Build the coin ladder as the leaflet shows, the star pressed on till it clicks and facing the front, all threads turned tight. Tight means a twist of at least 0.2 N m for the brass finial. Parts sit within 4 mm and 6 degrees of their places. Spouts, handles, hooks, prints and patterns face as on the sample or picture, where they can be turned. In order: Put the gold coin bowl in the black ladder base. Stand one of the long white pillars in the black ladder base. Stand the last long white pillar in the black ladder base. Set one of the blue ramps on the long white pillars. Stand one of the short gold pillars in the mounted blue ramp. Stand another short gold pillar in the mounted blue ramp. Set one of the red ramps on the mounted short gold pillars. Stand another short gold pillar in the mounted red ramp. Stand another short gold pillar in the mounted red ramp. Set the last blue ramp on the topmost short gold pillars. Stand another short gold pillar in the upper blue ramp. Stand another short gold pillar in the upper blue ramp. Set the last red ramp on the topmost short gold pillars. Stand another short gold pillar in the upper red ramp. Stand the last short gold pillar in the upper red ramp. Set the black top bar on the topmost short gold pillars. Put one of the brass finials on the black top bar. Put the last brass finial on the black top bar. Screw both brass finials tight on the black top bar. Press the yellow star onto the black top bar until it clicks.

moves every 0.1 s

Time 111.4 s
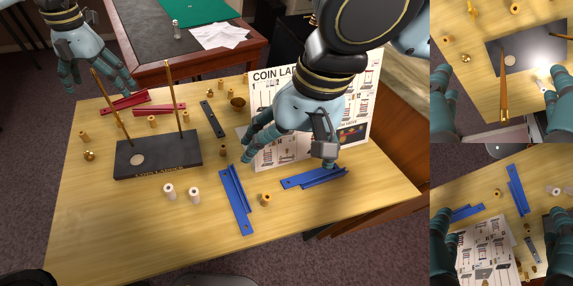C553 R527569300500600500400500510112t519434631i519566631m481566631r481434631e599527279 L432573349500600500599500490112t519566631i519434631m481434631r481566631e390530286

R501500499 L501499499t500499500i500501500m500501500r500499500
L502500504t500488500i500512500m500512500r500488500
L503501513
L508505525t500489500i500511500m500511500r500489500
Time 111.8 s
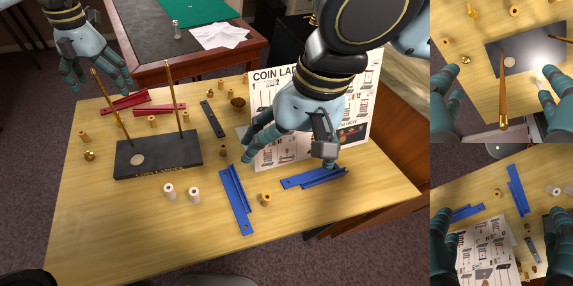C553 R527569300500600500400500510112t519434631i519566631m481566631r481434631e599527279 L432573352500600500600500490095t519555631i519444631m481444631r481556631e391530287

L515509536t500489500i500511500m500511500r500489500
L523515542t500498500i500501500m500501500r500499500
L529521544t500490501i500516501m500516501r500484501
L531526542t500496500i500504500m500504500r500496500
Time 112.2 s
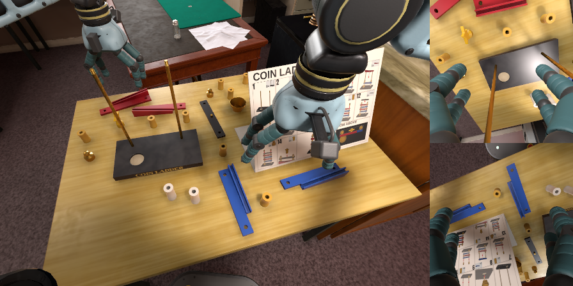C553 R527569300500600500400500510112t519434631i519566631m481566631r481434631e599527278 L439579365500600499600500490077t519547632i519454632m481454632r481546632e402530297

R500499498 L531528538t500497499i500503499m500503499
L528526532t500497499i500505499m500505499r500494499
L523521524t500483498i500527496m500527496r500473496
L516514516t500498500i500503500m500503500r500498500
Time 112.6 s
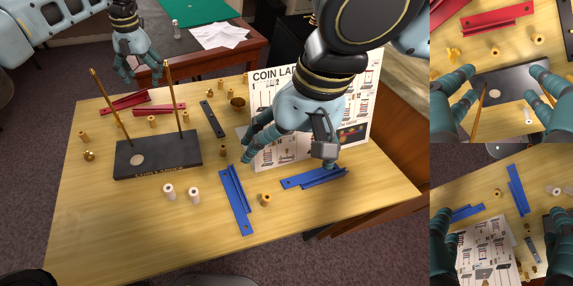C553 R527569299500600500400500510112t519434631i519566631m481566631r481434631e599526278 L448587376500600499599500490053t519536631i519467631m481467631r481533631e416535305

Lt500505500i500494500m500494500r500507500
hold
Lt500505500i500491500m500491500
hold
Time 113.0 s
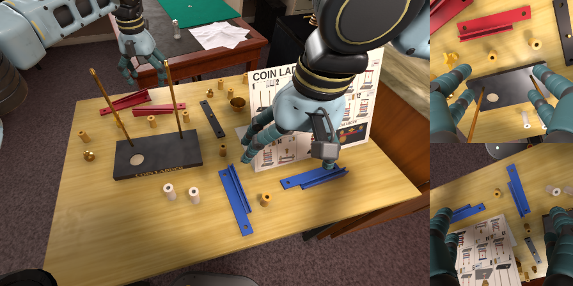C553 R527569299500600500400500510112t519434631i519566631m481566631r481434631e599526278 L449588377500600500600500490073t519545631i519456631m481456631r481544631e420536306

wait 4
L500499498
hold
hold
L500498498
R500496499e500497500 L500495498e502495500
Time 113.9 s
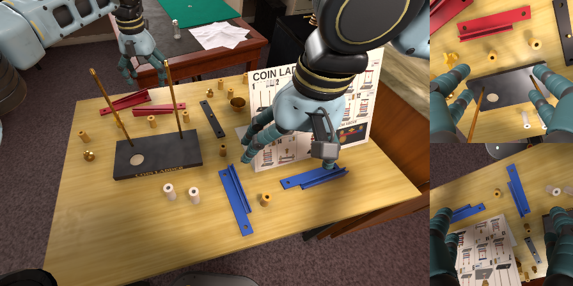C553 R527569299500600500400500510112t519434631i519566631m481566631r481434631e599526278 L449588377500600500599500490074t519545631i519455631m481455631r481545631e420536306

R500490499e500491500 L500489498e502489500
R500481499e500483500 L500481498e503482501
R500474499e499477501 L501474498e503477501
R500469499e499473501 L500469498e504473501
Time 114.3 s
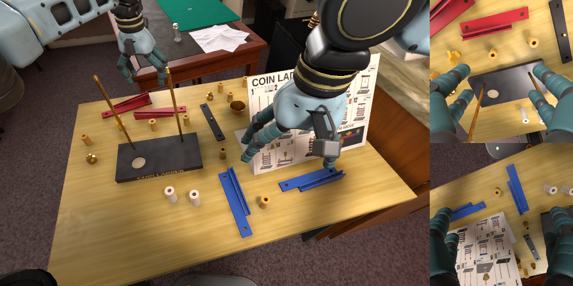C553 R527568299500600500400500510112t519434631i519566631m481566631r481434631e599526278 L449587377500600500599500490074t519545631i519455631m481455631r481545631e420535306

R500470499e499473501 L500469499e503473501
R500470499e500472500 L500470499e503473501
R500471499e500473500 L500471499e503473501
R500472499e500473500 L500472498e503474501
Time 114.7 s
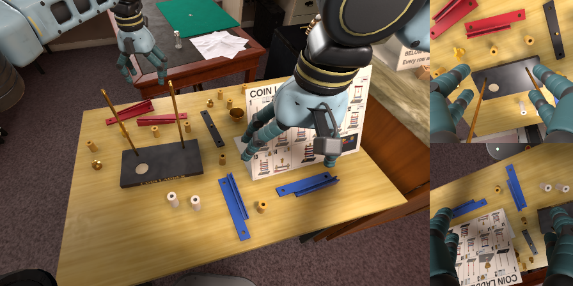C553 R527567300500600500400500510112t519434631i519566631m481566631r481434631e599527278 L449586377500600500600500490074t519545631i519455631m481455631r481545631e420536306

R500474499e500475500 L500473498e502475501
R500474499e500475501 L500474498e502476501
R500473499e500474501 L500473499e503474501
R500472499e500473501 L500472499e503473501
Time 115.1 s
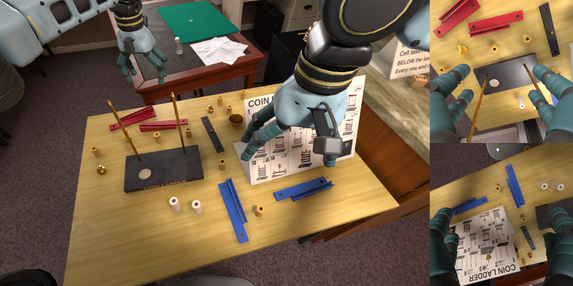C553 R527567300500600500400500510112t519434631i519566631m481566631r481434631e599527278 L449586377500600500600500490074t519545631i519455631m481455631r481545631e420536306

R501472498e500473500 L500472498e503473501
R501474498e500475500 L500473498e502475501
R500474498e500475500 L500474498e502475501
R500476499e500475501 L500476498e502476501
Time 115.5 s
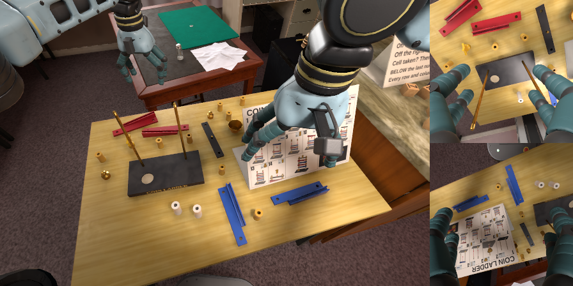C553 R527567299500600500400500510112t519434631i519566631m481566631r481434631e599527278 L449586377500600500599500490074t519545631i519455631m481455631r481545631e420535306

R500481499e501478501 L500481499e502479501
hold
hold
hold
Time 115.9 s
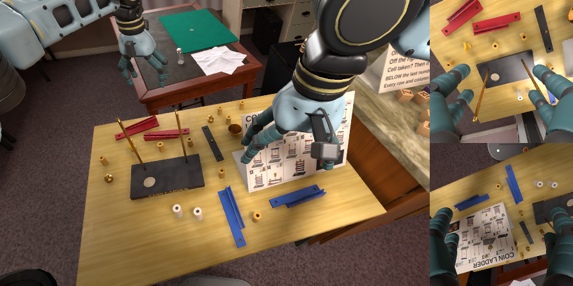C553 R527569299500600500400500510112t519434631i519566631m481566631r481434631e599527278 L449588377500600500599500490074t519545631i519455631m481455631r481545631e420535306

hold
L500498498
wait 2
B501498500
R500499499 B505492502
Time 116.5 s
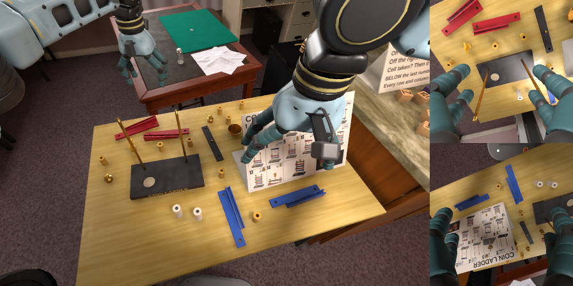C553 R527569299500600500400500510112t519434631i519566631m481566631r481434631e599527278 L450588377500600500599500490074t519545631i519455631m481455631r481545631e420535306

B512482505
B519472507
B525463509
B530456511
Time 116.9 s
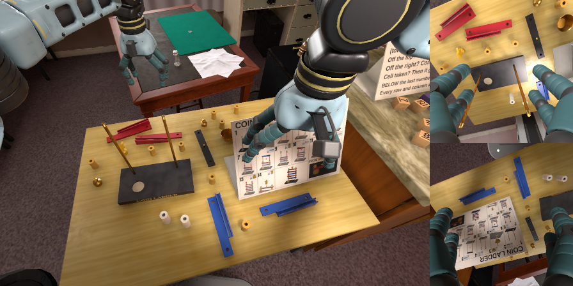C553 R528569300500600500400500510112t519434631i519566631m481566631r481434631e598527277 L450588378500600500599500490074t519545631i519455631m481455631r481545631e419535306

B533451512
B535448513
B536447513
B535447513
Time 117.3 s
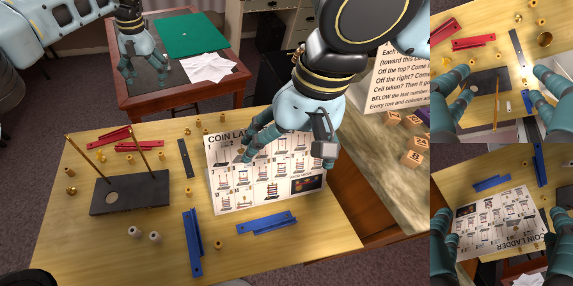C553 R527569300500600500400500510112t519434631i519566631m481566631r481434631e596527276 L449588377500600500599500490074t519545631i519455631m481455631r481545631e417535305

B534450512
B531455511
B526461510
B520469508
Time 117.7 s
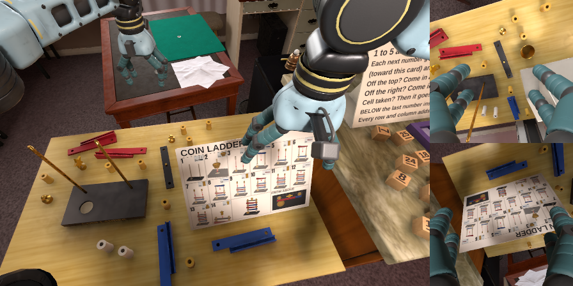C553 R527569299500600500400500510112t519434631i519566631m481566631r481434631e596526276 L449588377499600500599500490074t519545631i519455631m481455631r481545631e416535304

B515478505
B508488503
hold
hold
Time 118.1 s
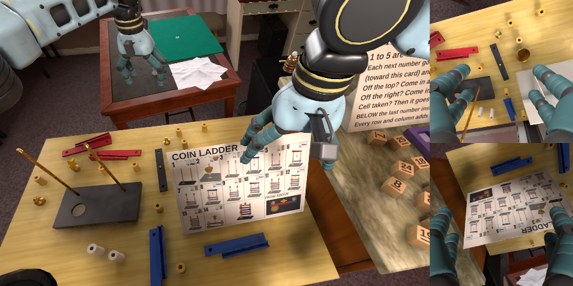C553 R526569299500600500400500510112t519434631i519566631m481566631r481434631e598526278 L449588377500600500600500490074t519545631i519455631m481455631r481545631e418535305

hold
hold
hold
hold
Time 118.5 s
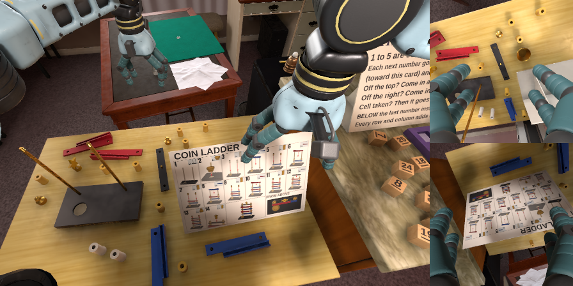C553 R527569300500600500400500510112t519434631i519566631m481566631r481434631e599527278 L449588377500600500600500490074t519545631i519455631m481455631r481545631e420535306

hold
hold
hold
L500499498
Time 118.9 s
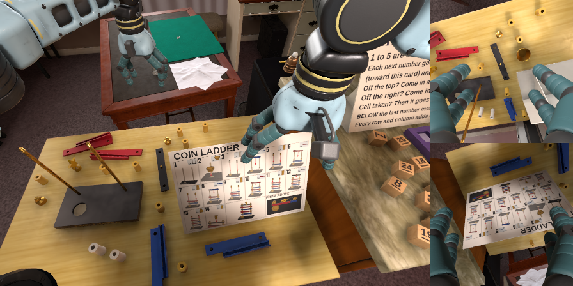C553 R527569299500600500400500510112t519434631i519566631m481566631r481434631e599527278 L449588377500600500599500490074t519545631i519455631m481455631r481545631e420535306

hold
hold
hold
Le501513503
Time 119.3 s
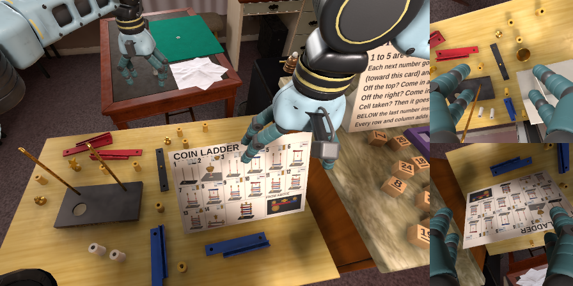C553 R527569299500600500400500510112t519434631i519566631m481566631r481434631e599527278 L450588377500600500599500490074t519545631i519455631m481455631r481545631e419535306

Le501521505
Le500527503
Le502527503
Le506527505
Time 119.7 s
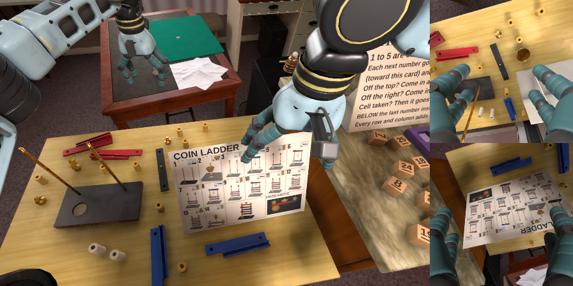C553 R527569299500600500400500510112t519434631i519566631m481566631r481434631e599527278 L450588377500600500599500490074t519545631i519455631m481455631r481545631e419542307

Le508527504
Re499503501 Le510526503
L500500498e512525502
Le515523503
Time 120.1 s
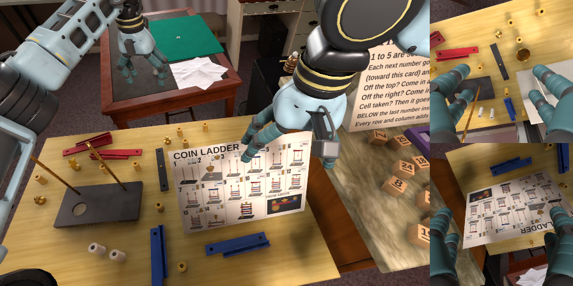C553 R527569299500600500400500510112t519434631i519566631m481566631r481434631e599527278 L450587377500600500599500490074t519545631i519455631m481455631r481545631e421551308

Le515520502
hold
L500500498
hold
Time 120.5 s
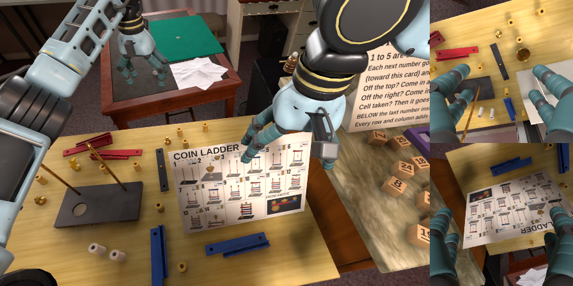C553 R527569299500600500400500510112t519434631i519566631m481566631r481434631e599527278 L449588377500600500600500490074t519545631i519455631m481455631r481545631e424556308

hold
hold
L503508495
L506519492500501500500
L512534489500502500500
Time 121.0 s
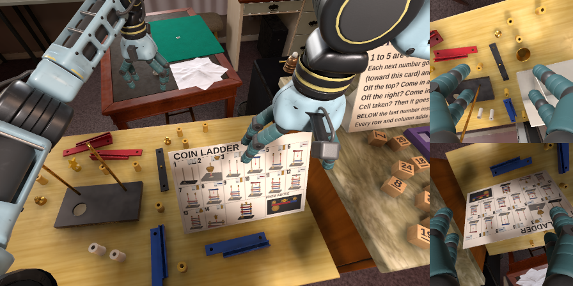C553 R527569299500600500400500510112t519434631i519566631m481566631r481434631e599527278 L451591376500600500599500490074t519545631i519455631m481455631r481545631e423558308

L516545487500502500500
L521553485500503500500
L523557484
L524559484500503499500
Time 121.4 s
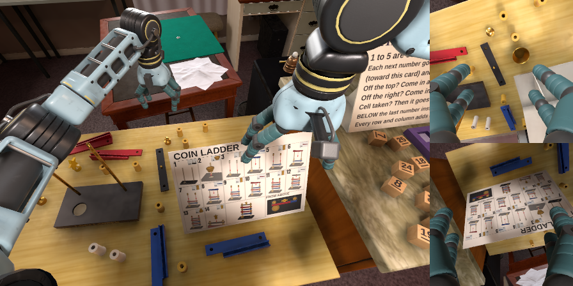C553 R527569299500600500400500510112t519434631i519566631m481566631r481434631e599527278 L456606372499600500599501487074t519545631i519455631m481455631r481545631e422568305

L524560484500503499500e508531491
L523561484500503499500e510530491
L523561485500503500500e512528490
L520562486500503500500
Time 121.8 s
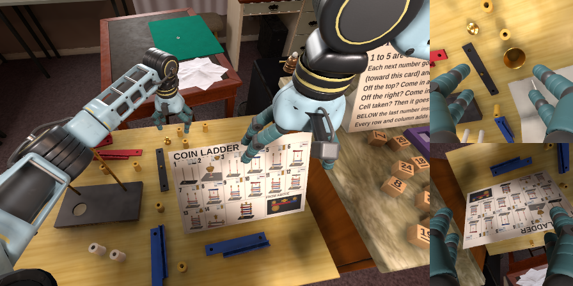C553 R527569299500600500400500510112t519434631i519566631m481566631r481434631e599527278 L465629367500600500599500483074t519545631i519455631m481455631r481545631e424578302

L519562487500503500500
L516560488501503500500
L515557489
L511548491
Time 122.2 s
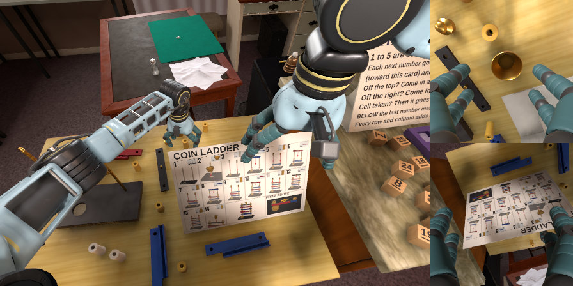C553 R527569299500600500400500510112t519434631i519566631m481566631r481434631e599527278 L470649364499600500598501480074t519545631i519455631m481455631r481545631e429584300

L508537494
L504522496
hold
hold
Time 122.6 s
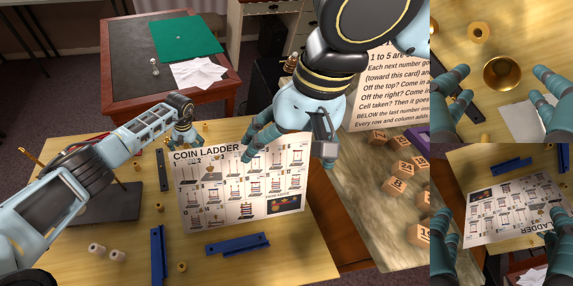C553 R527569300500600500400500510112t519434631i519566631m481566631r481434631e599527278 L472657363499600500598501480074t519545631i519455631m481455631r481545631e432587298

hold
hold
L500507498500500499500t500495500i500505500m500505500r500496500
L500515497
L500521497t500495500r500496500
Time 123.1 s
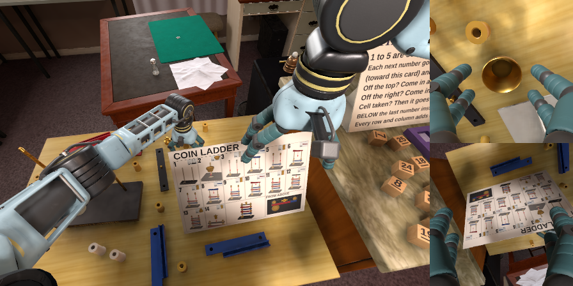C553 R527569300500600500400500510112t519434631i519566631m481566631r481434631e599527279 L472659362500600500598500480068t519542631i519458631m481458631r481543631e433587298

L500521497t500495500i500505500m500505500r500496500
L500516498t500495500i500505500m500505500r500496500
L500511498t500495500i500505500m500505500r500496500
Lt500495500i500505500m500505500r500496500
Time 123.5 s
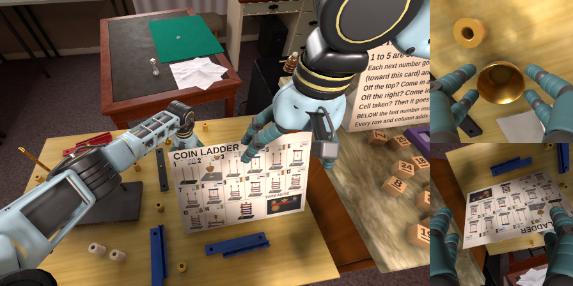C553 R527569300500600500400500510112t519434631i519566631m481566631r481434631e599527278 L472665362500600500598500480057t519536631i519463631m481463631r481539631e436588298

Lt500495500i500505500m500505500r500495500
Lt500495500i500505500m500505500r500495500
Lt500495500i500505500m500505500r500495500
Lt500495500i500505500m500505500r500495500
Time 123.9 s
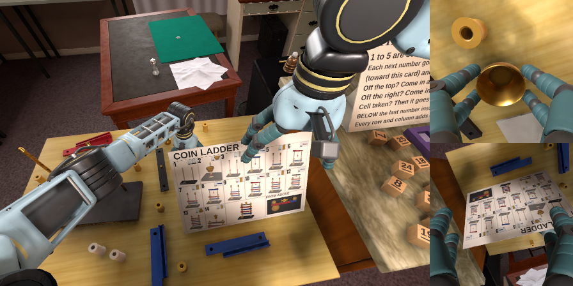C553 R527569300500600500400500510112t519434631i519566631m481566631r481434631e599527279 L472666362500600500598500480047t519531631i519467631m481467631r481534631e436588298

Lt500499500i500505500m500501500r500495500
Lt500501500i500502500r500494500
Li500500499r500498500
Lt500495499i500506499m500506499r500495499
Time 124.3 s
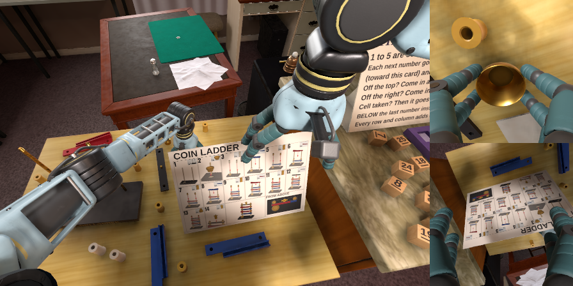C553 R527569300500600500400500510112t519434631i519566631m481566631r481434631e599527279 L472666362500600500598500480045t519530631i519470631m481468631r481530632e436588298

Lt500492498i500512497m500512497r500490497
Lt500490498i500516497m500516497r500485497
Lm500515497r500486497
Li500514497
L499497499
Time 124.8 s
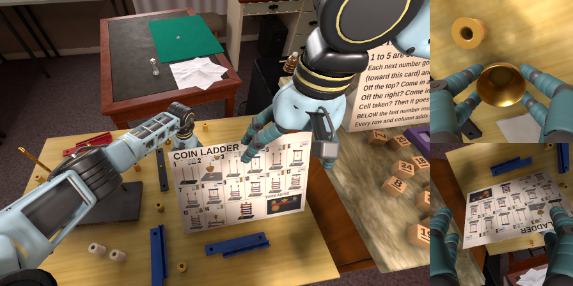C553 R527569300500600500400500510112t519434631i519566631m481566631r481434631e599527278 L472666362500600500598500480041t519528631i519472631m481470631r481529631e436588298

L499492499
L499483499
L499470498500497500500
L499455497500492500500e482496500
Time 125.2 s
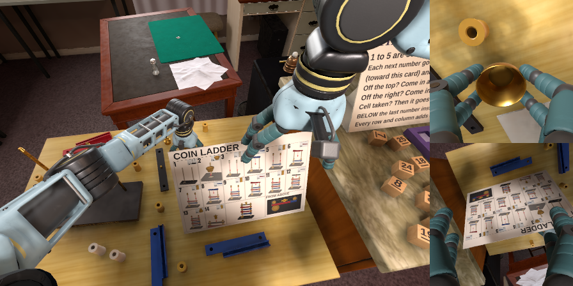C553 R527569299500600500400500510112t519434631i519566631m481566631r481434631e599527278 L472661362500600500598500481041t519528631i519472631m481470631r481529631e433588298

L498443495501487500500
L496434492501484499500
L493430487501482499500
L490430481500481500500
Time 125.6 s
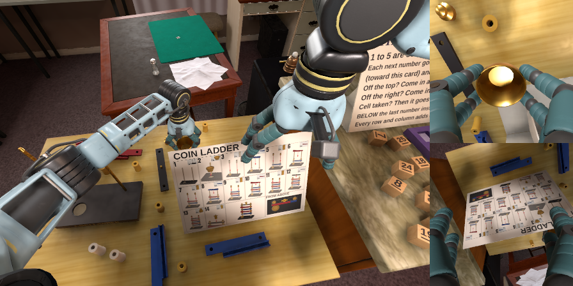C553 R527569299500600500400500510112t519434631i519566631m481566631r481434631e599527278 L471645361501600502600499494041t519528631i519472631m481470631r481529631e424586297

L486432475500481500500
L482435470500481500500e467486496
L477440463500481500500e459479494
L472446458500481500500e451471491
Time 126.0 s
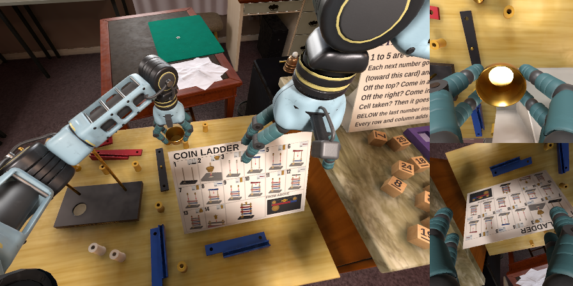C553 R527569300500600500400500510112t519434631i519566631m481566631r481434631e599527278 L467622353501600504599498516041t519528631i519472631m481470631r481529631e413582296

L467455452499481500500e446466485
L462463448499481500500e443463477
L458472446499481500500e444467467
L454479445499481499500
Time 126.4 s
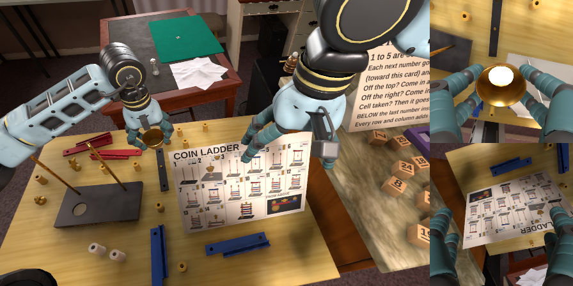C553 R527569300500600500400500510112t519434631i519566631m481566631r481434631e599527278 L454607336501600505592497539041t519528631i519472631m481470631r481529631e394571289

L451487446499481499500
L448494447499481500500
L446500450499480500500
L444505452499480501500
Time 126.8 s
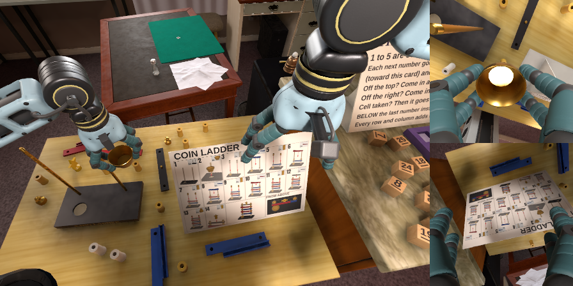C553 R527569300500600500400500510112t519434631i519566631m481566631r481434631e599527279 L437604319500600506582496558041t519528631i519472631m481470631r481529631e377561270

L443510455500481501500
L441514458500481501500
L441519462500484500500
L440523467
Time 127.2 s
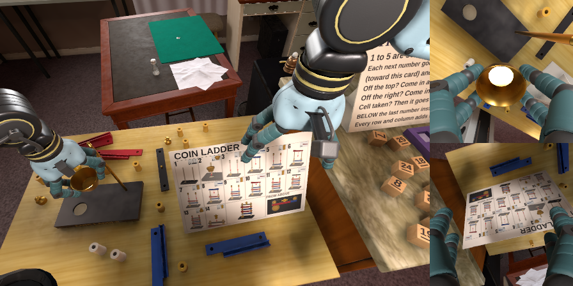C553 R527569300500600500400500510112t519434631i519566631m481566631r481434631e600527279 L418609306499600506568496574041t519528631i519472631m481470631r481529631e371539245

L440528473500495500500
L440533479
L443539485
L446545492
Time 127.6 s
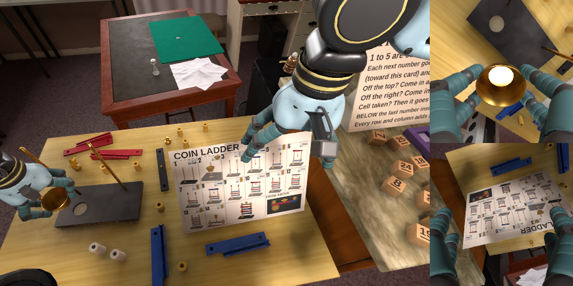C553 R527569300500600500400500510112t519434631i519566631m481566631r481434631e599527279 L398620299500600506564496577041t519528631i519472631m481470631r481529631e374527234

L454552500
L462557510
L475560518
L487561525
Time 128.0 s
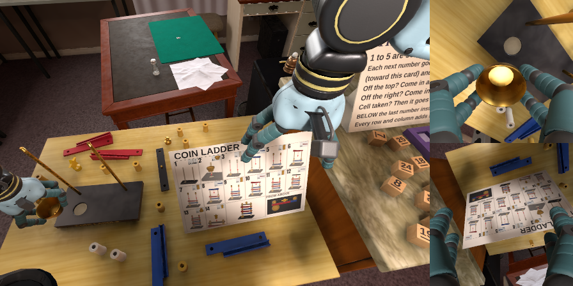C553 R527569300500600500400500510112t519434631i519566631m481566631r481434631e600527279 L384638302500600506564496577041t519528631i519472631m481470631r481529631e372534241

L498555526
L505544523
L508529517
L507515510
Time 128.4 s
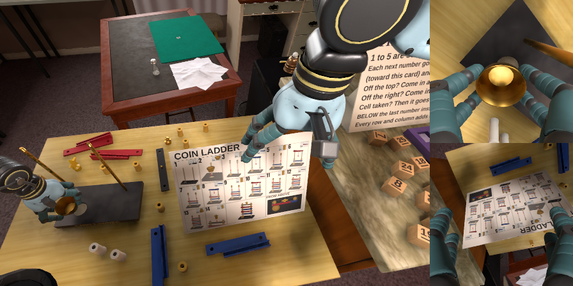C553 R527569300500600500400500510112t519434631i519566631m481566631r481434631e600527279 L383653308499600505564496576041t519528631i519472631m481470631r481529631e371548250

hold
hold
hold
hold
hold
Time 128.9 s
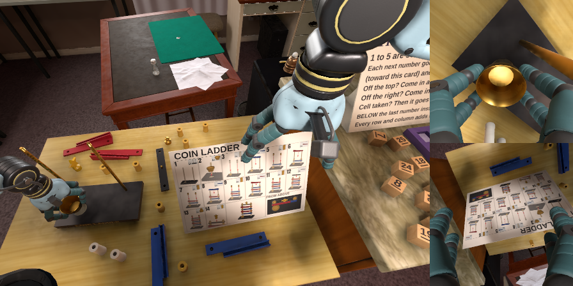C553 R527569300500600500400500510112t519434631i519566631m481566631r481434631e600527279 L385656310499600506564496576041t519528631i519472631m481470631r481529631e371550252

hold
hold
L502499500
hold
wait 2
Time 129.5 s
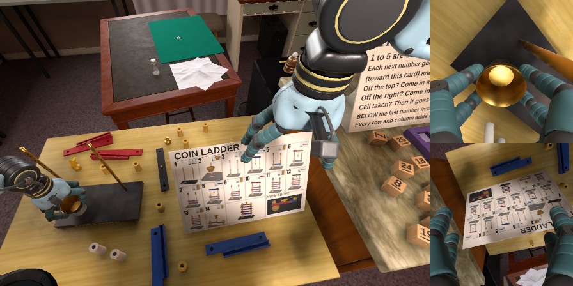C553 R527569300500600500400500510112t519434631i519566631m481566631r481434631e600527279 L385656311499600506564496576041t519528631i519472631m481470631r481529631e371550252

L501499498500500501500
hold
L502500498
L501501499
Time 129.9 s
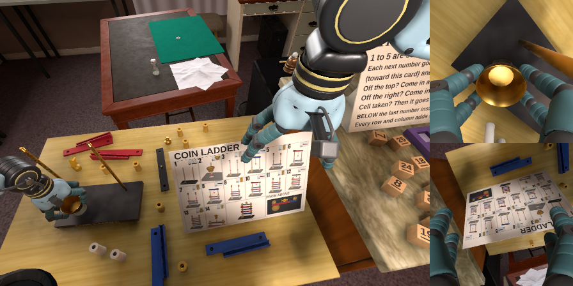C553 R527569300500600500400500510112t519434631i519566631m481566631r481434631e600527279 L385656311498600506564497576041t519528631i519472631m481470631r481529631e371550252

L501504499
L501507499
L501513499
L501516498
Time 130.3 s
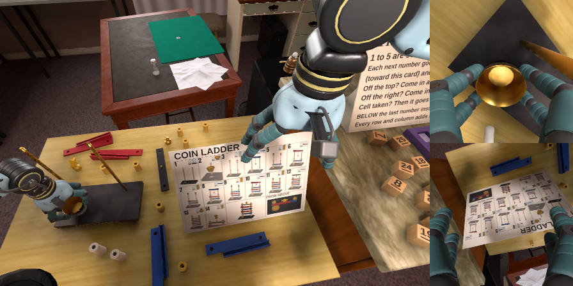C553 R527569300500600500400500510112t519434631i519566631m481566631r481434631e600527279 L385659311498600506564497577041t519528631i519472631m481470631r481529631e371552253

L501513498
hold
L501502499500500500500
hold
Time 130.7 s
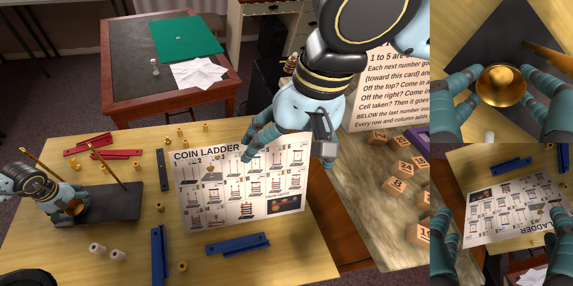C553 R527569300500600500400500510112t519434631i519566631m481566631r481434631e599527279 L385662310498600506564497577041t519528631i519472631m481470631r481529631e371554254

hold
hold
Lt500496500i500507499m500507499r500493499
L501499499t500500499i500499500m500499500r500501500
Lt500501500
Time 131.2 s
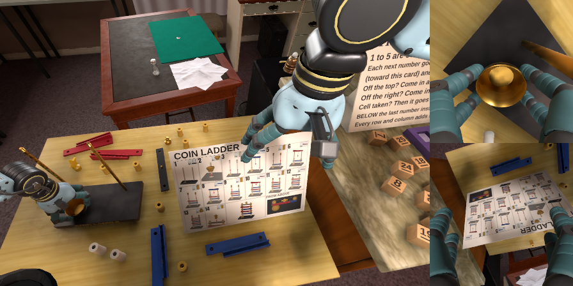C553 R527569300500600500400500510112t519434631i519566631m481566631r481434631e599527279 L385662310498600506564497577042t519529631i519471631m481470631r481530631e371554254

hold
L500498499
Lt500499500
L501497499
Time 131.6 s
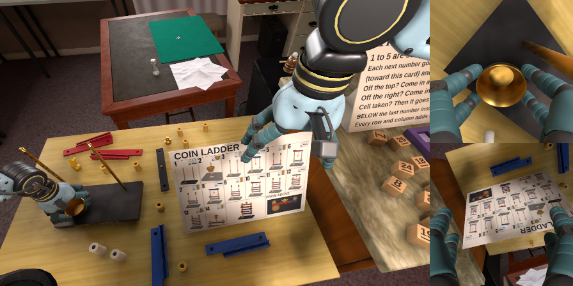C553 R527569300500600500400500510112t519434631i519566631m481566631r481434631e600527279 L385662310498600506564497577044t519530631i519470631m481469631r481531631e371554254

Li500501500m500501500
L501493499t500498500r500498500
L501487499
L502482498500498500500i500502500
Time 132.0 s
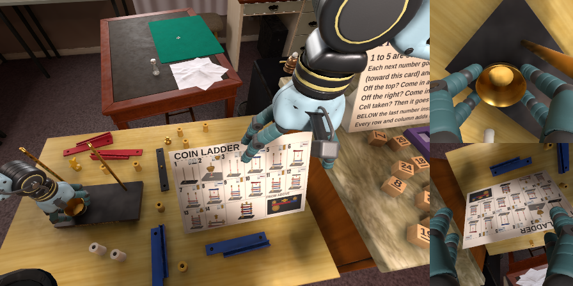C553 R527569300500600500400500510112t519434631i519566631m481566631r481434631e600527279 L385660310498600506564497577044t519530631i519470631m481468631r481531631e371553253

L502481496500495500500m500502500
L506481493499488500500
L509481489499478500500t500499499
L514481485499470500500
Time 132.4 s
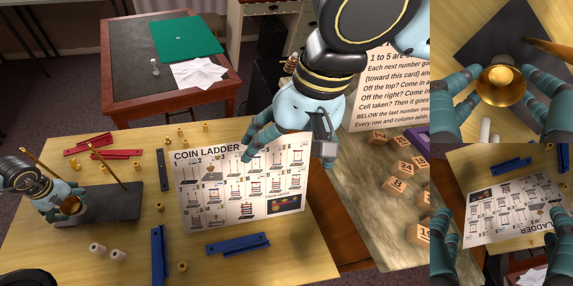C553 R527569300500600500400500510112t519434631i519566631m481566631r481434631e600527279 L386654309497600505555497584044t519529631i519470631m481469631r481531631e371548251

L518481482499464499500i500503499r500498499
L521483479499460499500
L523485478499458499500m500503499
L525489477499458499500r500497500
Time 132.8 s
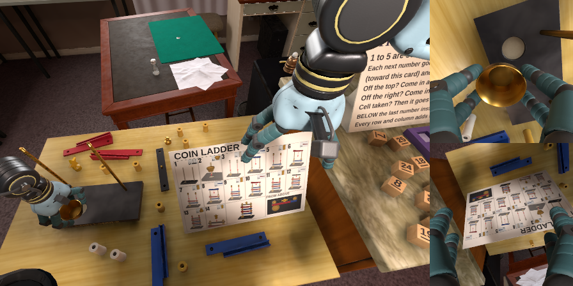C553 R527569300500600500400500510112t519434631i519566631m481566631r481434631e599527279 L393648302497600503515497599043t519530630i519470631m481469631r481531631e370543248

L525492476499458499500t499498500e500495493
L526496476499458498500e500499494
L527499477499457498500
L527503477499457498500
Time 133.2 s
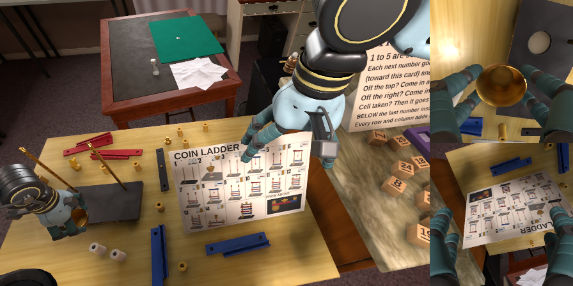C553 R527569300500600500400500510112t519434631i519566631m481566631r481434631e599527279 L401647295497600501467498594043t518530630i519470631m481469631r481530631e370542246

L526507478499458499500
L525511479500458499500
L524514481500459499500i500503500m500503500
L521515483501464499500t501498501
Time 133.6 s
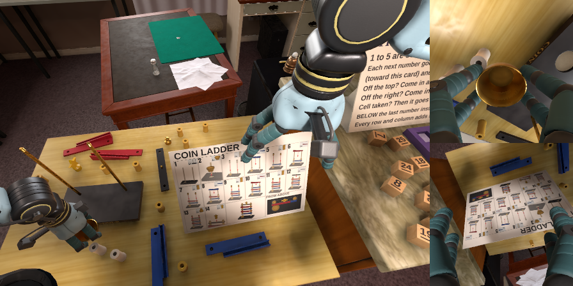C553 R527569300500600500400500510112t519434631i519566631m481566631r481434631e599527279 L409650288499600499427499569043t518530630i519470631m481469631r481530631e370544247

L516513487500470499500
L512510491500479499500
Lt500498500m500503500
Lt500500499i500501500r500497500
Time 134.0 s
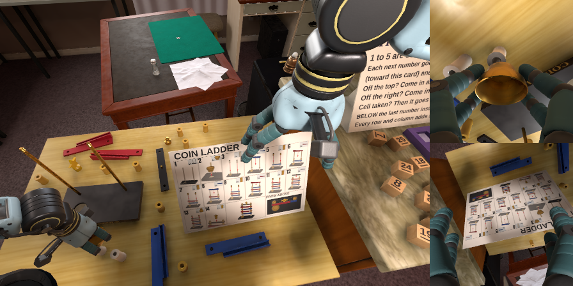C553 R527569300500600500400500510112t519434631i519566631m481566631r481434631e599527279 L413654285500600499411500546039t519528631i519472631m481470631r481530631e370547249

Lt500501499i500499500
Li500498500
Lt500501500r500497499
hold
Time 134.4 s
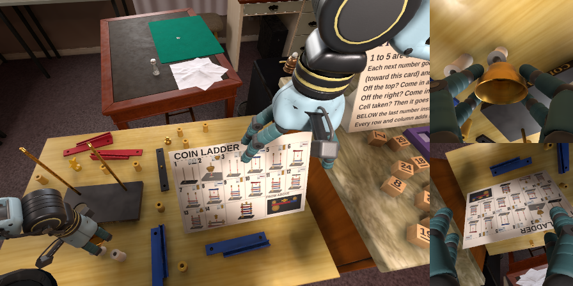C553 R527569300500600500400500510112t519434631i519566631m481566631r481434631e599527279 L413654285500600499411500545041t519529630i519471631m481470631r481529631e370548249

L500498500
L499496501
L499495501r500499500
L499495502m500502499
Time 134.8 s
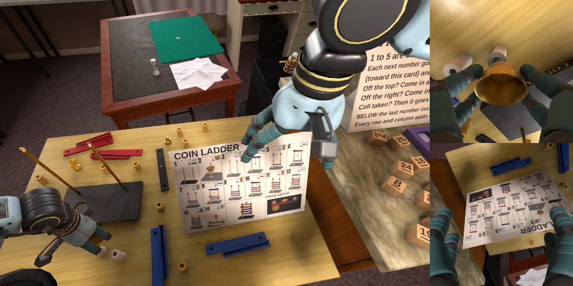C553 R527569300500600500400500510112t519434631i519566631m481566631r481434631e599527279 L413653285500600499411500545042t519529631i519471631m481470631r481529631e370547248

L500495502
L499495502
L499494502m500501500r500499500
L499494502
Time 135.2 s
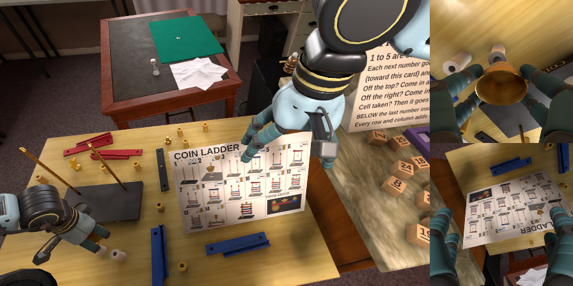C553 R527569300500600500400500510112t519434631i519566631m481566631r481434631e599527279 L412652286500600499411500545042t519529631i519471631m481470631r481529631e370546248

L499492502
L498489503
L498487503m500501500r500499500
L498486503
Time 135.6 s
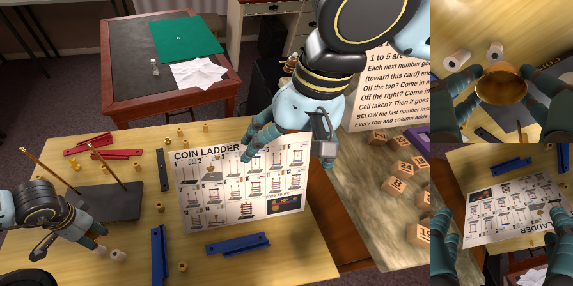C553 R527569300500600500400500510112t519434631i519566631m481566631r481434631e599527279 L412649287500600499411500545042t519529631i519471631m481470631r481530631e370544247

L498490502
hold
hold
hold
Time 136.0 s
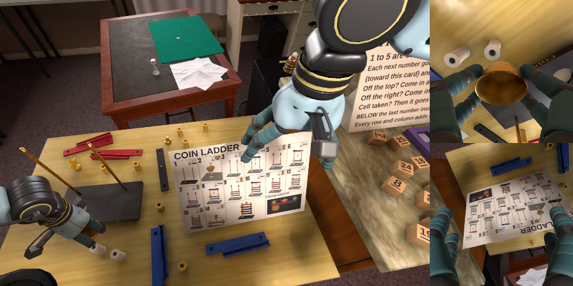C553 R527569300500600500400500510112t519434631i519566631m481566631r481434631e599527279 L411647288500600499411500545042t519529631i519471631m481470631r481530631e370543246

L494501504502497499500
L487503510503493499500
L476507518506488498500m500501500r500499500
L468511525507485498500m500501500
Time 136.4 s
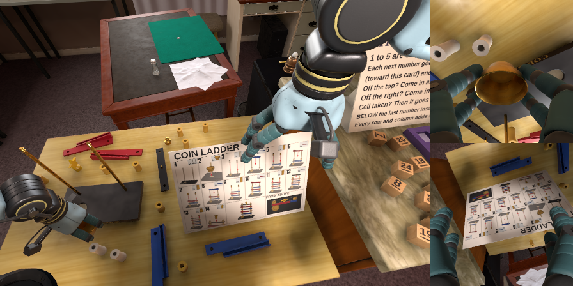C553 R527569300500600500400500510112t519434631i519566631m481566631r481434631e599527279 L406648292501600503407500537042t519529631i519471631m481470631r481530631e370542246

L461513530509482497500m500501500r500500499
L458514534510480497500m500501500
L458514534511480498500m500499500
L461513532510481499500m500499500
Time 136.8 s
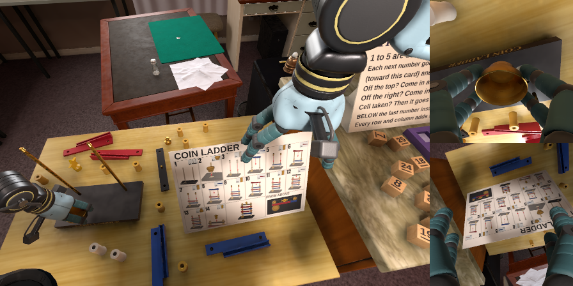C553 R527569300500600500400500510112t519434631i519566631m481566631r481434631e600527279 L393653304503599514401501516042t519529631i519471631m481470631r481530630e370544246

L469512526508485500500r500499501
L477509520507488500500
L487506512
hold
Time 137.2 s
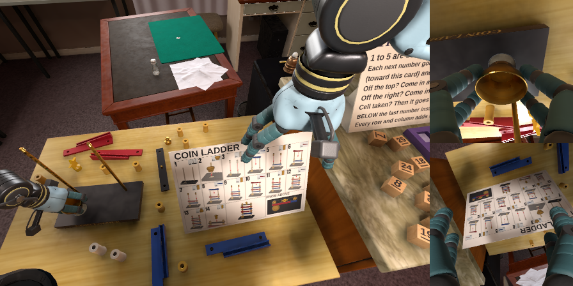C553 R527569300500600500400500510112t519434631i519566631m481566631r481434631e600527279 L386656310502598520400501504043t519529631i519470631m481469631r481530631e370547248

hold
hold
hold
L501500498502499502500i500501500
L501502498503500502500
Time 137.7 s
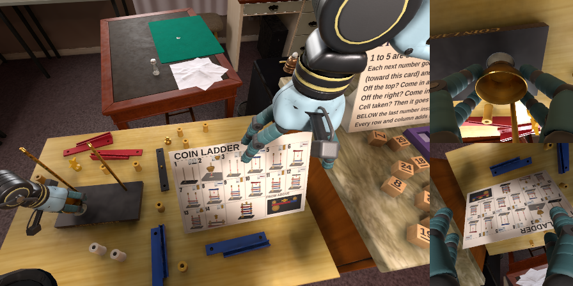C553 R527569300500600500400500510112t519434631i519566631m481566631r481434631e600527279 L385657311501598521400501503043t519529631i519470631m481469631r481530632e370547248

L501505498503500502500
L501508498r500500499
L501513499
L501516499
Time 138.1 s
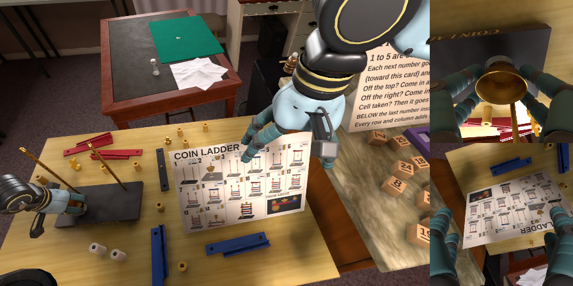C553 R527569300500600500400500510112t519434631i519566631m481566631r481434631e600527279 L385659310499597524400499503042t519529631i519471631m481469631r481530631e370548249

L501513499
hold
hold
hold
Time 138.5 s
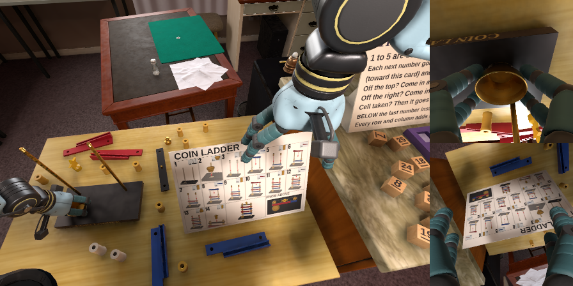C553 R527569300500600500400500510112t519434631i519566631m481566631r481434631e600527279 L385663310499597524400499503042t519529631i519471631m481469631r481530631e371551250

hold
Lt500509500i500490500m500491500r500510500
L500499499t500510500r500512500
Lm500493500r500509500
Li500496500r500503500
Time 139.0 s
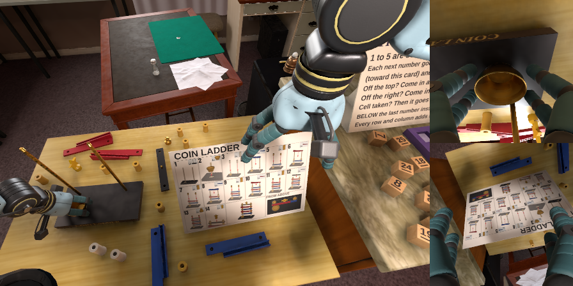C553 R527569300500600500400500510112t519434631i519566631m481566631r481434631e600527279 L385663310499597524400499503059t519538631i519462631m481462631r481539631e371551251

hold
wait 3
L501497499
L501495499
L501488499
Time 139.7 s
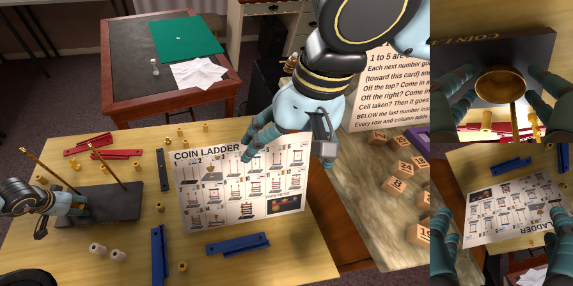C553 R527569300500600500400500510112t519434631i519566631m481566631r481434631e600527279 L385662310499597524400499503061t519539631i519461631m481461631r481540631e370550250

L501478499
L501476499
L501482499
hold
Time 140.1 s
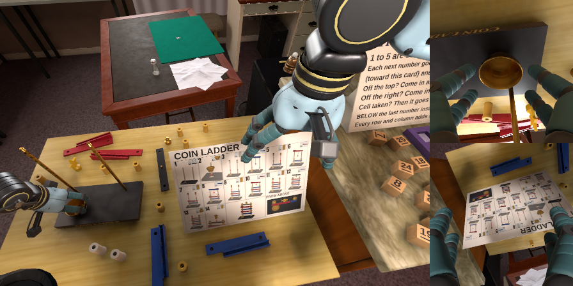C553 R527569300500600500400500510112t519434631i519566631m481566631r481434631e599527279 L385656310499597524400498503061t519539631i519461631m481461631r481540631e370546248

hold
hold
hold
L503490498500502500500t499495500i500505500m500505500r500495500
L507481495499506500500
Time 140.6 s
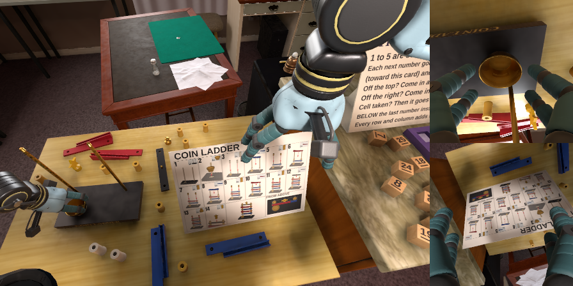C553 R527569300500600500400500510112t519434631i519566631m481566631r481434631e600527279 L385655310499597524400499503060t519538631i519462631m481461631r481539631e370545247

L517475486497513500500t500495500i500505500m500505500r500495500
L529475477495520500500t500495500i500505500m500505500r500495500e501483484
L541481469493526501500i500505500m500505500r500495500
L549488465492529501500t500499500i500503500m500503500r500497500
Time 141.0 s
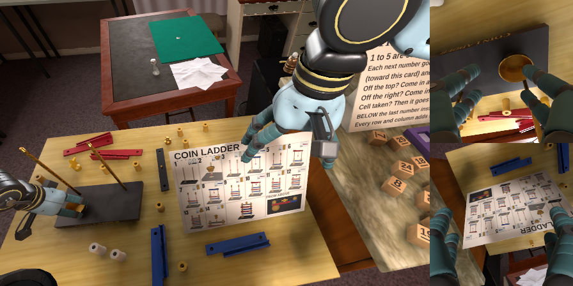C553 R527569300500600500400500510112t519434631i519566631m481566631r481434631e600527279 L393647304503598520403499522048t519532631i519468631m481467631r481533631e371540243

L554496464492531502500t500495500i500508499m500508499r500492499
L556501464492531503500t500499500i500503500m500502500r500498500
L557506464493532503500t500495500i500508499m500507499r500493499
L557508465493531504500t500501500i500498500m500498500r500502500
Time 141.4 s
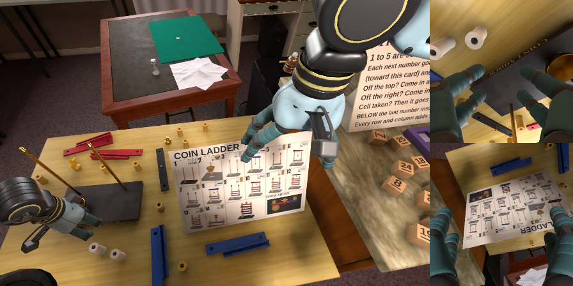C553 R527569300500600500400500510112t519434631i519566631m481566631r481434631e599527279 L410647292505599509416499555040t519529631i519473631m481472631r481528630e370541244

L555512466493530504500i500497500
L551514469494528504500r500503501
L542514474496523503500
L531512480497517503500
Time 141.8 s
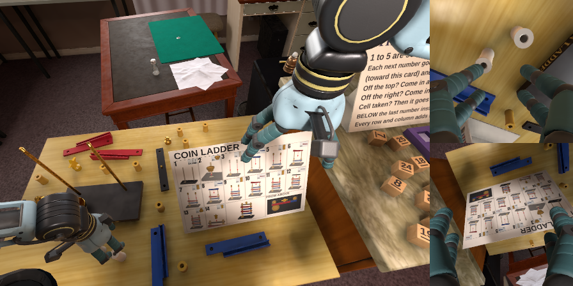C553 R527569300500600500400500510112t519434631i519566631m481566631r481434631e599527279 L427651282502600501438500579043t519530631i519471631m481471631r481530631e371553252

L518508487
L509504492
hold
hold
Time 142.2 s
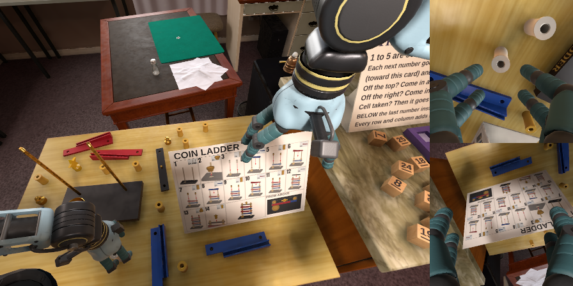C553 R527569300500600500400500510112t519434631i519566631m481566631r481434631e599527279 L431654279500600500445500583043t519530631i519471631m481470631r481530631e371558254

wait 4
L500500499
hold
hold
L500508499t500489500i500511500m500511500r500488500
L500515499
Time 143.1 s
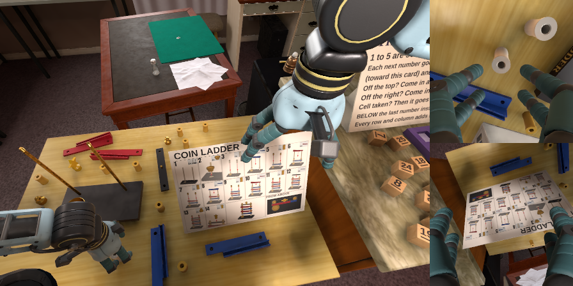C553 R527569300500600500400500510112t519434631i519566631m481566631r481434631e599527279 L431654279500600500445500583040t519528631i519472631m481472631r481528631e372558255

L500517498t500488500i500512500m500511500r500487500
L500514499t500499500i500502500m500501500r500497499
L500509499t500496499i500507498m500507498r500492497
Lt500492497i500513495m500513496r500487495
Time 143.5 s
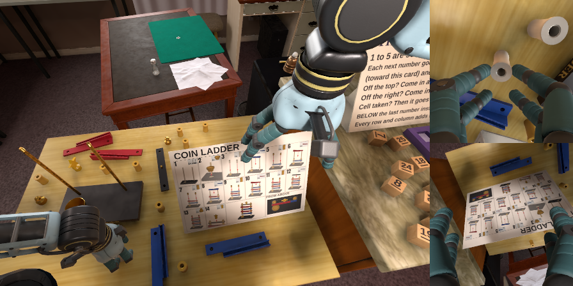C553 R527569300500600500400500510112t519434631i519566631m481566631r481434631e599527279 L431659278500600500445500583022t519519631i519481631m481481631r481517630e372561256

Lt500487495i500518493m500518493r500482493
Lt500489496m500513495r500487495
Lt500489496i500517494m500508497
hold
Lm500505498
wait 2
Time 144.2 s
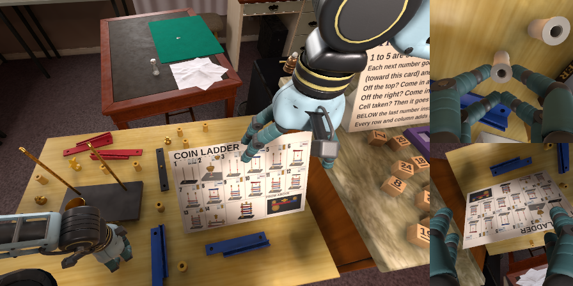C553 R527569300500600500400500510112t519434631i519566631m481566631r481434631e599527279 L431660278500600500445500583018t519517630i519483630m481493627r481505626e372561256

L501493499
L501486499501501500500
L501483500
L502483503501500500500
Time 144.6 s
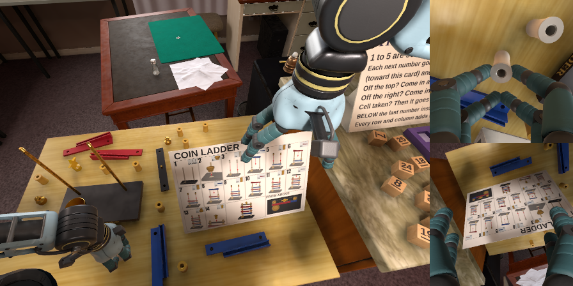C553 R527569300500600500400500510112t519434631i519566631m481566631r481434631e599527279 L431656278500600500445500584018t519517630i519483630m481493627r481505626e372559255

L502484509500499500500
L503483515500498500500
L504478521500497500500
L504473526500496500500
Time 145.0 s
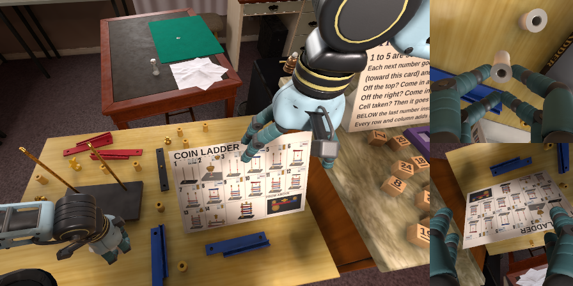C553 R527569300500600500400500510112t519434631i519566631m481566631r481434631e599527279 L432651283500600500444500583018t519517630i519483630m481493627r481505626e372558255

L504465531500496500500
L504458534500495500500
L503449535500495500500
L502443535500494500500
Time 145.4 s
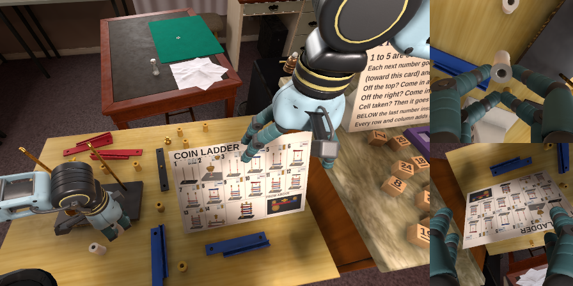C553 R527569300500600500400500510112t519434631i519566631m481566631r481434631e599527279 L433638294500600500439500580018t519517630i519483630m481493627r481505626e372556257

L501438533500494500500
L499435530500494500500
L497432527500494500500
L495431524500493500500
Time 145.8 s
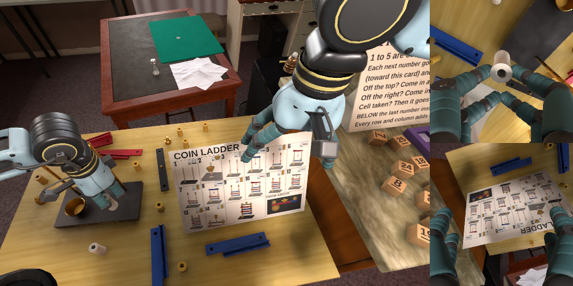C553 R527569300500600500400500510112t519434631i519566631m481566631r481434631e599527279 L433617304500600500434500575018t519517630i519483630m481493627r481505626e372553258

L493431523500493500500
L491433522500494500500
L489438522500494500500
L487445523500495500500e505498519
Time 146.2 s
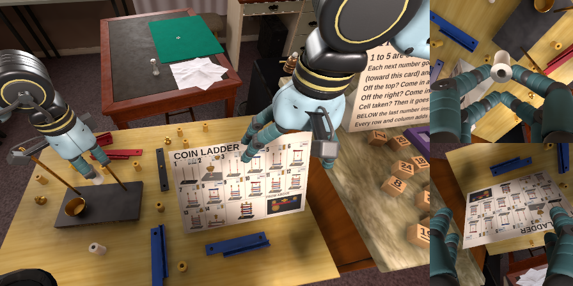C553 R527569300500600500400500510112t519434631i519566631m481566631r481434631e599527279 L430598311500600500429500571018t519517630i519483630m481493627r481505626e373552262

L486456525500495500500
L486466528500496501500
L488479530500496501500
L489489531500496501500
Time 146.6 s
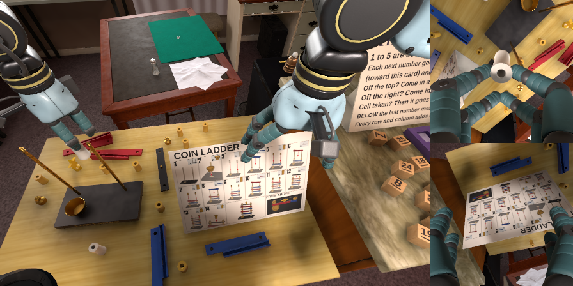C553 R527569300500600500400500510112t519434631i519566631m481566631r481434631e599527279 L425583321500600500425500566018t519517630i519483630m481493627r481505626e375552269

L491496528
L494500523501497500500
L497501514
L499501506
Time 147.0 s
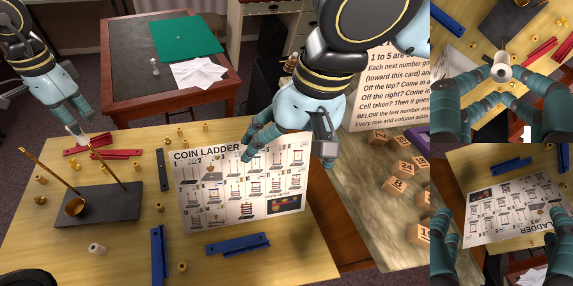C553 R527569300500600500400500510112t519434631i519566631m481566631r481434631e599527279 L423582330500600500423500564018t519517630i519483630m481493627r481505626e378553273

hold
hold
hold
L500501501499500500500
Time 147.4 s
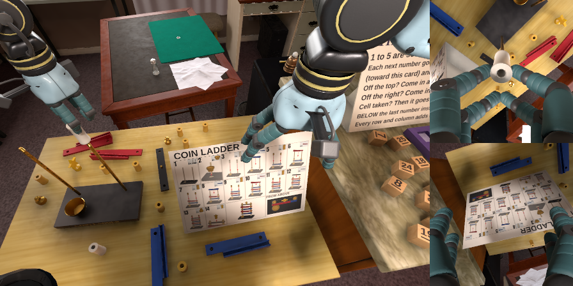C553 R527569300500600500400500510112t519434631i519566631m481566631r481434631e599527279 L423582330500600501423500564018t519517630i519483630m481493627r481505626e378553274

L499502502498500499500
L499503501
L500504500
L500506499
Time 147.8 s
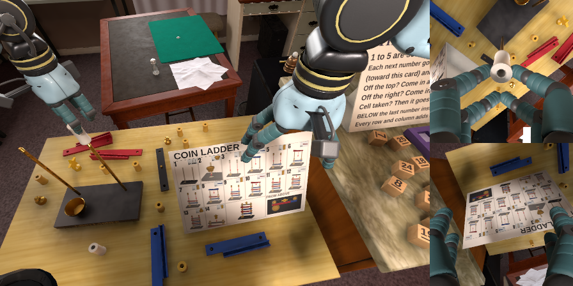C553 R527569300500600500400500510112t519434631i519566631m481566631r481434631e599527279 L422583331501600499423502564018t519517630i519483630m481493627r481505626e378554274

L500507499
L501508498
L501507498
L501506499
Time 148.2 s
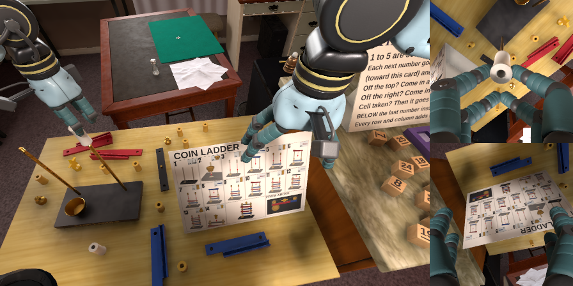C553 R527569300500600500400500510112t519434631i519566631m481566631r481434631e599527279 L422585331501600499423501564017t519517630i519483630m481493627r481505626e378554274

hold
Lt500490498i500518493
hold
L500503499
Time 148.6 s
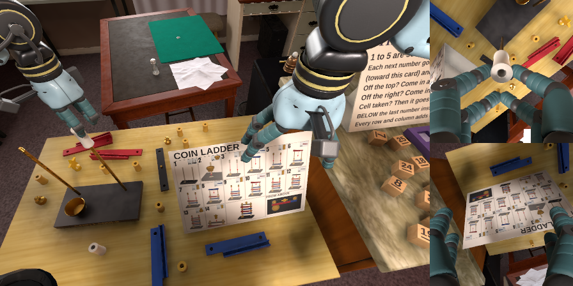C553 R527569300500600500400500510112t519434631i519566631m481566631r481434631e599527279 L422587331501600498423502564018t519517631i519483630m481493627r481505626e378554273

hold
L501504497
L501513498
L501520499501500499500
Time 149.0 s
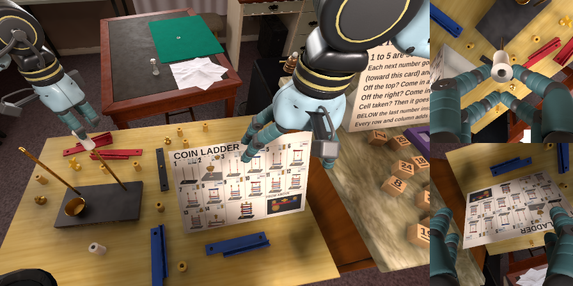C553 R527569300500600500400500510112t519434631i519566631m481566631r481434631e599527279 L422588331501600499423502564018t519517631i519483630m481493627r481505626e377555273

L500522499504500497500
L499520498508500493500
L498519497513500490500
L498519496516500487500
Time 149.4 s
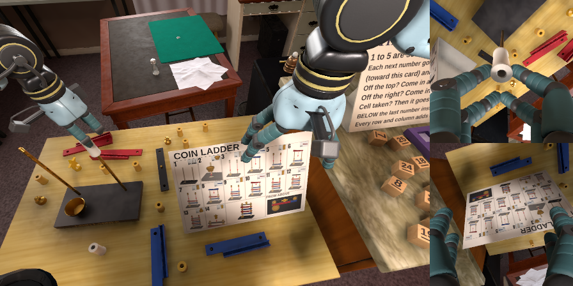C553 R527569300500600500400500510112t519434631i519566631m481566631r481434631e599527279 L422596331509599508423502564018t519517631i519483630m481493627r481505626e374554266

L498520496518500486500
L497521496519500485500
L497522496519499485500
L497522496519499484500
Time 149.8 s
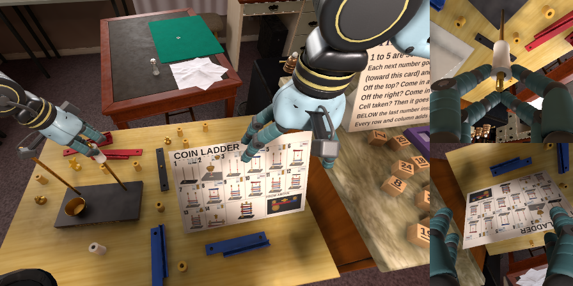C553 R527569300500600500400500510112t519434631i519566631m481566631r481434631e599527279 L422604331525593528423502564018t519517631i519483631m481493627r481505626e370546251

L497522496519499484500
L497520496519500485500
L497519496517500486500
L497518496514499489500
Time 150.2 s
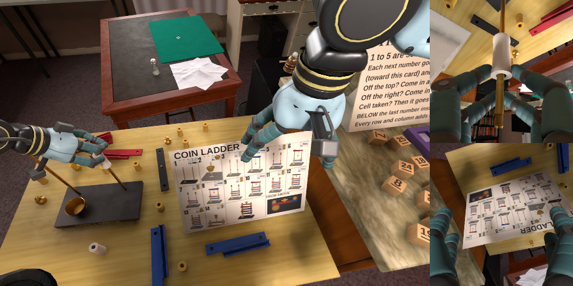C553 R527569300500600500400500510112t519434631i519566631m481566631r481434631e599527279 L421611330540580545424502565018t519517631i519483631m481493627r481505626e371539241

L497518497510499493500
L498524498506499496500
L499535499
L499547499
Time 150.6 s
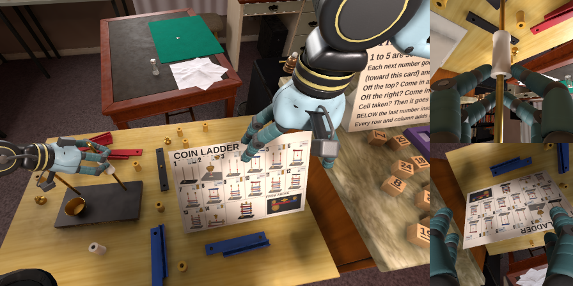C553 R527569300500600500400500510112t519434631i519566631m481566631r481434631e599527279 L420618330544575550423502564018t519517631i519483631m481493627r481505626e370539241

L499555499
L499559499
L500560499
L500554498
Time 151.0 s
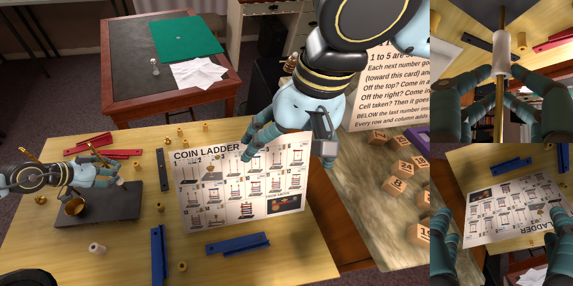C553 R527569300500600500400500510112t519434631i519566631m481566631r481434631e599527279 L421639330544574550423502564018t519517631i519483631m481493627r481505626e370547249

L500544498
L499533498
L499523498
L499515499
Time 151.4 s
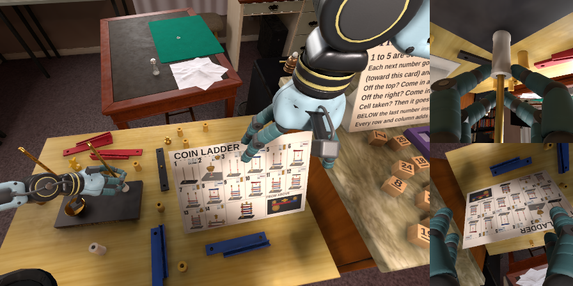C553 R527569300500600500400500510112t519434631i519566631m481566631r481434631e599527279 L421650330544574550423502564018t519517631i519483631m481493627r481505626e371554254

hold
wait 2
L500501499
hold
Lt500492497i500513495m500504499r500496499
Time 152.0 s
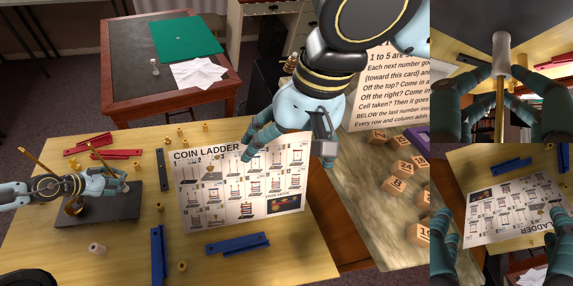C553 R527569300500600500400500510112t519434631i519566631m481566631r481434631e599527279 L420651330544574550423502564018t518517631i519483631m481493627r481505626e371556255

L500498498t500497499i500505498m500501499r500499499
L500495498t500501500i500499500m500499500r500501500
L498490496t500503500i500497500m500497500r500503500
L496484493t500505500i500495500m500495500r500505500
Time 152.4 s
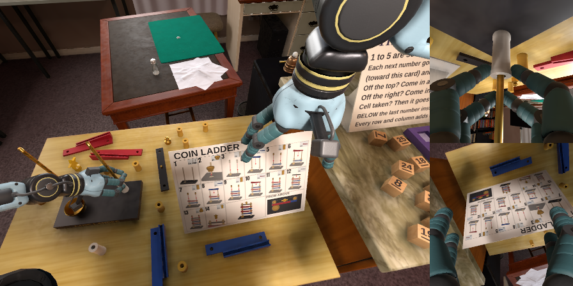C553 R527569300500600500400500510112t519434631i519566631m481566631r481434631e599527279 L420650329544575550423502564022t518518631i519480631m481492627r481507627e371554253

L492478488t500514500i500487500m500484503r500518503
L489475484t500511500i500490500m500482503r500519503
L487479480500505500500t500507500m500484503r500517503
L487484476500511500500i500498500r500510502
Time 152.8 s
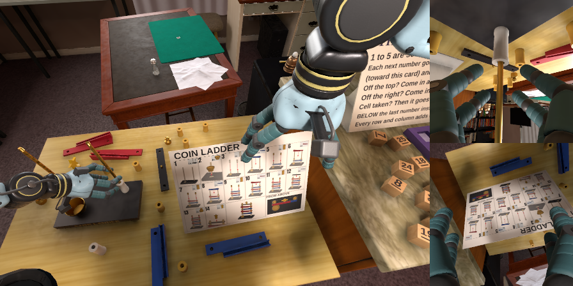C553 R527569300500600500400500510112t519434631i519566631m481566631r481434631e599527279 L416643325544575550424502565044t518530631i519470631m481476630r481524630e370548248

L485490467501521500500m500495501
L484493457501529499500r500503501
L485498448501535499500
L488502443501539499500m500499500e500500483
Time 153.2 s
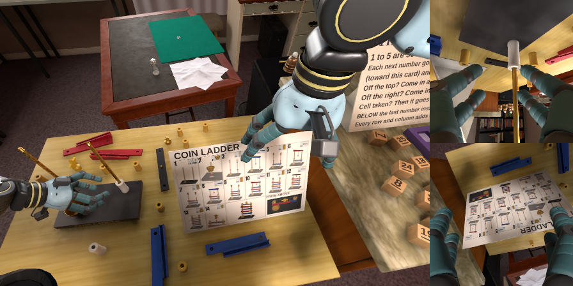C553 R527569300500600500400500510112t519434631i519566631m481566631r481434631e599527279 L412641314554575539440501580044t518530631i519470631m481471631r481529631e370545240

L494509441501541500500
L500514441501541500500
L506520443500540500500
L510522447500538500500
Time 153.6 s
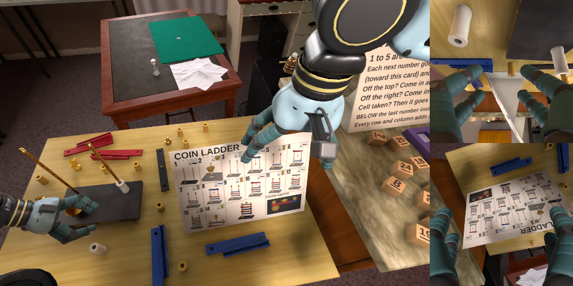C553 R527570300500600500400500510112t519434631i519566631m481566631r481434631e600527279 L410645293566574510486500599044t518530631i519470631m481470631r481529631e370546238

L511521457500533500500
L510517467500526501500
L507511480500516501500
hold
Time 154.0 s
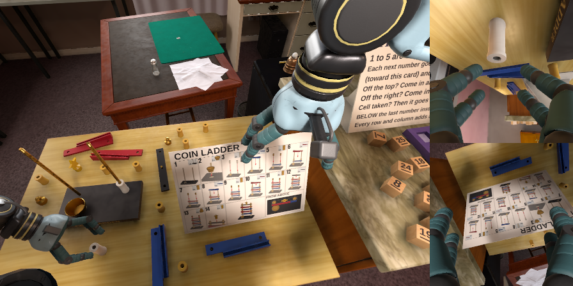C553 R527570300500600500400500510112t519434631i519566631m481566631r481434631e600527279 L413652281566574489518499598044t518530631i519470631m481470631r481529631e370549242

hold
L501500498
hold
hold
L501506499t500488500i500512500m500512500r500488500
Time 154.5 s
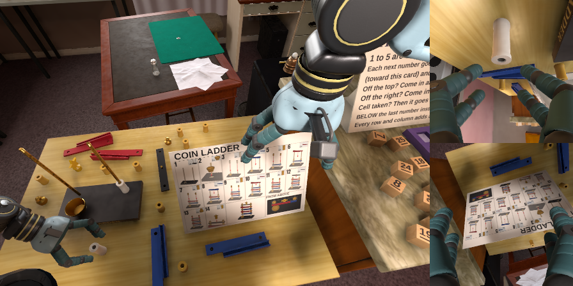C553 R527569300500600500400500510112t519434631i519566631m481566631r481434631e600527279 L414652280566574487520500598044t518530631i519470631m481470631r481529631e370549243

L501512499499501500500
L501515499t500488500i500512500m500512500r500488500
L501513499t500498499i500503499m500503499r500497499
L501508498t500494498i500508497m500508497r500491497
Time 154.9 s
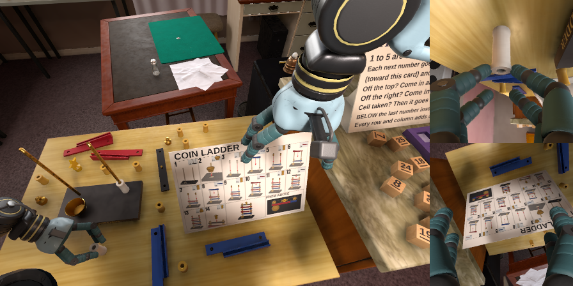C553 R527569300500600500400500510112t519434631i519566631m481566631r481434631e600527279 L414656280566574486521500598021t518518631i519481631m481482631r481518631e370551246

L501504498t500491496i500515494m500513495r500486494
Lt500488496i500517494m500516494r500483494
Lr500488495
Li500517494
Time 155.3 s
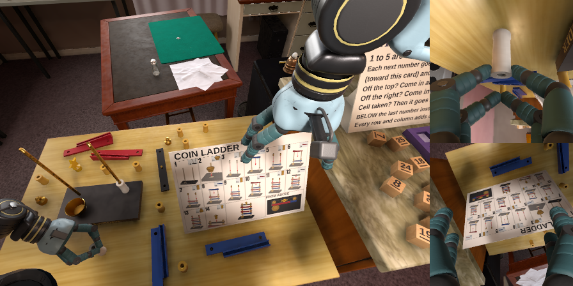C553 R527569300500600500400500510112t519434631i519566631m481566631r481434631e599527279 L414657280566574486521501598018t518517630i519483630m481493627r481506627e370552247

Lm500505498r500495498
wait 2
L501493499501499500500
L500487500
L500482501
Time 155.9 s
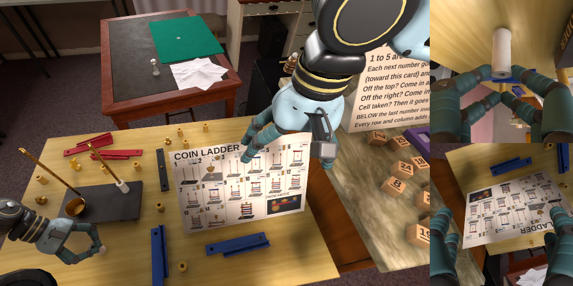C553 R527569300500600500400500510112t519434631i519566631m481566631r481434631e600527279 L414655280566574487520500598018t518517630i519483630m481493627r481506627e370551246

L498480503
L497477506
L495473510
L493467514500499500500
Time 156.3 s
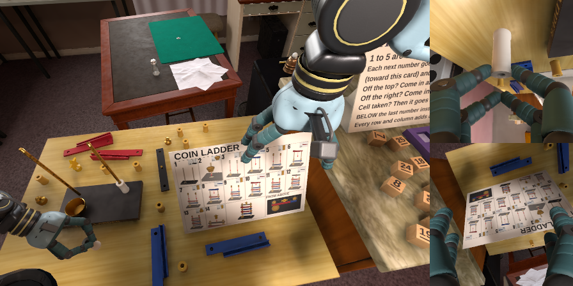C553 R527569300500600500400500510112t519434631i519566631m481566631r481434631e600527279 L412647282565574487520500598018t518517630i519483630m481493627r481506627e370548242

L490461518
L487453520e502491483
L485446522e502492483
L483440524e502494484
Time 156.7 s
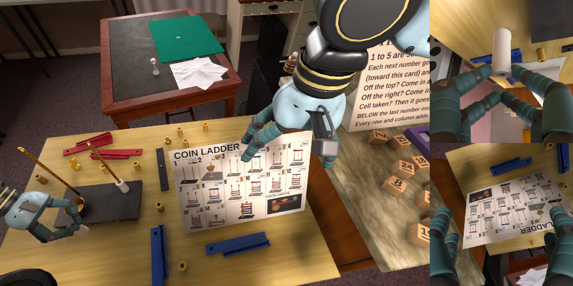C553 R527569300500600500400500510112t519434631i519566631m481566631r481434631e599527279 L408631289565575488519500598018t518517630i519483630m481493627r481506627e370543236

L482436525500499499500
L481434525
L479433526
L479434526500499499500
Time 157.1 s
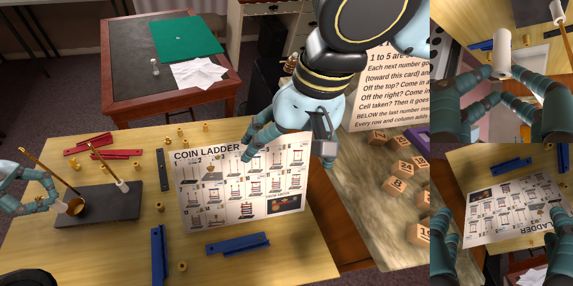C553 R527569300500600500400500510112t519434631i519566631m481566631r481434631e599527279 L401610298565575488518500598018t518517630i519483630m481493627r481506627e371542233

L477435527
L476437528
L476440530500499499500
L476448531
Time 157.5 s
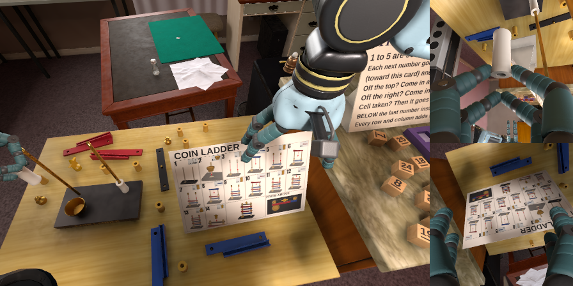C553 R527569300500600500400500510112t519434631i519566631m481566631r481434631e600527279 L394592307566575489517500599018t518517630i519483630m481493627r481506627e370543237

L477457532
L478469531
L481479530500499500500
L485489526
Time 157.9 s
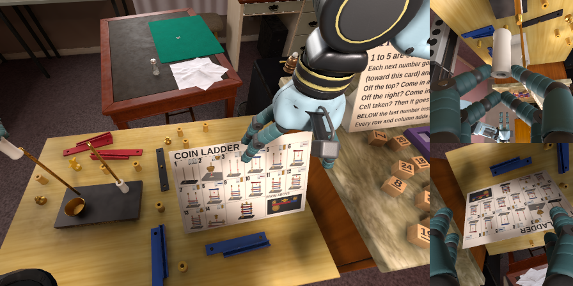C553 R527569300500600500400500510112t519434631i519566631m481566631r481434631e600527279 L385580318566574489516500599018t518517630i519483630m481493627r481506627e371546249

L489496520
L494499512500500500500
L498500506
hold
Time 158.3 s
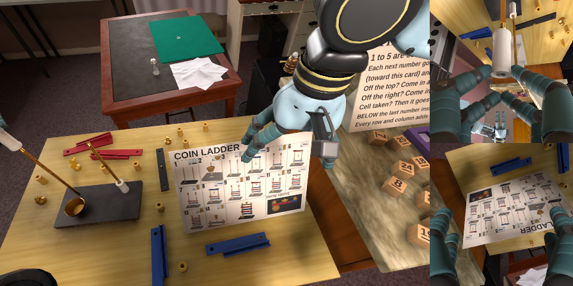C553 R527569300500600500400500510112t519434631i519566631m481566631r481434631e600527279 L383580323566574489516500599018t518517630i519483630m481493627r481506627e372548256

hold
hold
L501500500499500500500
L501501501
hold
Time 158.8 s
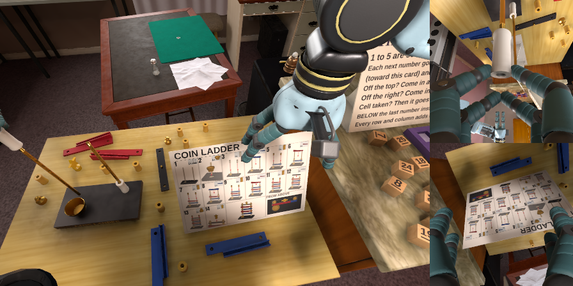C553 R527569300500600500400500510112t519434631i519566631m481566631r481434631e600527279 L383580323566574489516500599018t518517630i519483630m481493627r481506627e372548257

L501502500
L501504499
L501507498
L501508498
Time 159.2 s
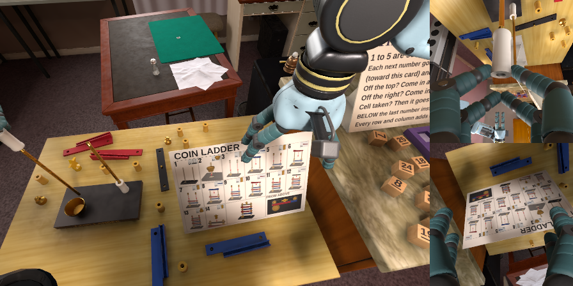C553 R527569300500600500400500510112t519434631i519566631m481566631r481434631e600527279 L383581323566574489516501599018t518517630i519483630m481493627r481506627e372549258

L501507499
hold
L502502499
hold
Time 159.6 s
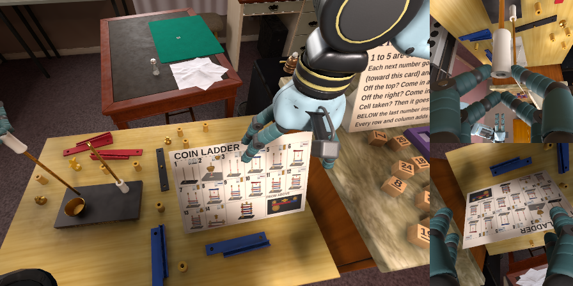C553 R527569300500600500400500510112t519434631i519566631m481566631r481434631e600527279 L383583323566574489516501599018t518517630i519483630m481493627r481506627e372549257

hold
L501499498
hold
hold
hold
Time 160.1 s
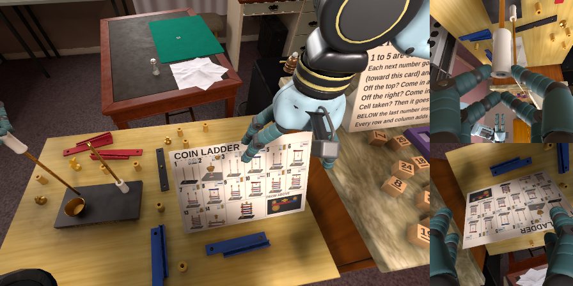C553 R527569300500600500400500510112t519434631i519566631m481566631r481434631e600527279 L383584323566574489516501599018t518517630i519483630m481493627r481506627e372549257

hold
L502498498
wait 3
L501511499
L501524499
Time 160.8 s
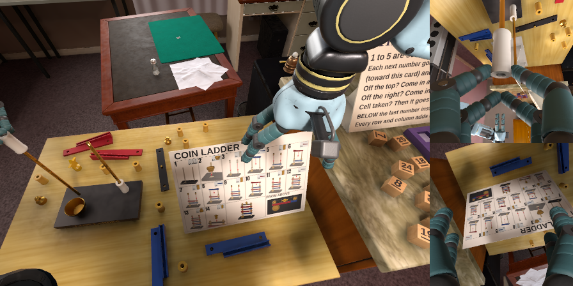C553 R527569300500600500400500510112t519434631i519566631m481566631r481434631e600527279 L383583323566574489516501599018t518517630i519483630m481493627r481506627e372549257

L501540499
L500552499
L500560498
L501563498
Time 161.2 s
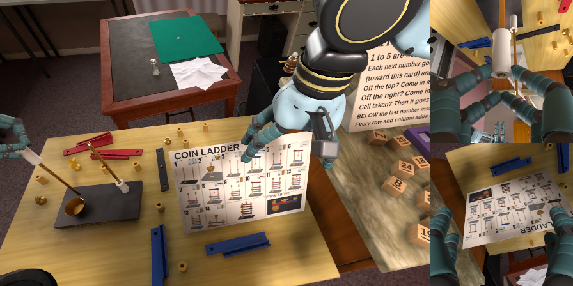C553 R527569300500600500400500510112t519434631i519566631m481566631r481434631e600527279 L383600323567574488516501599018t518517630i519483630m481493627r481506627e372551258

L501564498500500501500
L501564499
L501565499
L501565499e510520521
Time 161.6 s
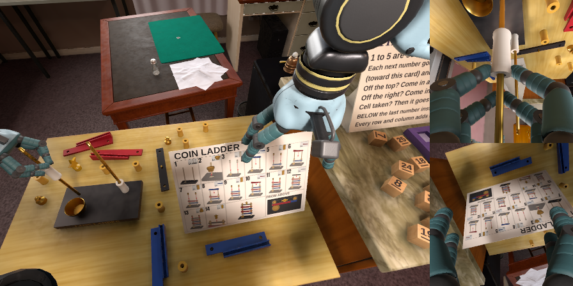C553 R527569300500600500400500510112t519434631i519566631m481566631r481434631e600527279 L383621323567574488516501599018t518516630i519483630m481493627r481506627e374556262

L500564499e513524524
L500561499
L500552499
L501542498
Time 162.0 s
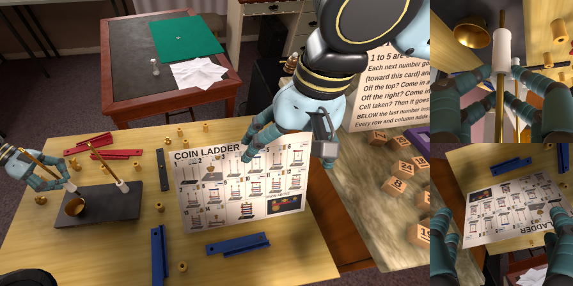C553 R527569300500600500400500510112t519434631i519566631m481566631r481434631e600527279 L383642323567573488516502599018t518516630i519483630m481493627r481506627e378565270

L501530498
L501521498
L501512499
hold
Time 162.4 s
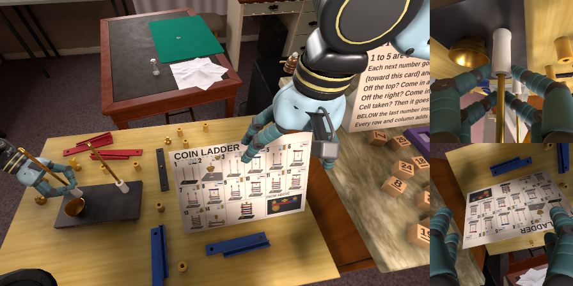C553 R527569300500600500400500510112t519434631i519566631m481566631r481434631e600527279 L383651323566574488516501599018t518516630i519483630m481493627r481506627e382571274

hold
hold
hold
R502501507t500506500i500494500m500494500r500506500 L500497499t500493498i500514495m500504498r500496498
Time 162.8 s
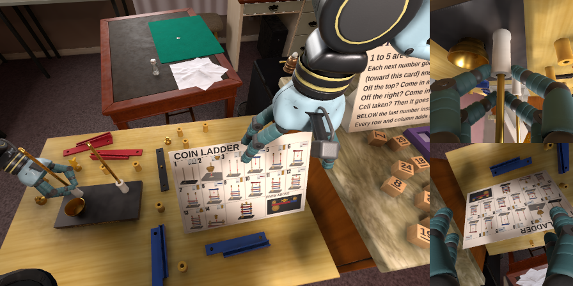C553 R527569300500600500400500510112t519434631i519566631m481566631r481434631e599527279 L383651323566574488516501599018t518516630i519483630m481493627r481506627e382571274

R504502516t500512500i500488500m500488500r500512500 L499493499t500498499i500505498m500501499r500499499
R506504526t500512500 L496487500t500501500i500499500m500499500r500501500
R508505533t500511500i500489500m500489500r500511500 L491481501t500503500i500497500m500497500r500503500
R508505532t500511500i500489500m500489500r500511500 L483474502t500504500i500495500m500495501r500505501
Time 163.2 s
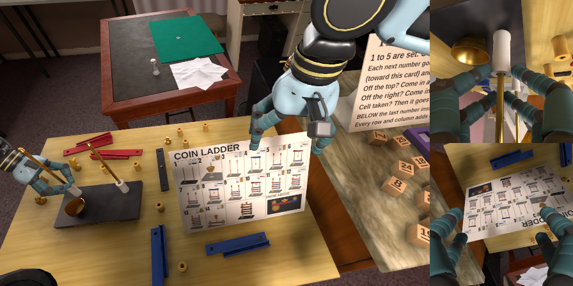C553 R529570309500600499400500510087t519449631i519553631m481553631r481447632e599529280 L381647324566574488516501599023t518519630i519480631m481491627r481508627e381569273

R507505526t500511500i500489500m500489500r500511500 L476467503500499501500t500512500i500488500m500484503r500517503
R505503516t500511500i500489500m500489500r500511500 L471458506501498502500t500509500i500491500m500483503r500518503
Rt500511500i500490500m500490500r500510500 L468450509501497504500t500506501m500486503r500516503
Rt500510500i500489500m500489500r500511500 L472442513502497505500m500491502r500510502
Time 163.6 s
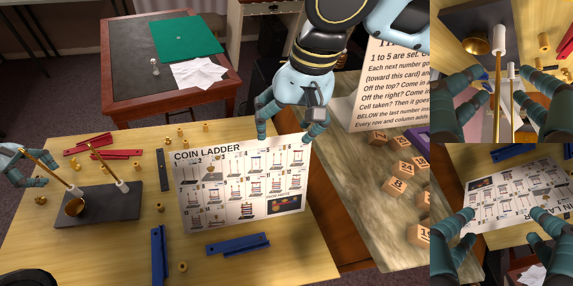C553 R530571314500600499400500510061t519463631i519540632m481540632r481460632e598530281 L371633327564576491514501599041t518529631i519471631m481475630r481525630e381566275

Rt500505500i500490500m500490500r500510500 L478436517502496506500m500495501
Rt500504500i500496500m500496500r500504500 L491433521502496506500
Ri500499499m500499499r500501499 L503433524502496506500
Rt500508498i500491498m500491498r500509498 L518436525502496506500m500499500r500501500
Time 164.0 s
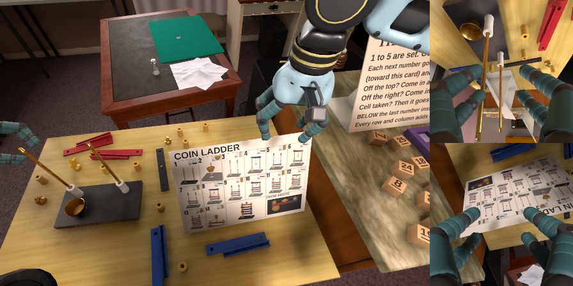C553 R530571314500600500400500510050t519468631i519534631m481534631r481466631e598530281 L367612334559581495509499600042t518529631i519471631m481472631r481528631e379557275

Rt500501500i500498500m500498500r500502500 L531440525502496507500
Rt500499500i500499500m500499500r500501500 L544446523502496507500
L554452520502496506500
L561460515502496506500
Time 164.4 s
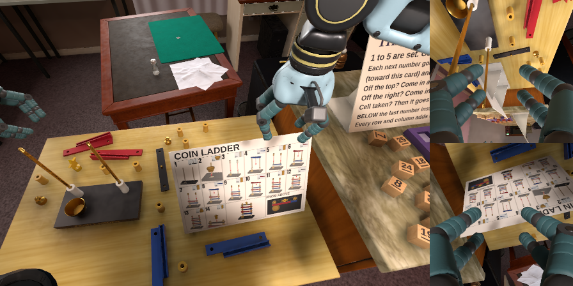C553 R530571314500600500400500510047t519468631i519531631m481531631r481469631e598530281 L381595342552586499505498600042t518529631i519471631m481471631r481529631e376551270

R501500499 L566467511502496506500
L570474506502496505500
L573480502502496505500
L575487497501496505500
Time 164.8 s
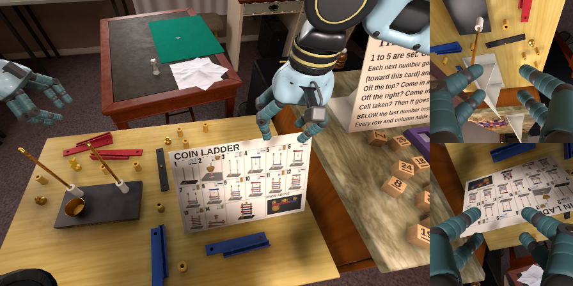C553 R530572314500600500400500510047t519468631i519532631m481532631r481468631e598530281 L403587344545589503500496600042t518529631i519471631m481471631r481529631e375549267

L575492493501496506500
Re499501501 L575497489501496505500e502496506
Re500497499 L574501486502497505500
L574505482502497505500
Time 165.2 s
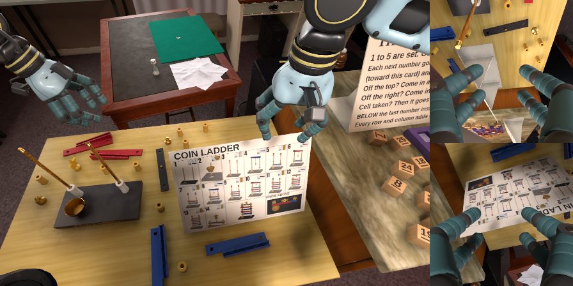C553 R530572314500600500400500510047t519468631i519532631m481532631r481468631e598530281 L427586341538592507496494600042t518529631i519471631m481471631r481529631e375548268

L573509479501497506500
L571513476501496506500
L570516474501496506500
L568519471501497506500
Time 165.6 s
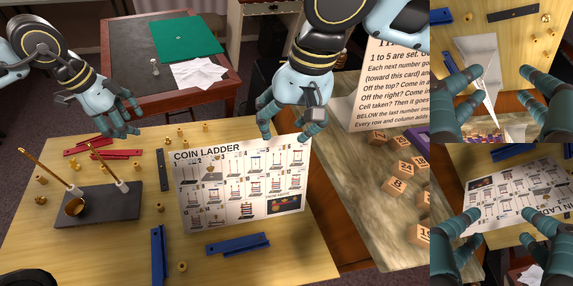C553 R530572314500600500400500510047t519468631i519532631m481532631r481468631e598529281 L449591334530595510492492599042t518529631i519471631m481471631r481529631e378548274

L567522469501497506500
L564525468501497506500
L562527467501497505500e530503539
L560529466501497505500e536504540
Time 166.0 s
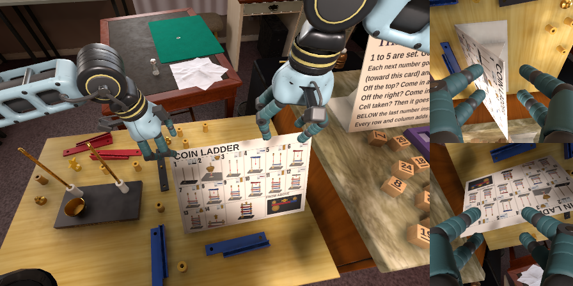C553 R530571314500600500400500510047t519468631i519532631m481532631r481468631e598529281 L470599324523597512489490599042t518529631i519471631m481471631r481529631e386550286

L558531464501497506500
L555533463500496506500
L553535462501496506500
L551538462501496506500
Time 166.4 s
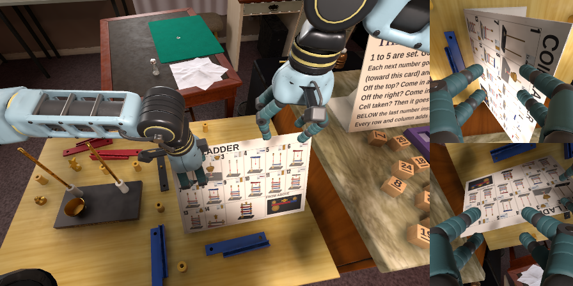C553 R530571314500600500400500510047t519468631i519532631m481532631r481468631e597529281 L486609314516598513486489598042t518529631i519471631m481471631r481529631e401552299

L550540461501497506500
L547542461501497506500
L545544461500497506500
L542546462500497506500
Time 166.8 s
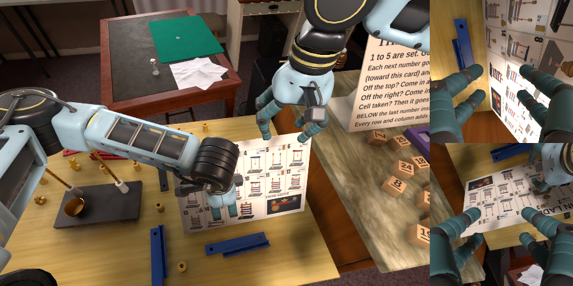C553 R530571314500600500400500510047t519468631i519532631m481532631r481468631e597529281 L503625300506599515483487598042t518529631i519471631m481471631r481529631e423560308

L540548462500497506500
L537551463501497506500
L535554465501497506500e559531488
L531556467e552531483
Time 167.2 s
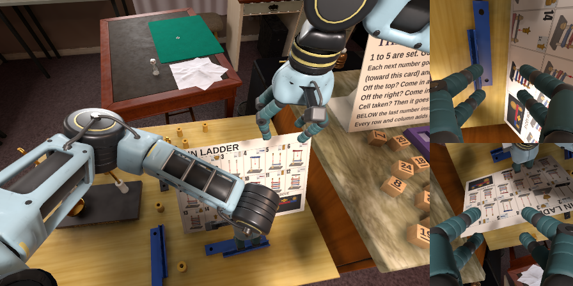C553 R530571314500600500400500510047t519468631i519532631m481532631r481468631e597529281 L515642288498599516481484597042t518529631i519471631m481471631r481529631e444571306

L527555471500498503500
L520547477500499501500
L514537484
L507524491
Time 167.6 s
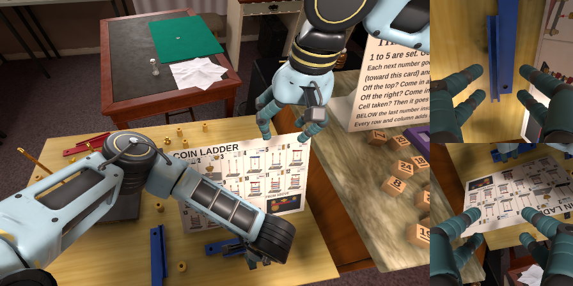C553 R530571314500600500400500510047t519468631i519532631m481532631r481468631e597529281 L522657281496599516480484597042t518529631i519471631m481471631r481529631e456580300

hold
hold
L499501499
hold
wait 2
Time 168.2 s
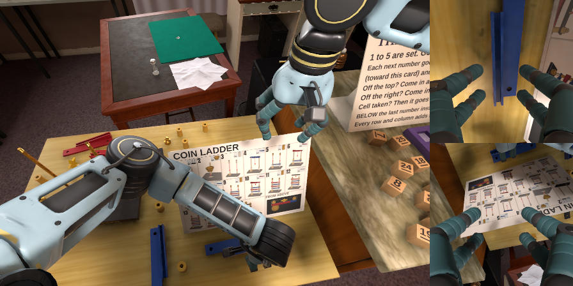C553 R530571314500600500400500510047t519468631i519532631m481532631r481468631e597529281 L523659280497599515480484597042t518529631i519471631m481471631r481529631e458581299

hold
R498499498 L497500500
hold
L497500500
R498499498
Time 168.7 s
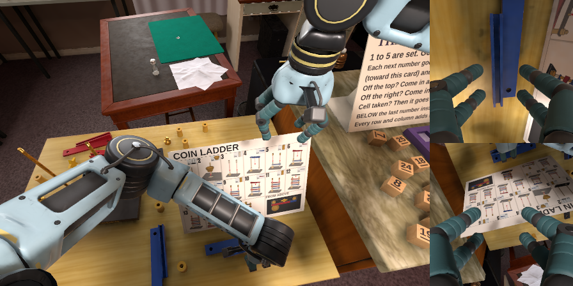C553 R530571314500600500400500510047t519468631i519532631m481532631r481468631e597529281 L522659280497599515480484597042t518529631i519471631m481471631r481529631e457581299

hold
hold
L500508499t500496500i500503501m500503500r500496500
L500516498t500494500i500504501m500505500r500495500
L500522498i500504500r500495500
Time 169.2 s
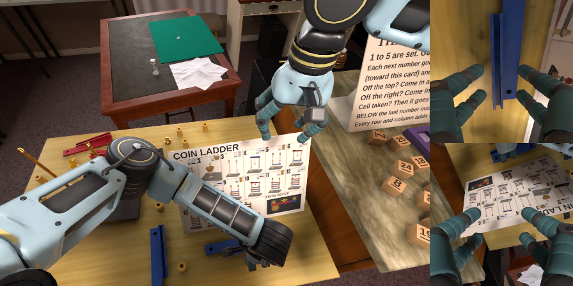C553 R530571314500600500400500510047t519468631i519532631m481532631r481468631e597529281 L522662280497599515480484597037t518526631i519473631m481473631r481526631e457582299

L499522498t500494500i500505500m500505500r500495500
L499517499t500494500i500506500m500505500r500495500
L499512499t500494500m500505500r500495500
Lt500494500i500505500m500505500r500495500
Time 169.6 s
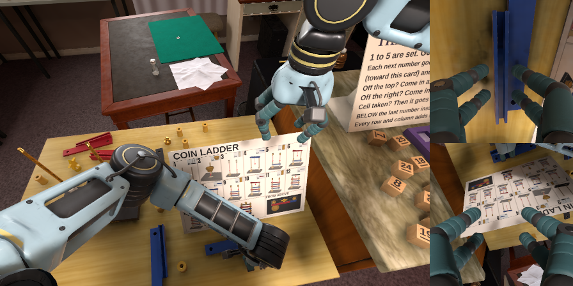C553 R530571314500600500400500510047t519468631i519532631m481532631r481468631e597529281 L522668280496599515480484597024t518519631i519478631m481479631r481521631e458585297

Lt500494500i500505500m500505500r500495500
Lt500494500i500505500m500505500r500495500
Lt500494500i500505500m500505500r500495500
Lt500499500i500503500m500499500r500495500
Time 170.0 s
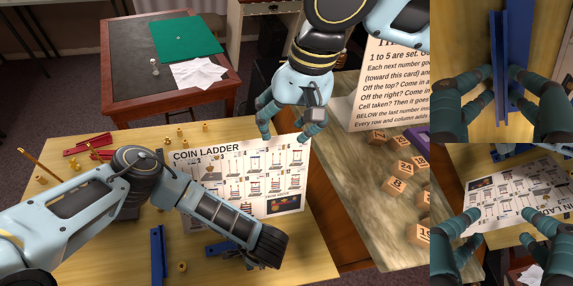C553 R530571314500600500400500510047t519468631i519532631m481532631r481468631e597529281 L522668280497599515480484597015t518513632i519482631m481483631r481516631e458585296

Li500500499m500499500r500495500
Lt500494498i500507498m500506498r500495498
Lt500488495i500516494m500517494r500487494
Lt500483492i500525489m500525489r500480490
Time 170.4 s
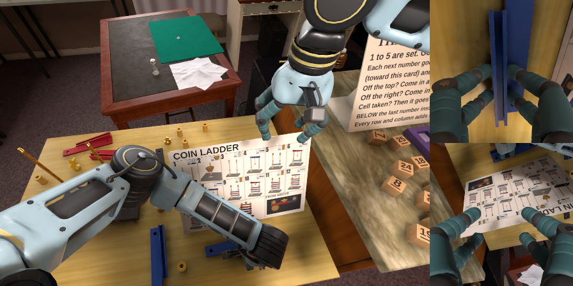C553 R530571314500600500400500510047t519468631i519532631m481532631r481468631e597529281 L522668280497599515480484597013t518512632i519483631m481484631r481513631e458585296

L499498499t500483492i500526488m500526488r500478489
L499493499m500525488
L499485499m500524488
L496476503
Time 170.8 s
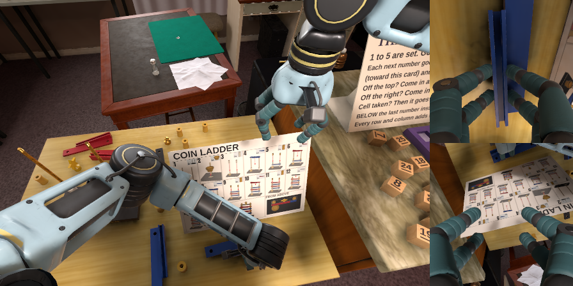C553 R530571314500600500400500510047t519468631i519532631m481532631r481468631e597529281 L522667280497599515480484597011t518511631i519484631m481485631r481512631e458585297

L489466511
L480458519
L472452526
L466450529e459466522
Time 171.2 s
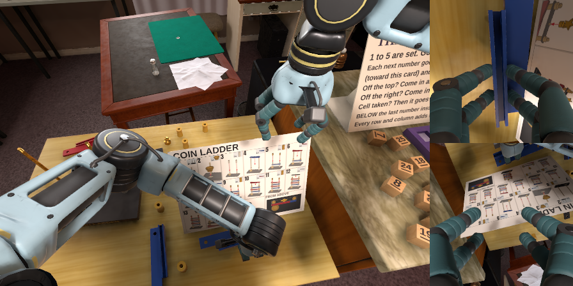C553 R529571314500600500400500510047t519468631i519532631m481532631r481468631e597529281 L517654285497599515480484597011t518511631i519484631m481485631r481512631e450578303

L462449530500501500500e455463519
L460449529
L458448529
L457449527500501501500
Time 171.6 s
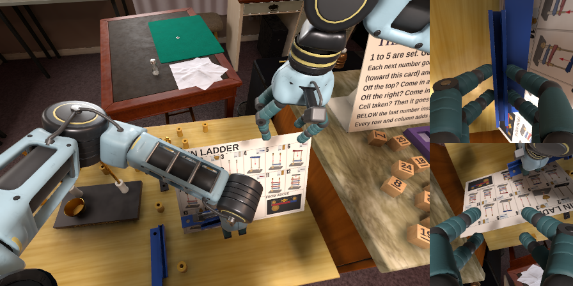C553 R530571314500600500400500510047t519468631i519532631m481532631r481468631e597529281 L505637295498599515481484597011t518511631i519484631m481485631r481512631e435566308

L455449526500502501500
L454450524
L453451523500502501500
L451451521
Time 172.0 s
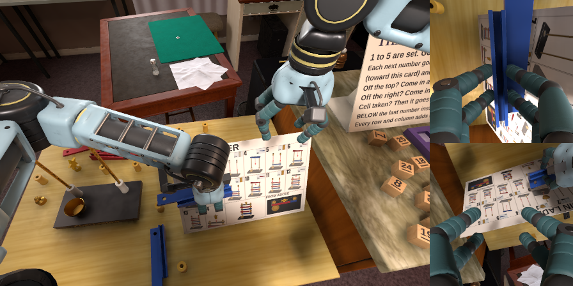C553 R530571314500600500400500510047t519468631i519532631m481532631r481468631e597529281 L493623303498599515483484597011t518511631i519484631m481485631r481512631e417556307

L449452519
L448453516500501500500
L446455514500502500500
L443457511
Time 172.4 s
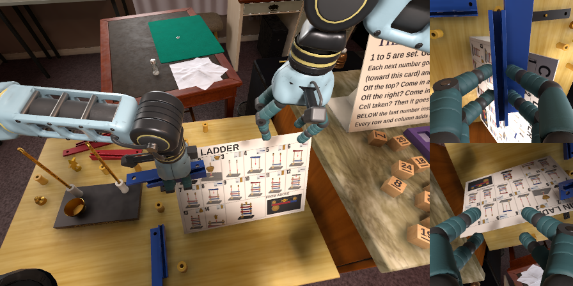C553 R530571314500600500400500510047t519468631i519532631m481532631r481468631e597529281 L474605310499599515484485598011t518511631i519484631m481485631r481512631e399548298

L441460509500502501500e452483454
L439464506
L437467504
L434472502500501501500
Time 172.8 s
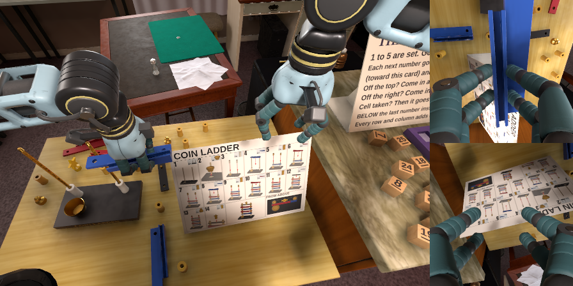C553 R530571314500600500400500510047t519468631i519532631m481532631r481468631e597529281 L455593313499599516486484598011t518511631i519484631m481485631r481512631e382544281

L432478501
L430486502500502501500
L429493504
L430499508
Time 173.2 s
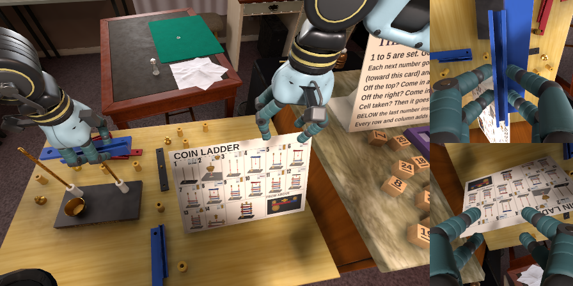C553 R530571314500600500400500510047t519468631i519532631m481532631r481468631e598529281 L432587315499599516488484598011t518511631i519484631m481485631r481512631e372546261

L433505512499501501500
L441509514
L453509514500501501500
L468508511
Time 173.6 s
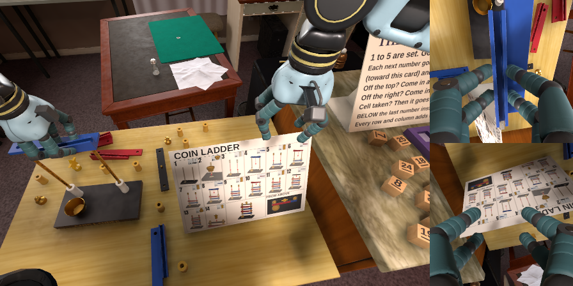C553 R530571314500600500400500510047t519468631i519532631m481532631r481468631e598529281 L414589319500599515489485598011t518511631i519484631m481485631r481512631e370548249

L483504506
hold
hold
hold
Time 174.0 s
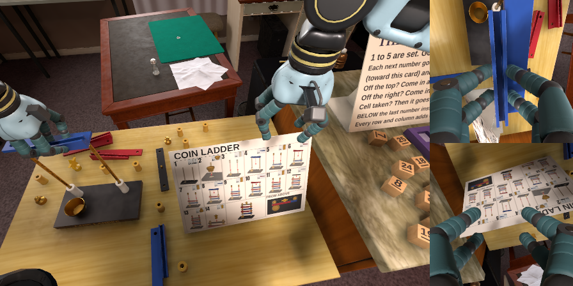C553 R530571314500600500400500510047t519468631i519532631m481532631r481468631e598529281 L408591321499599515490485598011t518511631i519484631m481485631r481512631e370548247

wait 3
L502499499
hold
hold
L502499498
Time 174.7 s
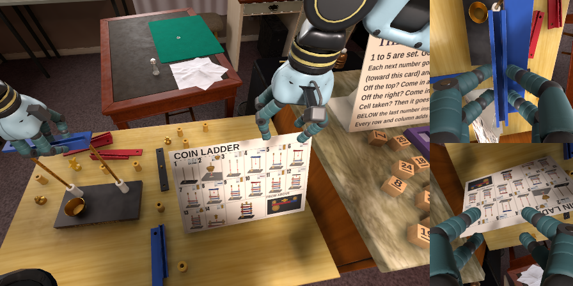C553 R530571314500600500400500510047t519468631i519532631m481532631r481468631e598529281 L408591321499599515490485598011t518511631i519484631m481485631r481512631e370548248

hold
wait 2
L501500499499502501500
L501501499498504501500
L501503500
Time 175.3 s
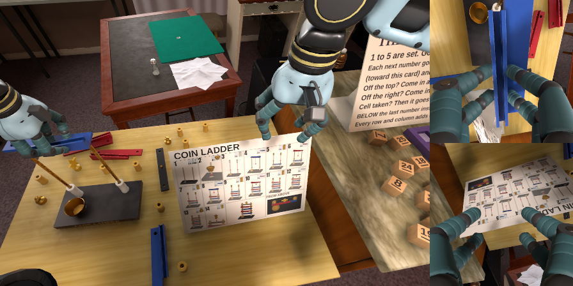C553 R530571314500600500400500510047t519468631i519532631m481532631r481468631e598529281 L408591321499599514491486599011t518511631i519484631m481485631r481512631e370548248

L501503499499502501500
L502505499
L502507499
L501508499
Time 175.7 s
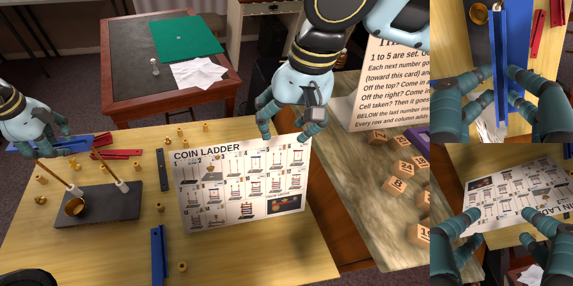C553 R530571314500600500400500510047t519468631i519532631m481532631r481468631e598529281 L409593321498599513493487599011t518511631i519484631m481485631r481512631e370548249

L501507499
hold
L501502498
hold
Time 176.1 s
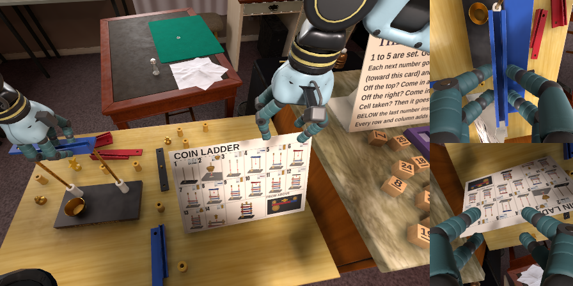C553 R530571314500600500400500510047t519468631i519532631m481532631r481468631e598529281 L409595321498599513493487599011t518511631i519484631m481485631r481512631e370548248

hold
hold
L501509499t500485493i500526487r500478488
L501521499
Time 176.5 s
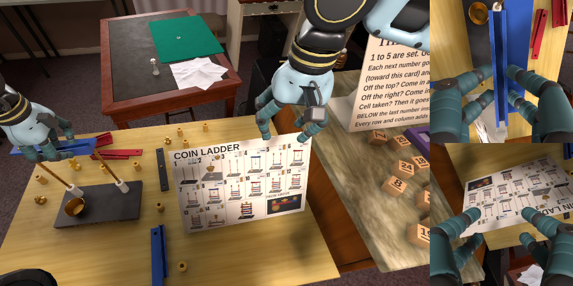C553 R530571314500600500400500510047t519468631i519532631m481532631r481468631e598529281 L408597321498599513493487599011t518511631i519484631m481485631r481512631e370548248

L501537499
L500548499
L500556499
L500559499
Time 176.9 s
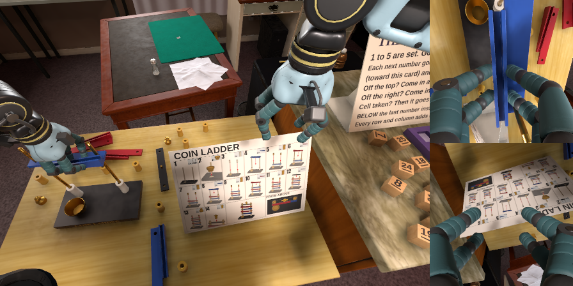C553 R530571314500600500400500510047t519468631i519532631m481532631r481468631e598529281 L408613321498599513493487599011t518511631i519484631m481485631r481512631e370549249

L501561498
L501561498
L501560498
L501558498
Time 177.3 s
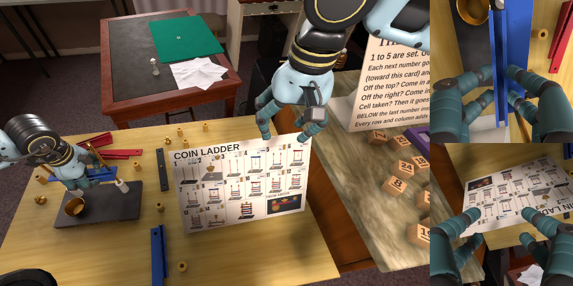C553 R530571314500600500400500510047t519468631i519532631m481532631r481468631e598529281 L408633321498599513493487599011t518511631i519484631m481485631r481512631e371551253

L501549498
L501538498
L501527499
L501518499
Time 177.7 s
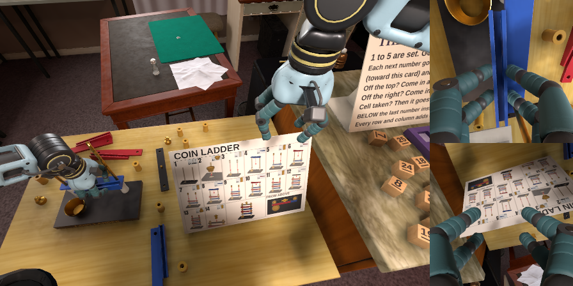C553 R530571314500600500400500510047t519468631i519532631m481532631r481468631e598529281 L408646321498599513493487599011t518511631i519484631m481485631r481512631e372554258

L501510499
L501504499
hold
hold
L501499499t500492497i500514495m500513495r500488495
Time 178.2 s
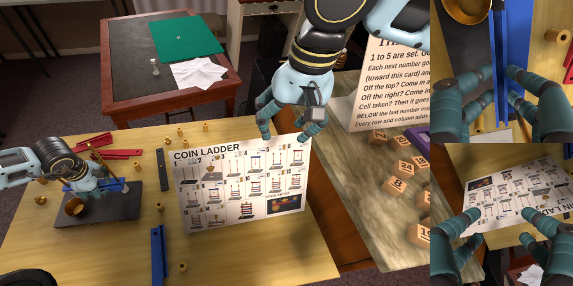C553 R530571314500600500400500510047t519468631i519532631m481532631r481468631e598529281 L408648321498599513493487599011t518511631i519484631m481485631r481512631e372555259

L501497499t500499500i500499500m500499500r500499500
L501492499t500502500i500498500m500498500r500502500
L500488499t500504500i500496500m500496500r500504500
L500484497500501500500t500513500i500491500m500491500r500511500
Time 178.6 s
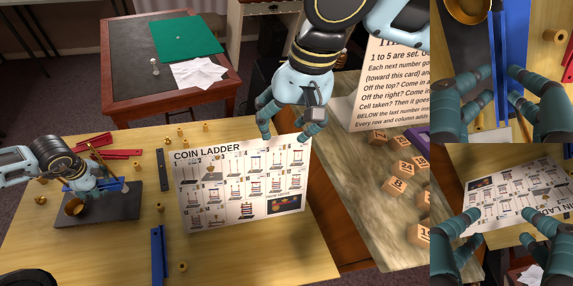C553 R530571314500600500400500510047t519468631i519532631m481532631r481468631e598529281 L408646321498599513493487599018t518514631i519480632m481481631r481515631e372554258

L499483493500503499500t500519499i500484499m500484499r500517499
L495485481499510498500t500514500i500490500m500489500r500513500
L491488467499518497500i500495500m500494500
L489490451498528495500m500499500
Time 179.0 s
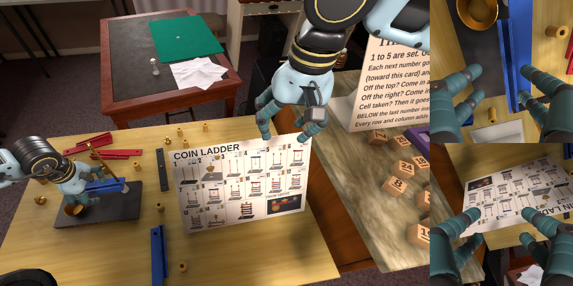C553 R530571314500600500400500510047t519468631i519532631m481532631r481468631e598529281 L406641314502599513506487599045t518530631i519469631m481470631r481529631e371551251

L490490438497534494500i500501500
L496491431495538494500
L505492430494540494500e506481452
L522496437493540494500
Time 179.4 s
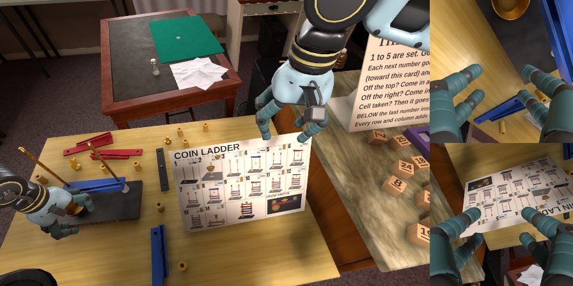C553 R530571314500600500400500510047t519468631i519532631m481532631r481468631e598529282 L406638293512599505546490588045t518530631i519470631m481470631r481530631e371544234

L538500448493540495500
L554505463492541495500
L565509477492541496500
L571513489492541497500
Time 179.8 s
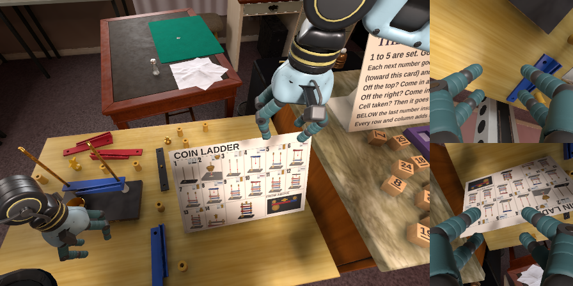C553 R530571315500600500400500510047t519468631i519532631m481532631r481468631e597529282 L423640281515598490580494559045t518530631i519470631m481470631r481530631e370544236

L573515495492541498500
L573517497492541499500
L573518496492541500500e534549595
L572520491492540501500e550548592
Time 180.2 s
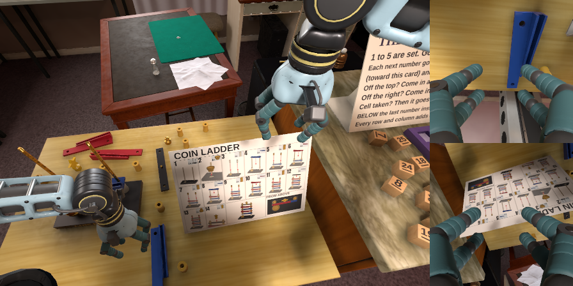C553 R530571314500600500400500510047t519468631i519532631m481532631r481468631e598529281 L446646279507596474599497517045t518530631i519470631m481470631r481530631e375560265

L571521485493541501500
L566522476493540502500
L560521469494538502500
L547517467495532502500
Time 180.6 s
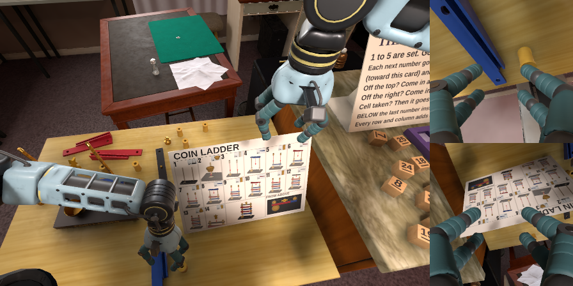C553 R530571314500600500400500510047t519468631i519532631m481532631r481468631e597529281 L466654271490594466596500472045t518530631i519470631m481470631r481530631e396575289

L533513470497525502500
L519507480498516501500
hold
L503501496
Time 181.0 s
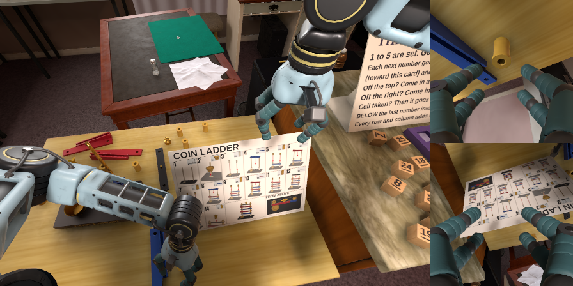C553 R530571314500600500400500510047t519468631i519532631m481532631r481468631e597529281 L472656265483593466589500455045t518530631i519470631m481470631r481530631e410582295

hold
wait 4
L499500499
hold
hold
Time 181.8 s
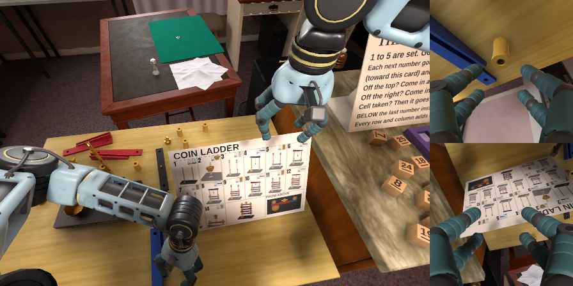C553 R530571314500600500400500510047t519468631i519532631m481532631r481468631e597529281 L472657265483593466589500455045t518530631i519470631m481470631r481530631e410582295

L499500499
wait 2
L500507499t500487500i500513500m500512500r500488500
L500513499
L499516499t500487499i500513499m500512500r500488500
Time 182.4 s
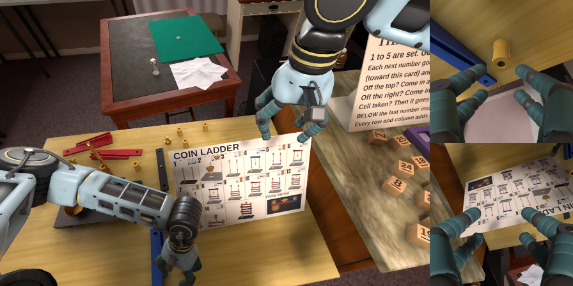C553 R530571314500600500400500510047t519468631i519532631m481532631r481468631e597529281 L472658265483593466589500455033t518524632i519475632m481474631r481525631e410583295

L499513499m500505500r500495500
L500509499t500499500i500501500m500505500r500495500
Lt500497499i500505499m500503499r500497499
Lt500493498i500512496m500510497r500491497
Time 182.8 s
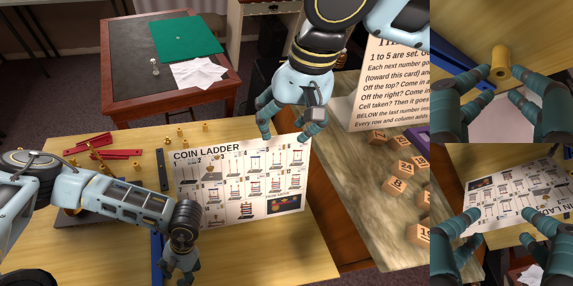C553 R530571314500600500400500510047t519468631i519532631m481532631r481468631e597529281 L472662265483593466589500455021t518518631i519481632m481483631r481516631e411584294

Lt500488496i500519493m500515494r500486494
Lt500488495i500520492m500514494r500486494
Lt500487495i500520492m500511495r500489495
Lm500507497r500493497
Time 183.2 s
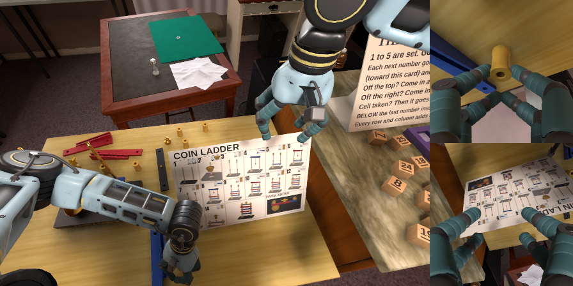C553 R530571314500600500400500510047t519468631i519532631m481532631r481468631e597529281 L472662265483593466589500455018t518516631i519482631m481494627r481506627e411584294

hold
hold
L499493500
L499485500
L499475501501498500500
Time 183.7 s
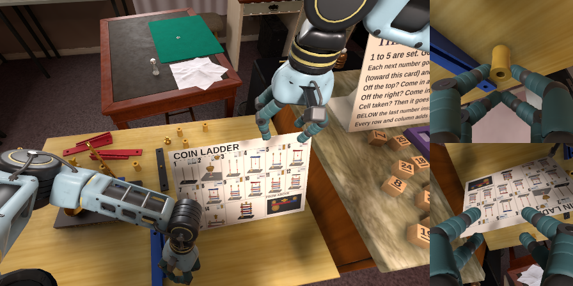C553 R530571314500600500400500510047t519468631i519532631m481532631r481468631e597529281 L472661265483593466589500455018t518516631i519482631m481494627r481506627e411583294

L498468502501495500500
L494462508500493500500
L488458515500490500500
L481456524500488500500
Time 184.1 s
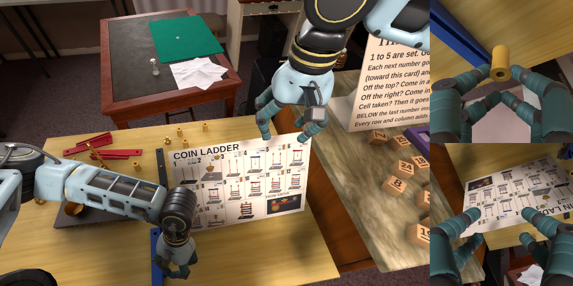C553 R530571314500600500400500510047t519468631i519532631m481532631r481468631e597529281 L470649268486593466592500462018t518516631i519482631m481494627r481506627e405578295

L475455532500486500500
L471456539499485500500
L468457542499485500500
L467457544499485500500
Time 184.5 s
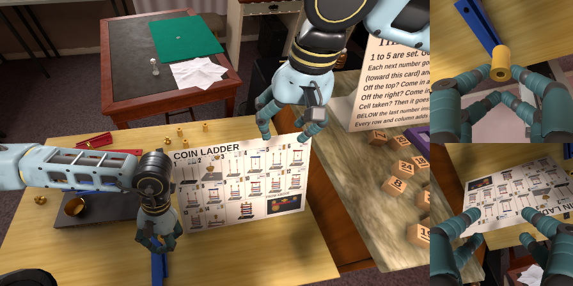C553 R530571314500600500400500510047t519468631i519532631m481532631r481468631e597529281 L462634280492593464597499477018t518516631i519482631m481494627r481506627e393567290

L465457544500485501500
L465456543500484501500
L465455542500484501500
L465453541500484500500
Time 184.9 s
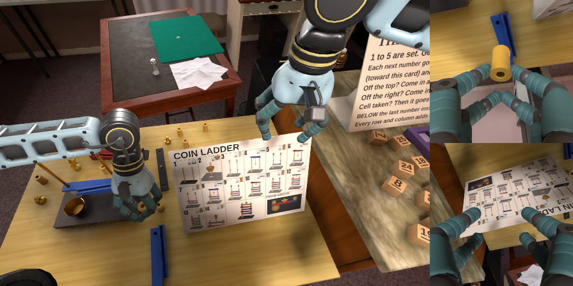C553 R530571314500600500400500510047t519468631i519532631m481532631r481468631e597529281 L453622292498593463600500493018t518516631i519482631m481494627r481506627e384558282

L465452539500485500500
L465450537500488500500
L465449535e495483494
L465449533e497483498
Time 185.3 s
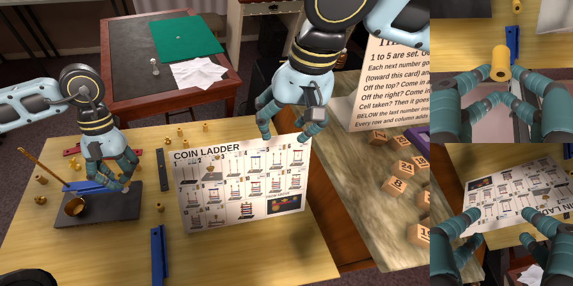C553 R530571314500600500400500510047t519468631i519532631m481532631r481468631e598529281 L440604307504593463600499509018t518516631i519482631m481494627r481506627e380552277

L466451530
L467456527
L469462524
L470471520
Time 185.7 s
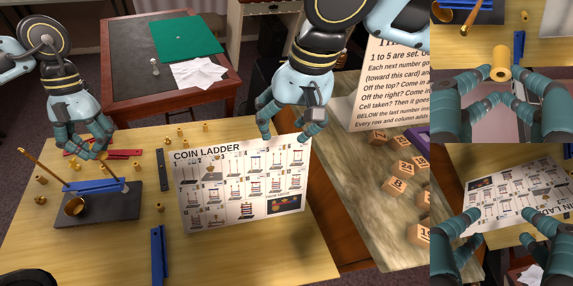C553 R530571314500600500400500510047t519468631i519532631m481532631r481468631e598529281 L429590317504593463599499510018t518516631i519482631m481494627r481506627e380548277

L473480518
L477489515
L481495512500500501500
L488499507
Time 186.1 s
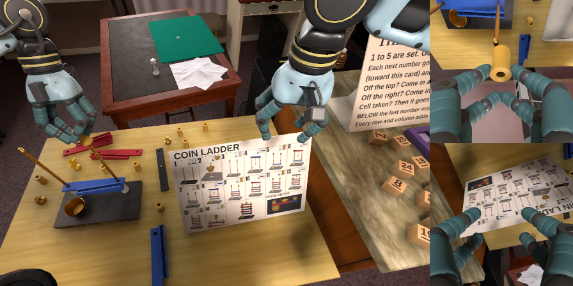C553 R530571314500600500400500510047t519468631i519532631m481532631r481468631e598529281 L421585323504593463599499510018t518516631i519482631m481494627r481506627e380547278

Le501497501
hold
L500499499
L501499499
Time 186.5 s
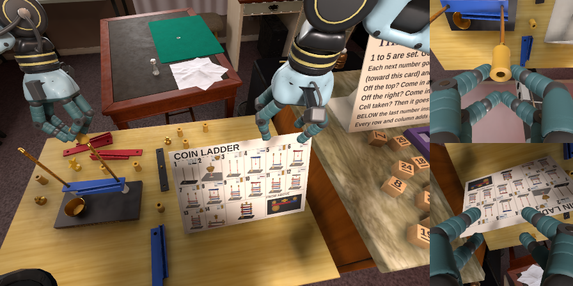C553 R530571314500600500400500510047t519468631i519532631m481532631r481468631e598529281 L419585324504593463599500510018t518516631i519482631m481494627r481506627e380546278

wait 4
L502499498
hold
hold
hold
L501500499499500500500
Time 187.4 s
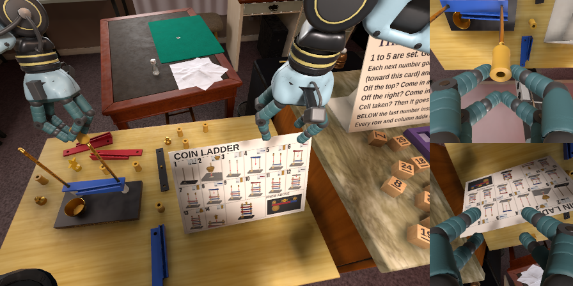C553 R530571314500600500400500510047t519468631i519532631m481532631r481468631e598529281 L419585324504593463599500510018t518516631i519482631m481494627r481506627e380546278

L502501499499500501500
L502502499t500488496i500521491
L502503499
L501505499
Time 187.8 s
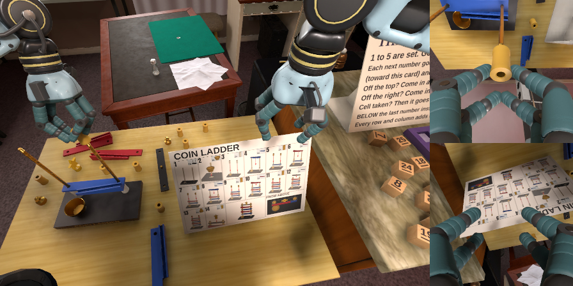C553 R530571314500600500400500510047t519468631i519532631m481532631r481468631e598529281 L420586324503593462599501510018t518516631i519482631m481494627r481506627e381547278

L501508499
L501508499
L501508499
hold
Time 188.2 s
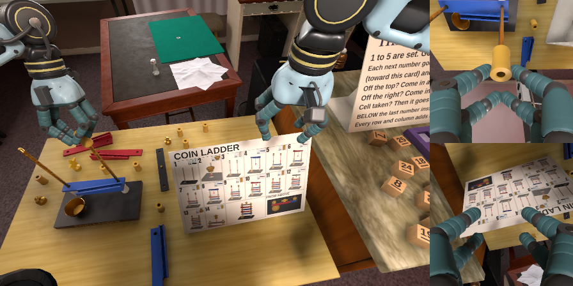C553 R530571314500600500400500510047t519468631i519532631m481532631r481468631e598529281 L420589324503593462599501510018t518516631i519483631m481494627r481506627e380547278

hold
hold
hold
L500507499498500500500
L500517499496500499500
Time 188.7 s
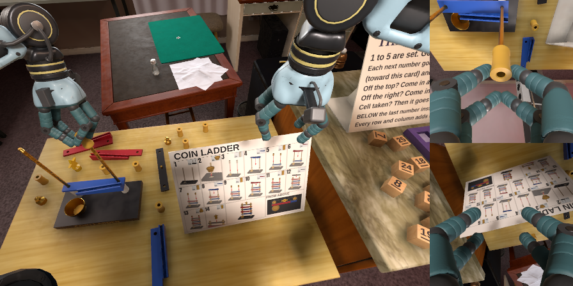C553 R530571314500600500400500510047t519468631i519532631m481532631r481468631e598529281 L420590324503592462599501510018t518516631i519483631m481494627r481506627e380548278

L500528500490500499500
L501537501485499498500
L501543503481499498500
L501546503480500498500e523515528
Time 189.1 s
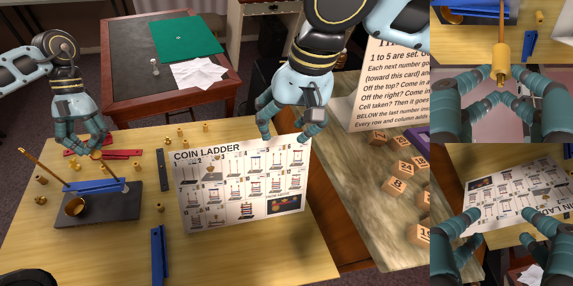C553 R530571314500600500400500510047t519468631i519532631m481532631r481468631e598529281 L420602324505584446599501511018t518516631i519483631m481494627r481506627e384551283

L501543502482500498500e523513525
L501538501486500499500e522511523
L501538500e518511518
L501543499
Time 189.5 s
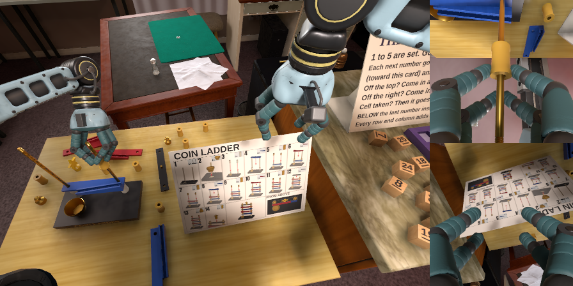C553 R530571314500600500400500510047t519468631i519532631m481532631r481468631e598529281 L420616325507574433599501511018t518516631i519482631m481494627r481506627e391555291

L501550499
L501553499
L501548499
L501538498
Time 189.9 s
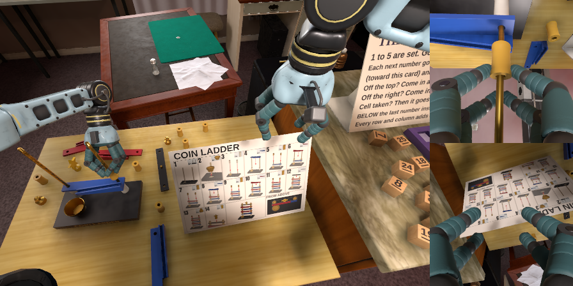C553 R530571314500600500400500510047t519468631i519532631m481532631r481468631e598529281 L420632325506574433599501511018t518516631i519482631m481494627r481506627e395561293

L501527498
L501519498
hold
hold
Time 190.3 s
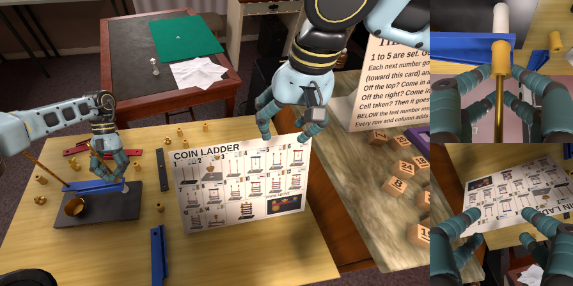C553 R530571314500600500400500510047t519468631i519532631m481532631r481468631e598529281 L420638325506574433599501511018t518516631i519482631m481494627r481506627e398565294

L500501499
hold
hold
hold
L501497499t500494498i500511496m500503498r500497498
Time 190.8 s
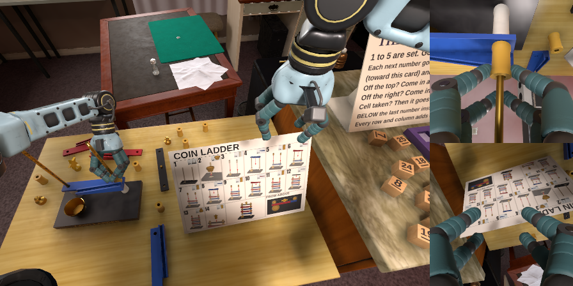C553 R530571314500600500400500510047t519468631i519532631m481532631r481468631e597529281 L419639325506575434599501511017t518516631i519483631m481494627r481506627e397565294

L501494500t501500500i500501500m500499500r500499500
L500489503t500502500i500498500m500498500r500502500
L500483507t500504500i500496500m500496500r500504500
L499477514t500510500i500490500m500487502r500514502
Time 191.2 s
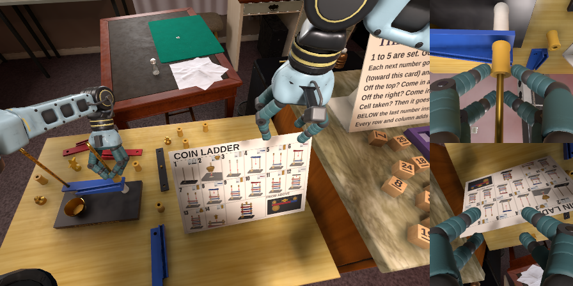C553 R530571314500600500400500510047t519468631i519532631m481532631r481468631e598529281 L419636326506575434599501511023t518519631i519480632m481492628r481508627e398564295

L498474519500499500500t500513500i500487499m500482503r500519503
L496475522501493500500t500509500i500492500m500483503r500517503
L495479524502484500500m500488502r500512502
L499483529503474501500m500493501r500507501
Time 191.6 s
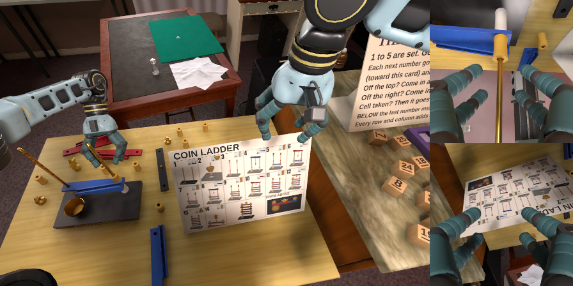C553 R530571314500600500400500510047t519468631i519532631m481532631r481468631e597529281 L418627334513575436598501521044t518530631i519470631m481473631r481527631e400562297

L507486534504467502500
L517490536504462502500
L525493536505460503500
L531497534505459503500m500499500r500501500
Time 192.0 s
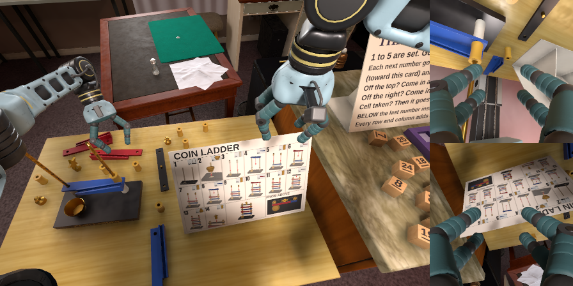C553 R530571314500600500400500510047t519468631i519532631m481532631r481468631e598529281 L424625347536579450580501560044t518530631i519470631m481471631r481529631e405562300

L534499532504459504500
L536502530504459504500
L538503529504459504500
L539506528503459505500e490497494
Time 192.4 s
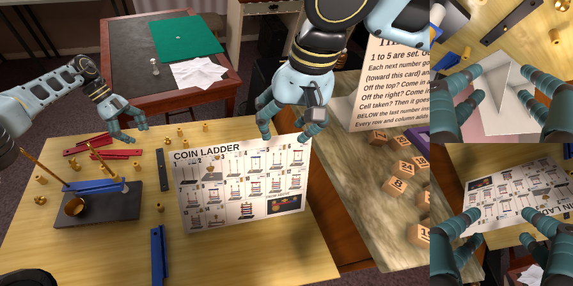C553 R530571314500600500400500510047t519468631i519532631m481532631r481468631e598529281 L436626358550583473545502589044t518530631i519470631m481470631r481530631e402562298

L540508527502458505500
L540511526502458505500
L540513524502458505500
L540516523501459505500
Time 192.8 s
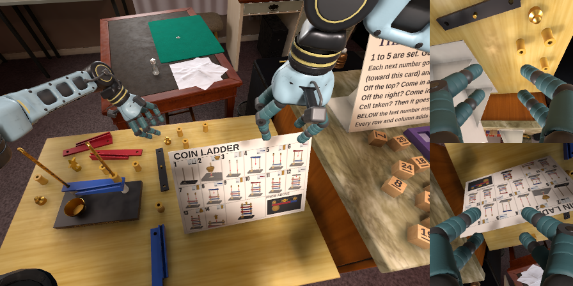C553 R530571314500600500400500510047t519468631i519532631m481532631r481468631e598529281 L447629367551586496506502600044t518530631i519470631m481470631r481530631e400561297

L540519522500459505500
L539523521500459505500
L537527520499458505500
L535532518499458505500
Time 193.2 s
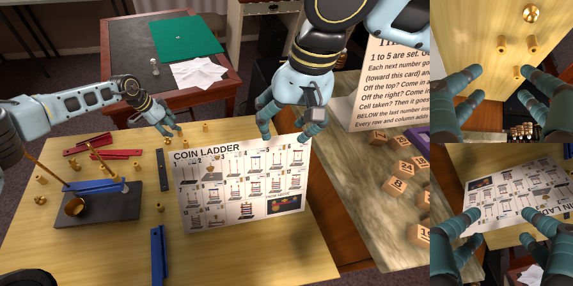C553 R530571314500600500400500510047t519468631i519532631m481532631r481468631e597529281 L459637375542589517460502591044t518530631i519470631m481470631r481530631e405562300

L531536515498459505500
L526538513498460505500
L521539510498462504500
L515534507498468503500
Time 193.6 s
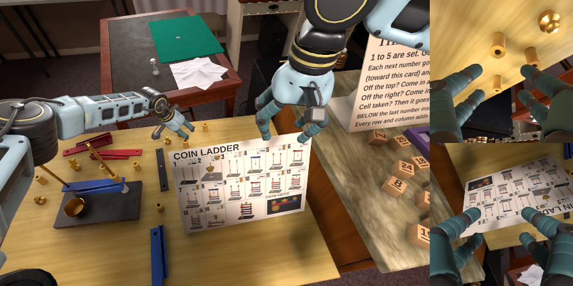C553 R530571314500600500400500510047t519468631i519532631m481532631r481468631e597529281 L468651381524592531420501560044t518530631i519470631m481470631r481530631e417564305

L510527503499475502500
L505517500499485501500
L502508499500492501500
hold
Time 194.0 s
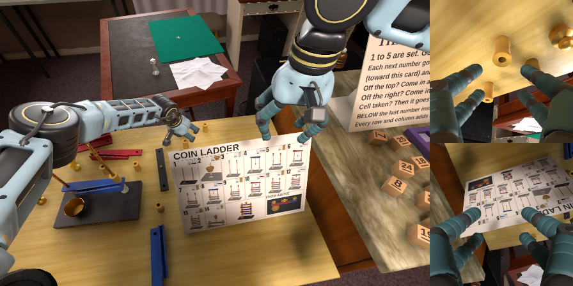C553 R530571314500600500400500510047t519468631i519532631m481532631r481468631e597529281 L470656382518593533411501545044t518530631i519470631m481470631r481530631e425567306

hold
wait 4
L499500498
hold
hold
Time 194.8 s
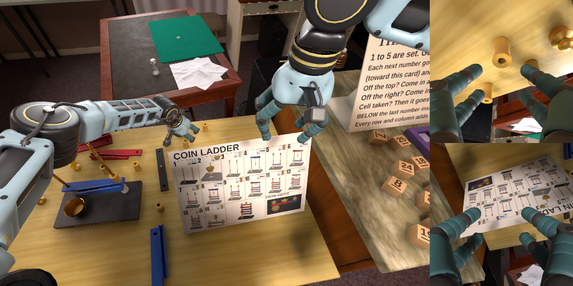C553 R530571314500600500400500510047t519468631i519532631m481532631r481468631e597529281 L470657382517593533411500545044t518530631i519470631m481470631r481530631e425567306

hold
L499506498t500494500i500507500m500506500r500494500
L499512497t500488500i500513500m500512500r500488500
L499515497t500488500i500513500m500512500r500488500
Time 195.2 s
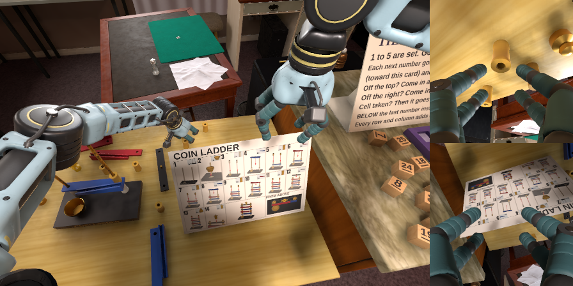C553 R530571314500600500400500510047t519468631i519532631m481532631r481468631e597529281 L469659381517593533411500545029t518522631i519477632m481477631r481523631e426568306

L500513498t500489500m500511500r500489500
L500508499500500501500t500496499i500507498m500506499r500495499
L500504498t500493497i500512495m500510496r500490496
Lt500490495i500519491m500514493r500486493
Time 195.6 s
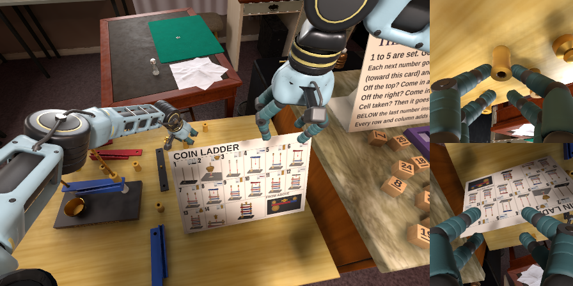C553 R530571314500600500400500510047t519468631i519532631m481532631r481468631e597529281 L469662381517593533411500545019t518517631i519483631m481487629r481513629e428571306

Li500518493m500513494
Lt500488496i500518493m500510496r500490496
Lm500505498r500495498
hold
hold
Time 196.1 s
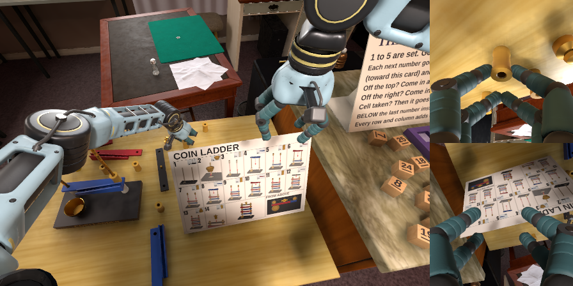C553 R530571314500600500400500510047t519468631i519532631m481532631r481468631e597529281 L469662381516593533411500545018t518517630i519483631m481494626r481507626e428571306

L499493499
L499486500501500499500
L498476499
L495469496
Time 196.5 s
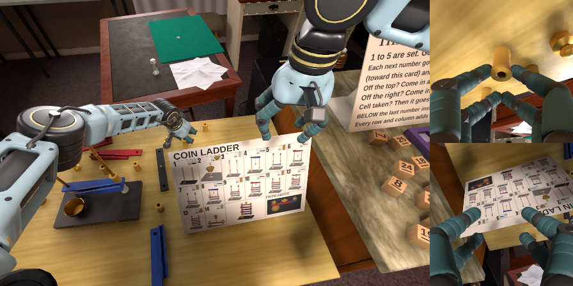C553 R530571314500600500400500510047t519468631i519532631m481532631r481468631e597529281 L469659381517593534411500545018t518517630i519483631m481494626r481507626e425568306

L487464492
L478461487e466468497
L468460482e458467491
L460459477499502500500
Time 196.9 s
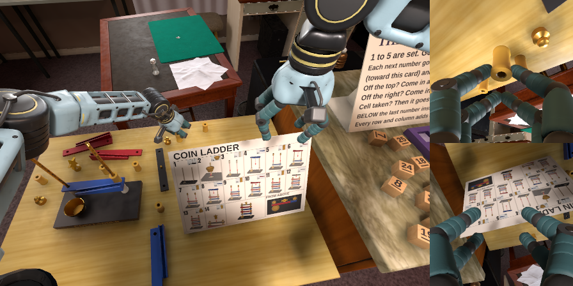C553 R530571314500600500400500510047t519468631i519532631m481532631r481468631e597529281 L463646378517592534411500545018t518517630i519483631m481494626r481507626e414558305

L455460474499508500500
L452460471499515500500
L450460470500523500500
L450460469500529500500
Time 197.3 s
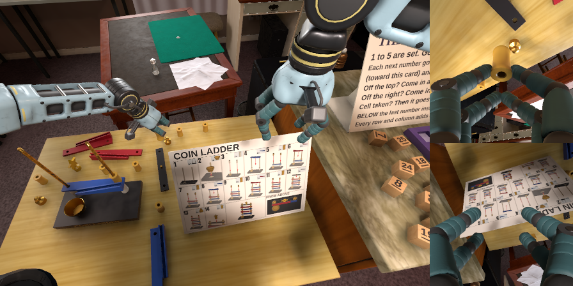C553 R530571314500600500400500510047t519468631i519532631m481532631r481468631e598529281 L448633370521593532417500556018t518517630i519483631m481494626r481507626e396550296

L450461468500533500500
L451461468499535500500
L452461467499536500500
L453459467499536500500
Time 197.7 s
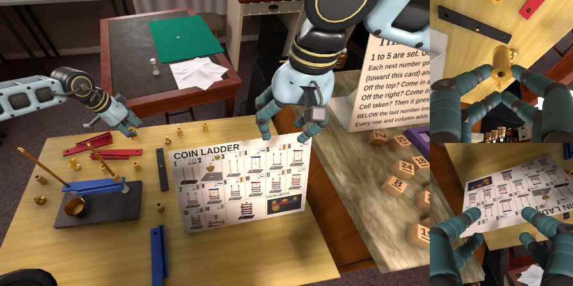C553 R530571314500600500400500510047t519468631i519532631m481532631r481468631e598529281 L432621360531593522444499583018t518517630i519483631m481494626r481507626e383548282

L454459466500536500500
L454458466500536500500
L455459465499535500500
L456458465499535500500
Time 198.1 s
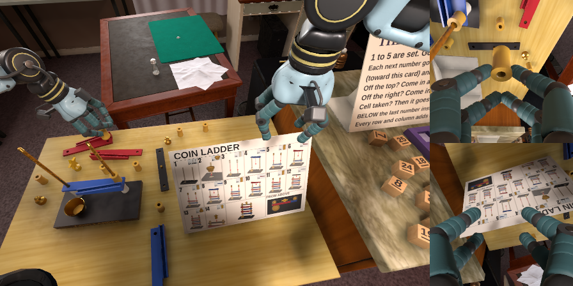C553 R530571314500600500400500510047t519468631i519532631m481532631r481468631e598529281 L416608349536593508480499598018t518517630i519483631m481494626r481507626e376547271

L457458464499535500500
L458458463499536500500
L459460463499535500500
L460463463499533500500
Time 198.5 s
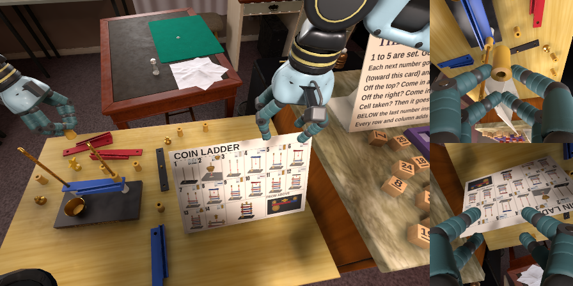C553 R530571314500600500400500510047t519468631i519532631m481532631r481468631e598529281 L402595337537593494519499598018t518517630i519483631m481494626r481507626e374546264

L462469465499531500500
L465476467499528500500
L469483471499524500500
L473490475499520500500
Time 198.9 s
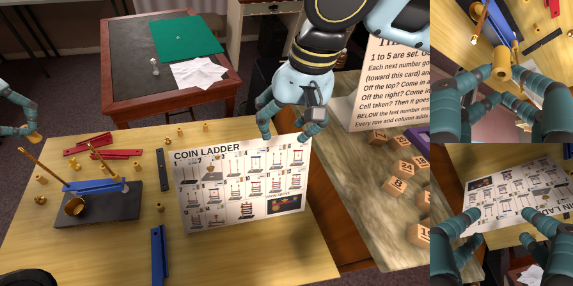C553 R530571314500600500400500510047t519468631i519532631m481532631r481468631e598529281 L390586327533593482549499587018t518517630i519483631m481494626r481507626e373546261

L477495480499516500500
L482499484500513500500
L489500490
hold
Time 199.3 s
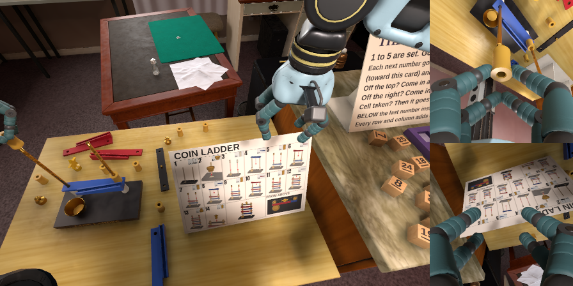C553 R530571314500600500400500510047t519468631i519532631m481532631r481468631e598529281 L383585322530593477562499579018t518517630i519483631m481494626r481507626e372547258

hold
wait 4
L502499499
hold
hold
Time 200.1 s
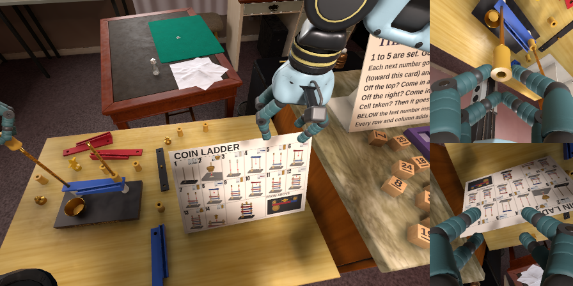C553 R530571314500600500400500510047t519468631i519532631m481532631r481468631e598529281 L383585321529593477563499578018t518517630i519483631m481494626r481507626e372547258

hold
hold
L502500499500500501500
hold
L503501498
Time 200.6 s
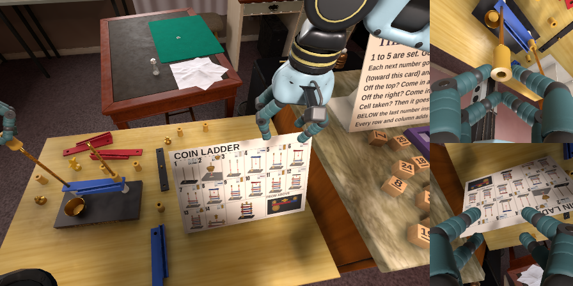C553 R530571314500600500400500510047t519468631i519532631m481532631r481468631e598529281 L383586321529593477563500578018t518517630i519483631m481494626r481507626e372547258

L502502498500500501500
L501504498
L501506498
L501507499
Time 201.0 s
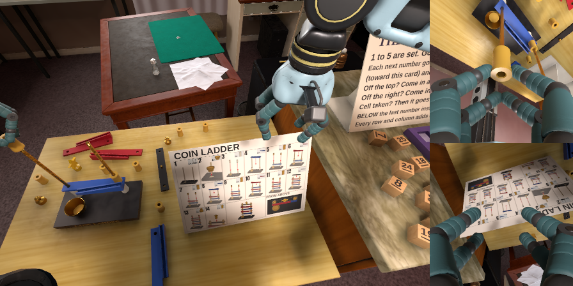C553 R530571314500600500400500510047t519468631i519532631m481532631r481468631e598529281 L383587321528593477563500578018t518517630i519483631m481494626r481507626e372547258

L501507499
hold
L501502499
hold
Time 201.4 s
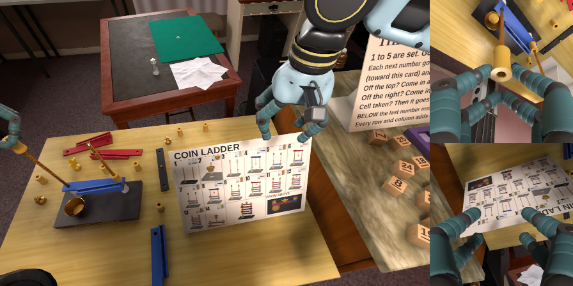C553 R530571314500600500400500510047t519468631i519532631m481532631r481468631e598529281 L383589321528593477563500578018t518517630i519483631m481494626r481507626e372547258

hold
hold
L501507499499500499500
L501516499497500497500
L500527500494500493500
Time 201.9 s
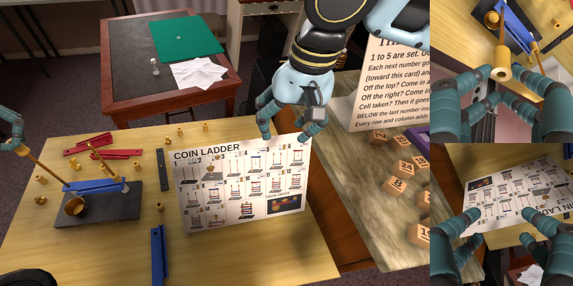C553 R530571314500600500400500510047t519468631i519532631m481532631r481468631e598529281 L383591321529592475563501578018t518517630i519483631m481494626r481507626e372547258

L498535500491500489500
L497542501488500485500e509501530
L497544501487500484500e513504537
L498541501489500485500e515508539
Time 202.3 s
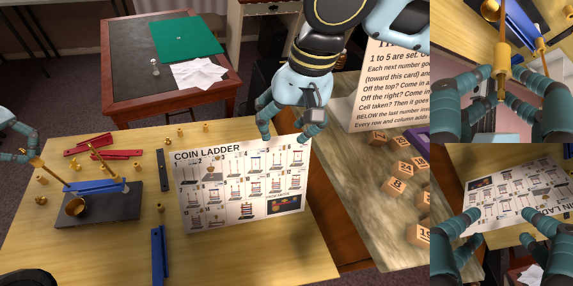C553 R530572314500600500400500510047t519468631i519532631m481532631r481468631e598529281 L382606322545581462563501577018t518517630i519483631m481494626r481507626e375549267

L499538501491500488500e518512536
L499539500e516513529
L500543499498500497500
L501550499
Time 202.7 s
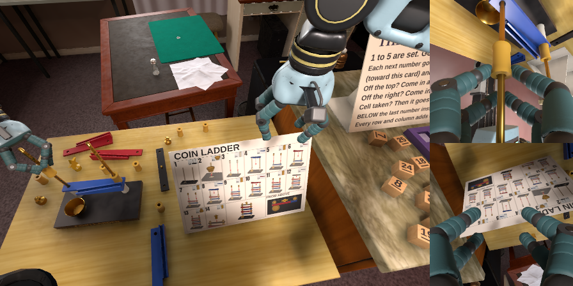C553 R530571314500600500400500510047t519468631i519532631m481532631r481468631e598529281 L382618322551574457563501577018t518517630i519483631m481494626r481507626e380552277

L501553499500500500500
L501548499
L501539499
L501528498
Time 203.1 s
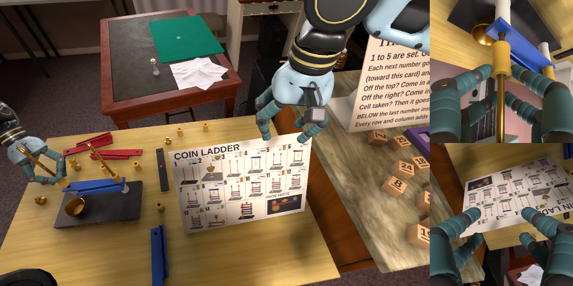C553 R530571314500600500400500510047t519468631i519532631m481532631r481468631e598529281 L382635322552574457563501577018t518517630i519483631m481494626r481507626e386561283

L501519498
L501511498
hold
hold
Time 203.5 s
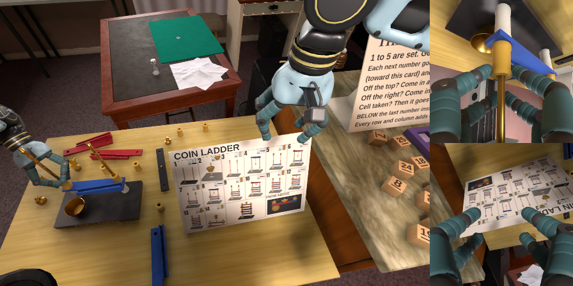C553 R530571314500600500400500510047t519468631i519532631m481532631r481468631e598529281 L382639322552574457563501577018t518517630i519483631m481494626r481507626e388564285

hold
hold
L500497499t500494498i500509497m500503499r500497499
L500494500t501500500i500499500m500501500r500501500
L499488500t500502500i500498500m500498500r500502500
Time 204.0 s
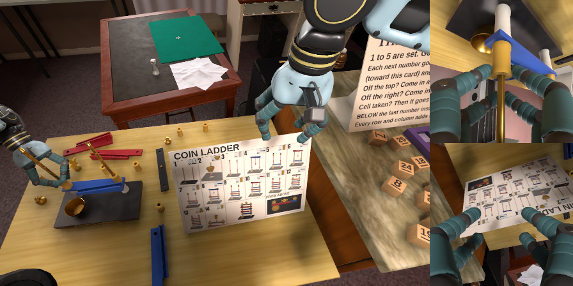C553 R530571314500600500400500510047t519468631i519532631m481532631r481468631e598529281 L382638322551574457563501577019t518517631i519482631m481494627r481507627e388564285

L499479500t500504500i500496500m500496500r500504500
L499465500t500511500i500490500m500486502r500513502
L500452499t500511500i500490500m500483503r500516503
L501443499501500501500t500507500i500493500m500484503r500516503
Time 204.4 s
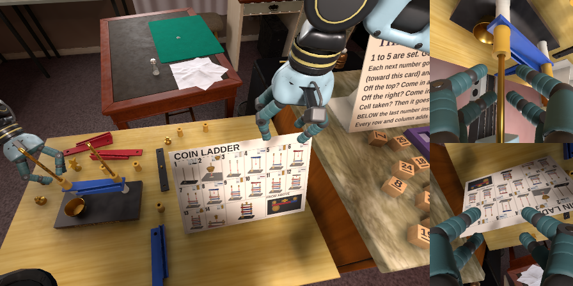C553 R530571314500600500400500510047t519468631i519532631m481532631r481468631e598529281 L381631322551574457563501577032t518524631i519476631m481487628r481514628e384558282

L502441498502500503500m500489503r500511503
L503449497505500507500m500493502
L504458496509500511500r500504501
L505466496512500515500
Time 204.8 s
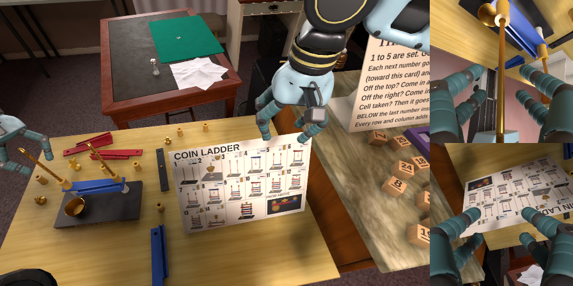C553 R530571314500600500400500510047t519468631i519532631m481532631r481468631e598529281 L381612322546580461563501578042t518529631i519471631m481473631r481527631e377550272

L505470496514500517500m500498500
L505473496515500519500
L505474496515500519500
L505475496516500519500
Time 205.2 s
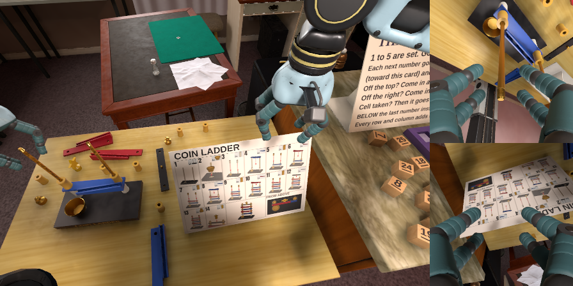C553 R530571314500600500400500510047t519468631i519532631m481532631r481468631e598529281 L382604322528593476563501578042t518529631i519471631m481471631r481529631e372549258

L505476496515500518500
L504479497513500516500
L503482498511500513500
L500481502507500509500
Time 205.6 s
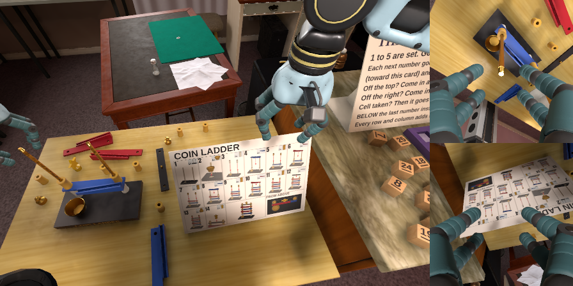C553 R530571314500600500400500510047t519468631i519532631m481532631r481468631e598529281 L383597322509599492563501578042t518529631i519471631m481471631r481529631e370550250

L497480508504500505500
L491483523502500503500
L486490539501500502500
L484505551501500502500
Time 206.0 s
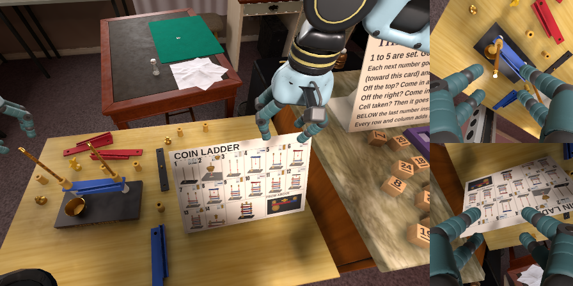C553 R530571314500600500400500510047t519468631i519532631m481532631r481468631e598529282 L381592326504600495563501578042t518529631i519471631m481471631r481529631e371548255

L485520556502500502500e516488551
L490535553e518491550
L495546547503500502500
L501555537
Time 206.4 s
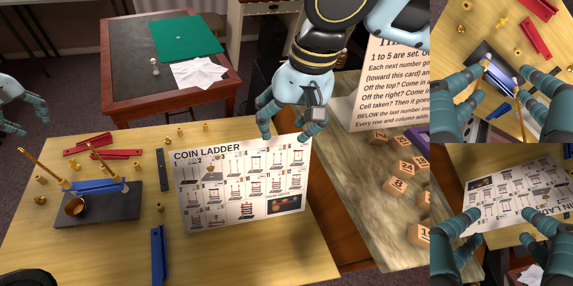C553 R530571314500600500400500510047t519468631i519532631m481532631r481468631e598529281 L376600346504600496563501578042t518529631i519471631m481471631r481529631e377544271

L507562528503500503500
L511566520
L513569513503500502500
L514569507
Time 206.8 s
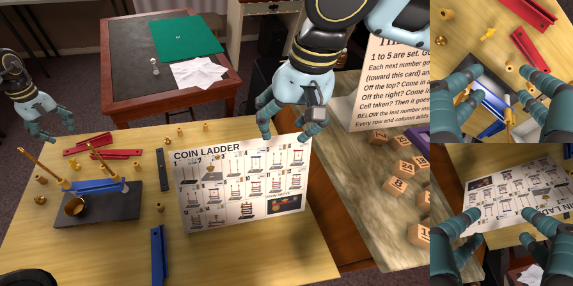C553 R530571314500600500400500510047t519468631i519532631m481532631r481468631e598529281 L379621354501600498563501578042t518529631i519471631m481471631r481529631e382549281

L513566503503500501500
L511555500
L508543498
L506526498
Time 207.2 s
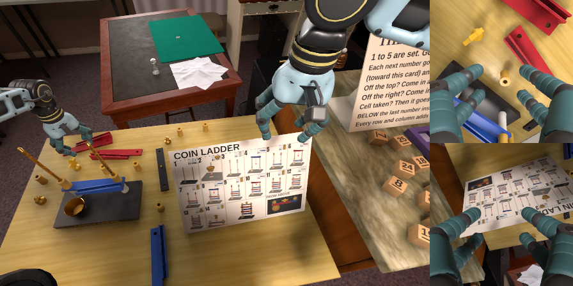C553 R530571314500600500400500510047t519468631i519532631m481532631r481468631e598529281 L382640355501600499563500578042t518529631i519471631m481471631r481529631e386555285

L503513498
hold
hold
hold
hold
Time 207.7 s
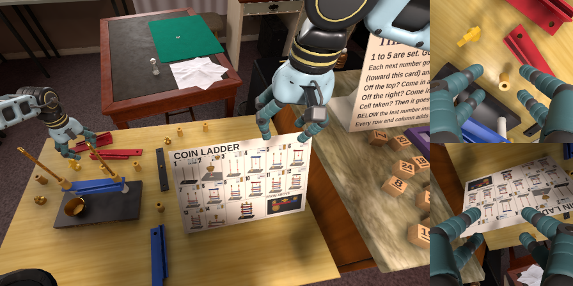C553 R530571314500600500400500510047t519468631i519532631m481532631r481468631e598529281 L383644355501600500563500578042t518529631i519471631m481471631r481529631e386557285

B501503499
B502511494
L500499499 B505523488
B508534482
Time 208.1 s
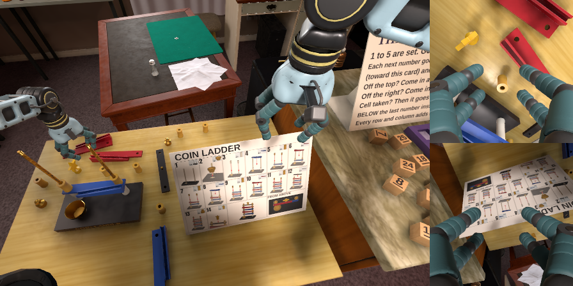C553 R529571314500600500400500510047t519468631i519532631m481532631r481468631e596529282 L382643356500600500563500578042t518529631i519471631m481471631r481529631e384557286

B511543477
B512550473
B513554471
B513554471
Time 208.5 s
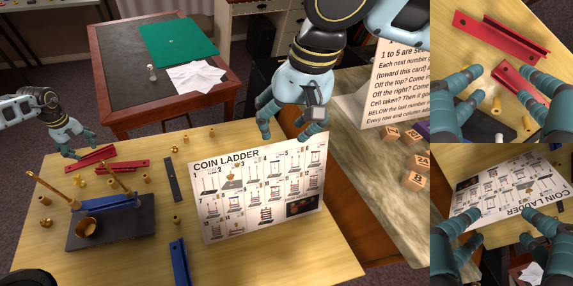C553 R530571314500600500400500510047t519468631i519532631m481532631r481468631e598529281 L383644355501600500563500578042t518529631i519471631m481471631r481529631e386557285

B513552472
B512548474
L502498499500500501500 B510541478
B507531483
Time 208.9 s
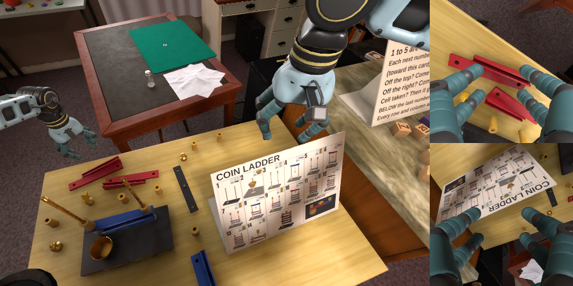C553 R530571314500600500400500510047t519468631i519532631m481532631r481468631e599529280 L383644355501600500563500578042t518529631i519471631m481471631r481529631e387557285

B505520489
B502509495
hold
hold
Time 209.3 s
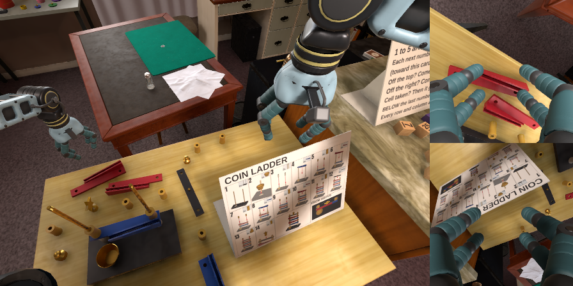C553 R531571314500600500400500510047t519468631i519532631m481532631r481468631e599529280 L384644355500600500563500578042t518529631i519471631m481471631r481529631e387556285

L501499498
hold
hold
hold
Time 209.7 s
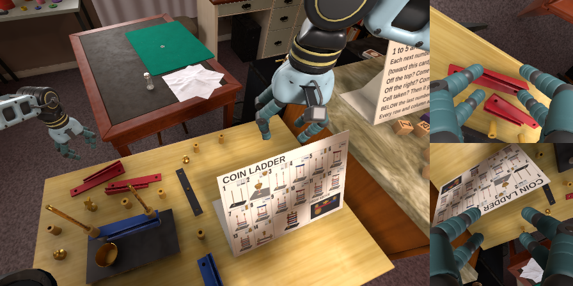C553 R530571314500600500400500510047t519468631i519532631m481532631r481468631e597529281 L383644355500600500563500578042t518529631i519471631m481471631r481529631e386557286

hold
hold
hold
hold
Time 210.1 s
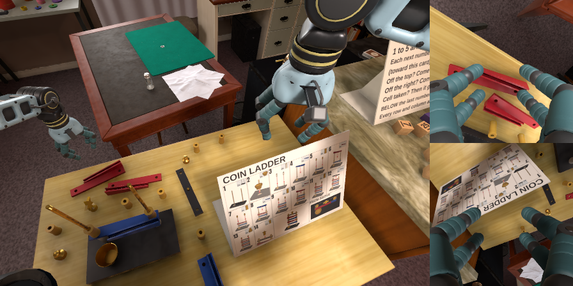C553 R530571314500600500400500510047t519468631i519532631m481532631r481468631e598529281 L383644355500600500563500578042t518529631i519471631m481471631r481529631e386557285

hold
L502501498501507500500
L505502497501514499500
L507504496501525499500
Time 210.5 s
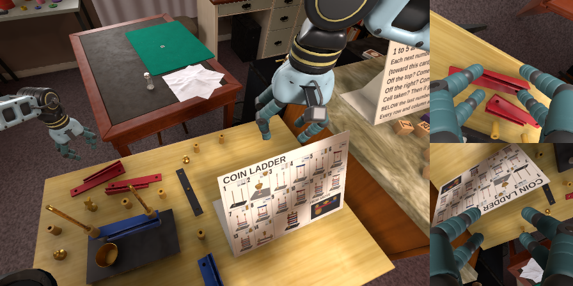C553 R530571314500600500400500510047t519468631i519532631m481532631r481468631e598529281 L383645355500600500568500574042t518529631i519471631m481471631r481529631e386557285

L509507496502533498500
L510509496502538497500
L511510495502541497500
L511510495501542497500
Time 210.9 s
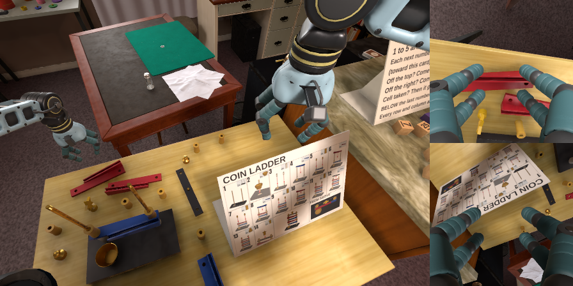C553 R530571314500600500400500510047t519468631i519532631m481532631r481468631e598529281 L386647354503600501591496541042t518529631i519471631m481471631r481529631e386558284

L511510494501542497500
L510510494501542496500
L509510494500543496500
L509510494500543496500
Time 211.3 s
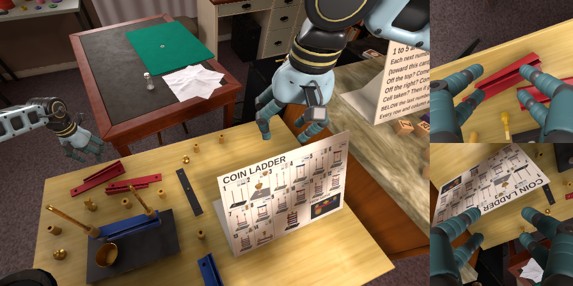C553 R530571314500600500400500510047t519468631i519532631m481532631r481468631e598529281 L389651353508600500600492494042t518529631i519471631m481471631r481529631e386560285

L509511493499543497500
L508511493499542497500
L508511493499542497500
L507510492498542497500
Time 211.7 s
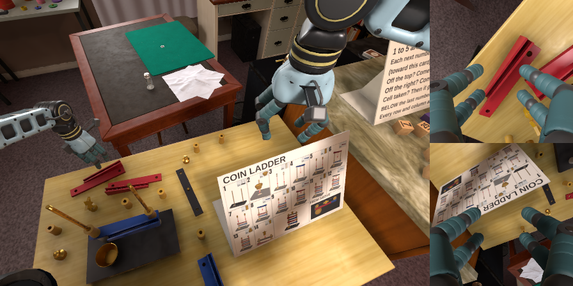C553 R530571314500600500400500510047t519468631i519532631m481532631r481468631e598529281 L392655351510599494585489448042t518529631i519471631m481471631r481529631e389563286

L507510492498540497500
L505508493498534498500e510505509
L504506494498526499500
L503503496499516499500
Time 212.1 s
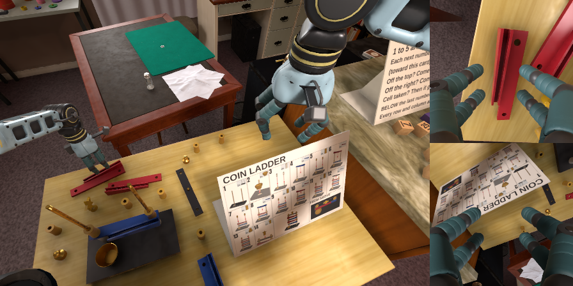C553 R530571314500600500400500510047t519468631i519532631m481532631r481468631e598529281 L393658348509599488557485419042t518529631i519471631m481471631r481529631e391565289

hold
hold
hold
hold
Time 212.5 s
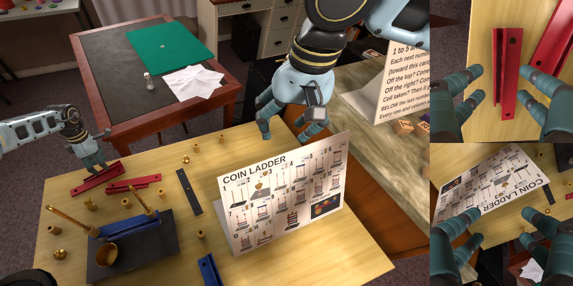C553 R530571314500600500400500510047t519468631i519532631m481532631r481468631e598529281 L394659348508599487551484416042t518529631i519471631m481471631r481529631e392565289

L501507498500501500500t500496500i500505500m500505500r500495500
L502515498
L502522498t500496500i500505500m500505500
L502522498501500501500t500496500i500505500m500505500r500495500
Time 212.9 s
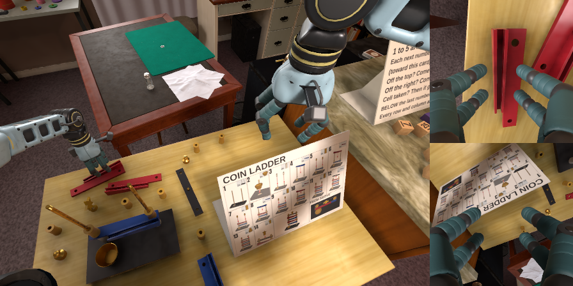C553 R530571314500600500400500510047t519468631i519532631m481532631r481468631e598529281 L394664348509599486551484415033t518525631i519476631m481475631r481524631e394568290

L501518498t500496500i500505500m500505500r500495500
L501512499t500496500i500505500m500505500
Lt500496500i500505500m500505500r500495500
Lt500496500i500505500m500505500r500496500
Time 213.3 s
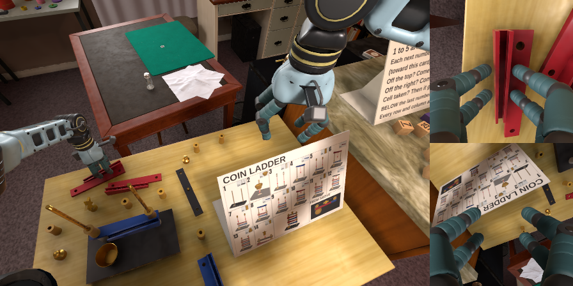C553 R530571314500600500400500510047t519468631i519532631m481532631r481468631e598529281 L394668348508599487551485415022t518520631i519481631m481481631r481519631e396571291

Lt500496500i500505500m500505500r500496500
Lt500496500i500505500m500505500r500496500
Lt500496500i500505500m500505500r500496500
Lt500496500i500505500m500505500r500495500
Lt500497499i500506498m500506498r500495498
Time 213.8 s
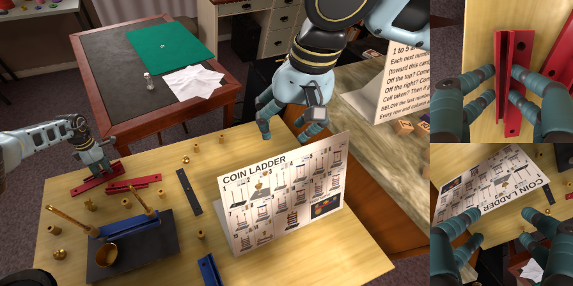C553 R530571314500600500400500510047t519468631i519532631m481532631r481468631e598529281 L394668348508599487551485415014t518516631i519486632m481485632r481516631e396571291

Lt500492496i500515493m500515493r500486494
Lt500486494i500523488m500523488r500478489
Lt500485494i500523488m500523488r500477489
L501498498t500486494r500477489
L501497498
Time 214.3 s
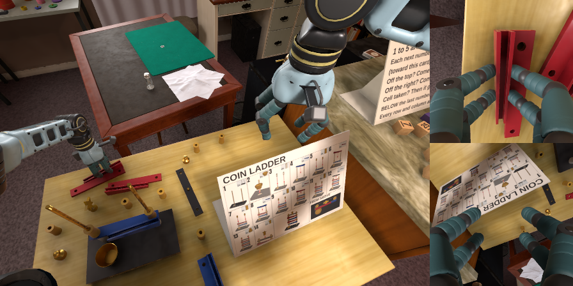C553 R530571314500600500400500510047t519468631i519532631m481532631r481468631e598529281 L394668348508599487551485415011t518515630i519487631m481487631r481515631e396571291

L501493498
L500489499
L502482499
L506476499500498500500
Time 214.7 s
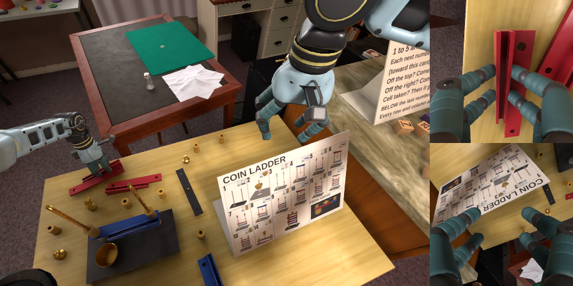C553 R530571314500600500400500510047t519468631i519532631m481532631r481468631e598529281 L394665348507599487551485415011t518515630i519487631m481487631r481515631e394569290

L513468499500495500500
L520460501500492500500
L527454501500489500500
L531453501500488500500
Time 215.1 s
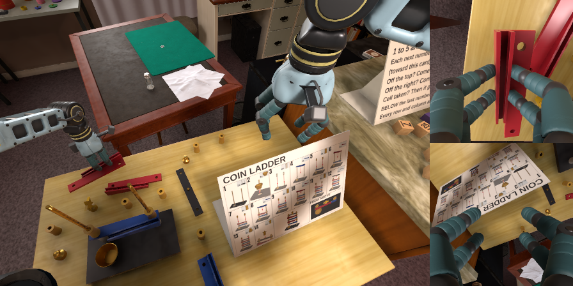C553 R530571314500600500400500510047t519468631i519532631m481532631r481468631e598529281 L400654348508599488557485419011t518515630i519487631m481487631r481515631e389562287

L530457499499489499500
L525465497499492499500
L518476496499495500500
hold
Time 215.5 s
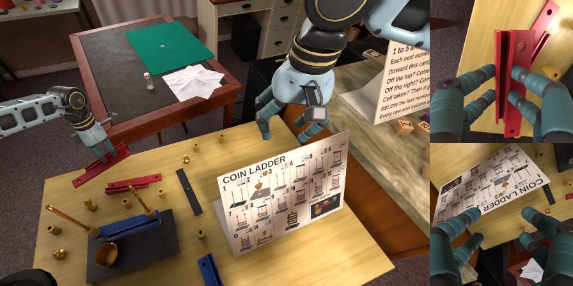C553 R530571314500600500400500510047t519468631i519532631m481532631r481468631e597529281 L408642348510599489565485426011t518515630i519487631m481487631r481515631e386557285

L505494498
hold
L501499499500500499500
hold
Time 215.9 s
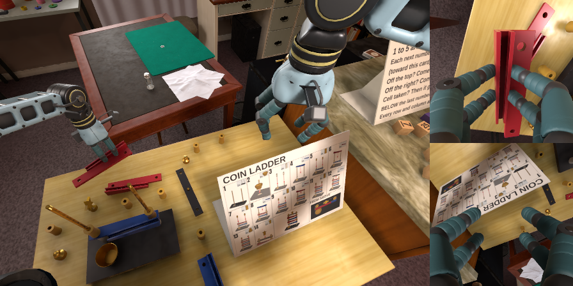C553 R530571314500600500400500510047t519468631i519532631m481532631r481468631e598529281 L409641348510599488566485426011t518515630i519487631m481487631r481515631e386557285

hold
B499500500
B491500501
B477500503
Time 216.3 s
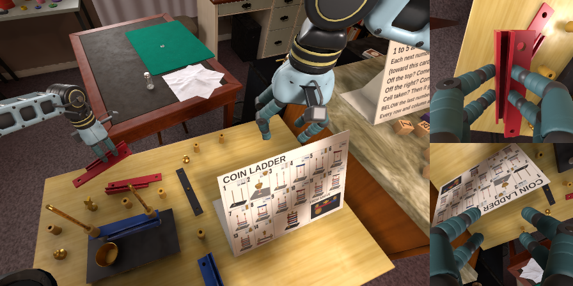C554 R530571314500600499400500510047t519468631i519532631m481532631r481468631e597529280 L409641347510599488566484426011t518515630i519487631m481487631r481515631e386557284

B462499505
B451499506
B445499506
B446499506
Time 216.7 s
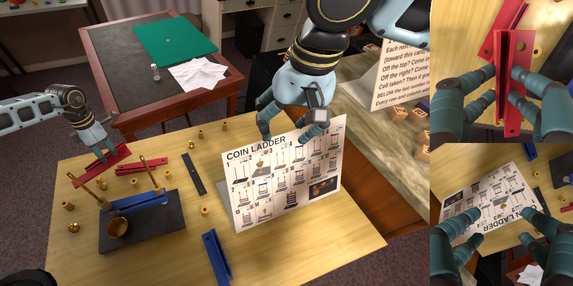C553 R530570313500600500400500510047t519468631i519532631m481532631r481468631e598529281 L409640347510599489566485426011t518515630i519487631m481487631r481515631e385556284

B454499506
B466500505
B481500502
L501501503
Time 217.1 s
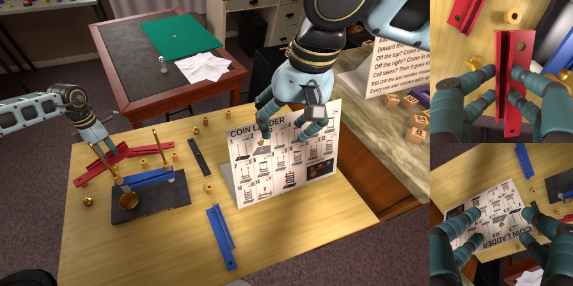C553 R530571315500600500400500510047t519468631i519532631m481532631r481468631e598529283 L409640349511599489566485426011t518515630i519487631m481487631r481515631e387557288

hold
hold
hold
hold
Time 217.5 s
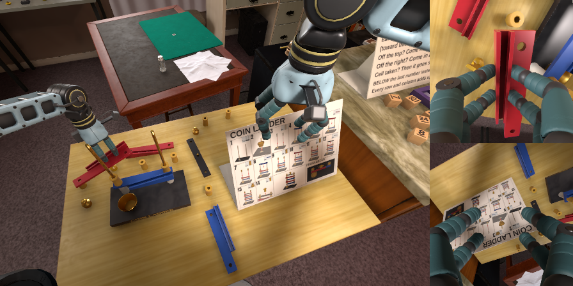C554 R530571314500600499400500510047t519468631i519532631m481532631r481468631e597529280 L409641347510599488566484426011t518515630i519487631m481487631r481515631e386557284

hold
hold
hold
hold
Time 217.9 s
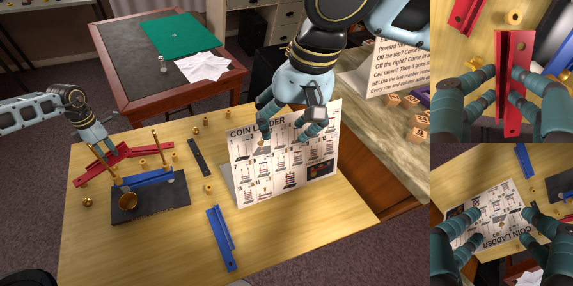C553 R530571314500600500400500510047t519468631i519532631m481532631r481468631e598529281 L409641348510599488566484426011t518515630i519487631m481487631r481515631e386557285

hold
hold
L497488500
L494476502500497500500
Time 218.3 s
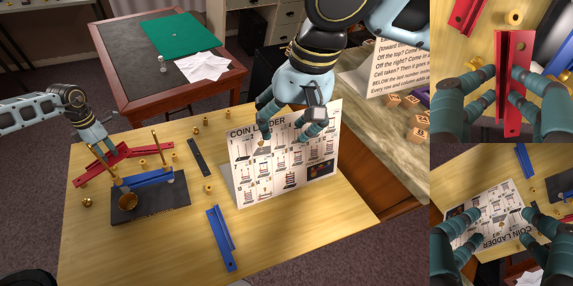C553 R530571314500600500400500510047t519468631i519532631m481532631r481468631e598529281 L409640348510599488566484426011t518515630i519487631m481487631r481515631e386557285

L489461505500487500500
L486450507500476500500
L485442508500467500500
L485438508500462500500
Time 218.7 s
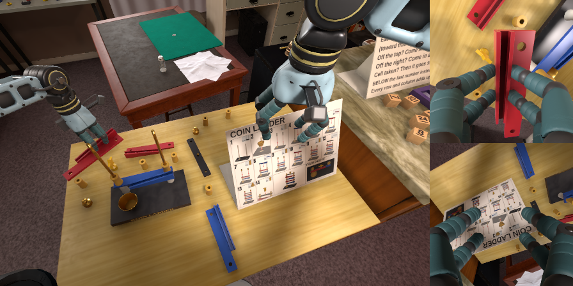C553 R530571314500600500400500510047t519468631i519532631m481532631r481468631e598529281 L404626350513599491580484442011t518515630i519487631m481487631r481515631e383552282

L487436509500460500500
L490435509500458500500
L493435509499458500500
L496435509499458500500
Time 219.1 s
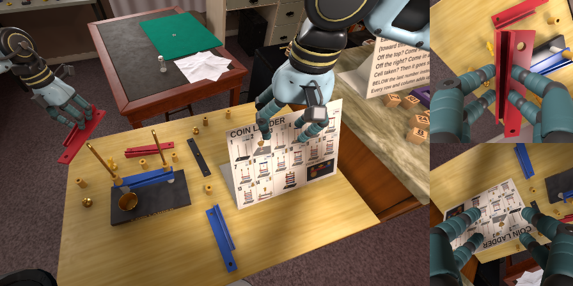C553 R530571314500600500400500510047t519468631i519532631m481532631r481468631e598529281 L401605354516599498598484485011t518515630i519487631m481487631r481515631e381547279

L500434508499458500500e503481502
L505434506500458500500e503480502
L513435502500458500500
L522439497500458500500
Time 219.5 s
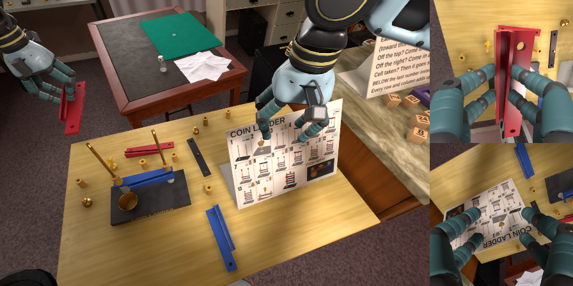C553 R530571314500600500400500510047t519468631i519532631m481532631r481468631e598529281 L401583357515599505593484532011t518515630i519487631m481487631r481515631e381541278

L532447489500458500500
L541457480499458500500
L547473470499457500500
L549487462499457500500
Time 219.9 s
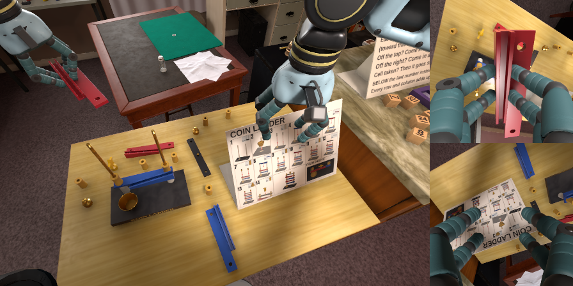C553 R530571314500600500400500510047t519468631i519532631m481532631r481468631e598529281 L413568352511599512568484572011t518515630i519487631m481487631r481515631e381538277

L548502456500457500500
L544513452499458500500
L539524451499458499500
L533531451499458499500
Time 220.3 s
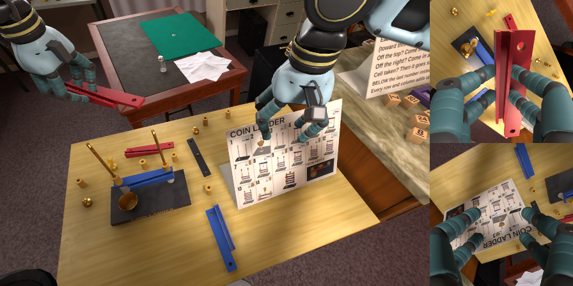C553 R530571314500600500400500510047t519468631i519532631m481532631r481468631e597529281 L427571337503599516527484595011t518515630i519487631m481487631r481515631e378539273

L525540455499459499500
L517544461499461499500
L507542473499469499500e495509491
L500535484499479499500e496506492
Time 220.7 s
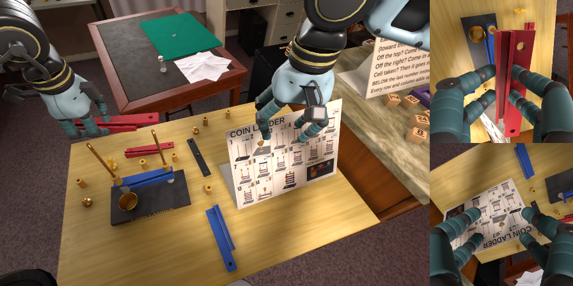C553 R530571314500600500400500510047t519468631i519532631m481532631r481468631e597529281 L433584325497599516483484597011t518515630i519487631m481487631r481515631e376542269

L497523492499489499500r500477488
hold
hold
hold
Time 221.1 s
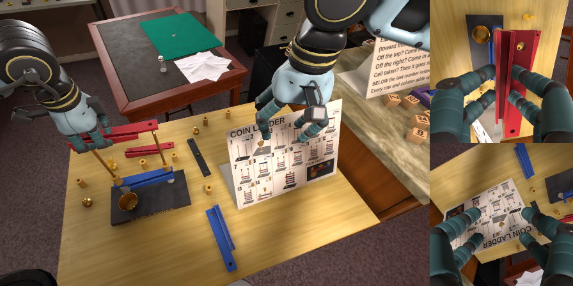C553 R530571314500600500400500510047t519468631i519532631m481532631r481468631e598529281 L432590323496599515474485595011t518515630i519487631m481487631r481514630e375543267

hold
L501502500499499500500
L501504500
L501506500
L501507499
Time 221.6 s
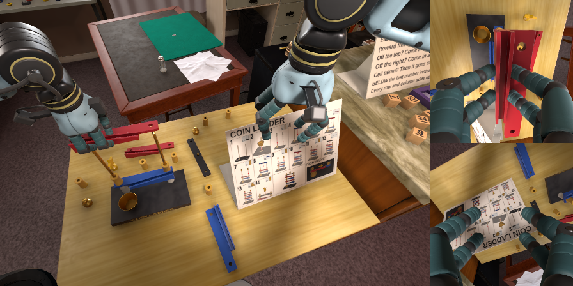C553 R530571314500600500400500510047t519468631i519532631m481532631r481468631e598529281 L432591323496599514473486595011t518515630i519487631m481487631r481514630e375543268

L501508499
L501508498
L501508499
L501507499
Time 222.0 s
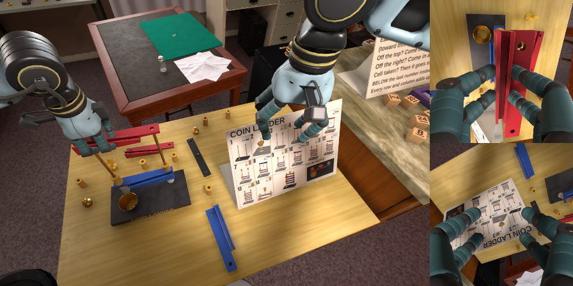C553 R530571314500600500400500510047t519468631i519532631m481532631r481468631e598529281 L432594323496599514473486595011t518515630i519487631m481487631r481514630e375544268

hold
hold
hold
hold
L500510498
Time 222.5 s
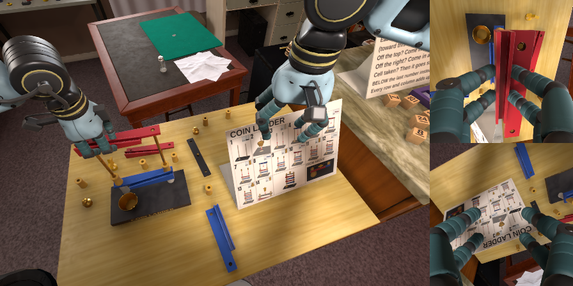C553 R530571314500600500400500510047t519468631i519532631m481532631r481468631e598529281 L432595324496599514473486595011t518515630i519487631m481487631r481514630e375544268

L500521498
L500536499
L501546499
L501554499
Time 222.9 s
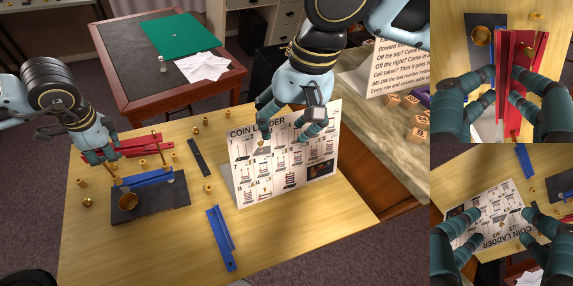C553 R530571314500600500400500510047t519468631i519532631m481532631r481468631e598529281 L432605324496599514473486595011t518515630i519487631m481487631r481514630e375546268

L501557498
L500557498
L500555498e504508511
L500546499
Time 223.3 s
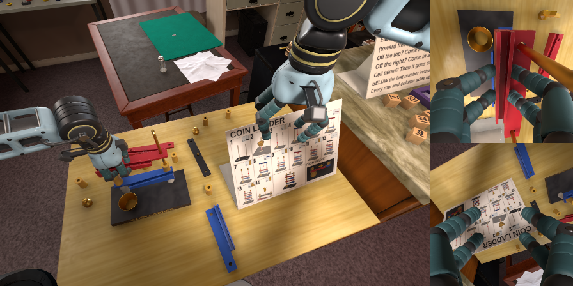C553 R530571314500600500400500510047t519468631i519532631m481532631r481468631e598529281 L432624323496599513473486595011t518515630i519487631m481487631r481514630e376550271

L500536499
L501525498
L501517498
L501509499
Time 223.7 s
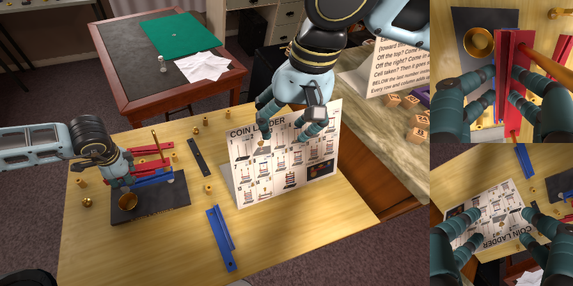C553 R530571314500600500400500510047t519468631i519532631m481532631r481468631e598529281 L432634323496599514473486595011t518515630i519487631m481487631r481514630e378552273

L501504499
L500501499
hold
hold
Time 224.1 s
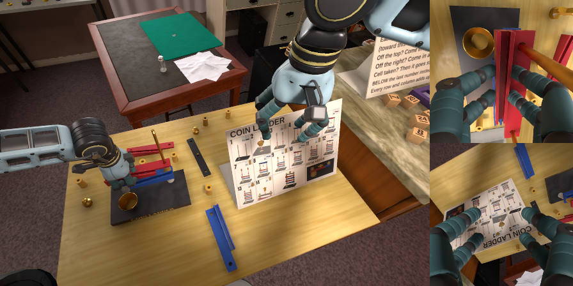C553 R530571314500600500400500510047t519468631i519532631m481532631r481468631e597529281 L432635324496599514473485595011t518515630i519487631m481487631r481514630e378552274

L500499499t500493498i500511495m500512495r500488495
L500497499t500500501i500501500m500501500r500501500
L500494499t500502500i500498500m500498500r500502500
L501488499500501500500t500504500i500496500m500496500r500504500
L504479496499504500500t500510500i500487500m500487500r500510500
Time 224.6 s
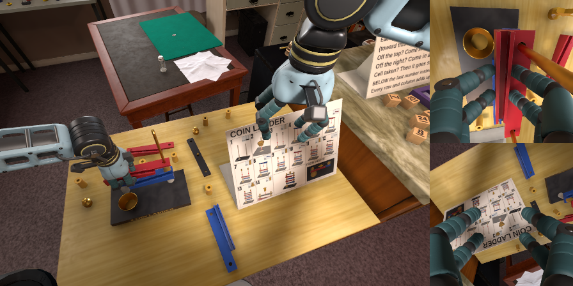C553 R530571314500600500400500510047t519468631i519532631m481532631r481468631e598529281 L432634323496599514473486595016t518517631i519485631m481485631r481517631e377552273

L508472491499510500500t500515500i500483500m500484500r500514500
L521475481498520500500t500510500i500487500m500488500r500511500
L535484471497530500500i500494500r500506500
L549498468496537500500
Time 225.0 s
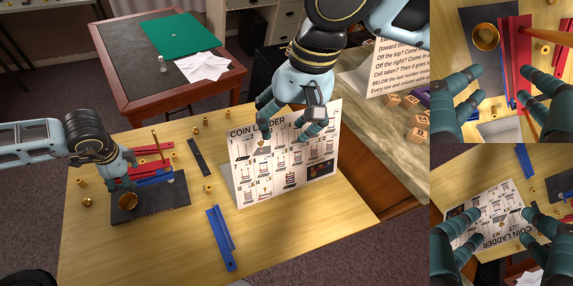C553 R530571314500600500400500510047t519468631i519532631m481532631r481468631e598529281 L438626319499599513491487599043t518530631i519470631m481471631r481529631e377550272

L558510471496540500500e523500540
L563520479496542500500
L564527487496542501500
L564532497496543501500
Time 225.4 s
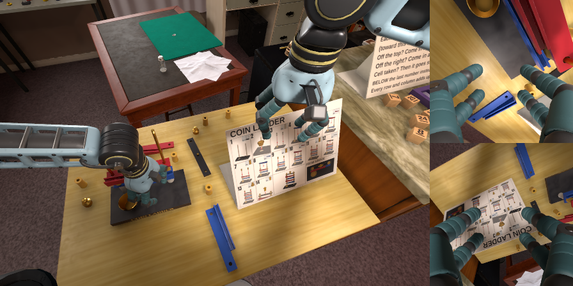C553 R530571314500600500400500510047t519468631i519532631m481532631r481468631e597529281 L457631311502600508537492592043t518530631i519470631m481470631r481530631e387551287

L563535504497543501500
L561538511497543501500
L558539516497542501500
L555540521498542501500e567519529
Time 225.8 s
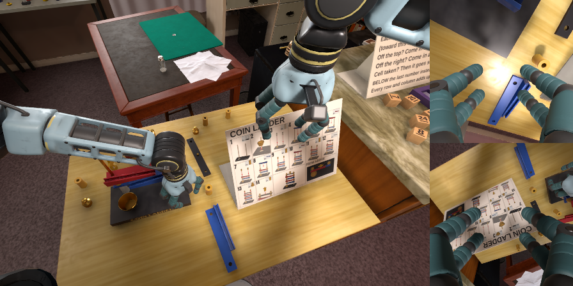C553 R530571314500600500400500510047t519468631i519532631m481532631r481468631e597529281 L477644313502600502577497564043t518530631i519470631m481470631r481530631e407557302

L550540524499540501500e565520521
L540535522500534501500e555519513
L529528518500526501500
L516517511501516500500
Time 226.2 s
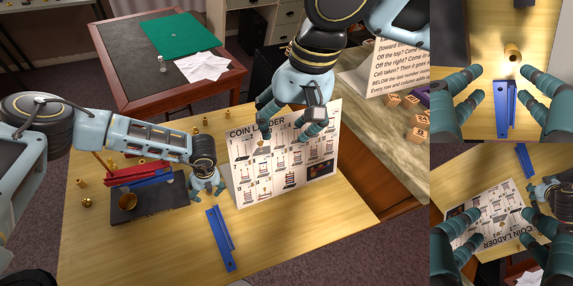C553 R530571314500600500400500510047t519468631i519532631m481532631r481468631e597529281 L491656320500600499596501529043t518530631i519470631m481470631r481530631e425563307

L507508506
hold
hold
hold
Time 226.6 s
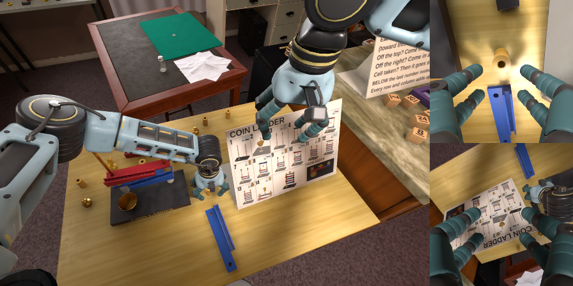C553 R530571314500600500400500510047t519468631i519532631m481532631r481468631e597529281 L493658322500600499598500522043t518530631i519470631m481470631r481530631e428565308

hold
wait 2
L498500500
hold
hold
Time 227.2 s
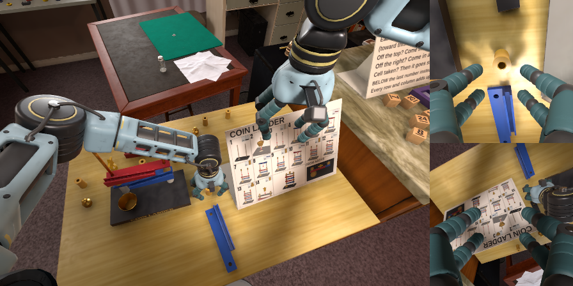C553 R530571314500600500400500510047t519468631i519532631m481532631r481468631e597529281 L493658322500600500598500522043t518530631i519470631m481470631r481530631e428565308

hold
hold
L500506499t500488500i500512500m500512500r500489500
L501513499
L501515499t500488500i500513500m500513500r500488500
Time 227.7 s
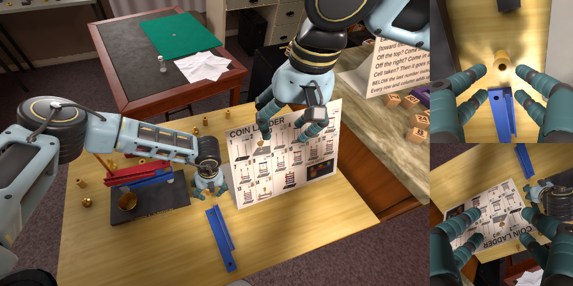C553 R530571314500600500400500510047t519468631i519532631m481532631r481468631e597529281 L493659322500600500598500522033t518524631i519475631m481475632r481525631e429566308

L500513499t500499500i500504499m500504499r500497500
L500508499t500495499i500509497m500509497r500492498
Lt500491496i500515494m500513494r500487495
Lt500488495i500517493m500516493r500484493
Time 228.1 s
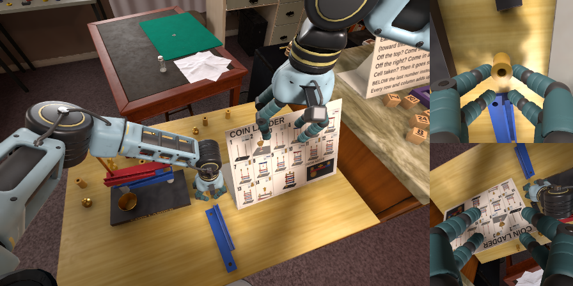C553 R530571314500600500400500510047t519468631i519532631m481532631r481468631e597529281 L493663322500600500598500522019t518518631i519483631m481487629r481514629e430568307

L499501499t500489496r500488495
Lt500489496i500517493m500507497
Lm500505498
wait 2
L499494498500500501500
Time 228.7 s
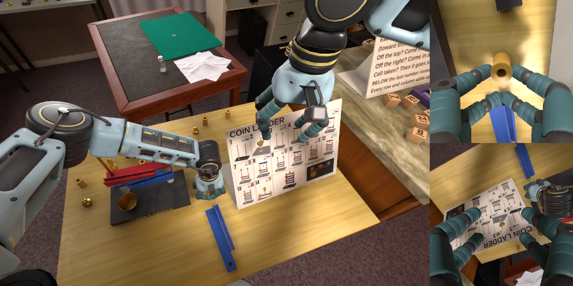C553 R530571314500600500400500510047t519468631i519532631m481532631r481468631e597529281 L493663322500600500598500522018t518517630i519483630m481494626r481507627e430568307

L499487498
L498477499500499501500
L496469500500497500500
L492462499500496500500
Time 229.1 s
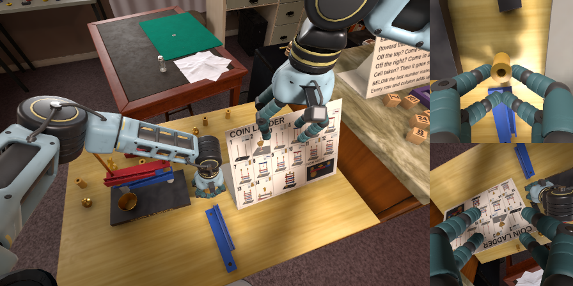C553 R530571314500600500400500510047t519468631i519532631m481532631r481468631e597529281 L492657322499600500597501523018t518517630i519483630m481494626r481507627e428564308

L488455499500495500500
L484449498500495500500
L482443499500494500500
L480438498500493500500
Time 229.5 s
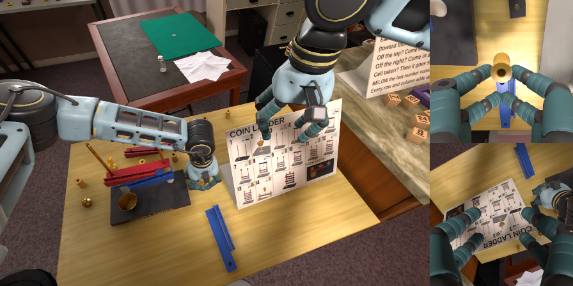C553 R530571314500600500400500510047t519468631i519532631m481532631r481468631e597529281 L488641322500600500596500529018t518517630i519483630m481494626r481507627e419556307

L479436499500493500500
L478435499499493501500e472467489
L477434499499493501500e474468487
L476434501499493501500e474470485
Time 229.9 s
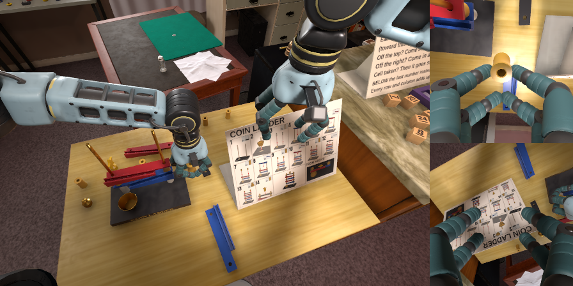C553 R530571314500600500400500510047t519468631i519532631m481532631r481468631e597529281 L481620322500600501593500537018t518517630i519483630m481494626r481507627e409545304

L475435502499493500500e475473483
L474438504499493500500
L474442507500493501500
L473449510500494501500
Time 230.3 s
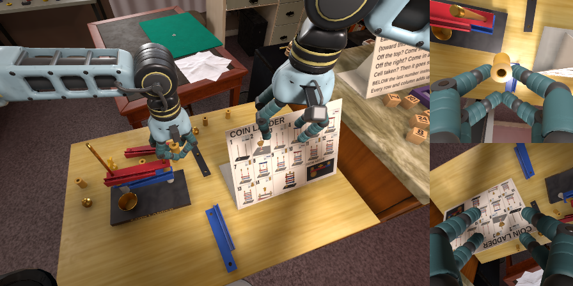C553 R530571314500600500400500510047t519468631i519532631m481532631r481468631e597529281 L473600324500600501590500544018t518517630i519483630m481494626r481507627e401537298

L473456512499494501500
L474467514499495500500
L476477515499496500500
L479487515500497500500
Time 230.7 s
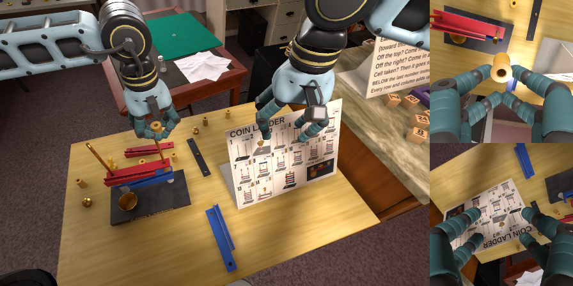C553 R530571314500600500400500510047t519468631i519532631m481532631r481468631e597529281 L464588328500600500587500549018t518517630i519483630m481494626r481507627e396534294

L483494513500498501500
L490498509
L495500504
hold
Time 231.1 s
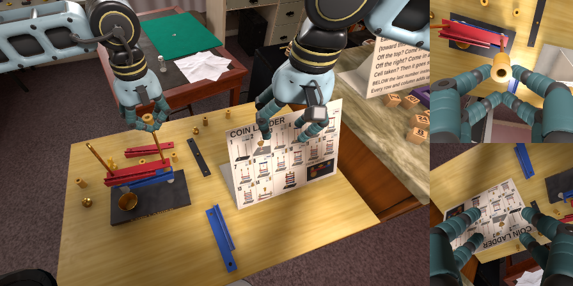C553 R530571314500600500400500510047t519468631i519532631m481532631r481468631e597529281 L460586332500600500586500551018t518517630i519483630m481494626r481507627e395534293

L500500499
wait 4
L502499498
hold
hold
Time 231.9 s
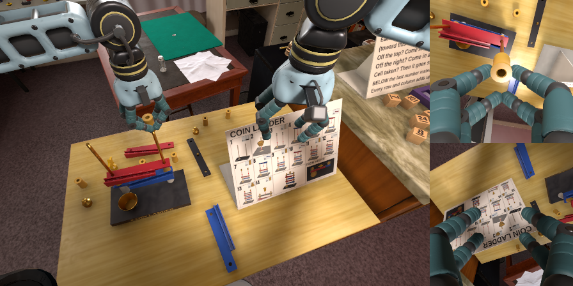C553 R530571314500600500400500510047t519468631i519532631m481532631r481468631e597529281 L460586332499600500586501551018t518517630i519483630m481494626r481507627e395534293

hold
hold
L499500500
L499501501499499499500
L499502501
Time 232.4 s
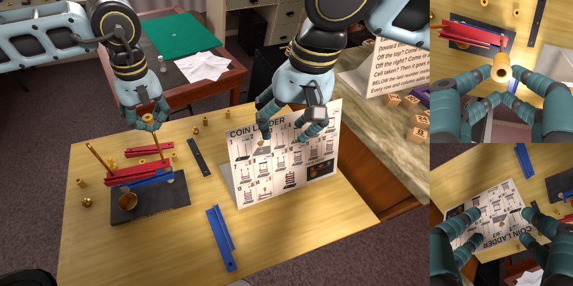C553 R530571314500600500400500510047t519468631i519532631m481532631r481468631e597529281 L460587333500600499586501551018t518517630i519483630m481494626r481507627e395534293

L499503500
L500505499500500500500
L500507499
L501508499
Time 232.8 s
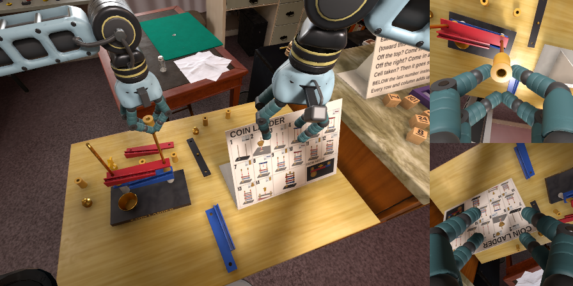C553 R530571314500600500400500510047t519468631i519532631m481532631r481468631e597529281 L460589333500600499586501551018t518517630i519483630m481494626r481507627e395535293

L500507499
hold
L500502499
hold
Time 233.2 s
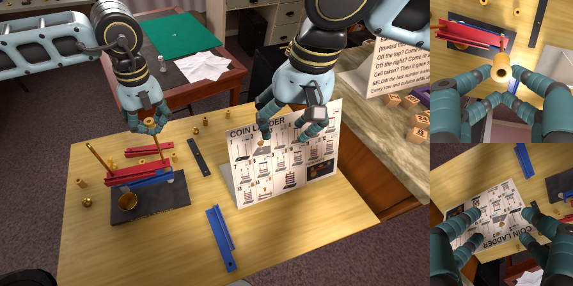C553 R530571314500600500400500510047t519468631i519532631m481532631r481468631e597529281 L460590333500600499586501551018t518517630i519483630m481494626r481507627e395536293

hold
hold
L500505499499500499500
L500511499497500498500
L499516500493500496500
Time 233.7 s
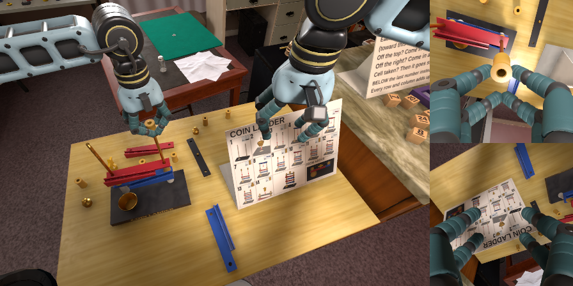C553 R530571314500600500400500510047t519468631i519532631m481532631r481468631e597529281 L460592333501600497586501551018t518517630i519483630m481494626r481507627e395536293

L499517501489500493500
L499518501485500490500
L499520502482500489500
L498521502481500488500e507514508
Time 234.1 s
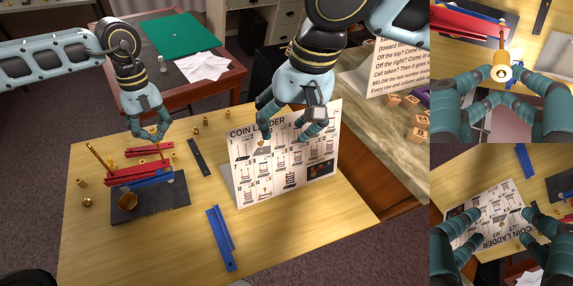C553 R530571314500600500400500510047t519468631i519532631m481532631r481468631e597529281 L460599333511597479586501551018t518517630i519483630m481494626r481507627e395541294

L498522502480500488500
L498522502480500488500
L498523502481499488500
L498522503481499488500
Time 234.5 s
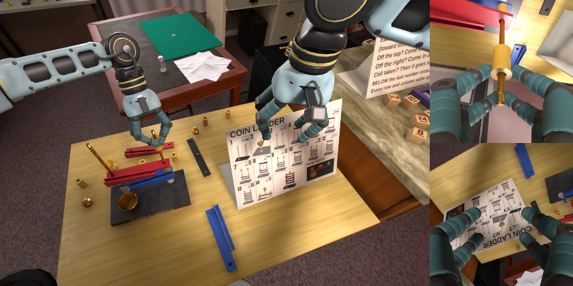C553 R530571314500600500400500510047t519468631i519532631m481532631r481468631e597529281 L459606334524587458586501551018t518517630i519483630m481494626r481507627e398546297

L498521502482499488500
L499519502485500490500
L499518501489500492500
L500522500493500496500
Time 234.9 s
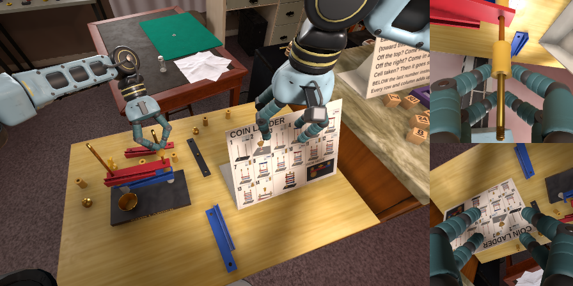C553 R530571314500600500400500510047t519468631i519532631m481532631r481468631e597529281 L459613335533576444586500551018t518517630i519483630m481494626r481507627e403553300

L500528500
L500530499
L500529499500500500500
L500524499
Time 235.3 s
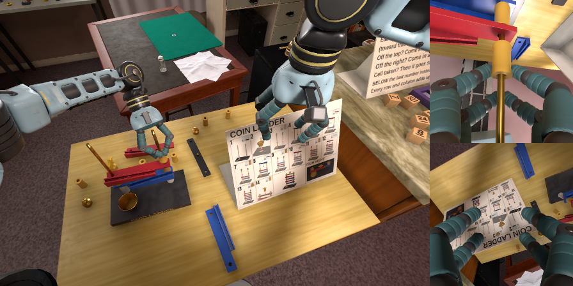C553 R530571314500600500400500510047t519468631i519532631m481532631r481468631e597529281 L459621335534574442586501551018t518517630i519483630m481494626r481507627e406558301

L500518499
L500511499
hold
hold
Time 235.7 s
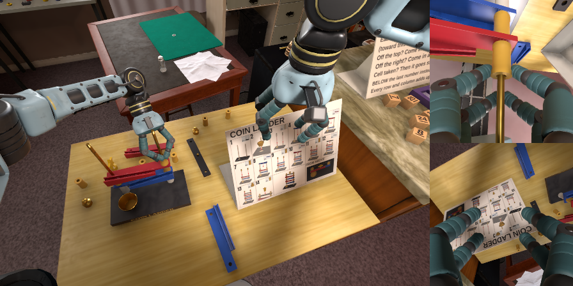C553 R530571314500600500400500510047t519468631i519532631m481532631r481468631e597529281 L459626335534574442586501551018t518517630i519483630m481494626r481507627e407560302

hold
hold
L500498499t500491498i500513496m500504499r500496499
L500495500t500497499i500504499m500501500r500499500
L498490502t500501500i500499500m500499500r500501500
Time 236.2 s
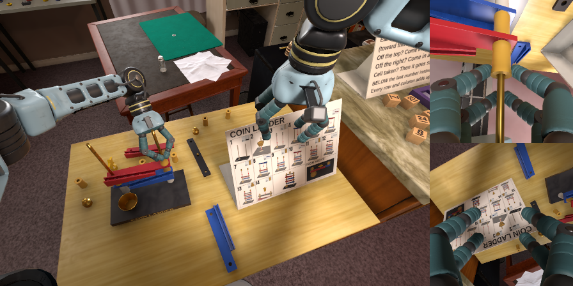C553 R530571314500600500400500510047t519468631i519532631m481532631r481468631e597529281 L459625335534574442586501551019t518517630i519482631m481494627r481507627e407560302

L496484505t500503500i500497500m500497500r500503500
L492477512t500505500i500496500m500495500r500505500
L488473517t500513501i500488500m500483503r500516503
L478477522503497502500t500510500i500490500m500481503r500518503
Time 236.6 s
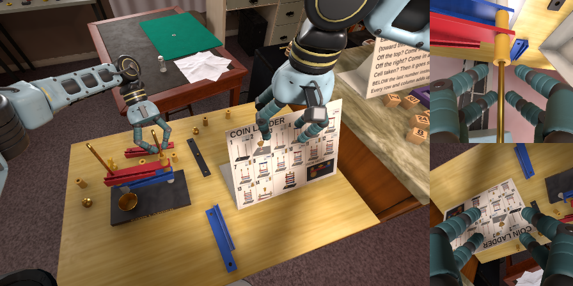C553 R530571314500600500400500510047t519468631i519532631m481532631r481468631e597529281 L456618339534574443586501551035t518526631i519475631m481485628r481516629e408558302

L467484523507495504500i500493500m500483503r500516503
L455498520510492507500t500502500
L446510514512491508500m500494501r500505501
L441521506513491509500m500497501e471494483
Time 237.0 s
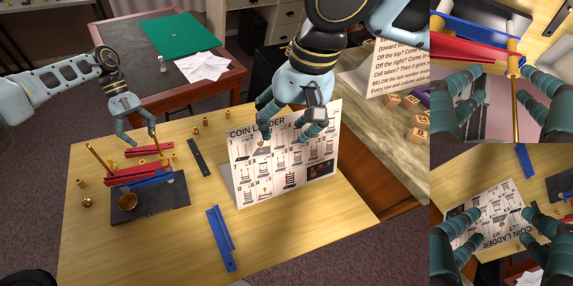C553 R530571314500600500400500510047t519468631i519532631m481532631r481468631e597529281 L441618346533582454581501559044t518530631i519470631m481472630r481528631e403555300

L440527499513490510500r500502500e467497478
L441531493512490511500e467500475
L443532489512490511500r500501500e467501471
L444534486512490511500
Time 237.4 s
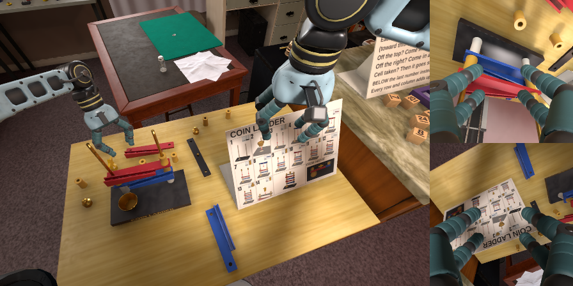C553 R530571314500600500400500510047t519468631i519532631m481532631r481468631e598529281 L422629345527591470574501568044t518530631i519470631m481470631r481530631e392554292

L446534482512490511500
L447535480511490511500
L448536478511490512500
L449536478510490512500
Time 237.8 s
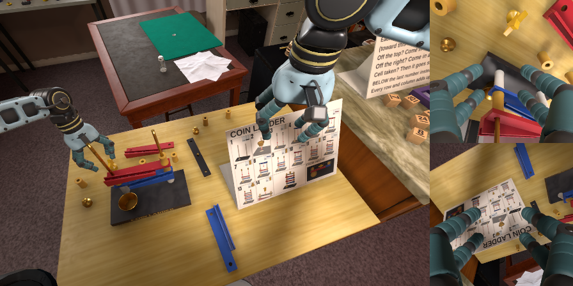C553 R530571314500600500400500510047t519468631i519532631m481532631r481468631e598529281 L404641340518597484565500576044t518530631i519470631m481470631r481530631e383555281

L450537477510491513500
L452537478509491512500
L455535480509491512500
L462530484507492510500
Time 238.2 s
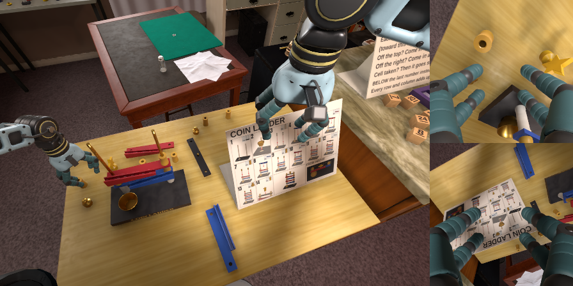C553 R530571314500600500400500510047t519468631i519532631m481532631r481468631e598529281 L387653334506600496557500582044t518530631i519470631m481470631r481530631e378557273

L471523489506494508500
L483514493
L492506496502499503500
hold
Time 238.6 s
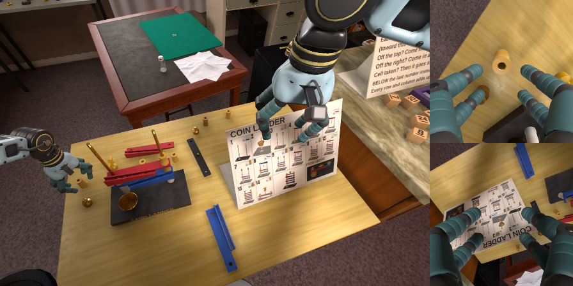C553 R530571314500600500400500510047t519468631i519532631m481532631r481468631e598529281 L381658332501600500553500585044t518530631i519470631m481470631r481530631e377558270

hold
hold
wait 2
L501505500t500488500i500512500m500512500r500488500
L502512500500499501500
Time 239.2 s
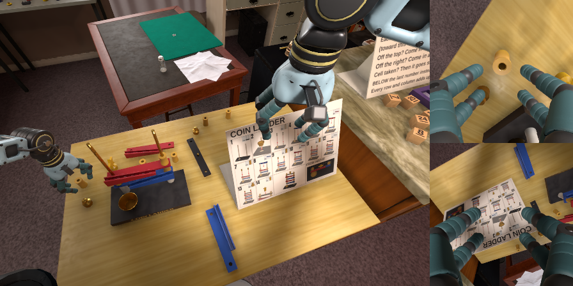C553 R530571314500600500400500510047t519468631i519532631m481532631r481468631e598529281 L381659332500600500554500584040t518528631i519472631m481472631r481528631e377558270

L502514500t500488500i500512500m500512500r500488500
L502512499t500498499i500503499m500503499r500497499
L501507499t500495498i500508497m500508497r500492497
Lt500491497i500515495m500514495r500487495
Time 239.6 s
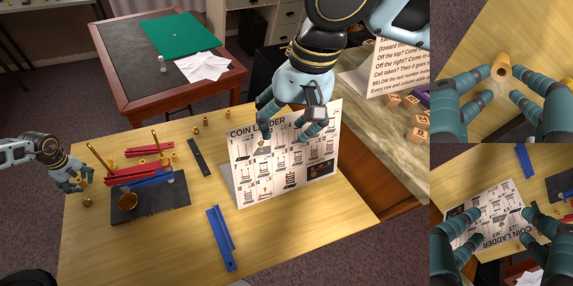C553 R530571314500600500400500510047t519468631i519532631m481532631r481468631e598529281 L381663332500600500553500585021t518518630i519482631m481483630r481517630e378559273

Lt500488496i500518493m500517493r500484494
Li500516494m500512496
Li500517494
Lt500489496r500495498
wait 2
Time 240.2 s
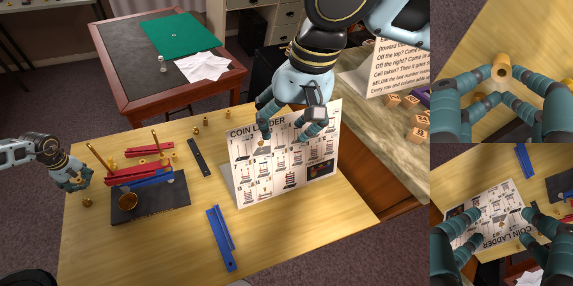C553 R530571314500600500400500510047t519468631i519532631m481532631r481468631e598529281 L381663332500600500553500585018t518517630i519483630m481494627r481507627e378560273

L500493499
L501486499500501499500
L502475499500503499500
L504466501501506500500
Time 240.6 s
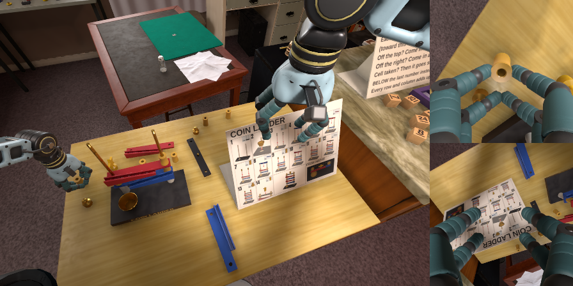C553 R530571314500600500400500510047t519468631i519532631m481532631r481468631e598529281 L381660332500600500554500584018t518517630i519483631m481494627r481507627e377558271

L508457503500508500500
L514451507500511500500
L520445511500513500500
L526441513500515500500
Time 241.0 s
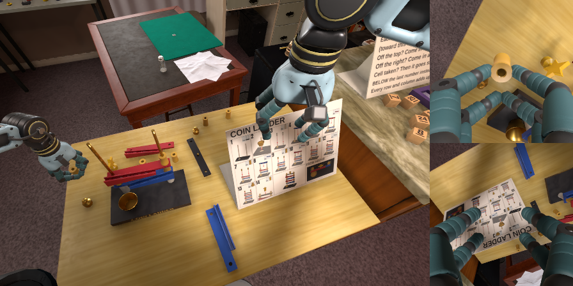C553 R530571314500600500400500510047t519468631i519532631m481532631r481468631e598529281 L384647334500600500561500579018t518517630i519483631m481494627r481507627e375554267

L530437514500516500500e499487503
L532435512499517500500
L532434509499517500500
L533433504499517500500
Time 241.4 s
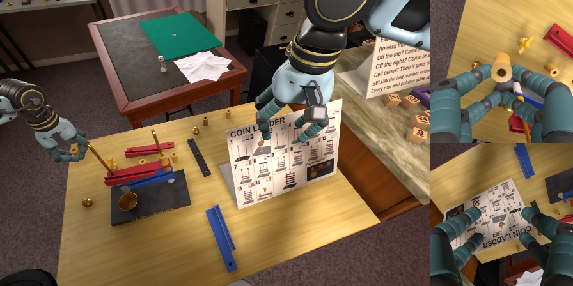C553 R530571314500600500400500510047t519468631i519532631m481532631r481468631e598529281 L395624339500600501576500565018t518517630i519483631m481494627r481507627e375550267

L532433499500517500500
L532433493500517500500
L531435486499517500500
L531440480499516500500
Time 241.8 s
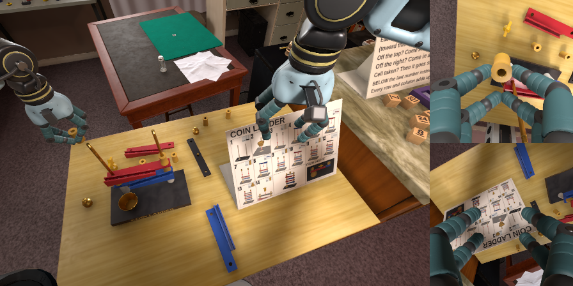C553 R530571314500600500400500510047t519468631i519532631m481532631r481468631e598529281 L405602337500600501587500549018t518517630i519483631m481494627r481507627e375547266

L531449474499515500500
L531460470499514499500
L529473469499512499500
L527484471499510499500
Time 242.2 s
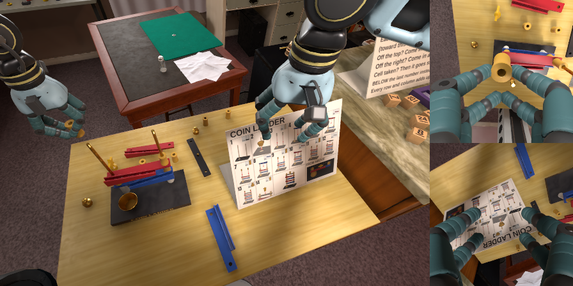C553 R530571314500600500400500510047t519468631i519532631m481532631r481468631e597529281 L414588329500600501594500535018t518517630i519483631m481494627r481507627e374545264

L524493476499508500500
L519498481499506500500
L513500488
hold
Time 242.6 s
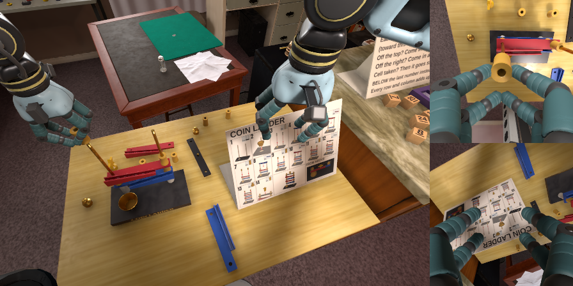C553 R530571314500600500400500510047t519468631i519532631m481532631r481468631e597529281 L421587322500600501596500527018t518517630i519483631m481494627r481507627e373545263

hold
hold
hold
L502501499499500501500
L502502499
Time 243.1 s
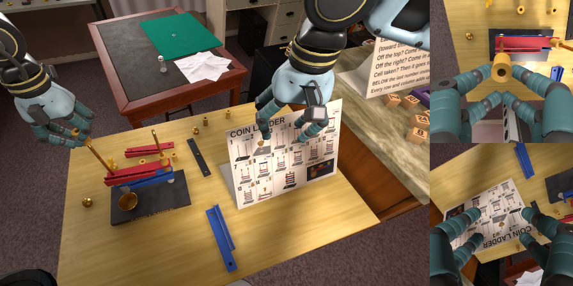C553 R530571314500600500400500510047t519468631i519532631m481532631r481468631e598529281 L421587322500600500596500527018t518517630i519483631m481494627r481507627e374545264

L502505499
L501507499
L501508499
L500507499
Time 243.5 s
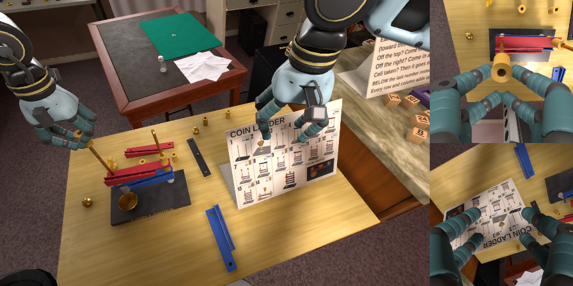C553 R530571314500600500400500510047t519468631i519532631m481532631r481468631e598529281 L421589322499600499596501527018t518517630i519483631m481494627r481507627e374545264

hold
L501502499
hold
hold
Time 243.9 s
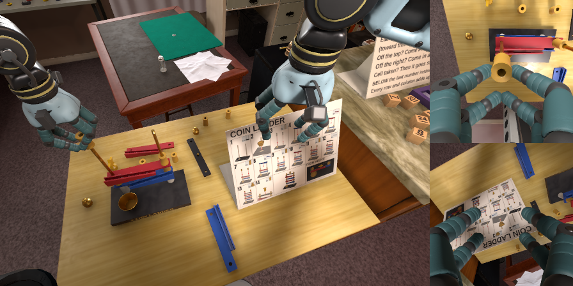C553 R530571314500600500400500510047t519468631i519532631m481532631r481468631e598529281 L421590322499600499596501527018t518517630i519483631m481494627r481507627e374546264

hold
L501505499499500500500
L500512499497500500500
L500516500492500498500
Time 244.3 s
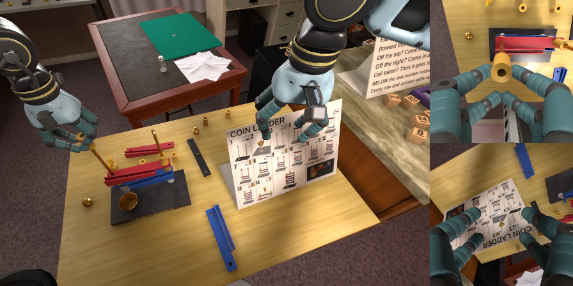C553 R530571314500600500400500510047t519468631i519532631m481532631r481468631e598529281 L421591322499600498596501527018t518517630i519483631m481494627r481507627e374546265

L500519500487500496500e506498514
L500520502482500495500t500490497i500518492e508498520
L500520502480500494500e511498525
L500520502478500494500e513501528
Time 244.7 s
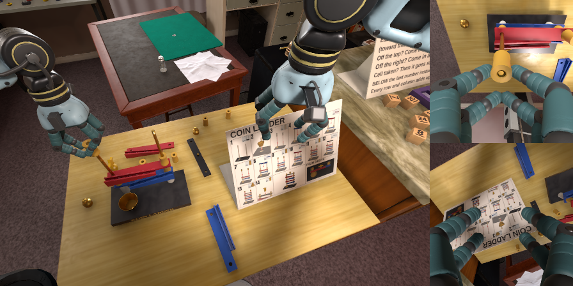C553 R530571314500600500400500510047t519468631i519532631m481532631r481468631e598529281 L421598322504598480596502527018t518517630i519483631m481494627r481507627e376546270

L500520502478499494500e515502529
L500521503478499494500
L500522503478499493500
L500522503479500493500
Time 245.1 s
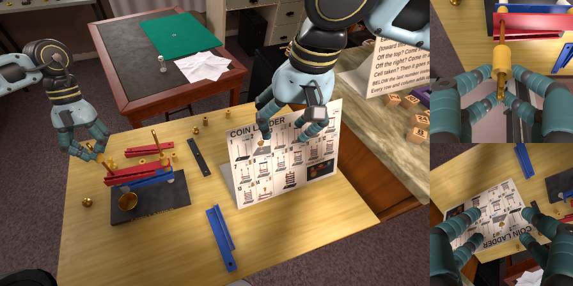C553 R530571314500600500400500510047t519468631i519532631m481532631r481468631e598529281 L421605323511589456596502527018t518517630i519483630m481494627r481507627e381547279

L500522503480500494500
L501518502483500495500
L501516501486500496500
L501520500
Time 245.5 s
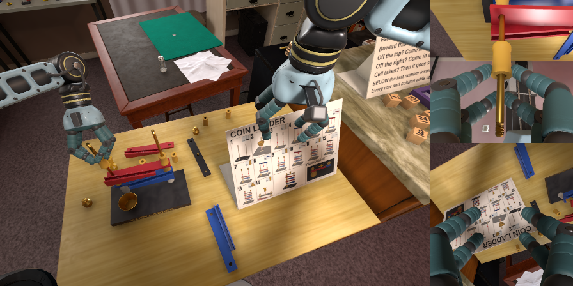C553 R530571314500600500400500510047t519468631i519532631m481532631r481468631e598529281 L421611324516576438596501527018t518517630i519483630m481494627r481507627e388550287

L501527500496500499500
L501530499
L501530499
L501524498
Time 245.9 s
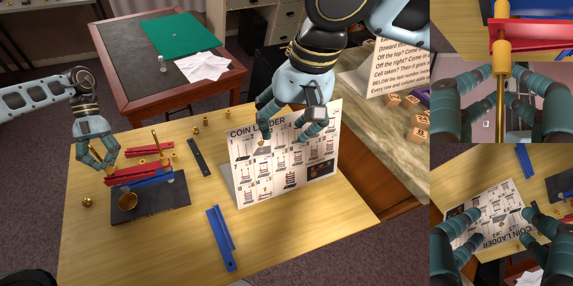C553 R530571314500600500400500510047t519468631i519532631m481532631r481468631e598529281 L421621324517574435596501527018t518517630i519483630m481494627r481507627e391554290

L501518499
L501510499
L501505499
hold
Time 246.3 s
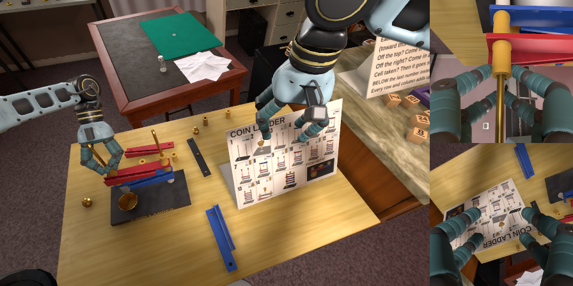C553 R530571314500600500400500510047t519468631i519532631m481532631r481468631e598529281 L421625324517574435596501527018t518517630i519483630m481494627r481507627e392556291

hold
hold
L501497499t500492498i500513495m500504498r500496499
L500494500t500497499i500505498m500501499r500499499
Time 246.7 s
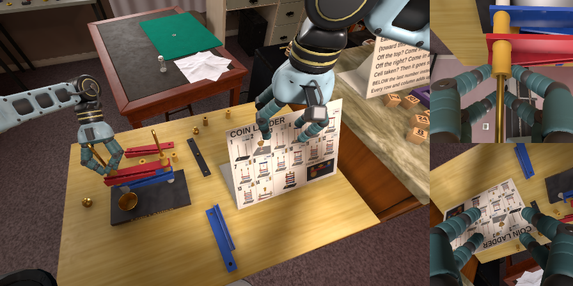C553 R530571314500600500400500510047t519468631i519532631m481532631r481468631e598529281 L421626324517574435596501527018t518517630i519483630m481494627r481507627e391556291

L500490502t500501500i500499500m500499500r500501500
L499485505t500503500i500497500m500497500r500503500
L498481510t500505500i500496500m500495500r500505500
L496477516t500512500i500488500m500483503r500516503
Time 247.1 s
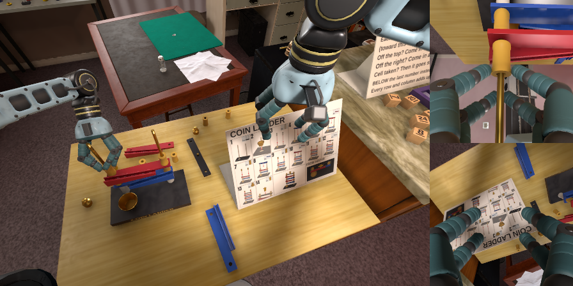C553 R530571314500600500400500510047t519468631i519532631m481532631r481468631e598529281 L420622326517574435596501527024t518520631i519480631m481492627r481509627e392555292

L495471522502500501500t500509500i500491500m500482503r500517503
L495466525505500503500m500484503r500515503
L496460526508500504500i500498500r500509502
Re499500501 L499457524509501505500m500495501r500505501e508478507
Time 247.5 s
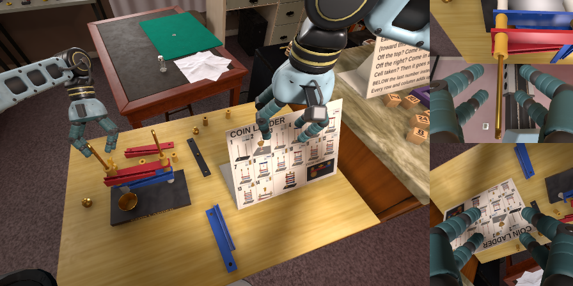C553 R530571314500600500400500510047t519468631i519532631m481532631r481468631e598529281 L419611334516577439596502527042t518529631i519471631m481474630r481526630e395552294

L504457518509501505500
L509460511509500505500
L516465501508500504500m500499500
L521470493508500504500
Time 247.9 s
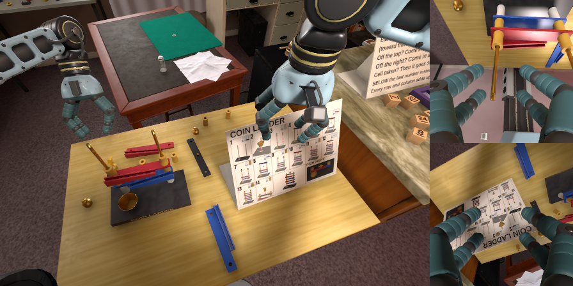C553 R530571314500600500400500510047t519468631i519532631m481532631r481468631e597529281 L420599339511584447596504527042t518529631i519471631m481472631r481528631e395545294

L528477483508500504500
L535484476509500505500
L542492468510499505500r500501500
L548499463512499506500
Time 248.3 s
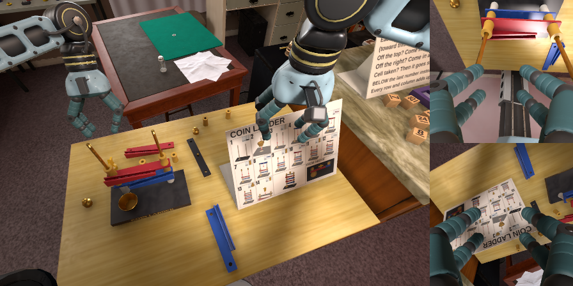C553 R530571314500600500400500510047t519468631i519532631m481532631r481468631e598529281 L431593333506590456596507528042t518529631i519471631m481471631r481528631e390542290

L553508459513499507500
L555516458513499507500e501495500
L556523459513499507500
L556529461513499507500
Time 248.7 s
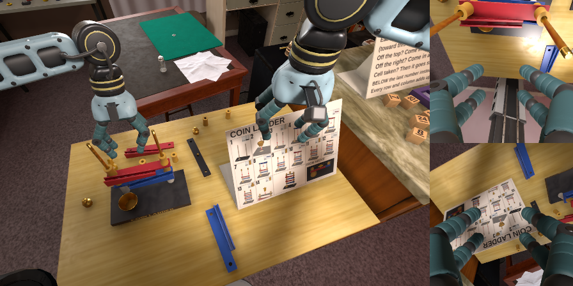C553 R530571314500600500400500510047t519468631i519532631m481532631r481468631e597529281 L448597321498596471595511530042t518529631i519471631m481471631r481529631e389540289

L555535464513499507500
L554539467513499507500
L553543471514499507500
L552546474513498507500
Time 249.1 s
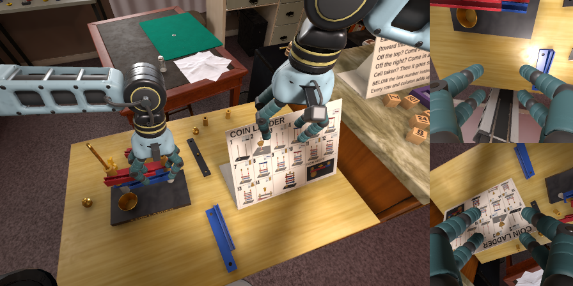C553 R530571314500600500400500510047t519468631i519532631m481532631r481468631e597529281 L465609310489598486593515533042t518529631i519471631m481471631r481529631e399541297

L550549478510499504500
L549551481506499502500
L547554485e554525522
L545556487
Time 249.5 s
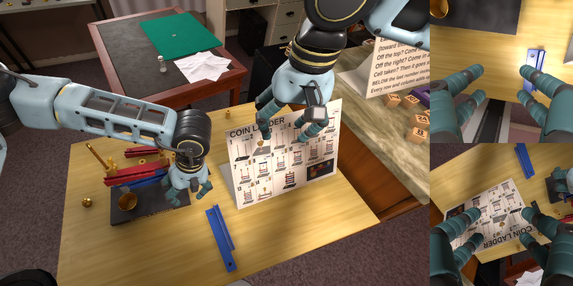C553 R530571314500600500400500510047t519468631i519532631m481532631r481468631e597529281 L481625305484599494592517535042t518529631i519471631m481471631r481529631e417547307

L542556489
L539555491
L535552491
L531548491
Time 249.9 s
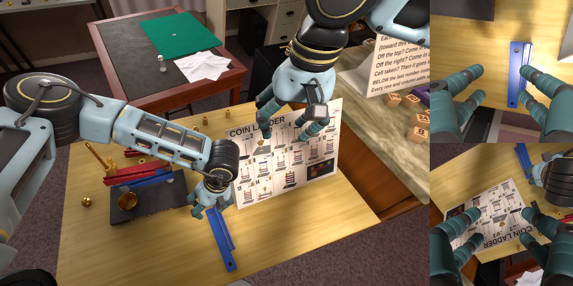C553 R530570314500600500400500510047t519468631i519532631m481532631r481468631e597529281 L494643302484599494592517535042t518529631i519471631m481471631r481529631e433557310

L526541491
L522535492
L516528492
L512521493
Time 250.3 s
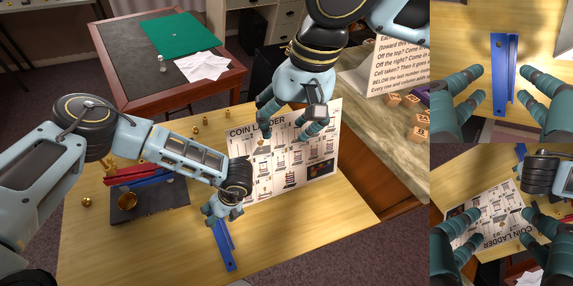C553 R530570314500600500400500510047t519468631i519532631m481532631r481468631e597529281 L501655299484599494592517535042t518529631i519471631m481471631r481529631e442565308

L507513495
hold
L501502498
hold
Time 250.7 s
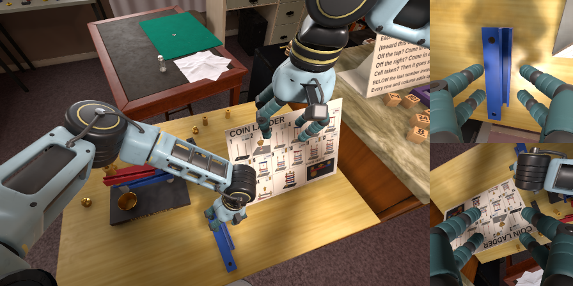C553 R530570314500600500400500510047t519468631i519532631m481532631r481468631e597529281 L503658298485599494592516535042t518529631i519471631m481471631r481529631e445568307

hold
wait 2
L498499499
hold
hold
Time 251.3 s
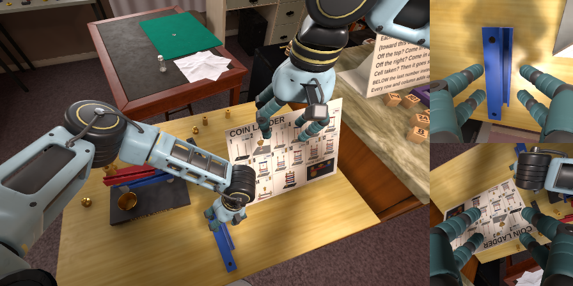C553 R530570314500600500400500510047t519468631i519532631m481532631r481468631e597529281 L503658298485599494592516535042t518529631i519471631m481471631r481529631e444568307

hold
hold
L500508500t500496500i500505500m500504500r500496500
L500516501
L500522501t500496500m500504500r500496500
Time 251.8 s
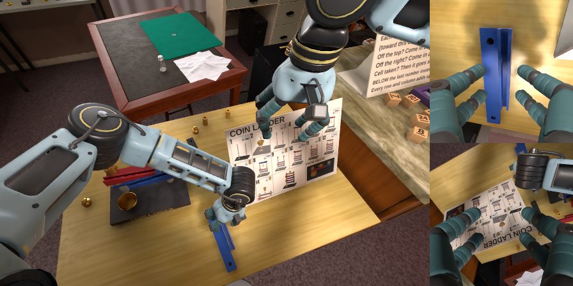C553 R530570314500600500400500510047t519468631i519532631m481532631r481468631e597529281 L503661298485599494592516535035t518526631i519475631m481474631r481526631e445569307

L499522501t500496500i500505500m500504500r500496500
L499518500t500496500i500504500m500504500r500496500
L499512499t500496500i500504500m500504500r500496500
L500506499t500496500i500504500m500504500r500496500
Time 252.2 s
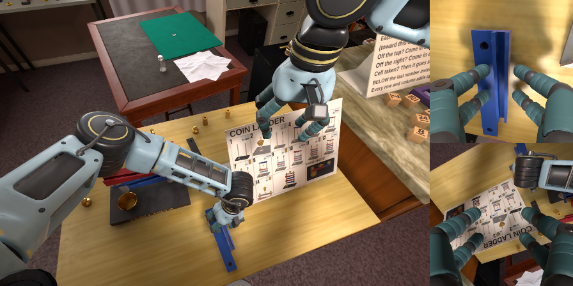C553 R530570314500600500400500510047t519468631i519532631m481532631r481468631e597529281 L503667299485599494592516535026t518521631i519479631m481478631r481522631e446573306

Lt500496500i500504500m500504500r500496500
Lt500496500i500504500m500504500r500496500
L499500499t500496500i500504500m500504500r500496500
Lt500496500i500504500m500504500r500496500
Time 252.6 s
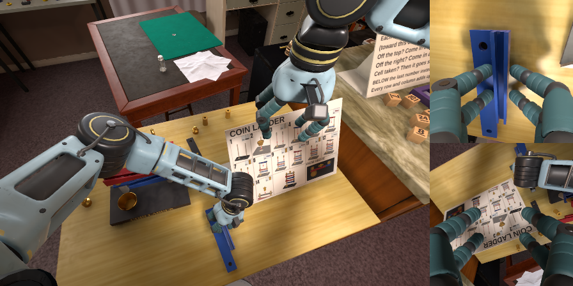C553 R530570314500600500400500510047t519468631i519532631m481532631r481468631e597529281 L503667299485599494592516535017t518516631i519484631m481483631r481518631e447573305

Lt500496500i500504500m500504500r500496500
Lt500501500i500502500m500499500r500501500
Lt500496498i500508497m500507497r500493497
Lt500490495i500517492m500516493r500484493
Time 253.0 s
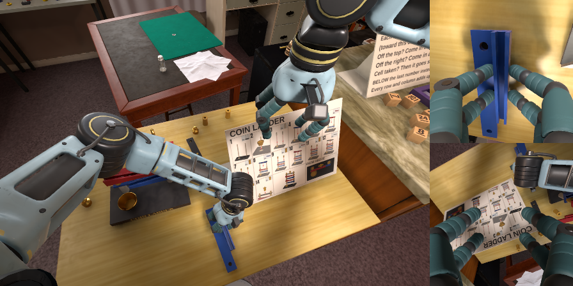C553 R530570314500600500400500510047t519468631i519532631m481532631r481468631e597529281 L503667299485599494592516535013t518515630i519486631m481485630r481515630e447573305

Lt500485493i500523488m500523489r500477489
Li500521489m500521490r500479490
L499497499500500499500i500521490
L499493499
L499489499
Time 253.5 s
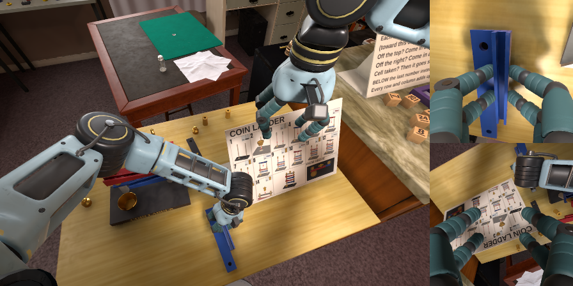C553 R530570314500600500400500510047t519468631i519532631m481532631r481468631e597529281 L503667299486599494592515535011t518514630i519487630m481487630r481514630e446573306

L498483499500502500500
L495477501500505500500
L490468502500511500500
L484460504500518500500
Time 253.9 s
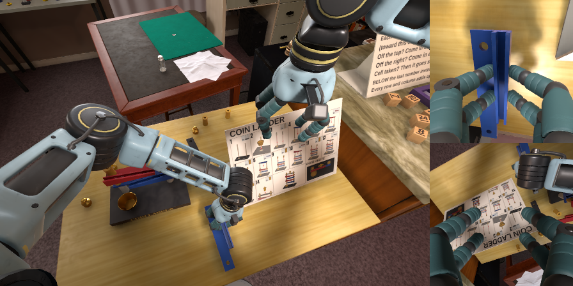C553 R530570314500600500400500510047t519468631i519532631m481532631r481468631e597529281 L502660299486599495594515531011t518514630i519487630m481487630r481514630e443568307

L478452506500525500500
L473446508500530500500
L470442509500533501500
Re500500501 L468440509500534501500e464454500
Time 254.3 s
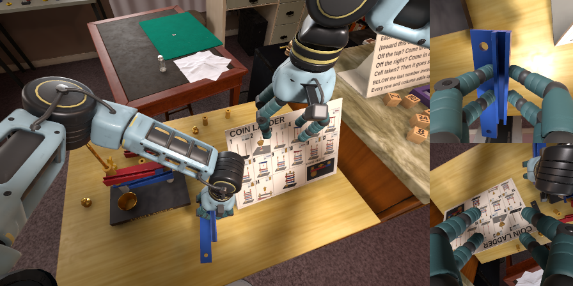C553 R530570314500600500400500510047t519468631i519532631m481532631r481468631e597529281 L495646301486599499599514505011t518514630i519487630m481486630r481514630e434556310

L467440510500534501500e462453495
Re500499501 L466440510500534501500e458456490
L465441511500534501500
L464440511500535501500
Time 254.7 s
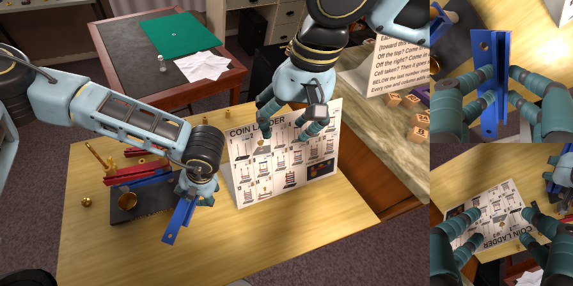C553 R530570314500600500400500510047t519468631i519532631m481532631r481468631e597528281 L485626305486599506593515468011t518514629i519487630m481487630r481514630e420541307

L463442513500535501500
L462443513499535501500
L460445515500534501500
L459446517500534501500
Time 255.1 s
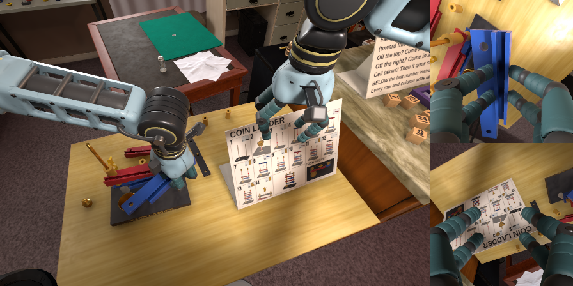C553 R530571314500600500400500510047t519468631i519532631m481532631r481468631e597529281 L473608310490599511574515434011t518514629i519487630m481487630r481514630e403533298

L457450520500534501500
L455456523500534501500
L455467527500530501500
L459481529500524501500e474506472
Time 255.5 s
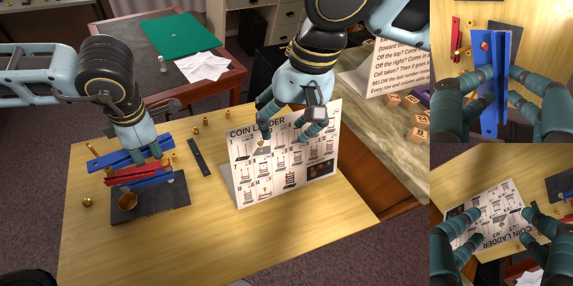C553 R530571314500600500400500510047t519468631i519532631m481532631r481468631e597529281 L458591318495599514540515410011t518514629i519487630m481487630r481514630e388533286

L466492529500516501500
L476501525
L485504518
hold
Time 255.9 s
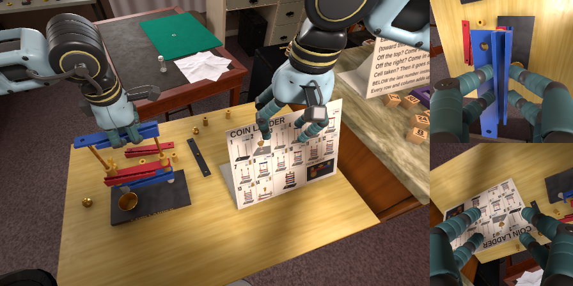C553 R530571314500600500400500510047t519468631i519532631m481532631r481468631e598529281 L449590327497599515527515405011t518514629i519487630m481487630r481514630e384535281

L497501503
L499500500
hold
hold
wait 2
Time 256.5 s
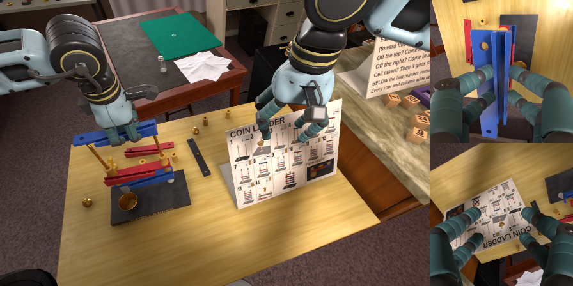C553 R530571314500600500400500510047t519468631i519532631m481532631r481468631e597529281 L448590328496599515527515405011t518514629i519487630m481487630r481514630e384535281

hold
L502499498
hold
hold
L501499499
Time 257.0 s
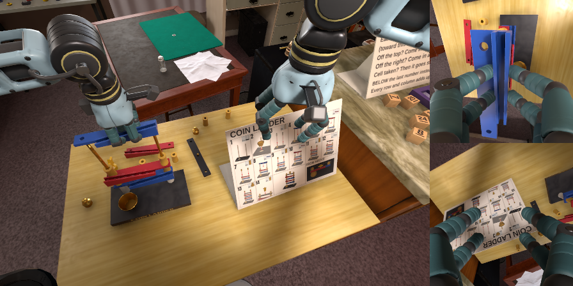C553 R530571314500600500400500510047t519468631i519532631m481532631r481468631e597529281 L448590328496599515527515405011t518514629i519487630m481487630r481514630e384535281

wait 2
L502501499
L503503500499500500500
L502505500
L501506500
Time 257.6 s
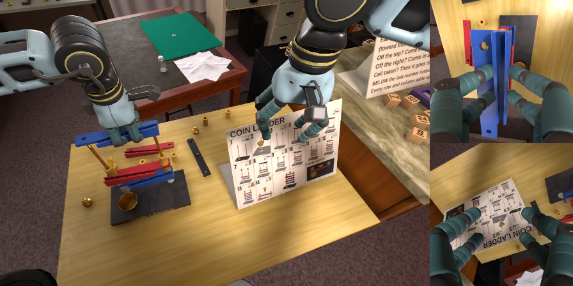C553 R530571314500600500400500510047t519468631i519532631m481532631r481468631e597529281 L448591328496599514527515405011t518514629i519487630m481487630r481514630e384535282

L501507499
L501508498
L501508498
L500507499
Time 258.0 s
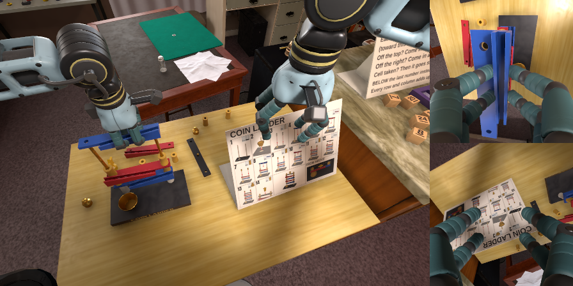C553 R530571314500600500400500510047t519468631i519532631m481532631r481468631e597529281 L449594328496599514527514405011t518514629i519487630m481487630r481514630e385536282

hold
L500502499
hold
hold
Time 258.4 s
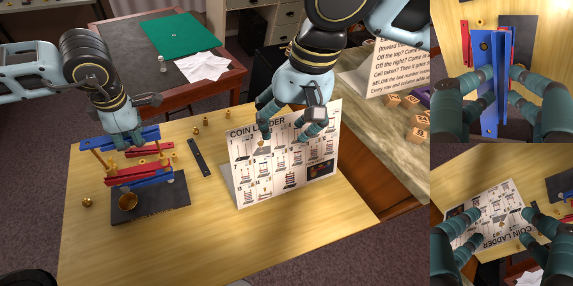C553 R530571314500600500400500510047t519468631i519532631m481532631r481468631e597529281 L448595328496599514527514405011t518514629i519487630m481487630r481514630e384536282

hold
L501508499
L501518499
L500533499
L500543498
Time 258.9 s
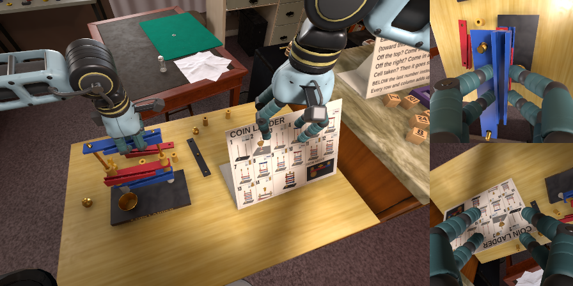C553 R530571314500600500400500510047t519468631i519532631m481532631r481468631e597529281 L449601329496599514527514405011t518514629i519487630m481487630r481514630e385538283

L500549498
L500548498e505512508
L500541498
L500532499
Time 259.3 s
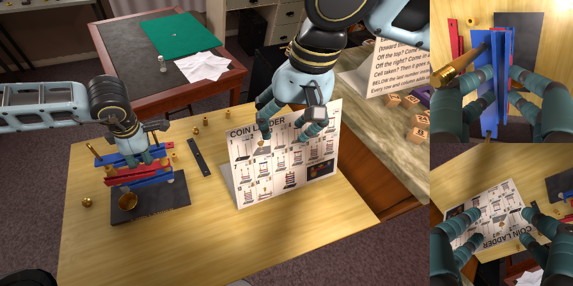C553 R530571314500600500400500510047t519468631i519532631m481532631r481468631e597529281 L449615328496599514527514405011t518514629i519487630m481487630r481514630e386542285

L500522499
L500515499
L500509498
hold
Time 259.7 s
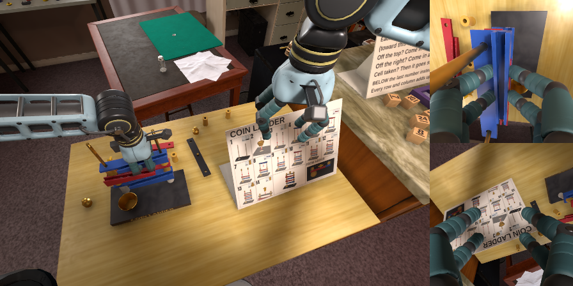C553 R530571314500600500400500510047t519468631i519532631m481532631r481468631e597529281 L448623328496599514527514405011t518514629i519487630m481487630r481514630e386544286

Lt501487495i500521489r500480491
hold
hold
L501499499t500493498i500511496m500510496r500490496
L501497499t499500500i500500501m500499500r500499500
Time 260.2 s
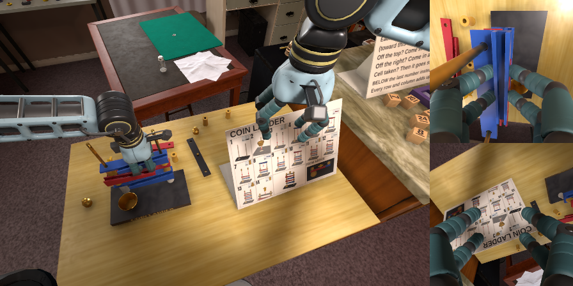C553 R530571314500600500400500510047t519468631i519532631m481532631r481468631e597529281 L448623328496599514527514405011t519514630i519487630m481487630r481514630e386544286

L501494499t500502500i500498500m500498500r500502500
L500490499t500504500i500496500m500496500r500504500
L499483500t500511500i500488499m500489500r500511500
L497476504499500500500t500516501i500483500m500484501r500516501
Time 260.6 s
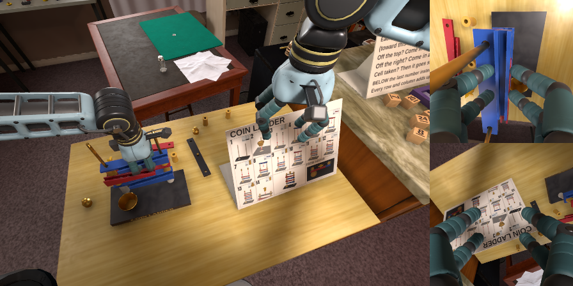C553 R530571314500600500400500510047t519468631i519532631m481532631r481468631e597529281 L448620328496599514527515405022t518520630i519482630m481482630r481519630e386543286

L491474515497499500500t500512501i500486501r500513501
L484476529496500499500
L477485543494500499500
L474495552494500498500t500501500
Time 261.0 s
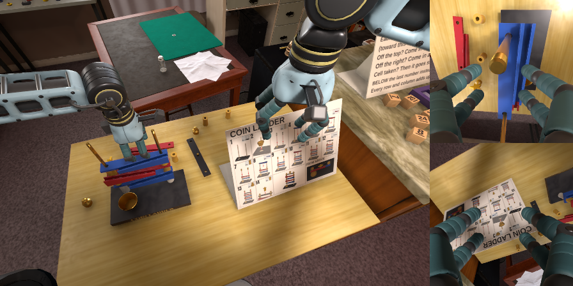C553 R530571314500600500400500510047t519468631i519532631m481532631r481468631e597529281 L445613335497599511527511404046t518531631i519469631m481469631r481531631e386542286

L475508555494500498500e519502521
L478516553494500498500e524505525
L482519543495500499500
L487517532497500499500
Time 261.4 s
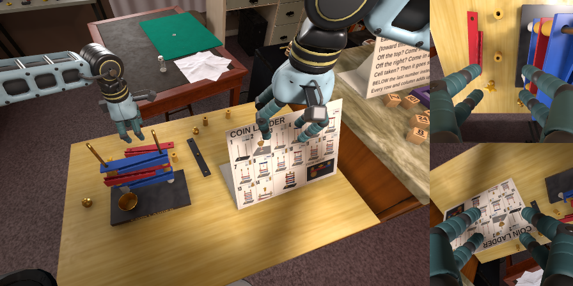C553 R530571314500600500400500510047t519468631i519532631m481532631r481468631e597529281 L437617354500600501527501404048t518532631i519468631m481468631r481531631e393543293

L492511519
hold
hold
hold
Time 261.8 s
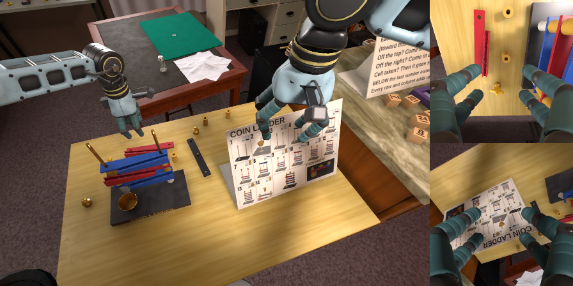C553 R530571314500600500400500510047t519468631i519532631m481532631r481468631e597529281 L434619359500600500527500404048t518532631i519468631m481468631r481531631e396545295

hold
hold
B501500503
B504501511
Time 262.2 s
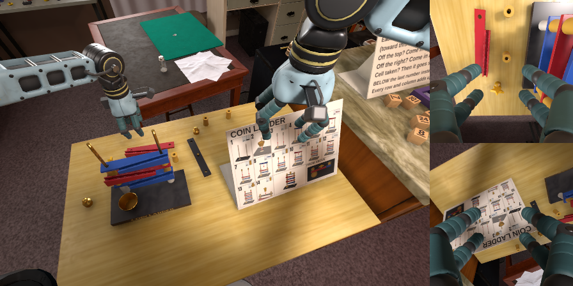C553 R530571314500600500400500510047t519468631i519532631m481532631r481468631e597529281 L434619359500600500527500404048t518532631i519468631m481468631r481531631e396545295

B509502524
B514503536
B519503547
B522504557
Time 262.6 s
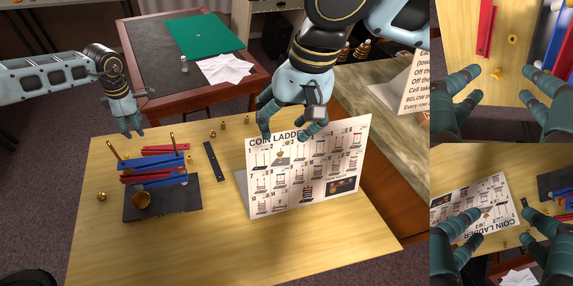C553 R530571314500600500400500510047t519468631i519532631m481532631r481468631e599529278 L434619359500600500527500404048t518532631i519468631m481468631r481531631e397545297

B525505565
L500499498 B527506570
B528507574
B529507576
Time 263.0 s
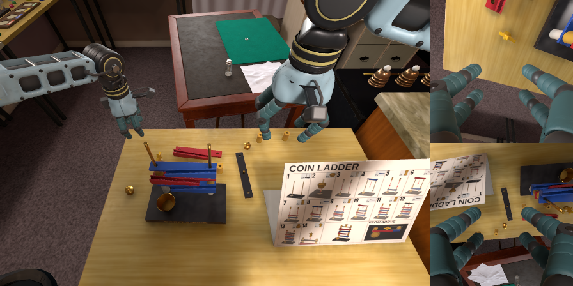C553 R530571314500600500400500510047t519468631i519532631m481532631r481468631e599529276 L434619359500600500527500404048t518532631i519468631m481468631r481531631e398545296

B529507576
B527506573
B525506568
B523505561
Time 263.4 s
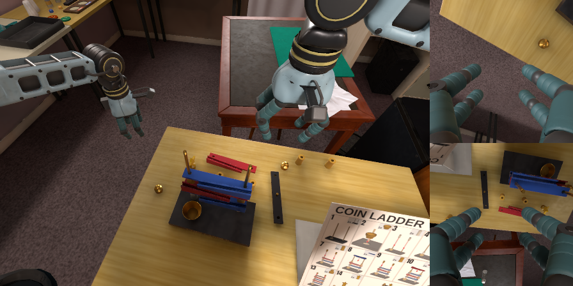C553 R530571314500600500400500510047t519468631i519532631m481532631r481468631e599529277 L435620358500600500527500404048t518532631i519468631m481468631r481531631e397544295

B521504553
B517503543
B512502531
B507501519
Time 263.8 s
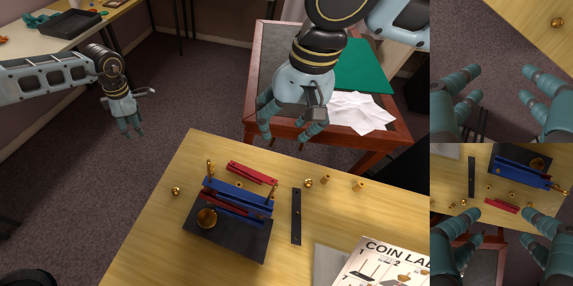C553 R530571313500600499400500510047t519468631i519532631m481532631r481468631e598529279 L435620358500600500527500404048t518532631i519468631m481468631r481531631e396544294

hold
hold
hold
hold
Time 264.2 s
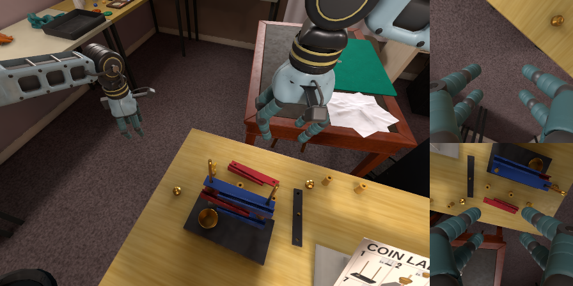C553 R530571314500600500400500510047t519468631i519532631m481532631r481468631e597529281 L434619359500600501527501404048t518532631i519468631m481468631r481531631e395545295

hold
hold
hold
hold
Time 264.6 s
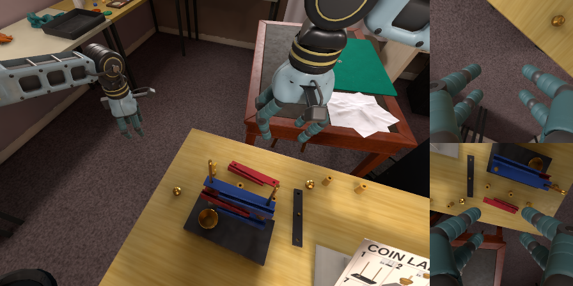C553 R530571314500600500400500510047t519468631i519532631m481532631r481468631e597529281 L435620359500600500527500404048t518532631i519468631m481468631r481531631e396545295

hold
hold
hold
R503510501t500501500i500499500m500499500r500501500
R505522503t500506499i500492499m500492499r500508499
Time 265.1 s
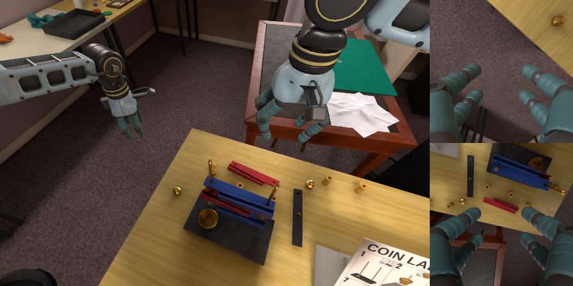C553 R530571314500600500400500510047t519468631i519532631m481532631r481468631e598529281 L435619359500600500527500404048t518532631i519468631m481468631r481531631e396545295

R509539506t500501500i500499500m500499500r500501500
R512552507t500507499i500490498m500490498r500510498
R515561508t500498500i500502500m500502500r500498500
R517565508500499500500e510526497
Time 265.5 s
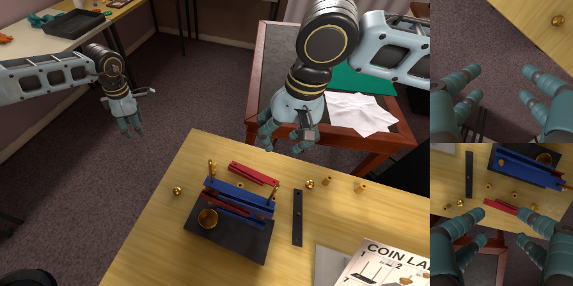C553 R533587317500600499400500510036t519473630i519525630m481525630r481475630e600537281 L435619359500600500527500404048t518532631i519468631m481468631r481531631e396545295

R519566508501498500500i500505501m500505501r500495501e509525496
R520566509501496500500
R522566511501495500500
R524565513501495500500
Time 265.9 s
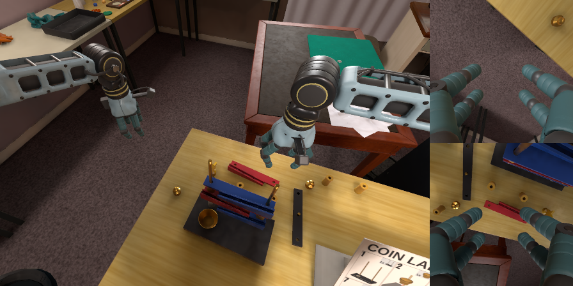C553 R539608320500600499400500506044t519470631i519530631m481530631r481470631e603545279 L435619359500600500527500404048t518532631i519468631m481468631r481531631e396544295

R525565514501495500500
R524565514501495500500e500525499
R519566510501494500500e497524501
R513567504501494500500e493526503
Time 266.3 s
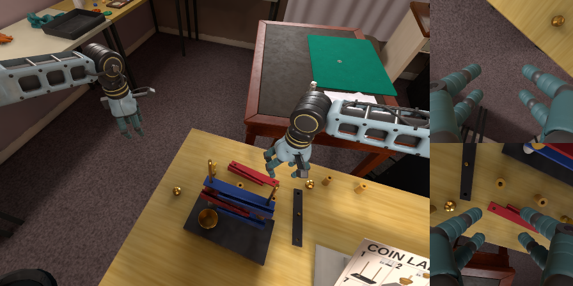C553 R547630325500600499400500501044t519470631i519530631m481530631r481470631e604554279 L435619359500600500527500404048t518532631i519468631m481468631r481531631e395544295

R505566496501495500500e491527504
R498563491501495500500e489528504
R494553488e489524504
R494539489e491517503
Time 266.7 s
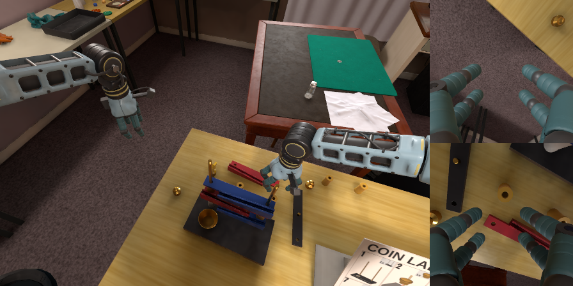C553 R547652323500600499400500495044t519470631i519530631m481530631r481470631e601563280 L435619359500600500527500404048t518532631i519468631m481468631r481531631e395544295

R495523492501499500500
hold
hold
hold
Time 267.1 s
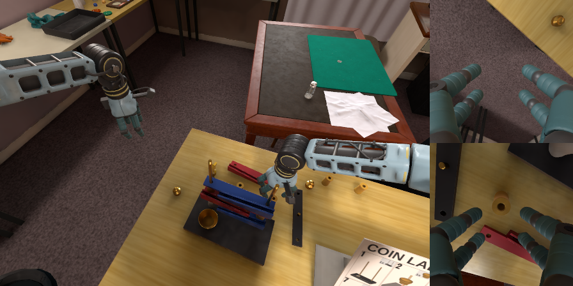C553 R546658321500600500400500494044t519470631i519530631m481530631r481470631e599565281 L435619359500600500527500404048t518532631i519468631m481468631r481531631e396545295

R500500499
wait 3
R502500499
hold
hold
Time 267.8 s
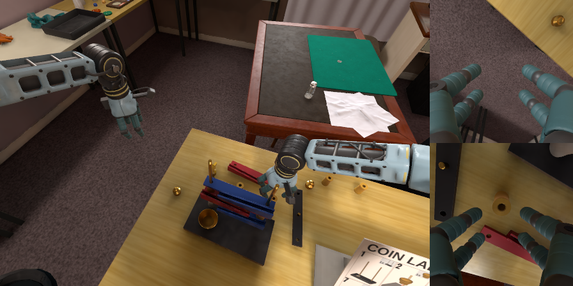C553 R546658321500600500400500494044t519470631i519530631m481530631r481470631e599565280 L435619359500600500527500404048t518532631i519468631m481468631r481531631e396545295

hold
hold
R500506499t500511500i500488500m500488500r500512500
R499513498
R499516498t500511500i500488500m500488500r500512500
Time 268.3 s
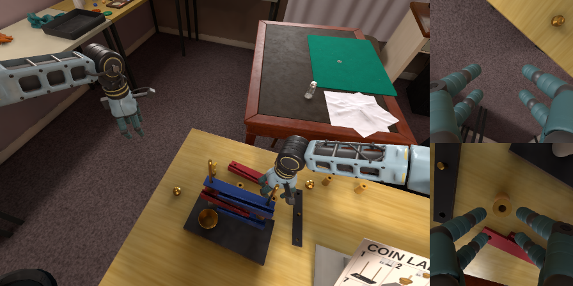C553 R546660321500600500400500494029t519477631i519523631m481523631r481477631e599566281 L435619359500600500527500404048t518532631i519468631m481468631r481531631e396545295

R499513498t500501500i500498499m500498499r500502499
R500508499t500504499i500492498m500493498r500507498
Rt500508497i500486495m500487495r500513495
Rt500512496i500482493m500482493r500518493
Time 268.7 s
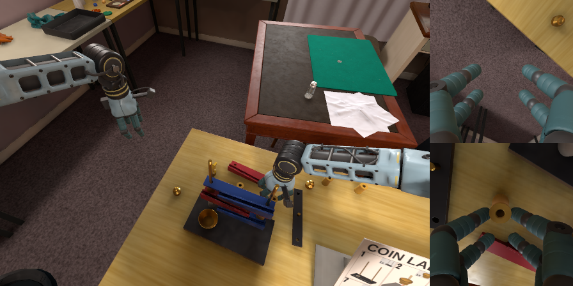C553 R546663321500600500400500494019t519481630i519517630m481514629r481486629e598568281 L435619359500600500527500404048t518532631i519468631m481468631r481531631e396545295

Ri500484494m500487495r500513495
Rt500511496m500492497r500508497
Ri500484493
Ri500484494
Rt500511497
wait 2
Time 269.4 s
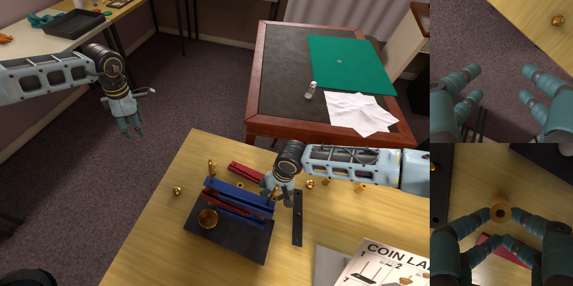C553 R546663321500600500400500494018t519483630i519517630m481506627r481494627e598568281 L435619359500600500527500404048t518532631i519468631m481468631r481531631e396545295

R500494498
R500487498
R500478498
R500470498500499501500
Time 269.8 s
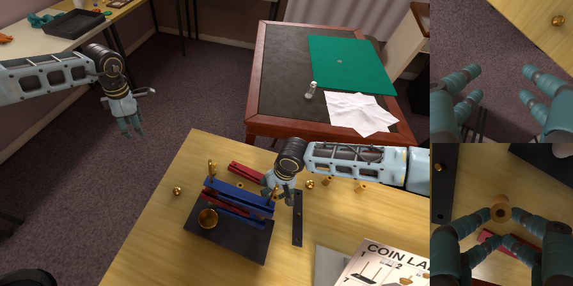C553 R546659321500600500400500494018t519483630i519517630m481506627r481494627e599567280 L435620359500600500527500404048t518532631i519468631m481468631r481531631e396545295

R500462498500500501500
R500455498
R500448498500504500500e511475496
R499443497500508500500
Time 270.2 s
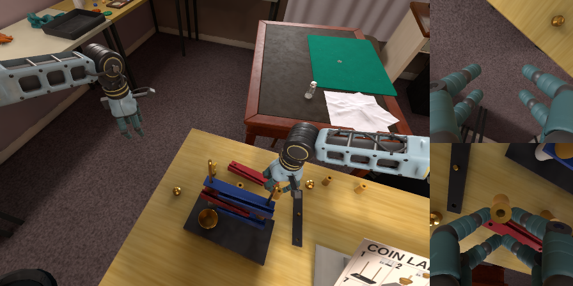C553 R546646321499600501400499495018t519483630i519517630m481506627r481494627e603560278 L435619359500600500527500404048t518532631i519468631m481468631r481531631e396545295

R498438496500511500500
R497435494499513500500
R497433493499513500500
R495432491499513500500
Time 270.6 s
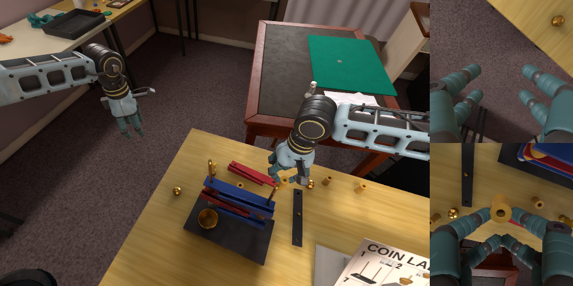C553 R545622319499600501401499510018t519483630i519517630m481506627r481494627e607552276 L435619359500600500527500404048t518532631i519468631m481468631r481531631e396545295

R493433489499514500500e504473496
R491434487499514500500
R489437484499513500500
R487442481499513500500
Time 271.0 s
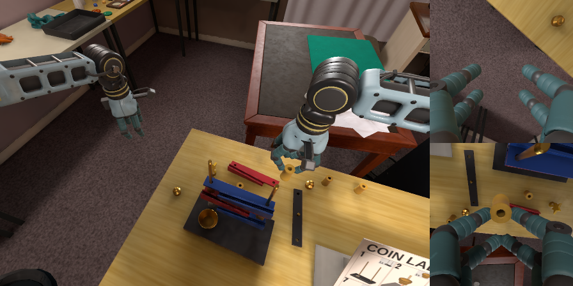C553 R542601315499600501403499525018t519483630i519517630m481506627r481494627e608544275 L435620359500600500527500404048t518532631i519468631m481468631r481531631e396545295

R485450478499512499500
R483459476500510499500
R482470474499509500500
R483480474499507500500e494486503
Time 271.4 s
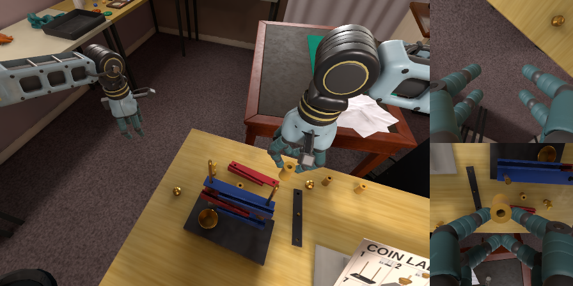C553 R536588308500600501407500536018t519483630i519517630m481506627r481494627e606538275 L435620359500600500527500404048t518532631i519468631m481468631r481531631e396545295

R486490477499506500500
R489497480
R494499487
R497500492i500482493
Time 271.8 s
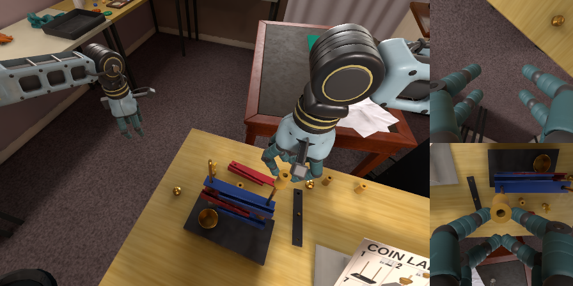C553 R533586302500600500408500540018t519483630i519517630m481506627r481494627e605535276 L435619359500600500527500404048t518532631i519468631m481468631r481531631e396545295

hold
R500500498
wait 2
R500499501
R499499503
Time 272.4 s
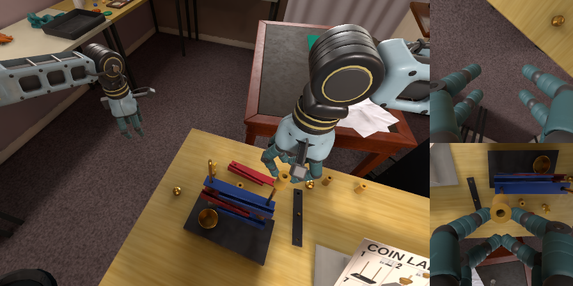C553 R533586302500600500408500540018t519483630i519517630m481506627r481494627e605535276 L435619359500600500527500404048t518532631i519468631m481468631r481531631e396545295

hold
R499499501500500501500
hold
hold
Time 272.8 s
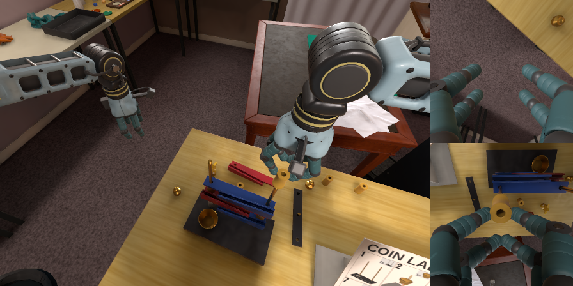C553 R532586303499600500408499540018t519483630i519517630m481506627r481494627e604535277 L435619359500600500527500404048t518532631i519468631m481468631r481531631e396545295

hold
R501502499
R501504499500500499500
R501506499
R500508499
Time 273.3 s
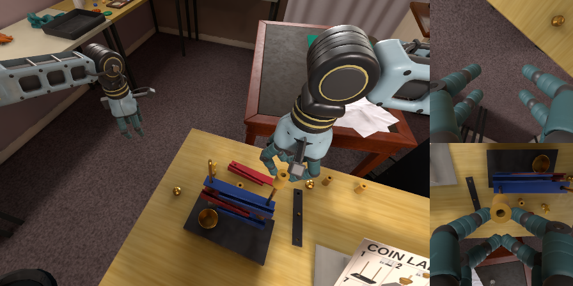C553 R532587303500600500408500540018t519483630i519517630m481506627r481494627e604535277 L435619359500600500527500404048t518532631i519468631m481468631r481531631e396545295

R500508499
R500508499
hold
hold
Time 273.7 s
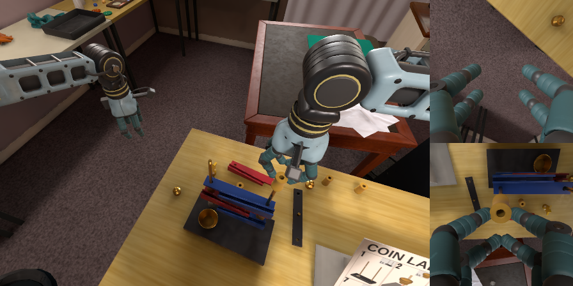C553 R532590303500600500408500540018t519483630i519517630m481506627r481494627e604537277 L435619359500600500527500404048t518532631i519468631m481468631r481531631e396545295

hold
hold
R501508499
R501518499
R501531499
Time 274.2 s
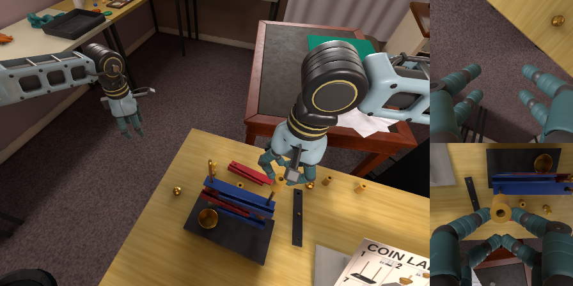C553 R532592303500600500408500540018t519483630i519517630m481506627r481494627e604538277 L435619359500600500527500404048t518532631i519468631m481468631r481531631e396545295

R500540498
R500545498
R500545498500500500500
R500538499e497514504
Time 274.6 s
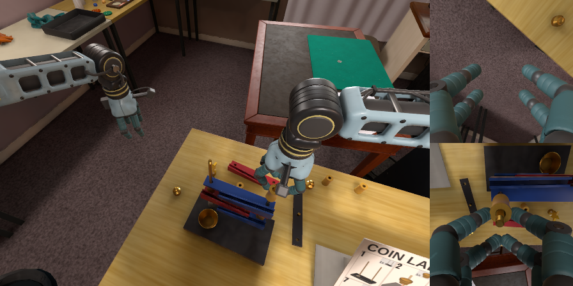C553 R532606303500600499408501540018t519483630i519517630m481506627r481494627e604544279 L435619359500600500527500404048t518532631i519468631m481468631r481531631e396545295

R500529498
R501521498
R501515499
R501509499
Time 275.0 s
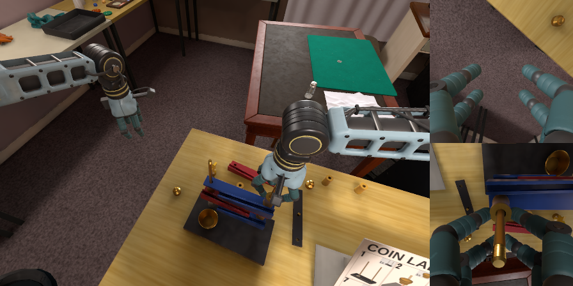C553 R532615303500600499408501540018t519483630i519517630m481506627r481494627e604547279 L435619359500600500527500404048t518532631i519468631m481468631r481531631e396545295

hold
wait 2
R501500499t500505498i500491497m500497499r500503499
R501498499t500501500i500501500m500501500r500501500
R500495499t500498500i500502500m500502500r500498500
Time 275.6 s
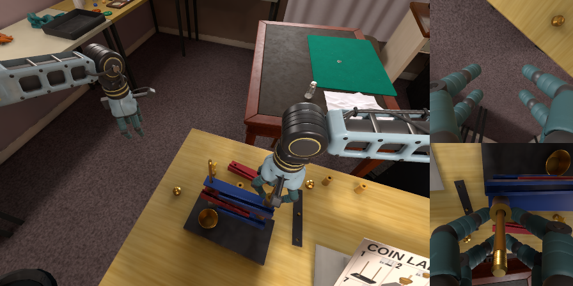C553 R532616303500600499408500540018t519482630i519517630m481506627r481494627e604547279 L435620359500600500527500404048t518532631i519468631m481468631r481531631e396545295

R500491499t500496500i500504500m500504500r500496500
R501484500t500489500i500510500m500514502r500485502
R502480502500502500500t500488500i500512500m500518503r500482503
R506480512500508500500t500492500i500509500m500517503r500483503
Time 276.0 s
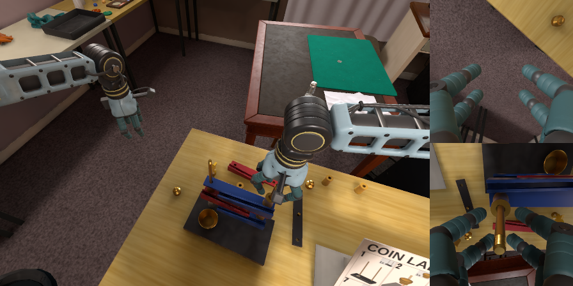C553 R533612303500600499408500540037t519473631i519526631m481517629r481483629e604546279 L435619359500600500527500404048t518532631i519468631m481468631r481531631e396545295

R508485525500517500500t500497500i500504500m500511502r500488502
R505499538500526500500m500507501
R500515546500532500500e484505515
R493532547501537500500e476512521
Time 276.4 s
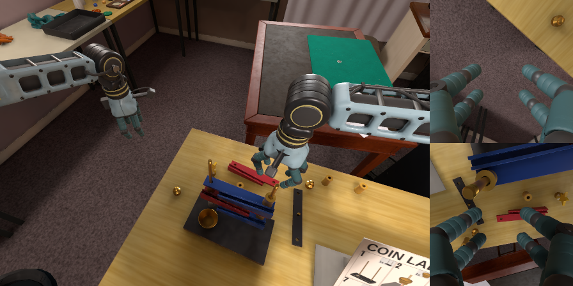C553 R534610314500600499421501561044t519470631i519530631m481529631r481471631e602546281 L435619359500600500527500404048t518532631i519468631m481468631r481531631e396545295

R488545543501539500500r500499500e472518522 Le501500500
R485554535501540500500
R485559527502540500500
R485563518502540500500
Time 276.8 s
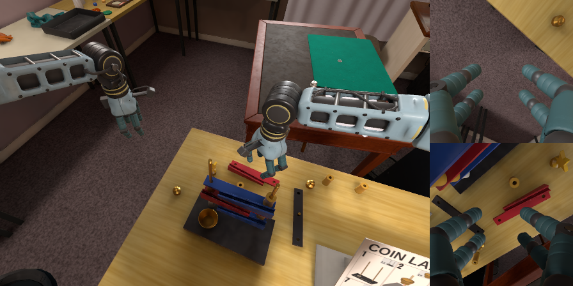C553 R530625327500600498455501589044t519470631i519530631m481529631r481471631e593552288 L435619359500600501527500404048t518532631i519468631m481468631r481531631e396544295

R486565510502540500500
R488565503501539500500e475534507
R490562497501537500500e477532504
R492552493501531500500
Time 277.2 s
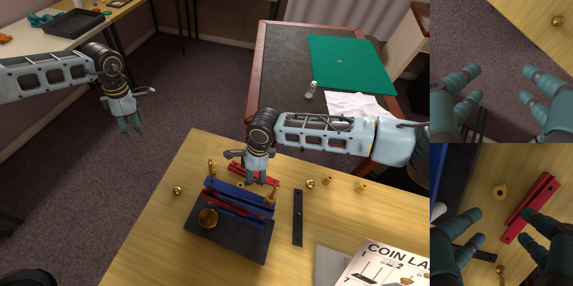C553 R526647329500600499498501600044t519470631i519530631m481529631r481471631e585563290 L435619359500600500527500404048t518532631i519468631m481468631r481531631e396544295

R495541491502523500500
R497525493502514500500
R499512495501507500500
hold
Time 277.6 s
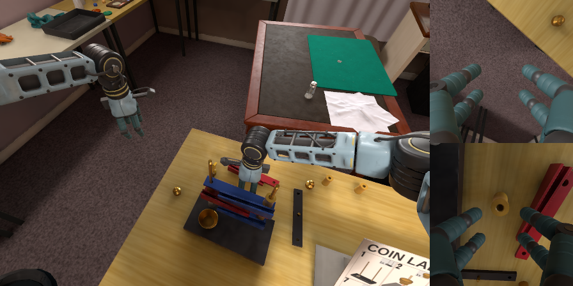C553 R524657328500600500519500598044t519470631i519530631m481529631r481471631e582569290 L435620359500600500527500404048t518532631i519468631m481468631r481531631e396544295

hold
hold
hold
R500507499t500511500i500489500m500489500r500511500
R500514499
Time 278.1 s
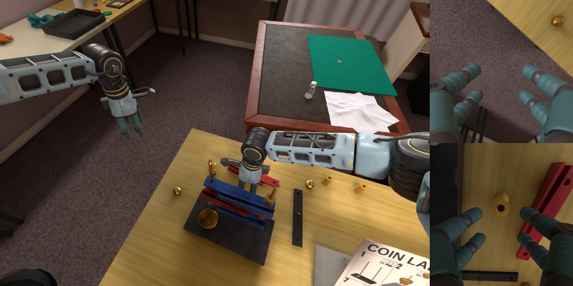C553 R524658328500600500520500598040t519472631i519528631m481528631r481472631e582569290 L435620359500600500527500404048t518532631i519468631m481468631r481531631e396544295

R500516499t500511500i500488500m500489500r500511500
R500513499501500501500t500501500i500498500m500499500r500502500
R500508499t500505499i500493498m500493498r500507498
R501504498t500509497i500487495m500487495r500513495
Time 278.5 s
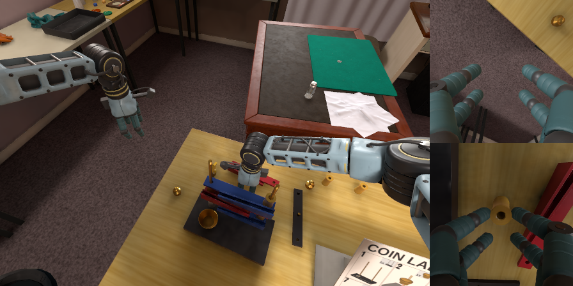C553 R524663328500600500520500598023t519480631i519519631m481519631r481481631e581572290 L435620359500600500527500404048t518532631i519468631m481468631r481531631e396544295

Rt500512496i500482493m500482493r500518493
Rm500487495r500513495
R500500499t500511497i500483494
hold
hold
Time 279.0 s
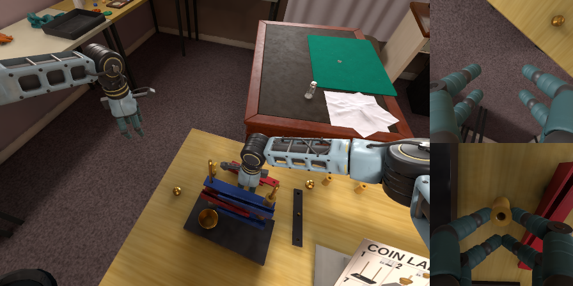C553 R524663328499600500520500598018t519483630i519517630m481506626r481494626e581572290 L435620359500600500527500404048t518532631i519468631m481468631r481531631e396544295

hold
R501493499500500499500
R501486499
R500476500
R500469499
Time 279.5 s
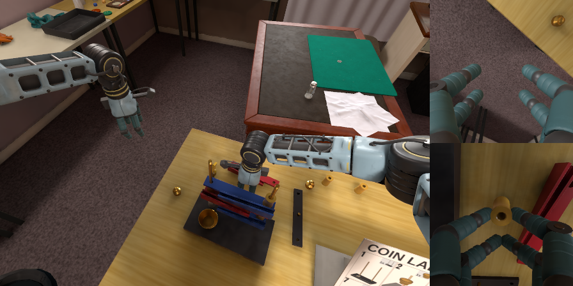C553 R524660327500600500520500598018t519483631i519517630m481506626r481494626e582570290 L435620359500600500527500404048t518532631i519468631m481468631r481531631e396544295

R500461499e508480503
R499454499e509475503
R497446499499499500500
R495440499499498500500
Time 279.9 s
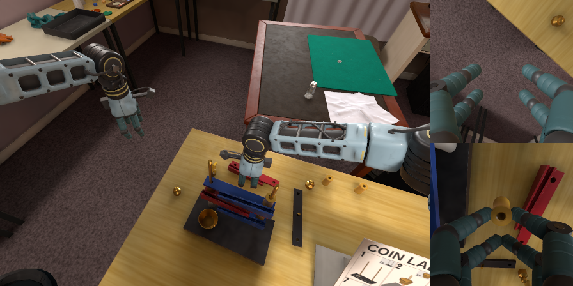C553 R523645328500600501520499598018t519483631i519517630m481506626r481494626e585563290 L435619359500600500527500404048t518532631i519468631m481468631r481531631e396544295

R493436498499495500500
R491434497500493500500
R489432496500491500500e498469504
R487432495499490499500
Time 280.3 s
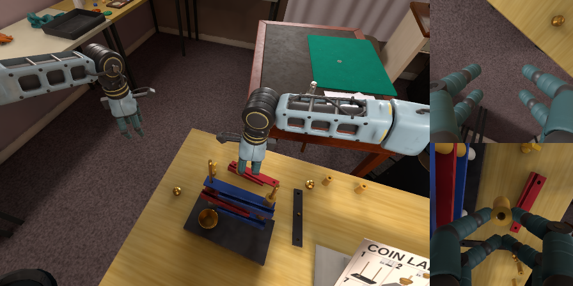C553 R521627327500600501514500599018t519483631i519517630m481506626r481494626e587554291 L435620359500600500527500404048t518532631i519468631m481468631r481531631e396544295

R484432492499490499500
R482434490499490499500
R479437487500490500500
R478442484500491500500e485474504
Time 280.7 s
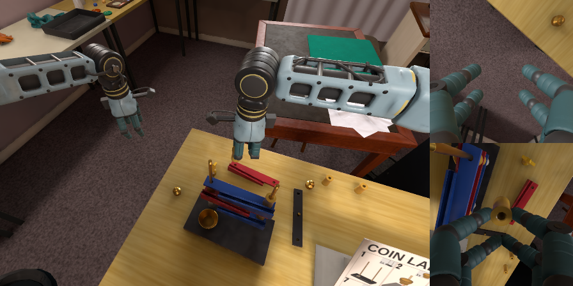C553 R515602325500600500502500600018t519483631i519517630m481506626r481494626e584544292 L435620359500600500527500404048t518532631i519468631m481468631r481531631e396544295

R476451481499492500500e483476504
R474461479499493500500
R473473479499493500500
R474483480500494500500
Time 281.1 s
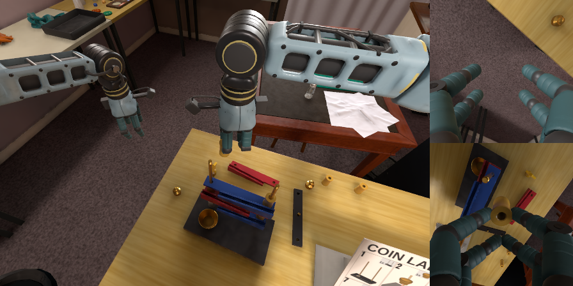C553 R506588319501600500493500600018t519483631i519517630m481506626r481494626e578537294 L435620359500600500527500404048t518532631i519468631m481468631r481531631e396544295

R477492484
R482497487500498500500
R489500491
R495500495
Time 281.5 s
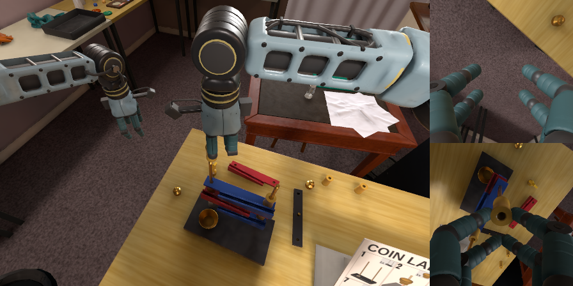C553 R500586315501600500489500599018t519483631i519517630m481506626r481494626e573536295 L435620359500600500527500404048t518532631i519468631m481468631r481531631e396544295

hold
hold
hold
R502500498500500502500
R502501497
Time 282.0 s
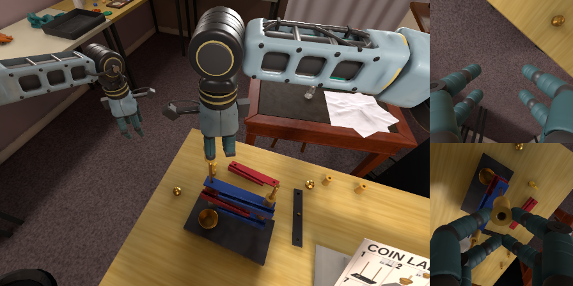C553 R499587314501600500489500599018t519483631i519517630m481506626r481494626e573536295 L435620359500600500527500404048t518532631i519468631m481468631r481531631e396544295

R502502497500500502500
R502503498
R501505498
R501507499
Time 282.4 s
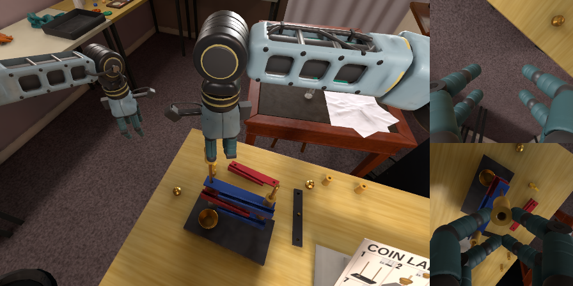C553 R499588314499600500489500599018t519483631i519517630m481506626r481494626e574537295 L435620359500600500527500404048t518532631i519468631m481468631r481531631e396544295

R501508499
R501507499
R502505498
hold
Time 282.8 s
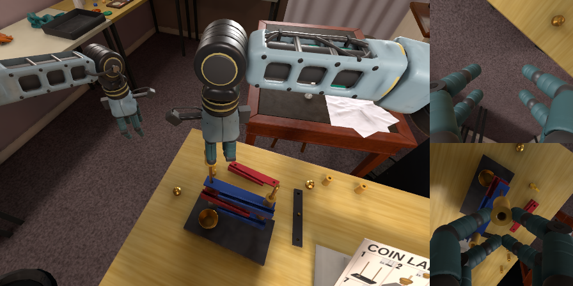C553 R499590314499600500489500599018t519483631i519517630m481506626r481494626e574538295 L435620359500600500527500404048t518532631i519468631m481468631r481531631e396544295

hold
R501500499
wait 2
R501508499
R501518498
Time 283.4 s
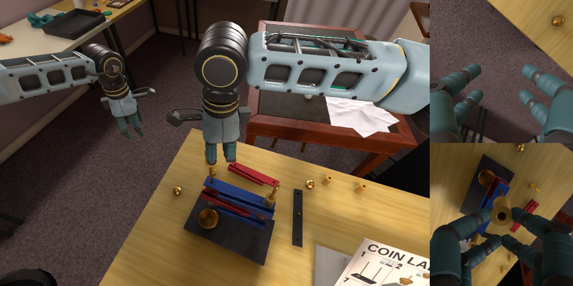C553 R499591314499600500489500599018t519483631i519517630m481506626r481494626e574539295 L435620359500600500527500404048t518532631i519468631m481468631r481531631e396544295

R501531498
R501540499
R501545499e499520502
R500545499e500517501
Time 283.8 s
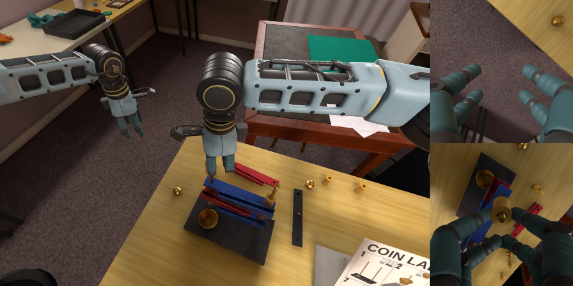C553 R499603314499600500489500599018t519483631i519517630m481506626r481494626e574544296 L435620359500600500527500404048t518532631i519468631m481468631r481531631e396544295

R500538498
R501529498
R501520498
R501514499
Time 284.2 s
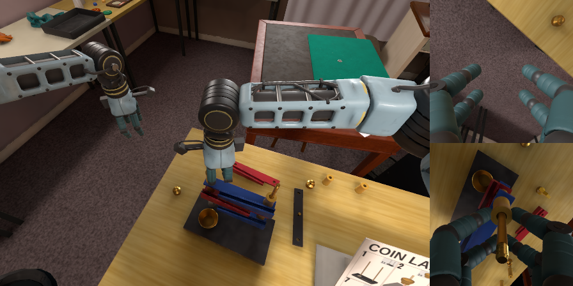C553 R499613314499600500489500599018t519483631i519517630m481506626r481494626e574547296 L435619359500600500527500404048t518532631i519468631m481468631r481531631e396543295

R501509499
hold
hold
hold
R501500499t500505498i500491497m500497499r500502499
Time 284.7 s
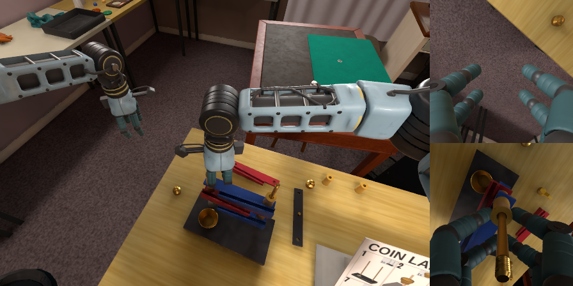C553 R499615314499600500489500599018t519483631i519517630m481506626r481494626e574549296 L435619359500600500527500404048t518532631i519468631m481468631r481531631e396544295

R501498499t500499500i500499500m500501500r500501500
R501494499t500498500i500502500m500502500r500498500
R501489499t500496500i500504500m500504500r500496500
R503485499t500490500i500511500m500513502r500486502
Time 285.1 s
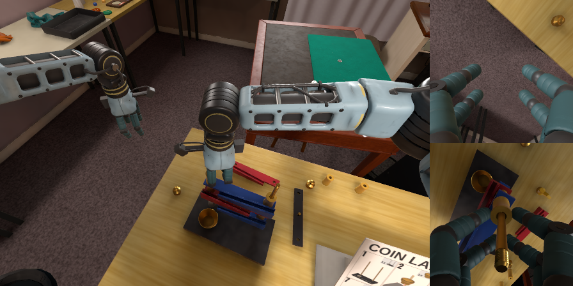C553 R499613314499600500489500599024t519480631i519520631m481509627r481491627e574548296 L435619359500600500527500404048t518532631i519468631m481468631r481531631e396544295

R507483499500501500500t500489500i500511500m500516503r500483503
R519488501501505500500t500493500i500507500m500516503r500484503
R532496505503510500500m500511503r500489503
R546506511504515500500m500507502r500493502
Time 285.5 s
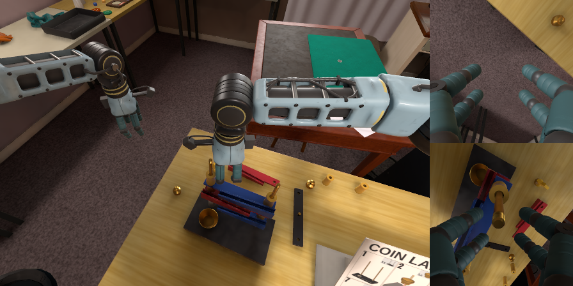C553 R506610315499600502496498600041t519471631i519529631m481526630r481474630e579546295 L435619359500600500527500404048t518532631i519468631m481468631r481531631e396544295

R555515516505518500500
R552528523505520499500e534508485
R543540528505521498500e519513490
R527551532505522498500m500501500r500499500e501518499
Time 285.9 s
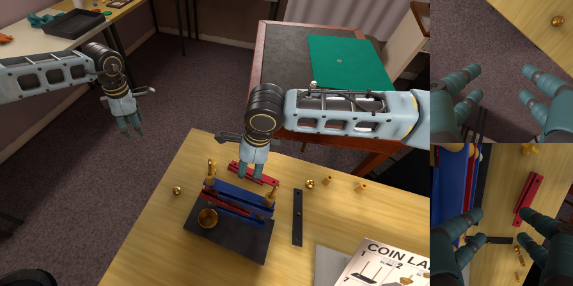C553 R521620323500600507519493598041t519471631i519529631m481528631r481472631e589549290 L434619359500600500527500404048t518532631i519468631m481468631r481531631e395544295

R513558534506522498500
R504562533506522497500
R499564532506521497500
R499563530505516498500
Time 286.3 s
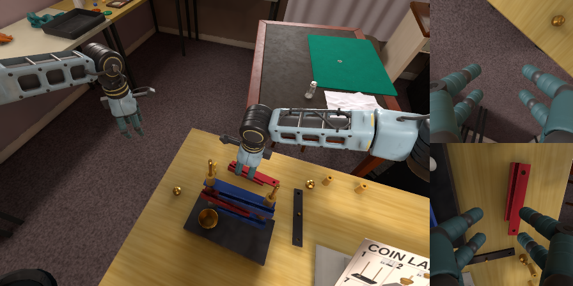C553 R524638333505599511540488591041t519471631i519529631m481529631r481471631e584558292 L435619359500600500527500404048t518532631i519468631m481468631r481531631e396544295

R500560529504510499500
R503551524
R503539518e478520501
R503523510
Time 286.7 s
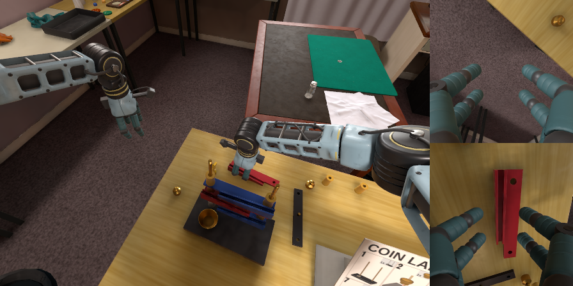C553 R524657342508599513547485587041t519471631i519529631m481529631r481471631e576568293 L435619359500600500527500404048t518532631i519468631m481468631r481531631e396544295

R501511504
hold
hold
hold
R500507500t500504500i500496500m500495500r500505500
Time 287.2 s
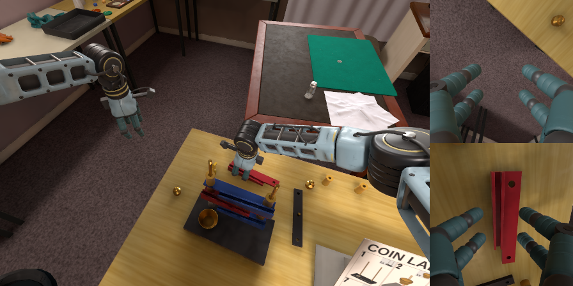C553 R525659343507599514547484587041t519471631i519529631m481529631r481471631e574569293 L435619359500600500527500404048t518532631i519468631m481468631r481531631e396544295

R500515500
R500521500t500504500i500495500m500495500r500505500
R500522499t500504500i500496500m500495500r500505500
R500518499t500504500i500496500m500495500r500505500
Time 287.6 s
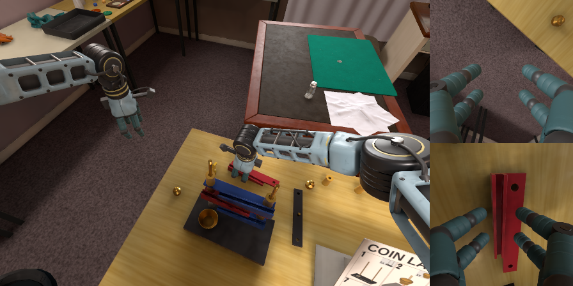C553 R524665343507599513547485587032t519476631i519524631m481524631r481477631e571573292 L435619359500600500527500404048t518532631i519468631m481468631r481531631e396544295

R501512499501501500500t500504500i500496500m500495500r500505500
Rt500504500i500496500m500495500r500505500
Rt500504500i500496500m500495500r500505500
Rt500504500i500496500m500495500r500505500
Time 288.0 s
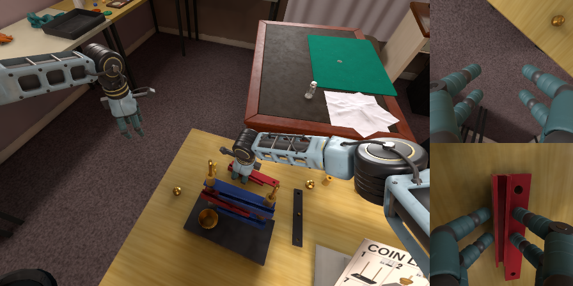C553 R524668343508599514548484586024t519480631i519520631m481519631r481482631e570575292 L435619359500600500527500404048t518532631i519468631m481468631r481531631e396544295

Rt500504500i500501500m500495500r500505500
Rt500504500m500495500r500505500
Rt500504500m500501500r500500499
Rt500504500m500500499r500499499
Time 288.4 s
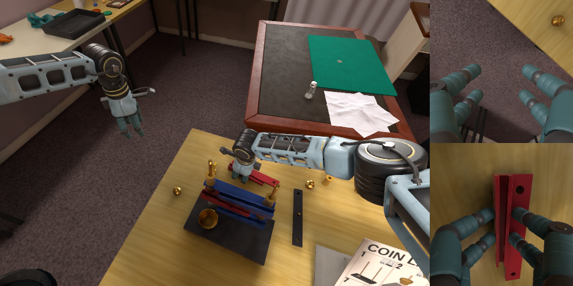C553 R524668343508599514548484586019t519485631i519520631m481516632r481485631e570575292 L435619359500600500527500404048t518532631i519468631m481468631r481531631e396544295

Rt500501500i500499500m500497499r500503499
Rt500505498i500490497m500486495r500512496
Rt500510495i500481493m500478491r500521492
Rt500514493i500477490m500474487r500525488
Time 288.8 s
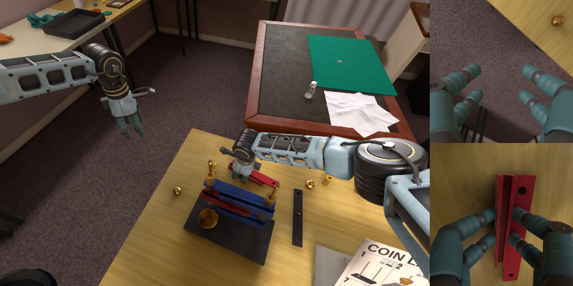C553 R524668343508599514548484586013t519488630i519517630m481514631r481486631e570575292 L435619359500600500527500404048t518532631i519468631m481468631r481531631e396544295

R501497498i500480492m500475488
R501494498500499500500
R501489499t500512495
R501481499
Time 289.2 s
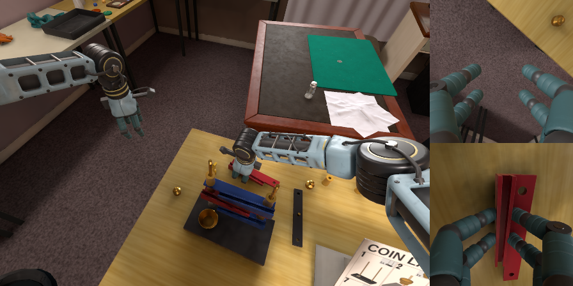C553 R524666343508599514547484587011t519488630i519516630m481514631r481487631e571574292 L435619359500600500527500404048t518532631i519468631m481468631r481531631e396544295

R501471498
R500460496e515478503
R499449493e516473504
R498440490499499500500e518468503
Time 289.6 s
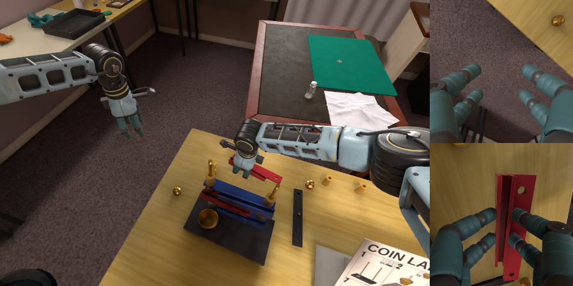C553 R524655342507599514547484587011t519488630i519516630m481514631r481487631e576568293 L435619359500600500527500404048t518532631i519468631m481468631r481531631e396544295

R496435485e519466501
R494433481499498500500e517467500
R493433477500498500500e515468499
R491434475500498500500e513469498
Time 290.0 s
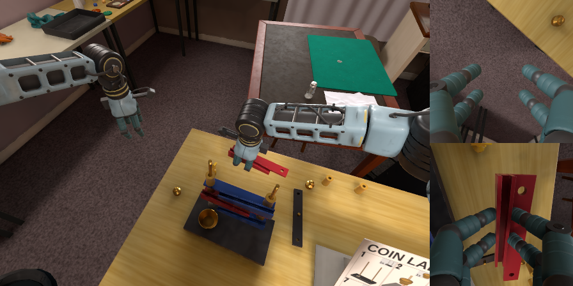C553 R522634337507599514546484588011t519488630i519516630m481514631r481487631e582557293 L435620359500600500527500404048t518532631i519468631m481468631r481531631e396544295

R489435473499498500500e508469499
R487436472499498500500
R486436471499498499500
R484438469499498499500
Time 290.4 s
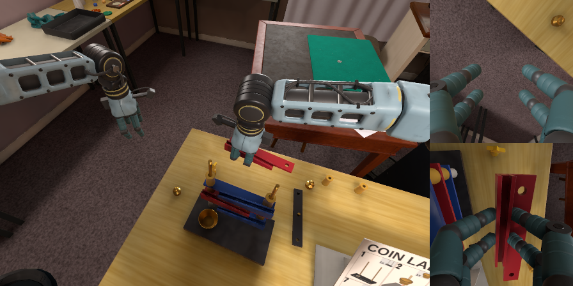C553 R519615330506599515544484588011t519488630i519516630m481514631r481487631e585547292 L435620359500600500527500404048t518532631i519468631m481468631r481531631e396544295

R482439467499498499500
R479444464499498500500e490473501
R477450462499498500500
R476462460499498500500
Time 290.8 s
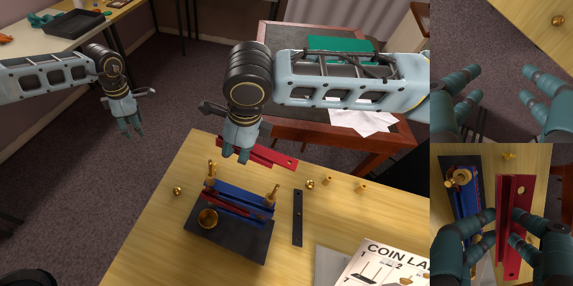C553 R511593318506599515542484590011t519488630i519516630m481514631r481487631e582538292 L435620359500600500527500404048t518532631i519468631m481468631r481531631e396544295

R477477459499498500500
R480491463
R485502469500499500500
R491506478
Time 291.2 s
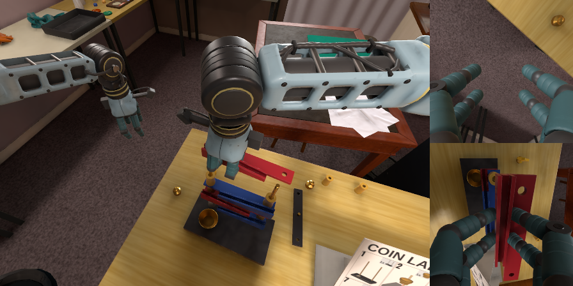C553 R504588306506599515540484590011t519488630i519516630m481514631r481487631e577535294 L435619359500600500527500404048t518532631i519468631m481468631r481531631e396544295

hold
hold
R500500497t500511495i500481492m500475487r500525487
hold
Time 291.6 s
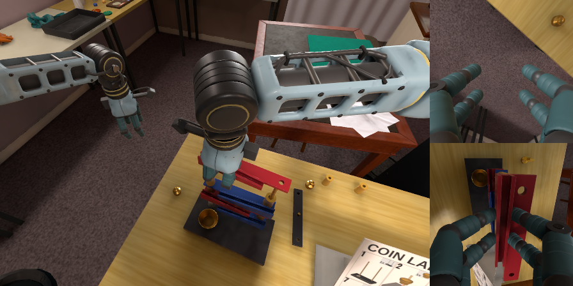C553 R503590304506599515540484590011t519488630i519516630m481514631r481487631e576535294 L435619359500600500527500404048t518532631i519468631m481468631r481531631e396544295

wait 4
R502499499
hold
hold
R502500498
hold
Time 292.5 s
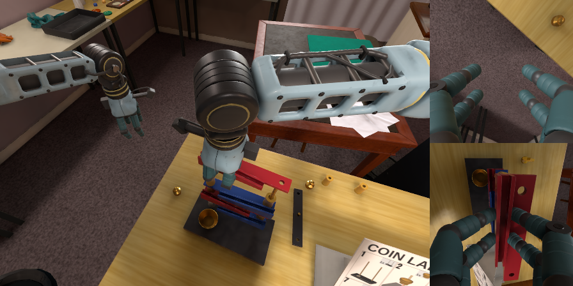C553 R503590303506599514540484590011t519488630i519516630m481514631r481487631e576535294 L435619359500600500527500404048t518532631i519468631m481468631r481531631e396544295

hold
hold
R499501499498497500500
R498503499497495500500
R498505499
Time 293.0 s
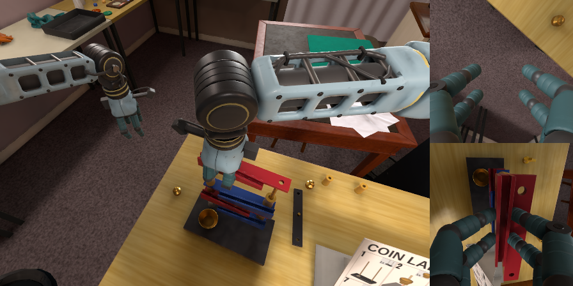C553 R503590303505599513537486592011t519488630i519516630m481514631r481487631e576536294 L435619359500600500527500404048t518532631i519468631m481468631r481531631e396544295

R500507499
R501508499499499500500
R501508498
R501508498
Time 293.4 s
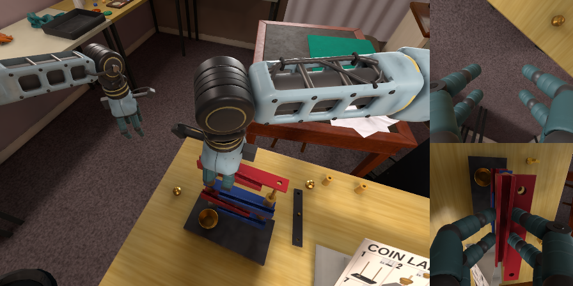C553 R502593303505599511536487593011t519488630i519516630m481514631r481487631e576537295 L435619359500600500527500404048t518532631i519468631m481468631r481531631e396544295

R501507498
R501505499
hold
hold
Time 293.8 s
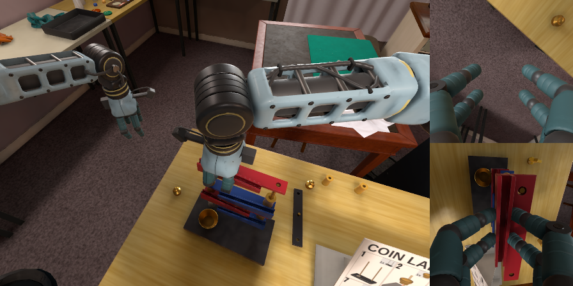C553 R502595303505599511535488593011t519488630i519516630m481514631r481487631e576538295 L435619359500600500527500404048t518532631i519468631m481468631r481531631e396544295

hold
R501507498
R501516498
R501526498e500511502
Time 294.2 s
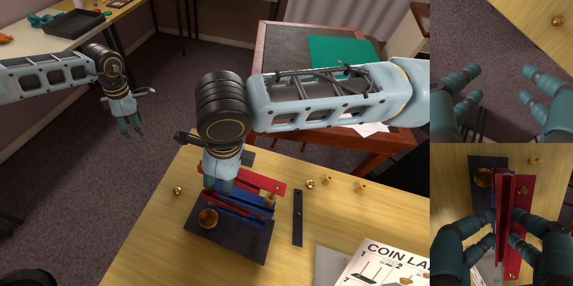C553 R502598303505599511535488593011t519488630i519516630m481514631r481487631e576539295 L435619359500600500527500404048t518532631i519468631m481468631r481531631e396544295

R501531499e500512502 Le502503502
R501530499e501510501
R501525499e501510501
R501518499
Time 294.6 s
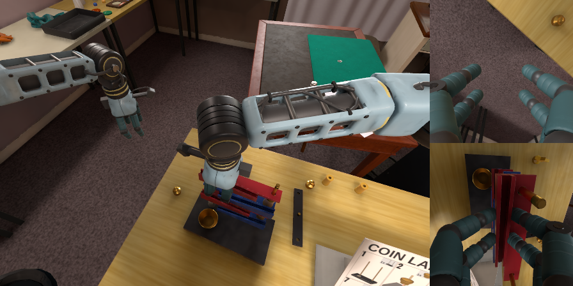C553 R502606303505599511535488593011t519488630i519516630m481514631r481487631e575542295 L435619359500600500527500404048t518532631i519468631m481468631r481531631e396544295

R501512498
R501508498
Rt500510496i500482492r500526486
hold
hold
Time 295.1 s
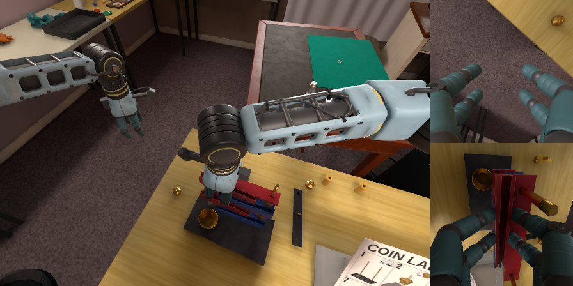C553 R502610303505599511536487593011t519488630i519516630m481514631r481487631e575544296 L435619359500600500527500404048t518532631i519468631m481468631r481531631e396544295

R501499499t500505498i500491497m500486494r500514494
R501498499t500500499i500500501m500501500r500500501
R501494499t500498500i500502500m500502500r500498500
R501489499t500496500i500504500m500504500r500496500
R503478500t500489501i500511500m500511500r500489500
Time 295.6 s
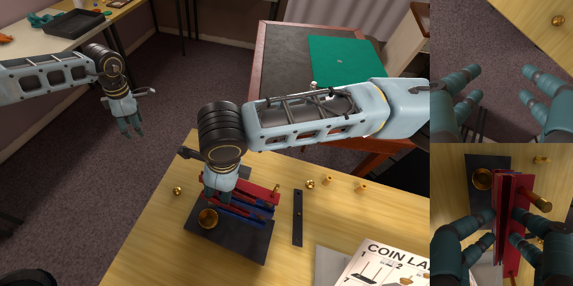C553 R502608303505599511535488593018t519485630i519519630m481517631r481483631e575544296 L435619359500600500527500404048t518532631i519468631m481468631r481531631e396544295

R508470503500501500500t500484500i500516500m500515499r500484499
R522471511500509501500t500488501i500510501m500512500r500488500
R538478520499517501500m500506500
R550492527498524502500
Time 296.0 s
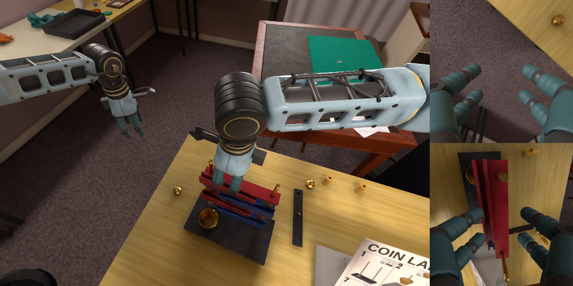C553 R510599308505599510546488588043t519471631i519531631m481530631r481471631e582541293 L435619359500600500527500404048t518532631i519468631m481468631r481531631e396544295

R557505529498528502500t500499500e544504479
R559517529498530501500
R559525527498530501500
R558530525498530501500
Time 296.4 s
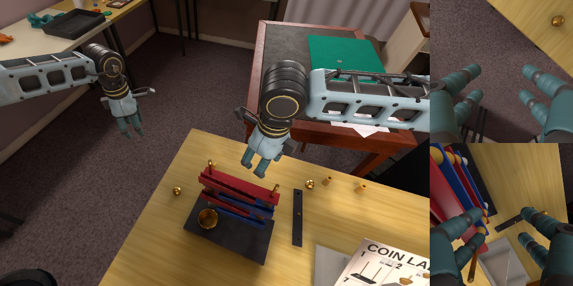C553 R529605317505600505573492568044t519470631i519531631m481530631r481470631e595543286 L435619359500600500527500404048t518532631i519468631m481468631r481531631e396545295

R557534522499530502500
R556537519499530502500
R556540517499530502500
R555542515499530502500e521514479
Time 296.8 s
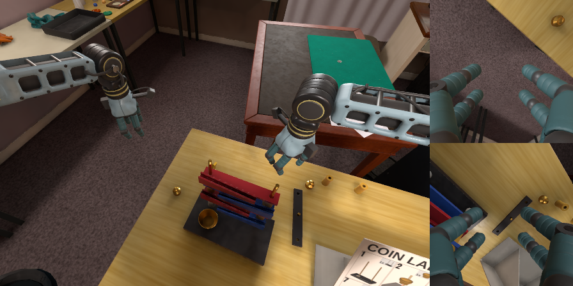C553 R547617324504600501592496540044t519470631i519531631m481530631r481470631e605549278 L435619359500600500527500404048t518532631i519468631m481468631r481531631e395544295

R554543512500530502500
R554544510500530502500
R553544508500530502500
R554544507500530502500
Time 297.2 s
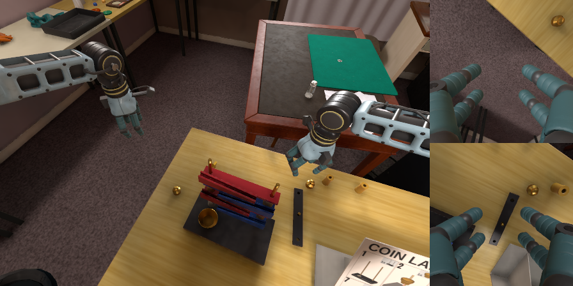C553 R565631328501600499600499506044t519470631i519531631m481530631r481470631e610553272 L435618359500600500527500404048t518532631i519468631m481468631r481531631e395544295

R554544506501529502500
R554543505501522502500
R555543504501515501500e504512490
R554541504e500511496
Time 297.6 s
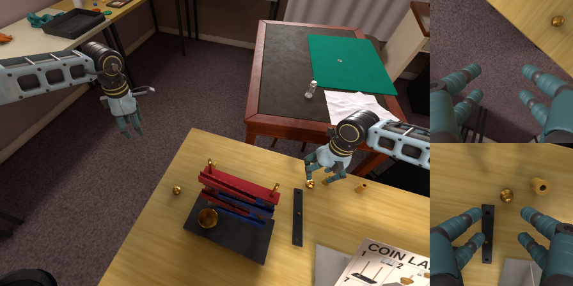C553 R583646330499600499598501481044t519470631i519531631m481530631r481470631e613559267 L434619359500600500527500404048t518532631i519468631m481468631r481531631e395544295

R552538503
R543532503
R533523502
R520513501
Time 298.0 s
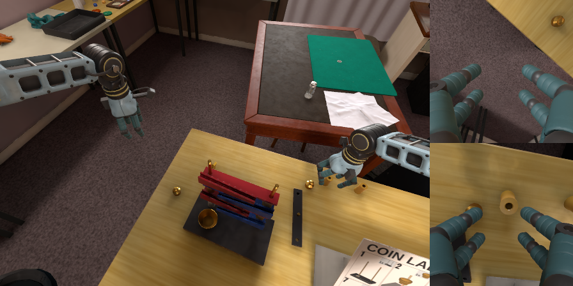C553 R597657330499600499598501480044t519470631i519531631m481530631r481470631e612563266 L434620359500600500527500404048t518532631i519468631m481468631r481531631e395545295

R509506500
hold
hold
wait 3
R499499499
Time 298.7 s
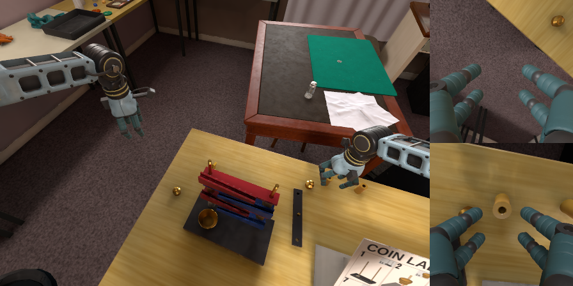C553 R598658331499600500598501480044t519470631i519531631m481530631r481470631e612564266 L434619359500600500527500404048t518532631i519468631m481468631r481531631e395545295

R498499499
hold
hold
hold
R500506498t500506500i500494500m500494500r500506500
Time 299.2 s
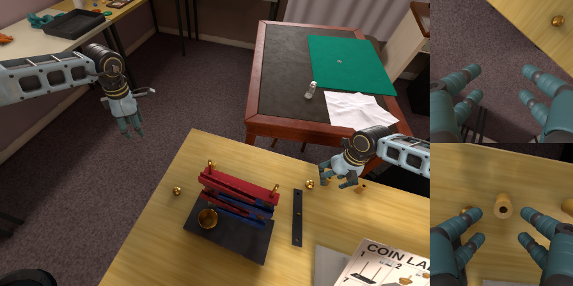C553 R598658331499600500598501480044t519470631i519531631m481530631r481470631e612564266 L434619359500600500527500404048t518532631i519468631m481468631r481531631e395545295

R501512498500500499500t500512500i500487500m500488500r500512500
R501514498t500512500m500488500r500512500
R501512498t500508500i500491500m500491500r500509500
R500507499t500504499i500493498m500493498r500507498
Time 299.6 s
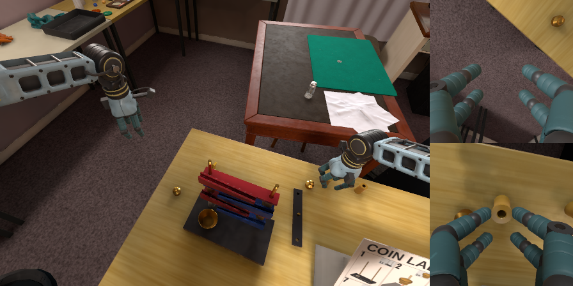C553 R598662331500600500598500480021t519482631i519519632m481519631r481481631e611566267 L434619359500600500527500404048t518532631i519468631m481468631r481531631e395545295

Rt500507498i500487496m500488496r500512496
Rt500511495i500482492m500483493r500517493
Rt500511496m500486494r500514494
Rt500512496i500482493m500491496r500509496
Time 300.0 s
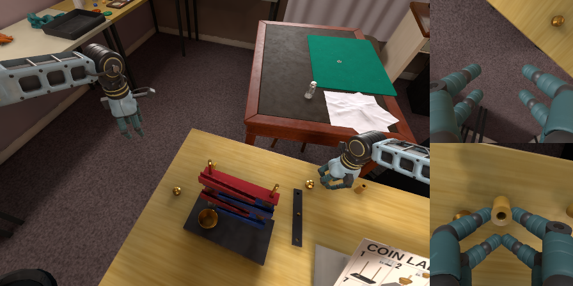C553 R598663331500600500598500480018t519483630i519517631m481507627r481493627e611566267 L434619359500600500527500404048t518532631i519468631m481468631r481531631e395545295

hold
hold
R500493498
R500485498
R498475497500494500500
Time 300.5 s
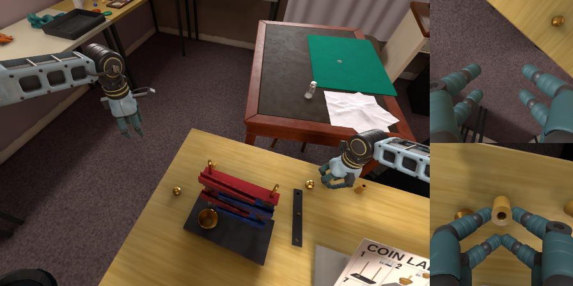C553 R598661330500600500598500481018t519484630i519518631m481506627r481494627e611565266 L434620359500600500527500404048t518532631i519468631m481468631r481531631e395545295

R494467496500488500500
R486460493500479500500
R478456489500472500500e510480490
R469452485500466500500
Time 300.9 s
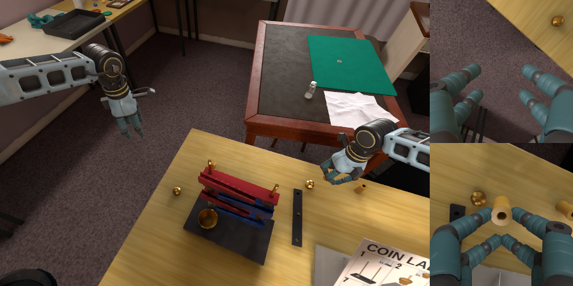C553 R593648328500600501600500505018t519484630i519518631m481506627r481494627e615560263 L434619359500600500527500404048t518532631i519468631m481468631r481531631e395544295

R463448482500462500500
R458447479499459500500
R456446478499457500500
R456445477499456500500
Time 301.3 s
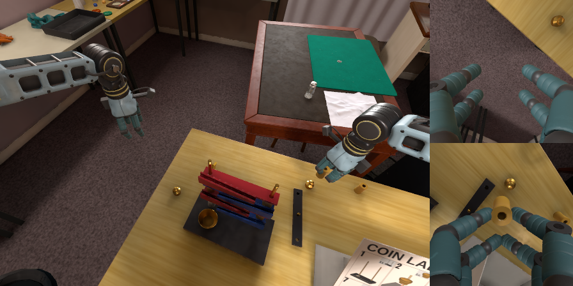C553 R580630322500600501587499549018t519484630i519518631m481506627r481494627e618554259 L434619359500600500527500404048t518532631i519468631m481468631r481531631e395545295

R455445477499456500500
R456444477499456500500e499483505
R456444477499457500500e496482508
R457444477499457500500e494482512
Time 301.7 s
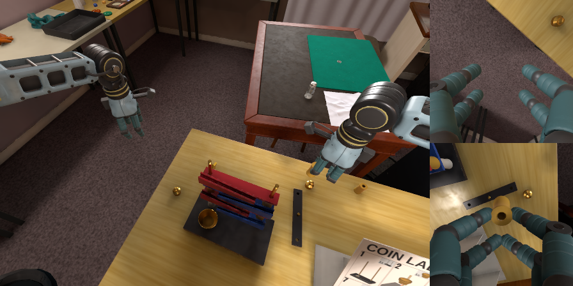C553 R565612315501600501554499584018t519484630i519518631m481506627r481494627e618549259 L435620359500600500527500404048t518532631i519468631m481468631r481531631e396545295

R457445476499457500500e491481515
R456446476499457500500
R457449476499458500500
R457455477499461500500
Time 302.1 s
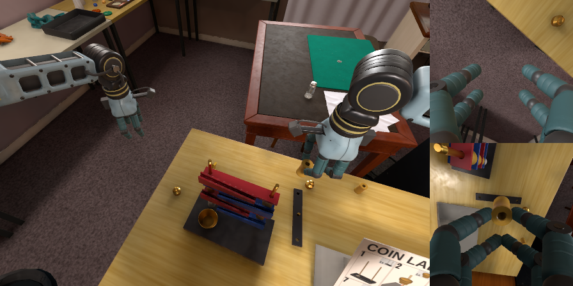C553 R551595308500600501509499600018t519484630i519518631m481506627r481494627e615543264 L435619359500600500527500404048t518532631i519468631m481468631r481531631e396545295

R459463478499464500500
R461475479499469500500
R465484481499474500500
R471493484499480500500
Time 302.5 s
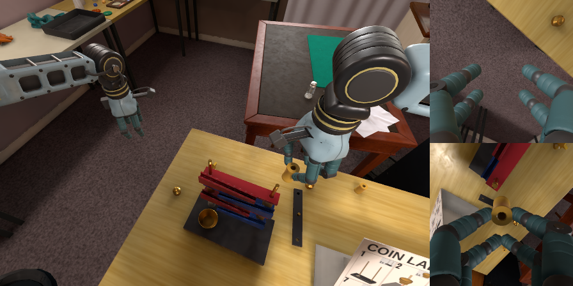C553 R539586302501600501474499597018t519484630i519518631m481506627r481494627e610538271 L435619359500600500527500404048t518532631i519468631m481468631r481531631e396544295

R477498487499485501500
R486501491499490501500
R493501495
hold
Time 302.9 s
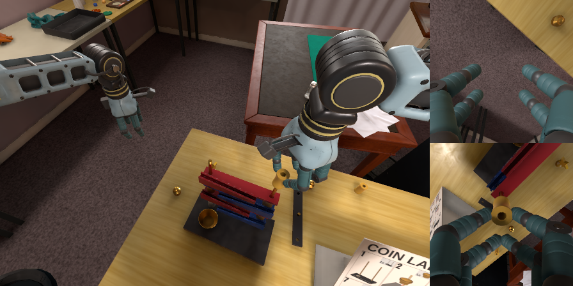C553 R534587299500600500464500593018t519484630i519518631m481506627r481494627e607537275 L435619359500600500527500404048t518532631i519468631m481468631r481531631e396544295

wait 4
R501500499
hold
hold
R502500499
R502500499501500500500
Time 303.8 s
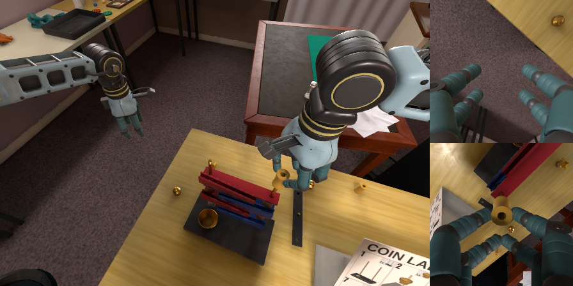C553 R534587299500600500464500593018t519484630i519518631m481506627r481494627e607538275 L435619359500600500527500404048t518532631i519468631m481468631r481531631e396544295

hold
R501501499
R501504499
R500507499
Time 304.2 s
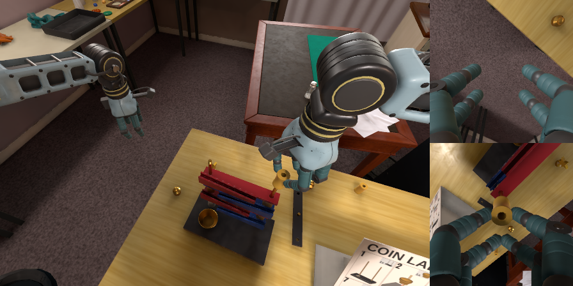C553 R535588300500600501464499593018t519484630i519518631m481506627r481494627e607538275 L435619359500600500527500404048t518532631i519468631m481468631r481531631e396544295

R500508498
R500507498
R501505498
hold
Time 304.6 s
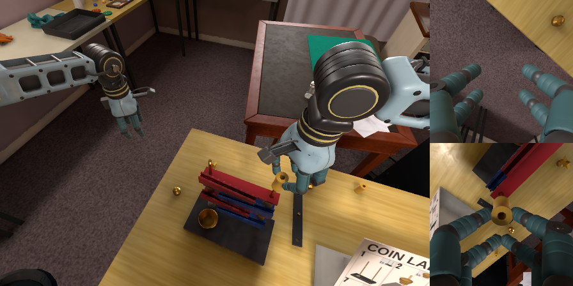C553 R535590299500600501464499593018t519484630i519518631m481506627r481494627e607539275 L435619359500600500527500404048t518532631i519468631m481468631r481531631e396544295

R500501499
R500500499e500498500
Re500498500
hold
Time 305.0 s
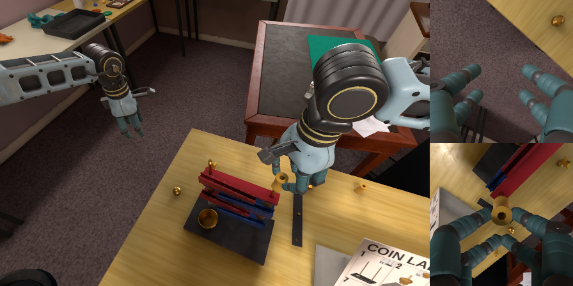C553 R535590299500600501464499593018t519484630i519518631m481506627r481494627e607539275 L435619359500600500527500404048t518532631i519468631m481468631r481531631e396545295

hold
R500510499
R500521499
R501530499
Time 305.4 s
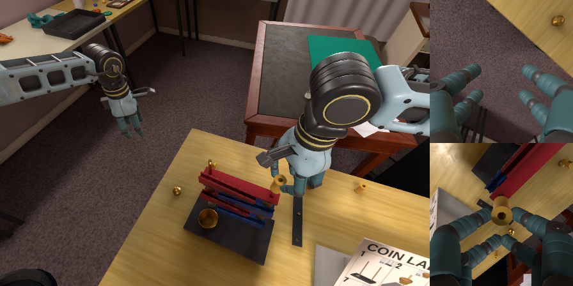C553 R535594300500600501464500593018t519484630i519518631m481506627r481494627e607540275 L435619359500600500527500404048t518532631i519468631m481468631r481531631e396545295

R501532499
R501526499
R500519499
R500511499
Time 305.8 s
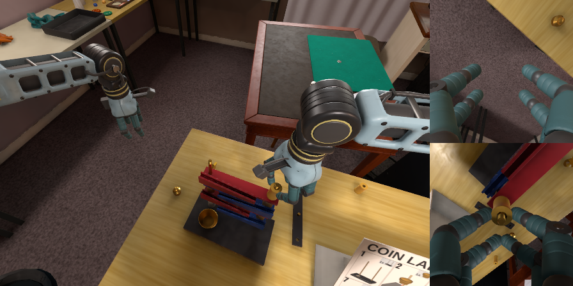C553 R535603300500600501464500593018t519484630i519518631m481506627r481494627e607544275 L435619359500600500527500404048t518532631i519468631m481468631r481531631e396545295

hold
R501502499
hold
hold
R501500499t500508497i500486495m500495498r500505498
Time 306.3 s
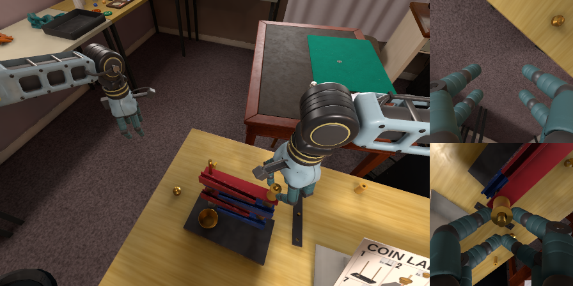C553 R535603300500600501464499593018t519484630i519518631m481506627r481494627e608545275 L435620359500600500527500404048t518532631i519468631m481468631r481531631e396545295

R501498499t500503499i500495498m500498499r500502499
R501493499t500499500i500501500m500501500r500499500
R502487499500501500500t500497500i500503500m500503500r500497500e501491498
R508477501500505500500t500495500i500505500m500505500r500495500
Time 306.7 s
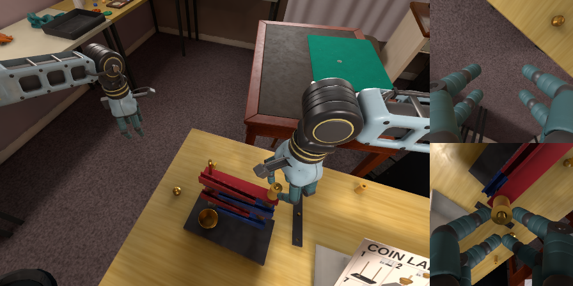C553 R535601299500600501464499593023t519481631i519520631m481508627r481492627e608543275 L435619359500600500527500404048t518532631i519468631m481468631r481531631e396544295

R517471504500509500500t500486500i500513500m500517503r500483503
R535479509500516500500t500489500i500510500m500519503r500482503
R551495514500521500500t500493500m500516503r500484503
R561513516500525500500i500502500m500510502r500490502
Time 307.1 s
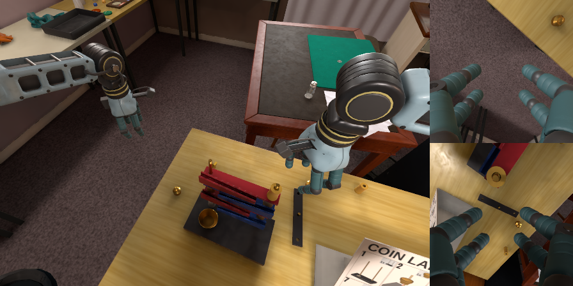C553 R547595303500600501482499598044t519470631i519530631m481526630r481475630e613541268 L435619359500600500527500404048t518532631i519468631m481468631r481531631e396544295

R563527517500526500500r500494501
R561536516500527500500
R559542515500527499500m500502500
R557545514500527499500
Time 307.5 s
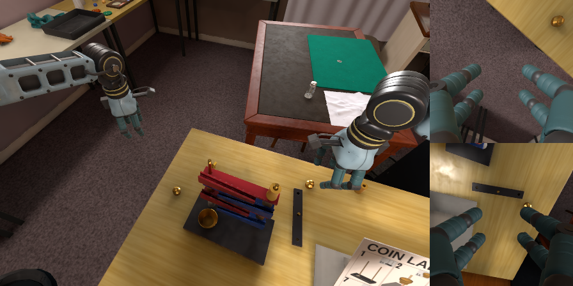C553 R566607309499600500512500599044t519470631i519530631m481529631r481471631e620547255 L434619359500600500527500404048t518532631i519468631m481468631r481531631e395544295

R556548513500527499500e508510479
R556549512500527499500
R556549512500527499500
R556549512500527499500
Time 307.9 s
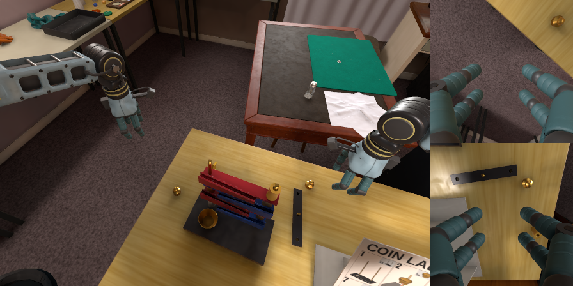C553 R585623313499600499542501591044t519470631i519530631m481530631r481471631e622551249 L434619359500600500527500404048t518532631i519468631m481468631r481531631e395545295

R556548512501527499500
R556548512501527499500
R556547511501527499500
R556547511501527499500
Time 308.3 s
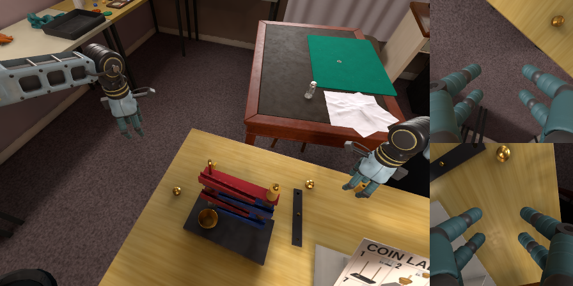C553 R601637317499600499565501576044t519470631i519530631m481530631r481471631e622554248 L434619359500600500527500404048t518532631i519468631m481468631r481531631e395545295

R557546512501526499500
R556544512501521499500e491514522
R554541511501514499500
R546534510501508499500
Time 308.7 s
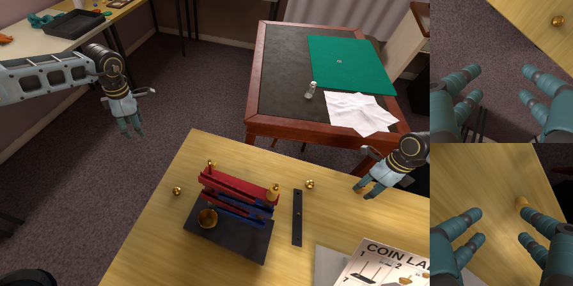C553 R621653321498600499582502557044t519470631i519530631m481530631r481471631e619558254 L434619359500600500527500404048t518532631i519468631m481468631r481531631e395545295

R536526507
R522516504
hold
R503502500
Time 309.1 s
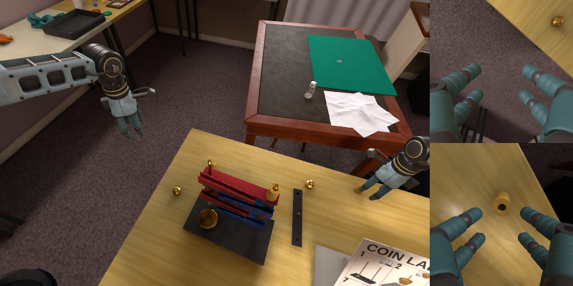C553 R629658322499600499584501555044t519470631i519530631m481530631r481471631e617562258 L434619359500600500527500404048t518532631i519468631m481468631r481531631e395544295

hold
hold
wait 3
R498499500
hold
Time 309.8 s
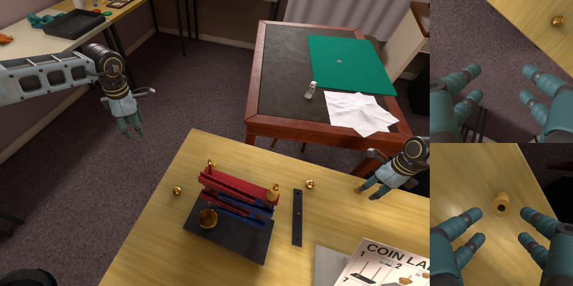C553 R629658323499600500584501555044t519470631i519530631m481530631r481471631e617563259 L434619359500600500527500404048t518532631i519468631m481468631r481531631e395545295

hold
hold
hold
R499505499t500511500i500488500m500488500r500511500
R499511499500500499500r500512500
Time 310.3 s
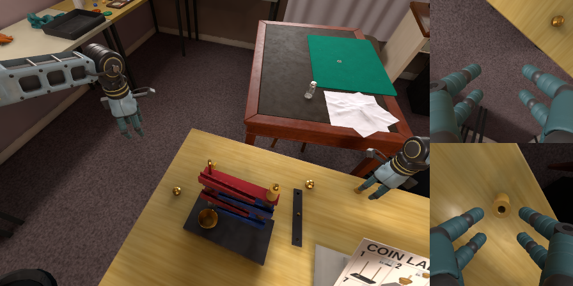C553 R629659323499600500583501555034t519475631i519525631m481525631r481475631e616563259 L434619359500600500527500404048t518532631i519468631m481468631r481531631e395545295

R499514499t500512500i500488500m500488500r500512500
R499512499t500501500i500497499m500497499r500502499
R499507499t500505499i500491498m500492498r500508498
Rt500509497i500485495m500486495r500513495
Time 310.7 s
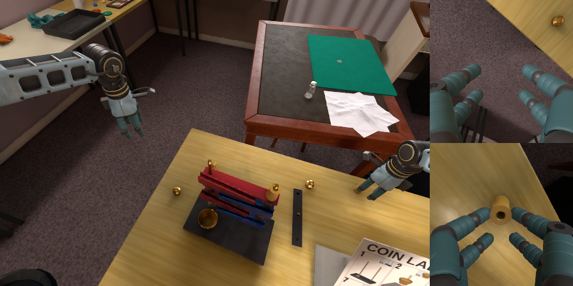C553 R628663323500600500584500555020t519481631i519517631m481516630r481484630e615565260 L434619359500600500527500404048t518532631i519468631m481468631r481531631e395544295

R500501499t500512496i500482493m500483494r500517494
hold
Rt500512496i500483493r500508497
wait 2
R500492499
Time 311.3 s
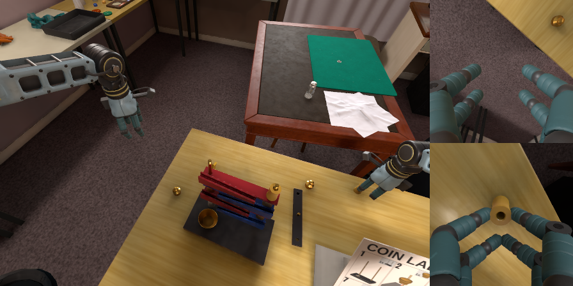C553 R629663323500600500583500555018t519483630i519516630m481506627r481494627e615565261 L434619359500600500527500404048t518532631i519468631m481468631r481531631e395545295

R499484499501499500500
R492480499501496500500
R482479498500492500500
R467477497500485500500
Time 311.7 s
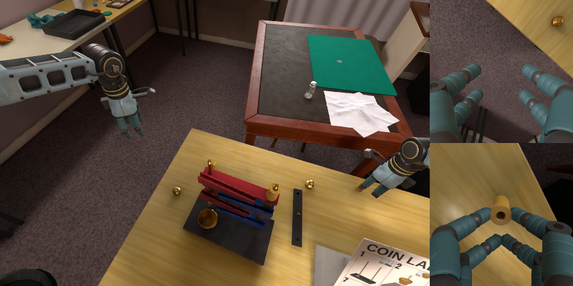C553 R626658323500600500581500558018t519483630i519516630m481506627r481494627e617562258 L434619359500600500527500404048t518532631i519468631m481468631r481531631e395545295

R454473496500479500500e507485491
R444470496500475500500e505484494
R439467495500472500500
R437465495499471500500
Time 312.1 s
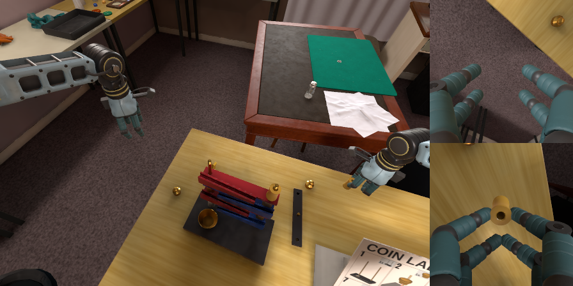C553 R610649322501600501564499577018t519483630i519516630m481506627r481494627e619557255 L434620359500600500527500404048t518532631i519468631m481468631r481531631e395545295

R436464496499470501500
R436463496499470501500
R436462497500470501500
R436462496500470500500
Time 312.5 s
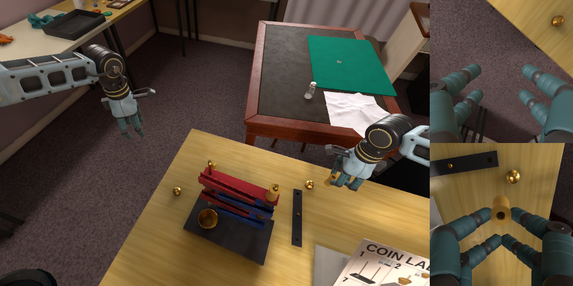C553 R589638321500600501534499594018t519483630i519516630m481506627r481494627e619555256 L434620359500600500527500404048t518532631i519468631m481468631r481531631e395545295

R436461496500470500500e490490523
R436461496499471500500e488489526
R437461496499471500500e485486530
R438460496499470500500e483487531
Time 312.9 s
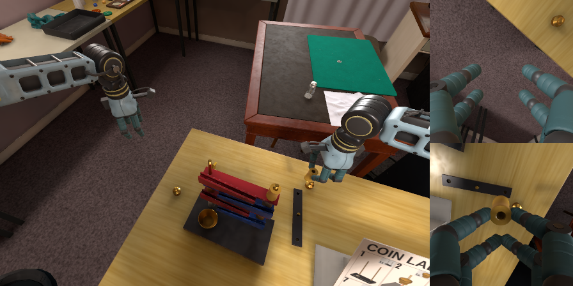C553 R569624321501600501502499600017t519483630i519516630m481506627r481494627e616551263 L434619359500600500527500404048t518532631i519468631m481468631r481531631e395545295

R438460496499470501500e478487533
R439459496499470501500
R439460496499470501500
R439459497500470500500
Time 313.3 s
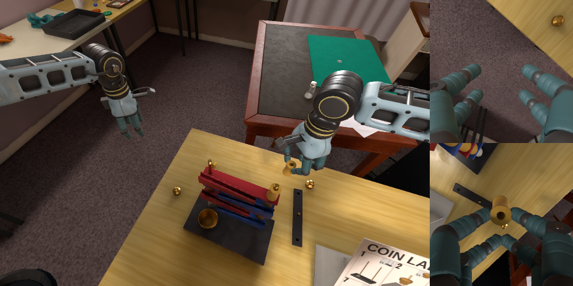C553 R551613320500600500472500596017t519483630i519516630m481506627r481494627e609546274 L435619359500600500527500404048t518532631i519468631m481468631r481531631e396544295

R439460497500471500500
R439460496500471500500e460482533
R439460496500471501500e456481531
R438462495500471501500e454481528
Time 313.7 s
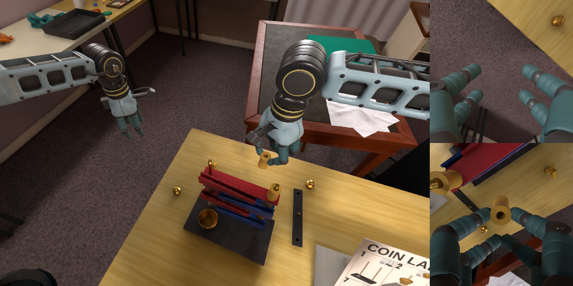C553 R531599320501600500442500581017t519483630i519516630m481506627r481494627e596541285 L435619359500600500527500404048t518532631i519468631m481468631r481531631e396544295

R437464495500471501500
R437470493500471501500
R438477492500472501500
R447487492500477500500
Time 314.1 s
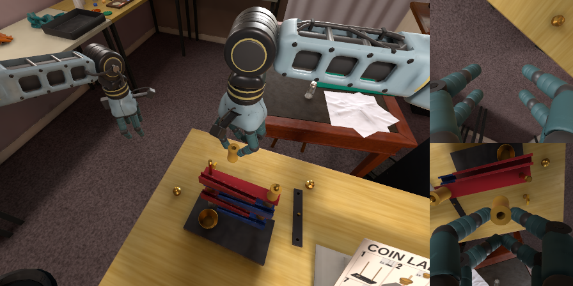C553 R508587318501600500416500554017t519483630i519516630m481506627r481494627e580536293 L435619359500600500527500404048t518532631i519468631m481468631r481531631e396544295

R458495492500482501500
R475500494500489501500
hold
hold
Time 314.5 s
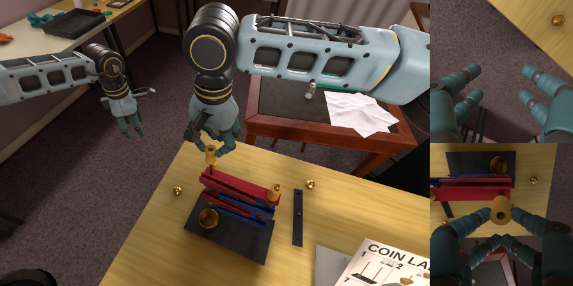C553 R497586317500600500408500540017t519483630i519516630m481506627r481494627e570536296 L435620359500600500527500404048t518532631i519468631m481468631r481531631e396544295

hold
hold
hold
hold
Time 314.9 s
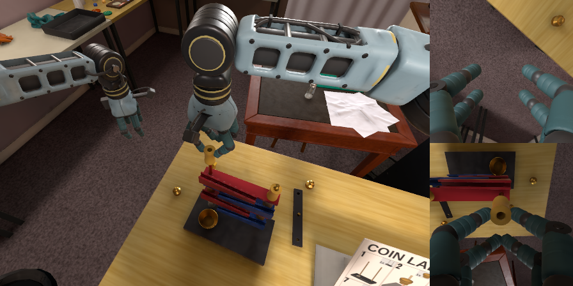C553 R496586317500600500408500540017t519483630i519516630m481506627r481494627e570536296 L435619359500600500527500404048t518532631i519468631m481468631r481531631e396544295

hold
hold
R503499498
hold
hold
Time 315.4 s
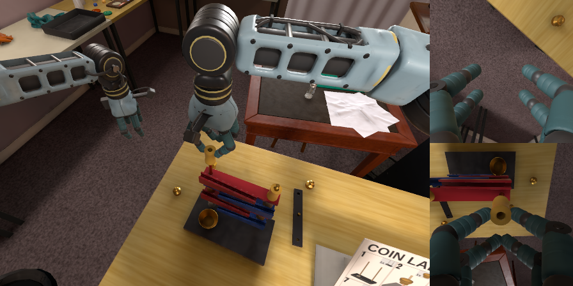C553 R497586317500600500408500540017t519483630i519516630m481506627r481494627e570536296 L435619359500600500527500404048t518532631i519468631m481468631r481531631e396544295

hold
R501500499
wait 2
R501500501
R501499503
R501499503
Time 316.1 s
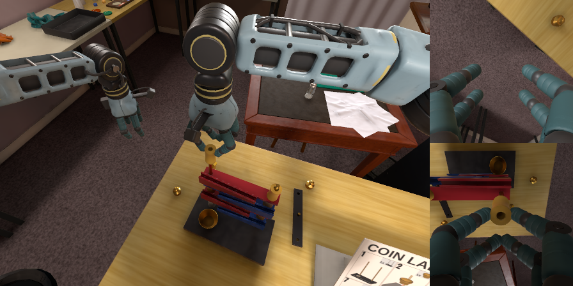C553 R497586317500600500408500540017t519483630i519516630m481506627r481494627e570536296 L435619359500600500527500404048t518532631i519468631m481468631r481531631e396544295

hold
hold
R501500499
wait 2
R501501499
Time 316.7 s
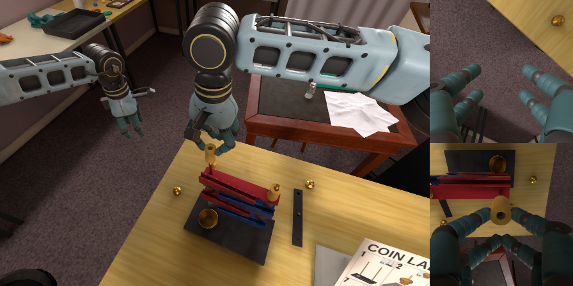C553 R497587318500600500408500540017t519483630i519516630m481506627r481494627e570536296 L435619359500600500527500404048t518532631i519468631m481468631r481531631e396544295

R500502498
R500505498
R501507498
R501508499e500501500
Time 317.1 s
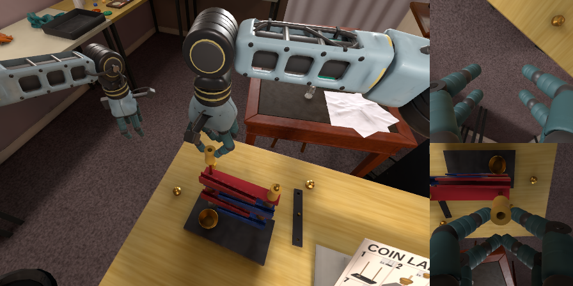C553 R497588318500600500408500540017t519483630i519516630m481506627r481494627e570537296 L435619359500600500527500404048t518532631i519468631m481468631r481531631e396544295

R501508499
hold
hold
hold
hold
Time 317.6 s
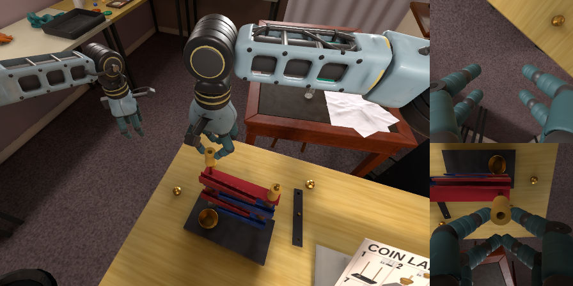C553 R496590318500600500408500540017t519483630i519516630m481506627r481494627e570537296 L435619359500600500527500404048t518532631i519468631m481468631r481531631e396544295

R501511499
R501521499
R501530499
R501531498
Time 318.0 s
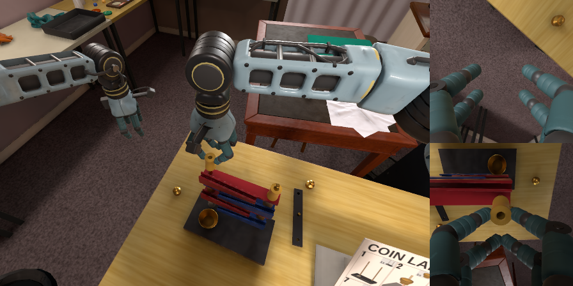C553 R496597318500600500408500540017t519483630i519516630m481506627r481494627e570539296 L435619359500600500527500404048t518532631i519468631m481468631r481531631e396544295

R502526498
R502519498
R501511499
hold
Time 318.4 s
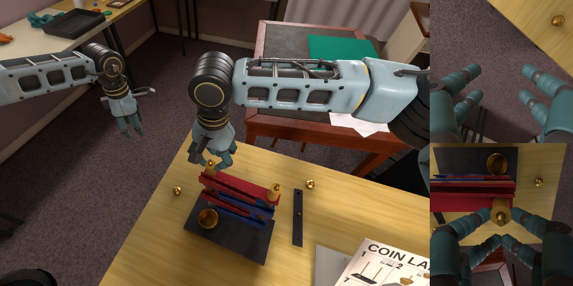C553 R496603318500600500408500540017t519483630i519516630m481506627r481494627e570543297 L435619359500600500527500404048t518532631i519468631m481468631r481531631e396544295

hold
R501501499
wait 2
R501500499500500500500t500506498i500491497m500497499r500503499
R501498499t500500501i500501500m500499500r500499500
R501494499t500498500i500502500m500502500r500498500
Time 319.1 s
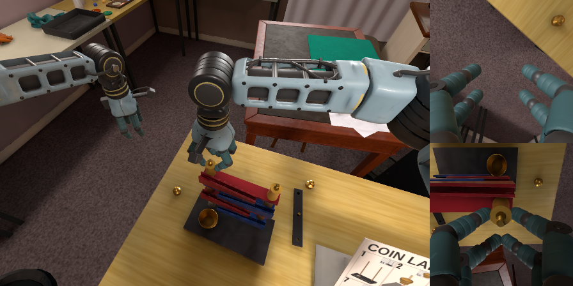C553 R496603318500600499408500540020t519482631i519518631m481507627r481493627e570543297 L435619359500600500527500404048t518532631i519468631m481468631r481531631e396544295

R502489499t500496500i500504500m500504500r500496500
R504478500t500493499i500506500m500511501r500490501
R509469502t500494500i500506500m500513503r500487503e506485497
R526471507t500497500i500504500m500512503r500488503e521486493
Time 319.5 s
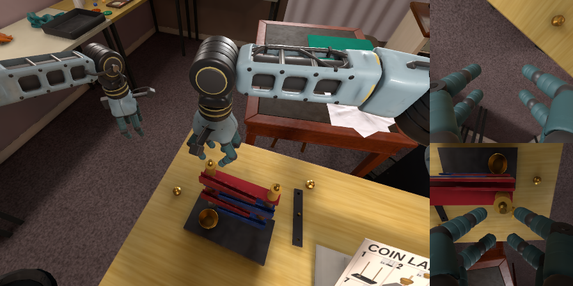C553 R498596318500600500408500540032t519475630i519524631m481517629r481483629e571541296 L435619359500600500527500404048t518532631i519468631m481468631r481531631e396544295

R544481510m500509502r500491502e534491489
R558496509r500495501e547500484
R565509504500499500500m500503501r500497501e551507480
R566520497500498500500m500502501r500498501e554513475
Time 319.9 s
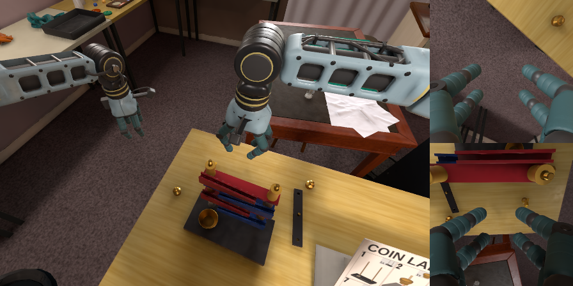C553 R513594321499600500408499539033t519475631i519524631m481523630r481477630e585539291 L435619359500600500527500404048t518532631i519468631m481468631r481531631e396544295

R565528491500497499500e552514471
R561534485499497499500
R557538481499497499500
R553543479500496499500
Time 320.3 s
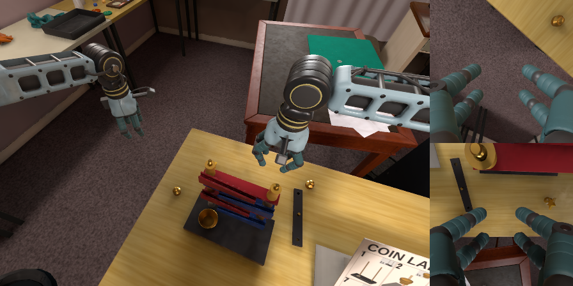C553 R536606317499600500407499536033t519475631i519525631m481525631r481476631e601544281 L435619359500600500527500404048t518532631i519468631m481468631r481531631e396544295

R549547477500496499500
R544551477
R540553477500497500500
R536556478500497500500e518517472
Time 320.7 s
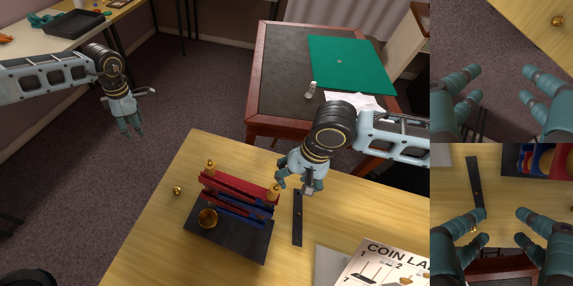C553 R550623310499600500405499532033t519475631i519524631m481525631r481476631e612551269 L434619359500600500527500404048t518532631i519468631m481468631r481531631e395544295

R533559479500496499500e514517476
R529562481500497499500e509517482
R526563482500497499500e505518487
R523563485500497500500e502517492
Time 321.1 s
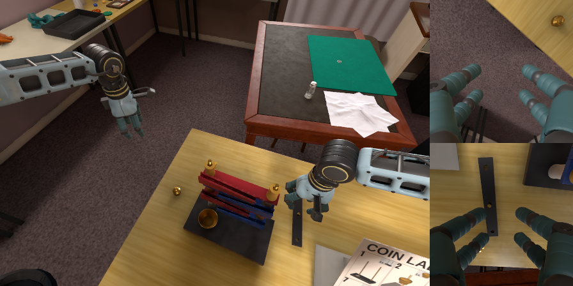C553 R559641305500600500404500529033t519475631i519524631m481525631r481476631e616557262 L435620359500600500527500404048t518532631i519468631m481468631r481531631e396545295

R520561487500497500500
R515552490
R511540492501498500500
R506524495
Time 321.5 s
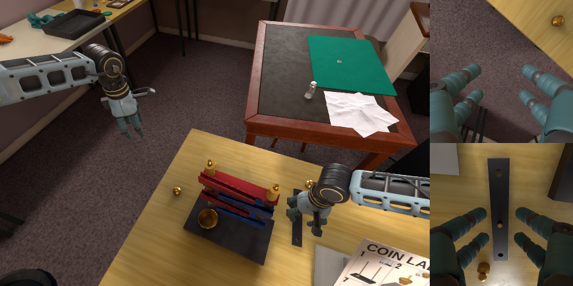C553 R564660301500600499404500526033t519475631i519525631m481525631r481476631e615563261 L435620359500600500527500404048t518532631i519468631m481468631r481531631e395545295

R503511497
hold
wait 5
R499499500
hold
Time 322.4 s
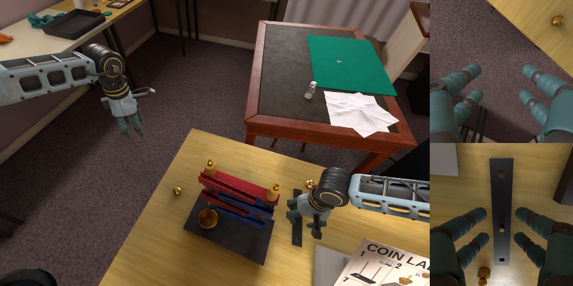C553 R565662301500600500403500526033t519475631i519525631m481525631r481476631e615564261 L435620359500600500527500404048t518532631i519468631m481468631r481531631e396545295

hold
hold
R499507499t500504501i500496501m500495500r500505500
R499513498500500499500
R499516498t500504500i500496500m500495500r500505500
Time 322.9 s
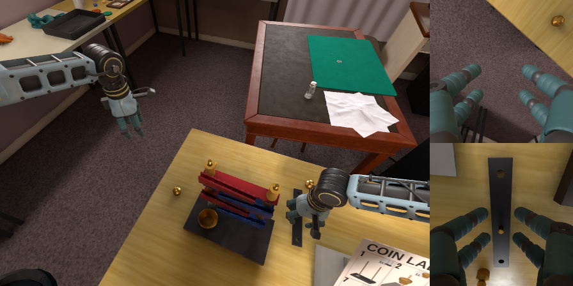C553 R565664301500600500403500526028t519478631i519522631m481522631r481479631e614565262 L435620359500600500527500404048t518532631i519468631m481468631r481531631e396545295

R500514498t500506500i500495500m500495500r500505500
Rt500506500i500494500m500495500r500505500
R500504499t500505500m500495500r500505500
Rt500505500i500495500m500495500r500505500
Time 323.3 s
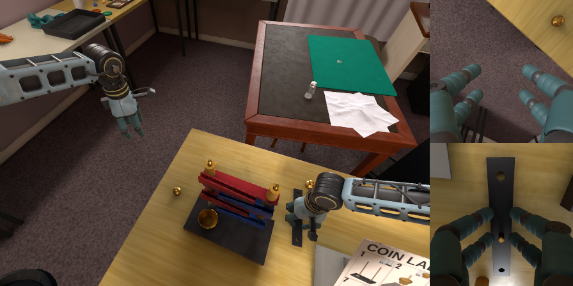C553 R565668300501600500403501526016t519484631i519517631m481516631r481484631e613567263 L435620359500600500527500404048t518532631i519468631m481468631r481531631e396545295

Rt500505500i500494500m500495500r500505500
Rt500505500m500495500r500505500
Rt500501500i500494500m500497500r500500499
Rt500504498i500495498m500495498r500505498
Rt500509496i500488495m500488495r500512495
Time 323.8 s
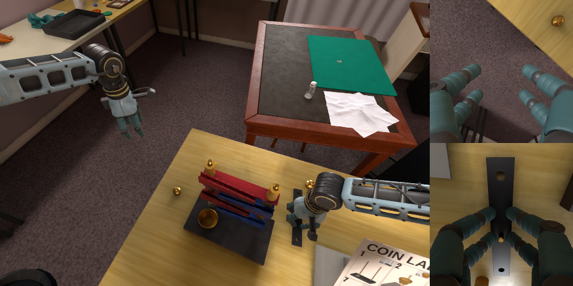C553 R565668301500600500403500526011t519486632i519513632m481513632r481486631e613567263 L435620359500600500527500404048t518532631i519468631m481468631r481531631e396545295

Rt500513494i500482491m500482491r500519492
Rt500514494i500481491m500481491r500520491
hold
R501499499500501501500
R501495499
R501488499
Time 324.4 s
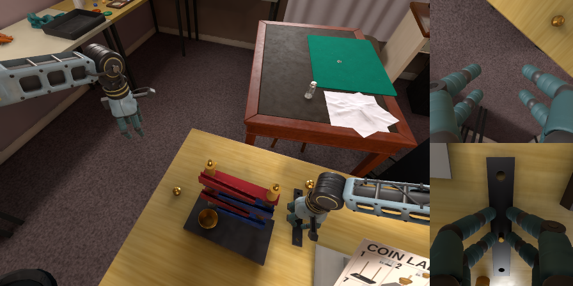C553 R565667300500600500404500526011t519486632i519513632m481513632r481486631e614567263 L435620359500600500527500404048t518532631i519468631m481468631r481531631e396545295

R500476499500498500500
R499463500500494500500
R497450500500487500500
R495441502500480500500
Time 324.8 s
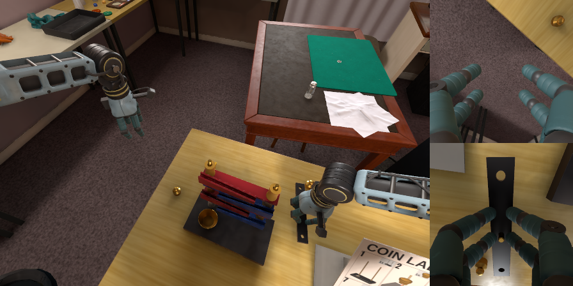C553 R565655301500600500402499518011t519486632i519513632m481513632r481486631e616562260 L434620359500600500527500404048t518532631i519468631m481468631r481531631e395545295

R492436503500476500500e507475494
R489434504499473500500e505474498
R485434505499472500500
R482435506499471499500
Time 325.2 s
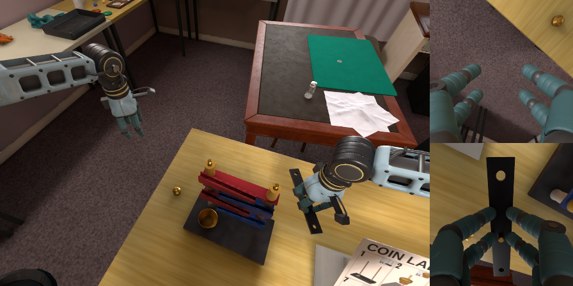C553 R561633303499600500401499488011t519486632i519513632m481513632r481486631e618554258 L434619359500600500527500404048t518532631i519468631m481468631r481531631e396544295

R478436507500471500500
R475437508500471500500
R471439509500472500500
R468440510500472500500
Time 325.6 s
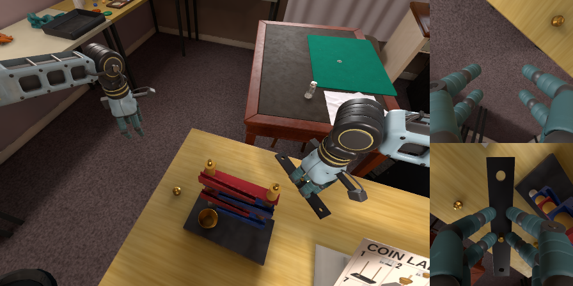C553 R553613306500600500410500457011t519486632i519513632m481513632r481486631e616548262 L435619359500600500527500404048t518532631i519468631m481468631r481531631e395544295

R463443510499472500500e478475532
R459445509499471500500
R455449506500471500500
R450454503500471500500
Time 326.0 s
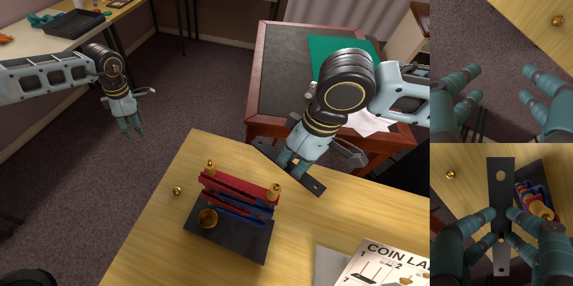C553 R540595309500600500428500430011t519486632i519513632m481513632r481486631e609540273 L435619359500600500527500404048t518532631i519468631m481468631r481531631e396544295

R447464497500472500500
R445477489500473501500
R450490485500476501500e465490526
R460501484500481501500
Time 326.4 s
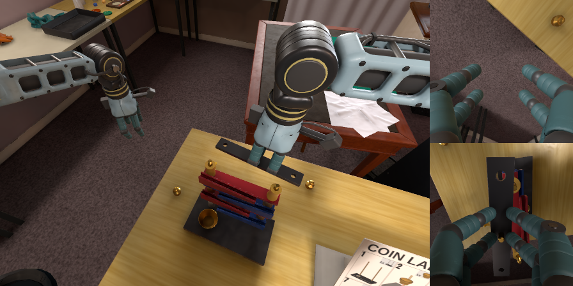C553 R522588306500600499452500412011t519486632i519513632m481513632r481486631e597535283 L435619359500600500527500404048t518532631i519468631m481468631r481531631e396545295

R473505487500487501500
R486505492
hold
hold
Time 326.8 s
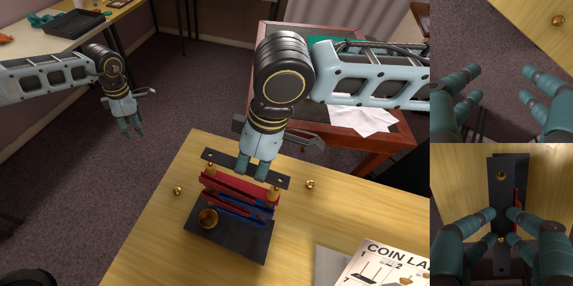C553 R517589304500600499459499409011t519486632i519513632m481513632r481486631e592534287 L435620359500600500527500404048t518532631i519468631m481468631r481531631e396545295

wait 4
R501500498
hold
hold
hold
R501502498501499500500
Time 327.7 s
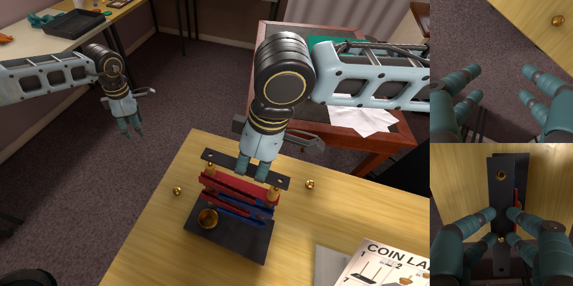C553 R517589304500600499459499409011t519486632i519513632m481513632r481486631e592535287 L435620359500600500527500404048t518532631i519468631m481468631r481531631e396545295

R500504497501499499500
R500506497
R500506498
R501508499500499500500
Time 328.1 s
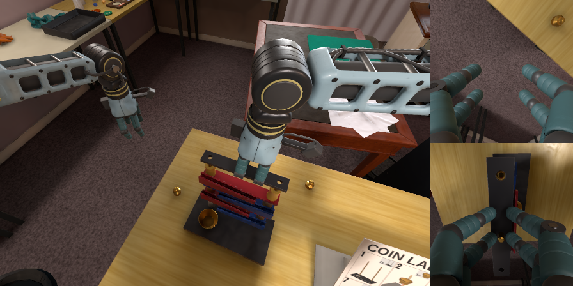C553 R517591304501600500460500408011t519486632i519513632m481513632r481486631e591535287 L435620359500600500527500404048t518532631i519468631m481468631r481531631e396545295

R501509499
R501509499
R501507498
hold
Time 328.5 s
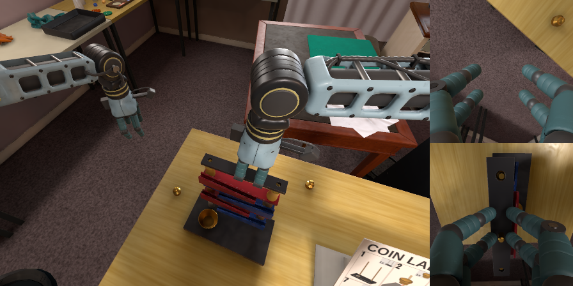C553 R517594304500600500461500408011t519486632i519513632m481513632r481486631e591537287 L435620359500600500527500404048t518532631i519468631m481468631r481531631e396545295

R501502499
hold
hold
hold
R500503499
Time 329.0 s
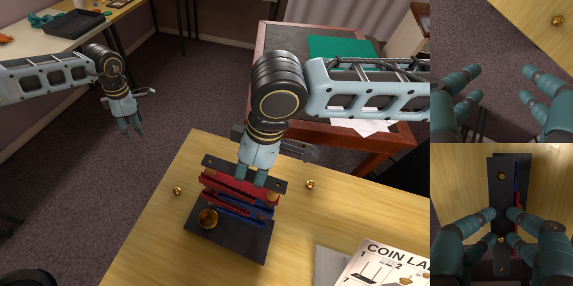C553 R517595304500600500461500408011t519486632i519513632m481513632r481486631e592537287 L435620359500600500527500404048t518532631i519468631m481468631r481531631e396545295

R500505498
R500508498
R501508498
hold
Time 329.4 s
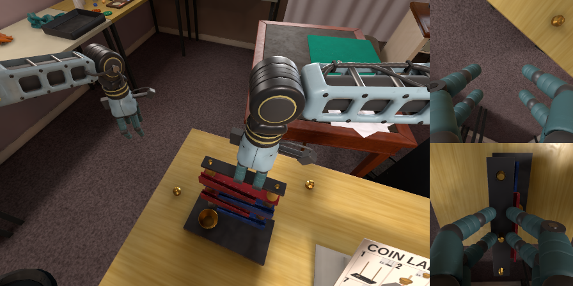C553 R517597304500600500461500408011t519486632i519513632m481513632r481486631e591538288 L435620359500600500527500404048t518532631i519468631m481468631r481531631e396545295

hold
hold
R501500499t500513494i500482491m500482491r500519491 L506507494500503500500t500504500i500496500m500496500r500504500
R501498499t500506497i500490495m500490495r500511495 L511517488500506500500
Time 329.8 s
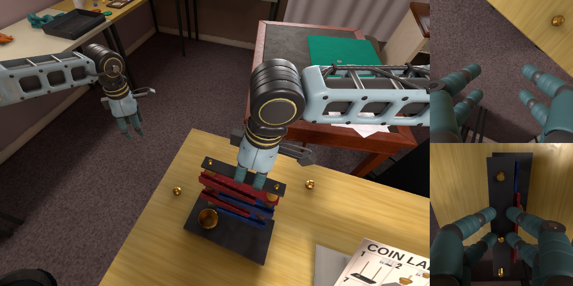C553 R517597304500600500461500408011t519486632i519513632m481513632r481486631e592538288 L435620358500600500527500404049t518533631i519468631m481468631r481532631e396545295

R501496499t500492499i500506499m500506499r500494499 L518530479500510500500t500503500m500497500
R500492499t500483500i500517500m500517500r500483500 L523540471500513500500
R500487499t500481500i500520500m500520500r500480500 L526547465500515500500
R501482500t500488500i500515500m500515500r500485500 L528550461500517500500
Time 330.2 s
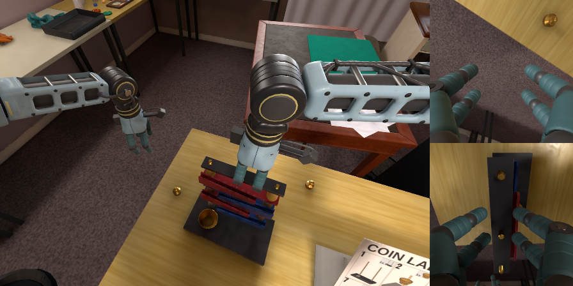C553 R517595304500600500461500408036t519473631i519525631m481525631r481475631e592537288 L441632351500600500514500401055t518535631i519465631m481465631r481535631e396549295

R507482505r500493500 L530550460500518500500
R515485512i500502500m500502500 L532549459500518500500
R524490523 L532547460500517499500
R531495533e515501490 L531545461500516499500e517518510
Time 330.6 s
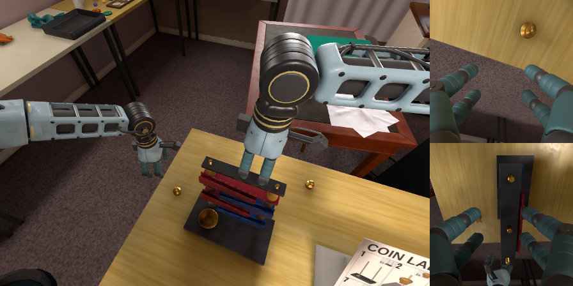C553 R521590307500600500461500408048t519468631i519532631m481532631r481468631e594536286 L451649338499600500493500400055t518535631i519465631m481465631r481535631e399555297

R532507540e513505492 L527537467500513499500
R530520541 L520528474500510500500
R527534535 L512516484
R524540528
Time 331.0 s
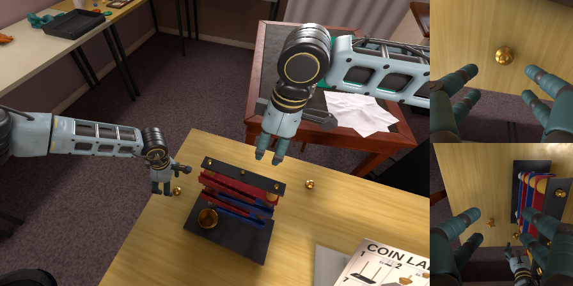C553 R530595321500600499461499408048t519468631i519532631m481532631r481468631e597539284 L458659329500600500481500402055t518535631i519465631m481465631r481535631e403559300

R520538519 L502502496
R517530511
R511519505
hold
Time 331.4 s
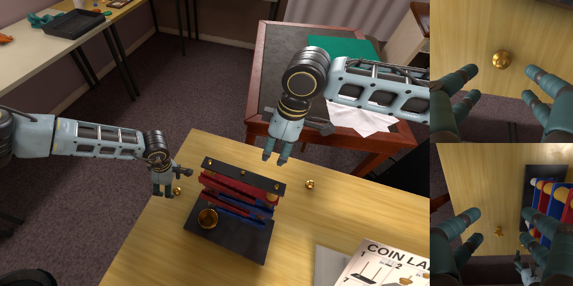C553 R536606326500600500461500408048t519468631i519532631m481532631r481468631e599544283 L459660328500600500480500402055t518535631i519465631m481465631r481535631e404560300

hold
hold
hold
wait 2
L500511499t500488500i500512500m500512500r500488500
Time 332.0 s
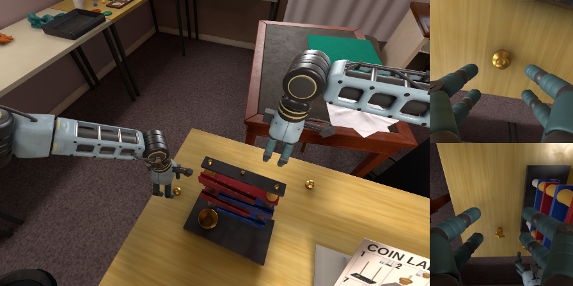C553 R537607326500600500461500408048t519468631i519532631m481532631r481468631e600545283 L459660328500600500480500402055t518535631i519465631m481465631r481535631e404560300

L500522498
L500527498t500488500i500512500m500512500r500488500
L500523498500501499500t500488500i500513500m500513500r500487500
L500514499t500497499i500505499m500505499r500495499
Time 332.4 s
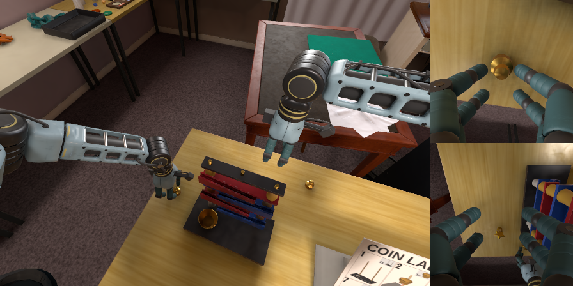C553 R537607326500600500461500408048t519468631i519532631m481532631r481468631e600545283 L459667328500600500480500402028t518521631i519478632m481478631r481522631e406564300

L500507499t500493498i500511497m500511497r500489497
L500503499500500500500t500490496i500517493m500514494r500486494
R500500499 Lt500488496i500518493m500515494r500485494
Lt500488496i500519493m500512495r500488495
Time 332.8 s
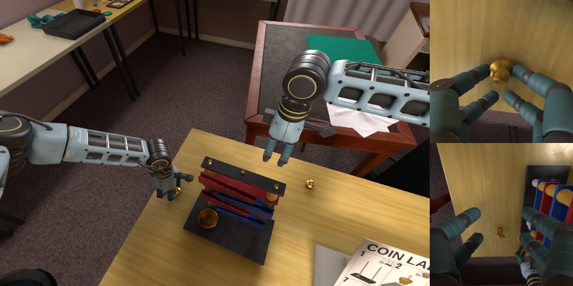C553 R537607326500600500461500408048t519468631i519532631m481532631r481468631e600545283 L459669328500600500480500402022t518519630i519481631m481492627r481508627e407565301

Li500518494m500506498r500494498
hold
hold
hold
L500491499
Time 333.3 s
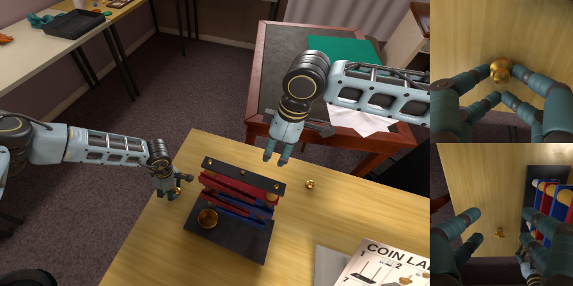C553 R537607326500600500461500408048t519468631i519532631m481532631r481468631e600545283 L459669328500600500480500402022t518519630i519481631m481494627r481506627e407565301

L500481500
L501468499500501501500
L501457499500502501500
L502445497500503500500
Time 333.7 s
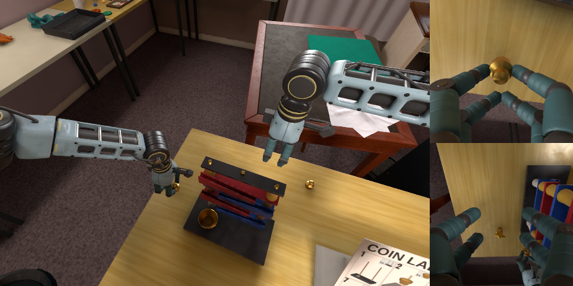C553 R537607326500600500461500408048t519468631i519532631m481532631r481468631e600545283 L459661328500600500479500402022t518518630i519481631m481494627r481506627e404560300

L503437497500504500500
L505432496500505500500
Re498500501 L507430495500505500500e489468494
L510430494500505500500e492469494
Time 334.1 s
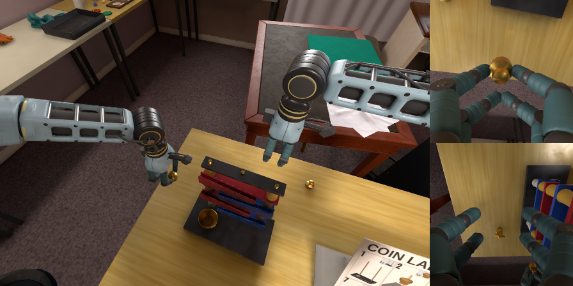C553 R537606326500600500461500408048t519468631i519532631m481532631r481468631e600544283 L461636327500600501474501404022t518518630i519481631m481494627r481506627e398550297

L513430492499505501500e496469496
L516431491499505501500
L519432490499505501500
L524434489499505500500
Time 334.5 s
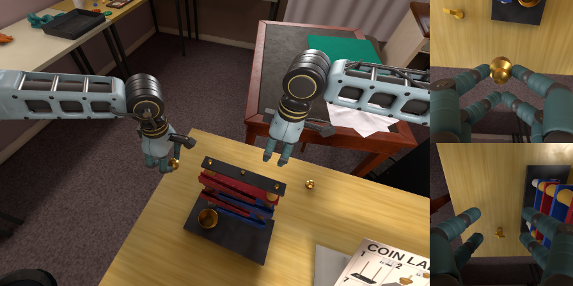C553 R537607326500600500461500408048t519468631i519532631m481532631r481468631e600544283 L465617325500600501469501405022t518518630i519481631m481494627r481506627e397541296

L529436488499505500500
L536441487499504500500
L542448485500504500500e532474513
L545461484500504500500e535477514
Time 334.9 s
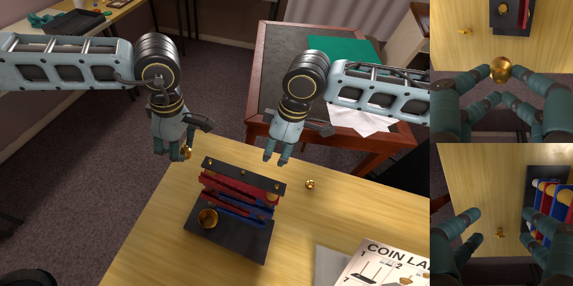C553 R537607326500600500461500408048t519468631i519532631m481532631r481468631e600544283 L478595320500600501464500407022t518518630i519481631m481494627r481506627e403533298

L545476483500504500500
L537490485499503500500
L528500488
L516503492500502499500
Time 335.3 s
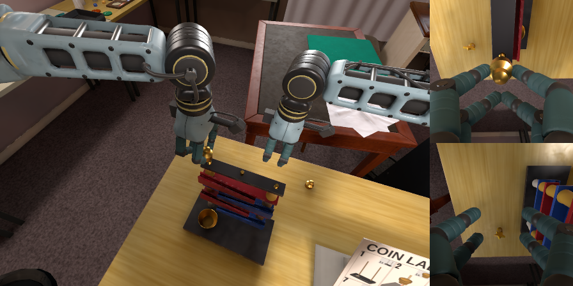C553 R537607326500600500461500408048t519468631i519532631m481532631r481468631e599544283 L489592316499600500461500408022t518518630i519481631m481494627r481506627e414528303

L507503495500501499500
L502501497
hold
hold
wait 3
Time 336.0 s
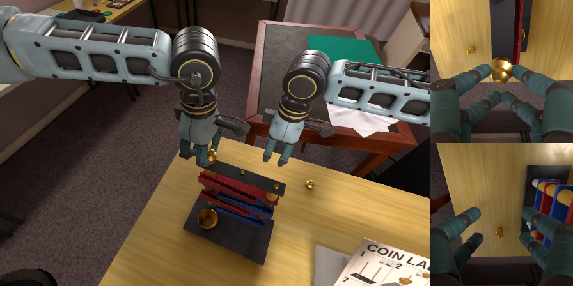C553 R537607326500600500461500408048t519468631i519532631m481532631r481468631e599544283 L490593315500600500460500408022t518518630i519481631m481494627r481506627e416529303

L498500499
hold
Lt500489497i500519492
hold
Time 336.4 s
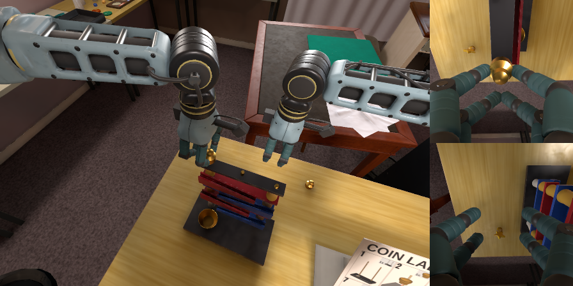C553 R537607326500600500461500408048t519468631i519532631m481532631r481468631e599544283 L490593315500600500460500408022t518518630i519481631m481494627r481506627e415529303

L500499499
hold
hold
L500500499501500499500
L499501499501500498500
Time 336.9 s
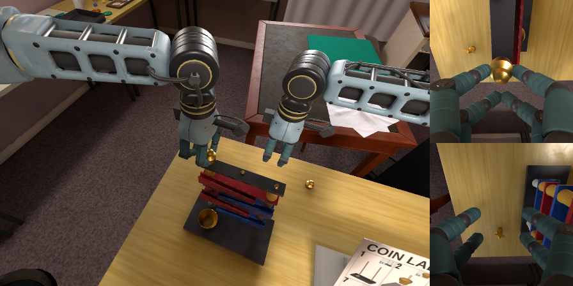C553 R537607326500600500461500408048t519468631i519532631m481532631r481468631e599544283 L490593315500600500460500408022t518519631i519481631m481494627r481506627e415529303

L499504499
L499506499
L499507499
L500505499
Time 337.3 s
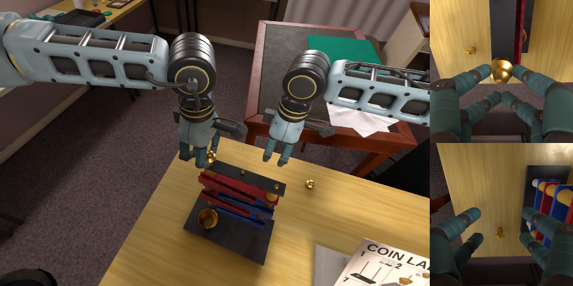C553 R537607326500600500461500408048t519468631i519532631m481532631r481468631e599544283 L490595315501600501460501408022t518519631i519481631m481494627r481506627e414530303

hold
hold
L500500499
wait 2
R507508500500503500500t500496500i500504500m500504500r500497500 Lt500494498i500509497m500502499r500498499
R516518501500506500500 L500499499t500501500i500501500m500499500r500500501
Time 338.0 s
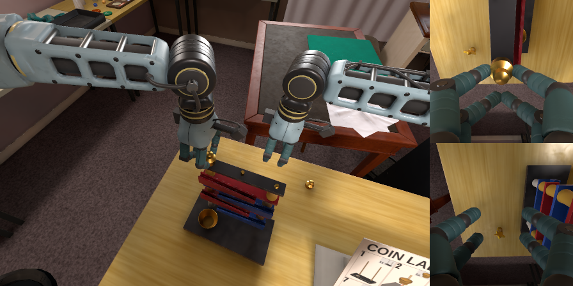C553 R537607326500600500460500408049t519467631i519532631m481532631r481467631e600544283 L490595315501600501460501408022t518519631i519481631m481494627r481506627e415530303

R527532503500511500500i500503500m500503500 Lt500502500i500498500m500498500r500502500
R536542505500514500500t500499500 L500498499t500504500i500496500m500496500r500504500
R542550506500516500500 L500495499t500510500i500490500m500486502r500515502
R544553507501517500500 L500490499t500514500i500487500m500480503r500520503
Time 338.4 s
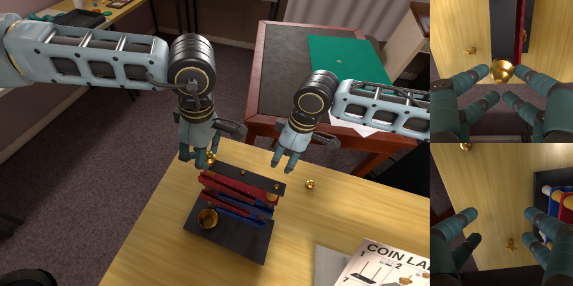C553 R548620328500600499448499415054t519464631i519535631m481535631r481465631e604550279 L490595315502600501460501408031t518524631i519477631m481489627r481511627e414530303

R545555508501517500500e511519487 L500481499t500508500i500491500m500481503r500519503
R545555509501518500500e508518489 L499475499m500487502r500513502
R545555509500518500500e504518493 L494477501i500499500
R545554511501518499500 L488484505m500496501r500504501
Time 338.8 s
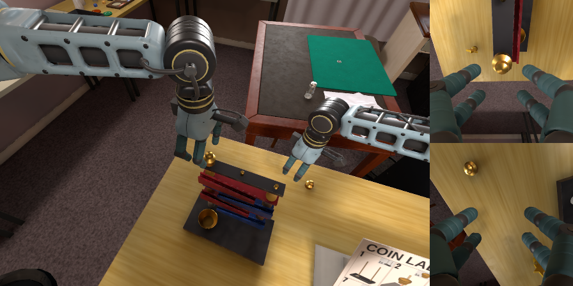C553 R562639331499600499432499427054t519464631i519535631m481535631r481465631e607556275 L490588316502600501460501408048t518532631i519468631m481471630r481530631e414528302

R544552512501517499500 L479492513499500501500
R543549512501516499500 L471499521
R536541509501514500500 L471506523r500501500e484505494
R528532507501510500500 L477509521500500501500
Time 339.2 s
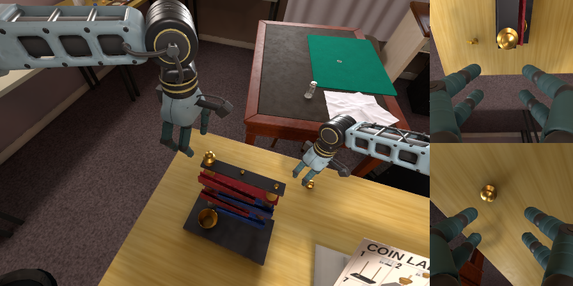C553 R575653334500600499421499439054t519464631i519535631m481535631r481465631e606563274 L483586320501600500460500408048t518532631i519468631m481469631r481531631e408528300

R517519504 L486507514
R508509502501503499500
hold
hold
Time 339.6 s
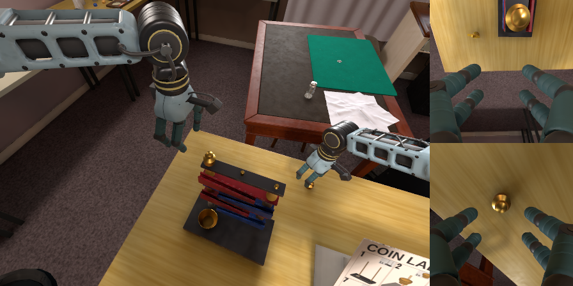C553 R581660336500600500416500445054t519464631i519535631m481535631r481465631e605566274 L479589325500600500460500408048t518532631i519468631m481469631r481532631e407529299

L499500499
hold
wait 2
R498498499
hold
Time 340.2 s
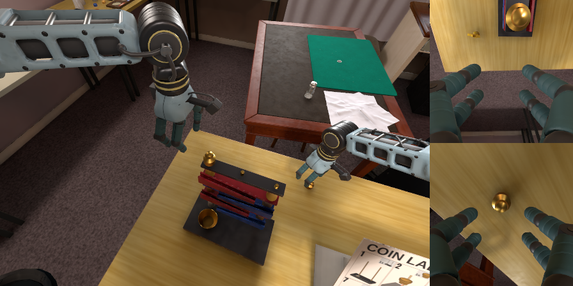C553 R581660336500600500416500445054t519464631i519535631m481535631r481465631e605565275 L479589325500600500460500408048t518532631i519468631m481469631r481532631e407529299

hold
hold
R500511499t500506500i500494500m500494500r500506500
R500522499500499500500t500512500i500488500m500488500r500512500
R500527499t500512500i500488500m500488500r500512500
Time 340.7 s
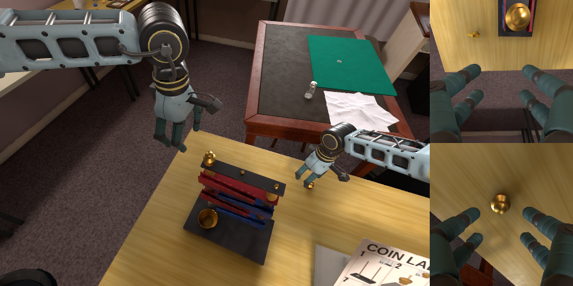C553 R581663336500600500416500445045t519470631i519531631m481531631r481469631e604567275 L479589325500600500460500408048t518532631i519468631m481469631r481532631e407529300

R500523499t500512500i500488500m500488500r500512500
R499514499t500509500i500491500m500491500r500509500
Rt500504499i500493498m500493498r500506498
Rt500506498i500488496m500488496r500511496
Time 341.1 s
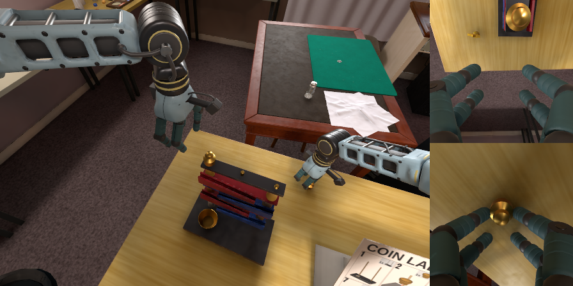C553 R581669336500600500417500445024t519480631i519521632m481519631r481481631e602570276 L479589325500600500460500408048t518532631i519468631m481469631r481532631e407529299

Rt500511496i500482493m500484494r500516494
hold
R500500499t500512496i500482493m500490496r500510496
Rt500512496r500505498
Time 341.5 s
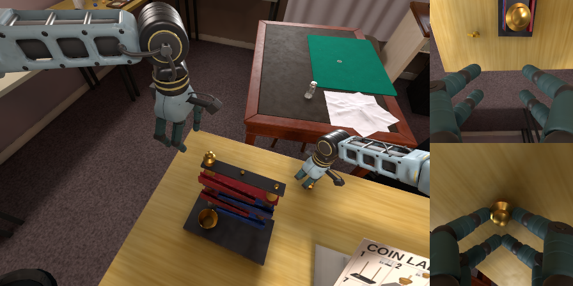C553 R581669336500600500417500445021t519481630i519519631m481506627r481494626e602570276 L479589325500600500460500408048t518532631i519468631m481469631r481532631e407529299

hold
hold
R500489499
R499477498500499501500
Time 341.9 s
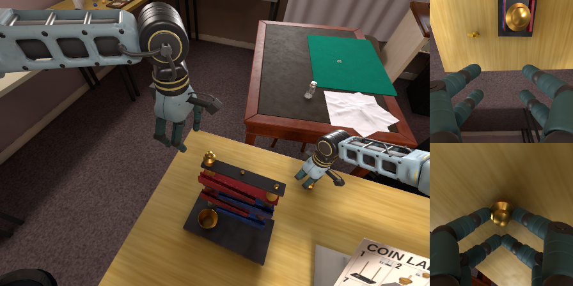C553 R581669336500600500417500445021t519482630i519519631m481506627r481494626e602570276 L479589325500600500460500408048t518532631i519468631m481469631r481532631e407529299

R494463495500494501500e513479495
R488452491500489500500
R481446486500484500500
R475443482500481500500
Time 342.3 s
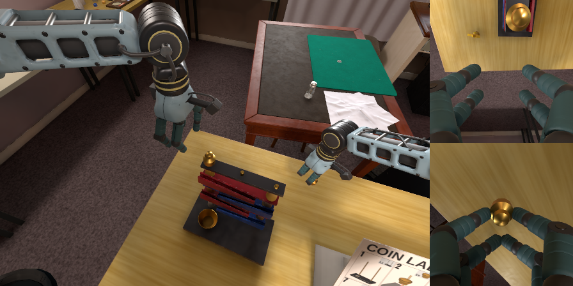C553 R578655334500600501423500437021t519482630i519519631m481506627r481494626e607563273 L479589325500600500460500408048t518532631i519468631m481469631r481532631e407529299

R470442479500479500500
R468442478499479500500
R466442477499479500500e506477496
R465443477499479500500
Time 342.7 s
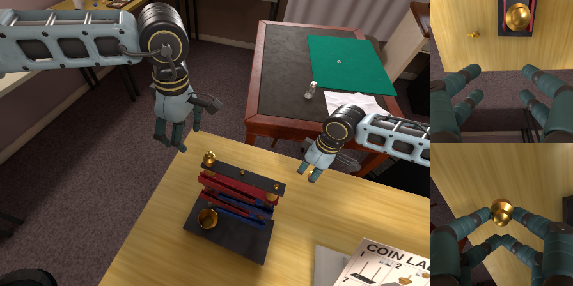C553 R568636327500600501439500421021t519482630i519519631m481506627r481494626e611555269 L479589325500600500460500408048t518532631i519468631m481469631r481532631e407529300

R465443477499479500500
R464444476499479500500
R464444476499479500500
R463445476499479500500
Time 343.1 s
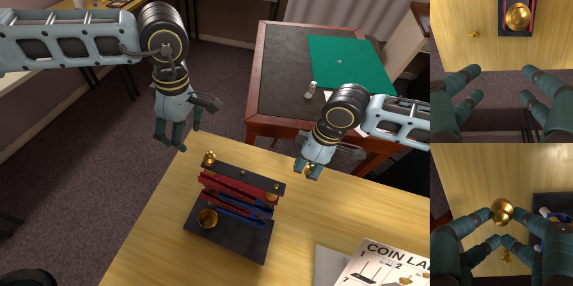C553 R556617320500600501459501409021t519482630i519519631m481506627r481494626e612548269 L479589325500600500460500408048t518532631i519468631m481469631r481532631e407529300

R462446476499479500500e492479510
R461447475499479500500e490479512
R459450472499478500500e487477514
R458454469499479500500
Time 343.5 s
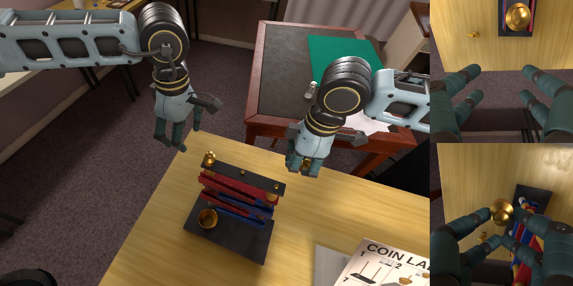C553 R544600313500600501482501402021t519482630i519519631m481506627r481494626e609542272 L479589325500600500460500408048t518532631i519468631m481469631r481532631e407529300

R456465465499479500500
R457476462499481500500
R463490465499484500500
R472499471500487501500
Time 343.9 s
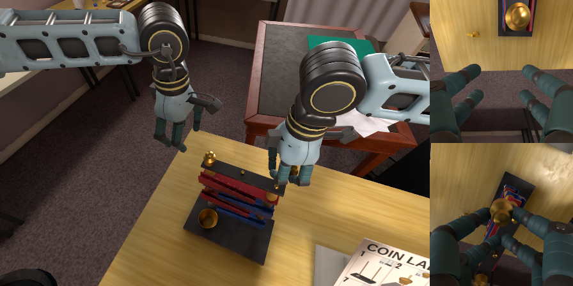C553 R532591303500600501502501400021t519482630i519519631m481506627r481494626e603537278 L479589325500600500460500408048t518532631i519468631m481469631r481532631e407529300

R483503481
hold
hold
R499500498499499500500
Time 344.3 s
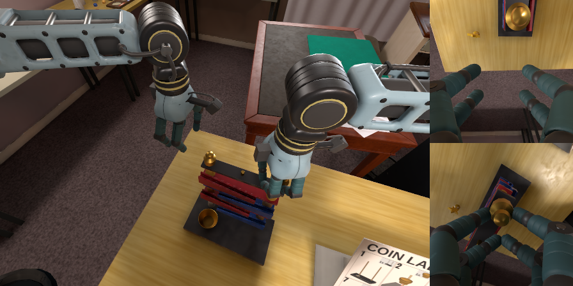C553 R526592297499600501511501401021t519482630i519519631m481506627r481494626e601537280 L479589325500600500460500408048t518532631i519468631m481469631r481532631e407529300

hold
hold
hold
R498500499501500499500
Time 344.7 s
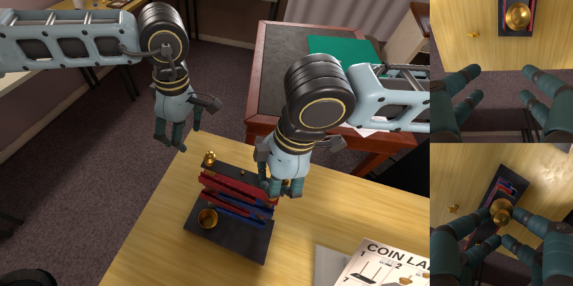C553 R526592297500600500512500401021t519482630i519519631m481506627r481494626e601537281 L479589325500600500460500408048t518532631i519468631m481469631r481532631e407529300

R497501499502500498500
R497502500
R498503499
R499506499
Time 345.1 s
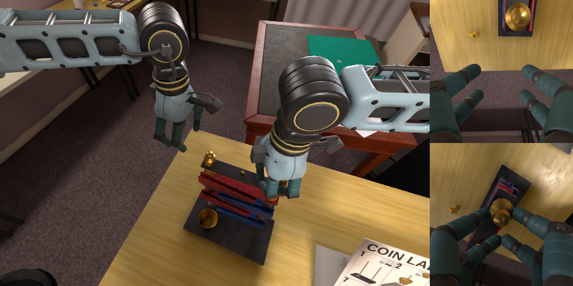C553 R525593297501600501511501401021t519482630i519519631m481506627r481494626e599537282 L479589325500600500460500408048t518532631i519468631m481469631r481532631e407529300

R500507499
R500507499
R500505499
hold
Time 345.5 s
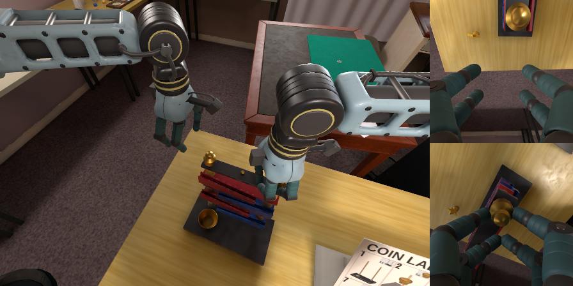C553 R525595297501600501512501401021t519482630i519519631m481506627r481494626e599538282 L479589325500600500460500408048t518532631i519468631m481469631r481532631e407529300

hold
hold
Rt500506498i500491497m500498499r500502499 L500498499500493500500t500502500i500498500m500497500r500502500
Rt500499500i500500501m500501500r500501500 L500497500500486500500
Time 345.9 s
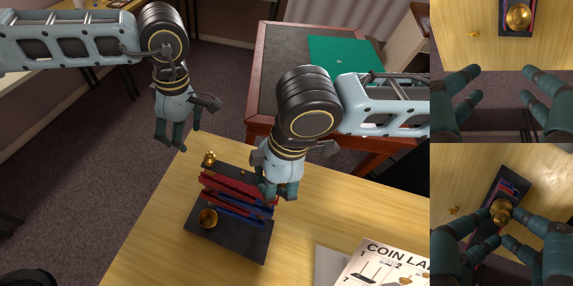C553 R525595298501600501511501401021t519482630i519519631m481506627r481493626e599538282 L479589325500600500463500407049t518533631i519467631m481468631r481532631e407529300

R500499499t500498500i500502500m500502500r500498500 L500495500500476500500
R500498499t500496500i500504500m500504500r500496500 L500493499500468500500m500499500
R500494499t500490500i500510499m500515502r500485502 L500492499500463500500
R500489499t500485501i500516500m500522504r500478504 L500491498500460500500
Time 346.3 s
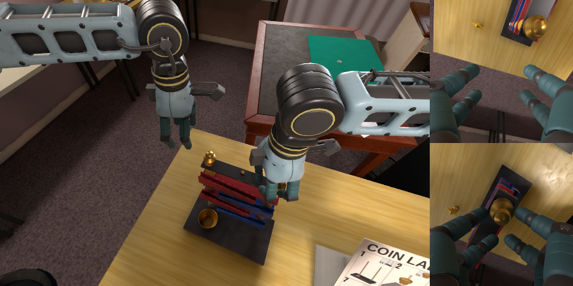C553 R525594297501600501512501401035t519474630i519526631m481515628r481486628e599538282 L479587326500600500498500400051t518534631i519466631m481466631r481533631e407528299

R500480498t500489501i500511500m500521504r500479504e500489498 L501491497500459500500e504491498
R500475498i500506500r500485502e500487497 L502491496500458500500e503489497
R500477498500496500500t500499500i500501500m500508501r500492501e500489497 L502492495500458500500e505489498
R501484498500490500500 L503492495500458500500e504490498
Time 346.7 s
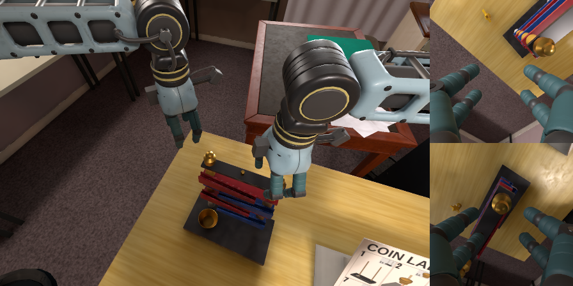C553 R525588297501600502512501401052t519466631i519534631m481531631r481469631e599534281 L480584325500600500539500408051t518534631i519466631m481466631r481534631e408525298

R502491497500480500500r500498500 L503493495500458500500
R503494495500472500500 L503493495500458500500
R504496494500466500500m500501500r500499500 L504494495500458500500
R505497493499462500500 L504493494500458500500
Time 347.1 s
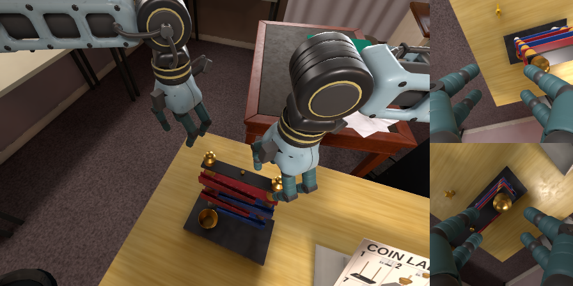C553 R526585296501600502544501410052t519466631i519534631m481533631r481467631e600534280 L481582323500600500581500441051t518534631i519466631m481466631r481534631e409522297

R505499493499460500500 L505494494500458500500e506489497
R505502493499460500500e506505496 L505495494500458500500
R504504494499461500500 L505495494500458500500
R504505494500463500500 L505495494500459500500
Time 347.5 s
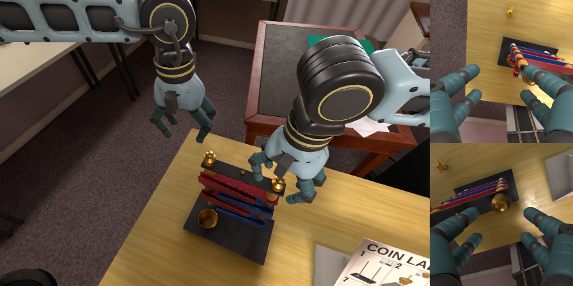C553 R528586294500600501579500438052t519466631i519534631m481533631r481467631e602536279 L482580322500600500599500485051t518534631i519466631m481466631r481534631e410518296

R502504495500469500500 L506496493500459500500
R502503496500476500500 L506496494500458500500
R501502498500485500500 L506497494500458500500
L506497494500458500500e509488497
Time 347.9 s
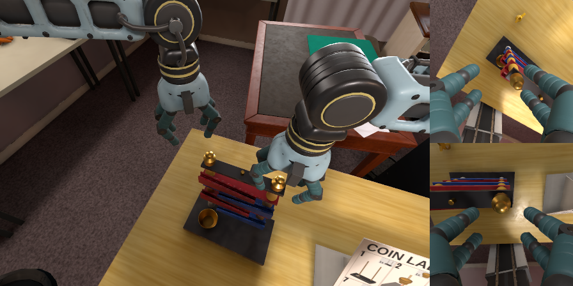C553 R528587294500600500592501461052t519466631i519534631m481533631r481467631e603538279 L484579320500600500595500532051t518534631i519466631m481466631r481534631e412515296

L507498494500458500500e510487496
L507498494500458500500
L507498494500458500500
L507499495500458500500
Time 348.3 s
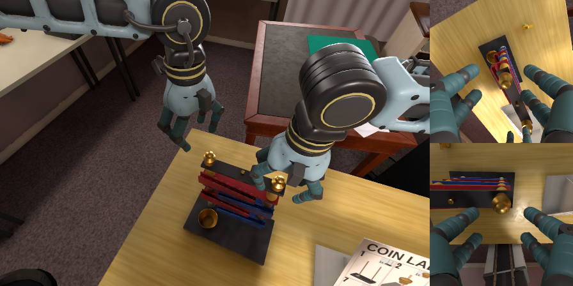C553 R528587294500600500593501462052t519466631i519534631m481533631r481467631e603538279 L487578318500600500569500573051t518534631i519466631m481466631r481534631e415511294

L507500495500458500500
L507501496500458500500
L508501496500458500500
L508502497500458500500e513488496
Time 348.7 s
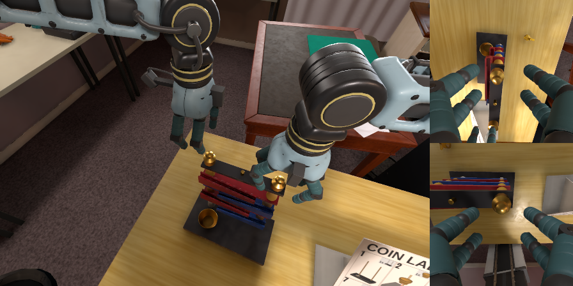C553 R528587294500600501593501462052t519466631i519534631m481533631r481467631e603538279 L489579317500600500527500596051t518534631i519466631m481466631r481534631e418508293

L508502497500459500500e514488495
L507503497500459500500e513489495
L507503498500458500500e513490495
L506504498500458500500e513491496
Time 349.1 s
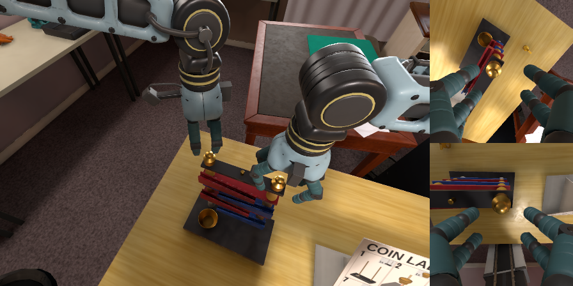C553 R528587294500600501593501462052t519466631i519534631m481533631r481467631e603538279 L492580317500600500480500598051t518534631i519466631m481466631r481534631e423504291

L506505499500458499500e513491495
L505506499500458500500
L505506500500458500500
L504506500500458500500
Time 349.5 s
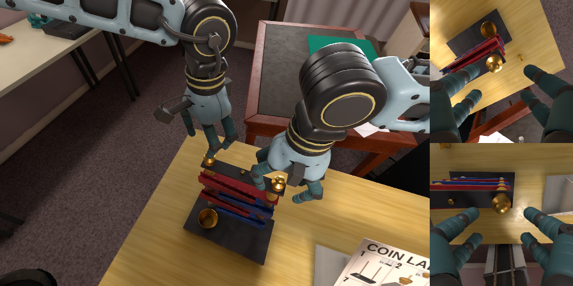C553 R528587294500600501593501462052t519466631i519534631m481533631r481467631e603538279 L494582317500600500437500578052t518534631i519466631m481466631r481534631e427501289

L504507501500458500500
L503507501501459500500
L502507501500461500500
L501506501500465500500
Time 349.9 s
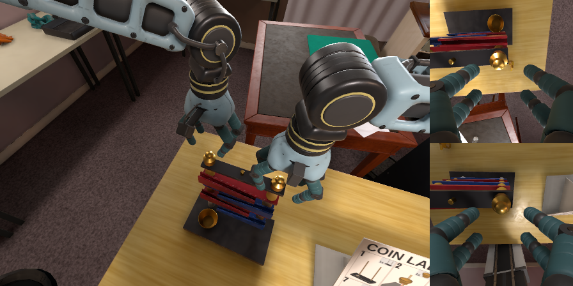C553 R528587294500600501593501462052t519466631i519534631m481533631r481467631e603538279 L495585318500600500409500541052t518534631i519466631m481466631r481534631e432498288

L501507501500473499500
L500507500500482500500
L500505500501490500500
hold
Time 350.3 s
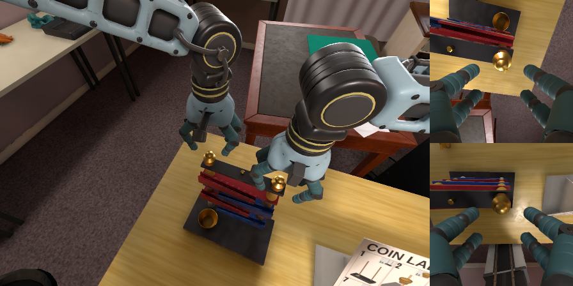C553 R528587294500600501593501462052t519466631i519534631m481533631r481467631e603538279 L495587318500600500402500521052t518534631i519466631m481466631r481534631e434497287

L499501499
hold
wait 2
R499510498499499499500t500512500i500488500m500488500r500512500 L499510499t500488500i500512500m500512500r500488500
R499519498 L499520499500501499500
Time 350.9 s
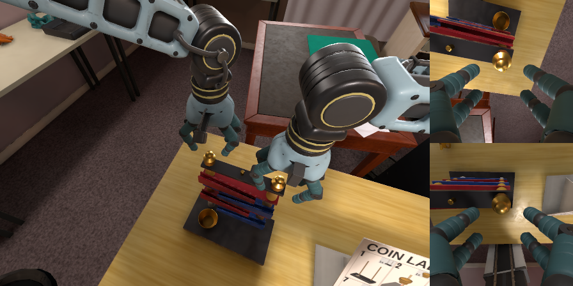C553 R528588294500600500593500462048t519468631i519532631m481532631r481468631e603539279 L495588318500600500402500521048t518532631i519468631m481468631r481532631e435497287

R499523499t500512500i500488500m500488500r500512500 L499524499t500488500i500512500m500512500r500488500
R499521499i500495500m500494500r500505500 L499522499t500498499i500504499m500503499r500496499
R499514499t500504500i500495500m500495500r500505500 Lt500494498i500510497m500510497r500490497
Rt500503499i500496499m500496499r500503499 L499506498500500500500t500498499i500503499m500503499r500497499
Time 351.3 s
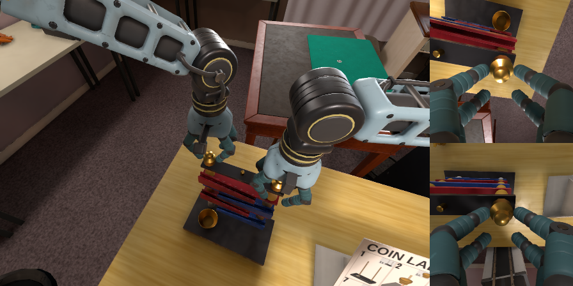C553 R528595293500600499593499463026t519480631i519522631m481521631r481479631e603542279 L495595318500600500402500521026t518522630i519479630m481479630r481521630e436499289

Rt500507498i500489497m500489497r500510497 L499502498t500493499i500509498m500509498r500491498
Rt500512496i500482494m500484494r500516494 Lt500490498i500515495m500513496r500487496
Rt500513495i500481493m500484493r500516494 Lt500488496i500518493m500515494r500485494
R499500499500504500500t500514495i500481493 Lt500488496i500519493m500513495r500487495
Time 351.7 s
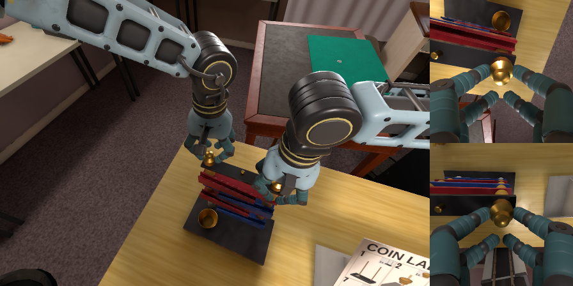C553 R528595293500600500593500463022t519481631i519520631m481507627r481492627e603542280 L495595318500600500402500521021t518518630i519481630m481491627r481508627e437499289

R497500501500523500500t500511497i500485495m500498500r500502500e496495502 Lt500488496i500519493
R494500503500544500500t500507498i500490497m500504502r500496502 Lm500505499r500495499
R493500506500561500500t500505499i500493498m500506503r500494503 Lt500489497i500517494m500504499r500496499
R493500508501569500500t500505499i500494499m500506503r500493503 L500499499500504500500t500491497i500516495m500502499r500497499
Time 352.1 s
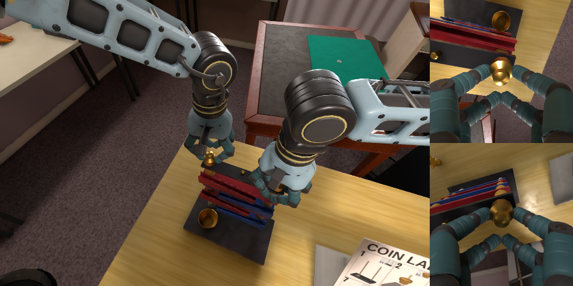C553 R527595294500600499578499438023t518481631i519520631m481508627r481492627e602541281 L495595318500600500402500521021t518518630i519481630m481493626r481506627e437499290

R495500509501571500500t500504499i500495499m500505502e494494504 L503500497500522500500t500492498i500514496m500501500r500499500
R496500510500572500500i500496499m500504501r500496501e495493503 L506500496500544500500t500494499i500512497m500498501r500502501
R499500510500572500500t500503499m500504501r500497501e497492501 L508500493500561500500t500495499i500509497m500496501r500504501
R501500510500572500500i500497500r500497501 L508500491500569500500t500496499i500507498m500495502r500505502
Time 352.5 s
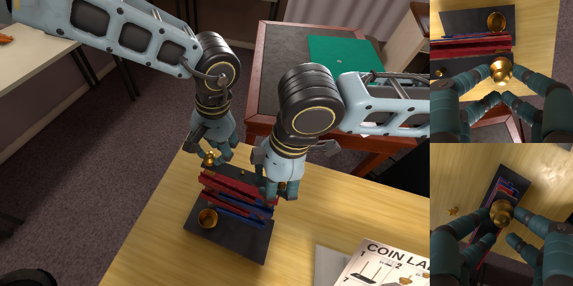C553 R525595298500600500499500400024t518481631i519521631m481514630r481485630e600539282 L497595317500600500418500557022t518519631i519481631m481492627r481508628e435502292

R503500509500572500500t500504499i500494499m500501500r500499500 L507500489500571499500t500497499i500505499m500494502r500506502
R505500508500572500500t501506499i500491498m500497499r500503499 L505500488500571499500t500498500i500504499m500495502r500506502
R507500507500572499500t501507498i500490497m500495498r500505498e505496496 L502500487501572499500t500497499i500505499r500503501
R509500505501571499500e505496495 L500500487501572499500t500495499i500508498m500501500r500499500
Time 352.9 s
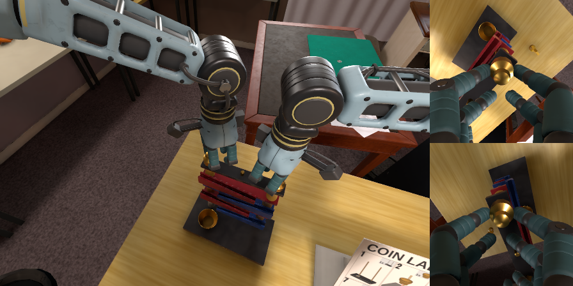C553 R527595301500600499426500433023t519481631i519520631m481513629r481486630e600538281 L499595314500600500484500599023t518520631i519481631m481486629r481514630e431508296

R510500503501571499500t500506499i500493498m500499500r500501500e505495494 L498500487501572500500t500493498i500509497m500504499r500496499
R510500501501572500500t500504499i500494498m500502501r500498501e507495492 L495500488500571500500i500510497r500495498
R511500498500572500500i500496498m500504501r500496501 L493500489500571500500i500509497r500497499e487515507
R510500496500572500500t500503499i500497499m500504501r500496501 L491500490500571500500t500495499i500507498m500499500r500501500e485514506
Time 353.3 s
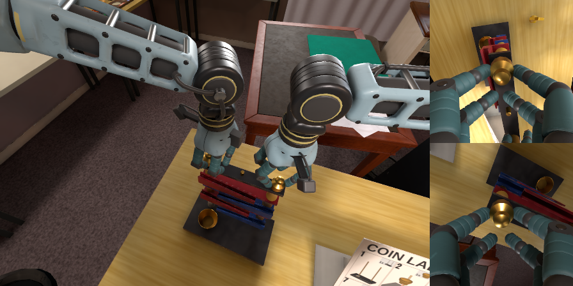C553 R530595302500600500400500508024t518481631i519521631m481513629r481486630e602536278 L498595311500600500561500579022t518519631i519481631m481489629r481510628e427513299

R509500494500572500500 L490500492500572500500t500496499i500505499m500497501r500504501e485514505
R508500493500572499500i500495499m500501500r500499500 L489500494500572499500t500497499i500504499m500495501r500505501e484514504
R507499491501572499500t500505499i500492498m500497499r500503499 L488500497500572499500i500503499r500505501
R506499490500572500500t500506499i500492498m500496499r500504499 L488501499500571500500i500504499r500502501
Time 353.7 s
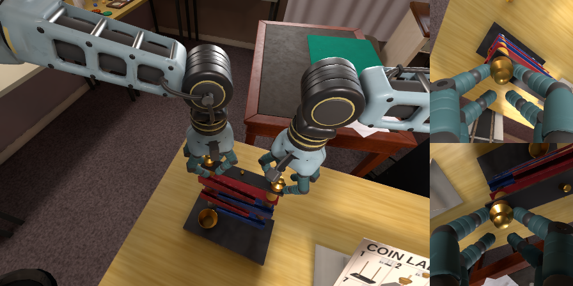C553 R534596301500600500437501578022t518481631i519520631m481515630r481484630e605535276 L494595309501600500600499509023t518520631i519481631m481486629r481514629e422517300

R504500489501571500500t500506498 L488501501500571500500t500494498i500508497m500503499r500497499
R501500488500572500500t500505499i500493498m500499500r500501500 L489500503500572500500t500491497i500513496m500509497r500491497
R499500488500572500500t500504499i499495499m500502501r500498501e501494497 L490500505500572500500t500489497i500516495m500511496r500489496e488514502
R497499488500572500500t500503499i499496499m500503501r500497501e499492499 L491500507501572500500e491512501
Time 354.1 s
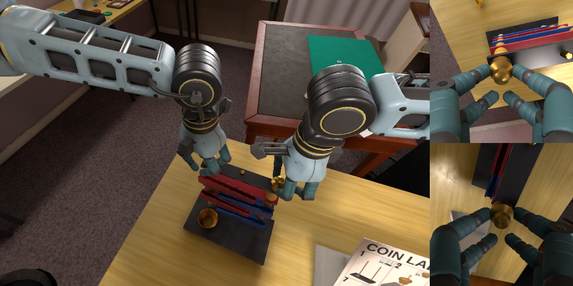C553 R535596297500600500514500599022t518481631i519520631m481512629r481487629e607534274 L491596310500600500575500434021t518519630i519481631m481491628r481508627e417523302

R495499489500572500500t500502499i499497499m500504501r500497501e497491500 L493500509501572500500t500491498i500513496m500502500r500498500e493512502
R493500490500572499500r500497501e495491503 L495500510500572500500t500494498i500510497m500497501r500503501e494513503
R491500492500572500500i499498500e493491505 L498500511500572500500t500496499i500507498m500495502r500505502e497513503
R490500493500568500500i499498500m500502501 L500500510500572500500t500497499i500506498m500494502r500506502e500511504
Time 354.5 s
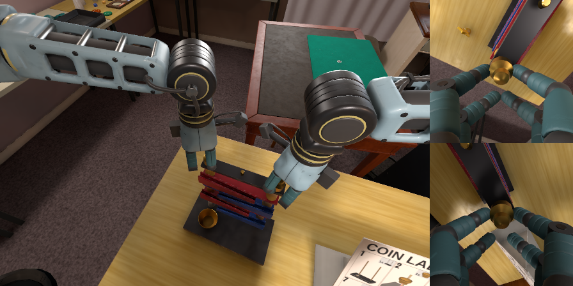C553 R533596295500600500576500566023t518481631i519520631m481515630r481484630e605531274 L489596313500600500513500401021t519519631i519481631m481492628r481508628e415527303

R493500495500549500500t500503499i499496499m500499500r500501499 L502500510500571500500t500497499i500504499m500494502r500506502e502511505
R496499497500527500500t501504499i499494498 L505501509500572500500t500498499m500495501r500505501e503510505
Ri499494498m500498499 L507500508500572500500i500503499m500496501r500504501
Ri499494498m500498499r500501499 L508500506501568499500i500505499m500499501r500501501
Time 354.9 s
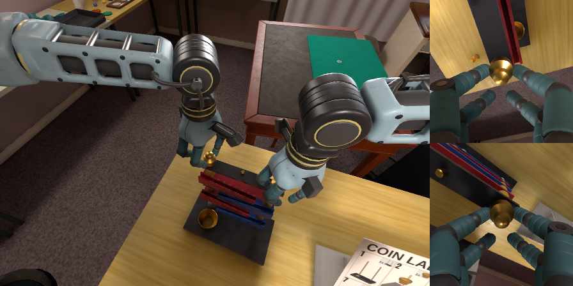C553 R531596293500600500598500518022t519481631i519520631m481515630r481485630e604529275 L491596317500600499429500430023t519519631i519480631m481485630r481514630e416530304

Rt500504499i499494498r500501500 L506500503501549499500t500494499i500510497m500504499r500496499
Ri499494498m500498500r500501500 Lt500491497i500515495m500510496r500490496
Rt500505499i499493498m500498500r500502500 L501500499500511500500t500490497i500516495m500510496r500490496
Ri499493498 Lt500493498i500512496m500504498r500496498
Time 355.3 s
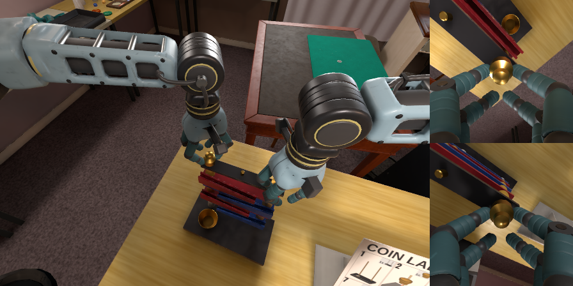C553 R531596293500600499598500518022t519481631i519520631m481513630r481486629e604529275 L492596318501600500406501465021t519518630i519481631m481492627r481508627e417532305

Rt500504499i499494499m500500499r500501500 Lt500495499i500509497m500498501r500502501
Rt500503499i499495499m500502500r500498500 Lt500496499i500507498m500495502r500506502
Ri499496499m500503501r500497501 Lt500497500i500505499m500494503r500506503
Rt500502499i499497499m500503501r500497501 Lt500498499i500504499m500494502r500506502
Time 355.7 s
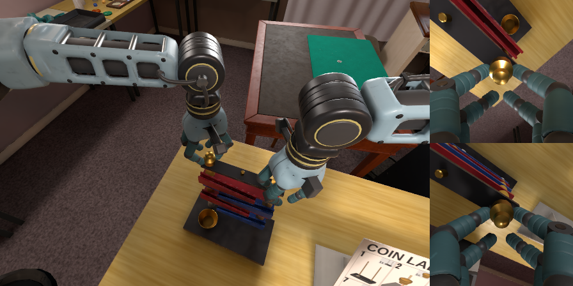C553 R531596293500600499598500518022t519481631i519520631m481514629r481486630e604529275 L493596318501600500406500466022t519519631i519481631m481489629r481511629e417532305

Rt500502500m500503501r500497501 Li500504499m500495501
R500500498i500498500 Lt500499500i500503499m500496501r500504501
Rt500503499i500496499m500500501r500499500 Lt500498500i500504499m500499501r500501501
Lt500495499i501510497m500504499r500496499
Ri500497499 Lt500493497i501512496m500507497r500493497
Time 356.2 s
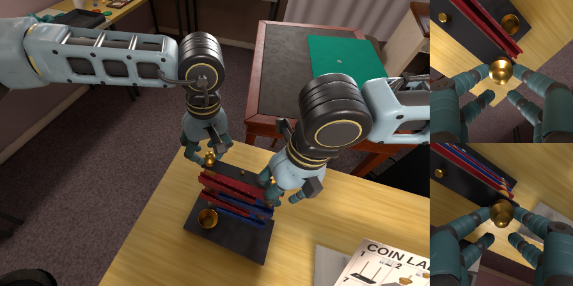C553 R531596293500600500598500518023t519481631i519520631m481516631r481483630e604529275 L493596318501600500406500466023t519519631i519480631m481485630r481515630e417532305

Rt500502500m500501500 Lt500495498i501510497m500505498r500496498
Ri500498499r500499500 Lt500496499i501507498m500500499r500501500
Lt500497499i501506498m500497501
Rt500501500i500499500 Lt500498500i500503500m500498501r500501501
Rt500500499i500499500m500499500r500501500 Lt500499500i500501500m500501500r500499500
Rt500498500i500502500m500501500r500498500 Lt500502500i500498500m500500499r500500499
Rt500496500i500504500m500504500r500496500 Lt500504500i500496500m500497500r500503500
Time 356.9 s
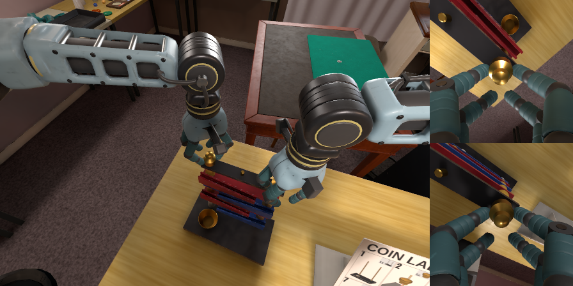C553 R531596293500600500598500518025t519480631i519521631m481517631r481483630e604529275 L492596318501600500406500466024t519519631i519479631m481488629r481512629e417532305

Rt500495500i500505500m500505500r500495500 Lt500505500i500496500m500496500r500504500
Ri500503500m500507500r500496500 Lt500503500m500495501r500505501
Ri500501500r500497500 Li500499500m500493501r500508501
Rr500497501 Lm500493502r500508502
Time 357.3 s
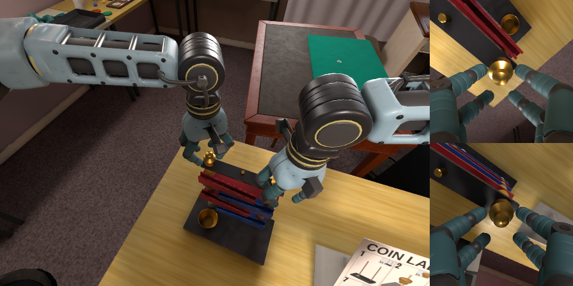C553 R531596293500600499598500518033t519475631i519525631m481523631r481477630e604529275 L492596318500600500406500466032t519524631i519476631m481481629r481518629e417532305

L498499498500488500500m500494502
L495497496500466500500t500501500m500496501r500504501
L492497494500446500500m500497501r500503501e494490495
L491497492500434500500
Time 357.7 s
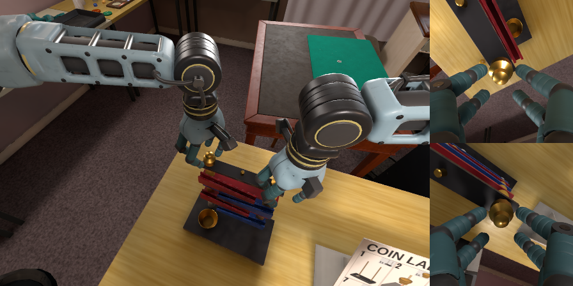C553 R531596293500600499598500518033t519475631i519525631m481524631r481476631e604529275 L491595317501600500426500433033t519524631i519476631m481477631r481523631e416531304

R502499499500488500500 L493498490500430500500
R505498501500467500500 L495499488500429501500r500501500
R508497503500446500500 L498500488499429500500e500489496
R509497506500435500500 L500500488499428500500e502487496
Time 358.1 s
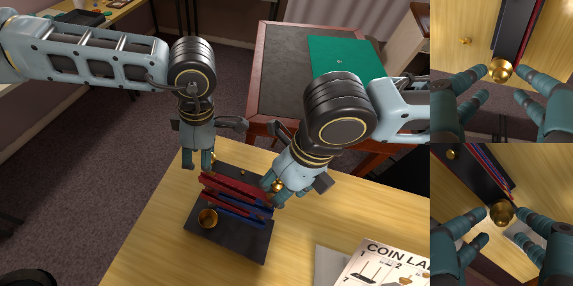C553 R533595294500600499584500554033t519475631i519525631m481524631r481476631e605531274 L490595314500600500497500400033t519524631i519476631m481476631r481524631e415527303

R508498507500430500500 L502500488500428500500
R506499508500429500500 L504499488500428500500
R503500509500428500500e501506501 L505499489500428500500
R501500510500428500500e499505502 L507499491500428500500e511486498
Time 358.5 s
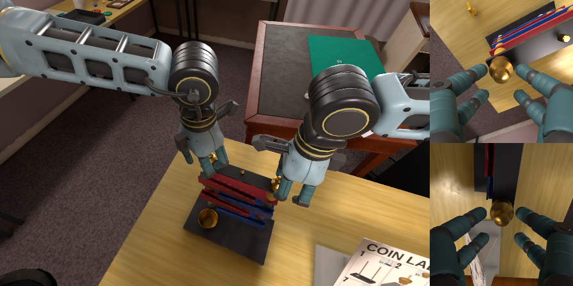C553 R535595297500600499519500598033t519475631i519525631m481524631r481476631e607534273 L491595310501600500571500430033t519524631i519476631m481476631r481525631e416523302

R499500511500428500500e497504504 L509500493499428500500e514485498
R497499510500428500500e496505506 L510499495499429500500e516485498
R495500509500428500500e495505507 L511499497499428500500e516486498
R493500508500428500500e494505508 L511499500500428500500e517486497
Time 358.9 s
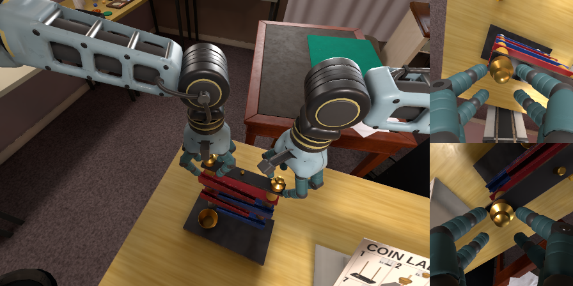C553 R534595301501600500441501581033t519475631i519525631m481524631r481476631e606535275 L494595309500600500600500504033t519524631i519476631m481476631r481525631e421518301

R491500506500429500500e493505509 L510500501500428500500e517486497
R490499504500429500500e492504510 L509499504500429500500e517486496
R489499502500428500500e491504509 L508499506500428500500e516486495
R488500501500428500500e491504509 L507499507500428500500e516486494
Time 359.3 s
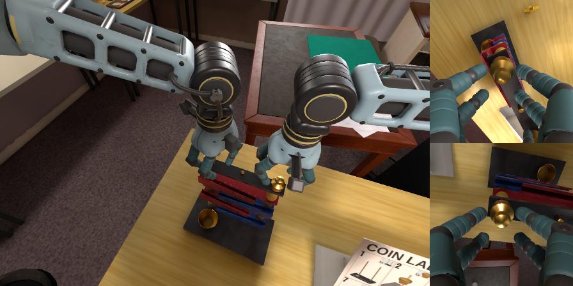C553 R531595302501600500401501513033t519475631i519525631m481524631r481476631e603536278 L498595311500600500565500576033t519524631i519476631m481476631r481525631e426513299

R488500498500428500500e492504509 L505500509500428500500e515487494
R488500496500428500500e492504508 L503500510500429500500e514487493
R489499493500428500500e493504507 L500499511500429500500e513486492
R491499491499429500500e494505506 L498499510500429500500
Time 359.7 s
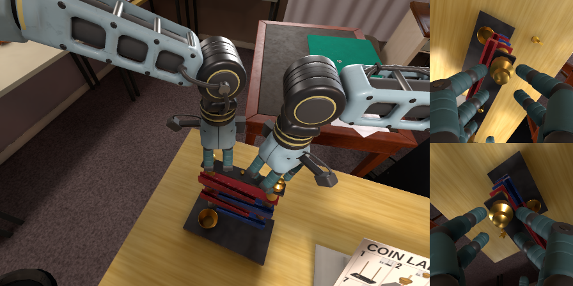C553 R527595301501600500423500436033t519475631i519525631m481524631r481476631e600537281 L499595314500600500490500599033t519524631i519476631m481476631r481525631e431508297

R492499490499429500500e496506505 L496499510500428500500
R494500489499428500500e499505503 L494501509500428500500
R496500488500428501500e499505501 L492501508500428500500
R499500487500428501500e501505499 L491502506500429500500
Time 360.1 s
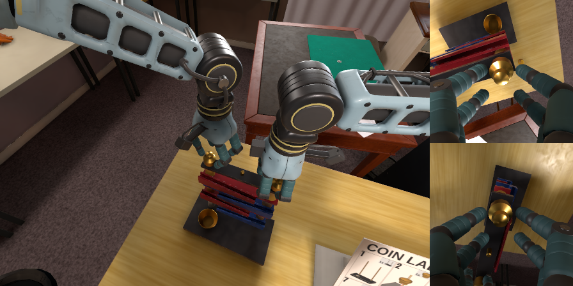C553 R525595298500600500494500400033t519475631i519525631m481524631r481476631e600539282 L497596317500600500420500560033t519524631i519476631m481476631r481525631e434503293

R502500488500429500500e503505498 L491501503500441500500
R504500488500429500500e506505496 L494500501500462500500
R506501489500428500500e507507495
R507502491500428500500e508507494
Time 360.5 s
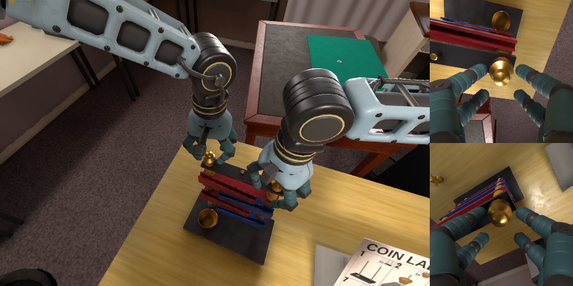C553 R527595294500600500569500427033t519475631i519525631m481524631r481476631e601541281 L495596318500600500402500521033t519524631i519476631m481476631r481525631e437500290

R507502493500440500500e507505494
R504501496500462500500
hold
hold
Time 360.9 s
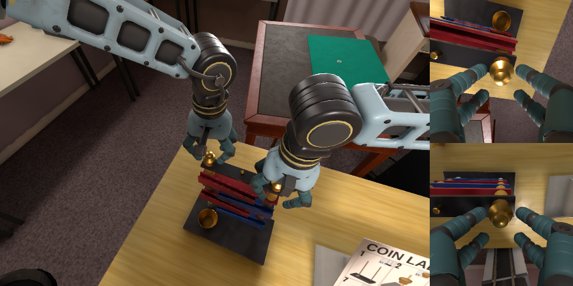C553 R528596293500600500593500463033t519475631i519525631m481524631r481476631e603542279 L495596318500600500402500521033t519524631i519476631m481476631r481525631e437500290

hold
hold
Rt500505500i500495500m500495500r500506500 Lt500496500i500506500m500506500r500495500
hold
Rt500505500i500495500 Lt500496500m500505500r500495500
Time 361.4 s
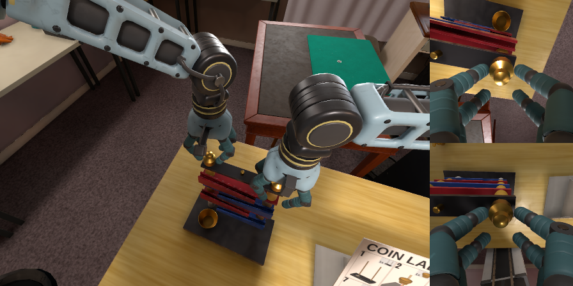C553 R528596293500600500593500463027t519478631i519522631m481522631r481479631e603542279 L495596318500600500402500521027t519522631i519479631m481479631r481522631e437500290

Rt500502499i500497499r500503499 Li500504499m500503499r500497499
Rt500506498i500491497m500492498r500508497 Lt500495498i500510496m500509497r500491497
Rt500510496i500484494m500486495r500515494 Lt500490497i500517494m500515494r500485495
R499499499500504500500t500512496i500482493m500483493r500517493 Lt500488496i500520492m500517493r500483493
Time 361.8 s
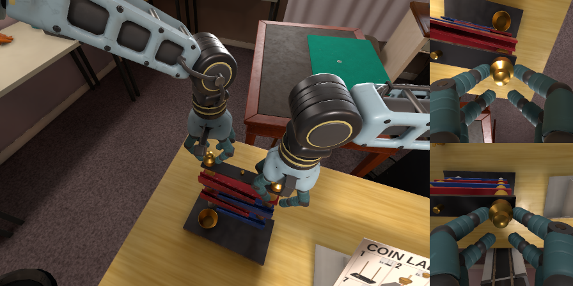C553 R528596293500600500593500463023t519480631i519519631m481514629r481487629e603542279 L495596318500600500402500521022t519519630i519481631m481488629r481513629e437500290

R496499501500523500500m500488495r500512495 Lt500489496r500488495
R493499503500545500500t500513496i500482493m500492497r500507497 Li500519493m500506498r500494498
R492499506500561500500t500512496i500484494m500496499r500504499 Lt500491498i500515495m500501500r500499500
R492499508500568500500t500510497i500486495m500498500r500502500e492495506 L500499499500504500500t500493498i500513496m500499501r500501501
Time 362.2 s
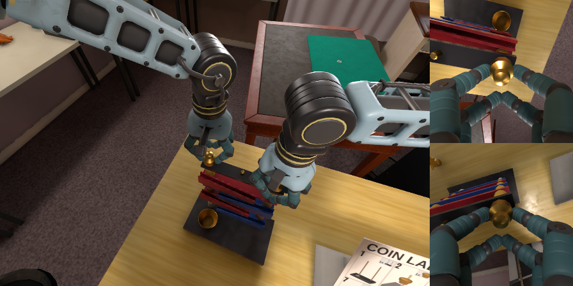C553 R527596294500600499572500430021t519481630i519518630m481507627r481494626e602542281 L495596318500600500402500521021t519519630i519481631m481494627r481507627e437500290

R494499509500571499500t500509498i500488496m500501500r500500501e494493505 L503499498500523500500t500495499i500511497m500497501r500502501
R496499510501572499500t500507498i500490497m500502501r500498501e494492504 L506499496500545500500t500496499i500509498m500496502r500504502
R499499510501572499500t500505499i500492498m500504502r500496502e496494502 L507500494500561500500t500497499i500507498m500495502r500505502
R501499510501572500500t500504499i500494498m500505502r500494502e498495500 L507500491500568500500t500498499i500506498m500494502r500506502
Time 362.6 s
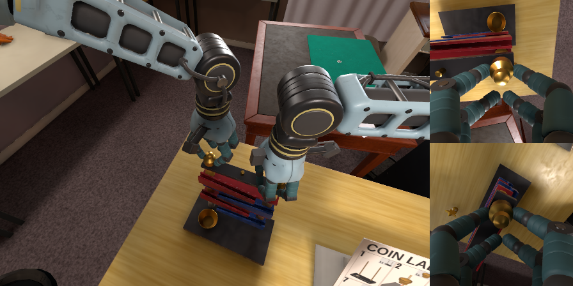C553 R525596298500600500499500400022t519481631i519519631m481509628r481493628e600540282 L497596317500600500418500557022t519519631i519481631m481491628r481510629e435503292

R503499509500571500500t500503499i500495499m500506502r500494502e502496498 L506500490500570500500t500498500i500505499r500505502
R505499509500571500500i500496499m500506501r500495501e503496497 L505500488500571500500t500499500i500504499m500496501r500504501
R507499507500572500500t500502499i500497499r500496501e503497496 L502500488501572499500t500496499i500507498m500501500r500500499
R509499505500572499500t500503499i500495498m500501500r500499500e505497495 L500500487501572499500r500498499
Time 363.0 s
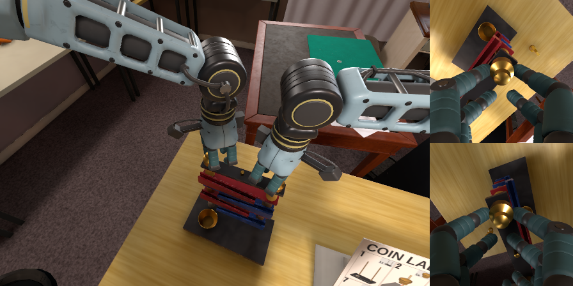C553 R526596301500600499434500425023t518480631i519520631m481515630r481487629e600538281 L499596315500600500474500597023t519520631i519481631m481486630r481515630e432508296

R510499503500572499500t500506499i500490497m500496499r500504499e506497494 L497500487500572499500i500508498
R510499502501572499500t500509498i500485495m500490497r500509497e507496493 L496499488500571500500t500495499m500502500r500498500
R511499500501572500500t500511496i500482493m500488495r500512495e508496491 L493500489500571500500
R510499497500572500500t500508497i500486495m500494497r500506497e509498491 L492500491500571500500t500496499
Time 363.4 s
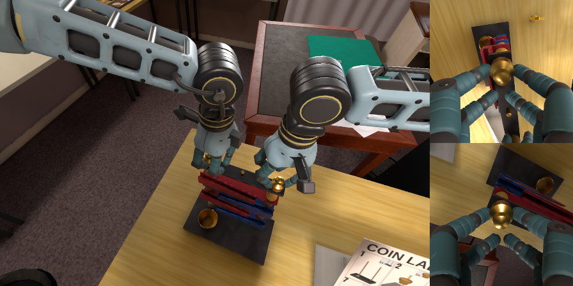C553 R530596302500600500400500508021t518482631i519519631m481508627r481493627e603537279 L498596311500600500561500579022t519520631i519482631m481489629r481513629e427513299

R510499495500571500500t500506499i499490497m500501501r500499501e508497491 L490500493500572500500i500506498m500498500r500501500
R509499493500571500500t500504499i499492498m500505502r500495502e507495491 L489500494500572500500t500497500i500504499m500497501r500503501
R508499491500572499500t500503499i499494498m500506502r500494502 L488500496500572499500i500504499
R506500489500572499500t500502499i499495498m500506502r500494502 L488500499500571499500t500498500i500503499m500497501r500503501e484515503
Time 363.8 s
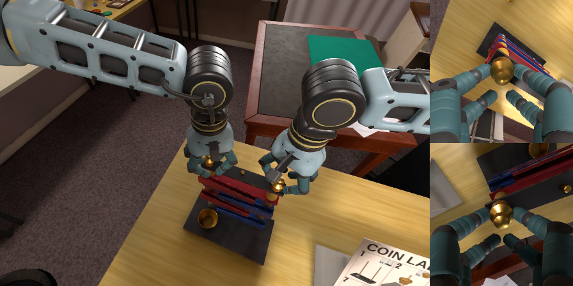C553 R534596301500600500437500578022t518481631i519520631m481511628r481491628e605536276 L494596309500600500600500509023t519520631i519481632m481487630r481514630e422518301

R504500488500572500500t500501500i499496499m500505502r500494502 L488500501500572500500e485514502
R502500488500572500500i499497499m500504502 L489500503501572500500r500502500e487513502
R500499487500572500500t501503499i499494498m500501500r500499500 L490500505501572500500i500502499m500498500e488514502
R497499488500572500500i499494498 L492500507500571500500r500502500e491514503
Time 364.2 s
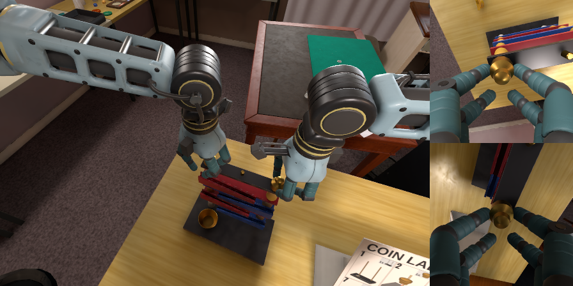C553 R535596297500600500514500599023t518481631i519520631m481516630r481486630e607534274 L491596310500600500575500434023t519520632i519481631m481485630r481516630e417522301

R495500488500571500500t500502499i499495499 L494500509500572500500t500498499e493514503
R493500490500571500500t500503499i499493498r500501500 L495500510500572500500e495513503
R491500491500572500500t500505499i499491497m500497499r500504499 L498500510501572499500i500504499e497512503
R490499493500568499500t500507498i499488496m500494498r500506498 L500500510501572500500t499496499i500507498m500504499r500496499e500511504
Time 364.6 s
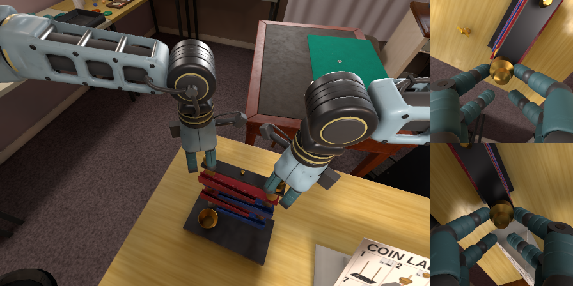C553 R533596294500600500582500558022t519481631i519519631m481515629r481487629e606532274 L489596314500600500503500400023t519520631i519481631m481484630r481518630e415527302

R492499495500549499500i499488496r500506498 L503500510501572500500t499492497i500512496m500509497r500491497e503511505
R495499497500528500500i499489497m500497499r500503499 L505500509500572500500i500514496m500510497r500490497e505511506
Rt500504499i499492498m500501501r500499501 L506500507500572500500i500512497m500506498r500493498e507510506
Rt500503500i499494499m500504502r500496502 L508499506500568500500t500495499i500510497m500501500r500499500
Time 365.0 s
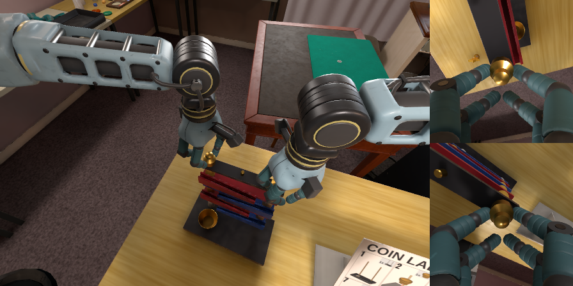C553 R531596293500600500598500518022t519481631i519519631m481510628r481492628e604530275 L491596317500600500429500430021t518519630i519481631m481492628r481509628e416530304

Rt500502500i499495499m500505502r500495502 L506499503500549500500t500496499i500508498m500497501r500503501
Ri499496499r500495502 L503499501500527500500t500497499i500506498m500495502r500505502
Rt500502499i499496499m500504501r500496501 Lt500497500i500505499m500495502r500505502
Ri499497499 Lt500498500i500504499m500495502r500505502
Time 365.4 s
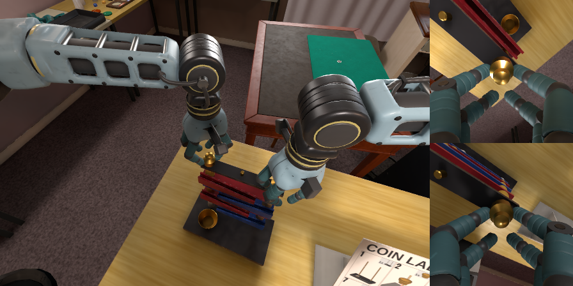C553 R531596293500600500598500517023t519481631i519520631m481515630r481487630e604530275 L492596318500600499406500466022t518519631i519481631m481489629r481512629e418532305

Ri499497499r500498500
Ri499497499m500502500r500498500 Li500504499r500503501
Rt500501500i500498500m500501500r500499500 Lt500499500i500502500m500499500r500501500
Rt500500501i500499500m500499500r500501500 Lt500499500i500501500m500501499r500498499
Rt500498500i500502500m500501500r500499500 Lt500502500i500498500m500499500r500500499
Rt500496500i500504500m500504500r500496500 Lt500504500i500496500m500497500r500503500
Rt500495499i500505499m500505500r500495500 Lt500507499i500494499m500492500r500508500
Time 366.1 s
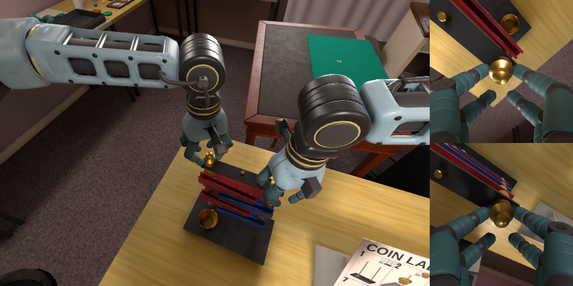C553 R531596293500600500598500517027t519479631i519522632m481518630r481484630e604530275 L492596318500600500406500466027t518521631i519479632m481485630r481516630e418532305

R500500499t500497500i500503500m500505500r500493500 Lt500504500i500496499m500491501r500508501
Rm500504501 Lt500501500r500506501
Rr500496501
Rm500502501 L498499497500488500500i500501500m500498500
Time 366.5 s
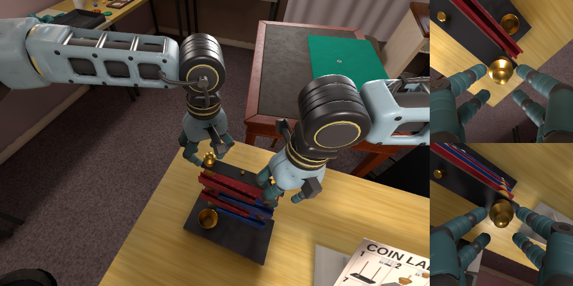C553 R531596293500600500598500517033t519476631i519525631m481523631r481477630e604530275 L492596318500600499406500466034t518525631i519475631m481477631r481523631e418532305

Rr500498501 L495498496500466500500r500502500
Rm500501500r500499500 L492497493500446500500m500499500e493492495
L492497491500435500500r500501500e493490494
R501499499500487500500 L493498490500431500500e494489494
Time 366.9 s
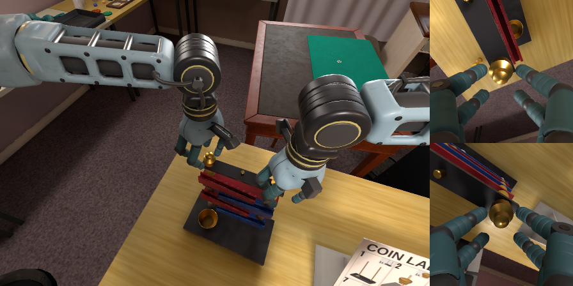C553 R531596293500600500598500517033t519476631i519525631m481524631r481476631e604530275 L491595317500600500433500426033t518525631i519476631m481476631r481525631e416530304

R505497501500466500500 L495499489500429500500e496490495
R507497503500446500500 L497499488500428500500e499489496
R509498505500435500500 L499500488500428501500e502489497
R508499507500430500500 L502500488500428500500e504488497
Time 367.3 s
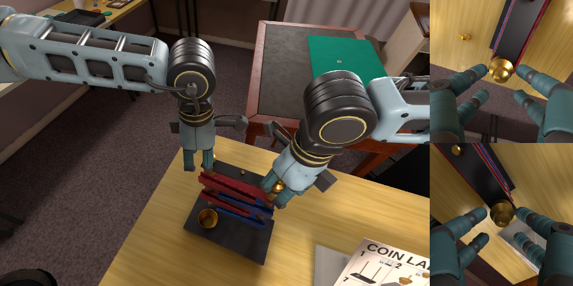C553 R533596294500600499579500562033t519476631i519525631m481524631r481476631e606532274 L489595313500600500508500400033t518525631i519476631m481476631r481525631e415526302

R506499508500429500500 L504500488500428500500e506488497
R504499509500428500500 L506499489500428500500e508487498
R502500510500428500500 L507499491499428500500e511487498
R499500511500428500500 L509499493499428500500e513486498
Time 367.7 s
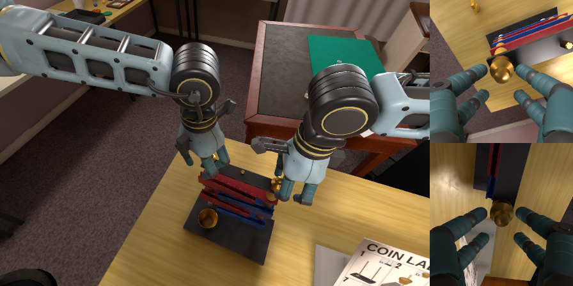C553 R535595297500600499509501600033t519476631i519525631m481524631r481476631e607534274 L491595310500600500578500438033t518525631i519476631m481476631r481525631e417522301

R497500510500428500500 L510500495500428500500
R495499509500428500500 L511499497500428500500
R493499508500428500500e494503508 L511499499500429500500
R491500507500428500500e493503509 L511499501500429500500
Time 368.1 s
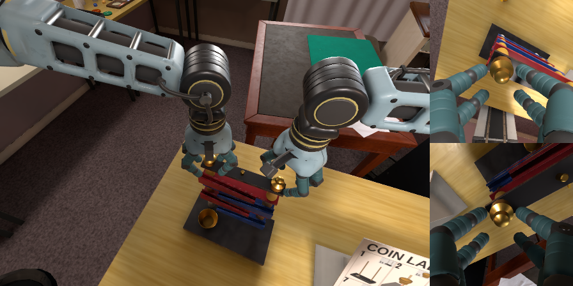C553 R534595301501600499433501575033t519476631i519525631m481524631r481476631e605536276 L495595309500600500599500514033t518525631i519476631m481476631r481525631e422517301

R489500505500428500500e491503510 L509500504500429500500
R488500502500429500500e491504510 L508500506500428500500
R488499500500429501500e491504509 L507500508500428500500
R488499498500428501500e492504508 L505499509500428500500
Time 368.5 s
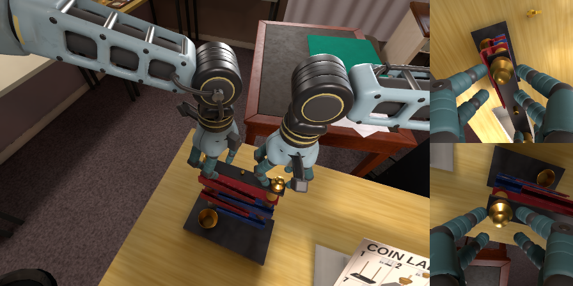C553 R530595302500600500400500503033t519476631i519525631m481524631r481476631e602537279 L498596311500600500557500582033t518525631i519476631m481476631r481525631e427513299

R489500496500428500500e492504508 L503499510500428500500e514484492
R490500493500428500500e493504507 L501499510500428500500e513484491
R491499491500429500500e494504506 L498499510500428500500e512484490
R492499490500428500500e496504504 L496500510500429500500e511485490
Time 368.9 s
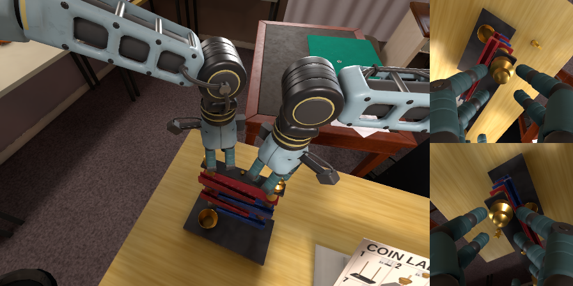C553 R527595301500600500430500429033t519476631i519525631m481524631r481476631e600538281 L499596315500600500479500598033t518525631i519476631m481476631r481525631e432507296

R494500489500428500500e498506503 L493500509500429500500
R496500488500428500500e501505501 L492501508500429500500
R499500487500429500500e503505499 L490501506500428500500
R501500487500429500500e503505498 L491501504500440500500
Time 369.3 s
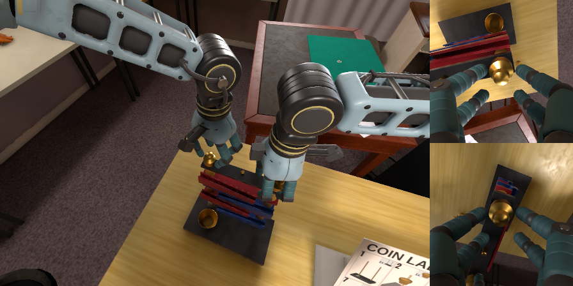C553 R525595298500600500504500400033t519476631i519525631m481524631r481476631e600540282 L496596318500600500414500552033t518525631i519476631m481476631r481525631e435502292

R504500488499428500500e504506497 L494500501500462500500
R506501490499428500500e507506495
R507502491499428500500e509507494
R507502493500441500500e507504494
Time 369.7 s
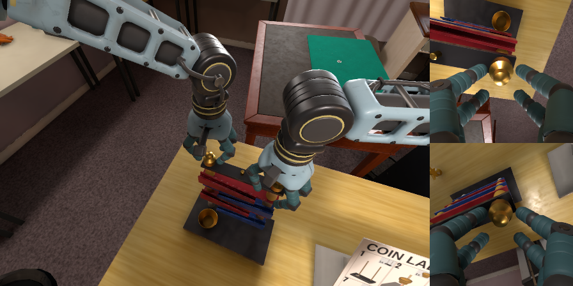C553 R527596294500600499576499435033t519476631i519525631m481524631r481476631e602542281 L495596318500600500402500521033t518525631i519476631m481476631r481525631e436500290

R504501495500462500500e506504496
Re503500498
hold
hold
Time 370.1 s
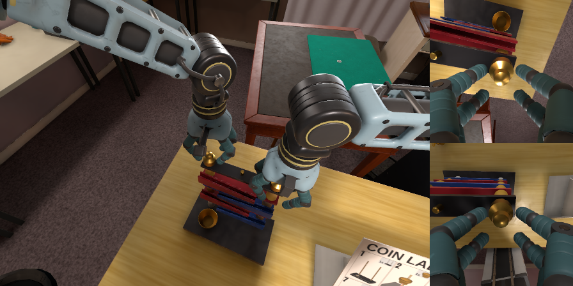C553 R528596293500600500593499463033t519476631i519525631m481524631r481476631e603542280 L495596318500600500402500521033t518525631i519476631m481476631r481525631e436500290

hold
Rt500506500i500494500m500495500r500505500 Lt500494500i500505500m500505500r500496500
hold
Rm500495500r500505500 Li500505500r500496500
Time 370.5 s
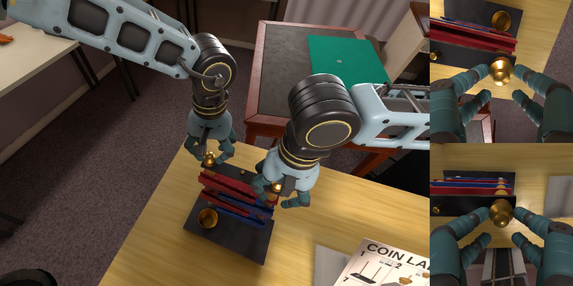C553 R528596293500600500593499463025t519479632i519521632m481520631r481479631e603542280 L495596318500600500402500521025t518520631i519479631m481480631r481522631e436500290

Rt500502499i500496499m500497499r500503499 Lt500498499i500503499
R500499499t500507497i500490496m500491497r500509497 Lt500493497i500510496m500509497r500491497
Rt500510495i500484493m500486494r500514494 Lt500489495i500517493m500515494r500485494
R499499499500504500500t500510496m500487495r500512495 Lt500488495i500519492m500517493r500483493
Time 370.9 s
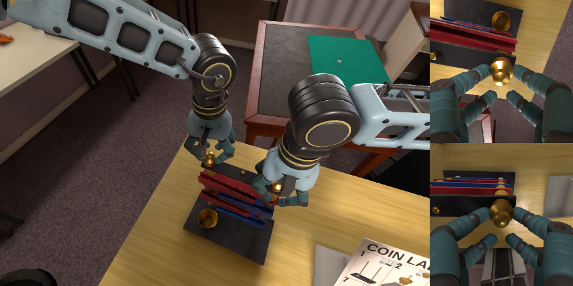C553 R528596293501600499593499463022t519481630i519519631m481511628r481489628e603542279 L495596318500600500402500521022t518518630i519480630m481490628r481511628e436500290

R496499501500523500500t500511496i500484494m500491496r500509496 Lt500487496i500520493
R493498504501545500500i500483493m500495497 Lm500506498r500494498
R492498506501561500500t500513496i500481493m500495498r500505499 Lt500488496i500518493m500503499r500497499
R492498508501568500500i500482493 L500499499500504500500t500490497i500516494m500501500r500499500
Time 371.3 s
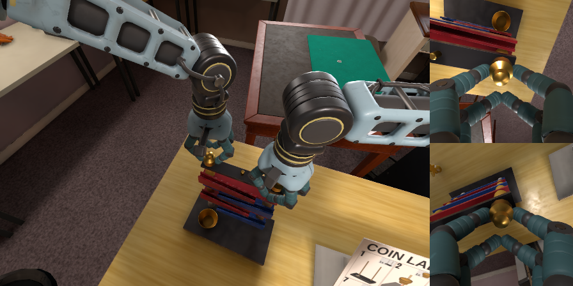C553 R526596295500600499564500424021t518481630i519519631m481506626r481493626e601542281 L495596318500600500402500521021t518518630i519481631m481494626r481507626e436500290

R494498509501571500500m500496499r500504499e495494504 L503499498500523500500t500492498i500513496m500498501r500502501
R496499510500572499500t500510497i500484495m500498500r500501500e495494504 L506499496500544500500t500494498i500510497m500496502r500504502
R499499510500572499500t500508498i500487496m500501501r500498501e496493502 L508499494500561500500t500495499i500508498m500495502r500505502
R501498510500572499500t500507499i500490497m500503502r500496502e497494501 L508499492500568500500t500496499i500507498m500494502r500506502
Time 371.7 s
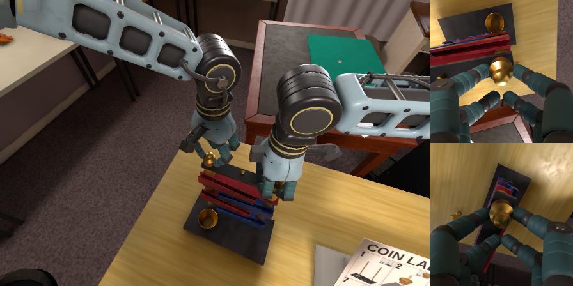C553 R525596298500600499488499401022t518481631i519519631m481507627r481492627e600540282 L497596317500600500424500565023t518519631i519480631m481490628r481511628e435503292

R504499509501571499500t500505499i500492498m500505502r500494502e502494498 L506499490501571500500i500506498m500494502r500506502
R506499509501571500500t500504499i500494498m500506502r500494502 L505500488501571499500t500497499i500505498
R507499507501572500500t500503499i500495499m500507502r500494502 L502500487500571499500t500496499i500507498m500498501r500502501
R509499505500572500500i500496499r500495502 L500500487500571500500t500494498i500510497m500503499r500497499
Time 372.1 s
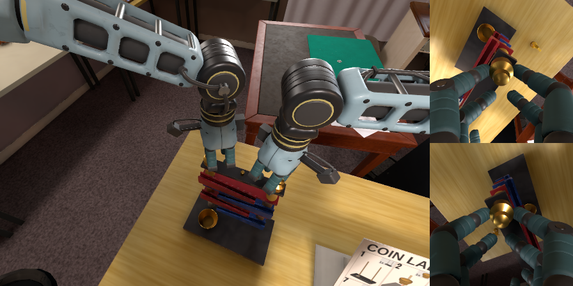C553 R527596302500600500420500440023t518481631i519520631m481513629r481486629e600539281 L499596314500600500494500600023t519519631i519480631m481486630r481515629e431508297

R510499503500572499500t501502499i500497499m500505501r500496501e506496494 L498500487500572500500t500491498i500513496m500507498r500493498e489514508
R510499501500572499500r500497501e507494493 L496500488501572500500t500491497
R510499499500572499500i499495498m500501500r500499500 L493499489500572499500t500492498i500511497m500503499r500497499
R510499497500572500500t500505499i499491497m500496499r500504499 L491499490500571500500t500494498i500509497m500498500r500502500
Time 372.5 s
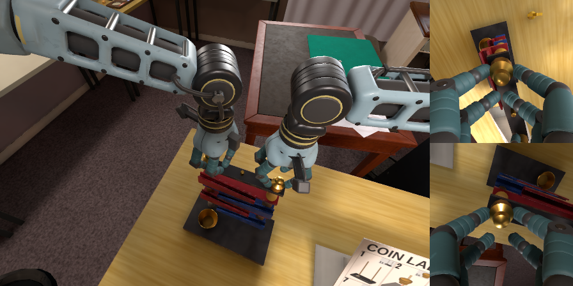C553 R531596302500600500402500518023t519480631i519520631m481517630r481483630e602538279 L497596310500600500569500572022t519519631i519481631m481492628r481510628e427513299

R510500495500571500500t500509498i499487496m500491497r500509497 L490500492500571500500t500496498i500506498m500495501r500505501
R509499493500571500500t500511497i500484495m500488496r500512496e507496491 L489500494500571500500t500497499i500504499m500494502r500506502
R507499491500572499500t500509497i500486495m500493497r500507497e507494492 L488500496500572500500i500503499m500494502r500506502
R505499489500572499500t500506498i500490497m500500501r500499500e507493492 L487500499500572499500t500494499i500507498m500500501r500500501
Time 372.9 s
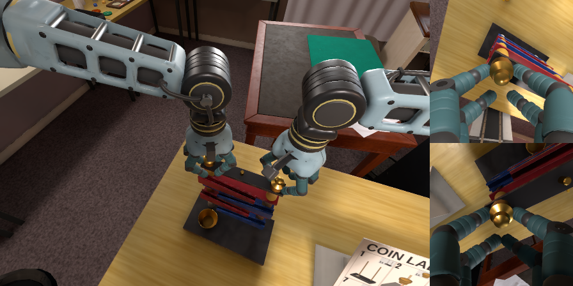C553 R534596300500600499445501584021t519482631i519519631m481507627r481493627e605537276 L494596309500600500600500499023t519520631i519480631m481486630r481516630e422518301

R503499488501572499500t500504499i500492498m500505502r500495502 L487500501500572499500t500491498i500513496m500507498r500493498
R501499488501572500500t500503499i500494498m500507502r500493502 L488500503501572500500t500490497i500514495m500509496r500491497e486513501
R499499488500572500500t500502499i499495499m500507502r500493502 L489500505501572500500t500492497i500512496m500505498r500495498e489512501
R497500488500572500500i499496499 L491500507501571500500t500494498i500508497m500498500r500502500e491512502
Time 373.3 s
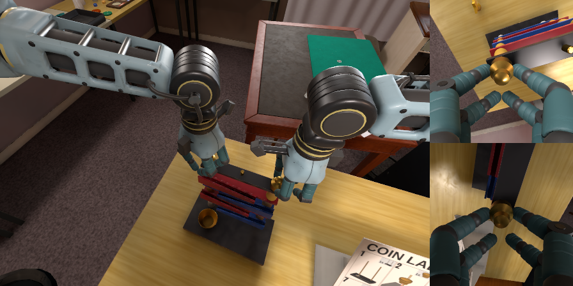C553 R534596297500600500524500597022t519481631i519519631m481514629r481486629e607535274 L490596310500600500567500426021t519519631i519481631m481492627r481509627e417523302

R494500489500572500500t500502499i499497499m500504501r500496501 L493500509500571500500t499496499i500506498m500494502r500506502e493513503
R492499490500572500500t500504499i499494498m500499500r500501500 L495500510500572500500t499497499i500504499m500493502r500507502e494512503
R491499491500572500500t500507498i499489496m500494498r500506498 L497500510500572500500i501503499m500494502r500506502e498513504
R490499493500568500500t500510497i499485495m500490497r500510497 L500500510500572500500i501504499m500497501r500503501e500511504
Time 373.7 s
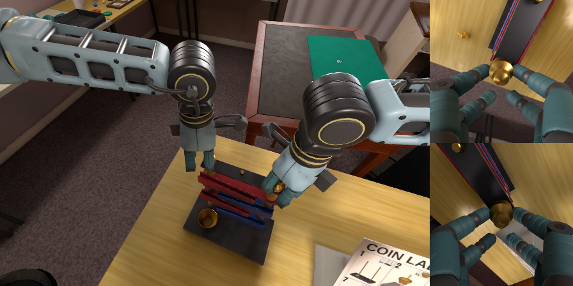C553 R532596294500600500587500549022t518481631i519519631m481513629r481487629e606533274 L489596314500600500493500400023t518519631i519480631m481486629r481516630e415527303

R492499495500549500500i499486495 L502500510501572500500t500494498i501509497m500502499r500498499e503512505
R495499497500527500500t500508498i499488496m500496499r500504499 L504499509501572499500t500491498i501513496m500507498r500493498e505511505
Rt500506499i499491497m500502501r500498501 L506500508500572499500t500490497i501514495m500509497r500491497e506510505
Rt500504499i499493498m500505502r500495502 L507499506500568500500t500491497
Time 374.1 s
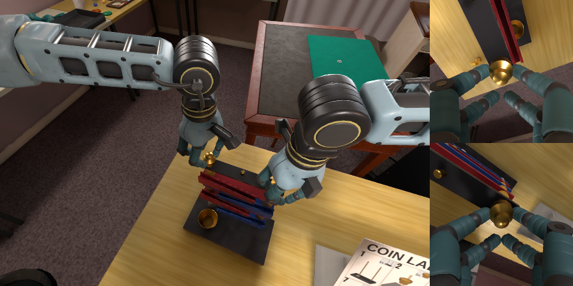C553 R531596293500600500598500518021t518481631i519519631m481508628r481491628e604531275 L491596317500600499422500437021t519518631i519481631m481492627r481510628e416530304

Rt500503499i499494498m500507502r500493502 L506500504501549500500t500493498i501511497m500501500r500499500
Ri499495499m500506502r500494502 L503499501501527500500t500495499i501508498m500495502r500504502
Rt500502499i499496499m500505501r500495501 L501499500t500497499i501506498m500493502r500507502
Ri499497499m500504501r500496501 Lt500498499i501505499m500493502r500507502
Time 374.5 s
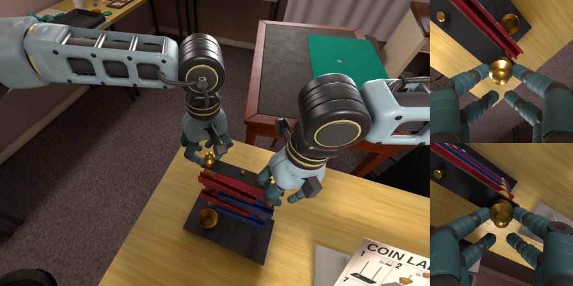C553 R531596293500600500598500518022t518481631i519520631m481514630r481485630e604531275 L492596318500600500406500466022t519518631i519480631m481489628r481511629e417532305

Rt500502500i499497499 Li501504499m500494502r500506502
Rt500504499i499494498m500499500r500501500 Li501503499r500505501
Rt500502500i500497500m500499500r500501500 Lt500499500i500502500m500499500r500501500
Rt500500499i500500501 Lt500499500i500501500m500503499r500497499
Rt500497500i500502500m500502500r500498500 Lt500502500i500498500m500501499r500499499
Rt500495500i500504500m500505500r500495500 Lt500504500i500496500m500498500r500502500
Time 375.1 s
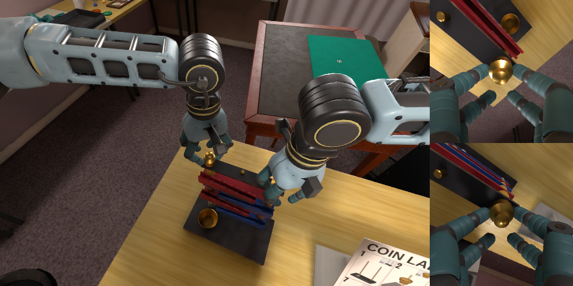C553 R531596293500600500598500518026t518479631i519521632m481516630r481483630e604531275 L492596318500600500406500466026t519520631i519479631m481486629r481515629e417532305

Ri500504499m500505500r500495500 Lt500505500i500495500m500496500r500504500
Rm500506500r500495500 Li500497500m500494500r500505500
Rm500505501r500496501 Li500499500m500494501r500505501
Rr500497501 Lm500494501r500505501
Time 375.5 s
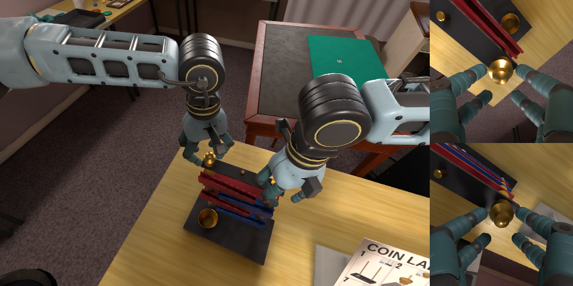C553 R531596293500600500598500518032t518476631i519525631m481522630r481478630e604531275 L492596318500600500406500466033t519525631i519475631m481480630r481521630e417532305

Rm500503501r500497501 L498499498500488500500
L495498496500466500500m500497501r500503501
L492497493500446500500e494492496
L492497491500435500500e493490495
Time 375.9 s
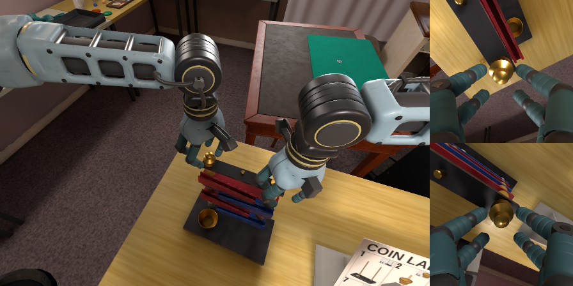C553 R531596293500600499598500518033t518476631i519525631m481524631r481476631e604531275 L491596317500600500426500433033t519525631i519475631m481476631r481524631e416531304

R501499500500488500500 L493498490500430500500e495489495
R505498501500466500500 L495499489499429500500m500499500e496490495
R508497503500446500500 L497499488499428500500e499490496
R509498505500435500500 L499500487499428500500e501489496
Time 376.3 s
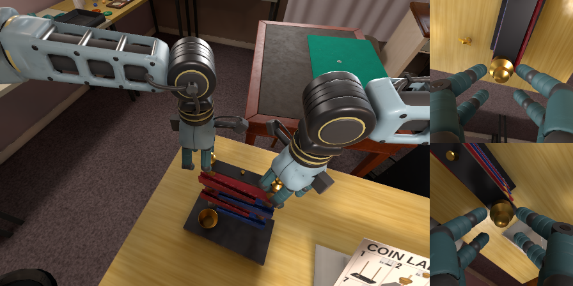C553 R533596294500600499584500554033t518476631i519525631m481524631r481476631e606532274 L489596314500600500498500400033t519525631i519475631m481476631r481524631e415527303

R508499507500431500500 L502500487500428500500
R506499508500429500500 L504500488500429500500
R504499509500428500500e501507501 L506499490500429500500
R501500510500428500500e499505503 L507499492500428500500
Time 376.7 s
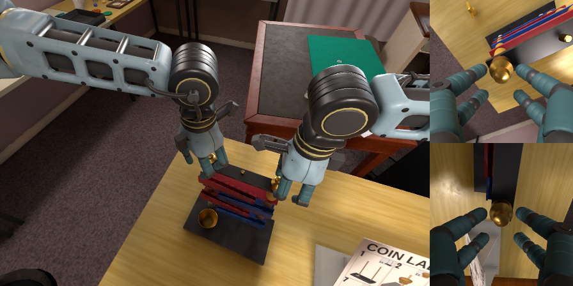C553 R535595297500600499519501598033t518476631i519525631m481524631r481476631e607535274 L491596310501600500571500430033t519525631i519475631m481475631r481524631e416523302

R499500510500428500500e498503504 L509499493499428500500
R497500510500428500500e496504506 L510499494499428500500e516485498
R495499509500428500500e494504507 L511500497499428500500e517484497
R493499508500428500500e492504509 L511500499500428500500
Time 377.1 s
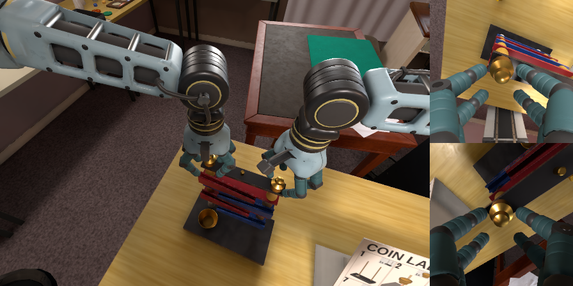C553 R534595301501600499441501581033t518476631i519525631m481524631r481476631e606536275 L494596309501600500600499504033t519525631i519475631m481475631r481524631e421518301

R491500507500428500500e491504510 L510500502500428500500
R489500505500428501500e492503509 L509499504500429500500
R489500503500429501500 L508499506500428500500
R488499500500429500500 L507499507500428500500
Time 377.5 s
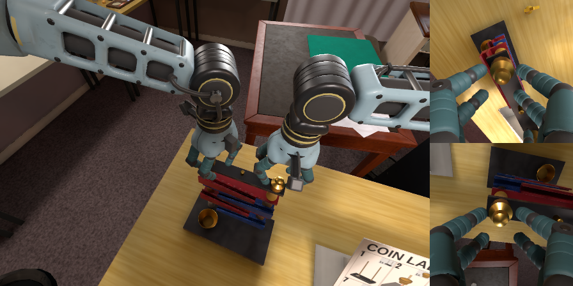C553 R531595303500600500401500513033t518476631i519525631m481524631r481476631e603537278 L497596311501600500565500576033t519525631i519475631m481475631r481524631e426513299

R488499498500429500500 L505499509500428500500
R488499495500428500500e493504508 L503499510500429500500
R489500493500428500500e493504507 L501499510499429500500
R491500491500428500500e495503505 L498499510500429500500
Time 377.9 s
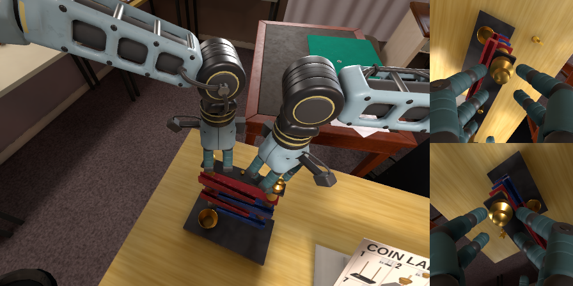C553 R527596301501600500423500436033t518476631i519525631m481524631r481476631e600539281 L499596314500600500490500599033t519525631i519475631m481475631r481524631e430509297

R492500490500428500500e496503504 L496500510500428500500
R495499489500428500500e499504502 L494501509500428500500
R497499488500428500500e500504501 L492501508500428500500
R499500488499429500500e502506500 L490501506500428500500
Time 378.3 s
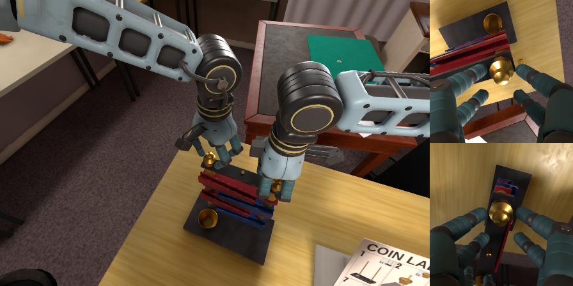C553 R525595298501600500494500400033t518476631i519525631m481524631r481476631e600540282 L497596317500600500420500560033t519525631i519475631m481475631r481524631e434504294

R501500488499429500500e504504498 L491501504500441500500
R503501488500429500500 L494501502500463500500
R505501489500428501500 L497500500
R507502491500428500500 L498500499500494500500
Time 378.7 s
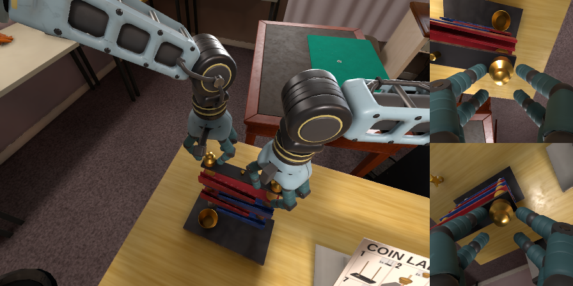C553 R526596295500600500561500421033t518476631i519525631m481524631r481476631e601542281 L495596318501600500403500523033t519525631i519475631m481475631r481524631e436501291

R507501493500440500500
R505501495500462500500
hold
hold
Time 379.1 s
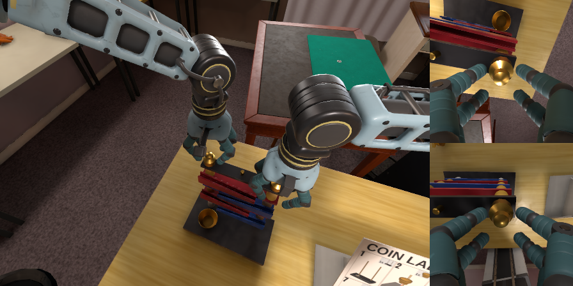C553 R528596293500600500592500462033t518476631i519525631m481524631r481476631e603544280 L495596318501600500402501521033t519525631i519475631m481475631r481524631e436501291

hold
hold
Rt500505500i500495500m500495500r500505500 Lt500495500i500505500m500505500r500495500
hold
Rt500505500i500495500m500495500r500505500 Lt500495500i500505500r500495500
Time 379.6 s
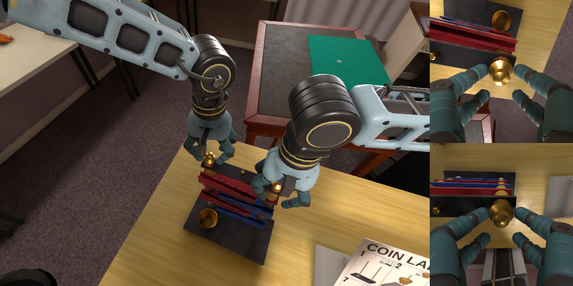C553 R528596293500600500593500463027t518479631i519522631m481521631r481479631e603544280 L495596318501600500402501521027t519521631i519478631m481478631r481521631e436501291

Rt500502499i500498499m500497499r500503499 Lt500499499i500503499r500498499
Rt500506498i500491497m500491497r500509497 Lt500494498i500510497m500508498r500492498
Rt500511496i500484494m500485494r500515494 Lt500490496i500517493m500515494r500485494
R499499500500504500500t500512495i500482493m500484493r500516493e500496500 L500499499t500488496i500520492m500517493r500483493
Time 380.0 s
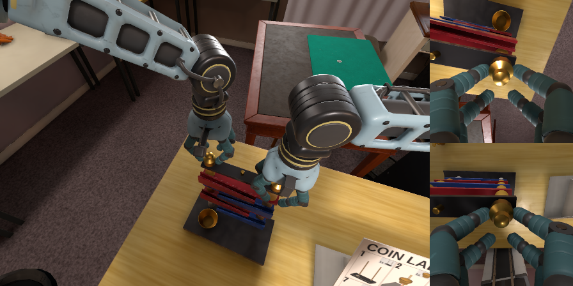C553 R528596293500600500593500463023t518481631i519520630m481513629r481487629e603544280 L495596318501600500402501521023t519519630i519480631m481486629r481514629e436501291

R496499501500523500500t500514495i500481493m500487495r500513495e495495503 Lt500487496i500521492m500514494r500486494
R493499504500544500500t500512496i500482494m500494498r500506498e494494505 Lm500507497r500493497
R492499506500561499500t500511497i500484495m500497500r500503500e492495507 Lt500488496i500519493m500504499r500496499
R493498508500568499500t500509497i500486495m500499500r500501500e493494506 L500498499500504500500t500490497i500516495m500501500r500499500
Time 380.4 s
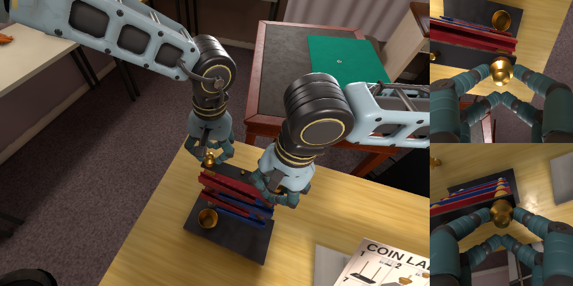C553 R527597295500600499572499430021t518482630i519519631m481506627r481494627e601542281 L495597318500600500402500521022t519519630i519481631m481493626r481506626e436501291

R494499509501571500500t500507498i500488496m500501501r500499501 L503498497500523500500t500492498i500514496m500499501r500501501
R496499510501572500500t501505499i500491498m500504502r500496502 L506498496500544500500t500493498i500512496m500497501r500503501
R499499510501572500500t501504499i500494498m500506502r500494502 L508499493500561500500t500495499i500509497m500495502r500505502
R501499510500572500500t501503500i500495499m500506502r500494502e499495501 L508499491500568500500t500496499i500507498m500494502r500506502e493516513
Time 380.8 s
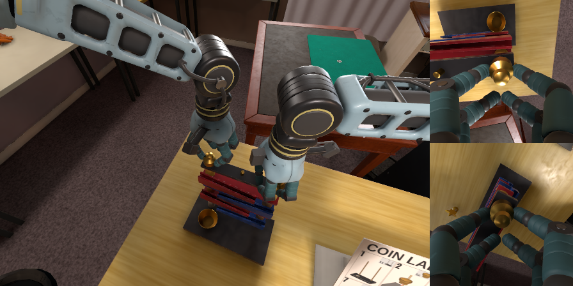C553 R525596298500600500499500400023t518481631i519520631m481510628r481490628e600541282 L497596317500600500418500557023t519519631i519480631m481491627r481508627e434503293

R503499509500571499500t500502500i500496499m500506502r500494502e500494499 L506499490500570500500t500497499i500506498m500494502r500506502e493515512
R505499509500572499500i500497499m500505501r500495501e502495498 L505499488500571500500i500505499m500495502r500505502
R507500507501572499500t500502499m500504501r500496501e505496496 L502499488500572500500i500506498m500498501r500502501
R508500506501572500500e507497494 L500499487500572499500t500493498i500510497m500503499r500497499
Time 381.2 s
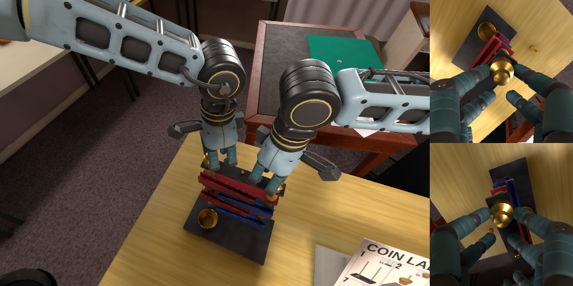C553 R527596301500600499426500432024t518481631i519520631m481516630r481484630e600539281 L499596314500600500484500599023t519520631i519480631m481485630r481514630e432508297

R510499504501572500500e507497493 L498499487500572499500t500492498i500511497m500506498r500494498
R510499502500571500500t500504499i500493498m500497499r500503499e507497493 L496499488501571499500
R511499499500571500500t500508497i500488496m500492497r500508497e507497492 L493499489501571500500
R510499496500572500500t500509497i500487495m500490496r500510496e509497491 L492500490501571500500t499494498i500508497m500499500r500501500
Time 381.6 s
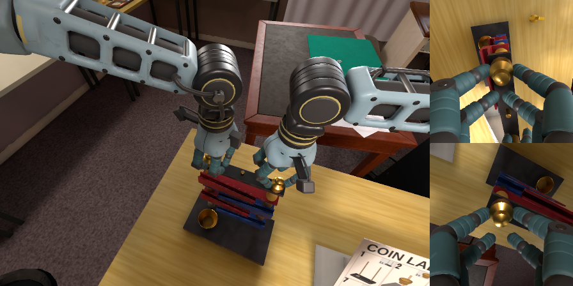C553 R530596303500600500400500507022t518481631i519519631m481514629r481486629e603538279 L498596311501600500561500579022t519519631i519481631m481490628r481509628e427513299

R510499494500572500500i500488496m500493497r500507497e508497491 L490500492500572500500t499495499i500506498m500496501r500504501
R509499492500572500500t500507498i500489497m500497499r500503499e506498492 L489499494500572500500t500496499i500505499m500495502r500505502
R507499491500572499500t500506498i500491497m500502501r500498501e506497493 L488500496500572500500t500497499i500504499m500495502r500505502
R505499489500572499500t500505499i500493498m500504502r500496502e506495493 L487500498501571500500m500496501
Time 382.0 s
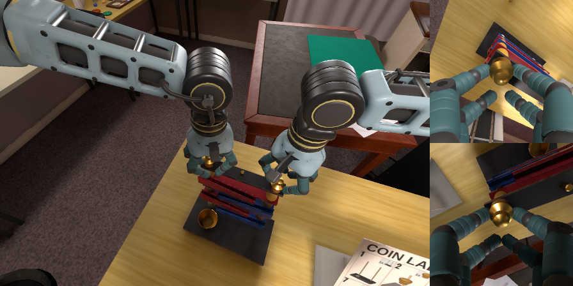C553 R534596301500600500437500578021t518481631i519519631m481508627r481492627e605537276 L494596309500600500600500509023t519519631i519480631m481486629r481513629e422518301

R503499488500572500500t500504499i500495498m500505502r500495502 L487500501500572500500t500498499i500503499m500497501r500503501
R501499488500572500500t500503499i500496499m500505502r500495502 L488500503500572500500
R498499488500572500500i500497499 L490500506500572500500t500496499i500506498m500501500r500499500e487513502
R496499488500572500500i500496499 L491500507500571499500t500493498i500510497m500506498r500494498e491513502
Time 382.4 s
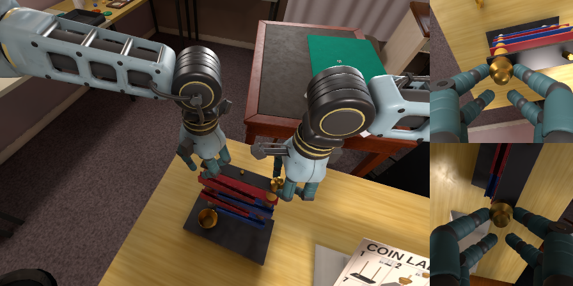C553 R535596297500600500514500599023t518480631i519519631m481513629r481487629e607536274 L491596310500600500575500434023t519520631i519480631m481484630r481515630e417523302

R494499489500572500500t501506499i500493499m500499500r500501500 L493500509500571499500t500492497i500512496m500508497r500493497e493512502
R492500490500572500500t501507498i500491497m500496498r500504498 L495500510501572500500t500493498m500506498e495512503
R490499492500572499500 L497499511501572500500t500495499i500509498m500501500r500499500e497511503
R489499494500568499500t500506499i500493498m500499500r500502500 L500499511500572500500t499496499i500507498m500497501r500503501e500511504
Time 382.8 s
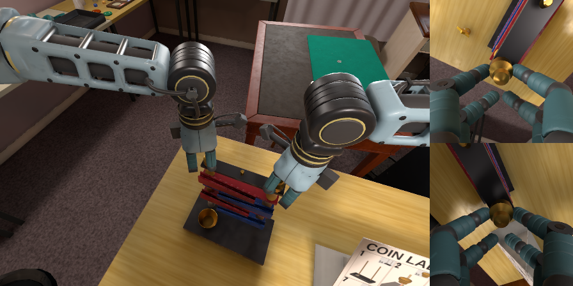C553 R533597294500600500582500557022t519481631i519519631m481511628r481489628e606534275 L489597314500600500503500400022t519519631i519481631m481490628r481509628e415527303

R492499496500549500500t500504499i500495498m500502501r500498501 L502500510500572500500i500506499m500495502r500504502e503512505
R495499498501527500500i500496499m500504502r500496502 L505500509500572499500t500497500i500504499m500495502r500505502e504511505
Rt500502499i500496499m500504501r500496501 L506500508500572499500m500496501e506510505
Ri500497499m500504501r500496501 L508500506501568499500t500498500i500504499m500497501r500504501e507508505
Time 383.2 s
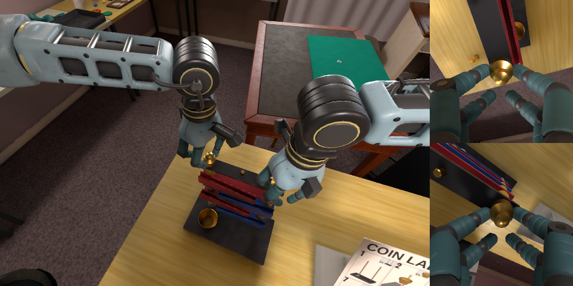C553 R531596293500600500598500519022t518481631i519520631m481513629r481487629e604533276 L491597317500600499437500423023t519519631i519480631m481486630r481513630e416530304

R500500500500501500500 L506500504501549500500i500503499m500497500
L503500501501527500500
Rt500505499i500492498m500497499r500503499 Lt500498499m500498500r500502500
R499499499t500507498i500490497m500493498r500507498 L500500499500503500500i500503499
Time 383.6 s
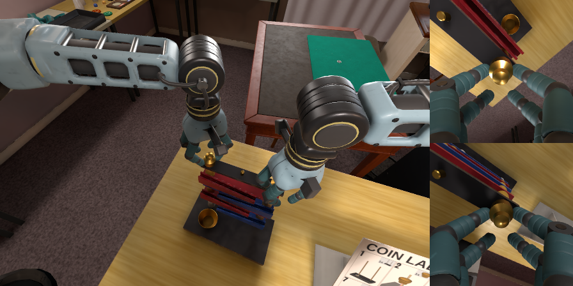C553 R531597293500600500598500518023t518481631i519520631m481516630r481484630e604533276 L492597318500600500406500465023t519519632i519480631m481483630r481516630e417532305

Rt500508497i500489496m500492497r500508497 Lt500499499
Rt500507498i500490497m500495499r500504499 Lt500497499i500506498m500503499r500497499
Rt501505499i500492498m500501500r500499500 Lt500493498i500511497m500508498r500492498
Rt500502500i500496499m500502501r500498501 Lt500497499i500505499m500504499r500496499
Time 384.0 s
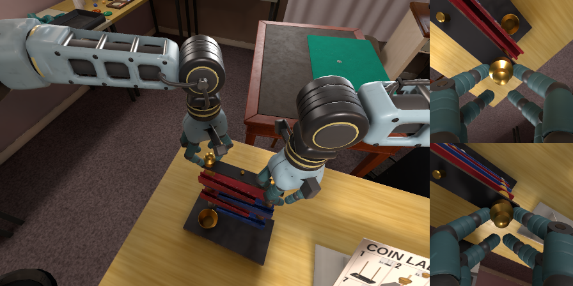C553 R531597293500600500598500518022t518481631i519519631m481509628r481491628e604533276 L492597318500600500406500466022t519519631i519480631m481485630r481515630e418532305

Rt500500499i500499500m500501500r500499500 Lt500501500i500499500m500498500r500502500
Rt500498500i500502500m500503500r500498500 Lt500503500i500497500m500493501r500507501
Rt500496499i500504499m500505500r500496500 Lt500505500i500495500m500491501r500509501
Rt500495500i500505499m500509501r500491501 Lm500494501
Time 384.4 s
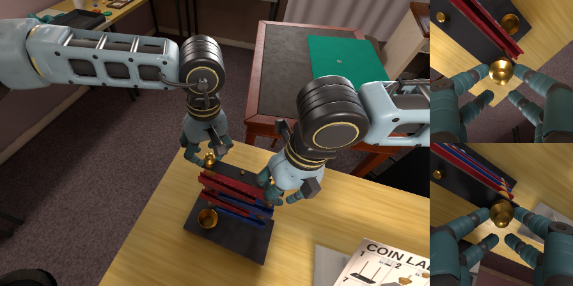C553 R531597293500600500598500518026t518479631i519522631m481512628r481488628e604533276 L492597318500600500406500466028t519522631i519478631m481481630r481518630e418532305

Ri500504500m500510502r500490502 Lm500495501r500505501
R500500499i500502500m500509502r500491502 Lr500504501
Rr500494502
Rr500496501 L498498498500488500500m500498501
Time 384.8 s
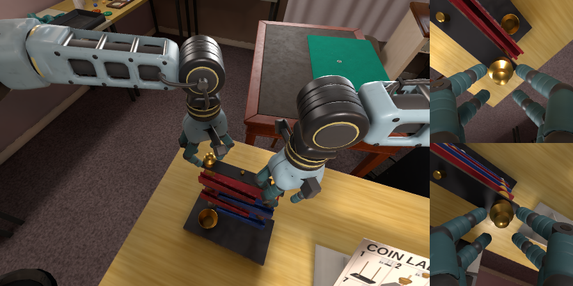C553 R531597293500600500598500518033t518475631i519525631m481522630r481478630e604533276 L493597318500600500406500466033t519524631i519475631m481477631r481523631e418532305

Rm500502501 L495497496500466500500
Rr500498500 L492497494500446500500m500499500r500501500
L492498492500435500500e493491495
R501499499500488500500 L493498490500431500500e494488494
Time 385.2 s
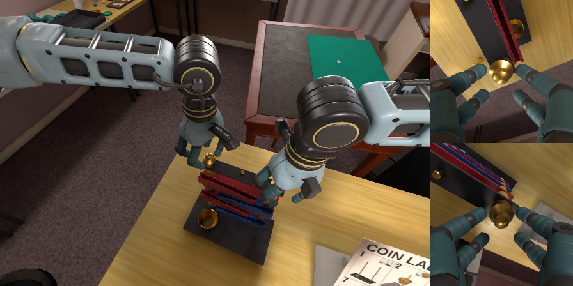C553 R531597293500600500598500518033t518475631i519525631m481524631r481476631e604533276 L491596317500600500426500433033t519524631i519475631m481476631r481524631e416530304

R505497501500466500500 L495499489500429500500
R508497503500446500500 L497499488500428500500
R509497505500434500500e506505495 L499499487499428500500
R508499507500430500500e505505496 L502499488499428500500
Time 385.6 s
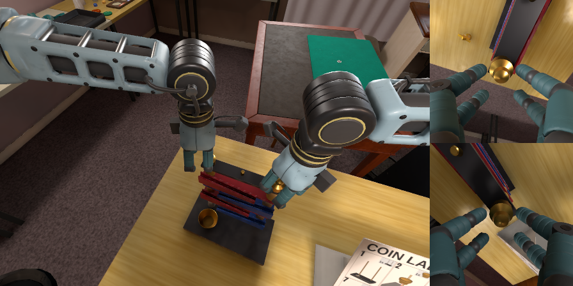C553 R533596294500600500584500554033t518475631i519525631m481524631r481476631e606534275 L489596314500600500498500400033t519524631i519475631m481476631r481524631e415527302

R506499508500429500500e503505498 L504500488499428500500
R503500509500428500500e500506501 L506500489500428500500
R501499510500428500500e499505503 L508499491500428500500e512485498
R499500510500428500500e497505505 L509499493500428500500e514485498
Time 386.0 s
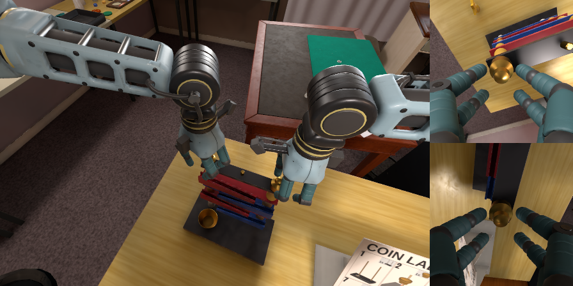C553 R535596298500600500509500600033t518475631i519525631m481524631r481475631e607536274 L491596310500600500578500438033t519524631i519475631m481476631r481524631e417522302

R497500510500428500500e496505506 L510499495499429500500e515485498
R495500510500428500500e494505507 L510500497499429500500e516486498
R493500508500428500500e493504508 L511500500500428500500e517486497
R491499507500429500500e492504509 L510500502500428500500e517486497
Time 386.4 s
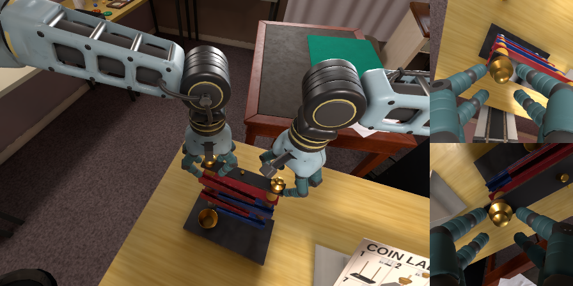C553 R533596301500600500433500575033t518475631i519525631m481524631r481475631e605537276 L495596309500600500599500514033t519524631i519475631m481476631r481524631e422517301

R490499505500429500500e491504510 L510499504500428500500e517487496
R489499503500429500500e491504510 L508499506500428500500e516487496
R488500500500428500500e491504509 L507499507500429500500e516487495
R488499497500428500500e491504509 L505499509500429500500e514486494
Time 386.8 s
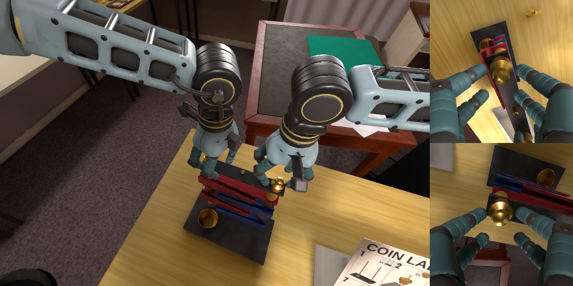C553 R530596303500600500400500503033t518475631i519525631m481524631r481475631e602538279 L498596311500600500557500582033t519524631i519475631m481476631r481524631e428513299

R488500495500428500500e492504508 L503499509500428500500e513486493
R489500493500428500500e493504507 L500499510500428500500e512486492
R491500492500428500500e494504505 L498499510500428500500e511486491
R492499490500428500500e496504504 L496500510500429500500e511486490
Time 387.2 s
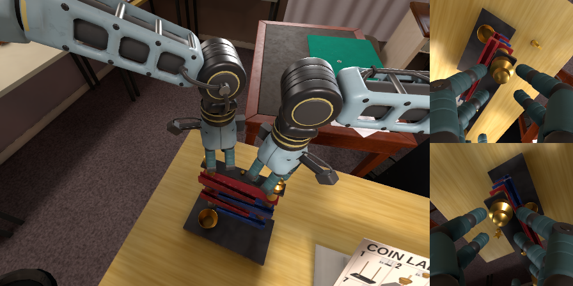C553 R527596301501600500430500429033t518475631i519525631m481524631r481475631e600540282 L499596315500600500479500598033t519524631i519475631m481476631r481524631e432508296

R494499489500429500500e497504503 L494501509500429500500
R497499488499429500500e500504501 L492501508500428500500
R499500488499429500500e501504500 L490501506500428500500
R502500488500428500500e505505497 L491501504500440500500
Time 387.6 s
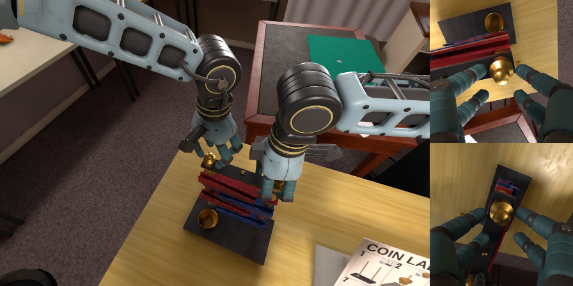C553 R525596298501600500504500400033t518475631i519525631m481524631r481475631e600541282 L496596318500600500414500552033t519524631i519475631m481476631r481524631e435503292

R503501488500428500500e507505496 L494501502500463500500
R506501489500428500500e506506495 L497500500500483500500
R507502490499428500500e508506494
R507501493499441500500
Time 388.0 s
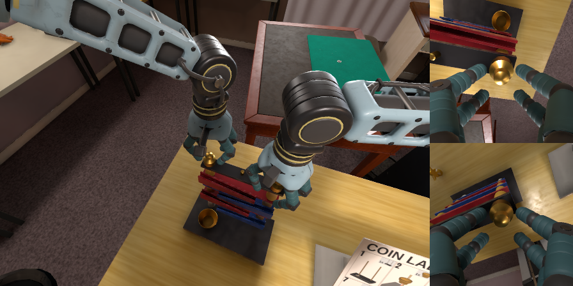C553 R527596295501600500576500435033t518475631i519525631m481524631r481475631e602542281 L495596318500600500402500521033t519524631i519475631m481476631r481524631e436500291

R504501495500462500500
hold
R500500499500494500500
hold
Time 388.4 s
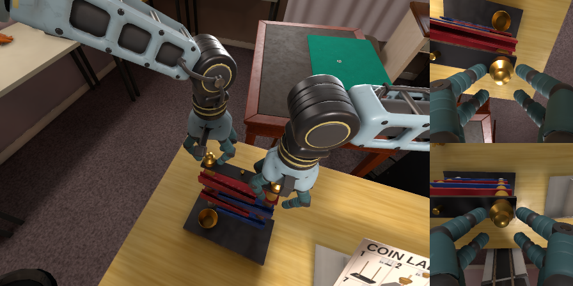C553 R528596294500600500593500463033t518475631i519525631m481524631r481475631e603543280 L495596318500600500402500521033t519524631i519475631m481476631r481524631e436500290

hold
hold
Rt500504500i500496500m500495500r500504500 Lt500495500i500506500m500504500r500495500
hold
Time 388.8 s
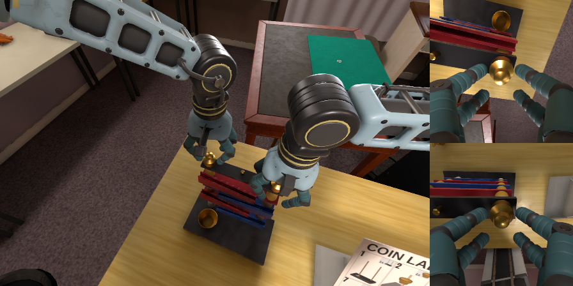C553 R528596294500600500593500463030t518477631i519523631m481522631r481477631e603543280 L495596318500600500402500521029t519522631i519477631m481477631r481523631e436500290

Rt500504500i500496500m500495500r500504500 Lt500495500m500504500
Rt500503500i500496500r500504500 Lt500499500i500503499
Rm500496499 Lt500499499i500504498m500502499r500498499
Rt500501500 Lt500497499i500505498m500503499r500497499
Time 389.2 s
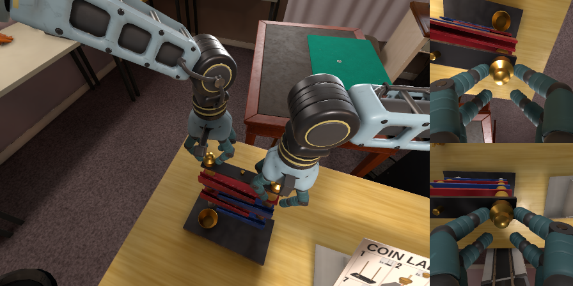C553 R528596294500600500593500463025t518480631i519521631m481518631r481481631e603543280 L495596318500600500402500521025t519521631i519479631m481481630r481519631e436500290

R499499499500504500500t500502499i500496499m500496499r500503499 Li500505499
R496499500500523500500t500503499
R493499503500544500500
R492500505500561500500e492496506
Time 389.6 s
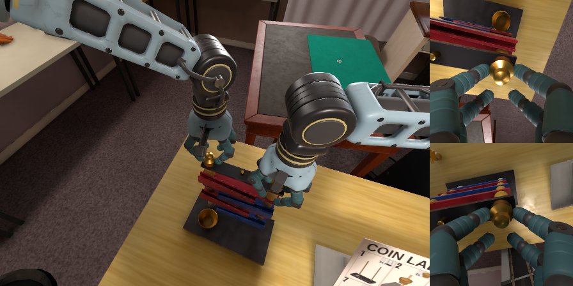C553 R527596294500600499583500444024t518480631i519520631m481515630r481483630e602543280 L495596318500600500402500521025t519520631i519479631m481482630r481517630e436500290

R492500507500568500500e491493506 L500499498500503500500
R494500509501571499500 L503499497500522500500
R496499510501571499500 L506499495500544500500
R498499510501572500500 L507499494500561500500
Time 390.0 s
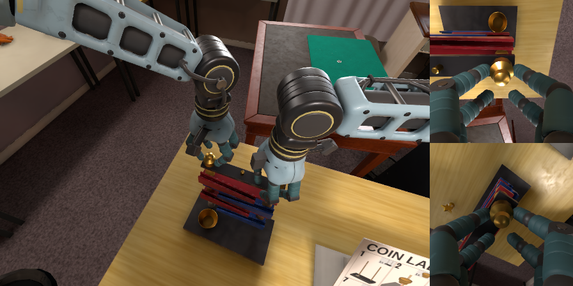C553 R525597298501600500509500400023t518481630i519520631m481515630r481483630e600541282 L496596318500600500413500549024t519520631i519481631m481482630r481517630e436502292

R500499510501572500500 L508499492500568499500
R503500510500572500500e500497499 L507500490500571499500
R505500509500572500500e503496497 L505500489500571499500
R507499507500572500500e505494495 L502499488501572500500
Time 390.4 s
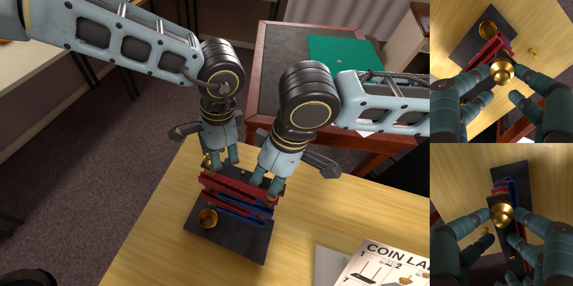C553 R526597301500600499441500419023t518481630i519520631m481515630r481483630e600541282 L498597315500600499465501594023t519520631i519481631m481482630r481517630e432508296

R508499506501572500500 L500500488501572500500
R510499504501571499500 L498500488501572500500
R510499502500571499500 L496500488500571500500
R511499499500572500500e508496492 L493499489500571499500e486515506
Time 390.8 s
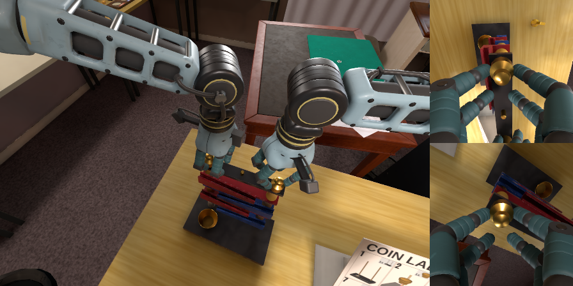C553 R530597303500600500400500497023t518481630i519520631m481515630r481483630e602540280 L498597311500600500553500585023t519520631i519481631m481482630r481517630e428513299

R510500497500572500500e509495491 L492499490500571500500e485513505
R510499494501572500500 L490500492500572500500e485514504
R509499492500572500500 L489500494500572500500e484514504
R507499491500572500500 L488500496500572500500e484515503
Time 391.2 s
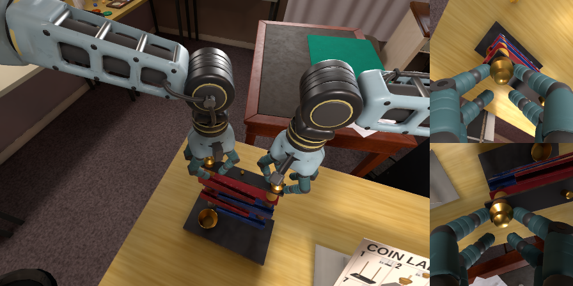C553 R533597301500600500430500571023t518481630i519520631m481515630r481483630e605538276 L495597309500600500598500519023t519520631i519481631m481482630r481517630e423517301

R505500489500572500500 L488500499500571499500e484515503
R503500488500572499500 L488500501500572500500e485515503
R501499488500572499500 L488500503500572500500e486516503
R499499488500572500500 L490500505501572500500e487514502
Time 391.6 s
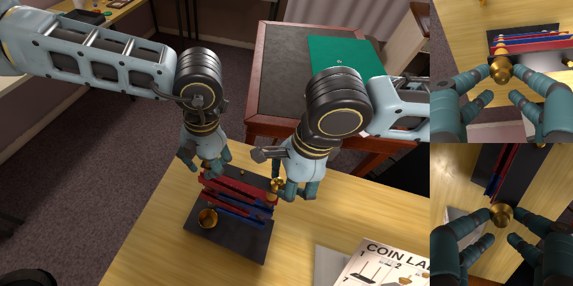C553 R535597298501600500504500600023t518480630i519520631m481515630r481483630e607537274 L491597310500600500581500441023t519520631i519481631m481482630r481517630e418522302

R496499488500572500500 L491500507500572499500e490514502
R494499489500571500500 L493500509500572499500e492513502
R492500490500571500500 L495500510500572500500
R491500492500572500500 L498500510501571500500
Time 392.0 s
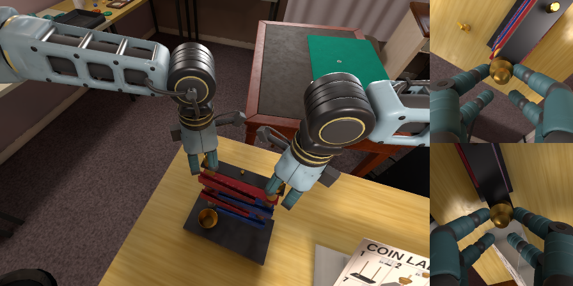C553 R533597295500600500575500566023t518480630i519520631m481515630r481483630e606535275 L489597313500600500513499401023t519520631i519480631m481482630r481517630e415526302

R490500493500568500500 L500500510501571500500
R492499495500550500500 L502500510501572500500e502509504
L504499509500572500500
L507500508500572500500
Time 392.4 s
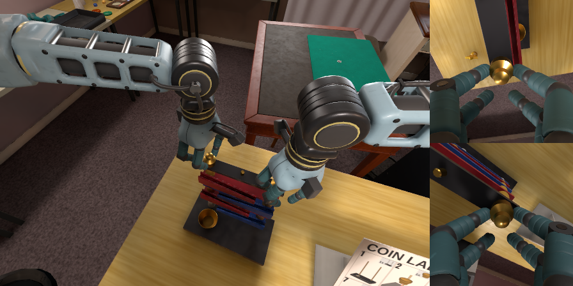C553 R531597293500600500598500519023t518481630i519520631m481515630r481483630e605534276 L490597317500600500437500423023t519520631i519480631m481482630r481517630e416530304

L508500506500568500500
L506500503500549499500
L503499501500528499500
hold
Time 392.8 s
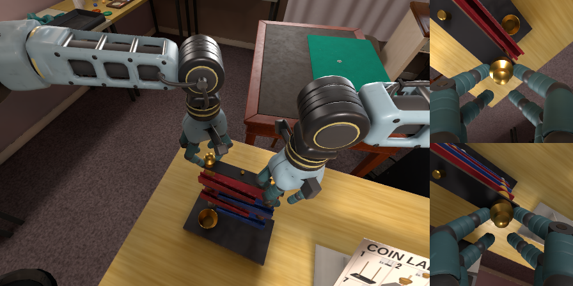C553 R531597293500600499598500518023t518481630i519520631m481515630r481483630e605534276 L492597318501600499406500465023t519520631i519480631m481482630r481517630e417533305

L499499499501503500500
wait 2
L499500499500500500500
Rt500501500i500498500 Lt500499500i500502499
Rt499500500i500501500 Lt500501500i500501500
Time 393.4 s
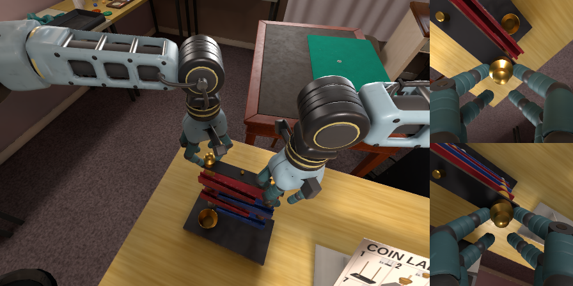C553 R531597293500600499598500518025t518480631i519521631m481515630r481483630e605534276 L492597318500600500406500466024t519520631i519480631m481482630r481517630e417533305

Rt500498500i500502500m500502500r500498500 Lt500502500i500498500m500498500r500502500
Rt500496500i500504500m500505500r500495500 Lt500504500i500496500m500496500r500504500
Lr500504500
Ri500502500m500507500r500495500 Li500497500m500497500r500504500
Rm500505501r500496501 Lt500501500m500497501r500503501
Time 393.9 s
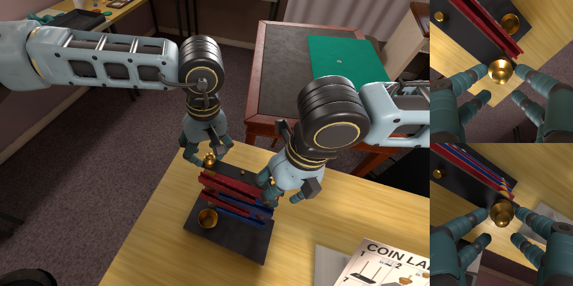C553 R531597293500600499598500518031t518477631i519524631m481520630r481479630e605534276 L492597318500600500406500466031t519524631i519476631m481479630r481521630e417533305

Rt501499500m500504501 Lm500497501r500503501
Rr500498501 L498498498500488500500
R500500499m500502500 L495497496500466500500t500501500e497492497
L493497493500446500500r500501500e495489495
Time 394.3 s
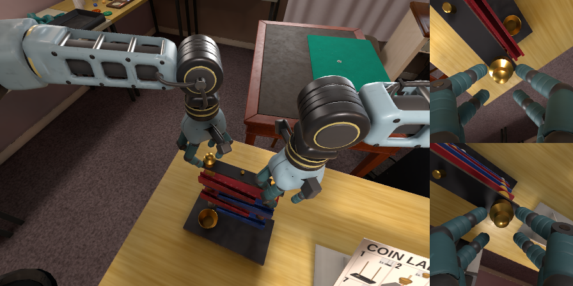C553 R531597293500600499598500518032t519476631i519524631m481524631r481476631e605534276 L492597318500600500415500447033t519524631i519476631m481476631r481523631e417532305

L492498491500434500500m500499500r500501500
R501499500500488500500e500498499 L493498489500430500500
R505497501500466500500 L495499489500429500500
R507497503500447500500 L497499488499429500500
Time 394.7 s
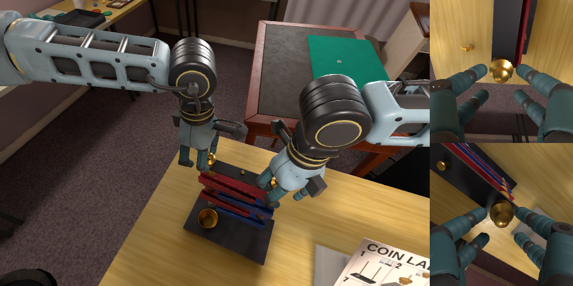C553 R532596294500600499593500538032t519476631i519524631m481524631r481476631e605534275 L490596315501600500477500403033t519525631i519476631m481476631r481524631e415528303

R508497505500435500500 L499500487499428500500e501488496
R508499507500430500500 L502499488499428500500
R506499509500429500500e504505498 L504499488500428500500
R504500509500428500500e501504500 L506499489500428500500
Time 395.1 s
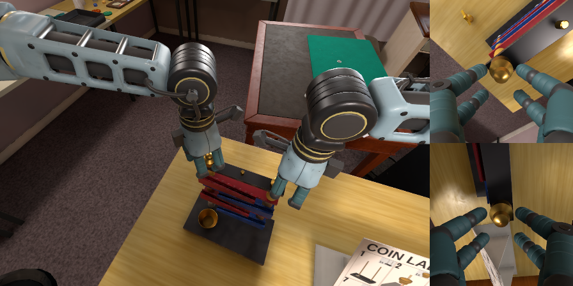C553 R534596296500600499539501592032t519476631i519524631m481525631r481476631e607536274 L490596311501600500556500417033t519525631i519476631m481476631r481524631e416524302

R502500510500428500500e499503502 L508499491500428500500
R499500510500428500500e498504504 L509500493499428500500
R497499510500428500500e496505506 L510500495499429500500
R495499510500428500500e494505508 L510500497499429500500
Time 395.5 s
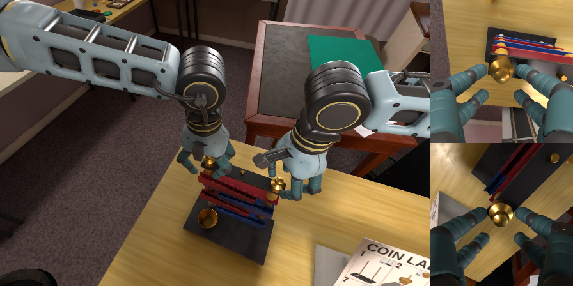C553 R534596300501600499459501591032t519476631i519524631m481525631r481476631e606537275 L493596309501600500599499484033t519525631i519476631m481476631r481524631e420520301

R493499508500428500500e492504509 L511499499500428500500
R491500507500428500500e493503509 L511499502500428500500
R490500504500428501500e491504509 L510499504500428500500
R489500502500429501500e491505509 L508499506500428500500
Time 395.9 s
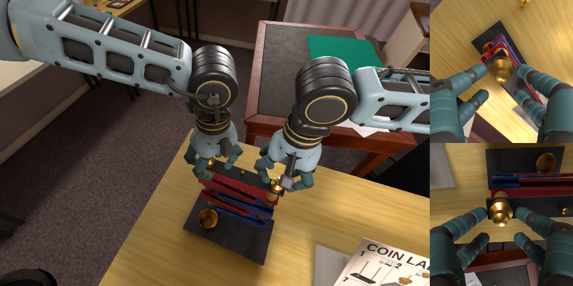C553 R532596302500600499405501532032t519476631i519524631m481525631r481476631e604539278 L497596310500600500579500561033t519525631i519476631m481476631r481524631e425515300

R488499500500429501500e490503509 L507500507500429500500
R488500498500429500500 L505499509500428500500
R488500496500428500500 L503500510500428500500
R489499494500428500500 L500499511500428500500e513485492
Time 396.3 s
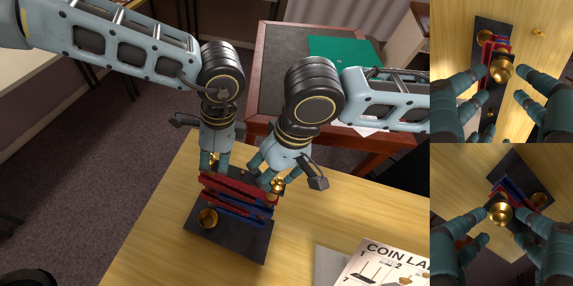C553 R528596302500600499412500453032t519476631i519524631m481525631r481476631e601540281 L499596313500600500509500600033t519525631i519476631m481476631r481524631e430511298

R491499492500428500500 L498499510500429500500e512485491
R493500490500428500500 L496500510500429500500e511484490
R495500488500428500500 L494501509500429500500e510485489
R496499487500428501500 L492501508500428500500e510485488
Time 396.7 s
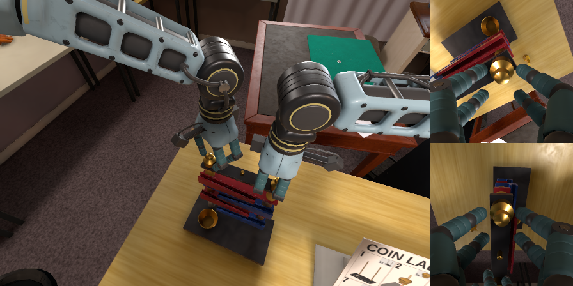C553 R526596300501600500464500407032t519476631i519524631m481525631r481476631e600541282 L498596316500600500442500582033t519525631i519476631m481476631r481524631e433506295

R498499487500429501500 L490501506500428500500e510485487
R501500488500429500500 L491501504500440500500e509487489
R504501488500429500500 L494500501500462500500
R506501490500428500500 L497500500
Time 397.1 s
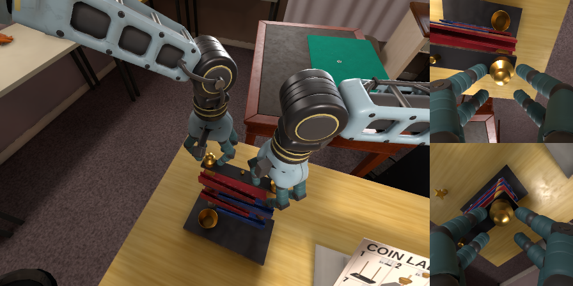C553 R526596296500600500552500415032t519476631i519524631m481525631r481476631e601543282 L495597318500600500403500523033t519525631i519476631m481476631r481524631e436501291

R507502491499428500500e508505494
R507502493500440500500e506503494
R504501495500462500500
hold
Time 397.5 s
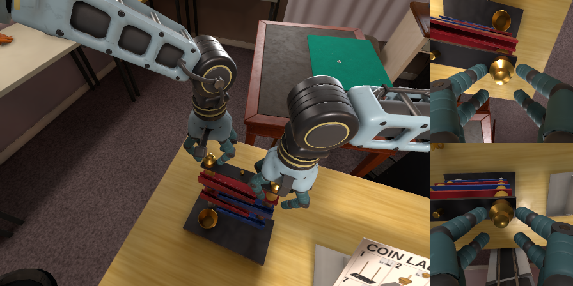C553 R528597294500600500592500461032t519476631i519524631m481525631r481476631e603544280 L495597318500600500402500521033t519525631i519476631m481476631r481524631e436501291

hold
hold
hold
Rt500504500i500495500m500495500r500505500 Lt500495500i500506500m500505500r500495500
hold
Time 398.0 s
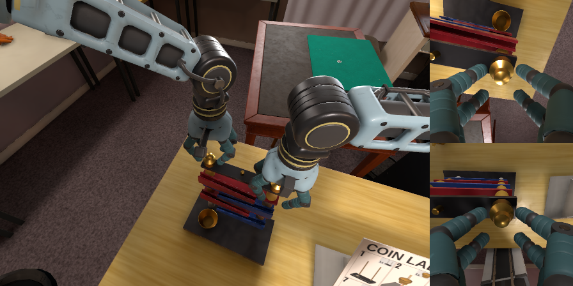C553 R528597294500600500593500463031t519476631i519524631m481524631r481477631e603544280 L495597318500600500402500521031t519524631i519476631m481476631r481524631e436501291

Rt500504500i500495500 Lt500495500r500495500
Rt500501500 Lt500498499i500503499r500497499
Rt500501500i500497499m500498499r500503499 Li500504498m500502499r500498499
Rt500502500i500496499m500497499r500504499 Lt500497499i500505498m500503499r500497499
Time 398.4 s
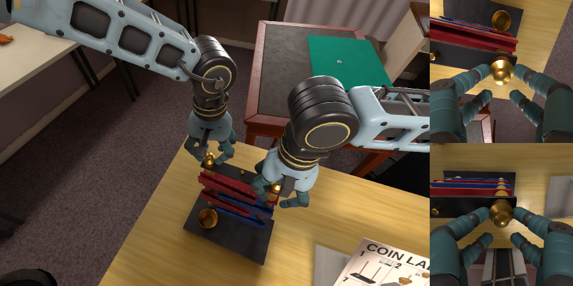C553 R528597294500600500593500463025t519479631i519520631m481520631r481481631e603544280 L495597318500600500402500521025t519521631i519480631m481480631r481519630e436501291

R499499500500504500500r500503499 Li500505499
R496499501500523500500i500496499
R493499504500544500500t500502499m500498500r500501500
R492499506500561499500i500496499e492496507 L499499499
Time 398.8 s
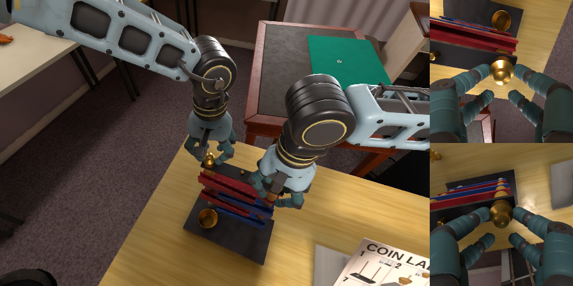C553 R527597294500600500583500444023t519480631i519520631m481517630r481484630e602544280 L495597318500600500402500521024t519520631i519480631m481483630r481517630e436501291

R492499508500568499500e491494507 L499499499500504500500
R494499509501571499500e494494505 L502499497500523500500
R495499509501571500500e496495503 L505499495500544500500
R498499510501572500500e496496502 L507499494500561500500
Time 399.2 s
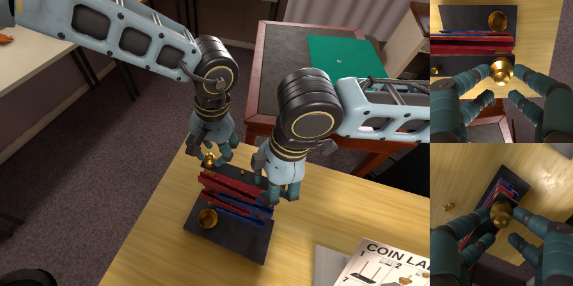C553 R525597298500600500509500400023t519480630i519520631m481516630r481484630e600542282 L496597318500600500413500549023t519520631i519481631m481483630r481517630e435502292

R500499510500572500500e500496500 L508499492500568500500
R502499510500572500500e501497499 L506499490500571500500
R504499509500572500500e501497498 L504499489500571499500
R507499508500572499500e505497496 L502499488500571499500
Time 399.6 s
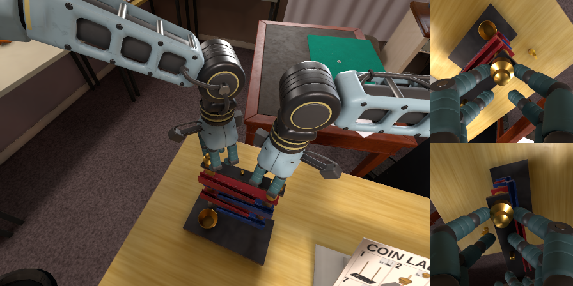C553 R527597301500600499433500425023t519480630i519520631m481516630r481484630e600541282 L498597315500600500474500597023t519520631i519481631m481483630r481517630e432508296

R508499506500572499500e506496495 L500499488500571499500
R510499504500571499500e506497494 L498500488501572500500
R510499502501571499500e508497493 L496500488501572500500
R511499499501572500500e509497491 L494500489501572500500
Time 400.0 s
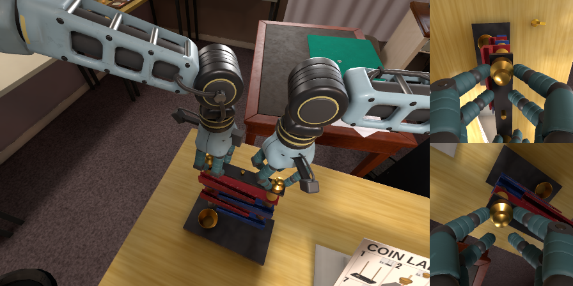C553 R530597303500600500400500497024t519480631i519520631m481516630r481484630e602540280 L498597311500600500553500585023t519520631i519481631m481483630r481517630e428513299

R511499497501572500500e508496491 L492499490500572500500
R510500495500572500500 L490500492500572500500
R509500493500572500500 L489499494500572500500
R507499491500572500500 L488499497500572500500e484514503
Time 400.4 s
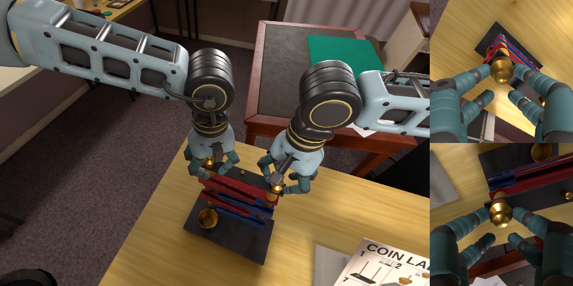C553 R533597301500600500430500571024t519480631i519520631m481516630r481484630e605539277 L495597309500600500598500519024t519520631i519480631m481483630r481517630e423518301

R506499489500572499500 L488500499500571500500e484513502
R503499488500572500500 L488500501500572500500e485514502
R501499488500572500500 L488500503500572500500e486514502
R499499487500572500500 L490499506500572499500e488514502
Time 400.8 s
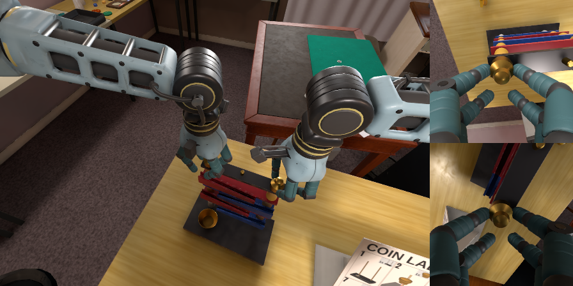C553 R535597298500600500504500600024t519479631i519520631m481516630r481484630e607538275 L491597310500600500581500442024t519520631i519480631m481483630r481517630e418522302

R497499488500572500500 L491500507500572499500e490514502
R495500489500572500500 L494500509501572499500e492513502
R493500490500572500500 L496500510501572500500e495512503
R491500491500572500500 L498499510501572500500e497511503
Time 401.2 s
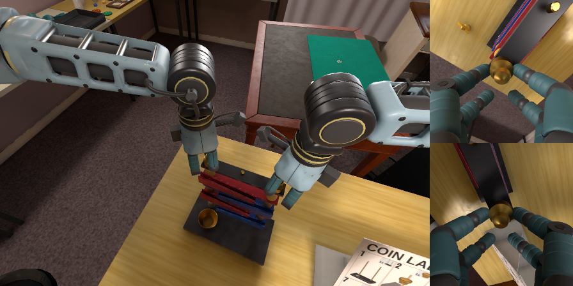C553 R533597295500600500569500573024t519480631i519519631m481516630r481484630e607536274 L490597313500600500523500403023t519520631i519481631m481483630r481517630e415526302

R490499493500568500500 L500499510500572500500e500511504
R493499495500549500500 L502500510500572500500e503512505
R496499496500527500500 L505499509500572500500e504510505
L507500507501572500500e506509505
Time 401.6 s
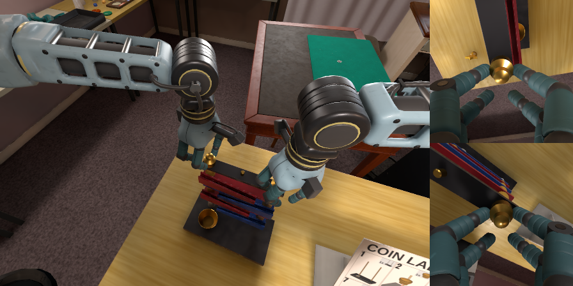C553 R531597293500600500598500519024t519480630i519520631m481516630r481484630e605535276 L490597317500600499437500423024t519520631i519480631m481483630r481517630e416530304

L508499505501568499500
L507500502500549499500
L503499500500527500500
L501499499
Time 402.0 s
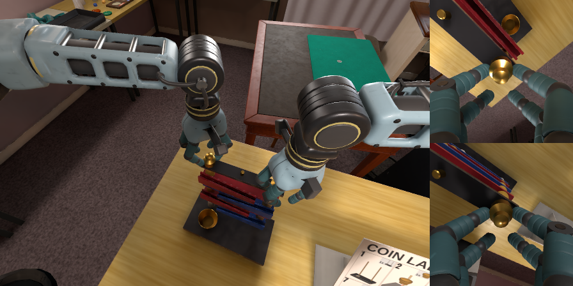C553 R531597293500600500598500518023t519480630i519520631m481516630r481484630e605534276 L492597318500600500407500464023t519520631i519480631m481483630r481517630e417532305

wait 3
Rt500501500i500498499 Lt500499500i500502499
Rt499500500i500499500 Lt501500500i500501500
Rt500498500i500502500m500502500r500498500 Lt500502500i500498500m500498500r500502500
Rt500496500i500504500m500504500r500496500 Lt500504500i500496500m500496500r500504500
Rm500504500r500496500 Lm500496500r500504500
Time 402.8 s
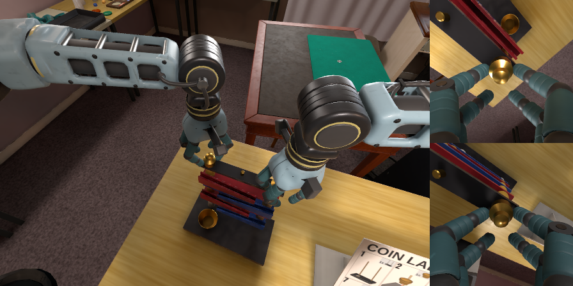C553 R531597293500600500598500518027t519478631i519521631m481517630r481483630e605535276 L492597318500600500406500466027t519521631i519478632m481481630r481518630e418532305

Rt500499500i500503500m500505500r500494500 Li500496500m500497500r500504500
Rt500499500m500505501 Li500498500m500497501r500504501
Rr500496501 Lt499501500m500497501
L498499498500488500500m500497501r500503501
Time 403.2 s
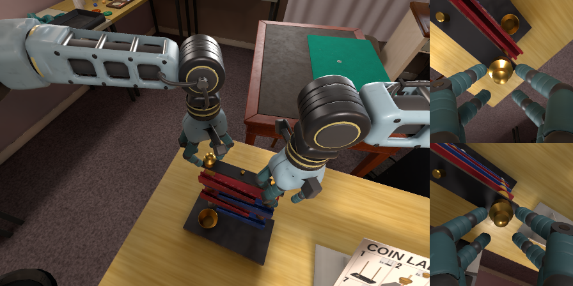C553 R531596293500600500598500518032t519476631i519524631m481523631r481478630e605535276 L492597318500600500406500466033t519524631i519475632m481478631r481522631e418532305

Rr500498501 L495498496500467500500
Rm500501500 L492497494500447500500e495493496
Rm500501500 L492497491500435500500e493491495
R501499500500488500500 L493498490500430500500e495489495
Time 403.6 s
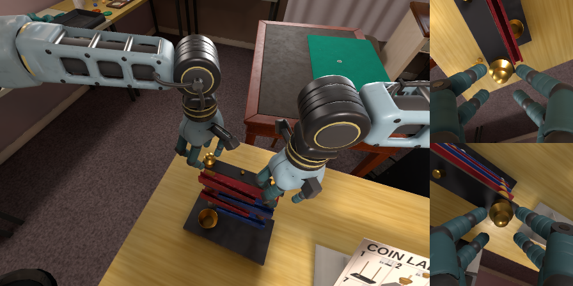C553 R531597293500600500598500518032t519476631i519524631m481524631r481476631e605535276 L491596317500600500433500426033t518525631i519475632m481476631r481524631e416530304

R505498501500466500500 L495499489500428500500e496489495
R507497504500447500500 L497499488500428500500e499490496
R508498505500435500500 L499500487499428500500e501489496
R508498507500430500500 L502499488500428500500
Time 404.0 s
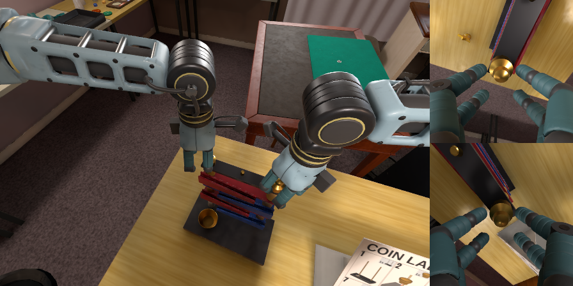C553 R533596295500600500579500562032t519476631i519524631m481524631r481476631e606536275 L489596313501600500508500400033t518525631i519475632m481476631r481524631e415527302

R506499508500429500500e503505498 L504500488500428500500
R504499509500428500500e501504500 L506499489499429500500
R502500510500428500500e499503502 L507499491499429500500
R499500511500428500500e498504504 L509500493499428500500
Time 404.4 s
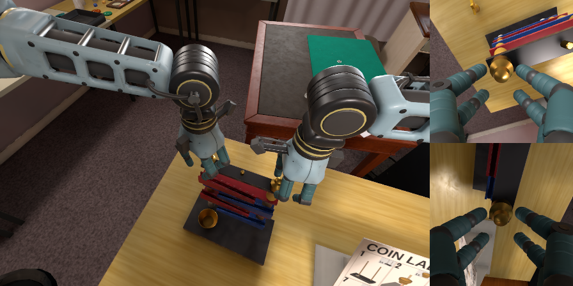C553 R535596298500600500509500600032t519476631i519524631m481524631r481476631e607537274 L491596310501600500578499437033t518525631i519475632m481476631r481524631e417523302

R497500510500428500500e495504506 L510499495500428500500
R495499509500428500500e495505507 L511500497500428500500
R493500508500428500500e494505508 L511499499500428500500
R491500507500429500500e492502509 L510499502500428500500
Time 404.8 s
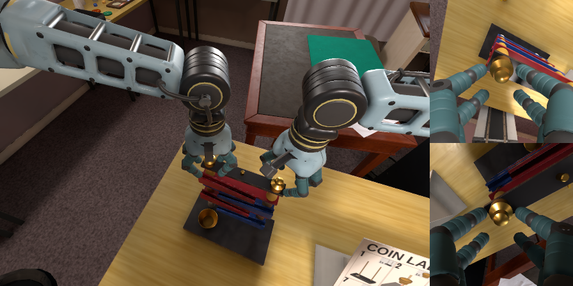C553 R534596301500600500433501575032t519476631i519524631m481524631r481476631e605539276 L495596309501600500599499514033t518525631i519475632m481476631r481524631e422518301

R489500505500428500500 L509499504499428500500
R488499503500428500500 L508499506500428500500
R488499500500428500500 L507500507500429500500e517486495
R488499498500429500500 L505500509500429500500e516484493
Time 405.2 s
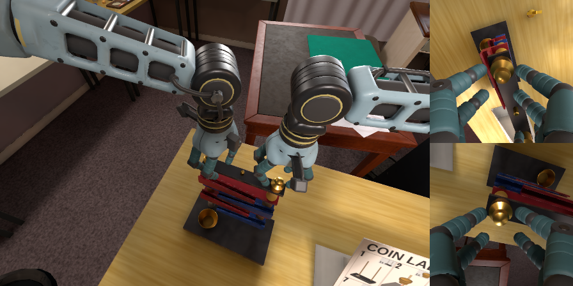C553 R530596303501600500401501512032t519476631i519524631m481524631r481476631e602540280 L497596311500600500565500576033t518525631i519475632m481476631r481524631e427513299

R489499495500429500500 L503500510500429500500
R490500493500428500500e494503506 L501499510500428500500
R491500491500428500500e495504505 L498499510500428500500
R492500490500428500500e495501504 L496499510500428500500
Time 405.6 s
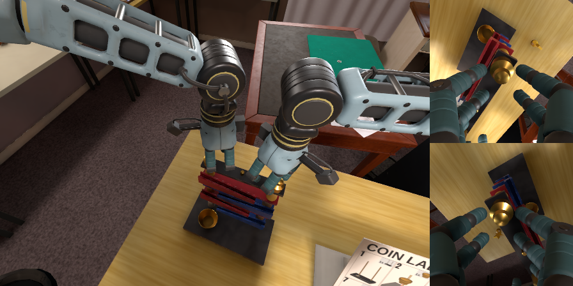C553 R527596301501600500430500429032t519476631i519524631m481524631r481476631e600541282 L499596314500600500479500598033t518525631i519475632m481476631r481524631e431508297

R494499489499428500500 L494500509500429500500
R496499488499428500500 L492501508500429500500
R499500487499429500500 L490502506500429500500
R501500487500429501500e504505497 L491501504500440500500
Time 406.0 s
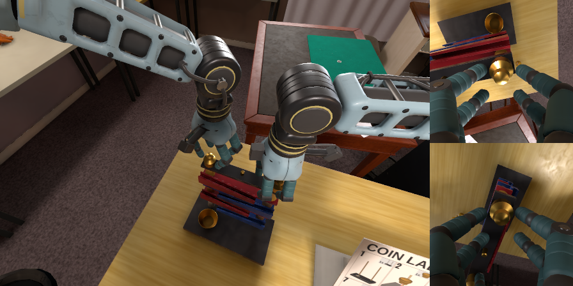C553 R525596298501600499504499400032t519476631i519524631m481524631r481476631e600542282 L496597318500600500415500552033t518525631i519475632m481476631r481524631e435503293

R504501488500429501500e506504495 L494500502500462500500
R506501490500428500500e506504495 L497500500
R508502491500428500500e509505493
R507501493500440500500
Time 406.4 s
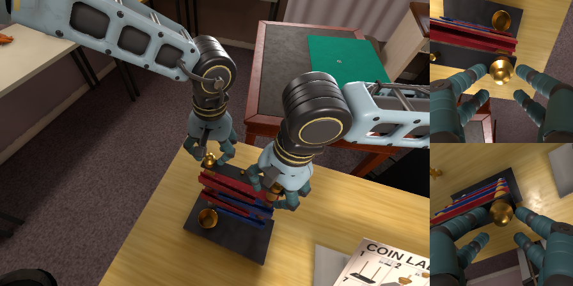C553 R527597295500600500576500435032t519476631i519524631m481524631r481476631e602544281 L495597318500600500402500521033t518525631i519475632m481476631r481524631e436501291

R504501495500462500500
L499499499500500500500
R500500499
hold
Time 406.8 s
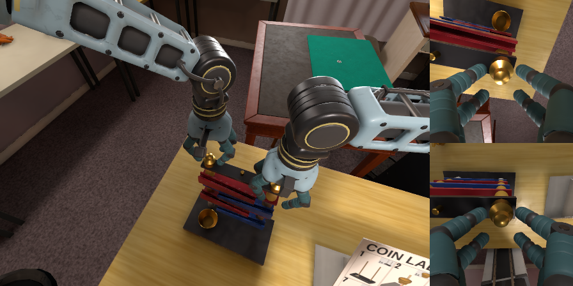C553 R528597294500600500593500463032t519476631i519524631m481524631r481476631e603545280 L495597318500600500402500521033t518525631i519475632m481476631r481524631e436501291

hold
Rt500504500i500495500m500495500r500506500 Lt500496500i500506499m500505500r500495500
hold
Rt500504500i500495500m500495500 Lt500496500i500506500r500495500
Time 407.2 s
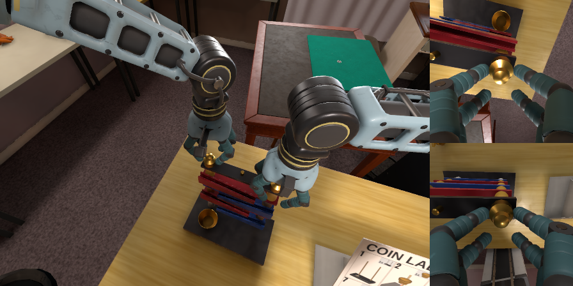C553 R528597294500600500593500463026t519479631i519521631m481521631r481480631e603545280 L495597318500600500402500521026t518521631i519479631m481480631r481520631e436501291

Rt500501500i500497499r500503499 Lt500499500i500503500
Rt500501500i500496499m500497499r500503499 Lt500499500i500503499m500503499r500497499
Rt500502500i500495499m500497499r500504499 Lt500498500i500505499m500504499r500497499
R498499499500504500500 L500500499500504500500r500497499
R495499501500524500500i500496499 L503500497500524500500
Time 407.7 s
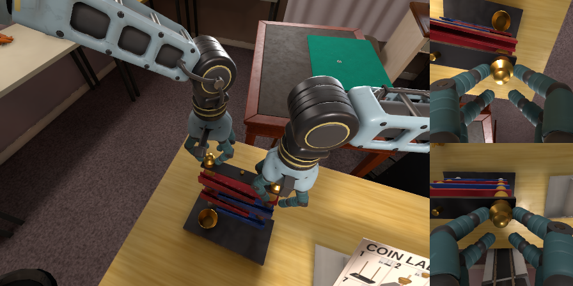C553 R528597294500600500592500460024t519479631i519519631m481517630r481484630e603545280 L495597318500600500403500524024t518520631i519481631m481484630r481517630e436501291

R492499504500547500500t500502499 L506500495500547500500t500498499
R491499506500565500500e493495506 L507500493500565500500
R492499508500573500500e491495506 L507499491500573499500i500503499
R494499509500576499500e493494505 L506499490500576499500
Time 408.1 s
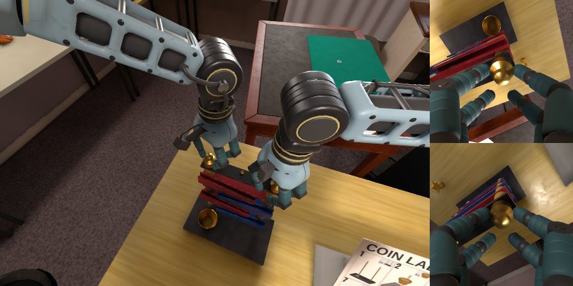C553 R526597296500600499544500410024t518480631i519521631m481517630r481485630e601543281 L498597316500600499442501581024t519521631i519480631m481484630r481516630e433506295

R495500510500577499500e495495504 L504499488501576499500
R498500511501577499500e498495502 L501500487501576499500i500504499
R501499511501573500500 L499500487501572500500
R501499507501552500500 L499500491500553500500
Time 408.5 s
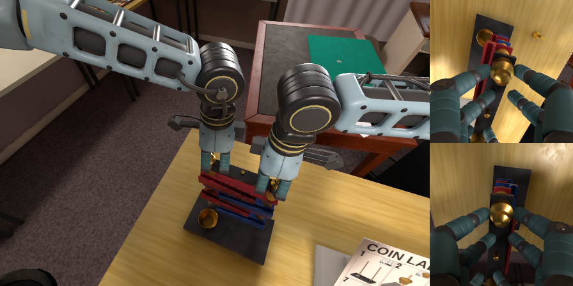C553 R526597300500600500462500408024t518480631i519520631m481517630r481485630e600542282 L498597313500600500522500598024t519521631i519481631m481484630r481516630e430511298

R501499504500529500500
hold
hold
hold
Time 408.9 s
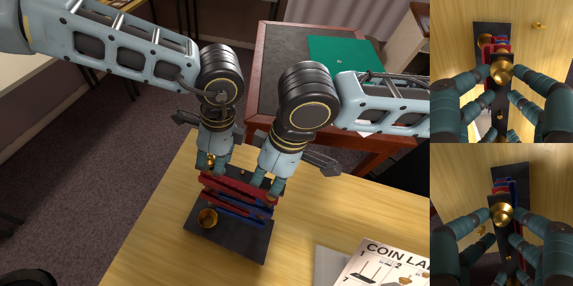C553 R526597301500600500447500415024t518480630i519520631m481517630r481485630e600542282 L498597312500600500537500593023t519520631i519481631m481484630r481516630e429513300

hold
Rt500509497i500484494m500488495r500512495 Lt500490497i500515495m500512496r500488496
Rt500520492i500468484m500472486r500527485 Lt500479491i500531484m500528485r500472485
Rt500530484i500455469m500461473r500538472 Lt500469483i500544469m500539472r500461472
Rt500530483i500454467r500531475 Lt500469483i500545467
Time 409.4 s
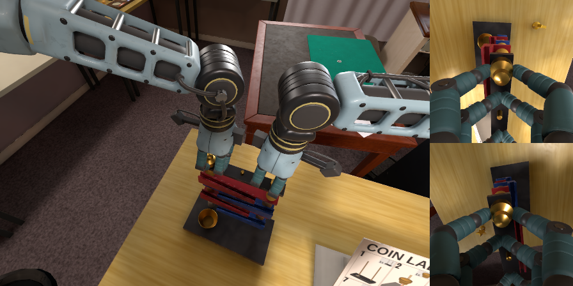C553 R526597301500600499447499415019t518483630i519518631m481505626r481496626e600542282 L498597312500600499537501593019t519518630i519483631m481495626r481505626e429513299

Rt500531483i500454466m500469476r500531476 Lt500468482i500545466m500531475r500469475
R499499499
Rr500531475
Ri500454465 Lt499469483
L499499499
R499500499
R500500500501507499500 L499500497501508500500
R502500502501521499500 L498500496501522500500
R503500503500533499500 L496500494501534500500e494505502
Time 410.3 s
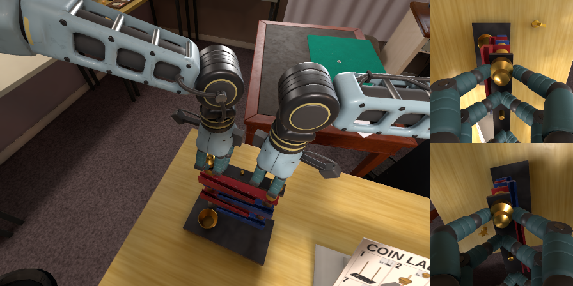C553 R526597301500600500441500419019t518483630i519518631m481505626r481496626e600542282 L498597312500600500545500589019t518518630i519483631m481495626r481505626e428513300

R504499504500541500500 L495499493500541499500e492506502
R505499503500543500500 L494499494500543500500
R506499503501544500500 L494499494500544500500
R506499502501544499500e504496496 L493500495500544500500
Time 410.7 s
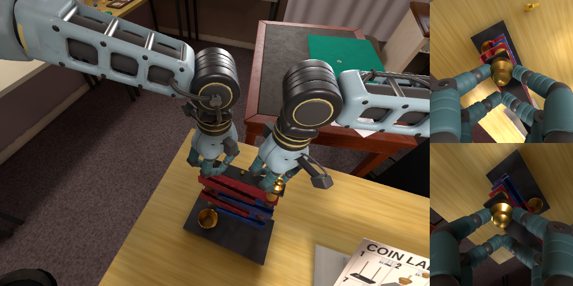C553 R528597302500600499414499449019t518483630i519518631m481505626r481496626e601542281 L497597310500600500577500564019t518518630i519483631m481495626r481505626e426515300

R506499501501544499500e503494496 L493500496500544499500
R506499500500544499500 L492499496501544499500
R506499499500544499500 L492499497501544499500
R505499499500537500500 L493500498501537500500
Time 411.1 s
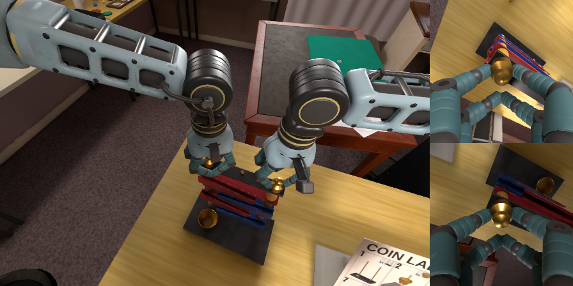C553 R530597303500600500400500503019t517483630i519518631m481505626r481496626e603540279 L495597309500600500599500514019t519518630i519483631m481495626r481505626e422519301

R503499499500524500500 L495500499500524500500
hold
hold
hold
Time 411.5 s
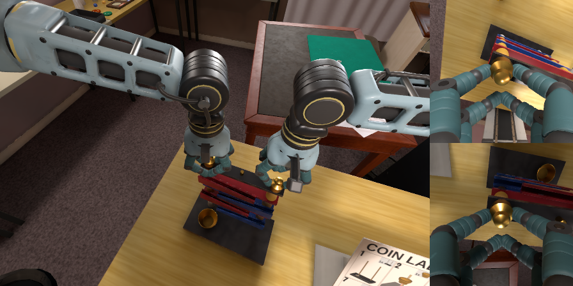C553 R531597303499600500403500523019t517483630i519518631m481505626r481496626e604541279 L494597309500600500600500494019t519518630i519483631m481495626r481505626e421520302

R499499499500501499500
hold
Rt502530483i499454465
Rt501524489i499462477m500475483r500524483 Lt499476488i501537477m500524483r500475483
Rt500509497i499486495m500491495r500509495 Lt500491497i500514495m500509495r500491495
Rt500499500i500501500m500501500r500499500 Lt500501500i500499500m500499500r500501500
Rt500497500i500503500m500503500r500497500 Lt500503500i500497500m500497500r500503500
Rt500496500i500505500m500504500r500496500 L499500499t499504500i500495500m500496500r500505500
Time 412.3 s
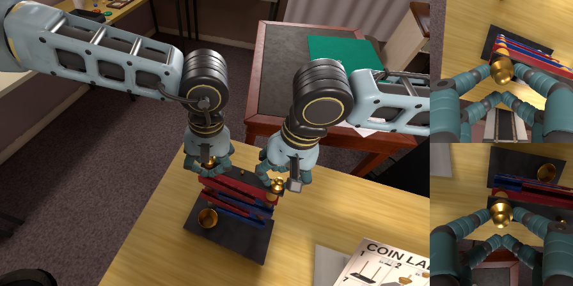C553 R531597303500600500403500524024t517480630i519520631m481508627r481494627e603540279 L494597309500600500600500494024t520521630i519480631m481493627r481507627e421520302

Rt501492501i500507500m500513503r500486503 Lt499507501i500493500m500487503r500513503
Rt501492501m500514504r500484504 Lt499508501m500485504r500515504
Rt501497501i500503500m500513504r500486504 Lt499503501m500486504r500513504
Rm500509502r500491502 Li500499500m500491502r500509502
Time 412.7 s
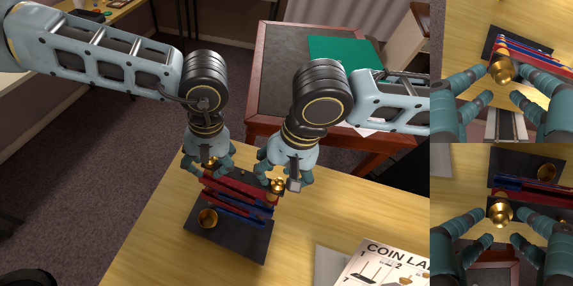C553 R531597303500600499403500524037t518472631i519526631m481520630r481480630e603540279 L494597309500600500600500493038t519528631i519474631m481480630r481520630e421520302

Rr500495501 L500499499t500498500m500494501
hold
Rm500502500r500498500 Lr500502500
hold
hold
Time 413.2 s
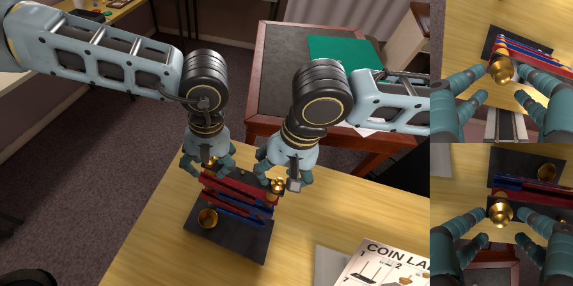C553 R531597303500600499403500524036t518474631i519526631m481526631r481475631e603540279 L494597309500600500600500493036t519526631i519474631m481474631r481526631e421520302

R500489499t500494500i500506500m500507500r500493500 L499490499t500511500i500489500m500489500r500512500
R500479499 L499480499
R500473500 L500469502m500490500e497488493
R502474503 L501466508
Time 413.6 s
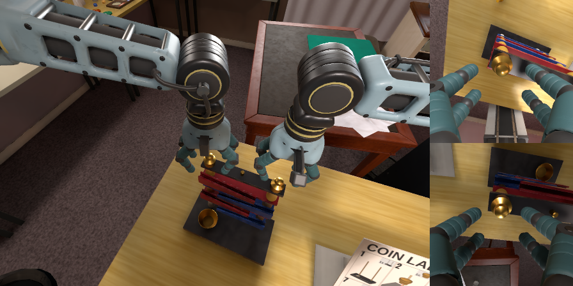C553 R531591303500600500403500524047t518468631i519531631m481532631r481469631e603538278 L494590309500600500600500493056t519536631i519464631m481464631r481536631e420518300

R510479511m500501500 L503475525
R521485520 L505491541500501500500
R536494524 L504512550500503500500
R550501523e525506473 L502530551500506500500
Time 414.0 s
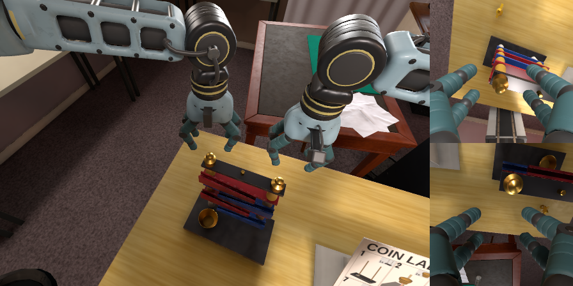C553 R539586309500600499403500524047t518468631i519532631m481532631r481468631e606538276 L495588322500600499600499491058t519537631i519463631m481463631r481537631e422519301

R559508517501500500500e528509466 L500544544501514500500
R561511512e527510464 L498553536501523500500
R552510509 L496558528502529500500
R540507508 L495562523502532500500
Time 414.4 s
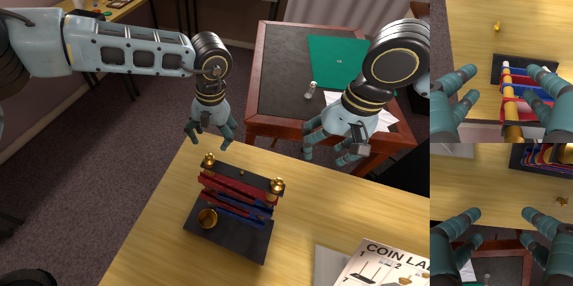C553 R556589313499600500403499524047t518468631i519532631m481532631r481468631e614541264 L495603334500600499596500471058t519537631i519463631m481463631r481537631e426529306

R523504506 L494565520502533499500
L494566517501533499500
R503500501 L493566513501533500500e513536507
L493566511501533500500
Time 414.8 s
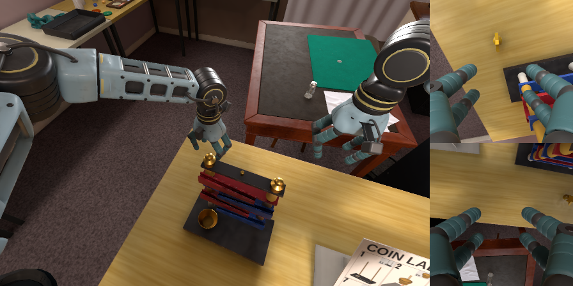C553 R562590315500600500403500524047t518468631i519532631m481532631r481468631e616542261 L493627340500600499576500435058t519537631i519463631m481463631r481537631e429541309

L494564508502529500500
L494561507501524499500
L495551504501516499500
L495540503
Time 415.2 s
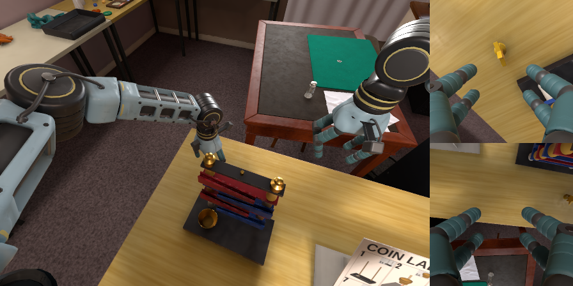C553 R562590315500600500403500524047t518468631i519532631m481532631r481468631e616542261 L492645343500600499557499418058t519537631i519463631m481463631r481537631e433552310

L497524501
hold
hold
hold
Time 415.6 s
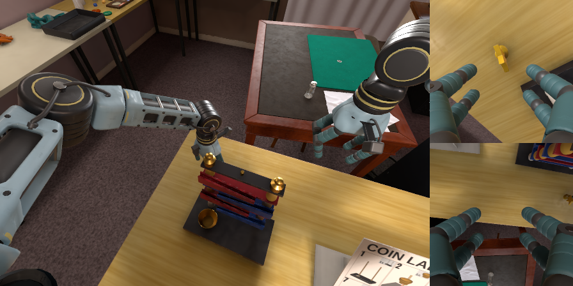C553 R562590315500600500403500524047t518468631i519532631m481532631r481468631e616542261 L492650344500600500556500417058t519537631i519463631m481463631r481537631e434556310

hold
hold
hold
R498499499
R498499500
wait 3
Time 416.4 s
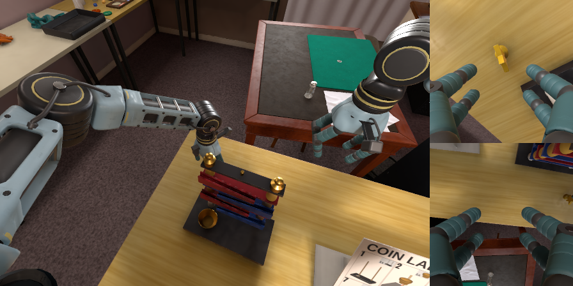C553 R562590315500600500403500524047t518468631i519532631m481532631r481468631e616542261 L492650344500600500556500417058t519537631i519463631m481463631r481537631e434556310

L499509499500499500500t500495500i500505500m500505500r500495500
L500519498
L500530498500498500500t500495500i500505500m500505500r500495500
L500535499t500495500i500505500m500505500r500495500
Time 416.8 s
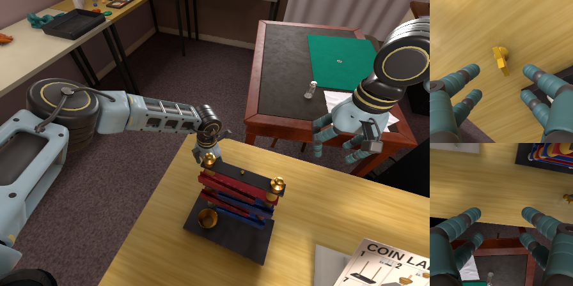C553 R562590315500600500403500524047t518468631i519532631m481532631r481468631e616542261 L492655344500600500557500418049t519532631i519467631m481467631r481533631e436559310

L499537499t500495500i500505500m500505500r500495500
L499534499t500495500i500505500m500505500r500495500
L499526499t500495500i500505500m500505500r500495500
L499517498t500495500i500505500m500505500r500495500
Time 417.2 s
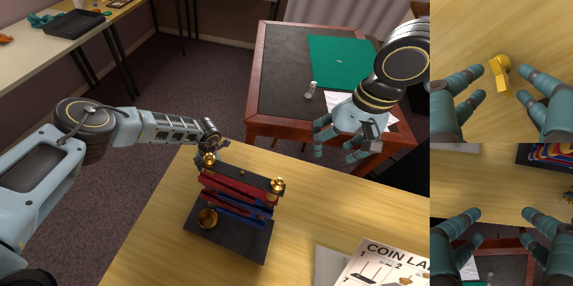C553 R562590315500600500403500524047t518468631i519532631m481532631r481468631e616542261 L492666344500600499558500418038t519527631i519472631m481472631r481528631e440567308

L499509498t500495500i500505500m500505500r500495500
L499503499t500495500i500505500m500505500r500496500
Lt500495500i500505500m500505500r500496500
Lt500495500i500505500m500505500r500496500
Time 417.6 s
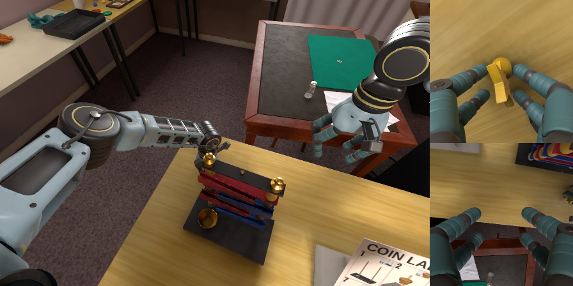C553 R562590315500600500403500524047t518468631i519532631m481532631r481468631e616542261 L492669344500600500558500418026t519520631i519478631m481478631r481523631e441569307

Lt500495500i500505500m500505500r500496500
Lt500495500i500505500m500505500r500496500
Lt499500500i500501500m500505500r500496500
Lt500501500m500505500r500496501
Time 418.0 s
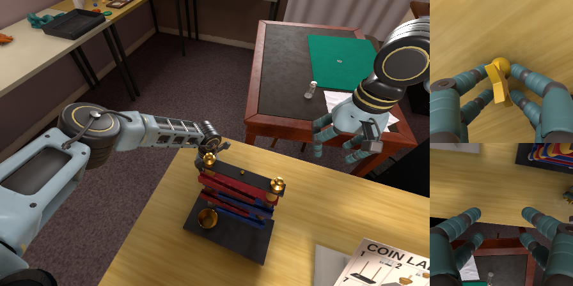C553 R562590315500600500403500524047t518468631i519532631m481532631r481468631e616542261 L492669344500600500558500418021t519517632i519480632m481483631r481518631e441569307

Li500500499m500505500r500496500
Lm500505500r500495500
Lm500505500r500495500
Lm500505500r500495500
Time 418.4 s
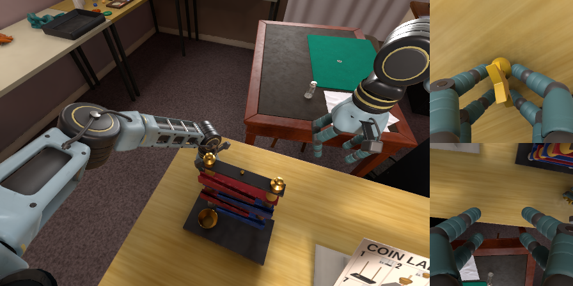C553 R562590315500600500403500524047t518468631i519532631m481532631r481468631e616542261 L492669344500600500558500418022t519518632i519480631m481489631r481513631e441569307

Lm500505500r500495500
Lm500505500r500495500
Lm500504500r500495500
Lr500495500
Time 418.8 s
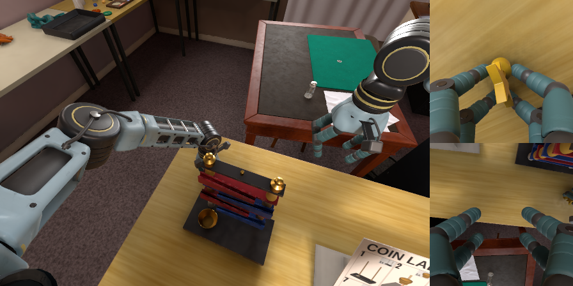C553 R562590315500600500403500524047t518468631i519532631m481532631r481468631e616542261 L492669344500600500558500418022t519518632i519480631m481494631r481508631e441569307

Lt500492497i500510497m500510495r500490495
Lt500479491i500529487m500528482r500473483
Lt500469482i500543472m500540465r500461466
Lt500469481i500545467m500542461r500459462
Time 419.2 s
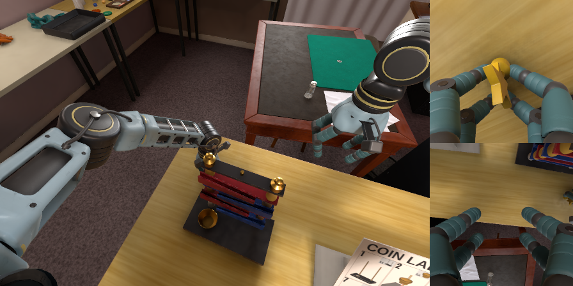C553 R562590315500600500403500524047t518468631i519532631m481532631r481468631e616542261 L492669344500600500558500418017t519515630i519482630m481496631r481505630e441569307

Lt500470482r500460463
Lt500471483
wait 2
L499498499
L499496499
L499492499
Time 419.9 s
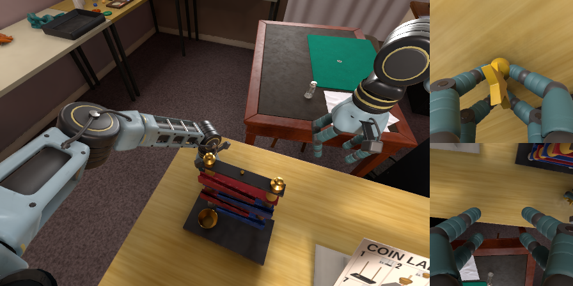C553 R562590315500600500403500524047t518468631i519532631m481532631r481468631e616542261 L492668344500600500558500418016t519514629i519482630m481496630r481505630e440569307

L499486499
L500477499500502500500
L501468499500505500500
L503456498500512500500
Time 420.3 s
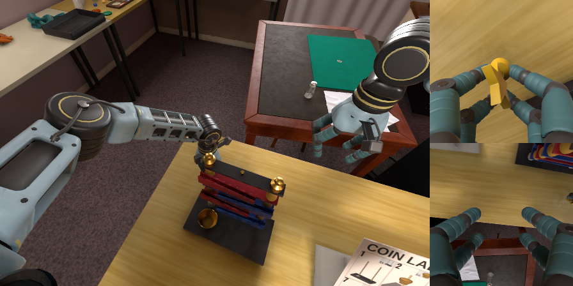C553 R562590315500600500403500524047t518468631i519532631m481532631r481468631e616542261 L492660343500600500555500417016t519514629i519482630m481496630r481505630e438564308

L506447497500520500500e493466506
L511440495500526500500
L514436493500529500500
L518435491500530501500
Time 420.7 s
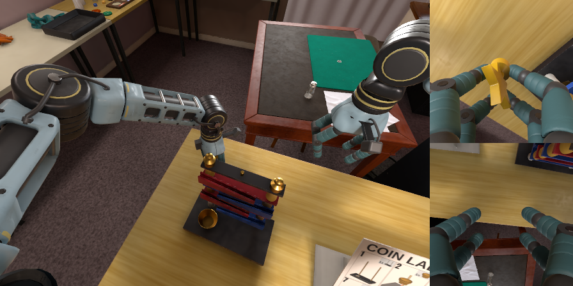C553 R562590315500600500403500524047t518468631i519532631m481532631r481468631e616542261 L496641342500600501530501404016t519514629i519482630m481496630r481505630e435553310

L521435489499531501500
L523436486499531501500
L524437483499531500500t500472484i500545466
L525438480499531500500
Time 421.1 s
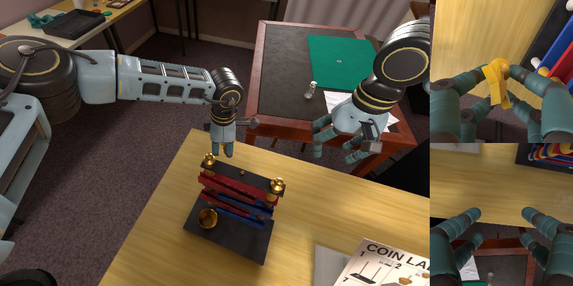C553 R562590315500600500403500524047t518468631i519532631m481532631r481468631e616542261 L503620338500600501495501400016t519514629i519482630m481496630r481505630e436542310

L525439476500531500500
L523441471500531500500
L521444466500530500500
L515449460499530500500e505475494
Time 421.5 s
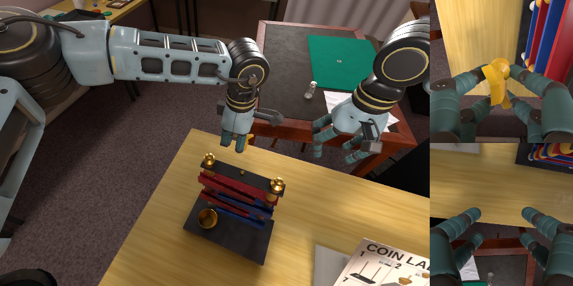C553 R562590315500600500403500524047t518468631i519532631m481532631r481468631e616542261 L511601329500600501461501408016t519514629i519482630m481496630r481505630e438534309

L509456455499529500500
L500468453499527501500
L493480455499523500500
L488492464499518500500
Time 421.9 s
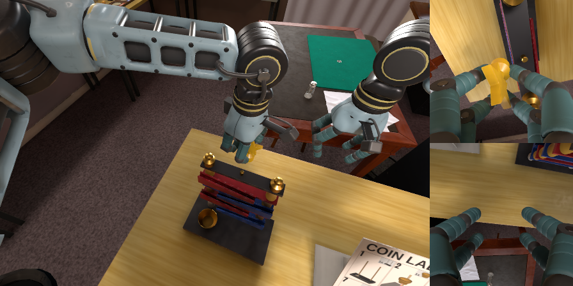C553 R562590315500600500403500524047t518468631i519532631m481532631r481468631e616542262 L511591314500600501436501423016t519514629i519482630m481496630r481505630e436527307

L487500473499514500500
L491503484
L495503491
hold
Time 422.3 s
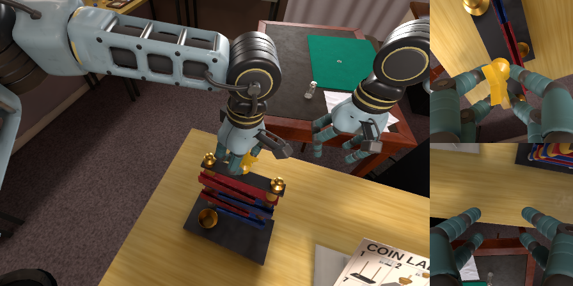C553 R562590315500600500403500524047t518468631i519532631m481532631r481468631e616542262 L509592309500600500429500430016t519514629i519482630m481496630r481505630e433527307

L498500498
hold
hold
Li500545465
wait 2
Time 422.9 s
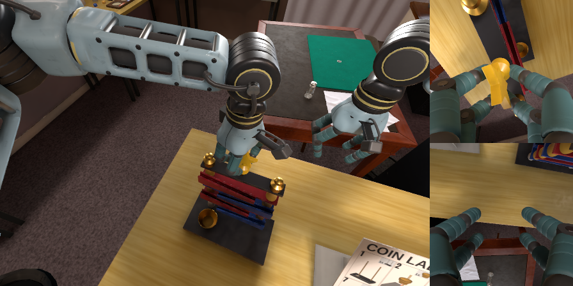C553 R562590315500600500403500524047t518468631i519532631m481532631r481468631e616542262 L509592309500600500429500430016t519514629i519482630m481496630r481505630e433527307

L499501498502501499500
L498501498504502498500
L497502498
L498502499
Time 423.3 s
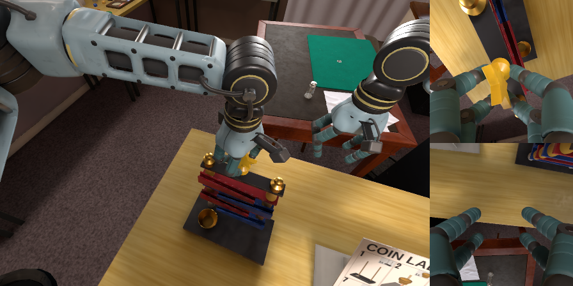C553 R562590315500600500403500524047t518468631i519532631m481532631r481468631e616542262 L509592309501600503428503431016t519514629i519482630m481496630r481505630e432526306

L499505499
L499507499
L499507499
L499506499
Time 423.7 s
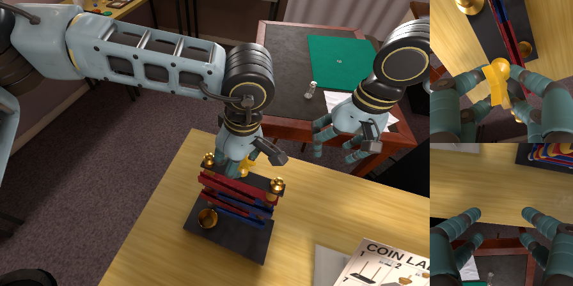C553 R562590315500600500403500524047t518468631i519532631m481532631r481468631e616542262 L509594309502600503428503431016t519514629i519482630m481496630r481505630e432527307

hold
hold
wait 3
L499502499
L499505499
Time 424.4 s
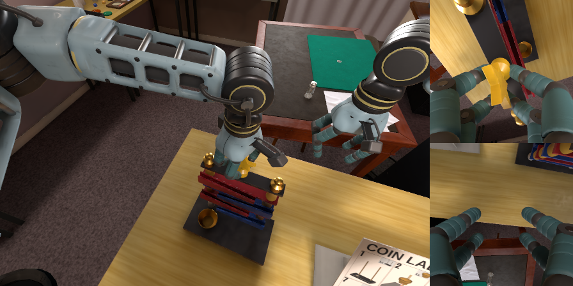C553 R562590315500600500403500524047t518468631i519532631m481532631r481468631e616542262 L509595309502600503428503431016t519514630i519482630m481496630r481505630e432528307

L499507499
L499507499t500472485i500545464
L498507499
L498508499
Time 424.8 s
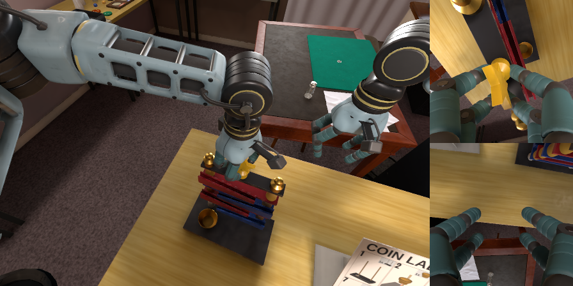C553 R562590315500600500403500524047t518468631i519532631m481532631r481468631e616542262 L509597309502600503428504431016t519514630i519482630m481496630r481505630e432529307

L498509499
L499510499
L499510499t500470482i500544469
hold
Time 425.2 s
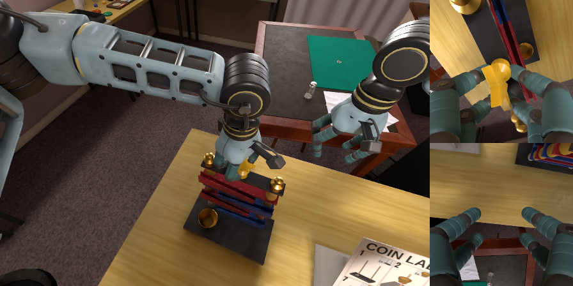C553 R562590316500600500403500524047t518468631i519532631m481532631r481468631e616542262 L509598309503600503428504431016t519514629i519482630m481496630r481505630e432529308

R499500500
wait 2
L499507499
L499504499
L499500499
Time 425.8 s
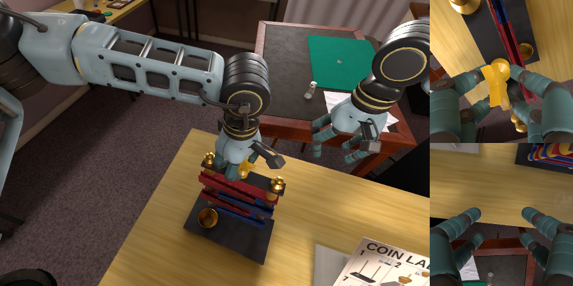C553 R562591316500600500403500524047t518468631i519532631m481532631r481468631e616542262 L509597309503600503428504431016t519514629i519482630m481496630r481505630e432529308

L499498499
L499498499
L499498499
hold
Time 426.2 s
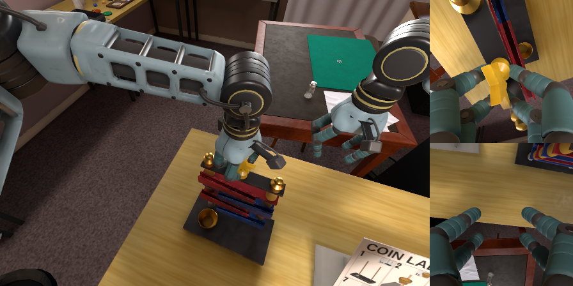C553 R562590315500600500403500524047t518468631i519532631m481532631r481468631e616542262 L509597309502600503427503431016t519514629i519482630m481496630r481505630e432529307

hold
Lt500484493i500526488m500524484r500476485
L499498499t500501500i500501500m500501500r500501500
Lt500502500i500498500m500498500r500502500
Lt500504500i500496500m500496500r500504500
Lt500510500i500490500m500484500r500515500
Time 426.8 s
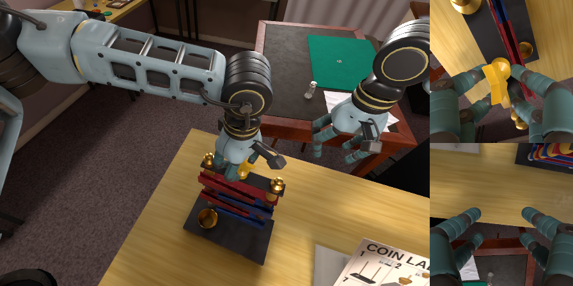C553 R562590315500600500403500524047t518468631i519532631m481532631r481468631e616542262 L509597309501600503428503431022t519517630i519479631m481493631r481508631e432529307

Lt500517501i500485500m500478500r500520500
Lt500511501i500490500
Lt500504501i500498500
Li500503500r500505500
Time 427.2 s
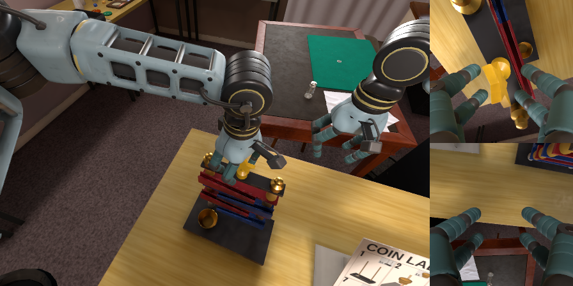C553 R562590315500600500403500524047t518468631i519532631m481532631r481468631e616542262 L509596309502600503428503431047t519531631i519468631m481474631r481526631e432529307

hold
L499499499i500502500m500499500
hold
L499496499e500496499
L499492499e500494498
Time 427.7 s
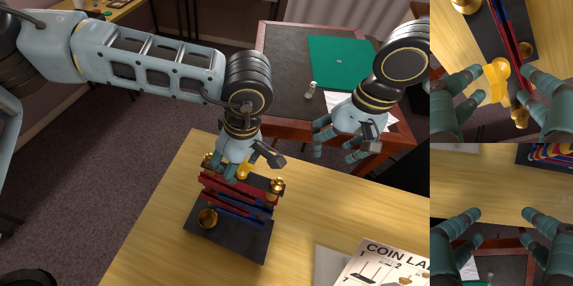C553 R562590315500600500403500524047t518468631i519532631m481532631r481468631e616542262 L509596309502600503428503431043t519529631i519471631m481471631r481529631e432528307

L499484499
L499473499
L498465499
L497461498
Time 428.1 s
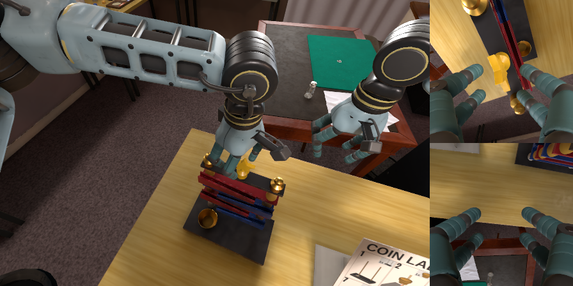C553 R562590315500600500403500524047t518468631i519532631m481532631r481468631e616542262 L509590309502600503428504431042t519529631i519471631m481471631r481529631e432525306

L490462494
L480464487
L469469478
L460476469e463488485
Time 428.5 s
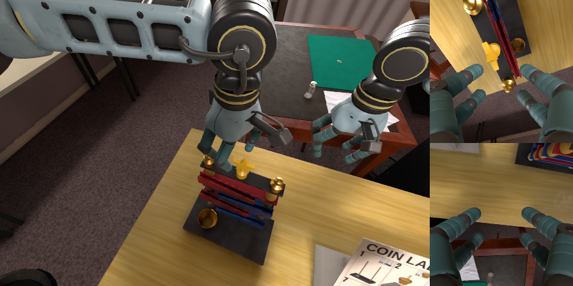C553 R562590315500600500403500524047t518468631i519532631m481532631r481468631e616542262 L504577306502600504428504431042t519529631i519471631m481471631r481529631e426520303

L459484466
L465492469
L476497477
L487500486
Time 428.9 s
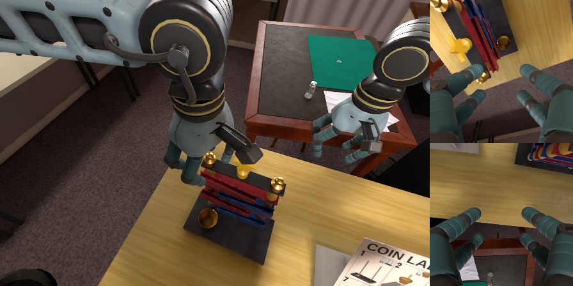C553 R562590316500600500403500524047t518468631i519532631m481532631r481468631e616542262 L493573296502600504428504431042t519529631i519471631m481471631r481529631e415518299

hold
hold
hold
hold
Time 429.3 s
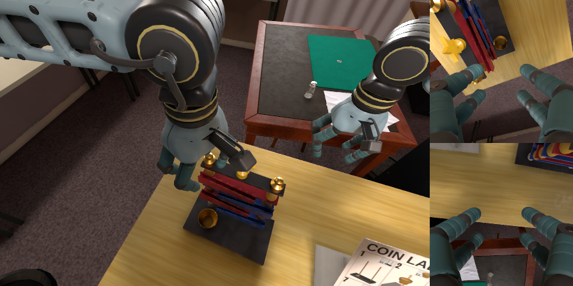C553 R562590315500600500403500524047t518468631i519532631m481532631r481468631e616542262 L491573295502600503428504431042t519529631i519471631m481471631r481529631e414518298

hold
hold
hold
hold
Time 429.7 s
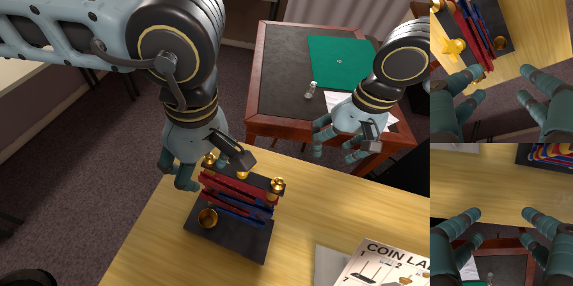C553 R562590315500600500403500524047t518468631i519532631m481532631r481468631e616542262 L491573295502600503428503431042t519529631i519471631m481471631r481529631e414518298

hold
hold
hold
hold
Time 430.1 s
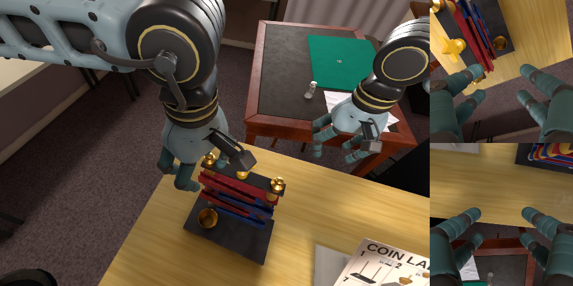C553 R562590315500600500403500524047t518468631i519532631m481532631r481468631e616542262 L491573295502600503428503431042t519529631i519471631m481471631r481529631e414518298

done
